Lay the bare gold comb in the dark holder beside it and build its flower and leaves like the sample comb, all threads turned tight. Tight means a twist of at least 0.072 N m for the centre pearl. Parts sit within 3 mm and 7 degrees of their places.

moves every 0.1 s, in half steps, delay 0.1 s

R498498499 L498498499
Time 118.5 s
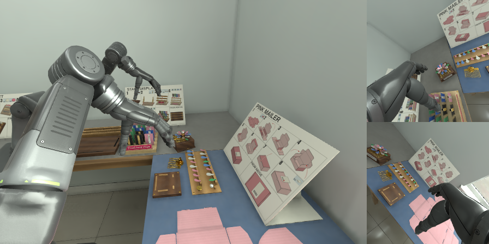C524 R473557343499600500592500540096t515488623i521606624m504606625r487607622l472604602e448554268 L457551446500600500408500460096t515512623i521394624m504394625r487393622l472396602e378550467

R496490499e507500505 L494490498e509502499
R492474497501500498500e513496511 L491474497501500498500e517500500
R488458498e514484514 L491454497e521490495
R491446497501500498500e511472517 L491444497501500498500e523480489
R494440498e506464517 L494440498e521472482
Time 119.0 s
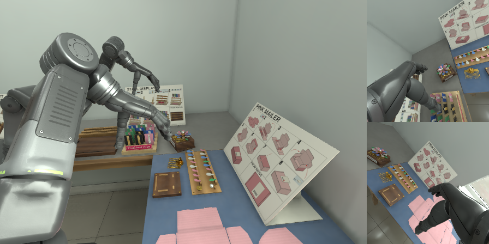C524 R471551342501600501592499540096t515488623i521606624m504606625r487607622l472604602e450552270 L455544446501600500408501460096t515512623i521394624m504394625r487393622l472396602e381549466

R498448499e501462513 L498448499e517470483
R499454502e497462508 L501456503e510468484
R501460503e496464505 L501462503e507470486
R501460503e496466505 L499462502e507472486
R502462501e498468506 L500464500e510474484
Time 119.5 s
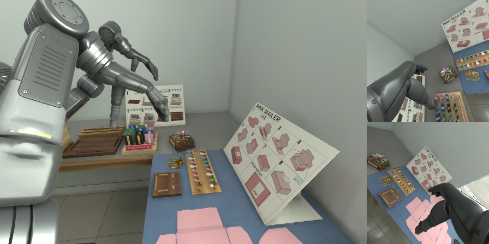C524 R471537342500600501592499540096t515488623i521606624m504606625r487607622l472604602e449541272 L455531446501600500408501460096t515512623i521394624m504394625r487393622l472396602e384540462

R502466501e498470506 L504468501e512478485
R503476503499500502500e497474501 L506476502499500502500e511484487
R503490503e502490505 L503492503e517500489
R504500501 L501502503e518510492
R502502501 Le507510498
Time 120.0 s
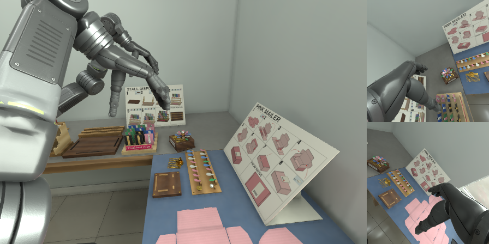C524 R472532343499600500592500540096t515488623i521606624m504606625r487607622l472604602e449534273 L456526446500600500408500460096t515512623i521394624m504394625r487393622l472396602e387535458

hold
hold
hold
B502498494
B507494481
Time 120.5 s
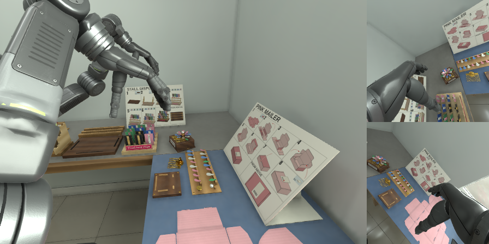C524 R473532342500600500592500540096t515488623i521606624m504606625r487607622l472604602e449535273 L457526446500600500408500460096t515512623i521394624m504394625r487393622l472396602e388537458

B514488465
B520483451
B524479440
B525477434
B525477433
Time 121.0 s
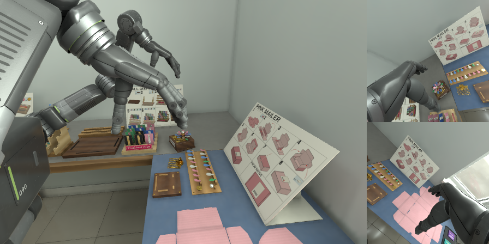C524 R483532317499600500597501524096t515488623i521606624m504606625r487607622l472604602e447535255 L485526421500600500403500476096t515512623i521394624m504394625r487393622l472396602e414537447

B524478437
B521482447
B516486458
B510492474
hold
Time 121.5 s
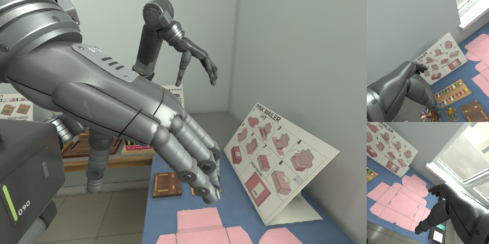C524 R488532283499600501600501504096t515488623i521606624m504606625r487607622l472604602e440534229 L511526385500600500400500496096t515512623i521394624m504394625r487393622l472396602e449536424

hold
hold
hold
hold
hold
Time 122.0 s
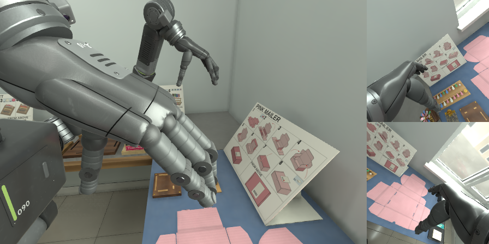C524 R487532283500600500600500503096t515488623i521606624m504606625r487607622l472604602e439534227 L511526385500600500400500497096t515512623i521394624m504394625r487393622l472396602e451536422

hold
hold
L497498503
R497498501 L497498501m500502500
Li498500500m500519499r500511501l500502501
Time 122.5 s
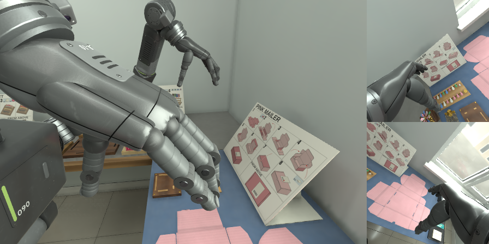C524 R487532282500600500600500503096t515488623i521606624m504606625r487607622l472604602e439535227 L511526385500600500400500497096t515512623i521394624m504394625r487393622l472396602e451536421

Li496500500m500544485r500542494l502524507
Li495500500m501556462r502564467l506554496
Lm502542456r503552448l507562468
Li498500500m502519468r502524453l504539454
Ll502512462
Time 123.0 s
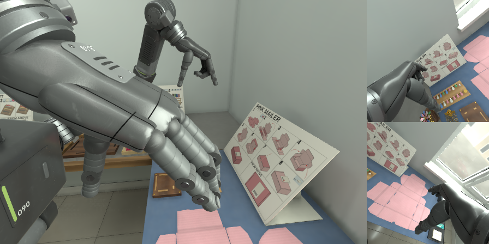C524 R487532282500600500600500503096t515488623i521606624m504606625r487607622l472604602e439535227 L511526385500600500400500497072t515512623i516396624m505455586r490460581l478458588e451536421

Lm501501494r500500493
Lm500500495r500500498
Rt507504501i500503499m500501500 Lr500500498l500500498
Rt537527501i501509496m500509499r500504499
Rt558557487i503525486m500522495r499513495l497504497
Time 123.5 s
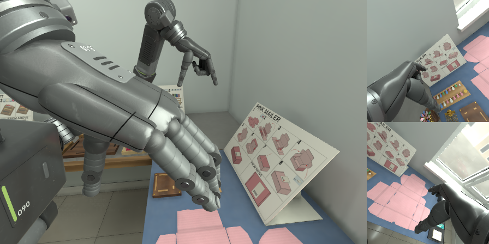C524 R487532282500600500600500503096t519490624i521607624m504607625r487607622l472604602e439535227 L511526385500600500400500497072t515512623i516395624m506456574r490460566l478461560e451536421

Rt551582467i505531479m500539482r496528485l494509493
Rt512589453i505530475m500536479r495531480l490516486
Rt487563463i503515485l491516485
Rt479533481i501504496m501508493r499509492l494508492
Rt488510496i500492507m501499501l497503497
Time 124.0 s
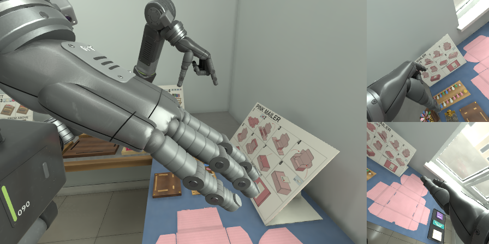C524 R487532282500600500600500503034t567596578i526640601m504651604r483641601l463618591e439535227 L511526385500600500400500497072t515512623i516395624m506456574r490460566l478461560e451536421

Rt496496506i498450519m500468519r501487510l499499500
Rt496484516i495411499m500414514r503444521l502475513
Rt486473522i495415461m501394471r506404494l512433505
Rt474472519i496451447m501424444r506411454l517422471
Rt478482511r504452439l511448450
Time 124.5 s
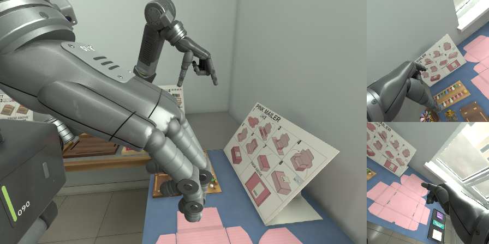C524 R487532282500600500600500503000t553581596i521545589m505550603r487563613l471571605e439535227 L511526385500600500400500497072t515512623i516395624m506456574r490460566l478461560e451536421

Rt487487505m500497480l506485460
Ri499500495m500500493l503501483
Rt490488503i498501496m500501495r500501496l501501495
R499498502t494488497
R504502508t499487498i499502498
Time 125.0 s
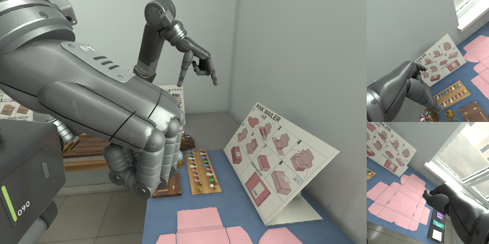C524 R487532282500600500600500503000t538574603i520543567m505540565r490538559l478538555e439535227 L511526385500600500400500497072t515512623i516395624m506456574r490460566l478461560e451536421

R515508516503496499500t500496500i499501497
R526516527506494496500t499497500i500500498e507504505
R536524535507492494500i501499498e508510503
R544532544509490493500t498499500i500499499e512512507
R553542553511488493500t499500500e516512510
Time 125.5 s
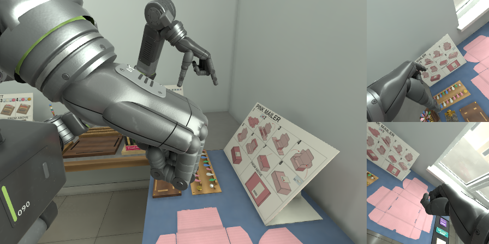C524 R494537289502600504600497508000t536564602i520544564m505541564r490538559l478538555e441536228 L511526385500600500400500497072t515512623i516395624m506456574r490460566l478461560e451537421

R556548561512486491500i500499500e517516511
R560556569514484490500e517518511
R560566573517484489500t499500500e519522511
R560572575517482489500e522526515
R555578578519480488500t499501500e522530515
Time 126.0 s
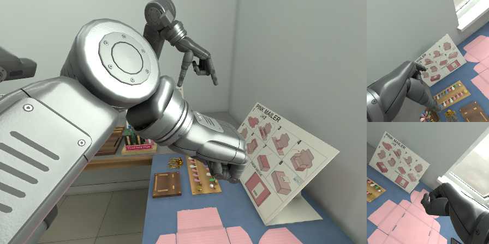C524 R511552307508598517597488521000t535565602i520542563m505541564r490538559l478538555e446540231 L511526385500600500400500497072t515512623i516395624m506456574r490460566l478461560e451536421

R548584579521478489500i501500500e522532515
R536586577521478489500e520532514
R528590574521478489500e519532513
R519588571523478489500e520534516
R506586564523478489500e517536513
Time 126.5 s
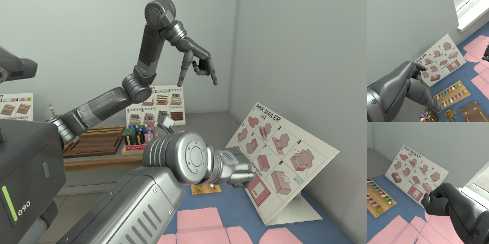C524 R522575328511592536590474537000t535565602i520543563m505541564r490538559l478538555e451547235 L511526385500600500400500497072t515512623i516395624m506456574r490460566l478461560e451536421

R498584559522478491500e515536512
R489580553522478493500e514534514
R483574547522480493500e512530513
R477566539521482495500e512532513
R473558533520484497500e509528510
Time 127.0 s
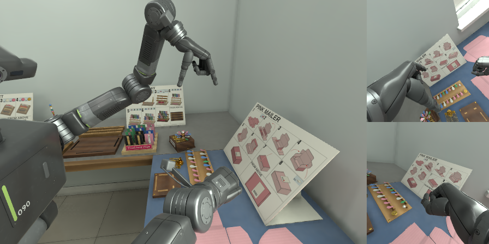C524 R521597344508582556579460547000t535565602i520543563m505541564r490538559l478538555e455556239 L511526385500600500400500497072t515512623i516395624m506456574r490460566l478461560e451536421

R471550526518486498500
R472540519513486499500
R476532514511490498500
R481520510510492497500
R483518506506494500500
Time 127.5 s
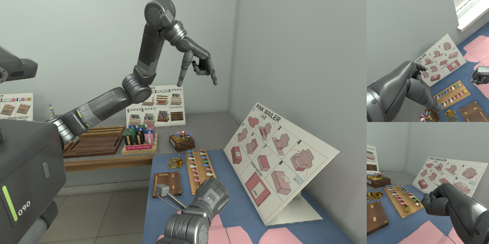C524 R514609350502574567572452550000t535565602i520543563m505541564r490538559l478538555e457563241 L511526385500600500400500497072t515512623i516395624m506457574r490460566l478461560e451536421

hold
hold
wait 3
R496496500
hold
R496498500
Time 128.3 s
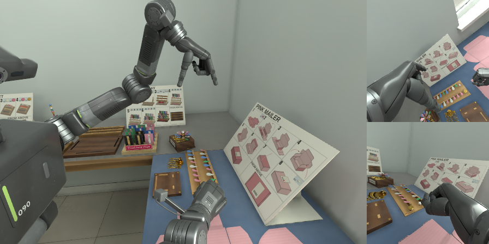C524 R513610350501573569571451550000t535565602i520543563m505541564r490538559l478538555e458562242 L511526385500600500400500497072t515512623i516395624m506456574r490460566l478461560e451536421

hold
R496498500
hold
L498498499
L502498501503498497500
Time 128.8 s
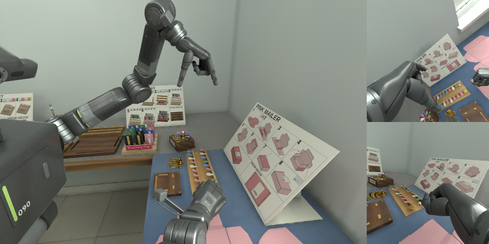C524 R513610350501573569571451550000t535565602i520543563m505541564r490538559l478538555e458563241 L511526385500600500400500497072t515512623i516395624m506456574r490460566l478461560e451536421

L508498503507496492500
L512498502512496485500
L516498502514494480500
L521496501517492476500e497502508
L525494501523494472500e494498511
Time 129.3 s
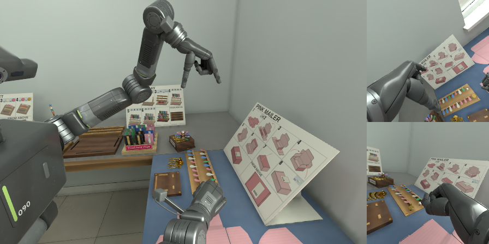C524 R513610350501573569571451550000t535565602i520543563m505541564r490538559l478538555e457563241 L515526386510599508401510494072t515512623i516395624m506457574r490460566l478461560e451537422

L528494500527496467500e493496512
L529494496531498462500e495502513
L529494490536500460500e496504511
L526496482539506457500e494504515
L521502472544512456500e492508521
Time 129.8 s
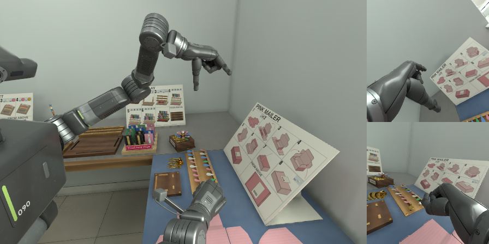C524 R513610351501573569571451550000t535565602i520543563m505541564r490538559l478538555e458563242 L524525386539586534409542498072t515512623i516394624m506457574r490460566l478461560e450537425

L516504461548522456500e490504522
L513502454559530456500e487510529
L507486458571534458500e486512531
L505454476581530459500e483512534
L498426493590522458500e481510535
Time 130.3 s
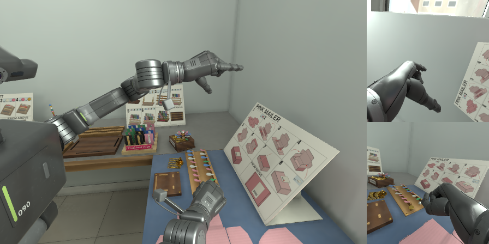C524 R513610350501573569572452550000t535565602i520543563m505541564r490538559l478538555e458563242 L530523376576538553437564544072t515512623i516394624m506457574r490460566l478461560e447539432

L488420498596514454500e477512539
L476422489604510449500e475512540
L465436481607502448500e475516540
L455448473611496443500e474514537
L449466466614492440500e474518537
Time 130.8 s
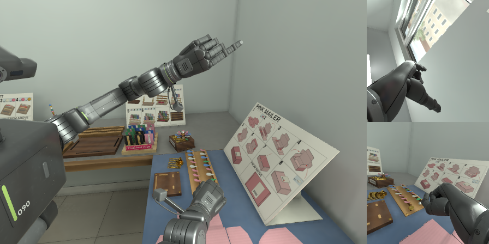C524 R513610351501573569571451550000t535565602i520543563m505541564r490538559l478538555e457563242 L526501372580455539465517592072t515512623i516394624m506457574r490460566l478461560e440541442

L442488460615490436500e472518536
L441512459614488433500e470514534
L441538459617488430500e468516535
L443560464617488430500e469518533
L452586474615488431500
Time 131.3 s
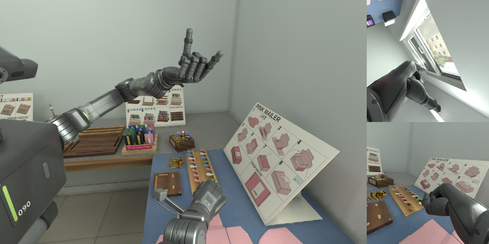C524 R513610351501573569571451550000t535565602i520543563m505541564r490538559l478538555e457563241 L510500358535413464444450567072t515512623i516394624m506457574r490460566l478461560e432544451

L458602482612492433500
L467618498611496436500
L475628516609500440500e472522524
L481632534607502446500
L486630550603506452500
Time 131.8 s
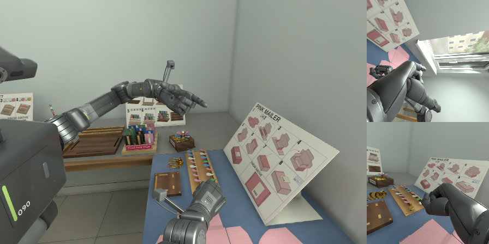C524 R513610351501573569571451550000t535565602i520543563m505541564r490538559l478538555e458563242 L499532354501479402410458508072t515512623i516394624m506457574r490460566l478461560e423549459

L489624564598508459500
L493616578593510466500
L495602590589510473500
L494590592582510479500
L491578593576510483500
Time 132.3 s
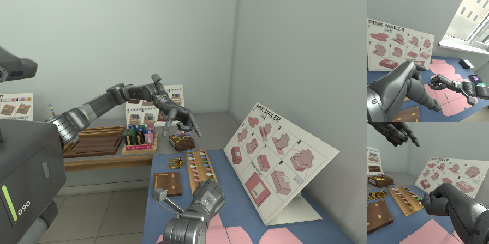C524 R513610351501573569571451550000t535565602i520543563m505541564r490538559l478538555e458563242 L497569375502563423400495494072t515512623i516394624m506457574r490460566l478461560e415552464

L490562592570510489500e483512511
L489552588562508493500
L488542579555508497500
L488530568547506500500
L488520557538504501500
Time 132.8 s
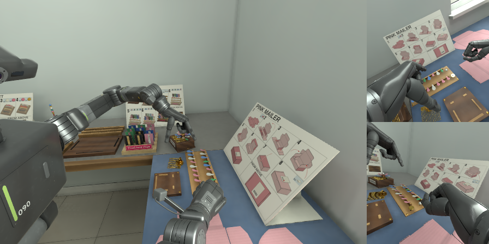C524 R513610351501573569571451550000t535565602i520543563m505541564r490538559l478538555e458563242 L495587401505596474400506504072t515512623i516394624m506457574r490460566l478461560e409555467

L489514547532504501500
L492508533523504502500
L495504519515502501500
L497502509
hold
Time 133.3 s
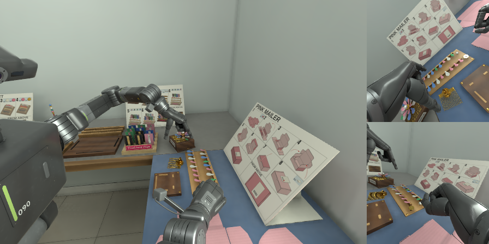C524 R513610351501573569571451550000t535565602i520543563m505541564r490538559l478538555e458563242 L492592414504600499400504509072t515512623i516394624m506457574r490460566l478461560e407556468

hold
hold
hold
L497496497
L496494494
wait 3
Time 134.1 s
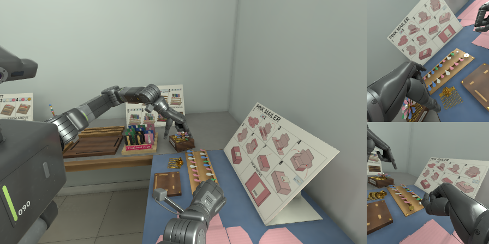C524 R513610351501573569571451550000t535565602i520543563m505541564r490538559l478538555e458563242 L492592414504600499400504509072t515512623i516394624m506457574r490460566l478461560e406556468

R498522499 L498508499t500495501i500504501
R496546499 L498518499t500490501i500510501
R496556499 L499524497t500489501i500511501
R499548497 L499522497t500487500i500513500
R499532497 L496524499t500488500i500513500
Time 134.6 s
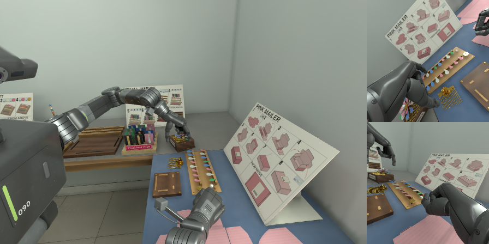C524 R512619351501573569571452550000t535565602i520543563m505541564r490538559l478538555e458570242 L492596414503600499400503509056t515502624i516405625m506457574r490460566l478461560e406557468

L496522499t500487500i500513500
R496498499 L498524499t500486500i500513500
R496498499 L499524497t500487500i500513500
L499524497t500490500i500511500
L499526497t500491500i500504500
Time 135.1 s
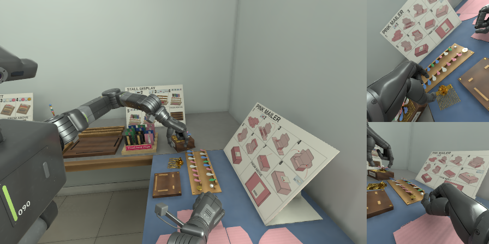C524 R512622351501573569571451550000t535565602i520543563m505541564r490538559l478538555e458573242 L492603414504600499400504509026t515482624i516426625m506457574r490460566l478461560e406559469

L498528499t500499500i500504500
L498532499t500498500i499502500
L497532497i500503500
L497530497t500492498i500508498m500500498r500500498l501500498
L499518497t500499500i500501500m500500501r500500501l501500500
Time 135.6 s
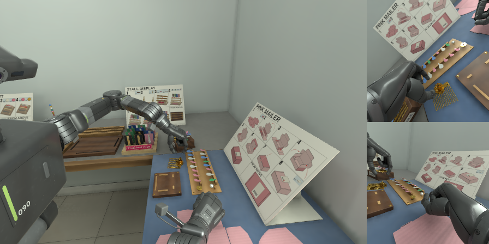C524 R513622351501573569571451550000t535565602i520543563m505541564r490538559l478538555e458573242 L492612414503600499400503509018t515477624i515431625m506457574r490460566l478461560e406561469

L498506499t500494499i500505499m500500499r500500499l501500499
L498500499t500502501i500496501m500500501r500500501l500500501
hold
hold
Li499499500
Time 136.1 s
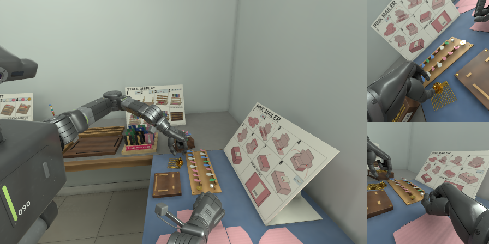C524 R513622351501573569571451550000t535565602i520543563m505541564r490538559l478538555e458573242 L492614414504600499400504509015t515475624i516431625m506457574r490460566l479461560e406562469

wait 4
R499498497
hold
hold
hold
L499512497502500501500
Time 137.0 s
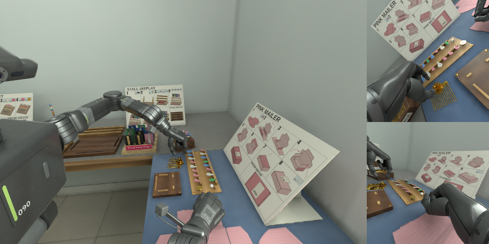C524 R513622351501573569571451550000t535565602i520543563m505541564r490538559l478538555e458573243 L492614414504600499400504509016t515475624i515431625m506457574r490460566l479461560e406562469

L499528497
L499532497
L498528499
L498522499
L496520499
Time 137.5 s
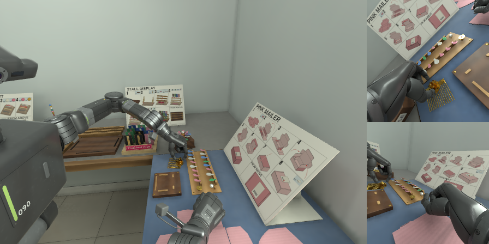C524 R513622351501573569571451550000t535565602i520543563m505541564r490538559l478538555e458573243 L492621414503600500400503509016t515475624i515431625m506457574r490460566l479461560e407564469

L497510497
L499502497
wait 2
Lt500499500i500502500
Li500504500
hold
Li500504500
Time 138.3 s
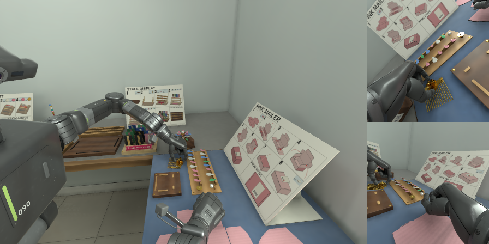C524 R513622351501573569571451550000t535565602i520543563m505541564r490538559l478538555e458573243 L492624414503600500400503509015t515475625i515433625m506457574r490460566l479461560e407565469

Li500504500
Li500504500
Li501505500
Lt500495499i500504499
Lt501488498i502510497m500500498r500499498l500500498
Lt501482495i502515494m500500497r500500497l501500497
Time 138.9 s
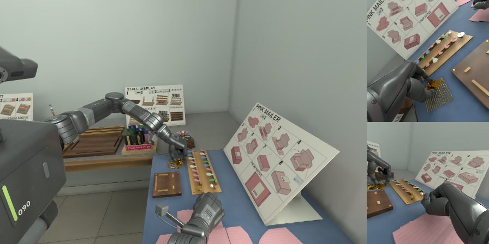C524 R513622351501573569571451550000t535565602i520543563m505541564r490538559l478538555e458573243 L492624414503600500400503509011t515474624i515438626m506457574r490460566l479461560e407565469

Li503516494m500500497
Lt501485495m500500497r500500497l501499497
Lm500500497r500500497
Lm500500497l501500498
Lm500500497r500500497l500500498
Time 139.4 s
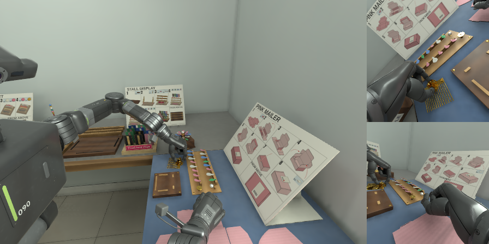C524 R513622351501573569571451550000t535565602i520543563m505541564r490538559l478538555e458573243 L492624414503600500400503509009t515472624i516438625m506456569r490460561l479460555e407565469

L498496499
L498484499m500500497r500499497l500500498
L497468497
L497450490m500500497r500499498l500499498
L494440481501498498500
L486458446503494497500e529478490
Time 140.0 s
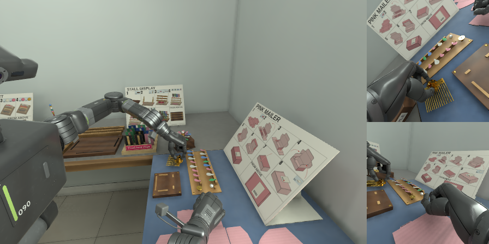C524 R513622351501573569571451550000t535565602i520543563m505541564r490538559l478538555e458573243 L492618414503600500400503509009t515471624i516438625m507456565r490459558l479460552e406563469

L476482410504490495500m500499499r500499499l500499499
L471496393504486495500
L470500391504486495500
L471504398504486495500r499498499
L475508412502488494500
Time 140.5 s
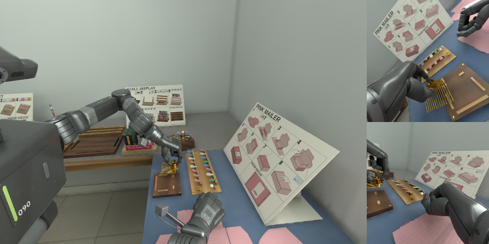C524 R513622350501573569571451550000t535565602i520543563m505541564r490538559l478538555e458573242 L486613392507600504400507499010t515471624i516438625m507455563r490458556l478459551e422559461

L483514447501494496500
L492518480
L497512497
hold
L498500499
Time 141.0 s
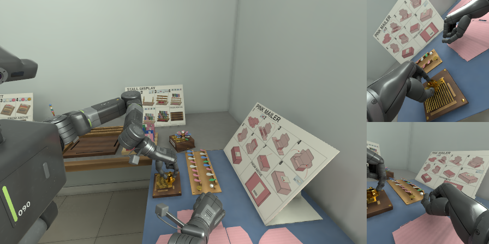C524 R513622350501573569571451550000t535565602i520543563m505541564r490538559l478538555e458573242 L483617380510599506401510494010t515471624i516438625m507455563r490457556l478458551e435560453

hold
hold
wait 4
L499498502
hold
hold
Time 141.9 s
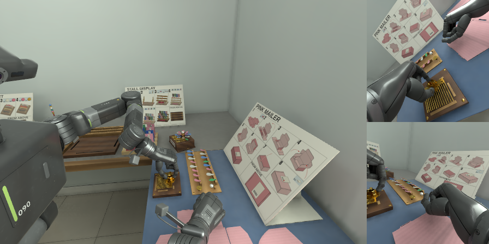C524 R513622350501573569571451550000t535565602i520543563m505541564r490538559l478538555e458573242 L483617380510599505401510494010t515471624i516438625m507455563r490457556l478458551e434560453

hold
hold
L498496499500498500500
hold
hold
L499498497
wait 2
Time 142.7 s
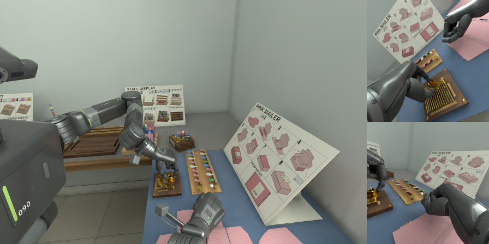C524 R513622350501573569571451550000t535565602i520543563m505541564r490538559l478538555e458573242 L483617380509599505401510493010t515471624i516438625m507455563r490457556l478458551e435560453

L498500499498498499500
L500502500496496499500
L500502500
L498504499
Le501496496
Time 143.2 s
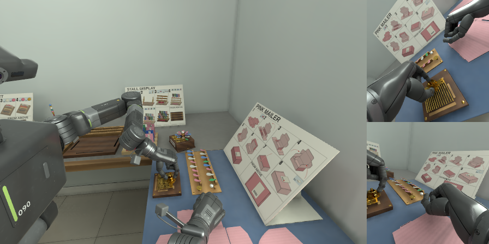C524 R513622350501573569571451550000t535565602i520543563m505541564r490538559l478538555e458573242 L483618380510599504401510491010t515471624i516438625m507455563r490457556l478458551e435561453

L495500496
L495498496
L495500496
L499500497497500503500
L498504499493500506500
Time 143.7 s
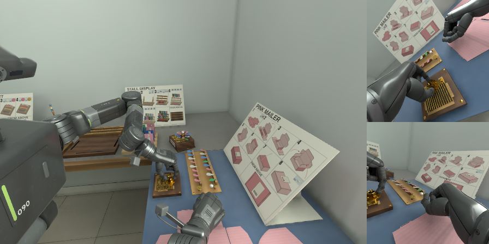C524 R513622350501573569571451550000t535565602i520543563m505541564r490538559l478538555e458572243 L483619380510599504401510491010t515471624i516438625m507455563r490457556l478458551e435560452

L500504500493500508500
L500504500495500509500
L500502500
hold
hold
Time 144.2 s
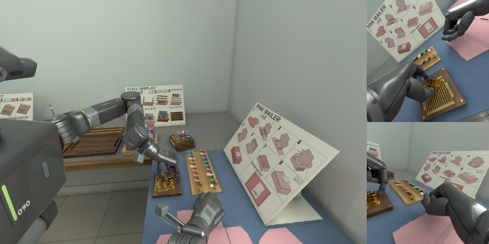C524 R513622350501573569571451550000t535565602i520543563m505541564r490538559l478538555e458572243 L483620380504600499400504491009t515471624i516437625m507455563r490457556l478458551e433561454

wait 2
Lt502487497i502514495m500500501r500501501l500500501
Lt501494499i501506498m500500502r500502504l501501503
Lt500501500i499497499m500501508r500502507l501502507
Lt500504501i499494500m500501506r500502508l501502505
Lt500505501i499494500
Lt500505501m500500502r500501503l500500502
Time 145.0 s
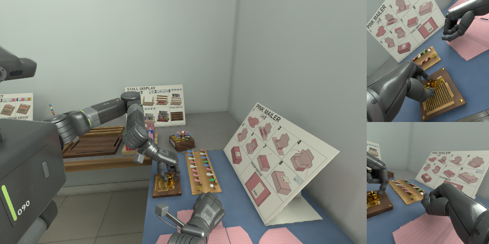C524 R513622350501573569571451550000t535565602i520543563m505541564r490538559l478538555e458572243 L483620380504600499400504491011t515472624i515435625m507457569r490459562l479460556e433561454

Lt500504500i500499500m500500502r500500502
hold
Lt500501500m500500502l501500501
Lt500499500m500500502
Lm500500502
L500486500500498500500t500498500m499500502l500500501
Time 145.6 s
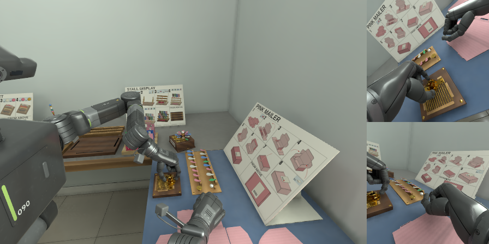C524 R513622350501573569571451550000t535565602i520543563m505541564r490538559l478538555e458572243 L483620380504600499400504491018t515477624i515431625m507457572r490460566l479461559e433561454

L500462500499496502500
L509452499499480504500
L520460497496456505500
L529478496495438507500
R498498499502500501500 L535488498495430509500e554486441
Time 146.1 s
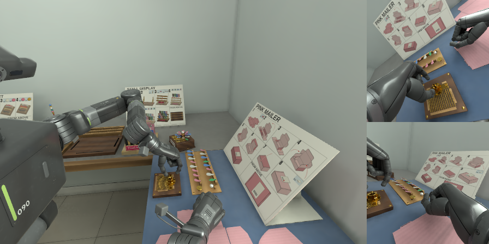C524 R513622351501573569571451550000t535565602i520543563m505541564r490538559l478538555e458572243 L485612380501600498403501474016t515475624i515431625m506457574r490460566l479461560e437557450

L535492498494426511500e549486441
L535490498493424508500e545490442
L533492497493426508500e535474445
L532494499491426507500e530458441
L532494499492426505500e523454444
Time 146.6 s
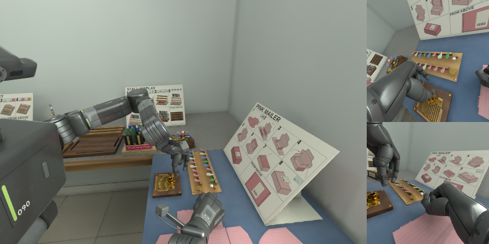C524 R513622350501572569572451550000t535565602i520543563m505541564r490538559l478538555e458572243 L495611379496599490442490419016t515475624i515431625m506457574r490460566l479461560e449553435

L532496499490426503500e520462446
L534494500489426500500e517478453
L532498501489426500500e519502460
L530500500490426498500e516500461
L530500498488426498500e516502463
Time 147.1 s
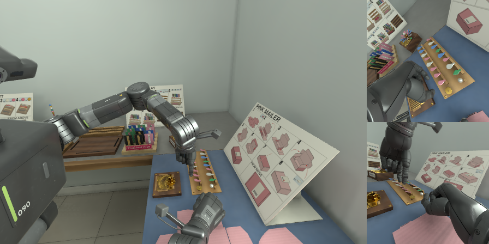C524 R513622350501572569572451550000t535565602i520543563m505541564r490538559l478538555e458573243 L504610379504598481508480402016t515475624i515431625m506457574r490460566l479461560e454545422

L530500498489428496500e514508469
L529502498491426495500e514522473
L529502498492426493500e513522475
L529508498493428491500
L531508497493426489500
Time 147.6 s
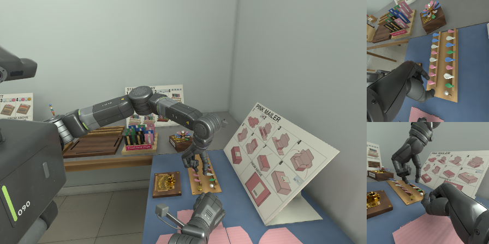C524 R513622350501572569572451550000t535565602i520543563m505541564r490538559l478538555e458572243 L514611378522596481567471432016t515475624i515431625m506457574r490460566l479461560e458548414

L530508494493426489500
L529508496493428489500
L527510495495432490500
L522514498497446490500
L513522499498466493500
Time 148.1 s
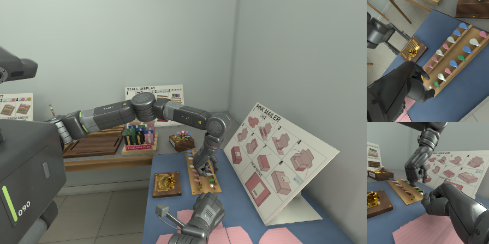C524 R513622350501572569572451550000t535565602i520543563m505541564r490538559l478538555e458573242 L523614378539592497592461490016t515475624i515431625m506457574r490460566l479461560e460553409

L504520500497484497500
hold
hold
hold
Lt501495500i501498500
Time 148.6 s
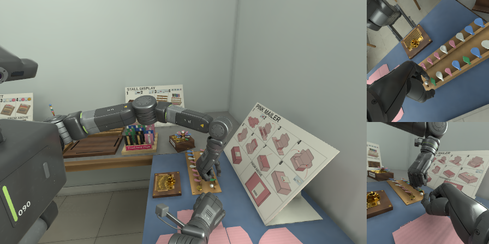C524 R513622350501572569572451550000t535565602i520543563m505541564r490538559l478538555e458573242 L525617377542591502591458506016t515475624i515431625m506457574r490460566l479461560e461556408

Lt500493499
Lt501490498i501498500
Lt501490497i501498500
Lt501491497i501498500
Lt501491497i501498500
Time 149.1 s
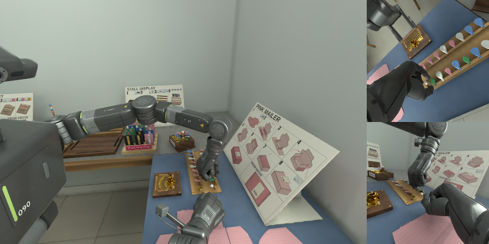C524 R513622350501572569572451550000t535565602i520543563m505541564r490538559l478538555e458573242 L525617377542591502591458506006t516464622i517428625m506457574r490460566l479461560e461556408

Lt501491497i501497500
Lt501492497i501497500
Lt501493498i501497500
Lt502494498i502497500
Lt501495498
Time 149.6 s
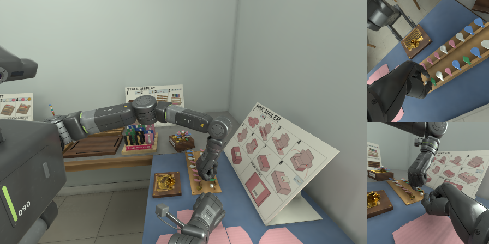C524 R513622350501572569572451550000t535565602i520543563m505541564r490538559l478538555e458573242 L525617377542591502591458506000t518452618i518424625m506457574r490460566l479461560e461556408

Lt501495498
L497500501t501495498i501499500
L497510501t501496498i501500500
L499520502501498496500t501496498
L502516501502498490500t501496499
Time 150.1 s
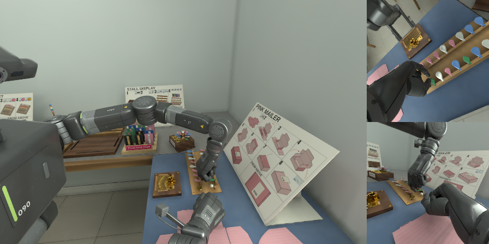C524 R513622350501572569572451550000t535565602i520543563m505541564r490538559l478538555e458573242 L525619377542591502591458506000t519445615i521422625m506457574r490460566l479461560e461556408

L504506501502500482500
L501498503503500474500t500497499
L499496502503500469500t501496499
L497496501501500468500t501496498i501499500
L498496499501500468500t501496499
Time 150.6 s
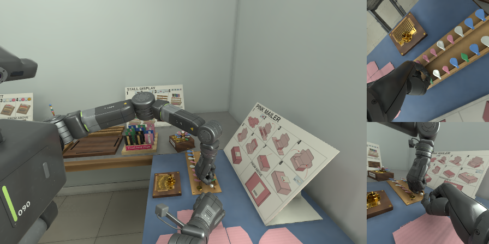C524 R513622350501572569572451550000t535565602i520543563m505541564r490538559l478538555e458573242 L527620378560580505580440505000t520440614i521423625m506457574r490460566l479461560e458554416

L498496499502502471500e485484529
L500496500502502471500
L498498499501500481500i499500501
hold
hold
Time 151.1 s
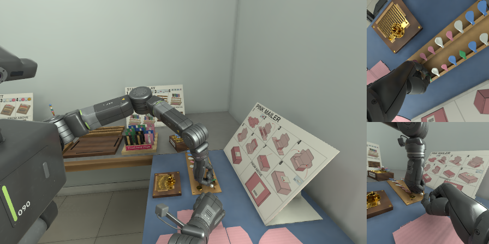C524 R513622350501572569572451550000t535565602i520543563m505541564r490538559l478538555e458572243 L528619378577564506564423504000t521437613i521423626m506457574r490460566l479461560e454550424

Li499499500
hold
Li500504500
Li501504500
hold
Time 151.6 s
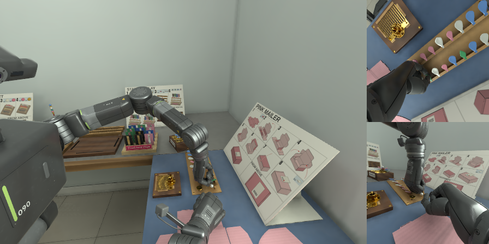C524 R513622350501572569572451550000t535565602i520543563m505541564r490538559l478538555e458572243 L528620378576564506564423504000t521437613i520425626m506457574r490460566l479461560e454550424

hold
Lt499500500
Lt499501501
Li500502500
Li500503500
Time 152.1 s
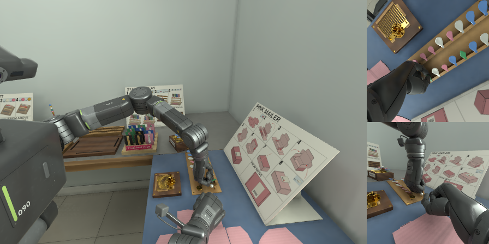C524 R513622350501572569572451550000t535565602i520543563m505541564r490538559l478538555e458573243 L528620378576564506564423504000t521438614i521426626m506457574r490460566l479461560e454550424

hold
hold
hold
L496496500501500485500
L491494501501500473500
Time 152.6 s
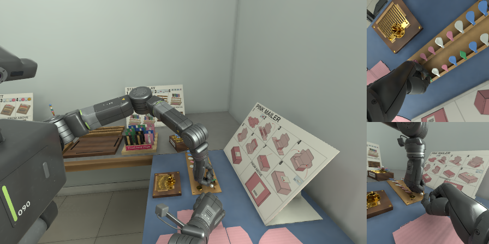C524 R513622350501572569572451550000t535565602i520543563m505541564r490538559l478538555e458572243 L528619378577563506563423504000t521438615i521427626m506457574r490460566l479461560e454550424

L491490501501500479500
L496486499
L498482499
L498482499
L498486499
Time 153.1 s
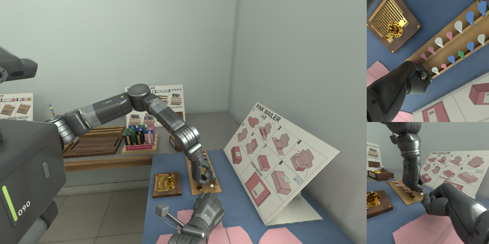C524 R513622350501572569572451550000t535565602i520543563m505541564r490538559l478538555e458572243 L527616378584554506554416503000t520439615i521428626m506457574r490460566l479461560e452548428

hold
hold
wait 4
L478486509500520500500e482486525
L456474516502542501500e463484555
L438474524501558503500e450494573
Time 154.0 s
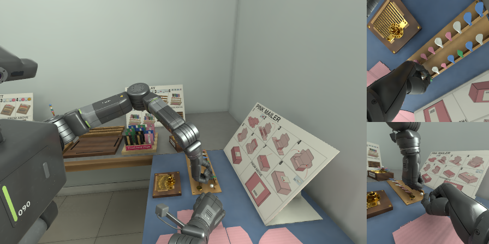C524 R513622350501572569572451550000t535565602i520543563m505541564r490538559l478538555e458573243 L526615378584554502554416500000t520439615i521428626m506457574r490460566l479461560e451546430

L430484528503568503500
L428492529503572503500
L431492526503572503500
L431496526503574503500
L432500524504574501500
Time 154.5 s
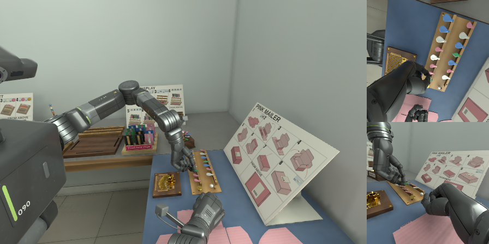C524 R513622351501572569572451550000t535565602i520543563m505541564r490538559l478538555e458572243 L507611383569556454545417466000t520439615i521428626m506457574r490460566l479461560e434548451

L430504523504574501500
L432504522506574502500e453514534
L433506520506574500500e464512523
L439508516504568500500e470512519
L458516510502546501500
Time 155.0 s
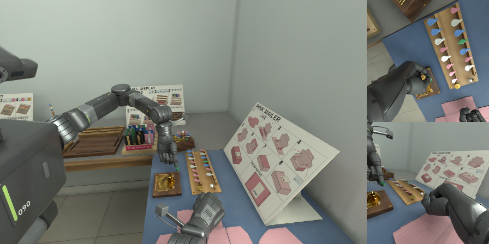C524 R513622351501572569572451550000t535565602i520543563m505541564r490538559l478538555e458573243 L487612389524559423514420442000t520439615i521428626m506457574r490460566l479461560e420553462

L480518503502522501500
L494512500
L499504497
hold
hold
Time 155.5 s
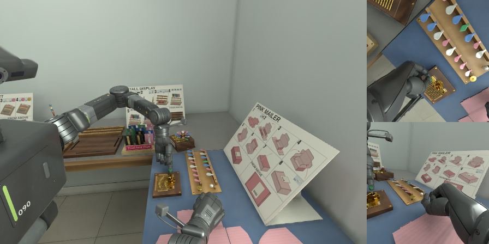C524 R513622351501572569572451550000t535565602i520543563m505541564r490538559l478538555e458573243 L481616390507560421501420440000t520439615i521428626m506457574r490460566l479461560e418555463

hold
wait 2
L498500499499500504500
L499502497497500508500
L499502497498500506500
L499502497
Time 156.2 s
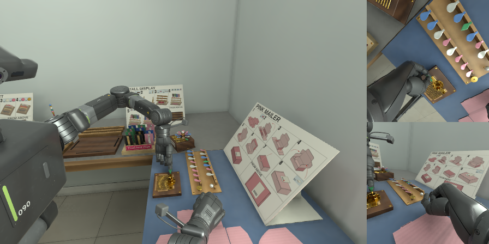C524 R513622351501572569572451550000t535565602i520543563m505541564r490538559l478538555e458573243 L481616390505560420504420441000t520439615i521428626m506457574r490460566l479461560e419555463

L498502499
L498502499
hold
hold
hold
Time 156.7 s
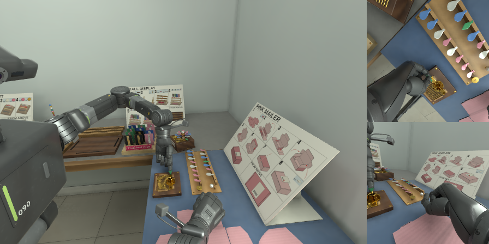C524 R513622351501572569572451550000t535565602i520543563m505541564r490538559l478538555e458573243 L481617390504559420504420441000t520439615i521428626m506457574r490460566l479461560e419556463

hold
hold
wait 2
L499500497
hold
hold
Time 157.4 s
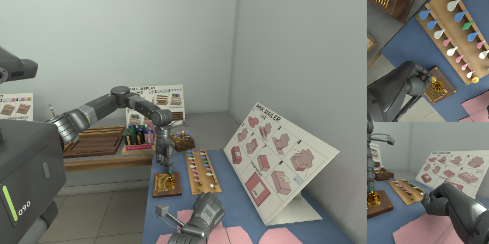C524 R513622351501572569572451550000t535565602i520543563m505541564r490538559l478538555e458573243 L481617390504559420504420441000t520439615i521428626m506457574r490460566l479461560e419556463

L498498499
hold
hold
Lt499509505i500497500
Lt500509505
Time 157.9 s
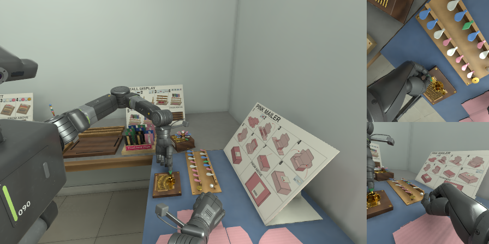C524 R513622351501572569572451550000t535565602i520543563m505541564r490538559l478538555e458573243 L481618390504559420504420441000t520439615i521428626m506457574r490460566l479461560e419556463

Lt500509505i500497500
Lt499507503i500497500
Lt499503501i500496500
hold
hold
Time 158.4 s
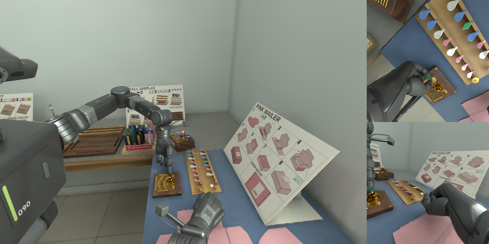C524 R513622351501572569572451550000t535565602i520543563m505541564r490538559l478538555e458573243 L481618390505559420504420441000t519450621i521426626m506457574r490460566l479461560e419556463

hold
Lt500499500
Li500497500
Li500498500
hold
L497498501i500499500
L496498511i500500501
L496494522t499500500
L496486528
L499476527500498500500i500499500
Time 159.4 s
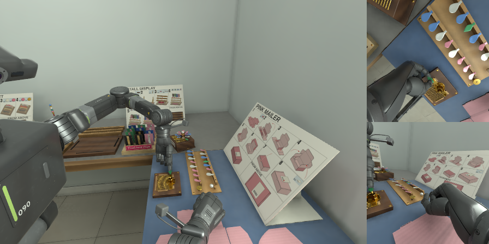C524 R513622351501572569572451550000t535565602i520543563m505541564r490538559l478538555e458573243 L481617393504559420504420441000t519449621i521426626m506457574r490460566l479461560e417556464

L511466521504484501500i500498500
L526462516511466506500
L543472511516448508500i500498500
L556486510520434509500i500498500e550468469
L560494509522428510500e558462457
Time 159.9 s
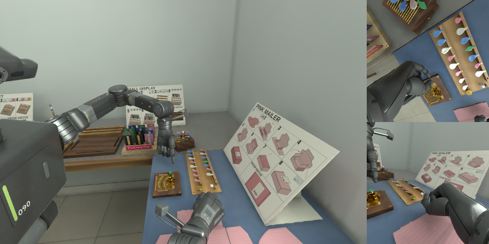C524 R513622351501572569572451550000t535565602i520543563m505541564r490538559l478538555e458573243 L487610399520565427521424438000t519449620i521424626m506457574r490460566l479461560e418553463

L563494508521428512500e563464451
L563498508518428515500e571472441
L566500507515426516500
L565504509512426519500i500499500
L567508510510426521500
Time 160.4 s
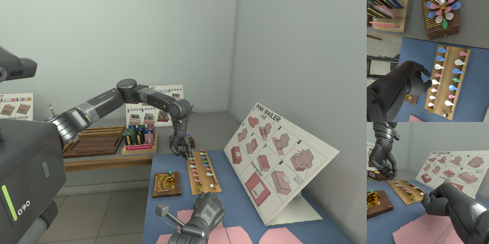C524 R513622351501572569572451550000t535565602i520543563m505541564r490538559l478538555e458572243 L506611403548580465568440457000t519449621i521422626m506457574r490460566l479461560e435545449

L566508507510430521500
L561510508508436520500
L545516506506454513500
L524524505502474505500
L508516503502488501500
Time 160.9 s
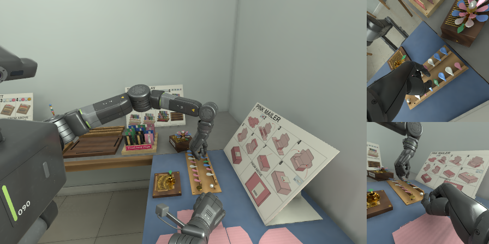C524 R513622350501572569572451550000t535565602i520543563m505541564r490538559l478538555e458572243 L522615407542591500591458501000t518449621i521422626m506457574r490460566l479461560e453550427

hold
hold
hold
Lt501496497i500499499
Lt502491495
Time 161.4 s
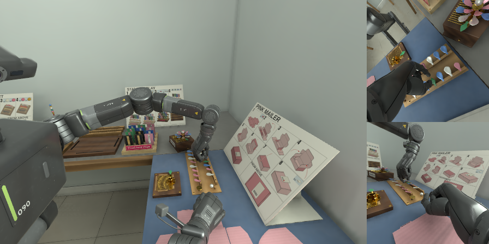C524 R513622350501572569572451550000t535565602i520543563m505541564r490538559l478538555e458572243 L523617407542591503591458506000t519449620i521422626m506457574r490460566l479461560e454551425

Lt502491495
L498498499t502492495i500501500
Lt501494496
hold
hold
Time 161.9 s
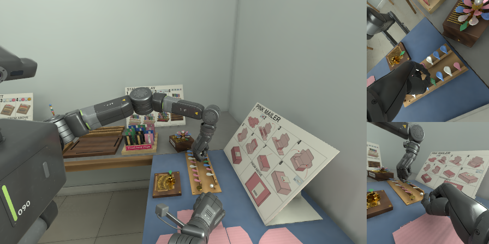C524 R513622350501572569572451550000t535565602i520543563m505541564r490538559l478538555e458572243 L523617407542591503591458506000t521438613i521422626m506457574r490460566l479461560e454551425

hold
hold
L498510499
L500520500501498498500
L502516501501498492500t500501500
L504506500501500481500t500501500
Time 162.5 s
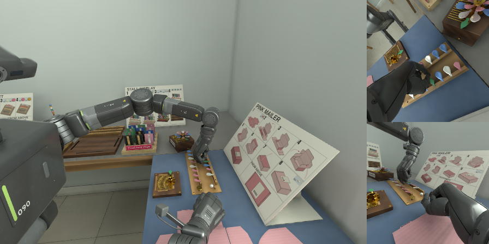C524 R513622350501572569572451550000t535565602i520543563m505541564r490538559l478538555e458572243 L524620407543590503590457506000t521437613i521422626m506457574r490460566l479461560e454553425

L502498501501500473500t499500500
L499496502502500471500t500499500
L497496501503500469500e474480535
L498498499503500469500
L498496499501500468500i499499500
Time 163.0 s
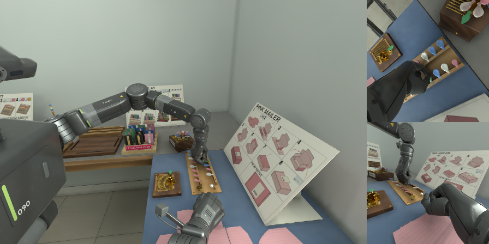C524 R513622351501572569572451550000t535565602i520543563m505541564r490538559l478538555e458572243 L525620408564576505576435505000t521437613i521423626m506457574r490460566l479461560e448549435

L498496499500500470500i499498500
L498496499501500481500
hold
Li501498500
hold
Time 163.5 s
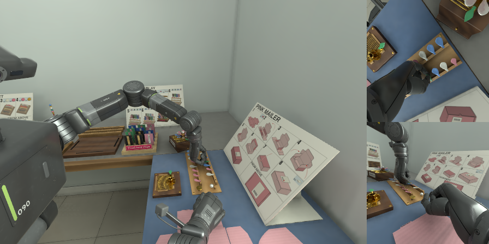C524 R513622351501572569572451550000t535565602i520543563m505541564r490538559l478538555e458572243 L526619408576564506564423505000t521437613i520422626m506457574r490460566l479461560e443547441

Li501504500
Li501503501
L498498499i501502500
hold
hold
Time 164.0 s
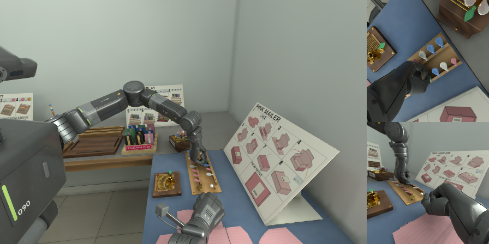C524 R513622351501572569572451550000t535565602i520543563m505541564r490538559l478538555e458572243 L526619408576565506564424505000t521437613i522424626m506457574r490460566l479461560e443547441

hold
hold
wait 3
L494496498503500486500
L490494498503500474500
L492490499501500479500
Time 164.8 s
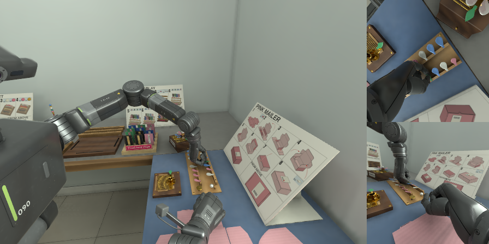C524 R513622350501572569572451550000t535565602i520543563m505541564r490538559l478538555e458572243 L526619407580559506559419504000t521437613i522424626m506457574r490460566l479461560e442547442

L494488500
L496484499
L499480497
Li500501500
L500492500
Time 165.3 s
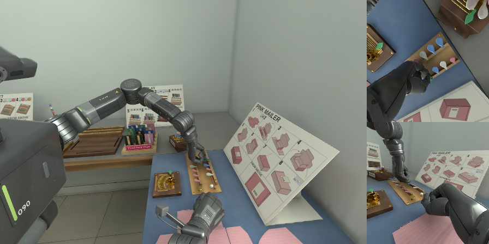C524 R513622351501572569572451550000t535565602i520543563m505541564r490538559l478538555e458572243 L525615407584554506554416504000t521437613i522424626m506457574r490460566l479461560e439545444

hold
L498496499
hold
hold
hold
hold
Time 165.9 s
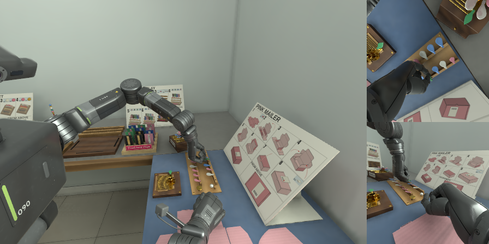C524 R513622351501572569572451550000t535565602i520543563m505541564r490538559l478538555e458572243 L525615408584554506554416504000t521437613i522425626m506457574r490460566l479461560e439545445

hold
hold
hold
hold
hold
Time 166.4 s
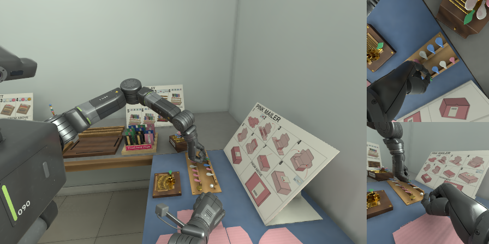C524 R513622351501572569572451550000t535565602i520543563m505541564r490538559l478538555e458572243 L525615408584554506554416504000t521437613i522425626m506457574r490460566l479461560e439545445

hold
hold
hold
hold
L482484480498480499500
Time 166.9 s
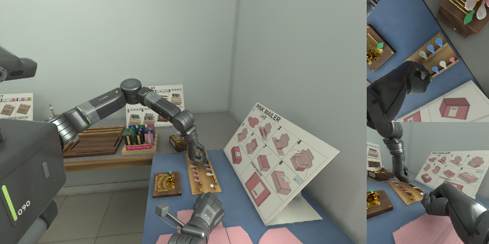C524 R513622351501572569572451550000t535565602i520543563m505541564r490538559l478538555e458572243 L525615408584554506554416504000t521437613i522425626m506457574r490460566l479461560e439545445

L462474458496460500500e513468471
L447476440496442500500
L439486433496430500500
L436490430494424500500
L438492432494424500500
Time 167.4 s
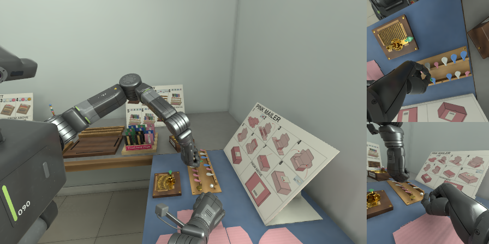C524 R513622350501572569572451550000t535565602i520543563m505541564r490538559l478538555e458572243 L515611398575555537548416527000t521437613i522425626m506457574r490460566l479461560e443538436

L439496435494424498500e531476426
L438498432494422498500
L438500432495422496500
L439504435495424496500
L442506438495424496500
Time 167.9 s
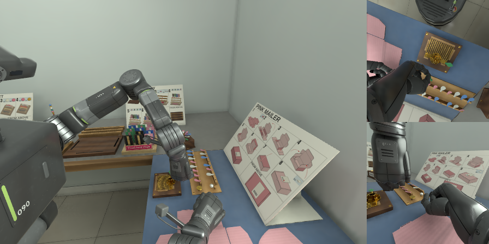C524 R513622350501572569572451550000t535565602i520543563m505541564r490538559l478538555e458572243 L497611381535557575516418555000t521437613i522425626m506457574r490460566l479461560e451532418

L445508446495430496500
L462514465497452497500
L482518485498478499500
L493514495498492499500
R497498501
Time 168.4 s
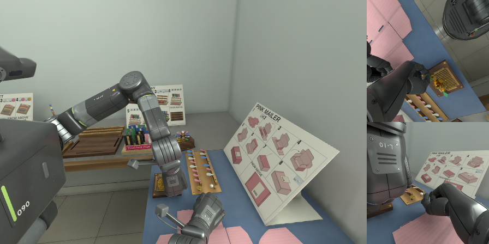C524 R513622350501572569572451550000t535565602i520543563m505541564r490538559l478538555e458572243 L484614370497558581485419557000t521437613i522425626m506457574r490460566l479461560e454533408

hold
hold
hold
L499498502
hold
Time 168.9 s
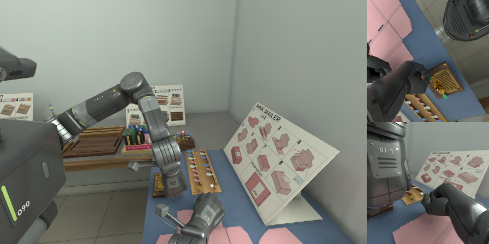C524 R513622350501572569572451550000t535565602i520543563m505541564r490538559l478538555e458572243 L484615369496559581484420557000t521437613i522425626m506457574r490460566l479461560e455534408

hold
hold
hold
hold
L497498501
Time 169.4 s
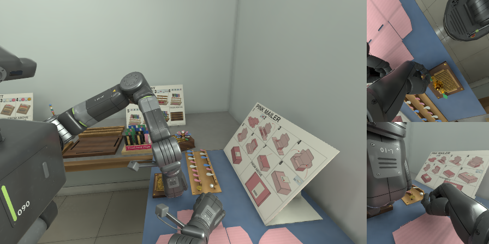C524 R513622350501572569572451550000t535565602i520543563m505541564r490538559l478538555e458572243 L484615369496559581484420557000t521437613i522425626m506457574r490460566l479461560e455534408

L497498503
hold
hold
hold
hold
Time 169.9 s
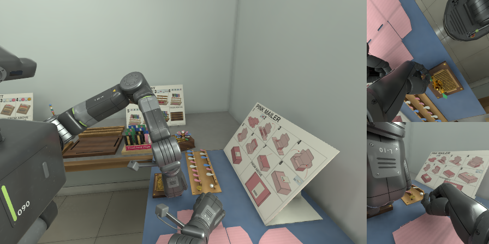C524 R513622350501572569572451550000t535565602i520543563m505541564r490538559l478538555e458572243 L484615370496559581484420557000t521437613i522425626m506457574r490460566l479461560e454534408

hold
hold
hold
hold
hold
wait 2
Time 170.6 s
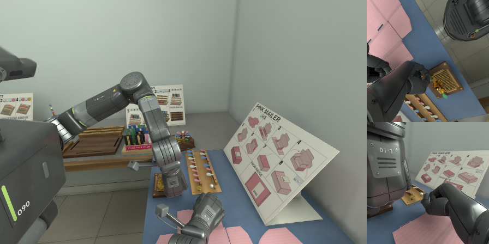C524 R513622350501572569572451550000t535565602i520543563m505541564r490538559l478538555e458572243 L484615370496559581484420557000t521437613i522425626m506457574r490460566l479461560e454534408

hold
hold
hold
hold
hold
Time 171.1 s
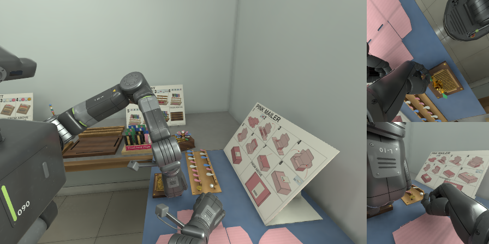C524 R513622350501572569572451550000t535565602i520543563m505541564r490538559l478538555e458572243 L484615370496559581484420557000t521437613i522425626m506457574r490460566l479461560e454534408

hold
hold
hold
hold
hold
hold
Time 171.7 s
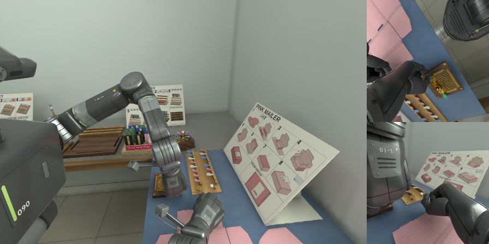C524 R513622350501572569572451550000t535565602i520543563m505541564r490538559l478538555e458572243 L484615370496559581484420557000t521437613i522425626m506457574r490460566l479461560e454534408

L499498502497500501500
L500500504496502505500
L500500504495502507500
L500500504494502504500
hold
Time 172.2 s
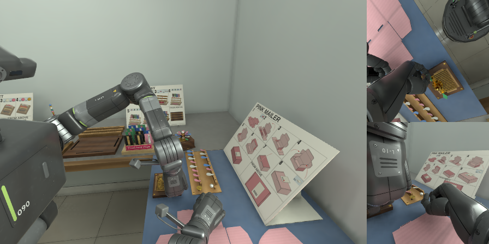C524 R513622350501572569572451550000t535565602i520543563m505541564r490538559l478538555e458572243 L484615370495560580487421559000t521437613i522425626m506457574r490460566l479461560e455535410

hold
hold
hold
hold
hold
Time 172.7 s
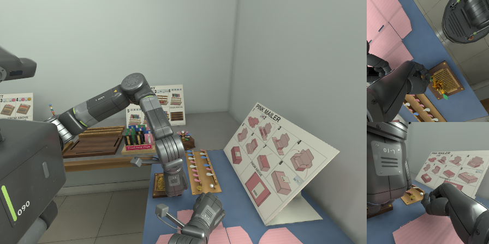C524 R513622350501572569572451550000t535565602i520543563m505541564r490538559l478538555e458572243 L485616370495562579488422561000t521437613i522425626m506457574r490460566l479461560e454535411

hold
hold
hold
hold
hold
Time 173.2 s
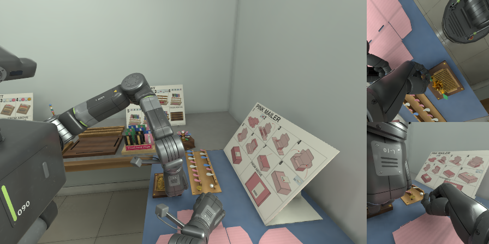C524 R513622350501572569572451550000t535565602i520543563m505541564r490538559l478538555e458572243 L485616370495562579488422561000t521437613i522425626m506457574r490460566l479461560e454535411

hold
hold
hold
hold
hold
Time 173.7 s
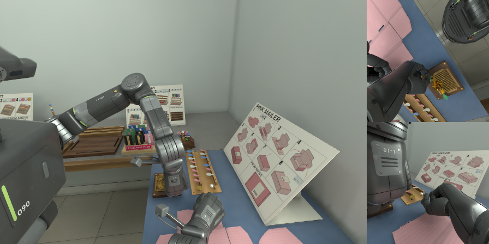C524 R513622350501572569572451550000t535565602i520543563m505541564r490538559l478538555e458572243 L485616370495562579488422561000t521437613i522425626m506457574r490460566l479461560e454535411

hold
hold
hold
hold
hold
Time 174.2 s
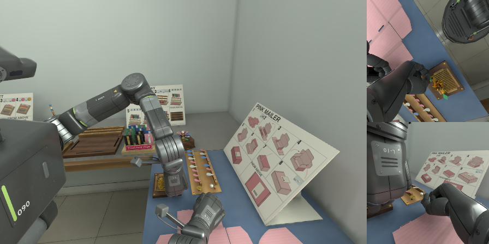C524 R513622350501572569572451550000t535565602i520543563m505541564r490538559l478538555e458572243 L485616370495562579488422561000t521437613i522425626m506457574r490460566l479461560e454535411

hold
L499500502499504504500
L499502504497506508500
L499502504
L499502502
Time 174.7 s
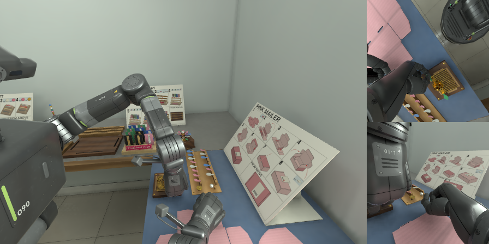C524 R513622350501572569572451550000t535565602i520543563m505541564r490538559l478538555e458572243 L485616371495562578491422562000t521437613i522425626m506457574r490460566l479461560e455536411

L497502501
L497502501
L497502501
hold
hold
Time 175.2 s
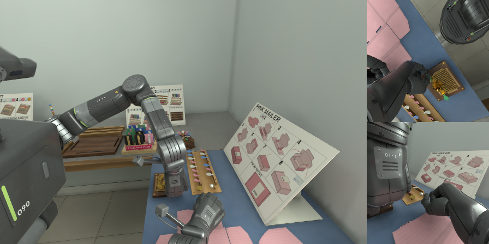C524 R513622350501572569572451550000t535565602i520543563m505541564r490538559l478538555e458572243 L485617371495562578492422562000t521437613i522425626m506457574r490460566l479461560e455536411

hold
hold
hold
hold
hold
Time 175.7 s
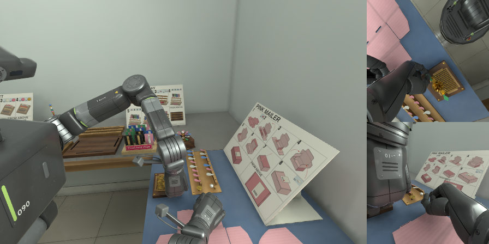C524 R513622350501572569572451550000t535565602i520543563m505541564r490538559l478538555e458572243 L485617371495562578492422562000t521437613i522425626m506457574r490460566l479461560e455537411

hold
hold
hold
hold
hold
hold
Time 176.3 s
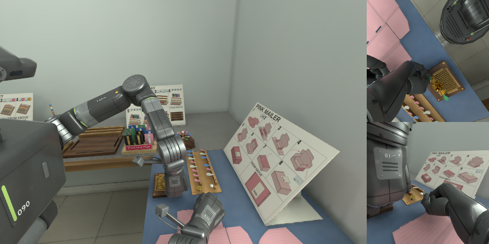C524 R513622350501572569572451550000t535565602i520543563m505541564r490538559l478538555e458572243 L485617371495562578492422562000t521437613i522425626m506457574r490460566l479461560e455536411

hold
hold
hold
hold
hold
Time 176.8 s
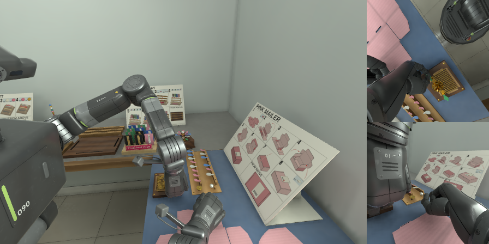C524 R513622350501572569572451550000t535565602i520543563m505541564r490538559l478538555e458572243 L485617371495562578492422562000t521437613i522425626m506457574r490460566l479461560e455536411

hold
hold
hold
Lt498507504i499500500
Li499499500
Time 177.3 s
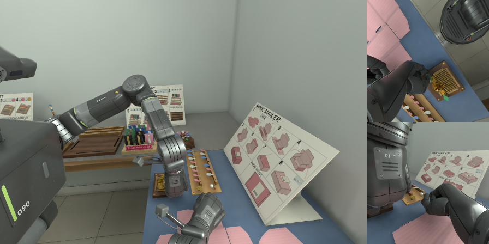C524 R513622350501572569572451550000t535565602i520543563m505541564r490538559l478538555e458572243 L485617371495562578492422562000t521437613i522425626m506457574r490460566l479461560e455536411

Lt498507504
Lt499506503
Lt499505503
Lt499505502
hold
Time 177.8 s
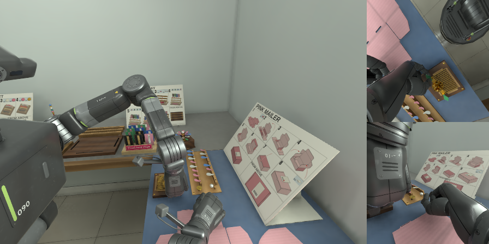C524 R513622350501572569572451550000t535565602i520543563m505541564r490538559l478538555e458572243 L485617371495562578492422562000t519446619i521424626m506457574r490460566l479461560e455537411

hold
hold
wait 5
L499496487
L501494475
L500486470
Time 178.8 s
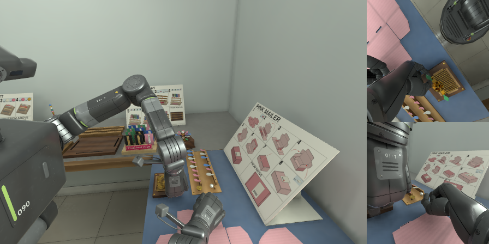C524 R513622350501572569572451550000t535565602i520543563m505541564r490538559l478538555e458572243 L485617370495562578492422562000t518449620i521424626m506457574r490460566l479461560e455537410

L501478475497504501500
L507468494493518502500
L512464519488536504500
L520472544480554508500e480500567
L526486556476568508500e475514585
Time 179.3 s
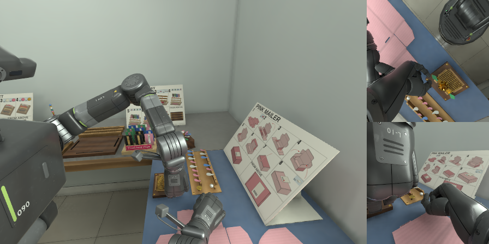C524 R513622350501572569572451550000t535565602i520543563m505541564r490538559l478538555e458572243 L487611367504566575502425566000t518449620i521424626m506457574r490460566l479461560e454535411

L528496563475572510500e474528588
L530498564476574513500
L532500565477574515500
L532502563481574517500
L535502562486574520500
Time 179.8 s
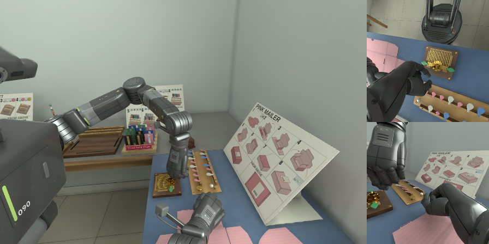C524 R513622350501572569572451550000t535565602i520543563m505541564r490538559l478538555e458572243 L496610382536583543554444563000t518449620i521424626m506457574r490460566l479461560e448542432

L535504562489574524500
L536506560491574524500
L533510555490568522500
L522518538494548517500
L512524519497526508500
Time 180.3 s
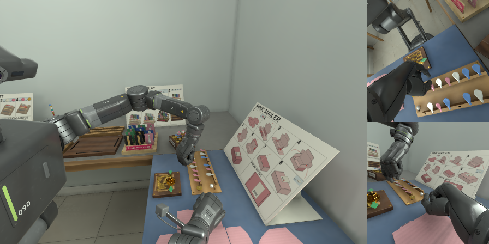C524 R513622350501572569572451550000t535565602i520543563m505541564r490538559l478538555e458572243 L506613397534594506592465517000t518449620i521424626m506457574r490460566l479461560e449551434

L504516506501512503500
hold
hold
hold
hold
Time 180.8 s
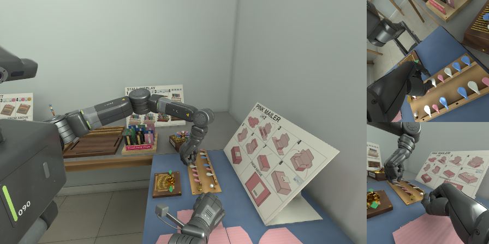C524 R513622350501572569572451550000t535565602i520543563m505541564r490538559l478538555e458572242 L508616399531595501595469506000t518449620i521424626m506457574r490460566l479461560e451554432

hold
L499496497
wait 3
Lt502491495i500498500
hold
Lt502491495
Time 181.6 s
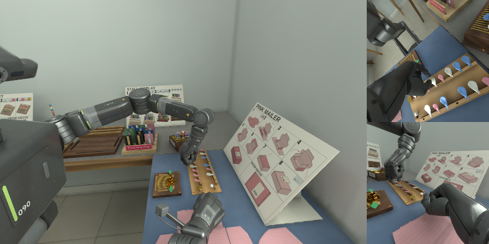C524 R513622350501572569572451550000t535565602i520543563m505541564r490538559l478538555e458572243 L508616399531595502595469506000t519446618i521423626m506457574r490460566l479461560e451553432

Lt502493496
hold
hold
hold
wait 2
L498510499
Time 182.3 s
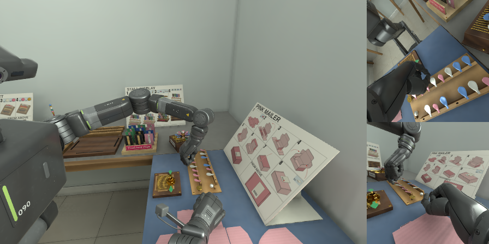C524 R513622350501572569572451550000t535565602i520543563m505541564r490538559l478538555e458572243 L508616399531595502595469506000t521437613i521422626m506457574r490460566l479461560e451553432

L498522499501502498500
L501520498502502490500
L503510499500500483500
L502502501501500475500
L500498500503500469500e476486532
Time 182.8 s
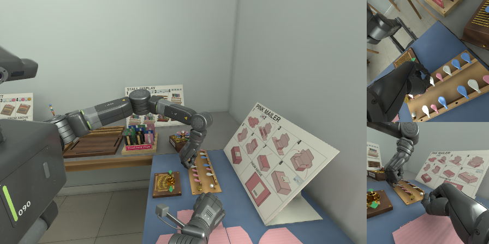C524 R513622350501572569572451550000t535565602i520543563m505541564r490538559l478538555e458572243 L509620399537593502593463506000t521437613i521422626m506457574r490460566l479461560e450555434

L500498500501500468500t499500500
L500498500501500468500t499499500
L500498500501500468500t499498500
L501498498502500471500t500497499
L498498499501500481500t500498500
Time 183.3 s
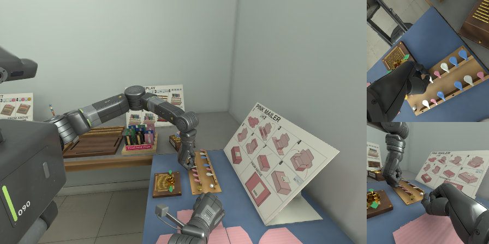C524 R513622350501572569572451550000t535565602i520543563m505541564r490538559l478538555e458572243 L510620399562578503578438505000t521436612i521422626m506457574r490460566l479461560e443552443

Lt500500501
Lt500503502i500501500
Lt499505503
Lt500506503i500503500
Lt500502500
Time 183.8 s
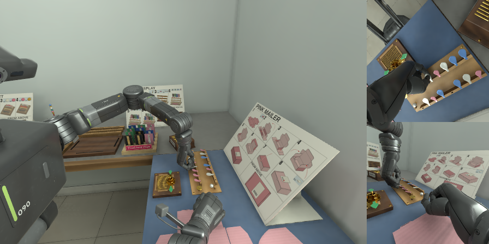C524 R513622350501572569572451550000t535565602i520543563m505541564r490538559l478538555e458572243 L511619399569573503573431505000t521437614i521422626m506457574r490460566l479461560e441552445

hold
Lt500497497i500502500
Lt501495496
Lt501494497
Lt500497499i501502501
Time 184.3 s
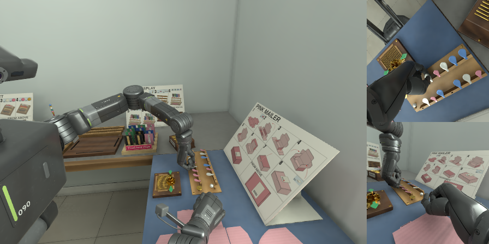C524 R513622350501572569572451550000t535565602i520543563m505541564r490538559l478538555e458572243 L511620399569573503573431505000t521438613i521425626m506457574r490460566l479461560e441552445

Lt500497499
Lt500497499
Lt500497499
Lt500498499i500503499
Lt500499500
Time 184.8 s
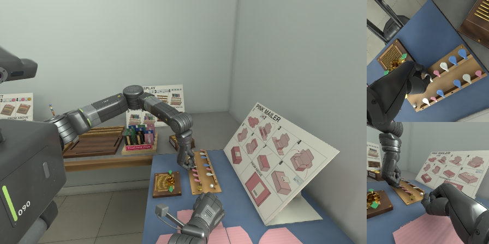C524 R513622350501572569572451550000t535565602i520543563m505541564r490538559l478538555e458572243 L511619399569573503573431505000t521437614i522424627m506457574r490460566l479461560e441552445

hold
L498498499501500498500
L494496498503500486500
L492496499502500477500
L492490499500500483500
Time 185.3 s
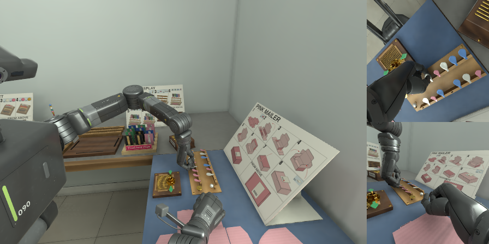C524 R513622350501572569572451550000t535565602i520543563m505541564r490538559l478538555e458572243 L510619399571570504570428504000t521437614i522425626m506457574r490460566l479461560e440552446

L496486500t500500499
L498482499501500498500t499501499
L499482497
L499486497t499501499
L498492499t499500499
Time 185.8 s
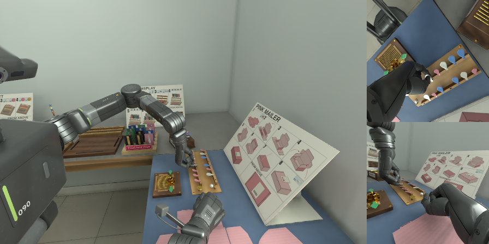C524 R513622350501572569572451550000t535565602i520543563m505541564r490538559l478538555e458572243 L510616399577564504564423504000t521438614i522426626m506457574r490460566l479461560e438551448

Lt499499500
L498496499t500498500
Li501501500
Lt502497499i501502500
hold
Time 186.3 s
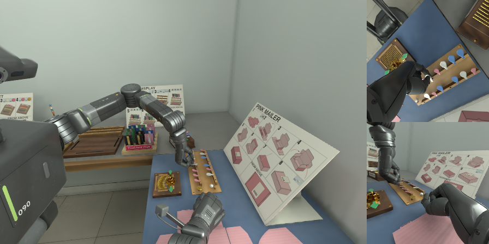C524 R513622350501572569572451550000t535565602i520543563m505541564r490538559l478538555e458572243 L510615399577564504564423504000t520438614i522426626m506457574r490460566l479461560e437551448

hold
L489486496499518502500
L479476494497540503500t500499500e475492521
L472478494497558503500t499499500
L467488490496568505500
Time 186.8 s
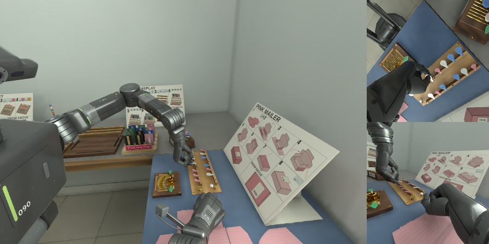C524 R513622350501572569572451550000t535565602i520543563m505541564r490538559l478538555e458572243 L508613398576565492565424496000t522437614i523426626m506457574r490460566l479461560e435550451

L468492488496572505500
L469492486496574505500
L469492486497574508500
L471494485500574506500
L472498483500576506500e506500496
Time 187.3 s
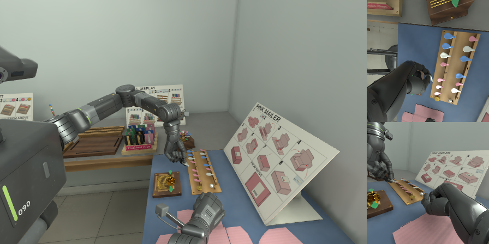C524 R513622351501572569572451550000t535565602i520543563m505541564r490538559l478538555e458572243 L499611393551567446553426458000t521437614i523426626m506457574r490460566l479461560e428553456

L470500483500576506500
L471500481502574507500
L473502480502574507500
L474502478502572507500
L475504480502566505500
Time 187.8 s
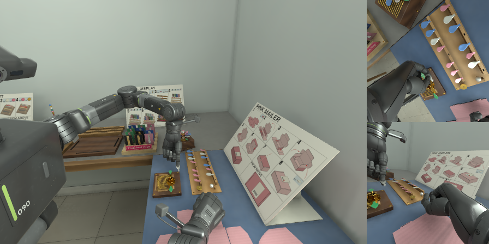C524 R513622351501572569572451550000t535565602i520543563m505541564r490538559l478538555e458572243 L489611388500569427517429432000t521437614i523426626m506457574r490460566l479461560e432554454

L482512485501546503500
L488516491502522501500
L494512498502508501500
L498504499
hold
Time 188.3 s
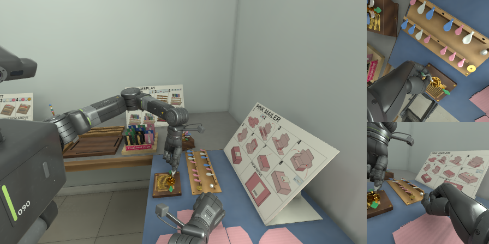C524 R513622350501572569572451550000t535565602i520543563m505541564r490538559l478538555e458572243 L484614385473569433494430429000t521437614i523426626m506457574r490460566l479461560e436556451

hold
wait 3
L496496499496504499500
L494498500494508498500e497498503
L494498500
L496496500500502500500
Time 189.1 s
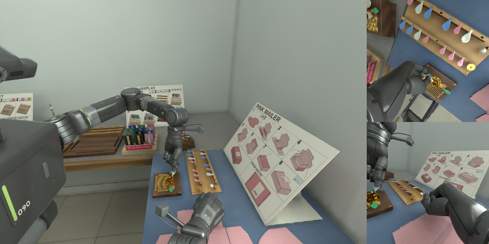C524 R513622351501572569572451550000t535565602i520543563m505541564r490538559l478538555e458572243 L484615385471568433492428431000t521437614i523426626m506457574r490460566l479461560e436556451

L498496499500502500500
hold
hold
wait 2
L497500497501502498500
L497502497501504496500
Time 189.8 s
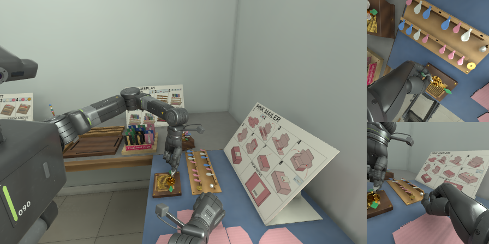C524 R513622350501572569572451550000t535565602i520543563m505541564r490538559l478538555e458573243 L484615386470568433491428431000t521437614i523426626m506457574r490460566l479461560e435555451

L498504499
L499504502
L497504501
L498502499
hold
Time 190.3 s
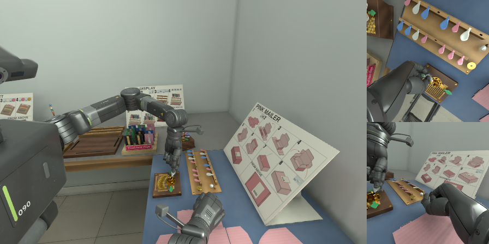C524 R513622350501572569572451550000t535565602i520543563m505541564r490538559l478538555e458573243 L484616386470569434488429431000t521437614i523426626m506457574r490460566l479461560e435556452

L499500497
hold
hold
hold
hold
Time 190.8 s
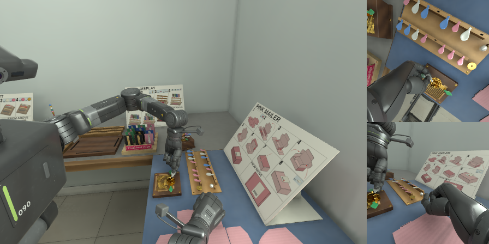C524 R513622350501572569572451550000t535565602i520543563m505541564r490538559l478538555e458573243 L484617386470569434489429431000t521437614i523426626m506457574r490460566l479461560e435556451

hold
Lt499509505i500498500
Li500497500
Lt500509505
Lt499507503
Lt499503501i499499500
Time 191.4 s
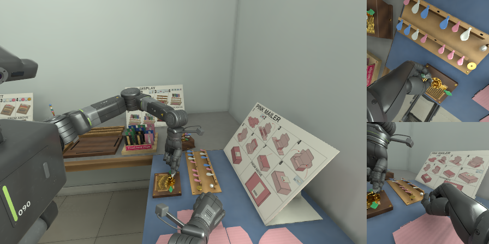C524 R513622350501572569572451550000t535565602i520543563m505541564r490538559l478538555e458573243 L484616385470569434489429431000t520446619i523425626m506457574r490460566l479461560e435556451

Lt499500500
Li499499500
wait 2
L502496511
L506492524i501500500
L507482528
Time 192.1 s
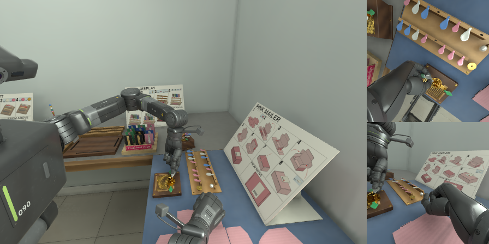C524 R513622350501572569572451550000t535565602i520543563m505541564r490538559l478538555e458573243 L484616386470569434489429431000t519447620i522424626m506457574r490460566l479461560e435556452

L506472525500498500500t500501500i499500500
L508466524504484500500t499502500
L513464524509466499500
L514476524515446499500
L516492525520432499500e496480499
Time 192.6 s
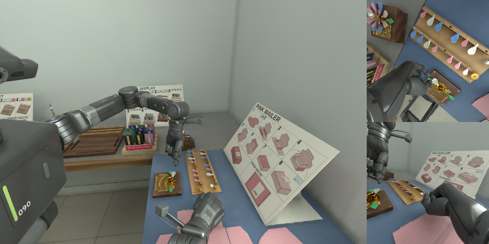C524 R513622351501572569572451550000t535565602i520543563m505541564r490538559l478538555e458573243 L487610394479571433498431428000t519449620i522424626m506457574r490460566l479461560e432554454

L518500526522428499500
L521500525522426499500
L521502525520424503500
L521500523519424505500
L523502523518424509500
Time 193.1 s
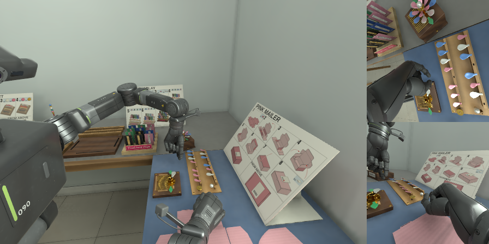C524 R513622350501572569572451550000t535565602i520543563m505541564r490538559l478538555e458572243 L495610402520583448547445431000t518449620i521424626m506457574r490460566l479461560e433550453

L524504522517426513500e531486467
L524504522514426514500
L526502522514426514500
L524506522513428516500
L525508520512434515500
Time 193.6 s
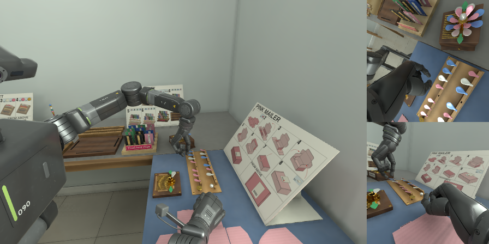C524 R513622350501572569572451550000t535565602i520543563m505541564r490538559l478538555e458572243 L502612410535592482588461473000t518449620i521424626m506457574r490460566l479461560e440548444

L516516514509452510500
L508522507505474504500
L501516503502488501500
hold
hold
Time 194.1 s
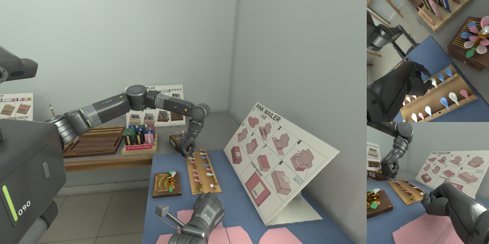C524 R513622350501572569572451550000t535565602i520543563m505541564r490538559l478538555e458572243 L506616414530595501595469506000t518449620i521424626m506457574r490460566l479461560e446551439

Lt502491495i500498499
hold
Lt502491495
Lt502493496
hold
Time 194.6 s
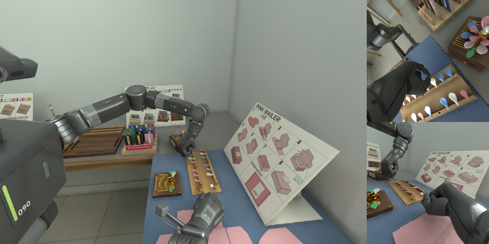C524 R513622350501572569572451550000t535565602i520543563m505541564r490538559l478538555e458572243 L506616414531595501595469506000t520440615i521422625m506457574r490460566l479461560e446551439

hold
Lt500499499
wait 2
L501510498
L503520499501500498500
L503520499501500492500
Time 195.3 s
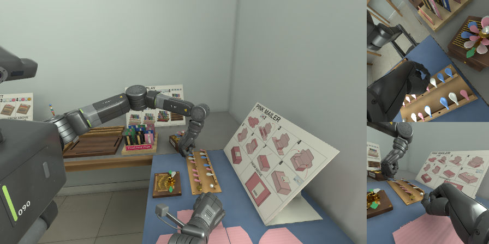C524 R513622350501572569572451550000t535565602i520543563m505541564r490538559l478538555e458572243 L507617414531595501595469506000t521437613i521422625m506457574r490460566l479461560e446552439

L504512500502500484500
L503502499503500475500
L500498500503500469500t500501501
L498498499504500467500t499500501
L500498500502500467500t499500500
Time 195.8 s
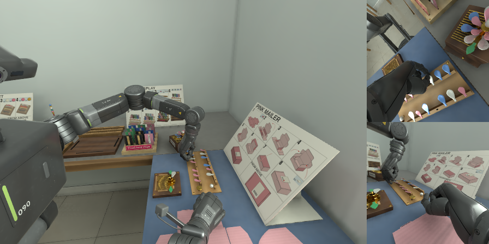C524 R513622350501572569572451550000t535565602i520543563m505541564r490538559l478538555e458572243 L508620414547588503588453505000t521436612i521422625m506457574r490460566l479461560e442552444

L501498498501500468500t499499500e471494528
L501498498502500471500t500500501
L501498498501500481500t500500501
Lt500501501
Lt500502501
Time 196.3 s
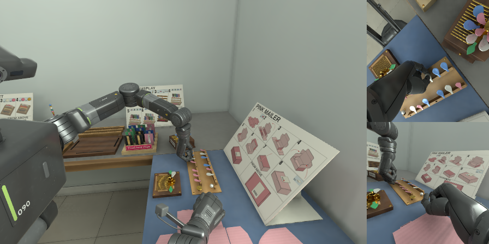C524 R513622350501572569572451550000t535565602i520543563m505541564r490538559l478538555e458572243 L510620414568573505573432505000t521436613i521422625m506457574r490460566l479461560e434550451

Lt499503501
Lt500503501i500502500
Lt501500500
Lt501499499
Lt500498499i500502501
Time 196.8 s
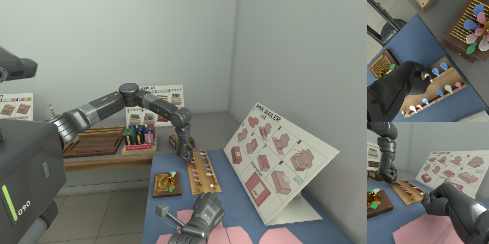C524 R513622351501572569572451550000t535565602i520543563m505541564r490538559l478538555e458572243 L510620414568573504573432505000t521439614i521423625m506457574r490460566l479461560e434551451

Lt500498499
Lt499497499
hold
Li500503500
hold
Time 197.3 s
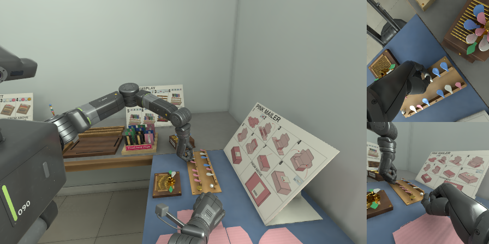C524 R513622351501572569572451550000t535565602i520543563m505541564r490538559l478538555e458572243 L510620414568573504573432505000t521438614i521424626m506457574r490460566l479461560e434551451

hold
L494496500501500485500t500498498
L490494498503500475500
L490490498502500482500
L494486498t501499499
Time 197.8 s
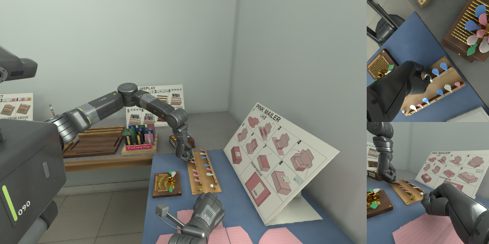C524 R513622350501572569572451550000t535565602i520543563m505541564r490538559l478538555e458572243 L509619414574567505567425504000t521437614i521425626m506457574r490460566l479461560e431551454

L499482497t501500500
L499482497t501501501i500502500
L498486499t500500501
L498492499
Lt499499500
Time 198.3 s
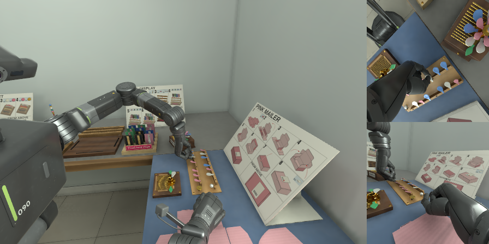C524 R513622350501572569572451550000t535565602i520543563m505541564r490538559l478538555e458572243 L509616414576565505564424504000t521438614i522426626m506457574r490460566l479461560e430550455

hold
hold
hold
hold
L484484486500516500500
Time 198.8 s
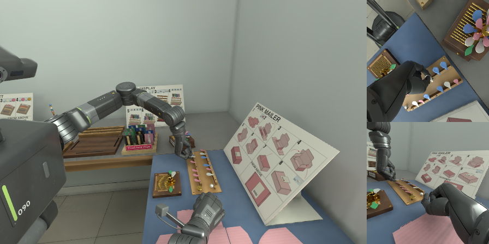C524 R513622351501572569572451550000t535565602i520543563m505541564r490538559l478538555e458572243 L509615414576565505564424504000t521438614i522426626m506457574r490460566l479461560e430550455

L465472472500536500500
L451474461499552502500
L443484451499562504500e474498518
Re499510497 L443490447499564504500e479498511
Re499512497 L443494445499566502500e484500509
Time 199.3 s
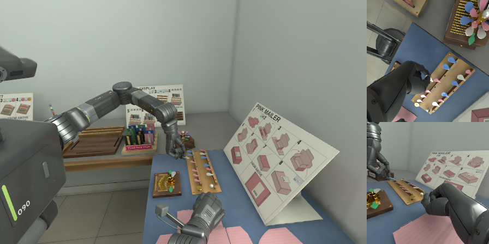C524 R513622350501572569572451550000t535565602i520543563m505541564r490538559l478538555e458572243 L499611405572566478563424481000t521438614i522426626m506457574r490460566l479461560e424549459

L443498445501568503500
L445496446501566503500
L445506446500566504500
L452508450500560504500
L469512467501538503500
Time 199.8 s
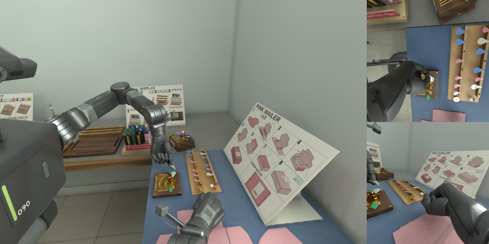C524 R513622351501572569572451550000t535565602i520543563m505541564r490538559l478538555e458573242 L483611389544567441542426448000t521438614i522426626m506457574r490460566l479461560e422550460

L487514484
L495510496500504500500
L498504499
hold
hold
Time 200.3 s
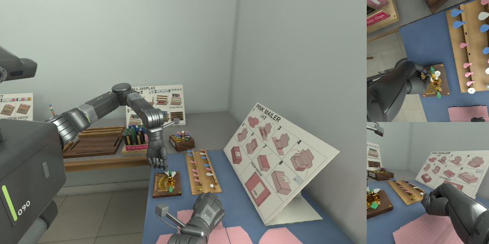C524 R513622351501572569572451550000t535565602i520543563m505541564r490538559l478538555e458574242 L479614385532568434533427441000t521438614i522426626m506457574r490460566l479461560e423552460

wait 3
L499500497501500503500
L501502498502500507500
L501504498
L499504497501500503500
L498502499
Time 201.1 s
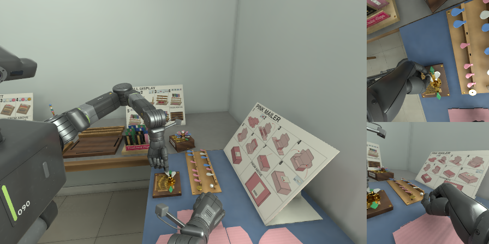C524 R513622350501572569572451550000t535565602i520543563m505541564r490538559l478538555e458574242 L479615385530569435535428440000t521438614i522426626m506457574r490460566l479461560e424552459

L498502499
hold
hold
hold
hold
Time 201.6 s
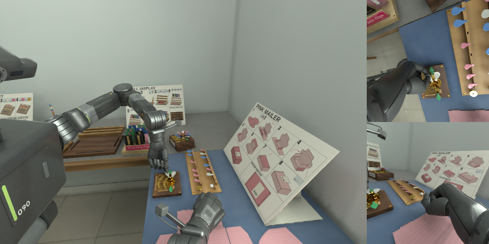C524 R513622351501572569572451550000t535565602i520543563m505541564r490538559l478538555e458574242 L479616385530570435536429440000t521438614i522426626m506457574r490460566l479461560e425552459

hold
hold
hold
L498500499
L498502499
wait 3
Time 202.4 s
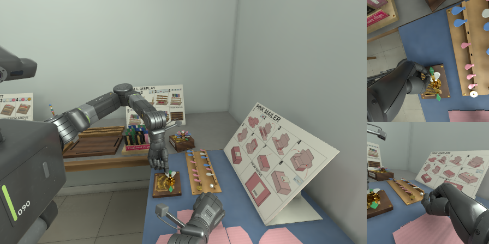C524 R513622351501572569572451550000t535565602i520543563m505541564r490538559l478538555e458574242 L479617385530570435536429440000t521438614i522426626m506457574r490460566l479461560e425552459

hold
Lt499509505i500498500
Lt500509505i500497500
Lt500509505
Lt499508504
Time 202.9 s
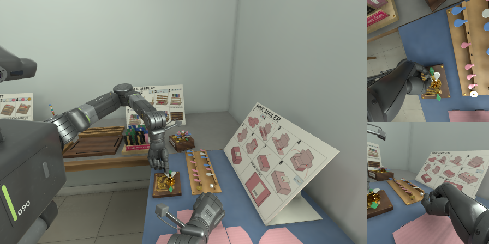C524 R513622351501572569572451550000t535565602i520543563m505541564r490538559l478538555e458574242 L479617385530570435536429440000t520445619i522424626m506457574r490460566l479461560e425552459

Lt498504502
Lt498502500
hold
hold
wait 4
L492496510
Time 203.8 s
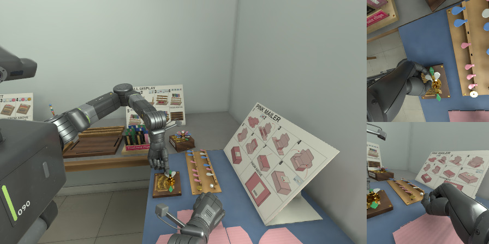C524 R513622351501572569572451550000t535565602i520543563m505541564r490538559l478538555e458574242 L479617385530570435536429440000t518450620i522424626m506457574r490460566l479461560e425552459

L486492520
L485486524e476496514
Re500498500 L487478523502498501500
L497466525504488501500
L512460530509478505500
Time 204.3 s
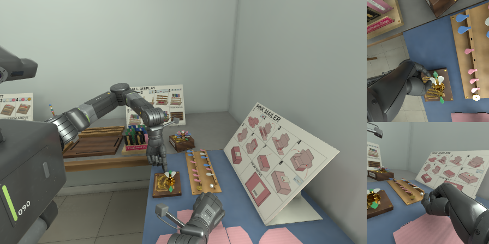C524 R513622351501572569572451550000t535565602i520543563m505541564r490538559l478538555e458574242 L477614390530570435536429440000t518450620i522424626m506457574r490460566l479461560e420551462

L532472540515458512500
L550490548520442516500
L557500553521434518500
L557502553520432520500e552476457
Re500498500 L559504554517432523500
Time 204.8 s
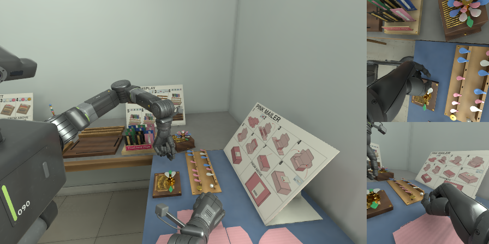C524 R513622351501572569572451550000t535565602i520543563m505541564r490538559l478538555e458573242 L487610403543581461566442453000t518450620i522424626m506457574r490460566l479461560e425547457

L561506554514432524500
L561508554512432526500
L558510551510438525500
L538518535505458515500
L517524517504480506500
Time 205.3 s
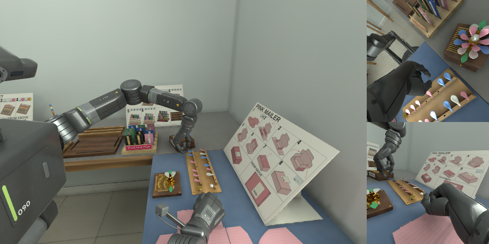C524 R513622351501572569572451550000t535565602i520543563m505541564r490538559l478538555e458574242 L504613419534594498594466498000t518450620i522424626m506457574r490460566l479461560e441546443

L504516506502492501500
hold
hold
hold
Lt502491495i499498499
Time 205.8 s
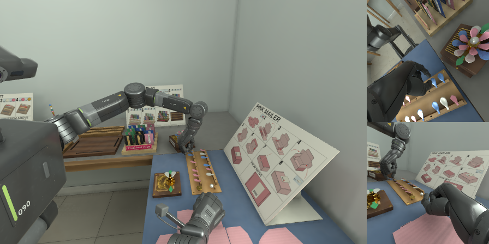C524 R513622350501572569572451550000t535565602i520543563m505541564r490538559l478538555e457574242 L506616421531595503595469507000t518450620i522424626m506457574r490460566l479461560e444549441

hold
Lt502491495
L498496499t501493496
Lt501495497
hold
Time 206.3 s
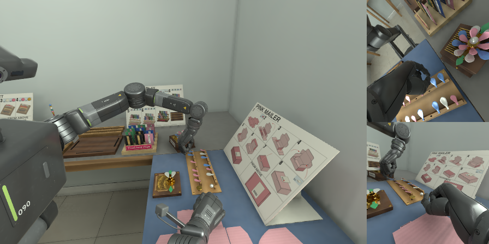C524 R513622350501572569572451550000t535565602i520543563m505541564r490538559l478538555e458574242 L506616421531595503595469507000t521439614i521422625m506457574r490460566l479461560e444549441

Li500501500
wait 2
L498510499
L501520498
L503520499501500492500
L504510500502500484500
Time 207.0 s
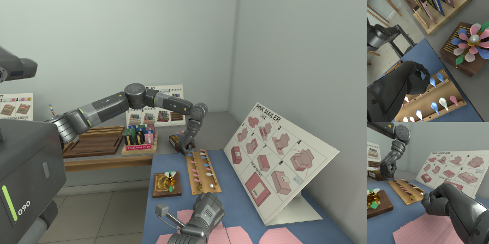C524 R513622350501572569572451550000t535565602i520543563m505541564r490538559l478538555e458574242 L506619421531595502595469507000t521437613i521422625m506457574r490460566l479461560e444550441

L502502501503500475500
L500498500502500471500
L498498499501500468500t500500501
L500498500501500468500
L500498500503500469500
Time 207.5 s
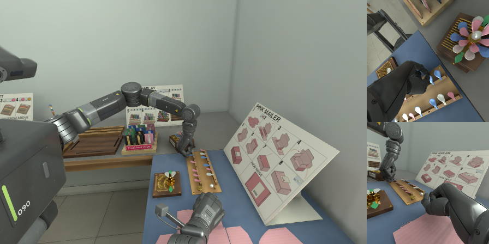C524 R513622350501572569572451550000t535565602i520543563m505541564r490538559l478538555e458574242 L508620421552585504585448506000t521436612i521422625m506457574r490460566l479461560e437549448

L501498498503500469500t500501501
L499498497501500479500t500502501
Lt499502501
Lt499503501
hold
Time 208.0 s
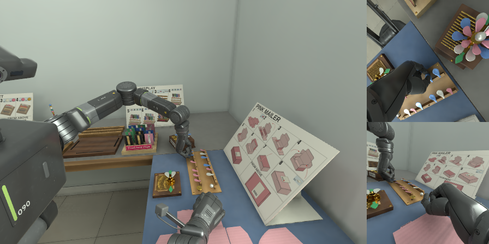C524 R513622351501572569572451550000t535565602i520543563m505541564r490538559l478538555e458573242 L509620421568573505573431505000t521438614i521422625m506457574r490460566l479461560e431549454

Lt501501501i501502501
Lt501498499
hold
Lt500497498i500504500
Lt500496497
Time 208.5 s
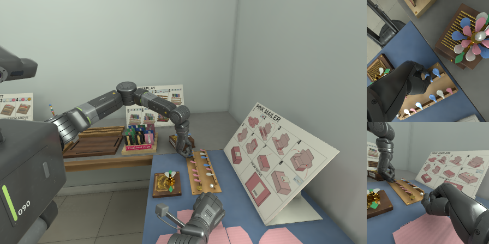C524 R513622351501572569572451550000t535565602i520543563m505541564r490538559l478538555e458573242 L509620421568573505573432505000t521439614i522424626m506457574r490460566l479461560e431549454

Lt499495497i500504500
Lt499495497i500504499
Lt499496498
Lt500497499
hold
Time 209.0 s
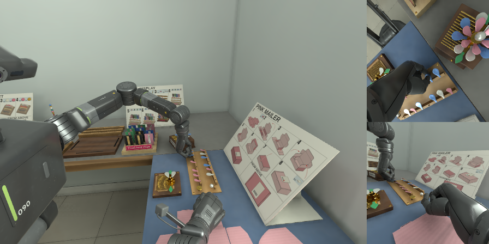C524 R513622351501572569572451550000t535565602i520543563m505541564r490538559l478538555e458574242 L509620421568573505573432505000t520437614i522426626m506457574r490460566l479461560e431549454

hold
L494496498500500487500e486494510
L490494498503500475500
L490490498501500481500
L494486498500502494500
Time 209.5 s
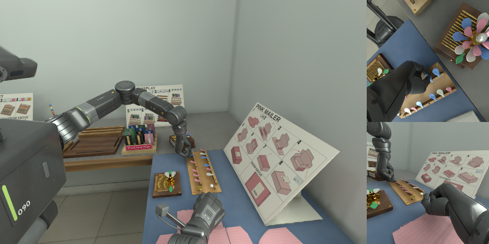C524 R513622351501572569572451550000t535565602i520543563m505541564r490538559l478538555e458573242 L508619421574567506566425505000t521437614i522427625m506457574r490460566l479461560e427549456

L499482497t501501499
L499480497500500500500
Lt501502499
L498492499
Lt501499500i500503500
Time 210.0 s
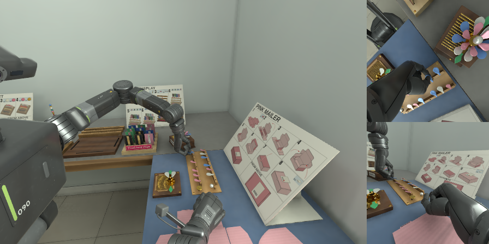C524 R513622351501572569572451550000t535565602i520543563m505541564r490538559l478538555e458573242 L508615421576564505564423505000t521439614i522427625m506457574r490460566l479461560e426548457

Lt500497499
hold
hold
hold
L483484477502506501500
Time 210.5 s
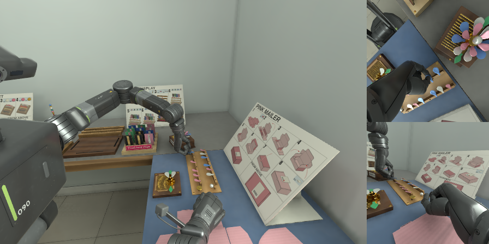C524 R513622351501572569572451550000t535565602i520543563m505541564r490538559l478538555e458573242 L508615422576564505564423505000t521438614i522428626m506457574r490460566l479461560e425548457

L465474455504512501500
L451474437505518504500
L441482423505522504500
L437490417505524504500e509478486
L437494417504524506500
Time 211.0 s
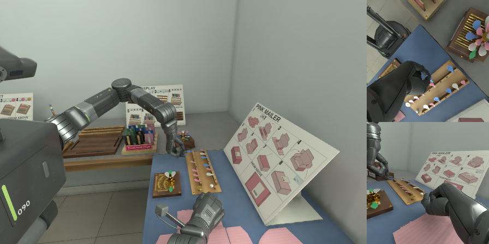C524 R513622351501572569572451550000t535565602i520543563m505541564r490538559l478538555e458573242 L498611409575566498566425494000t521438614i522428626m506457574r490460566l479461560e425545457

L436498415504524506500
L437504417505524504500
L440508420505524504500
L445510429504522506500
L464514453502514505500e527492474
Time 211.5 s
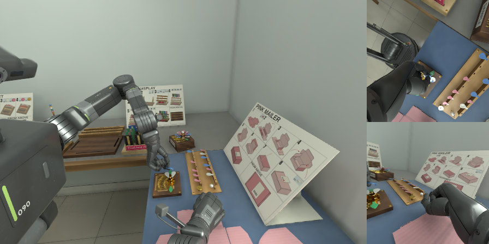C524 R513622350501572569572451550000t535565602i520543563m505541564r490538559l478538555e458574242 L482612386571569485565428476000t521438614i522428626m506457574r490460566l479461560e431540450

L485518482e514496486
L495512496500502500500e506502496
L498504499
hold
hold
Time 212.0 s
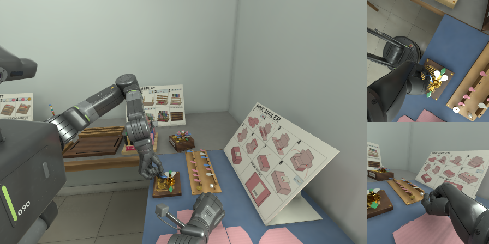C524 R513622351501572569572451550000t535565602i520543563m505541564r490538559l478538555e458574242 L477615380568571481565430470000t521438614i522428626m506457574r490460566l479461560e435540446

hold
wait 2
L499498502493496506500
L500500504490494511500
L500502504493496508500
L497502501497498503500
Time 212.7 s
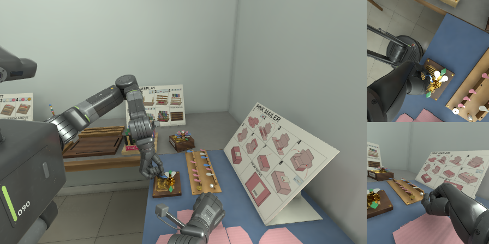C524 R513622350501572569572451550000t535565602i520543563m505541564r490538559l478538555e458574242 L477616381565573480568432475000t521438614i522428626m506457574r490460566l479461560e434541448

L498502499
L498504499
hold
hold
hold
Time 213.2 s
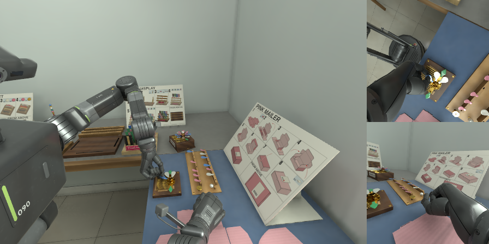C524 R513622350501572569572451550000t535565602i520543563m505541564r490538559l478538555e458574242 L477617381565573479570432477000t521438614i522428626m506457574r490460566l479461560e434542448

hold
hold
Lt501498499
hold
hold
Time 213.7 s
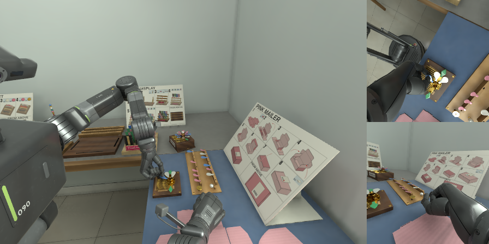C524 R513622350501572569572451550000t535565602i520543563m505541564r490538559l478538555e458574242 L477617381565573479570432476000t521438614i522428626m506457574r490460566l479461560e434542448

hold
hold
hold
Lt499509505i500497500
hold
Lt499509505
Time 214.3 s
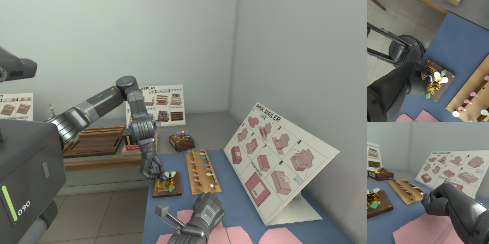C524 R513622350501572569572451550000t535565602i520543563m505541564r490538559l478538555e458574242 L477617381565573479570432476000t521441616i522427626m506457574r490460566l479461560e434542448

Lt498508504i499497500
Lt498504502
hold
Lt499499500
hold
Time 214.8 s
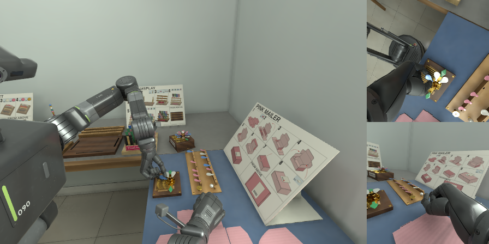C524 R513622350501572569572451550000t535565602i520543563m505541564r490538559l478538555e458574242 L477617381565573479570432476000t518450620i521423626m506457574r490460566l479461560e434542448

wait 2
L486496503
L474492507
L469484508
L475474510
L494466523500496504500
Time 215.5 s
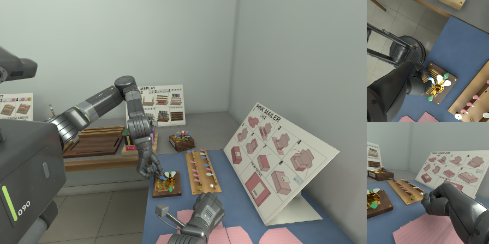C524 R513622350501572569572451550000t535565602i520543563m505541564r490538559l478538555e458574242 L473616382565573479570432476000t518449620i521423626m506457574r490460566l479461560e432542451

L517464540502490511500
L545476563502484518500e486498510
L562492580502480522500
L570500588504478525500
L572502588504478525500
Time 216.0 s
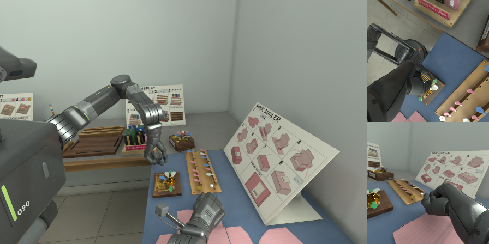C524 R513622350501572569572451550000t535565602i520543563m505541564r490538559l478538555e458573242 L480609396557581487579441484000t518449620i521423626m506457574r490460566l479461560e427541454

L571504586504478523500
L570508588504478523500
L569508585504478523500
L565510579503480520500
L546516555503486514500
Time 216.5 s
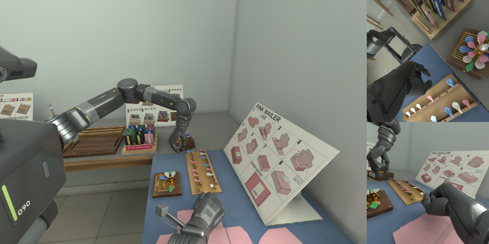C524 R513622351501572569572451550000t535565602i520543563m505541564r490538559l478538555e458573242 L499612421538593499593462500000t518449620i521423626m506457574r490460566l479461560e436545448

L522524527504492506500
L505518508e513504488
hold
hold
L499496497500500500500
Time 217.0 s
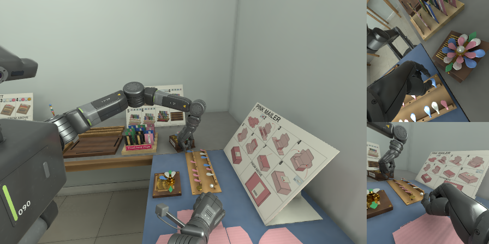C524 R513622351501572569572451550000t535565602i520543563m505541564r490538559l478538555e458574242 L505617429531595503595469506000t518449620i521423626m506457574r490460566l479461560e442548443

hold
hold
Lt501495497i500499500
Lt502491495
Lt502491495
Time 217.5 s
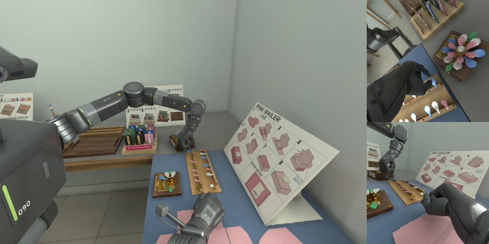C524 R513622351501572569572451550000t535565602i520543563m505541564r490538559l478538555e458574242 L506616429531595503595469506000t519448620i521423626m506457574r490460566l479461560e442548443

Lt502492495
Lt501495496
Lt501496497
hold
hold
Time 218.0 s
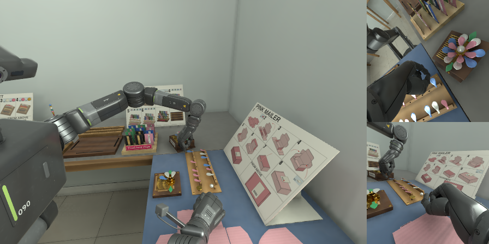C524 R513622351501572569572451550000t535565602i520543563m505541564r490538559l478538555e458574242 L506616429531595503595469506000t521437613i521422626m506457574r490460566l479461560e442548443

hold
L499510497t500500501
L501520498499500497500
L503520499499500491500
L502512501502500484500
L502502501503500475500
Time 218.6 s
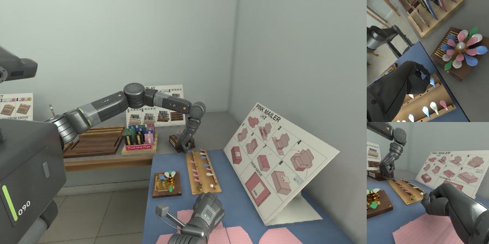C524 R513622350501572569572451550000t535565602i520543563m505541564r490538559l478538555e458574242 L506620429534594502594466507000t521437614i521422626m506457574r490460566l479461560e442550444

L500498500502500471500t499501500
L500498500501500468500t499503501
L500500500502500467500t499504502
L501498498504500467500t499505503
L501498498502500471500t499503502
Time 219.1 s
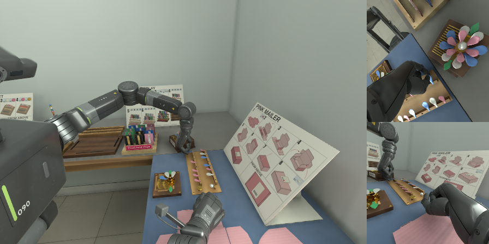C524 R513622351501572569572451550000t535565602i520543563m505541564r490538559l478538555e458573242 L508620429557582504582443506000t521438613i521422626m506457574r490460566l479461560e432549453

L499496497501500481500t500500501
L498496499t500497499
Lt501497498
Lt501497498
Lt500501500i500504500
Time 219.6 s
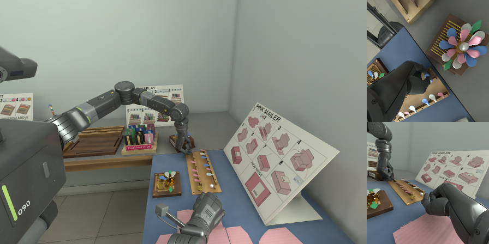C524 R513622351501572569572451550000t535565602i520543563m505541564r490538559l478538555e458573242 L509620429568573505573431505000t520439615i521422626m506457574r490460566l479461560e427549456

Lt501498498i500503500
Lt501497498
Lt501495497i501503500
Lt501496498
Lt500497499
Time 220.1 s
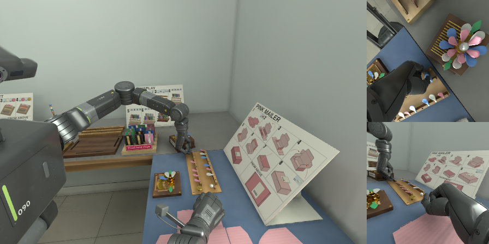C524 R513622351501572569572451550000t535565602i520543563m505541564r490538559l478538555e458573242 L509620429568573505573432505000t521438613i521425626m506457574r490460566l479461560e427549456

Lt500497499
hold
Lt500498499
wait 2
L494498498501500485500
L490494498503500475500
L490490498501500481500
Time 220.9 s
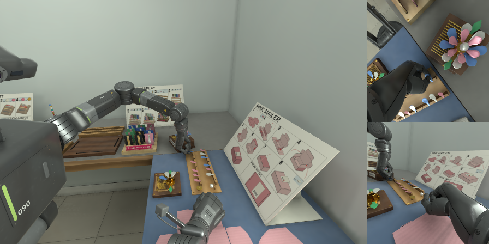C524 R513622350501572569572451550000t535565602i520543563m505541564r490538559l478538555e458573242 L508619429571570505570429505000t521437614i522425626m506457574r490460566l479461560e426550457

L494486498
L499482497t499500499
L499480497t499501499
L499484497t499502499
hold
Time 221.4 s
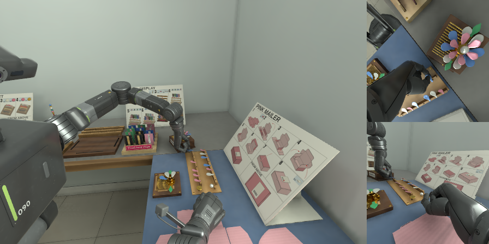C524 R513622351501572569572451550000t535565602i520543563m505541564r490538559l478538555e458573242 L508616429577564505564423505000t521438614i522426626m506457574r490460566l479461560e422549460

Lt499500500
Lt500498500i500501500
Lt501497499
Lt501497499
Lt501497499i500502500
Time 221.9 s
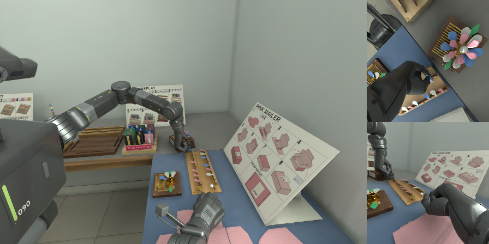C524 R513622351501572569572451550000t535565602i520543563m505541564r490538559l478538555e458573242 L508615429576564505564423505000t521438613i522427626m506457574r490460566l479461560e422549460

Lt501497499
Lt501497499
hold
L496494494t500499500
L483484470500494500500t499500501e502484494
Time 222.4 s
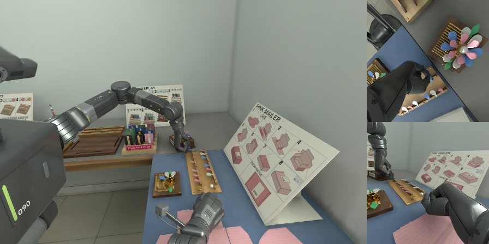C524 R513622351501572569572451550000t535565602i520543563m505541564r490538559l478538555e458573242 L508615429576564505564423505000t522436613i522427626m506457574r490460566l479461560e422549460

L468474443498488499500e506476489
Re500500500 L454476417496482500500
Re501498503 L445482401496476500500
L442486396496476500500
L441492393495476502500
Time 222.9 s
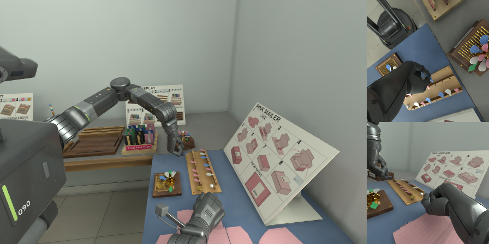C524 R513622350501572569572451550000t535565602i520543563m505541564r490538559l478538555e458574242 L499611413575564514563424515000t521437615i522427626m506457574r490460566l479461560e424544457

L441498393493474502500
L441502395493474502500
L440504397495476502500e552474438
Re502498501 L446506403495478502500e553472432
L464514436496484500500
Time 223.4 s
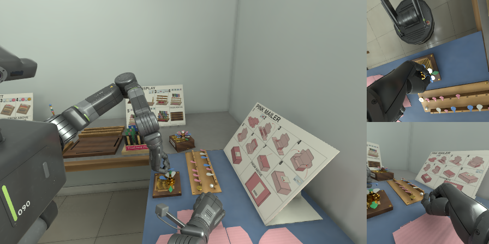C524 R513622351501572569572451550000t535565602i520543563m505541564r490538559l478538555e458574242 L483611386570566527558425532000t521437615i522427626m506457574r490460566l479461560e436537444

L483518470
L494514493497498501500
hold
hold
L498498499
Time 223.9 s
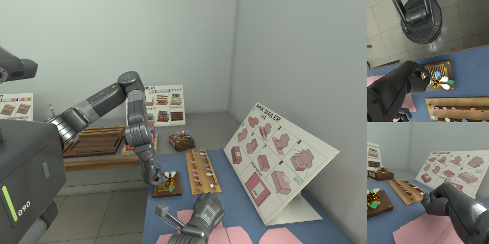C524 R513622350501572569572451550000t535565602i520543563m505541564r490538559l478538555e458573242 L478615377567567531556427538000t521437615i522427626m506457574r490460566l479461560e442536437

hold
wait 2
L498500499497498501500
L497502501496496500500
L497502501
L498502499
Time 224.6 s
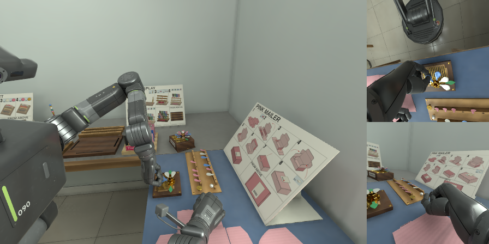C524 R513622350501572569572451550000t535565602i520543563m505541564r490538559l478538555e458573242 L478615377566568531556427540000t521437615i522427626m506457574r490460566l479461560e442536438

L498502499
L498502499
L498502499
hold
hold
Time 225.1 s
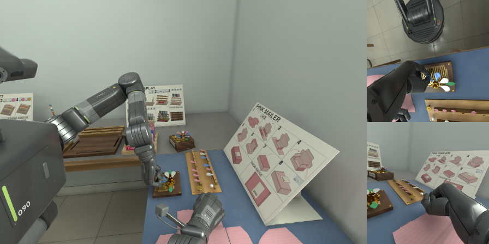C524 R513622350501572569572451550000t535565602i520543563m505541564r490538559l478538555e458573242 L478616377566568531556428540000t521437615i522427626m506457574r490460566l479461560e442537438

hold
hold
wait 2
Lt499508505i500498500
Lt500509505i500497500
Lt500509505i500497500
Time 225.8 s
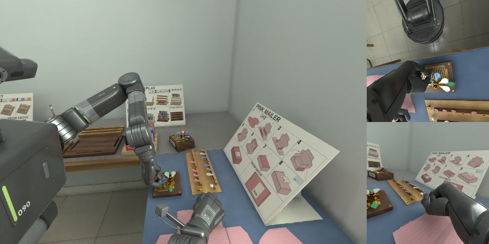C524 R513622350501572569572451550000t535565602i520543563m505541564r490538559l478538555e458573242 L478616377566568531556428540000t520441617i522426626m506457574r490460566l479461560e442537438

Lt500505502
Lt499503500
Lt498502500i499500500
Li499499500
Lt499501500
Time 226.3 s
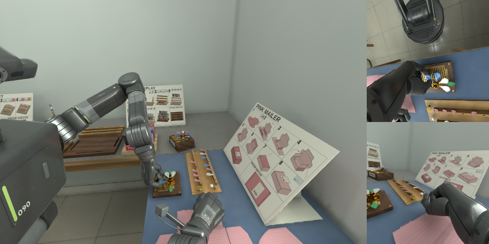C524 R513622350501572569572451550000t535565602i520543563m505541564r490538559l478538555e458573242 L478616377566568531556428540000t519448620i522423626m506457574r490460566l479461560e442537438

hold
Lt500501500
hold
hold
hold
L487496495
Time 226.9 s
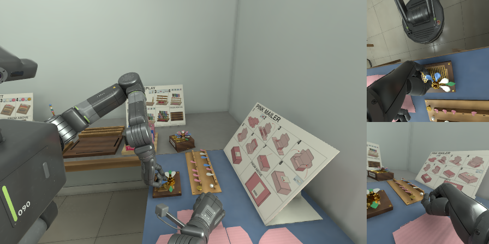C524 R513622350501572569572451550000t535565602i520543563m505541564r490538559l478538555e458573242 L478616377566568531556428540000t519449620i521423626m506457574r490460566l479461560e442537438

L476492489
L473484486500500500500
L479478488499500502500
L500468496500504506500
L526462503498510512500
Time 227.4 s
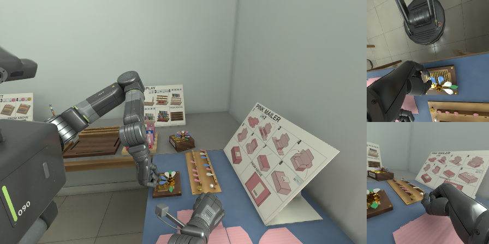C524 R513622350501572569572451550000t535565602i520543563m505541564r490538559l478538555e458573242 L473614374566569531556428541000t519449620i521423626m506457574r490460566l479461560e442535437

L565474513497518520500
L595494524497524526500e517524494
L609504527498528529500
L612504526498528529500
L604504523497526526500
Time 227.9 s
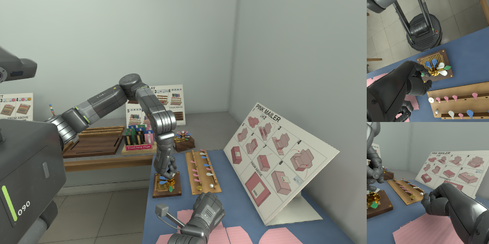C524 R513622350501572569572451550000t535565602i520543563m505541564r490538559l478538555e458573242 L492610378555582518576442530000t519449620i521423626m506457574r490460566l479461560e444539436

L597504521497526525500
L585504518499522521500
L569506515498518516500
L559504513500516513500
L553506513500514513500
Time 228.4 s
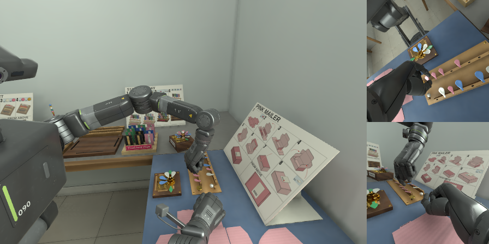C524 R513622350501572569572451550000t535565602i520543563m505541564r490538559l478538555e458574242 L516612383537593505592463514000t519449620i521423626m506457574r490460566l479461560e456549419

L537514509501510509500
L519522505
L507514505503502499500
hold
L497498501
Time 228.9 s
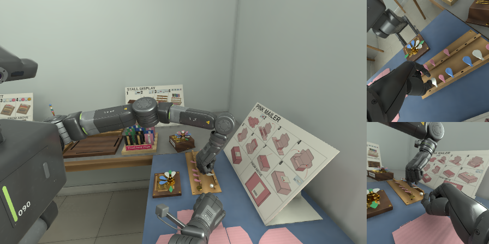C524 R513622350501572569572451550000t535565602i520543563m505541564r490538559l478538555e458574242 L524616385530595502595470507000t519449620i521423626m506457574r490460566l479461560e462557404

hold
L498498499500500500500t502491495i500498499
hold
Lt502491495i500499499
Lt501493496i500501500
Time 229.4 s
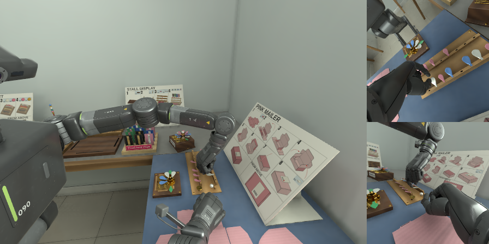C524 R513622350501572569572451550000t535565602i520543563m505541564r490538559l478538555e458573242 L525616385530595502595470506000t520443617i521421625m506457574r490460566l479461560e462557404

Lt501495497
hold
hold
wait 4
L496498500t499500500
L495498502t499500500
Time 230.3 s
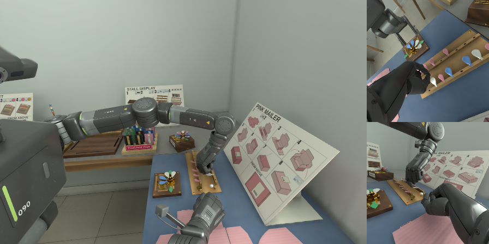C524 R513622350501572569572451550000t535565602i520543563m505541564r490538559l478538555e458573242 L525616385530595502595470507000t521437613i521422625m506457574r490460566l479461560e462557404

Lt500501500
Lt501500500
hold
Lt500499500
L496500500
L498510499
L500520500499500497500
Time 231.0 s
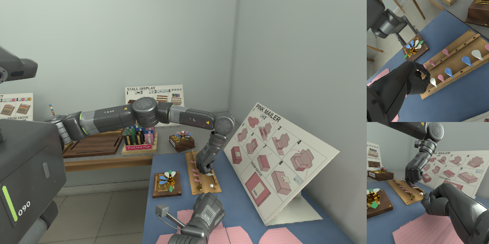C524 R513622350501572569572451550000t535565602i520543563m505541564r490538559l478538555e458573242 L524617385530595502595469507000t521437613i521422625m506457574r490460566l479461560e462557405

L500518500500500489500
L502512501502500482500
L501502503503500475500
L499498502502500471500t499501500
L499498502501500468500t499503501
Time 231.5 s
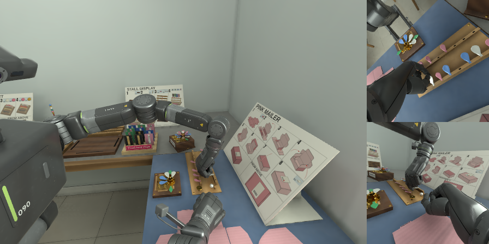C524 R513622350501572569571451550000t535565602i520543563m505541564r490538559l478538555e458573242 L526620385544590503589456506000t521436613i521422625m506457574r490460566l479461560e460556412

L500498500501500468500t499504503
L500498500501500468500t499503502
L498496499500500470500t500500501e481480534
L498496499501500481500
Lt500497499
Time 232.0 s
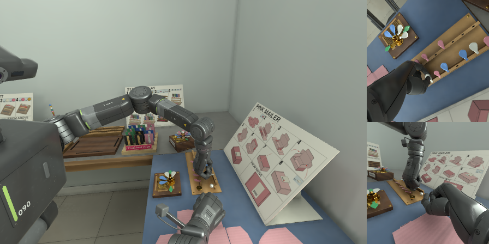C524 R513622350501572569572451550000t535565602i520543563m505541564r490538559l478538555e458573242 L527620385567574505574432505000t521439615i521422625m506457574r490460566l479461560e454550425

hold
Lt501498498
Lt501502500i500503500
Lt501499498i500502500
Li500502500
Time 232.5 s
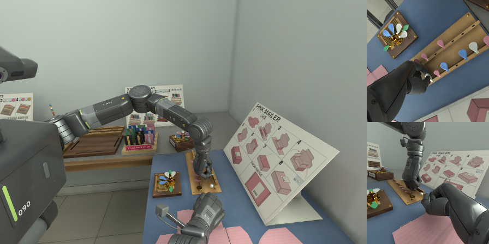C524 R513622350501572569572451550000t535565602i520543563m505541564r490538559l478538555e458573242 L527619385568573505573432505000t521438614i521423625m506457574r490460566l479461560e454549425

Li500502500
Lt500498499i501502500
Lt500497499
hold
Lt500497499
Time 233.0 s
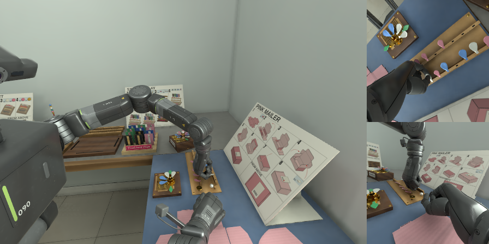C524 R513622350501572569572451550000t535565602i520543563m505541564r490538559l478538555e458573242 L527619385568573505573432505000t522437613i522425626m506457574r490460566l479461560e454549425

hold
Lt499499500
Lt499500500
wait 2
L494498500501500485500
L490494498503500475500
L490490498501500481500
L496486500t500501500
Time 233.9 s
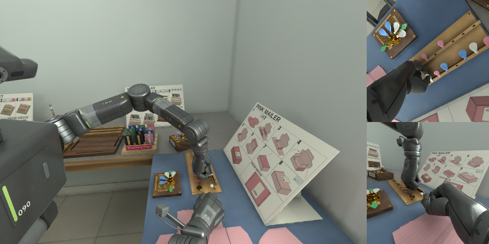C524 R513622350501572569572451550000t535565602i520543563m505541564r490538559l478538555e458573242 L527619385575566506566425504000t521437614i522425626m506457574r490460566l479461560e452548428

L498482499
L498480499
L498486499i501501500
Lt500499500
hold
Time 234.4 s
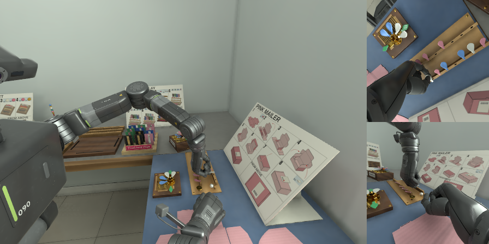C524 R513622350501572569572451550000t535565602i520543563m505541564r490538559l478538555e458573242 L526615385576564505564423505000t521438614i522426626m506457574r490460566l479461560e451546429

Li500501500
hold
Lt499500500
hold
hold
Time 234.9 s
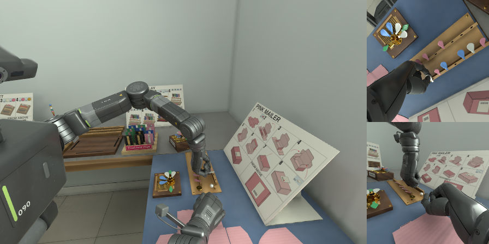C524 R513622350501572569572451550000t535565602i520543563m505541564r490538559l478538555e458573242 L526615385576564505564423505000t521438614i523426626m506457574r490460566l479461560e451546429

L475484493498482499500
L451474484496462499500t500501500i501501500
L430474476494444500500
L416484473492434499500e493466489
L414490473490430498500e494468487
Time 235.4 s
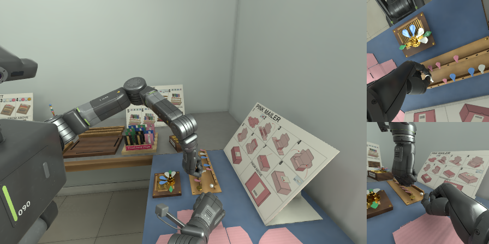C524 R513622350501572569572451550000t535565602i520543563m505541564r490538559l478538555e458573242 L515611382572565526559424527000t521438614i524426626m506457574r490460566l479461560e449541429

L414492473490428498500t500498499e494470487
L415500475492428499500
L416498473493426495500
L415504475491428495500
L423506478491436495500t500499500i500501500
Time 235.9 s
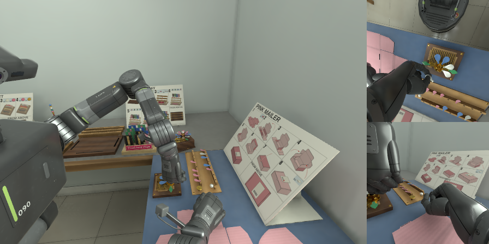C524 R513622350501572569572451550000t535565602i520543563m505541564r490538559l478538555e458573242 L491611376544566561525426562000t521437613i524426626m506457574r490460566l479461560e448533426

L450514486494456498500
L479518494498480499500
L494514500
L497504501500498500500
hold
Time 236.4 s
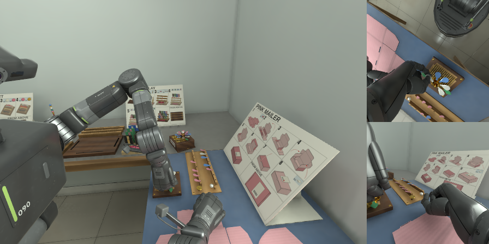C524 R513622350501572569572451550000t535565602i520543563m505541564r490538559l478538555e458573242 L481614374527567569506427569000t521437614i524426626m506457574r490460566l479461560e448532423

hold
hold
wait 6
L499498502494504498500
L498500506489508496500e488504526
L498502506491508497500
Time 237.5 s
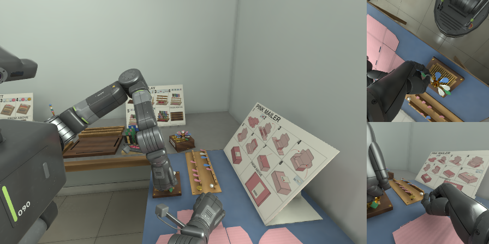C524 R513622350501572569572451550000t535565602i520543563m505541564r490538559l478538555e458573242 L482615374528568567506429570000t521437614i524426626m506457574r490460566l479461560e448532424

L499504504
L500506500
L498504499
L498502499
hold
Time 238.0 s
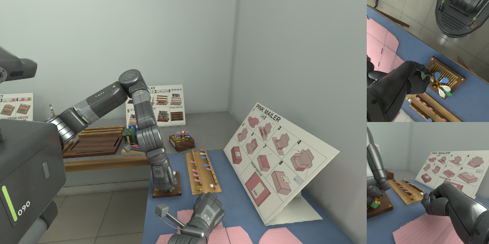C524 R513622350501572569572451550000t535565602i520543563m505541564r490538559l478538555e458573242 L482616375532570564508431572000t521437614i524426626m506457574r490460566l479461560e447533427

hold
hold
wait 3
L498500499
L498502499
hold
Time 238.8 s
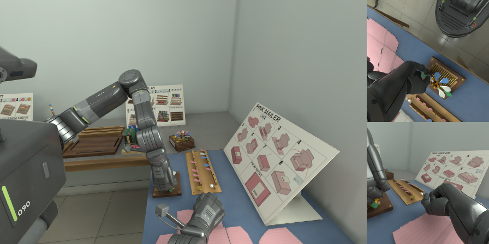C524 R513622350501572569572451550000t535565602i520543563m505541564r490538559l478538555e458573242 L482616375531570564508431572000t521437614i524426626m506457574r490460566l479461560e447533427

hold
hold
Lt499509505i500498500
Li500497500
Lt500509505
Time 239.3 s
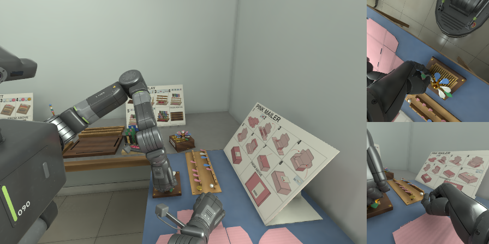C524 R513622350501572569572451550000t535565602i520543563m505541564r490538559l478538555e458573242 L482617375531570564508431572000t520441616i524425626m506457574r490460566l479461560e447534427

Lt499509504i499499500
Lt499505503
Lt499503501i499499500
Lt499500500i499499500
hold
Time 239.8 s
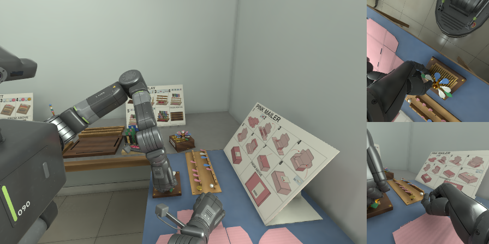C524 R513622350501572569572451550000t535565602i520543563m505541564r490538559l478538555e458573242 L482617375531570564508431572000t519450621i523424626m506457574r490460566l479461560e447533427

hold
L493496489
L489492477
L490484471
L494476476499502502500
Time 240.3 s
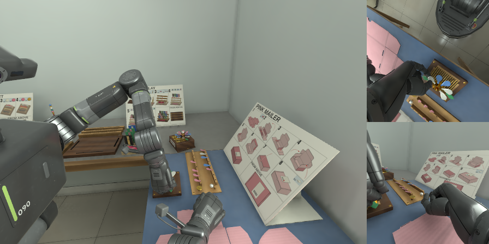C524 R513622350501572569572451550000t535565602i520543563m505541564r490538559l478538555e458573242 L480616372531570564508431572000t519450621i522424626m506457574r490460566l479461560e448533425

L504466500497512503500i499500500
L519462528493524506500
L542474560491540514500
L560490586487554517500t500499499
L569500598487558519500
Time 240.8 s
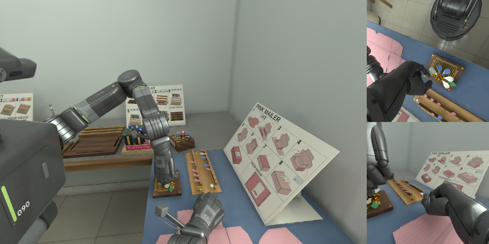C524 R513622350501572569571451550000t535565602i520543563m505541564r490538559l478538555e458573242 L487609378539576551530437572000t519450621i521424626m506457574r490460566l479461560e444534432

L569502598489560519500
L568502593491562520500e497536520
L570502594494562521500
L569504591499560521500
L568506589501560522500
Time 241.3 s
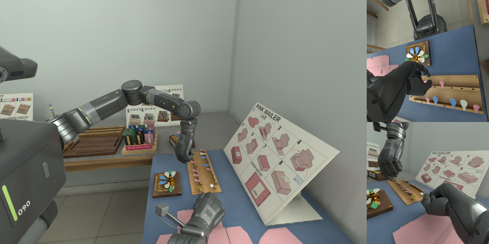C524 R513622350501572569572451550000t535565602i520543563m505541564r490538559l478538555e458573242 L507611403542589519575454547000t519449620i521424626m506457574r490460566l479461560e442546442

L560506575501552520500
L551504564503544516500
L544506554503540514500
L529514536503528510500
L515522518503516503500
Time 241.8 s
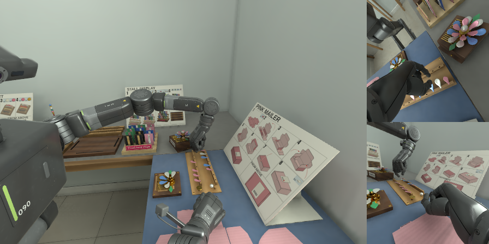C524 R513622350501572569572451550000t535565602i520543563m505541564r490538559l478538555e458573242 L521613421531595502594469511000t519449620i521424626m506457574r490460566l479461560e453554428

L504514506
hold
L497498497
hold
Lt502491495i500499500
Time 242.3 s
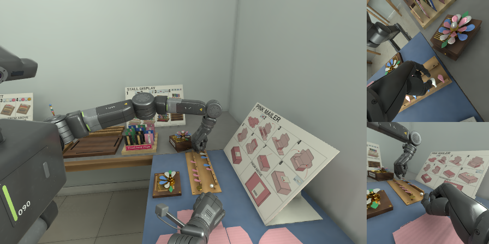C524 R513622350501572569572451550000t535565602i520543563m505541564r490538559l478538555e458573242 L522616423531595502595469507000t519449620i521424626m506457574r490460566l479461560e456557424

hold
Lt502491495
Lt501493496
hold
hold
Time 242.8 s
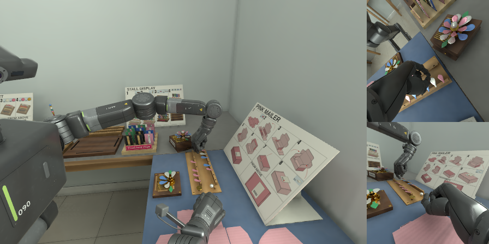C524 R513622350501572569572451550000t535565602i520543563m505541564r490538559l478538555e458573242 L522616422531595502595469507000t521438614i521423626m506457574r490460566l479461560e456557424

Lt500499499
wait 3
L498510499
L499520497
L501520498503502492500
L503510499502502484500
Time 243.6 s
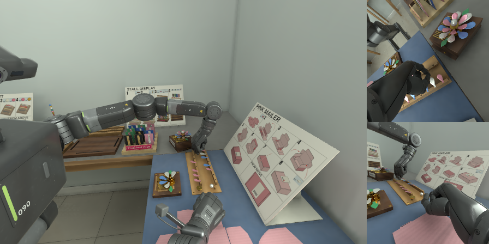C524 R513622350501572569572451550000t535565602i520543563m505541564r490538559l478538555e458573242 L522619422531595502595469507000t521437613i521423626m506457574r490460566l479461560e456558424

L500502500501500475500
L499498502503500469500t500500501
L497498501504500467500t500500501
L500498500501500468500t500499500
L501498498501500468500t499500501
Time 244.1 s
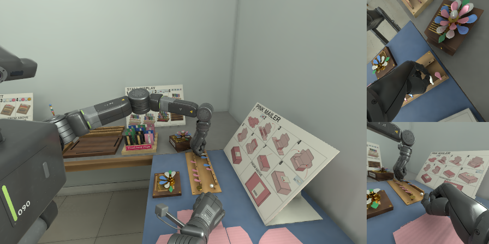C524 R513622350501572569571451550000t535565602i520543563m505541564r490538559l478538555e458573242 L524620423552585504585448505000t521436612i521423626m506457574r490460566l479461560e448554437

L501500498500500470500t499502501
L500498500501500481500t499503502i499499500e482492519
L500498500t499504502i499500499
hold
hold
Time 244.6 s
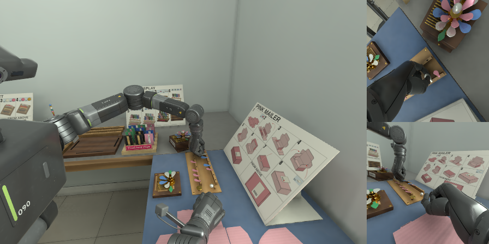C524 R513622351501572569572451550000t535565602i520543563m505541564r490538559l478538555e458573242 L525620423568573505573432505000t521438614i521422626m506457574r490460566l479461560e441552445

L496496499t500500501
Lt500498499
Lt501497498i501502500
hold
Lt501497498
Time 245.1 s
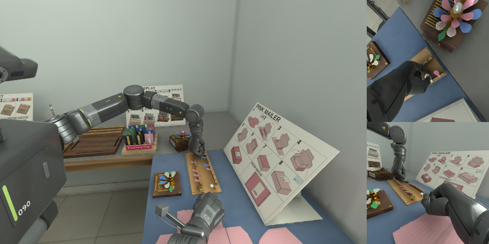C524 R513622351501572569572451550000t535565602i520543563m505541564r490538559l478538555e458573242 L525620422568573505573432505000t520439615i521423625m506457574r490460566l479461560e441552445

Lt501497498i500502501
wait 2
Lt500498499
Li500502500
Lt499499500
hold
Lt499500500
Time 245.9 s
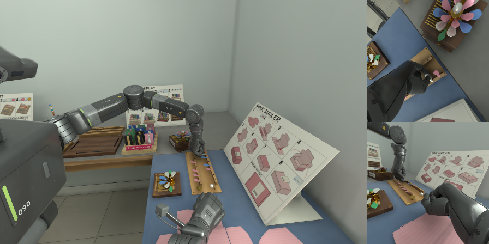C524 R513622350501572569572451550000t535565602i520543563m505541564r490538559l478538555e458573242 L525620422568573505573432505000t521437614i521424626m506457574r490460566l479461560e441552445

hold
hold
hold
hold
L501498498
L501498496
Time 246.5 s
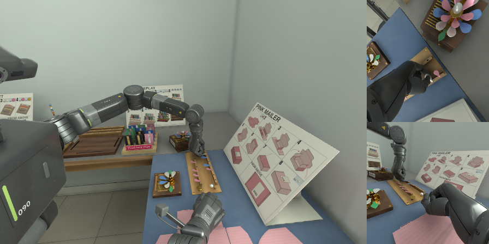C524 R513622351501572569572451550000t535565602i520543563m505541564r490538559l478538555e458573242 L525620423568573505573432505000t521438614i521425626m506457574r490460566l479461560e441552445

hold
hold
hold
L494496500501500485500
L490494498501500475500
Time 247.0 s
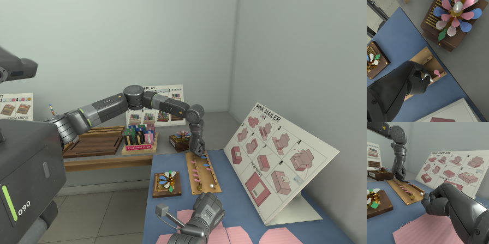C524 R513622350501572569572451550000t535565602i520543563m505541564r490538559l478538555e458573242 L525619422569572505572431504000t521437614i521425626m506457574r490460566l479461560e441552445

L490490498501500481500
L494486498t501499499
L499482497i500501500
L501480498
L498484499i500502500
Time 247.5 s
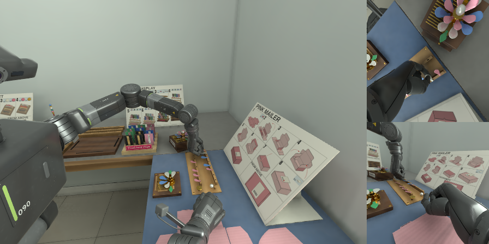C524 R513622350501572569572451550000t535565602i520543563m505541564r490538559l478538555e458573242 L524616422576564505564424504000t521437614i521425626m506457574r490460566l479461560e436551450

Lt500499500
hold
Lt500498500
Lt500499500
Li500502500
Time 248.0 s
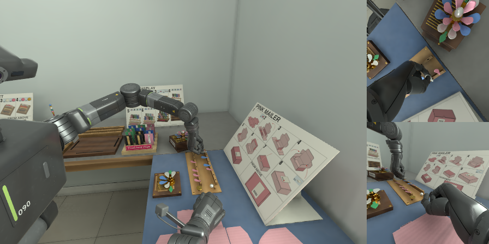C524 R513622351501572569572451550000t535565602i520543563m505541564r490538559l478538555e458573242 L524615422576564505564424504000t521437614i521426626m506457574r490460566l479461560e436551450

hold
Lt500500499
hold
L499496497
hold
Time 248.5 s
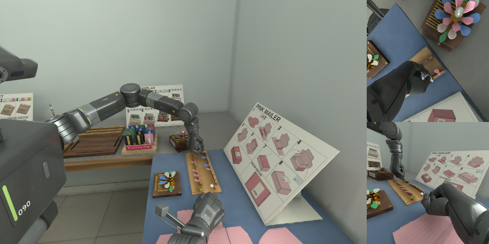C524 R513622351501572569572451550000t535565602i520543563m505541564r490538559l478538555e458573242 L524615422576565505564424504000t521438614i522426626m506457574r490460566l479461560e436551450

hold
L484486479498480499500
L469476457498458499500
L459476438498440499500
L453484430497428501500
L452490427496422500500e534470453
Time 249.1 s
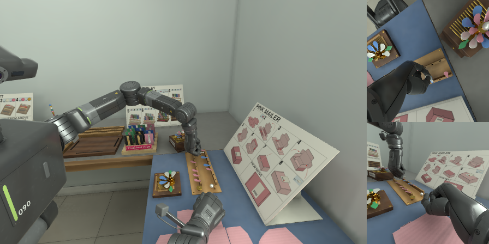C524 R513622351501572569572451550000t535565602i520543563m505541564r490538559l478538555e458573242 L519612415572564525561424522000t521438614i522427626m506457574r490460566l479461560e438547447

L452492427496420500500
L452492429496422500500
L451494431496422499500
L453496431496422499500
L456500435496422499500
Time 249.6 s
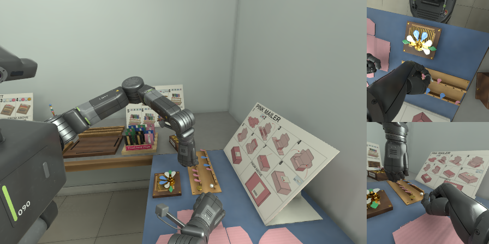C524 R513622350501572569572451550000t535565602i520543563m505541564r490538559l478538555e458573242 L505610398539566564530425559000t521438614i522427626m506457574r490460566l479461560e446541434

L454502434497420497500e524486447
L455502437497424497500
L459500442497430497500
L463500450497438497500e511488466
L470506461498450499500e500458453
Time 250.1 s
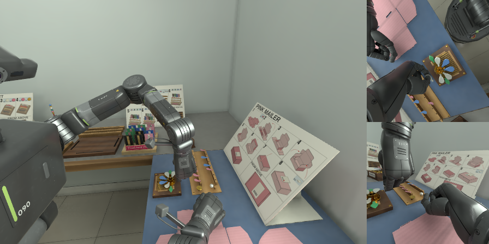C524 R513622350501572569572451550000t535565602i520543563m505541564r490538559l478538555e458573242 L491611381490567573482426565000t521438614i522427626m506457574r490460566l479461560e451538422

L479516475498470499500e495440438
L491516490498486499500e493452450
L498506499498494499500
L499500502
L499498502
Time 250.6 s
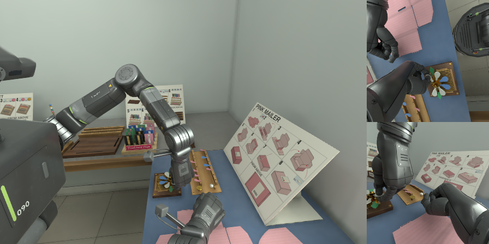C524 R513622350501572569571451550000t535565602i520543563m505541564r490538559l478538555e458573242 L486614375472568568466427559000t521438614i522427626m506457574r490460566l479461560e450527411

hold
hold
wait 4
L497498503
hold
hold
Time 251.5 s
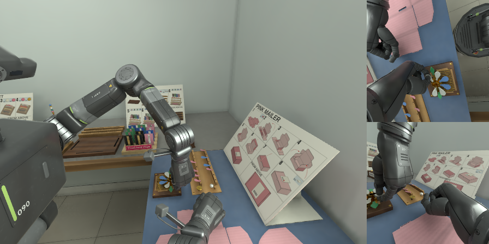C524 R513622350501572569572451550000t535565602i520543563m505541564r490538559l478538555e458573242 L486614375472568567466427559000t521438614i522427626m506457574r490460566l479461560e450527411

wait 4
L499500502
L500502504497502501500
L500502506497504503500
L499500504497504503500
L499500502497502503500
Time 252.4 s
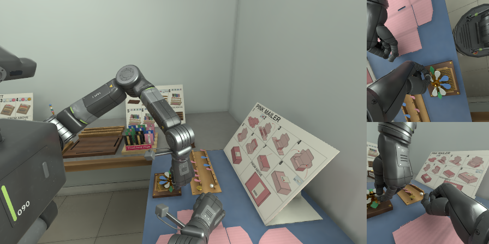C524 R513622350501572569572451550000t535565602i520543563m505541564r490538559l478538555e458573242 L487615376472569567467428561000t521438614i522427626m506457574r490460566l479461560e450528413

hold
L497498501
hold
hold
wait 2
L497500501497500501500
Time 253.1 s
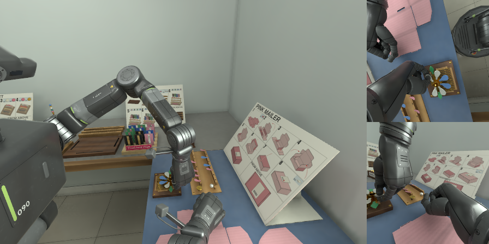C524 R513622350501572569572451550000t535565602i520543563m505541564r490538559l478538555e458573242 L487615376471569566469428562000t521438614i522427626m506457574r490460566l479461560e451529413

L497502501
L497504501497502501500
hold
L497502501500500500500
L499502502
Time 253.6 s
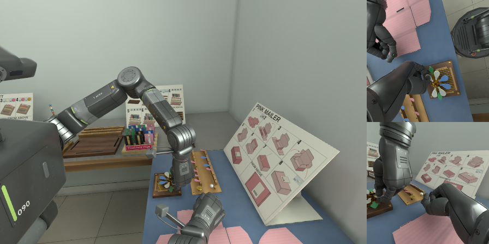C524 R513622350501572569572451550000t535565602i520543563m505541564r490538559l478538555e458573242 L487616376471570565470429564000t521438614i522427626m506457574r490460566l479461560e451529414

L498502499
L498500499
hold
hold
hold
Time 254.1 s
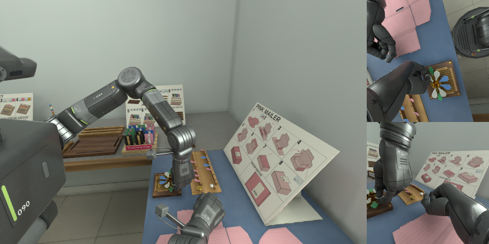C524 R513622350501572569572451550000t535565602i520543563m505541564r490538559l478538555e458573242 L487617376471570565470429563000t521438614i522427626m506457574r490460566l479461560e451530414

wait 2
Lt499509505i500498500
Li500497500
Lt499509505
Lt498508504
Lt499504502i500497500
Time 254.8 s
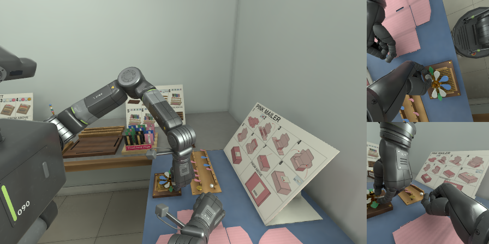C524 R513622350501572569572451550000t535565602i520543563m505541564r490538559l478538555e458573242 L487617376471570565470429563000t520447619i522426626m506457574r490460566l479461560e451530414

hold
hold
Li500499501
Lt500499500i500500501
Li500501501
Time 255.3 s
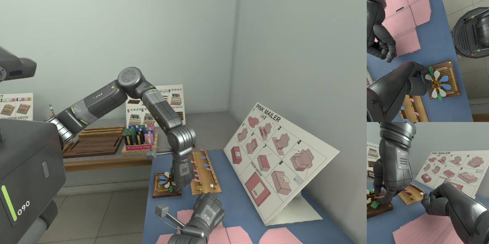C524 R513622350501572569572451550000t535565602i520543563m505541564r490538559l478538555e458573242 L487617376471570565470429563000t519450620i521425626m506457574r490460566l479461560e451530414

hold
Li501498500
Li501498500
L498498499
L504496489i500498500
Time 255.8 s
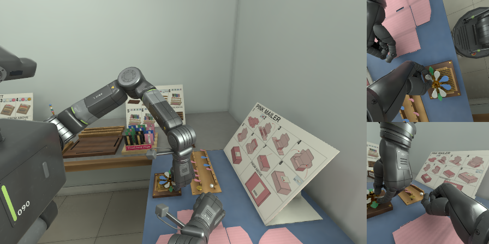C524 R513622350501572569572451550000t535565602i520543563m505541564r490538559l478538555e458573242 L487617376471570565470429563000t519449621i522426627m506457574r490460566l479461560e451530414

L510492478
L512482474i499498500
L510474478500504500500t499501500
L515466493496518500500i499498500
L522464510491536501500
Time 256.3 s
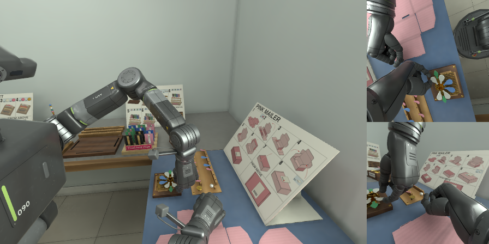C524 R513622350501572569572451550000t535565602i520543563m505541564r490538559l478538555e458573242 L490613371473570566472429564000t519450621i521424627m506457574r490460566l479461560e452530410

L531474526485554501500t500499500i500498500
L535490538483568500500t500499500
L537500545480576501500
L537502545480576501500
L538500548482576504500
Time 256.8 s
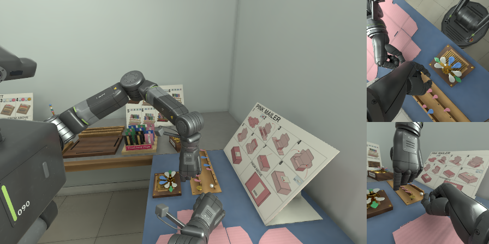C524 R513622350501572569572451550000t535565602i520543563m505541564r490538559l478538555e458573242 L500610379509580559515440579000t519449621i521422627m506457574r490460566l479461560e451534420

L538500546485576507500
L540502547486576510500
L542504547487578512500
L545506546490578516500
L545506546492576516500
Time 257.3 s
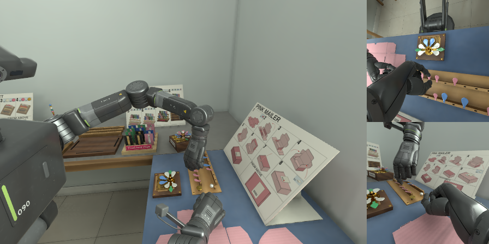C524 R513622350501572569572451550000t535565602i520543563m505541564r490538559l478538555e458573242 L513611391534589530570455556000t519449621i521422627m506457574r490460566l479461560e451544427

L544506544492576516500
L541508540492570516500
L528516527494550511500
L514522514499528504500
L504516506500514500500
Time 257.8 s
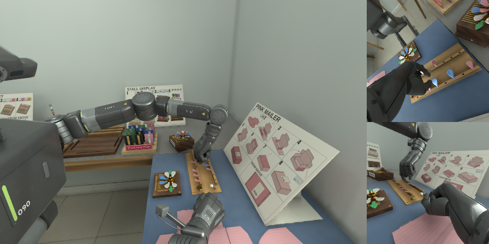C524 R513622350501572569572451550000t535565602i520543563m505541564r490538559l478538555e458573242 L523615400531595503595469510000t519449621i521422627m506457574r490460566l479461560e458554416

hold
hold
hold
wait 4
Lt502491495i500498499
hold
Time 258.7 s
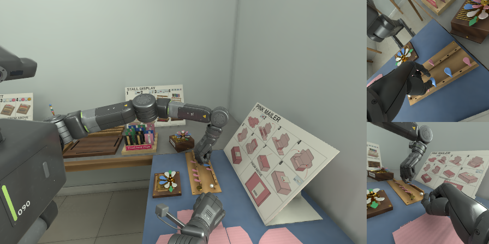C524 R513622350501572569572451550000t535565602i520543563m505541564r490538559l478538555e458573242 L524616400531595502595469506000t519449620i521422627m506457574r490460566l479461560e459556414

Lt502492495
Lt501494496i500501500
Lt501495497i500502500
Lt501496497
hold
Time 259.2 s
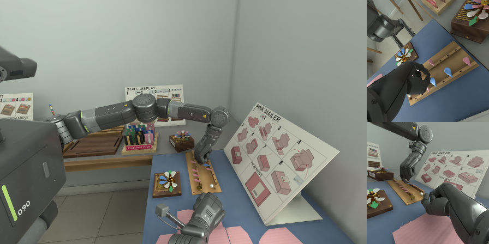C524 R513622350501572569572451550000t535565602i520543563m505541564r490538559l478538555e458573242 L524616400531595502595469506000t521438614i521421626m506457574r490460566l479461560e459556414

Lt500499499
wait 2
L497510497
L497520497
L499520497502500494500
L503510499502500484500
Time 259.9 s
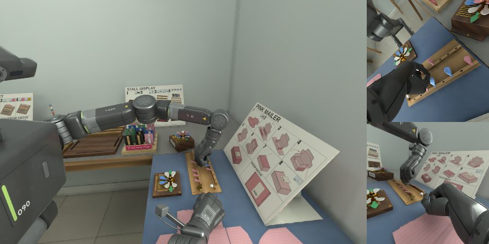C524 R513622350501572569572451550000t535565602i520543563m505541564r490538559l478538555e458573242 L524620400532595502595468506000t521436613i521422626m506457574r490460566l479461560e459557414

L502502501503500475500
L499498502502500471500t500501501e475472550
L497498501501500468500t499501501
L498498499501500468500
L500498500502500467500
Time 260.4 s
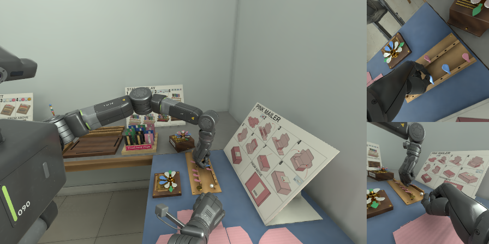C524 R513622350501572569572451550000t535565602i520543563m505541564r490538559l478538555e458573242 L525620400554584504584446505000t521436612i521422626m506457574r490460566l479461560e454552426

L500498500502500471500
L498498499501500481500
Lt500499500
hold
hold
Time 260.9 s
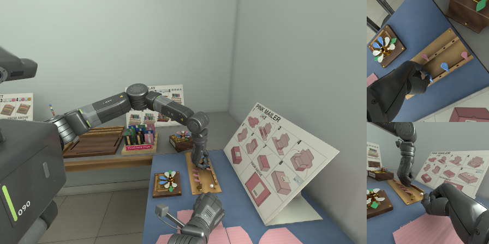C524 R513622350501572569572451550000t535565602i520543563m505541564r490538559l478538555e458573242 L526620400568573505573432505000t521436613i521422626m506457574r490460566l479461560e449549434

Li500503500
Lt500501501
Lt499502501
Lt499503501i500503500
L500498500t499503501
Li501502500
Lt500500501
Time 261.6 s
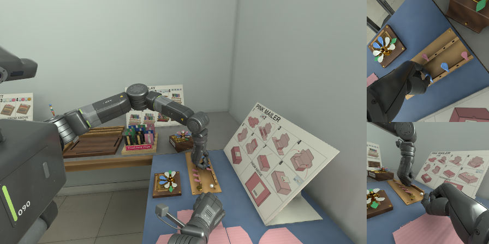C524 R513622350501572569572451550000t535565602i520543563m505541564r490538559l478538555e458573242 L526620400568573505573432505000t520439614i521425626m506457574r490460566l479461560e449549434

Lt500497499
Li500502500
hold
hold
L494496500501500485500
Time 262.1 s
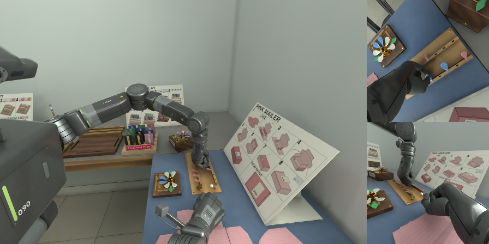C524 R513622350501572569572451550000t535565602i520543563m505541564r490538559l478538555e458573242 L526620400568573505573432505000t520438614i522426626m506457574r490460566l479461560e449549434

L489494500503500475500
L490490498501500481500
L494486498
L498482499t501499499
L498480499
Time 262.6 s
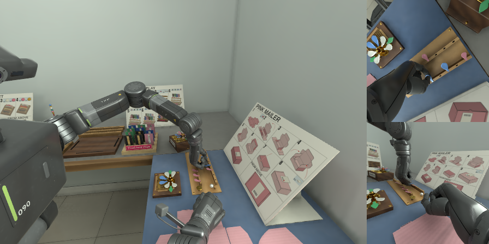C524 R513622350501572569572451550000t535565602i520543563m505541564r490538559l478538555e458573242 L525618400576564505564424504000t520438614i522426626m506457574r490460566l479461560e445547438

L498484499t502499499
hold
Lt501498499
hold
hold
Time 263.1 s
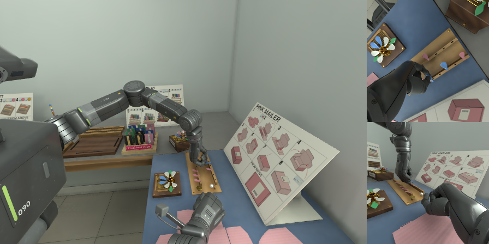C524 R513622350501572569572451550000t535565602i520543563m505541564r490538559l478538555e458573242 L525615400576565505564424504000t522438614i522426626m506457574r490460566l479461560e445546438

hold
hold
L491486497500520500500
L482476496500542500500
L476476495501560503500
L474484495501572503500
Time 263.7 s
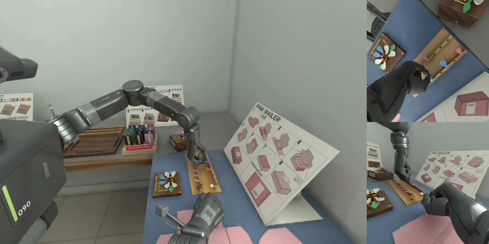C524 R513622350501572569572451550000t535565602i520543563m505541564r490538559l478538555e458573242 L523612399575565490564424491000t522437614i522426626m506457574r490460566l479461560e443546441

L475490493499580502500e477508528
L475492493501580503500
L476492489502580501500
L475494487502580501500
L476496489501580503500
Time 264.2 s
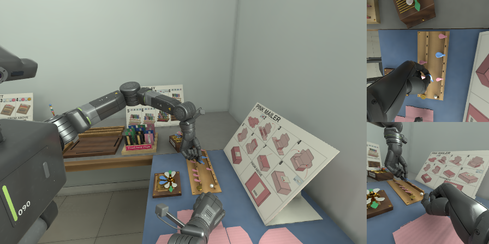C524 R513622350501572569572451550000t535565602i520543563m505541564r490538559l478538555e458573242 L515610395548566443543425449000t522437614i522426626m506457574r490460566l479461560e437549448

L477496487501582503500
L478498485502580501500
L479496482503578499500e516502485
L477496481504580500500
L477496481504582500500
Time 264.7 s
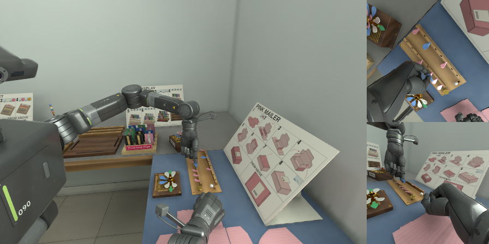C524 R513622351501572569572451550000t535565602i520543563m505541564r490538559l478538555e458573242 L508610391496568427497426432000t522437614i522426626m506457574r490460566l479461560e439552447

L478498479502578501500
L476498478502580501500
L476500478503580499500
L475498476503580499500e524498468
L473498475503578499500e522494470
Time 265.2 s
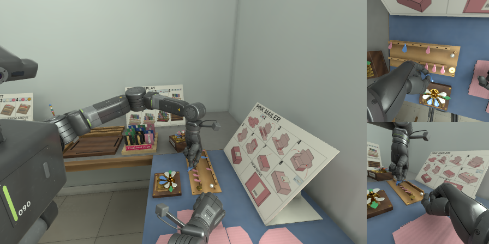C524 R513622350501572569572451550000t535565602i520543563m505541564r490538559l478538555e458573242 L500610386447569451451428451000t522437614i522426626m506457574r490460566l479461560e445553441

L473500475501578498500e519496473
L471502474501580498500
L471502474501580496500
L470504476501574496500
L470506476501570498500
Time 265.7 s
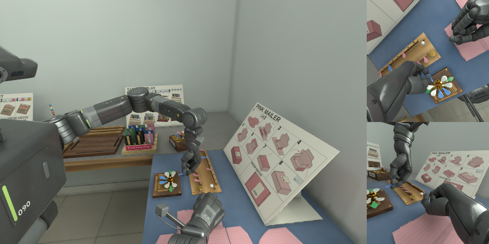C524 R513622350501572569572451550000t535565602i520543563m505541564r490538559l478538555e458573242 L492611382429571500429430496000t522437614i522426626m506457574r490460566l479461560e449552434

L478512484500548500500
L488518491500526500500
L494512498
L496504500500502500500
L497498501
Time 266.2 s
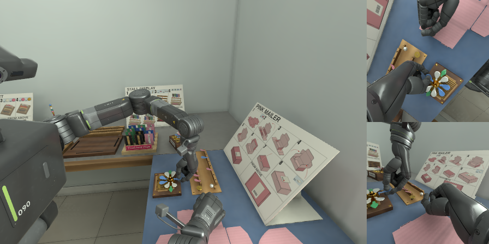C524 R513622350501572569572451550000t535565602i520543563m505541564r490538559l478538555e458573242 L489615380433571522431430518000t522437614i522426626m506457574r490460566l479461560e451554432

hold
hold
hold
L498498499
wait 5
L497500501498506499500
L497502501494510498500
L497504501
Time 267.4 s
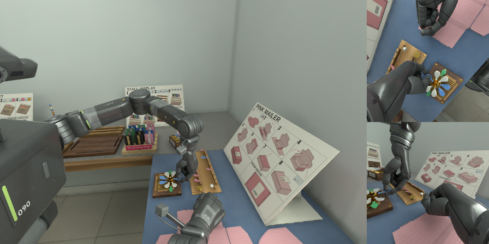C524 R513622350501572569572451550000t535565602i520543563m505541564r490538559l478538555e458573242 L489615380434571523432430521000t522437614i522426626m506457574r490460566l479461560e451554432

L497504501498504499500
L497504501
L498504499
hold
hold
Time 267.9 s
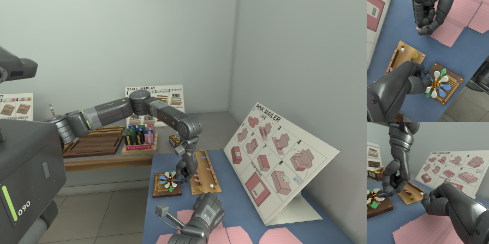C524 R513622350501572569572451550000t535565602i520543563m505541564r490538559l478538555e458573242 L488617380435572523432431524000t522437614i522426626m506457574r490460566l479461560e451555433

hold
hold
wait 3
L498500499
hold
hold
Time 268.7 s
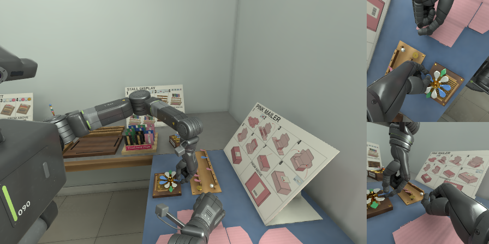C524 R513622350501572569572451550000t535565602i520543563m505541564r490538559l478538555e458573242 L488617380435572523432431524000t522437614i522426626m506457574r490460566l479461560e451555433

hold
Lt498509505i500498500
Li500497500
Lt498509505
Lt498509504
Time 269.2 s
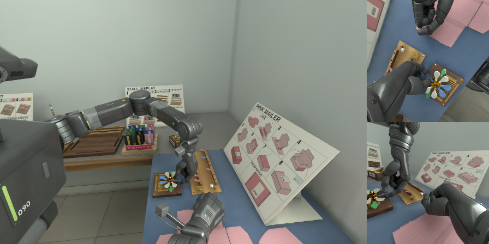C524 R513622350501572569572451550000t535565602i520543563m505541564r490538559l478538555e458573242 L488617380435572523432431524000t521443617i522425626m506457574r490460566l479461560e451555433

Lt498506503i499500500
Lt499503501
Lt499500500
Lt500499499
hold
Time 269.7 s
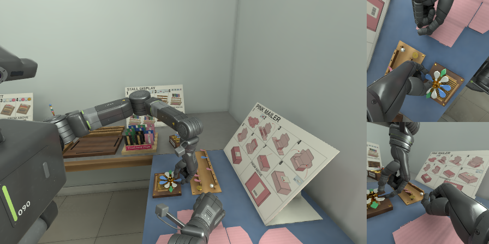C524 R513622350501572569572451550000t535565602i520543563m505541564r490538559l478538555e458573242 L488617380435572523432431524000t519450621i521424626m506457574r490460566l479461560e451555433

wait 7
L500498500
L510496497
L520492492
L523484489
L524476492500498500500
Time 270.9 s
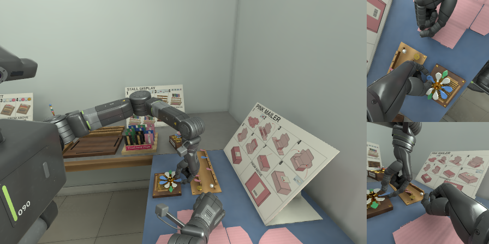C524 R513622350501572569572451550000t535565602i520543563m505541564r490538559l478538555e458573242 L491616379435572523432431524000t519450620i521424626m506457574r490460566l479461560e452555431

L522466499499486497500
L517462511500470496500
L517474523500450494500e487484517
L518490532501434492500e481488527
L517498536502426490500e480490531
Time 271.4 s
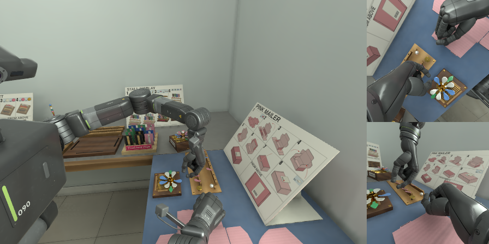C524 R513622350501572569572451550000t535565602i520543563m505541564r490538559l478538555e458573242 L497609380433574509427433509000t519450620i521424626m506457574r490460566l479461560e452552430

L515500535502424490500e479498533
L515500533503424491500e478498530
L515500533505424491500e480494525
L514498531507426492500
L512496530507424492500
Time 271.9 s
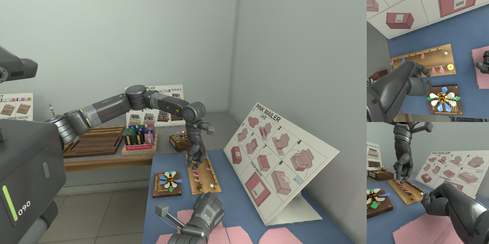C524 R513622351501572569572451550000t535565602i520543563m505541564r490538559l478538555e458573242 L503610388449580468434440456000t519450620i521424626m506457574r490460566l479461560e446550439

L510496529507426494500
L510498529508426495500
L513496528510424497500
L514496526510424497500
L513498524509426499500e507488488
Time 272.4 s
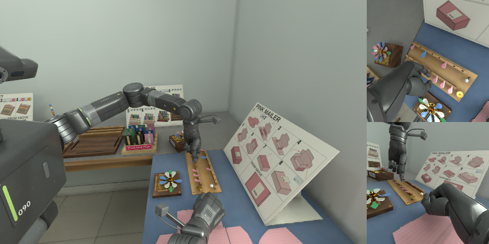C524 R513622350501572569572451550000t535565602i520543563m505541564r490538559l478538555e458573242 L508610396484585449477447418000t519450620i521424626m506457574r490460566l479461560e443548442

L513498524510424502500
L513496524510426502500
L513498524509426503500
L513498522509424505500
L515500523509424505500
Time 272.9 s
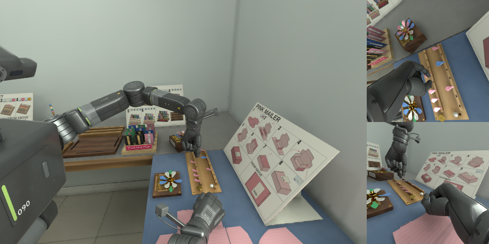C524 R513622350501572569572451550000t535565602i520543563m505541564r490538559l478538555e458573242 L513610403517589458537455419000t519450620i521424626m506457574r490460566l479461560e445547438

L516502521507426505500
L516502521506426507500
L517504523505426508500e528512459
L518506521504426508500e529516457
L517506519504430508500
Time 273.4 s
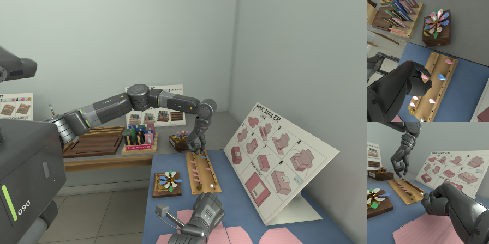C524 R513622350501572569572451550000t535565602i520543563m505541564r490538559l478538555e458573242 L519611410533593483585463462000t519450620i521424626m506457574r490460566l479461560e451549430

L515508518504438508500
L508518514502456505500
L504522506501476503500
L501514503500490500500
hold
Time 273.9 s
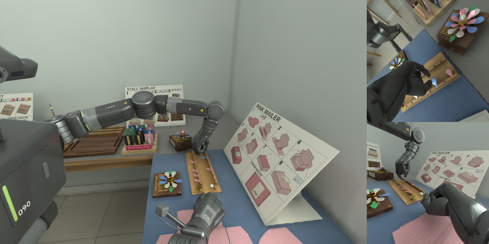C524 R513622350501572569572451550000t535565602i520543563m505541564r490538559l478538555e458573242 L522616415531595501595469505000t519450620i521424626m506457574r490460566l479461560e457555421

L496496500501500498500
hold
L498498499
hold
hold
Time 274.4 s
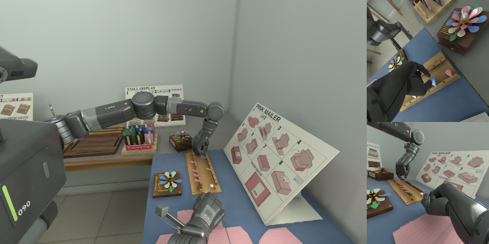C524 R513622350501572569572451550000t535565602i520543563m505541564r490538559l478538555e458573242 L523616415531595502595469506000t519450620i521424626m506457574r490460566l479461560e457556421

Lt502491495i500498499
hold
Lt502491495i500499500
Lt501493496
Lt501495497
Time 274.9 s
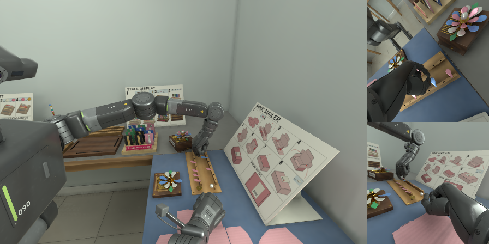C524 R513622350501572569572451550000t535565602i520543563m505541564r490538559l478538555e458573242 L523616415531595502595469506000t520441615i521422625m506457574r490460566l479461560e457556421

hold
hold
hold
hold
L496510499
L497520497
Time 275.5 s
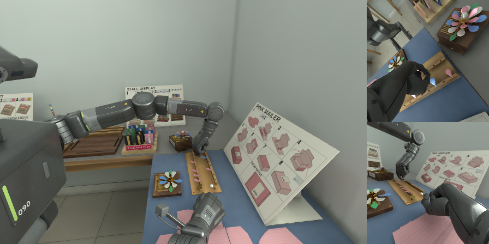C524 R513622350501572569572451550000t535565602i520543563m505541564r490538559l478538555e458573242 L523617415531595502595469506000t521437613i521422626m506457574r490460566l479461560e457556421

L499520497501500492500
L503512499502500484500
L502502501503500475500
L500496500503500469500
L498498499501500468500t500499500
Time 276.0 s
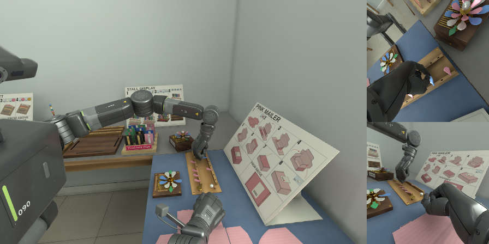C524 R513622350501572569571451550000t535565602i520543563m505541564r490538559l478538555e458573242 L524620415544590503590456505000t521436612i521422626m506457574r490460566l479461560e454555428

L498498499501500468500
L500498500501500468500t500498499
L500498500502500471500t499499500
L500500500501500481500
Lt500500501i500499500
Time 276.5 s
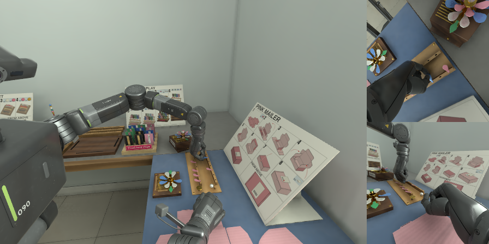C524 R513622350501572569572451550000t535565602i520543563m505541564r490538559l478538555e458573242 L525619415567574505574433505000t521435612i521422626m506457574r490460566l479461560e444551441

Lt500501501i500500499
Lt499503502
L498498499t499504503i500503500
Lt499505503
Lt499505503
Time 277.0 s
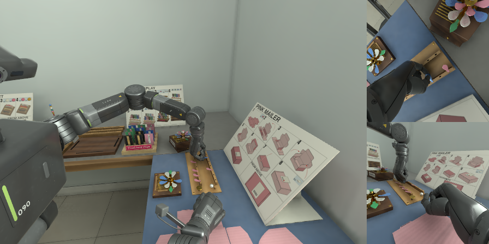C524 R513622351501572569572451550000t535565602i520543563m505541564r490538559l478538555e458573242 L525620415568573504573432505000t521437614i521423625m506457574r490460566l479461560e443551442

Li500502501
Lt500500499i500502500
Lt501497498i500503500
Lt501496497i500504499
Lt501494497i500503500
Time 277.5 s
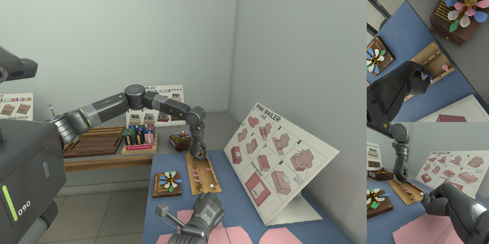C524 R513622350501572569572451550000t535565602i520543563m505541564r490538559l478538555e458573242 L525620415568573504573432505000t520440615i521426626m506457574r490460566l479461560e443551442

hold
L498498499t501496498
Lt501496498
Li500503500
hold
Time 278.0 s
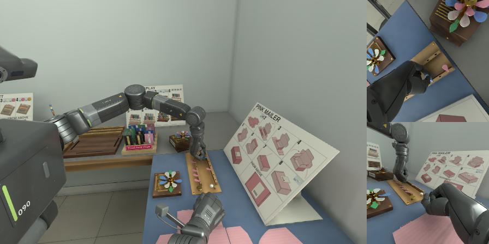C524 R513622350501572569572451550000t535565602i520543563m505541564r490538559l478538555e458573242 L525620415568573504573432505000t521438614i521426626m506457574r490460566l479461560e443551442

L498498499501500496500
L494496500503500486500e487490512
L490494498502500477500
L490490498501500481500
L494486498
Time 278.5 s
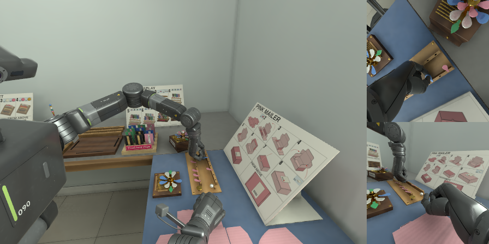C524 R513622350501572569572451550000t535565602i520543563m505541564r490538559l478538555e458573242 L524619415575565505565424504000t521438614i521427626m506457574r490460566l479461560e440550445

L499482497
L499480497
L498484499
hold
L498496499
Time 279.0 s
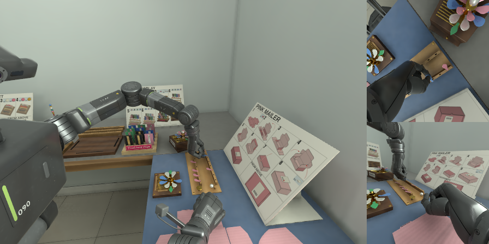C524 R513622350501572569572451550000t535565602i520543563m505541564r490538559l478538555e458573242 L524615415576564505564423504000t521437614i521427626m506457574r490460566l479461560e439548446

hold
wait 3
L489486494500520500500
L479476488500540500500
L470476483502558501500
L467486479502570501500
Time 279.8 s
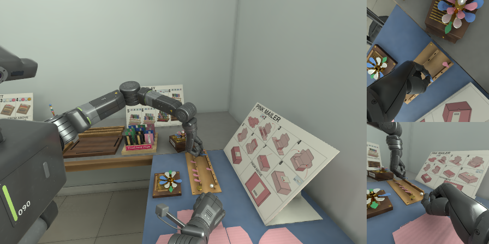C524 R513622350501572569572451550000t535565602i520543563m505541564r490538559l478538555e458573242 L521612413576564490564423491000t521437614i521427626m506457574r490460566l479461560e436548449

L465490479503574499500
L468492478503574499500e478506520
L468492476502576501500e484506513
L469494474502576501500e490508509
Re499498502 L469494474503574499500e496508505
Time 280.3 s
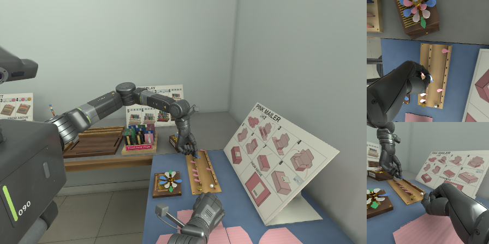C524 R513622351501572569572451550000t535565602i520543563m505541564r490538559l478538555e458574242 L512610405552565445543424451000t521437614i521427626m506457574r490460566l479461560e430550455

L471494474501574498500e502508501
Re501498503 L470498472501576498500e508506496
L472500471503574499500
L473496469503576499500
L471498468501576498500
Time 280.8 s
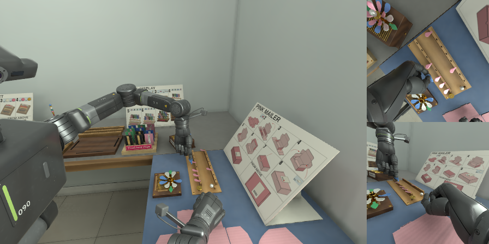C524 R513622351501572569572451550000t535565602i520543563m505541564r490538559l478538555e458574242 L503610397506565425500424435000t521437614i521427626m506457574r490460566l479461560e430552455

L471500468501574498500
L470502466501574498500
L471502464501576498500e531500473
L471502464501574498500e529498472
L471502464499574497500e529502472
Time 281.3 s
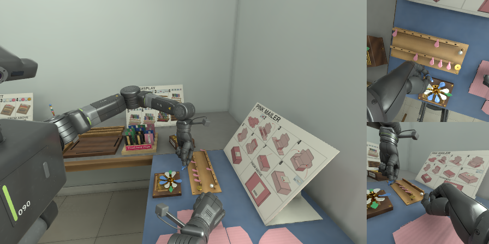C524 R513622351501572569572451550000t535565602i520543563m505541564r490538559l478538555e458574242 L493611389456566439457425450000t521437614i521427626m506457574r490460566l479461560e436553451

L471506468498566499500
L480512478500544500500
L488516487500522500500
L493512495500508500500
L496504499
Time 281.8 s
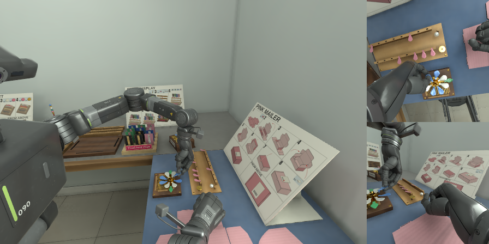C524 R513622350501572569572451550000t535565602i520543563m505541564r490538559l478538555e458574242 L487614384435566462440425473000t521437614i521427626m506457574r490460566l479461560e441555445

L498500499501500498500
hold
hold
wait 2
L498498499503504499500
L498500499508506496500
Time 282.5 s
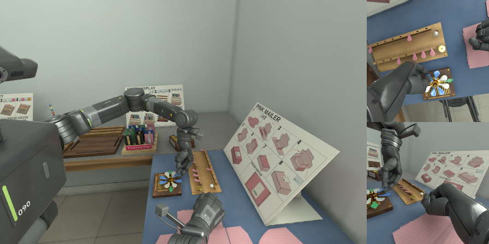C524 R513622350501572569572451550000t535565602i520543563m505541564r490538559l478538555e458574242 L487615384435566463439425473000t521437614i521427626m506457574r490460566l479461560e441555445

L499502497
L499504497
L498504499
L497502501
hold
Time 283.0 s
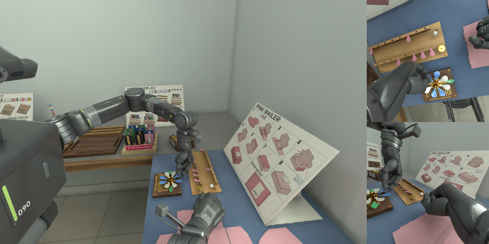C524 R513622350501572569572451550000t535565602i520543563m505541564r490538559l478538555e458574242 L487616384435568466438427472000t521437614i521427626m506457574r490460566l479461560e442555444

hold
L499498497
hold
hold
Lt500500499
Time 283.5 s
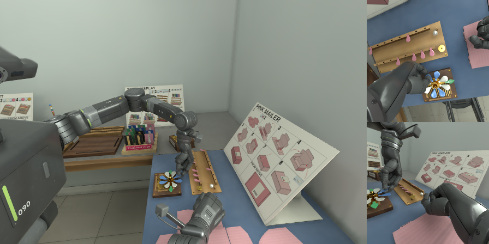C524 R513622350501572569572451550000t535565602i520543563m505541564r490538559l478538555e458574242 L487617384435568466438427472000t521437614i521427626m506457574r490460566l479461560e442555445

Lt499501500
hold
hold
hold
hold
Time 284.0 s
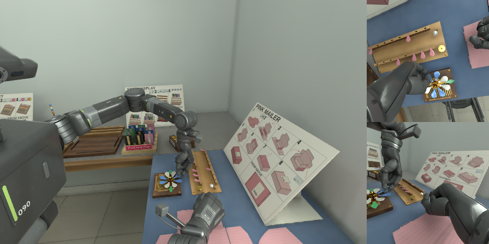C524 R513622350501572569572451550000t535565602i520543563m505541564r490538559l478538555e458574242 L487616384435568466438427472000t521439614i521427626m506457574r490460566l479461560e442555445

hold
L498500499
L498502499
hold
hold
hold
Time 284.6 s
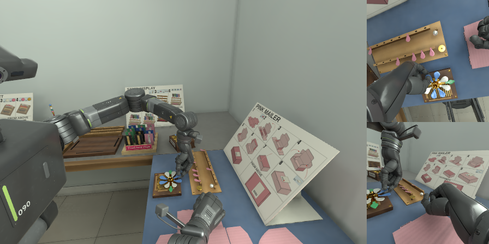C524 R513622350501572569572451550000t535565602i520543563m505541564r490538559l478538555e458574242 L487617384435568466438427472000t521439614i521427626m506457574r490460566l479461560e442555445

Lt499509505i500497500
hold
Lt500509505
Lt499508504i500498500
Lt499504502
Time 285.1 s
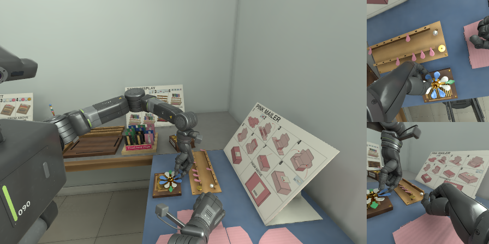C524 R513622350501572569572451550000t535565602i520543563m505541564r490538559l478538555e458574242 L487617384435568466438427472000t520448619i521425626m506457574r490460566l479461560e442555445

Lt499501500
Li500499499
hold
hold
Li499500500
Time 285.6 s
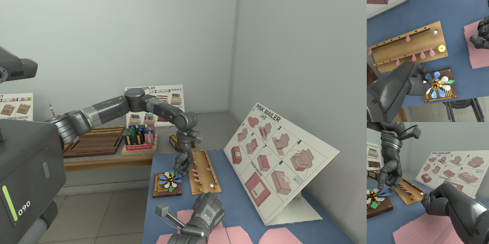C524 R513622350501572569572451550000t535565602i520543563m505541564r490538559l478538555e458574242 L487617384435568466438427472000t519450620i521423625m506457574r490460566l479461560e442555445

Li500501500
hold
hold
hold
hold
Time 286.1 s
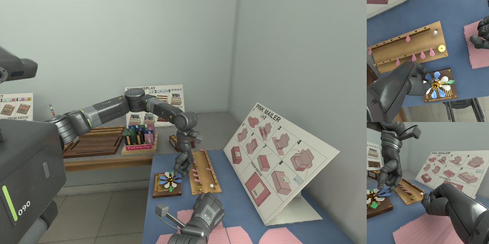C524 R513622350501572569572451550000t535565602i520543563m505541564r490538559l478538555e458574242 L487617384435568466438427472000t519450620i521424625m506457574r490460566l479461560e442555445

hold
hold
hold
hold
hold
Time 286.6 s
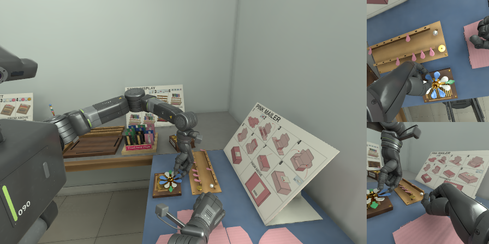C524 R513622350501572569572451550000t535565602i520543563m505541564r490538559l478538555e458574242 L487617384435568466438427472000t519449620i521424625m506457574r490460566l479461560e442555445

hold
hold
hold
hold
hold
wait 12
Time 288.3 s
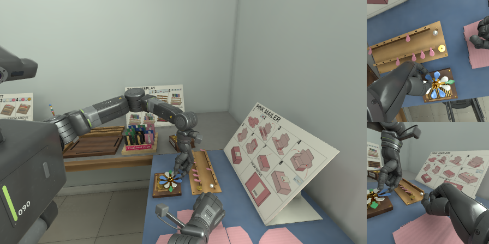C524 R513622350501572569572451550000t535565602i520543563m505541564r490538559l478538555e458574242 L487617384435568466438427472000t519449620i521424625m506457574r490460566l479461560e442555445

hold
hold
L509496505
L521490512
L525482513
L522474510500498500500
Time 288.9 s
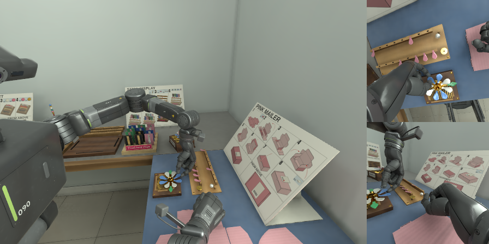C524 R513622350501572569572451550000t535565602i520543563m505541564r490538559l478538555e458574242 L491616386435568466438427472000t519449620i521424625m506457574r490460566l479461560e443555444

L517468506503484499500
L514466503506466496500
L511476500508448495500e489478507
Re501498503 L508488495509434493500e486478508
Re501498503 L507496492511426493500e489482507
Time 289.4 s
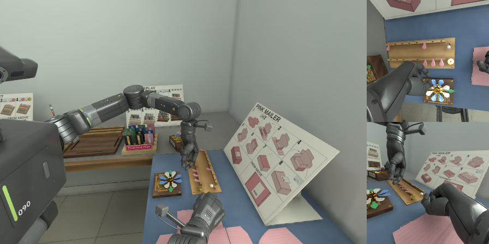C524 R513622350501572569572451550000t535565602i520543563m505541564r490538559l478538555e458574242 L496610387450572452447430451000t519449620i521424625m506457574r490460566l479461560e442551444

Re501496503 L507498492513422494500e493482502
L508498490512422496500e497482497
L508498490512422496500e504480489
Re502500501 L509496488513422499500
Re501498503 L507498486514422503500
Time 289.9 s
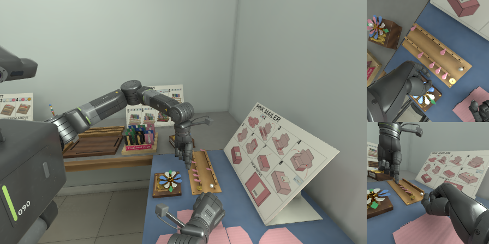C524 R513622351501572569572451550000t535565602i520543563m505541564r490538559l478538555e458574242 L500610384494580440492440421000t519449620i521424625m506457574r490460566l479461560e440546444

L510496484513420505500
L509498486513422505500
L509498486511422506500
L512498485510422508500
L513500483509422510500
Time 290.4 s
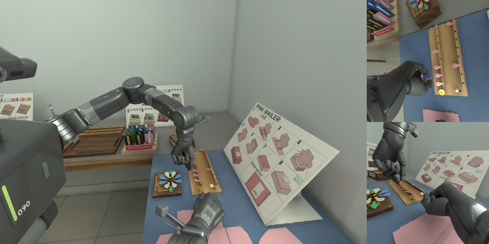C524 R513622350501572569572451550000t535565602i520543563m505541564r490538559l478538555e458574242 L504610381529587459552450431000t519449620i521424625m506457574r490460566l479461560e446542434

L513500483509422510500
L513500483507424511500e528502448
Re501498503 L512500485504428512500e523504455
L513502488503434510500
L512506490503440510500
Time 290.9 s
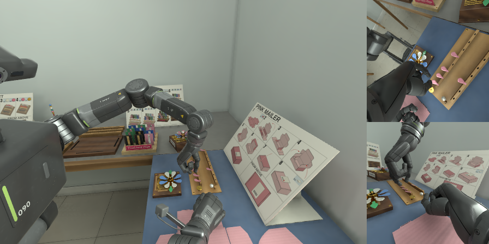C524 R513622350501572569572451550000t535565602i520543563m505541564r490538559l478538555e458574242 L509611378537592490590461480000t519449620i521424625m506457574r490460566l479461560e453542421

L507514492502458507500
L504520495501474503500
L501514498500488500500
hold
hold
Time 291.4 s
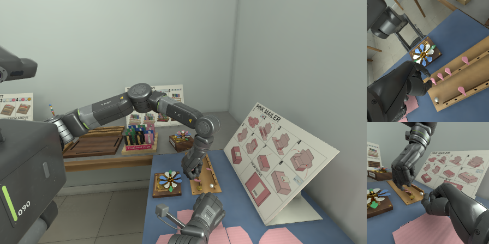C524 R513622350501572569572451550000t535565602i520543563m505541564r490538559l478538555e457574242 L511615377535594502594465506000t519449620i521424625m506457574r490460566l479461560e456545416

hold
Lt501491495i499498500
hold
Lt502491495i500499500
Lt501493496
Lt501495497
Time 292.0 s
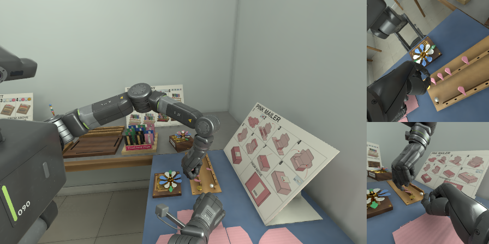C524 R513622350501572569572451550000t535565602i520543563m505541564r490538559l478538555e457574242 L511615377535594502594465506000t520440615i521422625m506457574r490460566l479461560e456545416

hold
hold
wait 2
L498510499
L500520500501500498500
L502520501500500494500
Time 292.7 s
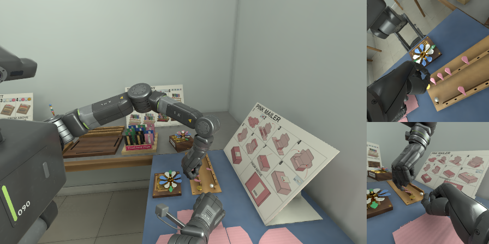C524 R513622350501572569572451550000t535565602i520543563m505541564r490538559l478538555e457574242 L511615377535594502594465506000t521437613i521422625m506457574r490460566l479461560e457546416

L504514500501500485500
L504510501502500477500
L504504500501500475500
L502500501500500483500
L500498500
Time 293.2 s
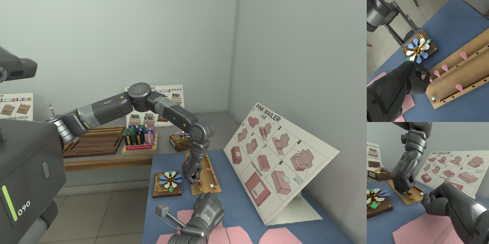C524 R513622350501572569572451550000t535565602i520543563m505541564r490538559l478538555e457574242 L513619377548588503587452506000t521437613i521423625m506457574r490460566l479461560e455545420

hold
hold
Li500503500
Li500502500
hold
Li500502500
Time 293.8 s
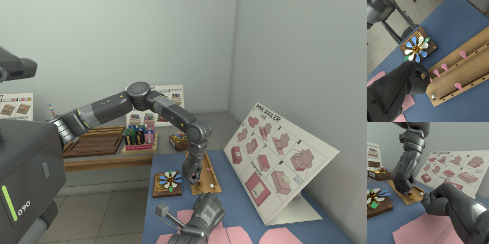C524 R513622350501572569572451550000t535565602i520543563m505541564r490538559l478538555e458574242 L513619377551586503586449505000t521437613i521424625m506457574r490460566l479461560e455545421

hold
hold
Lt500500501i500502500
Lt500499500
Lt500498500i501502501
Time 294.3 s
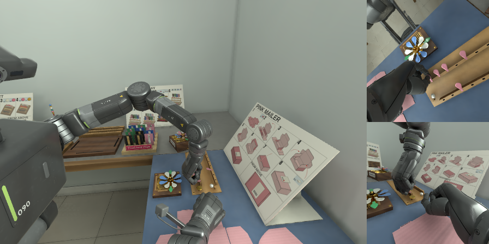C524 R513622350501572569572451550000t535565602i520543563m505541564r490538559l478538555e457574242 L513619377550586503586449505000t521437613i521426625m506457574r490460566l479461560e455545421

Lt500499500
Li501502500
Lt499501501
L498498499501500498500t499502501
L496496500501500492500
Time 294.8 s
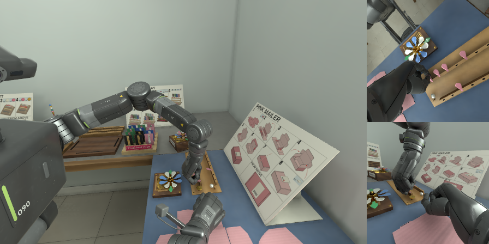C524 R513622350501572569572451550000t535565602i520543563m505541564r490538559l478538555e457574242 L513619377550586503586449505000t521437614i522427626m506457574r490460566l479461560e455545421

L496494500501500485500t499502501
L496490500500500487500
L496486499t500498498
L498482499t501497497
L498480499t501496497
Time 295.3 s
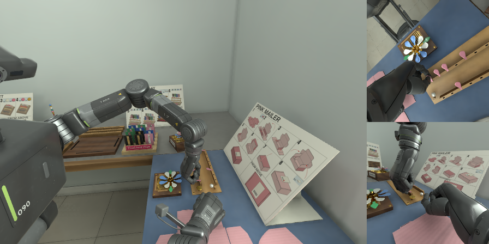C524 R513622350501572569572451550000t535565602i520543563m505541564r490538559l478538555e458574242 L513618377557582503582443505000t520439615i522427626m506457574r490460566l479461560e453542423

L497486501t501496497
L497492501t501497499
Lt500499500
hold
hold
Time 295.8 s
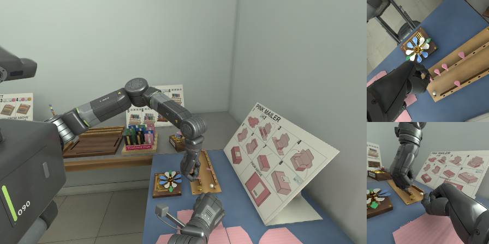C524 R513622350501572569572451550000t535565602i520543563m505541564r490538559l478538555e458574242 L513615377557582503582443505000t521436613i522427626m506457574r490460566l479461560e452541423

hold
hold
L490486503500518500500
L480476508501536503500e487486517
L471478510501554503500e482488525
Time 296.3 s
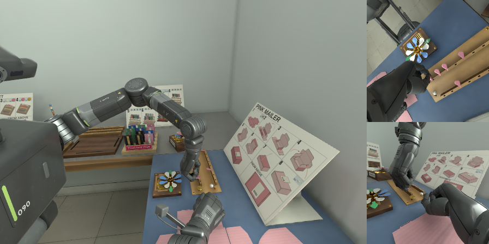C524 R513622350501572569572451550000t535565602i520543563m505541564r490538559l478538555e458574242 L512614377557582500582443501000t521436613i522427626m506457574r490460566l479461560e452541424

L464488510499566504500e482498532
L464492512499570504500e480504537
L466492511499570504500e482504532
Re502498501 L466492511500570504500
L464492510500570504500
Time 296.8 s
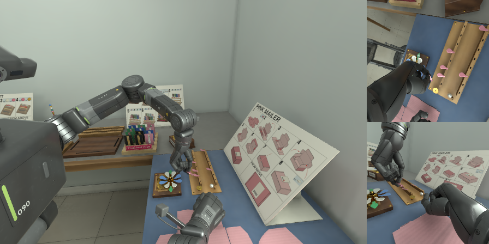C524 R513622350501572569572451550000t535565602i520543563m505541564r490538559l478538555e458574242 L503611379545583468570445455000t521436613i522427626m506457574r490460566l479461560e446539433

L467492509501570503500
L468496507503572503500
L466498507503572503500
L468498507503570503500e487502517
L468498505503570503500e490498511
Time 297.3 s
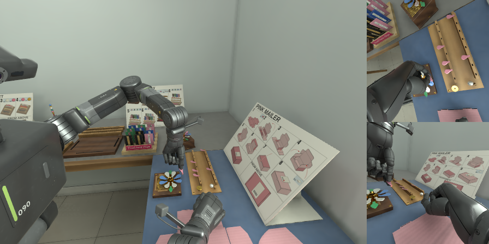C524 R513622350501572569572451550000t535565602i520543563m505541564r490538559l478538555e458574242 L493610380514585449529448420000t521436613i522427626m506457574r490460566l479461560e442541440

Re501500503 L467498503503570503500
L467500503503568503500
L471502502503560503500
L480512501501540503500
L489516500502520501500
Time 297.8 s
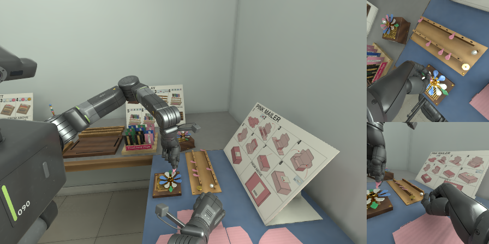C524 R513622350501572569572451550000t535565602i520543563m505541564r490538559l478538555e458574242 L484611382479586454477450417000t521436613i522427626m506457574r490460566l479461560e439541443

L496510500
L496502499500502500500
hold
L498498499
hold
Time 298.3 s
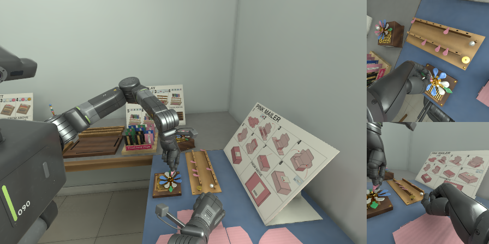C524 R513622350501572569572451550000t535565602i520543563m505541564r490538559l478538555e458574242 L482613382475586456470450419000t521436613i522427626m506457574r490460566l479461560e439543444

hold
hold
L499500497500504494500
L497502497500506489500
L496504499501504492500
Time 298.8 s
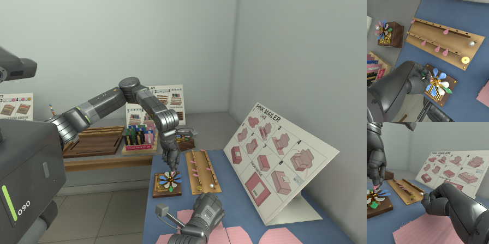C524 R513622350501572569572451550000t535565602i520543563m505541564r490538559l478538555e458574242 L483613382476587457468450419000t521436613i522427626m506457574r490460566l479461560e439543444

L497504501
L499504502
L498502499
L498502499
hold
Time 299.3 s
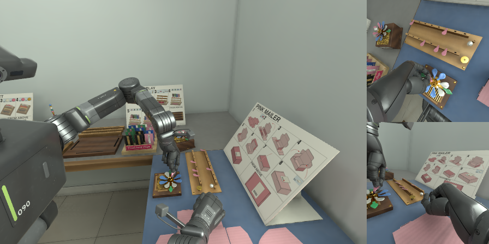C524 R513622350501572569572451550000t535565602i520543563m505541564r490538559l478538555e458574242 L482615382478588457465452420000t521436613i522427626m506457574r490460566l479461560e438543445

L498498499
hold
hold
hold
hold
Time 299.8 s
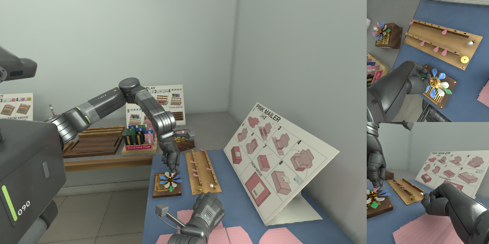C524 R513622350501572569572451550000t535565602i520543563m505541564r490538559l478538555e458574242 L482615382478588457465452420000t521436613i522427626m506457574r490460566l479461560e438543445

L498500499
hold
hold
hold
hold
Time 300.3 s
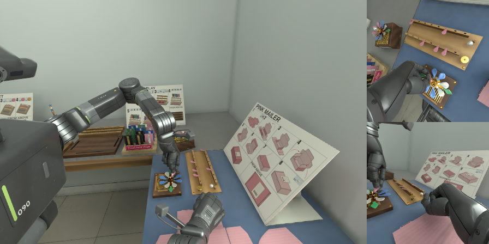C524 R513622350501572569572451550000t535565602i520543563m505541564r490538559l478538555e458574242 L482616382478588457465452420000t521436613i522427626m506457574r490460566l479461560e438544445

Lt499509505i500497500
hold
Lt500509505i500497500
Lt498509504i500497500
Lt498507503i500497500
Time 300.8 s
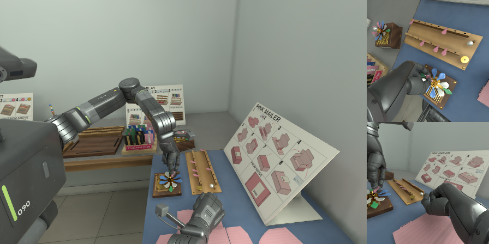C524 R513622350501572569572451550000t535565602i520543563m505541564r490538559l478538555e458574242 L482616382478588457465452420000t520445618i522425626m506457574r490460566l479461560e438544445

Li500497500
Lt499502501i500497500
hold
Li501499500
Lt500499500i501500500
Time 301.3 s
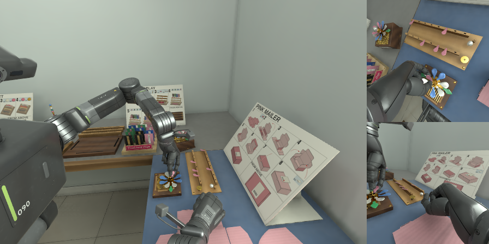C524 R513622350501572569572451550000t535565602i520543563m505541564r490538559l478538555e458574242 L482615382478588457465452420000t518451621i522424626m506457574r490460566l479461560e438544445

Li501501500
Li500502500
L500498500
L503494510i499501500
L508488520i499499500
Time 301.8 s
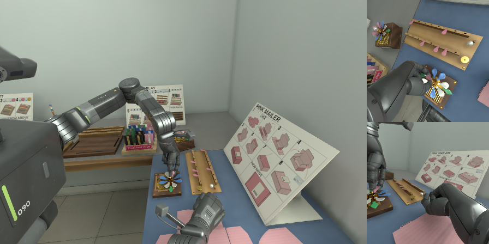C524 R513622350501572569572451550000t535565602i520543563m505541564r490538559l478538555e458574242 L483616382478588457465452420000t519451621i523426625m506457574r490460566l479461560e438544445

L510480525i499498500
L510474521
L510466514500490500500
L514460509503474499500t500499499
L516474502504454500500e509478480
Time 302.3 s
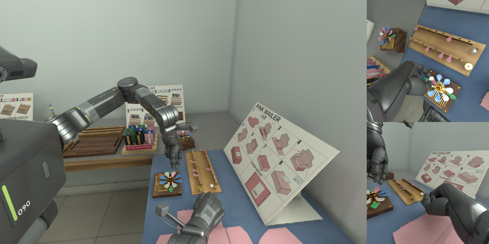C524 R513622351501572569572451550000t535565602i520543563m505541564r490538559l478538555e458574242 L486610388479588456467452419000t519451621i522424625m506457574r490460566l479461560e436543447

Re501498503 L520492497504438500500
L524500494504430500500
L524502494506428500500
L524504494506426500500
L524504492504426500500
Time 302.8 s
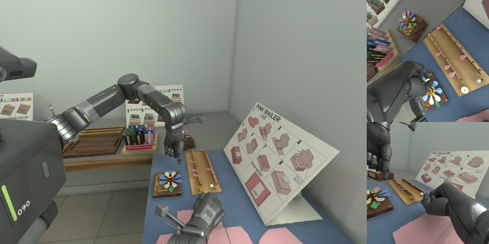C524 R513622350501572569572451550000t535565602i520543563m505541564r490538559l478538555e458574242 L493608387505590456516456412000t519450620i522424625m506457574r490460566l479461560e440539441

L525504490504426501500
L525502490506426502500
L524502492505426504500e525500460
Re502498501 L527502491503426503500
L527502491503426503500
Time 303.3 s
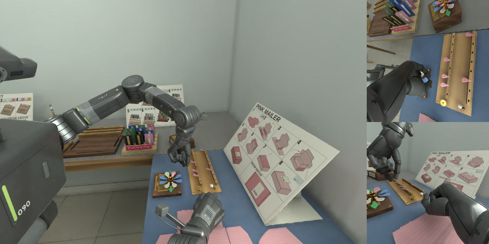C524 R513622350501572569572451550000t535565602i520543563m505541564r490538559l478538555e458574242 L501609386529592473571461441000t519450620i522424625m506457574r490460566l479461560e447539431

L527504491503428503500
L526506493503432503500
L524508494501440503500
L515516495502458501500
L508520496502476501500
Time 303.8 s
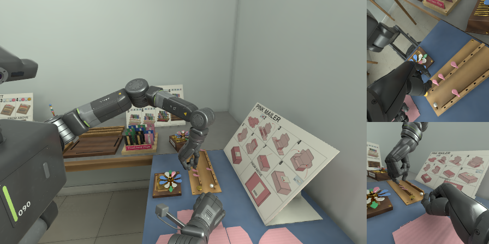C524 R513622350501572569572451550000t535565602i520543563m505541564r490538559l478538555e458574242 L509611384535594497593465495000t519450620i522424625m506457574r490460566l479461560e453542422

L501512498500490500500
hold
L497498501
hold
Lt501491495i499498500
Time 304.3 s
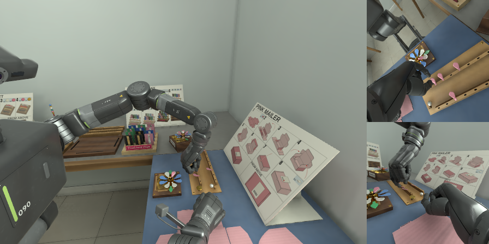C524 R513622350501572569572451550000t535565602i520543563m505541564r490538559l478538555e458574242 L510614384535594502594465506000t519450620i522424625m506457574r490460566l479461560e454544421

hold
Lt502491495
Lt502493496
hold
hold
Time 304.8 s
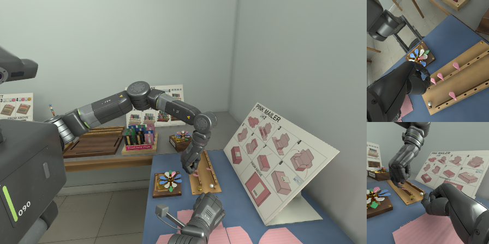C524 R513622350501572569572451550000t535565602i520543563m505541564r490538559l478538555e458574242 L510615384535594502594465506000t521439614i521422625m506457574r490460566l479461560e454544421

hold
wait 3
L500510500
L501520498501498498500
L503520499500498494500
L504514500501500485500
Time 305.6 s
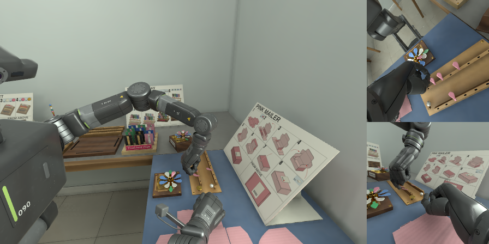C524 R513622350501572569572451550000t535565602i520543563m505541564r490538559l478538555e458574242 L510617384535594502593465506000t521437613i521422625m506457574r490460566l479461560e455546421

L506510502502500477500
L506504500501500475500
L502500501500500483500e493486508
hold
hold
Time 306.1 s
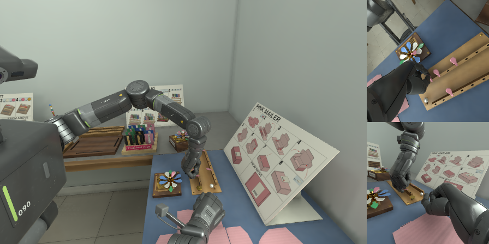C524 R513622350501572569572451550000t535565602i520543563m505541564r490538559l478538555e458574242 L513620384550586503586450506000t521437613i521422625m506457574r490460566l479461560e452543425

hold
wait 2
Li501503500
Li501502501
hold
Li500503500
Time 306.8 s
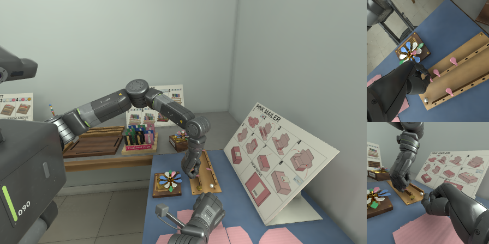C524 R513622350501572569572451550000t535565602i520543563m505541564r490538559l478538555e458573242 L513620384551586503586449506000t521437613i521424626m506457574r490460566l479461560e452543425

Li500504500
Li500504500
Lt499500500i499504499
Li499504499
Lt499499500
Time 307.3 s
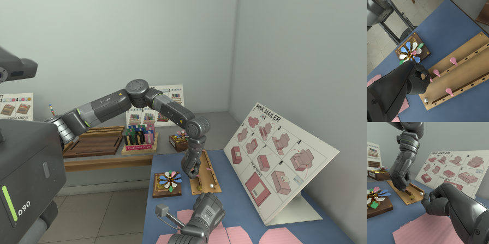C524 R513622350501572569572451550000t535565602i520543563m505541564r490538559l478538555e458573242 L513619384550586503586449506000t521437613i521427626m506457574r490460566l479461560e452543425

Lt500497499
hold
hold
L496496499502500490500
L494494498500500483500
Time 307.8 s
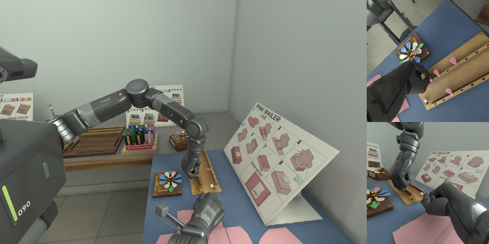C524 R513622350501572569572451550000t535565602i520543563m505541564r490538559l478538555e458573242 L513619384550586503586449506000t521437614i521428626m506457574r490460566l479461560e452543425

L496490500500500487500
L497486501
L498482499
L498480499
L498486499
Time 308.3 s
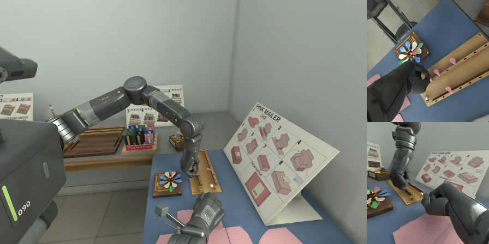C524 R513622350501572569572451550000t535565602i520543563m505541564r490538559l478538555e458573242 L513617384557582504582442505000t521437614i521428626m506457574r490460566l479461560e450540427

L498492499
hold
hold
hold
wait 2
L477484500501520503500
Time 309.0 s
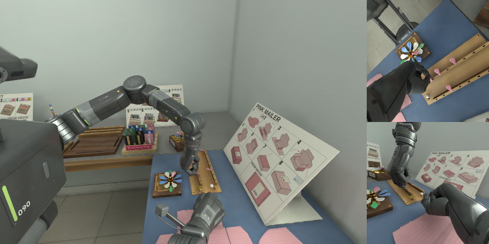C524 R513622350501572569572451550000t535565602i520543563m505541564r490538559l478538555e458573242 L513615384557582504582442505000t521437614i521428626m506457574r490460566l479461560e450539427

L456472499500540504500
L437472498502556507500
L427482497503568510500
L427490497502572511500
L426496494502574511500
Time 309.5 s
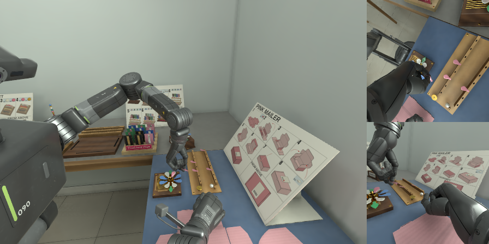C524 R513622350501572569572451550000t535565602i520543563m505541564r490538559l478538555e458573242 L498610383549585480578447467000t521437614i521428626m506457574r490460566l479461560e444537434

L426498494502572511500e481498523
L432502494501566509500e482496519
L455512496502544507500
L477518498500520504500
L492514499501506503500
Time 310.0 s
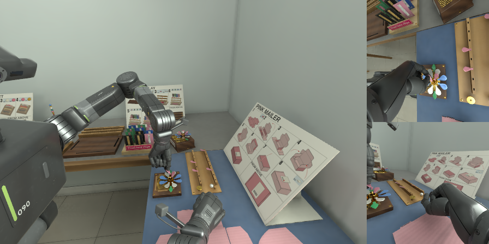C524 R513622350501572569571451550000t535565602i520543563m505541564r490538559l478538555e458573242 L481612381525588461553453429000t521437614i521428626m506457574r490460566l479461560e439536440

L498504499500502500500
hold
hold
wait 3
L499500497503500499500
L497502497503502497500
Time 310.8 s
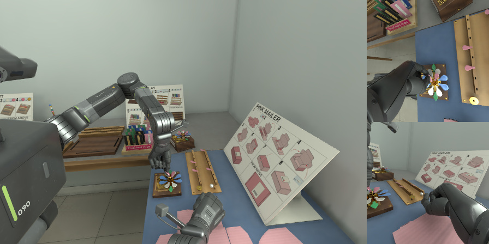C524 R513622350501572569572451550000t535565602i520543563m505541564r490538559l478538555e458573242 L481614381524588460552454428000t521437614i521428626m506457574r490460566l479461560e440537441

L496504499
L496504500
L497504501
L498502499
hold
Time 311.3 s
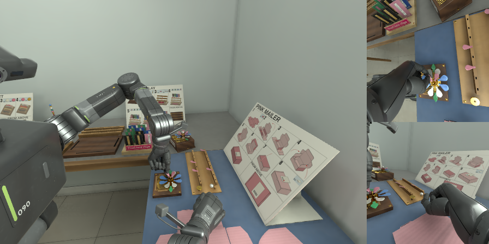C524 R513622350501572569572451550000t535565602i520543563m505541564r490538559l478538555e458573242 L481615381525589461551454427000t521437614i521428626m506457574r490460566l479461560e440538440

hold
L498498499
hold
hold
hold
hold
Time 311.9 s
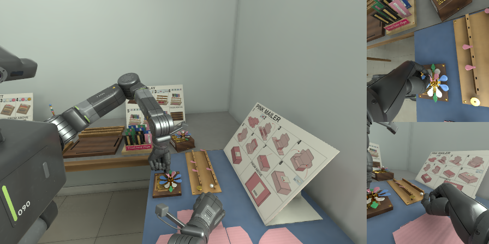C524 R513622350501572569572451550000t535565602i520543563m505541564r490538559l478538555e458573242 L481615381525589461551454427000t521437614i521428626m506457574r490460566l479461560e440538440

L498500499
hold
hold
hold
Lt499509505i500497500
Lt500509505
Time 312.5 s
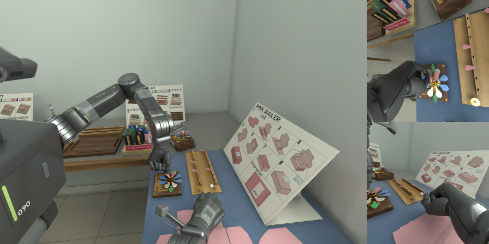C524 R513622350501572569572451550000t535565602i520543563m505541564r490538559l478538555e458573242 L481616381525589461551454427000t521437614i521428626m506457574r490460566l479461560e440538440

Lt501509505i500497500
Lt499509504i500497500
Lt498507503i500497500
Lt498504502
hold
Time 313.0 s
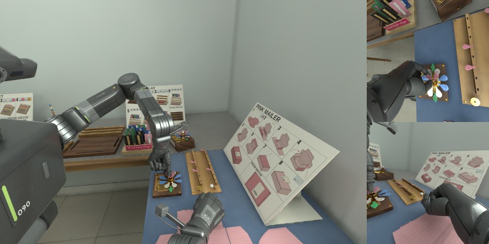C524 R513622350501572569572451550000t535565602i520543563m505541564r490538559l478538555e458573242 L481616381525589461551454427000t519450621i521425626m506457574r490460566l479461560e440538440

hold
Li500499501
hold
Lt500499500i500500501
L498500499i500499500
L497500501i500498500
L492496510
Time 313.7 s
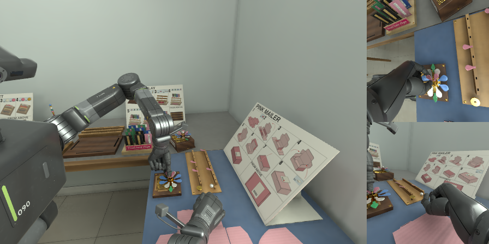C524 R513622350501572569572451550000t535565602i520543563m505541564r490538559l478538555e458573242 L481616381525589461551454427000t519450621i521426626m506457574r490460566l479461560e440538440

L485488518i500498500
L481480523
L486472520500498500500i500499500
L503464516502486501500
L525462513503470503500t499500499
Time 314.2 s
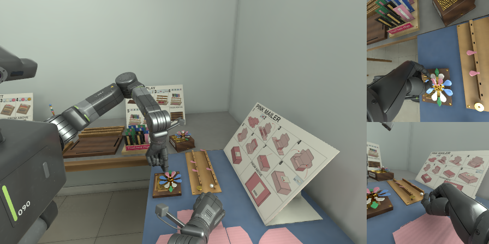C524 R513622351501572569571451550000t535565602i520543563m505541564r490538559l478538555e458573242 L478612385525589461551454428000t519450621i521424626m506457574r490460566l479461560e436537445

L550480510504450506500
L569500508504432506500e537498458
L578510507506426507500e545504448
L580508508506426507500e548514445
L578508507504426506500e549520441
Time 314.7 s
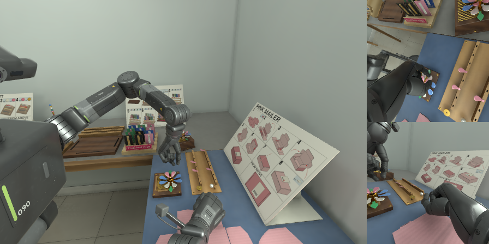C524 R513622350501572569572451550000t535565602i520543563m505541564r490538559l478538555e458573242 L493609389535591480582460460000t518450620i521424626m506457574r490460566l479461560e442536436

Re500500500 L574510508505430504500i500499500
Re501498503 L551518506503450503500
Re501496503 L525524503502476501500t500499500
L508516501501490498500
hold
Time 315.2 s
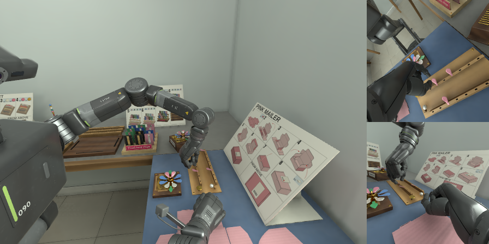C524 R513622350501572569572451550000t535565602i520543563m505541564r490538559l478538555e458574242 L509614391535594502594465505000t518450620i521423626m506457574r490460566l479461560e452542425

hold
hold
Lt501493496i500499499
Lt502491495
Lt502491495
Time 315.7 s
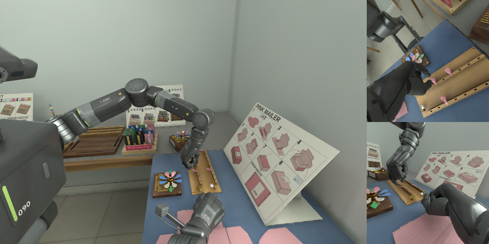C524 R513622350501572569572451550000t535565602i520543563m505541564r490538559l478538555e458574242 L510614391536593503593464506000t519448620i521423626m506457574r490460566l479461560e452542425

Lt502493495
Lt501495496
hold
hold
hold
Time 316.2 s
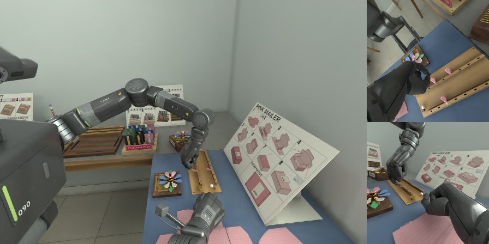C524 R513622350501572569572451550000t535565602i520543563m505541564r490538559l478538555e458574242 L510614391536593503593464506000t521437612i521422625m506457574r490460566l479461560e452542425

hold
L500510500t500500501
L502522501500502500500
L502522501500502496500
L504514501500500487500
L506508502501500479500
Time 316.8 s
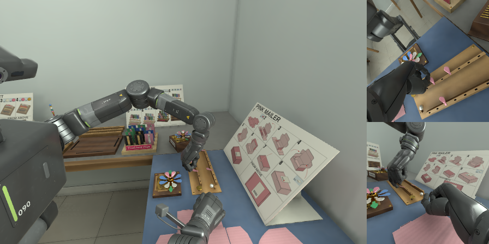C524 R513622350501572569572451550000t535565602i520543563m505541564r490538559l478538555e458574242 L510618391537593502593463506000t521437613i521422625m506457574r490460566l479461560e452544425

L506504500501500475500
L503500499501500481500
hold
hold
Lt499500500
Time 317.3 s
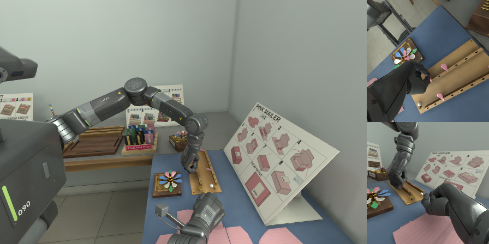C524 R513622350501572569572451550000t535565602i520543563m505541564r490538559l478538555e458574242 L512620392551586503586449505000t521437614i521422625m506457574r490460566l479461560e450542429

Lt499501500
hold
Li501502500
Lt501499500
Lt501499499
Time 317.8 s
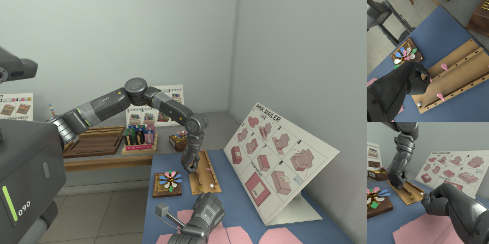C524 R513622350501572569572451550000t535565602i520543563m505541564r490538559l478538555e458574242 L512620392551586503586449505000t520438614i521423625m506457574r490460566l479461560e450542429

Li500502500
hold
Lt500499500
Li500502500
hold
Lt499500500
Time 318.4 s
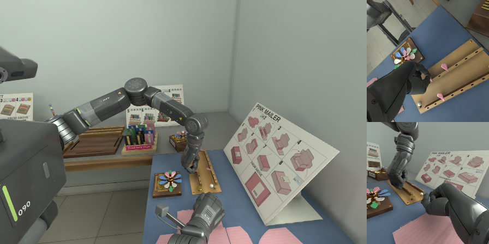C524 R513622350501572569572451550000t535565602i520543563m505541564r490538559l478538555e458574242 L512620392551586503586449505000t521437613i522425625m506457574r490460566l479461560e450542429

Lt499501501i500502501
Li499502500
Lt499500501
hold
L498498499501500498500
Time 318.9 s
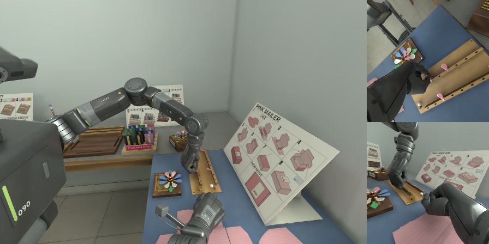C524 R513622350501572569572451550000t535565602i520543563m505541564r490538559l478538555e458574242 L512620392550586503586449505000t521438614i521427625m506457574r490460566l479461560e450542429

L496496499501500492500
L494494500501500485500t500500499
L496490500500500487500
L497486501t500501499
L498482499
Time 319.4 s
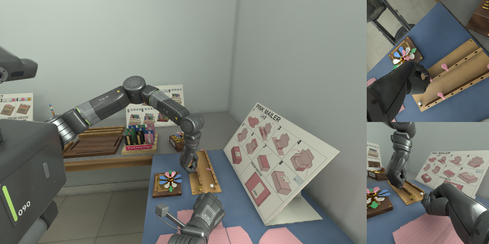C524 R513622350501572569572451550000t535565602i520543563m505541564r490538559l478538555e458574242 L512619392557582504582443505000t520438614i521427625m506457574r490460566l479461560e448540431

L498480499
L498486499t501498499
Lt501497499
L498496499
Lt501497499
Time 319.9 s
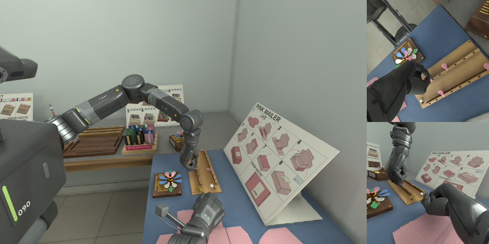C524 R513622350501572569572451550000t535565602i520543563m505541564r490538559l478538555e458574242 L512615392557582503582443505000t521438613i521427625m506457574r490460566l479461560e447539431

Lt501497499
Lt500497499
Lt499499500
Lt499501501
Lt499503501
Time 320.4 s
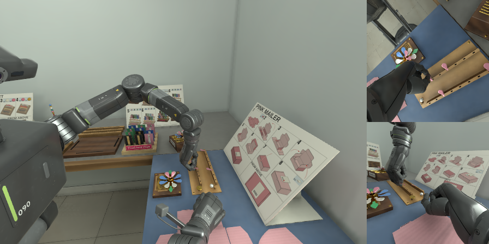C524 R513622350501572569572451550000t535565602i520543563m505541564r490538559l478538555e458574242 L512615392557582503582443505000t521436613i521426625m506457574r490460566l479461560e447539431

hold
L492496497
L470484489499502502500t500498499
L444470477500504504500t501497498
L421470467500504506500t501496498
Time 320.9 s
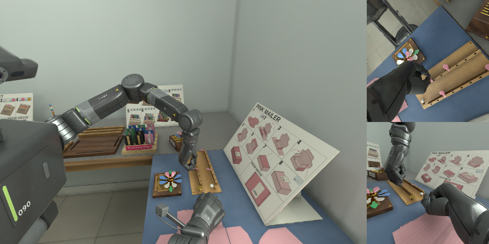C524 R513622350501572569572451550000t535565602i520543563m505541564r490538559l478538555e458574242 L510614391557582503582443505000t521439614i521427625m506457574r490460566l479461560e446538432

L403480458499504508500e477470511
L397492456499504508500t500498499
L404500459499504508500t499499500
L436512472t499501500
L471518487499502504500t499502501
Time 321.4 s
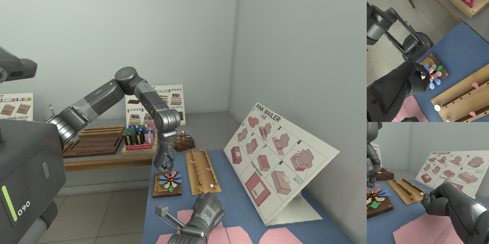C524 R513622350501572569572451550000t535565602i520543563m505541564r490538559l478538555e458574242 L485610380552586501586448501000t521436613i521427625m506457574r490460566l479461560e440531435

L491514497
hold
Lt501499499
L498498499
Lt501498499
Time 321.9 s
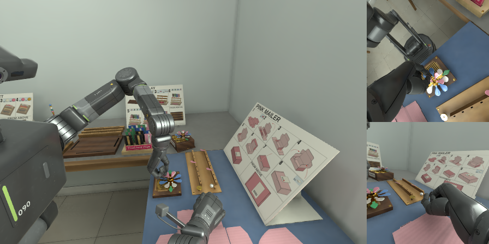C524 R513622350501572569572451550000t535565602i520543563m505541564r490538559l478538555e458574242 L481613379550587500587450501000t521438614i521427625m506457574r490460566l479461560e441532435

Lt500498499
hold
Lt499499500
Lt499500501
Lt499501501
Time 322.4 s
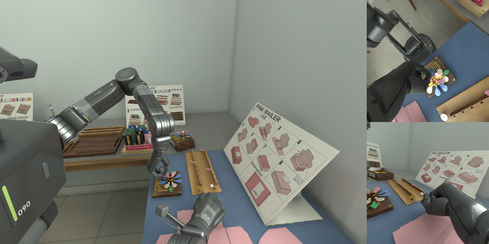C524 R513622350501572569572451550000t535565602i520543563m505541564r490538559l478538555e458574242 L481613379550587500587450501000t521437614i521427625m506457574r490460566l479461560e441532435

hold
hold
hold
hold
L498500499499498502500
L497504501
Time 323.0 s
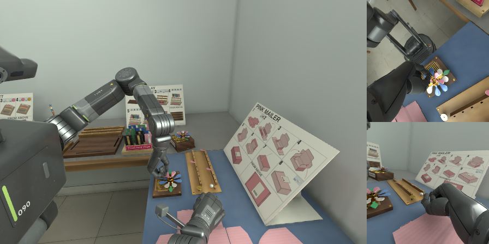C524 R513622350501572569572451550000t535565602i520543563m505541564r490538559l478538555e458574242 L481613379550587500587450501000t521438615i521427625m506457574r490460566l479461560e441532435

L497504501
L498504499
L498504499
L498504499
hold
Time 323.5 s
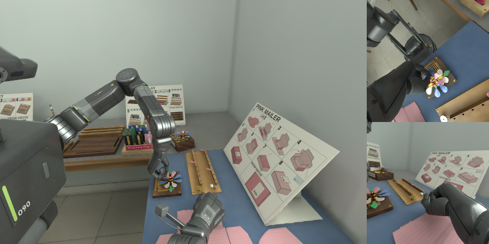C524 R513622350501572569572451550000t535565602i520543563m505541564r490538559l478538555e458574242 L481615379549587500587451502000t521438615i521427625m506457574r490460566l479461560e441533435

L498498499499500502500
hold
L498498499500500500500t501499498
hold
hold
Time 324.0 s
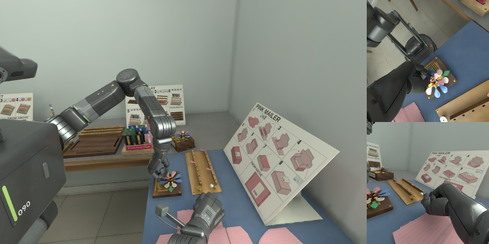C524 R513622350501572569572451550000t535565602i520543563m505541564r490538559l478538555e458574242 L481615379549587500587452502000t521438614i521427625m506457574r490460566l479461560e442533435

Lt500499498
Lt499499500
Lt499498500
Lt500497499
hold
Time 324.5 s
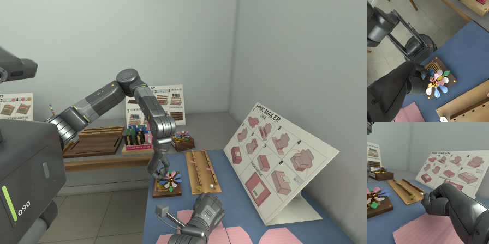C524 R513622350501572569572451550000t535565602i520543563m505541564r490538559l478538555e458574242 L481615379549587500587451502000t521437613i521427625m506457574r490460566l479461560e442533435

Lt500498499
Lt500499500
hold
Lt500501501
Lt500502501
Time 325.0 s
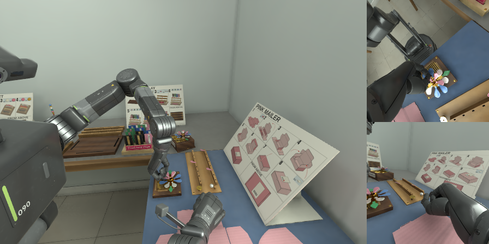C524 R513622350501572569572451550000t535565602i520543563m505541564r490538559l478538555e458574242 L481615379549587500587451502000t521436613i521427625m506457574r490460566l479461560e442533435

hold
Lt499509505i500497500
Lt499509505
Lt499509505
Lt498508504
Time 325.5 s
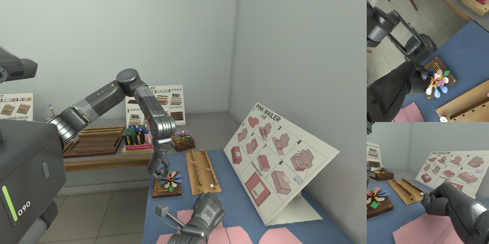C524 R513622350501572569572451550000t535565602i520543563m505541564r490538559l478538555e458574242 L481615379549587500587451502000t520443617i521425625m506457574r490460566l479461560e442533435

Lt498504502
hold
hold
hold
hold
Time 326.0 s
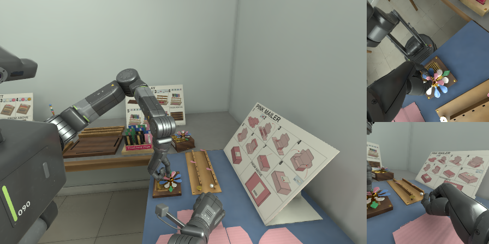C524 R513622350501572569572451550000t535565602i520543563m505541564r490538559l478538555e458574242 L481615379549587500587451502000t518450621i521424625m506457574r490460566l479461560e442533435

Lt500500499
hold
hold
hold
hold
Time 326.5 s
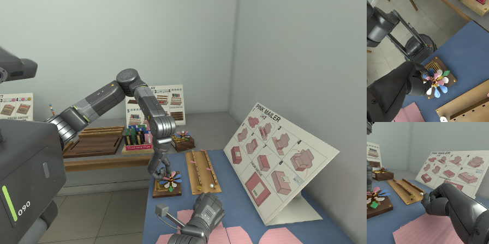C524 R513622350501572569572451550000t535565602i520543563m505541564r490538559l478538555e458574242 L481615379549587500587451502000t518450620i521424625m506457574r490460566l479461560e442533435

hold
hold
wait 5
L485494499
L473488499
L471478498
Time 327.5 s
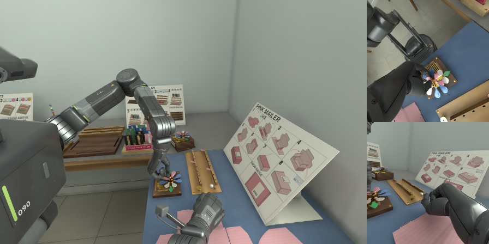C524 R513622350501572569572451550000t535565602i520543563m505541564r490538559l478538555e458574242 L480615379549587500587452502000t518450620i521424625m506457574r490460566l479461560e441533436

L475472499
L496466511499500502500
L522464527500498504500
L554480550501496509500e500506504
L577500564501496509500
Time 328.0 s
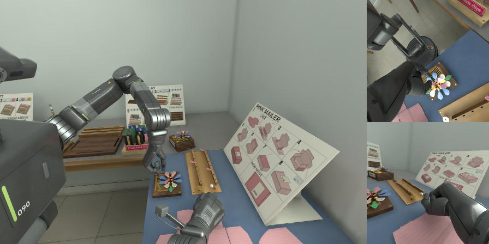C524 R513622350501572569572451550000t535565602i520543563m505541564r490538559l478538555e458574242 L478608381548588500588452502000t518450620i521424625m506457574r490460566l479461560e437530439

L586510572501496509500
L588512575502496511500
L586510572502496511500
L582512566503496510500
L554520543
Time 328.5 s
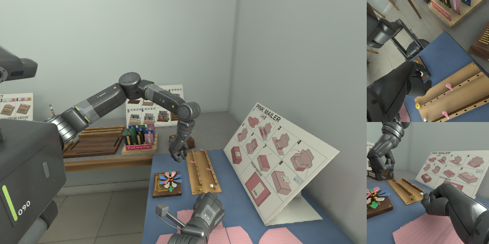C524 R513622350501572569572451550000t535565602i520543563m505541564r490538559l478538555e458573242 L501610400538593502592462506000t518450620i521424625m506457574r490460566l479461560e443538436

L525526520502500501500
L506516507
hold
hold
hold
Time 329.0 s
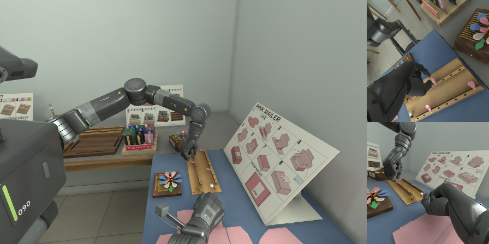C524 R513622350501572569572451550000t535565602i520543563m505541564r490538559l478538555e458574242 L508615407535594503593465506000t518450620i521424625m506457574r490460566l479461560e447543433

Lt502491495i500499500
hold
Lt502491495
Lt501493496i500499500
Lt501495497
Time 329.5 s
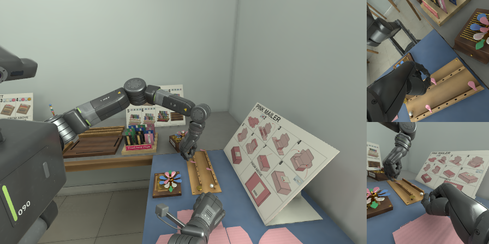C524 R513622350501572569572451550000t535565602i520543563m505541564r490538559l478538555e458573242 L509615406535593503593464506000t520441615i521423625m506457574r490460566l479461560e447543433

hold
hold
Lt500499500
L498498499
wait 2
L500510500
L503520499
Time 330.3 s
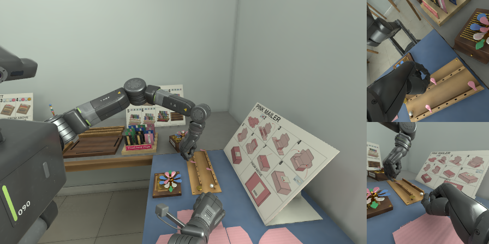C524 R513622350501572569572451550000t535565602i520543563m505541564r490538559l478538555e458573242 L509615406536593503593464506000t521437613i521422625m506457574r490460566l479461560e448543433

L504522500500500494500
L504514500500500487500
L504508501501500479500e485504524
Re501498503 L506502500501500473500e480504531
L503500499501500481500
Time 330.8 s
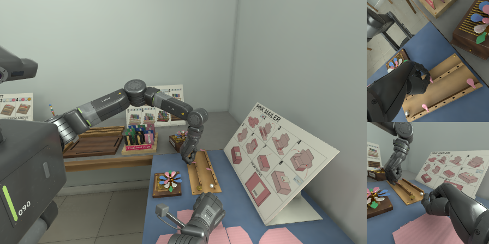C524 R513622350501572569572451550000t535565602i520543563m505541564r490538559l478538555e458574242 L511620407546589503589454506000t521437613i521422625m506457574r490460566l479461560e447545435

Lt500501501
L500498500
hold
Li500502500
Lt500499499i501502500
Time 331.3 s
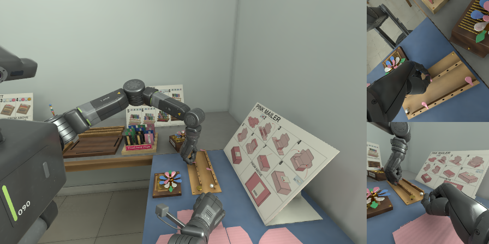C524 R513622350501572569572451550000t535565602i520543563m505541564r490538559l478538555e458574242 L512620407551586503586449506000t521438614i521423625m506457574r490460566l479461560e445545438

hold
Li500502500
hold
Li500502500
hold
Lt499500500i500502500
Lt500499500
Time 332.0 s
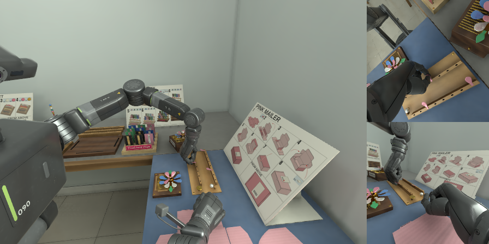C524 R513622350501572569572451550000t535565602i520543563m505541564r490538559l478538555e458574242 L511620407551586503586449506000t521437613i521426625m506457574r490460566l479461560e445545438

Lt500498499
Lt500497499i500502500
hold
hold
L494496498500500489500t500499500
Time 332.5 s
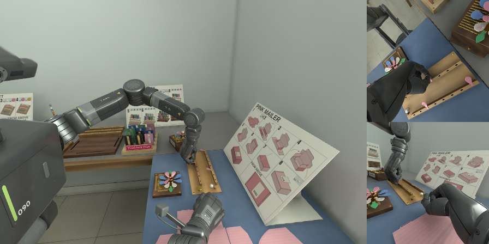C524 R513622350501572569572451550000t535565602i520543563m505541564r490538559l478538555e458574242 L511620407551586503586449506000t521437614i521426626m506457574r490460566l479461560e445545438

L494494498500500483500t499500500
L494490500500500487500t500501500
L496486499
L498482499
L499480497
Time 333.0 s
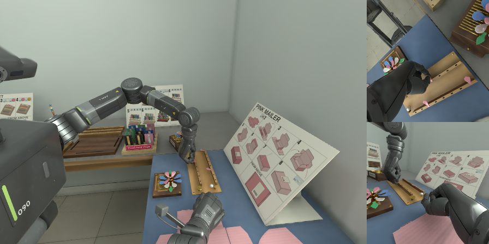C524 R513622351501572569572451550000t535565602i520543563m505541564r490538559l478538555e458573242 L511618407558582504581442506000t521438614i521427626m506457574r490460566l479461560e442543441

L498486499t500499499
L498492499
Lt500498499
hold
hold
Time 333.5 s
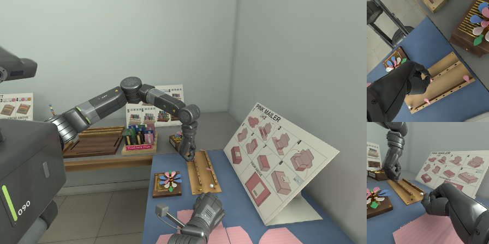C524 R513622350501572569572451550000t535565602i520543563m505541564r490538559l478538555e458573242 L511615407558582504581442506000t521437614i521427626m506457574r490460566l479461560e441542441

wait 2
L480484478499478502500
L461472456497456501500
L444472437497438501500
L434482429497428503500e501468479
Re501498503 L432488424495422502500e503464475
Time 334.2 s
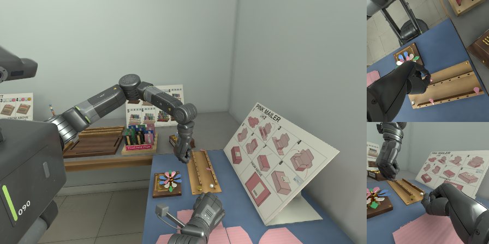C524 R513622350501572569572451550000t535565602i520543563m505541564r490538559l478538555e458573242 L504611399554582519577443529000t521437614i521427626m506457574r490460566l479461560e441538440

L436494425493422502500e503468474
Re501498503 L435498427493424502500
Re501498503 L437502434496428500500
L457510454496448500500
L480518480497476501500e510512497
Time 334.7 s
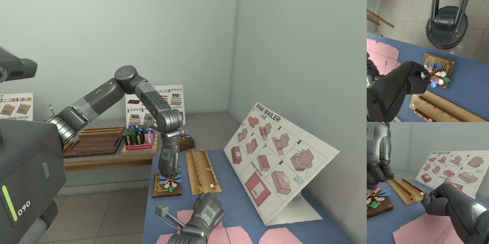C524 R513622350501572569572451550000t535565602i520543563m505541564r490538559l478538555e458574242 L486611381529584546539446574000t521437614i521427626m506457574r490460566l479461560e441529432

L493514495498492499500e508522507
Re502498501 L498504499e505520510
hold
hold
L498498499500500500500
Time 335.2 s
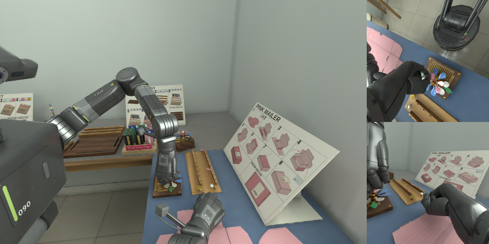C524 R513622350501572569572451550000t535565602i520543563m505541564r490538559l478538555e458574242 L483614378524585547530447579000t521437614i521427626m506457574r490460566l479461560e442532433

L498498499
hold
hold
hold
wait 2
L499498504497500503500
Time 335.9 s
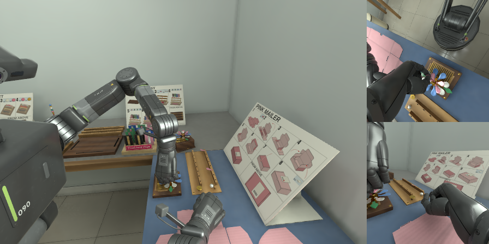C524 R513622350501572569572451550000t535565602i520543563m505541564r490538559l478538555e458573242 L483614378524585547530447579000t521437614i521427626m506457574r490460566l479461560e442532433

L500500506494500504500
L500500506492500504500
L500500506492502504500
L499502504
L498504499
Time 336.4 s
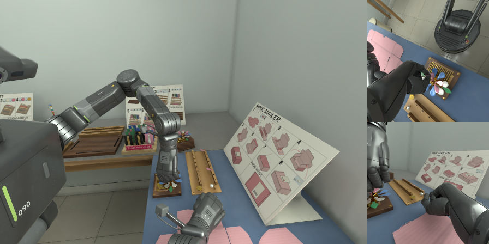C524 R513622350501572569572451550000t535565602i520543563m505541564r490538559l478538555e458573242 L483614379521588542533453582000t521437614i521427626m506457574r490460566l479461560e441534436

L499504497
L498504499t500501500
hold
Lt500502501
Lt500501501
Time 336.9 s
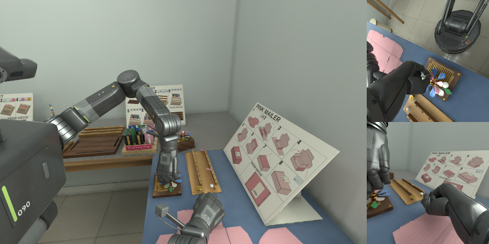C524 R513622350501572569572451550000t535565602i520543563m505541564r490538559l478538555e458573242 L483615379521588542533453582000t521437613i521427625m506457574r490460566l479461560e442535436

Lt500499500
Lt500498499
Lt500497499
Lt500497499
hold
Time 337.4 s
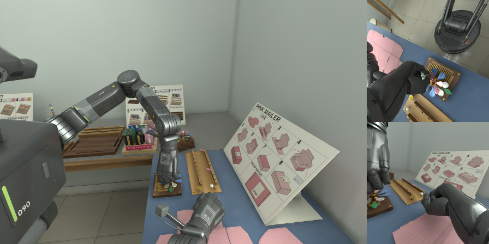C524 R513622350501572569572451550000t535565602i520543563m505541564r490538559l478538555e458573242 L483615379521588542533453582000t521437614i521427625m506457574r490460566l479461560e442535436

hold
hold
hold
hold
hold
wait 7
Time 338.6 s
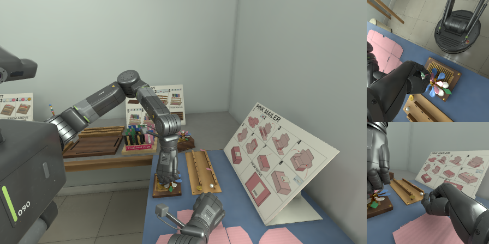C524 R513622350501572569572451550000t535565602i520543563m505541564r490538559l478538555e458573242 L483615379521588542533453582000t521437614i521426626m506457574r490460566l479461560e442535436

hold
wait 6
L499502502
hold
hold
hold
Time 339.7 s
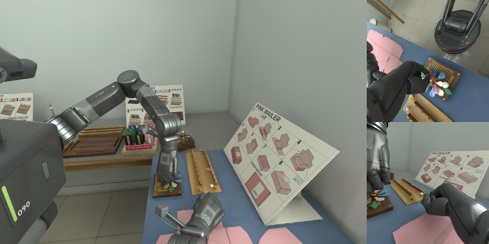C524 R513622350501572569572451550000t535565602i520543563m505541564r490538559l478538555e458573242 L483615379521588542533453582000t521436614i521426626m506457574r490460566l479461560e442535436

hold
hold
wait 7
L497504501
hold
L497504501
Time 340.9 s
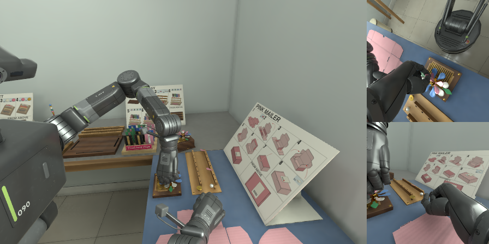C524 R513622350501572569572451550000t535565602i520543563m505541564r490538559l478538555e458573242 L483615379521588542533453582000t521436614i521426626m506457574r490460566l479461560e442535436

Lt501498499
L498498499t501499499
Lt502499499
Lt502500499
hold
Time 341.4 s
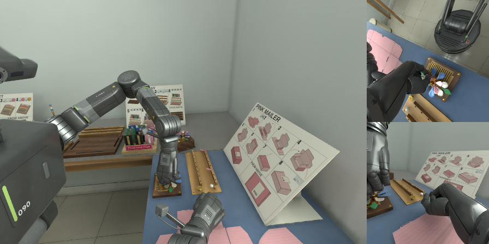C524 R513622350501572569572451550000t535565602i520543563m505541564r490538559l478538555e458573242 L483616379521588542533453582000t522437614i521427626m506457574r490460566l479461560e442535436

Lt500509505i500497500
hold
Lt498509505
Lt497507503i500496500
Lt498504502i500496500
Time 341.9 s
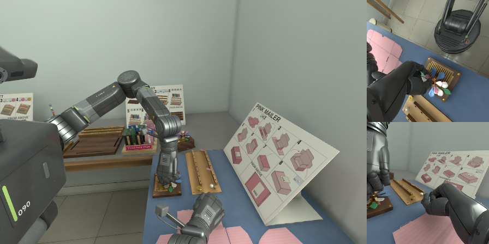C524 R513622350501572569572451550000t535565602i520543563m505541564r490538559l478538555e458573242 L483616379521588542533453582000t521446619i521426625m506457574r490460566l479461560e442535436

Li500496500
Lt499500501
hold
Li500498501
hold
Li500499501
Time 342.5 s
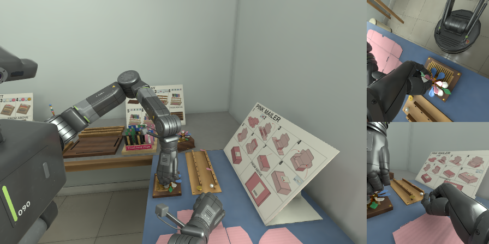C524 R513622350501572569572451550000t535565602i520543563m505541564r490538559l478538555e458573242 L483616379521588542533453582000t519449621i521425625m506457574r490460566l479461560e442535436

Li501497501
Li501496500
Li501497500
hold
Li500497500
Li499496500
hold
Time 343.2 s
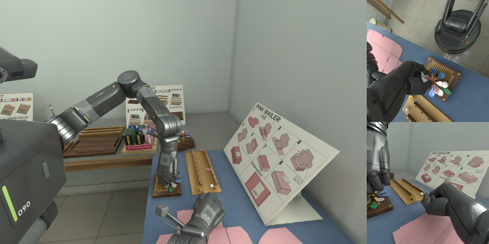C524 R513622350501572569572451550000t535565602i520543563m505541564r490538559l478538555e458573242 L483616379521588542533453582000t519449621i522425625m506457574r490460566l479461560e442535436

L495498496
L492494486t501501500
L489488477
L488482474t501500499i501498500
L491472478498502499500t500499500
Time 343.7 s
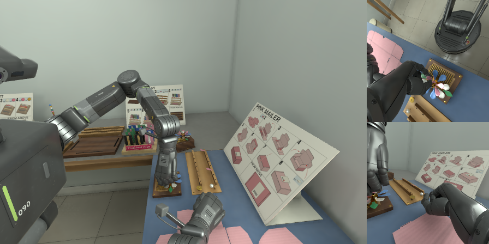C524 R513622350501572569572451550000t535565602i520543563m505541564r490538559l478538555e458574242 L482615377521588542533453582000t519449621i521423625m506457574r490460566l479461560e443534435

L502458490498508499500t499500500i500501500
L527462508499524502500
L562480527496546505500
L587502542495562507500
L595508550495568507500
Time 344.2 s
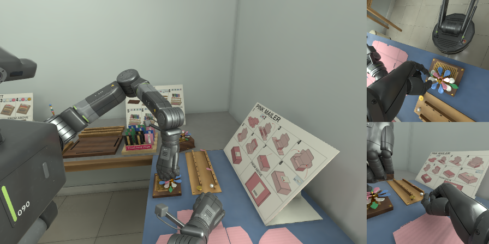C524 R512622350501572569571451550000t535565602i520543563m505541564r490538559l478538555e458573242 L488607376527589536548455575000t519449621i521423625m506457574r490460566l479461560e444535433

L595506548497570508500
L594506545500570506500
L590506544500568504500
L583506541500562504500
L572508535502552505500
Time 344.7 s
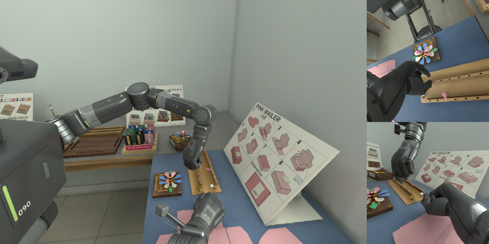C524 R513622350501572569572451550000t535565602i520543563m505541564r490538559l478538555e458574242 L514610388536593512587462532000t519449621i521423625m506457574r490460566l479461560e454547423

L547516522501536503500
L521522508502516501500
L505514504503506499500
hold
hold
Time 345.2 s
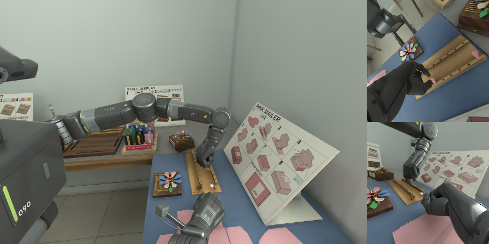C524 R513622350501572569572451550000t535565602i520543563m505541564r490538559l478538555e458574242 L526615393534594502594465507000t519449621i521423625m506457574r490460566l479461560e460554411

hold
Lt501493496i500499500
Lt502491495
Lt502491495
Lt501493495
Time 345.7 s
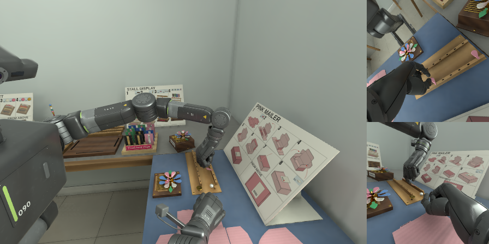C524 R513622350501572569572451550000t535565602i520543563m505541564r490538559l478538555e458574242 L526615393535594502593465507000t520443617i521423625m506457574r490460566l479461560e460554411

Lt501495496
hold
hold
hold
hold
L498510499
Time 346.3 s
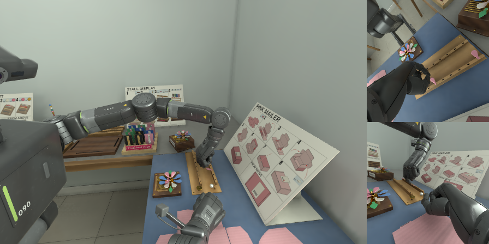C524 R513622350501572569572451550000t535565602i520543563m505541564r490538559l478538555e458574242 L526615393535594502593465507000t521437613i521422625m506457574r490460566l479461560e460554411

L498520499501502498500
L500522500501502492500
L504514501501502485500
L506508500501500479500
L506504500501500475500e486480533
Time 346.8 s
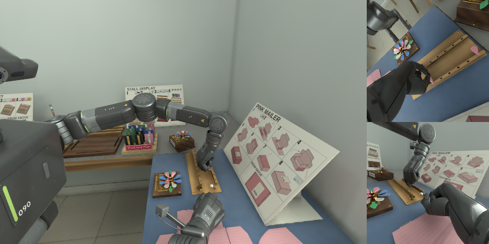C524 R513622350501572569572451550000t535565602i520543563m505541564r490538559l478538555e458574242 L527619393542591503591458505000t521437613i521422625m506457574r490460566l479461560e459555414

L502500501500500483500
L498496499500500494500
hold
L498498499
Li500502500
hold
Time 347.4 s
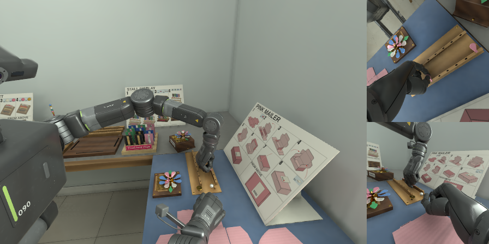C524 R513622350501572569572451550000t535565602i520543563m505541564r490538559l478538555e458574242 L528620393551586503586449505000t521437613i521422625m506457574r490460566l479461560e457552419

hold
Li500502500
hold
Li500502500
hold
Lt500499500i500502500
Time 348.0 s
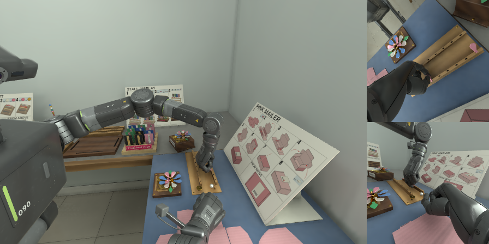C524 R513622350501572569572451550000t535565602i520543563m505541564r490538559l478538555e458574242 L528620393551586503586449505000t521437613i521426625m506457574r490460566l479461560e457552419

Lt500498499
Lt500497499
Lt500497499i501502501
hold
hold
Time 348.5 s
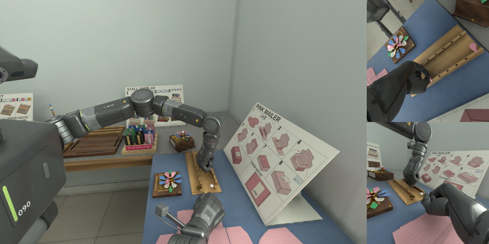C524 R513622350501572569572451550000t535565602i520543563m505541564r490538559l478538555e458574242 L528620393551586503586449505000t521436613i522426626m506457574r490460566l479461560e457552419

L496496500502500490500t499500500
L494494500502500484500t500501501i500502499
L496490500500500487500t499502501
L496486499
L498482499
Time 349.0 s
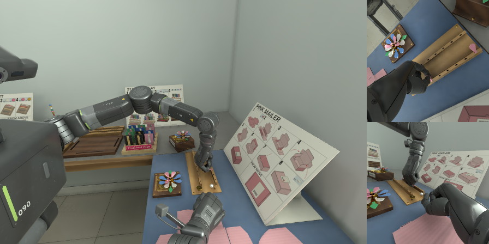C524 R513622350501572569572451550000t535565602i520543563m505541564r490538559l478538555e458574242 L528618393558582504582442505000t521437614i522427626m506457574r490460566l479461560e455550423

L498480499t500499499
L498486499
L498492499
hold
Lt500500501
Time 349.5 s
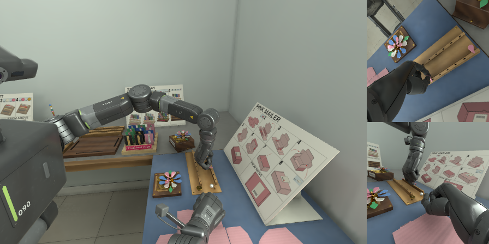C524 R513622350501572569572451550000t535565602i520543563m505541564r490538559l478538555e458574242 L528615393558582504582442505000t521437613i522427626m506457574r490460566l479461560e454548423

hold
hold
hold
L483486494498482499500
L470474489497460501500
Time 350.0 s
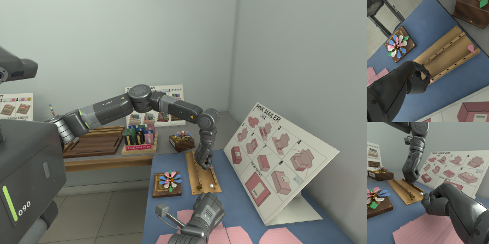C524 R513622350501572569572451550000t535565602i520543563m505541564r490538559l478538555e458574242 L528615392557582505582442507000t521438614i522427626m506457574r490460566l479461560e454548423

L459474485497444501500
L452482480497432503500
L450488480495428502500
L450490480496426500500
L450494480496426500500
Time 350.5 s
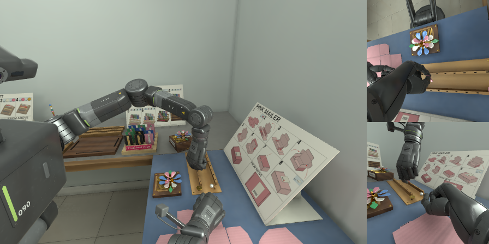C524 R513622350501572569572451550000t535565602i520543563m505541564r490538559l478538555e458574242 L516611389545583533565444552000t521438614i522427626m506457574r490460566l479461560e451543426

L450494480496426500500e487476506
L451496482496426500500e485472505
L451496482494426500500
L451498482494426498500
L452500485496426499500
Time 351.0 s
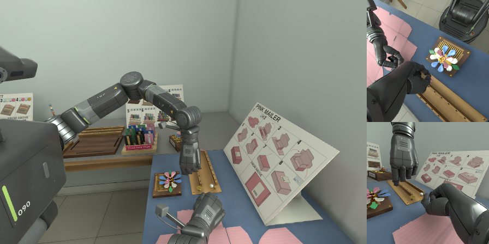C524 R513622350501572569572451550000t535565602i520543563m505541564r490538559l478538555e458573242 L502610384515585551516447583000t521438614i522427626m506457574r490460566l479461560e447536429

L452498485496424499500
L452498485494428498500
L460498487497442497500
L471500492499458497500
L476502491498466499500e488468485
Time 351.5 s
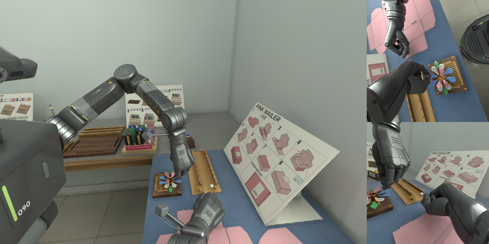C524 R513622350501572569572451550000t535565602i520543563m505541564r490538559l478538555e458573242 L489610381486586549463450578000t521438614i522427626m506457574r490460566l479461560e441528431

L477502492498468499500e482428444
L484506496500476500500e484428434
L492510499500486500500e494462453
L496512500498494499500e502492482
hold
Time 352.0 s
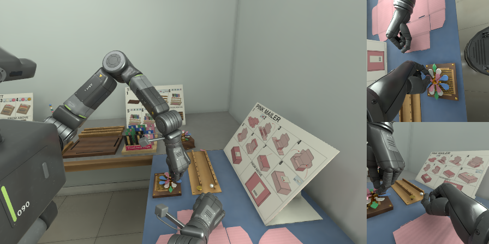C524 R512622350501572569572451550000t535565602i520543563m505541564r490538559l478538555e458573242 L485613379476587544447450569000t521438614i522427626m506457574r490460566l479461560e438515421

L499498502500500500500
hold
hold
hold
L498498499
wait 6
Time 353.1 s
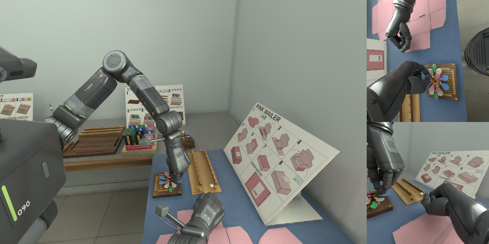C524 R513622350501572569572451550000t535565602i520543563m505541564r490538559l478538555e458573242 L485613380476587543447451569000t521438614i522427626m506457574r490460566l479461560e438515420

hold
L496500500498500499500
L496504500496502499500
L496504500
L496504500498502499500
L496504499
L498504499498500499500
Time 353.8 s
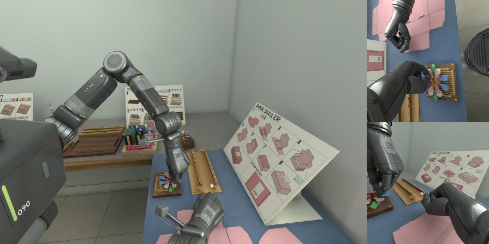C524 R513622350501572569572451550000t535565602i520543563m505541564r490538559l478538555e458573242 L484614380477588542447452570000t521438614i522427626m506457574r490460566l479461560e438516421

L500504500
hold
L498500499
hold
hold
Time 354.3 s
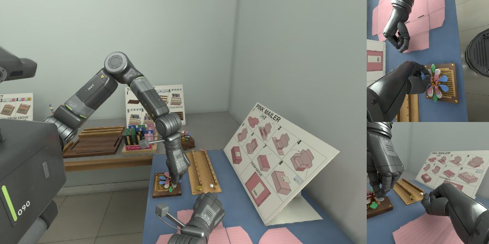C524 R513622350501572569572451550000t535565602i520543563m505541564r490538559l478538555e458573242 L485616379477588541447453571000t521438615i522427626m506457574r490460566l479461560e438516422

hold
hold
hold
hold
hold
hold
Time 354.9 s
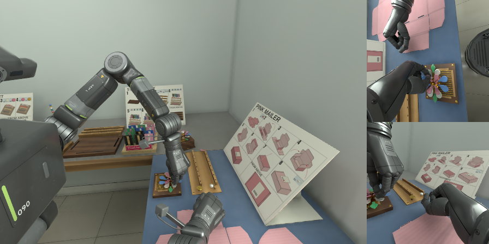C524 R513622350501572569572451550000t535565602i520543563m505541564r490538559l478538555e458573242 L484616379477588541447453571000t521438615i522427626m506457574r490460566l479461560e438516422

hold
hold
hold
hold
Lt499505503i500497500
Lt499509505
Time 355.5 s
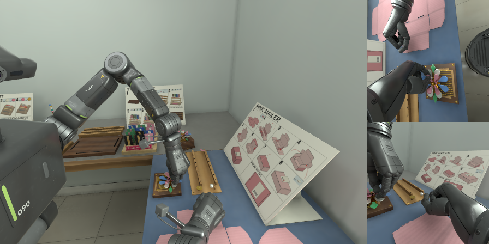C524 R513622350501572569572451550000t535565602i520543563m505541564r490538559l478538555e458573242 L484616379477588541447453571000t521438615i522427626m506457574r490460566l479461560e438516422

Lt499509505i500497500
Lt499508504i500496500
Lt499503501i500496500
Lt500501500
Lt500499500
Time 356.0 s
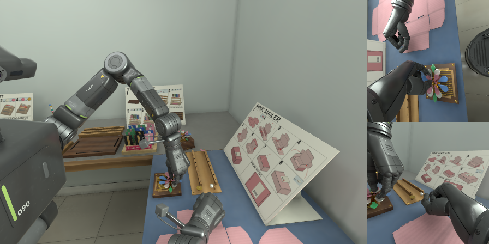C524 R513622350501572569572451550000t535565602i520543563m505541564r490538559l478538555e458573242 L484616379477588541447453571000t519448620i522425625m506457574r490460566l479461560e438516422

Lt500499500i500498501
Lt500499500i501499501
hold
L497500501i501498500
Li501497500
L498500499i500497500
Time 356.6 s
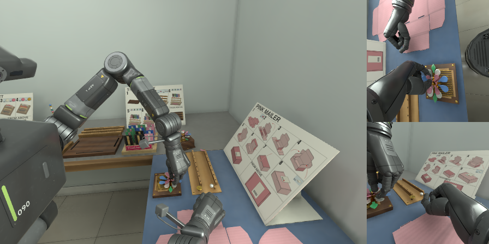C524 R513622350501572569572451550000t535565602i520543563m505541564r490538559l478538555e458573242 L485616379477588541447453571000t519447620i523426626m506457574r490460566l479461560e438516422

L503496491
L509490480i499496500
L513482477501500498500
L513474481501502498500
L515464495500512500500t500501500i500501500
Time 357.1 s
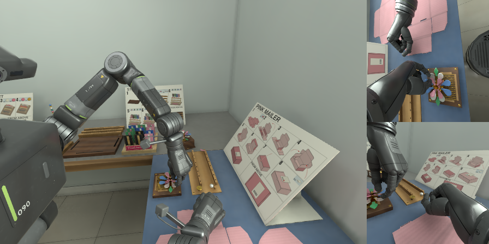C524 R513622350501572569572451550000t535565602i520543563m505541564r490538559l478538555e458573242 L487613376477588542447453571000t519447620i522422626m506457574r490460566l479461560e440516419

L519460513498526499500i499502500
L525474537496548500500t499502500e506548558
L532494559496566500500e513588586
L536504571496572500500e515602580
L537504573497572501500e507580556
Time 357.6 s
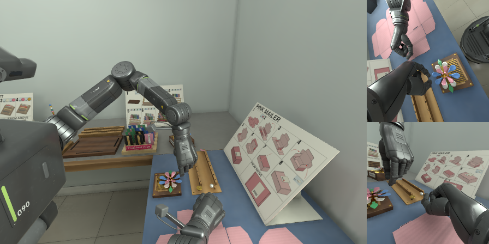C524 R513622350501572569572451550000t535565602i520543563m505541564r490538559l478538555e458573242 L495608384495589545480455587000t519449620i521424626m506457574r490460566l479461560e440525431

L536502571497574503500
L534502570497576503500
L536504571497576503500
L538504571499576504500
L538504570499576504500
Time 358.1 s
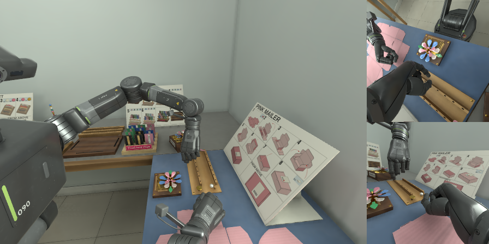C524 R513622350501572569572451550000t535565602i520543563m505541564r490538559l478538555e458573242 L506609403521591535542459581000t518449620i521424626m506457574r490460566l479461560e442542440

L538504570499576504500
L538502570501576503500
L538502571503576503500
L540502570502576505500
L538506565500570504500
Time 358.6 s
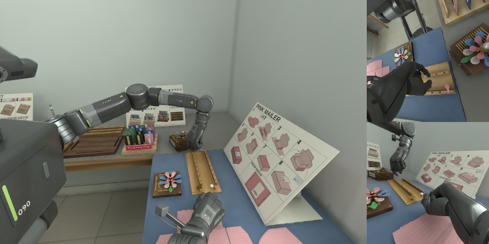C524 R513622351501572569572451550000t535565602i520543563m505541564r490538559l478538555e458573242 L518611422535593513586463534000t518449620i521424626m506457574r490460566l479461560e448549435

L525514543501548503500
L511522521502524501500
L504514506503510499500
hold
hold
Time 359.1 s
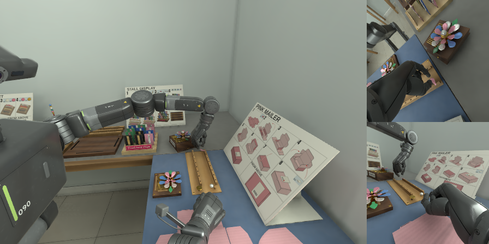C524 R513622350501572569572451550000t535565602i520543563m505541564r490538559l478538555e458573242 L523615430535594502593465506000t518449620i521424626m506457574r490460566l479461560e454555427

hold
L496498499t502491495i500499500
hold
Lt502491495
Lt501494496
hold
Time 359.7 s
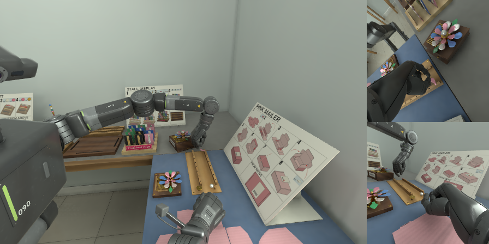C524 R513622350501572569572451550000t535565602i520543563m505541564r490538559l478538555e458573242 L523615430535594502593465506000t520441615i521423626m506457574r490460566l479461560e454555427

Lt501497498
hold
hold
hold
L499510497
L501520498500502500500
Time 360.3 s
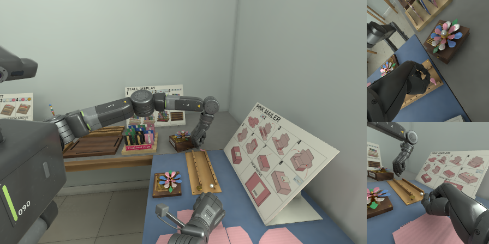C524 R513622350501572569572451550000t535565602i520543563m505541564r490538559l478538555e458573242 L523615430535593502593464506000t521437613i521423626m506457574r490460566l479461560e454555428

L503520499500502494500
L505514498501500485500
L504508500502500477500
L504502500501500475500e473478539
L501500498500500483500t499501501
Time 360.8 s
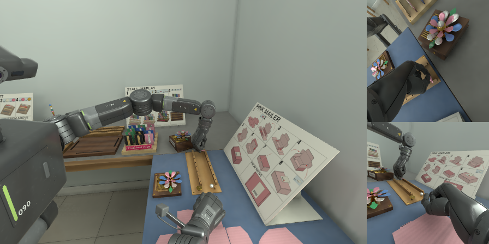C524 R513622350501572569572451550000t535565602i520543563m505541564r490538559l478538555e458573242 L525620430546589503588454505000t521437613i521423626m506457574r490460566l479461560e451555433

L499498497t499500501
hold
Lt499500500
Lt498500500i500503500
Lt499501500
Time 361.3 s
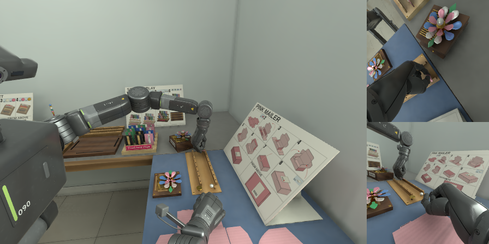C524 R513622350501572569572451550000t535565602i520543563m505541564r490538559l478538555e458573242 L526620430551586503586449505000t521437614i521423626m506457574r490460566l479461560e448553436

hold
Li500502500
Lt500501501i500502500
Lt500500501i500502500
Lt500499500i501502500
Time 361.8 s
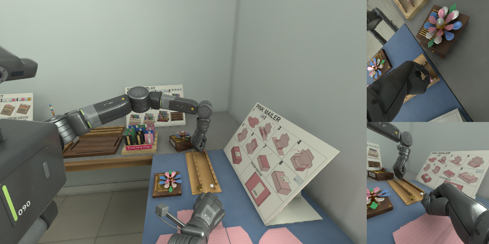C524 R513622351501572569572451550000t535565602i520543563m505541564r490538559l478538555e458573242 L525620430551586503586449505000t520438614i521426626m506457574r490460566l479461560e448553436

hold
Lt500498499
hold
hold
L496496499502500490500
L494494498502500484500t500499498
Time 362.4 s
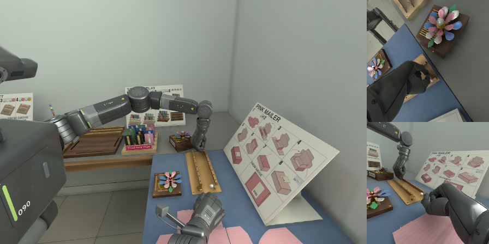C524 R513622350501572569572451550000t535565602i520543563m505541564r490538559l478538555e458573242 L525620430551586503586449505000t521437614i522427626m506457574r490460566l479461560e448553436

L494488500500500487500
L496484499
L499482497t501500500
L499482497t501499500
L498486499t502497499
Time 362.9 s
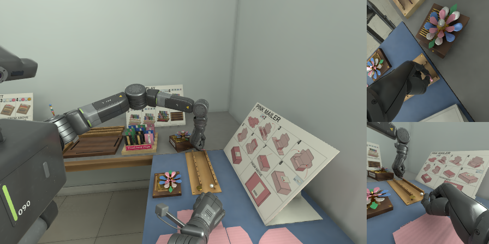C524 R513622350501572569572451550000t535565602i520543563m505541564r490538559l478538555e458573242 L525617430557582503582443505000t521437613i522427626m506457574r490460566l479461560e445550440

L498492499
Lt501497499
Lt499499500
hold
hold
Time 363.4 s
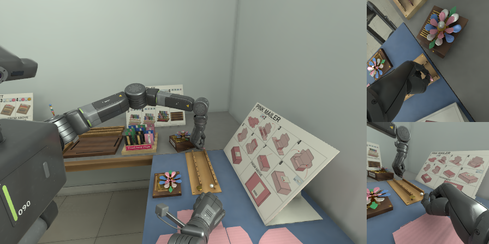C524 R513622351501572569572451550000t535565602i520543563m505541564r490538559l478538555e458573242 L525616430557582503582443505000t522436613i522426626m506457574r490460566l479461560e445550440

hold
L487484489500520500500
L478474479500542500500t500501500
L470476472501560503500t499503501
L466486466500572504500t499503500
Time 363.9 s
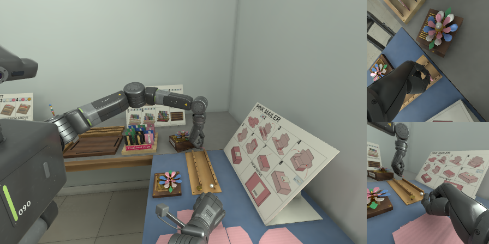C524 R513622351501572569572451550000t535565602i520543563m505541564r490538559l478538555e458573242 L523613428557582494582443493000t521436614i522427626m506457574r490460566l479461560e442548442

L466490464499576504500t499503500
L468492465499576502500
L469492463501576503500t500499500
L468490460501578503500t500497499
L468492460501578503500
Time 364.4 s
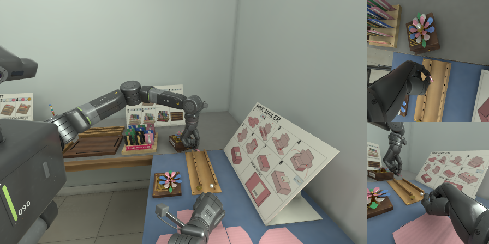C524 R513622351501572569572451550000t535565602i520543563m505541564r490538559l478538555e458573242 L514611417538583460559445441000t520440614i522428626m506457574r490460566l479461560e438547447

L468494460501578503500t501497499e497494501
L468496459501578503500t501497499e501490496
L471498457503576503500
L469498457503578503500t501497499i500502500
L470498455501576503500
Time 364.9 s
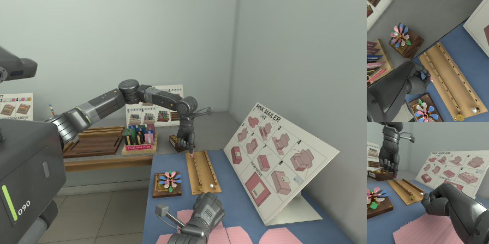C524 R513622351501572569572451550000t535565602i520543563m505541564r490538559l478538555e458573242 L504610406500585447506447416000t521437614i522427626m506457574r490460566l479461560e437546448

L468498454502576501500t500499500
L468498454502576501500t499500500
L468496454503576499500
L467498452503578499500e508494490
L467498452503578499500e509492488
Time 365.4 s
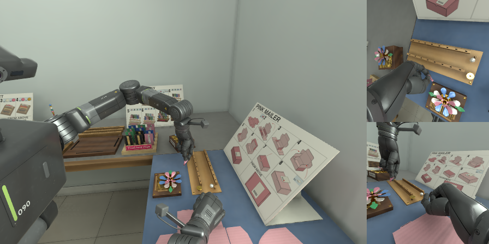C524 R513622351501572569572451550000t535565602i520543563m505541564r490538559l478538555e458573242 L495610395465585462449448431000t521437614i522427626m506457574r490460566l479461560e438546447

L465498451503576499500e512494485
L464500453503574499500
L467500456503570499500
L477510470503548499500
L487516484500522500500
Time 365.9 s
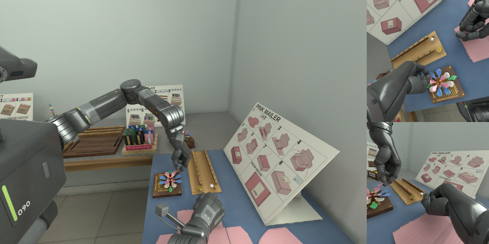C524 R513622350501572569572451550000t535565602i520543563m505541564r490538559l478538555e458573242 L485611383450586496416450480000t521437614i522427626m506457574r490460566l479461560e441545443

L494512493500508500500
L498504499500502500500
hold
hold
hold
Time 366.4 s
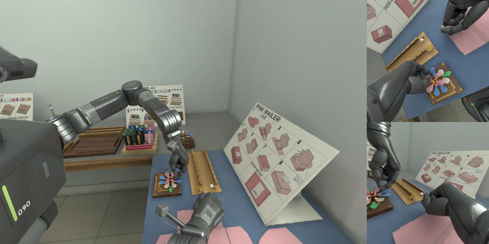C524 R513622350501572569572451550000t535565602i520543563m505541564r490538559l478538555e458573242 L484613382450586502414450489000t521437614i522427626m506457574r490460566l479461560e442546443

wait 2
L501498498507504498500
L503498499511506498500
L501498498509504499500
L498498499504502500500
hold
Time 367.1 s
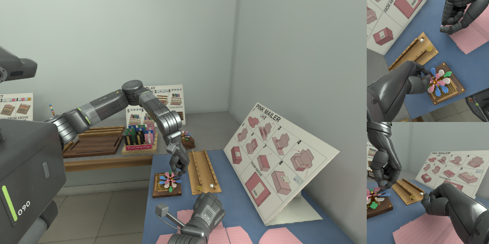C524 R513622350501572569572451550000t535565602i520543563m505541564r490538559l478538555e458573242 L485613382450587508413451489000t521437614i522427626m506457574r490460566l479461560e443545440

L498498499
hold
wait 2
L498500499498502499500
L498502499496504499500
L498502499
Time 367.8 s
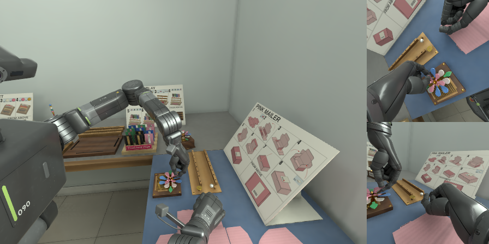C524 R513622350501572569572451550000t535565602i520543563m505541564r490538559l478538555e458573242 L485614382451587508413452489000t521437614i522427626m506457574r490460566l479461560e443545440

L498502499
L498504499
L498504499
hold
hold
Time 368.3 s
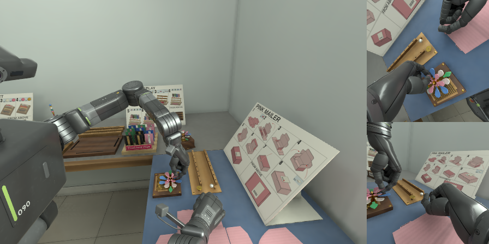C524 R513622350501572569572451550000t535565602i520543563m505541564r490538559l478538555e458573242 L485615382451587508413452491000t521437614i522428626m506457574r490460566l479461560e443546441

hold
L498498499
hold
hold
hold
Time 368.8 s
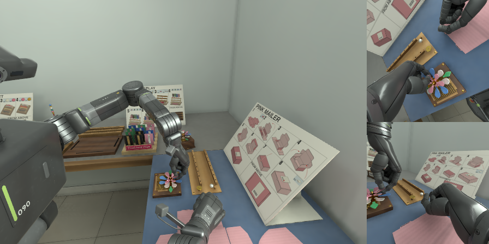C524 R513622350501572569572451550000t535565602i520543563m505541564r490538559l478538555e458573242 L485615382451587508413452491000t521437614i522428626m506457574r490460566l479461560e443546441

Lt499509505i500497500
Lt500509505
Lt500509505i500497500
Lt499509504
Lt498505502
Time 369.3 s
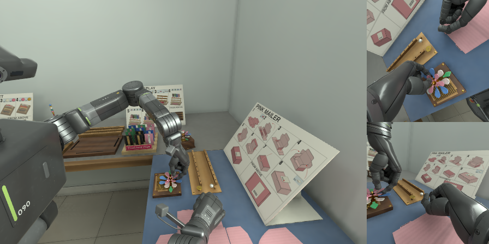C524 R513622350501572569572451550000t535565602i520543563m505541564r490538559l478538555e458573242 L485615382451587508413452491000t520445619i522425626m506457574r490460566l479461560e443546441

Li499499500
Lt499500500
hold
hold
hold
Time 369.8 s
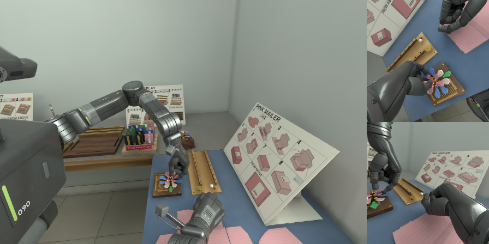C524 R513622350501572569572451550000t535565602i520543563m505541564r490538559l478538555e458573242 L485615382451587508413452491000t519450621i521424626m506457574r490460566l479461560e443546441

hold
hold
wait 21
Lt500499499
hold
hold
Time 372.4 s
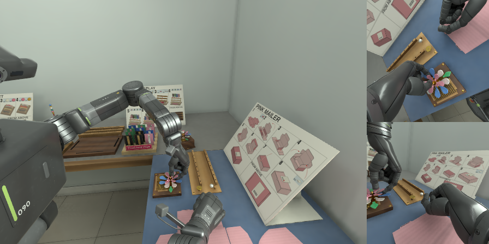C524 R513622350501572569572451550000t535565602i520543563m505541564r490538559l478538555e458573242 L485615382451587508413452491000t519449620i521424626m506457574r490460566l479461560e443546441

hold
hold
hold
hold
hold
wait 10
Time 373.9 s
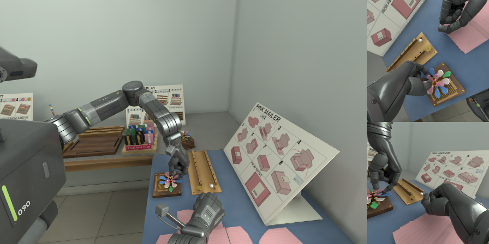C524 R513622350501572569572451550000t535565602i520543563m505541564r490538559l478538555e458573242 L485615382451587508413452491000t519449620i521424626m506457574r490460566l479461560e443546441

hold
hold
hold
hold
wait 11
L510494502
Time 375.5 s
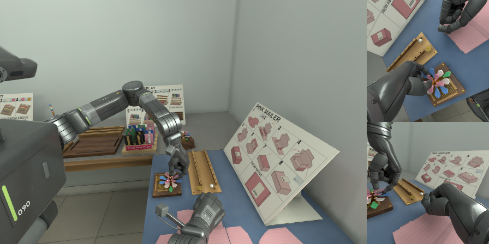C524 R513622350501572569572451550000t535565602i520543563m505541564r490538559l478538555e458573242 L485615382451587508413452491000t519449620i521424626m506457574r490460566l479461560e443546441

L523488502
L525480501
L523472500500498500500
L514464503500486500500
L502462505498472499500
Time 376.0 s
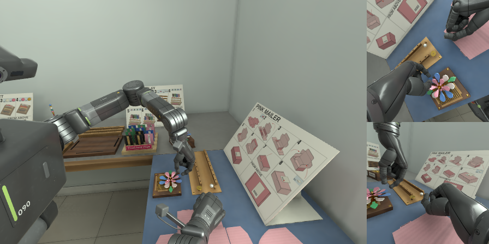C524 R513622350501572569572451550000t535565602i520543563m505541564r490538559l478538555e458573242 L490611382451587507413452489000t519449620i521424626m506457574r490460566l479461560e444546439

L493474506496452499500e492484505
L486490508496436499500e490488505
L481498510496428499500e488492510
L479500510496426499500e486496514
L478502509496424499500e486498514
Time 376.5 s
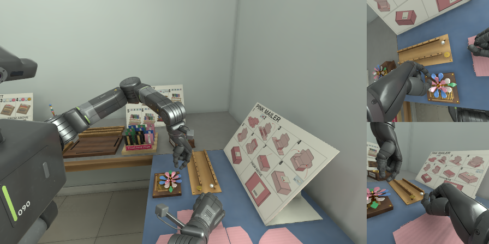C524 R513622350501572569572451550000t535565602i520543563m505541564r490538559l478538555e458573242 L488607383456587478430452448000t519449620i521424626m506457574r490460566l479461560e441542441

Re501500503 L476502508496424499500e486498514
Re501498503 L476500508498424499500e486496514
L476500506499424497500e487496512
L477502504499424497500e486498514
L475500504497424497500e488498510
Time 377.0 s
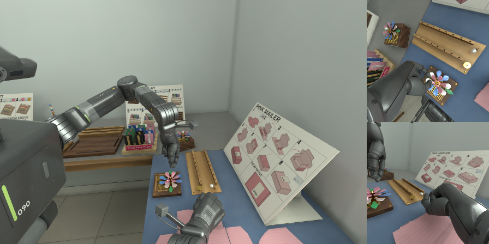C524 R513622350501572569571451550000t535565602i520543563m505541564r490538559l478538555e458573242 L483608384483587454479451415000t519449620i521424626m506457574r490460566l479461560e437541445

L475502504499424497500e488494509
L476502502500424496500e490490505
L478502501500432496500
L480506501501440498500
L485514501500456500500
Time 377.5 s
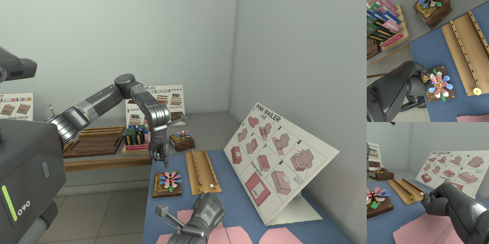C524 R513622350501572569572451550000t535565602i520543563m505541564r490538559l478538555e458573242 L479609385519586453535450421000t519449620i521424626m506457574r490460566l479461560e433539448

L489520500500474500500
L494514500500488500500
hold
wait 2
Li500503500
hold
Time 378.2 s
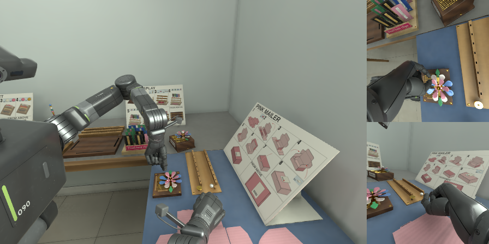C524 R513622350501572569572451550000t535565602i520543563m505541564r490538559l478538555e458573242 L477612386527586458548450428000t519449620i521424626m506457574r490460566l479461560e434540448

Li500503500
Li500503500
Li500503500
Li500503500
Li500504499
hold
Li500503500
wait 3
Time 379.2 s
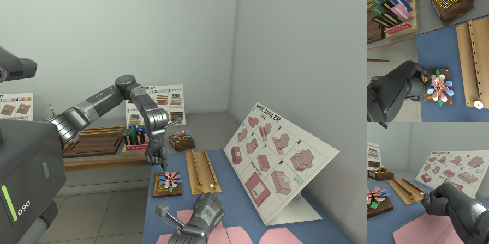C524 R513622350501572569572451550000t535565602i520543563m505541564r490538559l478538555e458573242 L477612386527586458548450428000t519449620i521433626m506457574r490460566l479461560e434540448

Li500498500
hold
hold
Li500498500
hold
Li500498500
Li500498500
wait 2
L501504496i500499500
L503512492499498497500
L503514492
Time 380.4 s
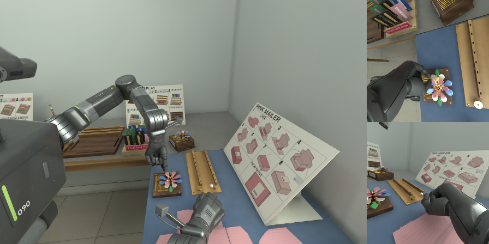C524 R513622350501572569572451550000t535565602i520543563m505541564r490538559l478538555e458573242 L478613385527586458548449428000t519449620i521428626m506457574r490460566l479461560e434541448

L503510492
L503506491
L503502491
L503500492
L503500492i500498500
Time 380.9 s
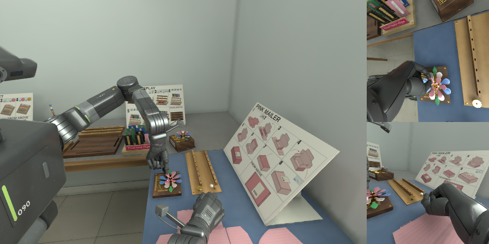C524 R513622350501572569572451550000t535565602i520543563m505541564r490538559l478538555e458573242 L479615383528586457548449429000t519449620i521428626m506457574r490460566l479461560e436542446

L503500492
L502500494
L503500492
L503502492
L503502492
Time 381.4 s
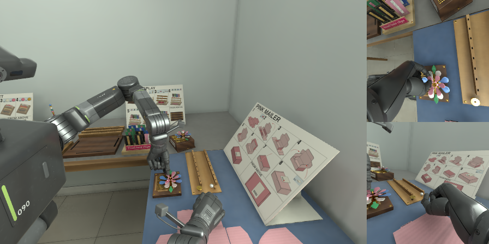C524 R512622351501572569571451550000t535565602i520543563m505541564r490538559l478538555e458573242 L480615382528586458548449429000t519449620i521425625m506457574r490460566l479461560e438542445

hold
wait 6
L501502496
L499502497i500501500
L498500499
L498500499
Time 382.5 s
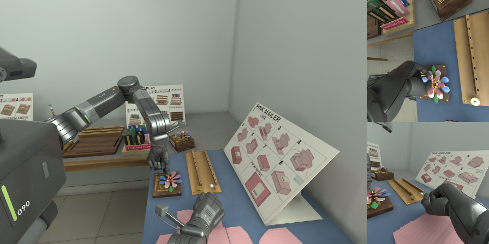C524 R513622351501572569572451550000t535565602i520543563m505541564r490538559l478538555e458573243 L480615382528586458548450429000t519449620i521425625m506457574r490460566l479461560e438541445

L498498499
L498498499
hold
hold
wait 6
L496498500501500498500
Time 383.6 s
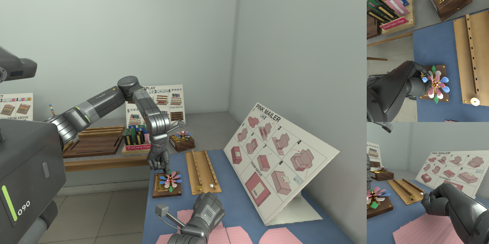C524 R513622350501572569572451550000t535565602i520543563m505541564r490538559l478538555e458573242 L480615382528586457548449429000t519449620i521426625m506457574r490460566l479461560e437542445

L494496504
L493496506
L493496506
hold
hold
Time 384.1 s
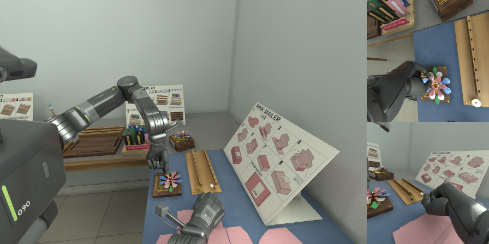C524 R513622350501572569572451550000t535565602i520543563m505541564r490538559l478538555e458573242 L479615383529586458548449429000t519449620i521426625m506457574r490460566l479461560e436542446

hold
hold
hold
Lt501494497i500502500
Li500503500
hold
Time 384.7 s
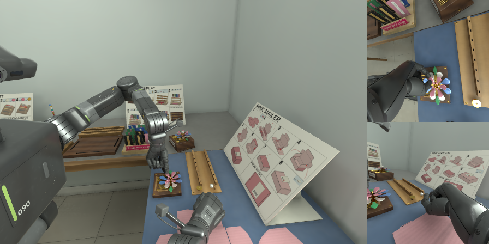C524 R513622350501572569572451550000t535565602i520543563m505541564r490538559l478538555e458573242 L479615383529586458548449429000t519448619i521426625m506457574r490460566l479461560e436542447

hold
Lt500499499
hold
hold
hold
hold
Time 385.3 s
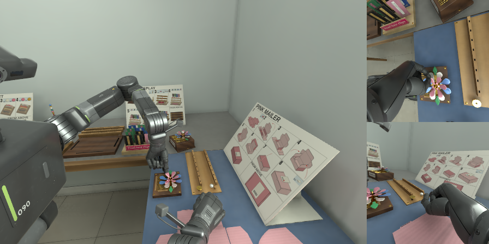C524 R513622350501572569572451550000t535565602i520543563m505541564r490538559l478538555e458573242 L479615383529586458548449429000t520443616i521429625m506457574r490460566l479461560e436542447

hold
hold
hold
hold
hold
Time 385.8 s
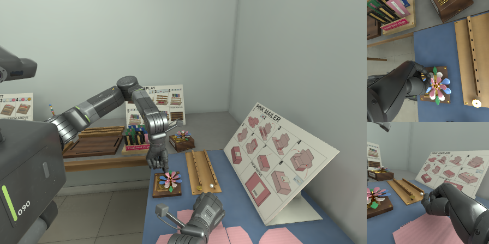C524 R513622350501572569572451550000t535565602i520543563m505541564r490538559l478538555e458573242 L479615383529586458548449429000t520443616i521429625m506457574r490460566l479461560e436542447

hold
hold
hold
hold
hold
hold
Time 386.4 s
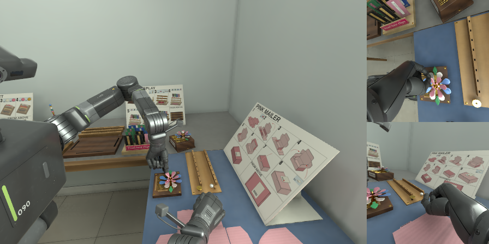C524 R513622350501572569572451550000t535565602i520543563m505541564r490538559l478538555e458573242 L479615383529586458548449429000t520443616i521429625m506457574r490460566l479461560e436542447

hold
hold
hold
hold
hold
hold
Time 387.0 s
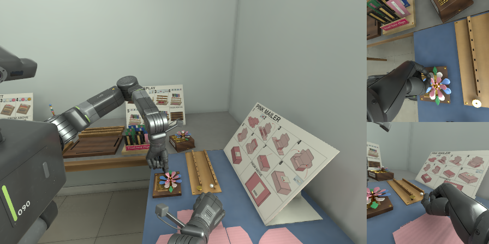C524 R513622350501572569572451550000t535565602i520543563m505541564r490538559l478538555e458573242 L479615383529586458548449429000t520443616i521429625m506457574r490460566l479461560e436542447

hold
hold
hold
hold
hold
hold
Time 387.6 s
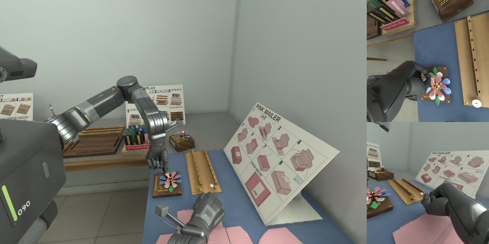C524 R513622350501572569572451550000t535565602i520543563m505541564r490538559l478538555e458573242 L479615383529586458548449429000t520443616i521429625m506457574r490460566l479461560e436542447

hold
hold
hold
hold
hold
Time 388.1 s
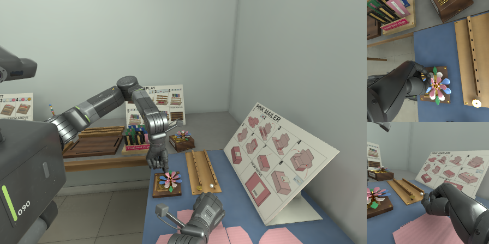C524 R513622350501572569572451550000t535565602i520543563m505541564r490538559l478538555e458573242 L479615383529586458548449429000t520443616i521429625m506457574r490460566l479461560e436542447

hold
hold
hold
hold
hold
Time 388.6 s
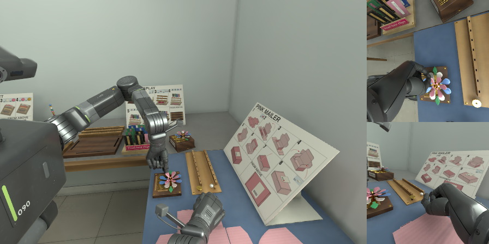C524 R513622350501572569572451550000t535565602i520543563m505541564r490538559l478538555e458573242 L479615383529586458548449429000t520443616i521429625m506457574r490460566l479461560e436542447

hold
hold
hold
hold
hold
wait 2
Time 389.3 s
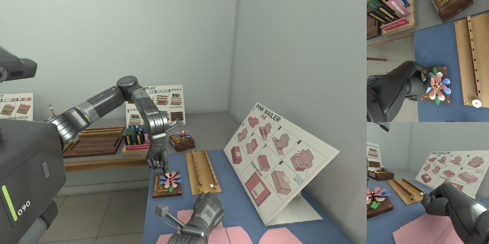C524 R513622350501572569572451550000t535565602i520543563m505541564r490538559l478538555e458573242 L479615383529586458548449429000t520443616i521429625m506457574r490460566l479461560e436542447

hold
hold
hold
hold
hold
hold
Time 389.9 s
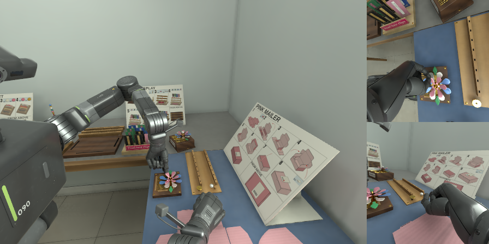C524 R513622350501572569572451550000t535565602i520543563m505541564r490538559l478538555e458573242 L479615383529586458548449429000t520443616i521429625m506457574r490460566l479461560e436542447

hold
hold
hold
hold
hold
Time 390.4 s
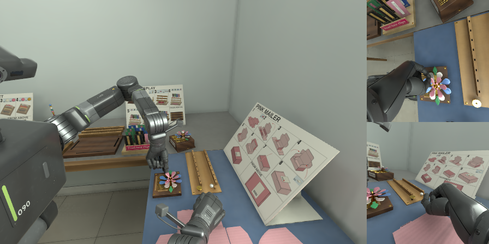C524 R513622350501572569572451550000t535565602i520543563m505541564r490538559l478538555e458573242 L479615383529586458548449429000t520443616i521429625m506457574r490460566l479461560e436542447

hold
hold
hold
L499498502498498506500
L499498502494496511500
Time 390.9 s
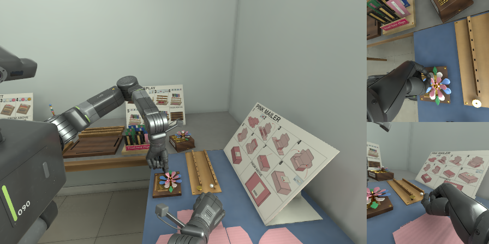C524 R513622350501572569572451550000t535565602i520543563m505541564r490538559l478538555e458573242 L479615383529586458548449429000t520443616i521429625m506457574r490460566l479461560e436542447

L501498503491494512500
L501500503492494510500
hold
L498498499499500502500
hold
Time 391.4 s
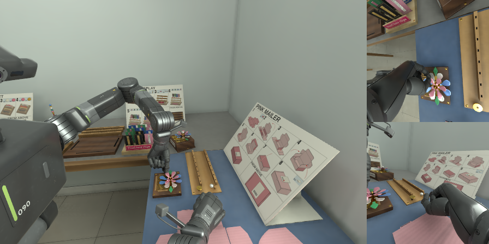C524 R513622351501572569572451550000t535565602i520543563m505541564r490538559l478538555e458573242 L479615384524586454555449434000t520443616i521429625m506457574r490460566l479461560e436544447

hold
hold
hold
Li500501500
hold
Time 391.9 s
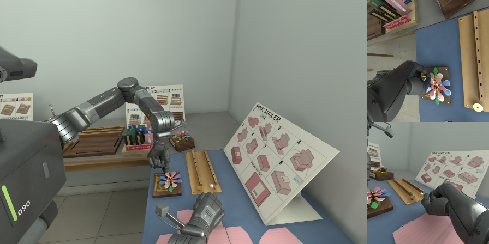C524 R513622350501572569572451550000t535565602i520543563m505541564r490538559l478538555e458573242 L479615384523586454555449434000t520443616i521429625m506457574r490460566l479461560e436543447

hold
hold
hold
hold
hold
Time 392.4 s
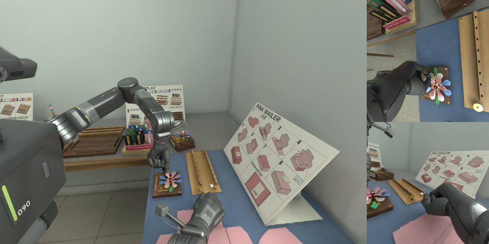C524 R513622350501572569572451550000t535565602i520543563m505541564r490538559l478538555e458573242 L479615384523586454555449434000t520443616i521430625m506457574r490460566l479461560e436543447

hold
hold
hold
hold
L499500497500498500500
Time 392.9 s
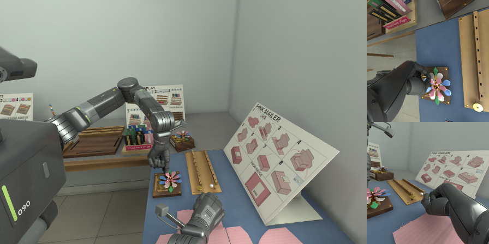C524 R513622350501572569572451550000t535565602i520543563m505541564r490538559l478538555e458573242 L479615384523586454555449434000t520443616i521430625m506457574r490460566l479461560e436543447

hold
L500500496
L500500496
hold
L499500497
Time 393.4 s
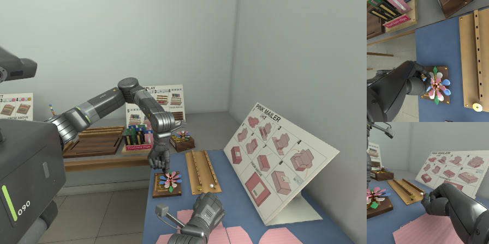C524 R513622350501572569572451550000t535565602i520543563m505541564r490538559l478538555e458573242 L479616383524586454556449434000t520443616i521430625m506457574r490460566l479461560e437544447

Lt500499500i500501500
Lt501497499
hold
Lt501497499i500500501
Lt501498500
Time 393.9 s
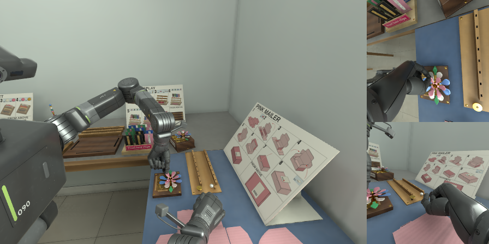C524 R513622350501572569572451550000t535565602i520543563m505541564r490538559l478538555e458573242 L480616383524586454556449434000t520441616i521430625m506457574r490460566l479461560e437544447

Lt500499500i500499500
Lt499502501i500498500
Lt499504502
Lt499507503i501498500
Lt499507503
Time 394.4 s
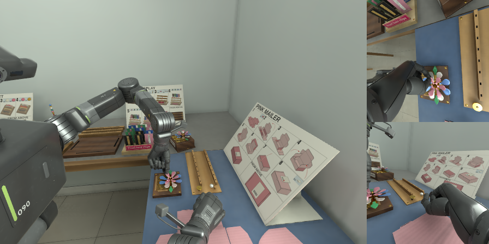C524 R513622350501572569572451550000t535565602i520543563m505541564r490538559l478538555e458573242 L480616383524586454556450434000t520443618i521430626m506457574r490460566l479461560e437544447

Lt500503501
Lt500498499
Lt501495498i500498500
hold
Lt500497498
hold
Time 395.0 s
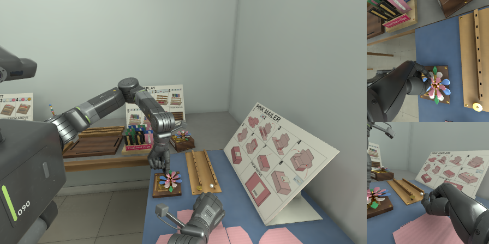C524 R513622350501572569572451550000t535565602i520543563m505541564r490538559l478538555e458573242 L480616383523586454556450434000t520444618i522430625m506457574r490460566l479461560e437544447

Lt500499499i501498500
hold
hold
L500498500503500503500
L501498498507500505500
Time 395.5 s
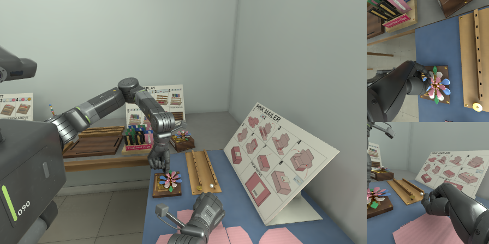C524 R513622350501572569572451550000t535565602i520543563m505541564r490538559l478538555e458573242 L480616383523586454556449434000t520443617i522430625m506457574r490460566l479461560e437544447

L500500496507500505500
L500500496507500505500e513492483
L499498497e510492484
Re500500500
hold
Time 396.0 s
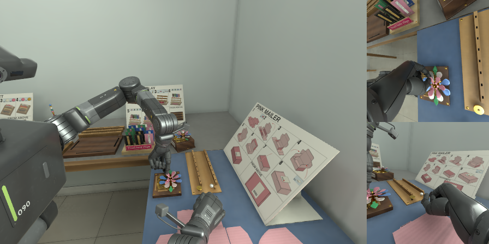C524 R513622350501572569572451550000t535565602i520543563m505541564r490538559l478538555e458574242 L480616383520589459558456431000t520443617i522429625m506457574r490460566l479461560e440542443

hold
hold
hold
hold
Li501498500
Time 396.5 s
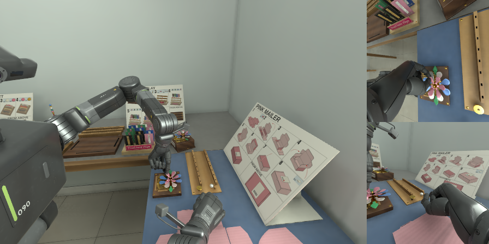C524 R513622350501572569572451550000t535565602i520543563m505541564r490538559l478538555e458574242 L480616383520589459558455431000t520443617i522429625m506457574r490460566l479461560e440542443

Li499502500
hold
hold
hold
Li499501500
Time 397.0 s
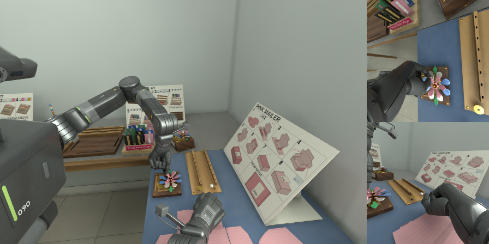C524 R513622350501572569572451550000t535565602i520543563m505541564r490538559l478538555e458574242 L480616383520589459558455432000t520443617i522430625m506457574r490460566l479461560e440542443

Lt501500500
Lt501499500
hold
Lt501498500
Lt500499500i499502500
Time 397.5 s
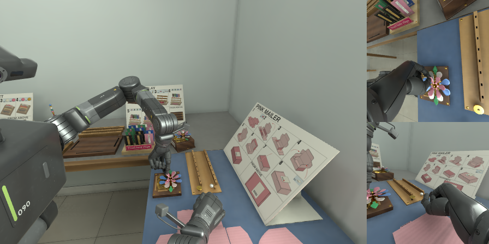C524 R513622350501572569572451550000t535565602i520543563m505541564r490538559l478538555e458574242 L480616383520589459558455432000t520443617i521430625m506457574r490460566l479461560e440542443

hold
Lt499502501
hold
Lt500501500
Lt500501500
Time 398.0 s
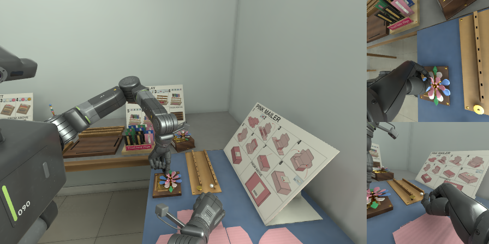C524 R513622350501572569572451550000t535565602i520543563m505541564r490538559l478538555e458574242 L480616383520589459558455432000t519443618i520431625m506457574r490460566l479461560e440542443

Lt500501499
Li499502500
hold
L498496499t501499499
L498494499t501497499
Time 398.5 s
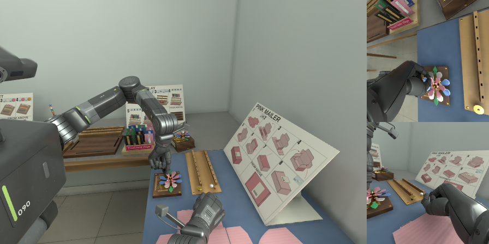C524 R513622350501572569572451550000t535565602i520543563m505541564r490538559l478538555e458574242 L480616383520589459558455432000t519445617i519432625m506457574r490460566l479461560e440542443

hold
L498496499t500497499
Lt500497499i499502500
Lt500497499
Lt500497499
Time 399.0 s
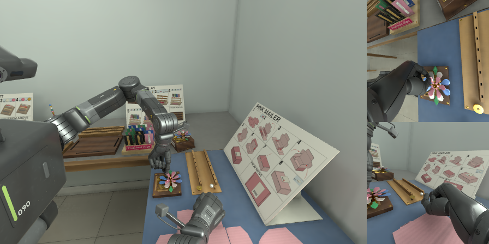C524 R513622350501572569572451550000t535565602i520543563m505541564r490538559l478538555e458574242 L480615383520589459558455432000t520443616i519432626m506457574r490460566l479461560e439541443

hold
hold
hold
hold
hold
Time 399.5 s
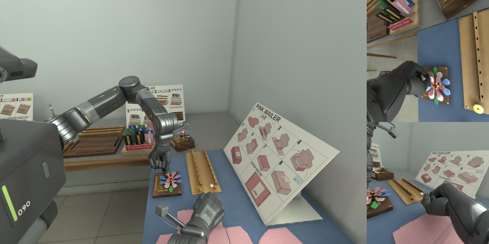C524 R513622350501572569572451550000t535565602i520543563m505541564r490538559l478538555e458574242 L480615383520589459558455432000t520441616i518432626m506457574r490460566l479461560e439541443

hold
hold
hold
hold
Li500499500
Lt502494496i500498500
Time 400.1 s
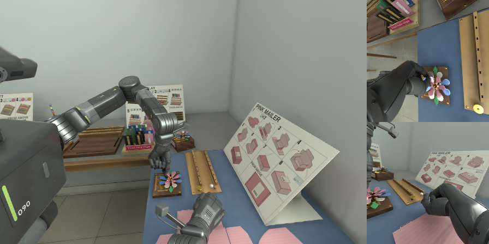C524 R513622350501572569572451550000t535565602i520543563m505541564r490538559l478538555e458574242 L480615383520589459558455432000t520441616i518432626m506457574r490460566l479461560e439541443

Lt502493495i499498500
Lt502493495i499498500
Lt501495496i499498500
Lt500497498
Lt499501501i501498500
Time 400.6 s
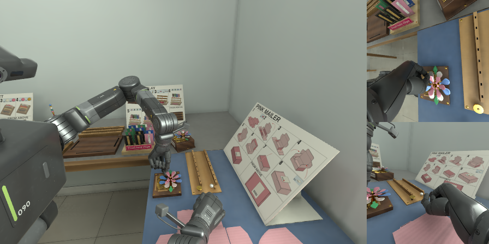C524 R513622350501572569572451550000t535565602i520543563m505541564r490538559l478538555e458574242 L480615383520589459558455432000t522435612i517428626m506457574r490460566l479461560e439541443

Lt499502502i501498500
Lt499503502
Li501498500
Li501498500
hold
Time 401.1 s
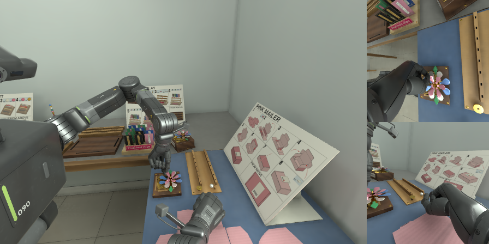C524 R513622350501572569572451550000t535565602i520543563m505541564r490538559l478538555e458574242 L480615383520589459558455432000t521437613i518427626m506457574r490460566l479461560e439541443

Li502498500
hold
hold
Li502498500
hold
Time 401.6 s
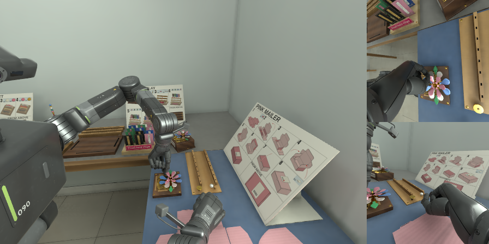C524 R513622350501572569572451550000t535565602i520543563m505541564r490538559l478538555e458574242 L480615383520589459558455432000t521437613i520426626m506457574r490460566l479461560e439541443

hold
Li500498500
Li500497500
hold
Li500497500
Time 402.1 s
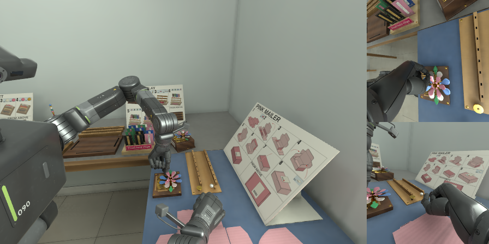C524 R513622350501572569572451550000t535565602i520543563m505541564r490538559l478538555e458574242 L480615383520589459558455432000t521437613i521426625m506457574r490460566l479461560e439541443

Li500496501
hold
hold
hold
Li501498500
hold
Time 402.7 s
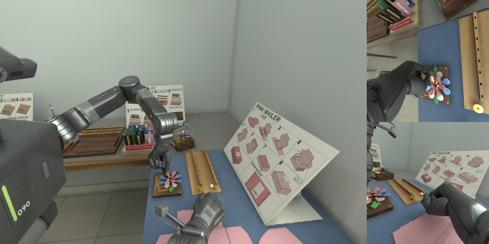C524 R513622350501572569572451550000t535565602i520543563m505541564r490538559l478538555e458574242 L480615383520589459558455431000t521437613i521425626m506457574r490460566l479461560e439541443

hold
Li500498500
L497498501499500497500
L497496501496502492500
L495496502494502487500i499497500
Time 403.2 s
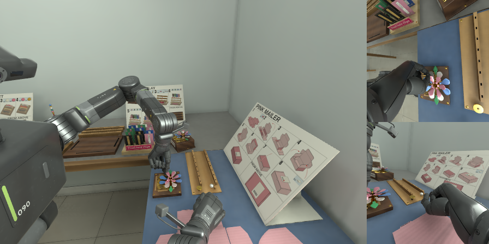C524 R513622350501572569572451550000t535565602i520543563m505541564r490538559l478538555e458574242 L480615383521588458557454432000t521437613i521426625m506457574r490460566l479461560e439541443

L495496502492502486500i499497500
L495494502494504487500i499497500
L495494502494504487500i500496500
L495494502494504487500i501496501
L495496502492502486500i502498501
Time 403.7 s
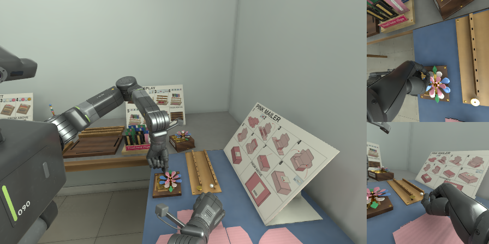C524 R513622350501572569572451550000t535565602i520543563m505541564r490538559l478538555e458574242 L479614383530583452549444433000t521437613i520423625m506457574r490460566l479461560e434542449

L496496500495502490500
L496498500498502495500i501501500
L498498499
Li499500500
Li499500500
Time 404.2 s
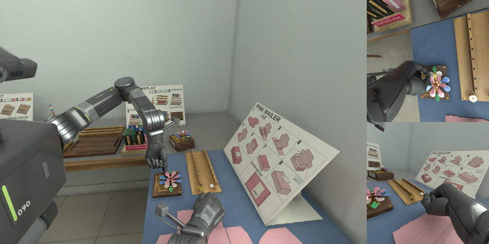C524 R513622350501572569572451550000t535565602i520543563m505541564r490538559l478538555e458574242 L479614384534579449544439434000t521437613i522423626m506457574r490460566l479461560e431543452

hold
hold
hold
hold
hold
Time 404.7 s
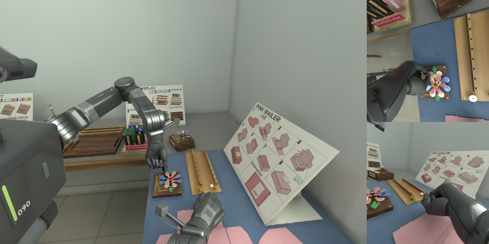C524 R513622351501572569572451550000t535565602i520543563m505541564r490538559l478538555e458574242 L479614384534579449544439434000t521437613i521423626m506457574r490460566l479461560e431543452

hold
hold
hold
hold
hold
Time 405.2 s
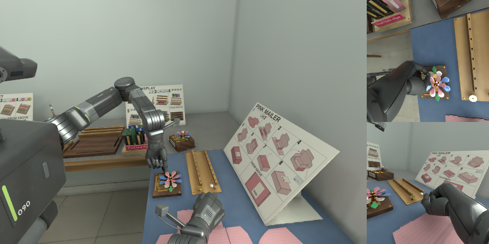C524 R513622350501572569572451550000t535565602i520543563m505541564r490538559l478538555e458574242 L479614384534579449544439434000t521437613i521423626m506457574r490460566l479461560e431543452

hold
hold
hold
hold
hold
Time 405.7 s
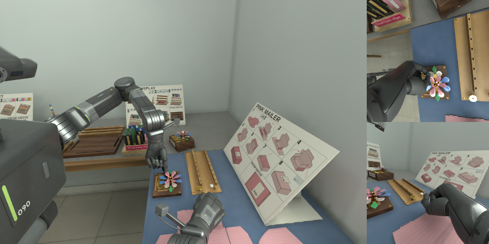C524 R513622350501572569572451550000t535565602i520543563m505541564r490538559l478538555e458574242 L479614384534579449544439434000t521437613i521423626m506457574r490460566l479461560e431543452

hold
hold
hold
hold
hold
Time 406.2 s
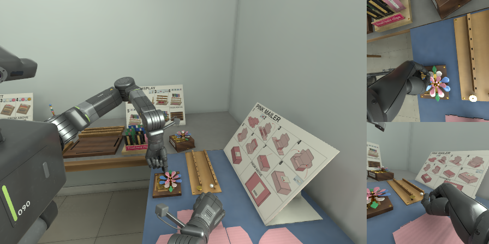C524 R513622350501572569572451550000t535565602i520543563m505541564r490538559l478538555e458574242 L479614384534579449544439434000t521437613i521423626m506457574r490460566l479461560e431543452

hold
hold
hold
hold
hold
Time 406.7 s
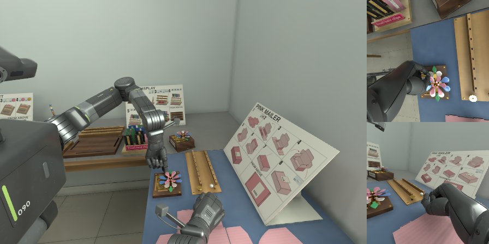C524 R513622350501572569572451550000t535565602i520543563m505541564r490538559l478538555e458574242 L479614384534579449544439434000t521437613i521423626m506457574r490460566l479461560e431543452

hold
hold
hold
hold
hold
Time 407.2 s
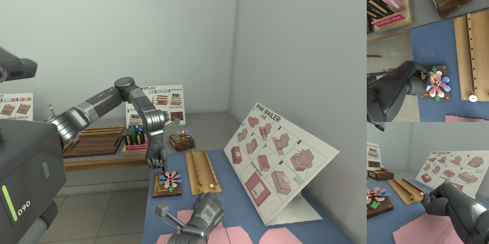C524 R513622350501572569572451550000t535565602i520543563m505541564r490538559l478538555e458574242 L479614384534579449544439434000t521437613i521423626m506457574r490460566l479461560e431543452

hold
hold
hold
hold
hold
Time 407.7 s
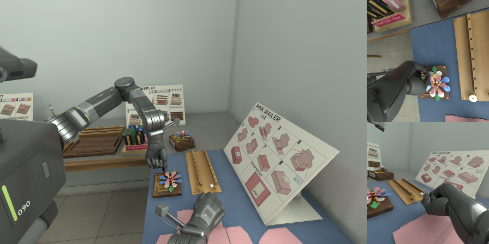C524 R513622350501572569572451550000t535565602i520543563m505541564r490538559l478538555e458574242 L479614384534579449544439434000t521437613i521423626m506457574r490460566l479461560e431543452

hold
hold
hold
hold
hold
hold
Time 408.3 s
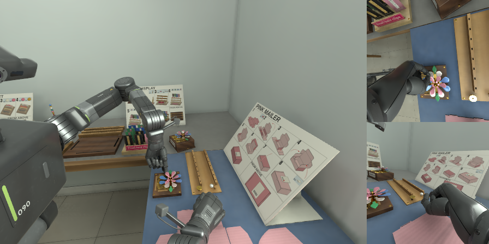C524 R513622350501572569572451550000t535565602i520543563m505541564r490538559l478538555e458574242 L479614384534579449544439434000t521437613i521423626m506457574r490460566l479461560e431543452

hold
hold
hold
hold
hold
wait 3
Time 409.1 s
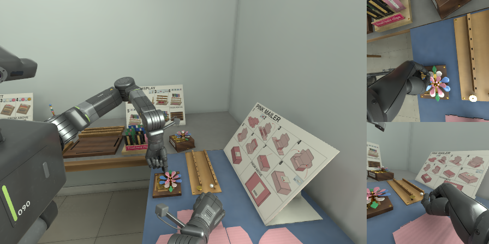C524 R513622350501572569572451550000t535565602i520543563m505541564r490538559l478538555e458574242 L479614384534579449544439434000t521437613i521423626m506457574r490460566l479461560e431543452

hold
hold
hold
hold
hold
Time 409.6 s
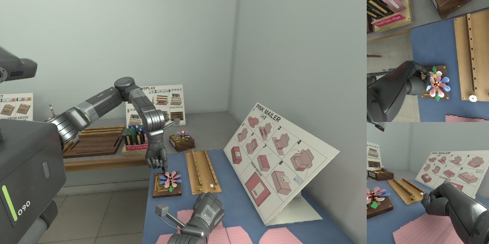C524 R513622350501572569572451550000t535565602i520543563m505541564r490538559l478538555e458574242 L479614384534579449544439434000t521437613i521423626m506457574r490460566l479461560e431543452

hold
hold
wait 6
Li500502500
hold
hold
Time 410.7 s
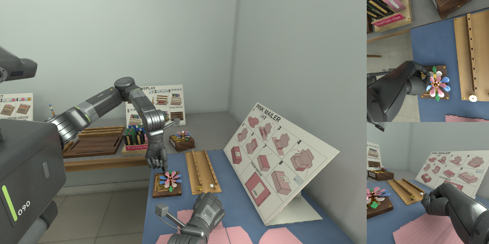C524 R513622350501572569572451550000t535565602i520543563m505541564r490538559l478538555e458574242 L479614384534579449544439434000t521437613i521423626m506457574r490460566l479461560e431543452

hold
hold
hold
hold
hold
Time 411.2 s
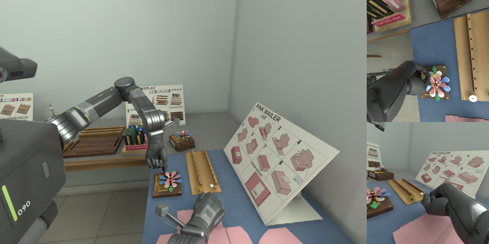C524 R513622350501572569572451550000t535565602i520543563m505541564r490538559l478538555e458574242 L479614384534579449544439434000t521437613i521424626m506457574r490460566l479461560e431543452

hold
hold
hold
L499498497
L500500496
hold
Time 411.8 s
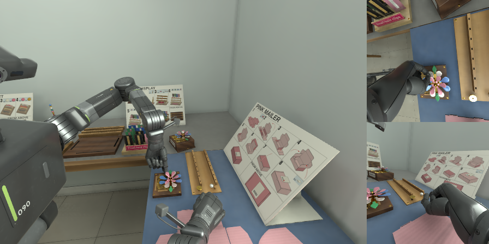C524 R513622350501572569572451550000t535565602i520543563m505541564r490538559l478538555e458574242 L479614383534579449544439434000t521437613i521424626m506457574r490460566l479461560e431543452

L501500496
hold
L500498496
L500498496
L500498496
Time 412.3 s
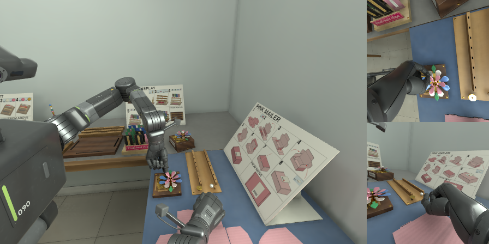C524 R513622350501572569572451550000t535565602i520543563m505541564r490538559l478538555e458574242 L479614383534579449544439434000t521437613i521424626m506457574r490460566l479461560e432544451

L501498496
L501498496
L500498496
L500498496
hold
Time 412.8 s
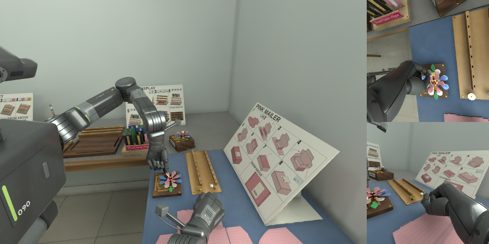C524 R513622350501572569572451550000t535565602i520543563m505541564r490538559l478538555e458574242 L480614382534579449544439434000t521437613i521424626m506457574r490460566l479461560e433543450

L499498497
hold
hold
hold
hold
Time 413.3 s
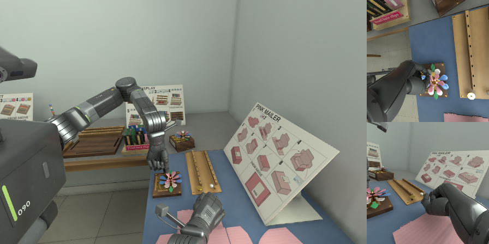C524 R513622350501572569572451550000t535565602i520543563m505541564r490538559l478538555e458574242 L480615381534579449544439434000t521437613i521424626m506457574r490460566l479461560e433543450

hold
hold
hold
hold
hold
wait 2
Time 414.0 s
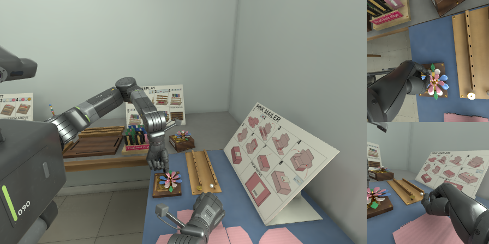C524 R513622350501572569572451550000t535565602i520543563m505541564r490538559l478538555e458574242 L480615381534579449544439434000t521437613i521424626m506457574r490460566l479461560e433543450

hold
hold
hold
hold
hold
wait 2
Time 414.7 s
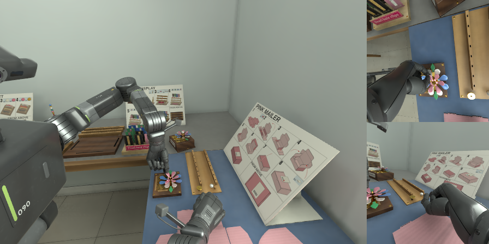C524 R513622350501572569572451550000t535565602i520543563m505541564r490538559l478538555e458574242 L480615382534579449544439434000t521437613i521424626m506457574r490460566l479461560e433543450

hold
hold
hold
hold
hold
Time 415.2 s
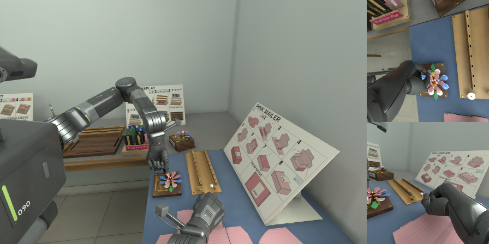C524 R513622350501572569572451550000t535565602i520543563m505541564r490538559l478538555e458574242 L480615382534579449544439434000t521437613i521424626m506457574r490460566l479461560e433543450

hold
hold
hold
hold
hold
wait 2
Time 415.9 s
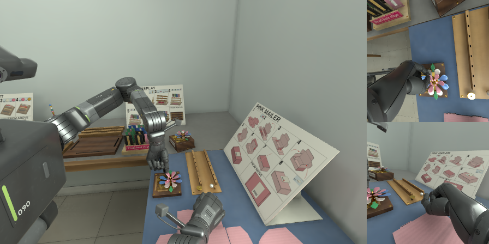C524 R513622350501572569572451550000t535565602i520543563m505541564r490538559l478538555e458574242 L480615382534579449544439434000t521437613i521424626m506457574r490460566l479461560e433543450

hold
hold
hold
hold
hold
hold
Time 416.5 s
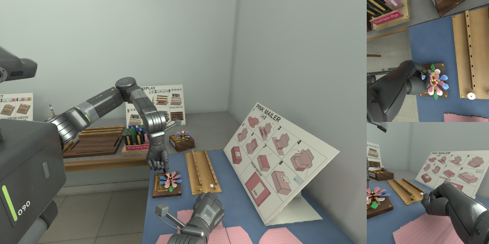C524 R513622350501572569572451550000t535565602i520543563m505541564r490538559l478538555e458574242 L480615382534579449544439434000t521437613i521424626m506457574r490460566l479461560e433543450

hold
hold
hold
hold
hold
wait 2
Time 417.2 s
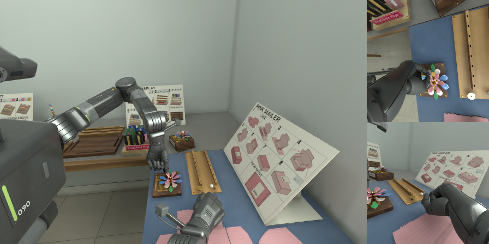C524 R513622350501572569572451550000t535565602i520543563m505541564r490538559l478538555e458574242 L480615382534579449544439434000t521437613i521424626m506457574r490460566l479461560e433543450

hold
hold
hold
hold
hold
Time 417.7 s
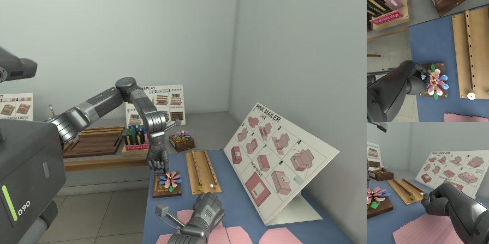C524 R513622350501572569572451550000t535565602i520543563m505541564r490538559l478538555e458574242 L480615382534579449544439434000t521437613i521424626m506457574r490460566l479461560e433543450

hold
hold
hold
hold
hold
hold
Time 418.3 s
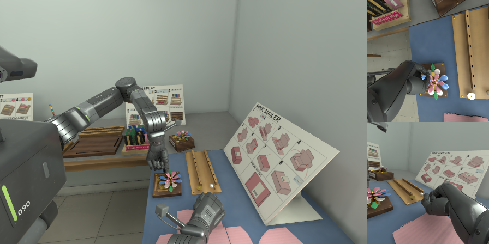C524 R513622350501572569572451550000t535565602i520543563m505541564r490538559l478538555e458574242 L480615382534579449544439434000t521437613i521424626m506457574r490460566l479461560e433543450

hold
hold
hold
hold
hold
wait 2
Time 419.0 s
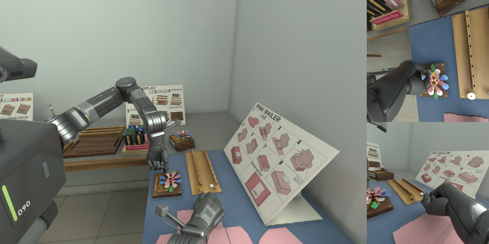C524 R513622350501572569572451550000t535565602i520543563m505541564r490538559l478538555e458574242 L480615382534579449544439434000t521437613i521424626m506457574r490460566l479461560e433543450

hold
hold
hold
Li500504500
hold
hold
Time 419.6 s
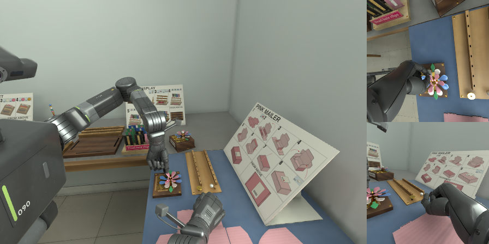C524 R513622350501572569572451550000t535565602i520543563m505541564r490538559l478538555e458574242 L480615382534579449544439434000t521437613i521425626m506457574r490460566l479461560e433543450

Li501504499
hold
hold
Lt499499500
hold
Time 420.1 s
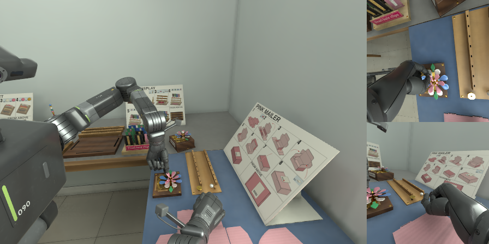C524 R513622350501572569572451550000t535565602i520543563m505541564r490538559l478538555e458574242 L480615382534579449544439434000t521438614i522427626m506457574r490460566l479461560e433543450

Lt499498500
hold
hold
L499498497502502501500
L499496497504502501500
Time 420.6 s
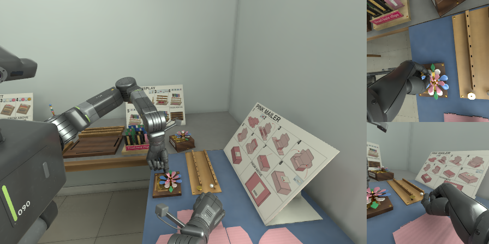C524 R513622350501572569572451550000t535565602i520543563m505541564r490538559l478538555e458574242 L480615382534579449544439434000t521437614i522426626m506457574r490460566l479461560e433543450

L501496498506500502500
L501498498505500504500
L499498497505500504500
L499498497506500502500
hold
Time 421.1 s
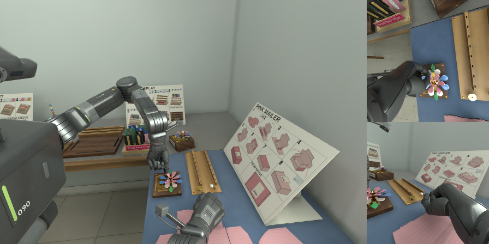C524 R513622350501572569572451550000t535565602i520543563m505541564r490538559l478538555e458574242 L480615381531582452546443432000t521437614i522426626m506457574r490460566l479461560e435542448

L499498497
hold
hold
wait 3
L498498499498502499500
L497498501496502499500
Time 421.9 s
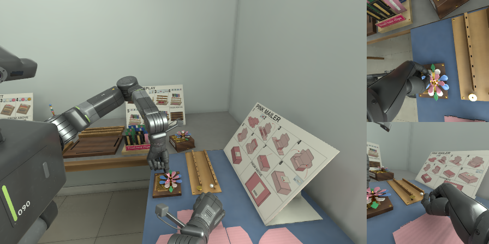C524 R513622350501572569572451550000t535565602i520543563m505541564r490538559l478538555e458574242 L480615381531583454546444431000t521437614i522426626m506457574r490460566l479461560e436542447

L497498501495500496500
L496498500493500495500
L496498500493500495500
L497498501495500496500
L497498501495500496500
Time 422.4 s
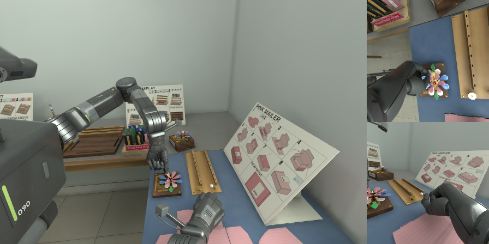C524 R513622350501572569572451550000t535565602i520543563m505541564r490538559l478538555e458574242 L480615381533580450544440433000t521437614i522426626m506457574r490460566l479461560e433543450

hold
L498500499498500499500
L498498499498500499500
L498498499
hold
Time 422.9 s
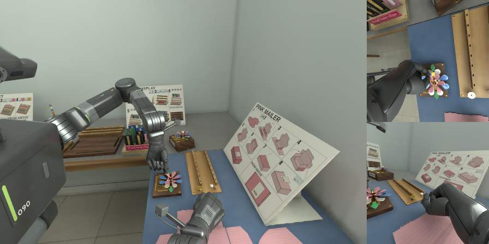C524 R513622350501572569572451550000t535565602i520543563m505541564r490538559l478538555e458574242 L480615382534578447543437435000t521437614i522427626m506457574r490460566l479461560e432544452

hold
hold
hold
L498498499
hold
hold
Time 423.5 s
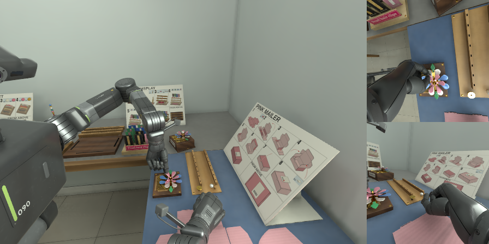C524 R513622351501572569572451550000t535565602i520543563m505541564r490538559l478538555e458574242 L480615382534578447543437435000t521437614i522427626m506457574r490460566l479461560e432544452

L496498500
hold
hold
hold
hold
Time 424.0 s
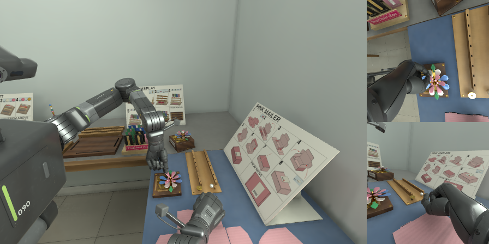C524 R513622351501572569572451550000t535565602i520543563m505541564r490538559l478538555e458574242 L479615382535577447543437435000t521437614i522427626m506457574r490460566l479461560e431545452

hold
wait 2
L498496499
L498494499
hold
L498496499
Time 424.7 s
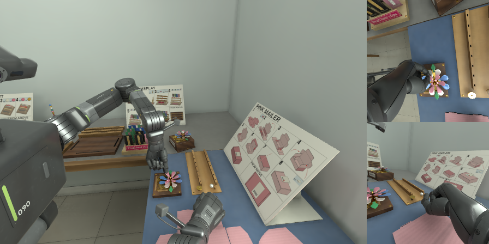C524 R513622350501572569572451550000t535565602i520543563m505541564r490538559l478538555e458574242 L479614382534577447543437435000t521437614i522427626m506457574r490460566l479461560e431544452

L498496499t501502500
hold
hold
Lt501501499
Li500502500
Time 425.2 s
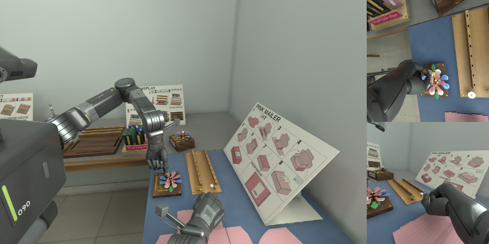C524 R513622350501572569572451550000t535565602i520543563m505541564r490538559l478538555e458574242 L479614382534577447543437435000t521439614i522429625m506457574r490460566l479461560e431544452

Lt500499498i500503499
hold
hold
hold
hold
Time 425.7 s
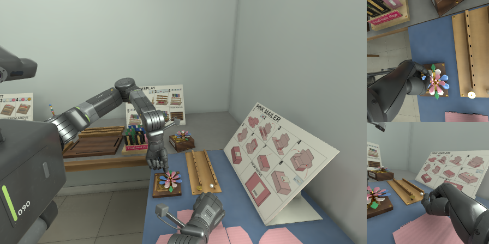C524 R513622350501572569572451550000t535565602i520543563m505541564r490538559l478538555e458574242 L479614382534577447543437435000t521439613i522430625m506457574r490460566l479461560e431544452

hold
L498496499
L498494499
L498490499
L498488499
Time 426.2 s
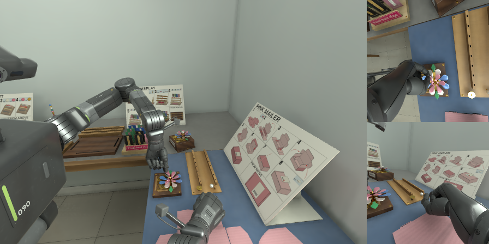C524 R513622350501572569572451550000t535565602i520543563m505541564r490538559l478538555e458574242 L479614382534578447543437435000t521439613i522430625m506457574r490460566l479461560e431544452

L499486497
L499486497
L498490499
L498494499
hold
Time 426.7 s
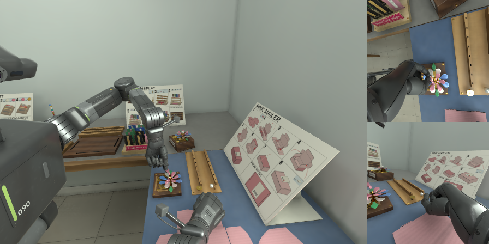C524 R513622350501572569572451550000t535565602i520543563m505541564r490538559l478538555e458574242 L479611382535578447542437435000t521439613i522430625m506457574r490460566l479461560e431543452

hold
hold
hold
hold
L511488500501486503500e509488488
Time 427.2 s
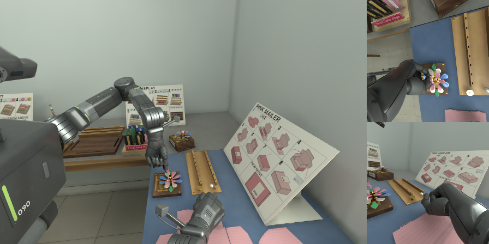C524 R513622350501572569572451550000t535565602i520543563m505541564r490538559l478538555e458574242 L479611382535577447542437435000t521439613i522430625m506457574r490460566l479461560e431543452

L524480498502470505500e516478478
L537486499504458508500
L545498499505450508500
L551504500505446510500
L551504500503444510500
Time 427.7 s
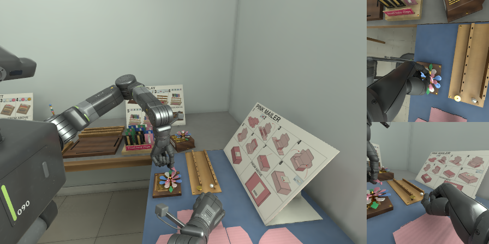C524 R513622350501572569572451550000t535565602i520543563m505541564r490538559l478538555e458573242 L487609383544581461563441449000t521439613i522430625m506457574r490460566l479461560e436540446

L549506499501446509500
L549506499500446511500
L551506500498444510500e536506454
Re502500501 L551508500498446510500
Re501498503 L549510499498448510500
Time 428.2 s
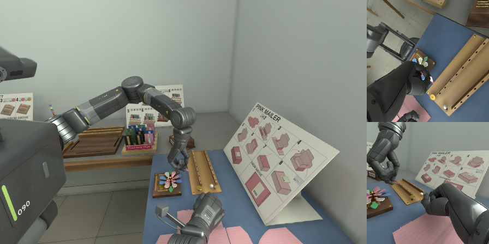C524 R513622350501572569572451550000t535565602i520543563m505541564r490538559l478538555e458574242 L502611384549586487586450488000t521439613i522430625m506457574r490460566l479461560e446541435

L544512501499454508500
L527516501499470504500
L508520501500488500500
L500512500
hold
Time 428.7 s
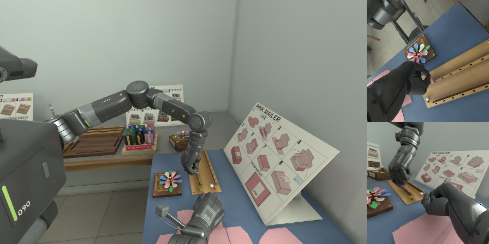C524 R513622350501572569572451550000t535565602i520543563m505541564r490538559l478538555e457574242 L512616384545589502588456518000t521439613i522430625m506457574r490460566l479461560e452545427

hold
hold
hold
hold
hold
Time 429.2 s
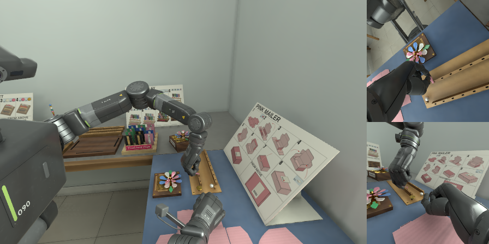C524 R513622350501572569572451550000t535565602i520543563m505541564r490538559l478538555e457574242 L512617384545589502588455518000t521439613i522430625m506457574r490460566l479461560e452545427

L502500501498498506500
L504500501496498511500
L503502499496498511500
L500502500497498509500
L497502501
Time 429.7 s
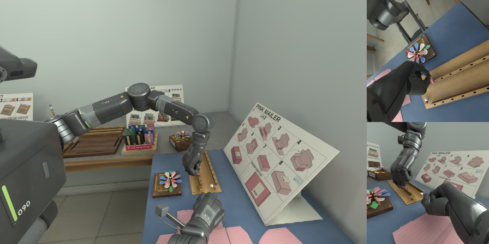C524 R513622350501572569572451550000t535565602i520543563m505541564r490538559l478538555e458574242 L512617384540592501590461520000t521439613i522430625m506457574r490460566l479461560e453547425

L498504499
hold
L498502499
hold
hold
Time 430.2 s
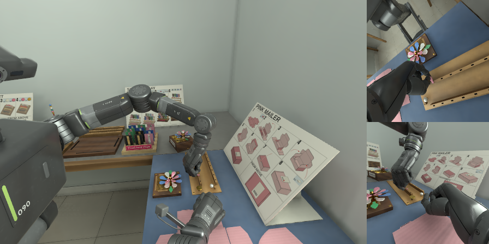C524 R513622350501572569572451550000t535565602i520543563m505541564r490538559l478538555e457574242 L512618384538593500591463521000t521439613i522430625m506457574r490460566l479461560e454548424

hold
hold
hold
hold
hold
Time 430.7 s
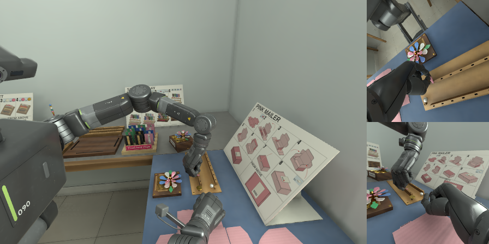C524 R513622350501572569572451550000t535565602i520543563m505541564r490538559l478538555e457574242 L512619384538593500591463521000t521439613i522430625m506457574r490460566l479461560e454548424

L498500499
hold
L498500499
hold
hold
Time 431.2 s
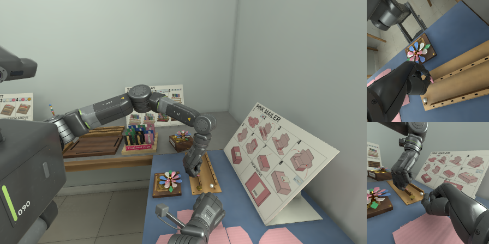C524 R513622350501572569572451550000t535565602i520543563m505541564r490538559l478538555e458574242 L512619384538593500591463521000t521439613i522430625m506457574r490460566l479461560e454548424

L497498501
hold
hold
Lt499506504i500498500
Lt498508505
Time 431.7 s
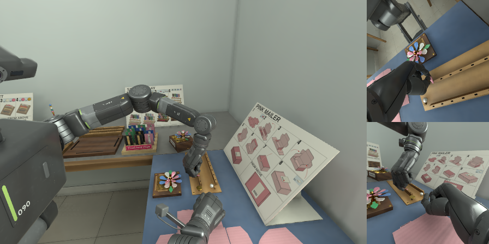C524 R513622350501572569572451550000t535565602i520543563m505541564r490538559l478538555e458574242 L512619384538593500591463521000t521439613i522430625m506457574r490460566l479461560e454549424

Lt498509505i499498500
Lt500503502i500498500
Lt500500501i500497500
Lt500500501i500496501
Lt499502501
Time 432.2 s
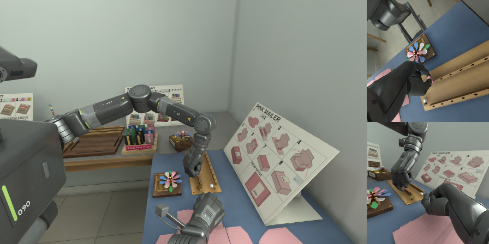C524 R513622350501572569572451550000t535565602i520543563m505541564r490538559l478538555e458574242 L512619384538593500591463521000t520446618i522426625m506457574r490460566l479461560e454549424

Lt499502501
Lt499502501
Li499500500
hold
hold
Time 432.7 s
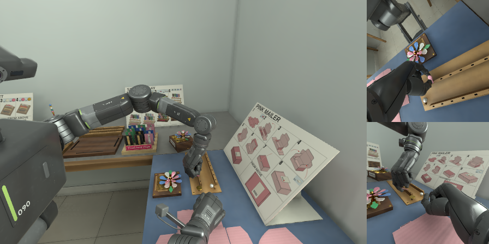C524 R513622350501572569572451550000t535565602i520543563m505541564r490538559l478538555e458574242 L512619384538593500591463521000t519449620i521424626m506457574r490460566l479461560e454549424

hold
L488494498
L477490498
L475480499
L475474499500502500500
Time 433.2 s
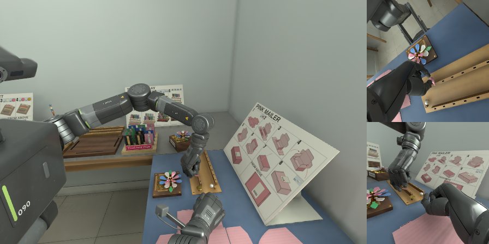C524 R513622350501572569572451550000t535565602i520543563m505541564r490538559l478538555e458574242 L510618384538593500591463521000t519449620i521424626m506457574r490460566l479461560e453547426

L477462498501508503500
L477456498501518503500
L472466496502536505500
L465486496504552506500
L462498494505562508500
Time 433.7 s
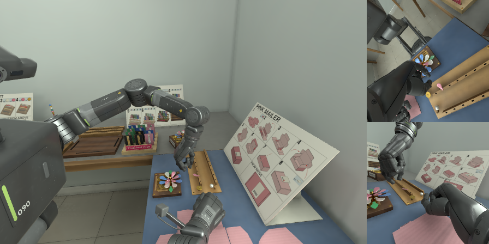C524 R513622350501572569572451550000t535565602i520543563m505541564r490538559l478538555e458574242 L503610383535594494594465501000t519449620i521424626m506457574r490460566l479461560e450543429

L462498494505564508500e501488492
Re501498503 L462498494505566508500
L463500495508564507500
L462500494509562505500
L462500494509564505500
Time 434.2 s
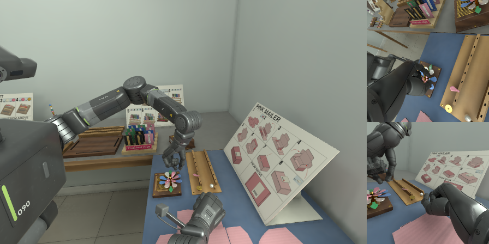C524 R513622350501572569571451550000t535565602i520543563m505541564r490538559l478538555e457573242 L492610382521596482579473445000t519449620i521424626m506457574r490460566l479461560e450540427

L462500494509564503500
L462500493509564503500
L462500493509564503500
L464500493508558503500
L476500495506536502500
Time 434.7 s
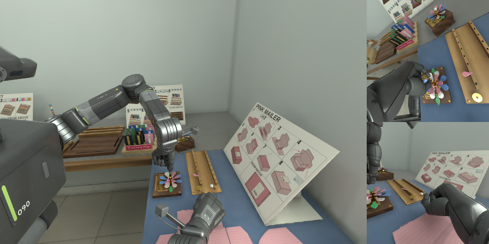C524 R513622350501572569572451550000t535565602i520543563m505541564r490538559l478538555e458574242 L482611380506598482534481408000t519449620i521424626m506457574r490460566l479461560e449538427

hold
hold
hold
hold
Lt499507503i500496501
Lt498525507i498486501
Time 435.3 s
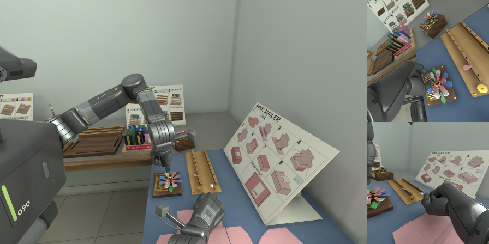C524 R513622350501572569572451550000t535565602i520543563m505541564r490538559l478538555e458574242 L480611380504599484525483405000t519449620i521424626m506457574r490460566l479461560e449537427

Lt497546507i496477500
Lt497553501i495477498
Lt498541496i496485496
hold
hold
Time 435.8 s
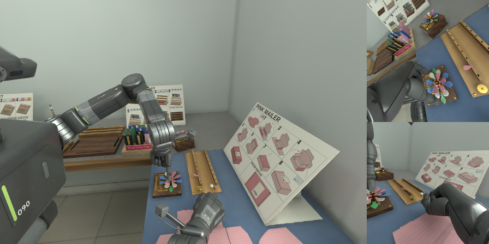C524 R513622350501572569572451550000t535565602i520543563m505541564r490538559l478538555e458574242 L480611380504599484525483405061t515503625i516398625m506457574r490460566l479461560e449537427

hold
hold
hold
Lt500493501i500501500
Lt500487501i500507500
Lt500485500i500510500
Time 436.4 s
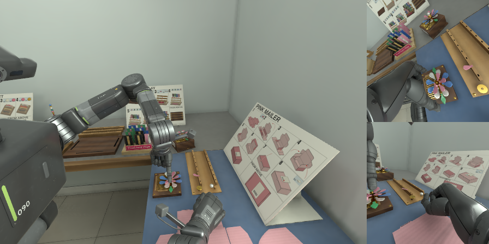C524 R513622350501572569572451550000t535565602i520543563m505541564r490538559l478538555e458574242 L480611380504599484525483405065t515509624i515401626m506457574r490460566l479461560e449537427

Lt500487495
Lt500488489i500509491
Lt501488484i500511484
Lt501490487i501511483
Lt501488492i501509489
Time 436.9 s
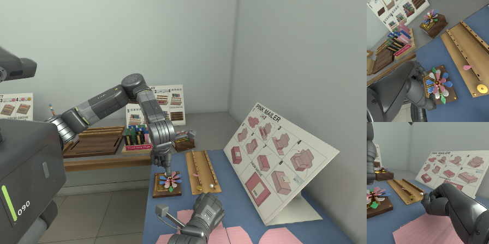C524 R513622350501572569572451550000t535565602i520543563m505541564r490538559l478538555e458574242 L480611380504599484525483405033t516487611i515420614m506457574r490460566l479461560e449537427

Lt501490497i502510496
Lt501489499i501511499
Lt501492500i501512501
Li501510501
Li501505500
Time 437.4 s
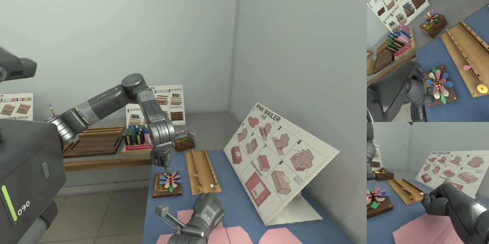C524 R513622350501572569572451550000t535565602i520543563m505541564r490538559l478538555e458574242 L480611380504599483525483405011t517472606i517435608m506457574r490460566l479461560e449537427

Lt500495500i500503500
Lt500503499i501504498l500500499
Lt500502500i500501500l501500500
Lt500498500
Lt500498499i500502499
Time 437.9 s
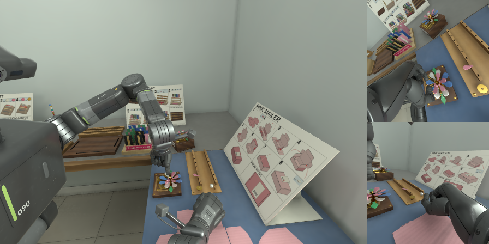C524 R513622350501572569572451550000t535565602i520543563m505541564r490538559l478538555e458574242 L480611380504599484525483405007t517471606i518440608m506457574r490460566l479461559e449537427

Lt500499500i499500500
Lt500500499i500501500
Lt500496499i500503499m500500499r500500499l500500499
Lt500498500i500500499m500499500r501500500l500501500
Li500499500r501500500
Lt500500501r500500501l500500501
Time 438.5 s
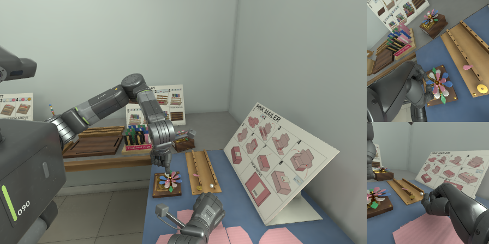C524 R513622350501572569572451550000t535565602i520543563m505541564r490538559l478538555e458574242 L480611380504599484525483405002t517466605i518442607m506457573r490460566l479461559e449537427

Lm500500501r499500500
hold
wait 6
L497508501
L496520500
L496526500498502499500
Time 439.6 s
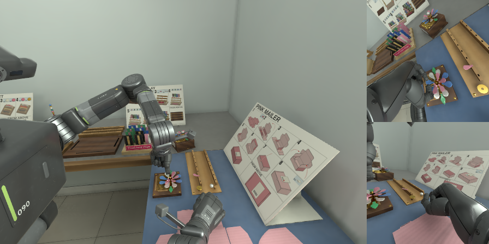C524 R513622350501572569572451550000t535565602i520543563m505541564r490538559l478538555e458574242 L480612380504599483525483405003t517466606i518440608m506457574r490460566l479461560e449538427

L498524499
L497524501e503510497
Re502498501 L496520500e504506495
L496512499501500498500
hold
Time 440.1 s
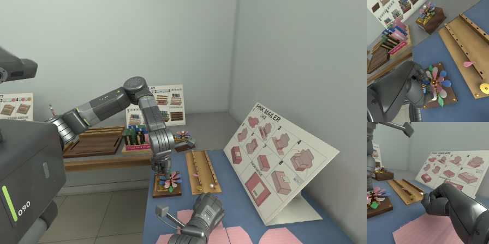C524 R513622350501572569572451550000t535565602i520543563m505541564r490538559l478538555e458574242 L479619380504598483524482405003t517466606i518440608m506457574r490460566l479461560e450540427

hold
hold
L499498502
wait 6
L498500499
L498502499
L498502499
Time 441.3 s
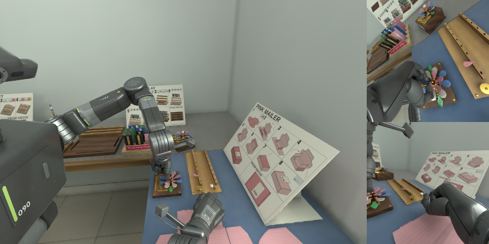C524 R513622350501572569572451550000t535565602i520543563m505541564r490538559l478538555e458574242 L480620380504598483524482405003t517466606i518440608m506457574r490460566l479461560e450541427

L498502499
L498504499500498500500
L498504499
L498504499
hold
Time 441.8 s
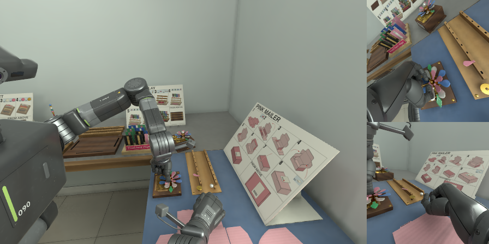C524 R513622350501572569572451550000t535565602i520543563m505541564r490538559l478538555e458574242 L480621380505598483525482405003t517466606i518440608m506457574r490460566l479461560e451542427

L498500499
hold
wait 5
L499498502499500502500
L499500502
hold
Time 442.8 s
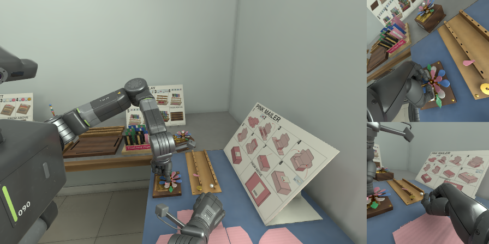C524 R513622350501572569572451550000t535565602i520543563m505541564r490538559l478538555e458574242 L480622380504598483525482405003t517466606i518440608m506457574r490460566l479461560e451542427

hold
hold
Lt500495500i500505500
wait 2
Lt500503500i501505500
Li500503500
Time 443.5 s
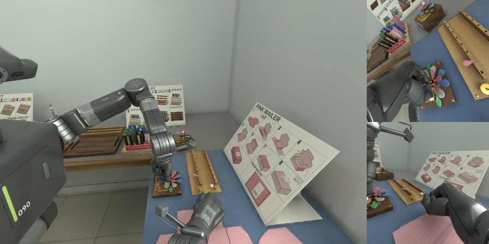C524 R513622350501572569572451550000t535565602i520543563m505541564r490538559l478538555e458574242 L480622380504598483525482405000t517463607i518443608m506457574r490460566l479461560e451542427

Lt500502499i500501499m500500499r500500499l500500499
Lt500499499i500501499m500500498r500500498l500500498
hold
Lm500500498
hold
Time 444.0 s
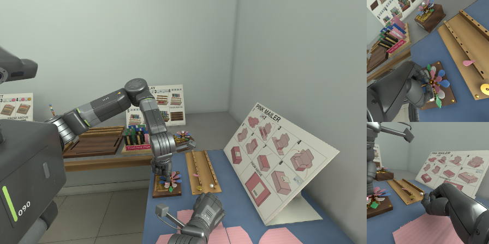C524 R513622350501572569572451550000t535565602i520543563m505541564r490538559l478538555e458574242 L480622380504598483525482405000t517465606i519446608m506457573r490460564l478461558e451542427

Lt500499500
hold
L497496501
L497494501r500499499l501500499
hold
L498496499
L497496501
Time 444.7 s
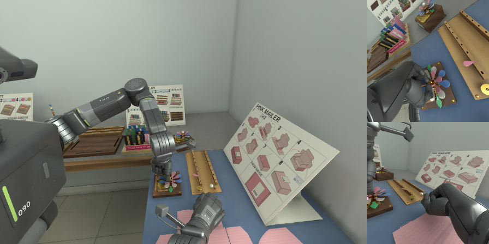C524 R513622350501572569572451550000t535565602i520543563m505541564r490538559l478538555e458574242 L480621380504598483525482405000t517465606i519446608m506457572r490459564l479461557e451542427

hold
L497496501
hold
hold
L498498499
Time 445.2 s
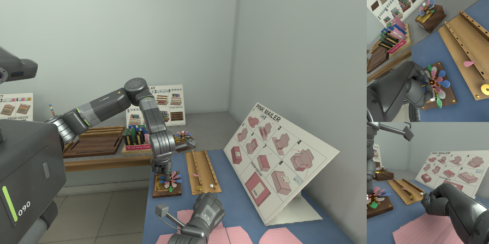C524 R513622350501572569572451550000t535565602i520543563m505541564r490538559l478538555e458574242 L479621380504598483525482405000t517465606i519446608m506457572r490459563l479461557e450542427

hold
hold
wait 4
L497496501
L497494501
L497494501
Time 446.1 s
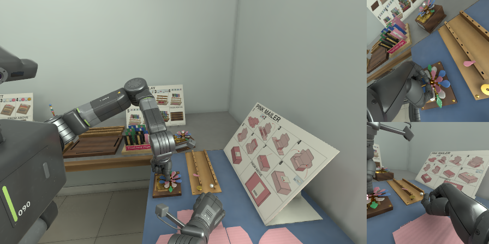C524 R513622350501572569572451550000t535565602i520543563m505541564r490538559l478538555e458574242 L479621380504598483525482405000t517465606i519446608m506457572r490459563l479461557e450542427

L497494501
L497494501
L496492500
L496492500
L497494501
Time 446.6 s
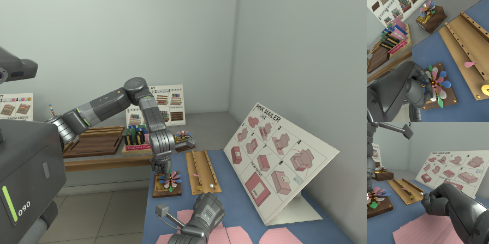C524 R513622350501572569572451550000t535565602i520543563m505541564r490538559l478538555e458574242 L479620380504598483525482405000t517465606i519446608m506457572r490459563l479461557e450541428

L497494501
L497492501
L497492501
L497492503
L495492502
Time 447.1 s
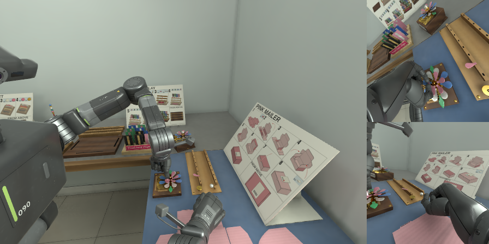C524 R513622350501572569572451550000t535565602i520543563m505541564r490538559l478538555e458574242 L479618381504598483525482405000t517464606i519446608m506457572r490459563l479461557e449540428

L496492500
L497492501
L497492501
L497488503
L497486503
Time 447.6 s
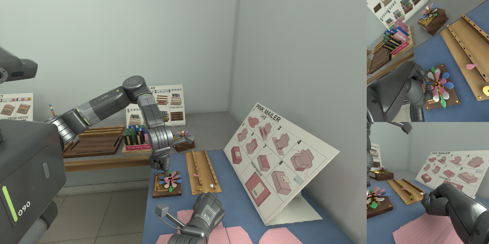C524 R513622350501572569572451550000t535565602i520543563m505541564r490538559l478538555e458574242 L478616381504598483525482405000t517464606i519446608m506457572r490459563l479461557e449540429

L497484503
L496484500
L497488501
hold
hold
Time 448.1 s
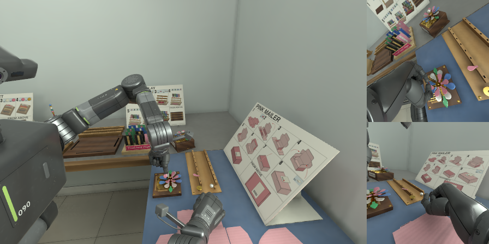C524 R513622350501572569572451550000t535565602i520543563m505541564r490538559l478538555e458574242 L478613382504598483525482405000t517464606i519446608m506457572r490459563l479461557e447538430

hold
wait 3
L497478501498504499500
L498460506498510499500
L499460515495522496500
L499474521491534497500e469490538
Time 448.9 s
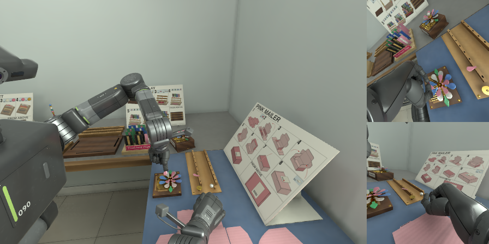C524 R513622350501572569572451550000t535565602i520543563m505541564r490538559l478538555e458574242 L478609382503598482522481404000t517464606i519446608m506457572r490459563l479461557e446536431

L501484526489540496500
L502490529489542494500
L502492529489544494500
L501490526489544496500
L501492526489542496500
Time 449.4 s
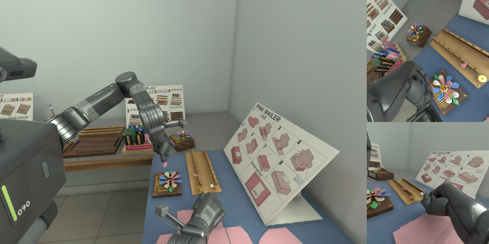C524 R513622350501572569572451550000t535565602i520543563m505541564r490538559l478538555e458573242 L479605389499596472485472405000t517464606i519446608m506457572r490459563l479461557e436537444

L501494526489542496500
L503498527489544496500
L503502527488544498500
L501508526487544500500e460528534
L501512526489542500500e464526529
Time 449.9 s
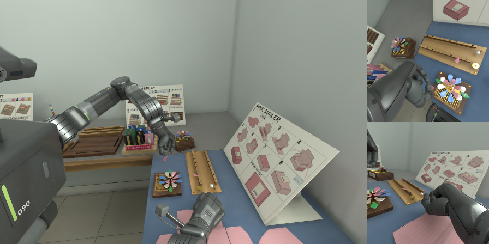C524 R513622351501572569572451550000t535565602i520543563m505541564r490538559l478538555e458573242 L479604396488592464448463423000t517464606i519446608m506457572r490459563l479461557e424544457

L504518525489542502500e470528525
L504522525488542504500e476526519
L504526525490544505500
L504526525490544505500
L504524523488544504500
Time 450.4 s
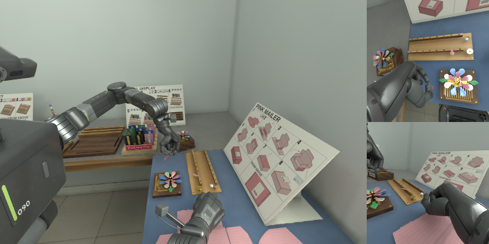C524 R513622351501572569572451550000t535565602i520543563m505541564r490538559l478538555e458573242 L480610403470587462425454454000t517464606i519446608m506457572r490459563l479461557e416551463

L502524522488542504500
L501528520490540503500
L502530518493534502500
L500528511495520502500
L499524504497510501500
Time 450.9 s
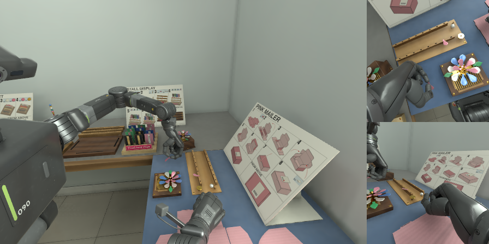C524 R513622351501572569572451550000t535565602i520543563m505541564r490538559l478538555e458573242 L480618409453582468416447489000t517464606i519446608m506457572r490459563l479461557e416557465

L498520499
L499518497
L499508497
hold
L498498499
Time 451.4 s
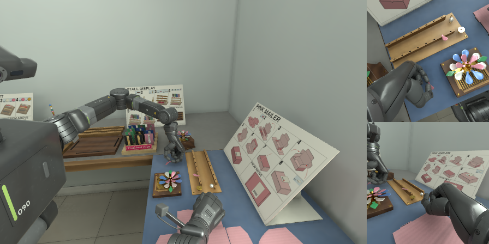C524 R513622351501572569572451550000t535565602i520543563m505541564r490538559l478538555e458573242 L481624410451581469416447494000t517464606i519446608m506457572r490459563l479461557e416559464

hold
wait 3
L499502497
L499506497
L499506497
L499506497
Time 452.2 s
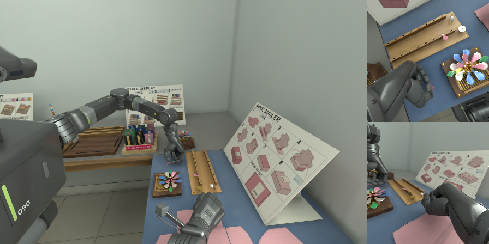C524 R513622351501572569572451550000t535565602i520543563m505541564r490538559l478538555e458573242 L481625410451582469416447493000t517464606i519446608m506457572r490459563l479461557e417559464

L499506497502500501500
L499506497
Le503494499
Re500502500
Re500500500
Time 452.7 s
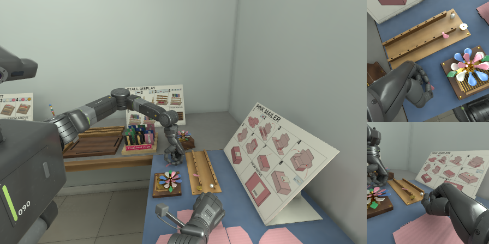C524 R513622351501572569572451550000t535565602i520543563m505541564r490538559l478538555e458573242 L481627410451581470416446493000t517464606i519446608m506457572r490459563l479461557e417559464

Re501496503 L498496499
hold
hold
hold
hold
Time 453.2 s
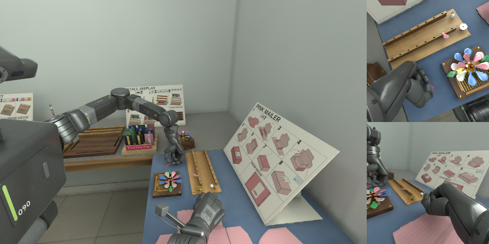C524 R513622351501572569572451550000t535565602i520543563m505541564r490538559l478538555e458573242 L481627410451582470416446493000t517464606i519446608m506457572r490459563l479461557e417558464

Lt500501500i500499500
Lt500502500i500498500
Lt500503500i500497500
Lt500504500i499493500m500500501r500500501l500500501
Lt500502500m500500502r500500502
Ll500500502
hold
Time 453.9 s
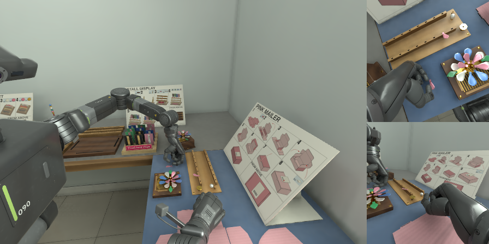C524 R513622351501572569572451550000t535565602i520543563m505541564r490538559l478538555e458573242 L481627410451582470416446493004t517468606i518441607m506457573r490459564l479461558e417558464

Li499498501
Li499498501
Li499497501
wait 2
L503498499
L507498498
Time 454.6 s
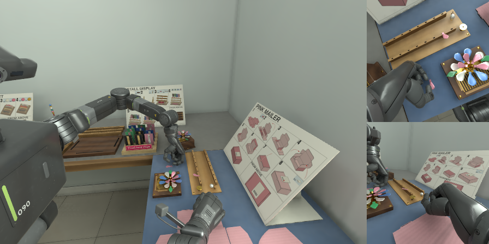C524 R513622351501572569572451550000t535565602i520543563m505541564r490538559l478538555e458573242 L481626410451582470416447493005t517468606i518439608m506457574r490459565l479461559e417558464

L509496499
L509492499
L507480498
L505468498500498500500i500501500
L501462498506488496500r500501501
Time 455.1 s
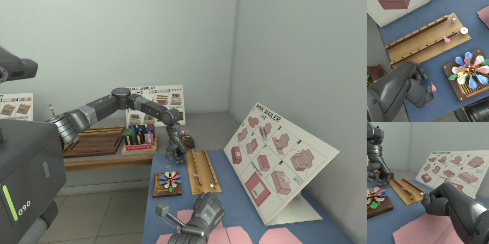C524 R513622351501572569572451550000t535565602i520543563m505541564r490538559l478538555e458573242 L483624410451582470416446493006t517468606i518437608m506457574r490459565l479461559e419558463

L494466498514476490500m500500501
L488472498522466487500
L484480496524460486500
L483484494524458486500
L483486494526458486500
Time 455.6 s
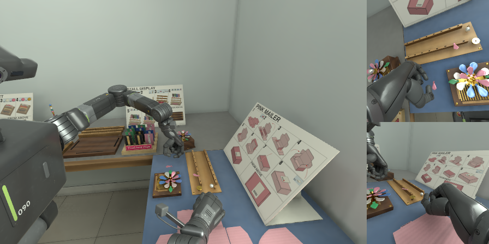C524 R513622351501572569572451550000t535565602i520543563m505541564r490538559l478538555e458573242 L482617410468591473417459462006t517468606i518438608m506457574r490460566l479461559e416554464

L483486494526456486500e518474485
L483488494524456486500
L483488494527458484500
L483488494527458484500
L484488492526456486500
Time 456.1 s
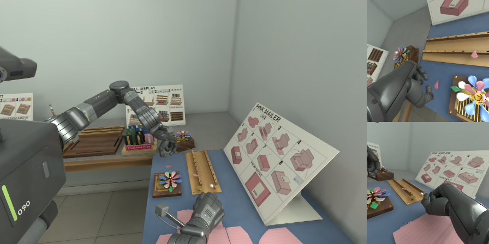C524 R513622351501572569572451550000t535565602i520543563m505541564r490538559l478538555e458573242 L479615410490599488436484424006t517468606i518438608m506457574r490460566l479461559e420549461

L486488493524460487500
L491492495516476491500
L494496498505490498500
hold
L498498499
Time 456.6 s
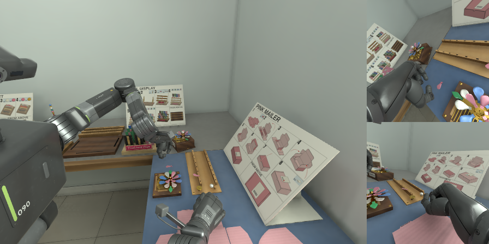C524 R513622350501572569572451550000t535565602i520543563m505541564r490538559l478538555e458573242 L477613409499600500456500410006t517468606i518438608m506457574r490460566l479461559e430545453

hold
hold
hold
L500484500499490491500
L503476499499478480500
L505502498497464469500
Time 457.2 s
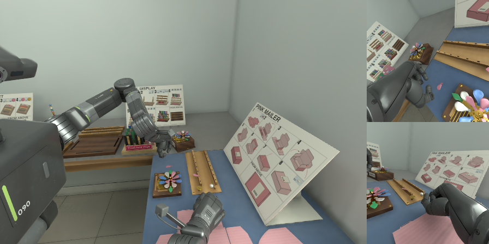C524 R513622351501572569572451550000t535565602i520543563m505541564r490538559l478538555e458573242 L477611409504600499460501408006t517468606i518438608m506457574r490460566l479461559e430545453

L506538496495456462500e525522484
L505558498495460466500e531526484
L505558498496472475500
L501540498498486489500
L498524499
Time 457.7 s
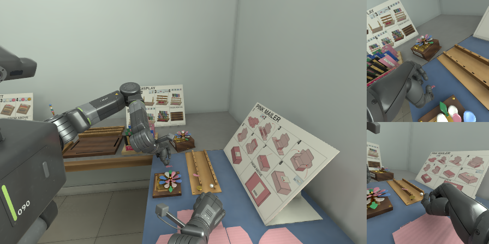C524 R513622350501572569572451550000t535565602i520543563m505541564r490538559l478538555e458573242 L480622409530595501491504400006t517468606i518438608m506457574r490460566l479461559e436550450

L498510499
hold
hold
hold
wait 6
L503508499501494498500
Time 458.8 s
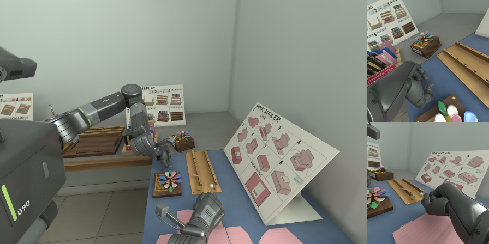C524 R513622350501572569572451550000t535565602i520543563m505541564r490538559l478538555e458573242 L480625409530595501492504400006t517468606i518438608m506457574r490460566l479461559e437552449

L504518500501488498500
L504520500
L504514500501496498500
L503510499
L502508501
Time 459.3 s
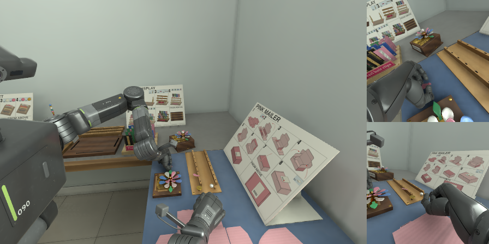C524 R513622351501572569572451550000t535565602i520543563m505541564r490538559l478538555e458573242 L482629409531595503498504400006t517468606i518438608m506457574r490460566l479461559e439554447

L500504500
hold
Lt500500501
hold
Lt500498501i500503500
Lt500496501i501506500
hold
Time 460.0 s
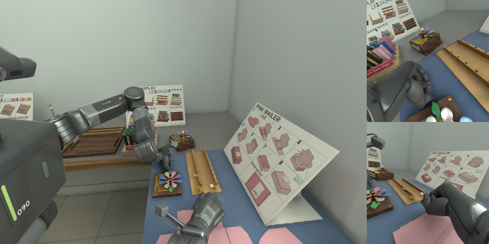C524 R513622350501572569572451550000t535565602i520543563m505541564r490538559l478538555e458573242 L482630409531595503498504400004t518467606i518439608m506457574r490460566l479461559e440555447

Lt500497500i501506499
Li501506499
Lt500499500
Lt500502500i500500499
Lm500500499r500500499l500500499
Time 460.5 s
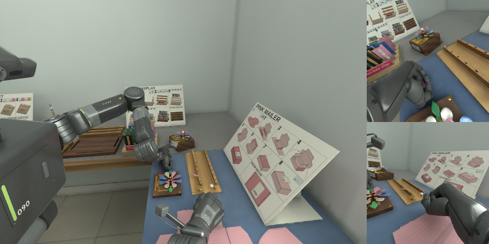C524 R513622350501572569572451550000t535565602i520543563m505541564r490538559l478538555e458573243 L482630409531595503498504400000t518464606i519446608m506457574r490460566l479461559e440555447

Lm500500498r500499498
Lt499500500i500502500
Lm500500498l500500499
Lr500500499
hold
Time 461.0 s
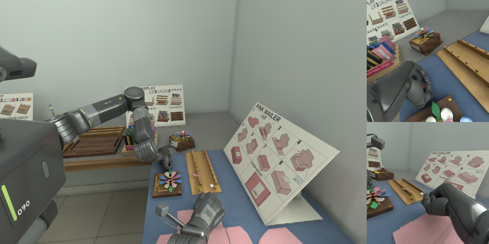C524 R513622350501572569572451550000t535565602i520543563m505541564r490538559l478538555e458573242 L482630409531595503498504400000t518464606i519446608m506457572r490459564l478461558e440555447

hold
L498496499
L496494499
L496490499t500499500
L496488499
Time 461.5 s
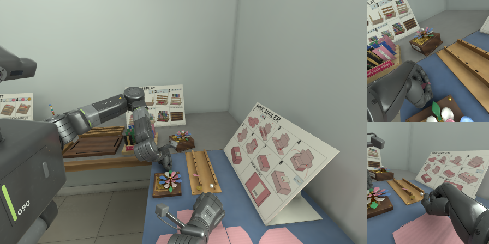C524 R513622350501572569572451550000t535565602i520543563m505541564r490538559l478538555e458573242 L482630409531595503498504400000t517465606i519447608m506457572r490459564l478461558e440555447

L496484499
L494478500i500501500
L494476500t500498500i500502500m500500503r500500502l501500502
L494478498t500495500
L496486499
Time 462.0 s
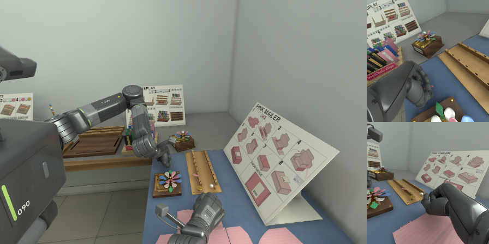C524 R513622350501572569572451550000t535565602i520543563m505541564r490538559l478538555e458573242 L481625409531595503498504400000t517463606i519448608m506457573r490460565l479461559e438553448

Lt500496500
Lt500501500
Lt500500499i500502499m500500499r500500499l500500499
Lm500500498
Lr500500498l500500498
hold
L496498499498502493500t501500500i500499500
L492498497497504484500t500503500i499495500m500500501r500500501l500500501
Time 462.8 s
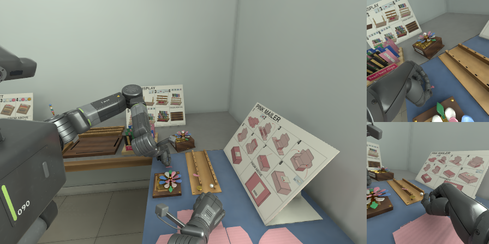C524 R513622350501572569572451550000t535565602i520543563m505541564r490538559l478538555e458573242 L480624409531595503498504400000t517461606i519449608m507457572r490459564l479461558e438552448

L490498498495506479500t500506501i499491500m500500502r500500502l500500502
L490496498495506479500i499492500
L490498498495506479500
L492498499496506482500
L494498500499504487500i500499500
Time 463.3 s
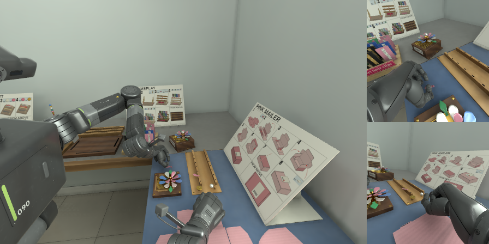C524 R513622351501572569572451550000t535565602i520543563m505541564r490538559l478538555e458573242 L479624408547588498494501400003t517466607i518440608m507457574r490460566l478461560e434554452

hold
hold
hold
hold
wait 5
L503504499498506499500
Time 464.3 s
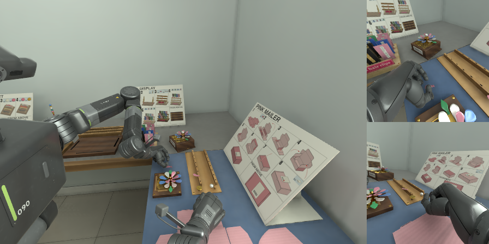C524 R513622351501572569572451550000t535565602i520543563m505541564r490538559l478538555e458573243 L479624408552585496492500400004t517467607i518439608m507457574r490459566l478461560e433555453

L507512498498510499500
L507514498500512500500
L507514498501512498500
L504510500
L503506499
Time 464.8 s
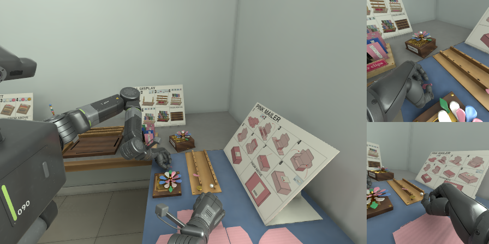C524 R513622351501572569572451550000t535565602i520543563m505541564r490538559l478538555e458573242 L481628408552585491483500401004t517467607i518439608m507457574r490459566l478461560e432557455

L503504497
L503504497
L503504499
L503502499
L501500498
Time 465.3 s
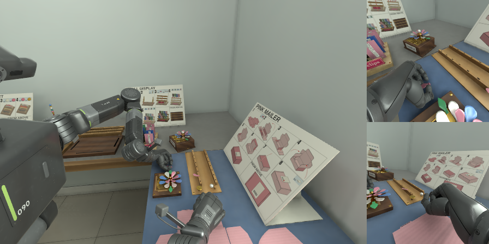C524 R513622350501572569572451550000t535565602i520543563m505541564r490538559l478538555e458573242 L482629408552585491483500401004t517467607i518439608m507457574r490459566l478461560e433558454

hold
L498498499
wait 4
Lt500495499i500505500
hold
Lt500496500i500505500
Li500505500
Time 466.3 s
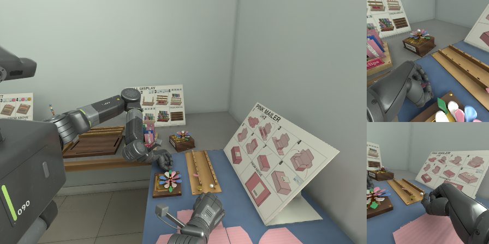C524 R513622350501572569572451550000t535565602i520543563m505541564r490538559l478538555e458573242 L482630408552585491483500401000t517464606i518442608m507457574r490459566l478461560e433558454

Li500505500
Lt500499500i500505500
Lt500502499i500500499m500500499r500500499l500500499
hold
Lt501501499m500500498r500500498l501500498
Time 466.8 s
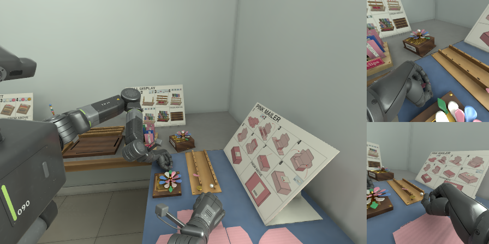C524 R513622351501572569572451550000t535565602i520543563m505541564r490538559l478538555e458573243 L482629408552585491483500401000t517463607i519447609m507457574r490459566l478461559e433558454

Lt500498500i500502500
Lt500498500
Li500501500m500500502r500500502l500500502
Lm500500502r500500502l500500501
Lm500499500r500500501
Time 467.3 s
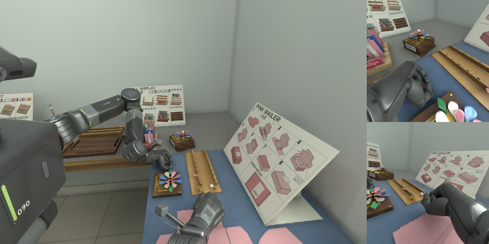C524 R513622351501572569572451550000t535565602i520543563m505541564r490538559l478538555e458573243 L482629408552585491483500401000t517463606i519447608m507457573r490460565l479461559e433558454

L498496499i500501499r500500499l500500499
L498492499r500500498
L498492499m500500499
L496492499i500501500
L496490499
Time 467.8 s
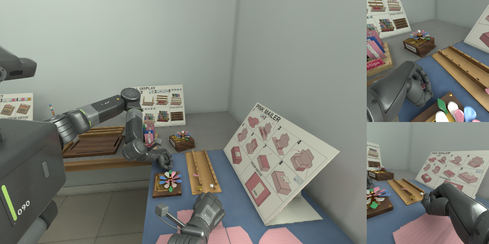C524 R513622351501572569572451550000t535565602i520543563m505541564r490538559l478538555e458573243 L482629408552585491483500401000t517463606i519447608m507456572r490460564l479461558e432558454

L498488499l500500499
L498486499
L498488499
L498488499
L498490499
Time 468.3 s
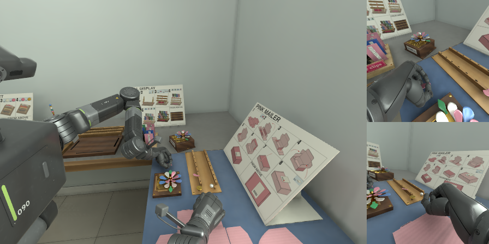C524 R513622351501572569572451550000t535565602i520543563m505541564r490538559l478538555e458573242 L482626408552585491483500401000t517463606i519447608m507456572r490460564l478461557e432557455

hold
hold
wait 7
L496496499
hold
hold
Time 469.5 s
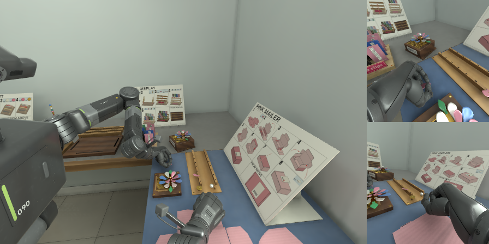C524 R513622351501572569572451550000t535565602i520543563m505541564r490538559l478538555e458573242 L482625408552585491483500401000t517463606i519447608m507456572r490460564l478461557e431556455

hold
L500478496499500502500
L500458489499500504500e500472494
Re501498503 L498454476500496511500
L499462463499494519500
L499464455499494521500
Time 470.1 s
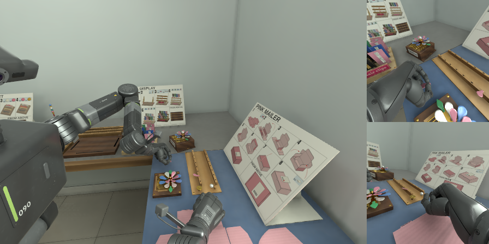C524 R513623350501572569572452550000t535565602i520543563m505541564r490538559l478538555e458574242 L481619406549587491484499401000t517463606i519447608m507456572r490460564l478461557e432551453

L498472454498494523500
L498476452497492525500
L500484449497492526500e538476448
L498496448499492527500e540474442
L498506448499492525500e538482442
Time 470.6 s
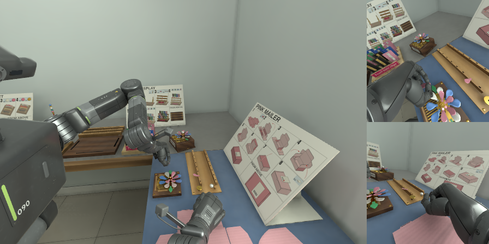C524 R513622351501572569572451550000t535565602i520543563m505541564r490538559l478538555e458573243 L481613393529595492492494401000t517463606i519447608m507456572r490460564l478461557e442544442

L499514451498492523500e536490443
L499516457497494520500e530490447
L498518471498496516500e520496463
L497516484499498508500
L498514493499500504500
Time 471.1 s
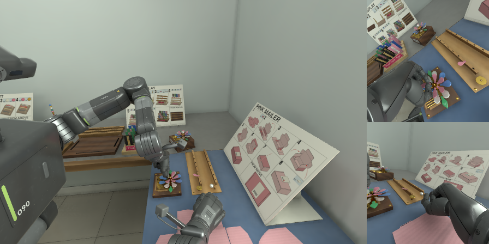C524 R513622350501572569572451550000t535565602i520543563m505541564r490538559l478538555e458573242 L480617381510599492500492400000t517463606i519447608m507456572r490460564l478461557e450540427

L498512499
L497506501
L498502499
hold
hold
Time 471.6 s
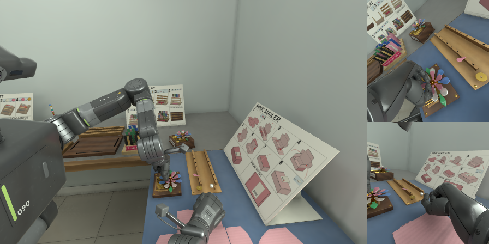C524 R513622350501572569572451550000t535565602i520543563m505541564r490538559l478538555e458573242 L480620380508599492500492400000t517463606i519447608m507456572r490460564l478461557e451542426

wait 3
L497498501499494502500
L497498501499490504500
L497498501498490506500
L497500501499494504500
L499502502499496502500
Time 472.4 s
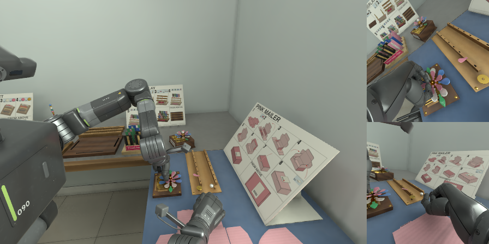C524 R513622350501572569572451550000t535565602i520543563m505541564r490538559l478538555e458573242 L480620381506599491506491401000t517463606i519447608m507456572r490460564l478461557e451543426

hold
L498502499
hold
L497500501
hold
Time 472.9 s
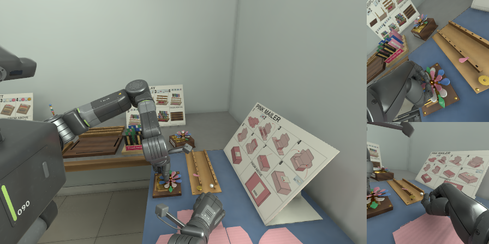C524 R513622350501572569572451550000t535565602i520543563m505541564r490538559l478538555e458573242 L480621381505599491507491401000t517463606i519447608m507456572r490460564l478461557e452543426

hold
L498498499
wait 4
L498500499
hold
L498500499
L498500499
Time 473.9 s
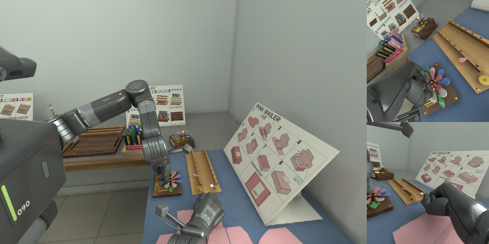C524 R513622350501572569572451550000t535565602i520543563m505541564r490538559l478538555e458573242 L480621381505599491507491401000t517463606i519447608m507456572r490460564l478461557e452544426

hold
hold
hold
hold
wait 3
Li500501500
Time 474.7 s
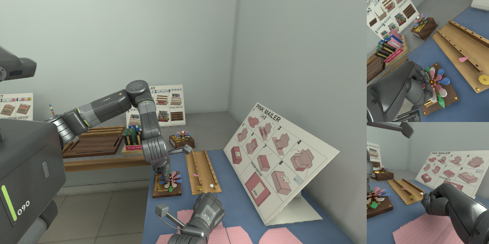C524 R513622350501572569572451550000t535565602i520543563m505541564r490538559l478538555e458573242 L480621381505599491507491401000t517463606i519447608m507456572r490460564l478461557e452544426

Lt500501500i500499500
Lt500502500i500498500
Lt500503500i500497500
Lt500505500i499493500m500500501r500500501l500500501
Lt500502500m500500502r500500502l500500502
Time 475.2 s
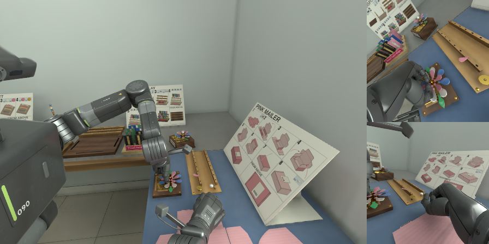C524 R513622350501572569572451550000t535565602i520543563m505541564r490538559l478538555e458573242 L480621381505599491507491401000t517465606i519445608m507456572r490460564l478461557e452544426

hold
Ll501500501
Lm499500501
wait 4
L498496499
hold
hold
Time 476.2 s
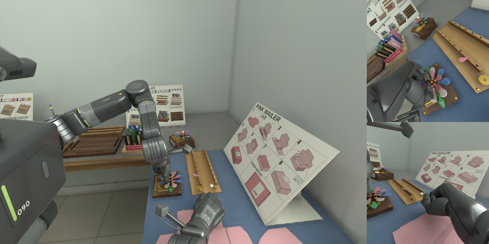C524 R513622350501572569572451550000t535565602i520543563m505541564r490538559l478538555e458573242 L480621381505599491507491401004t517467606i518439608m506456574r490460566l479461559e452544426

hold
L499494502
L499490502
L497480501
L498470499
L498464499
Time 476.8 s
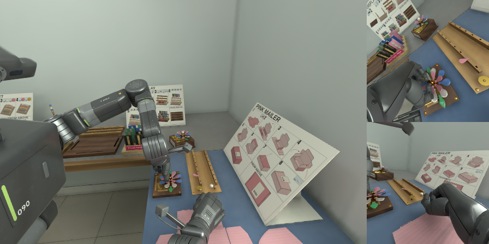C524 R513622350501572569572451550000t535565602i520543563m505541564r490538559l478538555e458573242 L480619381505599491507491401004t517467606i518439608m506456574r490460566l479461559e451543426

L498462499
L498476499
hold
hold
hold
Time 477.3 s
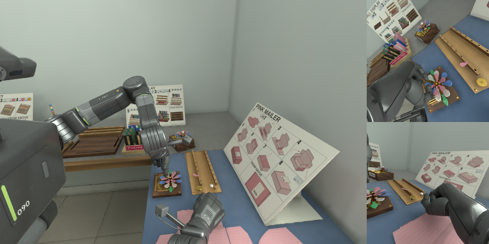C524 R513622350501572569572451550000t535565602i520543563m505541564r490538559l478538555e458573242 L480613381505599491507491401004t517467606i518439608m506456574r490460566l479461559e450540427

L498496499
hold
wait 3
L497500501
hold
hold
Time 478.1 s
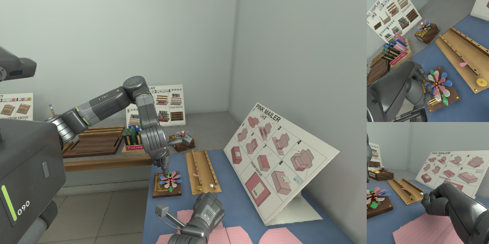C524 R513622350501572569572451550000t535565602i520543563m505541564r490538559l478538555e458573242 L480613381505599491507491401004t517467606i518439608m506456574r490460566l479461559e450539427

hold
L490506498502502501500t501502500i500498500
L482516498504502500500
L477520498504502500500t500502500
L477520498504502500500
L482520498
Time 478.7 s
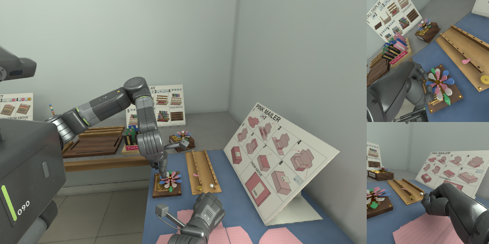C524 R513622350501572569572451550000t535565602i520543563m505541564r490538559l478538555e458573242 L477616380505600493506493400006t518468606i518438608m506456574r490460566l479461559e451541426

L488518498
L494514498
L498512499
hold
L497502501
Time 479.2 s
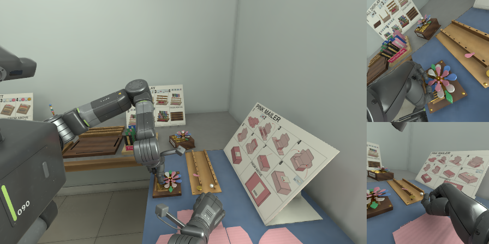C524 R513622350501572569572451550000t535565602i520543563m505541564r490538559l478538555e458573242 L474621380505600494505494400007t517469606i518437608m506456574r490460566l479461559e452543425

hold
hold
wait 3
L498498499506500500500
L499498497511500500500e510492474
L500498496513500500500
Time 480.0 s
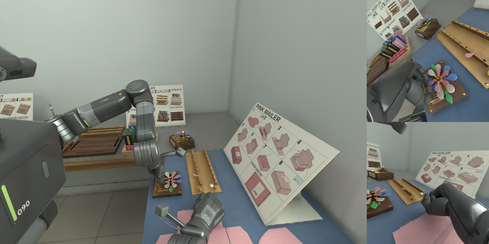C524 R513622350501572569572451550000t535565602i520543563m505541564r490538559l478538555e458573242 L474621380505600497506497400007t517469606i518437608m506456574r490460566l479461559e452543424

L500498496511500500500e508484467
L499500497508500501500
L498500499504500500500e502484482
L497504501
hold
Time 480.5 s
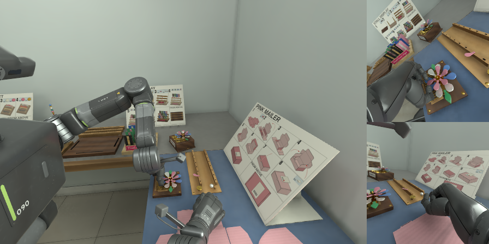C524 R512623350501572569572451550000t535565602i520543563m505541564r490538559l478538555e458573243 L474622380505600505506504400007t517469606i518437608m506456574r490460566l479461559e454540417

L498498499502500501500
hold
L497500501
hold
hold
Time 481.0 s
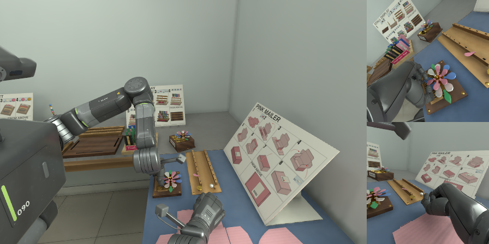C524 R513622350501572569572451550000t535565602i520543563m505541564r490538559l478538555e458573242 L474622380504600506506505400007t517469606i518437608m506456574r490460566l479461559e454539416

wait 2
L497498501496500499500
L497500501494500498500
L499500502492500499500
L499500502492500499500
hold
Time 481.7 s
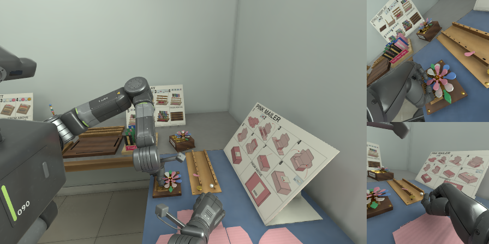C524 R513622350501572569572451550000t535565602i520543563m505541564r490538559l478538555e458573242 L475622380505600502506502400007t517469606i518437608m506456574r490460566l479461559e454540419

L497498501
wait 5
L497498501
hold
hold
hold
Lt500498500i500501500
Lt500499500m500500499r500500499
Lt500498500i500502500m501500500r500500501
Lt500500499i500501499r499500500
Li500501499m500500499r500500499l500500499
Lt501500500i500501500m499500500r500500501l500500501
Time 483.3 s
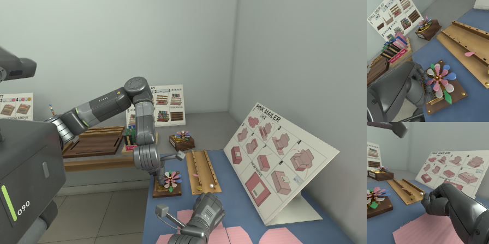C524 R513622350501572569572451550000t535565602i520543563m505541564r490538559l478538555e458573242 L474622380505600500506500400005t518468606i518439607m506456573r490460565l479461559e453540420

Lt500500501i500501500m500500499r500500499l500500499
Lm500500499
Lt500498500i500501500m500500501r500500501l500500501
Lt500499500m500500501r500500501l500500501
Lm500500499r500500499l501500500
Lt500499500m500500501r499500500l501500500
Li500501500m499500500r500500499
Lm500500499l500500499
Lr500500499
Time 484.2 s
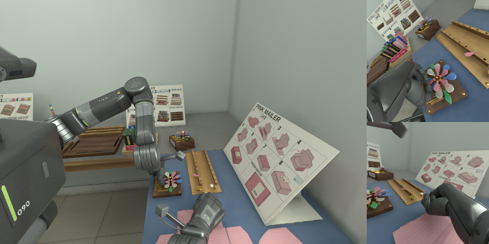C524 R513622350501572569572451550000t535565602i520543563m505541564r490538559l478538555e458573242 L474622380505600500506500400002t518466606i518440608m506457574r490460565l479461559e453540420

Lm500500501r500500501l500500501
Ll500500501
hold
hold
hold
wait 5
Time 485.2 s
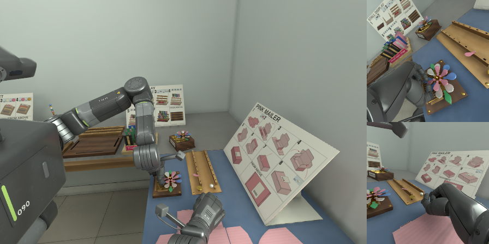C524 R513622350501572569572451550000t535565602i520543563m505541564r490538559l478538555e458573242 L474622380505600500506500400002t518466606i518441608m506457574r490460566l479461559e453540420

hold
hold
hold
hold
hold
hold
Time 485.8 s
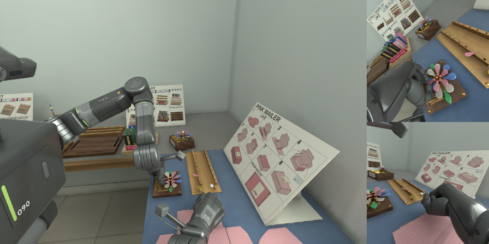C524 R513622350501572569572451550000t535565602i520543563m505541564r490538559l478538555e458573242 L474622380505600500506500400002t518466606i518441608m506457574r490460566l479461559e453540420

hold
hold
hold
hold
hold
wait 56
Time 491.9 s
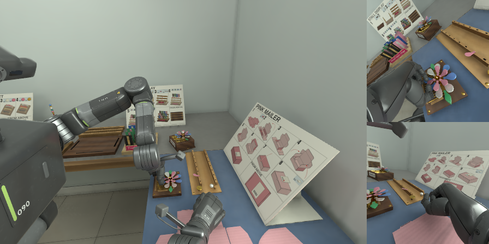C524 R513622350501572569572451550000t535565602i520543563m505541564r490538559l478538555e458573242 L474622380505600500506500400002t518466606i518441608m506457574r490460566l479461559e453540420

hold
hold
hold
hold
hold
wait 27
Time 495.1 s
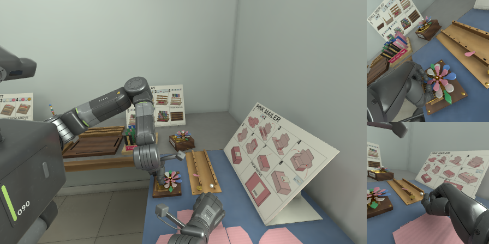C524 R513622350501572569572451550000t535565602i520543563m505541564r490538559l478538555e458573242 L474622380505600500506500400002t518466606i518441608m506457574r490460566l479461559e453540420

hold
L500498500500500504500
L500498500499500508500
L500496500499500508500
L499496502501500509500
L498496499501502509500
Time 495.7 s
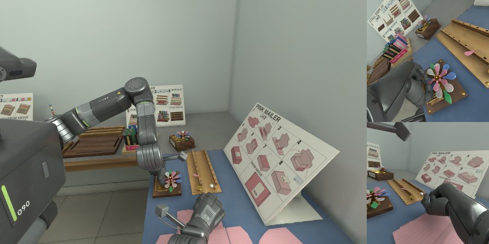C524 R513622350501572569572451550000t535565602i520543563m505541564r490538559l478538555e458573242 L475622380501600500506500400002t518466606i518441608m506457574r490460566l479461559e453540420

L498496499501502509500
L500496500501500509500
L500496500498500510500
L500498500498500510500
L500496500499500508500
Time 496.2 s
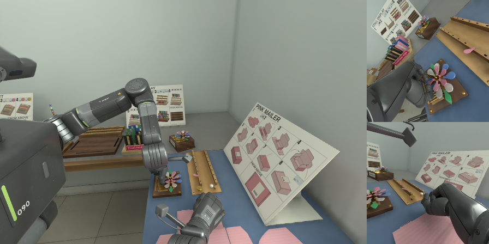C524 R513622350501572569572451550000t535565602i520543563m505541564r490538559l478538555e458573242 L474622380492600500505501400002t518466606i518441608m506457574r490460566l479461559e454541419

L498496499501500509500
L498496499501500509500
L499498502
L499498502
hold
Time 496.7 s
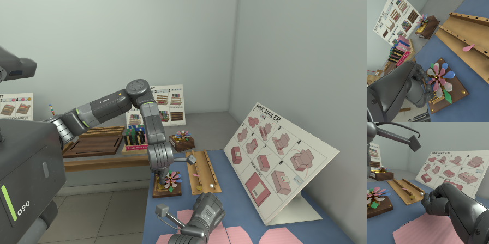C524 R513622350501572569572451550000t535565602i520543563m505541564r490538559l478538555e458573242 L474621380484599500505501400002t518466606i518441608m506457574r490460566l479461559e454542419

hold
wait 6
L496498499498500493500t500503500i500497500
L496498499497498486500
L496496500496498482500
L496496500496500482500
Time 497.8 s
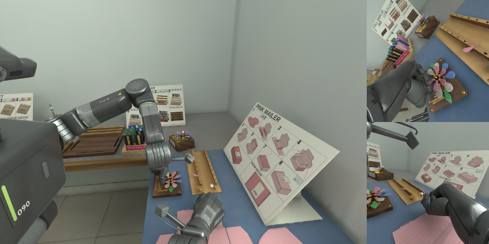C524 R513622350501572569572451550000t535565602i520543563m505541564r490538559l478538555e458573242 L475622380489599499506500400005t518468606i518439608m506457574r490460566l479461559e454541420

L496498500497500484500
L496498500499500487500
L498500499499500491500
L500502500
L497504501
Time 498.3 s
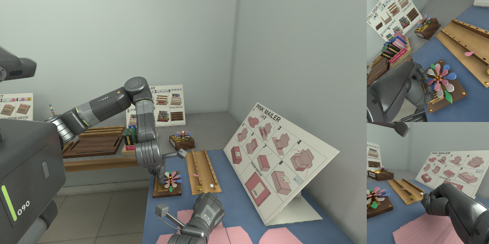C524 R513622350501572569572451550000t535565602i520543563m505541564r490538559l478538555e458573242 L475621380503600497505497400006t518468606i518438608m506457574r490460566l479461559e452540422

L497504501
hold
L498502499
hold
hold
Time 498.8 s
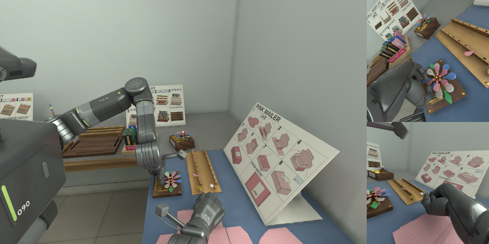C524 R513622350501572569572451550000t535565602i520543563m505541564r490538559l478538555e458573242 L475623380503600497505497400006t518468606i518438608m506457574r490460566l479461559e453541422

Li499499500
hold
hold
hold
hold
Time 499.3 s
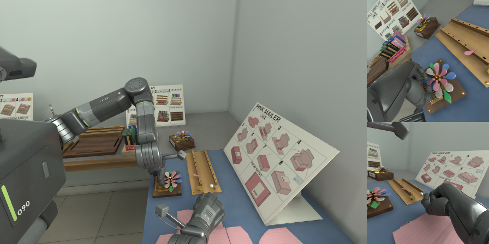C524 R513622350501572569572451550000t535565602i520543563m505541564r490538559l478538555e458573242 L475623380503600497505497400006t518468606i518437607m506457574r490460566l479461559e453541422

hold
hold
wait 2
Li500500501
hold
hold
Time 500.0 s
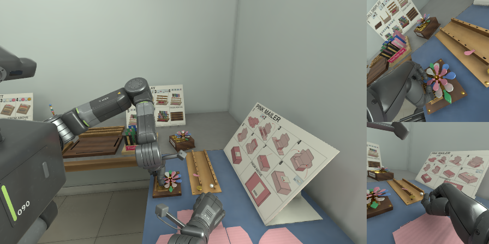C524 R513622350501572569572451550000t535565602i520543563m505541564r490538559l478538555e458573242 L475623380503600497505497400006t518468606i518437608m506457574r490460566l479461559e453541422

hold
Li499500500
hold
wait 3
Lt500495500i501505500
L498498499
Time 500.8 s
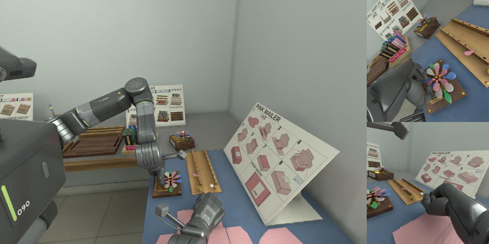C524 R513622350501572569572451550000t535565602i520543563m505541564r490538559l478538555e458573242 L475623380503600497505497400006t518468606i518438608m506457574r490460566l479461559e453541422

Li501505500
Lt500499500
Lt500502499i500501499m500500499r500500499
L498500499r500500498l500500499
Lt500500499i500502499m500500498
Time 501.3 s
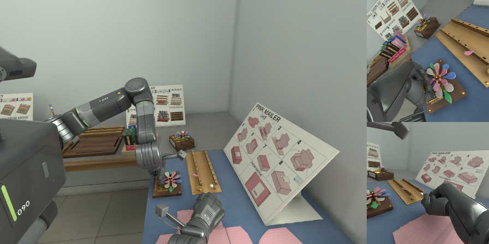C524 R513622350501572569572451550000t535565602i520543563m505541564r490538559l478538555e458573242 L474623380503600497506497400002t518466606i519442608m506457574r490460566l478461559e453541422

Ll501500498
hold
Lm500500499
hold
Lr500499499
L500498500499500502500
L500496500500500506500
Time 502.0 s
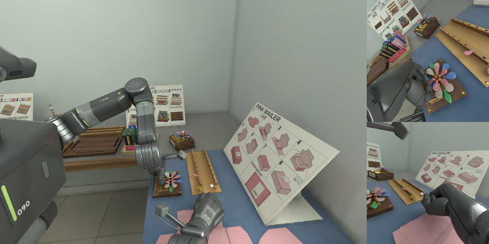C524 R513622350501572569572451550000t535565602i520543563m505541564r490538559l478538555e458573242 L474623380503600497505497400002t518466606i519442608m506457571r490460564l479461557e453541422

L500496500499502508500
L500496500501504509500e501498496
L499496502501502509500
L499496502501502509500
L499498502499502508500
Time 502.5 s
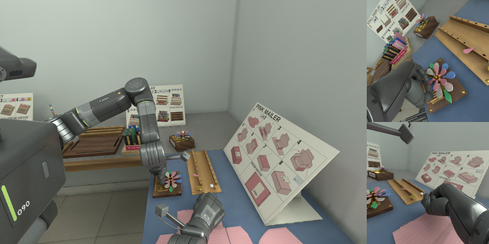C524 R513622350501572569572451550000t535565602i520543563m505541564r490538559l478538555e458573242 L474622380495600497504497400002t518466606i518442608m506457571r490459563l479461557e453541421

L500496500499502508500
L500496500499502508500
L500496500498502510500
L499498502498502510500
L499498502499502508500
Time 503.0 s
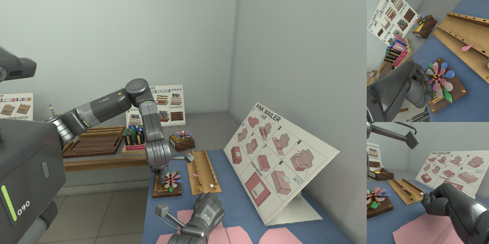C524 R513622350501572569572451550000t535565602i520543563m505541564r490538559l478538555e458573242 L475622380486599496502496400002t518466606i518442608m506457571r490459563l479461557e453542421

L497498501500502506500
hold
L498498499
hold
hold
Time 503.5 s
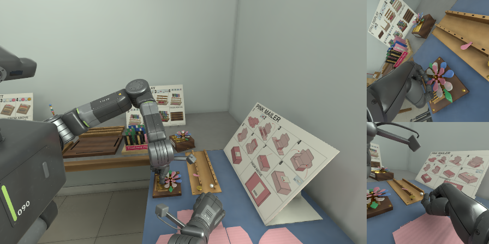C524 R513622350501572569572451550000t535565602i520543563m505541564r490538559l478538555e458573242 L474622380482598496501496400002t518466606i518442608m506457571r490459563l479461557e454542421

hold
hold
hold
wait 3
L499498502499500504500
L499496502499500508500
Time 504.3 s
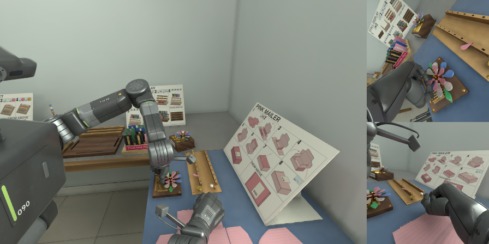C524 R513622350501572569572451550000t535565602i520543563m505541564r490538559l478538555e458573242 L474622380482598496501496400002t518466606i518442608m506457571r490459563l479461557e454542421

L500496500498502510500
L500496500498502510500
L500498500498502510500
L500498500498502510500
L499496502498502510500
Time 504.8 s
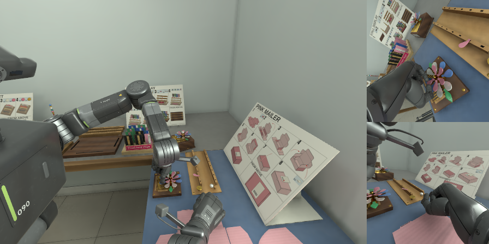C524 R513622350501572569572451550000t535565602i520543563m505541564r490538559l478538555e458573242 L474621380473596495500495400002t518466606i518442608m506457571r490459563l479461557e454543421

L499496502500502511500
L500498500500500511500e505498487
L500498500498500510500e503492486
L500496500498500510500e502492488
L500496500498500510500e503492486
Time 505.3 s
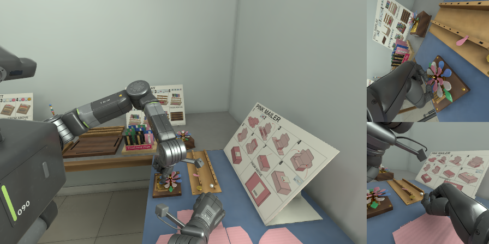C524 R513622350501572569572451550000t535565602i520543563m505541564r490538559l478538555e458573242 L474621380463593494500494400002t518466606i518442608m506457571r490459563l479461557e455543419

L500498500499500508500
L500498500499500508500
L499498502
hold
hold
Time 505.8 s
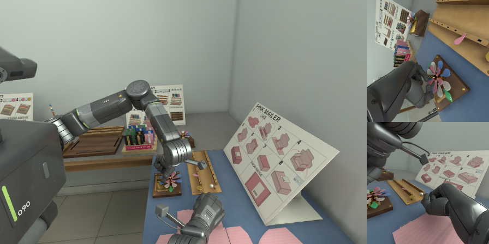C524 R513622350501572569572451550000t535565602i520543563m505541564r490538559l478538555e458574242 L475620380457590494501493400002t518466606i518442608m506457571r490459563l479461557e455543417

hold
hold
hold
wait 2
L498498499498500506500
L500498500497500509500
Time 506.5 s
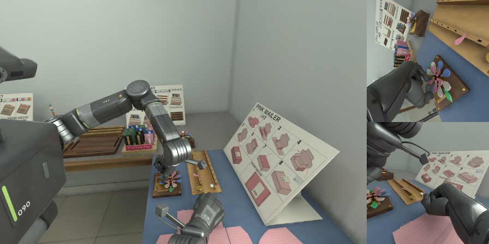C524 R513622350501572569572451550000t535565602i520543563m505541564r490538559l478538555e458574242 L475620380457590494501494400002t518466606i518442608m506457571r490459563l479461557e455543417

L500498500497500509500
L500498500497500509500
L500498500498500510500
L499498502498500510500
L499500502499500508500
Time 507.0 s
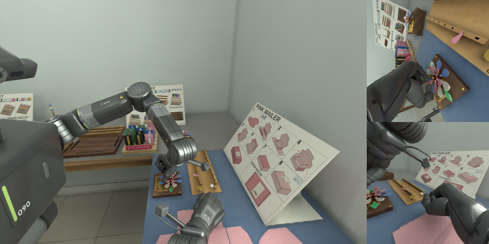C524 R513622350501572569572451550000t535565602i520543563m505541564r490538559l478538555e458574242 L475620380449585491501491400002t518466606i518442608m506457571r490459563l479461557e456545416

L499500502499500508500
hold
hold
hold
hold
hold
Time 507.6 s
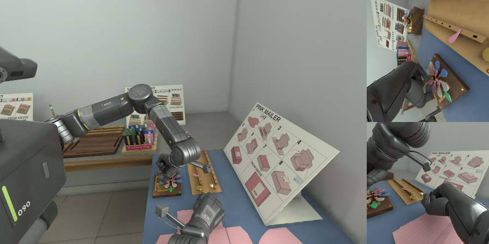C524 R513622350501572569572451550000t535565602i520543563m505541564r490538559l478538555e458574242 L475620381444582491502490400002t518466606i518442608m506457571r490459563l479461557e457546415

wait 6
Lt501500500i500501500
Lt500501500i500499500
Lt500502500i500498500
Lt500503501i500497500
Lt500502500i499495500m500500501r500500501l500500501
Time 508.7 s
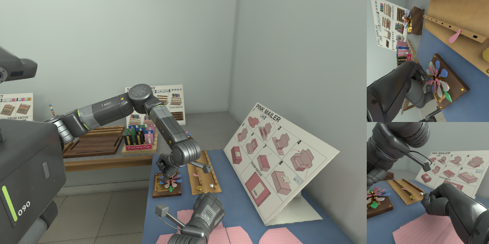C524 R513622350501572569572451550000t535565602i520543563m505541564r490538559l478538555e458574242 L475620381444582491502490400004t518468606i519441608m506457571r490459563l479461557e457546416

L498498499m500500502r500500502
Ll500500502
Lm500500502
Lr500501501
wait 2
L494496500
L487492500
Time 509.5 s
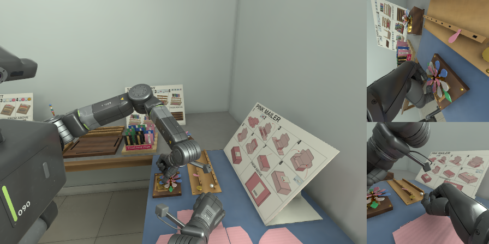C524 R513622350501572569572451550000t535565602i520543563m505541564r490538559l478538555e458574242 L475620380444582491502490400007t518469606i518437608m506457574r490460566l479461559e457546415

L485486499e496486500
L485480499499500497500e492472497
L487472500500500487500e487458500
L491470501502500477500e479454510
L494468500502500471500e477458515
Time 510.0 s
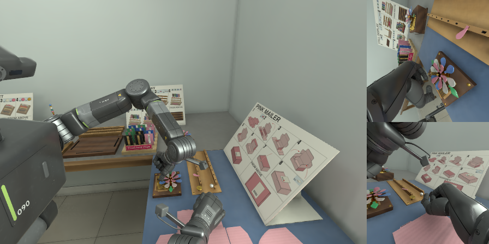C524 R513622350501572569572451550000t535565602i520543563m505541564r490538559l478538555e458573242 L472616380448585491502490400007t518469606i518437608m506457574r490460566l479461559e455540416

L496470500503500469500e478462513
L497480501501500479500
L498492499
hold
hold
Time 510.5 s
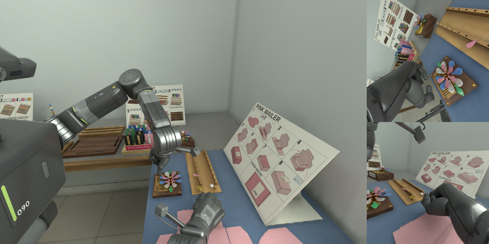C524 R513622350501572569571451550000t535565602i520543563m505541564r490538559l478538555e458573242 L472611380466594492500491400007t518469606i518437608m506457574r490460566l479461559e450532419

hold
L497496501
hold
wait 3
L498498499
hold
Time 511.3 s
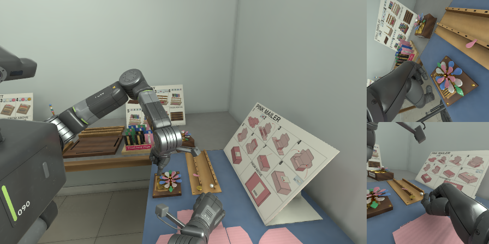C524 R513622350501572569572451550000t535565602i520543563m505541564r490538559l478538555e458573242 L472611380465593492500491400007t518469606i518437608m506457574r490460566l479461559e450532419

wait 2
Lt500501501i500499502
Lt500507509i498491511
Lt501519517i497475517
Lt499535516i498466513
Lt499531509i500472505
Lt498524500
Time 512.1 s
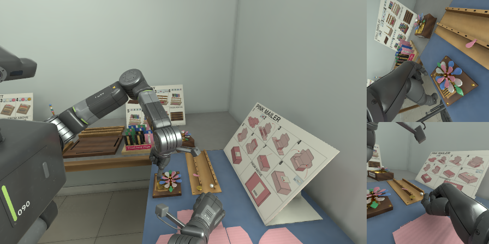C524 R513622350501572569572451550000t535565602i520543563m505541564r490538559l478538555e458573242 L472611380465593492500491400048t518495625i515407625m506457574r490460566l479461559e450532419

Lt498511498i501492499
Li500496499
hold
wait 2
L519496505499470491500t500495501i500511501
L541494509495438483500t500489501i500516501
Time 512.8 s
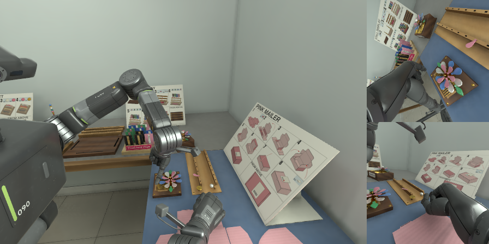C524 R513622350501572569572451550000t535565602i520543563m505541564r490538559l478538555e458573242 L472611380465593492500491400071t515512623i515395624m506457574r490460566l479461559e450532419

L549494512494426481500t500487501i500516501
L550496510494426481500t500487500i500513500e498506510
L550496510496426482500t500488500i500514500
L549494507499428480500t500487500i500513500
L547496505501426479500t500487500i500512500
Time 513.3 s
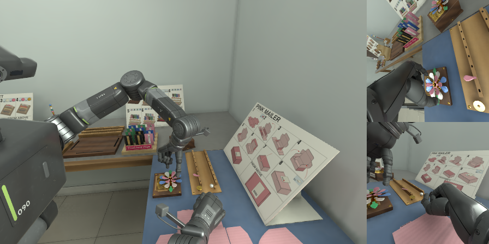C524 R513622350501572569572451550000t535565602i520543563m505541564r490538559l478538555e458573242 L486610382493596474557483420043t515495624i515418625m506457574r490460566l479461559e450534422

L549498505503426480500t500489500i500505500
L550500503507428481500t500490500i500504500
L551500502509428482500t500495500i500501500e512518491
L549502501510428484500t500499499i500506499m500500499
L544506501509434486500t499500500i500501500m500499500
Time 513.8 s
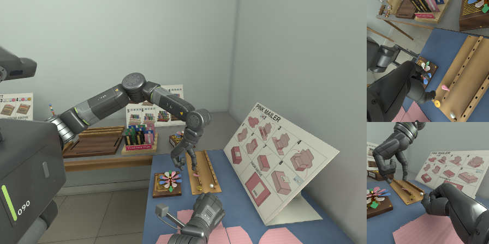C524 R513622350501572569572451550000t535565602i520543563m505541564r490538559l478538555e458573242 L502610383525596486592472473021t515479624i516428625m506457574r490460566l479461559e451537422

L532512501507454488500t500499500e511516487
L515520501503476492500t500492499i500505499m500500499r500499499l500500499e511526500
L504514500501490496500t500499500i499501500m500500501r500499500l500500501e507524505
L500504500501496498500t500498500i500502500l500500501e503514503
Lt501493499i501506499m500500499r500500499l500500499e500502500
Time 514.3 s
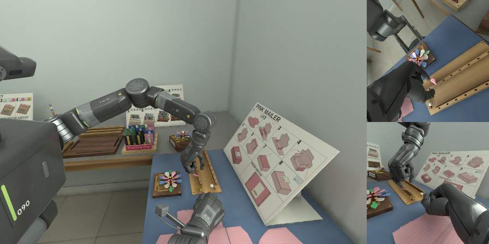C524 R513622350501572569571451550000t535565602i520543563m505541564r490538559l478538555e458573242 L510614384535594502593465506015t515475624i515433625m506457573r490460565l479461559e454542420

Lt500499500i500501500m500500501r500501500l501500500
L496498500t500493499i500506499m500500498r500500499l500500498
Lt499504501i499496501m500500501r500500501l500500501
hold
hold
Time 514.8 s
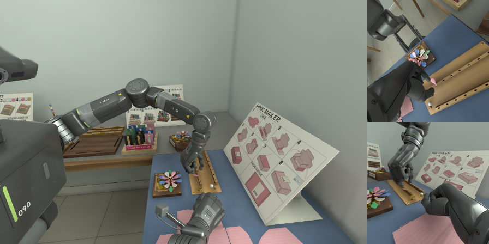C524 R513622350501572569572451550000t535565602i520543563m505541564r490538559l478538555e458574242 L510614384535593503593464506009t515471623i516436624m506457573r490460565l479461559e454542420

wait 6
Lt500498501i501498500
Lt501490498
Li501498500
Lt501490498i501498500
Lt501491497i501498500
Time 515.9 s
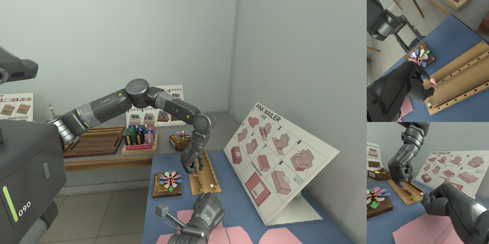C524 R513622350501572569572451550000t535565602i520543563m505541564r490538559l478538555e458574242 L510614384535594503593465506009t515468623i516430625m506457574r490460566l478461560e454542420

Lt501491497i501498500
Lt502491497i501498500
Lt502492497i501498500
Lt501493498i501497500
Lt501494498i501497500
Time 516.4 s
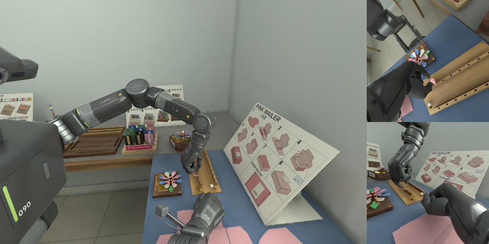C524 R513622350501572569572451550000t535565602i520543563m505541564r490538559l478538555e458574242 L510614384535594503593465506000t518455619i518427625m506457574r490460566l478461560e454542420

Lt501494498i501497500
Lt501494498i501497500
L498500499t501495498i501498500
L500510500500502500500t501495498i501499500
L504520501500504500500t501495498i501500500
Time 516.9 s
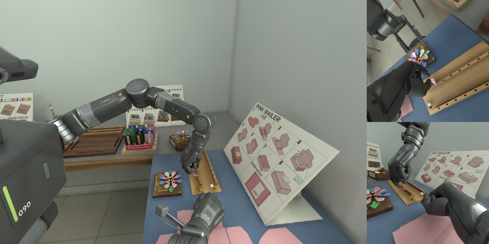C524 R513622350501572569572451550000t535565602i520543563m505541564r490538559l478538555e458574242 L510614384535594503593465506000t519446616i519423625m506457574r490460566l478461560e454542420

L506520502500504494500t501495498i501500500
L506516500500502487500t501496498
L504510501501500479500t501496498
L506504502501500473500t501496498
L502498501501500481500
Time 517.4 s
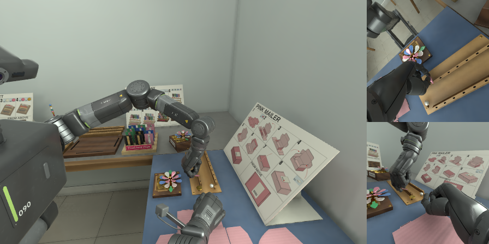C524 R513622350501572569572451550000t535565602i520543563m505541564r490538559l478538555e458574242 L512620384543590502590457504000t520440614i521423625m506457574r490460566l478461560e453543422

L500498500
Lt500499500
hold
hold
hold
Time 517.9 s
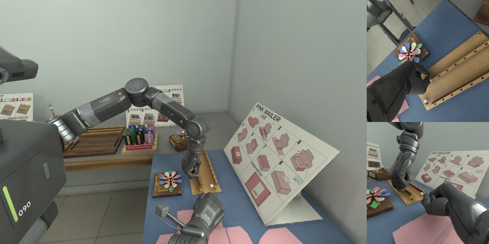C524 R513622350501572569572451550000t535565602i520543563m505541564r490538559l478538555e458574242 L513620385551586502586449504000t521437613i521423625m506456574r490460566l478461560e452541424

L496496499
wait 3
L498498499i501502501
hold
Li501503500
Li500504500
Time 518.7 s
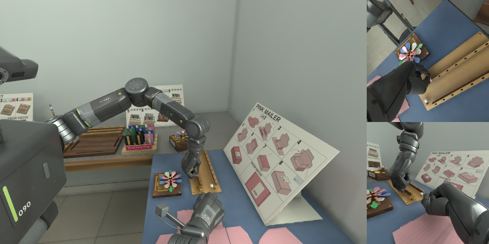C524 R513622350501572569572451550000t535565602i520543563m505541564r490538559l478538555e458574242 L513619384551586502586449504000t521437613i521424626m506456574r490460566l478461560e452541424

Li500504500
hold
Lt500499500i499504499
Lt500497499i499504499
hold
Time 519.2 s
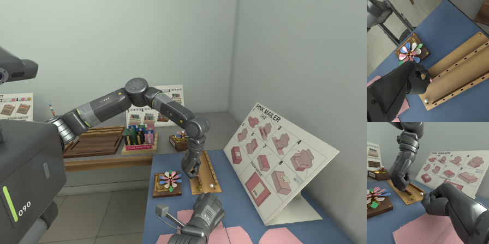C524 R513622350501572569572451550000t535565602i520543563m505541564r490538559l478538555e458574242 L513619384551586502586449504000t521438613i521428626m506456574r490460566l478461560e452541424

hold
L496496499499500491500t500498499
L494494500500502483500t500498500
L496488500500500487500
L497486501
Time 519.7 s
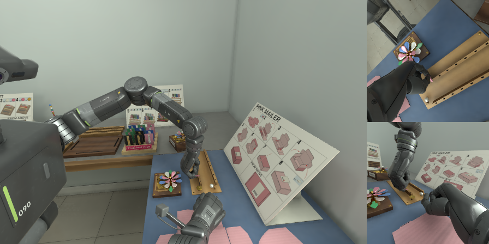C524 R513622350501572569572451550000t535565602i520543563m505541564r490538559l478538555e458574242 L512619384556583502583444504000t521437614i521428626m506456574r490460566l478461560e450540426

L498482499
L498480499
L498486499
L498494499
hold
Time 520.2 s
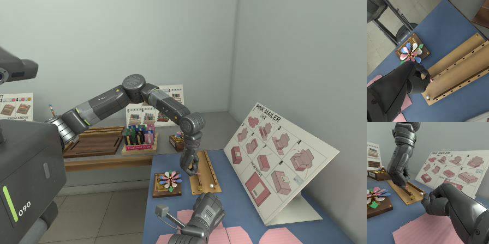C524 R513622350501572569572451550000t535565602i520543563m505541564r490538559l478538555e458574242 L512615384557582502582443504000t521437615i521428626m506456574r490460566l478461560e449538427

hold
hold
hold
hold
L477484500502520501500
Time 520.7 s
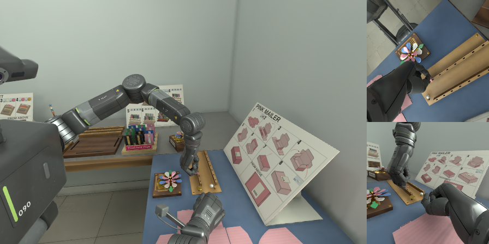C524 R513622350501572569572451550000t535565602i520543563m505541564r490538559l478538555e458574242 L512615384557582502582443504000t521437615i521428626m506456574r490460566l478461560e449538427

L454472498501542503500
L437472498500558504500e470480534
L426482498502566505500
L422488497504572506500
L423494495504574508500
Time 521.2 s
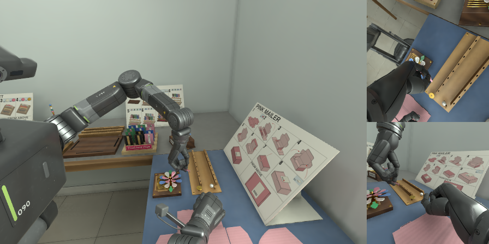C524 R513622350501572569571451550000t535565602i520543563m505541564r490538559l478538555e458573242 L500610383552583481578445471000t521437615i521428626m506456574r490460566l478461560e443534434

L427496495502572507500
L433502497502566505500t500502499e478500526
L453510495503546503500
L478516496501520503500t501501499
L492514497i500502500
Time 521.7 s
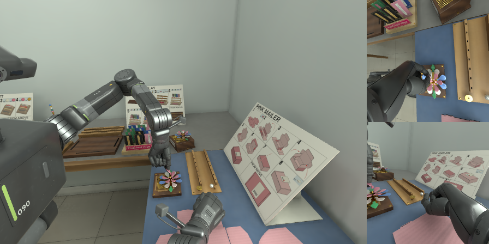C524 R513622351501572569571451550000t535565602i520543563m505541564r490538559l478538555e458573242 L481611381529586458549449429000t521438614i521429626m506456574r490460566l478461560e437534442

Li500501500
L498498499500500500500t501500499
hold
hold
hold
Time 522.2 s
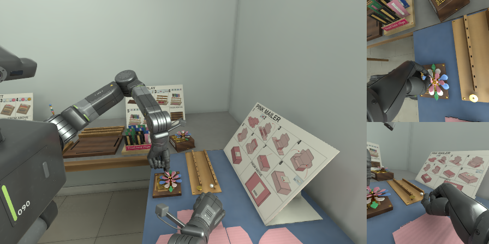C524 R513622350501572569572451550000t535565602i520543563m505541564r490538559l478538555e458573242 L480613381527586457548450428000t522439614i521429626m506456574r490460566l478461560e437535442

hold
Lt499500500
hold
Lt498501499
hold
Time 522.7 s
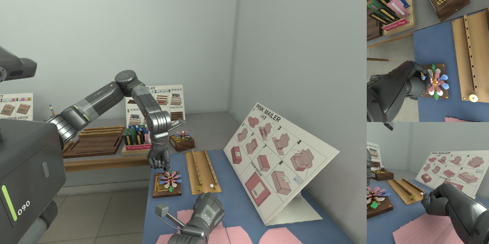C524 R513622350501572569572451550000t535565602i520543563m505541564r490538559l478538555e458573242 L481613381527586457548450428000t521440613i521429626m506456574r490460566l478461560e437535442

Li500502500
hold
hold
Lt501500500i500502500
L499500502503502499500t501501499
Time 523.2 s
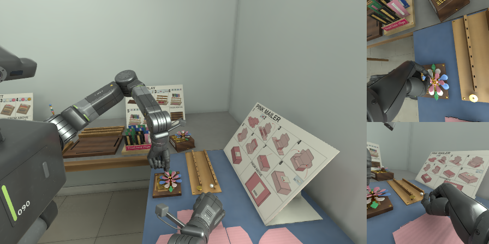C524 R513622350501572569572451550000t535565602i520543563m505541564r490538559l478538555e458573242 L481613381527586457548450428000t520441613i521430626m506456574r490460566l478461560e437535442

L499500504506504500500i500503499
L497500503506504500500t501501499
L497500501504502500500t501501500
L497502501504502500500t501501500i499502500
L498502499t501501499
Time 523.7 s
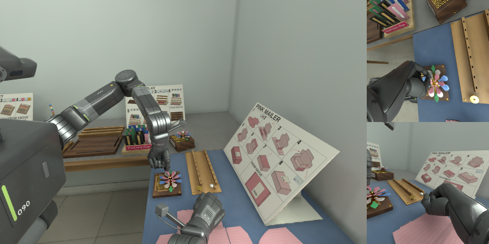C524 R513622350501572569572451550000t535565602i520543563m505541564r490538559l478538555e458573242 L480614382526588460546452425000t521442612i521433625m506456574r490460566l478461560e438534441

L498502499t500501499
hold
hold
Lt499500500
hold
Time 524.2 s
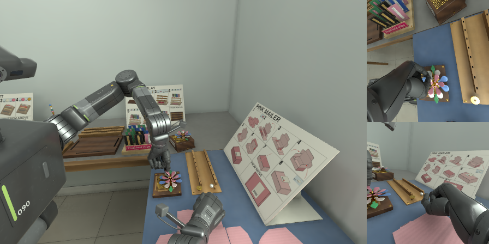C524 R513622350501572569572451550000t535565602i520543563m505541564r490538559l478538555e458573242 L480615382526588461546453424000t522444611i520434625m506456574r490460566l478461560e438535440

hold
Lt499501499
hold
hold
hold
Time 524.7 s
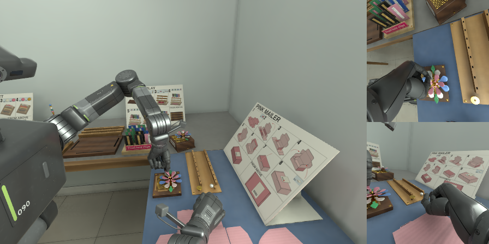C524 R513622350501572569572451550000t535565602i520543563m505541564r490538559l478538555e458573242 L480615382526588461546453424000t520444610i520434625m506456574r490460566l478461560e438535440

hold
hold
hold
hold
L499498502499502504500
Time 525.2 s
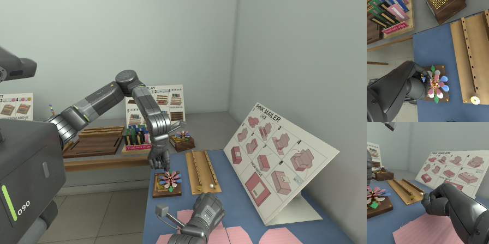C524 R513622350501572569572451550000t535565602i520543563m505541564r490538559l478538555e458573242 L480614382526588461546453424000t520445610i520434625m506456574r490460566l478461560e438535440

L499500502497502508500
L499500502497502508500
L499502502498502506500
hold
L498500499
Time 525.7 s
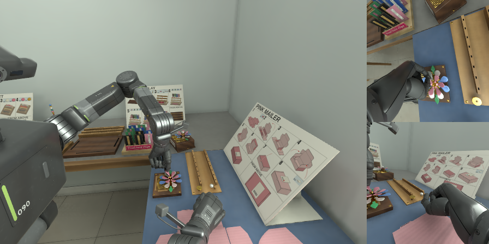C524 R513622350501572569572451550000t535565602i520543563m505541564r490538559l478538555e458573242 L481615382521589459547454424000t520445610i520434625m506456574r490460566l478461560e439536441

hold
L498500499502500501500
hold
L498498499500500500500
hold
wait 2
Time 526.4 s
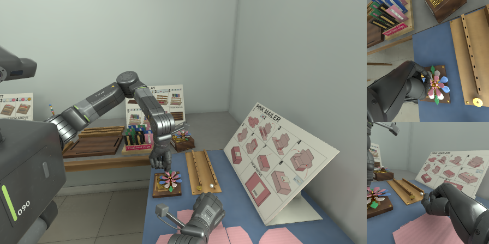C524 R513622350501572569572451550000t535565602i520543563m505541564r490538559l478538555e458573242 L481615382520589459547455424000t520445610i520434625m506456574r490460566l478461560e439536440

hold
L498500499
L498502499
L498502499
L498502499
hold
L498500499
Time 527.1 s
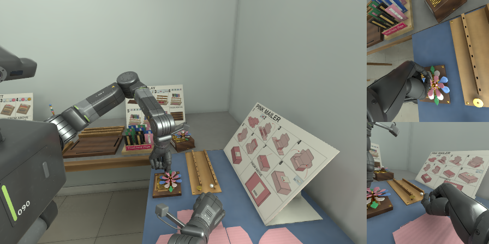C524 R513622350501572569572451550000t535565602i520543563m505541564r490538559l478538555e458573242 L481616382520589459547455424000t520445610i520434625m506456574r490460566l478461560e439536440

hold
hold
hold
hold
hold
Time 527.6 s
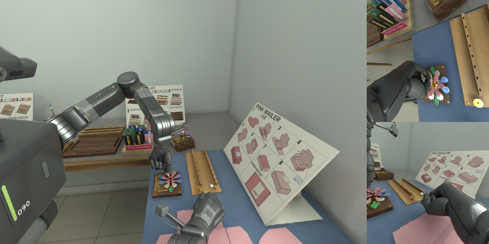C524 R513622350501572569572451550000t535565602i520543563m505541564r490538559l478538555e458573242 L481617382520589459547455424000t520445610i520434625m506456574r490460566l478461560e439537440

hold
hold
hold
hold
hold
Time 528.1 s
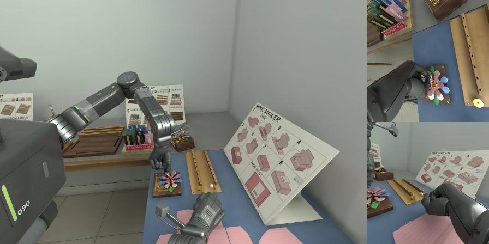C524 R513622350501572569572451550000t535565602i520543563m505541564r490538559l478538555e458573242 L481617382520589459547455424000t520445610i520434625m506456574r490460566l478461560e439537440

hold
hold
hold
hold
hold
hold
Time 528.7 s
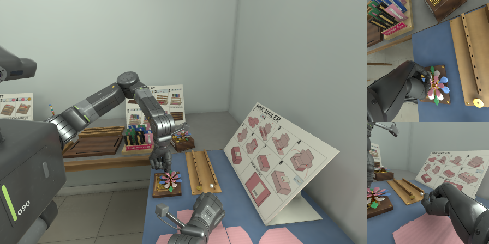C524 R513622350501572569572451550000t535565602i520543563m505541564r490538559l478538555e458573242 L481617382520589459547455424000t520445610i520434625m506456574r490460566l478461560e439537440

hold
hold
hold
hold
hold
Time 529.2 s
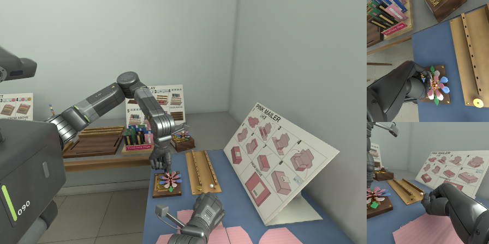C524 R513622350501572569572451550000t535565602i520543563m505541564r490538559l478538555e458573242 L481617382520589459547455424000t520445610i520434625m506456574r490460566l478461560e439537440

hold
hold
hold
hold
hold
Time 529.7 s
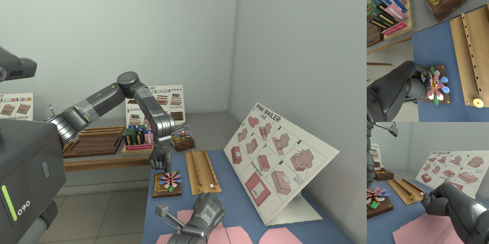C524 R513622350501572569572451550000t535565602i520543563m505541564r490538559l478538555e458573242 L481617382520589459547455424000t520445610i520434625m506456574r490460566l478461560e439537440

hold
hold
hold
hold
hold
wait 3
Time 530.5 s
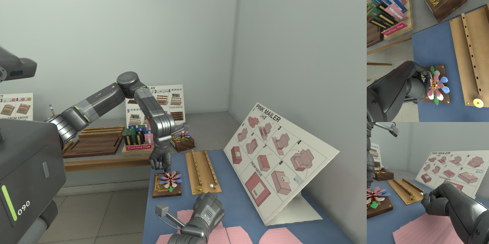C524 R513622350501572569572451550000t535565602i520543563m505541564r490538559l478538555e458573242 L481617382520589459547455424000t520445610i520434625m506456574r490460566l478461560e439537440

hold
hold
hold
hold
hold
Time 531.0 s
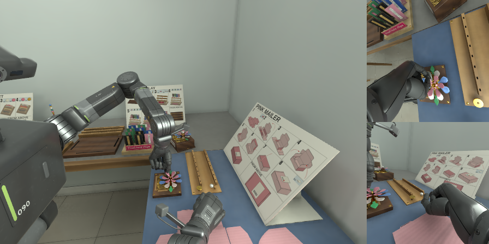C524 R513622350501572569572451550000t535565602i520543563m505541564r490538559l478538555e458573242 L481617382520589459547455424000t520445610i520434625m506456574r490460566l478461560e439537440

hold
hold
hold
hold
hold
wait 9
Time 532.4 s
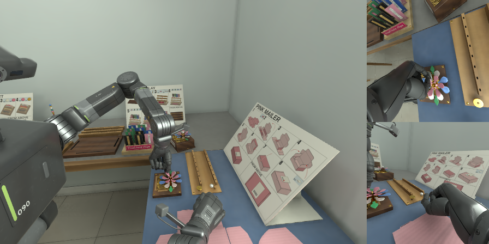C524 R513622350501572569572451550000t535565602i520543563m505541564r490538559l478538555e458573242 L481617382520589459547455424000t520445610i520434625m506456574r490460566l478461560e439537440

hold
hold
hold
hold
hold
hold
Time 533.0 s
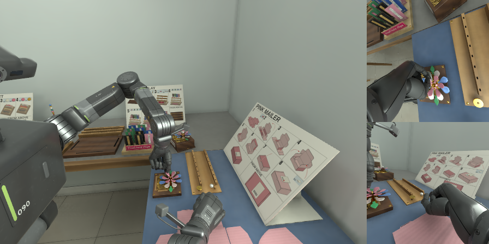C524 R513622350501572569572451550000t535565602i520543563m505541564r490538559l478538555e458573242 L481617382520589459547455424000t520445610i520434625m506456574r490460566l478461560e439537440

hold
L498500499
hold
L497500501
L497500501
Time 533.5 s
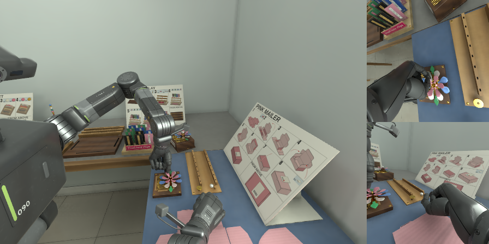C524 R513622350501572569572451550000t535565602i520543563m505541564r490538559l478538555e458573242 L481617382520589459547455424000t520445610i520434625m506456574r490460566l478461560e439537440

hold
L498500499
hold
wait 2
Lt500500502
Lt500498501
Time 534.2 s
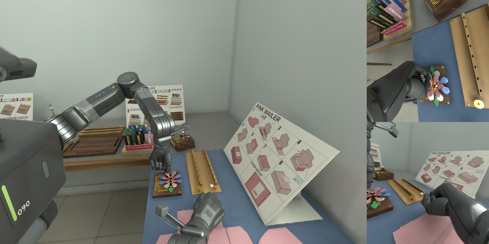C524 R513622350501572569572451550000t535565602i520543563m505541564r490538559l478538555e458573242 L480617383520589459547455424000t520445610i520435625m506456574r490460566l478461560e439537441

Lt500498501
Lt500498501
hold
Lt500498501
hold
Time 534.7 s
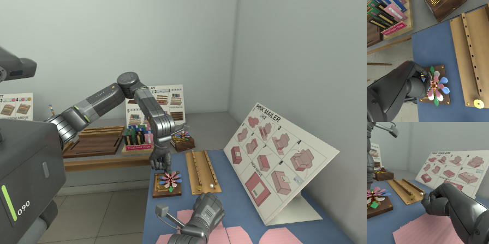C524 R513622350501572569572451550000t535565602i520543563m505541564r490538559l478538555e458573242 L481617383520589459547455424000t520443612i520435625m506456574r490460566l478461560e439537440

Lt500498501
hold
hold
Lt500499501
hold
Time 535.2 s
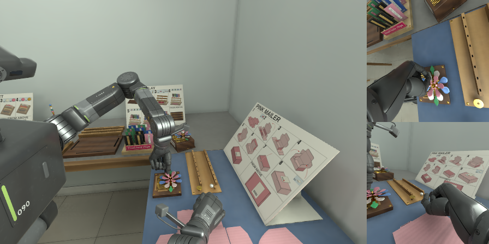C524 R513622350501572569572451550000t535565602i520543563m505541564r490538559l478538555e458573242 L481617382520589459547455424000t520442614i520434625m506456574r490460566l478461560e439537440

Lt500506504i500498500
Lt500509505
Li499498500
Lt499508504i499498500
Lt498506502
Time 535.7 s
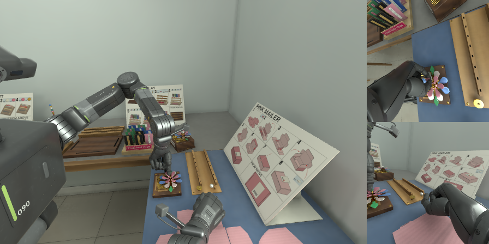C524 R513622350501572569572451550000t535565602i520543563m505541564r490538559l478538555e458573242 L481617383520589459547455424000t520450619i519435625m506456574r490460566l478461560e439537440

Lt499501500
Li500496501
Lt500497499i501496501
Lt500497499
Lt500498499i501496501
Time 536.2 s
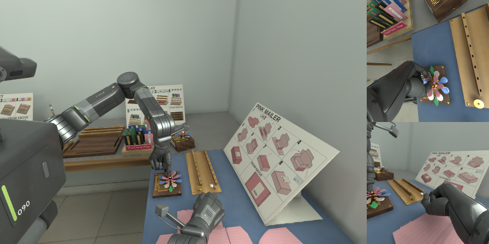C524 R513622350501572569572451550000t535565602i520543563m505541564r490538559l478538555e458573242 L480617383520589459547455424000t519451619i520434625m506456574r490460566l478461560e439537440

hold
hold
L494498504i500496501
L492496510
L488492515i499496501
L485488518
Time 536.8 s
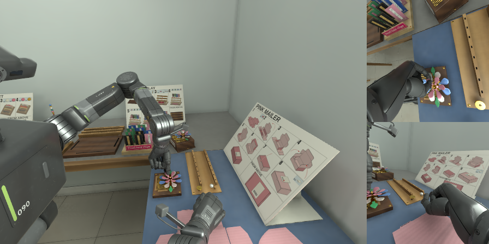C524 R513622350501572569572451550000t535565602i520543563m505541564r490538559l478538555e458573242 L480617384520589459547455424000t519450618i520434625m506456574r490460566l478461560e439537441

L485476518
L488462515i499497500e478484513
L491448512t499504503i501499500e478478509
L493446508e481480506
L495466502
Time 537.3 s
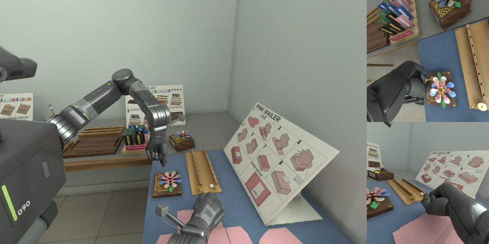C524 R513622351501572569572451550000t535565602i520543563m505541564r490538559l478538555e458573242 L477608388520589459547454424000t518452620i519430626m506456574r490460566l478461560e433534446

L498486499t499504502
Lt499505502i501501500
Lt499505502
Lt499504502
hold
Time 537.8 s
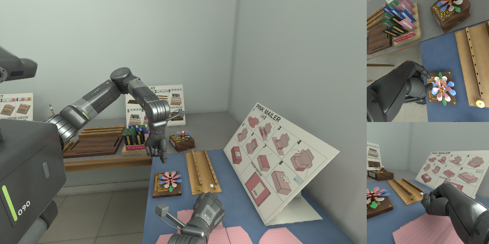C524 R513622350501572569572451550000t535565602i520543563m505541564r490538559l478538555e458573242 L477605388520589459547455424000t517459623i521430626m506456574r490460566l478461560e431532446

Lt499502501
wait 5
Lt500502500i500498500
Lt500512503i499489502
Lt499530503i497478502
Lt499538501i495470499
Lt499539496i495478497
Lt500526495i497486496
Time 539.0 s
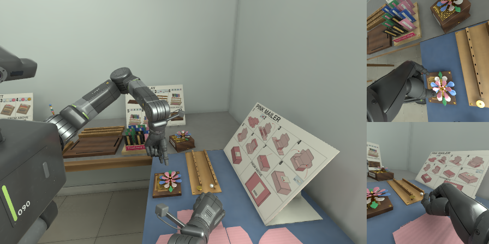C524 R513622350501572569572451550000t535565602i520543563m505541564r490538559l478538555e458573242 L477605388520589459547455424039t515486628i518409628m506456574r490460566l478461560e431532446

hold
hold
hold
hold
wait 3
L515502493506532500500t500496501i500501500
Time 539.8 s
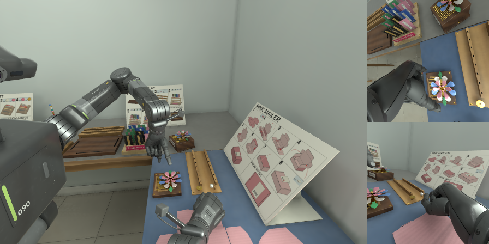C524 R513622350501572569572451550000t535565602i520543563m505541564r490538559l478538555e458573242 L477605388520589459547455424070t515512623i515397625m506456574r490460566l478461560e431532446

L533508485513564500500t500488502i500507501
L540510478515576499500t500485501i500512501e539498459
L539508476515576499500t500486496e534496459
L536504477514576497500t500489491e531500462
L535504479514574497500t500488484i499505491e524500470
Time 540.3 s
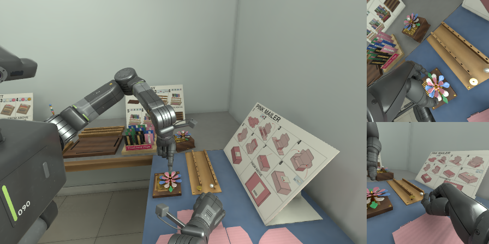C524 R513622350501572569572451550000t535565602i520543563m505541564r490538559l478538555e458573242 L485607384496593465496465407047t515495623i516410626m506456574r490460566l478461560e439532438

L535504479513576494500t501490486i500509486
L535506479512576491500t501488491i501510483
L536504477510576489500t500496496i501509489
L534502478510574489500t500497499i501509495
L532502478509574488500t500496499i500503498e502504501
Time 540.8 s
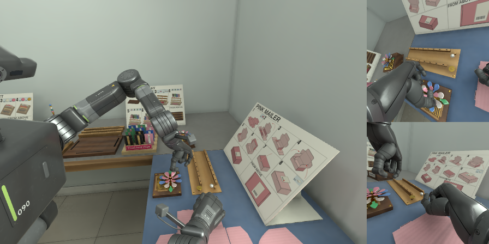C524 R513622350501572569572451550000t535565602i520543563m505541564r490538559l478538555e458573242 L495609379483597484433477430025t516481607i516424608m506456574r490460566l478461560e443533433

L532506478505576487500i501504500e499510508
L534508478504578484500t500499499i500502499m500500499r500500499l501500499e496516518
L533510480501574485500t500502500i500502500m499500500r499500500
L530512481499574485500m499500500
L530514481497576484500t500498500i500504499m500500499r500500499
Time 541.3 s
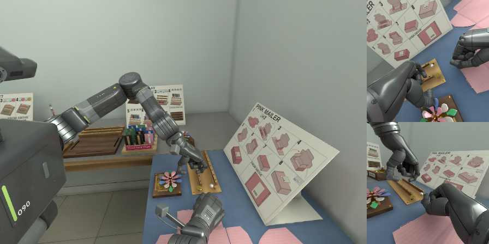C524 R513622350501572569572451550000t535565602i520543563m505541564r490538559l478538555e458573242 L504612374489599499401489491021t516479606i517429607m506456574r490460566l479461559e443537436

L530518483497572484500t500499500i500501500m501500500r500500501
L526522486497564486500t500497499i500503499m501500499r500500499e501532513
L516530491497542490500t501499500i500498500m500500501r500500501l500500501
L506532496497518497500
L499524497i500498501
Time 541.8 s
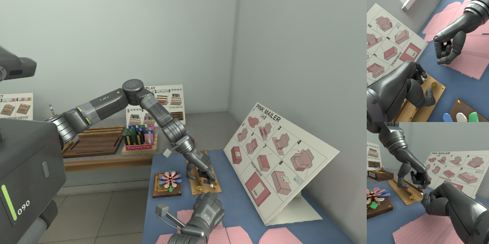C524 R513622350501572569572451550000t535565602i520543563m505541564r490538559l478538555e458573242 L511619370500600501410499543018t517477606i517430607m506457574r490460566l479461559e443545440

hold
L498498499
hold
L498498499501500498500
hold
hold
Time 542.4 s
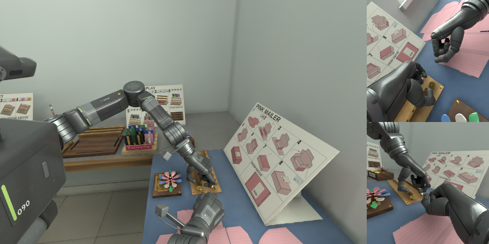C524 R513622350501572569572451550000t535565602i520543563m505541564r490538559l478538555e458573242 L512621370500600500410500544019t517477606i517429608m506457574r490460566l479461560e444547440

hold
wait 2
L499510502
L499522504
L497526503
L497518501
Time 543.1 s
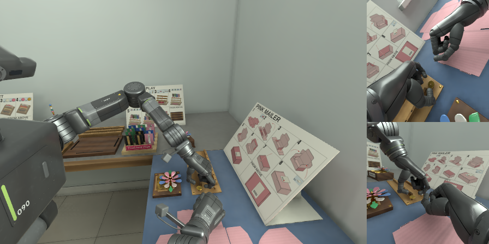C524 R513622350501572569572451550000t535565602i520543563m505541564r490538559l478538555e458573242 L512624370500600500410500544019t517477606i517429608m506457574r490460566l479461560e444548440

L498508499
hold
hold
Lt500497500i500503500
Lt500495500i500505500
Li500505500
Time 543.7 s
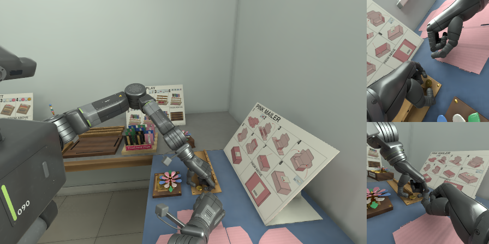C524 R513622350501572569572451550000t535565602i520543563m505541564r490538559l478538555e458573242 L512626371500600500410500544018t517476606i517430608m506457574r490460566l479461560e445550440

L498498499i500505500
Li500505500
Lt500499500i500505500
Lt501498500i501505500
Lt501497500i501505500
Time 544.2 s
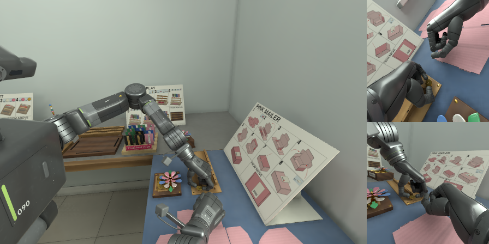C524 R513622350501572569572451550000t535565602i520543563m505541564r490538559l478538555e458573242 L512627371500600500410500544009t517472606i518437608m506457574r490460566l479461560e445550440

Lt500499500i500501499
Lt500498499i500503498m500500499r500500499l500500499
L498500499t500497498i501504497m500500497r500500497l501500497
hold
Lt500496498i501506498m500500497r500500497
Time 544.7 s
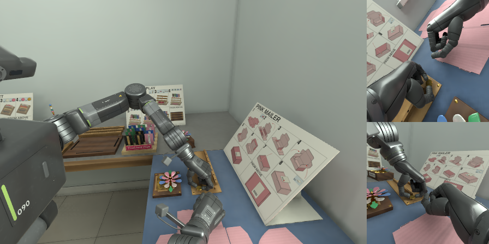C524 R513622350501572569572451550000t535565602i520543563m505541564r490538559l478538555e458573242 L512626371500600500410500544007t518470606i518439608m506457572r490460564l479461558e445550440

Lm500500497r500500497l501500497
Lm500500497
Lm500500497r500500497
L498496499m500500497r500500497l500500498
L498490499
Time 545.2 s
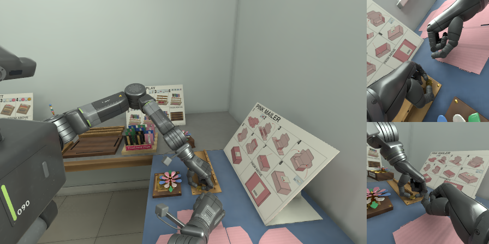C524 R513622350501572569572451550000t535565602i520543563m505541564r490538559l478538555e458573243 L512626371500600500410500544007t518470607i518439608m506456568r490460560l479461555e445550440

L498480499m500500497r500499497l500499498
L498472499
L498478499
L498490499m500499498r499499499l500499499
hold
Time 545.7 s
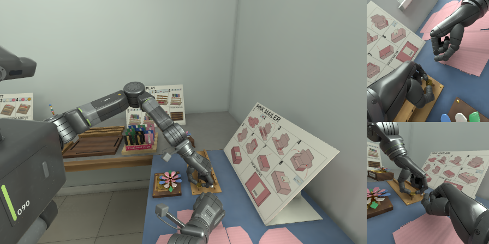C524 R513622350501572569571451550000t535565602i520543563m505541564r490538559l478538555e458573242 L512622371500600500410500544007t518469607i518439608m506456564r490459557l479460552e444548441

hold
Lr500499499l500499499
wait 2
L464472512
L426450526e448472549
L407452534498500499500e432476558
L405472533
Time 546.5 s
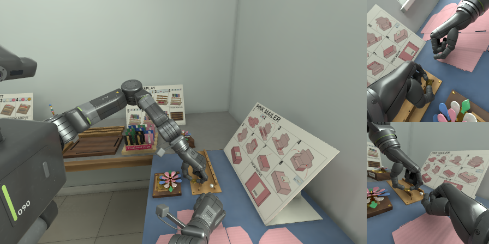C524 R513622350501572569572451550000t535565602i520543563m505541564r490538559l478538555e458573243 L504617373500600500410500544007t518469607i518439608m506455563r490458556l478458551e438545446

L412500531
L425514526
L452524514
L482522504
L496514499
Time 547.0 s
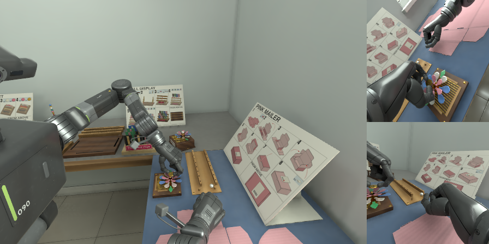C524 R513622351501572569572451550000t535565602i520543563m505541564r490538559l478538555e458573242 L484617381501600499410501544007t518469607i518439608m506455563r490458556l478458551e424547458

hold
L498498499
hold
L498498499
hold
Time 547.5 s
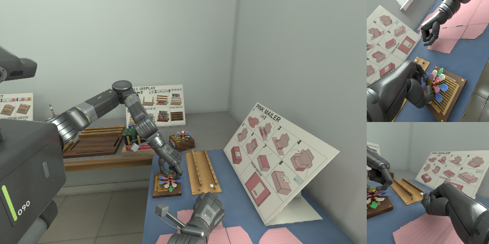C524 R513622351501572569572451550000t535565602i520543563m505541564r490538559l478538555e458573242 L484619381500600499410500544007t518469607i518439608m506455563r490458556l478458551e424548458

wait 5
L498500499502500501500
L498502499
L500504500
hold
L498502499
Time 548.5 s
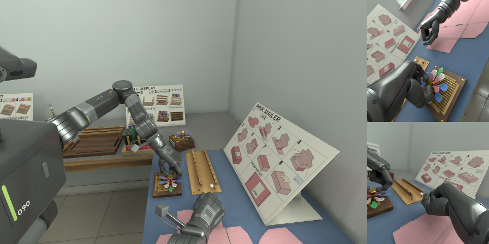C524 R513622350501572569572451550000t535565602i520543563m505541564r490538559l478538555e458573242 L484620381500600500410500544007t518469607i518439608m506455563r490458556l478458551e425548458

hold
L498504499
hold
hold
hold
hold
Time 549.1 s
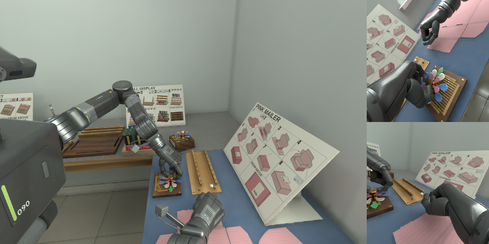C524 R513622351501572569572451550000t535565602i520543563m505541564r490538559l478538555e458573243 L484620381500600500410500544007t518469606i518438608m506455563r490458556l478458551e425549458

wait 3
L496506499
L496508499
L497510501
L497510501
hold
Lt499498500i501506498r500499500
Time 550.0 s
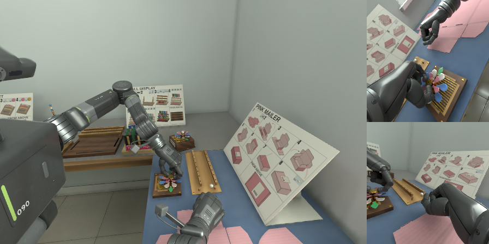C524 R512622351501572569572451550000t535565602i520543563m505541564r490538559l478538555e458573243 L484620381500600500410500544007t518469605i518438608m506455563r490458556l478458551e425549458

hold
Lt499499500i501505499m500500501r500500501l500500501
Li500502500
Lt500501500i500499500m500500499r500501500l500500499
Lt501502500m500500499r500500499l500500499
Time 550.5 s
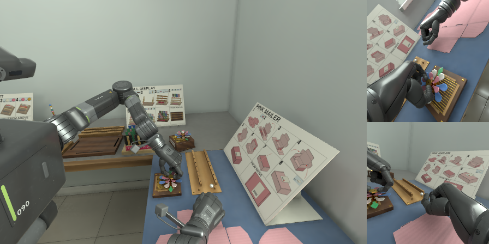C524 R512622350501572569572451550000t535565602i520543563m505541564r490538559l478538555e458573243 L484620381500600500410500544006t517468605i518438609m506455564r490458557l478458552e425549458

Lt501503501i500496500
Lt500504501i499495501
Lt500505502i499493501
Lt500505501i499493501
Lt499504500
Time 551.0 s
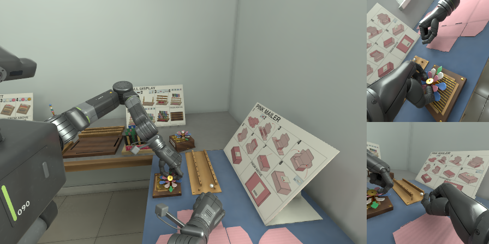C524 R513622350501572569572451550000t535565602i520543563m505541564r490538559l478538555e458573242 L484621381500600500410500544011t518472606i518436607m506455563r490458556l478458551e425549458

Lt499504500i499494502
Lt499503500
hold
hold
Lt500501500
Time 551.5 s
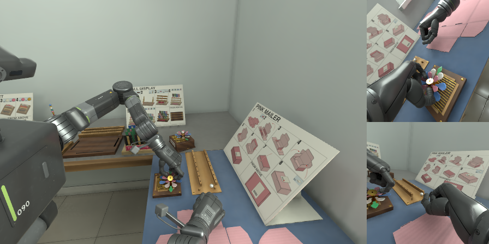C524 R513622350501572569572451550000t535565602i520543563m505541564r490538559l478538555e458573242 L484621381500600500410500544016t517475605i517432607m506455563r490458556l478458551e425549458

Li499497502
Lt499500500
Lt500499500i499497503
hold
Li499498502
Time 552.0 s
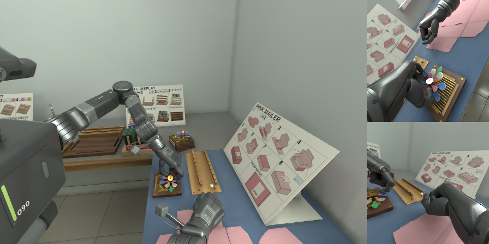C524 R513622350501572569572451550000t535565602i520543563m505541564r490538559l478538555e458573243 L484621381500600500410500544016t517475605i517432608m506455563r490458556l478458551e425549458

hold
Lt500501501
Li499499501
hold
hold
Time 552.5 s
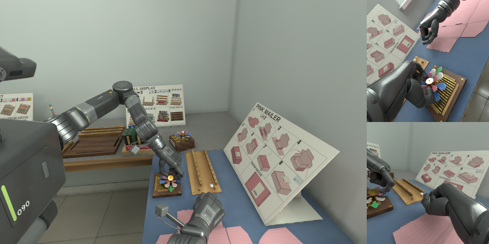C524 R513622350501572569572451550000t535565602i520543563m505541564r490538559l478538555e458573243 L484621381500600500410500544015t517474605i517432609m506455563r490458556l478458551e425549458

hold
Li500499501
Lt500500501
hold
hold
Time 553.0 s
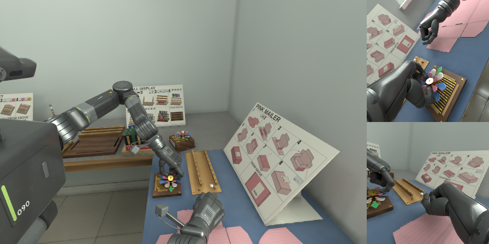C524 R513622350501572569572451550000t535565602i520543563m505541564r490538559l478538555e458573243 L484621381500600500410500544015t517474605i517432609m506455563r490458556l478458551e425549458

Lt500501501i500499501
hold
hold
Li499500500
hold
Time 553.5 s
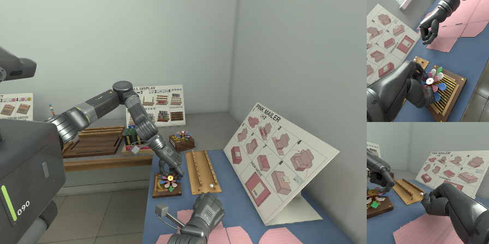C524 R513622350501572569572451550000t535565602i520543563m505541564r490538559l478538555e458573243 L484621381500600500410500544015t518474606i517432608m506455563r490458556l478458551e425549458

Lt499501500
Li499499501
hold
hold
hold
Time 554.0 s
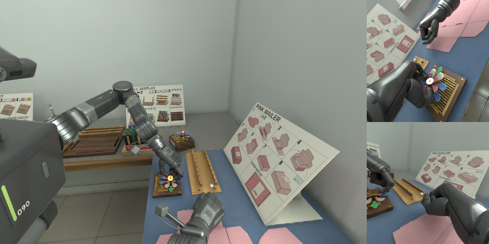C524 R513622350501572569572451550000t535565602i520543563m505541564r490538559l478538555e458573242 L484621381500600500410500544015t517474606i517433608m506455563r490458556l478458551e425549458

hold
Lt500500499i499498502
hold
hold
hold
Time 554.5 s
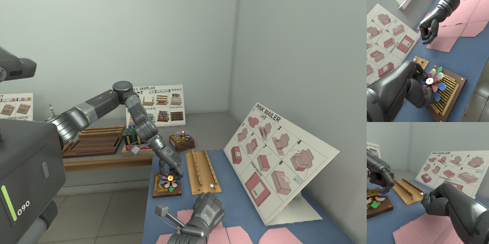C524 R513622350501572569572451550000t535565602i520543563m505541564r490538559l478538555e458573242 L484621381500600500410500544015t517474605i517433608m506455563r490458556l478458551e425549458

Lt500501501
L498502499i499498501
hold
hold
hold
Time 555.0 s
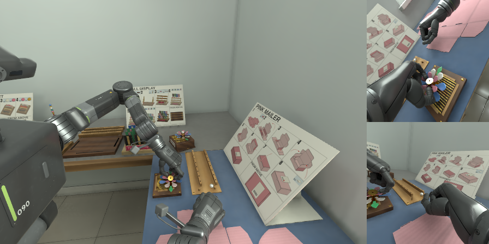C524 R513622350501572569572451550000t535565602i520543563m505541564r490538559l478538555e458573242 L484621381500600500410500544015t517474605i517433609m506455563r490458556l478458551e425549458

hold
Lt500500501i499498500
hold
hold
hold
hold
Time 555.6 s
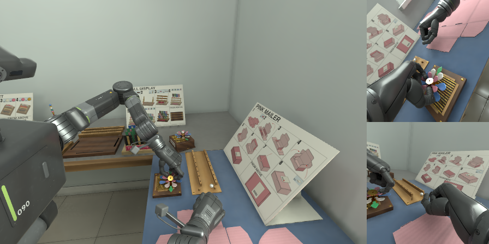C524 R513622350501572569572451550000t535565602i520543563m505541564r490538559l478538555e458573243 L484621381500600500410500544014t517474606i517433608m506455563r490458556l478458551e425549458

Lt500501500
hold
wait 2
Li499498502
hold
hold
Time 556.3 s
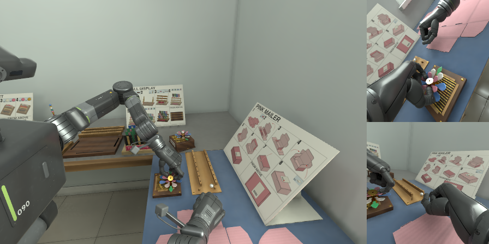C524 R513622350501572569572451550000t535565602i520543563m505541564r490538559l478538555e458573242 L484621381500600500410500544015t517474605i517433608m506455563r490458556l478458551e425549458

hold
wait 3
Li499497502
hold
hold
hold
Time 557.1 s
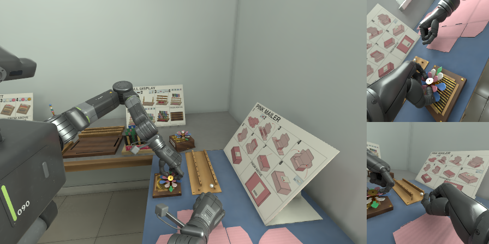C524 R513622350501572569572451550000t535565602i520543563m505541564r490538559l478538555e458573242 L484621381500600500410500544015t517474605i517433608m506455563r490458556l478458551e425549458

hold
Lt500501500
Li499497501
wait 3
Lt500501500
Li499498501
hold
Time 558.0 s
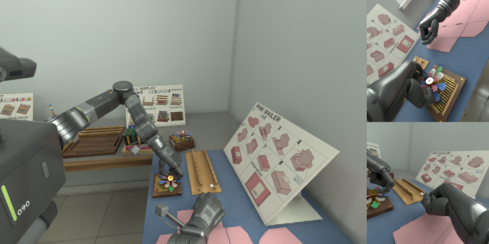C524 R513622350501572569572451550000t535565602i520543563m505541564r490538559l478538555e458573243 L484621381500600500410500544015t517474605i517432608m506455563r490458556l478458551e425549458

hold
hold
Lt500501500
hold
hold
Lt500501500
hold
hold
Lt500501500
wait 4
Lt499501500
hold
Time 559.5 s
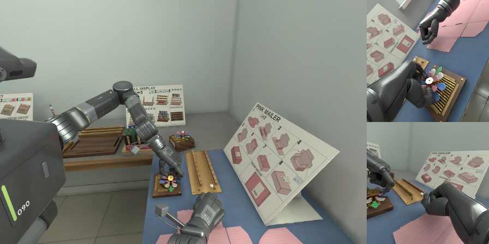C524 R513622350501572569572451550000t535565602i520543563m505541564r490538559l478538555e458573242 L484621381500600500410500544016t518475604i517432608m506455563r490458556l478458551e425549458

hold
Lt500501500
hold
Lt500502500
Lt500501501
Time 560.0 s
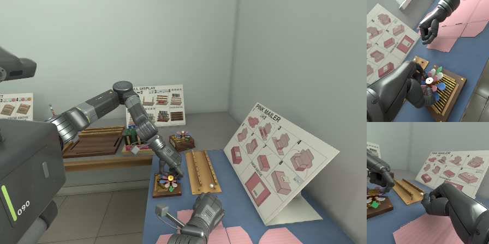C524 R513622350501572569572451550000t535565602i520543563m505541564r490538559l478538555e458573242 L484621381500600500410500544017t517476603i517432608m506455563r490458556l478458551e425549458

Lt501501501
Lt501500500i500499501
Lt500499500
Lt499500500
hold
hold
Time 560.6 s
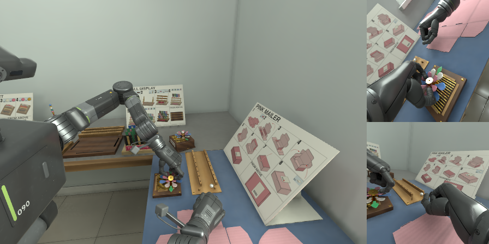C524 R513622350501572569572451550000t535565602i520543563m505541564r490538559l478538555e458573242 L484621381500600500410500544017t518476604i517432608m506455563r490458556l478458551e425549458

hold
Lt499500500
hold
hold
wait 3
Li499500501
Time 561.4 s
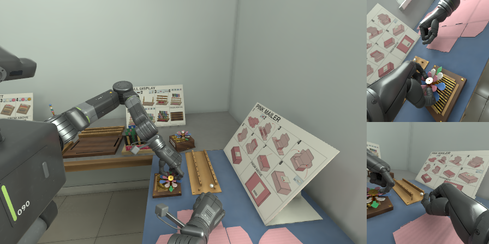C524 R513622350501572569572451550000t535565602i520543563m505541564r490538559l478538555e458573242 L484621381500600500410500544017t518476604i517432608m506455563r490458556l478458551e425549458

Lt498501500
hold
hold
Lt500501501
hold
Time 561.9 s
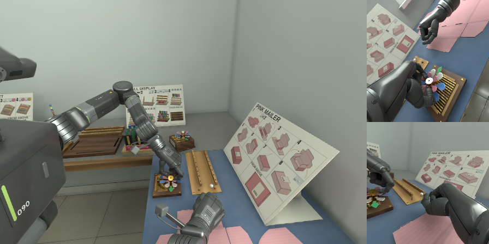C524 R513622350501572569572451550000t535565602i520543563m505541564r490538559l478538555e458573242 L484621381500600500410500544017t517477604i517433608m506455563r490458556l478458551e425549458

L497498501t501501501
L497494501t501500500
L497488501t501500500i500499501
L498480499t500498500e497482497
L499474497t500497501i500498499m500500502r500501502l501500501e497482497
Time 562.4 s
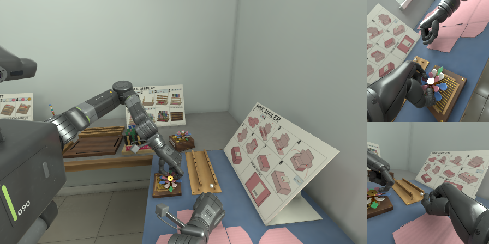C524 R513622351501572569572451550000t535565602i520543563m505541564r490538559l478538555e458573242 L484620381500600500410500544018t518477605i517432609m506455563r490458556l478458551e424549458

L499472497i500499499m500501506r500503503l501501504
L498480499t499498501i500500498m500500507r500501506l501503504
L498488499i500501499m500500506r500501504l500502505
Lm500500506r500500503
Lr500500502l500500503
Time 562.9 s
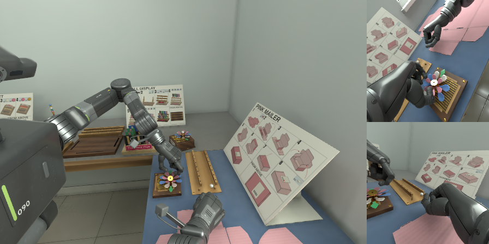C524 R513622351501572569572451550000t535565602i520543563m505541564r490538559l478538555e458573242 L484615381500600500410500544015t517474606i517432608m506456570r490460562l478461556e423546458

Lr500500502l501499503
Lm500500501r500500502l501500502
Lm500500501r500500502
Lr500500502l500501501
Ll500500501
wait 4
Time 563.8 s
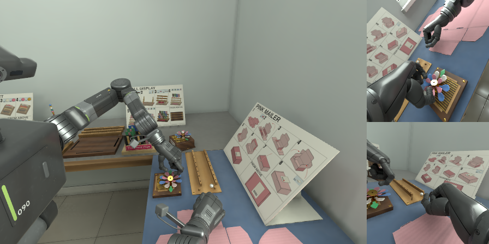C524 R513622351501572569572451550000t535565602i520543563m505541564r490538559l478538555e458573242 L484615381500600500410500544014t517474606i517432608m506456574r490460566l479461560e423546458

hold
L498498495509488499500t500499500
L499498491518476498500t500498500i500503499m500500499l500500499
L499496487522472498500i500502500m500500501l501500500
L499496487523470496500m500500499
L498498489521470495500t501495499i501505499m500500498r500499498l500500498
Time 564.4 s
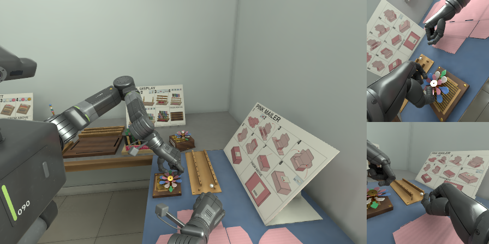C524 R513622350501572569572451550000t535565602i520543563m505541564r490538559l478538555e458573242 L484615380500599513404496528012t517472606i517434607m506457574r490460566l479461560e430542453

L498498489521472495500t501500500i500501500m500499500r500500501l499500500
L500498489522472498500t501497499i501504499m500500499r500500499l500500499
L500498489522470498500t500502501i500498501m500500502r500500501l500500501e548474428
L499500491523470496500e545478425
L497500490521472495500e540486425
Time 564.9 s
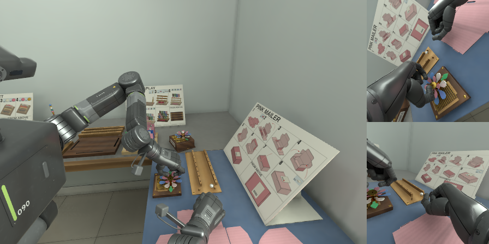C524 R513622350501572569572451550000t535565602i520543563m505541564r490538559l478538555e458573242 L484615378497595532400497500008t518470606i518436607m506456573r490460565l479461559e443536436

L498506495516478497500
L498508499513484499500
L497510503509490499500
L496510505
L498508506500500500500
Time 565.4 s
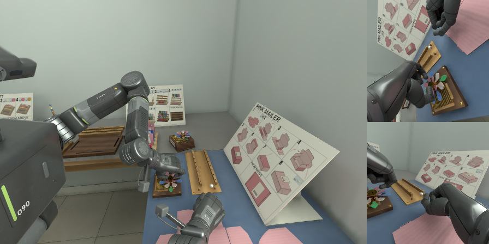C524 R513622350501572569572451550000t535565602i520543563m505541564r490538559l478538555e458573242 L484617378494590543401501484010t518471606i518434608m506456574r490460566l478461559e450535422

hold
hold
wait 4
L497500501
L496502505
L496504505
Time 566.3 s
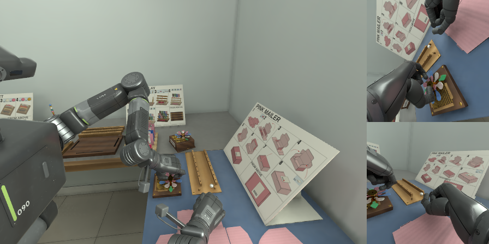C524 R513622350501572569572451550000t535565602i520543563m505541564r490538559l478538555e458573242 L484618379494590542401501484010t518471606i518434608m506456574r490460566l478461559e450535423

L496504505498498499500
L497504503
L497504503500500500500
L497504501
L497502501
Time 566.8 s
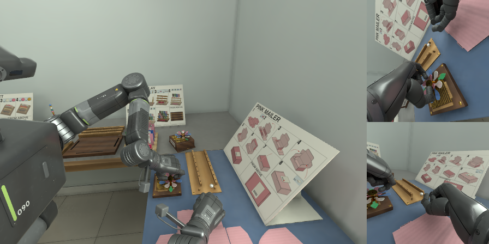C524 R513622350501572569572451550000t535565602i520543563m505541564r490538559l478538555e458573242 L483620380493591542401501483010t518471606i518434608m506456574r490460566l478461559e450536424

L499500502
hold
Li499500500
hold
hold
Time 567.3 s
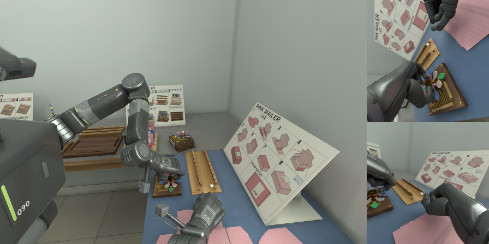C524 R513622350501572569572451550000t535565602i520543563m505541564r490538559l478538555e458573242 L483620380493591542401501483010t518471606i518435607m506456574r490460566l478461559e450537424

hold
hold
L499500502
hold
hold
Li499499501
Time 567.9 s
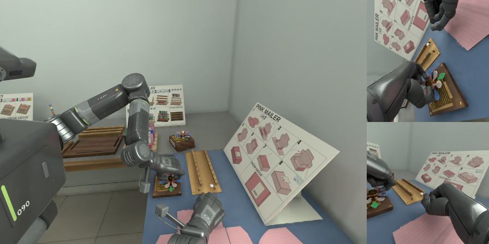C524 R513622350501572569572451550000t535565602i520543563m505541564r490538559l478538555e458573242 L483620380494591542401501484010t518471606i518435607m506456574r490460566l478461559e450537424

hold
Lt500498500i500501501
Lt500495500i501504501
hold
Lt500497500i501505500
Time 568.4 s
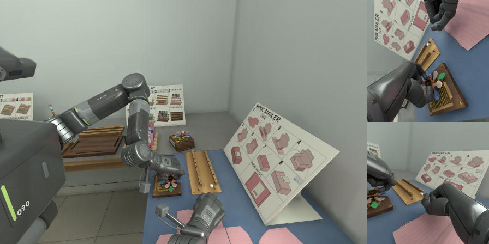C524 R513622350501572569572451550000t535565602i520543563m505541564r490538559l478538555e458573243 L483620380494591542401501483008t518470606i518437608m506456574r490460566l478461559e450537424

Lt500499499i500502499m500500499
Lt500498498i500502498m500500497r500500497l501500498
hold
Lt500496498i500503499m500500497l501500497
Lm500500497r500500497
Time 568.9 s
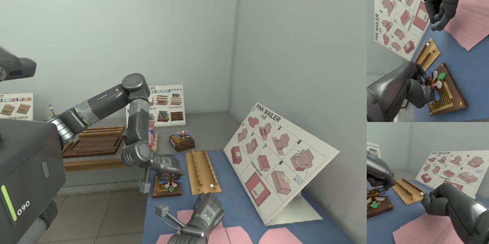C524 R513622350501572569572451550000t535565602i520543563m505541564r490538559l478538555e458573243 L483620380494591542401501483007t517469607i518438607m506456572r490460564l479461558e450537424

Lm500500497l500500498
hold
Lt501496498m500500497r500499498l500499498
L497496501
L498494499
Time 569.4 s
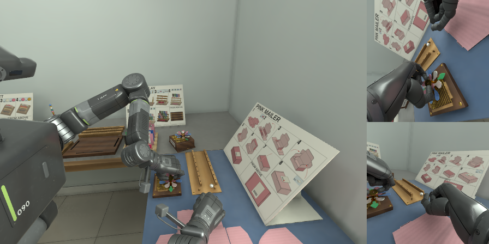C524 R513622350501572569572451550000t535565602i520543563m505541564r490538559l478538555e458573242 L483620380494591542401501483007t518469607i518438607m506456567r490459560l479460555e450537424

L498492499
L498490499t500497499i500502500
L498486499m500500501
L498484499498502499500
L497486501491512501500r499500501
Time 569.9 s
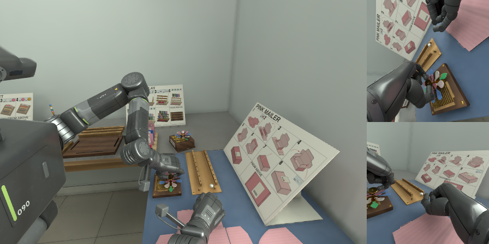C524 R513622350501572569572451550000t535565602i520543563m505541564r490538559l478538555e458573242 L483618380494591542401501484007t518469607i518438608m506456567r491459560l479460554e450536424

L499490504484522503500
L498494506480528503500
L496496505480528503500
L496496505480528503500
L499496504480528501500
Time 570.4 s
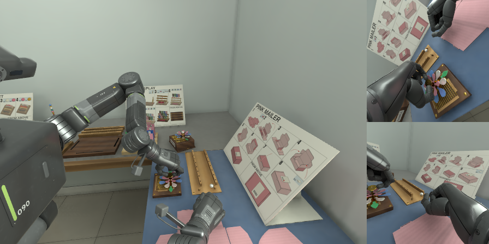C524 R513622350501572569572451550000t535565602i520543563m505541564r490538559l478538555e458573242 L483617380498596528400497505007t518469607i518438608m506456567r490459560l479460554e442537437

L499498504480528503500
L498498506482528504500
L498498506482526504500
L499500504480526503500
L499502504480526503500e462518533
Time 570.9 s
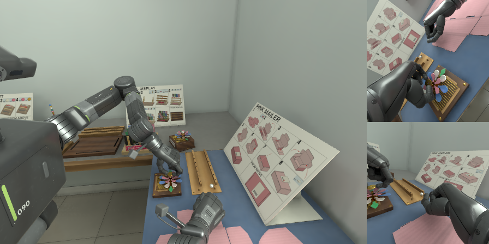C524 R513622350501572569572451550000t535565602i520543563m505541564r490538559l478538555e458573242 L483617381500599511405497531007t518469607i518438608m506456567r490459560l479460554e430542452

L499504504482522502500
L499504502489514500500
L498508499
hold
hold
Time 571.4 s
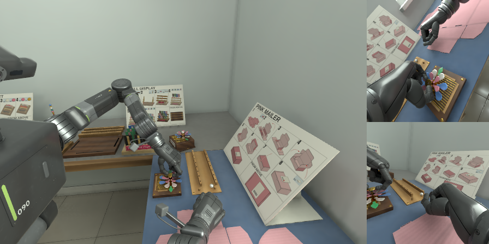C524 R513622351501572569572451550000t535565602i520543563m505541564r490538559l478538555e458573243 L483619381500600500410500545007t518469607i518438608m506456567r490459560l479460554e424546458

L496498499
hold
L498500499
hold
hold
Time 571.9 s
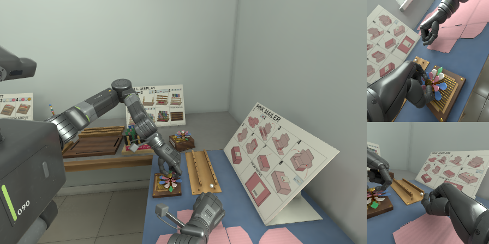C524 R513622351501572569572451550000t535565602i520543563m505541564r490538559l478538555e458573243 L483619381500600500410500544007t518469607i518438608m506456567r490459560l479460554e424547458

hold
hold
hold
L499496497
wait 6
L498498499500500506500
L499498497500500511500e508500496
L501498498501500513500
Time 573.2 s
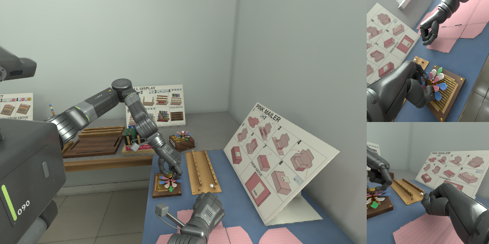C524 R513622351501572569572451550000t535565602i520543563m505541564r490538559l478538555e458573243 L483619381497600500410497544007t518469607i518438608m506456567r490459560l479460554e424546457

L499500497501500513500e514506492
L501498498500500511500
L498500499499502508500
hold
hold
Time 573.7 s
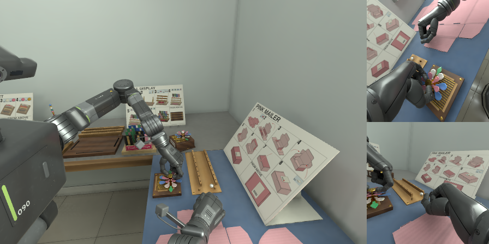C524 R513622350501572569572451550000t535565602i520543563m505541564r490538559l478538555e458573242 L483619381487599501411488545007t518469607i518438608m506456567r490459560l479460554e427547456

L499500497
hold
hold
L498498499
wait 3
L498500499
hold
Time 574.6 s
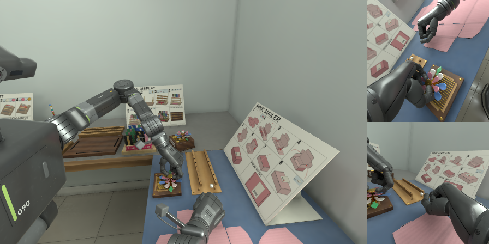C524 R513622350501572569572451550000t535565602i520543563m505541564r490538559l478538555e458573242 L483620381487599501412488545007t518469607i518438608m506456567r490459560l479460554e427547456

L498502499
hold
hold
hold
hold
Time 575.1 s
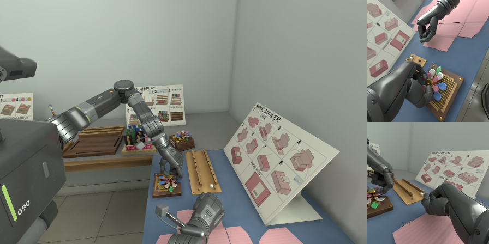C524 R513622351501572569572451550000t535565602i520543563m505541564r490538559l478538555e458573242 L483621381487599501412488545007t518469607i518438608m506456567r490459560l479460554e427547456

hold
hold
hold
hold
L498500499
hold
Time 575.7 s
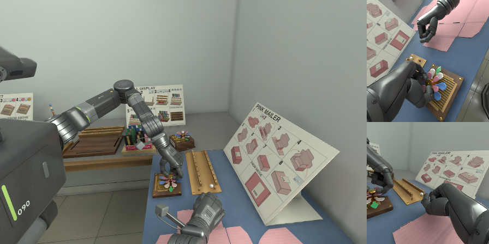C524 R513622351501572569572451550000t535565602i520543563m505541564r490538559l478538555e458573242 L483620381487599501412488545007t518469607i518438608m506456567r490459560l479460554e427547456

L498500499
L498500499
hold
hold
hold
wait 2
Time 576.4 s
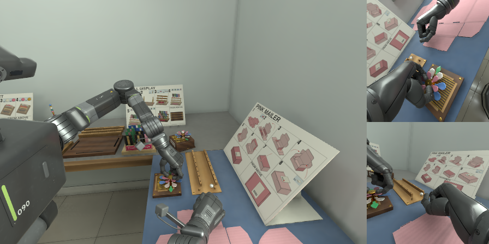C524 R513622350501572569572451550000t535565602i520543563m505541564r490538559l478538555e458573242 L483621381487599501412488545007t518469607i518438608m506456567r490459560l479460554e427548456

hold
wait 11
Lt500499499i500501499
Lt500499500i500501500
Lt500501500i500499500
Lt500502500i500498500
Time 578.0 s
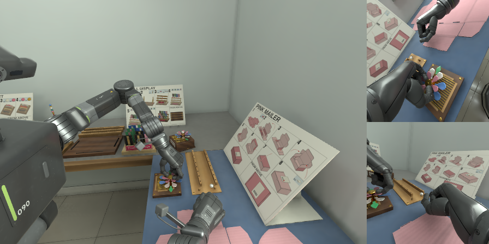C524 R513622350501572569572451550000t535565602i520543563m505541564r490538559l478538555e458573243 L483621381487599501412488545007t518469607i518438608m506456567r490459560l479460554e427548456

Lt500502500i500497500
hold
hold
Lm500500502r500500501l500500501
L499498497m500500503r500500502l500500502
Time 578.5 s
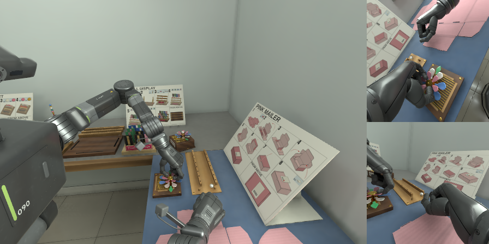C524 R513622351501572569572451550000t535565602i520543563m505541564r490538559l478538555e458573242 L483621381487599501412488545011t518472607i518435608m506456567r490459560l479460554e427548456

Lm500500502
hold
hold
hold
hold
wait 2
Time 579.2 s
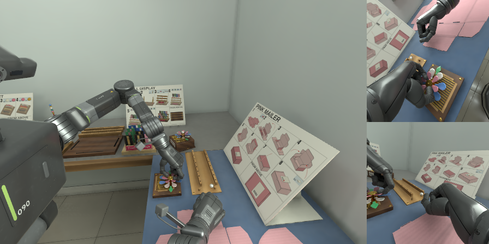C524 R513622351501572569572451550000t535565602i520543563m505541564r490538559l478538555e458573242 L483621381487599501412488545011t518472607i518435608m506456570r490459562l478460556e427548456

hold
L498492499
L498484499
L496472499500498494500t500499499m500500502r500501501l500501501
L494462498500498487500m500500503r500500502l500500501
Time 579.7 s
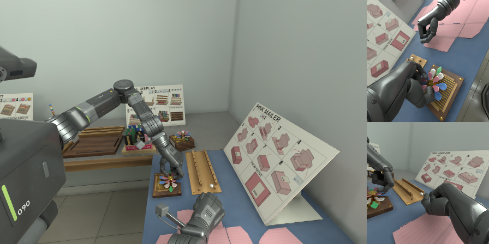C524 R513622350501572569572451550000t535565602i520543563m505541564r490538559l478538555e458573242 L483619381487599501411488545011t518472607i518435608m506456570r490459562l478460556e427547456

L494454500500500483500m500500503r500500502l500500502
L496452500498500482500m500500502r500500502
L496468499498500489500m500500502r500500502
Ll501500501
Lr500500501
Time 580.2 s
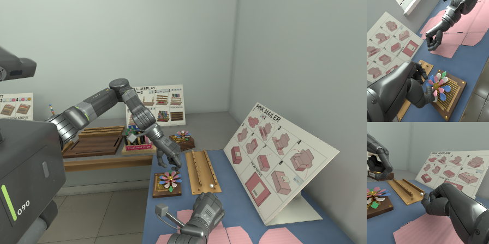C524 R512622351501572569572451550000t535565602i520543563m505541564r490538559l478538555e458573242 L483610381500600499410500544010t518471606i518435608m506457574r490459565l478460558e422546459

Ll501501501
L498498499
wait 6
Lt500501501i499499502
Lt500507509i499491511m499499511
Lt501522517i500476517m498486535
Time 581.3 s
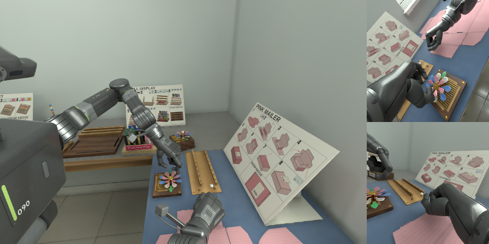C524 R513622351501572569572451550000t535565602i520543563m505541564r490538559l478538555e458573243 L483610381500600499410500544011t518471607i517434609m506457575r490460566l479461559e422546459

Lt500531517i504466514m497456548
Lt500531509i505471505m500442538
Lt498521500i506484499m502457517
Lt497511498m503475502
Li502497499m501489499
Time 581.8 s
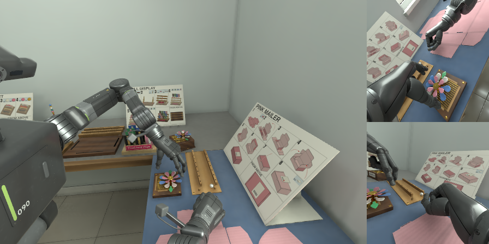C524 R513622351501572569572451550000t535565602i520543563m505541564r490538559l478538555e458573243 L483610381500600499410500544095t517509624i522397625m506402626r490460566l479461559e422546459

hold
hold
hold
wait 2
L519498494501468498500t500492501i500503500m500503500
L538498490501438498500t500487501i500509500m500509500e556474452
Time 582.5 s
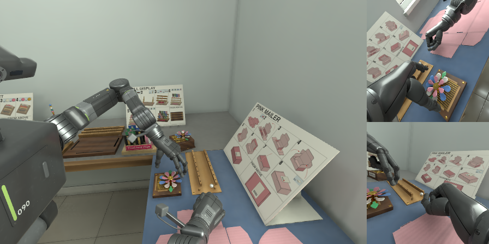C524 R513622351501572569572451550000t535565602i520543563m505541564r490538559l478538555e458573243 L483610381500600499409500541096t515512623i523396625m506393625r490460566l479461559e422546459

L548498486500428500500t500484501i500511500m500512500
L550496486500426500500t500487500i501508499m500512500
L547498488501426498500t500487500i501509499m500512500
L545498489501426498500t500486500i500512500m500512500
L545498489500426500500t500485500i500513500m500512500e561484414
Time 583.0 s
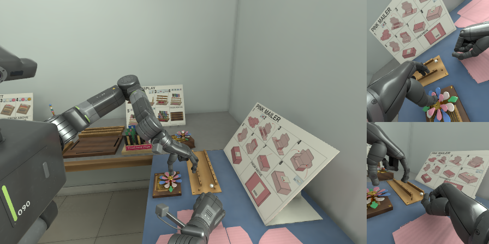C524 R513622350501572569572451550000t535565602i520543563m505541564r490538559l478538555e458573242 L496610378500600499403500476064t515490624i524411625m506410625r490460566l479461559e438540444

L547496489502426501500t500488500i500513500m500512500e558492413
L545498489503428499500t500491500i500512500m500512500e553504413
L545500489501426498500t500494500i500512500m500512500e550514412
L547500489500428500500t500499500i500505500m500505500e543516411
L547502489500428500500t500498500i500504500m500505500
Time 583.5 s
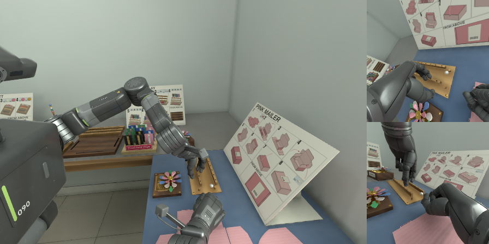C524 R513622350501572569572451550000t535565602i520543563m505541564r490538559l478538555e458573242 L509610375500600500442500419030t515475624i524431625m506429625r490460566l479461559e453540421

L546504491501428498500i500501500m500501500
L546506491501428498500t500494499i500503500m500503499r500500498l500500499
L541508492500436500500t500501500i500501500m500501500r500501500l500500501
L536512494500442500500t500496499i500502499m500503499r500500499l500500499
L522520498501460498500t500502500i500499500m500501500r500500501l500500501
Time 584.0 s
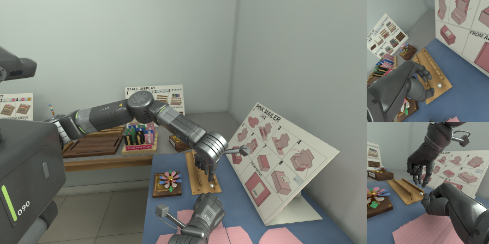C524 R513622350501572569572451550000t535565602i520543563m505541564r490538559l478538555e458573242 L522612372499600500503500400024t515472624i524434625m506432625r490460565l479461559e461549397

L509528499501480498500i500499500
L503522503t500502501
L499510502
hold
hold
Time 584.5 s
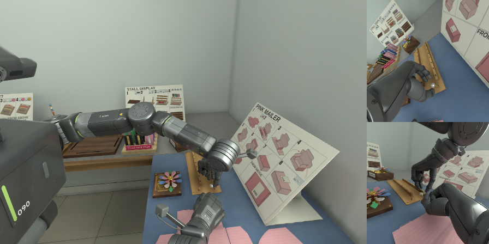C524 R513622350501572569572451550000t535565602i520543563m505541564r490538559l478538555e458573242 L524618372500600501517501401025t515474625i524433625m506433625r490460566l478461560e463557387

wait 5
L497498503
L496498505
hold
hold
hold
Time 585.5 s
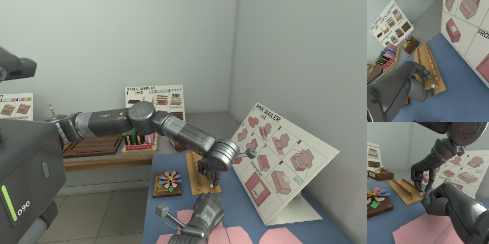C524 R513622350501572569572451550000t535565602i520543563m505541564r490538559l478538555e458573242 L524618372500600501517501401025t515473625i524433625m506433625r490460566l478461560e463556388

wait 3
L496506500
L493514502
L493518502
L495516502497500501500
L497516501
L497516501
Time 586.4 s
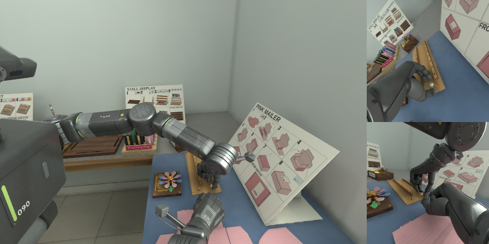C524 R513622350501572569572451550000t535565602i520543563m505541564r490538559l478538555e458573242 L524621372500600500517500401025t515473625i524433625m506433625r490460566l478461560e463558389

hold
L497500501
hold
hold
Lt500494500i500504501m500504501
Li500509501m500509501
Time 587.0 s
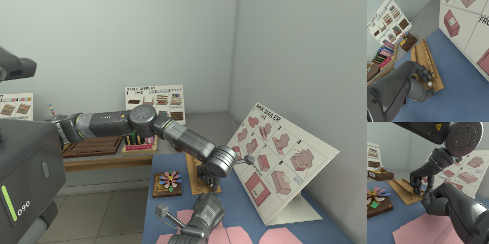C524 R513622350501572569572451550000t535565602i520543563m505541564r490538559l478538555e458573242 L524624372499600500517500401025t515473625i524433625m506433625r490460566l478461560e463560389

Lt500494500i500505500m500504500
Lt500495500i500506500m500505500
Lt500495499i500504499m500502499l501500499
Lt500498500i500502500m500502500l501500500
Lt500496499i499502499m500501499
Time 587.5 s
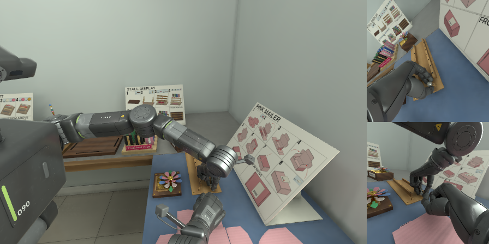C524 R513622350501572569572451550000t535565602i520543563m505541564r490538559l478538555e458573242 L524624372499600500517500401010t515466625i524441626m506441625r490460566l479461560e463559389

Lt501492497i499504498m500503498r500500498l500500498
Lt501491497r500500497
Li499505499m500504499l501500497
Lt501490497i499506498m500505498r500500497l501499497
Lr500500497
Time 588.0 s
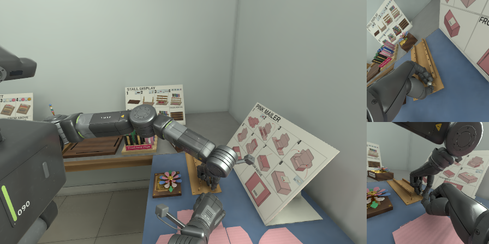C524 R513622350501572569572451550000t535565602i520543563m505541564r490538559l478538555e458573242 L524624372499600500517500401008t515464624i524442626m506441625r490460563l479461557e463559389

Li499506498l500500498
L497494501r500500497l500500498
L497488501
L497480501r500499497l500499498
L497472501
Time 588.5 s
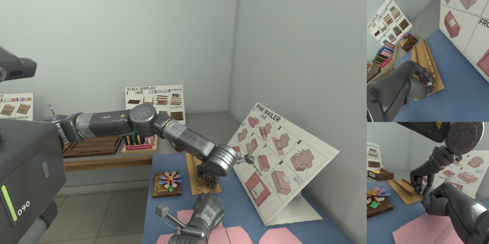C524 R513622350501572569572451550000t535565602i520543563m505541564r490538559l478538555e458573242 L524622372499600500517500401007t515464624i524442625m506441625r490460559l479460554e463559389

L497472501
Lr500499498l500499498
L497494501
hold
Lt501491497r499498499
hold
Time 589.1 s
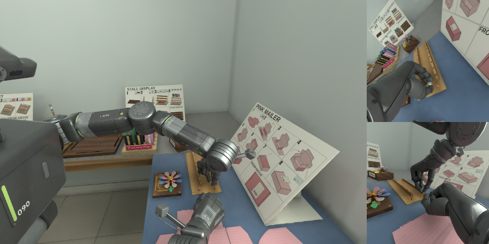C524 R513622350501572569572451550000t535565602i520543563m505541564r490538559l478538555e458573242 L524618372499600500517500401007t515464624i524442625m506441625r490458556l478458551e463557389

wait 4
Lt501490497
hold
hold
L458482510501474498500
L419468517501446498500e494468551
L402462524500436500500e488456562
L400468523499436502500e486452555
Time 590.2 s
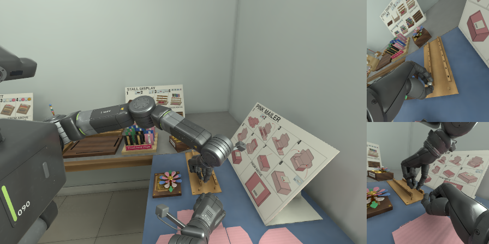C524 R513622350501572569572451550000t535565602i520543563m505541564r490538559l478538555e458573242 L513614374501600500541500409007t515464624i524442625m506441625r490457556l478458551e462553395

L403478522499434502500e480458561
L401486521499432502500e477460562
L405496521499436502500e477472564
L415502518499444502500
L445512512499464502500
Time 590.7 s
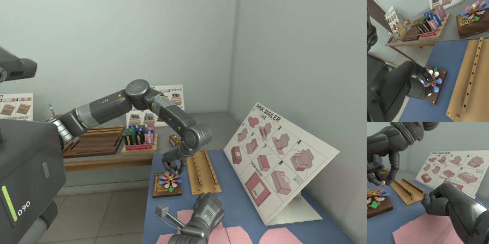C524 R513622350501572569572451550000t535565602i520543563m505541564r490538559l478538555e458573242 L488611380501600501584499446007t515464624i524442625m506441625r490457556l478458551e456541412

L479516505
L496512500
L500504500499498502500
hold
hold
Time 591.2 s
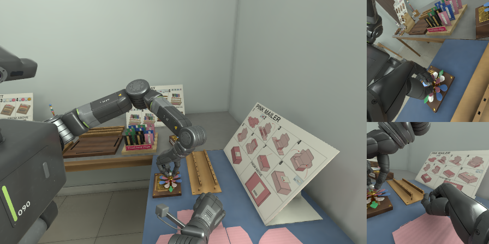C524 R513622350501572569572451550000t535565602i520543563m505541564r490538559l478538555e458573242 L484614381500600500590500456007t515464624i524442625m506441625r490457556l478458551e455542418

hold
hold
hold
hold
hold
L498498499
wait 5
L496500499
L496502499500502500500
L496502499
hold
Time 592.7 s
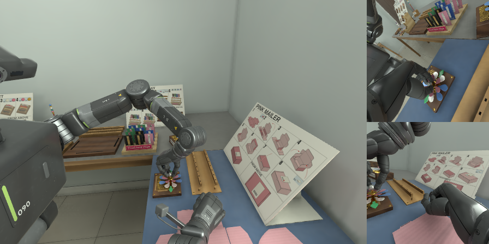C524 R513622350501572569572451550000t535565602i520543563m505541564r490538559l478538555e458573242 L483614380500600500590500456007t515464624i524442625m506441625r490457556l478458551e455542418

hold
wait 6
L498500499497500501500
L498502499
L499504502
L499504502
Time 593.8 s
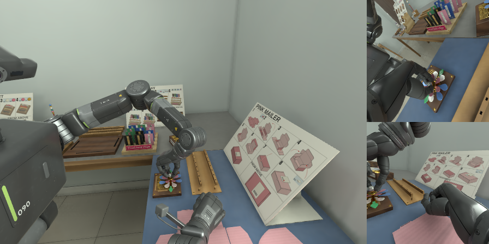C524 R513622350501572569572451550000t535565602i520543563m505541564r490538559l478538555e458573242 L483615380499600499589500455007t515464624i524442625m506441625r490457556l478458551e455543418

hold
L498502499
hold
hold
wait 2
Lt502490497m500503499
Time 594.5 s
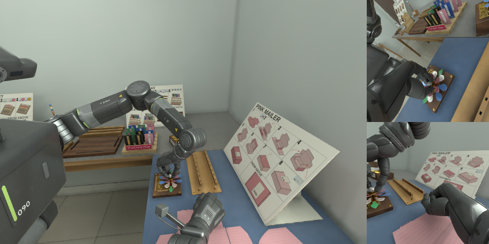C524 R513622350501572569572451550000t535565602i520543563m505541564r490538559l478538555e458573242 L483616380499600499589500455007t515464624i524442625m506442625r490457556l478458551e455543418

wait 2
L498500499500510500500
L498500499500520500500
L498502499500532500500
L498502499500542500500
L498500499500548500500
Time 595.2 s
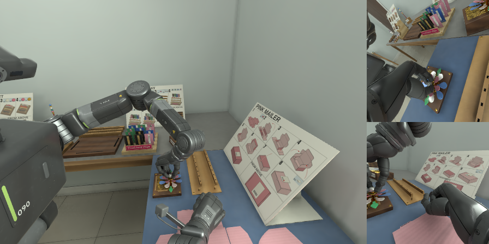C524 R513622350501572569572451550000t535565602i520543563m505541564r490538559l478538555e458573242 L483616380499600500580501440007t516464624i524442625m506442625r490457556l478458551e455543417

L498500499500548500500
L498502499500548500500
L498502499500548500500e498488493
L498500499500546500500
L498500499501546498500
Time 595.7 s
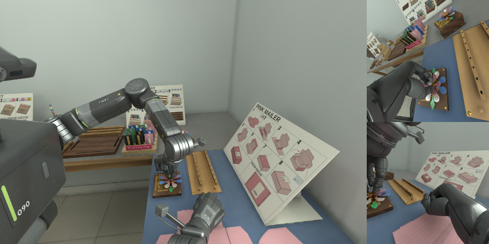C524 R513622350501572569571451550000t535565602i520543563m505541564r490538559l478538555e458573242 L483616380498600500547501412007t516464624i524442625m506442625r490457556l478458551e455541416

L498502499500548500500
L498500499500548500500
L498500499500546500500t500491497i499506498
L498502499500548500500
L498500499500548500500
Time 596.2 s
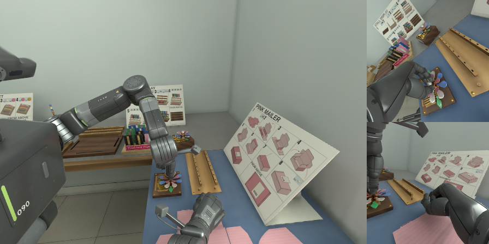C524 R513622350501572569572451550000t535565602i520543563m505541564r490538559l478538555e458573243 L483616380499600501506501400007t516464624i524443625m506442625r490457556l478458551e454538417

L498500499498548499500e488486515
L498500499498546499500
L498500499500548500500
L498500499500548500500t501490497m500504499
L498500499500548500500
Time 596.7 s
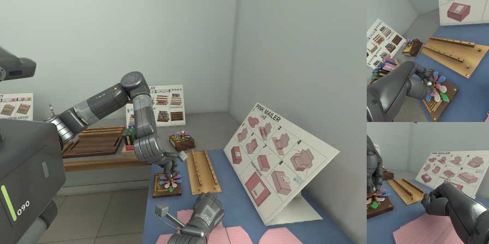C524 R513622350501572569572451550000t535565602i520543563m505541564r490538559l478538555e458573243 L483616380499600501463501407007t515464624i524443625m506441625r490457556l478458551e450535421

L498500499501546498500
L498500499501546498500
L498500499500548500500
L497500501500548500500
L497500501500546500500e476498536
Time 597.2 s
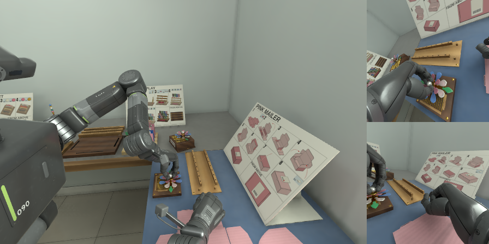C524 R513622350501572569572451550000t535565602i520543563m505541564r490538559l478538555e458573243 L483616380500600502427501432007t515464624i524443625m506442625r490457556l478458551e446534429

L498500499500546500500t500491497m500503499
L498500499500546500500
L497500501498546499500t500491498
L497500501498548499500i499505498
L497500501500548500500e469532550
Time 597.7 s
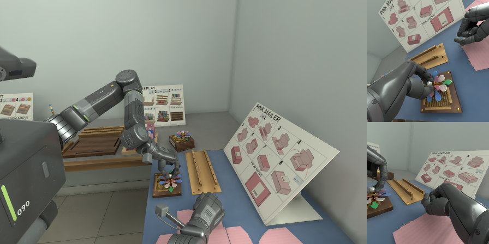C524 R513622350501572569572451550000t535565602i520543563m505541564r490538559l478538555e458573243 L483616380501600501405501469007t515465624i524443625m506442625r490457556l478458551e439535440

L497500501500548500500t501492497i499504498m500502499
L497502501500546500500t501493498i499503499
L497500501500546500500t500494498m500501500r500500501l500500501
L498500499500546500500t500493498i498504499m500502500e468532540
L500500500500546500500t500491497i498506498m500503499
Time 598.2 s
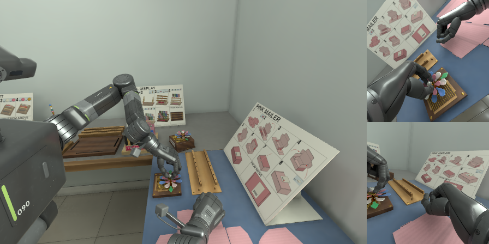C524 R513622350501572569572451550000t535565602i520543563m505541564r490538559l478538555e458573242 L482616380501600501401500512008t516465624i524442625m506441625r490457556l478458551e430540451

L499500502500548500500l501500500
L499500502500548500500r500500499
L499500502498544499500e477526523
L500500500498536499500
L500500500500526500500
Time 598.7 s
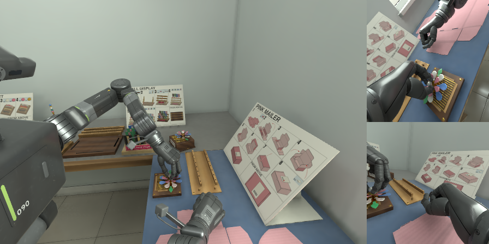C524 R513622350501572569572451550000t535565602i520543563m505541564r490538559l478538555e458573243 L482616380501600500414501552007t516464624i524443625m506442625r490457556l478458551e423546458

L500500500500514500500t500490497m500503499l500500499
hold
Lt500489497
hold
Lt500492498i499504499
Lt500497499i500502499m500501499
Lt500501500i500499500m500499500
L498500499t500501500m500498500
Lt500502500i500498500m500498500
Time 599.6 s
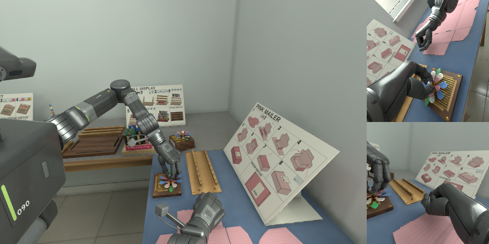C524 R513622350501572569572451550000t535565602i520543563m505541564r490538559l478538555e458573243 L483616380501600500419501559010t516466624i524441625m506441625r490457556l478458551e422547459

Lt500502500i500497500m500497500
L498498499t500503500i500496500m500497500
hold
Lr500501504l501502502
Li500499500m500499500
Lr500501504l501502502
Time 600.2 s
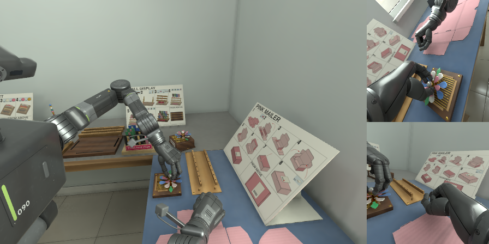C524 R513622351501572569572451550000t535565602i520543563m505541564r490538559l478538555e458573243 L483616380501600500419501559017t516469624i524437625m506437625r490458558l478460552e422547459

Lr500501503l500500502
L498496499r500501503l500500502
Lr500501503l500500504
Lr500501503
Lt499501500r500500502l500500503
Lr500500502
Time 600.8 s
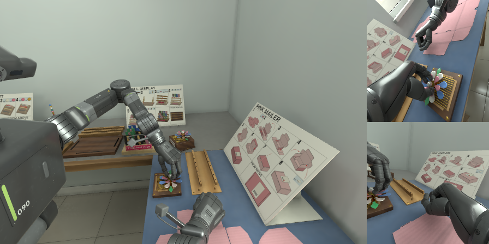C524 R513622351501572569572451550000t535565602i520543563m505541564r490538559l478538555e458573243 L483616381501600500419501559018t516469624i524437625m506437625r490460563l478461556e422547459

Lr500500502l500500502
hold
L499496497t500501500i500499500m500499500
L499490497l501500501
L498482499
L498480499
L498480499501498498500
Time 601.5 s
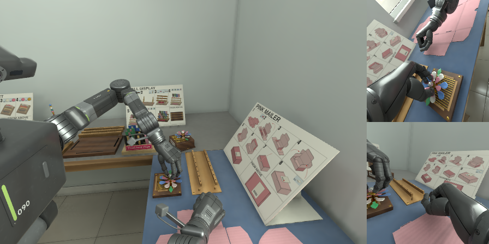C524 R513622351501572569572451550000t535565602i520543563m505541564r490538559l478538555e458573243 L483615380501600500419501559020t515471624i524436625m506436625r490460566l479461559e421547459

L498484499500484500500
L498488499500466500500
L499494497502440501500e528510489
L497496497500418500500
L499498497500406500500
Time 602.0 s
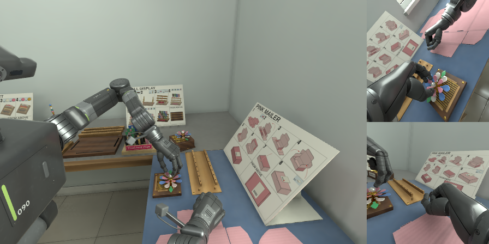C524 R513622351501572569572451550000t535565602i520543563m505541564r490538559l478538555e458573243 L482611381501600501407500537020t515471624i524436625m506436625r490460566l479461559e423547458

L499498497500400500500
L500498496500398500500
L499498497500398500500e576482415
L498498499502400501500
L498498499502398501500e556476412
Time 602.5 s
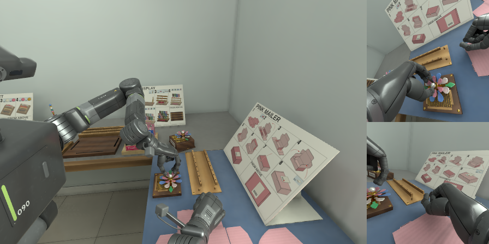C524 R513622350501572569572451550000t535565602i520543563m505541564r490538559l478538555e458573243 L483611380500600500414500449020t515471624i524436625m506436625r490460566l479461559e441543442

Re502500501 L496500499501398503500e539456410
L496498499500398500500e529458415
L498498499500398500500e521472431
L500494500500398500500e517482442
L497498501499398502500
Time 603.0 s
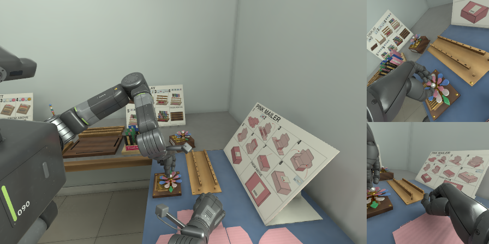C524 R513622350501572569572451550000t535565602i520543563m505541564r490538559l478538555e458573242 L483611380500600500492500400020t515471624i524436625m506436625r490460566l479461559e451535421

L497498501500400500500
L497500501500400500500e511522493
L498500499500400500500
L499498502500400500500
L499498504498400499500
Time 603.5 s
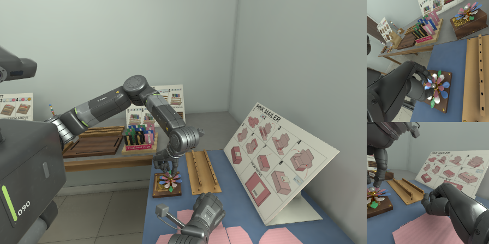C524 R513622350501572569572451550000t535565602i520543563m505541564r490538559l478538555e458573242 L483611380500600501577500436020t515471624i524436625m506436625r490460566l479461559e454538416

L497498501498400499500
L497498501500400500500
L497498501500398500500
L497498501498400499500
L497498501498400499500
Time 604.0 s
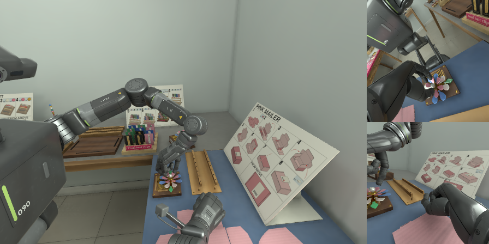C524 R513622350501572569572451550000t535565602i520543563m505541564r490538559l478538555e458573242 L483611380500600501597500525020t515471624i524436625m506436625r490460566l479461559e450542428

L497498501500400500500
L497498501501400498500
L498498499501400498500e437496568
L498496499498420499500
L498496499498446499500e465510536
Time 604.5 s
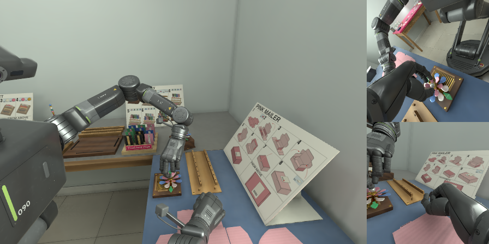C524 R513622350501572569572451550000t535565602i520543563m505541564r490538559l478538555e458573242 L483611381499600501536499593020t515471624i524436625m506436625r490460566l479461559e437541446

L496502499501470498500
L498506499e493520514
L498508499e499520508
L498512499e504512501
L499512497e506502496
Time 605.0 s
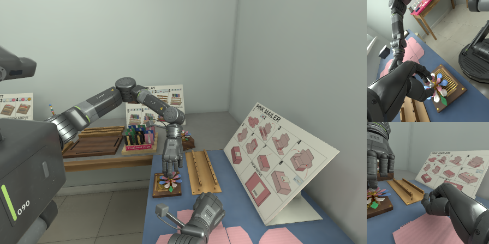C524 R513622350501572569572451550000t535565602i520543563m505541564r490538559l478538555e458573243 L483613381499600500511500599020t515471624i524436625m506436625r490460566l479461559e432544452

L498512499
L496508499
hold
hold
hold
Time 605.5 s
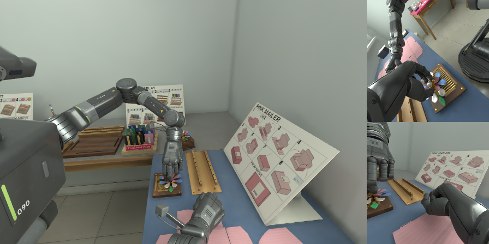C524 R513622350501572569572451550000t535565602i520543563m505541564r490538559l478538555e458573243 L483616381499600500511500599020t515471624i524436625m506436625r490460566l479461559e432545451

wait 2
L501500498498500499500t500498500i500501500m500501500
Lt500495500i500505500m500504500
L500500500501498498500t500495500
Lt500495500i500505500m500504500
L498498499500500500500t500498500i500501500m500502500
Lt501496499i499502500r500500499
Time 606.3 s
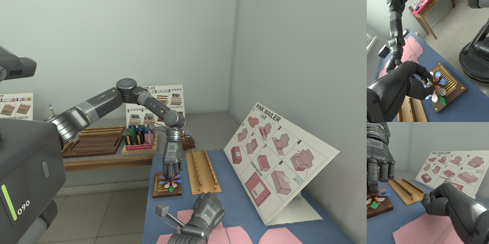C524 R513622351501572569572451550000t535565602i520543563m505541564r490538559l478538555e458573243 L483616381500600500510500599011t515466624i524440625m506440625r490460566l479461559e432545452

Lt501495498i499503499m500501499r500500497l500500497
L499498497500502500500t501496499
L499498497500510500500t500495499i499504499m500502500r500500497
L498498499500520500500t500494499i499504499m500503500r500500497l501500498
L498498499500534500500t500493498i499505498m500503499l501499498
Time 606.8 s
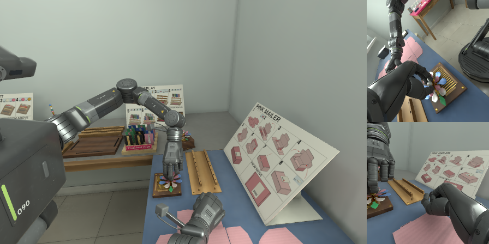C524 R513622351501572569572451550000t535565602i520543563m505541564r490538559l478538555e458573243 L483616381500600500513500599009t515465624i524441625m506441624r490460563l479461557e433546451

L498498499500544500500t500492498i499506498m500503499r500500497l501499498
L501498498501548498500r500500497l500500498
L501498498501548498500l500500498
L499500497500548500500t500491497i499507498m500504498r500499498l500500498
L498500499502548501500t500490497r500499498l500499498
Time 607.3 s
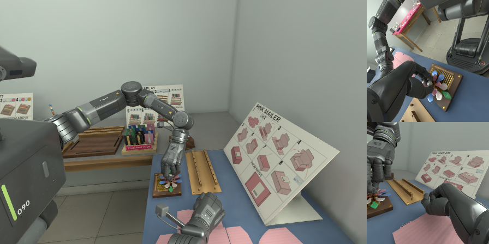C524 R513622350501572569572451550000t535565602i520543563m505541564r490538559l478538555e458573243 L483616381500600499550500587008t515464624i524441625m506441625r490460559l479460554e440548445

L498498499502548501500
L501498498500548500500r500499498
L501498498500548500500l500499499
L499498497502548501500
L499500497503546499500t501491497r499498499e525496460
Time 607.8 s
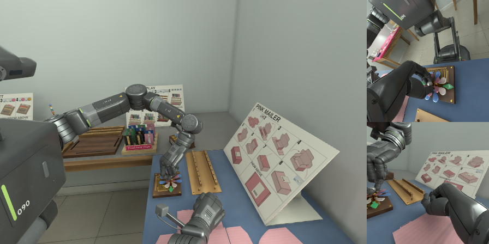C524 R513622350501572569572451550000t535565602i520543563m505541564r490538559l478538555e458573243 L483616380500600499583501556007t515464624i524441626m506442625r490459556l478459551e447550436

L499500497501548498500
L498498499500548500500
L500498500500546500500
L501498498500548500500
L499498497503548499500
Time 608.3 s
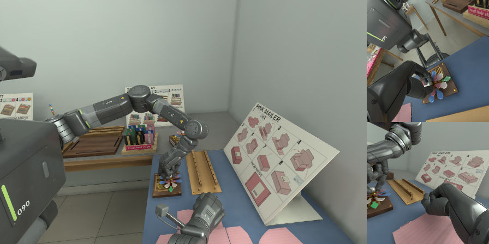C524 R513622350501572569572451550000t535565602i520543563m505541564r490538559l478538555e458573243 L484616380500600499599500515007t515464624i524441626m506442624r490457556l478458551e453550428

L499500497503548499500
L498500499500548500500
L498500499500548500500
L498500499501548498500t500490497i499507498m500504499e506486477
L499498497501546498500e503472474
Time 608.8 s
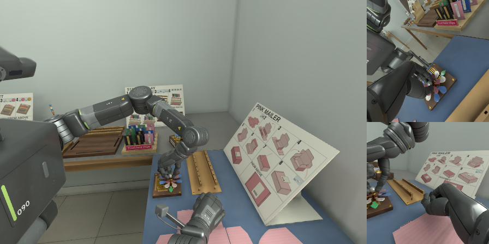C524 R513622350501572569572451550000t535565602i520543563m505541564r490538559l478538555e458573243 L483616380499600500595501470007t515464624i524441626m506442624r490457556l478458551e455549421

L499498497500548500500e503474474
L498500499500548500500t501491497
L498498499500548500500t501492497
L498498499501546498500t501493498i498506498
L498500499501548498500m500503499
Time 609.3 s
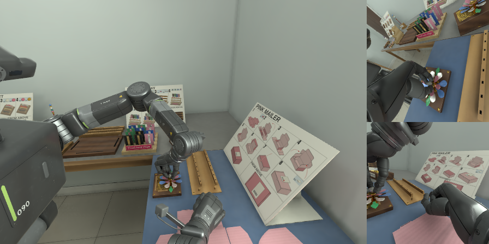C524 R513622350501572569572451550000t535565602i520543563m505541564r490538559l478538555e458573243 L483616380499600500573501431007t514464624i524441626m506441625r490457556l478458551e456544417

L499498497500548500500
L499498497500548500500i499506498e497488497
L498500499500546500500
L498500499500546500500
L498500499500548500500
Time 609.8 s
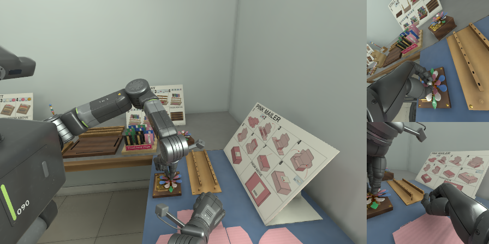C524 R513622350501572569571451550000t535565602i520543563m505541564r490538559l478538555e458572243 L483616380500600500535501406007t514464624i524441626m506441625r490457556l478458551e455541416

L499498497499548497500
L498498499499548497500
L498500499500548500500e490486509
L498500499500546500500
L499498497500546500500
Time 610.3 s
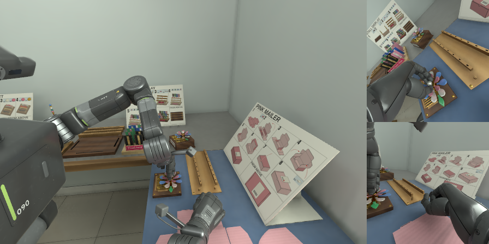C524 R513622351501572569571451550000t535565602i520543563m505541564r490538559l478538555e458573243 L483616380500600501491501400007t514464624i524441626m506441625r490457556l478458551e453538419

L498498499500548500500
L498500499500548500500t503493498m500504498
L498500499498548499500
L498498499498548499500e484510539
L498498499500546500500
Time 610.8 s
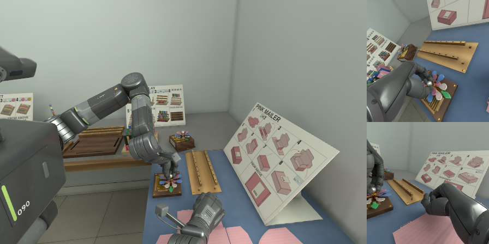C524 R513622350501572569572451550000t535565602i520543563m505541564r490538559l478538555e458573243 L483616380500600501448500415007t514464624i524441626m506441625r490457556l478458551e449536426

L498500499501546498500
L498500499499548497500
L498498499498548499500t502491497
L498498499500548500500i499507498
L498500499500548500500
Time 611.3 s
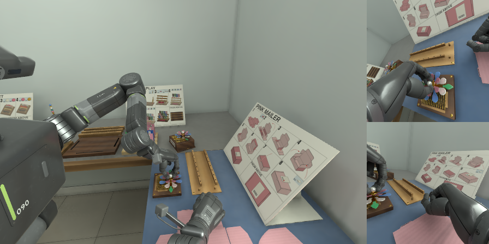C524 R513622350501572569572451550000t535565602i520543563m505541564r490538559l478538555e458572243 L483616380500600500416501445007t515464624i524441626m506442625r490457556l478458551e443537437

L498500499500546500500t502490497m499504499e469504538
L496498499500546500500
L498498499500548500500
L498498499498548499500
L498498499498548499500
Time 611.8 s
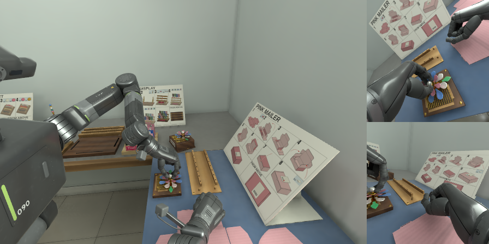C524 R513622350501572569572451550000t535565602i520543563m505541564r490538559l478538555e458573243 L483616380500600501401500487007t515464624i524442626m505442625r490457556l478458551e434539447

L498500499500548500500t502491498i498505498m501503499
L498500499500546500500t502492498
L498498499500548500500m500502499e473526526
L498498499500548500500t502492498m500502499e475532527
L498498499500546500500t502496499i500503499m500501500r500500501l500500501
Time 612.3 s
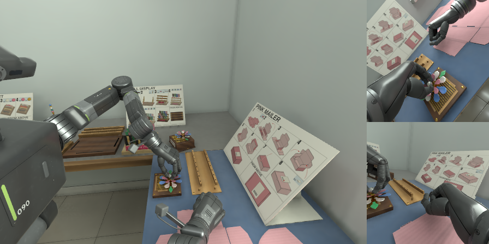C524 R513622351501572569572451550000t535565602i520543563m505541564r490538559l478538555e458573243 L482616380500600500405500532007t515465624i524442625m506442625r490457556l478458551e426544456

L500498500501538498500t501496499r500501502l501501502
L501498498501528498500r500501503
L499498497500514500500l501501502
Lm500500499
Lr500500501
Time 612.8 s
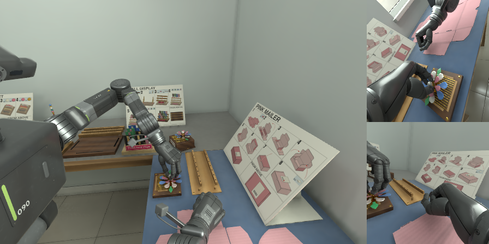C524 R513622351501572569572451550000t535565602i520543563m505541564r490538559l478538555e458573243 L483616380500600500419500559008t515466625i524442625m506442625r490458558l479459553e422547459

Ll500500501
Lt500496499i499502499
Lt500499500i500501500
Lt500501500i500499500r500500499l500500499
Lt500501500i500499500m500499500
Lt500502500i500498500m500498500
Lt500502500i500497500m500497500
Lt500504500i500496500m500496500
Li500496500r500500502l501500501
Lt500502500i500498500m500498501r500501504l501502503
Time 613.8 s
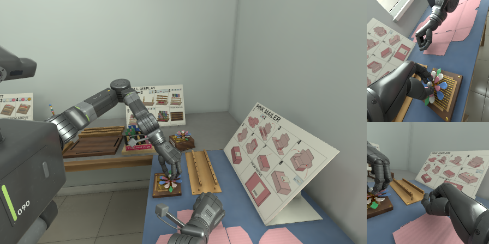C524 R513622351501572569572451550000t535565602i520543563m505541564r490538559l478538555e458573243 L483616380500600500419500558015t515469625i524438625m506439624r490458559l478459553e422547459

Lm500499501r500501505
Lr500501505l501501503
L498496499r500501503l500500502
Lr500500502
L498496499r500500501l500500502
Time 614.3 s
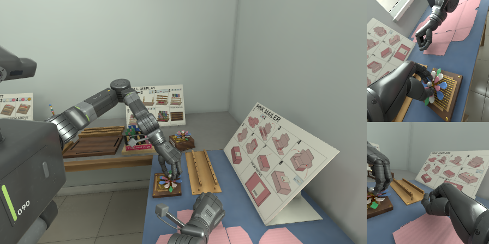C524 R513622351501572569572451550000t535565602i520543563m505541564r490538559l478538555e458573243 L483616380500600500419500558019t515471625i524436625m506437625r490460565l479461557e422547459

hold
hold
L498490499i499499500m500499500
L498482499
L499478497
L497482497500498500500
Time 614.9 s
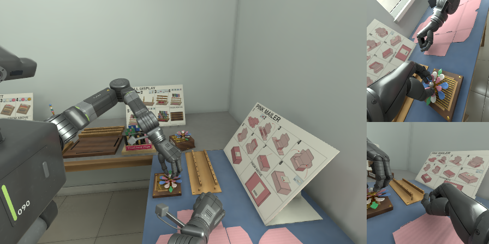C524 R513622351501572569572451550000t535565602i520543563m505541564r490538559l478538555e458573243 L483614380500600500419500558020t515471625i523435625m506436625r490460566l479461559e422546459

L499486497500484500500
L498490499500466500500
L498494499500440500500e523510489
L498498499500418500500e545518476
L499498497500406500500
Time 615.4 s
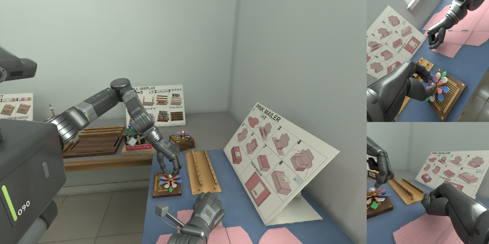C524 R513622351501572569572451550000t535565602i520543563m505541564r490538559l478538555e458573242 L482612380500600500404500528020t515471625i523435626m506436625r490460566l479461559e423546458

L500496496501402498500
L499498497500398500500
L499498497502396501500e574470410
L498500499502396501500
L498498499502400501500e552480417
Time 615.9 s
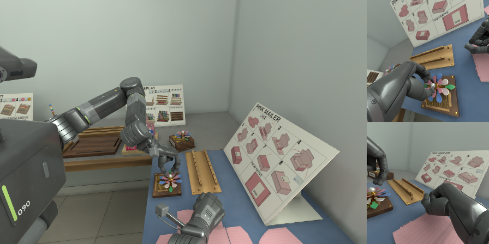C524 R513622350501572569572451550000t535565602i520543563m505541564r490538559l478538555e458573242 L483611380501600500420500440020t515471625i523435626m506436625r490460566l479461559e441542441

L498500499501400503500e540468415
L498498499501398503500e529458415
L498498499502398501500e523476432
L500496500500398500500
L497498501499400502500e515498459
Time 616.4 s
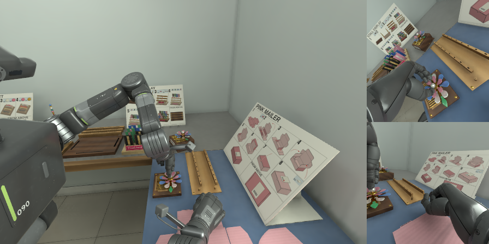C524 R513622350501572569572451550000t535565602i520543563m505541564r490538559l478538555e458573243 L483611380501600501503501400020t515471625i523435626m506436625r490460566l479461559e451535420

L497500501499400502500
L500496500501400498500e507508488
L497500501500400500500
L499498502498400499500
L499498502498398499500
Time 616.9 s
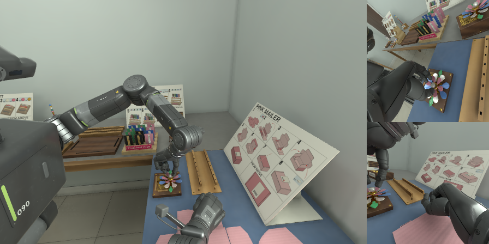C524 R513622350501572569572451550000t535565602i520543563m505541564r490538559l478538555e458573243 L483611380500600501583500444020t515471625i523435626m506436625r490460566l479461559e454537415

L497498503498400499500
L497498503500400500500
L497500501500400500500
L499498502498400499500
L497498501498400499500
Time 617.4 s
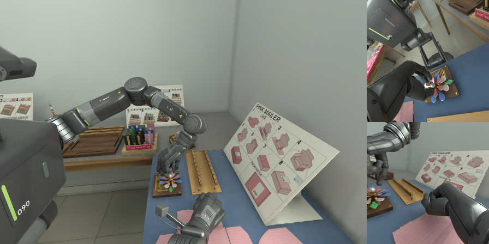C524 R513622350501572569572451550000t535565602i520543563m505541564r490538559l478538555e458573242 L483612380500600501594500534020t515471625i523435626m506436625r490460566l479461559e450541427

L497498501498398499500e452508574
L497498501498400499500
L497496501499402497500e438502569
L498496499499420497500e448504553
L496496499498444499500e463508537
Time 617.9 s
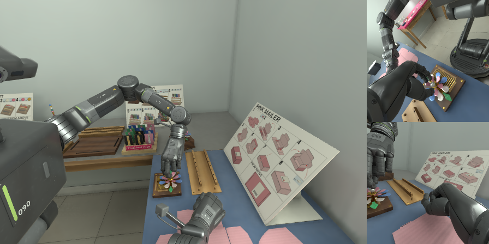C524 R513622350501572569572451550000t535565602i520543563m505541564r490538559l478538555e458573242 L483611381500600500529500596020t515471625i523435626m506436625r490460566l479461559e436541446

L497500497500472500500
L499504497501490498500
L498510499
L498512499
L498512499
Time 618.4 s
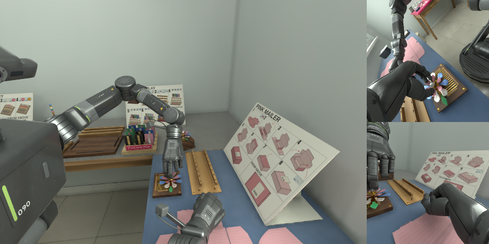C524 R513622350501572569572451550000t535565602i520543563m505541564r490538559l478538555e458573242 L483613381500600500510500599020t515471625i523435626m506436625r490460566l479461559e432542451

L498512499
L498508499
hold
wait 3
L497500497t500494500i500505500m500505500
Lt500493500
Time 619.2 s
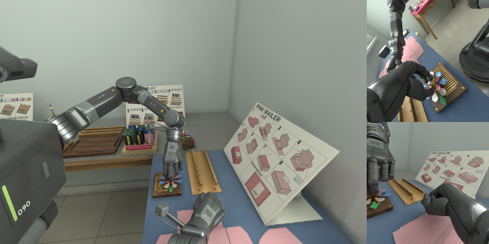C524 R513622350501572569572451550000t535565602i520543563m505541564r490538559l478538555e458573242 L483616381500600500510500599020t515471625i523435626m506436625r490460566l479461559e432544451

L496500499i500506500m500505500
Lt500496499i500502499m500502499
Lt501493498i500503499m500503499r500500499l500500499
Lt501489496i499505498m500504498r500500497l501500497
hold
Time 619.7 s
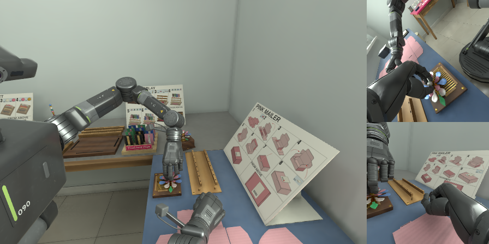C524 R513622350501572569572451550000t535565602i520543563m505541564r490538559l478538555e458573242 L483616380500600500510500599009t515465625i524440625m506441625r490460565l479461559e432544451

L499498497500502500500t501490496m500504498r500500497
L499498497500512500500t501489497i499506498m500505498r500500497l501499498
L499498497500522500500l501499498
L499498497500532500500r500500497l500500498
L498498499500542500500r500500497l500500498
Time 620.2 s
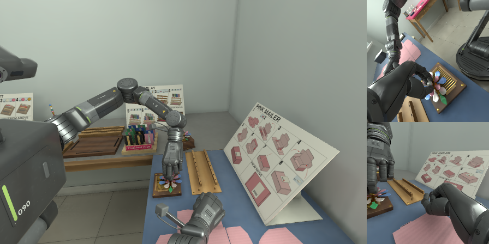C524 R513622351501572569572451550000t535565602i520543563m505541564r490538559l478538555e458573242 L483616380500600500522500598008t515464624i523441625m506442625r490460561l480460555e434545450

L498498499502548501500
L499498497502548501500
L499498497500548500500r500499498l500499499
L498498499500548500500
L498500499500548500500t501490497m500504499l500499499
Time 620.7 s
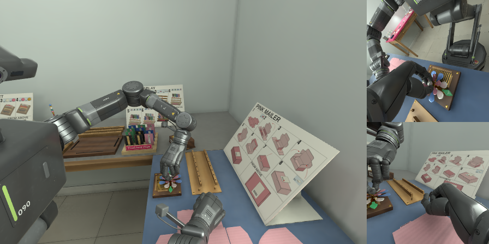C524 R513622350501572569572451550000t535565602i520543563m505541564r490538559l478538555e458573242 L483616380500600500561500579007t515464624i523441625m506442625r490459558l479460552e442547443

L499500497502548501500
L499498497502548501500t501491497r499499499l500499499
L498498499500548500500
L498500499500548500500i499505498m500503498
L499500497501548498500t500492497r500498499
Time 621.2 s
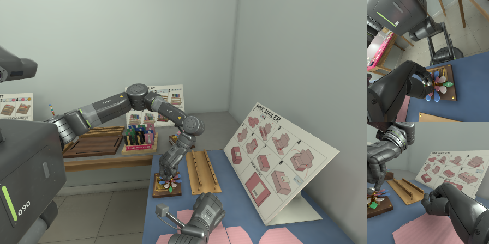C524 R513622350501572569572451550000t535565602i520543563m505541564r490538559l478538555e458573242 L483616380500600499590500544008t515464624i523441625m507442625r490458556l478459551e449549434

L501498498503546499500
L499498497502548501500t500490497i499506499e518494462
L498498499500548500500m499504499
L498498499500548500500
L498500499500546500500t501490497i499507498m499505498
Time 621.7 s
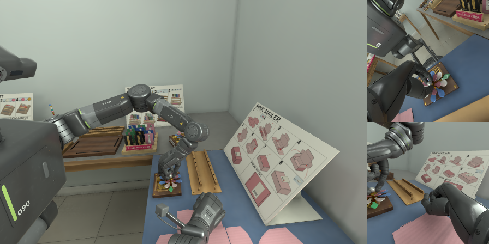C524 R513622350501572569572451550000t535565602i520543563m505541564r490538559l478538555e458573242 L483616380500600500600500501008t515464624i524440626m506442625r490457556l478458551e453548426

L499500497501548498500
L499498497501546498500
L498498499502548501500t501492498i499506498m500502499
L498500499502548501500
L499498497501546498500e502476477
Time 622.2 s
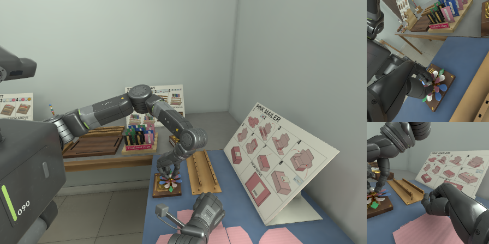C524 R513622350501572569572451550000t535565602i520543563m505541564r490538559l478538555e458573243 L483616380500600500590500457007t515464624i524440626m506442625r490457556l478458551e456548420

L498498499500548500500t500493498e501468473
L498498499500548500500i499505498
L498500499500548500500t500494498i499506498
L498498499500548500500
L498498499500546500500r500500501
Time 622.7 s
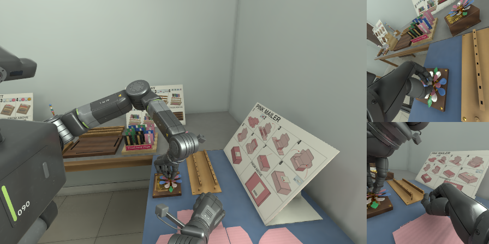C524 R513622350501572569572451550000t535565602i520543563m505541564r490538559l478538555e458573242 L483616379500600500562500422007t515463624i524440625m506442625r490457556l478458551e456542416

L498500499501546498500
L498498499501548498500t501492498i498507498e496488500
L498498499500548500500m501503499r500500499
L498500499500548500500t502492497
L498500499500548500500
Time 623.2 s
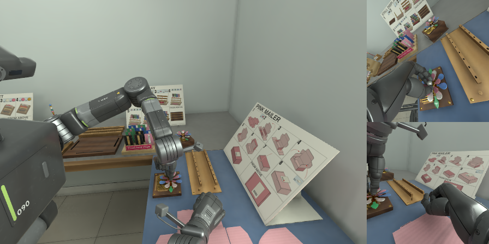C524 R513622350501572569572451550000t535565602i520543563m505541564r490538559l478538555e458573243 L483616379500600500522500402007t515463624i523440626m506442625r490457556l478458551e454539416

L498500499500546500500t501493498i499506498m500503499e491484507
L498500499500546500500i499507498
L499500497500548500500t501491497i499508497m500504498
L499498497498548499500
L498498499498548499500
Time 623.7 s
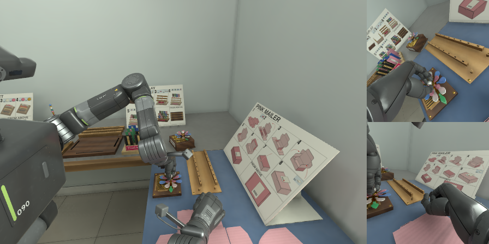C524 R513622350501572569572451550000t535565602i520543563m505541564r490538559l478538555e458573243 L483616379500600500477500403007t514463624i524440625m506441625r490457556l478458551e452536420

L498500499501548498500
L499500497501548498500e487504529
L499498497500546500500
L498498499500546500500
L498498499498548499500
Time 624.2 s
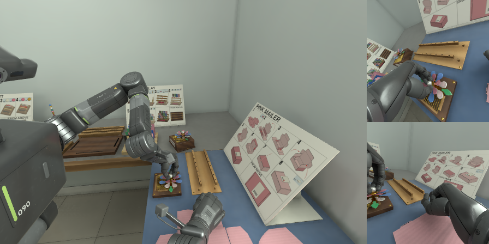C524 R513622350501572569572451550000t535565602i520543563m505541564r490538559l478538555e458573242 L483616380500600501437500422007t514463624i524441625m506441625r490457556l478458551e448536427

L497498497498548499500t503491498
L497498497500548500500
L499498497500548500500
L498500499500548500500
L498500499498548499500
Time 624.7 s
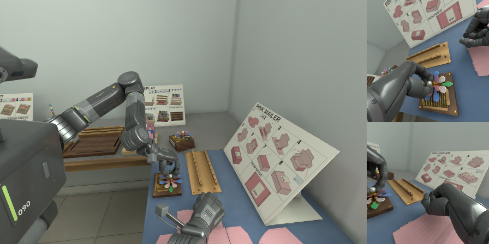C524 R513622351501572569572451550000t535565602i520543563m505541564r490538559l478538555e458573242 L483616380500600500410500457007t514464624i524441625m506441625r490457556l478458551e441536438

L498500499498548499500
L498500499500548500500e467508537
L498500499500548500500
L499498497498548499500
L498498499498548499500e468528535
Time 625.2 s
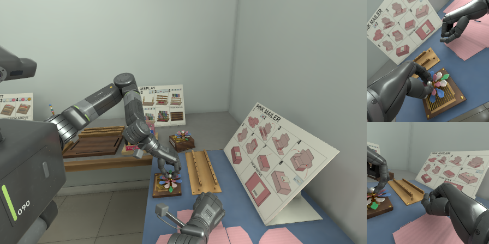C524 R513622351501572569572451550000t535565602i520543563m505541564r490538559l478538555e458573243 L482616380500600500400500501007t515464624i524442625m506442624r490457556l478458551e432539449

L498498499501548498500e469536538
L498500499501546498500
L498500499500548500500t503490497i499506498m500503499
L499498497500546500500
L499498497500538500500
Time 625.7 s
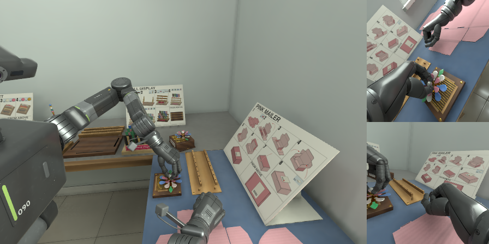C524 R513622351501572569572451550000t535565602i520543563m505541564r490538559l478538555e458573243 L482616380500600500410500545007t515464625i524442625m506442625r490457556l478458551e424545457

L499498497500528500500
L499498497500514500500
Lt503491497i498505498
Lm500502499
hold
Lt502493498i499504499m500502500
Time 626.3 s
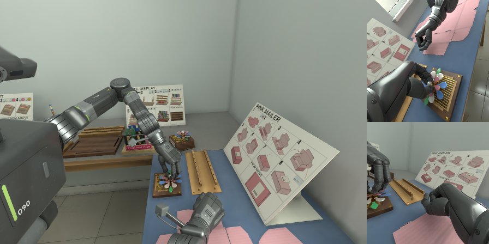C524 R513622351501572569572451550000t535565602i520543563m505541564r490538559l478538555e458573243 L483616380500600500419500559008t516465624i523442625m506442624r490457556l478458551e422545458

L499498497500500500500t501497500i500501500m500501500
Lt500501500i500499500m500499500
Lt500501500i500499500m500498500
Lt500501500i500498500m500497500
Lt500502500i500497500m500497500
Lt501503500i500497500m500497500
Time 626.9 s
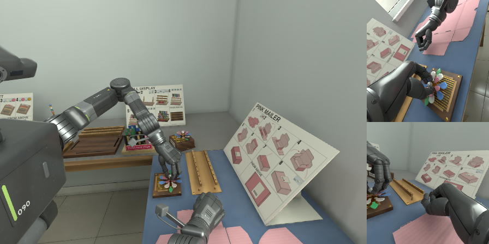C524 R513622351501572569572451550000t535565602i520543563m505541564r490538559l478538555e458573243 L483616380500600500419500559012t515467625i523440625m506440625r490457556l478458551e422545458

Lt501503499i500499500
Li500499500r500501502l500501501
Lt500501500m500499500r500502504l500501503
Lt499500500i500499500r500503505l500501503
L498496499r500501506l501501505
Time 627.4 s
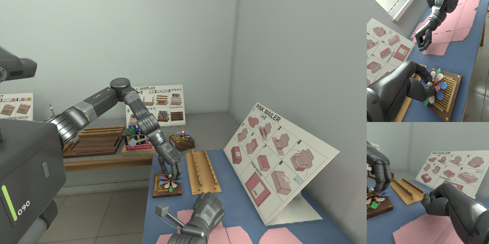C524 R513622350501572569572451550000t535565602i520543563m505541564r490538559l478538555e458573243 L483616380500600500419500559018t516471624i523437625m506437625r490458559l478460553e423545458

Li500499500m500499500
Lr500500504l500500503
L498496499l500500502
Lr500500502l500500502
Lr500500501
Lr500500501
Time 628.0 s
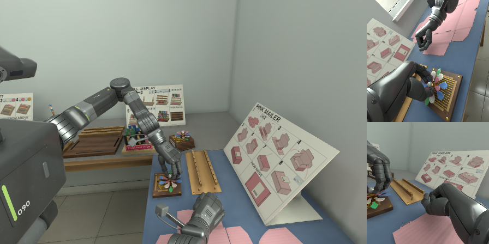C524 R513622351501572569572451550000t535565602i520543563m505541564r490538559l478538555e458573243 L483616380500600500419500559019t515470624i523436625m506436625r490459566l478460559e422545458

Ll500501501
Lt500501500i500499500m500499500
L496490499
L496482499l501500500
L499480497
L499482497500498500500
L498486499500484500500
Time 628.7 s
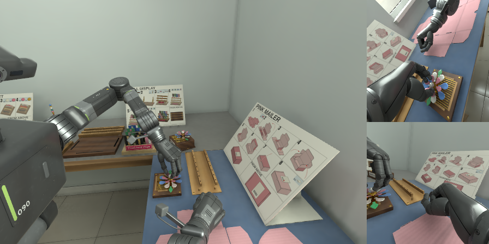C524 R513622351501572569572451550000t535565602i520543563m505541564r490538559l478538555e458573243 L483613380500600500419500559021t515471624i523435625m506435625r490460566l479461559e422544459

L498490499500464500500
L499494497500440500500e526514488
L499498497500420500500e544522480
L498500499500406500500
L499498497500400500500
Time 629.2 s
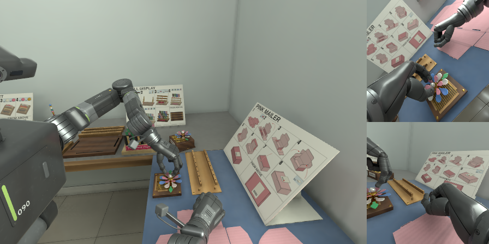C524 R513622351501572569572451550000t535565602i520543563m505541564r490538559l478538555e458573243 L482612380500600499401500511021t515471624i523435625m506435625r490460566l479461559e426546456

L499498497502400501500
L501498498502398501500e573474412
L499498497502400501500e564472408
L498498499502398501500
L496498499502398501500e542474413
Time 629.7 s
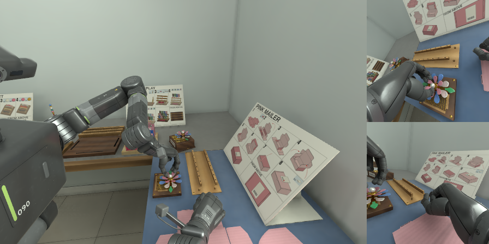C524 R513622350501572569572451550000t535565602i520543563m505541564r490538559l478538555e458573243 L483611380501600499432500426021t515471624i523435625m506435625r490460566l479461559e444541437

L496500499501398503500e532470418
L498496499501398503500e521470431
L499498502500400500500e517488447
L499498502500400500500
L497498501499398502500
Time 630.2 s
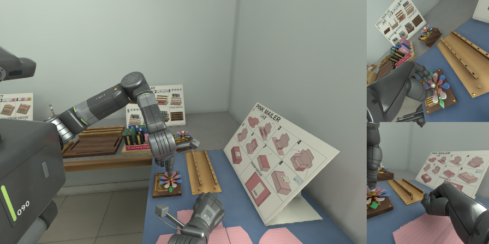C524 R513622350501572569572451550000t535565602i520543563m505541564r490538559l478538555e458573243 L483612380501600500520500402021t515471624i523435625m506435625r490460566l479461559e452535418

L498496499500398500500
L497498501500400500500e506516502
L499500502498400499500
L499498502498398499500
L497500501500400500500
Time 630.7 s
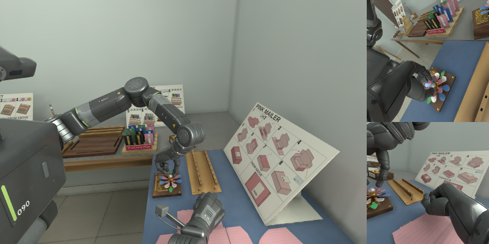C524 R513622350501572569572451550000t535565602i520543563m505541564r490538559l478538555e458573242 L483611380500600500592500460021t515471624i523435625m506435625r490460566l479461559e454540418

L499498502500400500500
L499498502498400499500
L497498501498400499500
L497498501500400500500
L497496501500400500500
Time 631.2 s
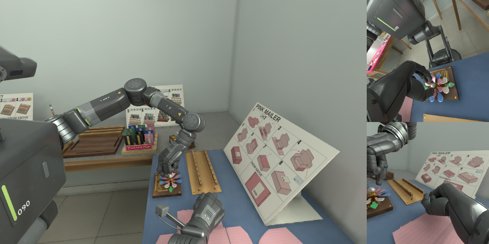C524 R513622350501572569572451550000t535565602i520543563m505541564r490538559l478538555e458573243 L483612380500600500586500551021t515471624i523435625m506435625r490460566l479461559e449543431

L497498501499400497500
L497498501499400497500e436498570
L496496500498418499500e448506555
L498496499499446497500
L499500497499472497500
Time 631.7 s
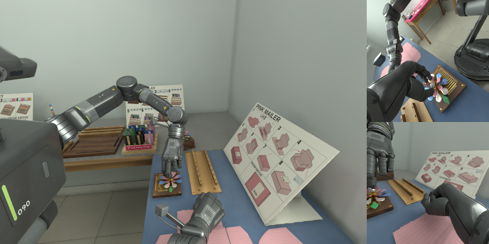C524 R513622351501572569572451550000t535565602i520543563m505541564r490538559l478538555e458573242 L483611380499600500519500598021t515471624i523435625m506435625r490460566l479461559e434542449

L497506497
L498510499500498500500
L498512499
L498512499
L496510499
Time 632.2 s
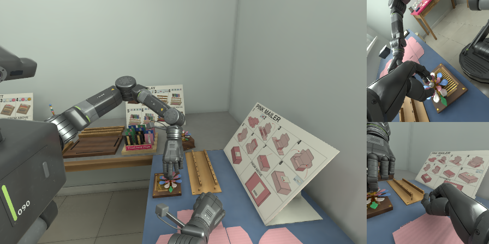C524 R513622351501572569572451550000t535565602i520543563m505541564r490538559l478538555e458573243 L483614380500600500510500599021t515471624i523435625m506435625r490460566l479461559e432543451

L498506499
L498502499
hold
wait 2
L498500499501500498500t500495500i500503500m500504500
Li500504500
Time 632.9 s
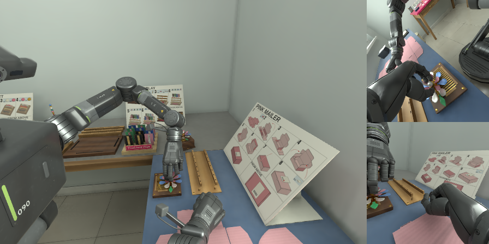C524 R513622350501572569572451550000t535565602i520543563m505541564r490538559l478538555e458573243 L483616380500600500511500599021t515471624i523435625m506435625r490460566l479461559e432543451

L498500499t500495500m500504500
Lt500496500i500504500m500504500
Lt500500499i501500500m500499500
Lt500496499i500501500m500501500r500500499
L498498499500502500500t501492498i499503499m500503499r500500497l500500498
L499498497500510500500t501489497i499504498m500505498
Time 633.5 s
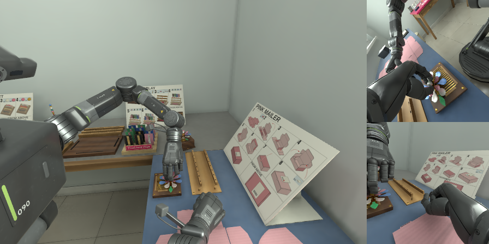C524 R513622350501572569572451550000t535565602i520543563m505541564r490538559l478538555e458573243 L483616380500600500511500599012t515466624i524439625m506439625r490460566l479461559e432544451

L499498497500522500500i499504498r500500497l501500497
L499498497503534499500t501490497i499505499r500500497
L498498499502542501500m499504499r500500497l501499497
L499498497500548500500t500491497r500500497
L499500497500548500500i499506498r500500497l500500498
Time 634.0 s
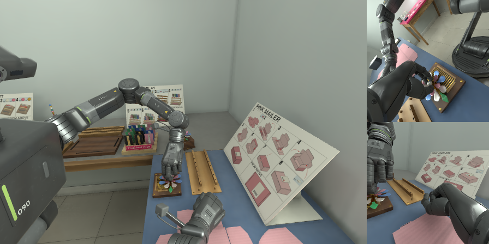C524 R513622351501572569572451550000t535565602i520543563m505541564r490538559l478538555e458573243 L483616381501600501534499594008t516463624i523440625m506441625r490460561l479461556e437545447

L498498499500548500500l500500498
L498498499500548500500r500499497l500500498
L499500497502548501500
L501498498503548499500
L501498498501548498500t499490497r499499499l500499499
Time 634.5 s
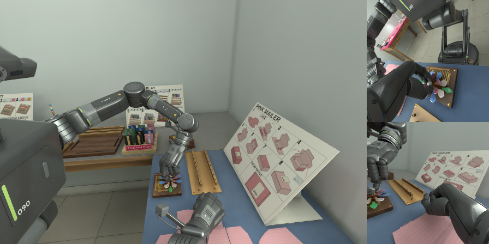C524 R513622350501572569572451550000t535565602i520543563m505541564r490538559l478538555e458573243 L483616380500600500572500570007t516464624i523440625m506442625r491459557l479460552e445548440

L499498497500548500500
L498498499502548501500
L499498497502548501500t499491497r500499499l500499499
L499498497500546500500
L499498497500546500500e517494466
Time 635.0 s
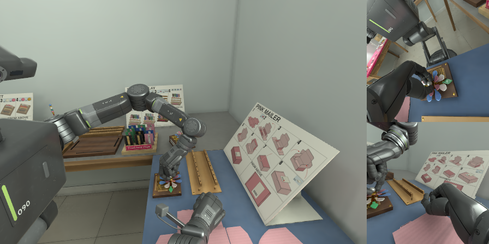C524 R513622350501572569572451550000t535565602i520543563m505541564r490538559l478538555e458573243 L483616380500600500595500531007t515464624i523440625m506442625r490458556l478459551e451549431

L499498497501548498500
L499498497501548498500
L499498497500548500500
L499500497502548501500
L499498497501548498500
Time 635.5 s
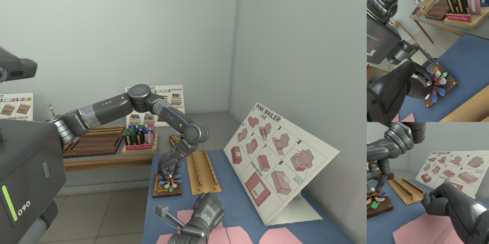C524 R513622350501572569572451550000t535565602i520543563m505541564r490538559l478538555e458573242 L484616380500600499599500487007t515463624i523440625m506442625r490458556l478458551e454548423

L498498499501548498500
L498500499501546498500
L499498497500546500500e502486482
L499498497500548500500t498491497r500499500e499472478
L499498497501548498500
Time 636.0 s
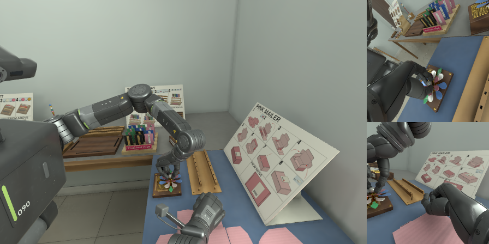C524 R513622350501572569572451550000t535565602i520543563m505541564r490538559l478538555e458573242 L483616380500600499584500445007t515463624i523440625m506441625r490458556l478458551e456546418

L498498499501548498500e499480487
L496498499500548500500
L497498497500546500500
L499498497500546500500
L498498499501548498500
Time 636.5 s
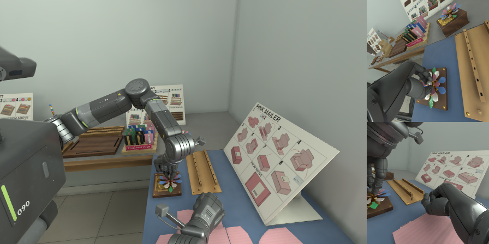C524 R513622350501572569572451550000t535565602i520543563m505541564r490538559l478538555e458573243 L483616379500600499551500414007t514463624i523440625m506441625r490457556l478458551e455541416

L498498499501548498500
L498498499500548500500
L498498499500548500500t500496499i500503499m501503498
L498498499498548499500
L498498499500546500500t500495498i500504499m500504498
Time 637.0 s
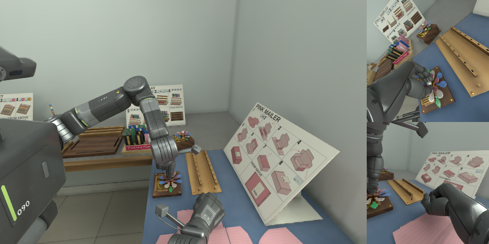C524 R513622350501572569572451550000t535565602i520543563m505541564r490538559l478538555e458573243 L483616379499600500508500400007t513463624i523440625m506441625r490457556l478458551e454538418

L498498499500548500500i499503499m500504499e489486513
L498500499501548498500t501495498
L496498499501548498500t501495499
L496498499500546500500t501494499e488506532
L498500499500548500500t501493498i499504499
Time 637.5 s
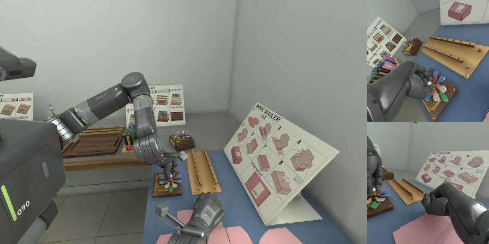C524 R513622350501572569572451550000t535565602i520543563m505541564r490538559l478538555e458573243 L483616379500600500464500407008t514464623i524440625m506441625r490457556l478458551e450535422

L498500499500548500500t500492498i499505499m500505498
L498498499498548499500t500492497
L498500499498548499500
L498500499500546500500i499505498
L498498499500548500500
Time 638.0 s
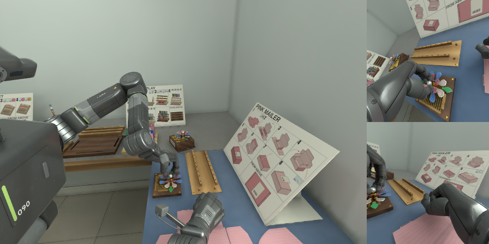C524 R513622350501572569572451550000t535565602i520543563m505541564r490538559l478538555e458573242 L483616380500600500427500432007t514463624i523440625m506441625r490457556l478458551e445536432

L498498499500548500500
L498498499500548500500e472504536
L498498499500548500500t501495499i500503499m500503499
L496498499499548497500
L496498499499546497500
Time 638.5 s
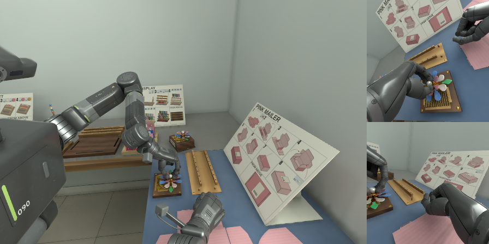C524 R513622350501572569572451550000t535565602i520543563m505541564r490538559l478538555e458573243 L483616380499600501404499471008t514464624i523441625m506441625r490457556l478458551e438537442

L498500499500548500500t500493498
L498500499500548500500t500494498
L498498499500546500500t499493498
L500498500500548500500t499492497i499504499e470532534
L500498500500548500500t499491497m500504498
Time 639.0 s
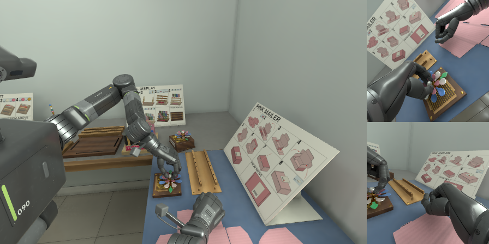C524 R513622351501572569572451550000t535565602i520543563m505541564r490538559l478538555e458573243 L482616380500600501401500514008t516464624i524441625m506441625r490457556l478458551e429541452

L500498500500548500500
L500498500500546500500t498491497
L501498498500538500500
L499498497501528498500
hold
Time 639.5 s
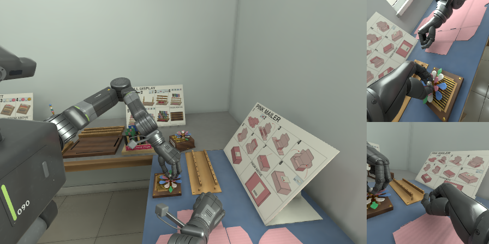C524 R513622351501572569572451550000t535565602i520543563m505541564r490538559l478538555e458573243 L483616380499600501416499554007t516464624i524441625m506442624r490457556l478458551e423545458

L499498497500504500500
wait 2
Lt498493498i499503499m500502499
Lt499498500i500501500m500501500
Lt500501500i500499500m500499500
Lt500501500
Lt500502500i500498500m500498500
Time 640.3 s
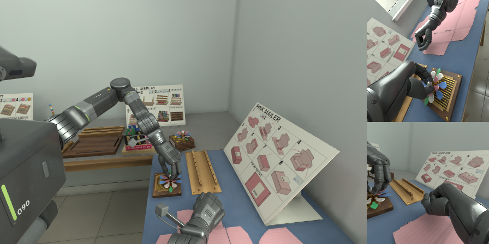C524 R513622351501572569572451550000t535565602i520543563m505541564r490538559l478538555e458573243 L483616380500600501419499559009t516465624i524441625m506441625r490457556l478458551e423545458

Lt500502500i500497500m500497500
hold
Lt500501499
hold
hold
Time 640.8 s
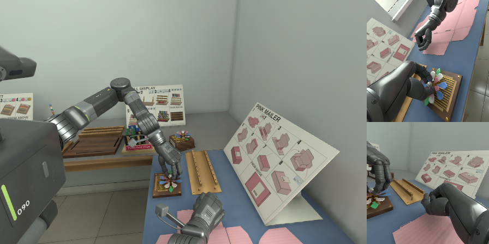C524 R513622350501572569572451550000t535565602i520543563m505541564r490538559l478538555e458573243 L483616380500600501419499559015t516468624i524438625m506438625r490457556l478458551e423545458

L498496499
hold
L498496499t500500501r500501502l500501501
Lt499501501i500499500m500499500r500503503l500501503
Lr500504505l500502506
Lt499502500r500501506l501501505
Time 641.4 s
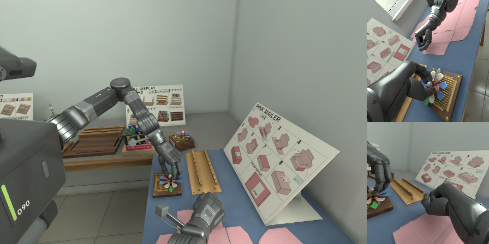C524 R513622351501572569572451550000t535565602i520543563m505541564r490538559l478538555e458573243 L483616380500600501419499559016t516469624i524437625m506437625r490459558l478459553e423545458

Lr500500505l500501502
L498496499t500502500i500499500m500498500r500500503l500500502
L498490499r500500502l500500502
L498484499r500500502
L499480497l501500502
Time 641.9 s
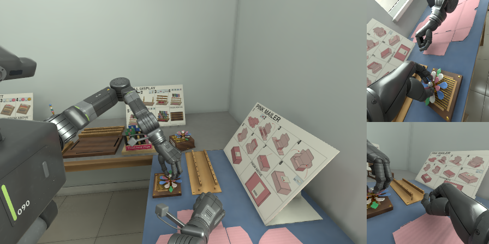C524 R513622351501572569572451550000t535565602i520543563m505541564r490538559l478538555e458573243 L483615380500600501419499559020t515471624i524436625m506435625r490460564l478461558e422545458

L499480497500498500500
L498484499500482500500
L496490499500462500500
L499494497500438500500e526512488
L499496497500418500500e544518478
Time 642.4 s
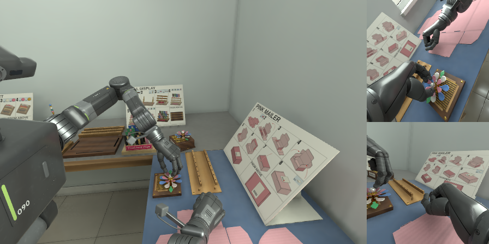C524 R513622351501572569572451550000t535565602i520543563m505541564r490538559l478538555e458573243 L482612380500600501409499542020t515471624i524436625m506435625r490460566l479461559e422543458

L501498498500404500500
L501496498500396500500
L499498497500392500500
L500498496500392500500e574474408
Re500502500 L499500497502394501500e565474405
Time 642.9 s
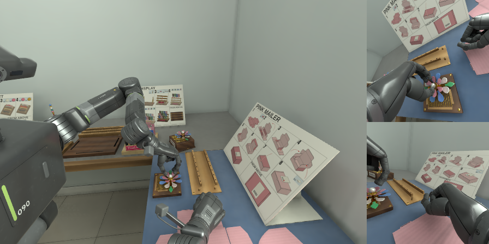C524 R513622350501572569572451550000t535565602i520543563m505541564r490538559l478538555e458573243 L483611380500600499412499452020t515471624i524436625m506435625r490460566l479461559e438543445

L498500499502392501500e553482413
L498500499502392501500e541480417
L498496499501392503500e526460418
L498498499501392503500e522476429
L499498497500394500500
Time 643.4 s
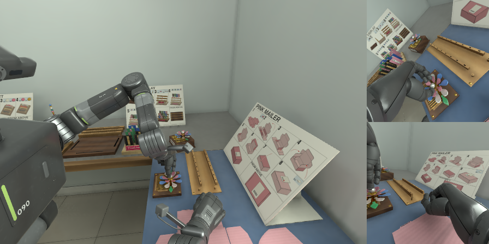C524 R513622350501572569571451550000t535565602i520543563m505541564r490538559l478538555e458573243 L483611380500600500493500400020t515471624i524436625m506435625r490460566l479461559e451535422

L500500500500392500500e519520471
L499498502500394500500
L500496500500412500500
L497498501500440500500
L497500501500466500500
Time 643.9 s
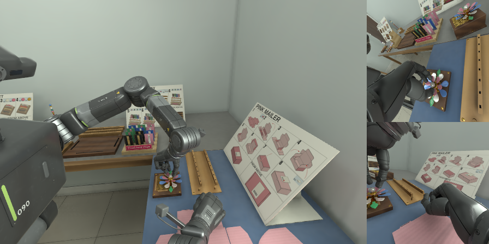C524 R513622350501572569572451550000t535565602i520543563m505541564r490538559l478538555e458573242 L484611380500600501574500433020t515471624i524436625m506435625r490460566l479461559e454539415

L497506501
L500510500
L500512500
L497512501
L497512501
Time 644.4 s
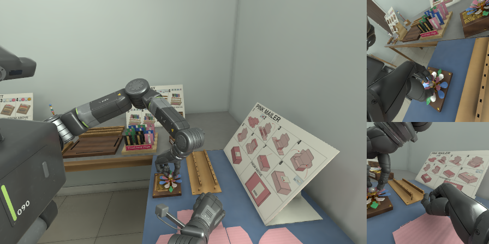C524 R513622350501572569572451550000t535565602i520543563m505541564r490538559l478538555e458573242 L484614380500600501580500441020t515471624i524436625m506435625r490460566l479461559e455541416

hold
L498502499
hold
hold
hold
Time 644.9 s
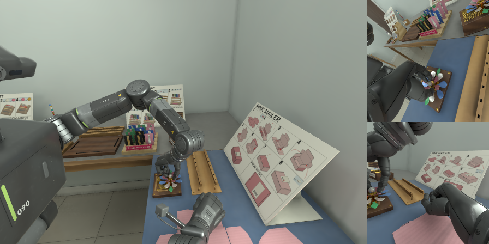C524 R513622350501572569572451550000t535565602i520543563m505541564r490538559l478538555e458573242 L484616380500600501580500440020t515471624i524436625m506435625r490460566l479461559e455542416

L497500501498498499500t500496500i500503500m500503500
L496502500t500495500i500504500m500504500
L496502500
L497500501499500502500t500496500i500504500m500504500
Lt500497500i500504500m500504500
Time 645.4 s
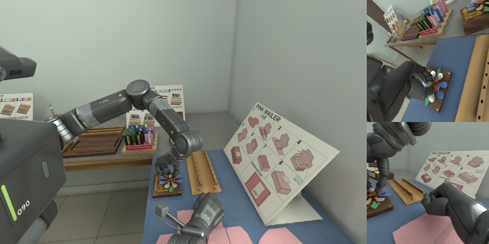C524 R513622350501572569572451550000t535565602i520543563m505541564r490538559l478538555e458573242 L483616380500600500581500441012t515466624i524439625m506439625r490460566l479461559e455542416

Lt500498499i500501500m501500500
Lt501493498i499502499m500501499r500500498l500500498
L498498499501508498500t501489496i499503498m500503498r500500497
L498498499501518498500i499504498l501500497
L496498499500530500500t501490497i499506498m500505498r500500497
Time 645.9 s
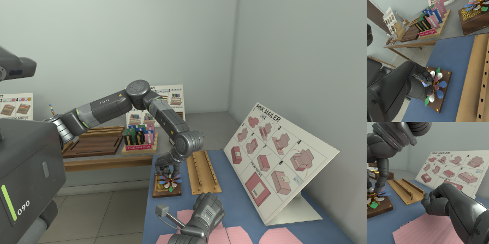C524 R513622350501572569572451550000t535565602i520543563m505541564r490538559l478538555e458573242 L483616380500600500578500438008t516464624i524440625m506440624r490460564l479461557e455542416

L496498499500538500500i499507498r500500497l501499498e499488491
L498498499500540500500t500491497l500500498
L497498501500542500500t499492497r500500497l500500498
L497498501500542500500
L498498499500542500500t497492497m500503499r500499497l500499498
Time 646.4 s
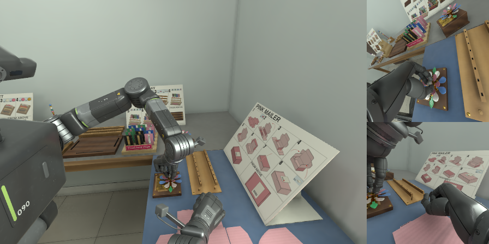C524 R513622350501572569572451550000t535565602i520543563m505541564r490538559l478538555e458573242 L483616380500600500551500414007t517463624i524440625m506442624r491460560l479460554e455540415

L498498499501542498500
L498498499501540498500
L497498501500532500500i499506498m500502499r499499499l500499498
L497498501500524500500
L497498501500514500500
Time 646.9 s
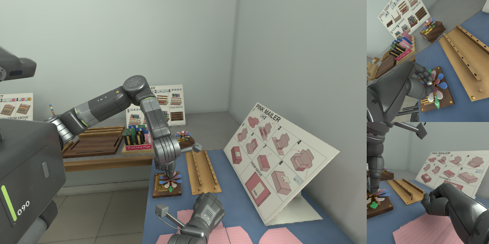C524 R513622350501572569572451550000t535565602i520543563m505541564r490538559l478538555e458573242 L483616380500600500519500402007t517463623i524440625m506442624r490459557l479459552e454538416

Lt497490497i499507498m500503499r500499499
Lt496491497m500502499
Lt496489497m500503499r500499499
Lt496487495i498508497m500504498r500499499
L498498499500506500500
L498498499500514500500m500505498
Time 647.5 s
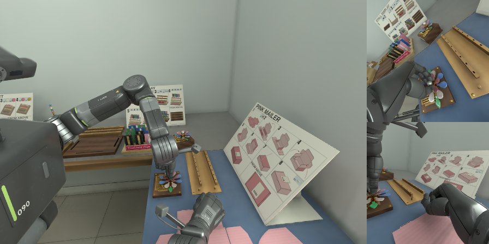C524 R513622350501572569572451550000t535565602i520543563m505541564r490538559l478538555e458573242 L483616380500600500515500401007t517463624i524441625m506442624r490458556l478459551e453537417

L497498501500524500500
L497498501500532500500e493490506
L497498501500534500500
L497498501501532498500
L497498501501528498500
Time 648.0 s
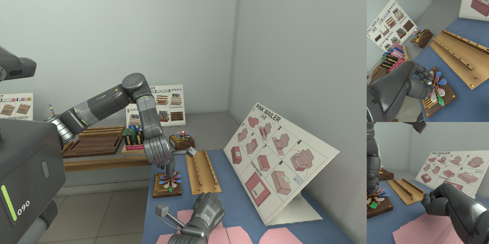C524 R513622350501572569572451550000t535565602i520543563m505541564r490538559l478538555e458573242 L483616380499600500493500400006t517463623i523440625m506442624r490457556l478459551e452536418

L498498499500520500500
L500498500500510500500
Lt495488495m500504498
hold
hold
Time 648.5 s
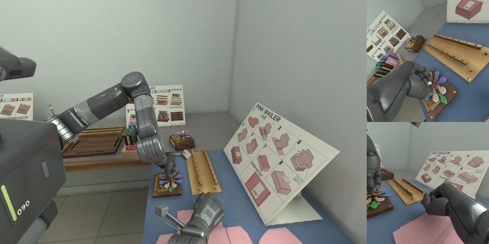C524 R513622350501572569572451550000t535565602i520543563m505541564r490538559l478538555e458573243 L483616380500600500478500403006t517463623i523440625m506442624r490457556l478459551e451535420

L497498501500508500500
L497498501500516500500
L497498501500524500500
L498498499500530500500t494488496
L498498499500534500500
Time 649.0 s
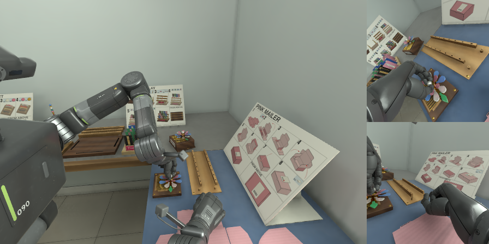C524 R513622350501572569572451550000t535565602i520543563m505541564r490538559l478538555e458573243 L483616380500600500468500405006t517463623i523440625m506442624r490457556l478459551e450534422

L497498501500534500500
L497498501500528500500
L497498501500520500500
hold
hold
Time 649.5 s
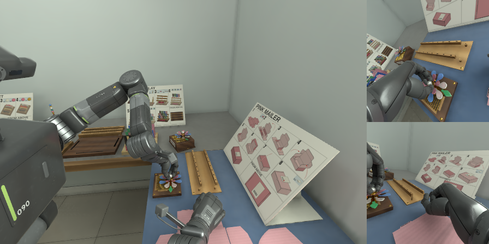C524 R513622350501572569572451550000t535565602i520543563m505541564r490538559l478538555e458573243 L482616380499600500444500417006t517463624i523441625m506442624r490457556l478459551e448534426

L498498499501508498500t493488495m500503499
L498498499501516498500e494494504
L499498502500526500500
L499498502500532500500
L497498501500534500500
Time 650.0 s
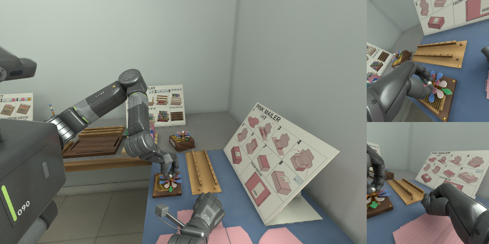C524 R513622350501572569572451550000t535565602i520543563m505541564r490538559l478538555e458573242 L482616380500600500434500425006t516463623i523441625m506442624r490457556l478459551e446533428

L497498501500532500500
L500498500500528500500
L500498500500520500500
hold
Lt502492498m501500500
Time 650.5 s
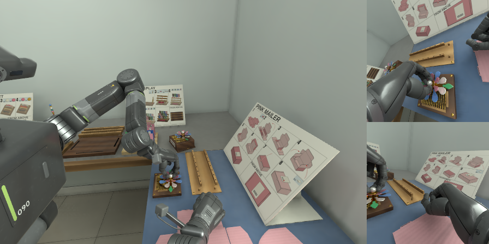C524 R513622350501572569572451550000t535565602i520543563m505541564r490538559l478538555e458573242 L483616380500600501417500444004t510462623i524440625m506444623r490457556l478459551e442533434

Lt505494499i499508498m500499501
Lt505492498i499509497
Lt505489497i499510497m500501500
L498500499500492500500t505489497m500502499
L498500499500484500500t506488497i498511497m500503499
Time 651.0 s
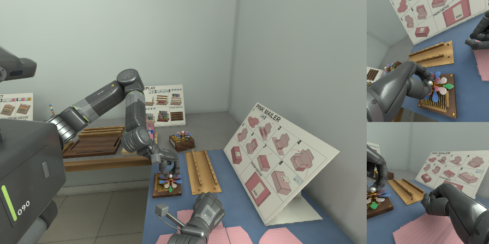C524 R513622350501572569572451550000t535565602i520543563m505541564r490538559l478538555e458573242 L483616380500600501417500445004t510462623i524441625m506444624r490457556l478459551e442533434

L499500497500480500500
L499500497500480500500t507490497i497510497m500502500
L499500497500488500500t508492498i498507498m500501500
Lt508495499i498506498m500499500
Lt508497499i498505498
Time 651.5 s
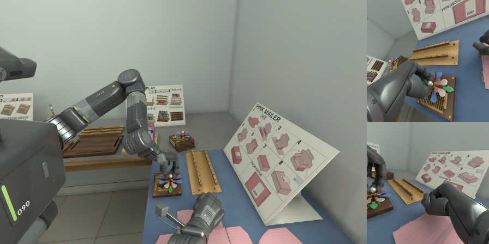C524 R513622350501572569572451550000t535565602i520543563m505541564r490538559l478538555e458573243 L482616380500600501426500433004t510462623i525441626m506444624r490457556l478459551e445533431

Lt507498500i498504499m500498501r500500501l500500501
Lt505498500i499503499m500499501
Lt502499500i500501500
Lt500499500i501500500m500501499r500500499l500500499
L498500499t500501500i500499500m500499499
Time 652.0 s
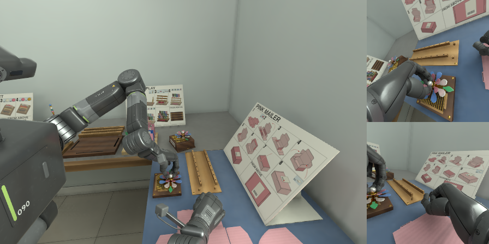C524 R513622350501572569572451550000t535565602i520543563m505541564r490538559l478538555e458573242 L483616380500600501426500433006t510463623i524440626m506442625r490457557l478458552e445533431

Lt501502500i500498500m500498499
Lt501503500i500497500m500497500
Lt502507501i500495500m500495501r500500501l501500501
Lt504509501r500503503l501501503
Lt506509502i499495500r500502506l501502506
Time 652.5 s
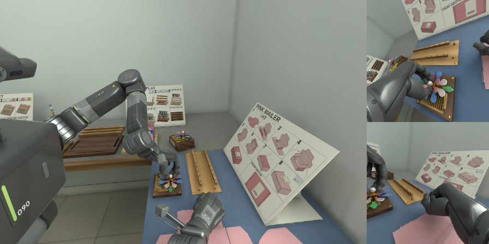C524 R513622350501572569572451550000t535565602i520543563m505541564r490538559l478538555e458573242 L482616380500600501426500433011t510465623i524438625m506438625r490458556l478459551e445533431

Lt506509501r500501504l500501504
Lt505508501r500500503l500501502
L498498499t503504500r500499504l500500502
Lt502502501
hold
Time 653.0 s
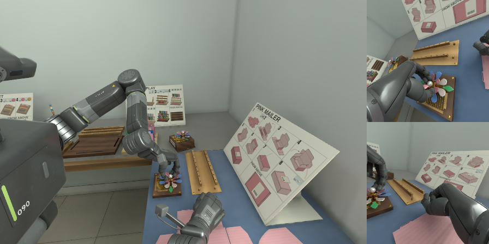C524 R513622350501572569572451550000t535565602i520543563m505541564r490538559l478538555e458573242 L482616380500600501426500433021t516472624i523435625m506437625r490459563l478460556e445533431

L500496500t502501501r500500502l500500502
Lt502500501
Lr500501501
Lt501499500i501500500l501500501
hold
Lm500499500
L498494499
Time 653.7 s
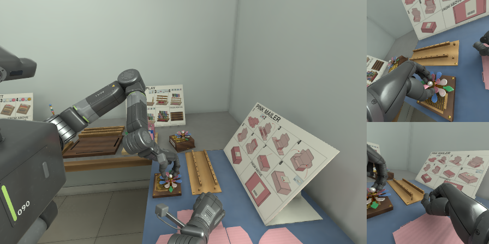C524 R513622350501572569572451550000t535565602i520543563m505541564r490538559l478538555e458573242 L483616380499600501426500433022t516473625i524434625m506437625r490460566l479460559e444533431

L498488499500498500500m500499500
L498488499500490500500t500499500i499501500
L498492499501480498500e508494484
L499496497500466500500i500501500e515494471
L499498497500452500500t500499499
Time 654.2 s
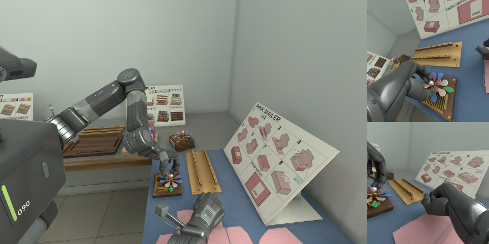C524 R513622350501572569572451550000t535565602i520543563m505541564r490538559l478538555e458573242 L483614380500600500431500428021t516472625i523435625m506436625r490460566l479460559e445532430

L501498498500446500500t500498499
L500498500500448500500
L500500500498458499500
L500500500498474499500
L500504500500486500500t506498500m500499501
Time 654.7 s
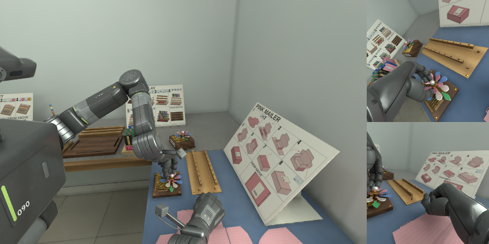C524 R513622350501572569572451550000t535565602i520543563m505541564r490538559l478538555e458573242 L483614380500600500468500405021t511472624i524435625m506436625r490460566l479460559e450533422

L499508502t507497500
L499510502t508497500m500498501
L501510503t509497500
Lt510497500
Lt512497500m500497501
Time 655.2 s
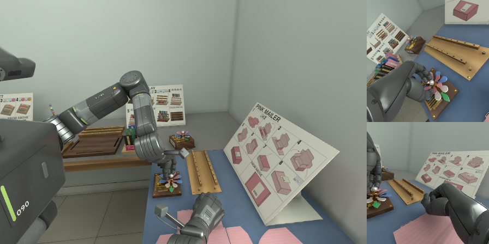C524 R512622350501572569571451550000t535565602i520543563m505541564r490538559l478538555e458573243 L482615379500600500474500403021t510472624i524435625m506436625r490460566l479460559e450534421

L504508501t513496500
Lt514496500
Lt515496500i499500500
hold
Lt516496500m501497502
Lt517496500
Lt518496500
L504506501t519496500m500496502
L504506501i500501500
L504504501t519496499
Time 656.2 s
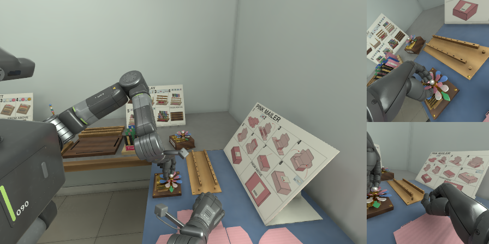C524 R512622350501572569571451550000t535565602i520543563m505541564r490538559l478538555e458573243 L482615379499600500474500404021t511471624i523435625m507436625r490460566l479460559e450534421

L502502501t520496499m499496501
Li501501500
L500502500t520496498
L500500500t520496498i500502500m499495502
L503498499
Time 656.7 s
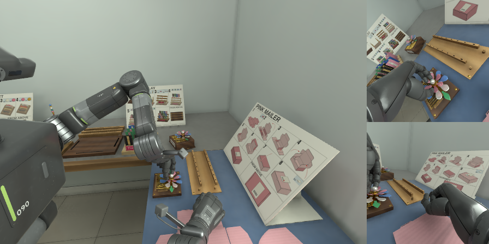C524 R512622350501572569572451550000t535565602i520543563m505541564r490538559l478538555e458573243 L481614379499600500473500404020t514471624i525434626m507436625r490460566l479460559e450534421

L502498501t519497498
L502498501i499503499
L502498501i499504499m499494503
L502498501t515498499m499493503
L497494501t497500501i500501500m500499500
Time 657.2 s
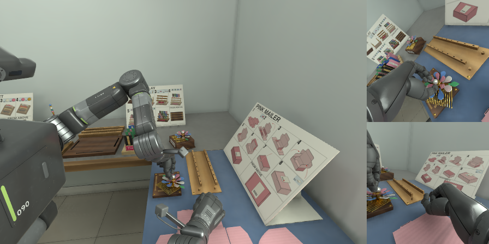C524 R513622350501572569572451550000t534565602i521543563m505541564r490538559l478538555e458573243 L482613379500600500474500403019t531469623i523437625m506432627r490460566l479460559e450533421

L496488500t488503502i500499500m501503498
L496486500t487503501i500498500m501504498
L496486500t489502500
L498486499t493501500m500502500
L498486499
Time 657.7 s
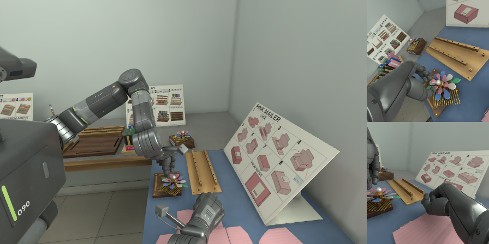C524 R513622350501572569572451550000t534565602i521543563m505541564r490538559l478538554e458573242 L482611379500600500474500403021t518471624i523436625m506434625r490460566l479460559e449532421

hold
hold
L499498502
hold
hold
L498498499
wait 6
L504500500496490500500
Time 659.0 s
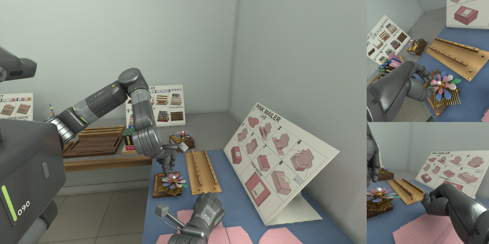C524 R513622350501572569572451550000t534565602i521543563m505541564r490538559l478538555e458573242 L482609379500600500474500403021t515471624i523435625m506435625r490460566l479460559e449531421

L509500499490480503500e503504499
L511500500490478505500
L513500500490478505500
L513502500490476505500
L511502500490476503500
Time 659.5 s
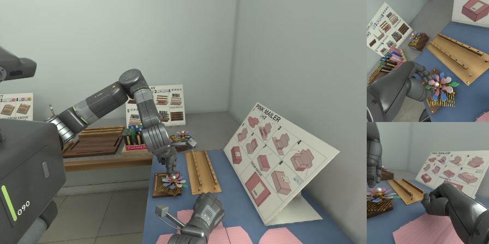C524 R513622350501572569572451550000t534565602i521543563m505541564r490538559l478538555e458573242 L484610378497600493490492401021t515471624i523435625m506435625r490460566l479460559e449533422

L507506498491482501500
L505512498493488502500
L501512498497494501500
L499512497
hold
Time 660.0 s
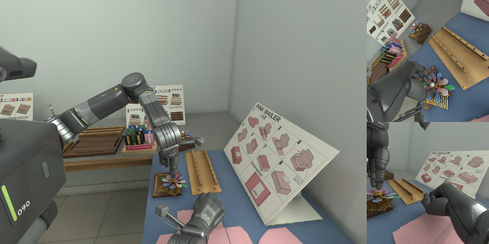C524 R513622350501572569572451550000t534565602i521543563m505541564r490538559l478538554e458573242 L487612378497599486505486401021t515471624i523435625m506435625r490460566l479460559e451536422

L498502499
hold
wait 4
L498504499
L498508499
hold
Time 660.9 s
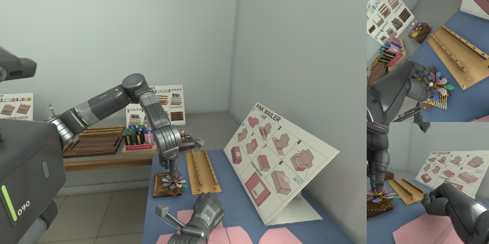C524 R513622350501572569572451550000t534565602i521543563m505541564r490538559l478538554e458573242 L487614377497599486505486401021t515471624i523435625m506435625r490460566l479460559e451537422

L500500500498502499500
hold
L498498499500500500500
Lt500497500i500502500m500503500
Lt500495500i500505500m500505500
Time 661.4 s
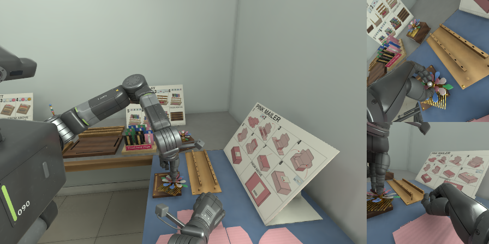C524 R513622350501572569572451550000t534565602i521543563m505541564r490538559l478538554e458573242 L487615377497599485504486401021t515471624i523435625m506435625r490460566l479460559e451537422

L497498501t500495500m500505500
Lt500495500i500505500m500504500
Lt500497499i500501499m500502499
Lt500493498i500503499m500504498r500500498l500500498
Lt500493498r500500497
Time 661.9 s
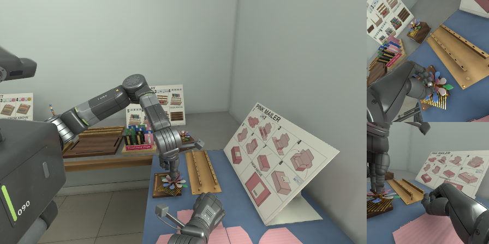C524 R513622350501572569572451550000t534565602i521543563m505541564r490538559l478538555e458573242 L487615377497599486504486401010t515466625i523441625m506440626r490460566l479460559e451537422

Lt500493498l500500497
Li499503499m500504498r500500497
Lt500493498m500505498r500500497l501500498
Li499504499l501499498
Lr500500497l500499498
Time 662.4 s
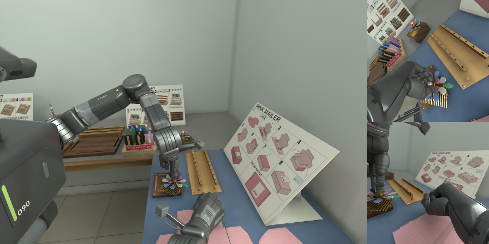C524 R513622350501572569572451550000t534565602i521543563m505541564r490538559l478538554e458573242 L487615377497599486504486401008t516465624i523441625m507441625r491460562l479460556e451537422

L498498499501506498500i500503499l500500498
L498498499501512498500r499500497l500500498
L497498501501516498500
L497496501501516498500r500499498l500499498
L497496501501516498500
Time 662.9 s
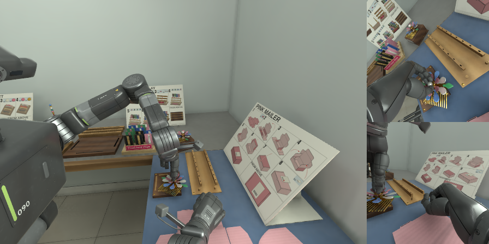C524 R513622350501572569572451550000t534565602i521543563m505541564r490538559l478538555e458573242 L487615377497599486496486401008t516465624i524442625m507441625r490460558l479460553e451537422

L498498499501516498500
L498498499499514497500t500492498r499499499l500499499
L497498501499514497500
L497498501501516498500
L498498499503516499500t500492497i499503499r500498499
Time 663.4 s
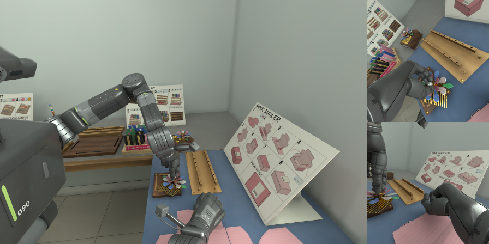C524 R513622350501572569572451550000t534565602i521543563m505541564r490538559l478538554e458573242 L487615377497599487482486403008t516465624i524442625m507441625r490459556l478458551e450536424

L498498499501514498500
L497498501501514498500t500491497
L497498501501514498500
L497496501501516498500
L497496501501516498500e495492502
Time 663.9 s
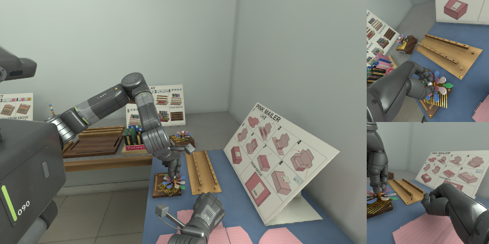C524 R513622350501572569572451550000t534565602i521543563m505541564r490538559l478538554e458573242 L486615378496599488468488406008t516465624i523442625m507441625r490457555l478458551e449536426

L497498501501514498500
L498498499501516498500
L498498499501516498500
L497496501501514498500
L496498500501514498500
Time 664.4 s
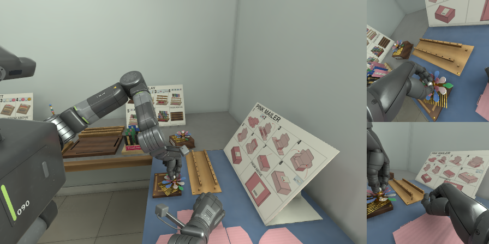C524 R513622350501572569572451550000t534565602i521543563m505541564r490538559l478538555e458573243 L486615378496599490454489412008t516464624i523442625m507441625r490457555l478458551e448535427

L496498500501516498500
L496498499501516498500
L496496499501514498500
L497498501501514498500
L497498501
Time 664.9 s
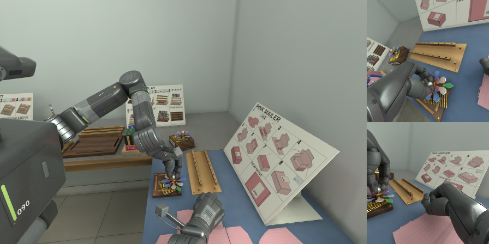C524 R513622350501572569572451550000t534565602i521543563m505541564r490538559l478538554e458573243 L486615378496600491442490419008t516464624i523442625m507441625r490457555l478458551e446534429

hold
hold
L498498499500502500500
hold
hold
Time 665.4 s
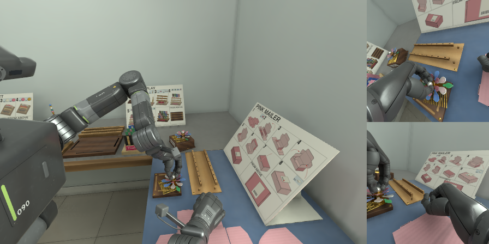C524 R513622350501572569572451550000t534565602i521543563m505541564r490538559l478538555e458573243 L486615378496600491439490421008t516464624i523441625m507441625r490457555l478458551e446535430

hold
L496496500500504500500
L494496500500510500500
L494498500500512500500
L496498500498512499500
L496498500498512499500
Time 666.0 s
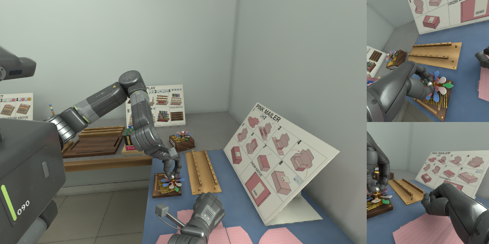C524 R513622350501572569572451550000t534565602i521543563m505541564r490538559l478538554e458573243 L485615378495600491434490425008t516464624i523441625m507441625r490457555l478458551e445535432

L494498500500512500500
L494498500500512500500
L496498500500512500500
L495498502500512500500
L495498502500512500500
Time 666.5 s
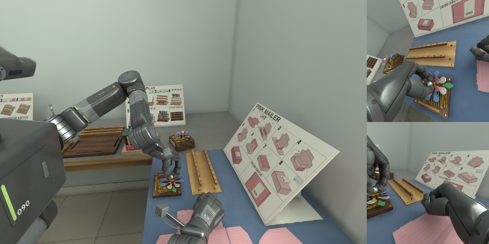C524 R513622350501572569572451550000t534565602i521543563m505541564r490538559l478538554e458573243 L484615378494599491426490433008t516464624i523441625m507441625r490457555l478458551e443535434

L495498502500512500500
L496498500500514500500
L493498502500512500500
L493498502501510498500
L496498500501508498500
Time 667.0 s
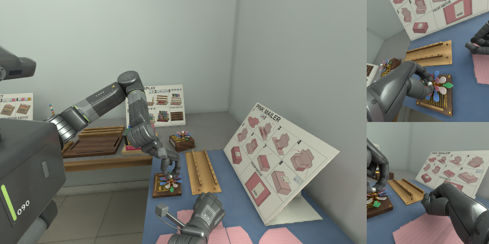C524 R513622350501572569572451550000t534565602i521543563m505541564r490538559l478538554e458573243 L483615379493599492419490442008t516464624i523441625m507441625r490457555l478458551e441535437

hold
hold
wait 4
L499498502
L499498504
hold
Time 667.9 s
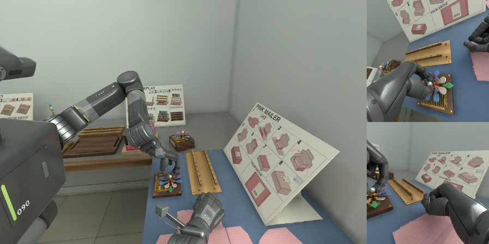C524 R513622350501572569572451550000t534565602i521543563m505541564r490538559l478538555e458573243 L483615379493600493417491445008t516464624i523441625m507441625r490457555l478458551e441536438

L497498503
L497498503
L497496503497500501500
L499496504
L499498504500500500500
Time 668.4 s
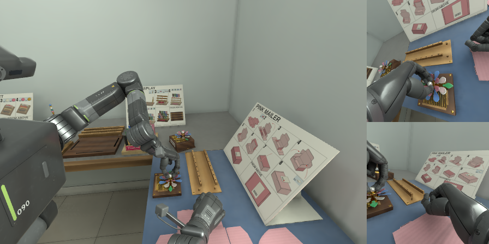C524 R513622350501572569572451550000t534565602i521543563m505541564r490538559l478538554e458573243 L482615380493599492417490445008t516464624i523441625m507441625r490457555l478458551e440536440

L499498504
L497498503502500501500
L497498501504500500500
L499500497506500500500
L499500497506500500500
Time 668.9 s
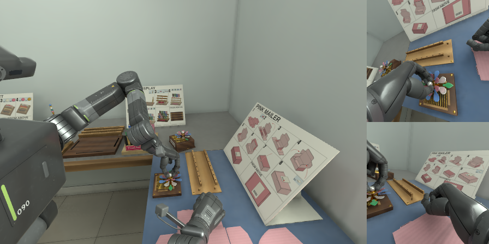C524 R513622350501572569572451550000t534565602i521543563m505541564r490538559l478538554e458573243 L483615381493600493417490445008t516464624i523441625m507441625r490457555l478458551e440536440

L499500497506500500500e507490486
L499500497
L497500497504500501500
hold
L498498499503500499500
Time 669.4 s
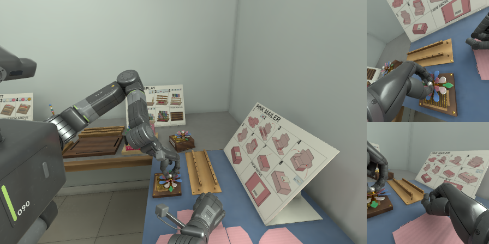C524 R513622350501572569572451550000t534565602i521543563m505541564r490538559l478538555e458573242 L483616380492600498417492445008t516464624i523441625m507441625r490457555l478458551e442534436

hold
hold
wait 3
Lt501486495i499506498m499507497r500500501
Lt501483493i499508497m499509496
Lt501482493
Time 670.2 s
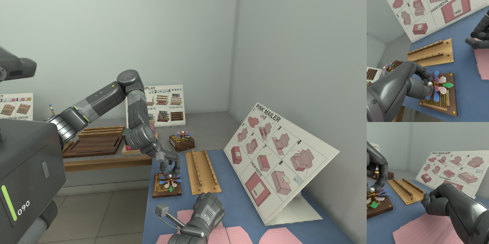C524 R513622350501572569572451550000t534565602i521543563m505541564r490538559l478538554e458573242 L483616380493600499417493445007t516464624i523442625m506442625r490457556l478458551e442534436

Lt501483494
Lt501488496i499505498m500507497r500500499
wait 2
L498500499500508500500
L498500499500516500500
L498500499500526500500
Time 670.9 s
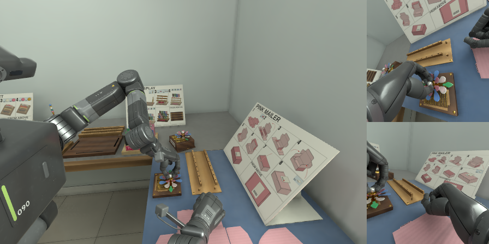C524 R513622350501572569572451550000t534565602i521543563m505541564r490538559l478538555e458573242 L483616380493600500415493448007t516464624i524442624m507442625r490457556l478458551e442534436

L498500499500536500500t500485495i499507498m499508497
L496500500500540500500t499484494
L496500500500538500500t499482493i498508497
L496500499500538500500t498482493i498509497m500508497
L498500499500540500500e478506526
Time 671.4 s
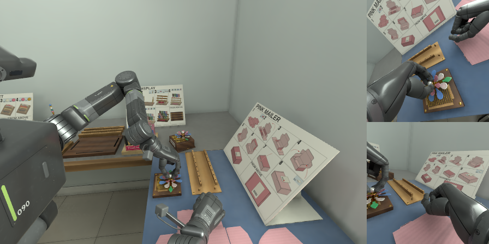C524 R513622350501572569572451550000t534565602i521543563m505541564r490538559l478538554e458573243 L482616380493600502403493478005t518463623i524442625m506444624r490457556l478458551e437536443

L497500501500540500500t497483493
L498500499500538500500
L498500499500532500500t494483493i498510496m500505497
L498500499500522500500
L498500499500512500500t492484494m500504498e493512512
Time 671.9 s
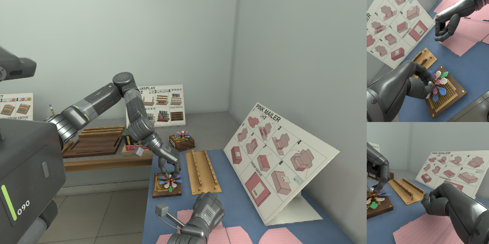C524 R513622351501572569572451550000t534565602i521543563m505541564r490538559l478538554e458573243 L482616381494600505401493511003t521462623i524441625m506446624r490457556l478458551e431538449

hold
hold
Lt491484493
Lt490485494m500503499
L499500497500492500500
L499502497500484500500
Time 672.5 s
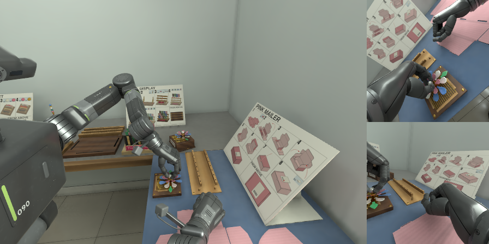C524 R513622350501572569572451550000t534565602i521543563m505541564r490538559l478538554e458573243 L482616381494600505401493514003t520462623i525441625m506445624r490457556l478458551e430539451

L500502500500480500500t491487495i498510497
L500502500500480500500i498509497
L500502500500486500500t491487494
Lt492487495i498508498m501503499
Lt493488495i498507498m501502499
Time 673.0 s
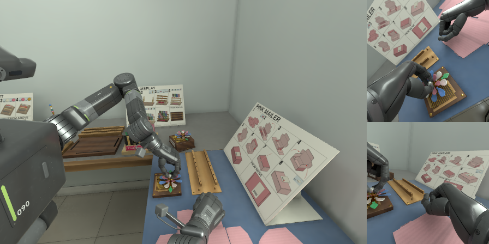C524 R513622350501572569572451550000t534565602i521543563m505541564r490538559l478538554e458573243 L482616380493600503400493499004t517463624i525442625m505445624r490457556l478458551e433539448

hold
L498502499t495491497i498505498m500502499
Lt498497499i499502499m500501500
L498500499t500501500i501500500m500499500
Lt500501500i500499500
Lt500502500i500498500m500498500
Lt500502500i500498500m500497500
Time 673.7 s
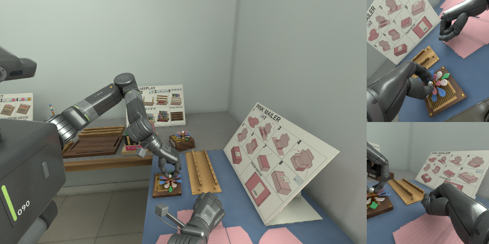C524 R513622351501572569572451550000t534565602i521543563m505541564r490538559l478538554e458573243 L482616381493600503400493499007t516465624i525440626m506444624r490457556l478458551e433539448

Lt500504500i500496500m500494501
hold
Lt500501500m500496500
Lt500501500m500498500r500501502l500501501
Li499500500r500502506l501502505
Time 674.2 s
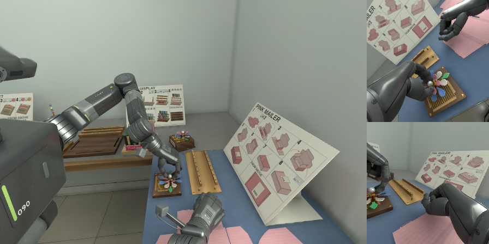C524 R513622350501572569572451550000t534565602i521543563m505541564r490538559l478538554e458573242 L482616380493600503400493499016t516469624i525436626m506438625r490457556l478458551e433539448

Lr500501505l500502504
L498496499t499501501r500501503l501502506
L498494499r500502504l500501504
Lt499501500m501499500l501501504
hold
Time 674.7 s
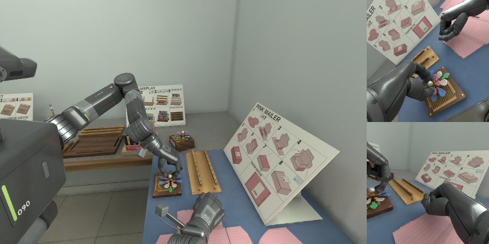C524 R513622350501572569572451550000t534565602i521543563m505541564r490538559l478538554e458573242 L482616380493600503400493499018t515470625i524436626m506437625r490459562l479461557e433539448

Lr500500502
hold
Lr500499501
R498496499 L498496499t500502500i500499500m500498500r500499501
R498484499 L498490499
R498472499 L498482499
R496466499 L498476499
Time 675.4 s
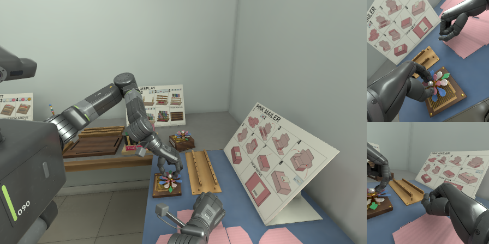C524 R513621350501572569572451550000t534565602i521543563m505541564r490538559l478538554e458572242 L482615380493600503400493499021t515471624i524435626m507435625r490460566l479461559e433538448

R496466500 L498468499
R497466501 L498454499
R498466499 L497444503
R496468499 L490438516
R496470499 L482440532e454486526
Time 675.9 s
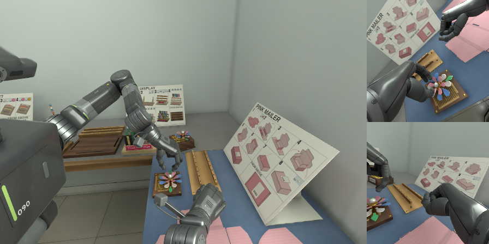C524 R513612350501572569572451550000t534565602i521543563m505541564r490538559l478538554e457566241 L482605381493600503400493499022t515472624i524435626m507434625r490460566l479461559e429535449

R497480501 L475446546e442494536
R497490501 L470454553
L469458555
L471458551
L479472533
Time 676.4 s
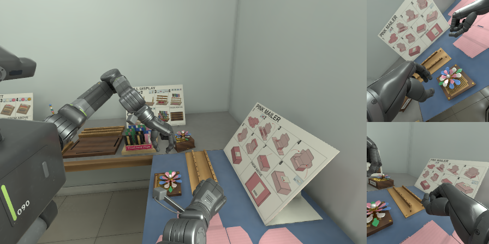C524 R513608350501572569572451550000t534565602i521543563m505541564r490538559l478538554e457562241 L476591393493600503400493499022t515472624i524435626m507434625r490460566l479461559e414535459

hold
hold
L501498498
hold
hold
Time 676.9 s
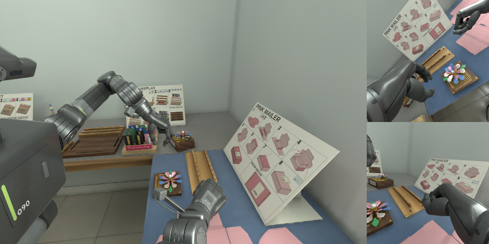C524 R513608350501572569572451550000t534565602i521543563m505541564r490538559l478538554e457562242 L474588397493600503400493499022t515472624i524435626m507434625r490460566l479461559e409537462

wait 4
L497498497
hold
L499496497
hold
L499498497
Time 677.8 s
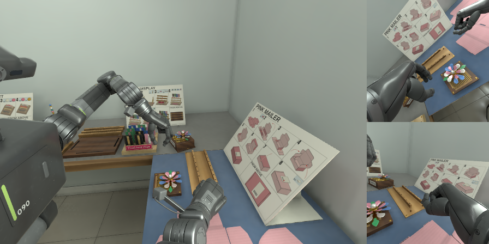C524 R513608350501572569572451550000t534565602i521543563m505541564r490538559l478538554e457562242 L474588397493600503400493499022t515472624i524435626m507434625r490460566l479461559e409537462

hold
hold
hold
hold
hold
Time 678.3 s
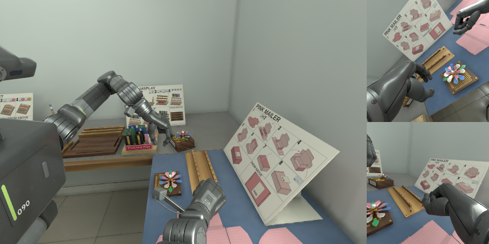C524 R513608350501572569572451550000t534565602i521543563m505541564r490538559l478538554e457562242 L474588397493600503400493499022t515472624i524435626m507434625r490460566l479461559e409537462

hold
hold
hold
hold
hold
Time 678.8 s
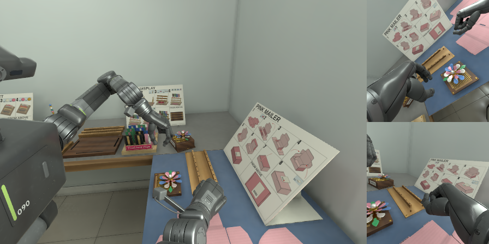C524 R513608350501572569572451550000t534565602i521543563m505541564r490538559l478538554e457562242 L474588397493600503400493499022t515472624i524435626m507434625r490460566l479461559e409537462

done
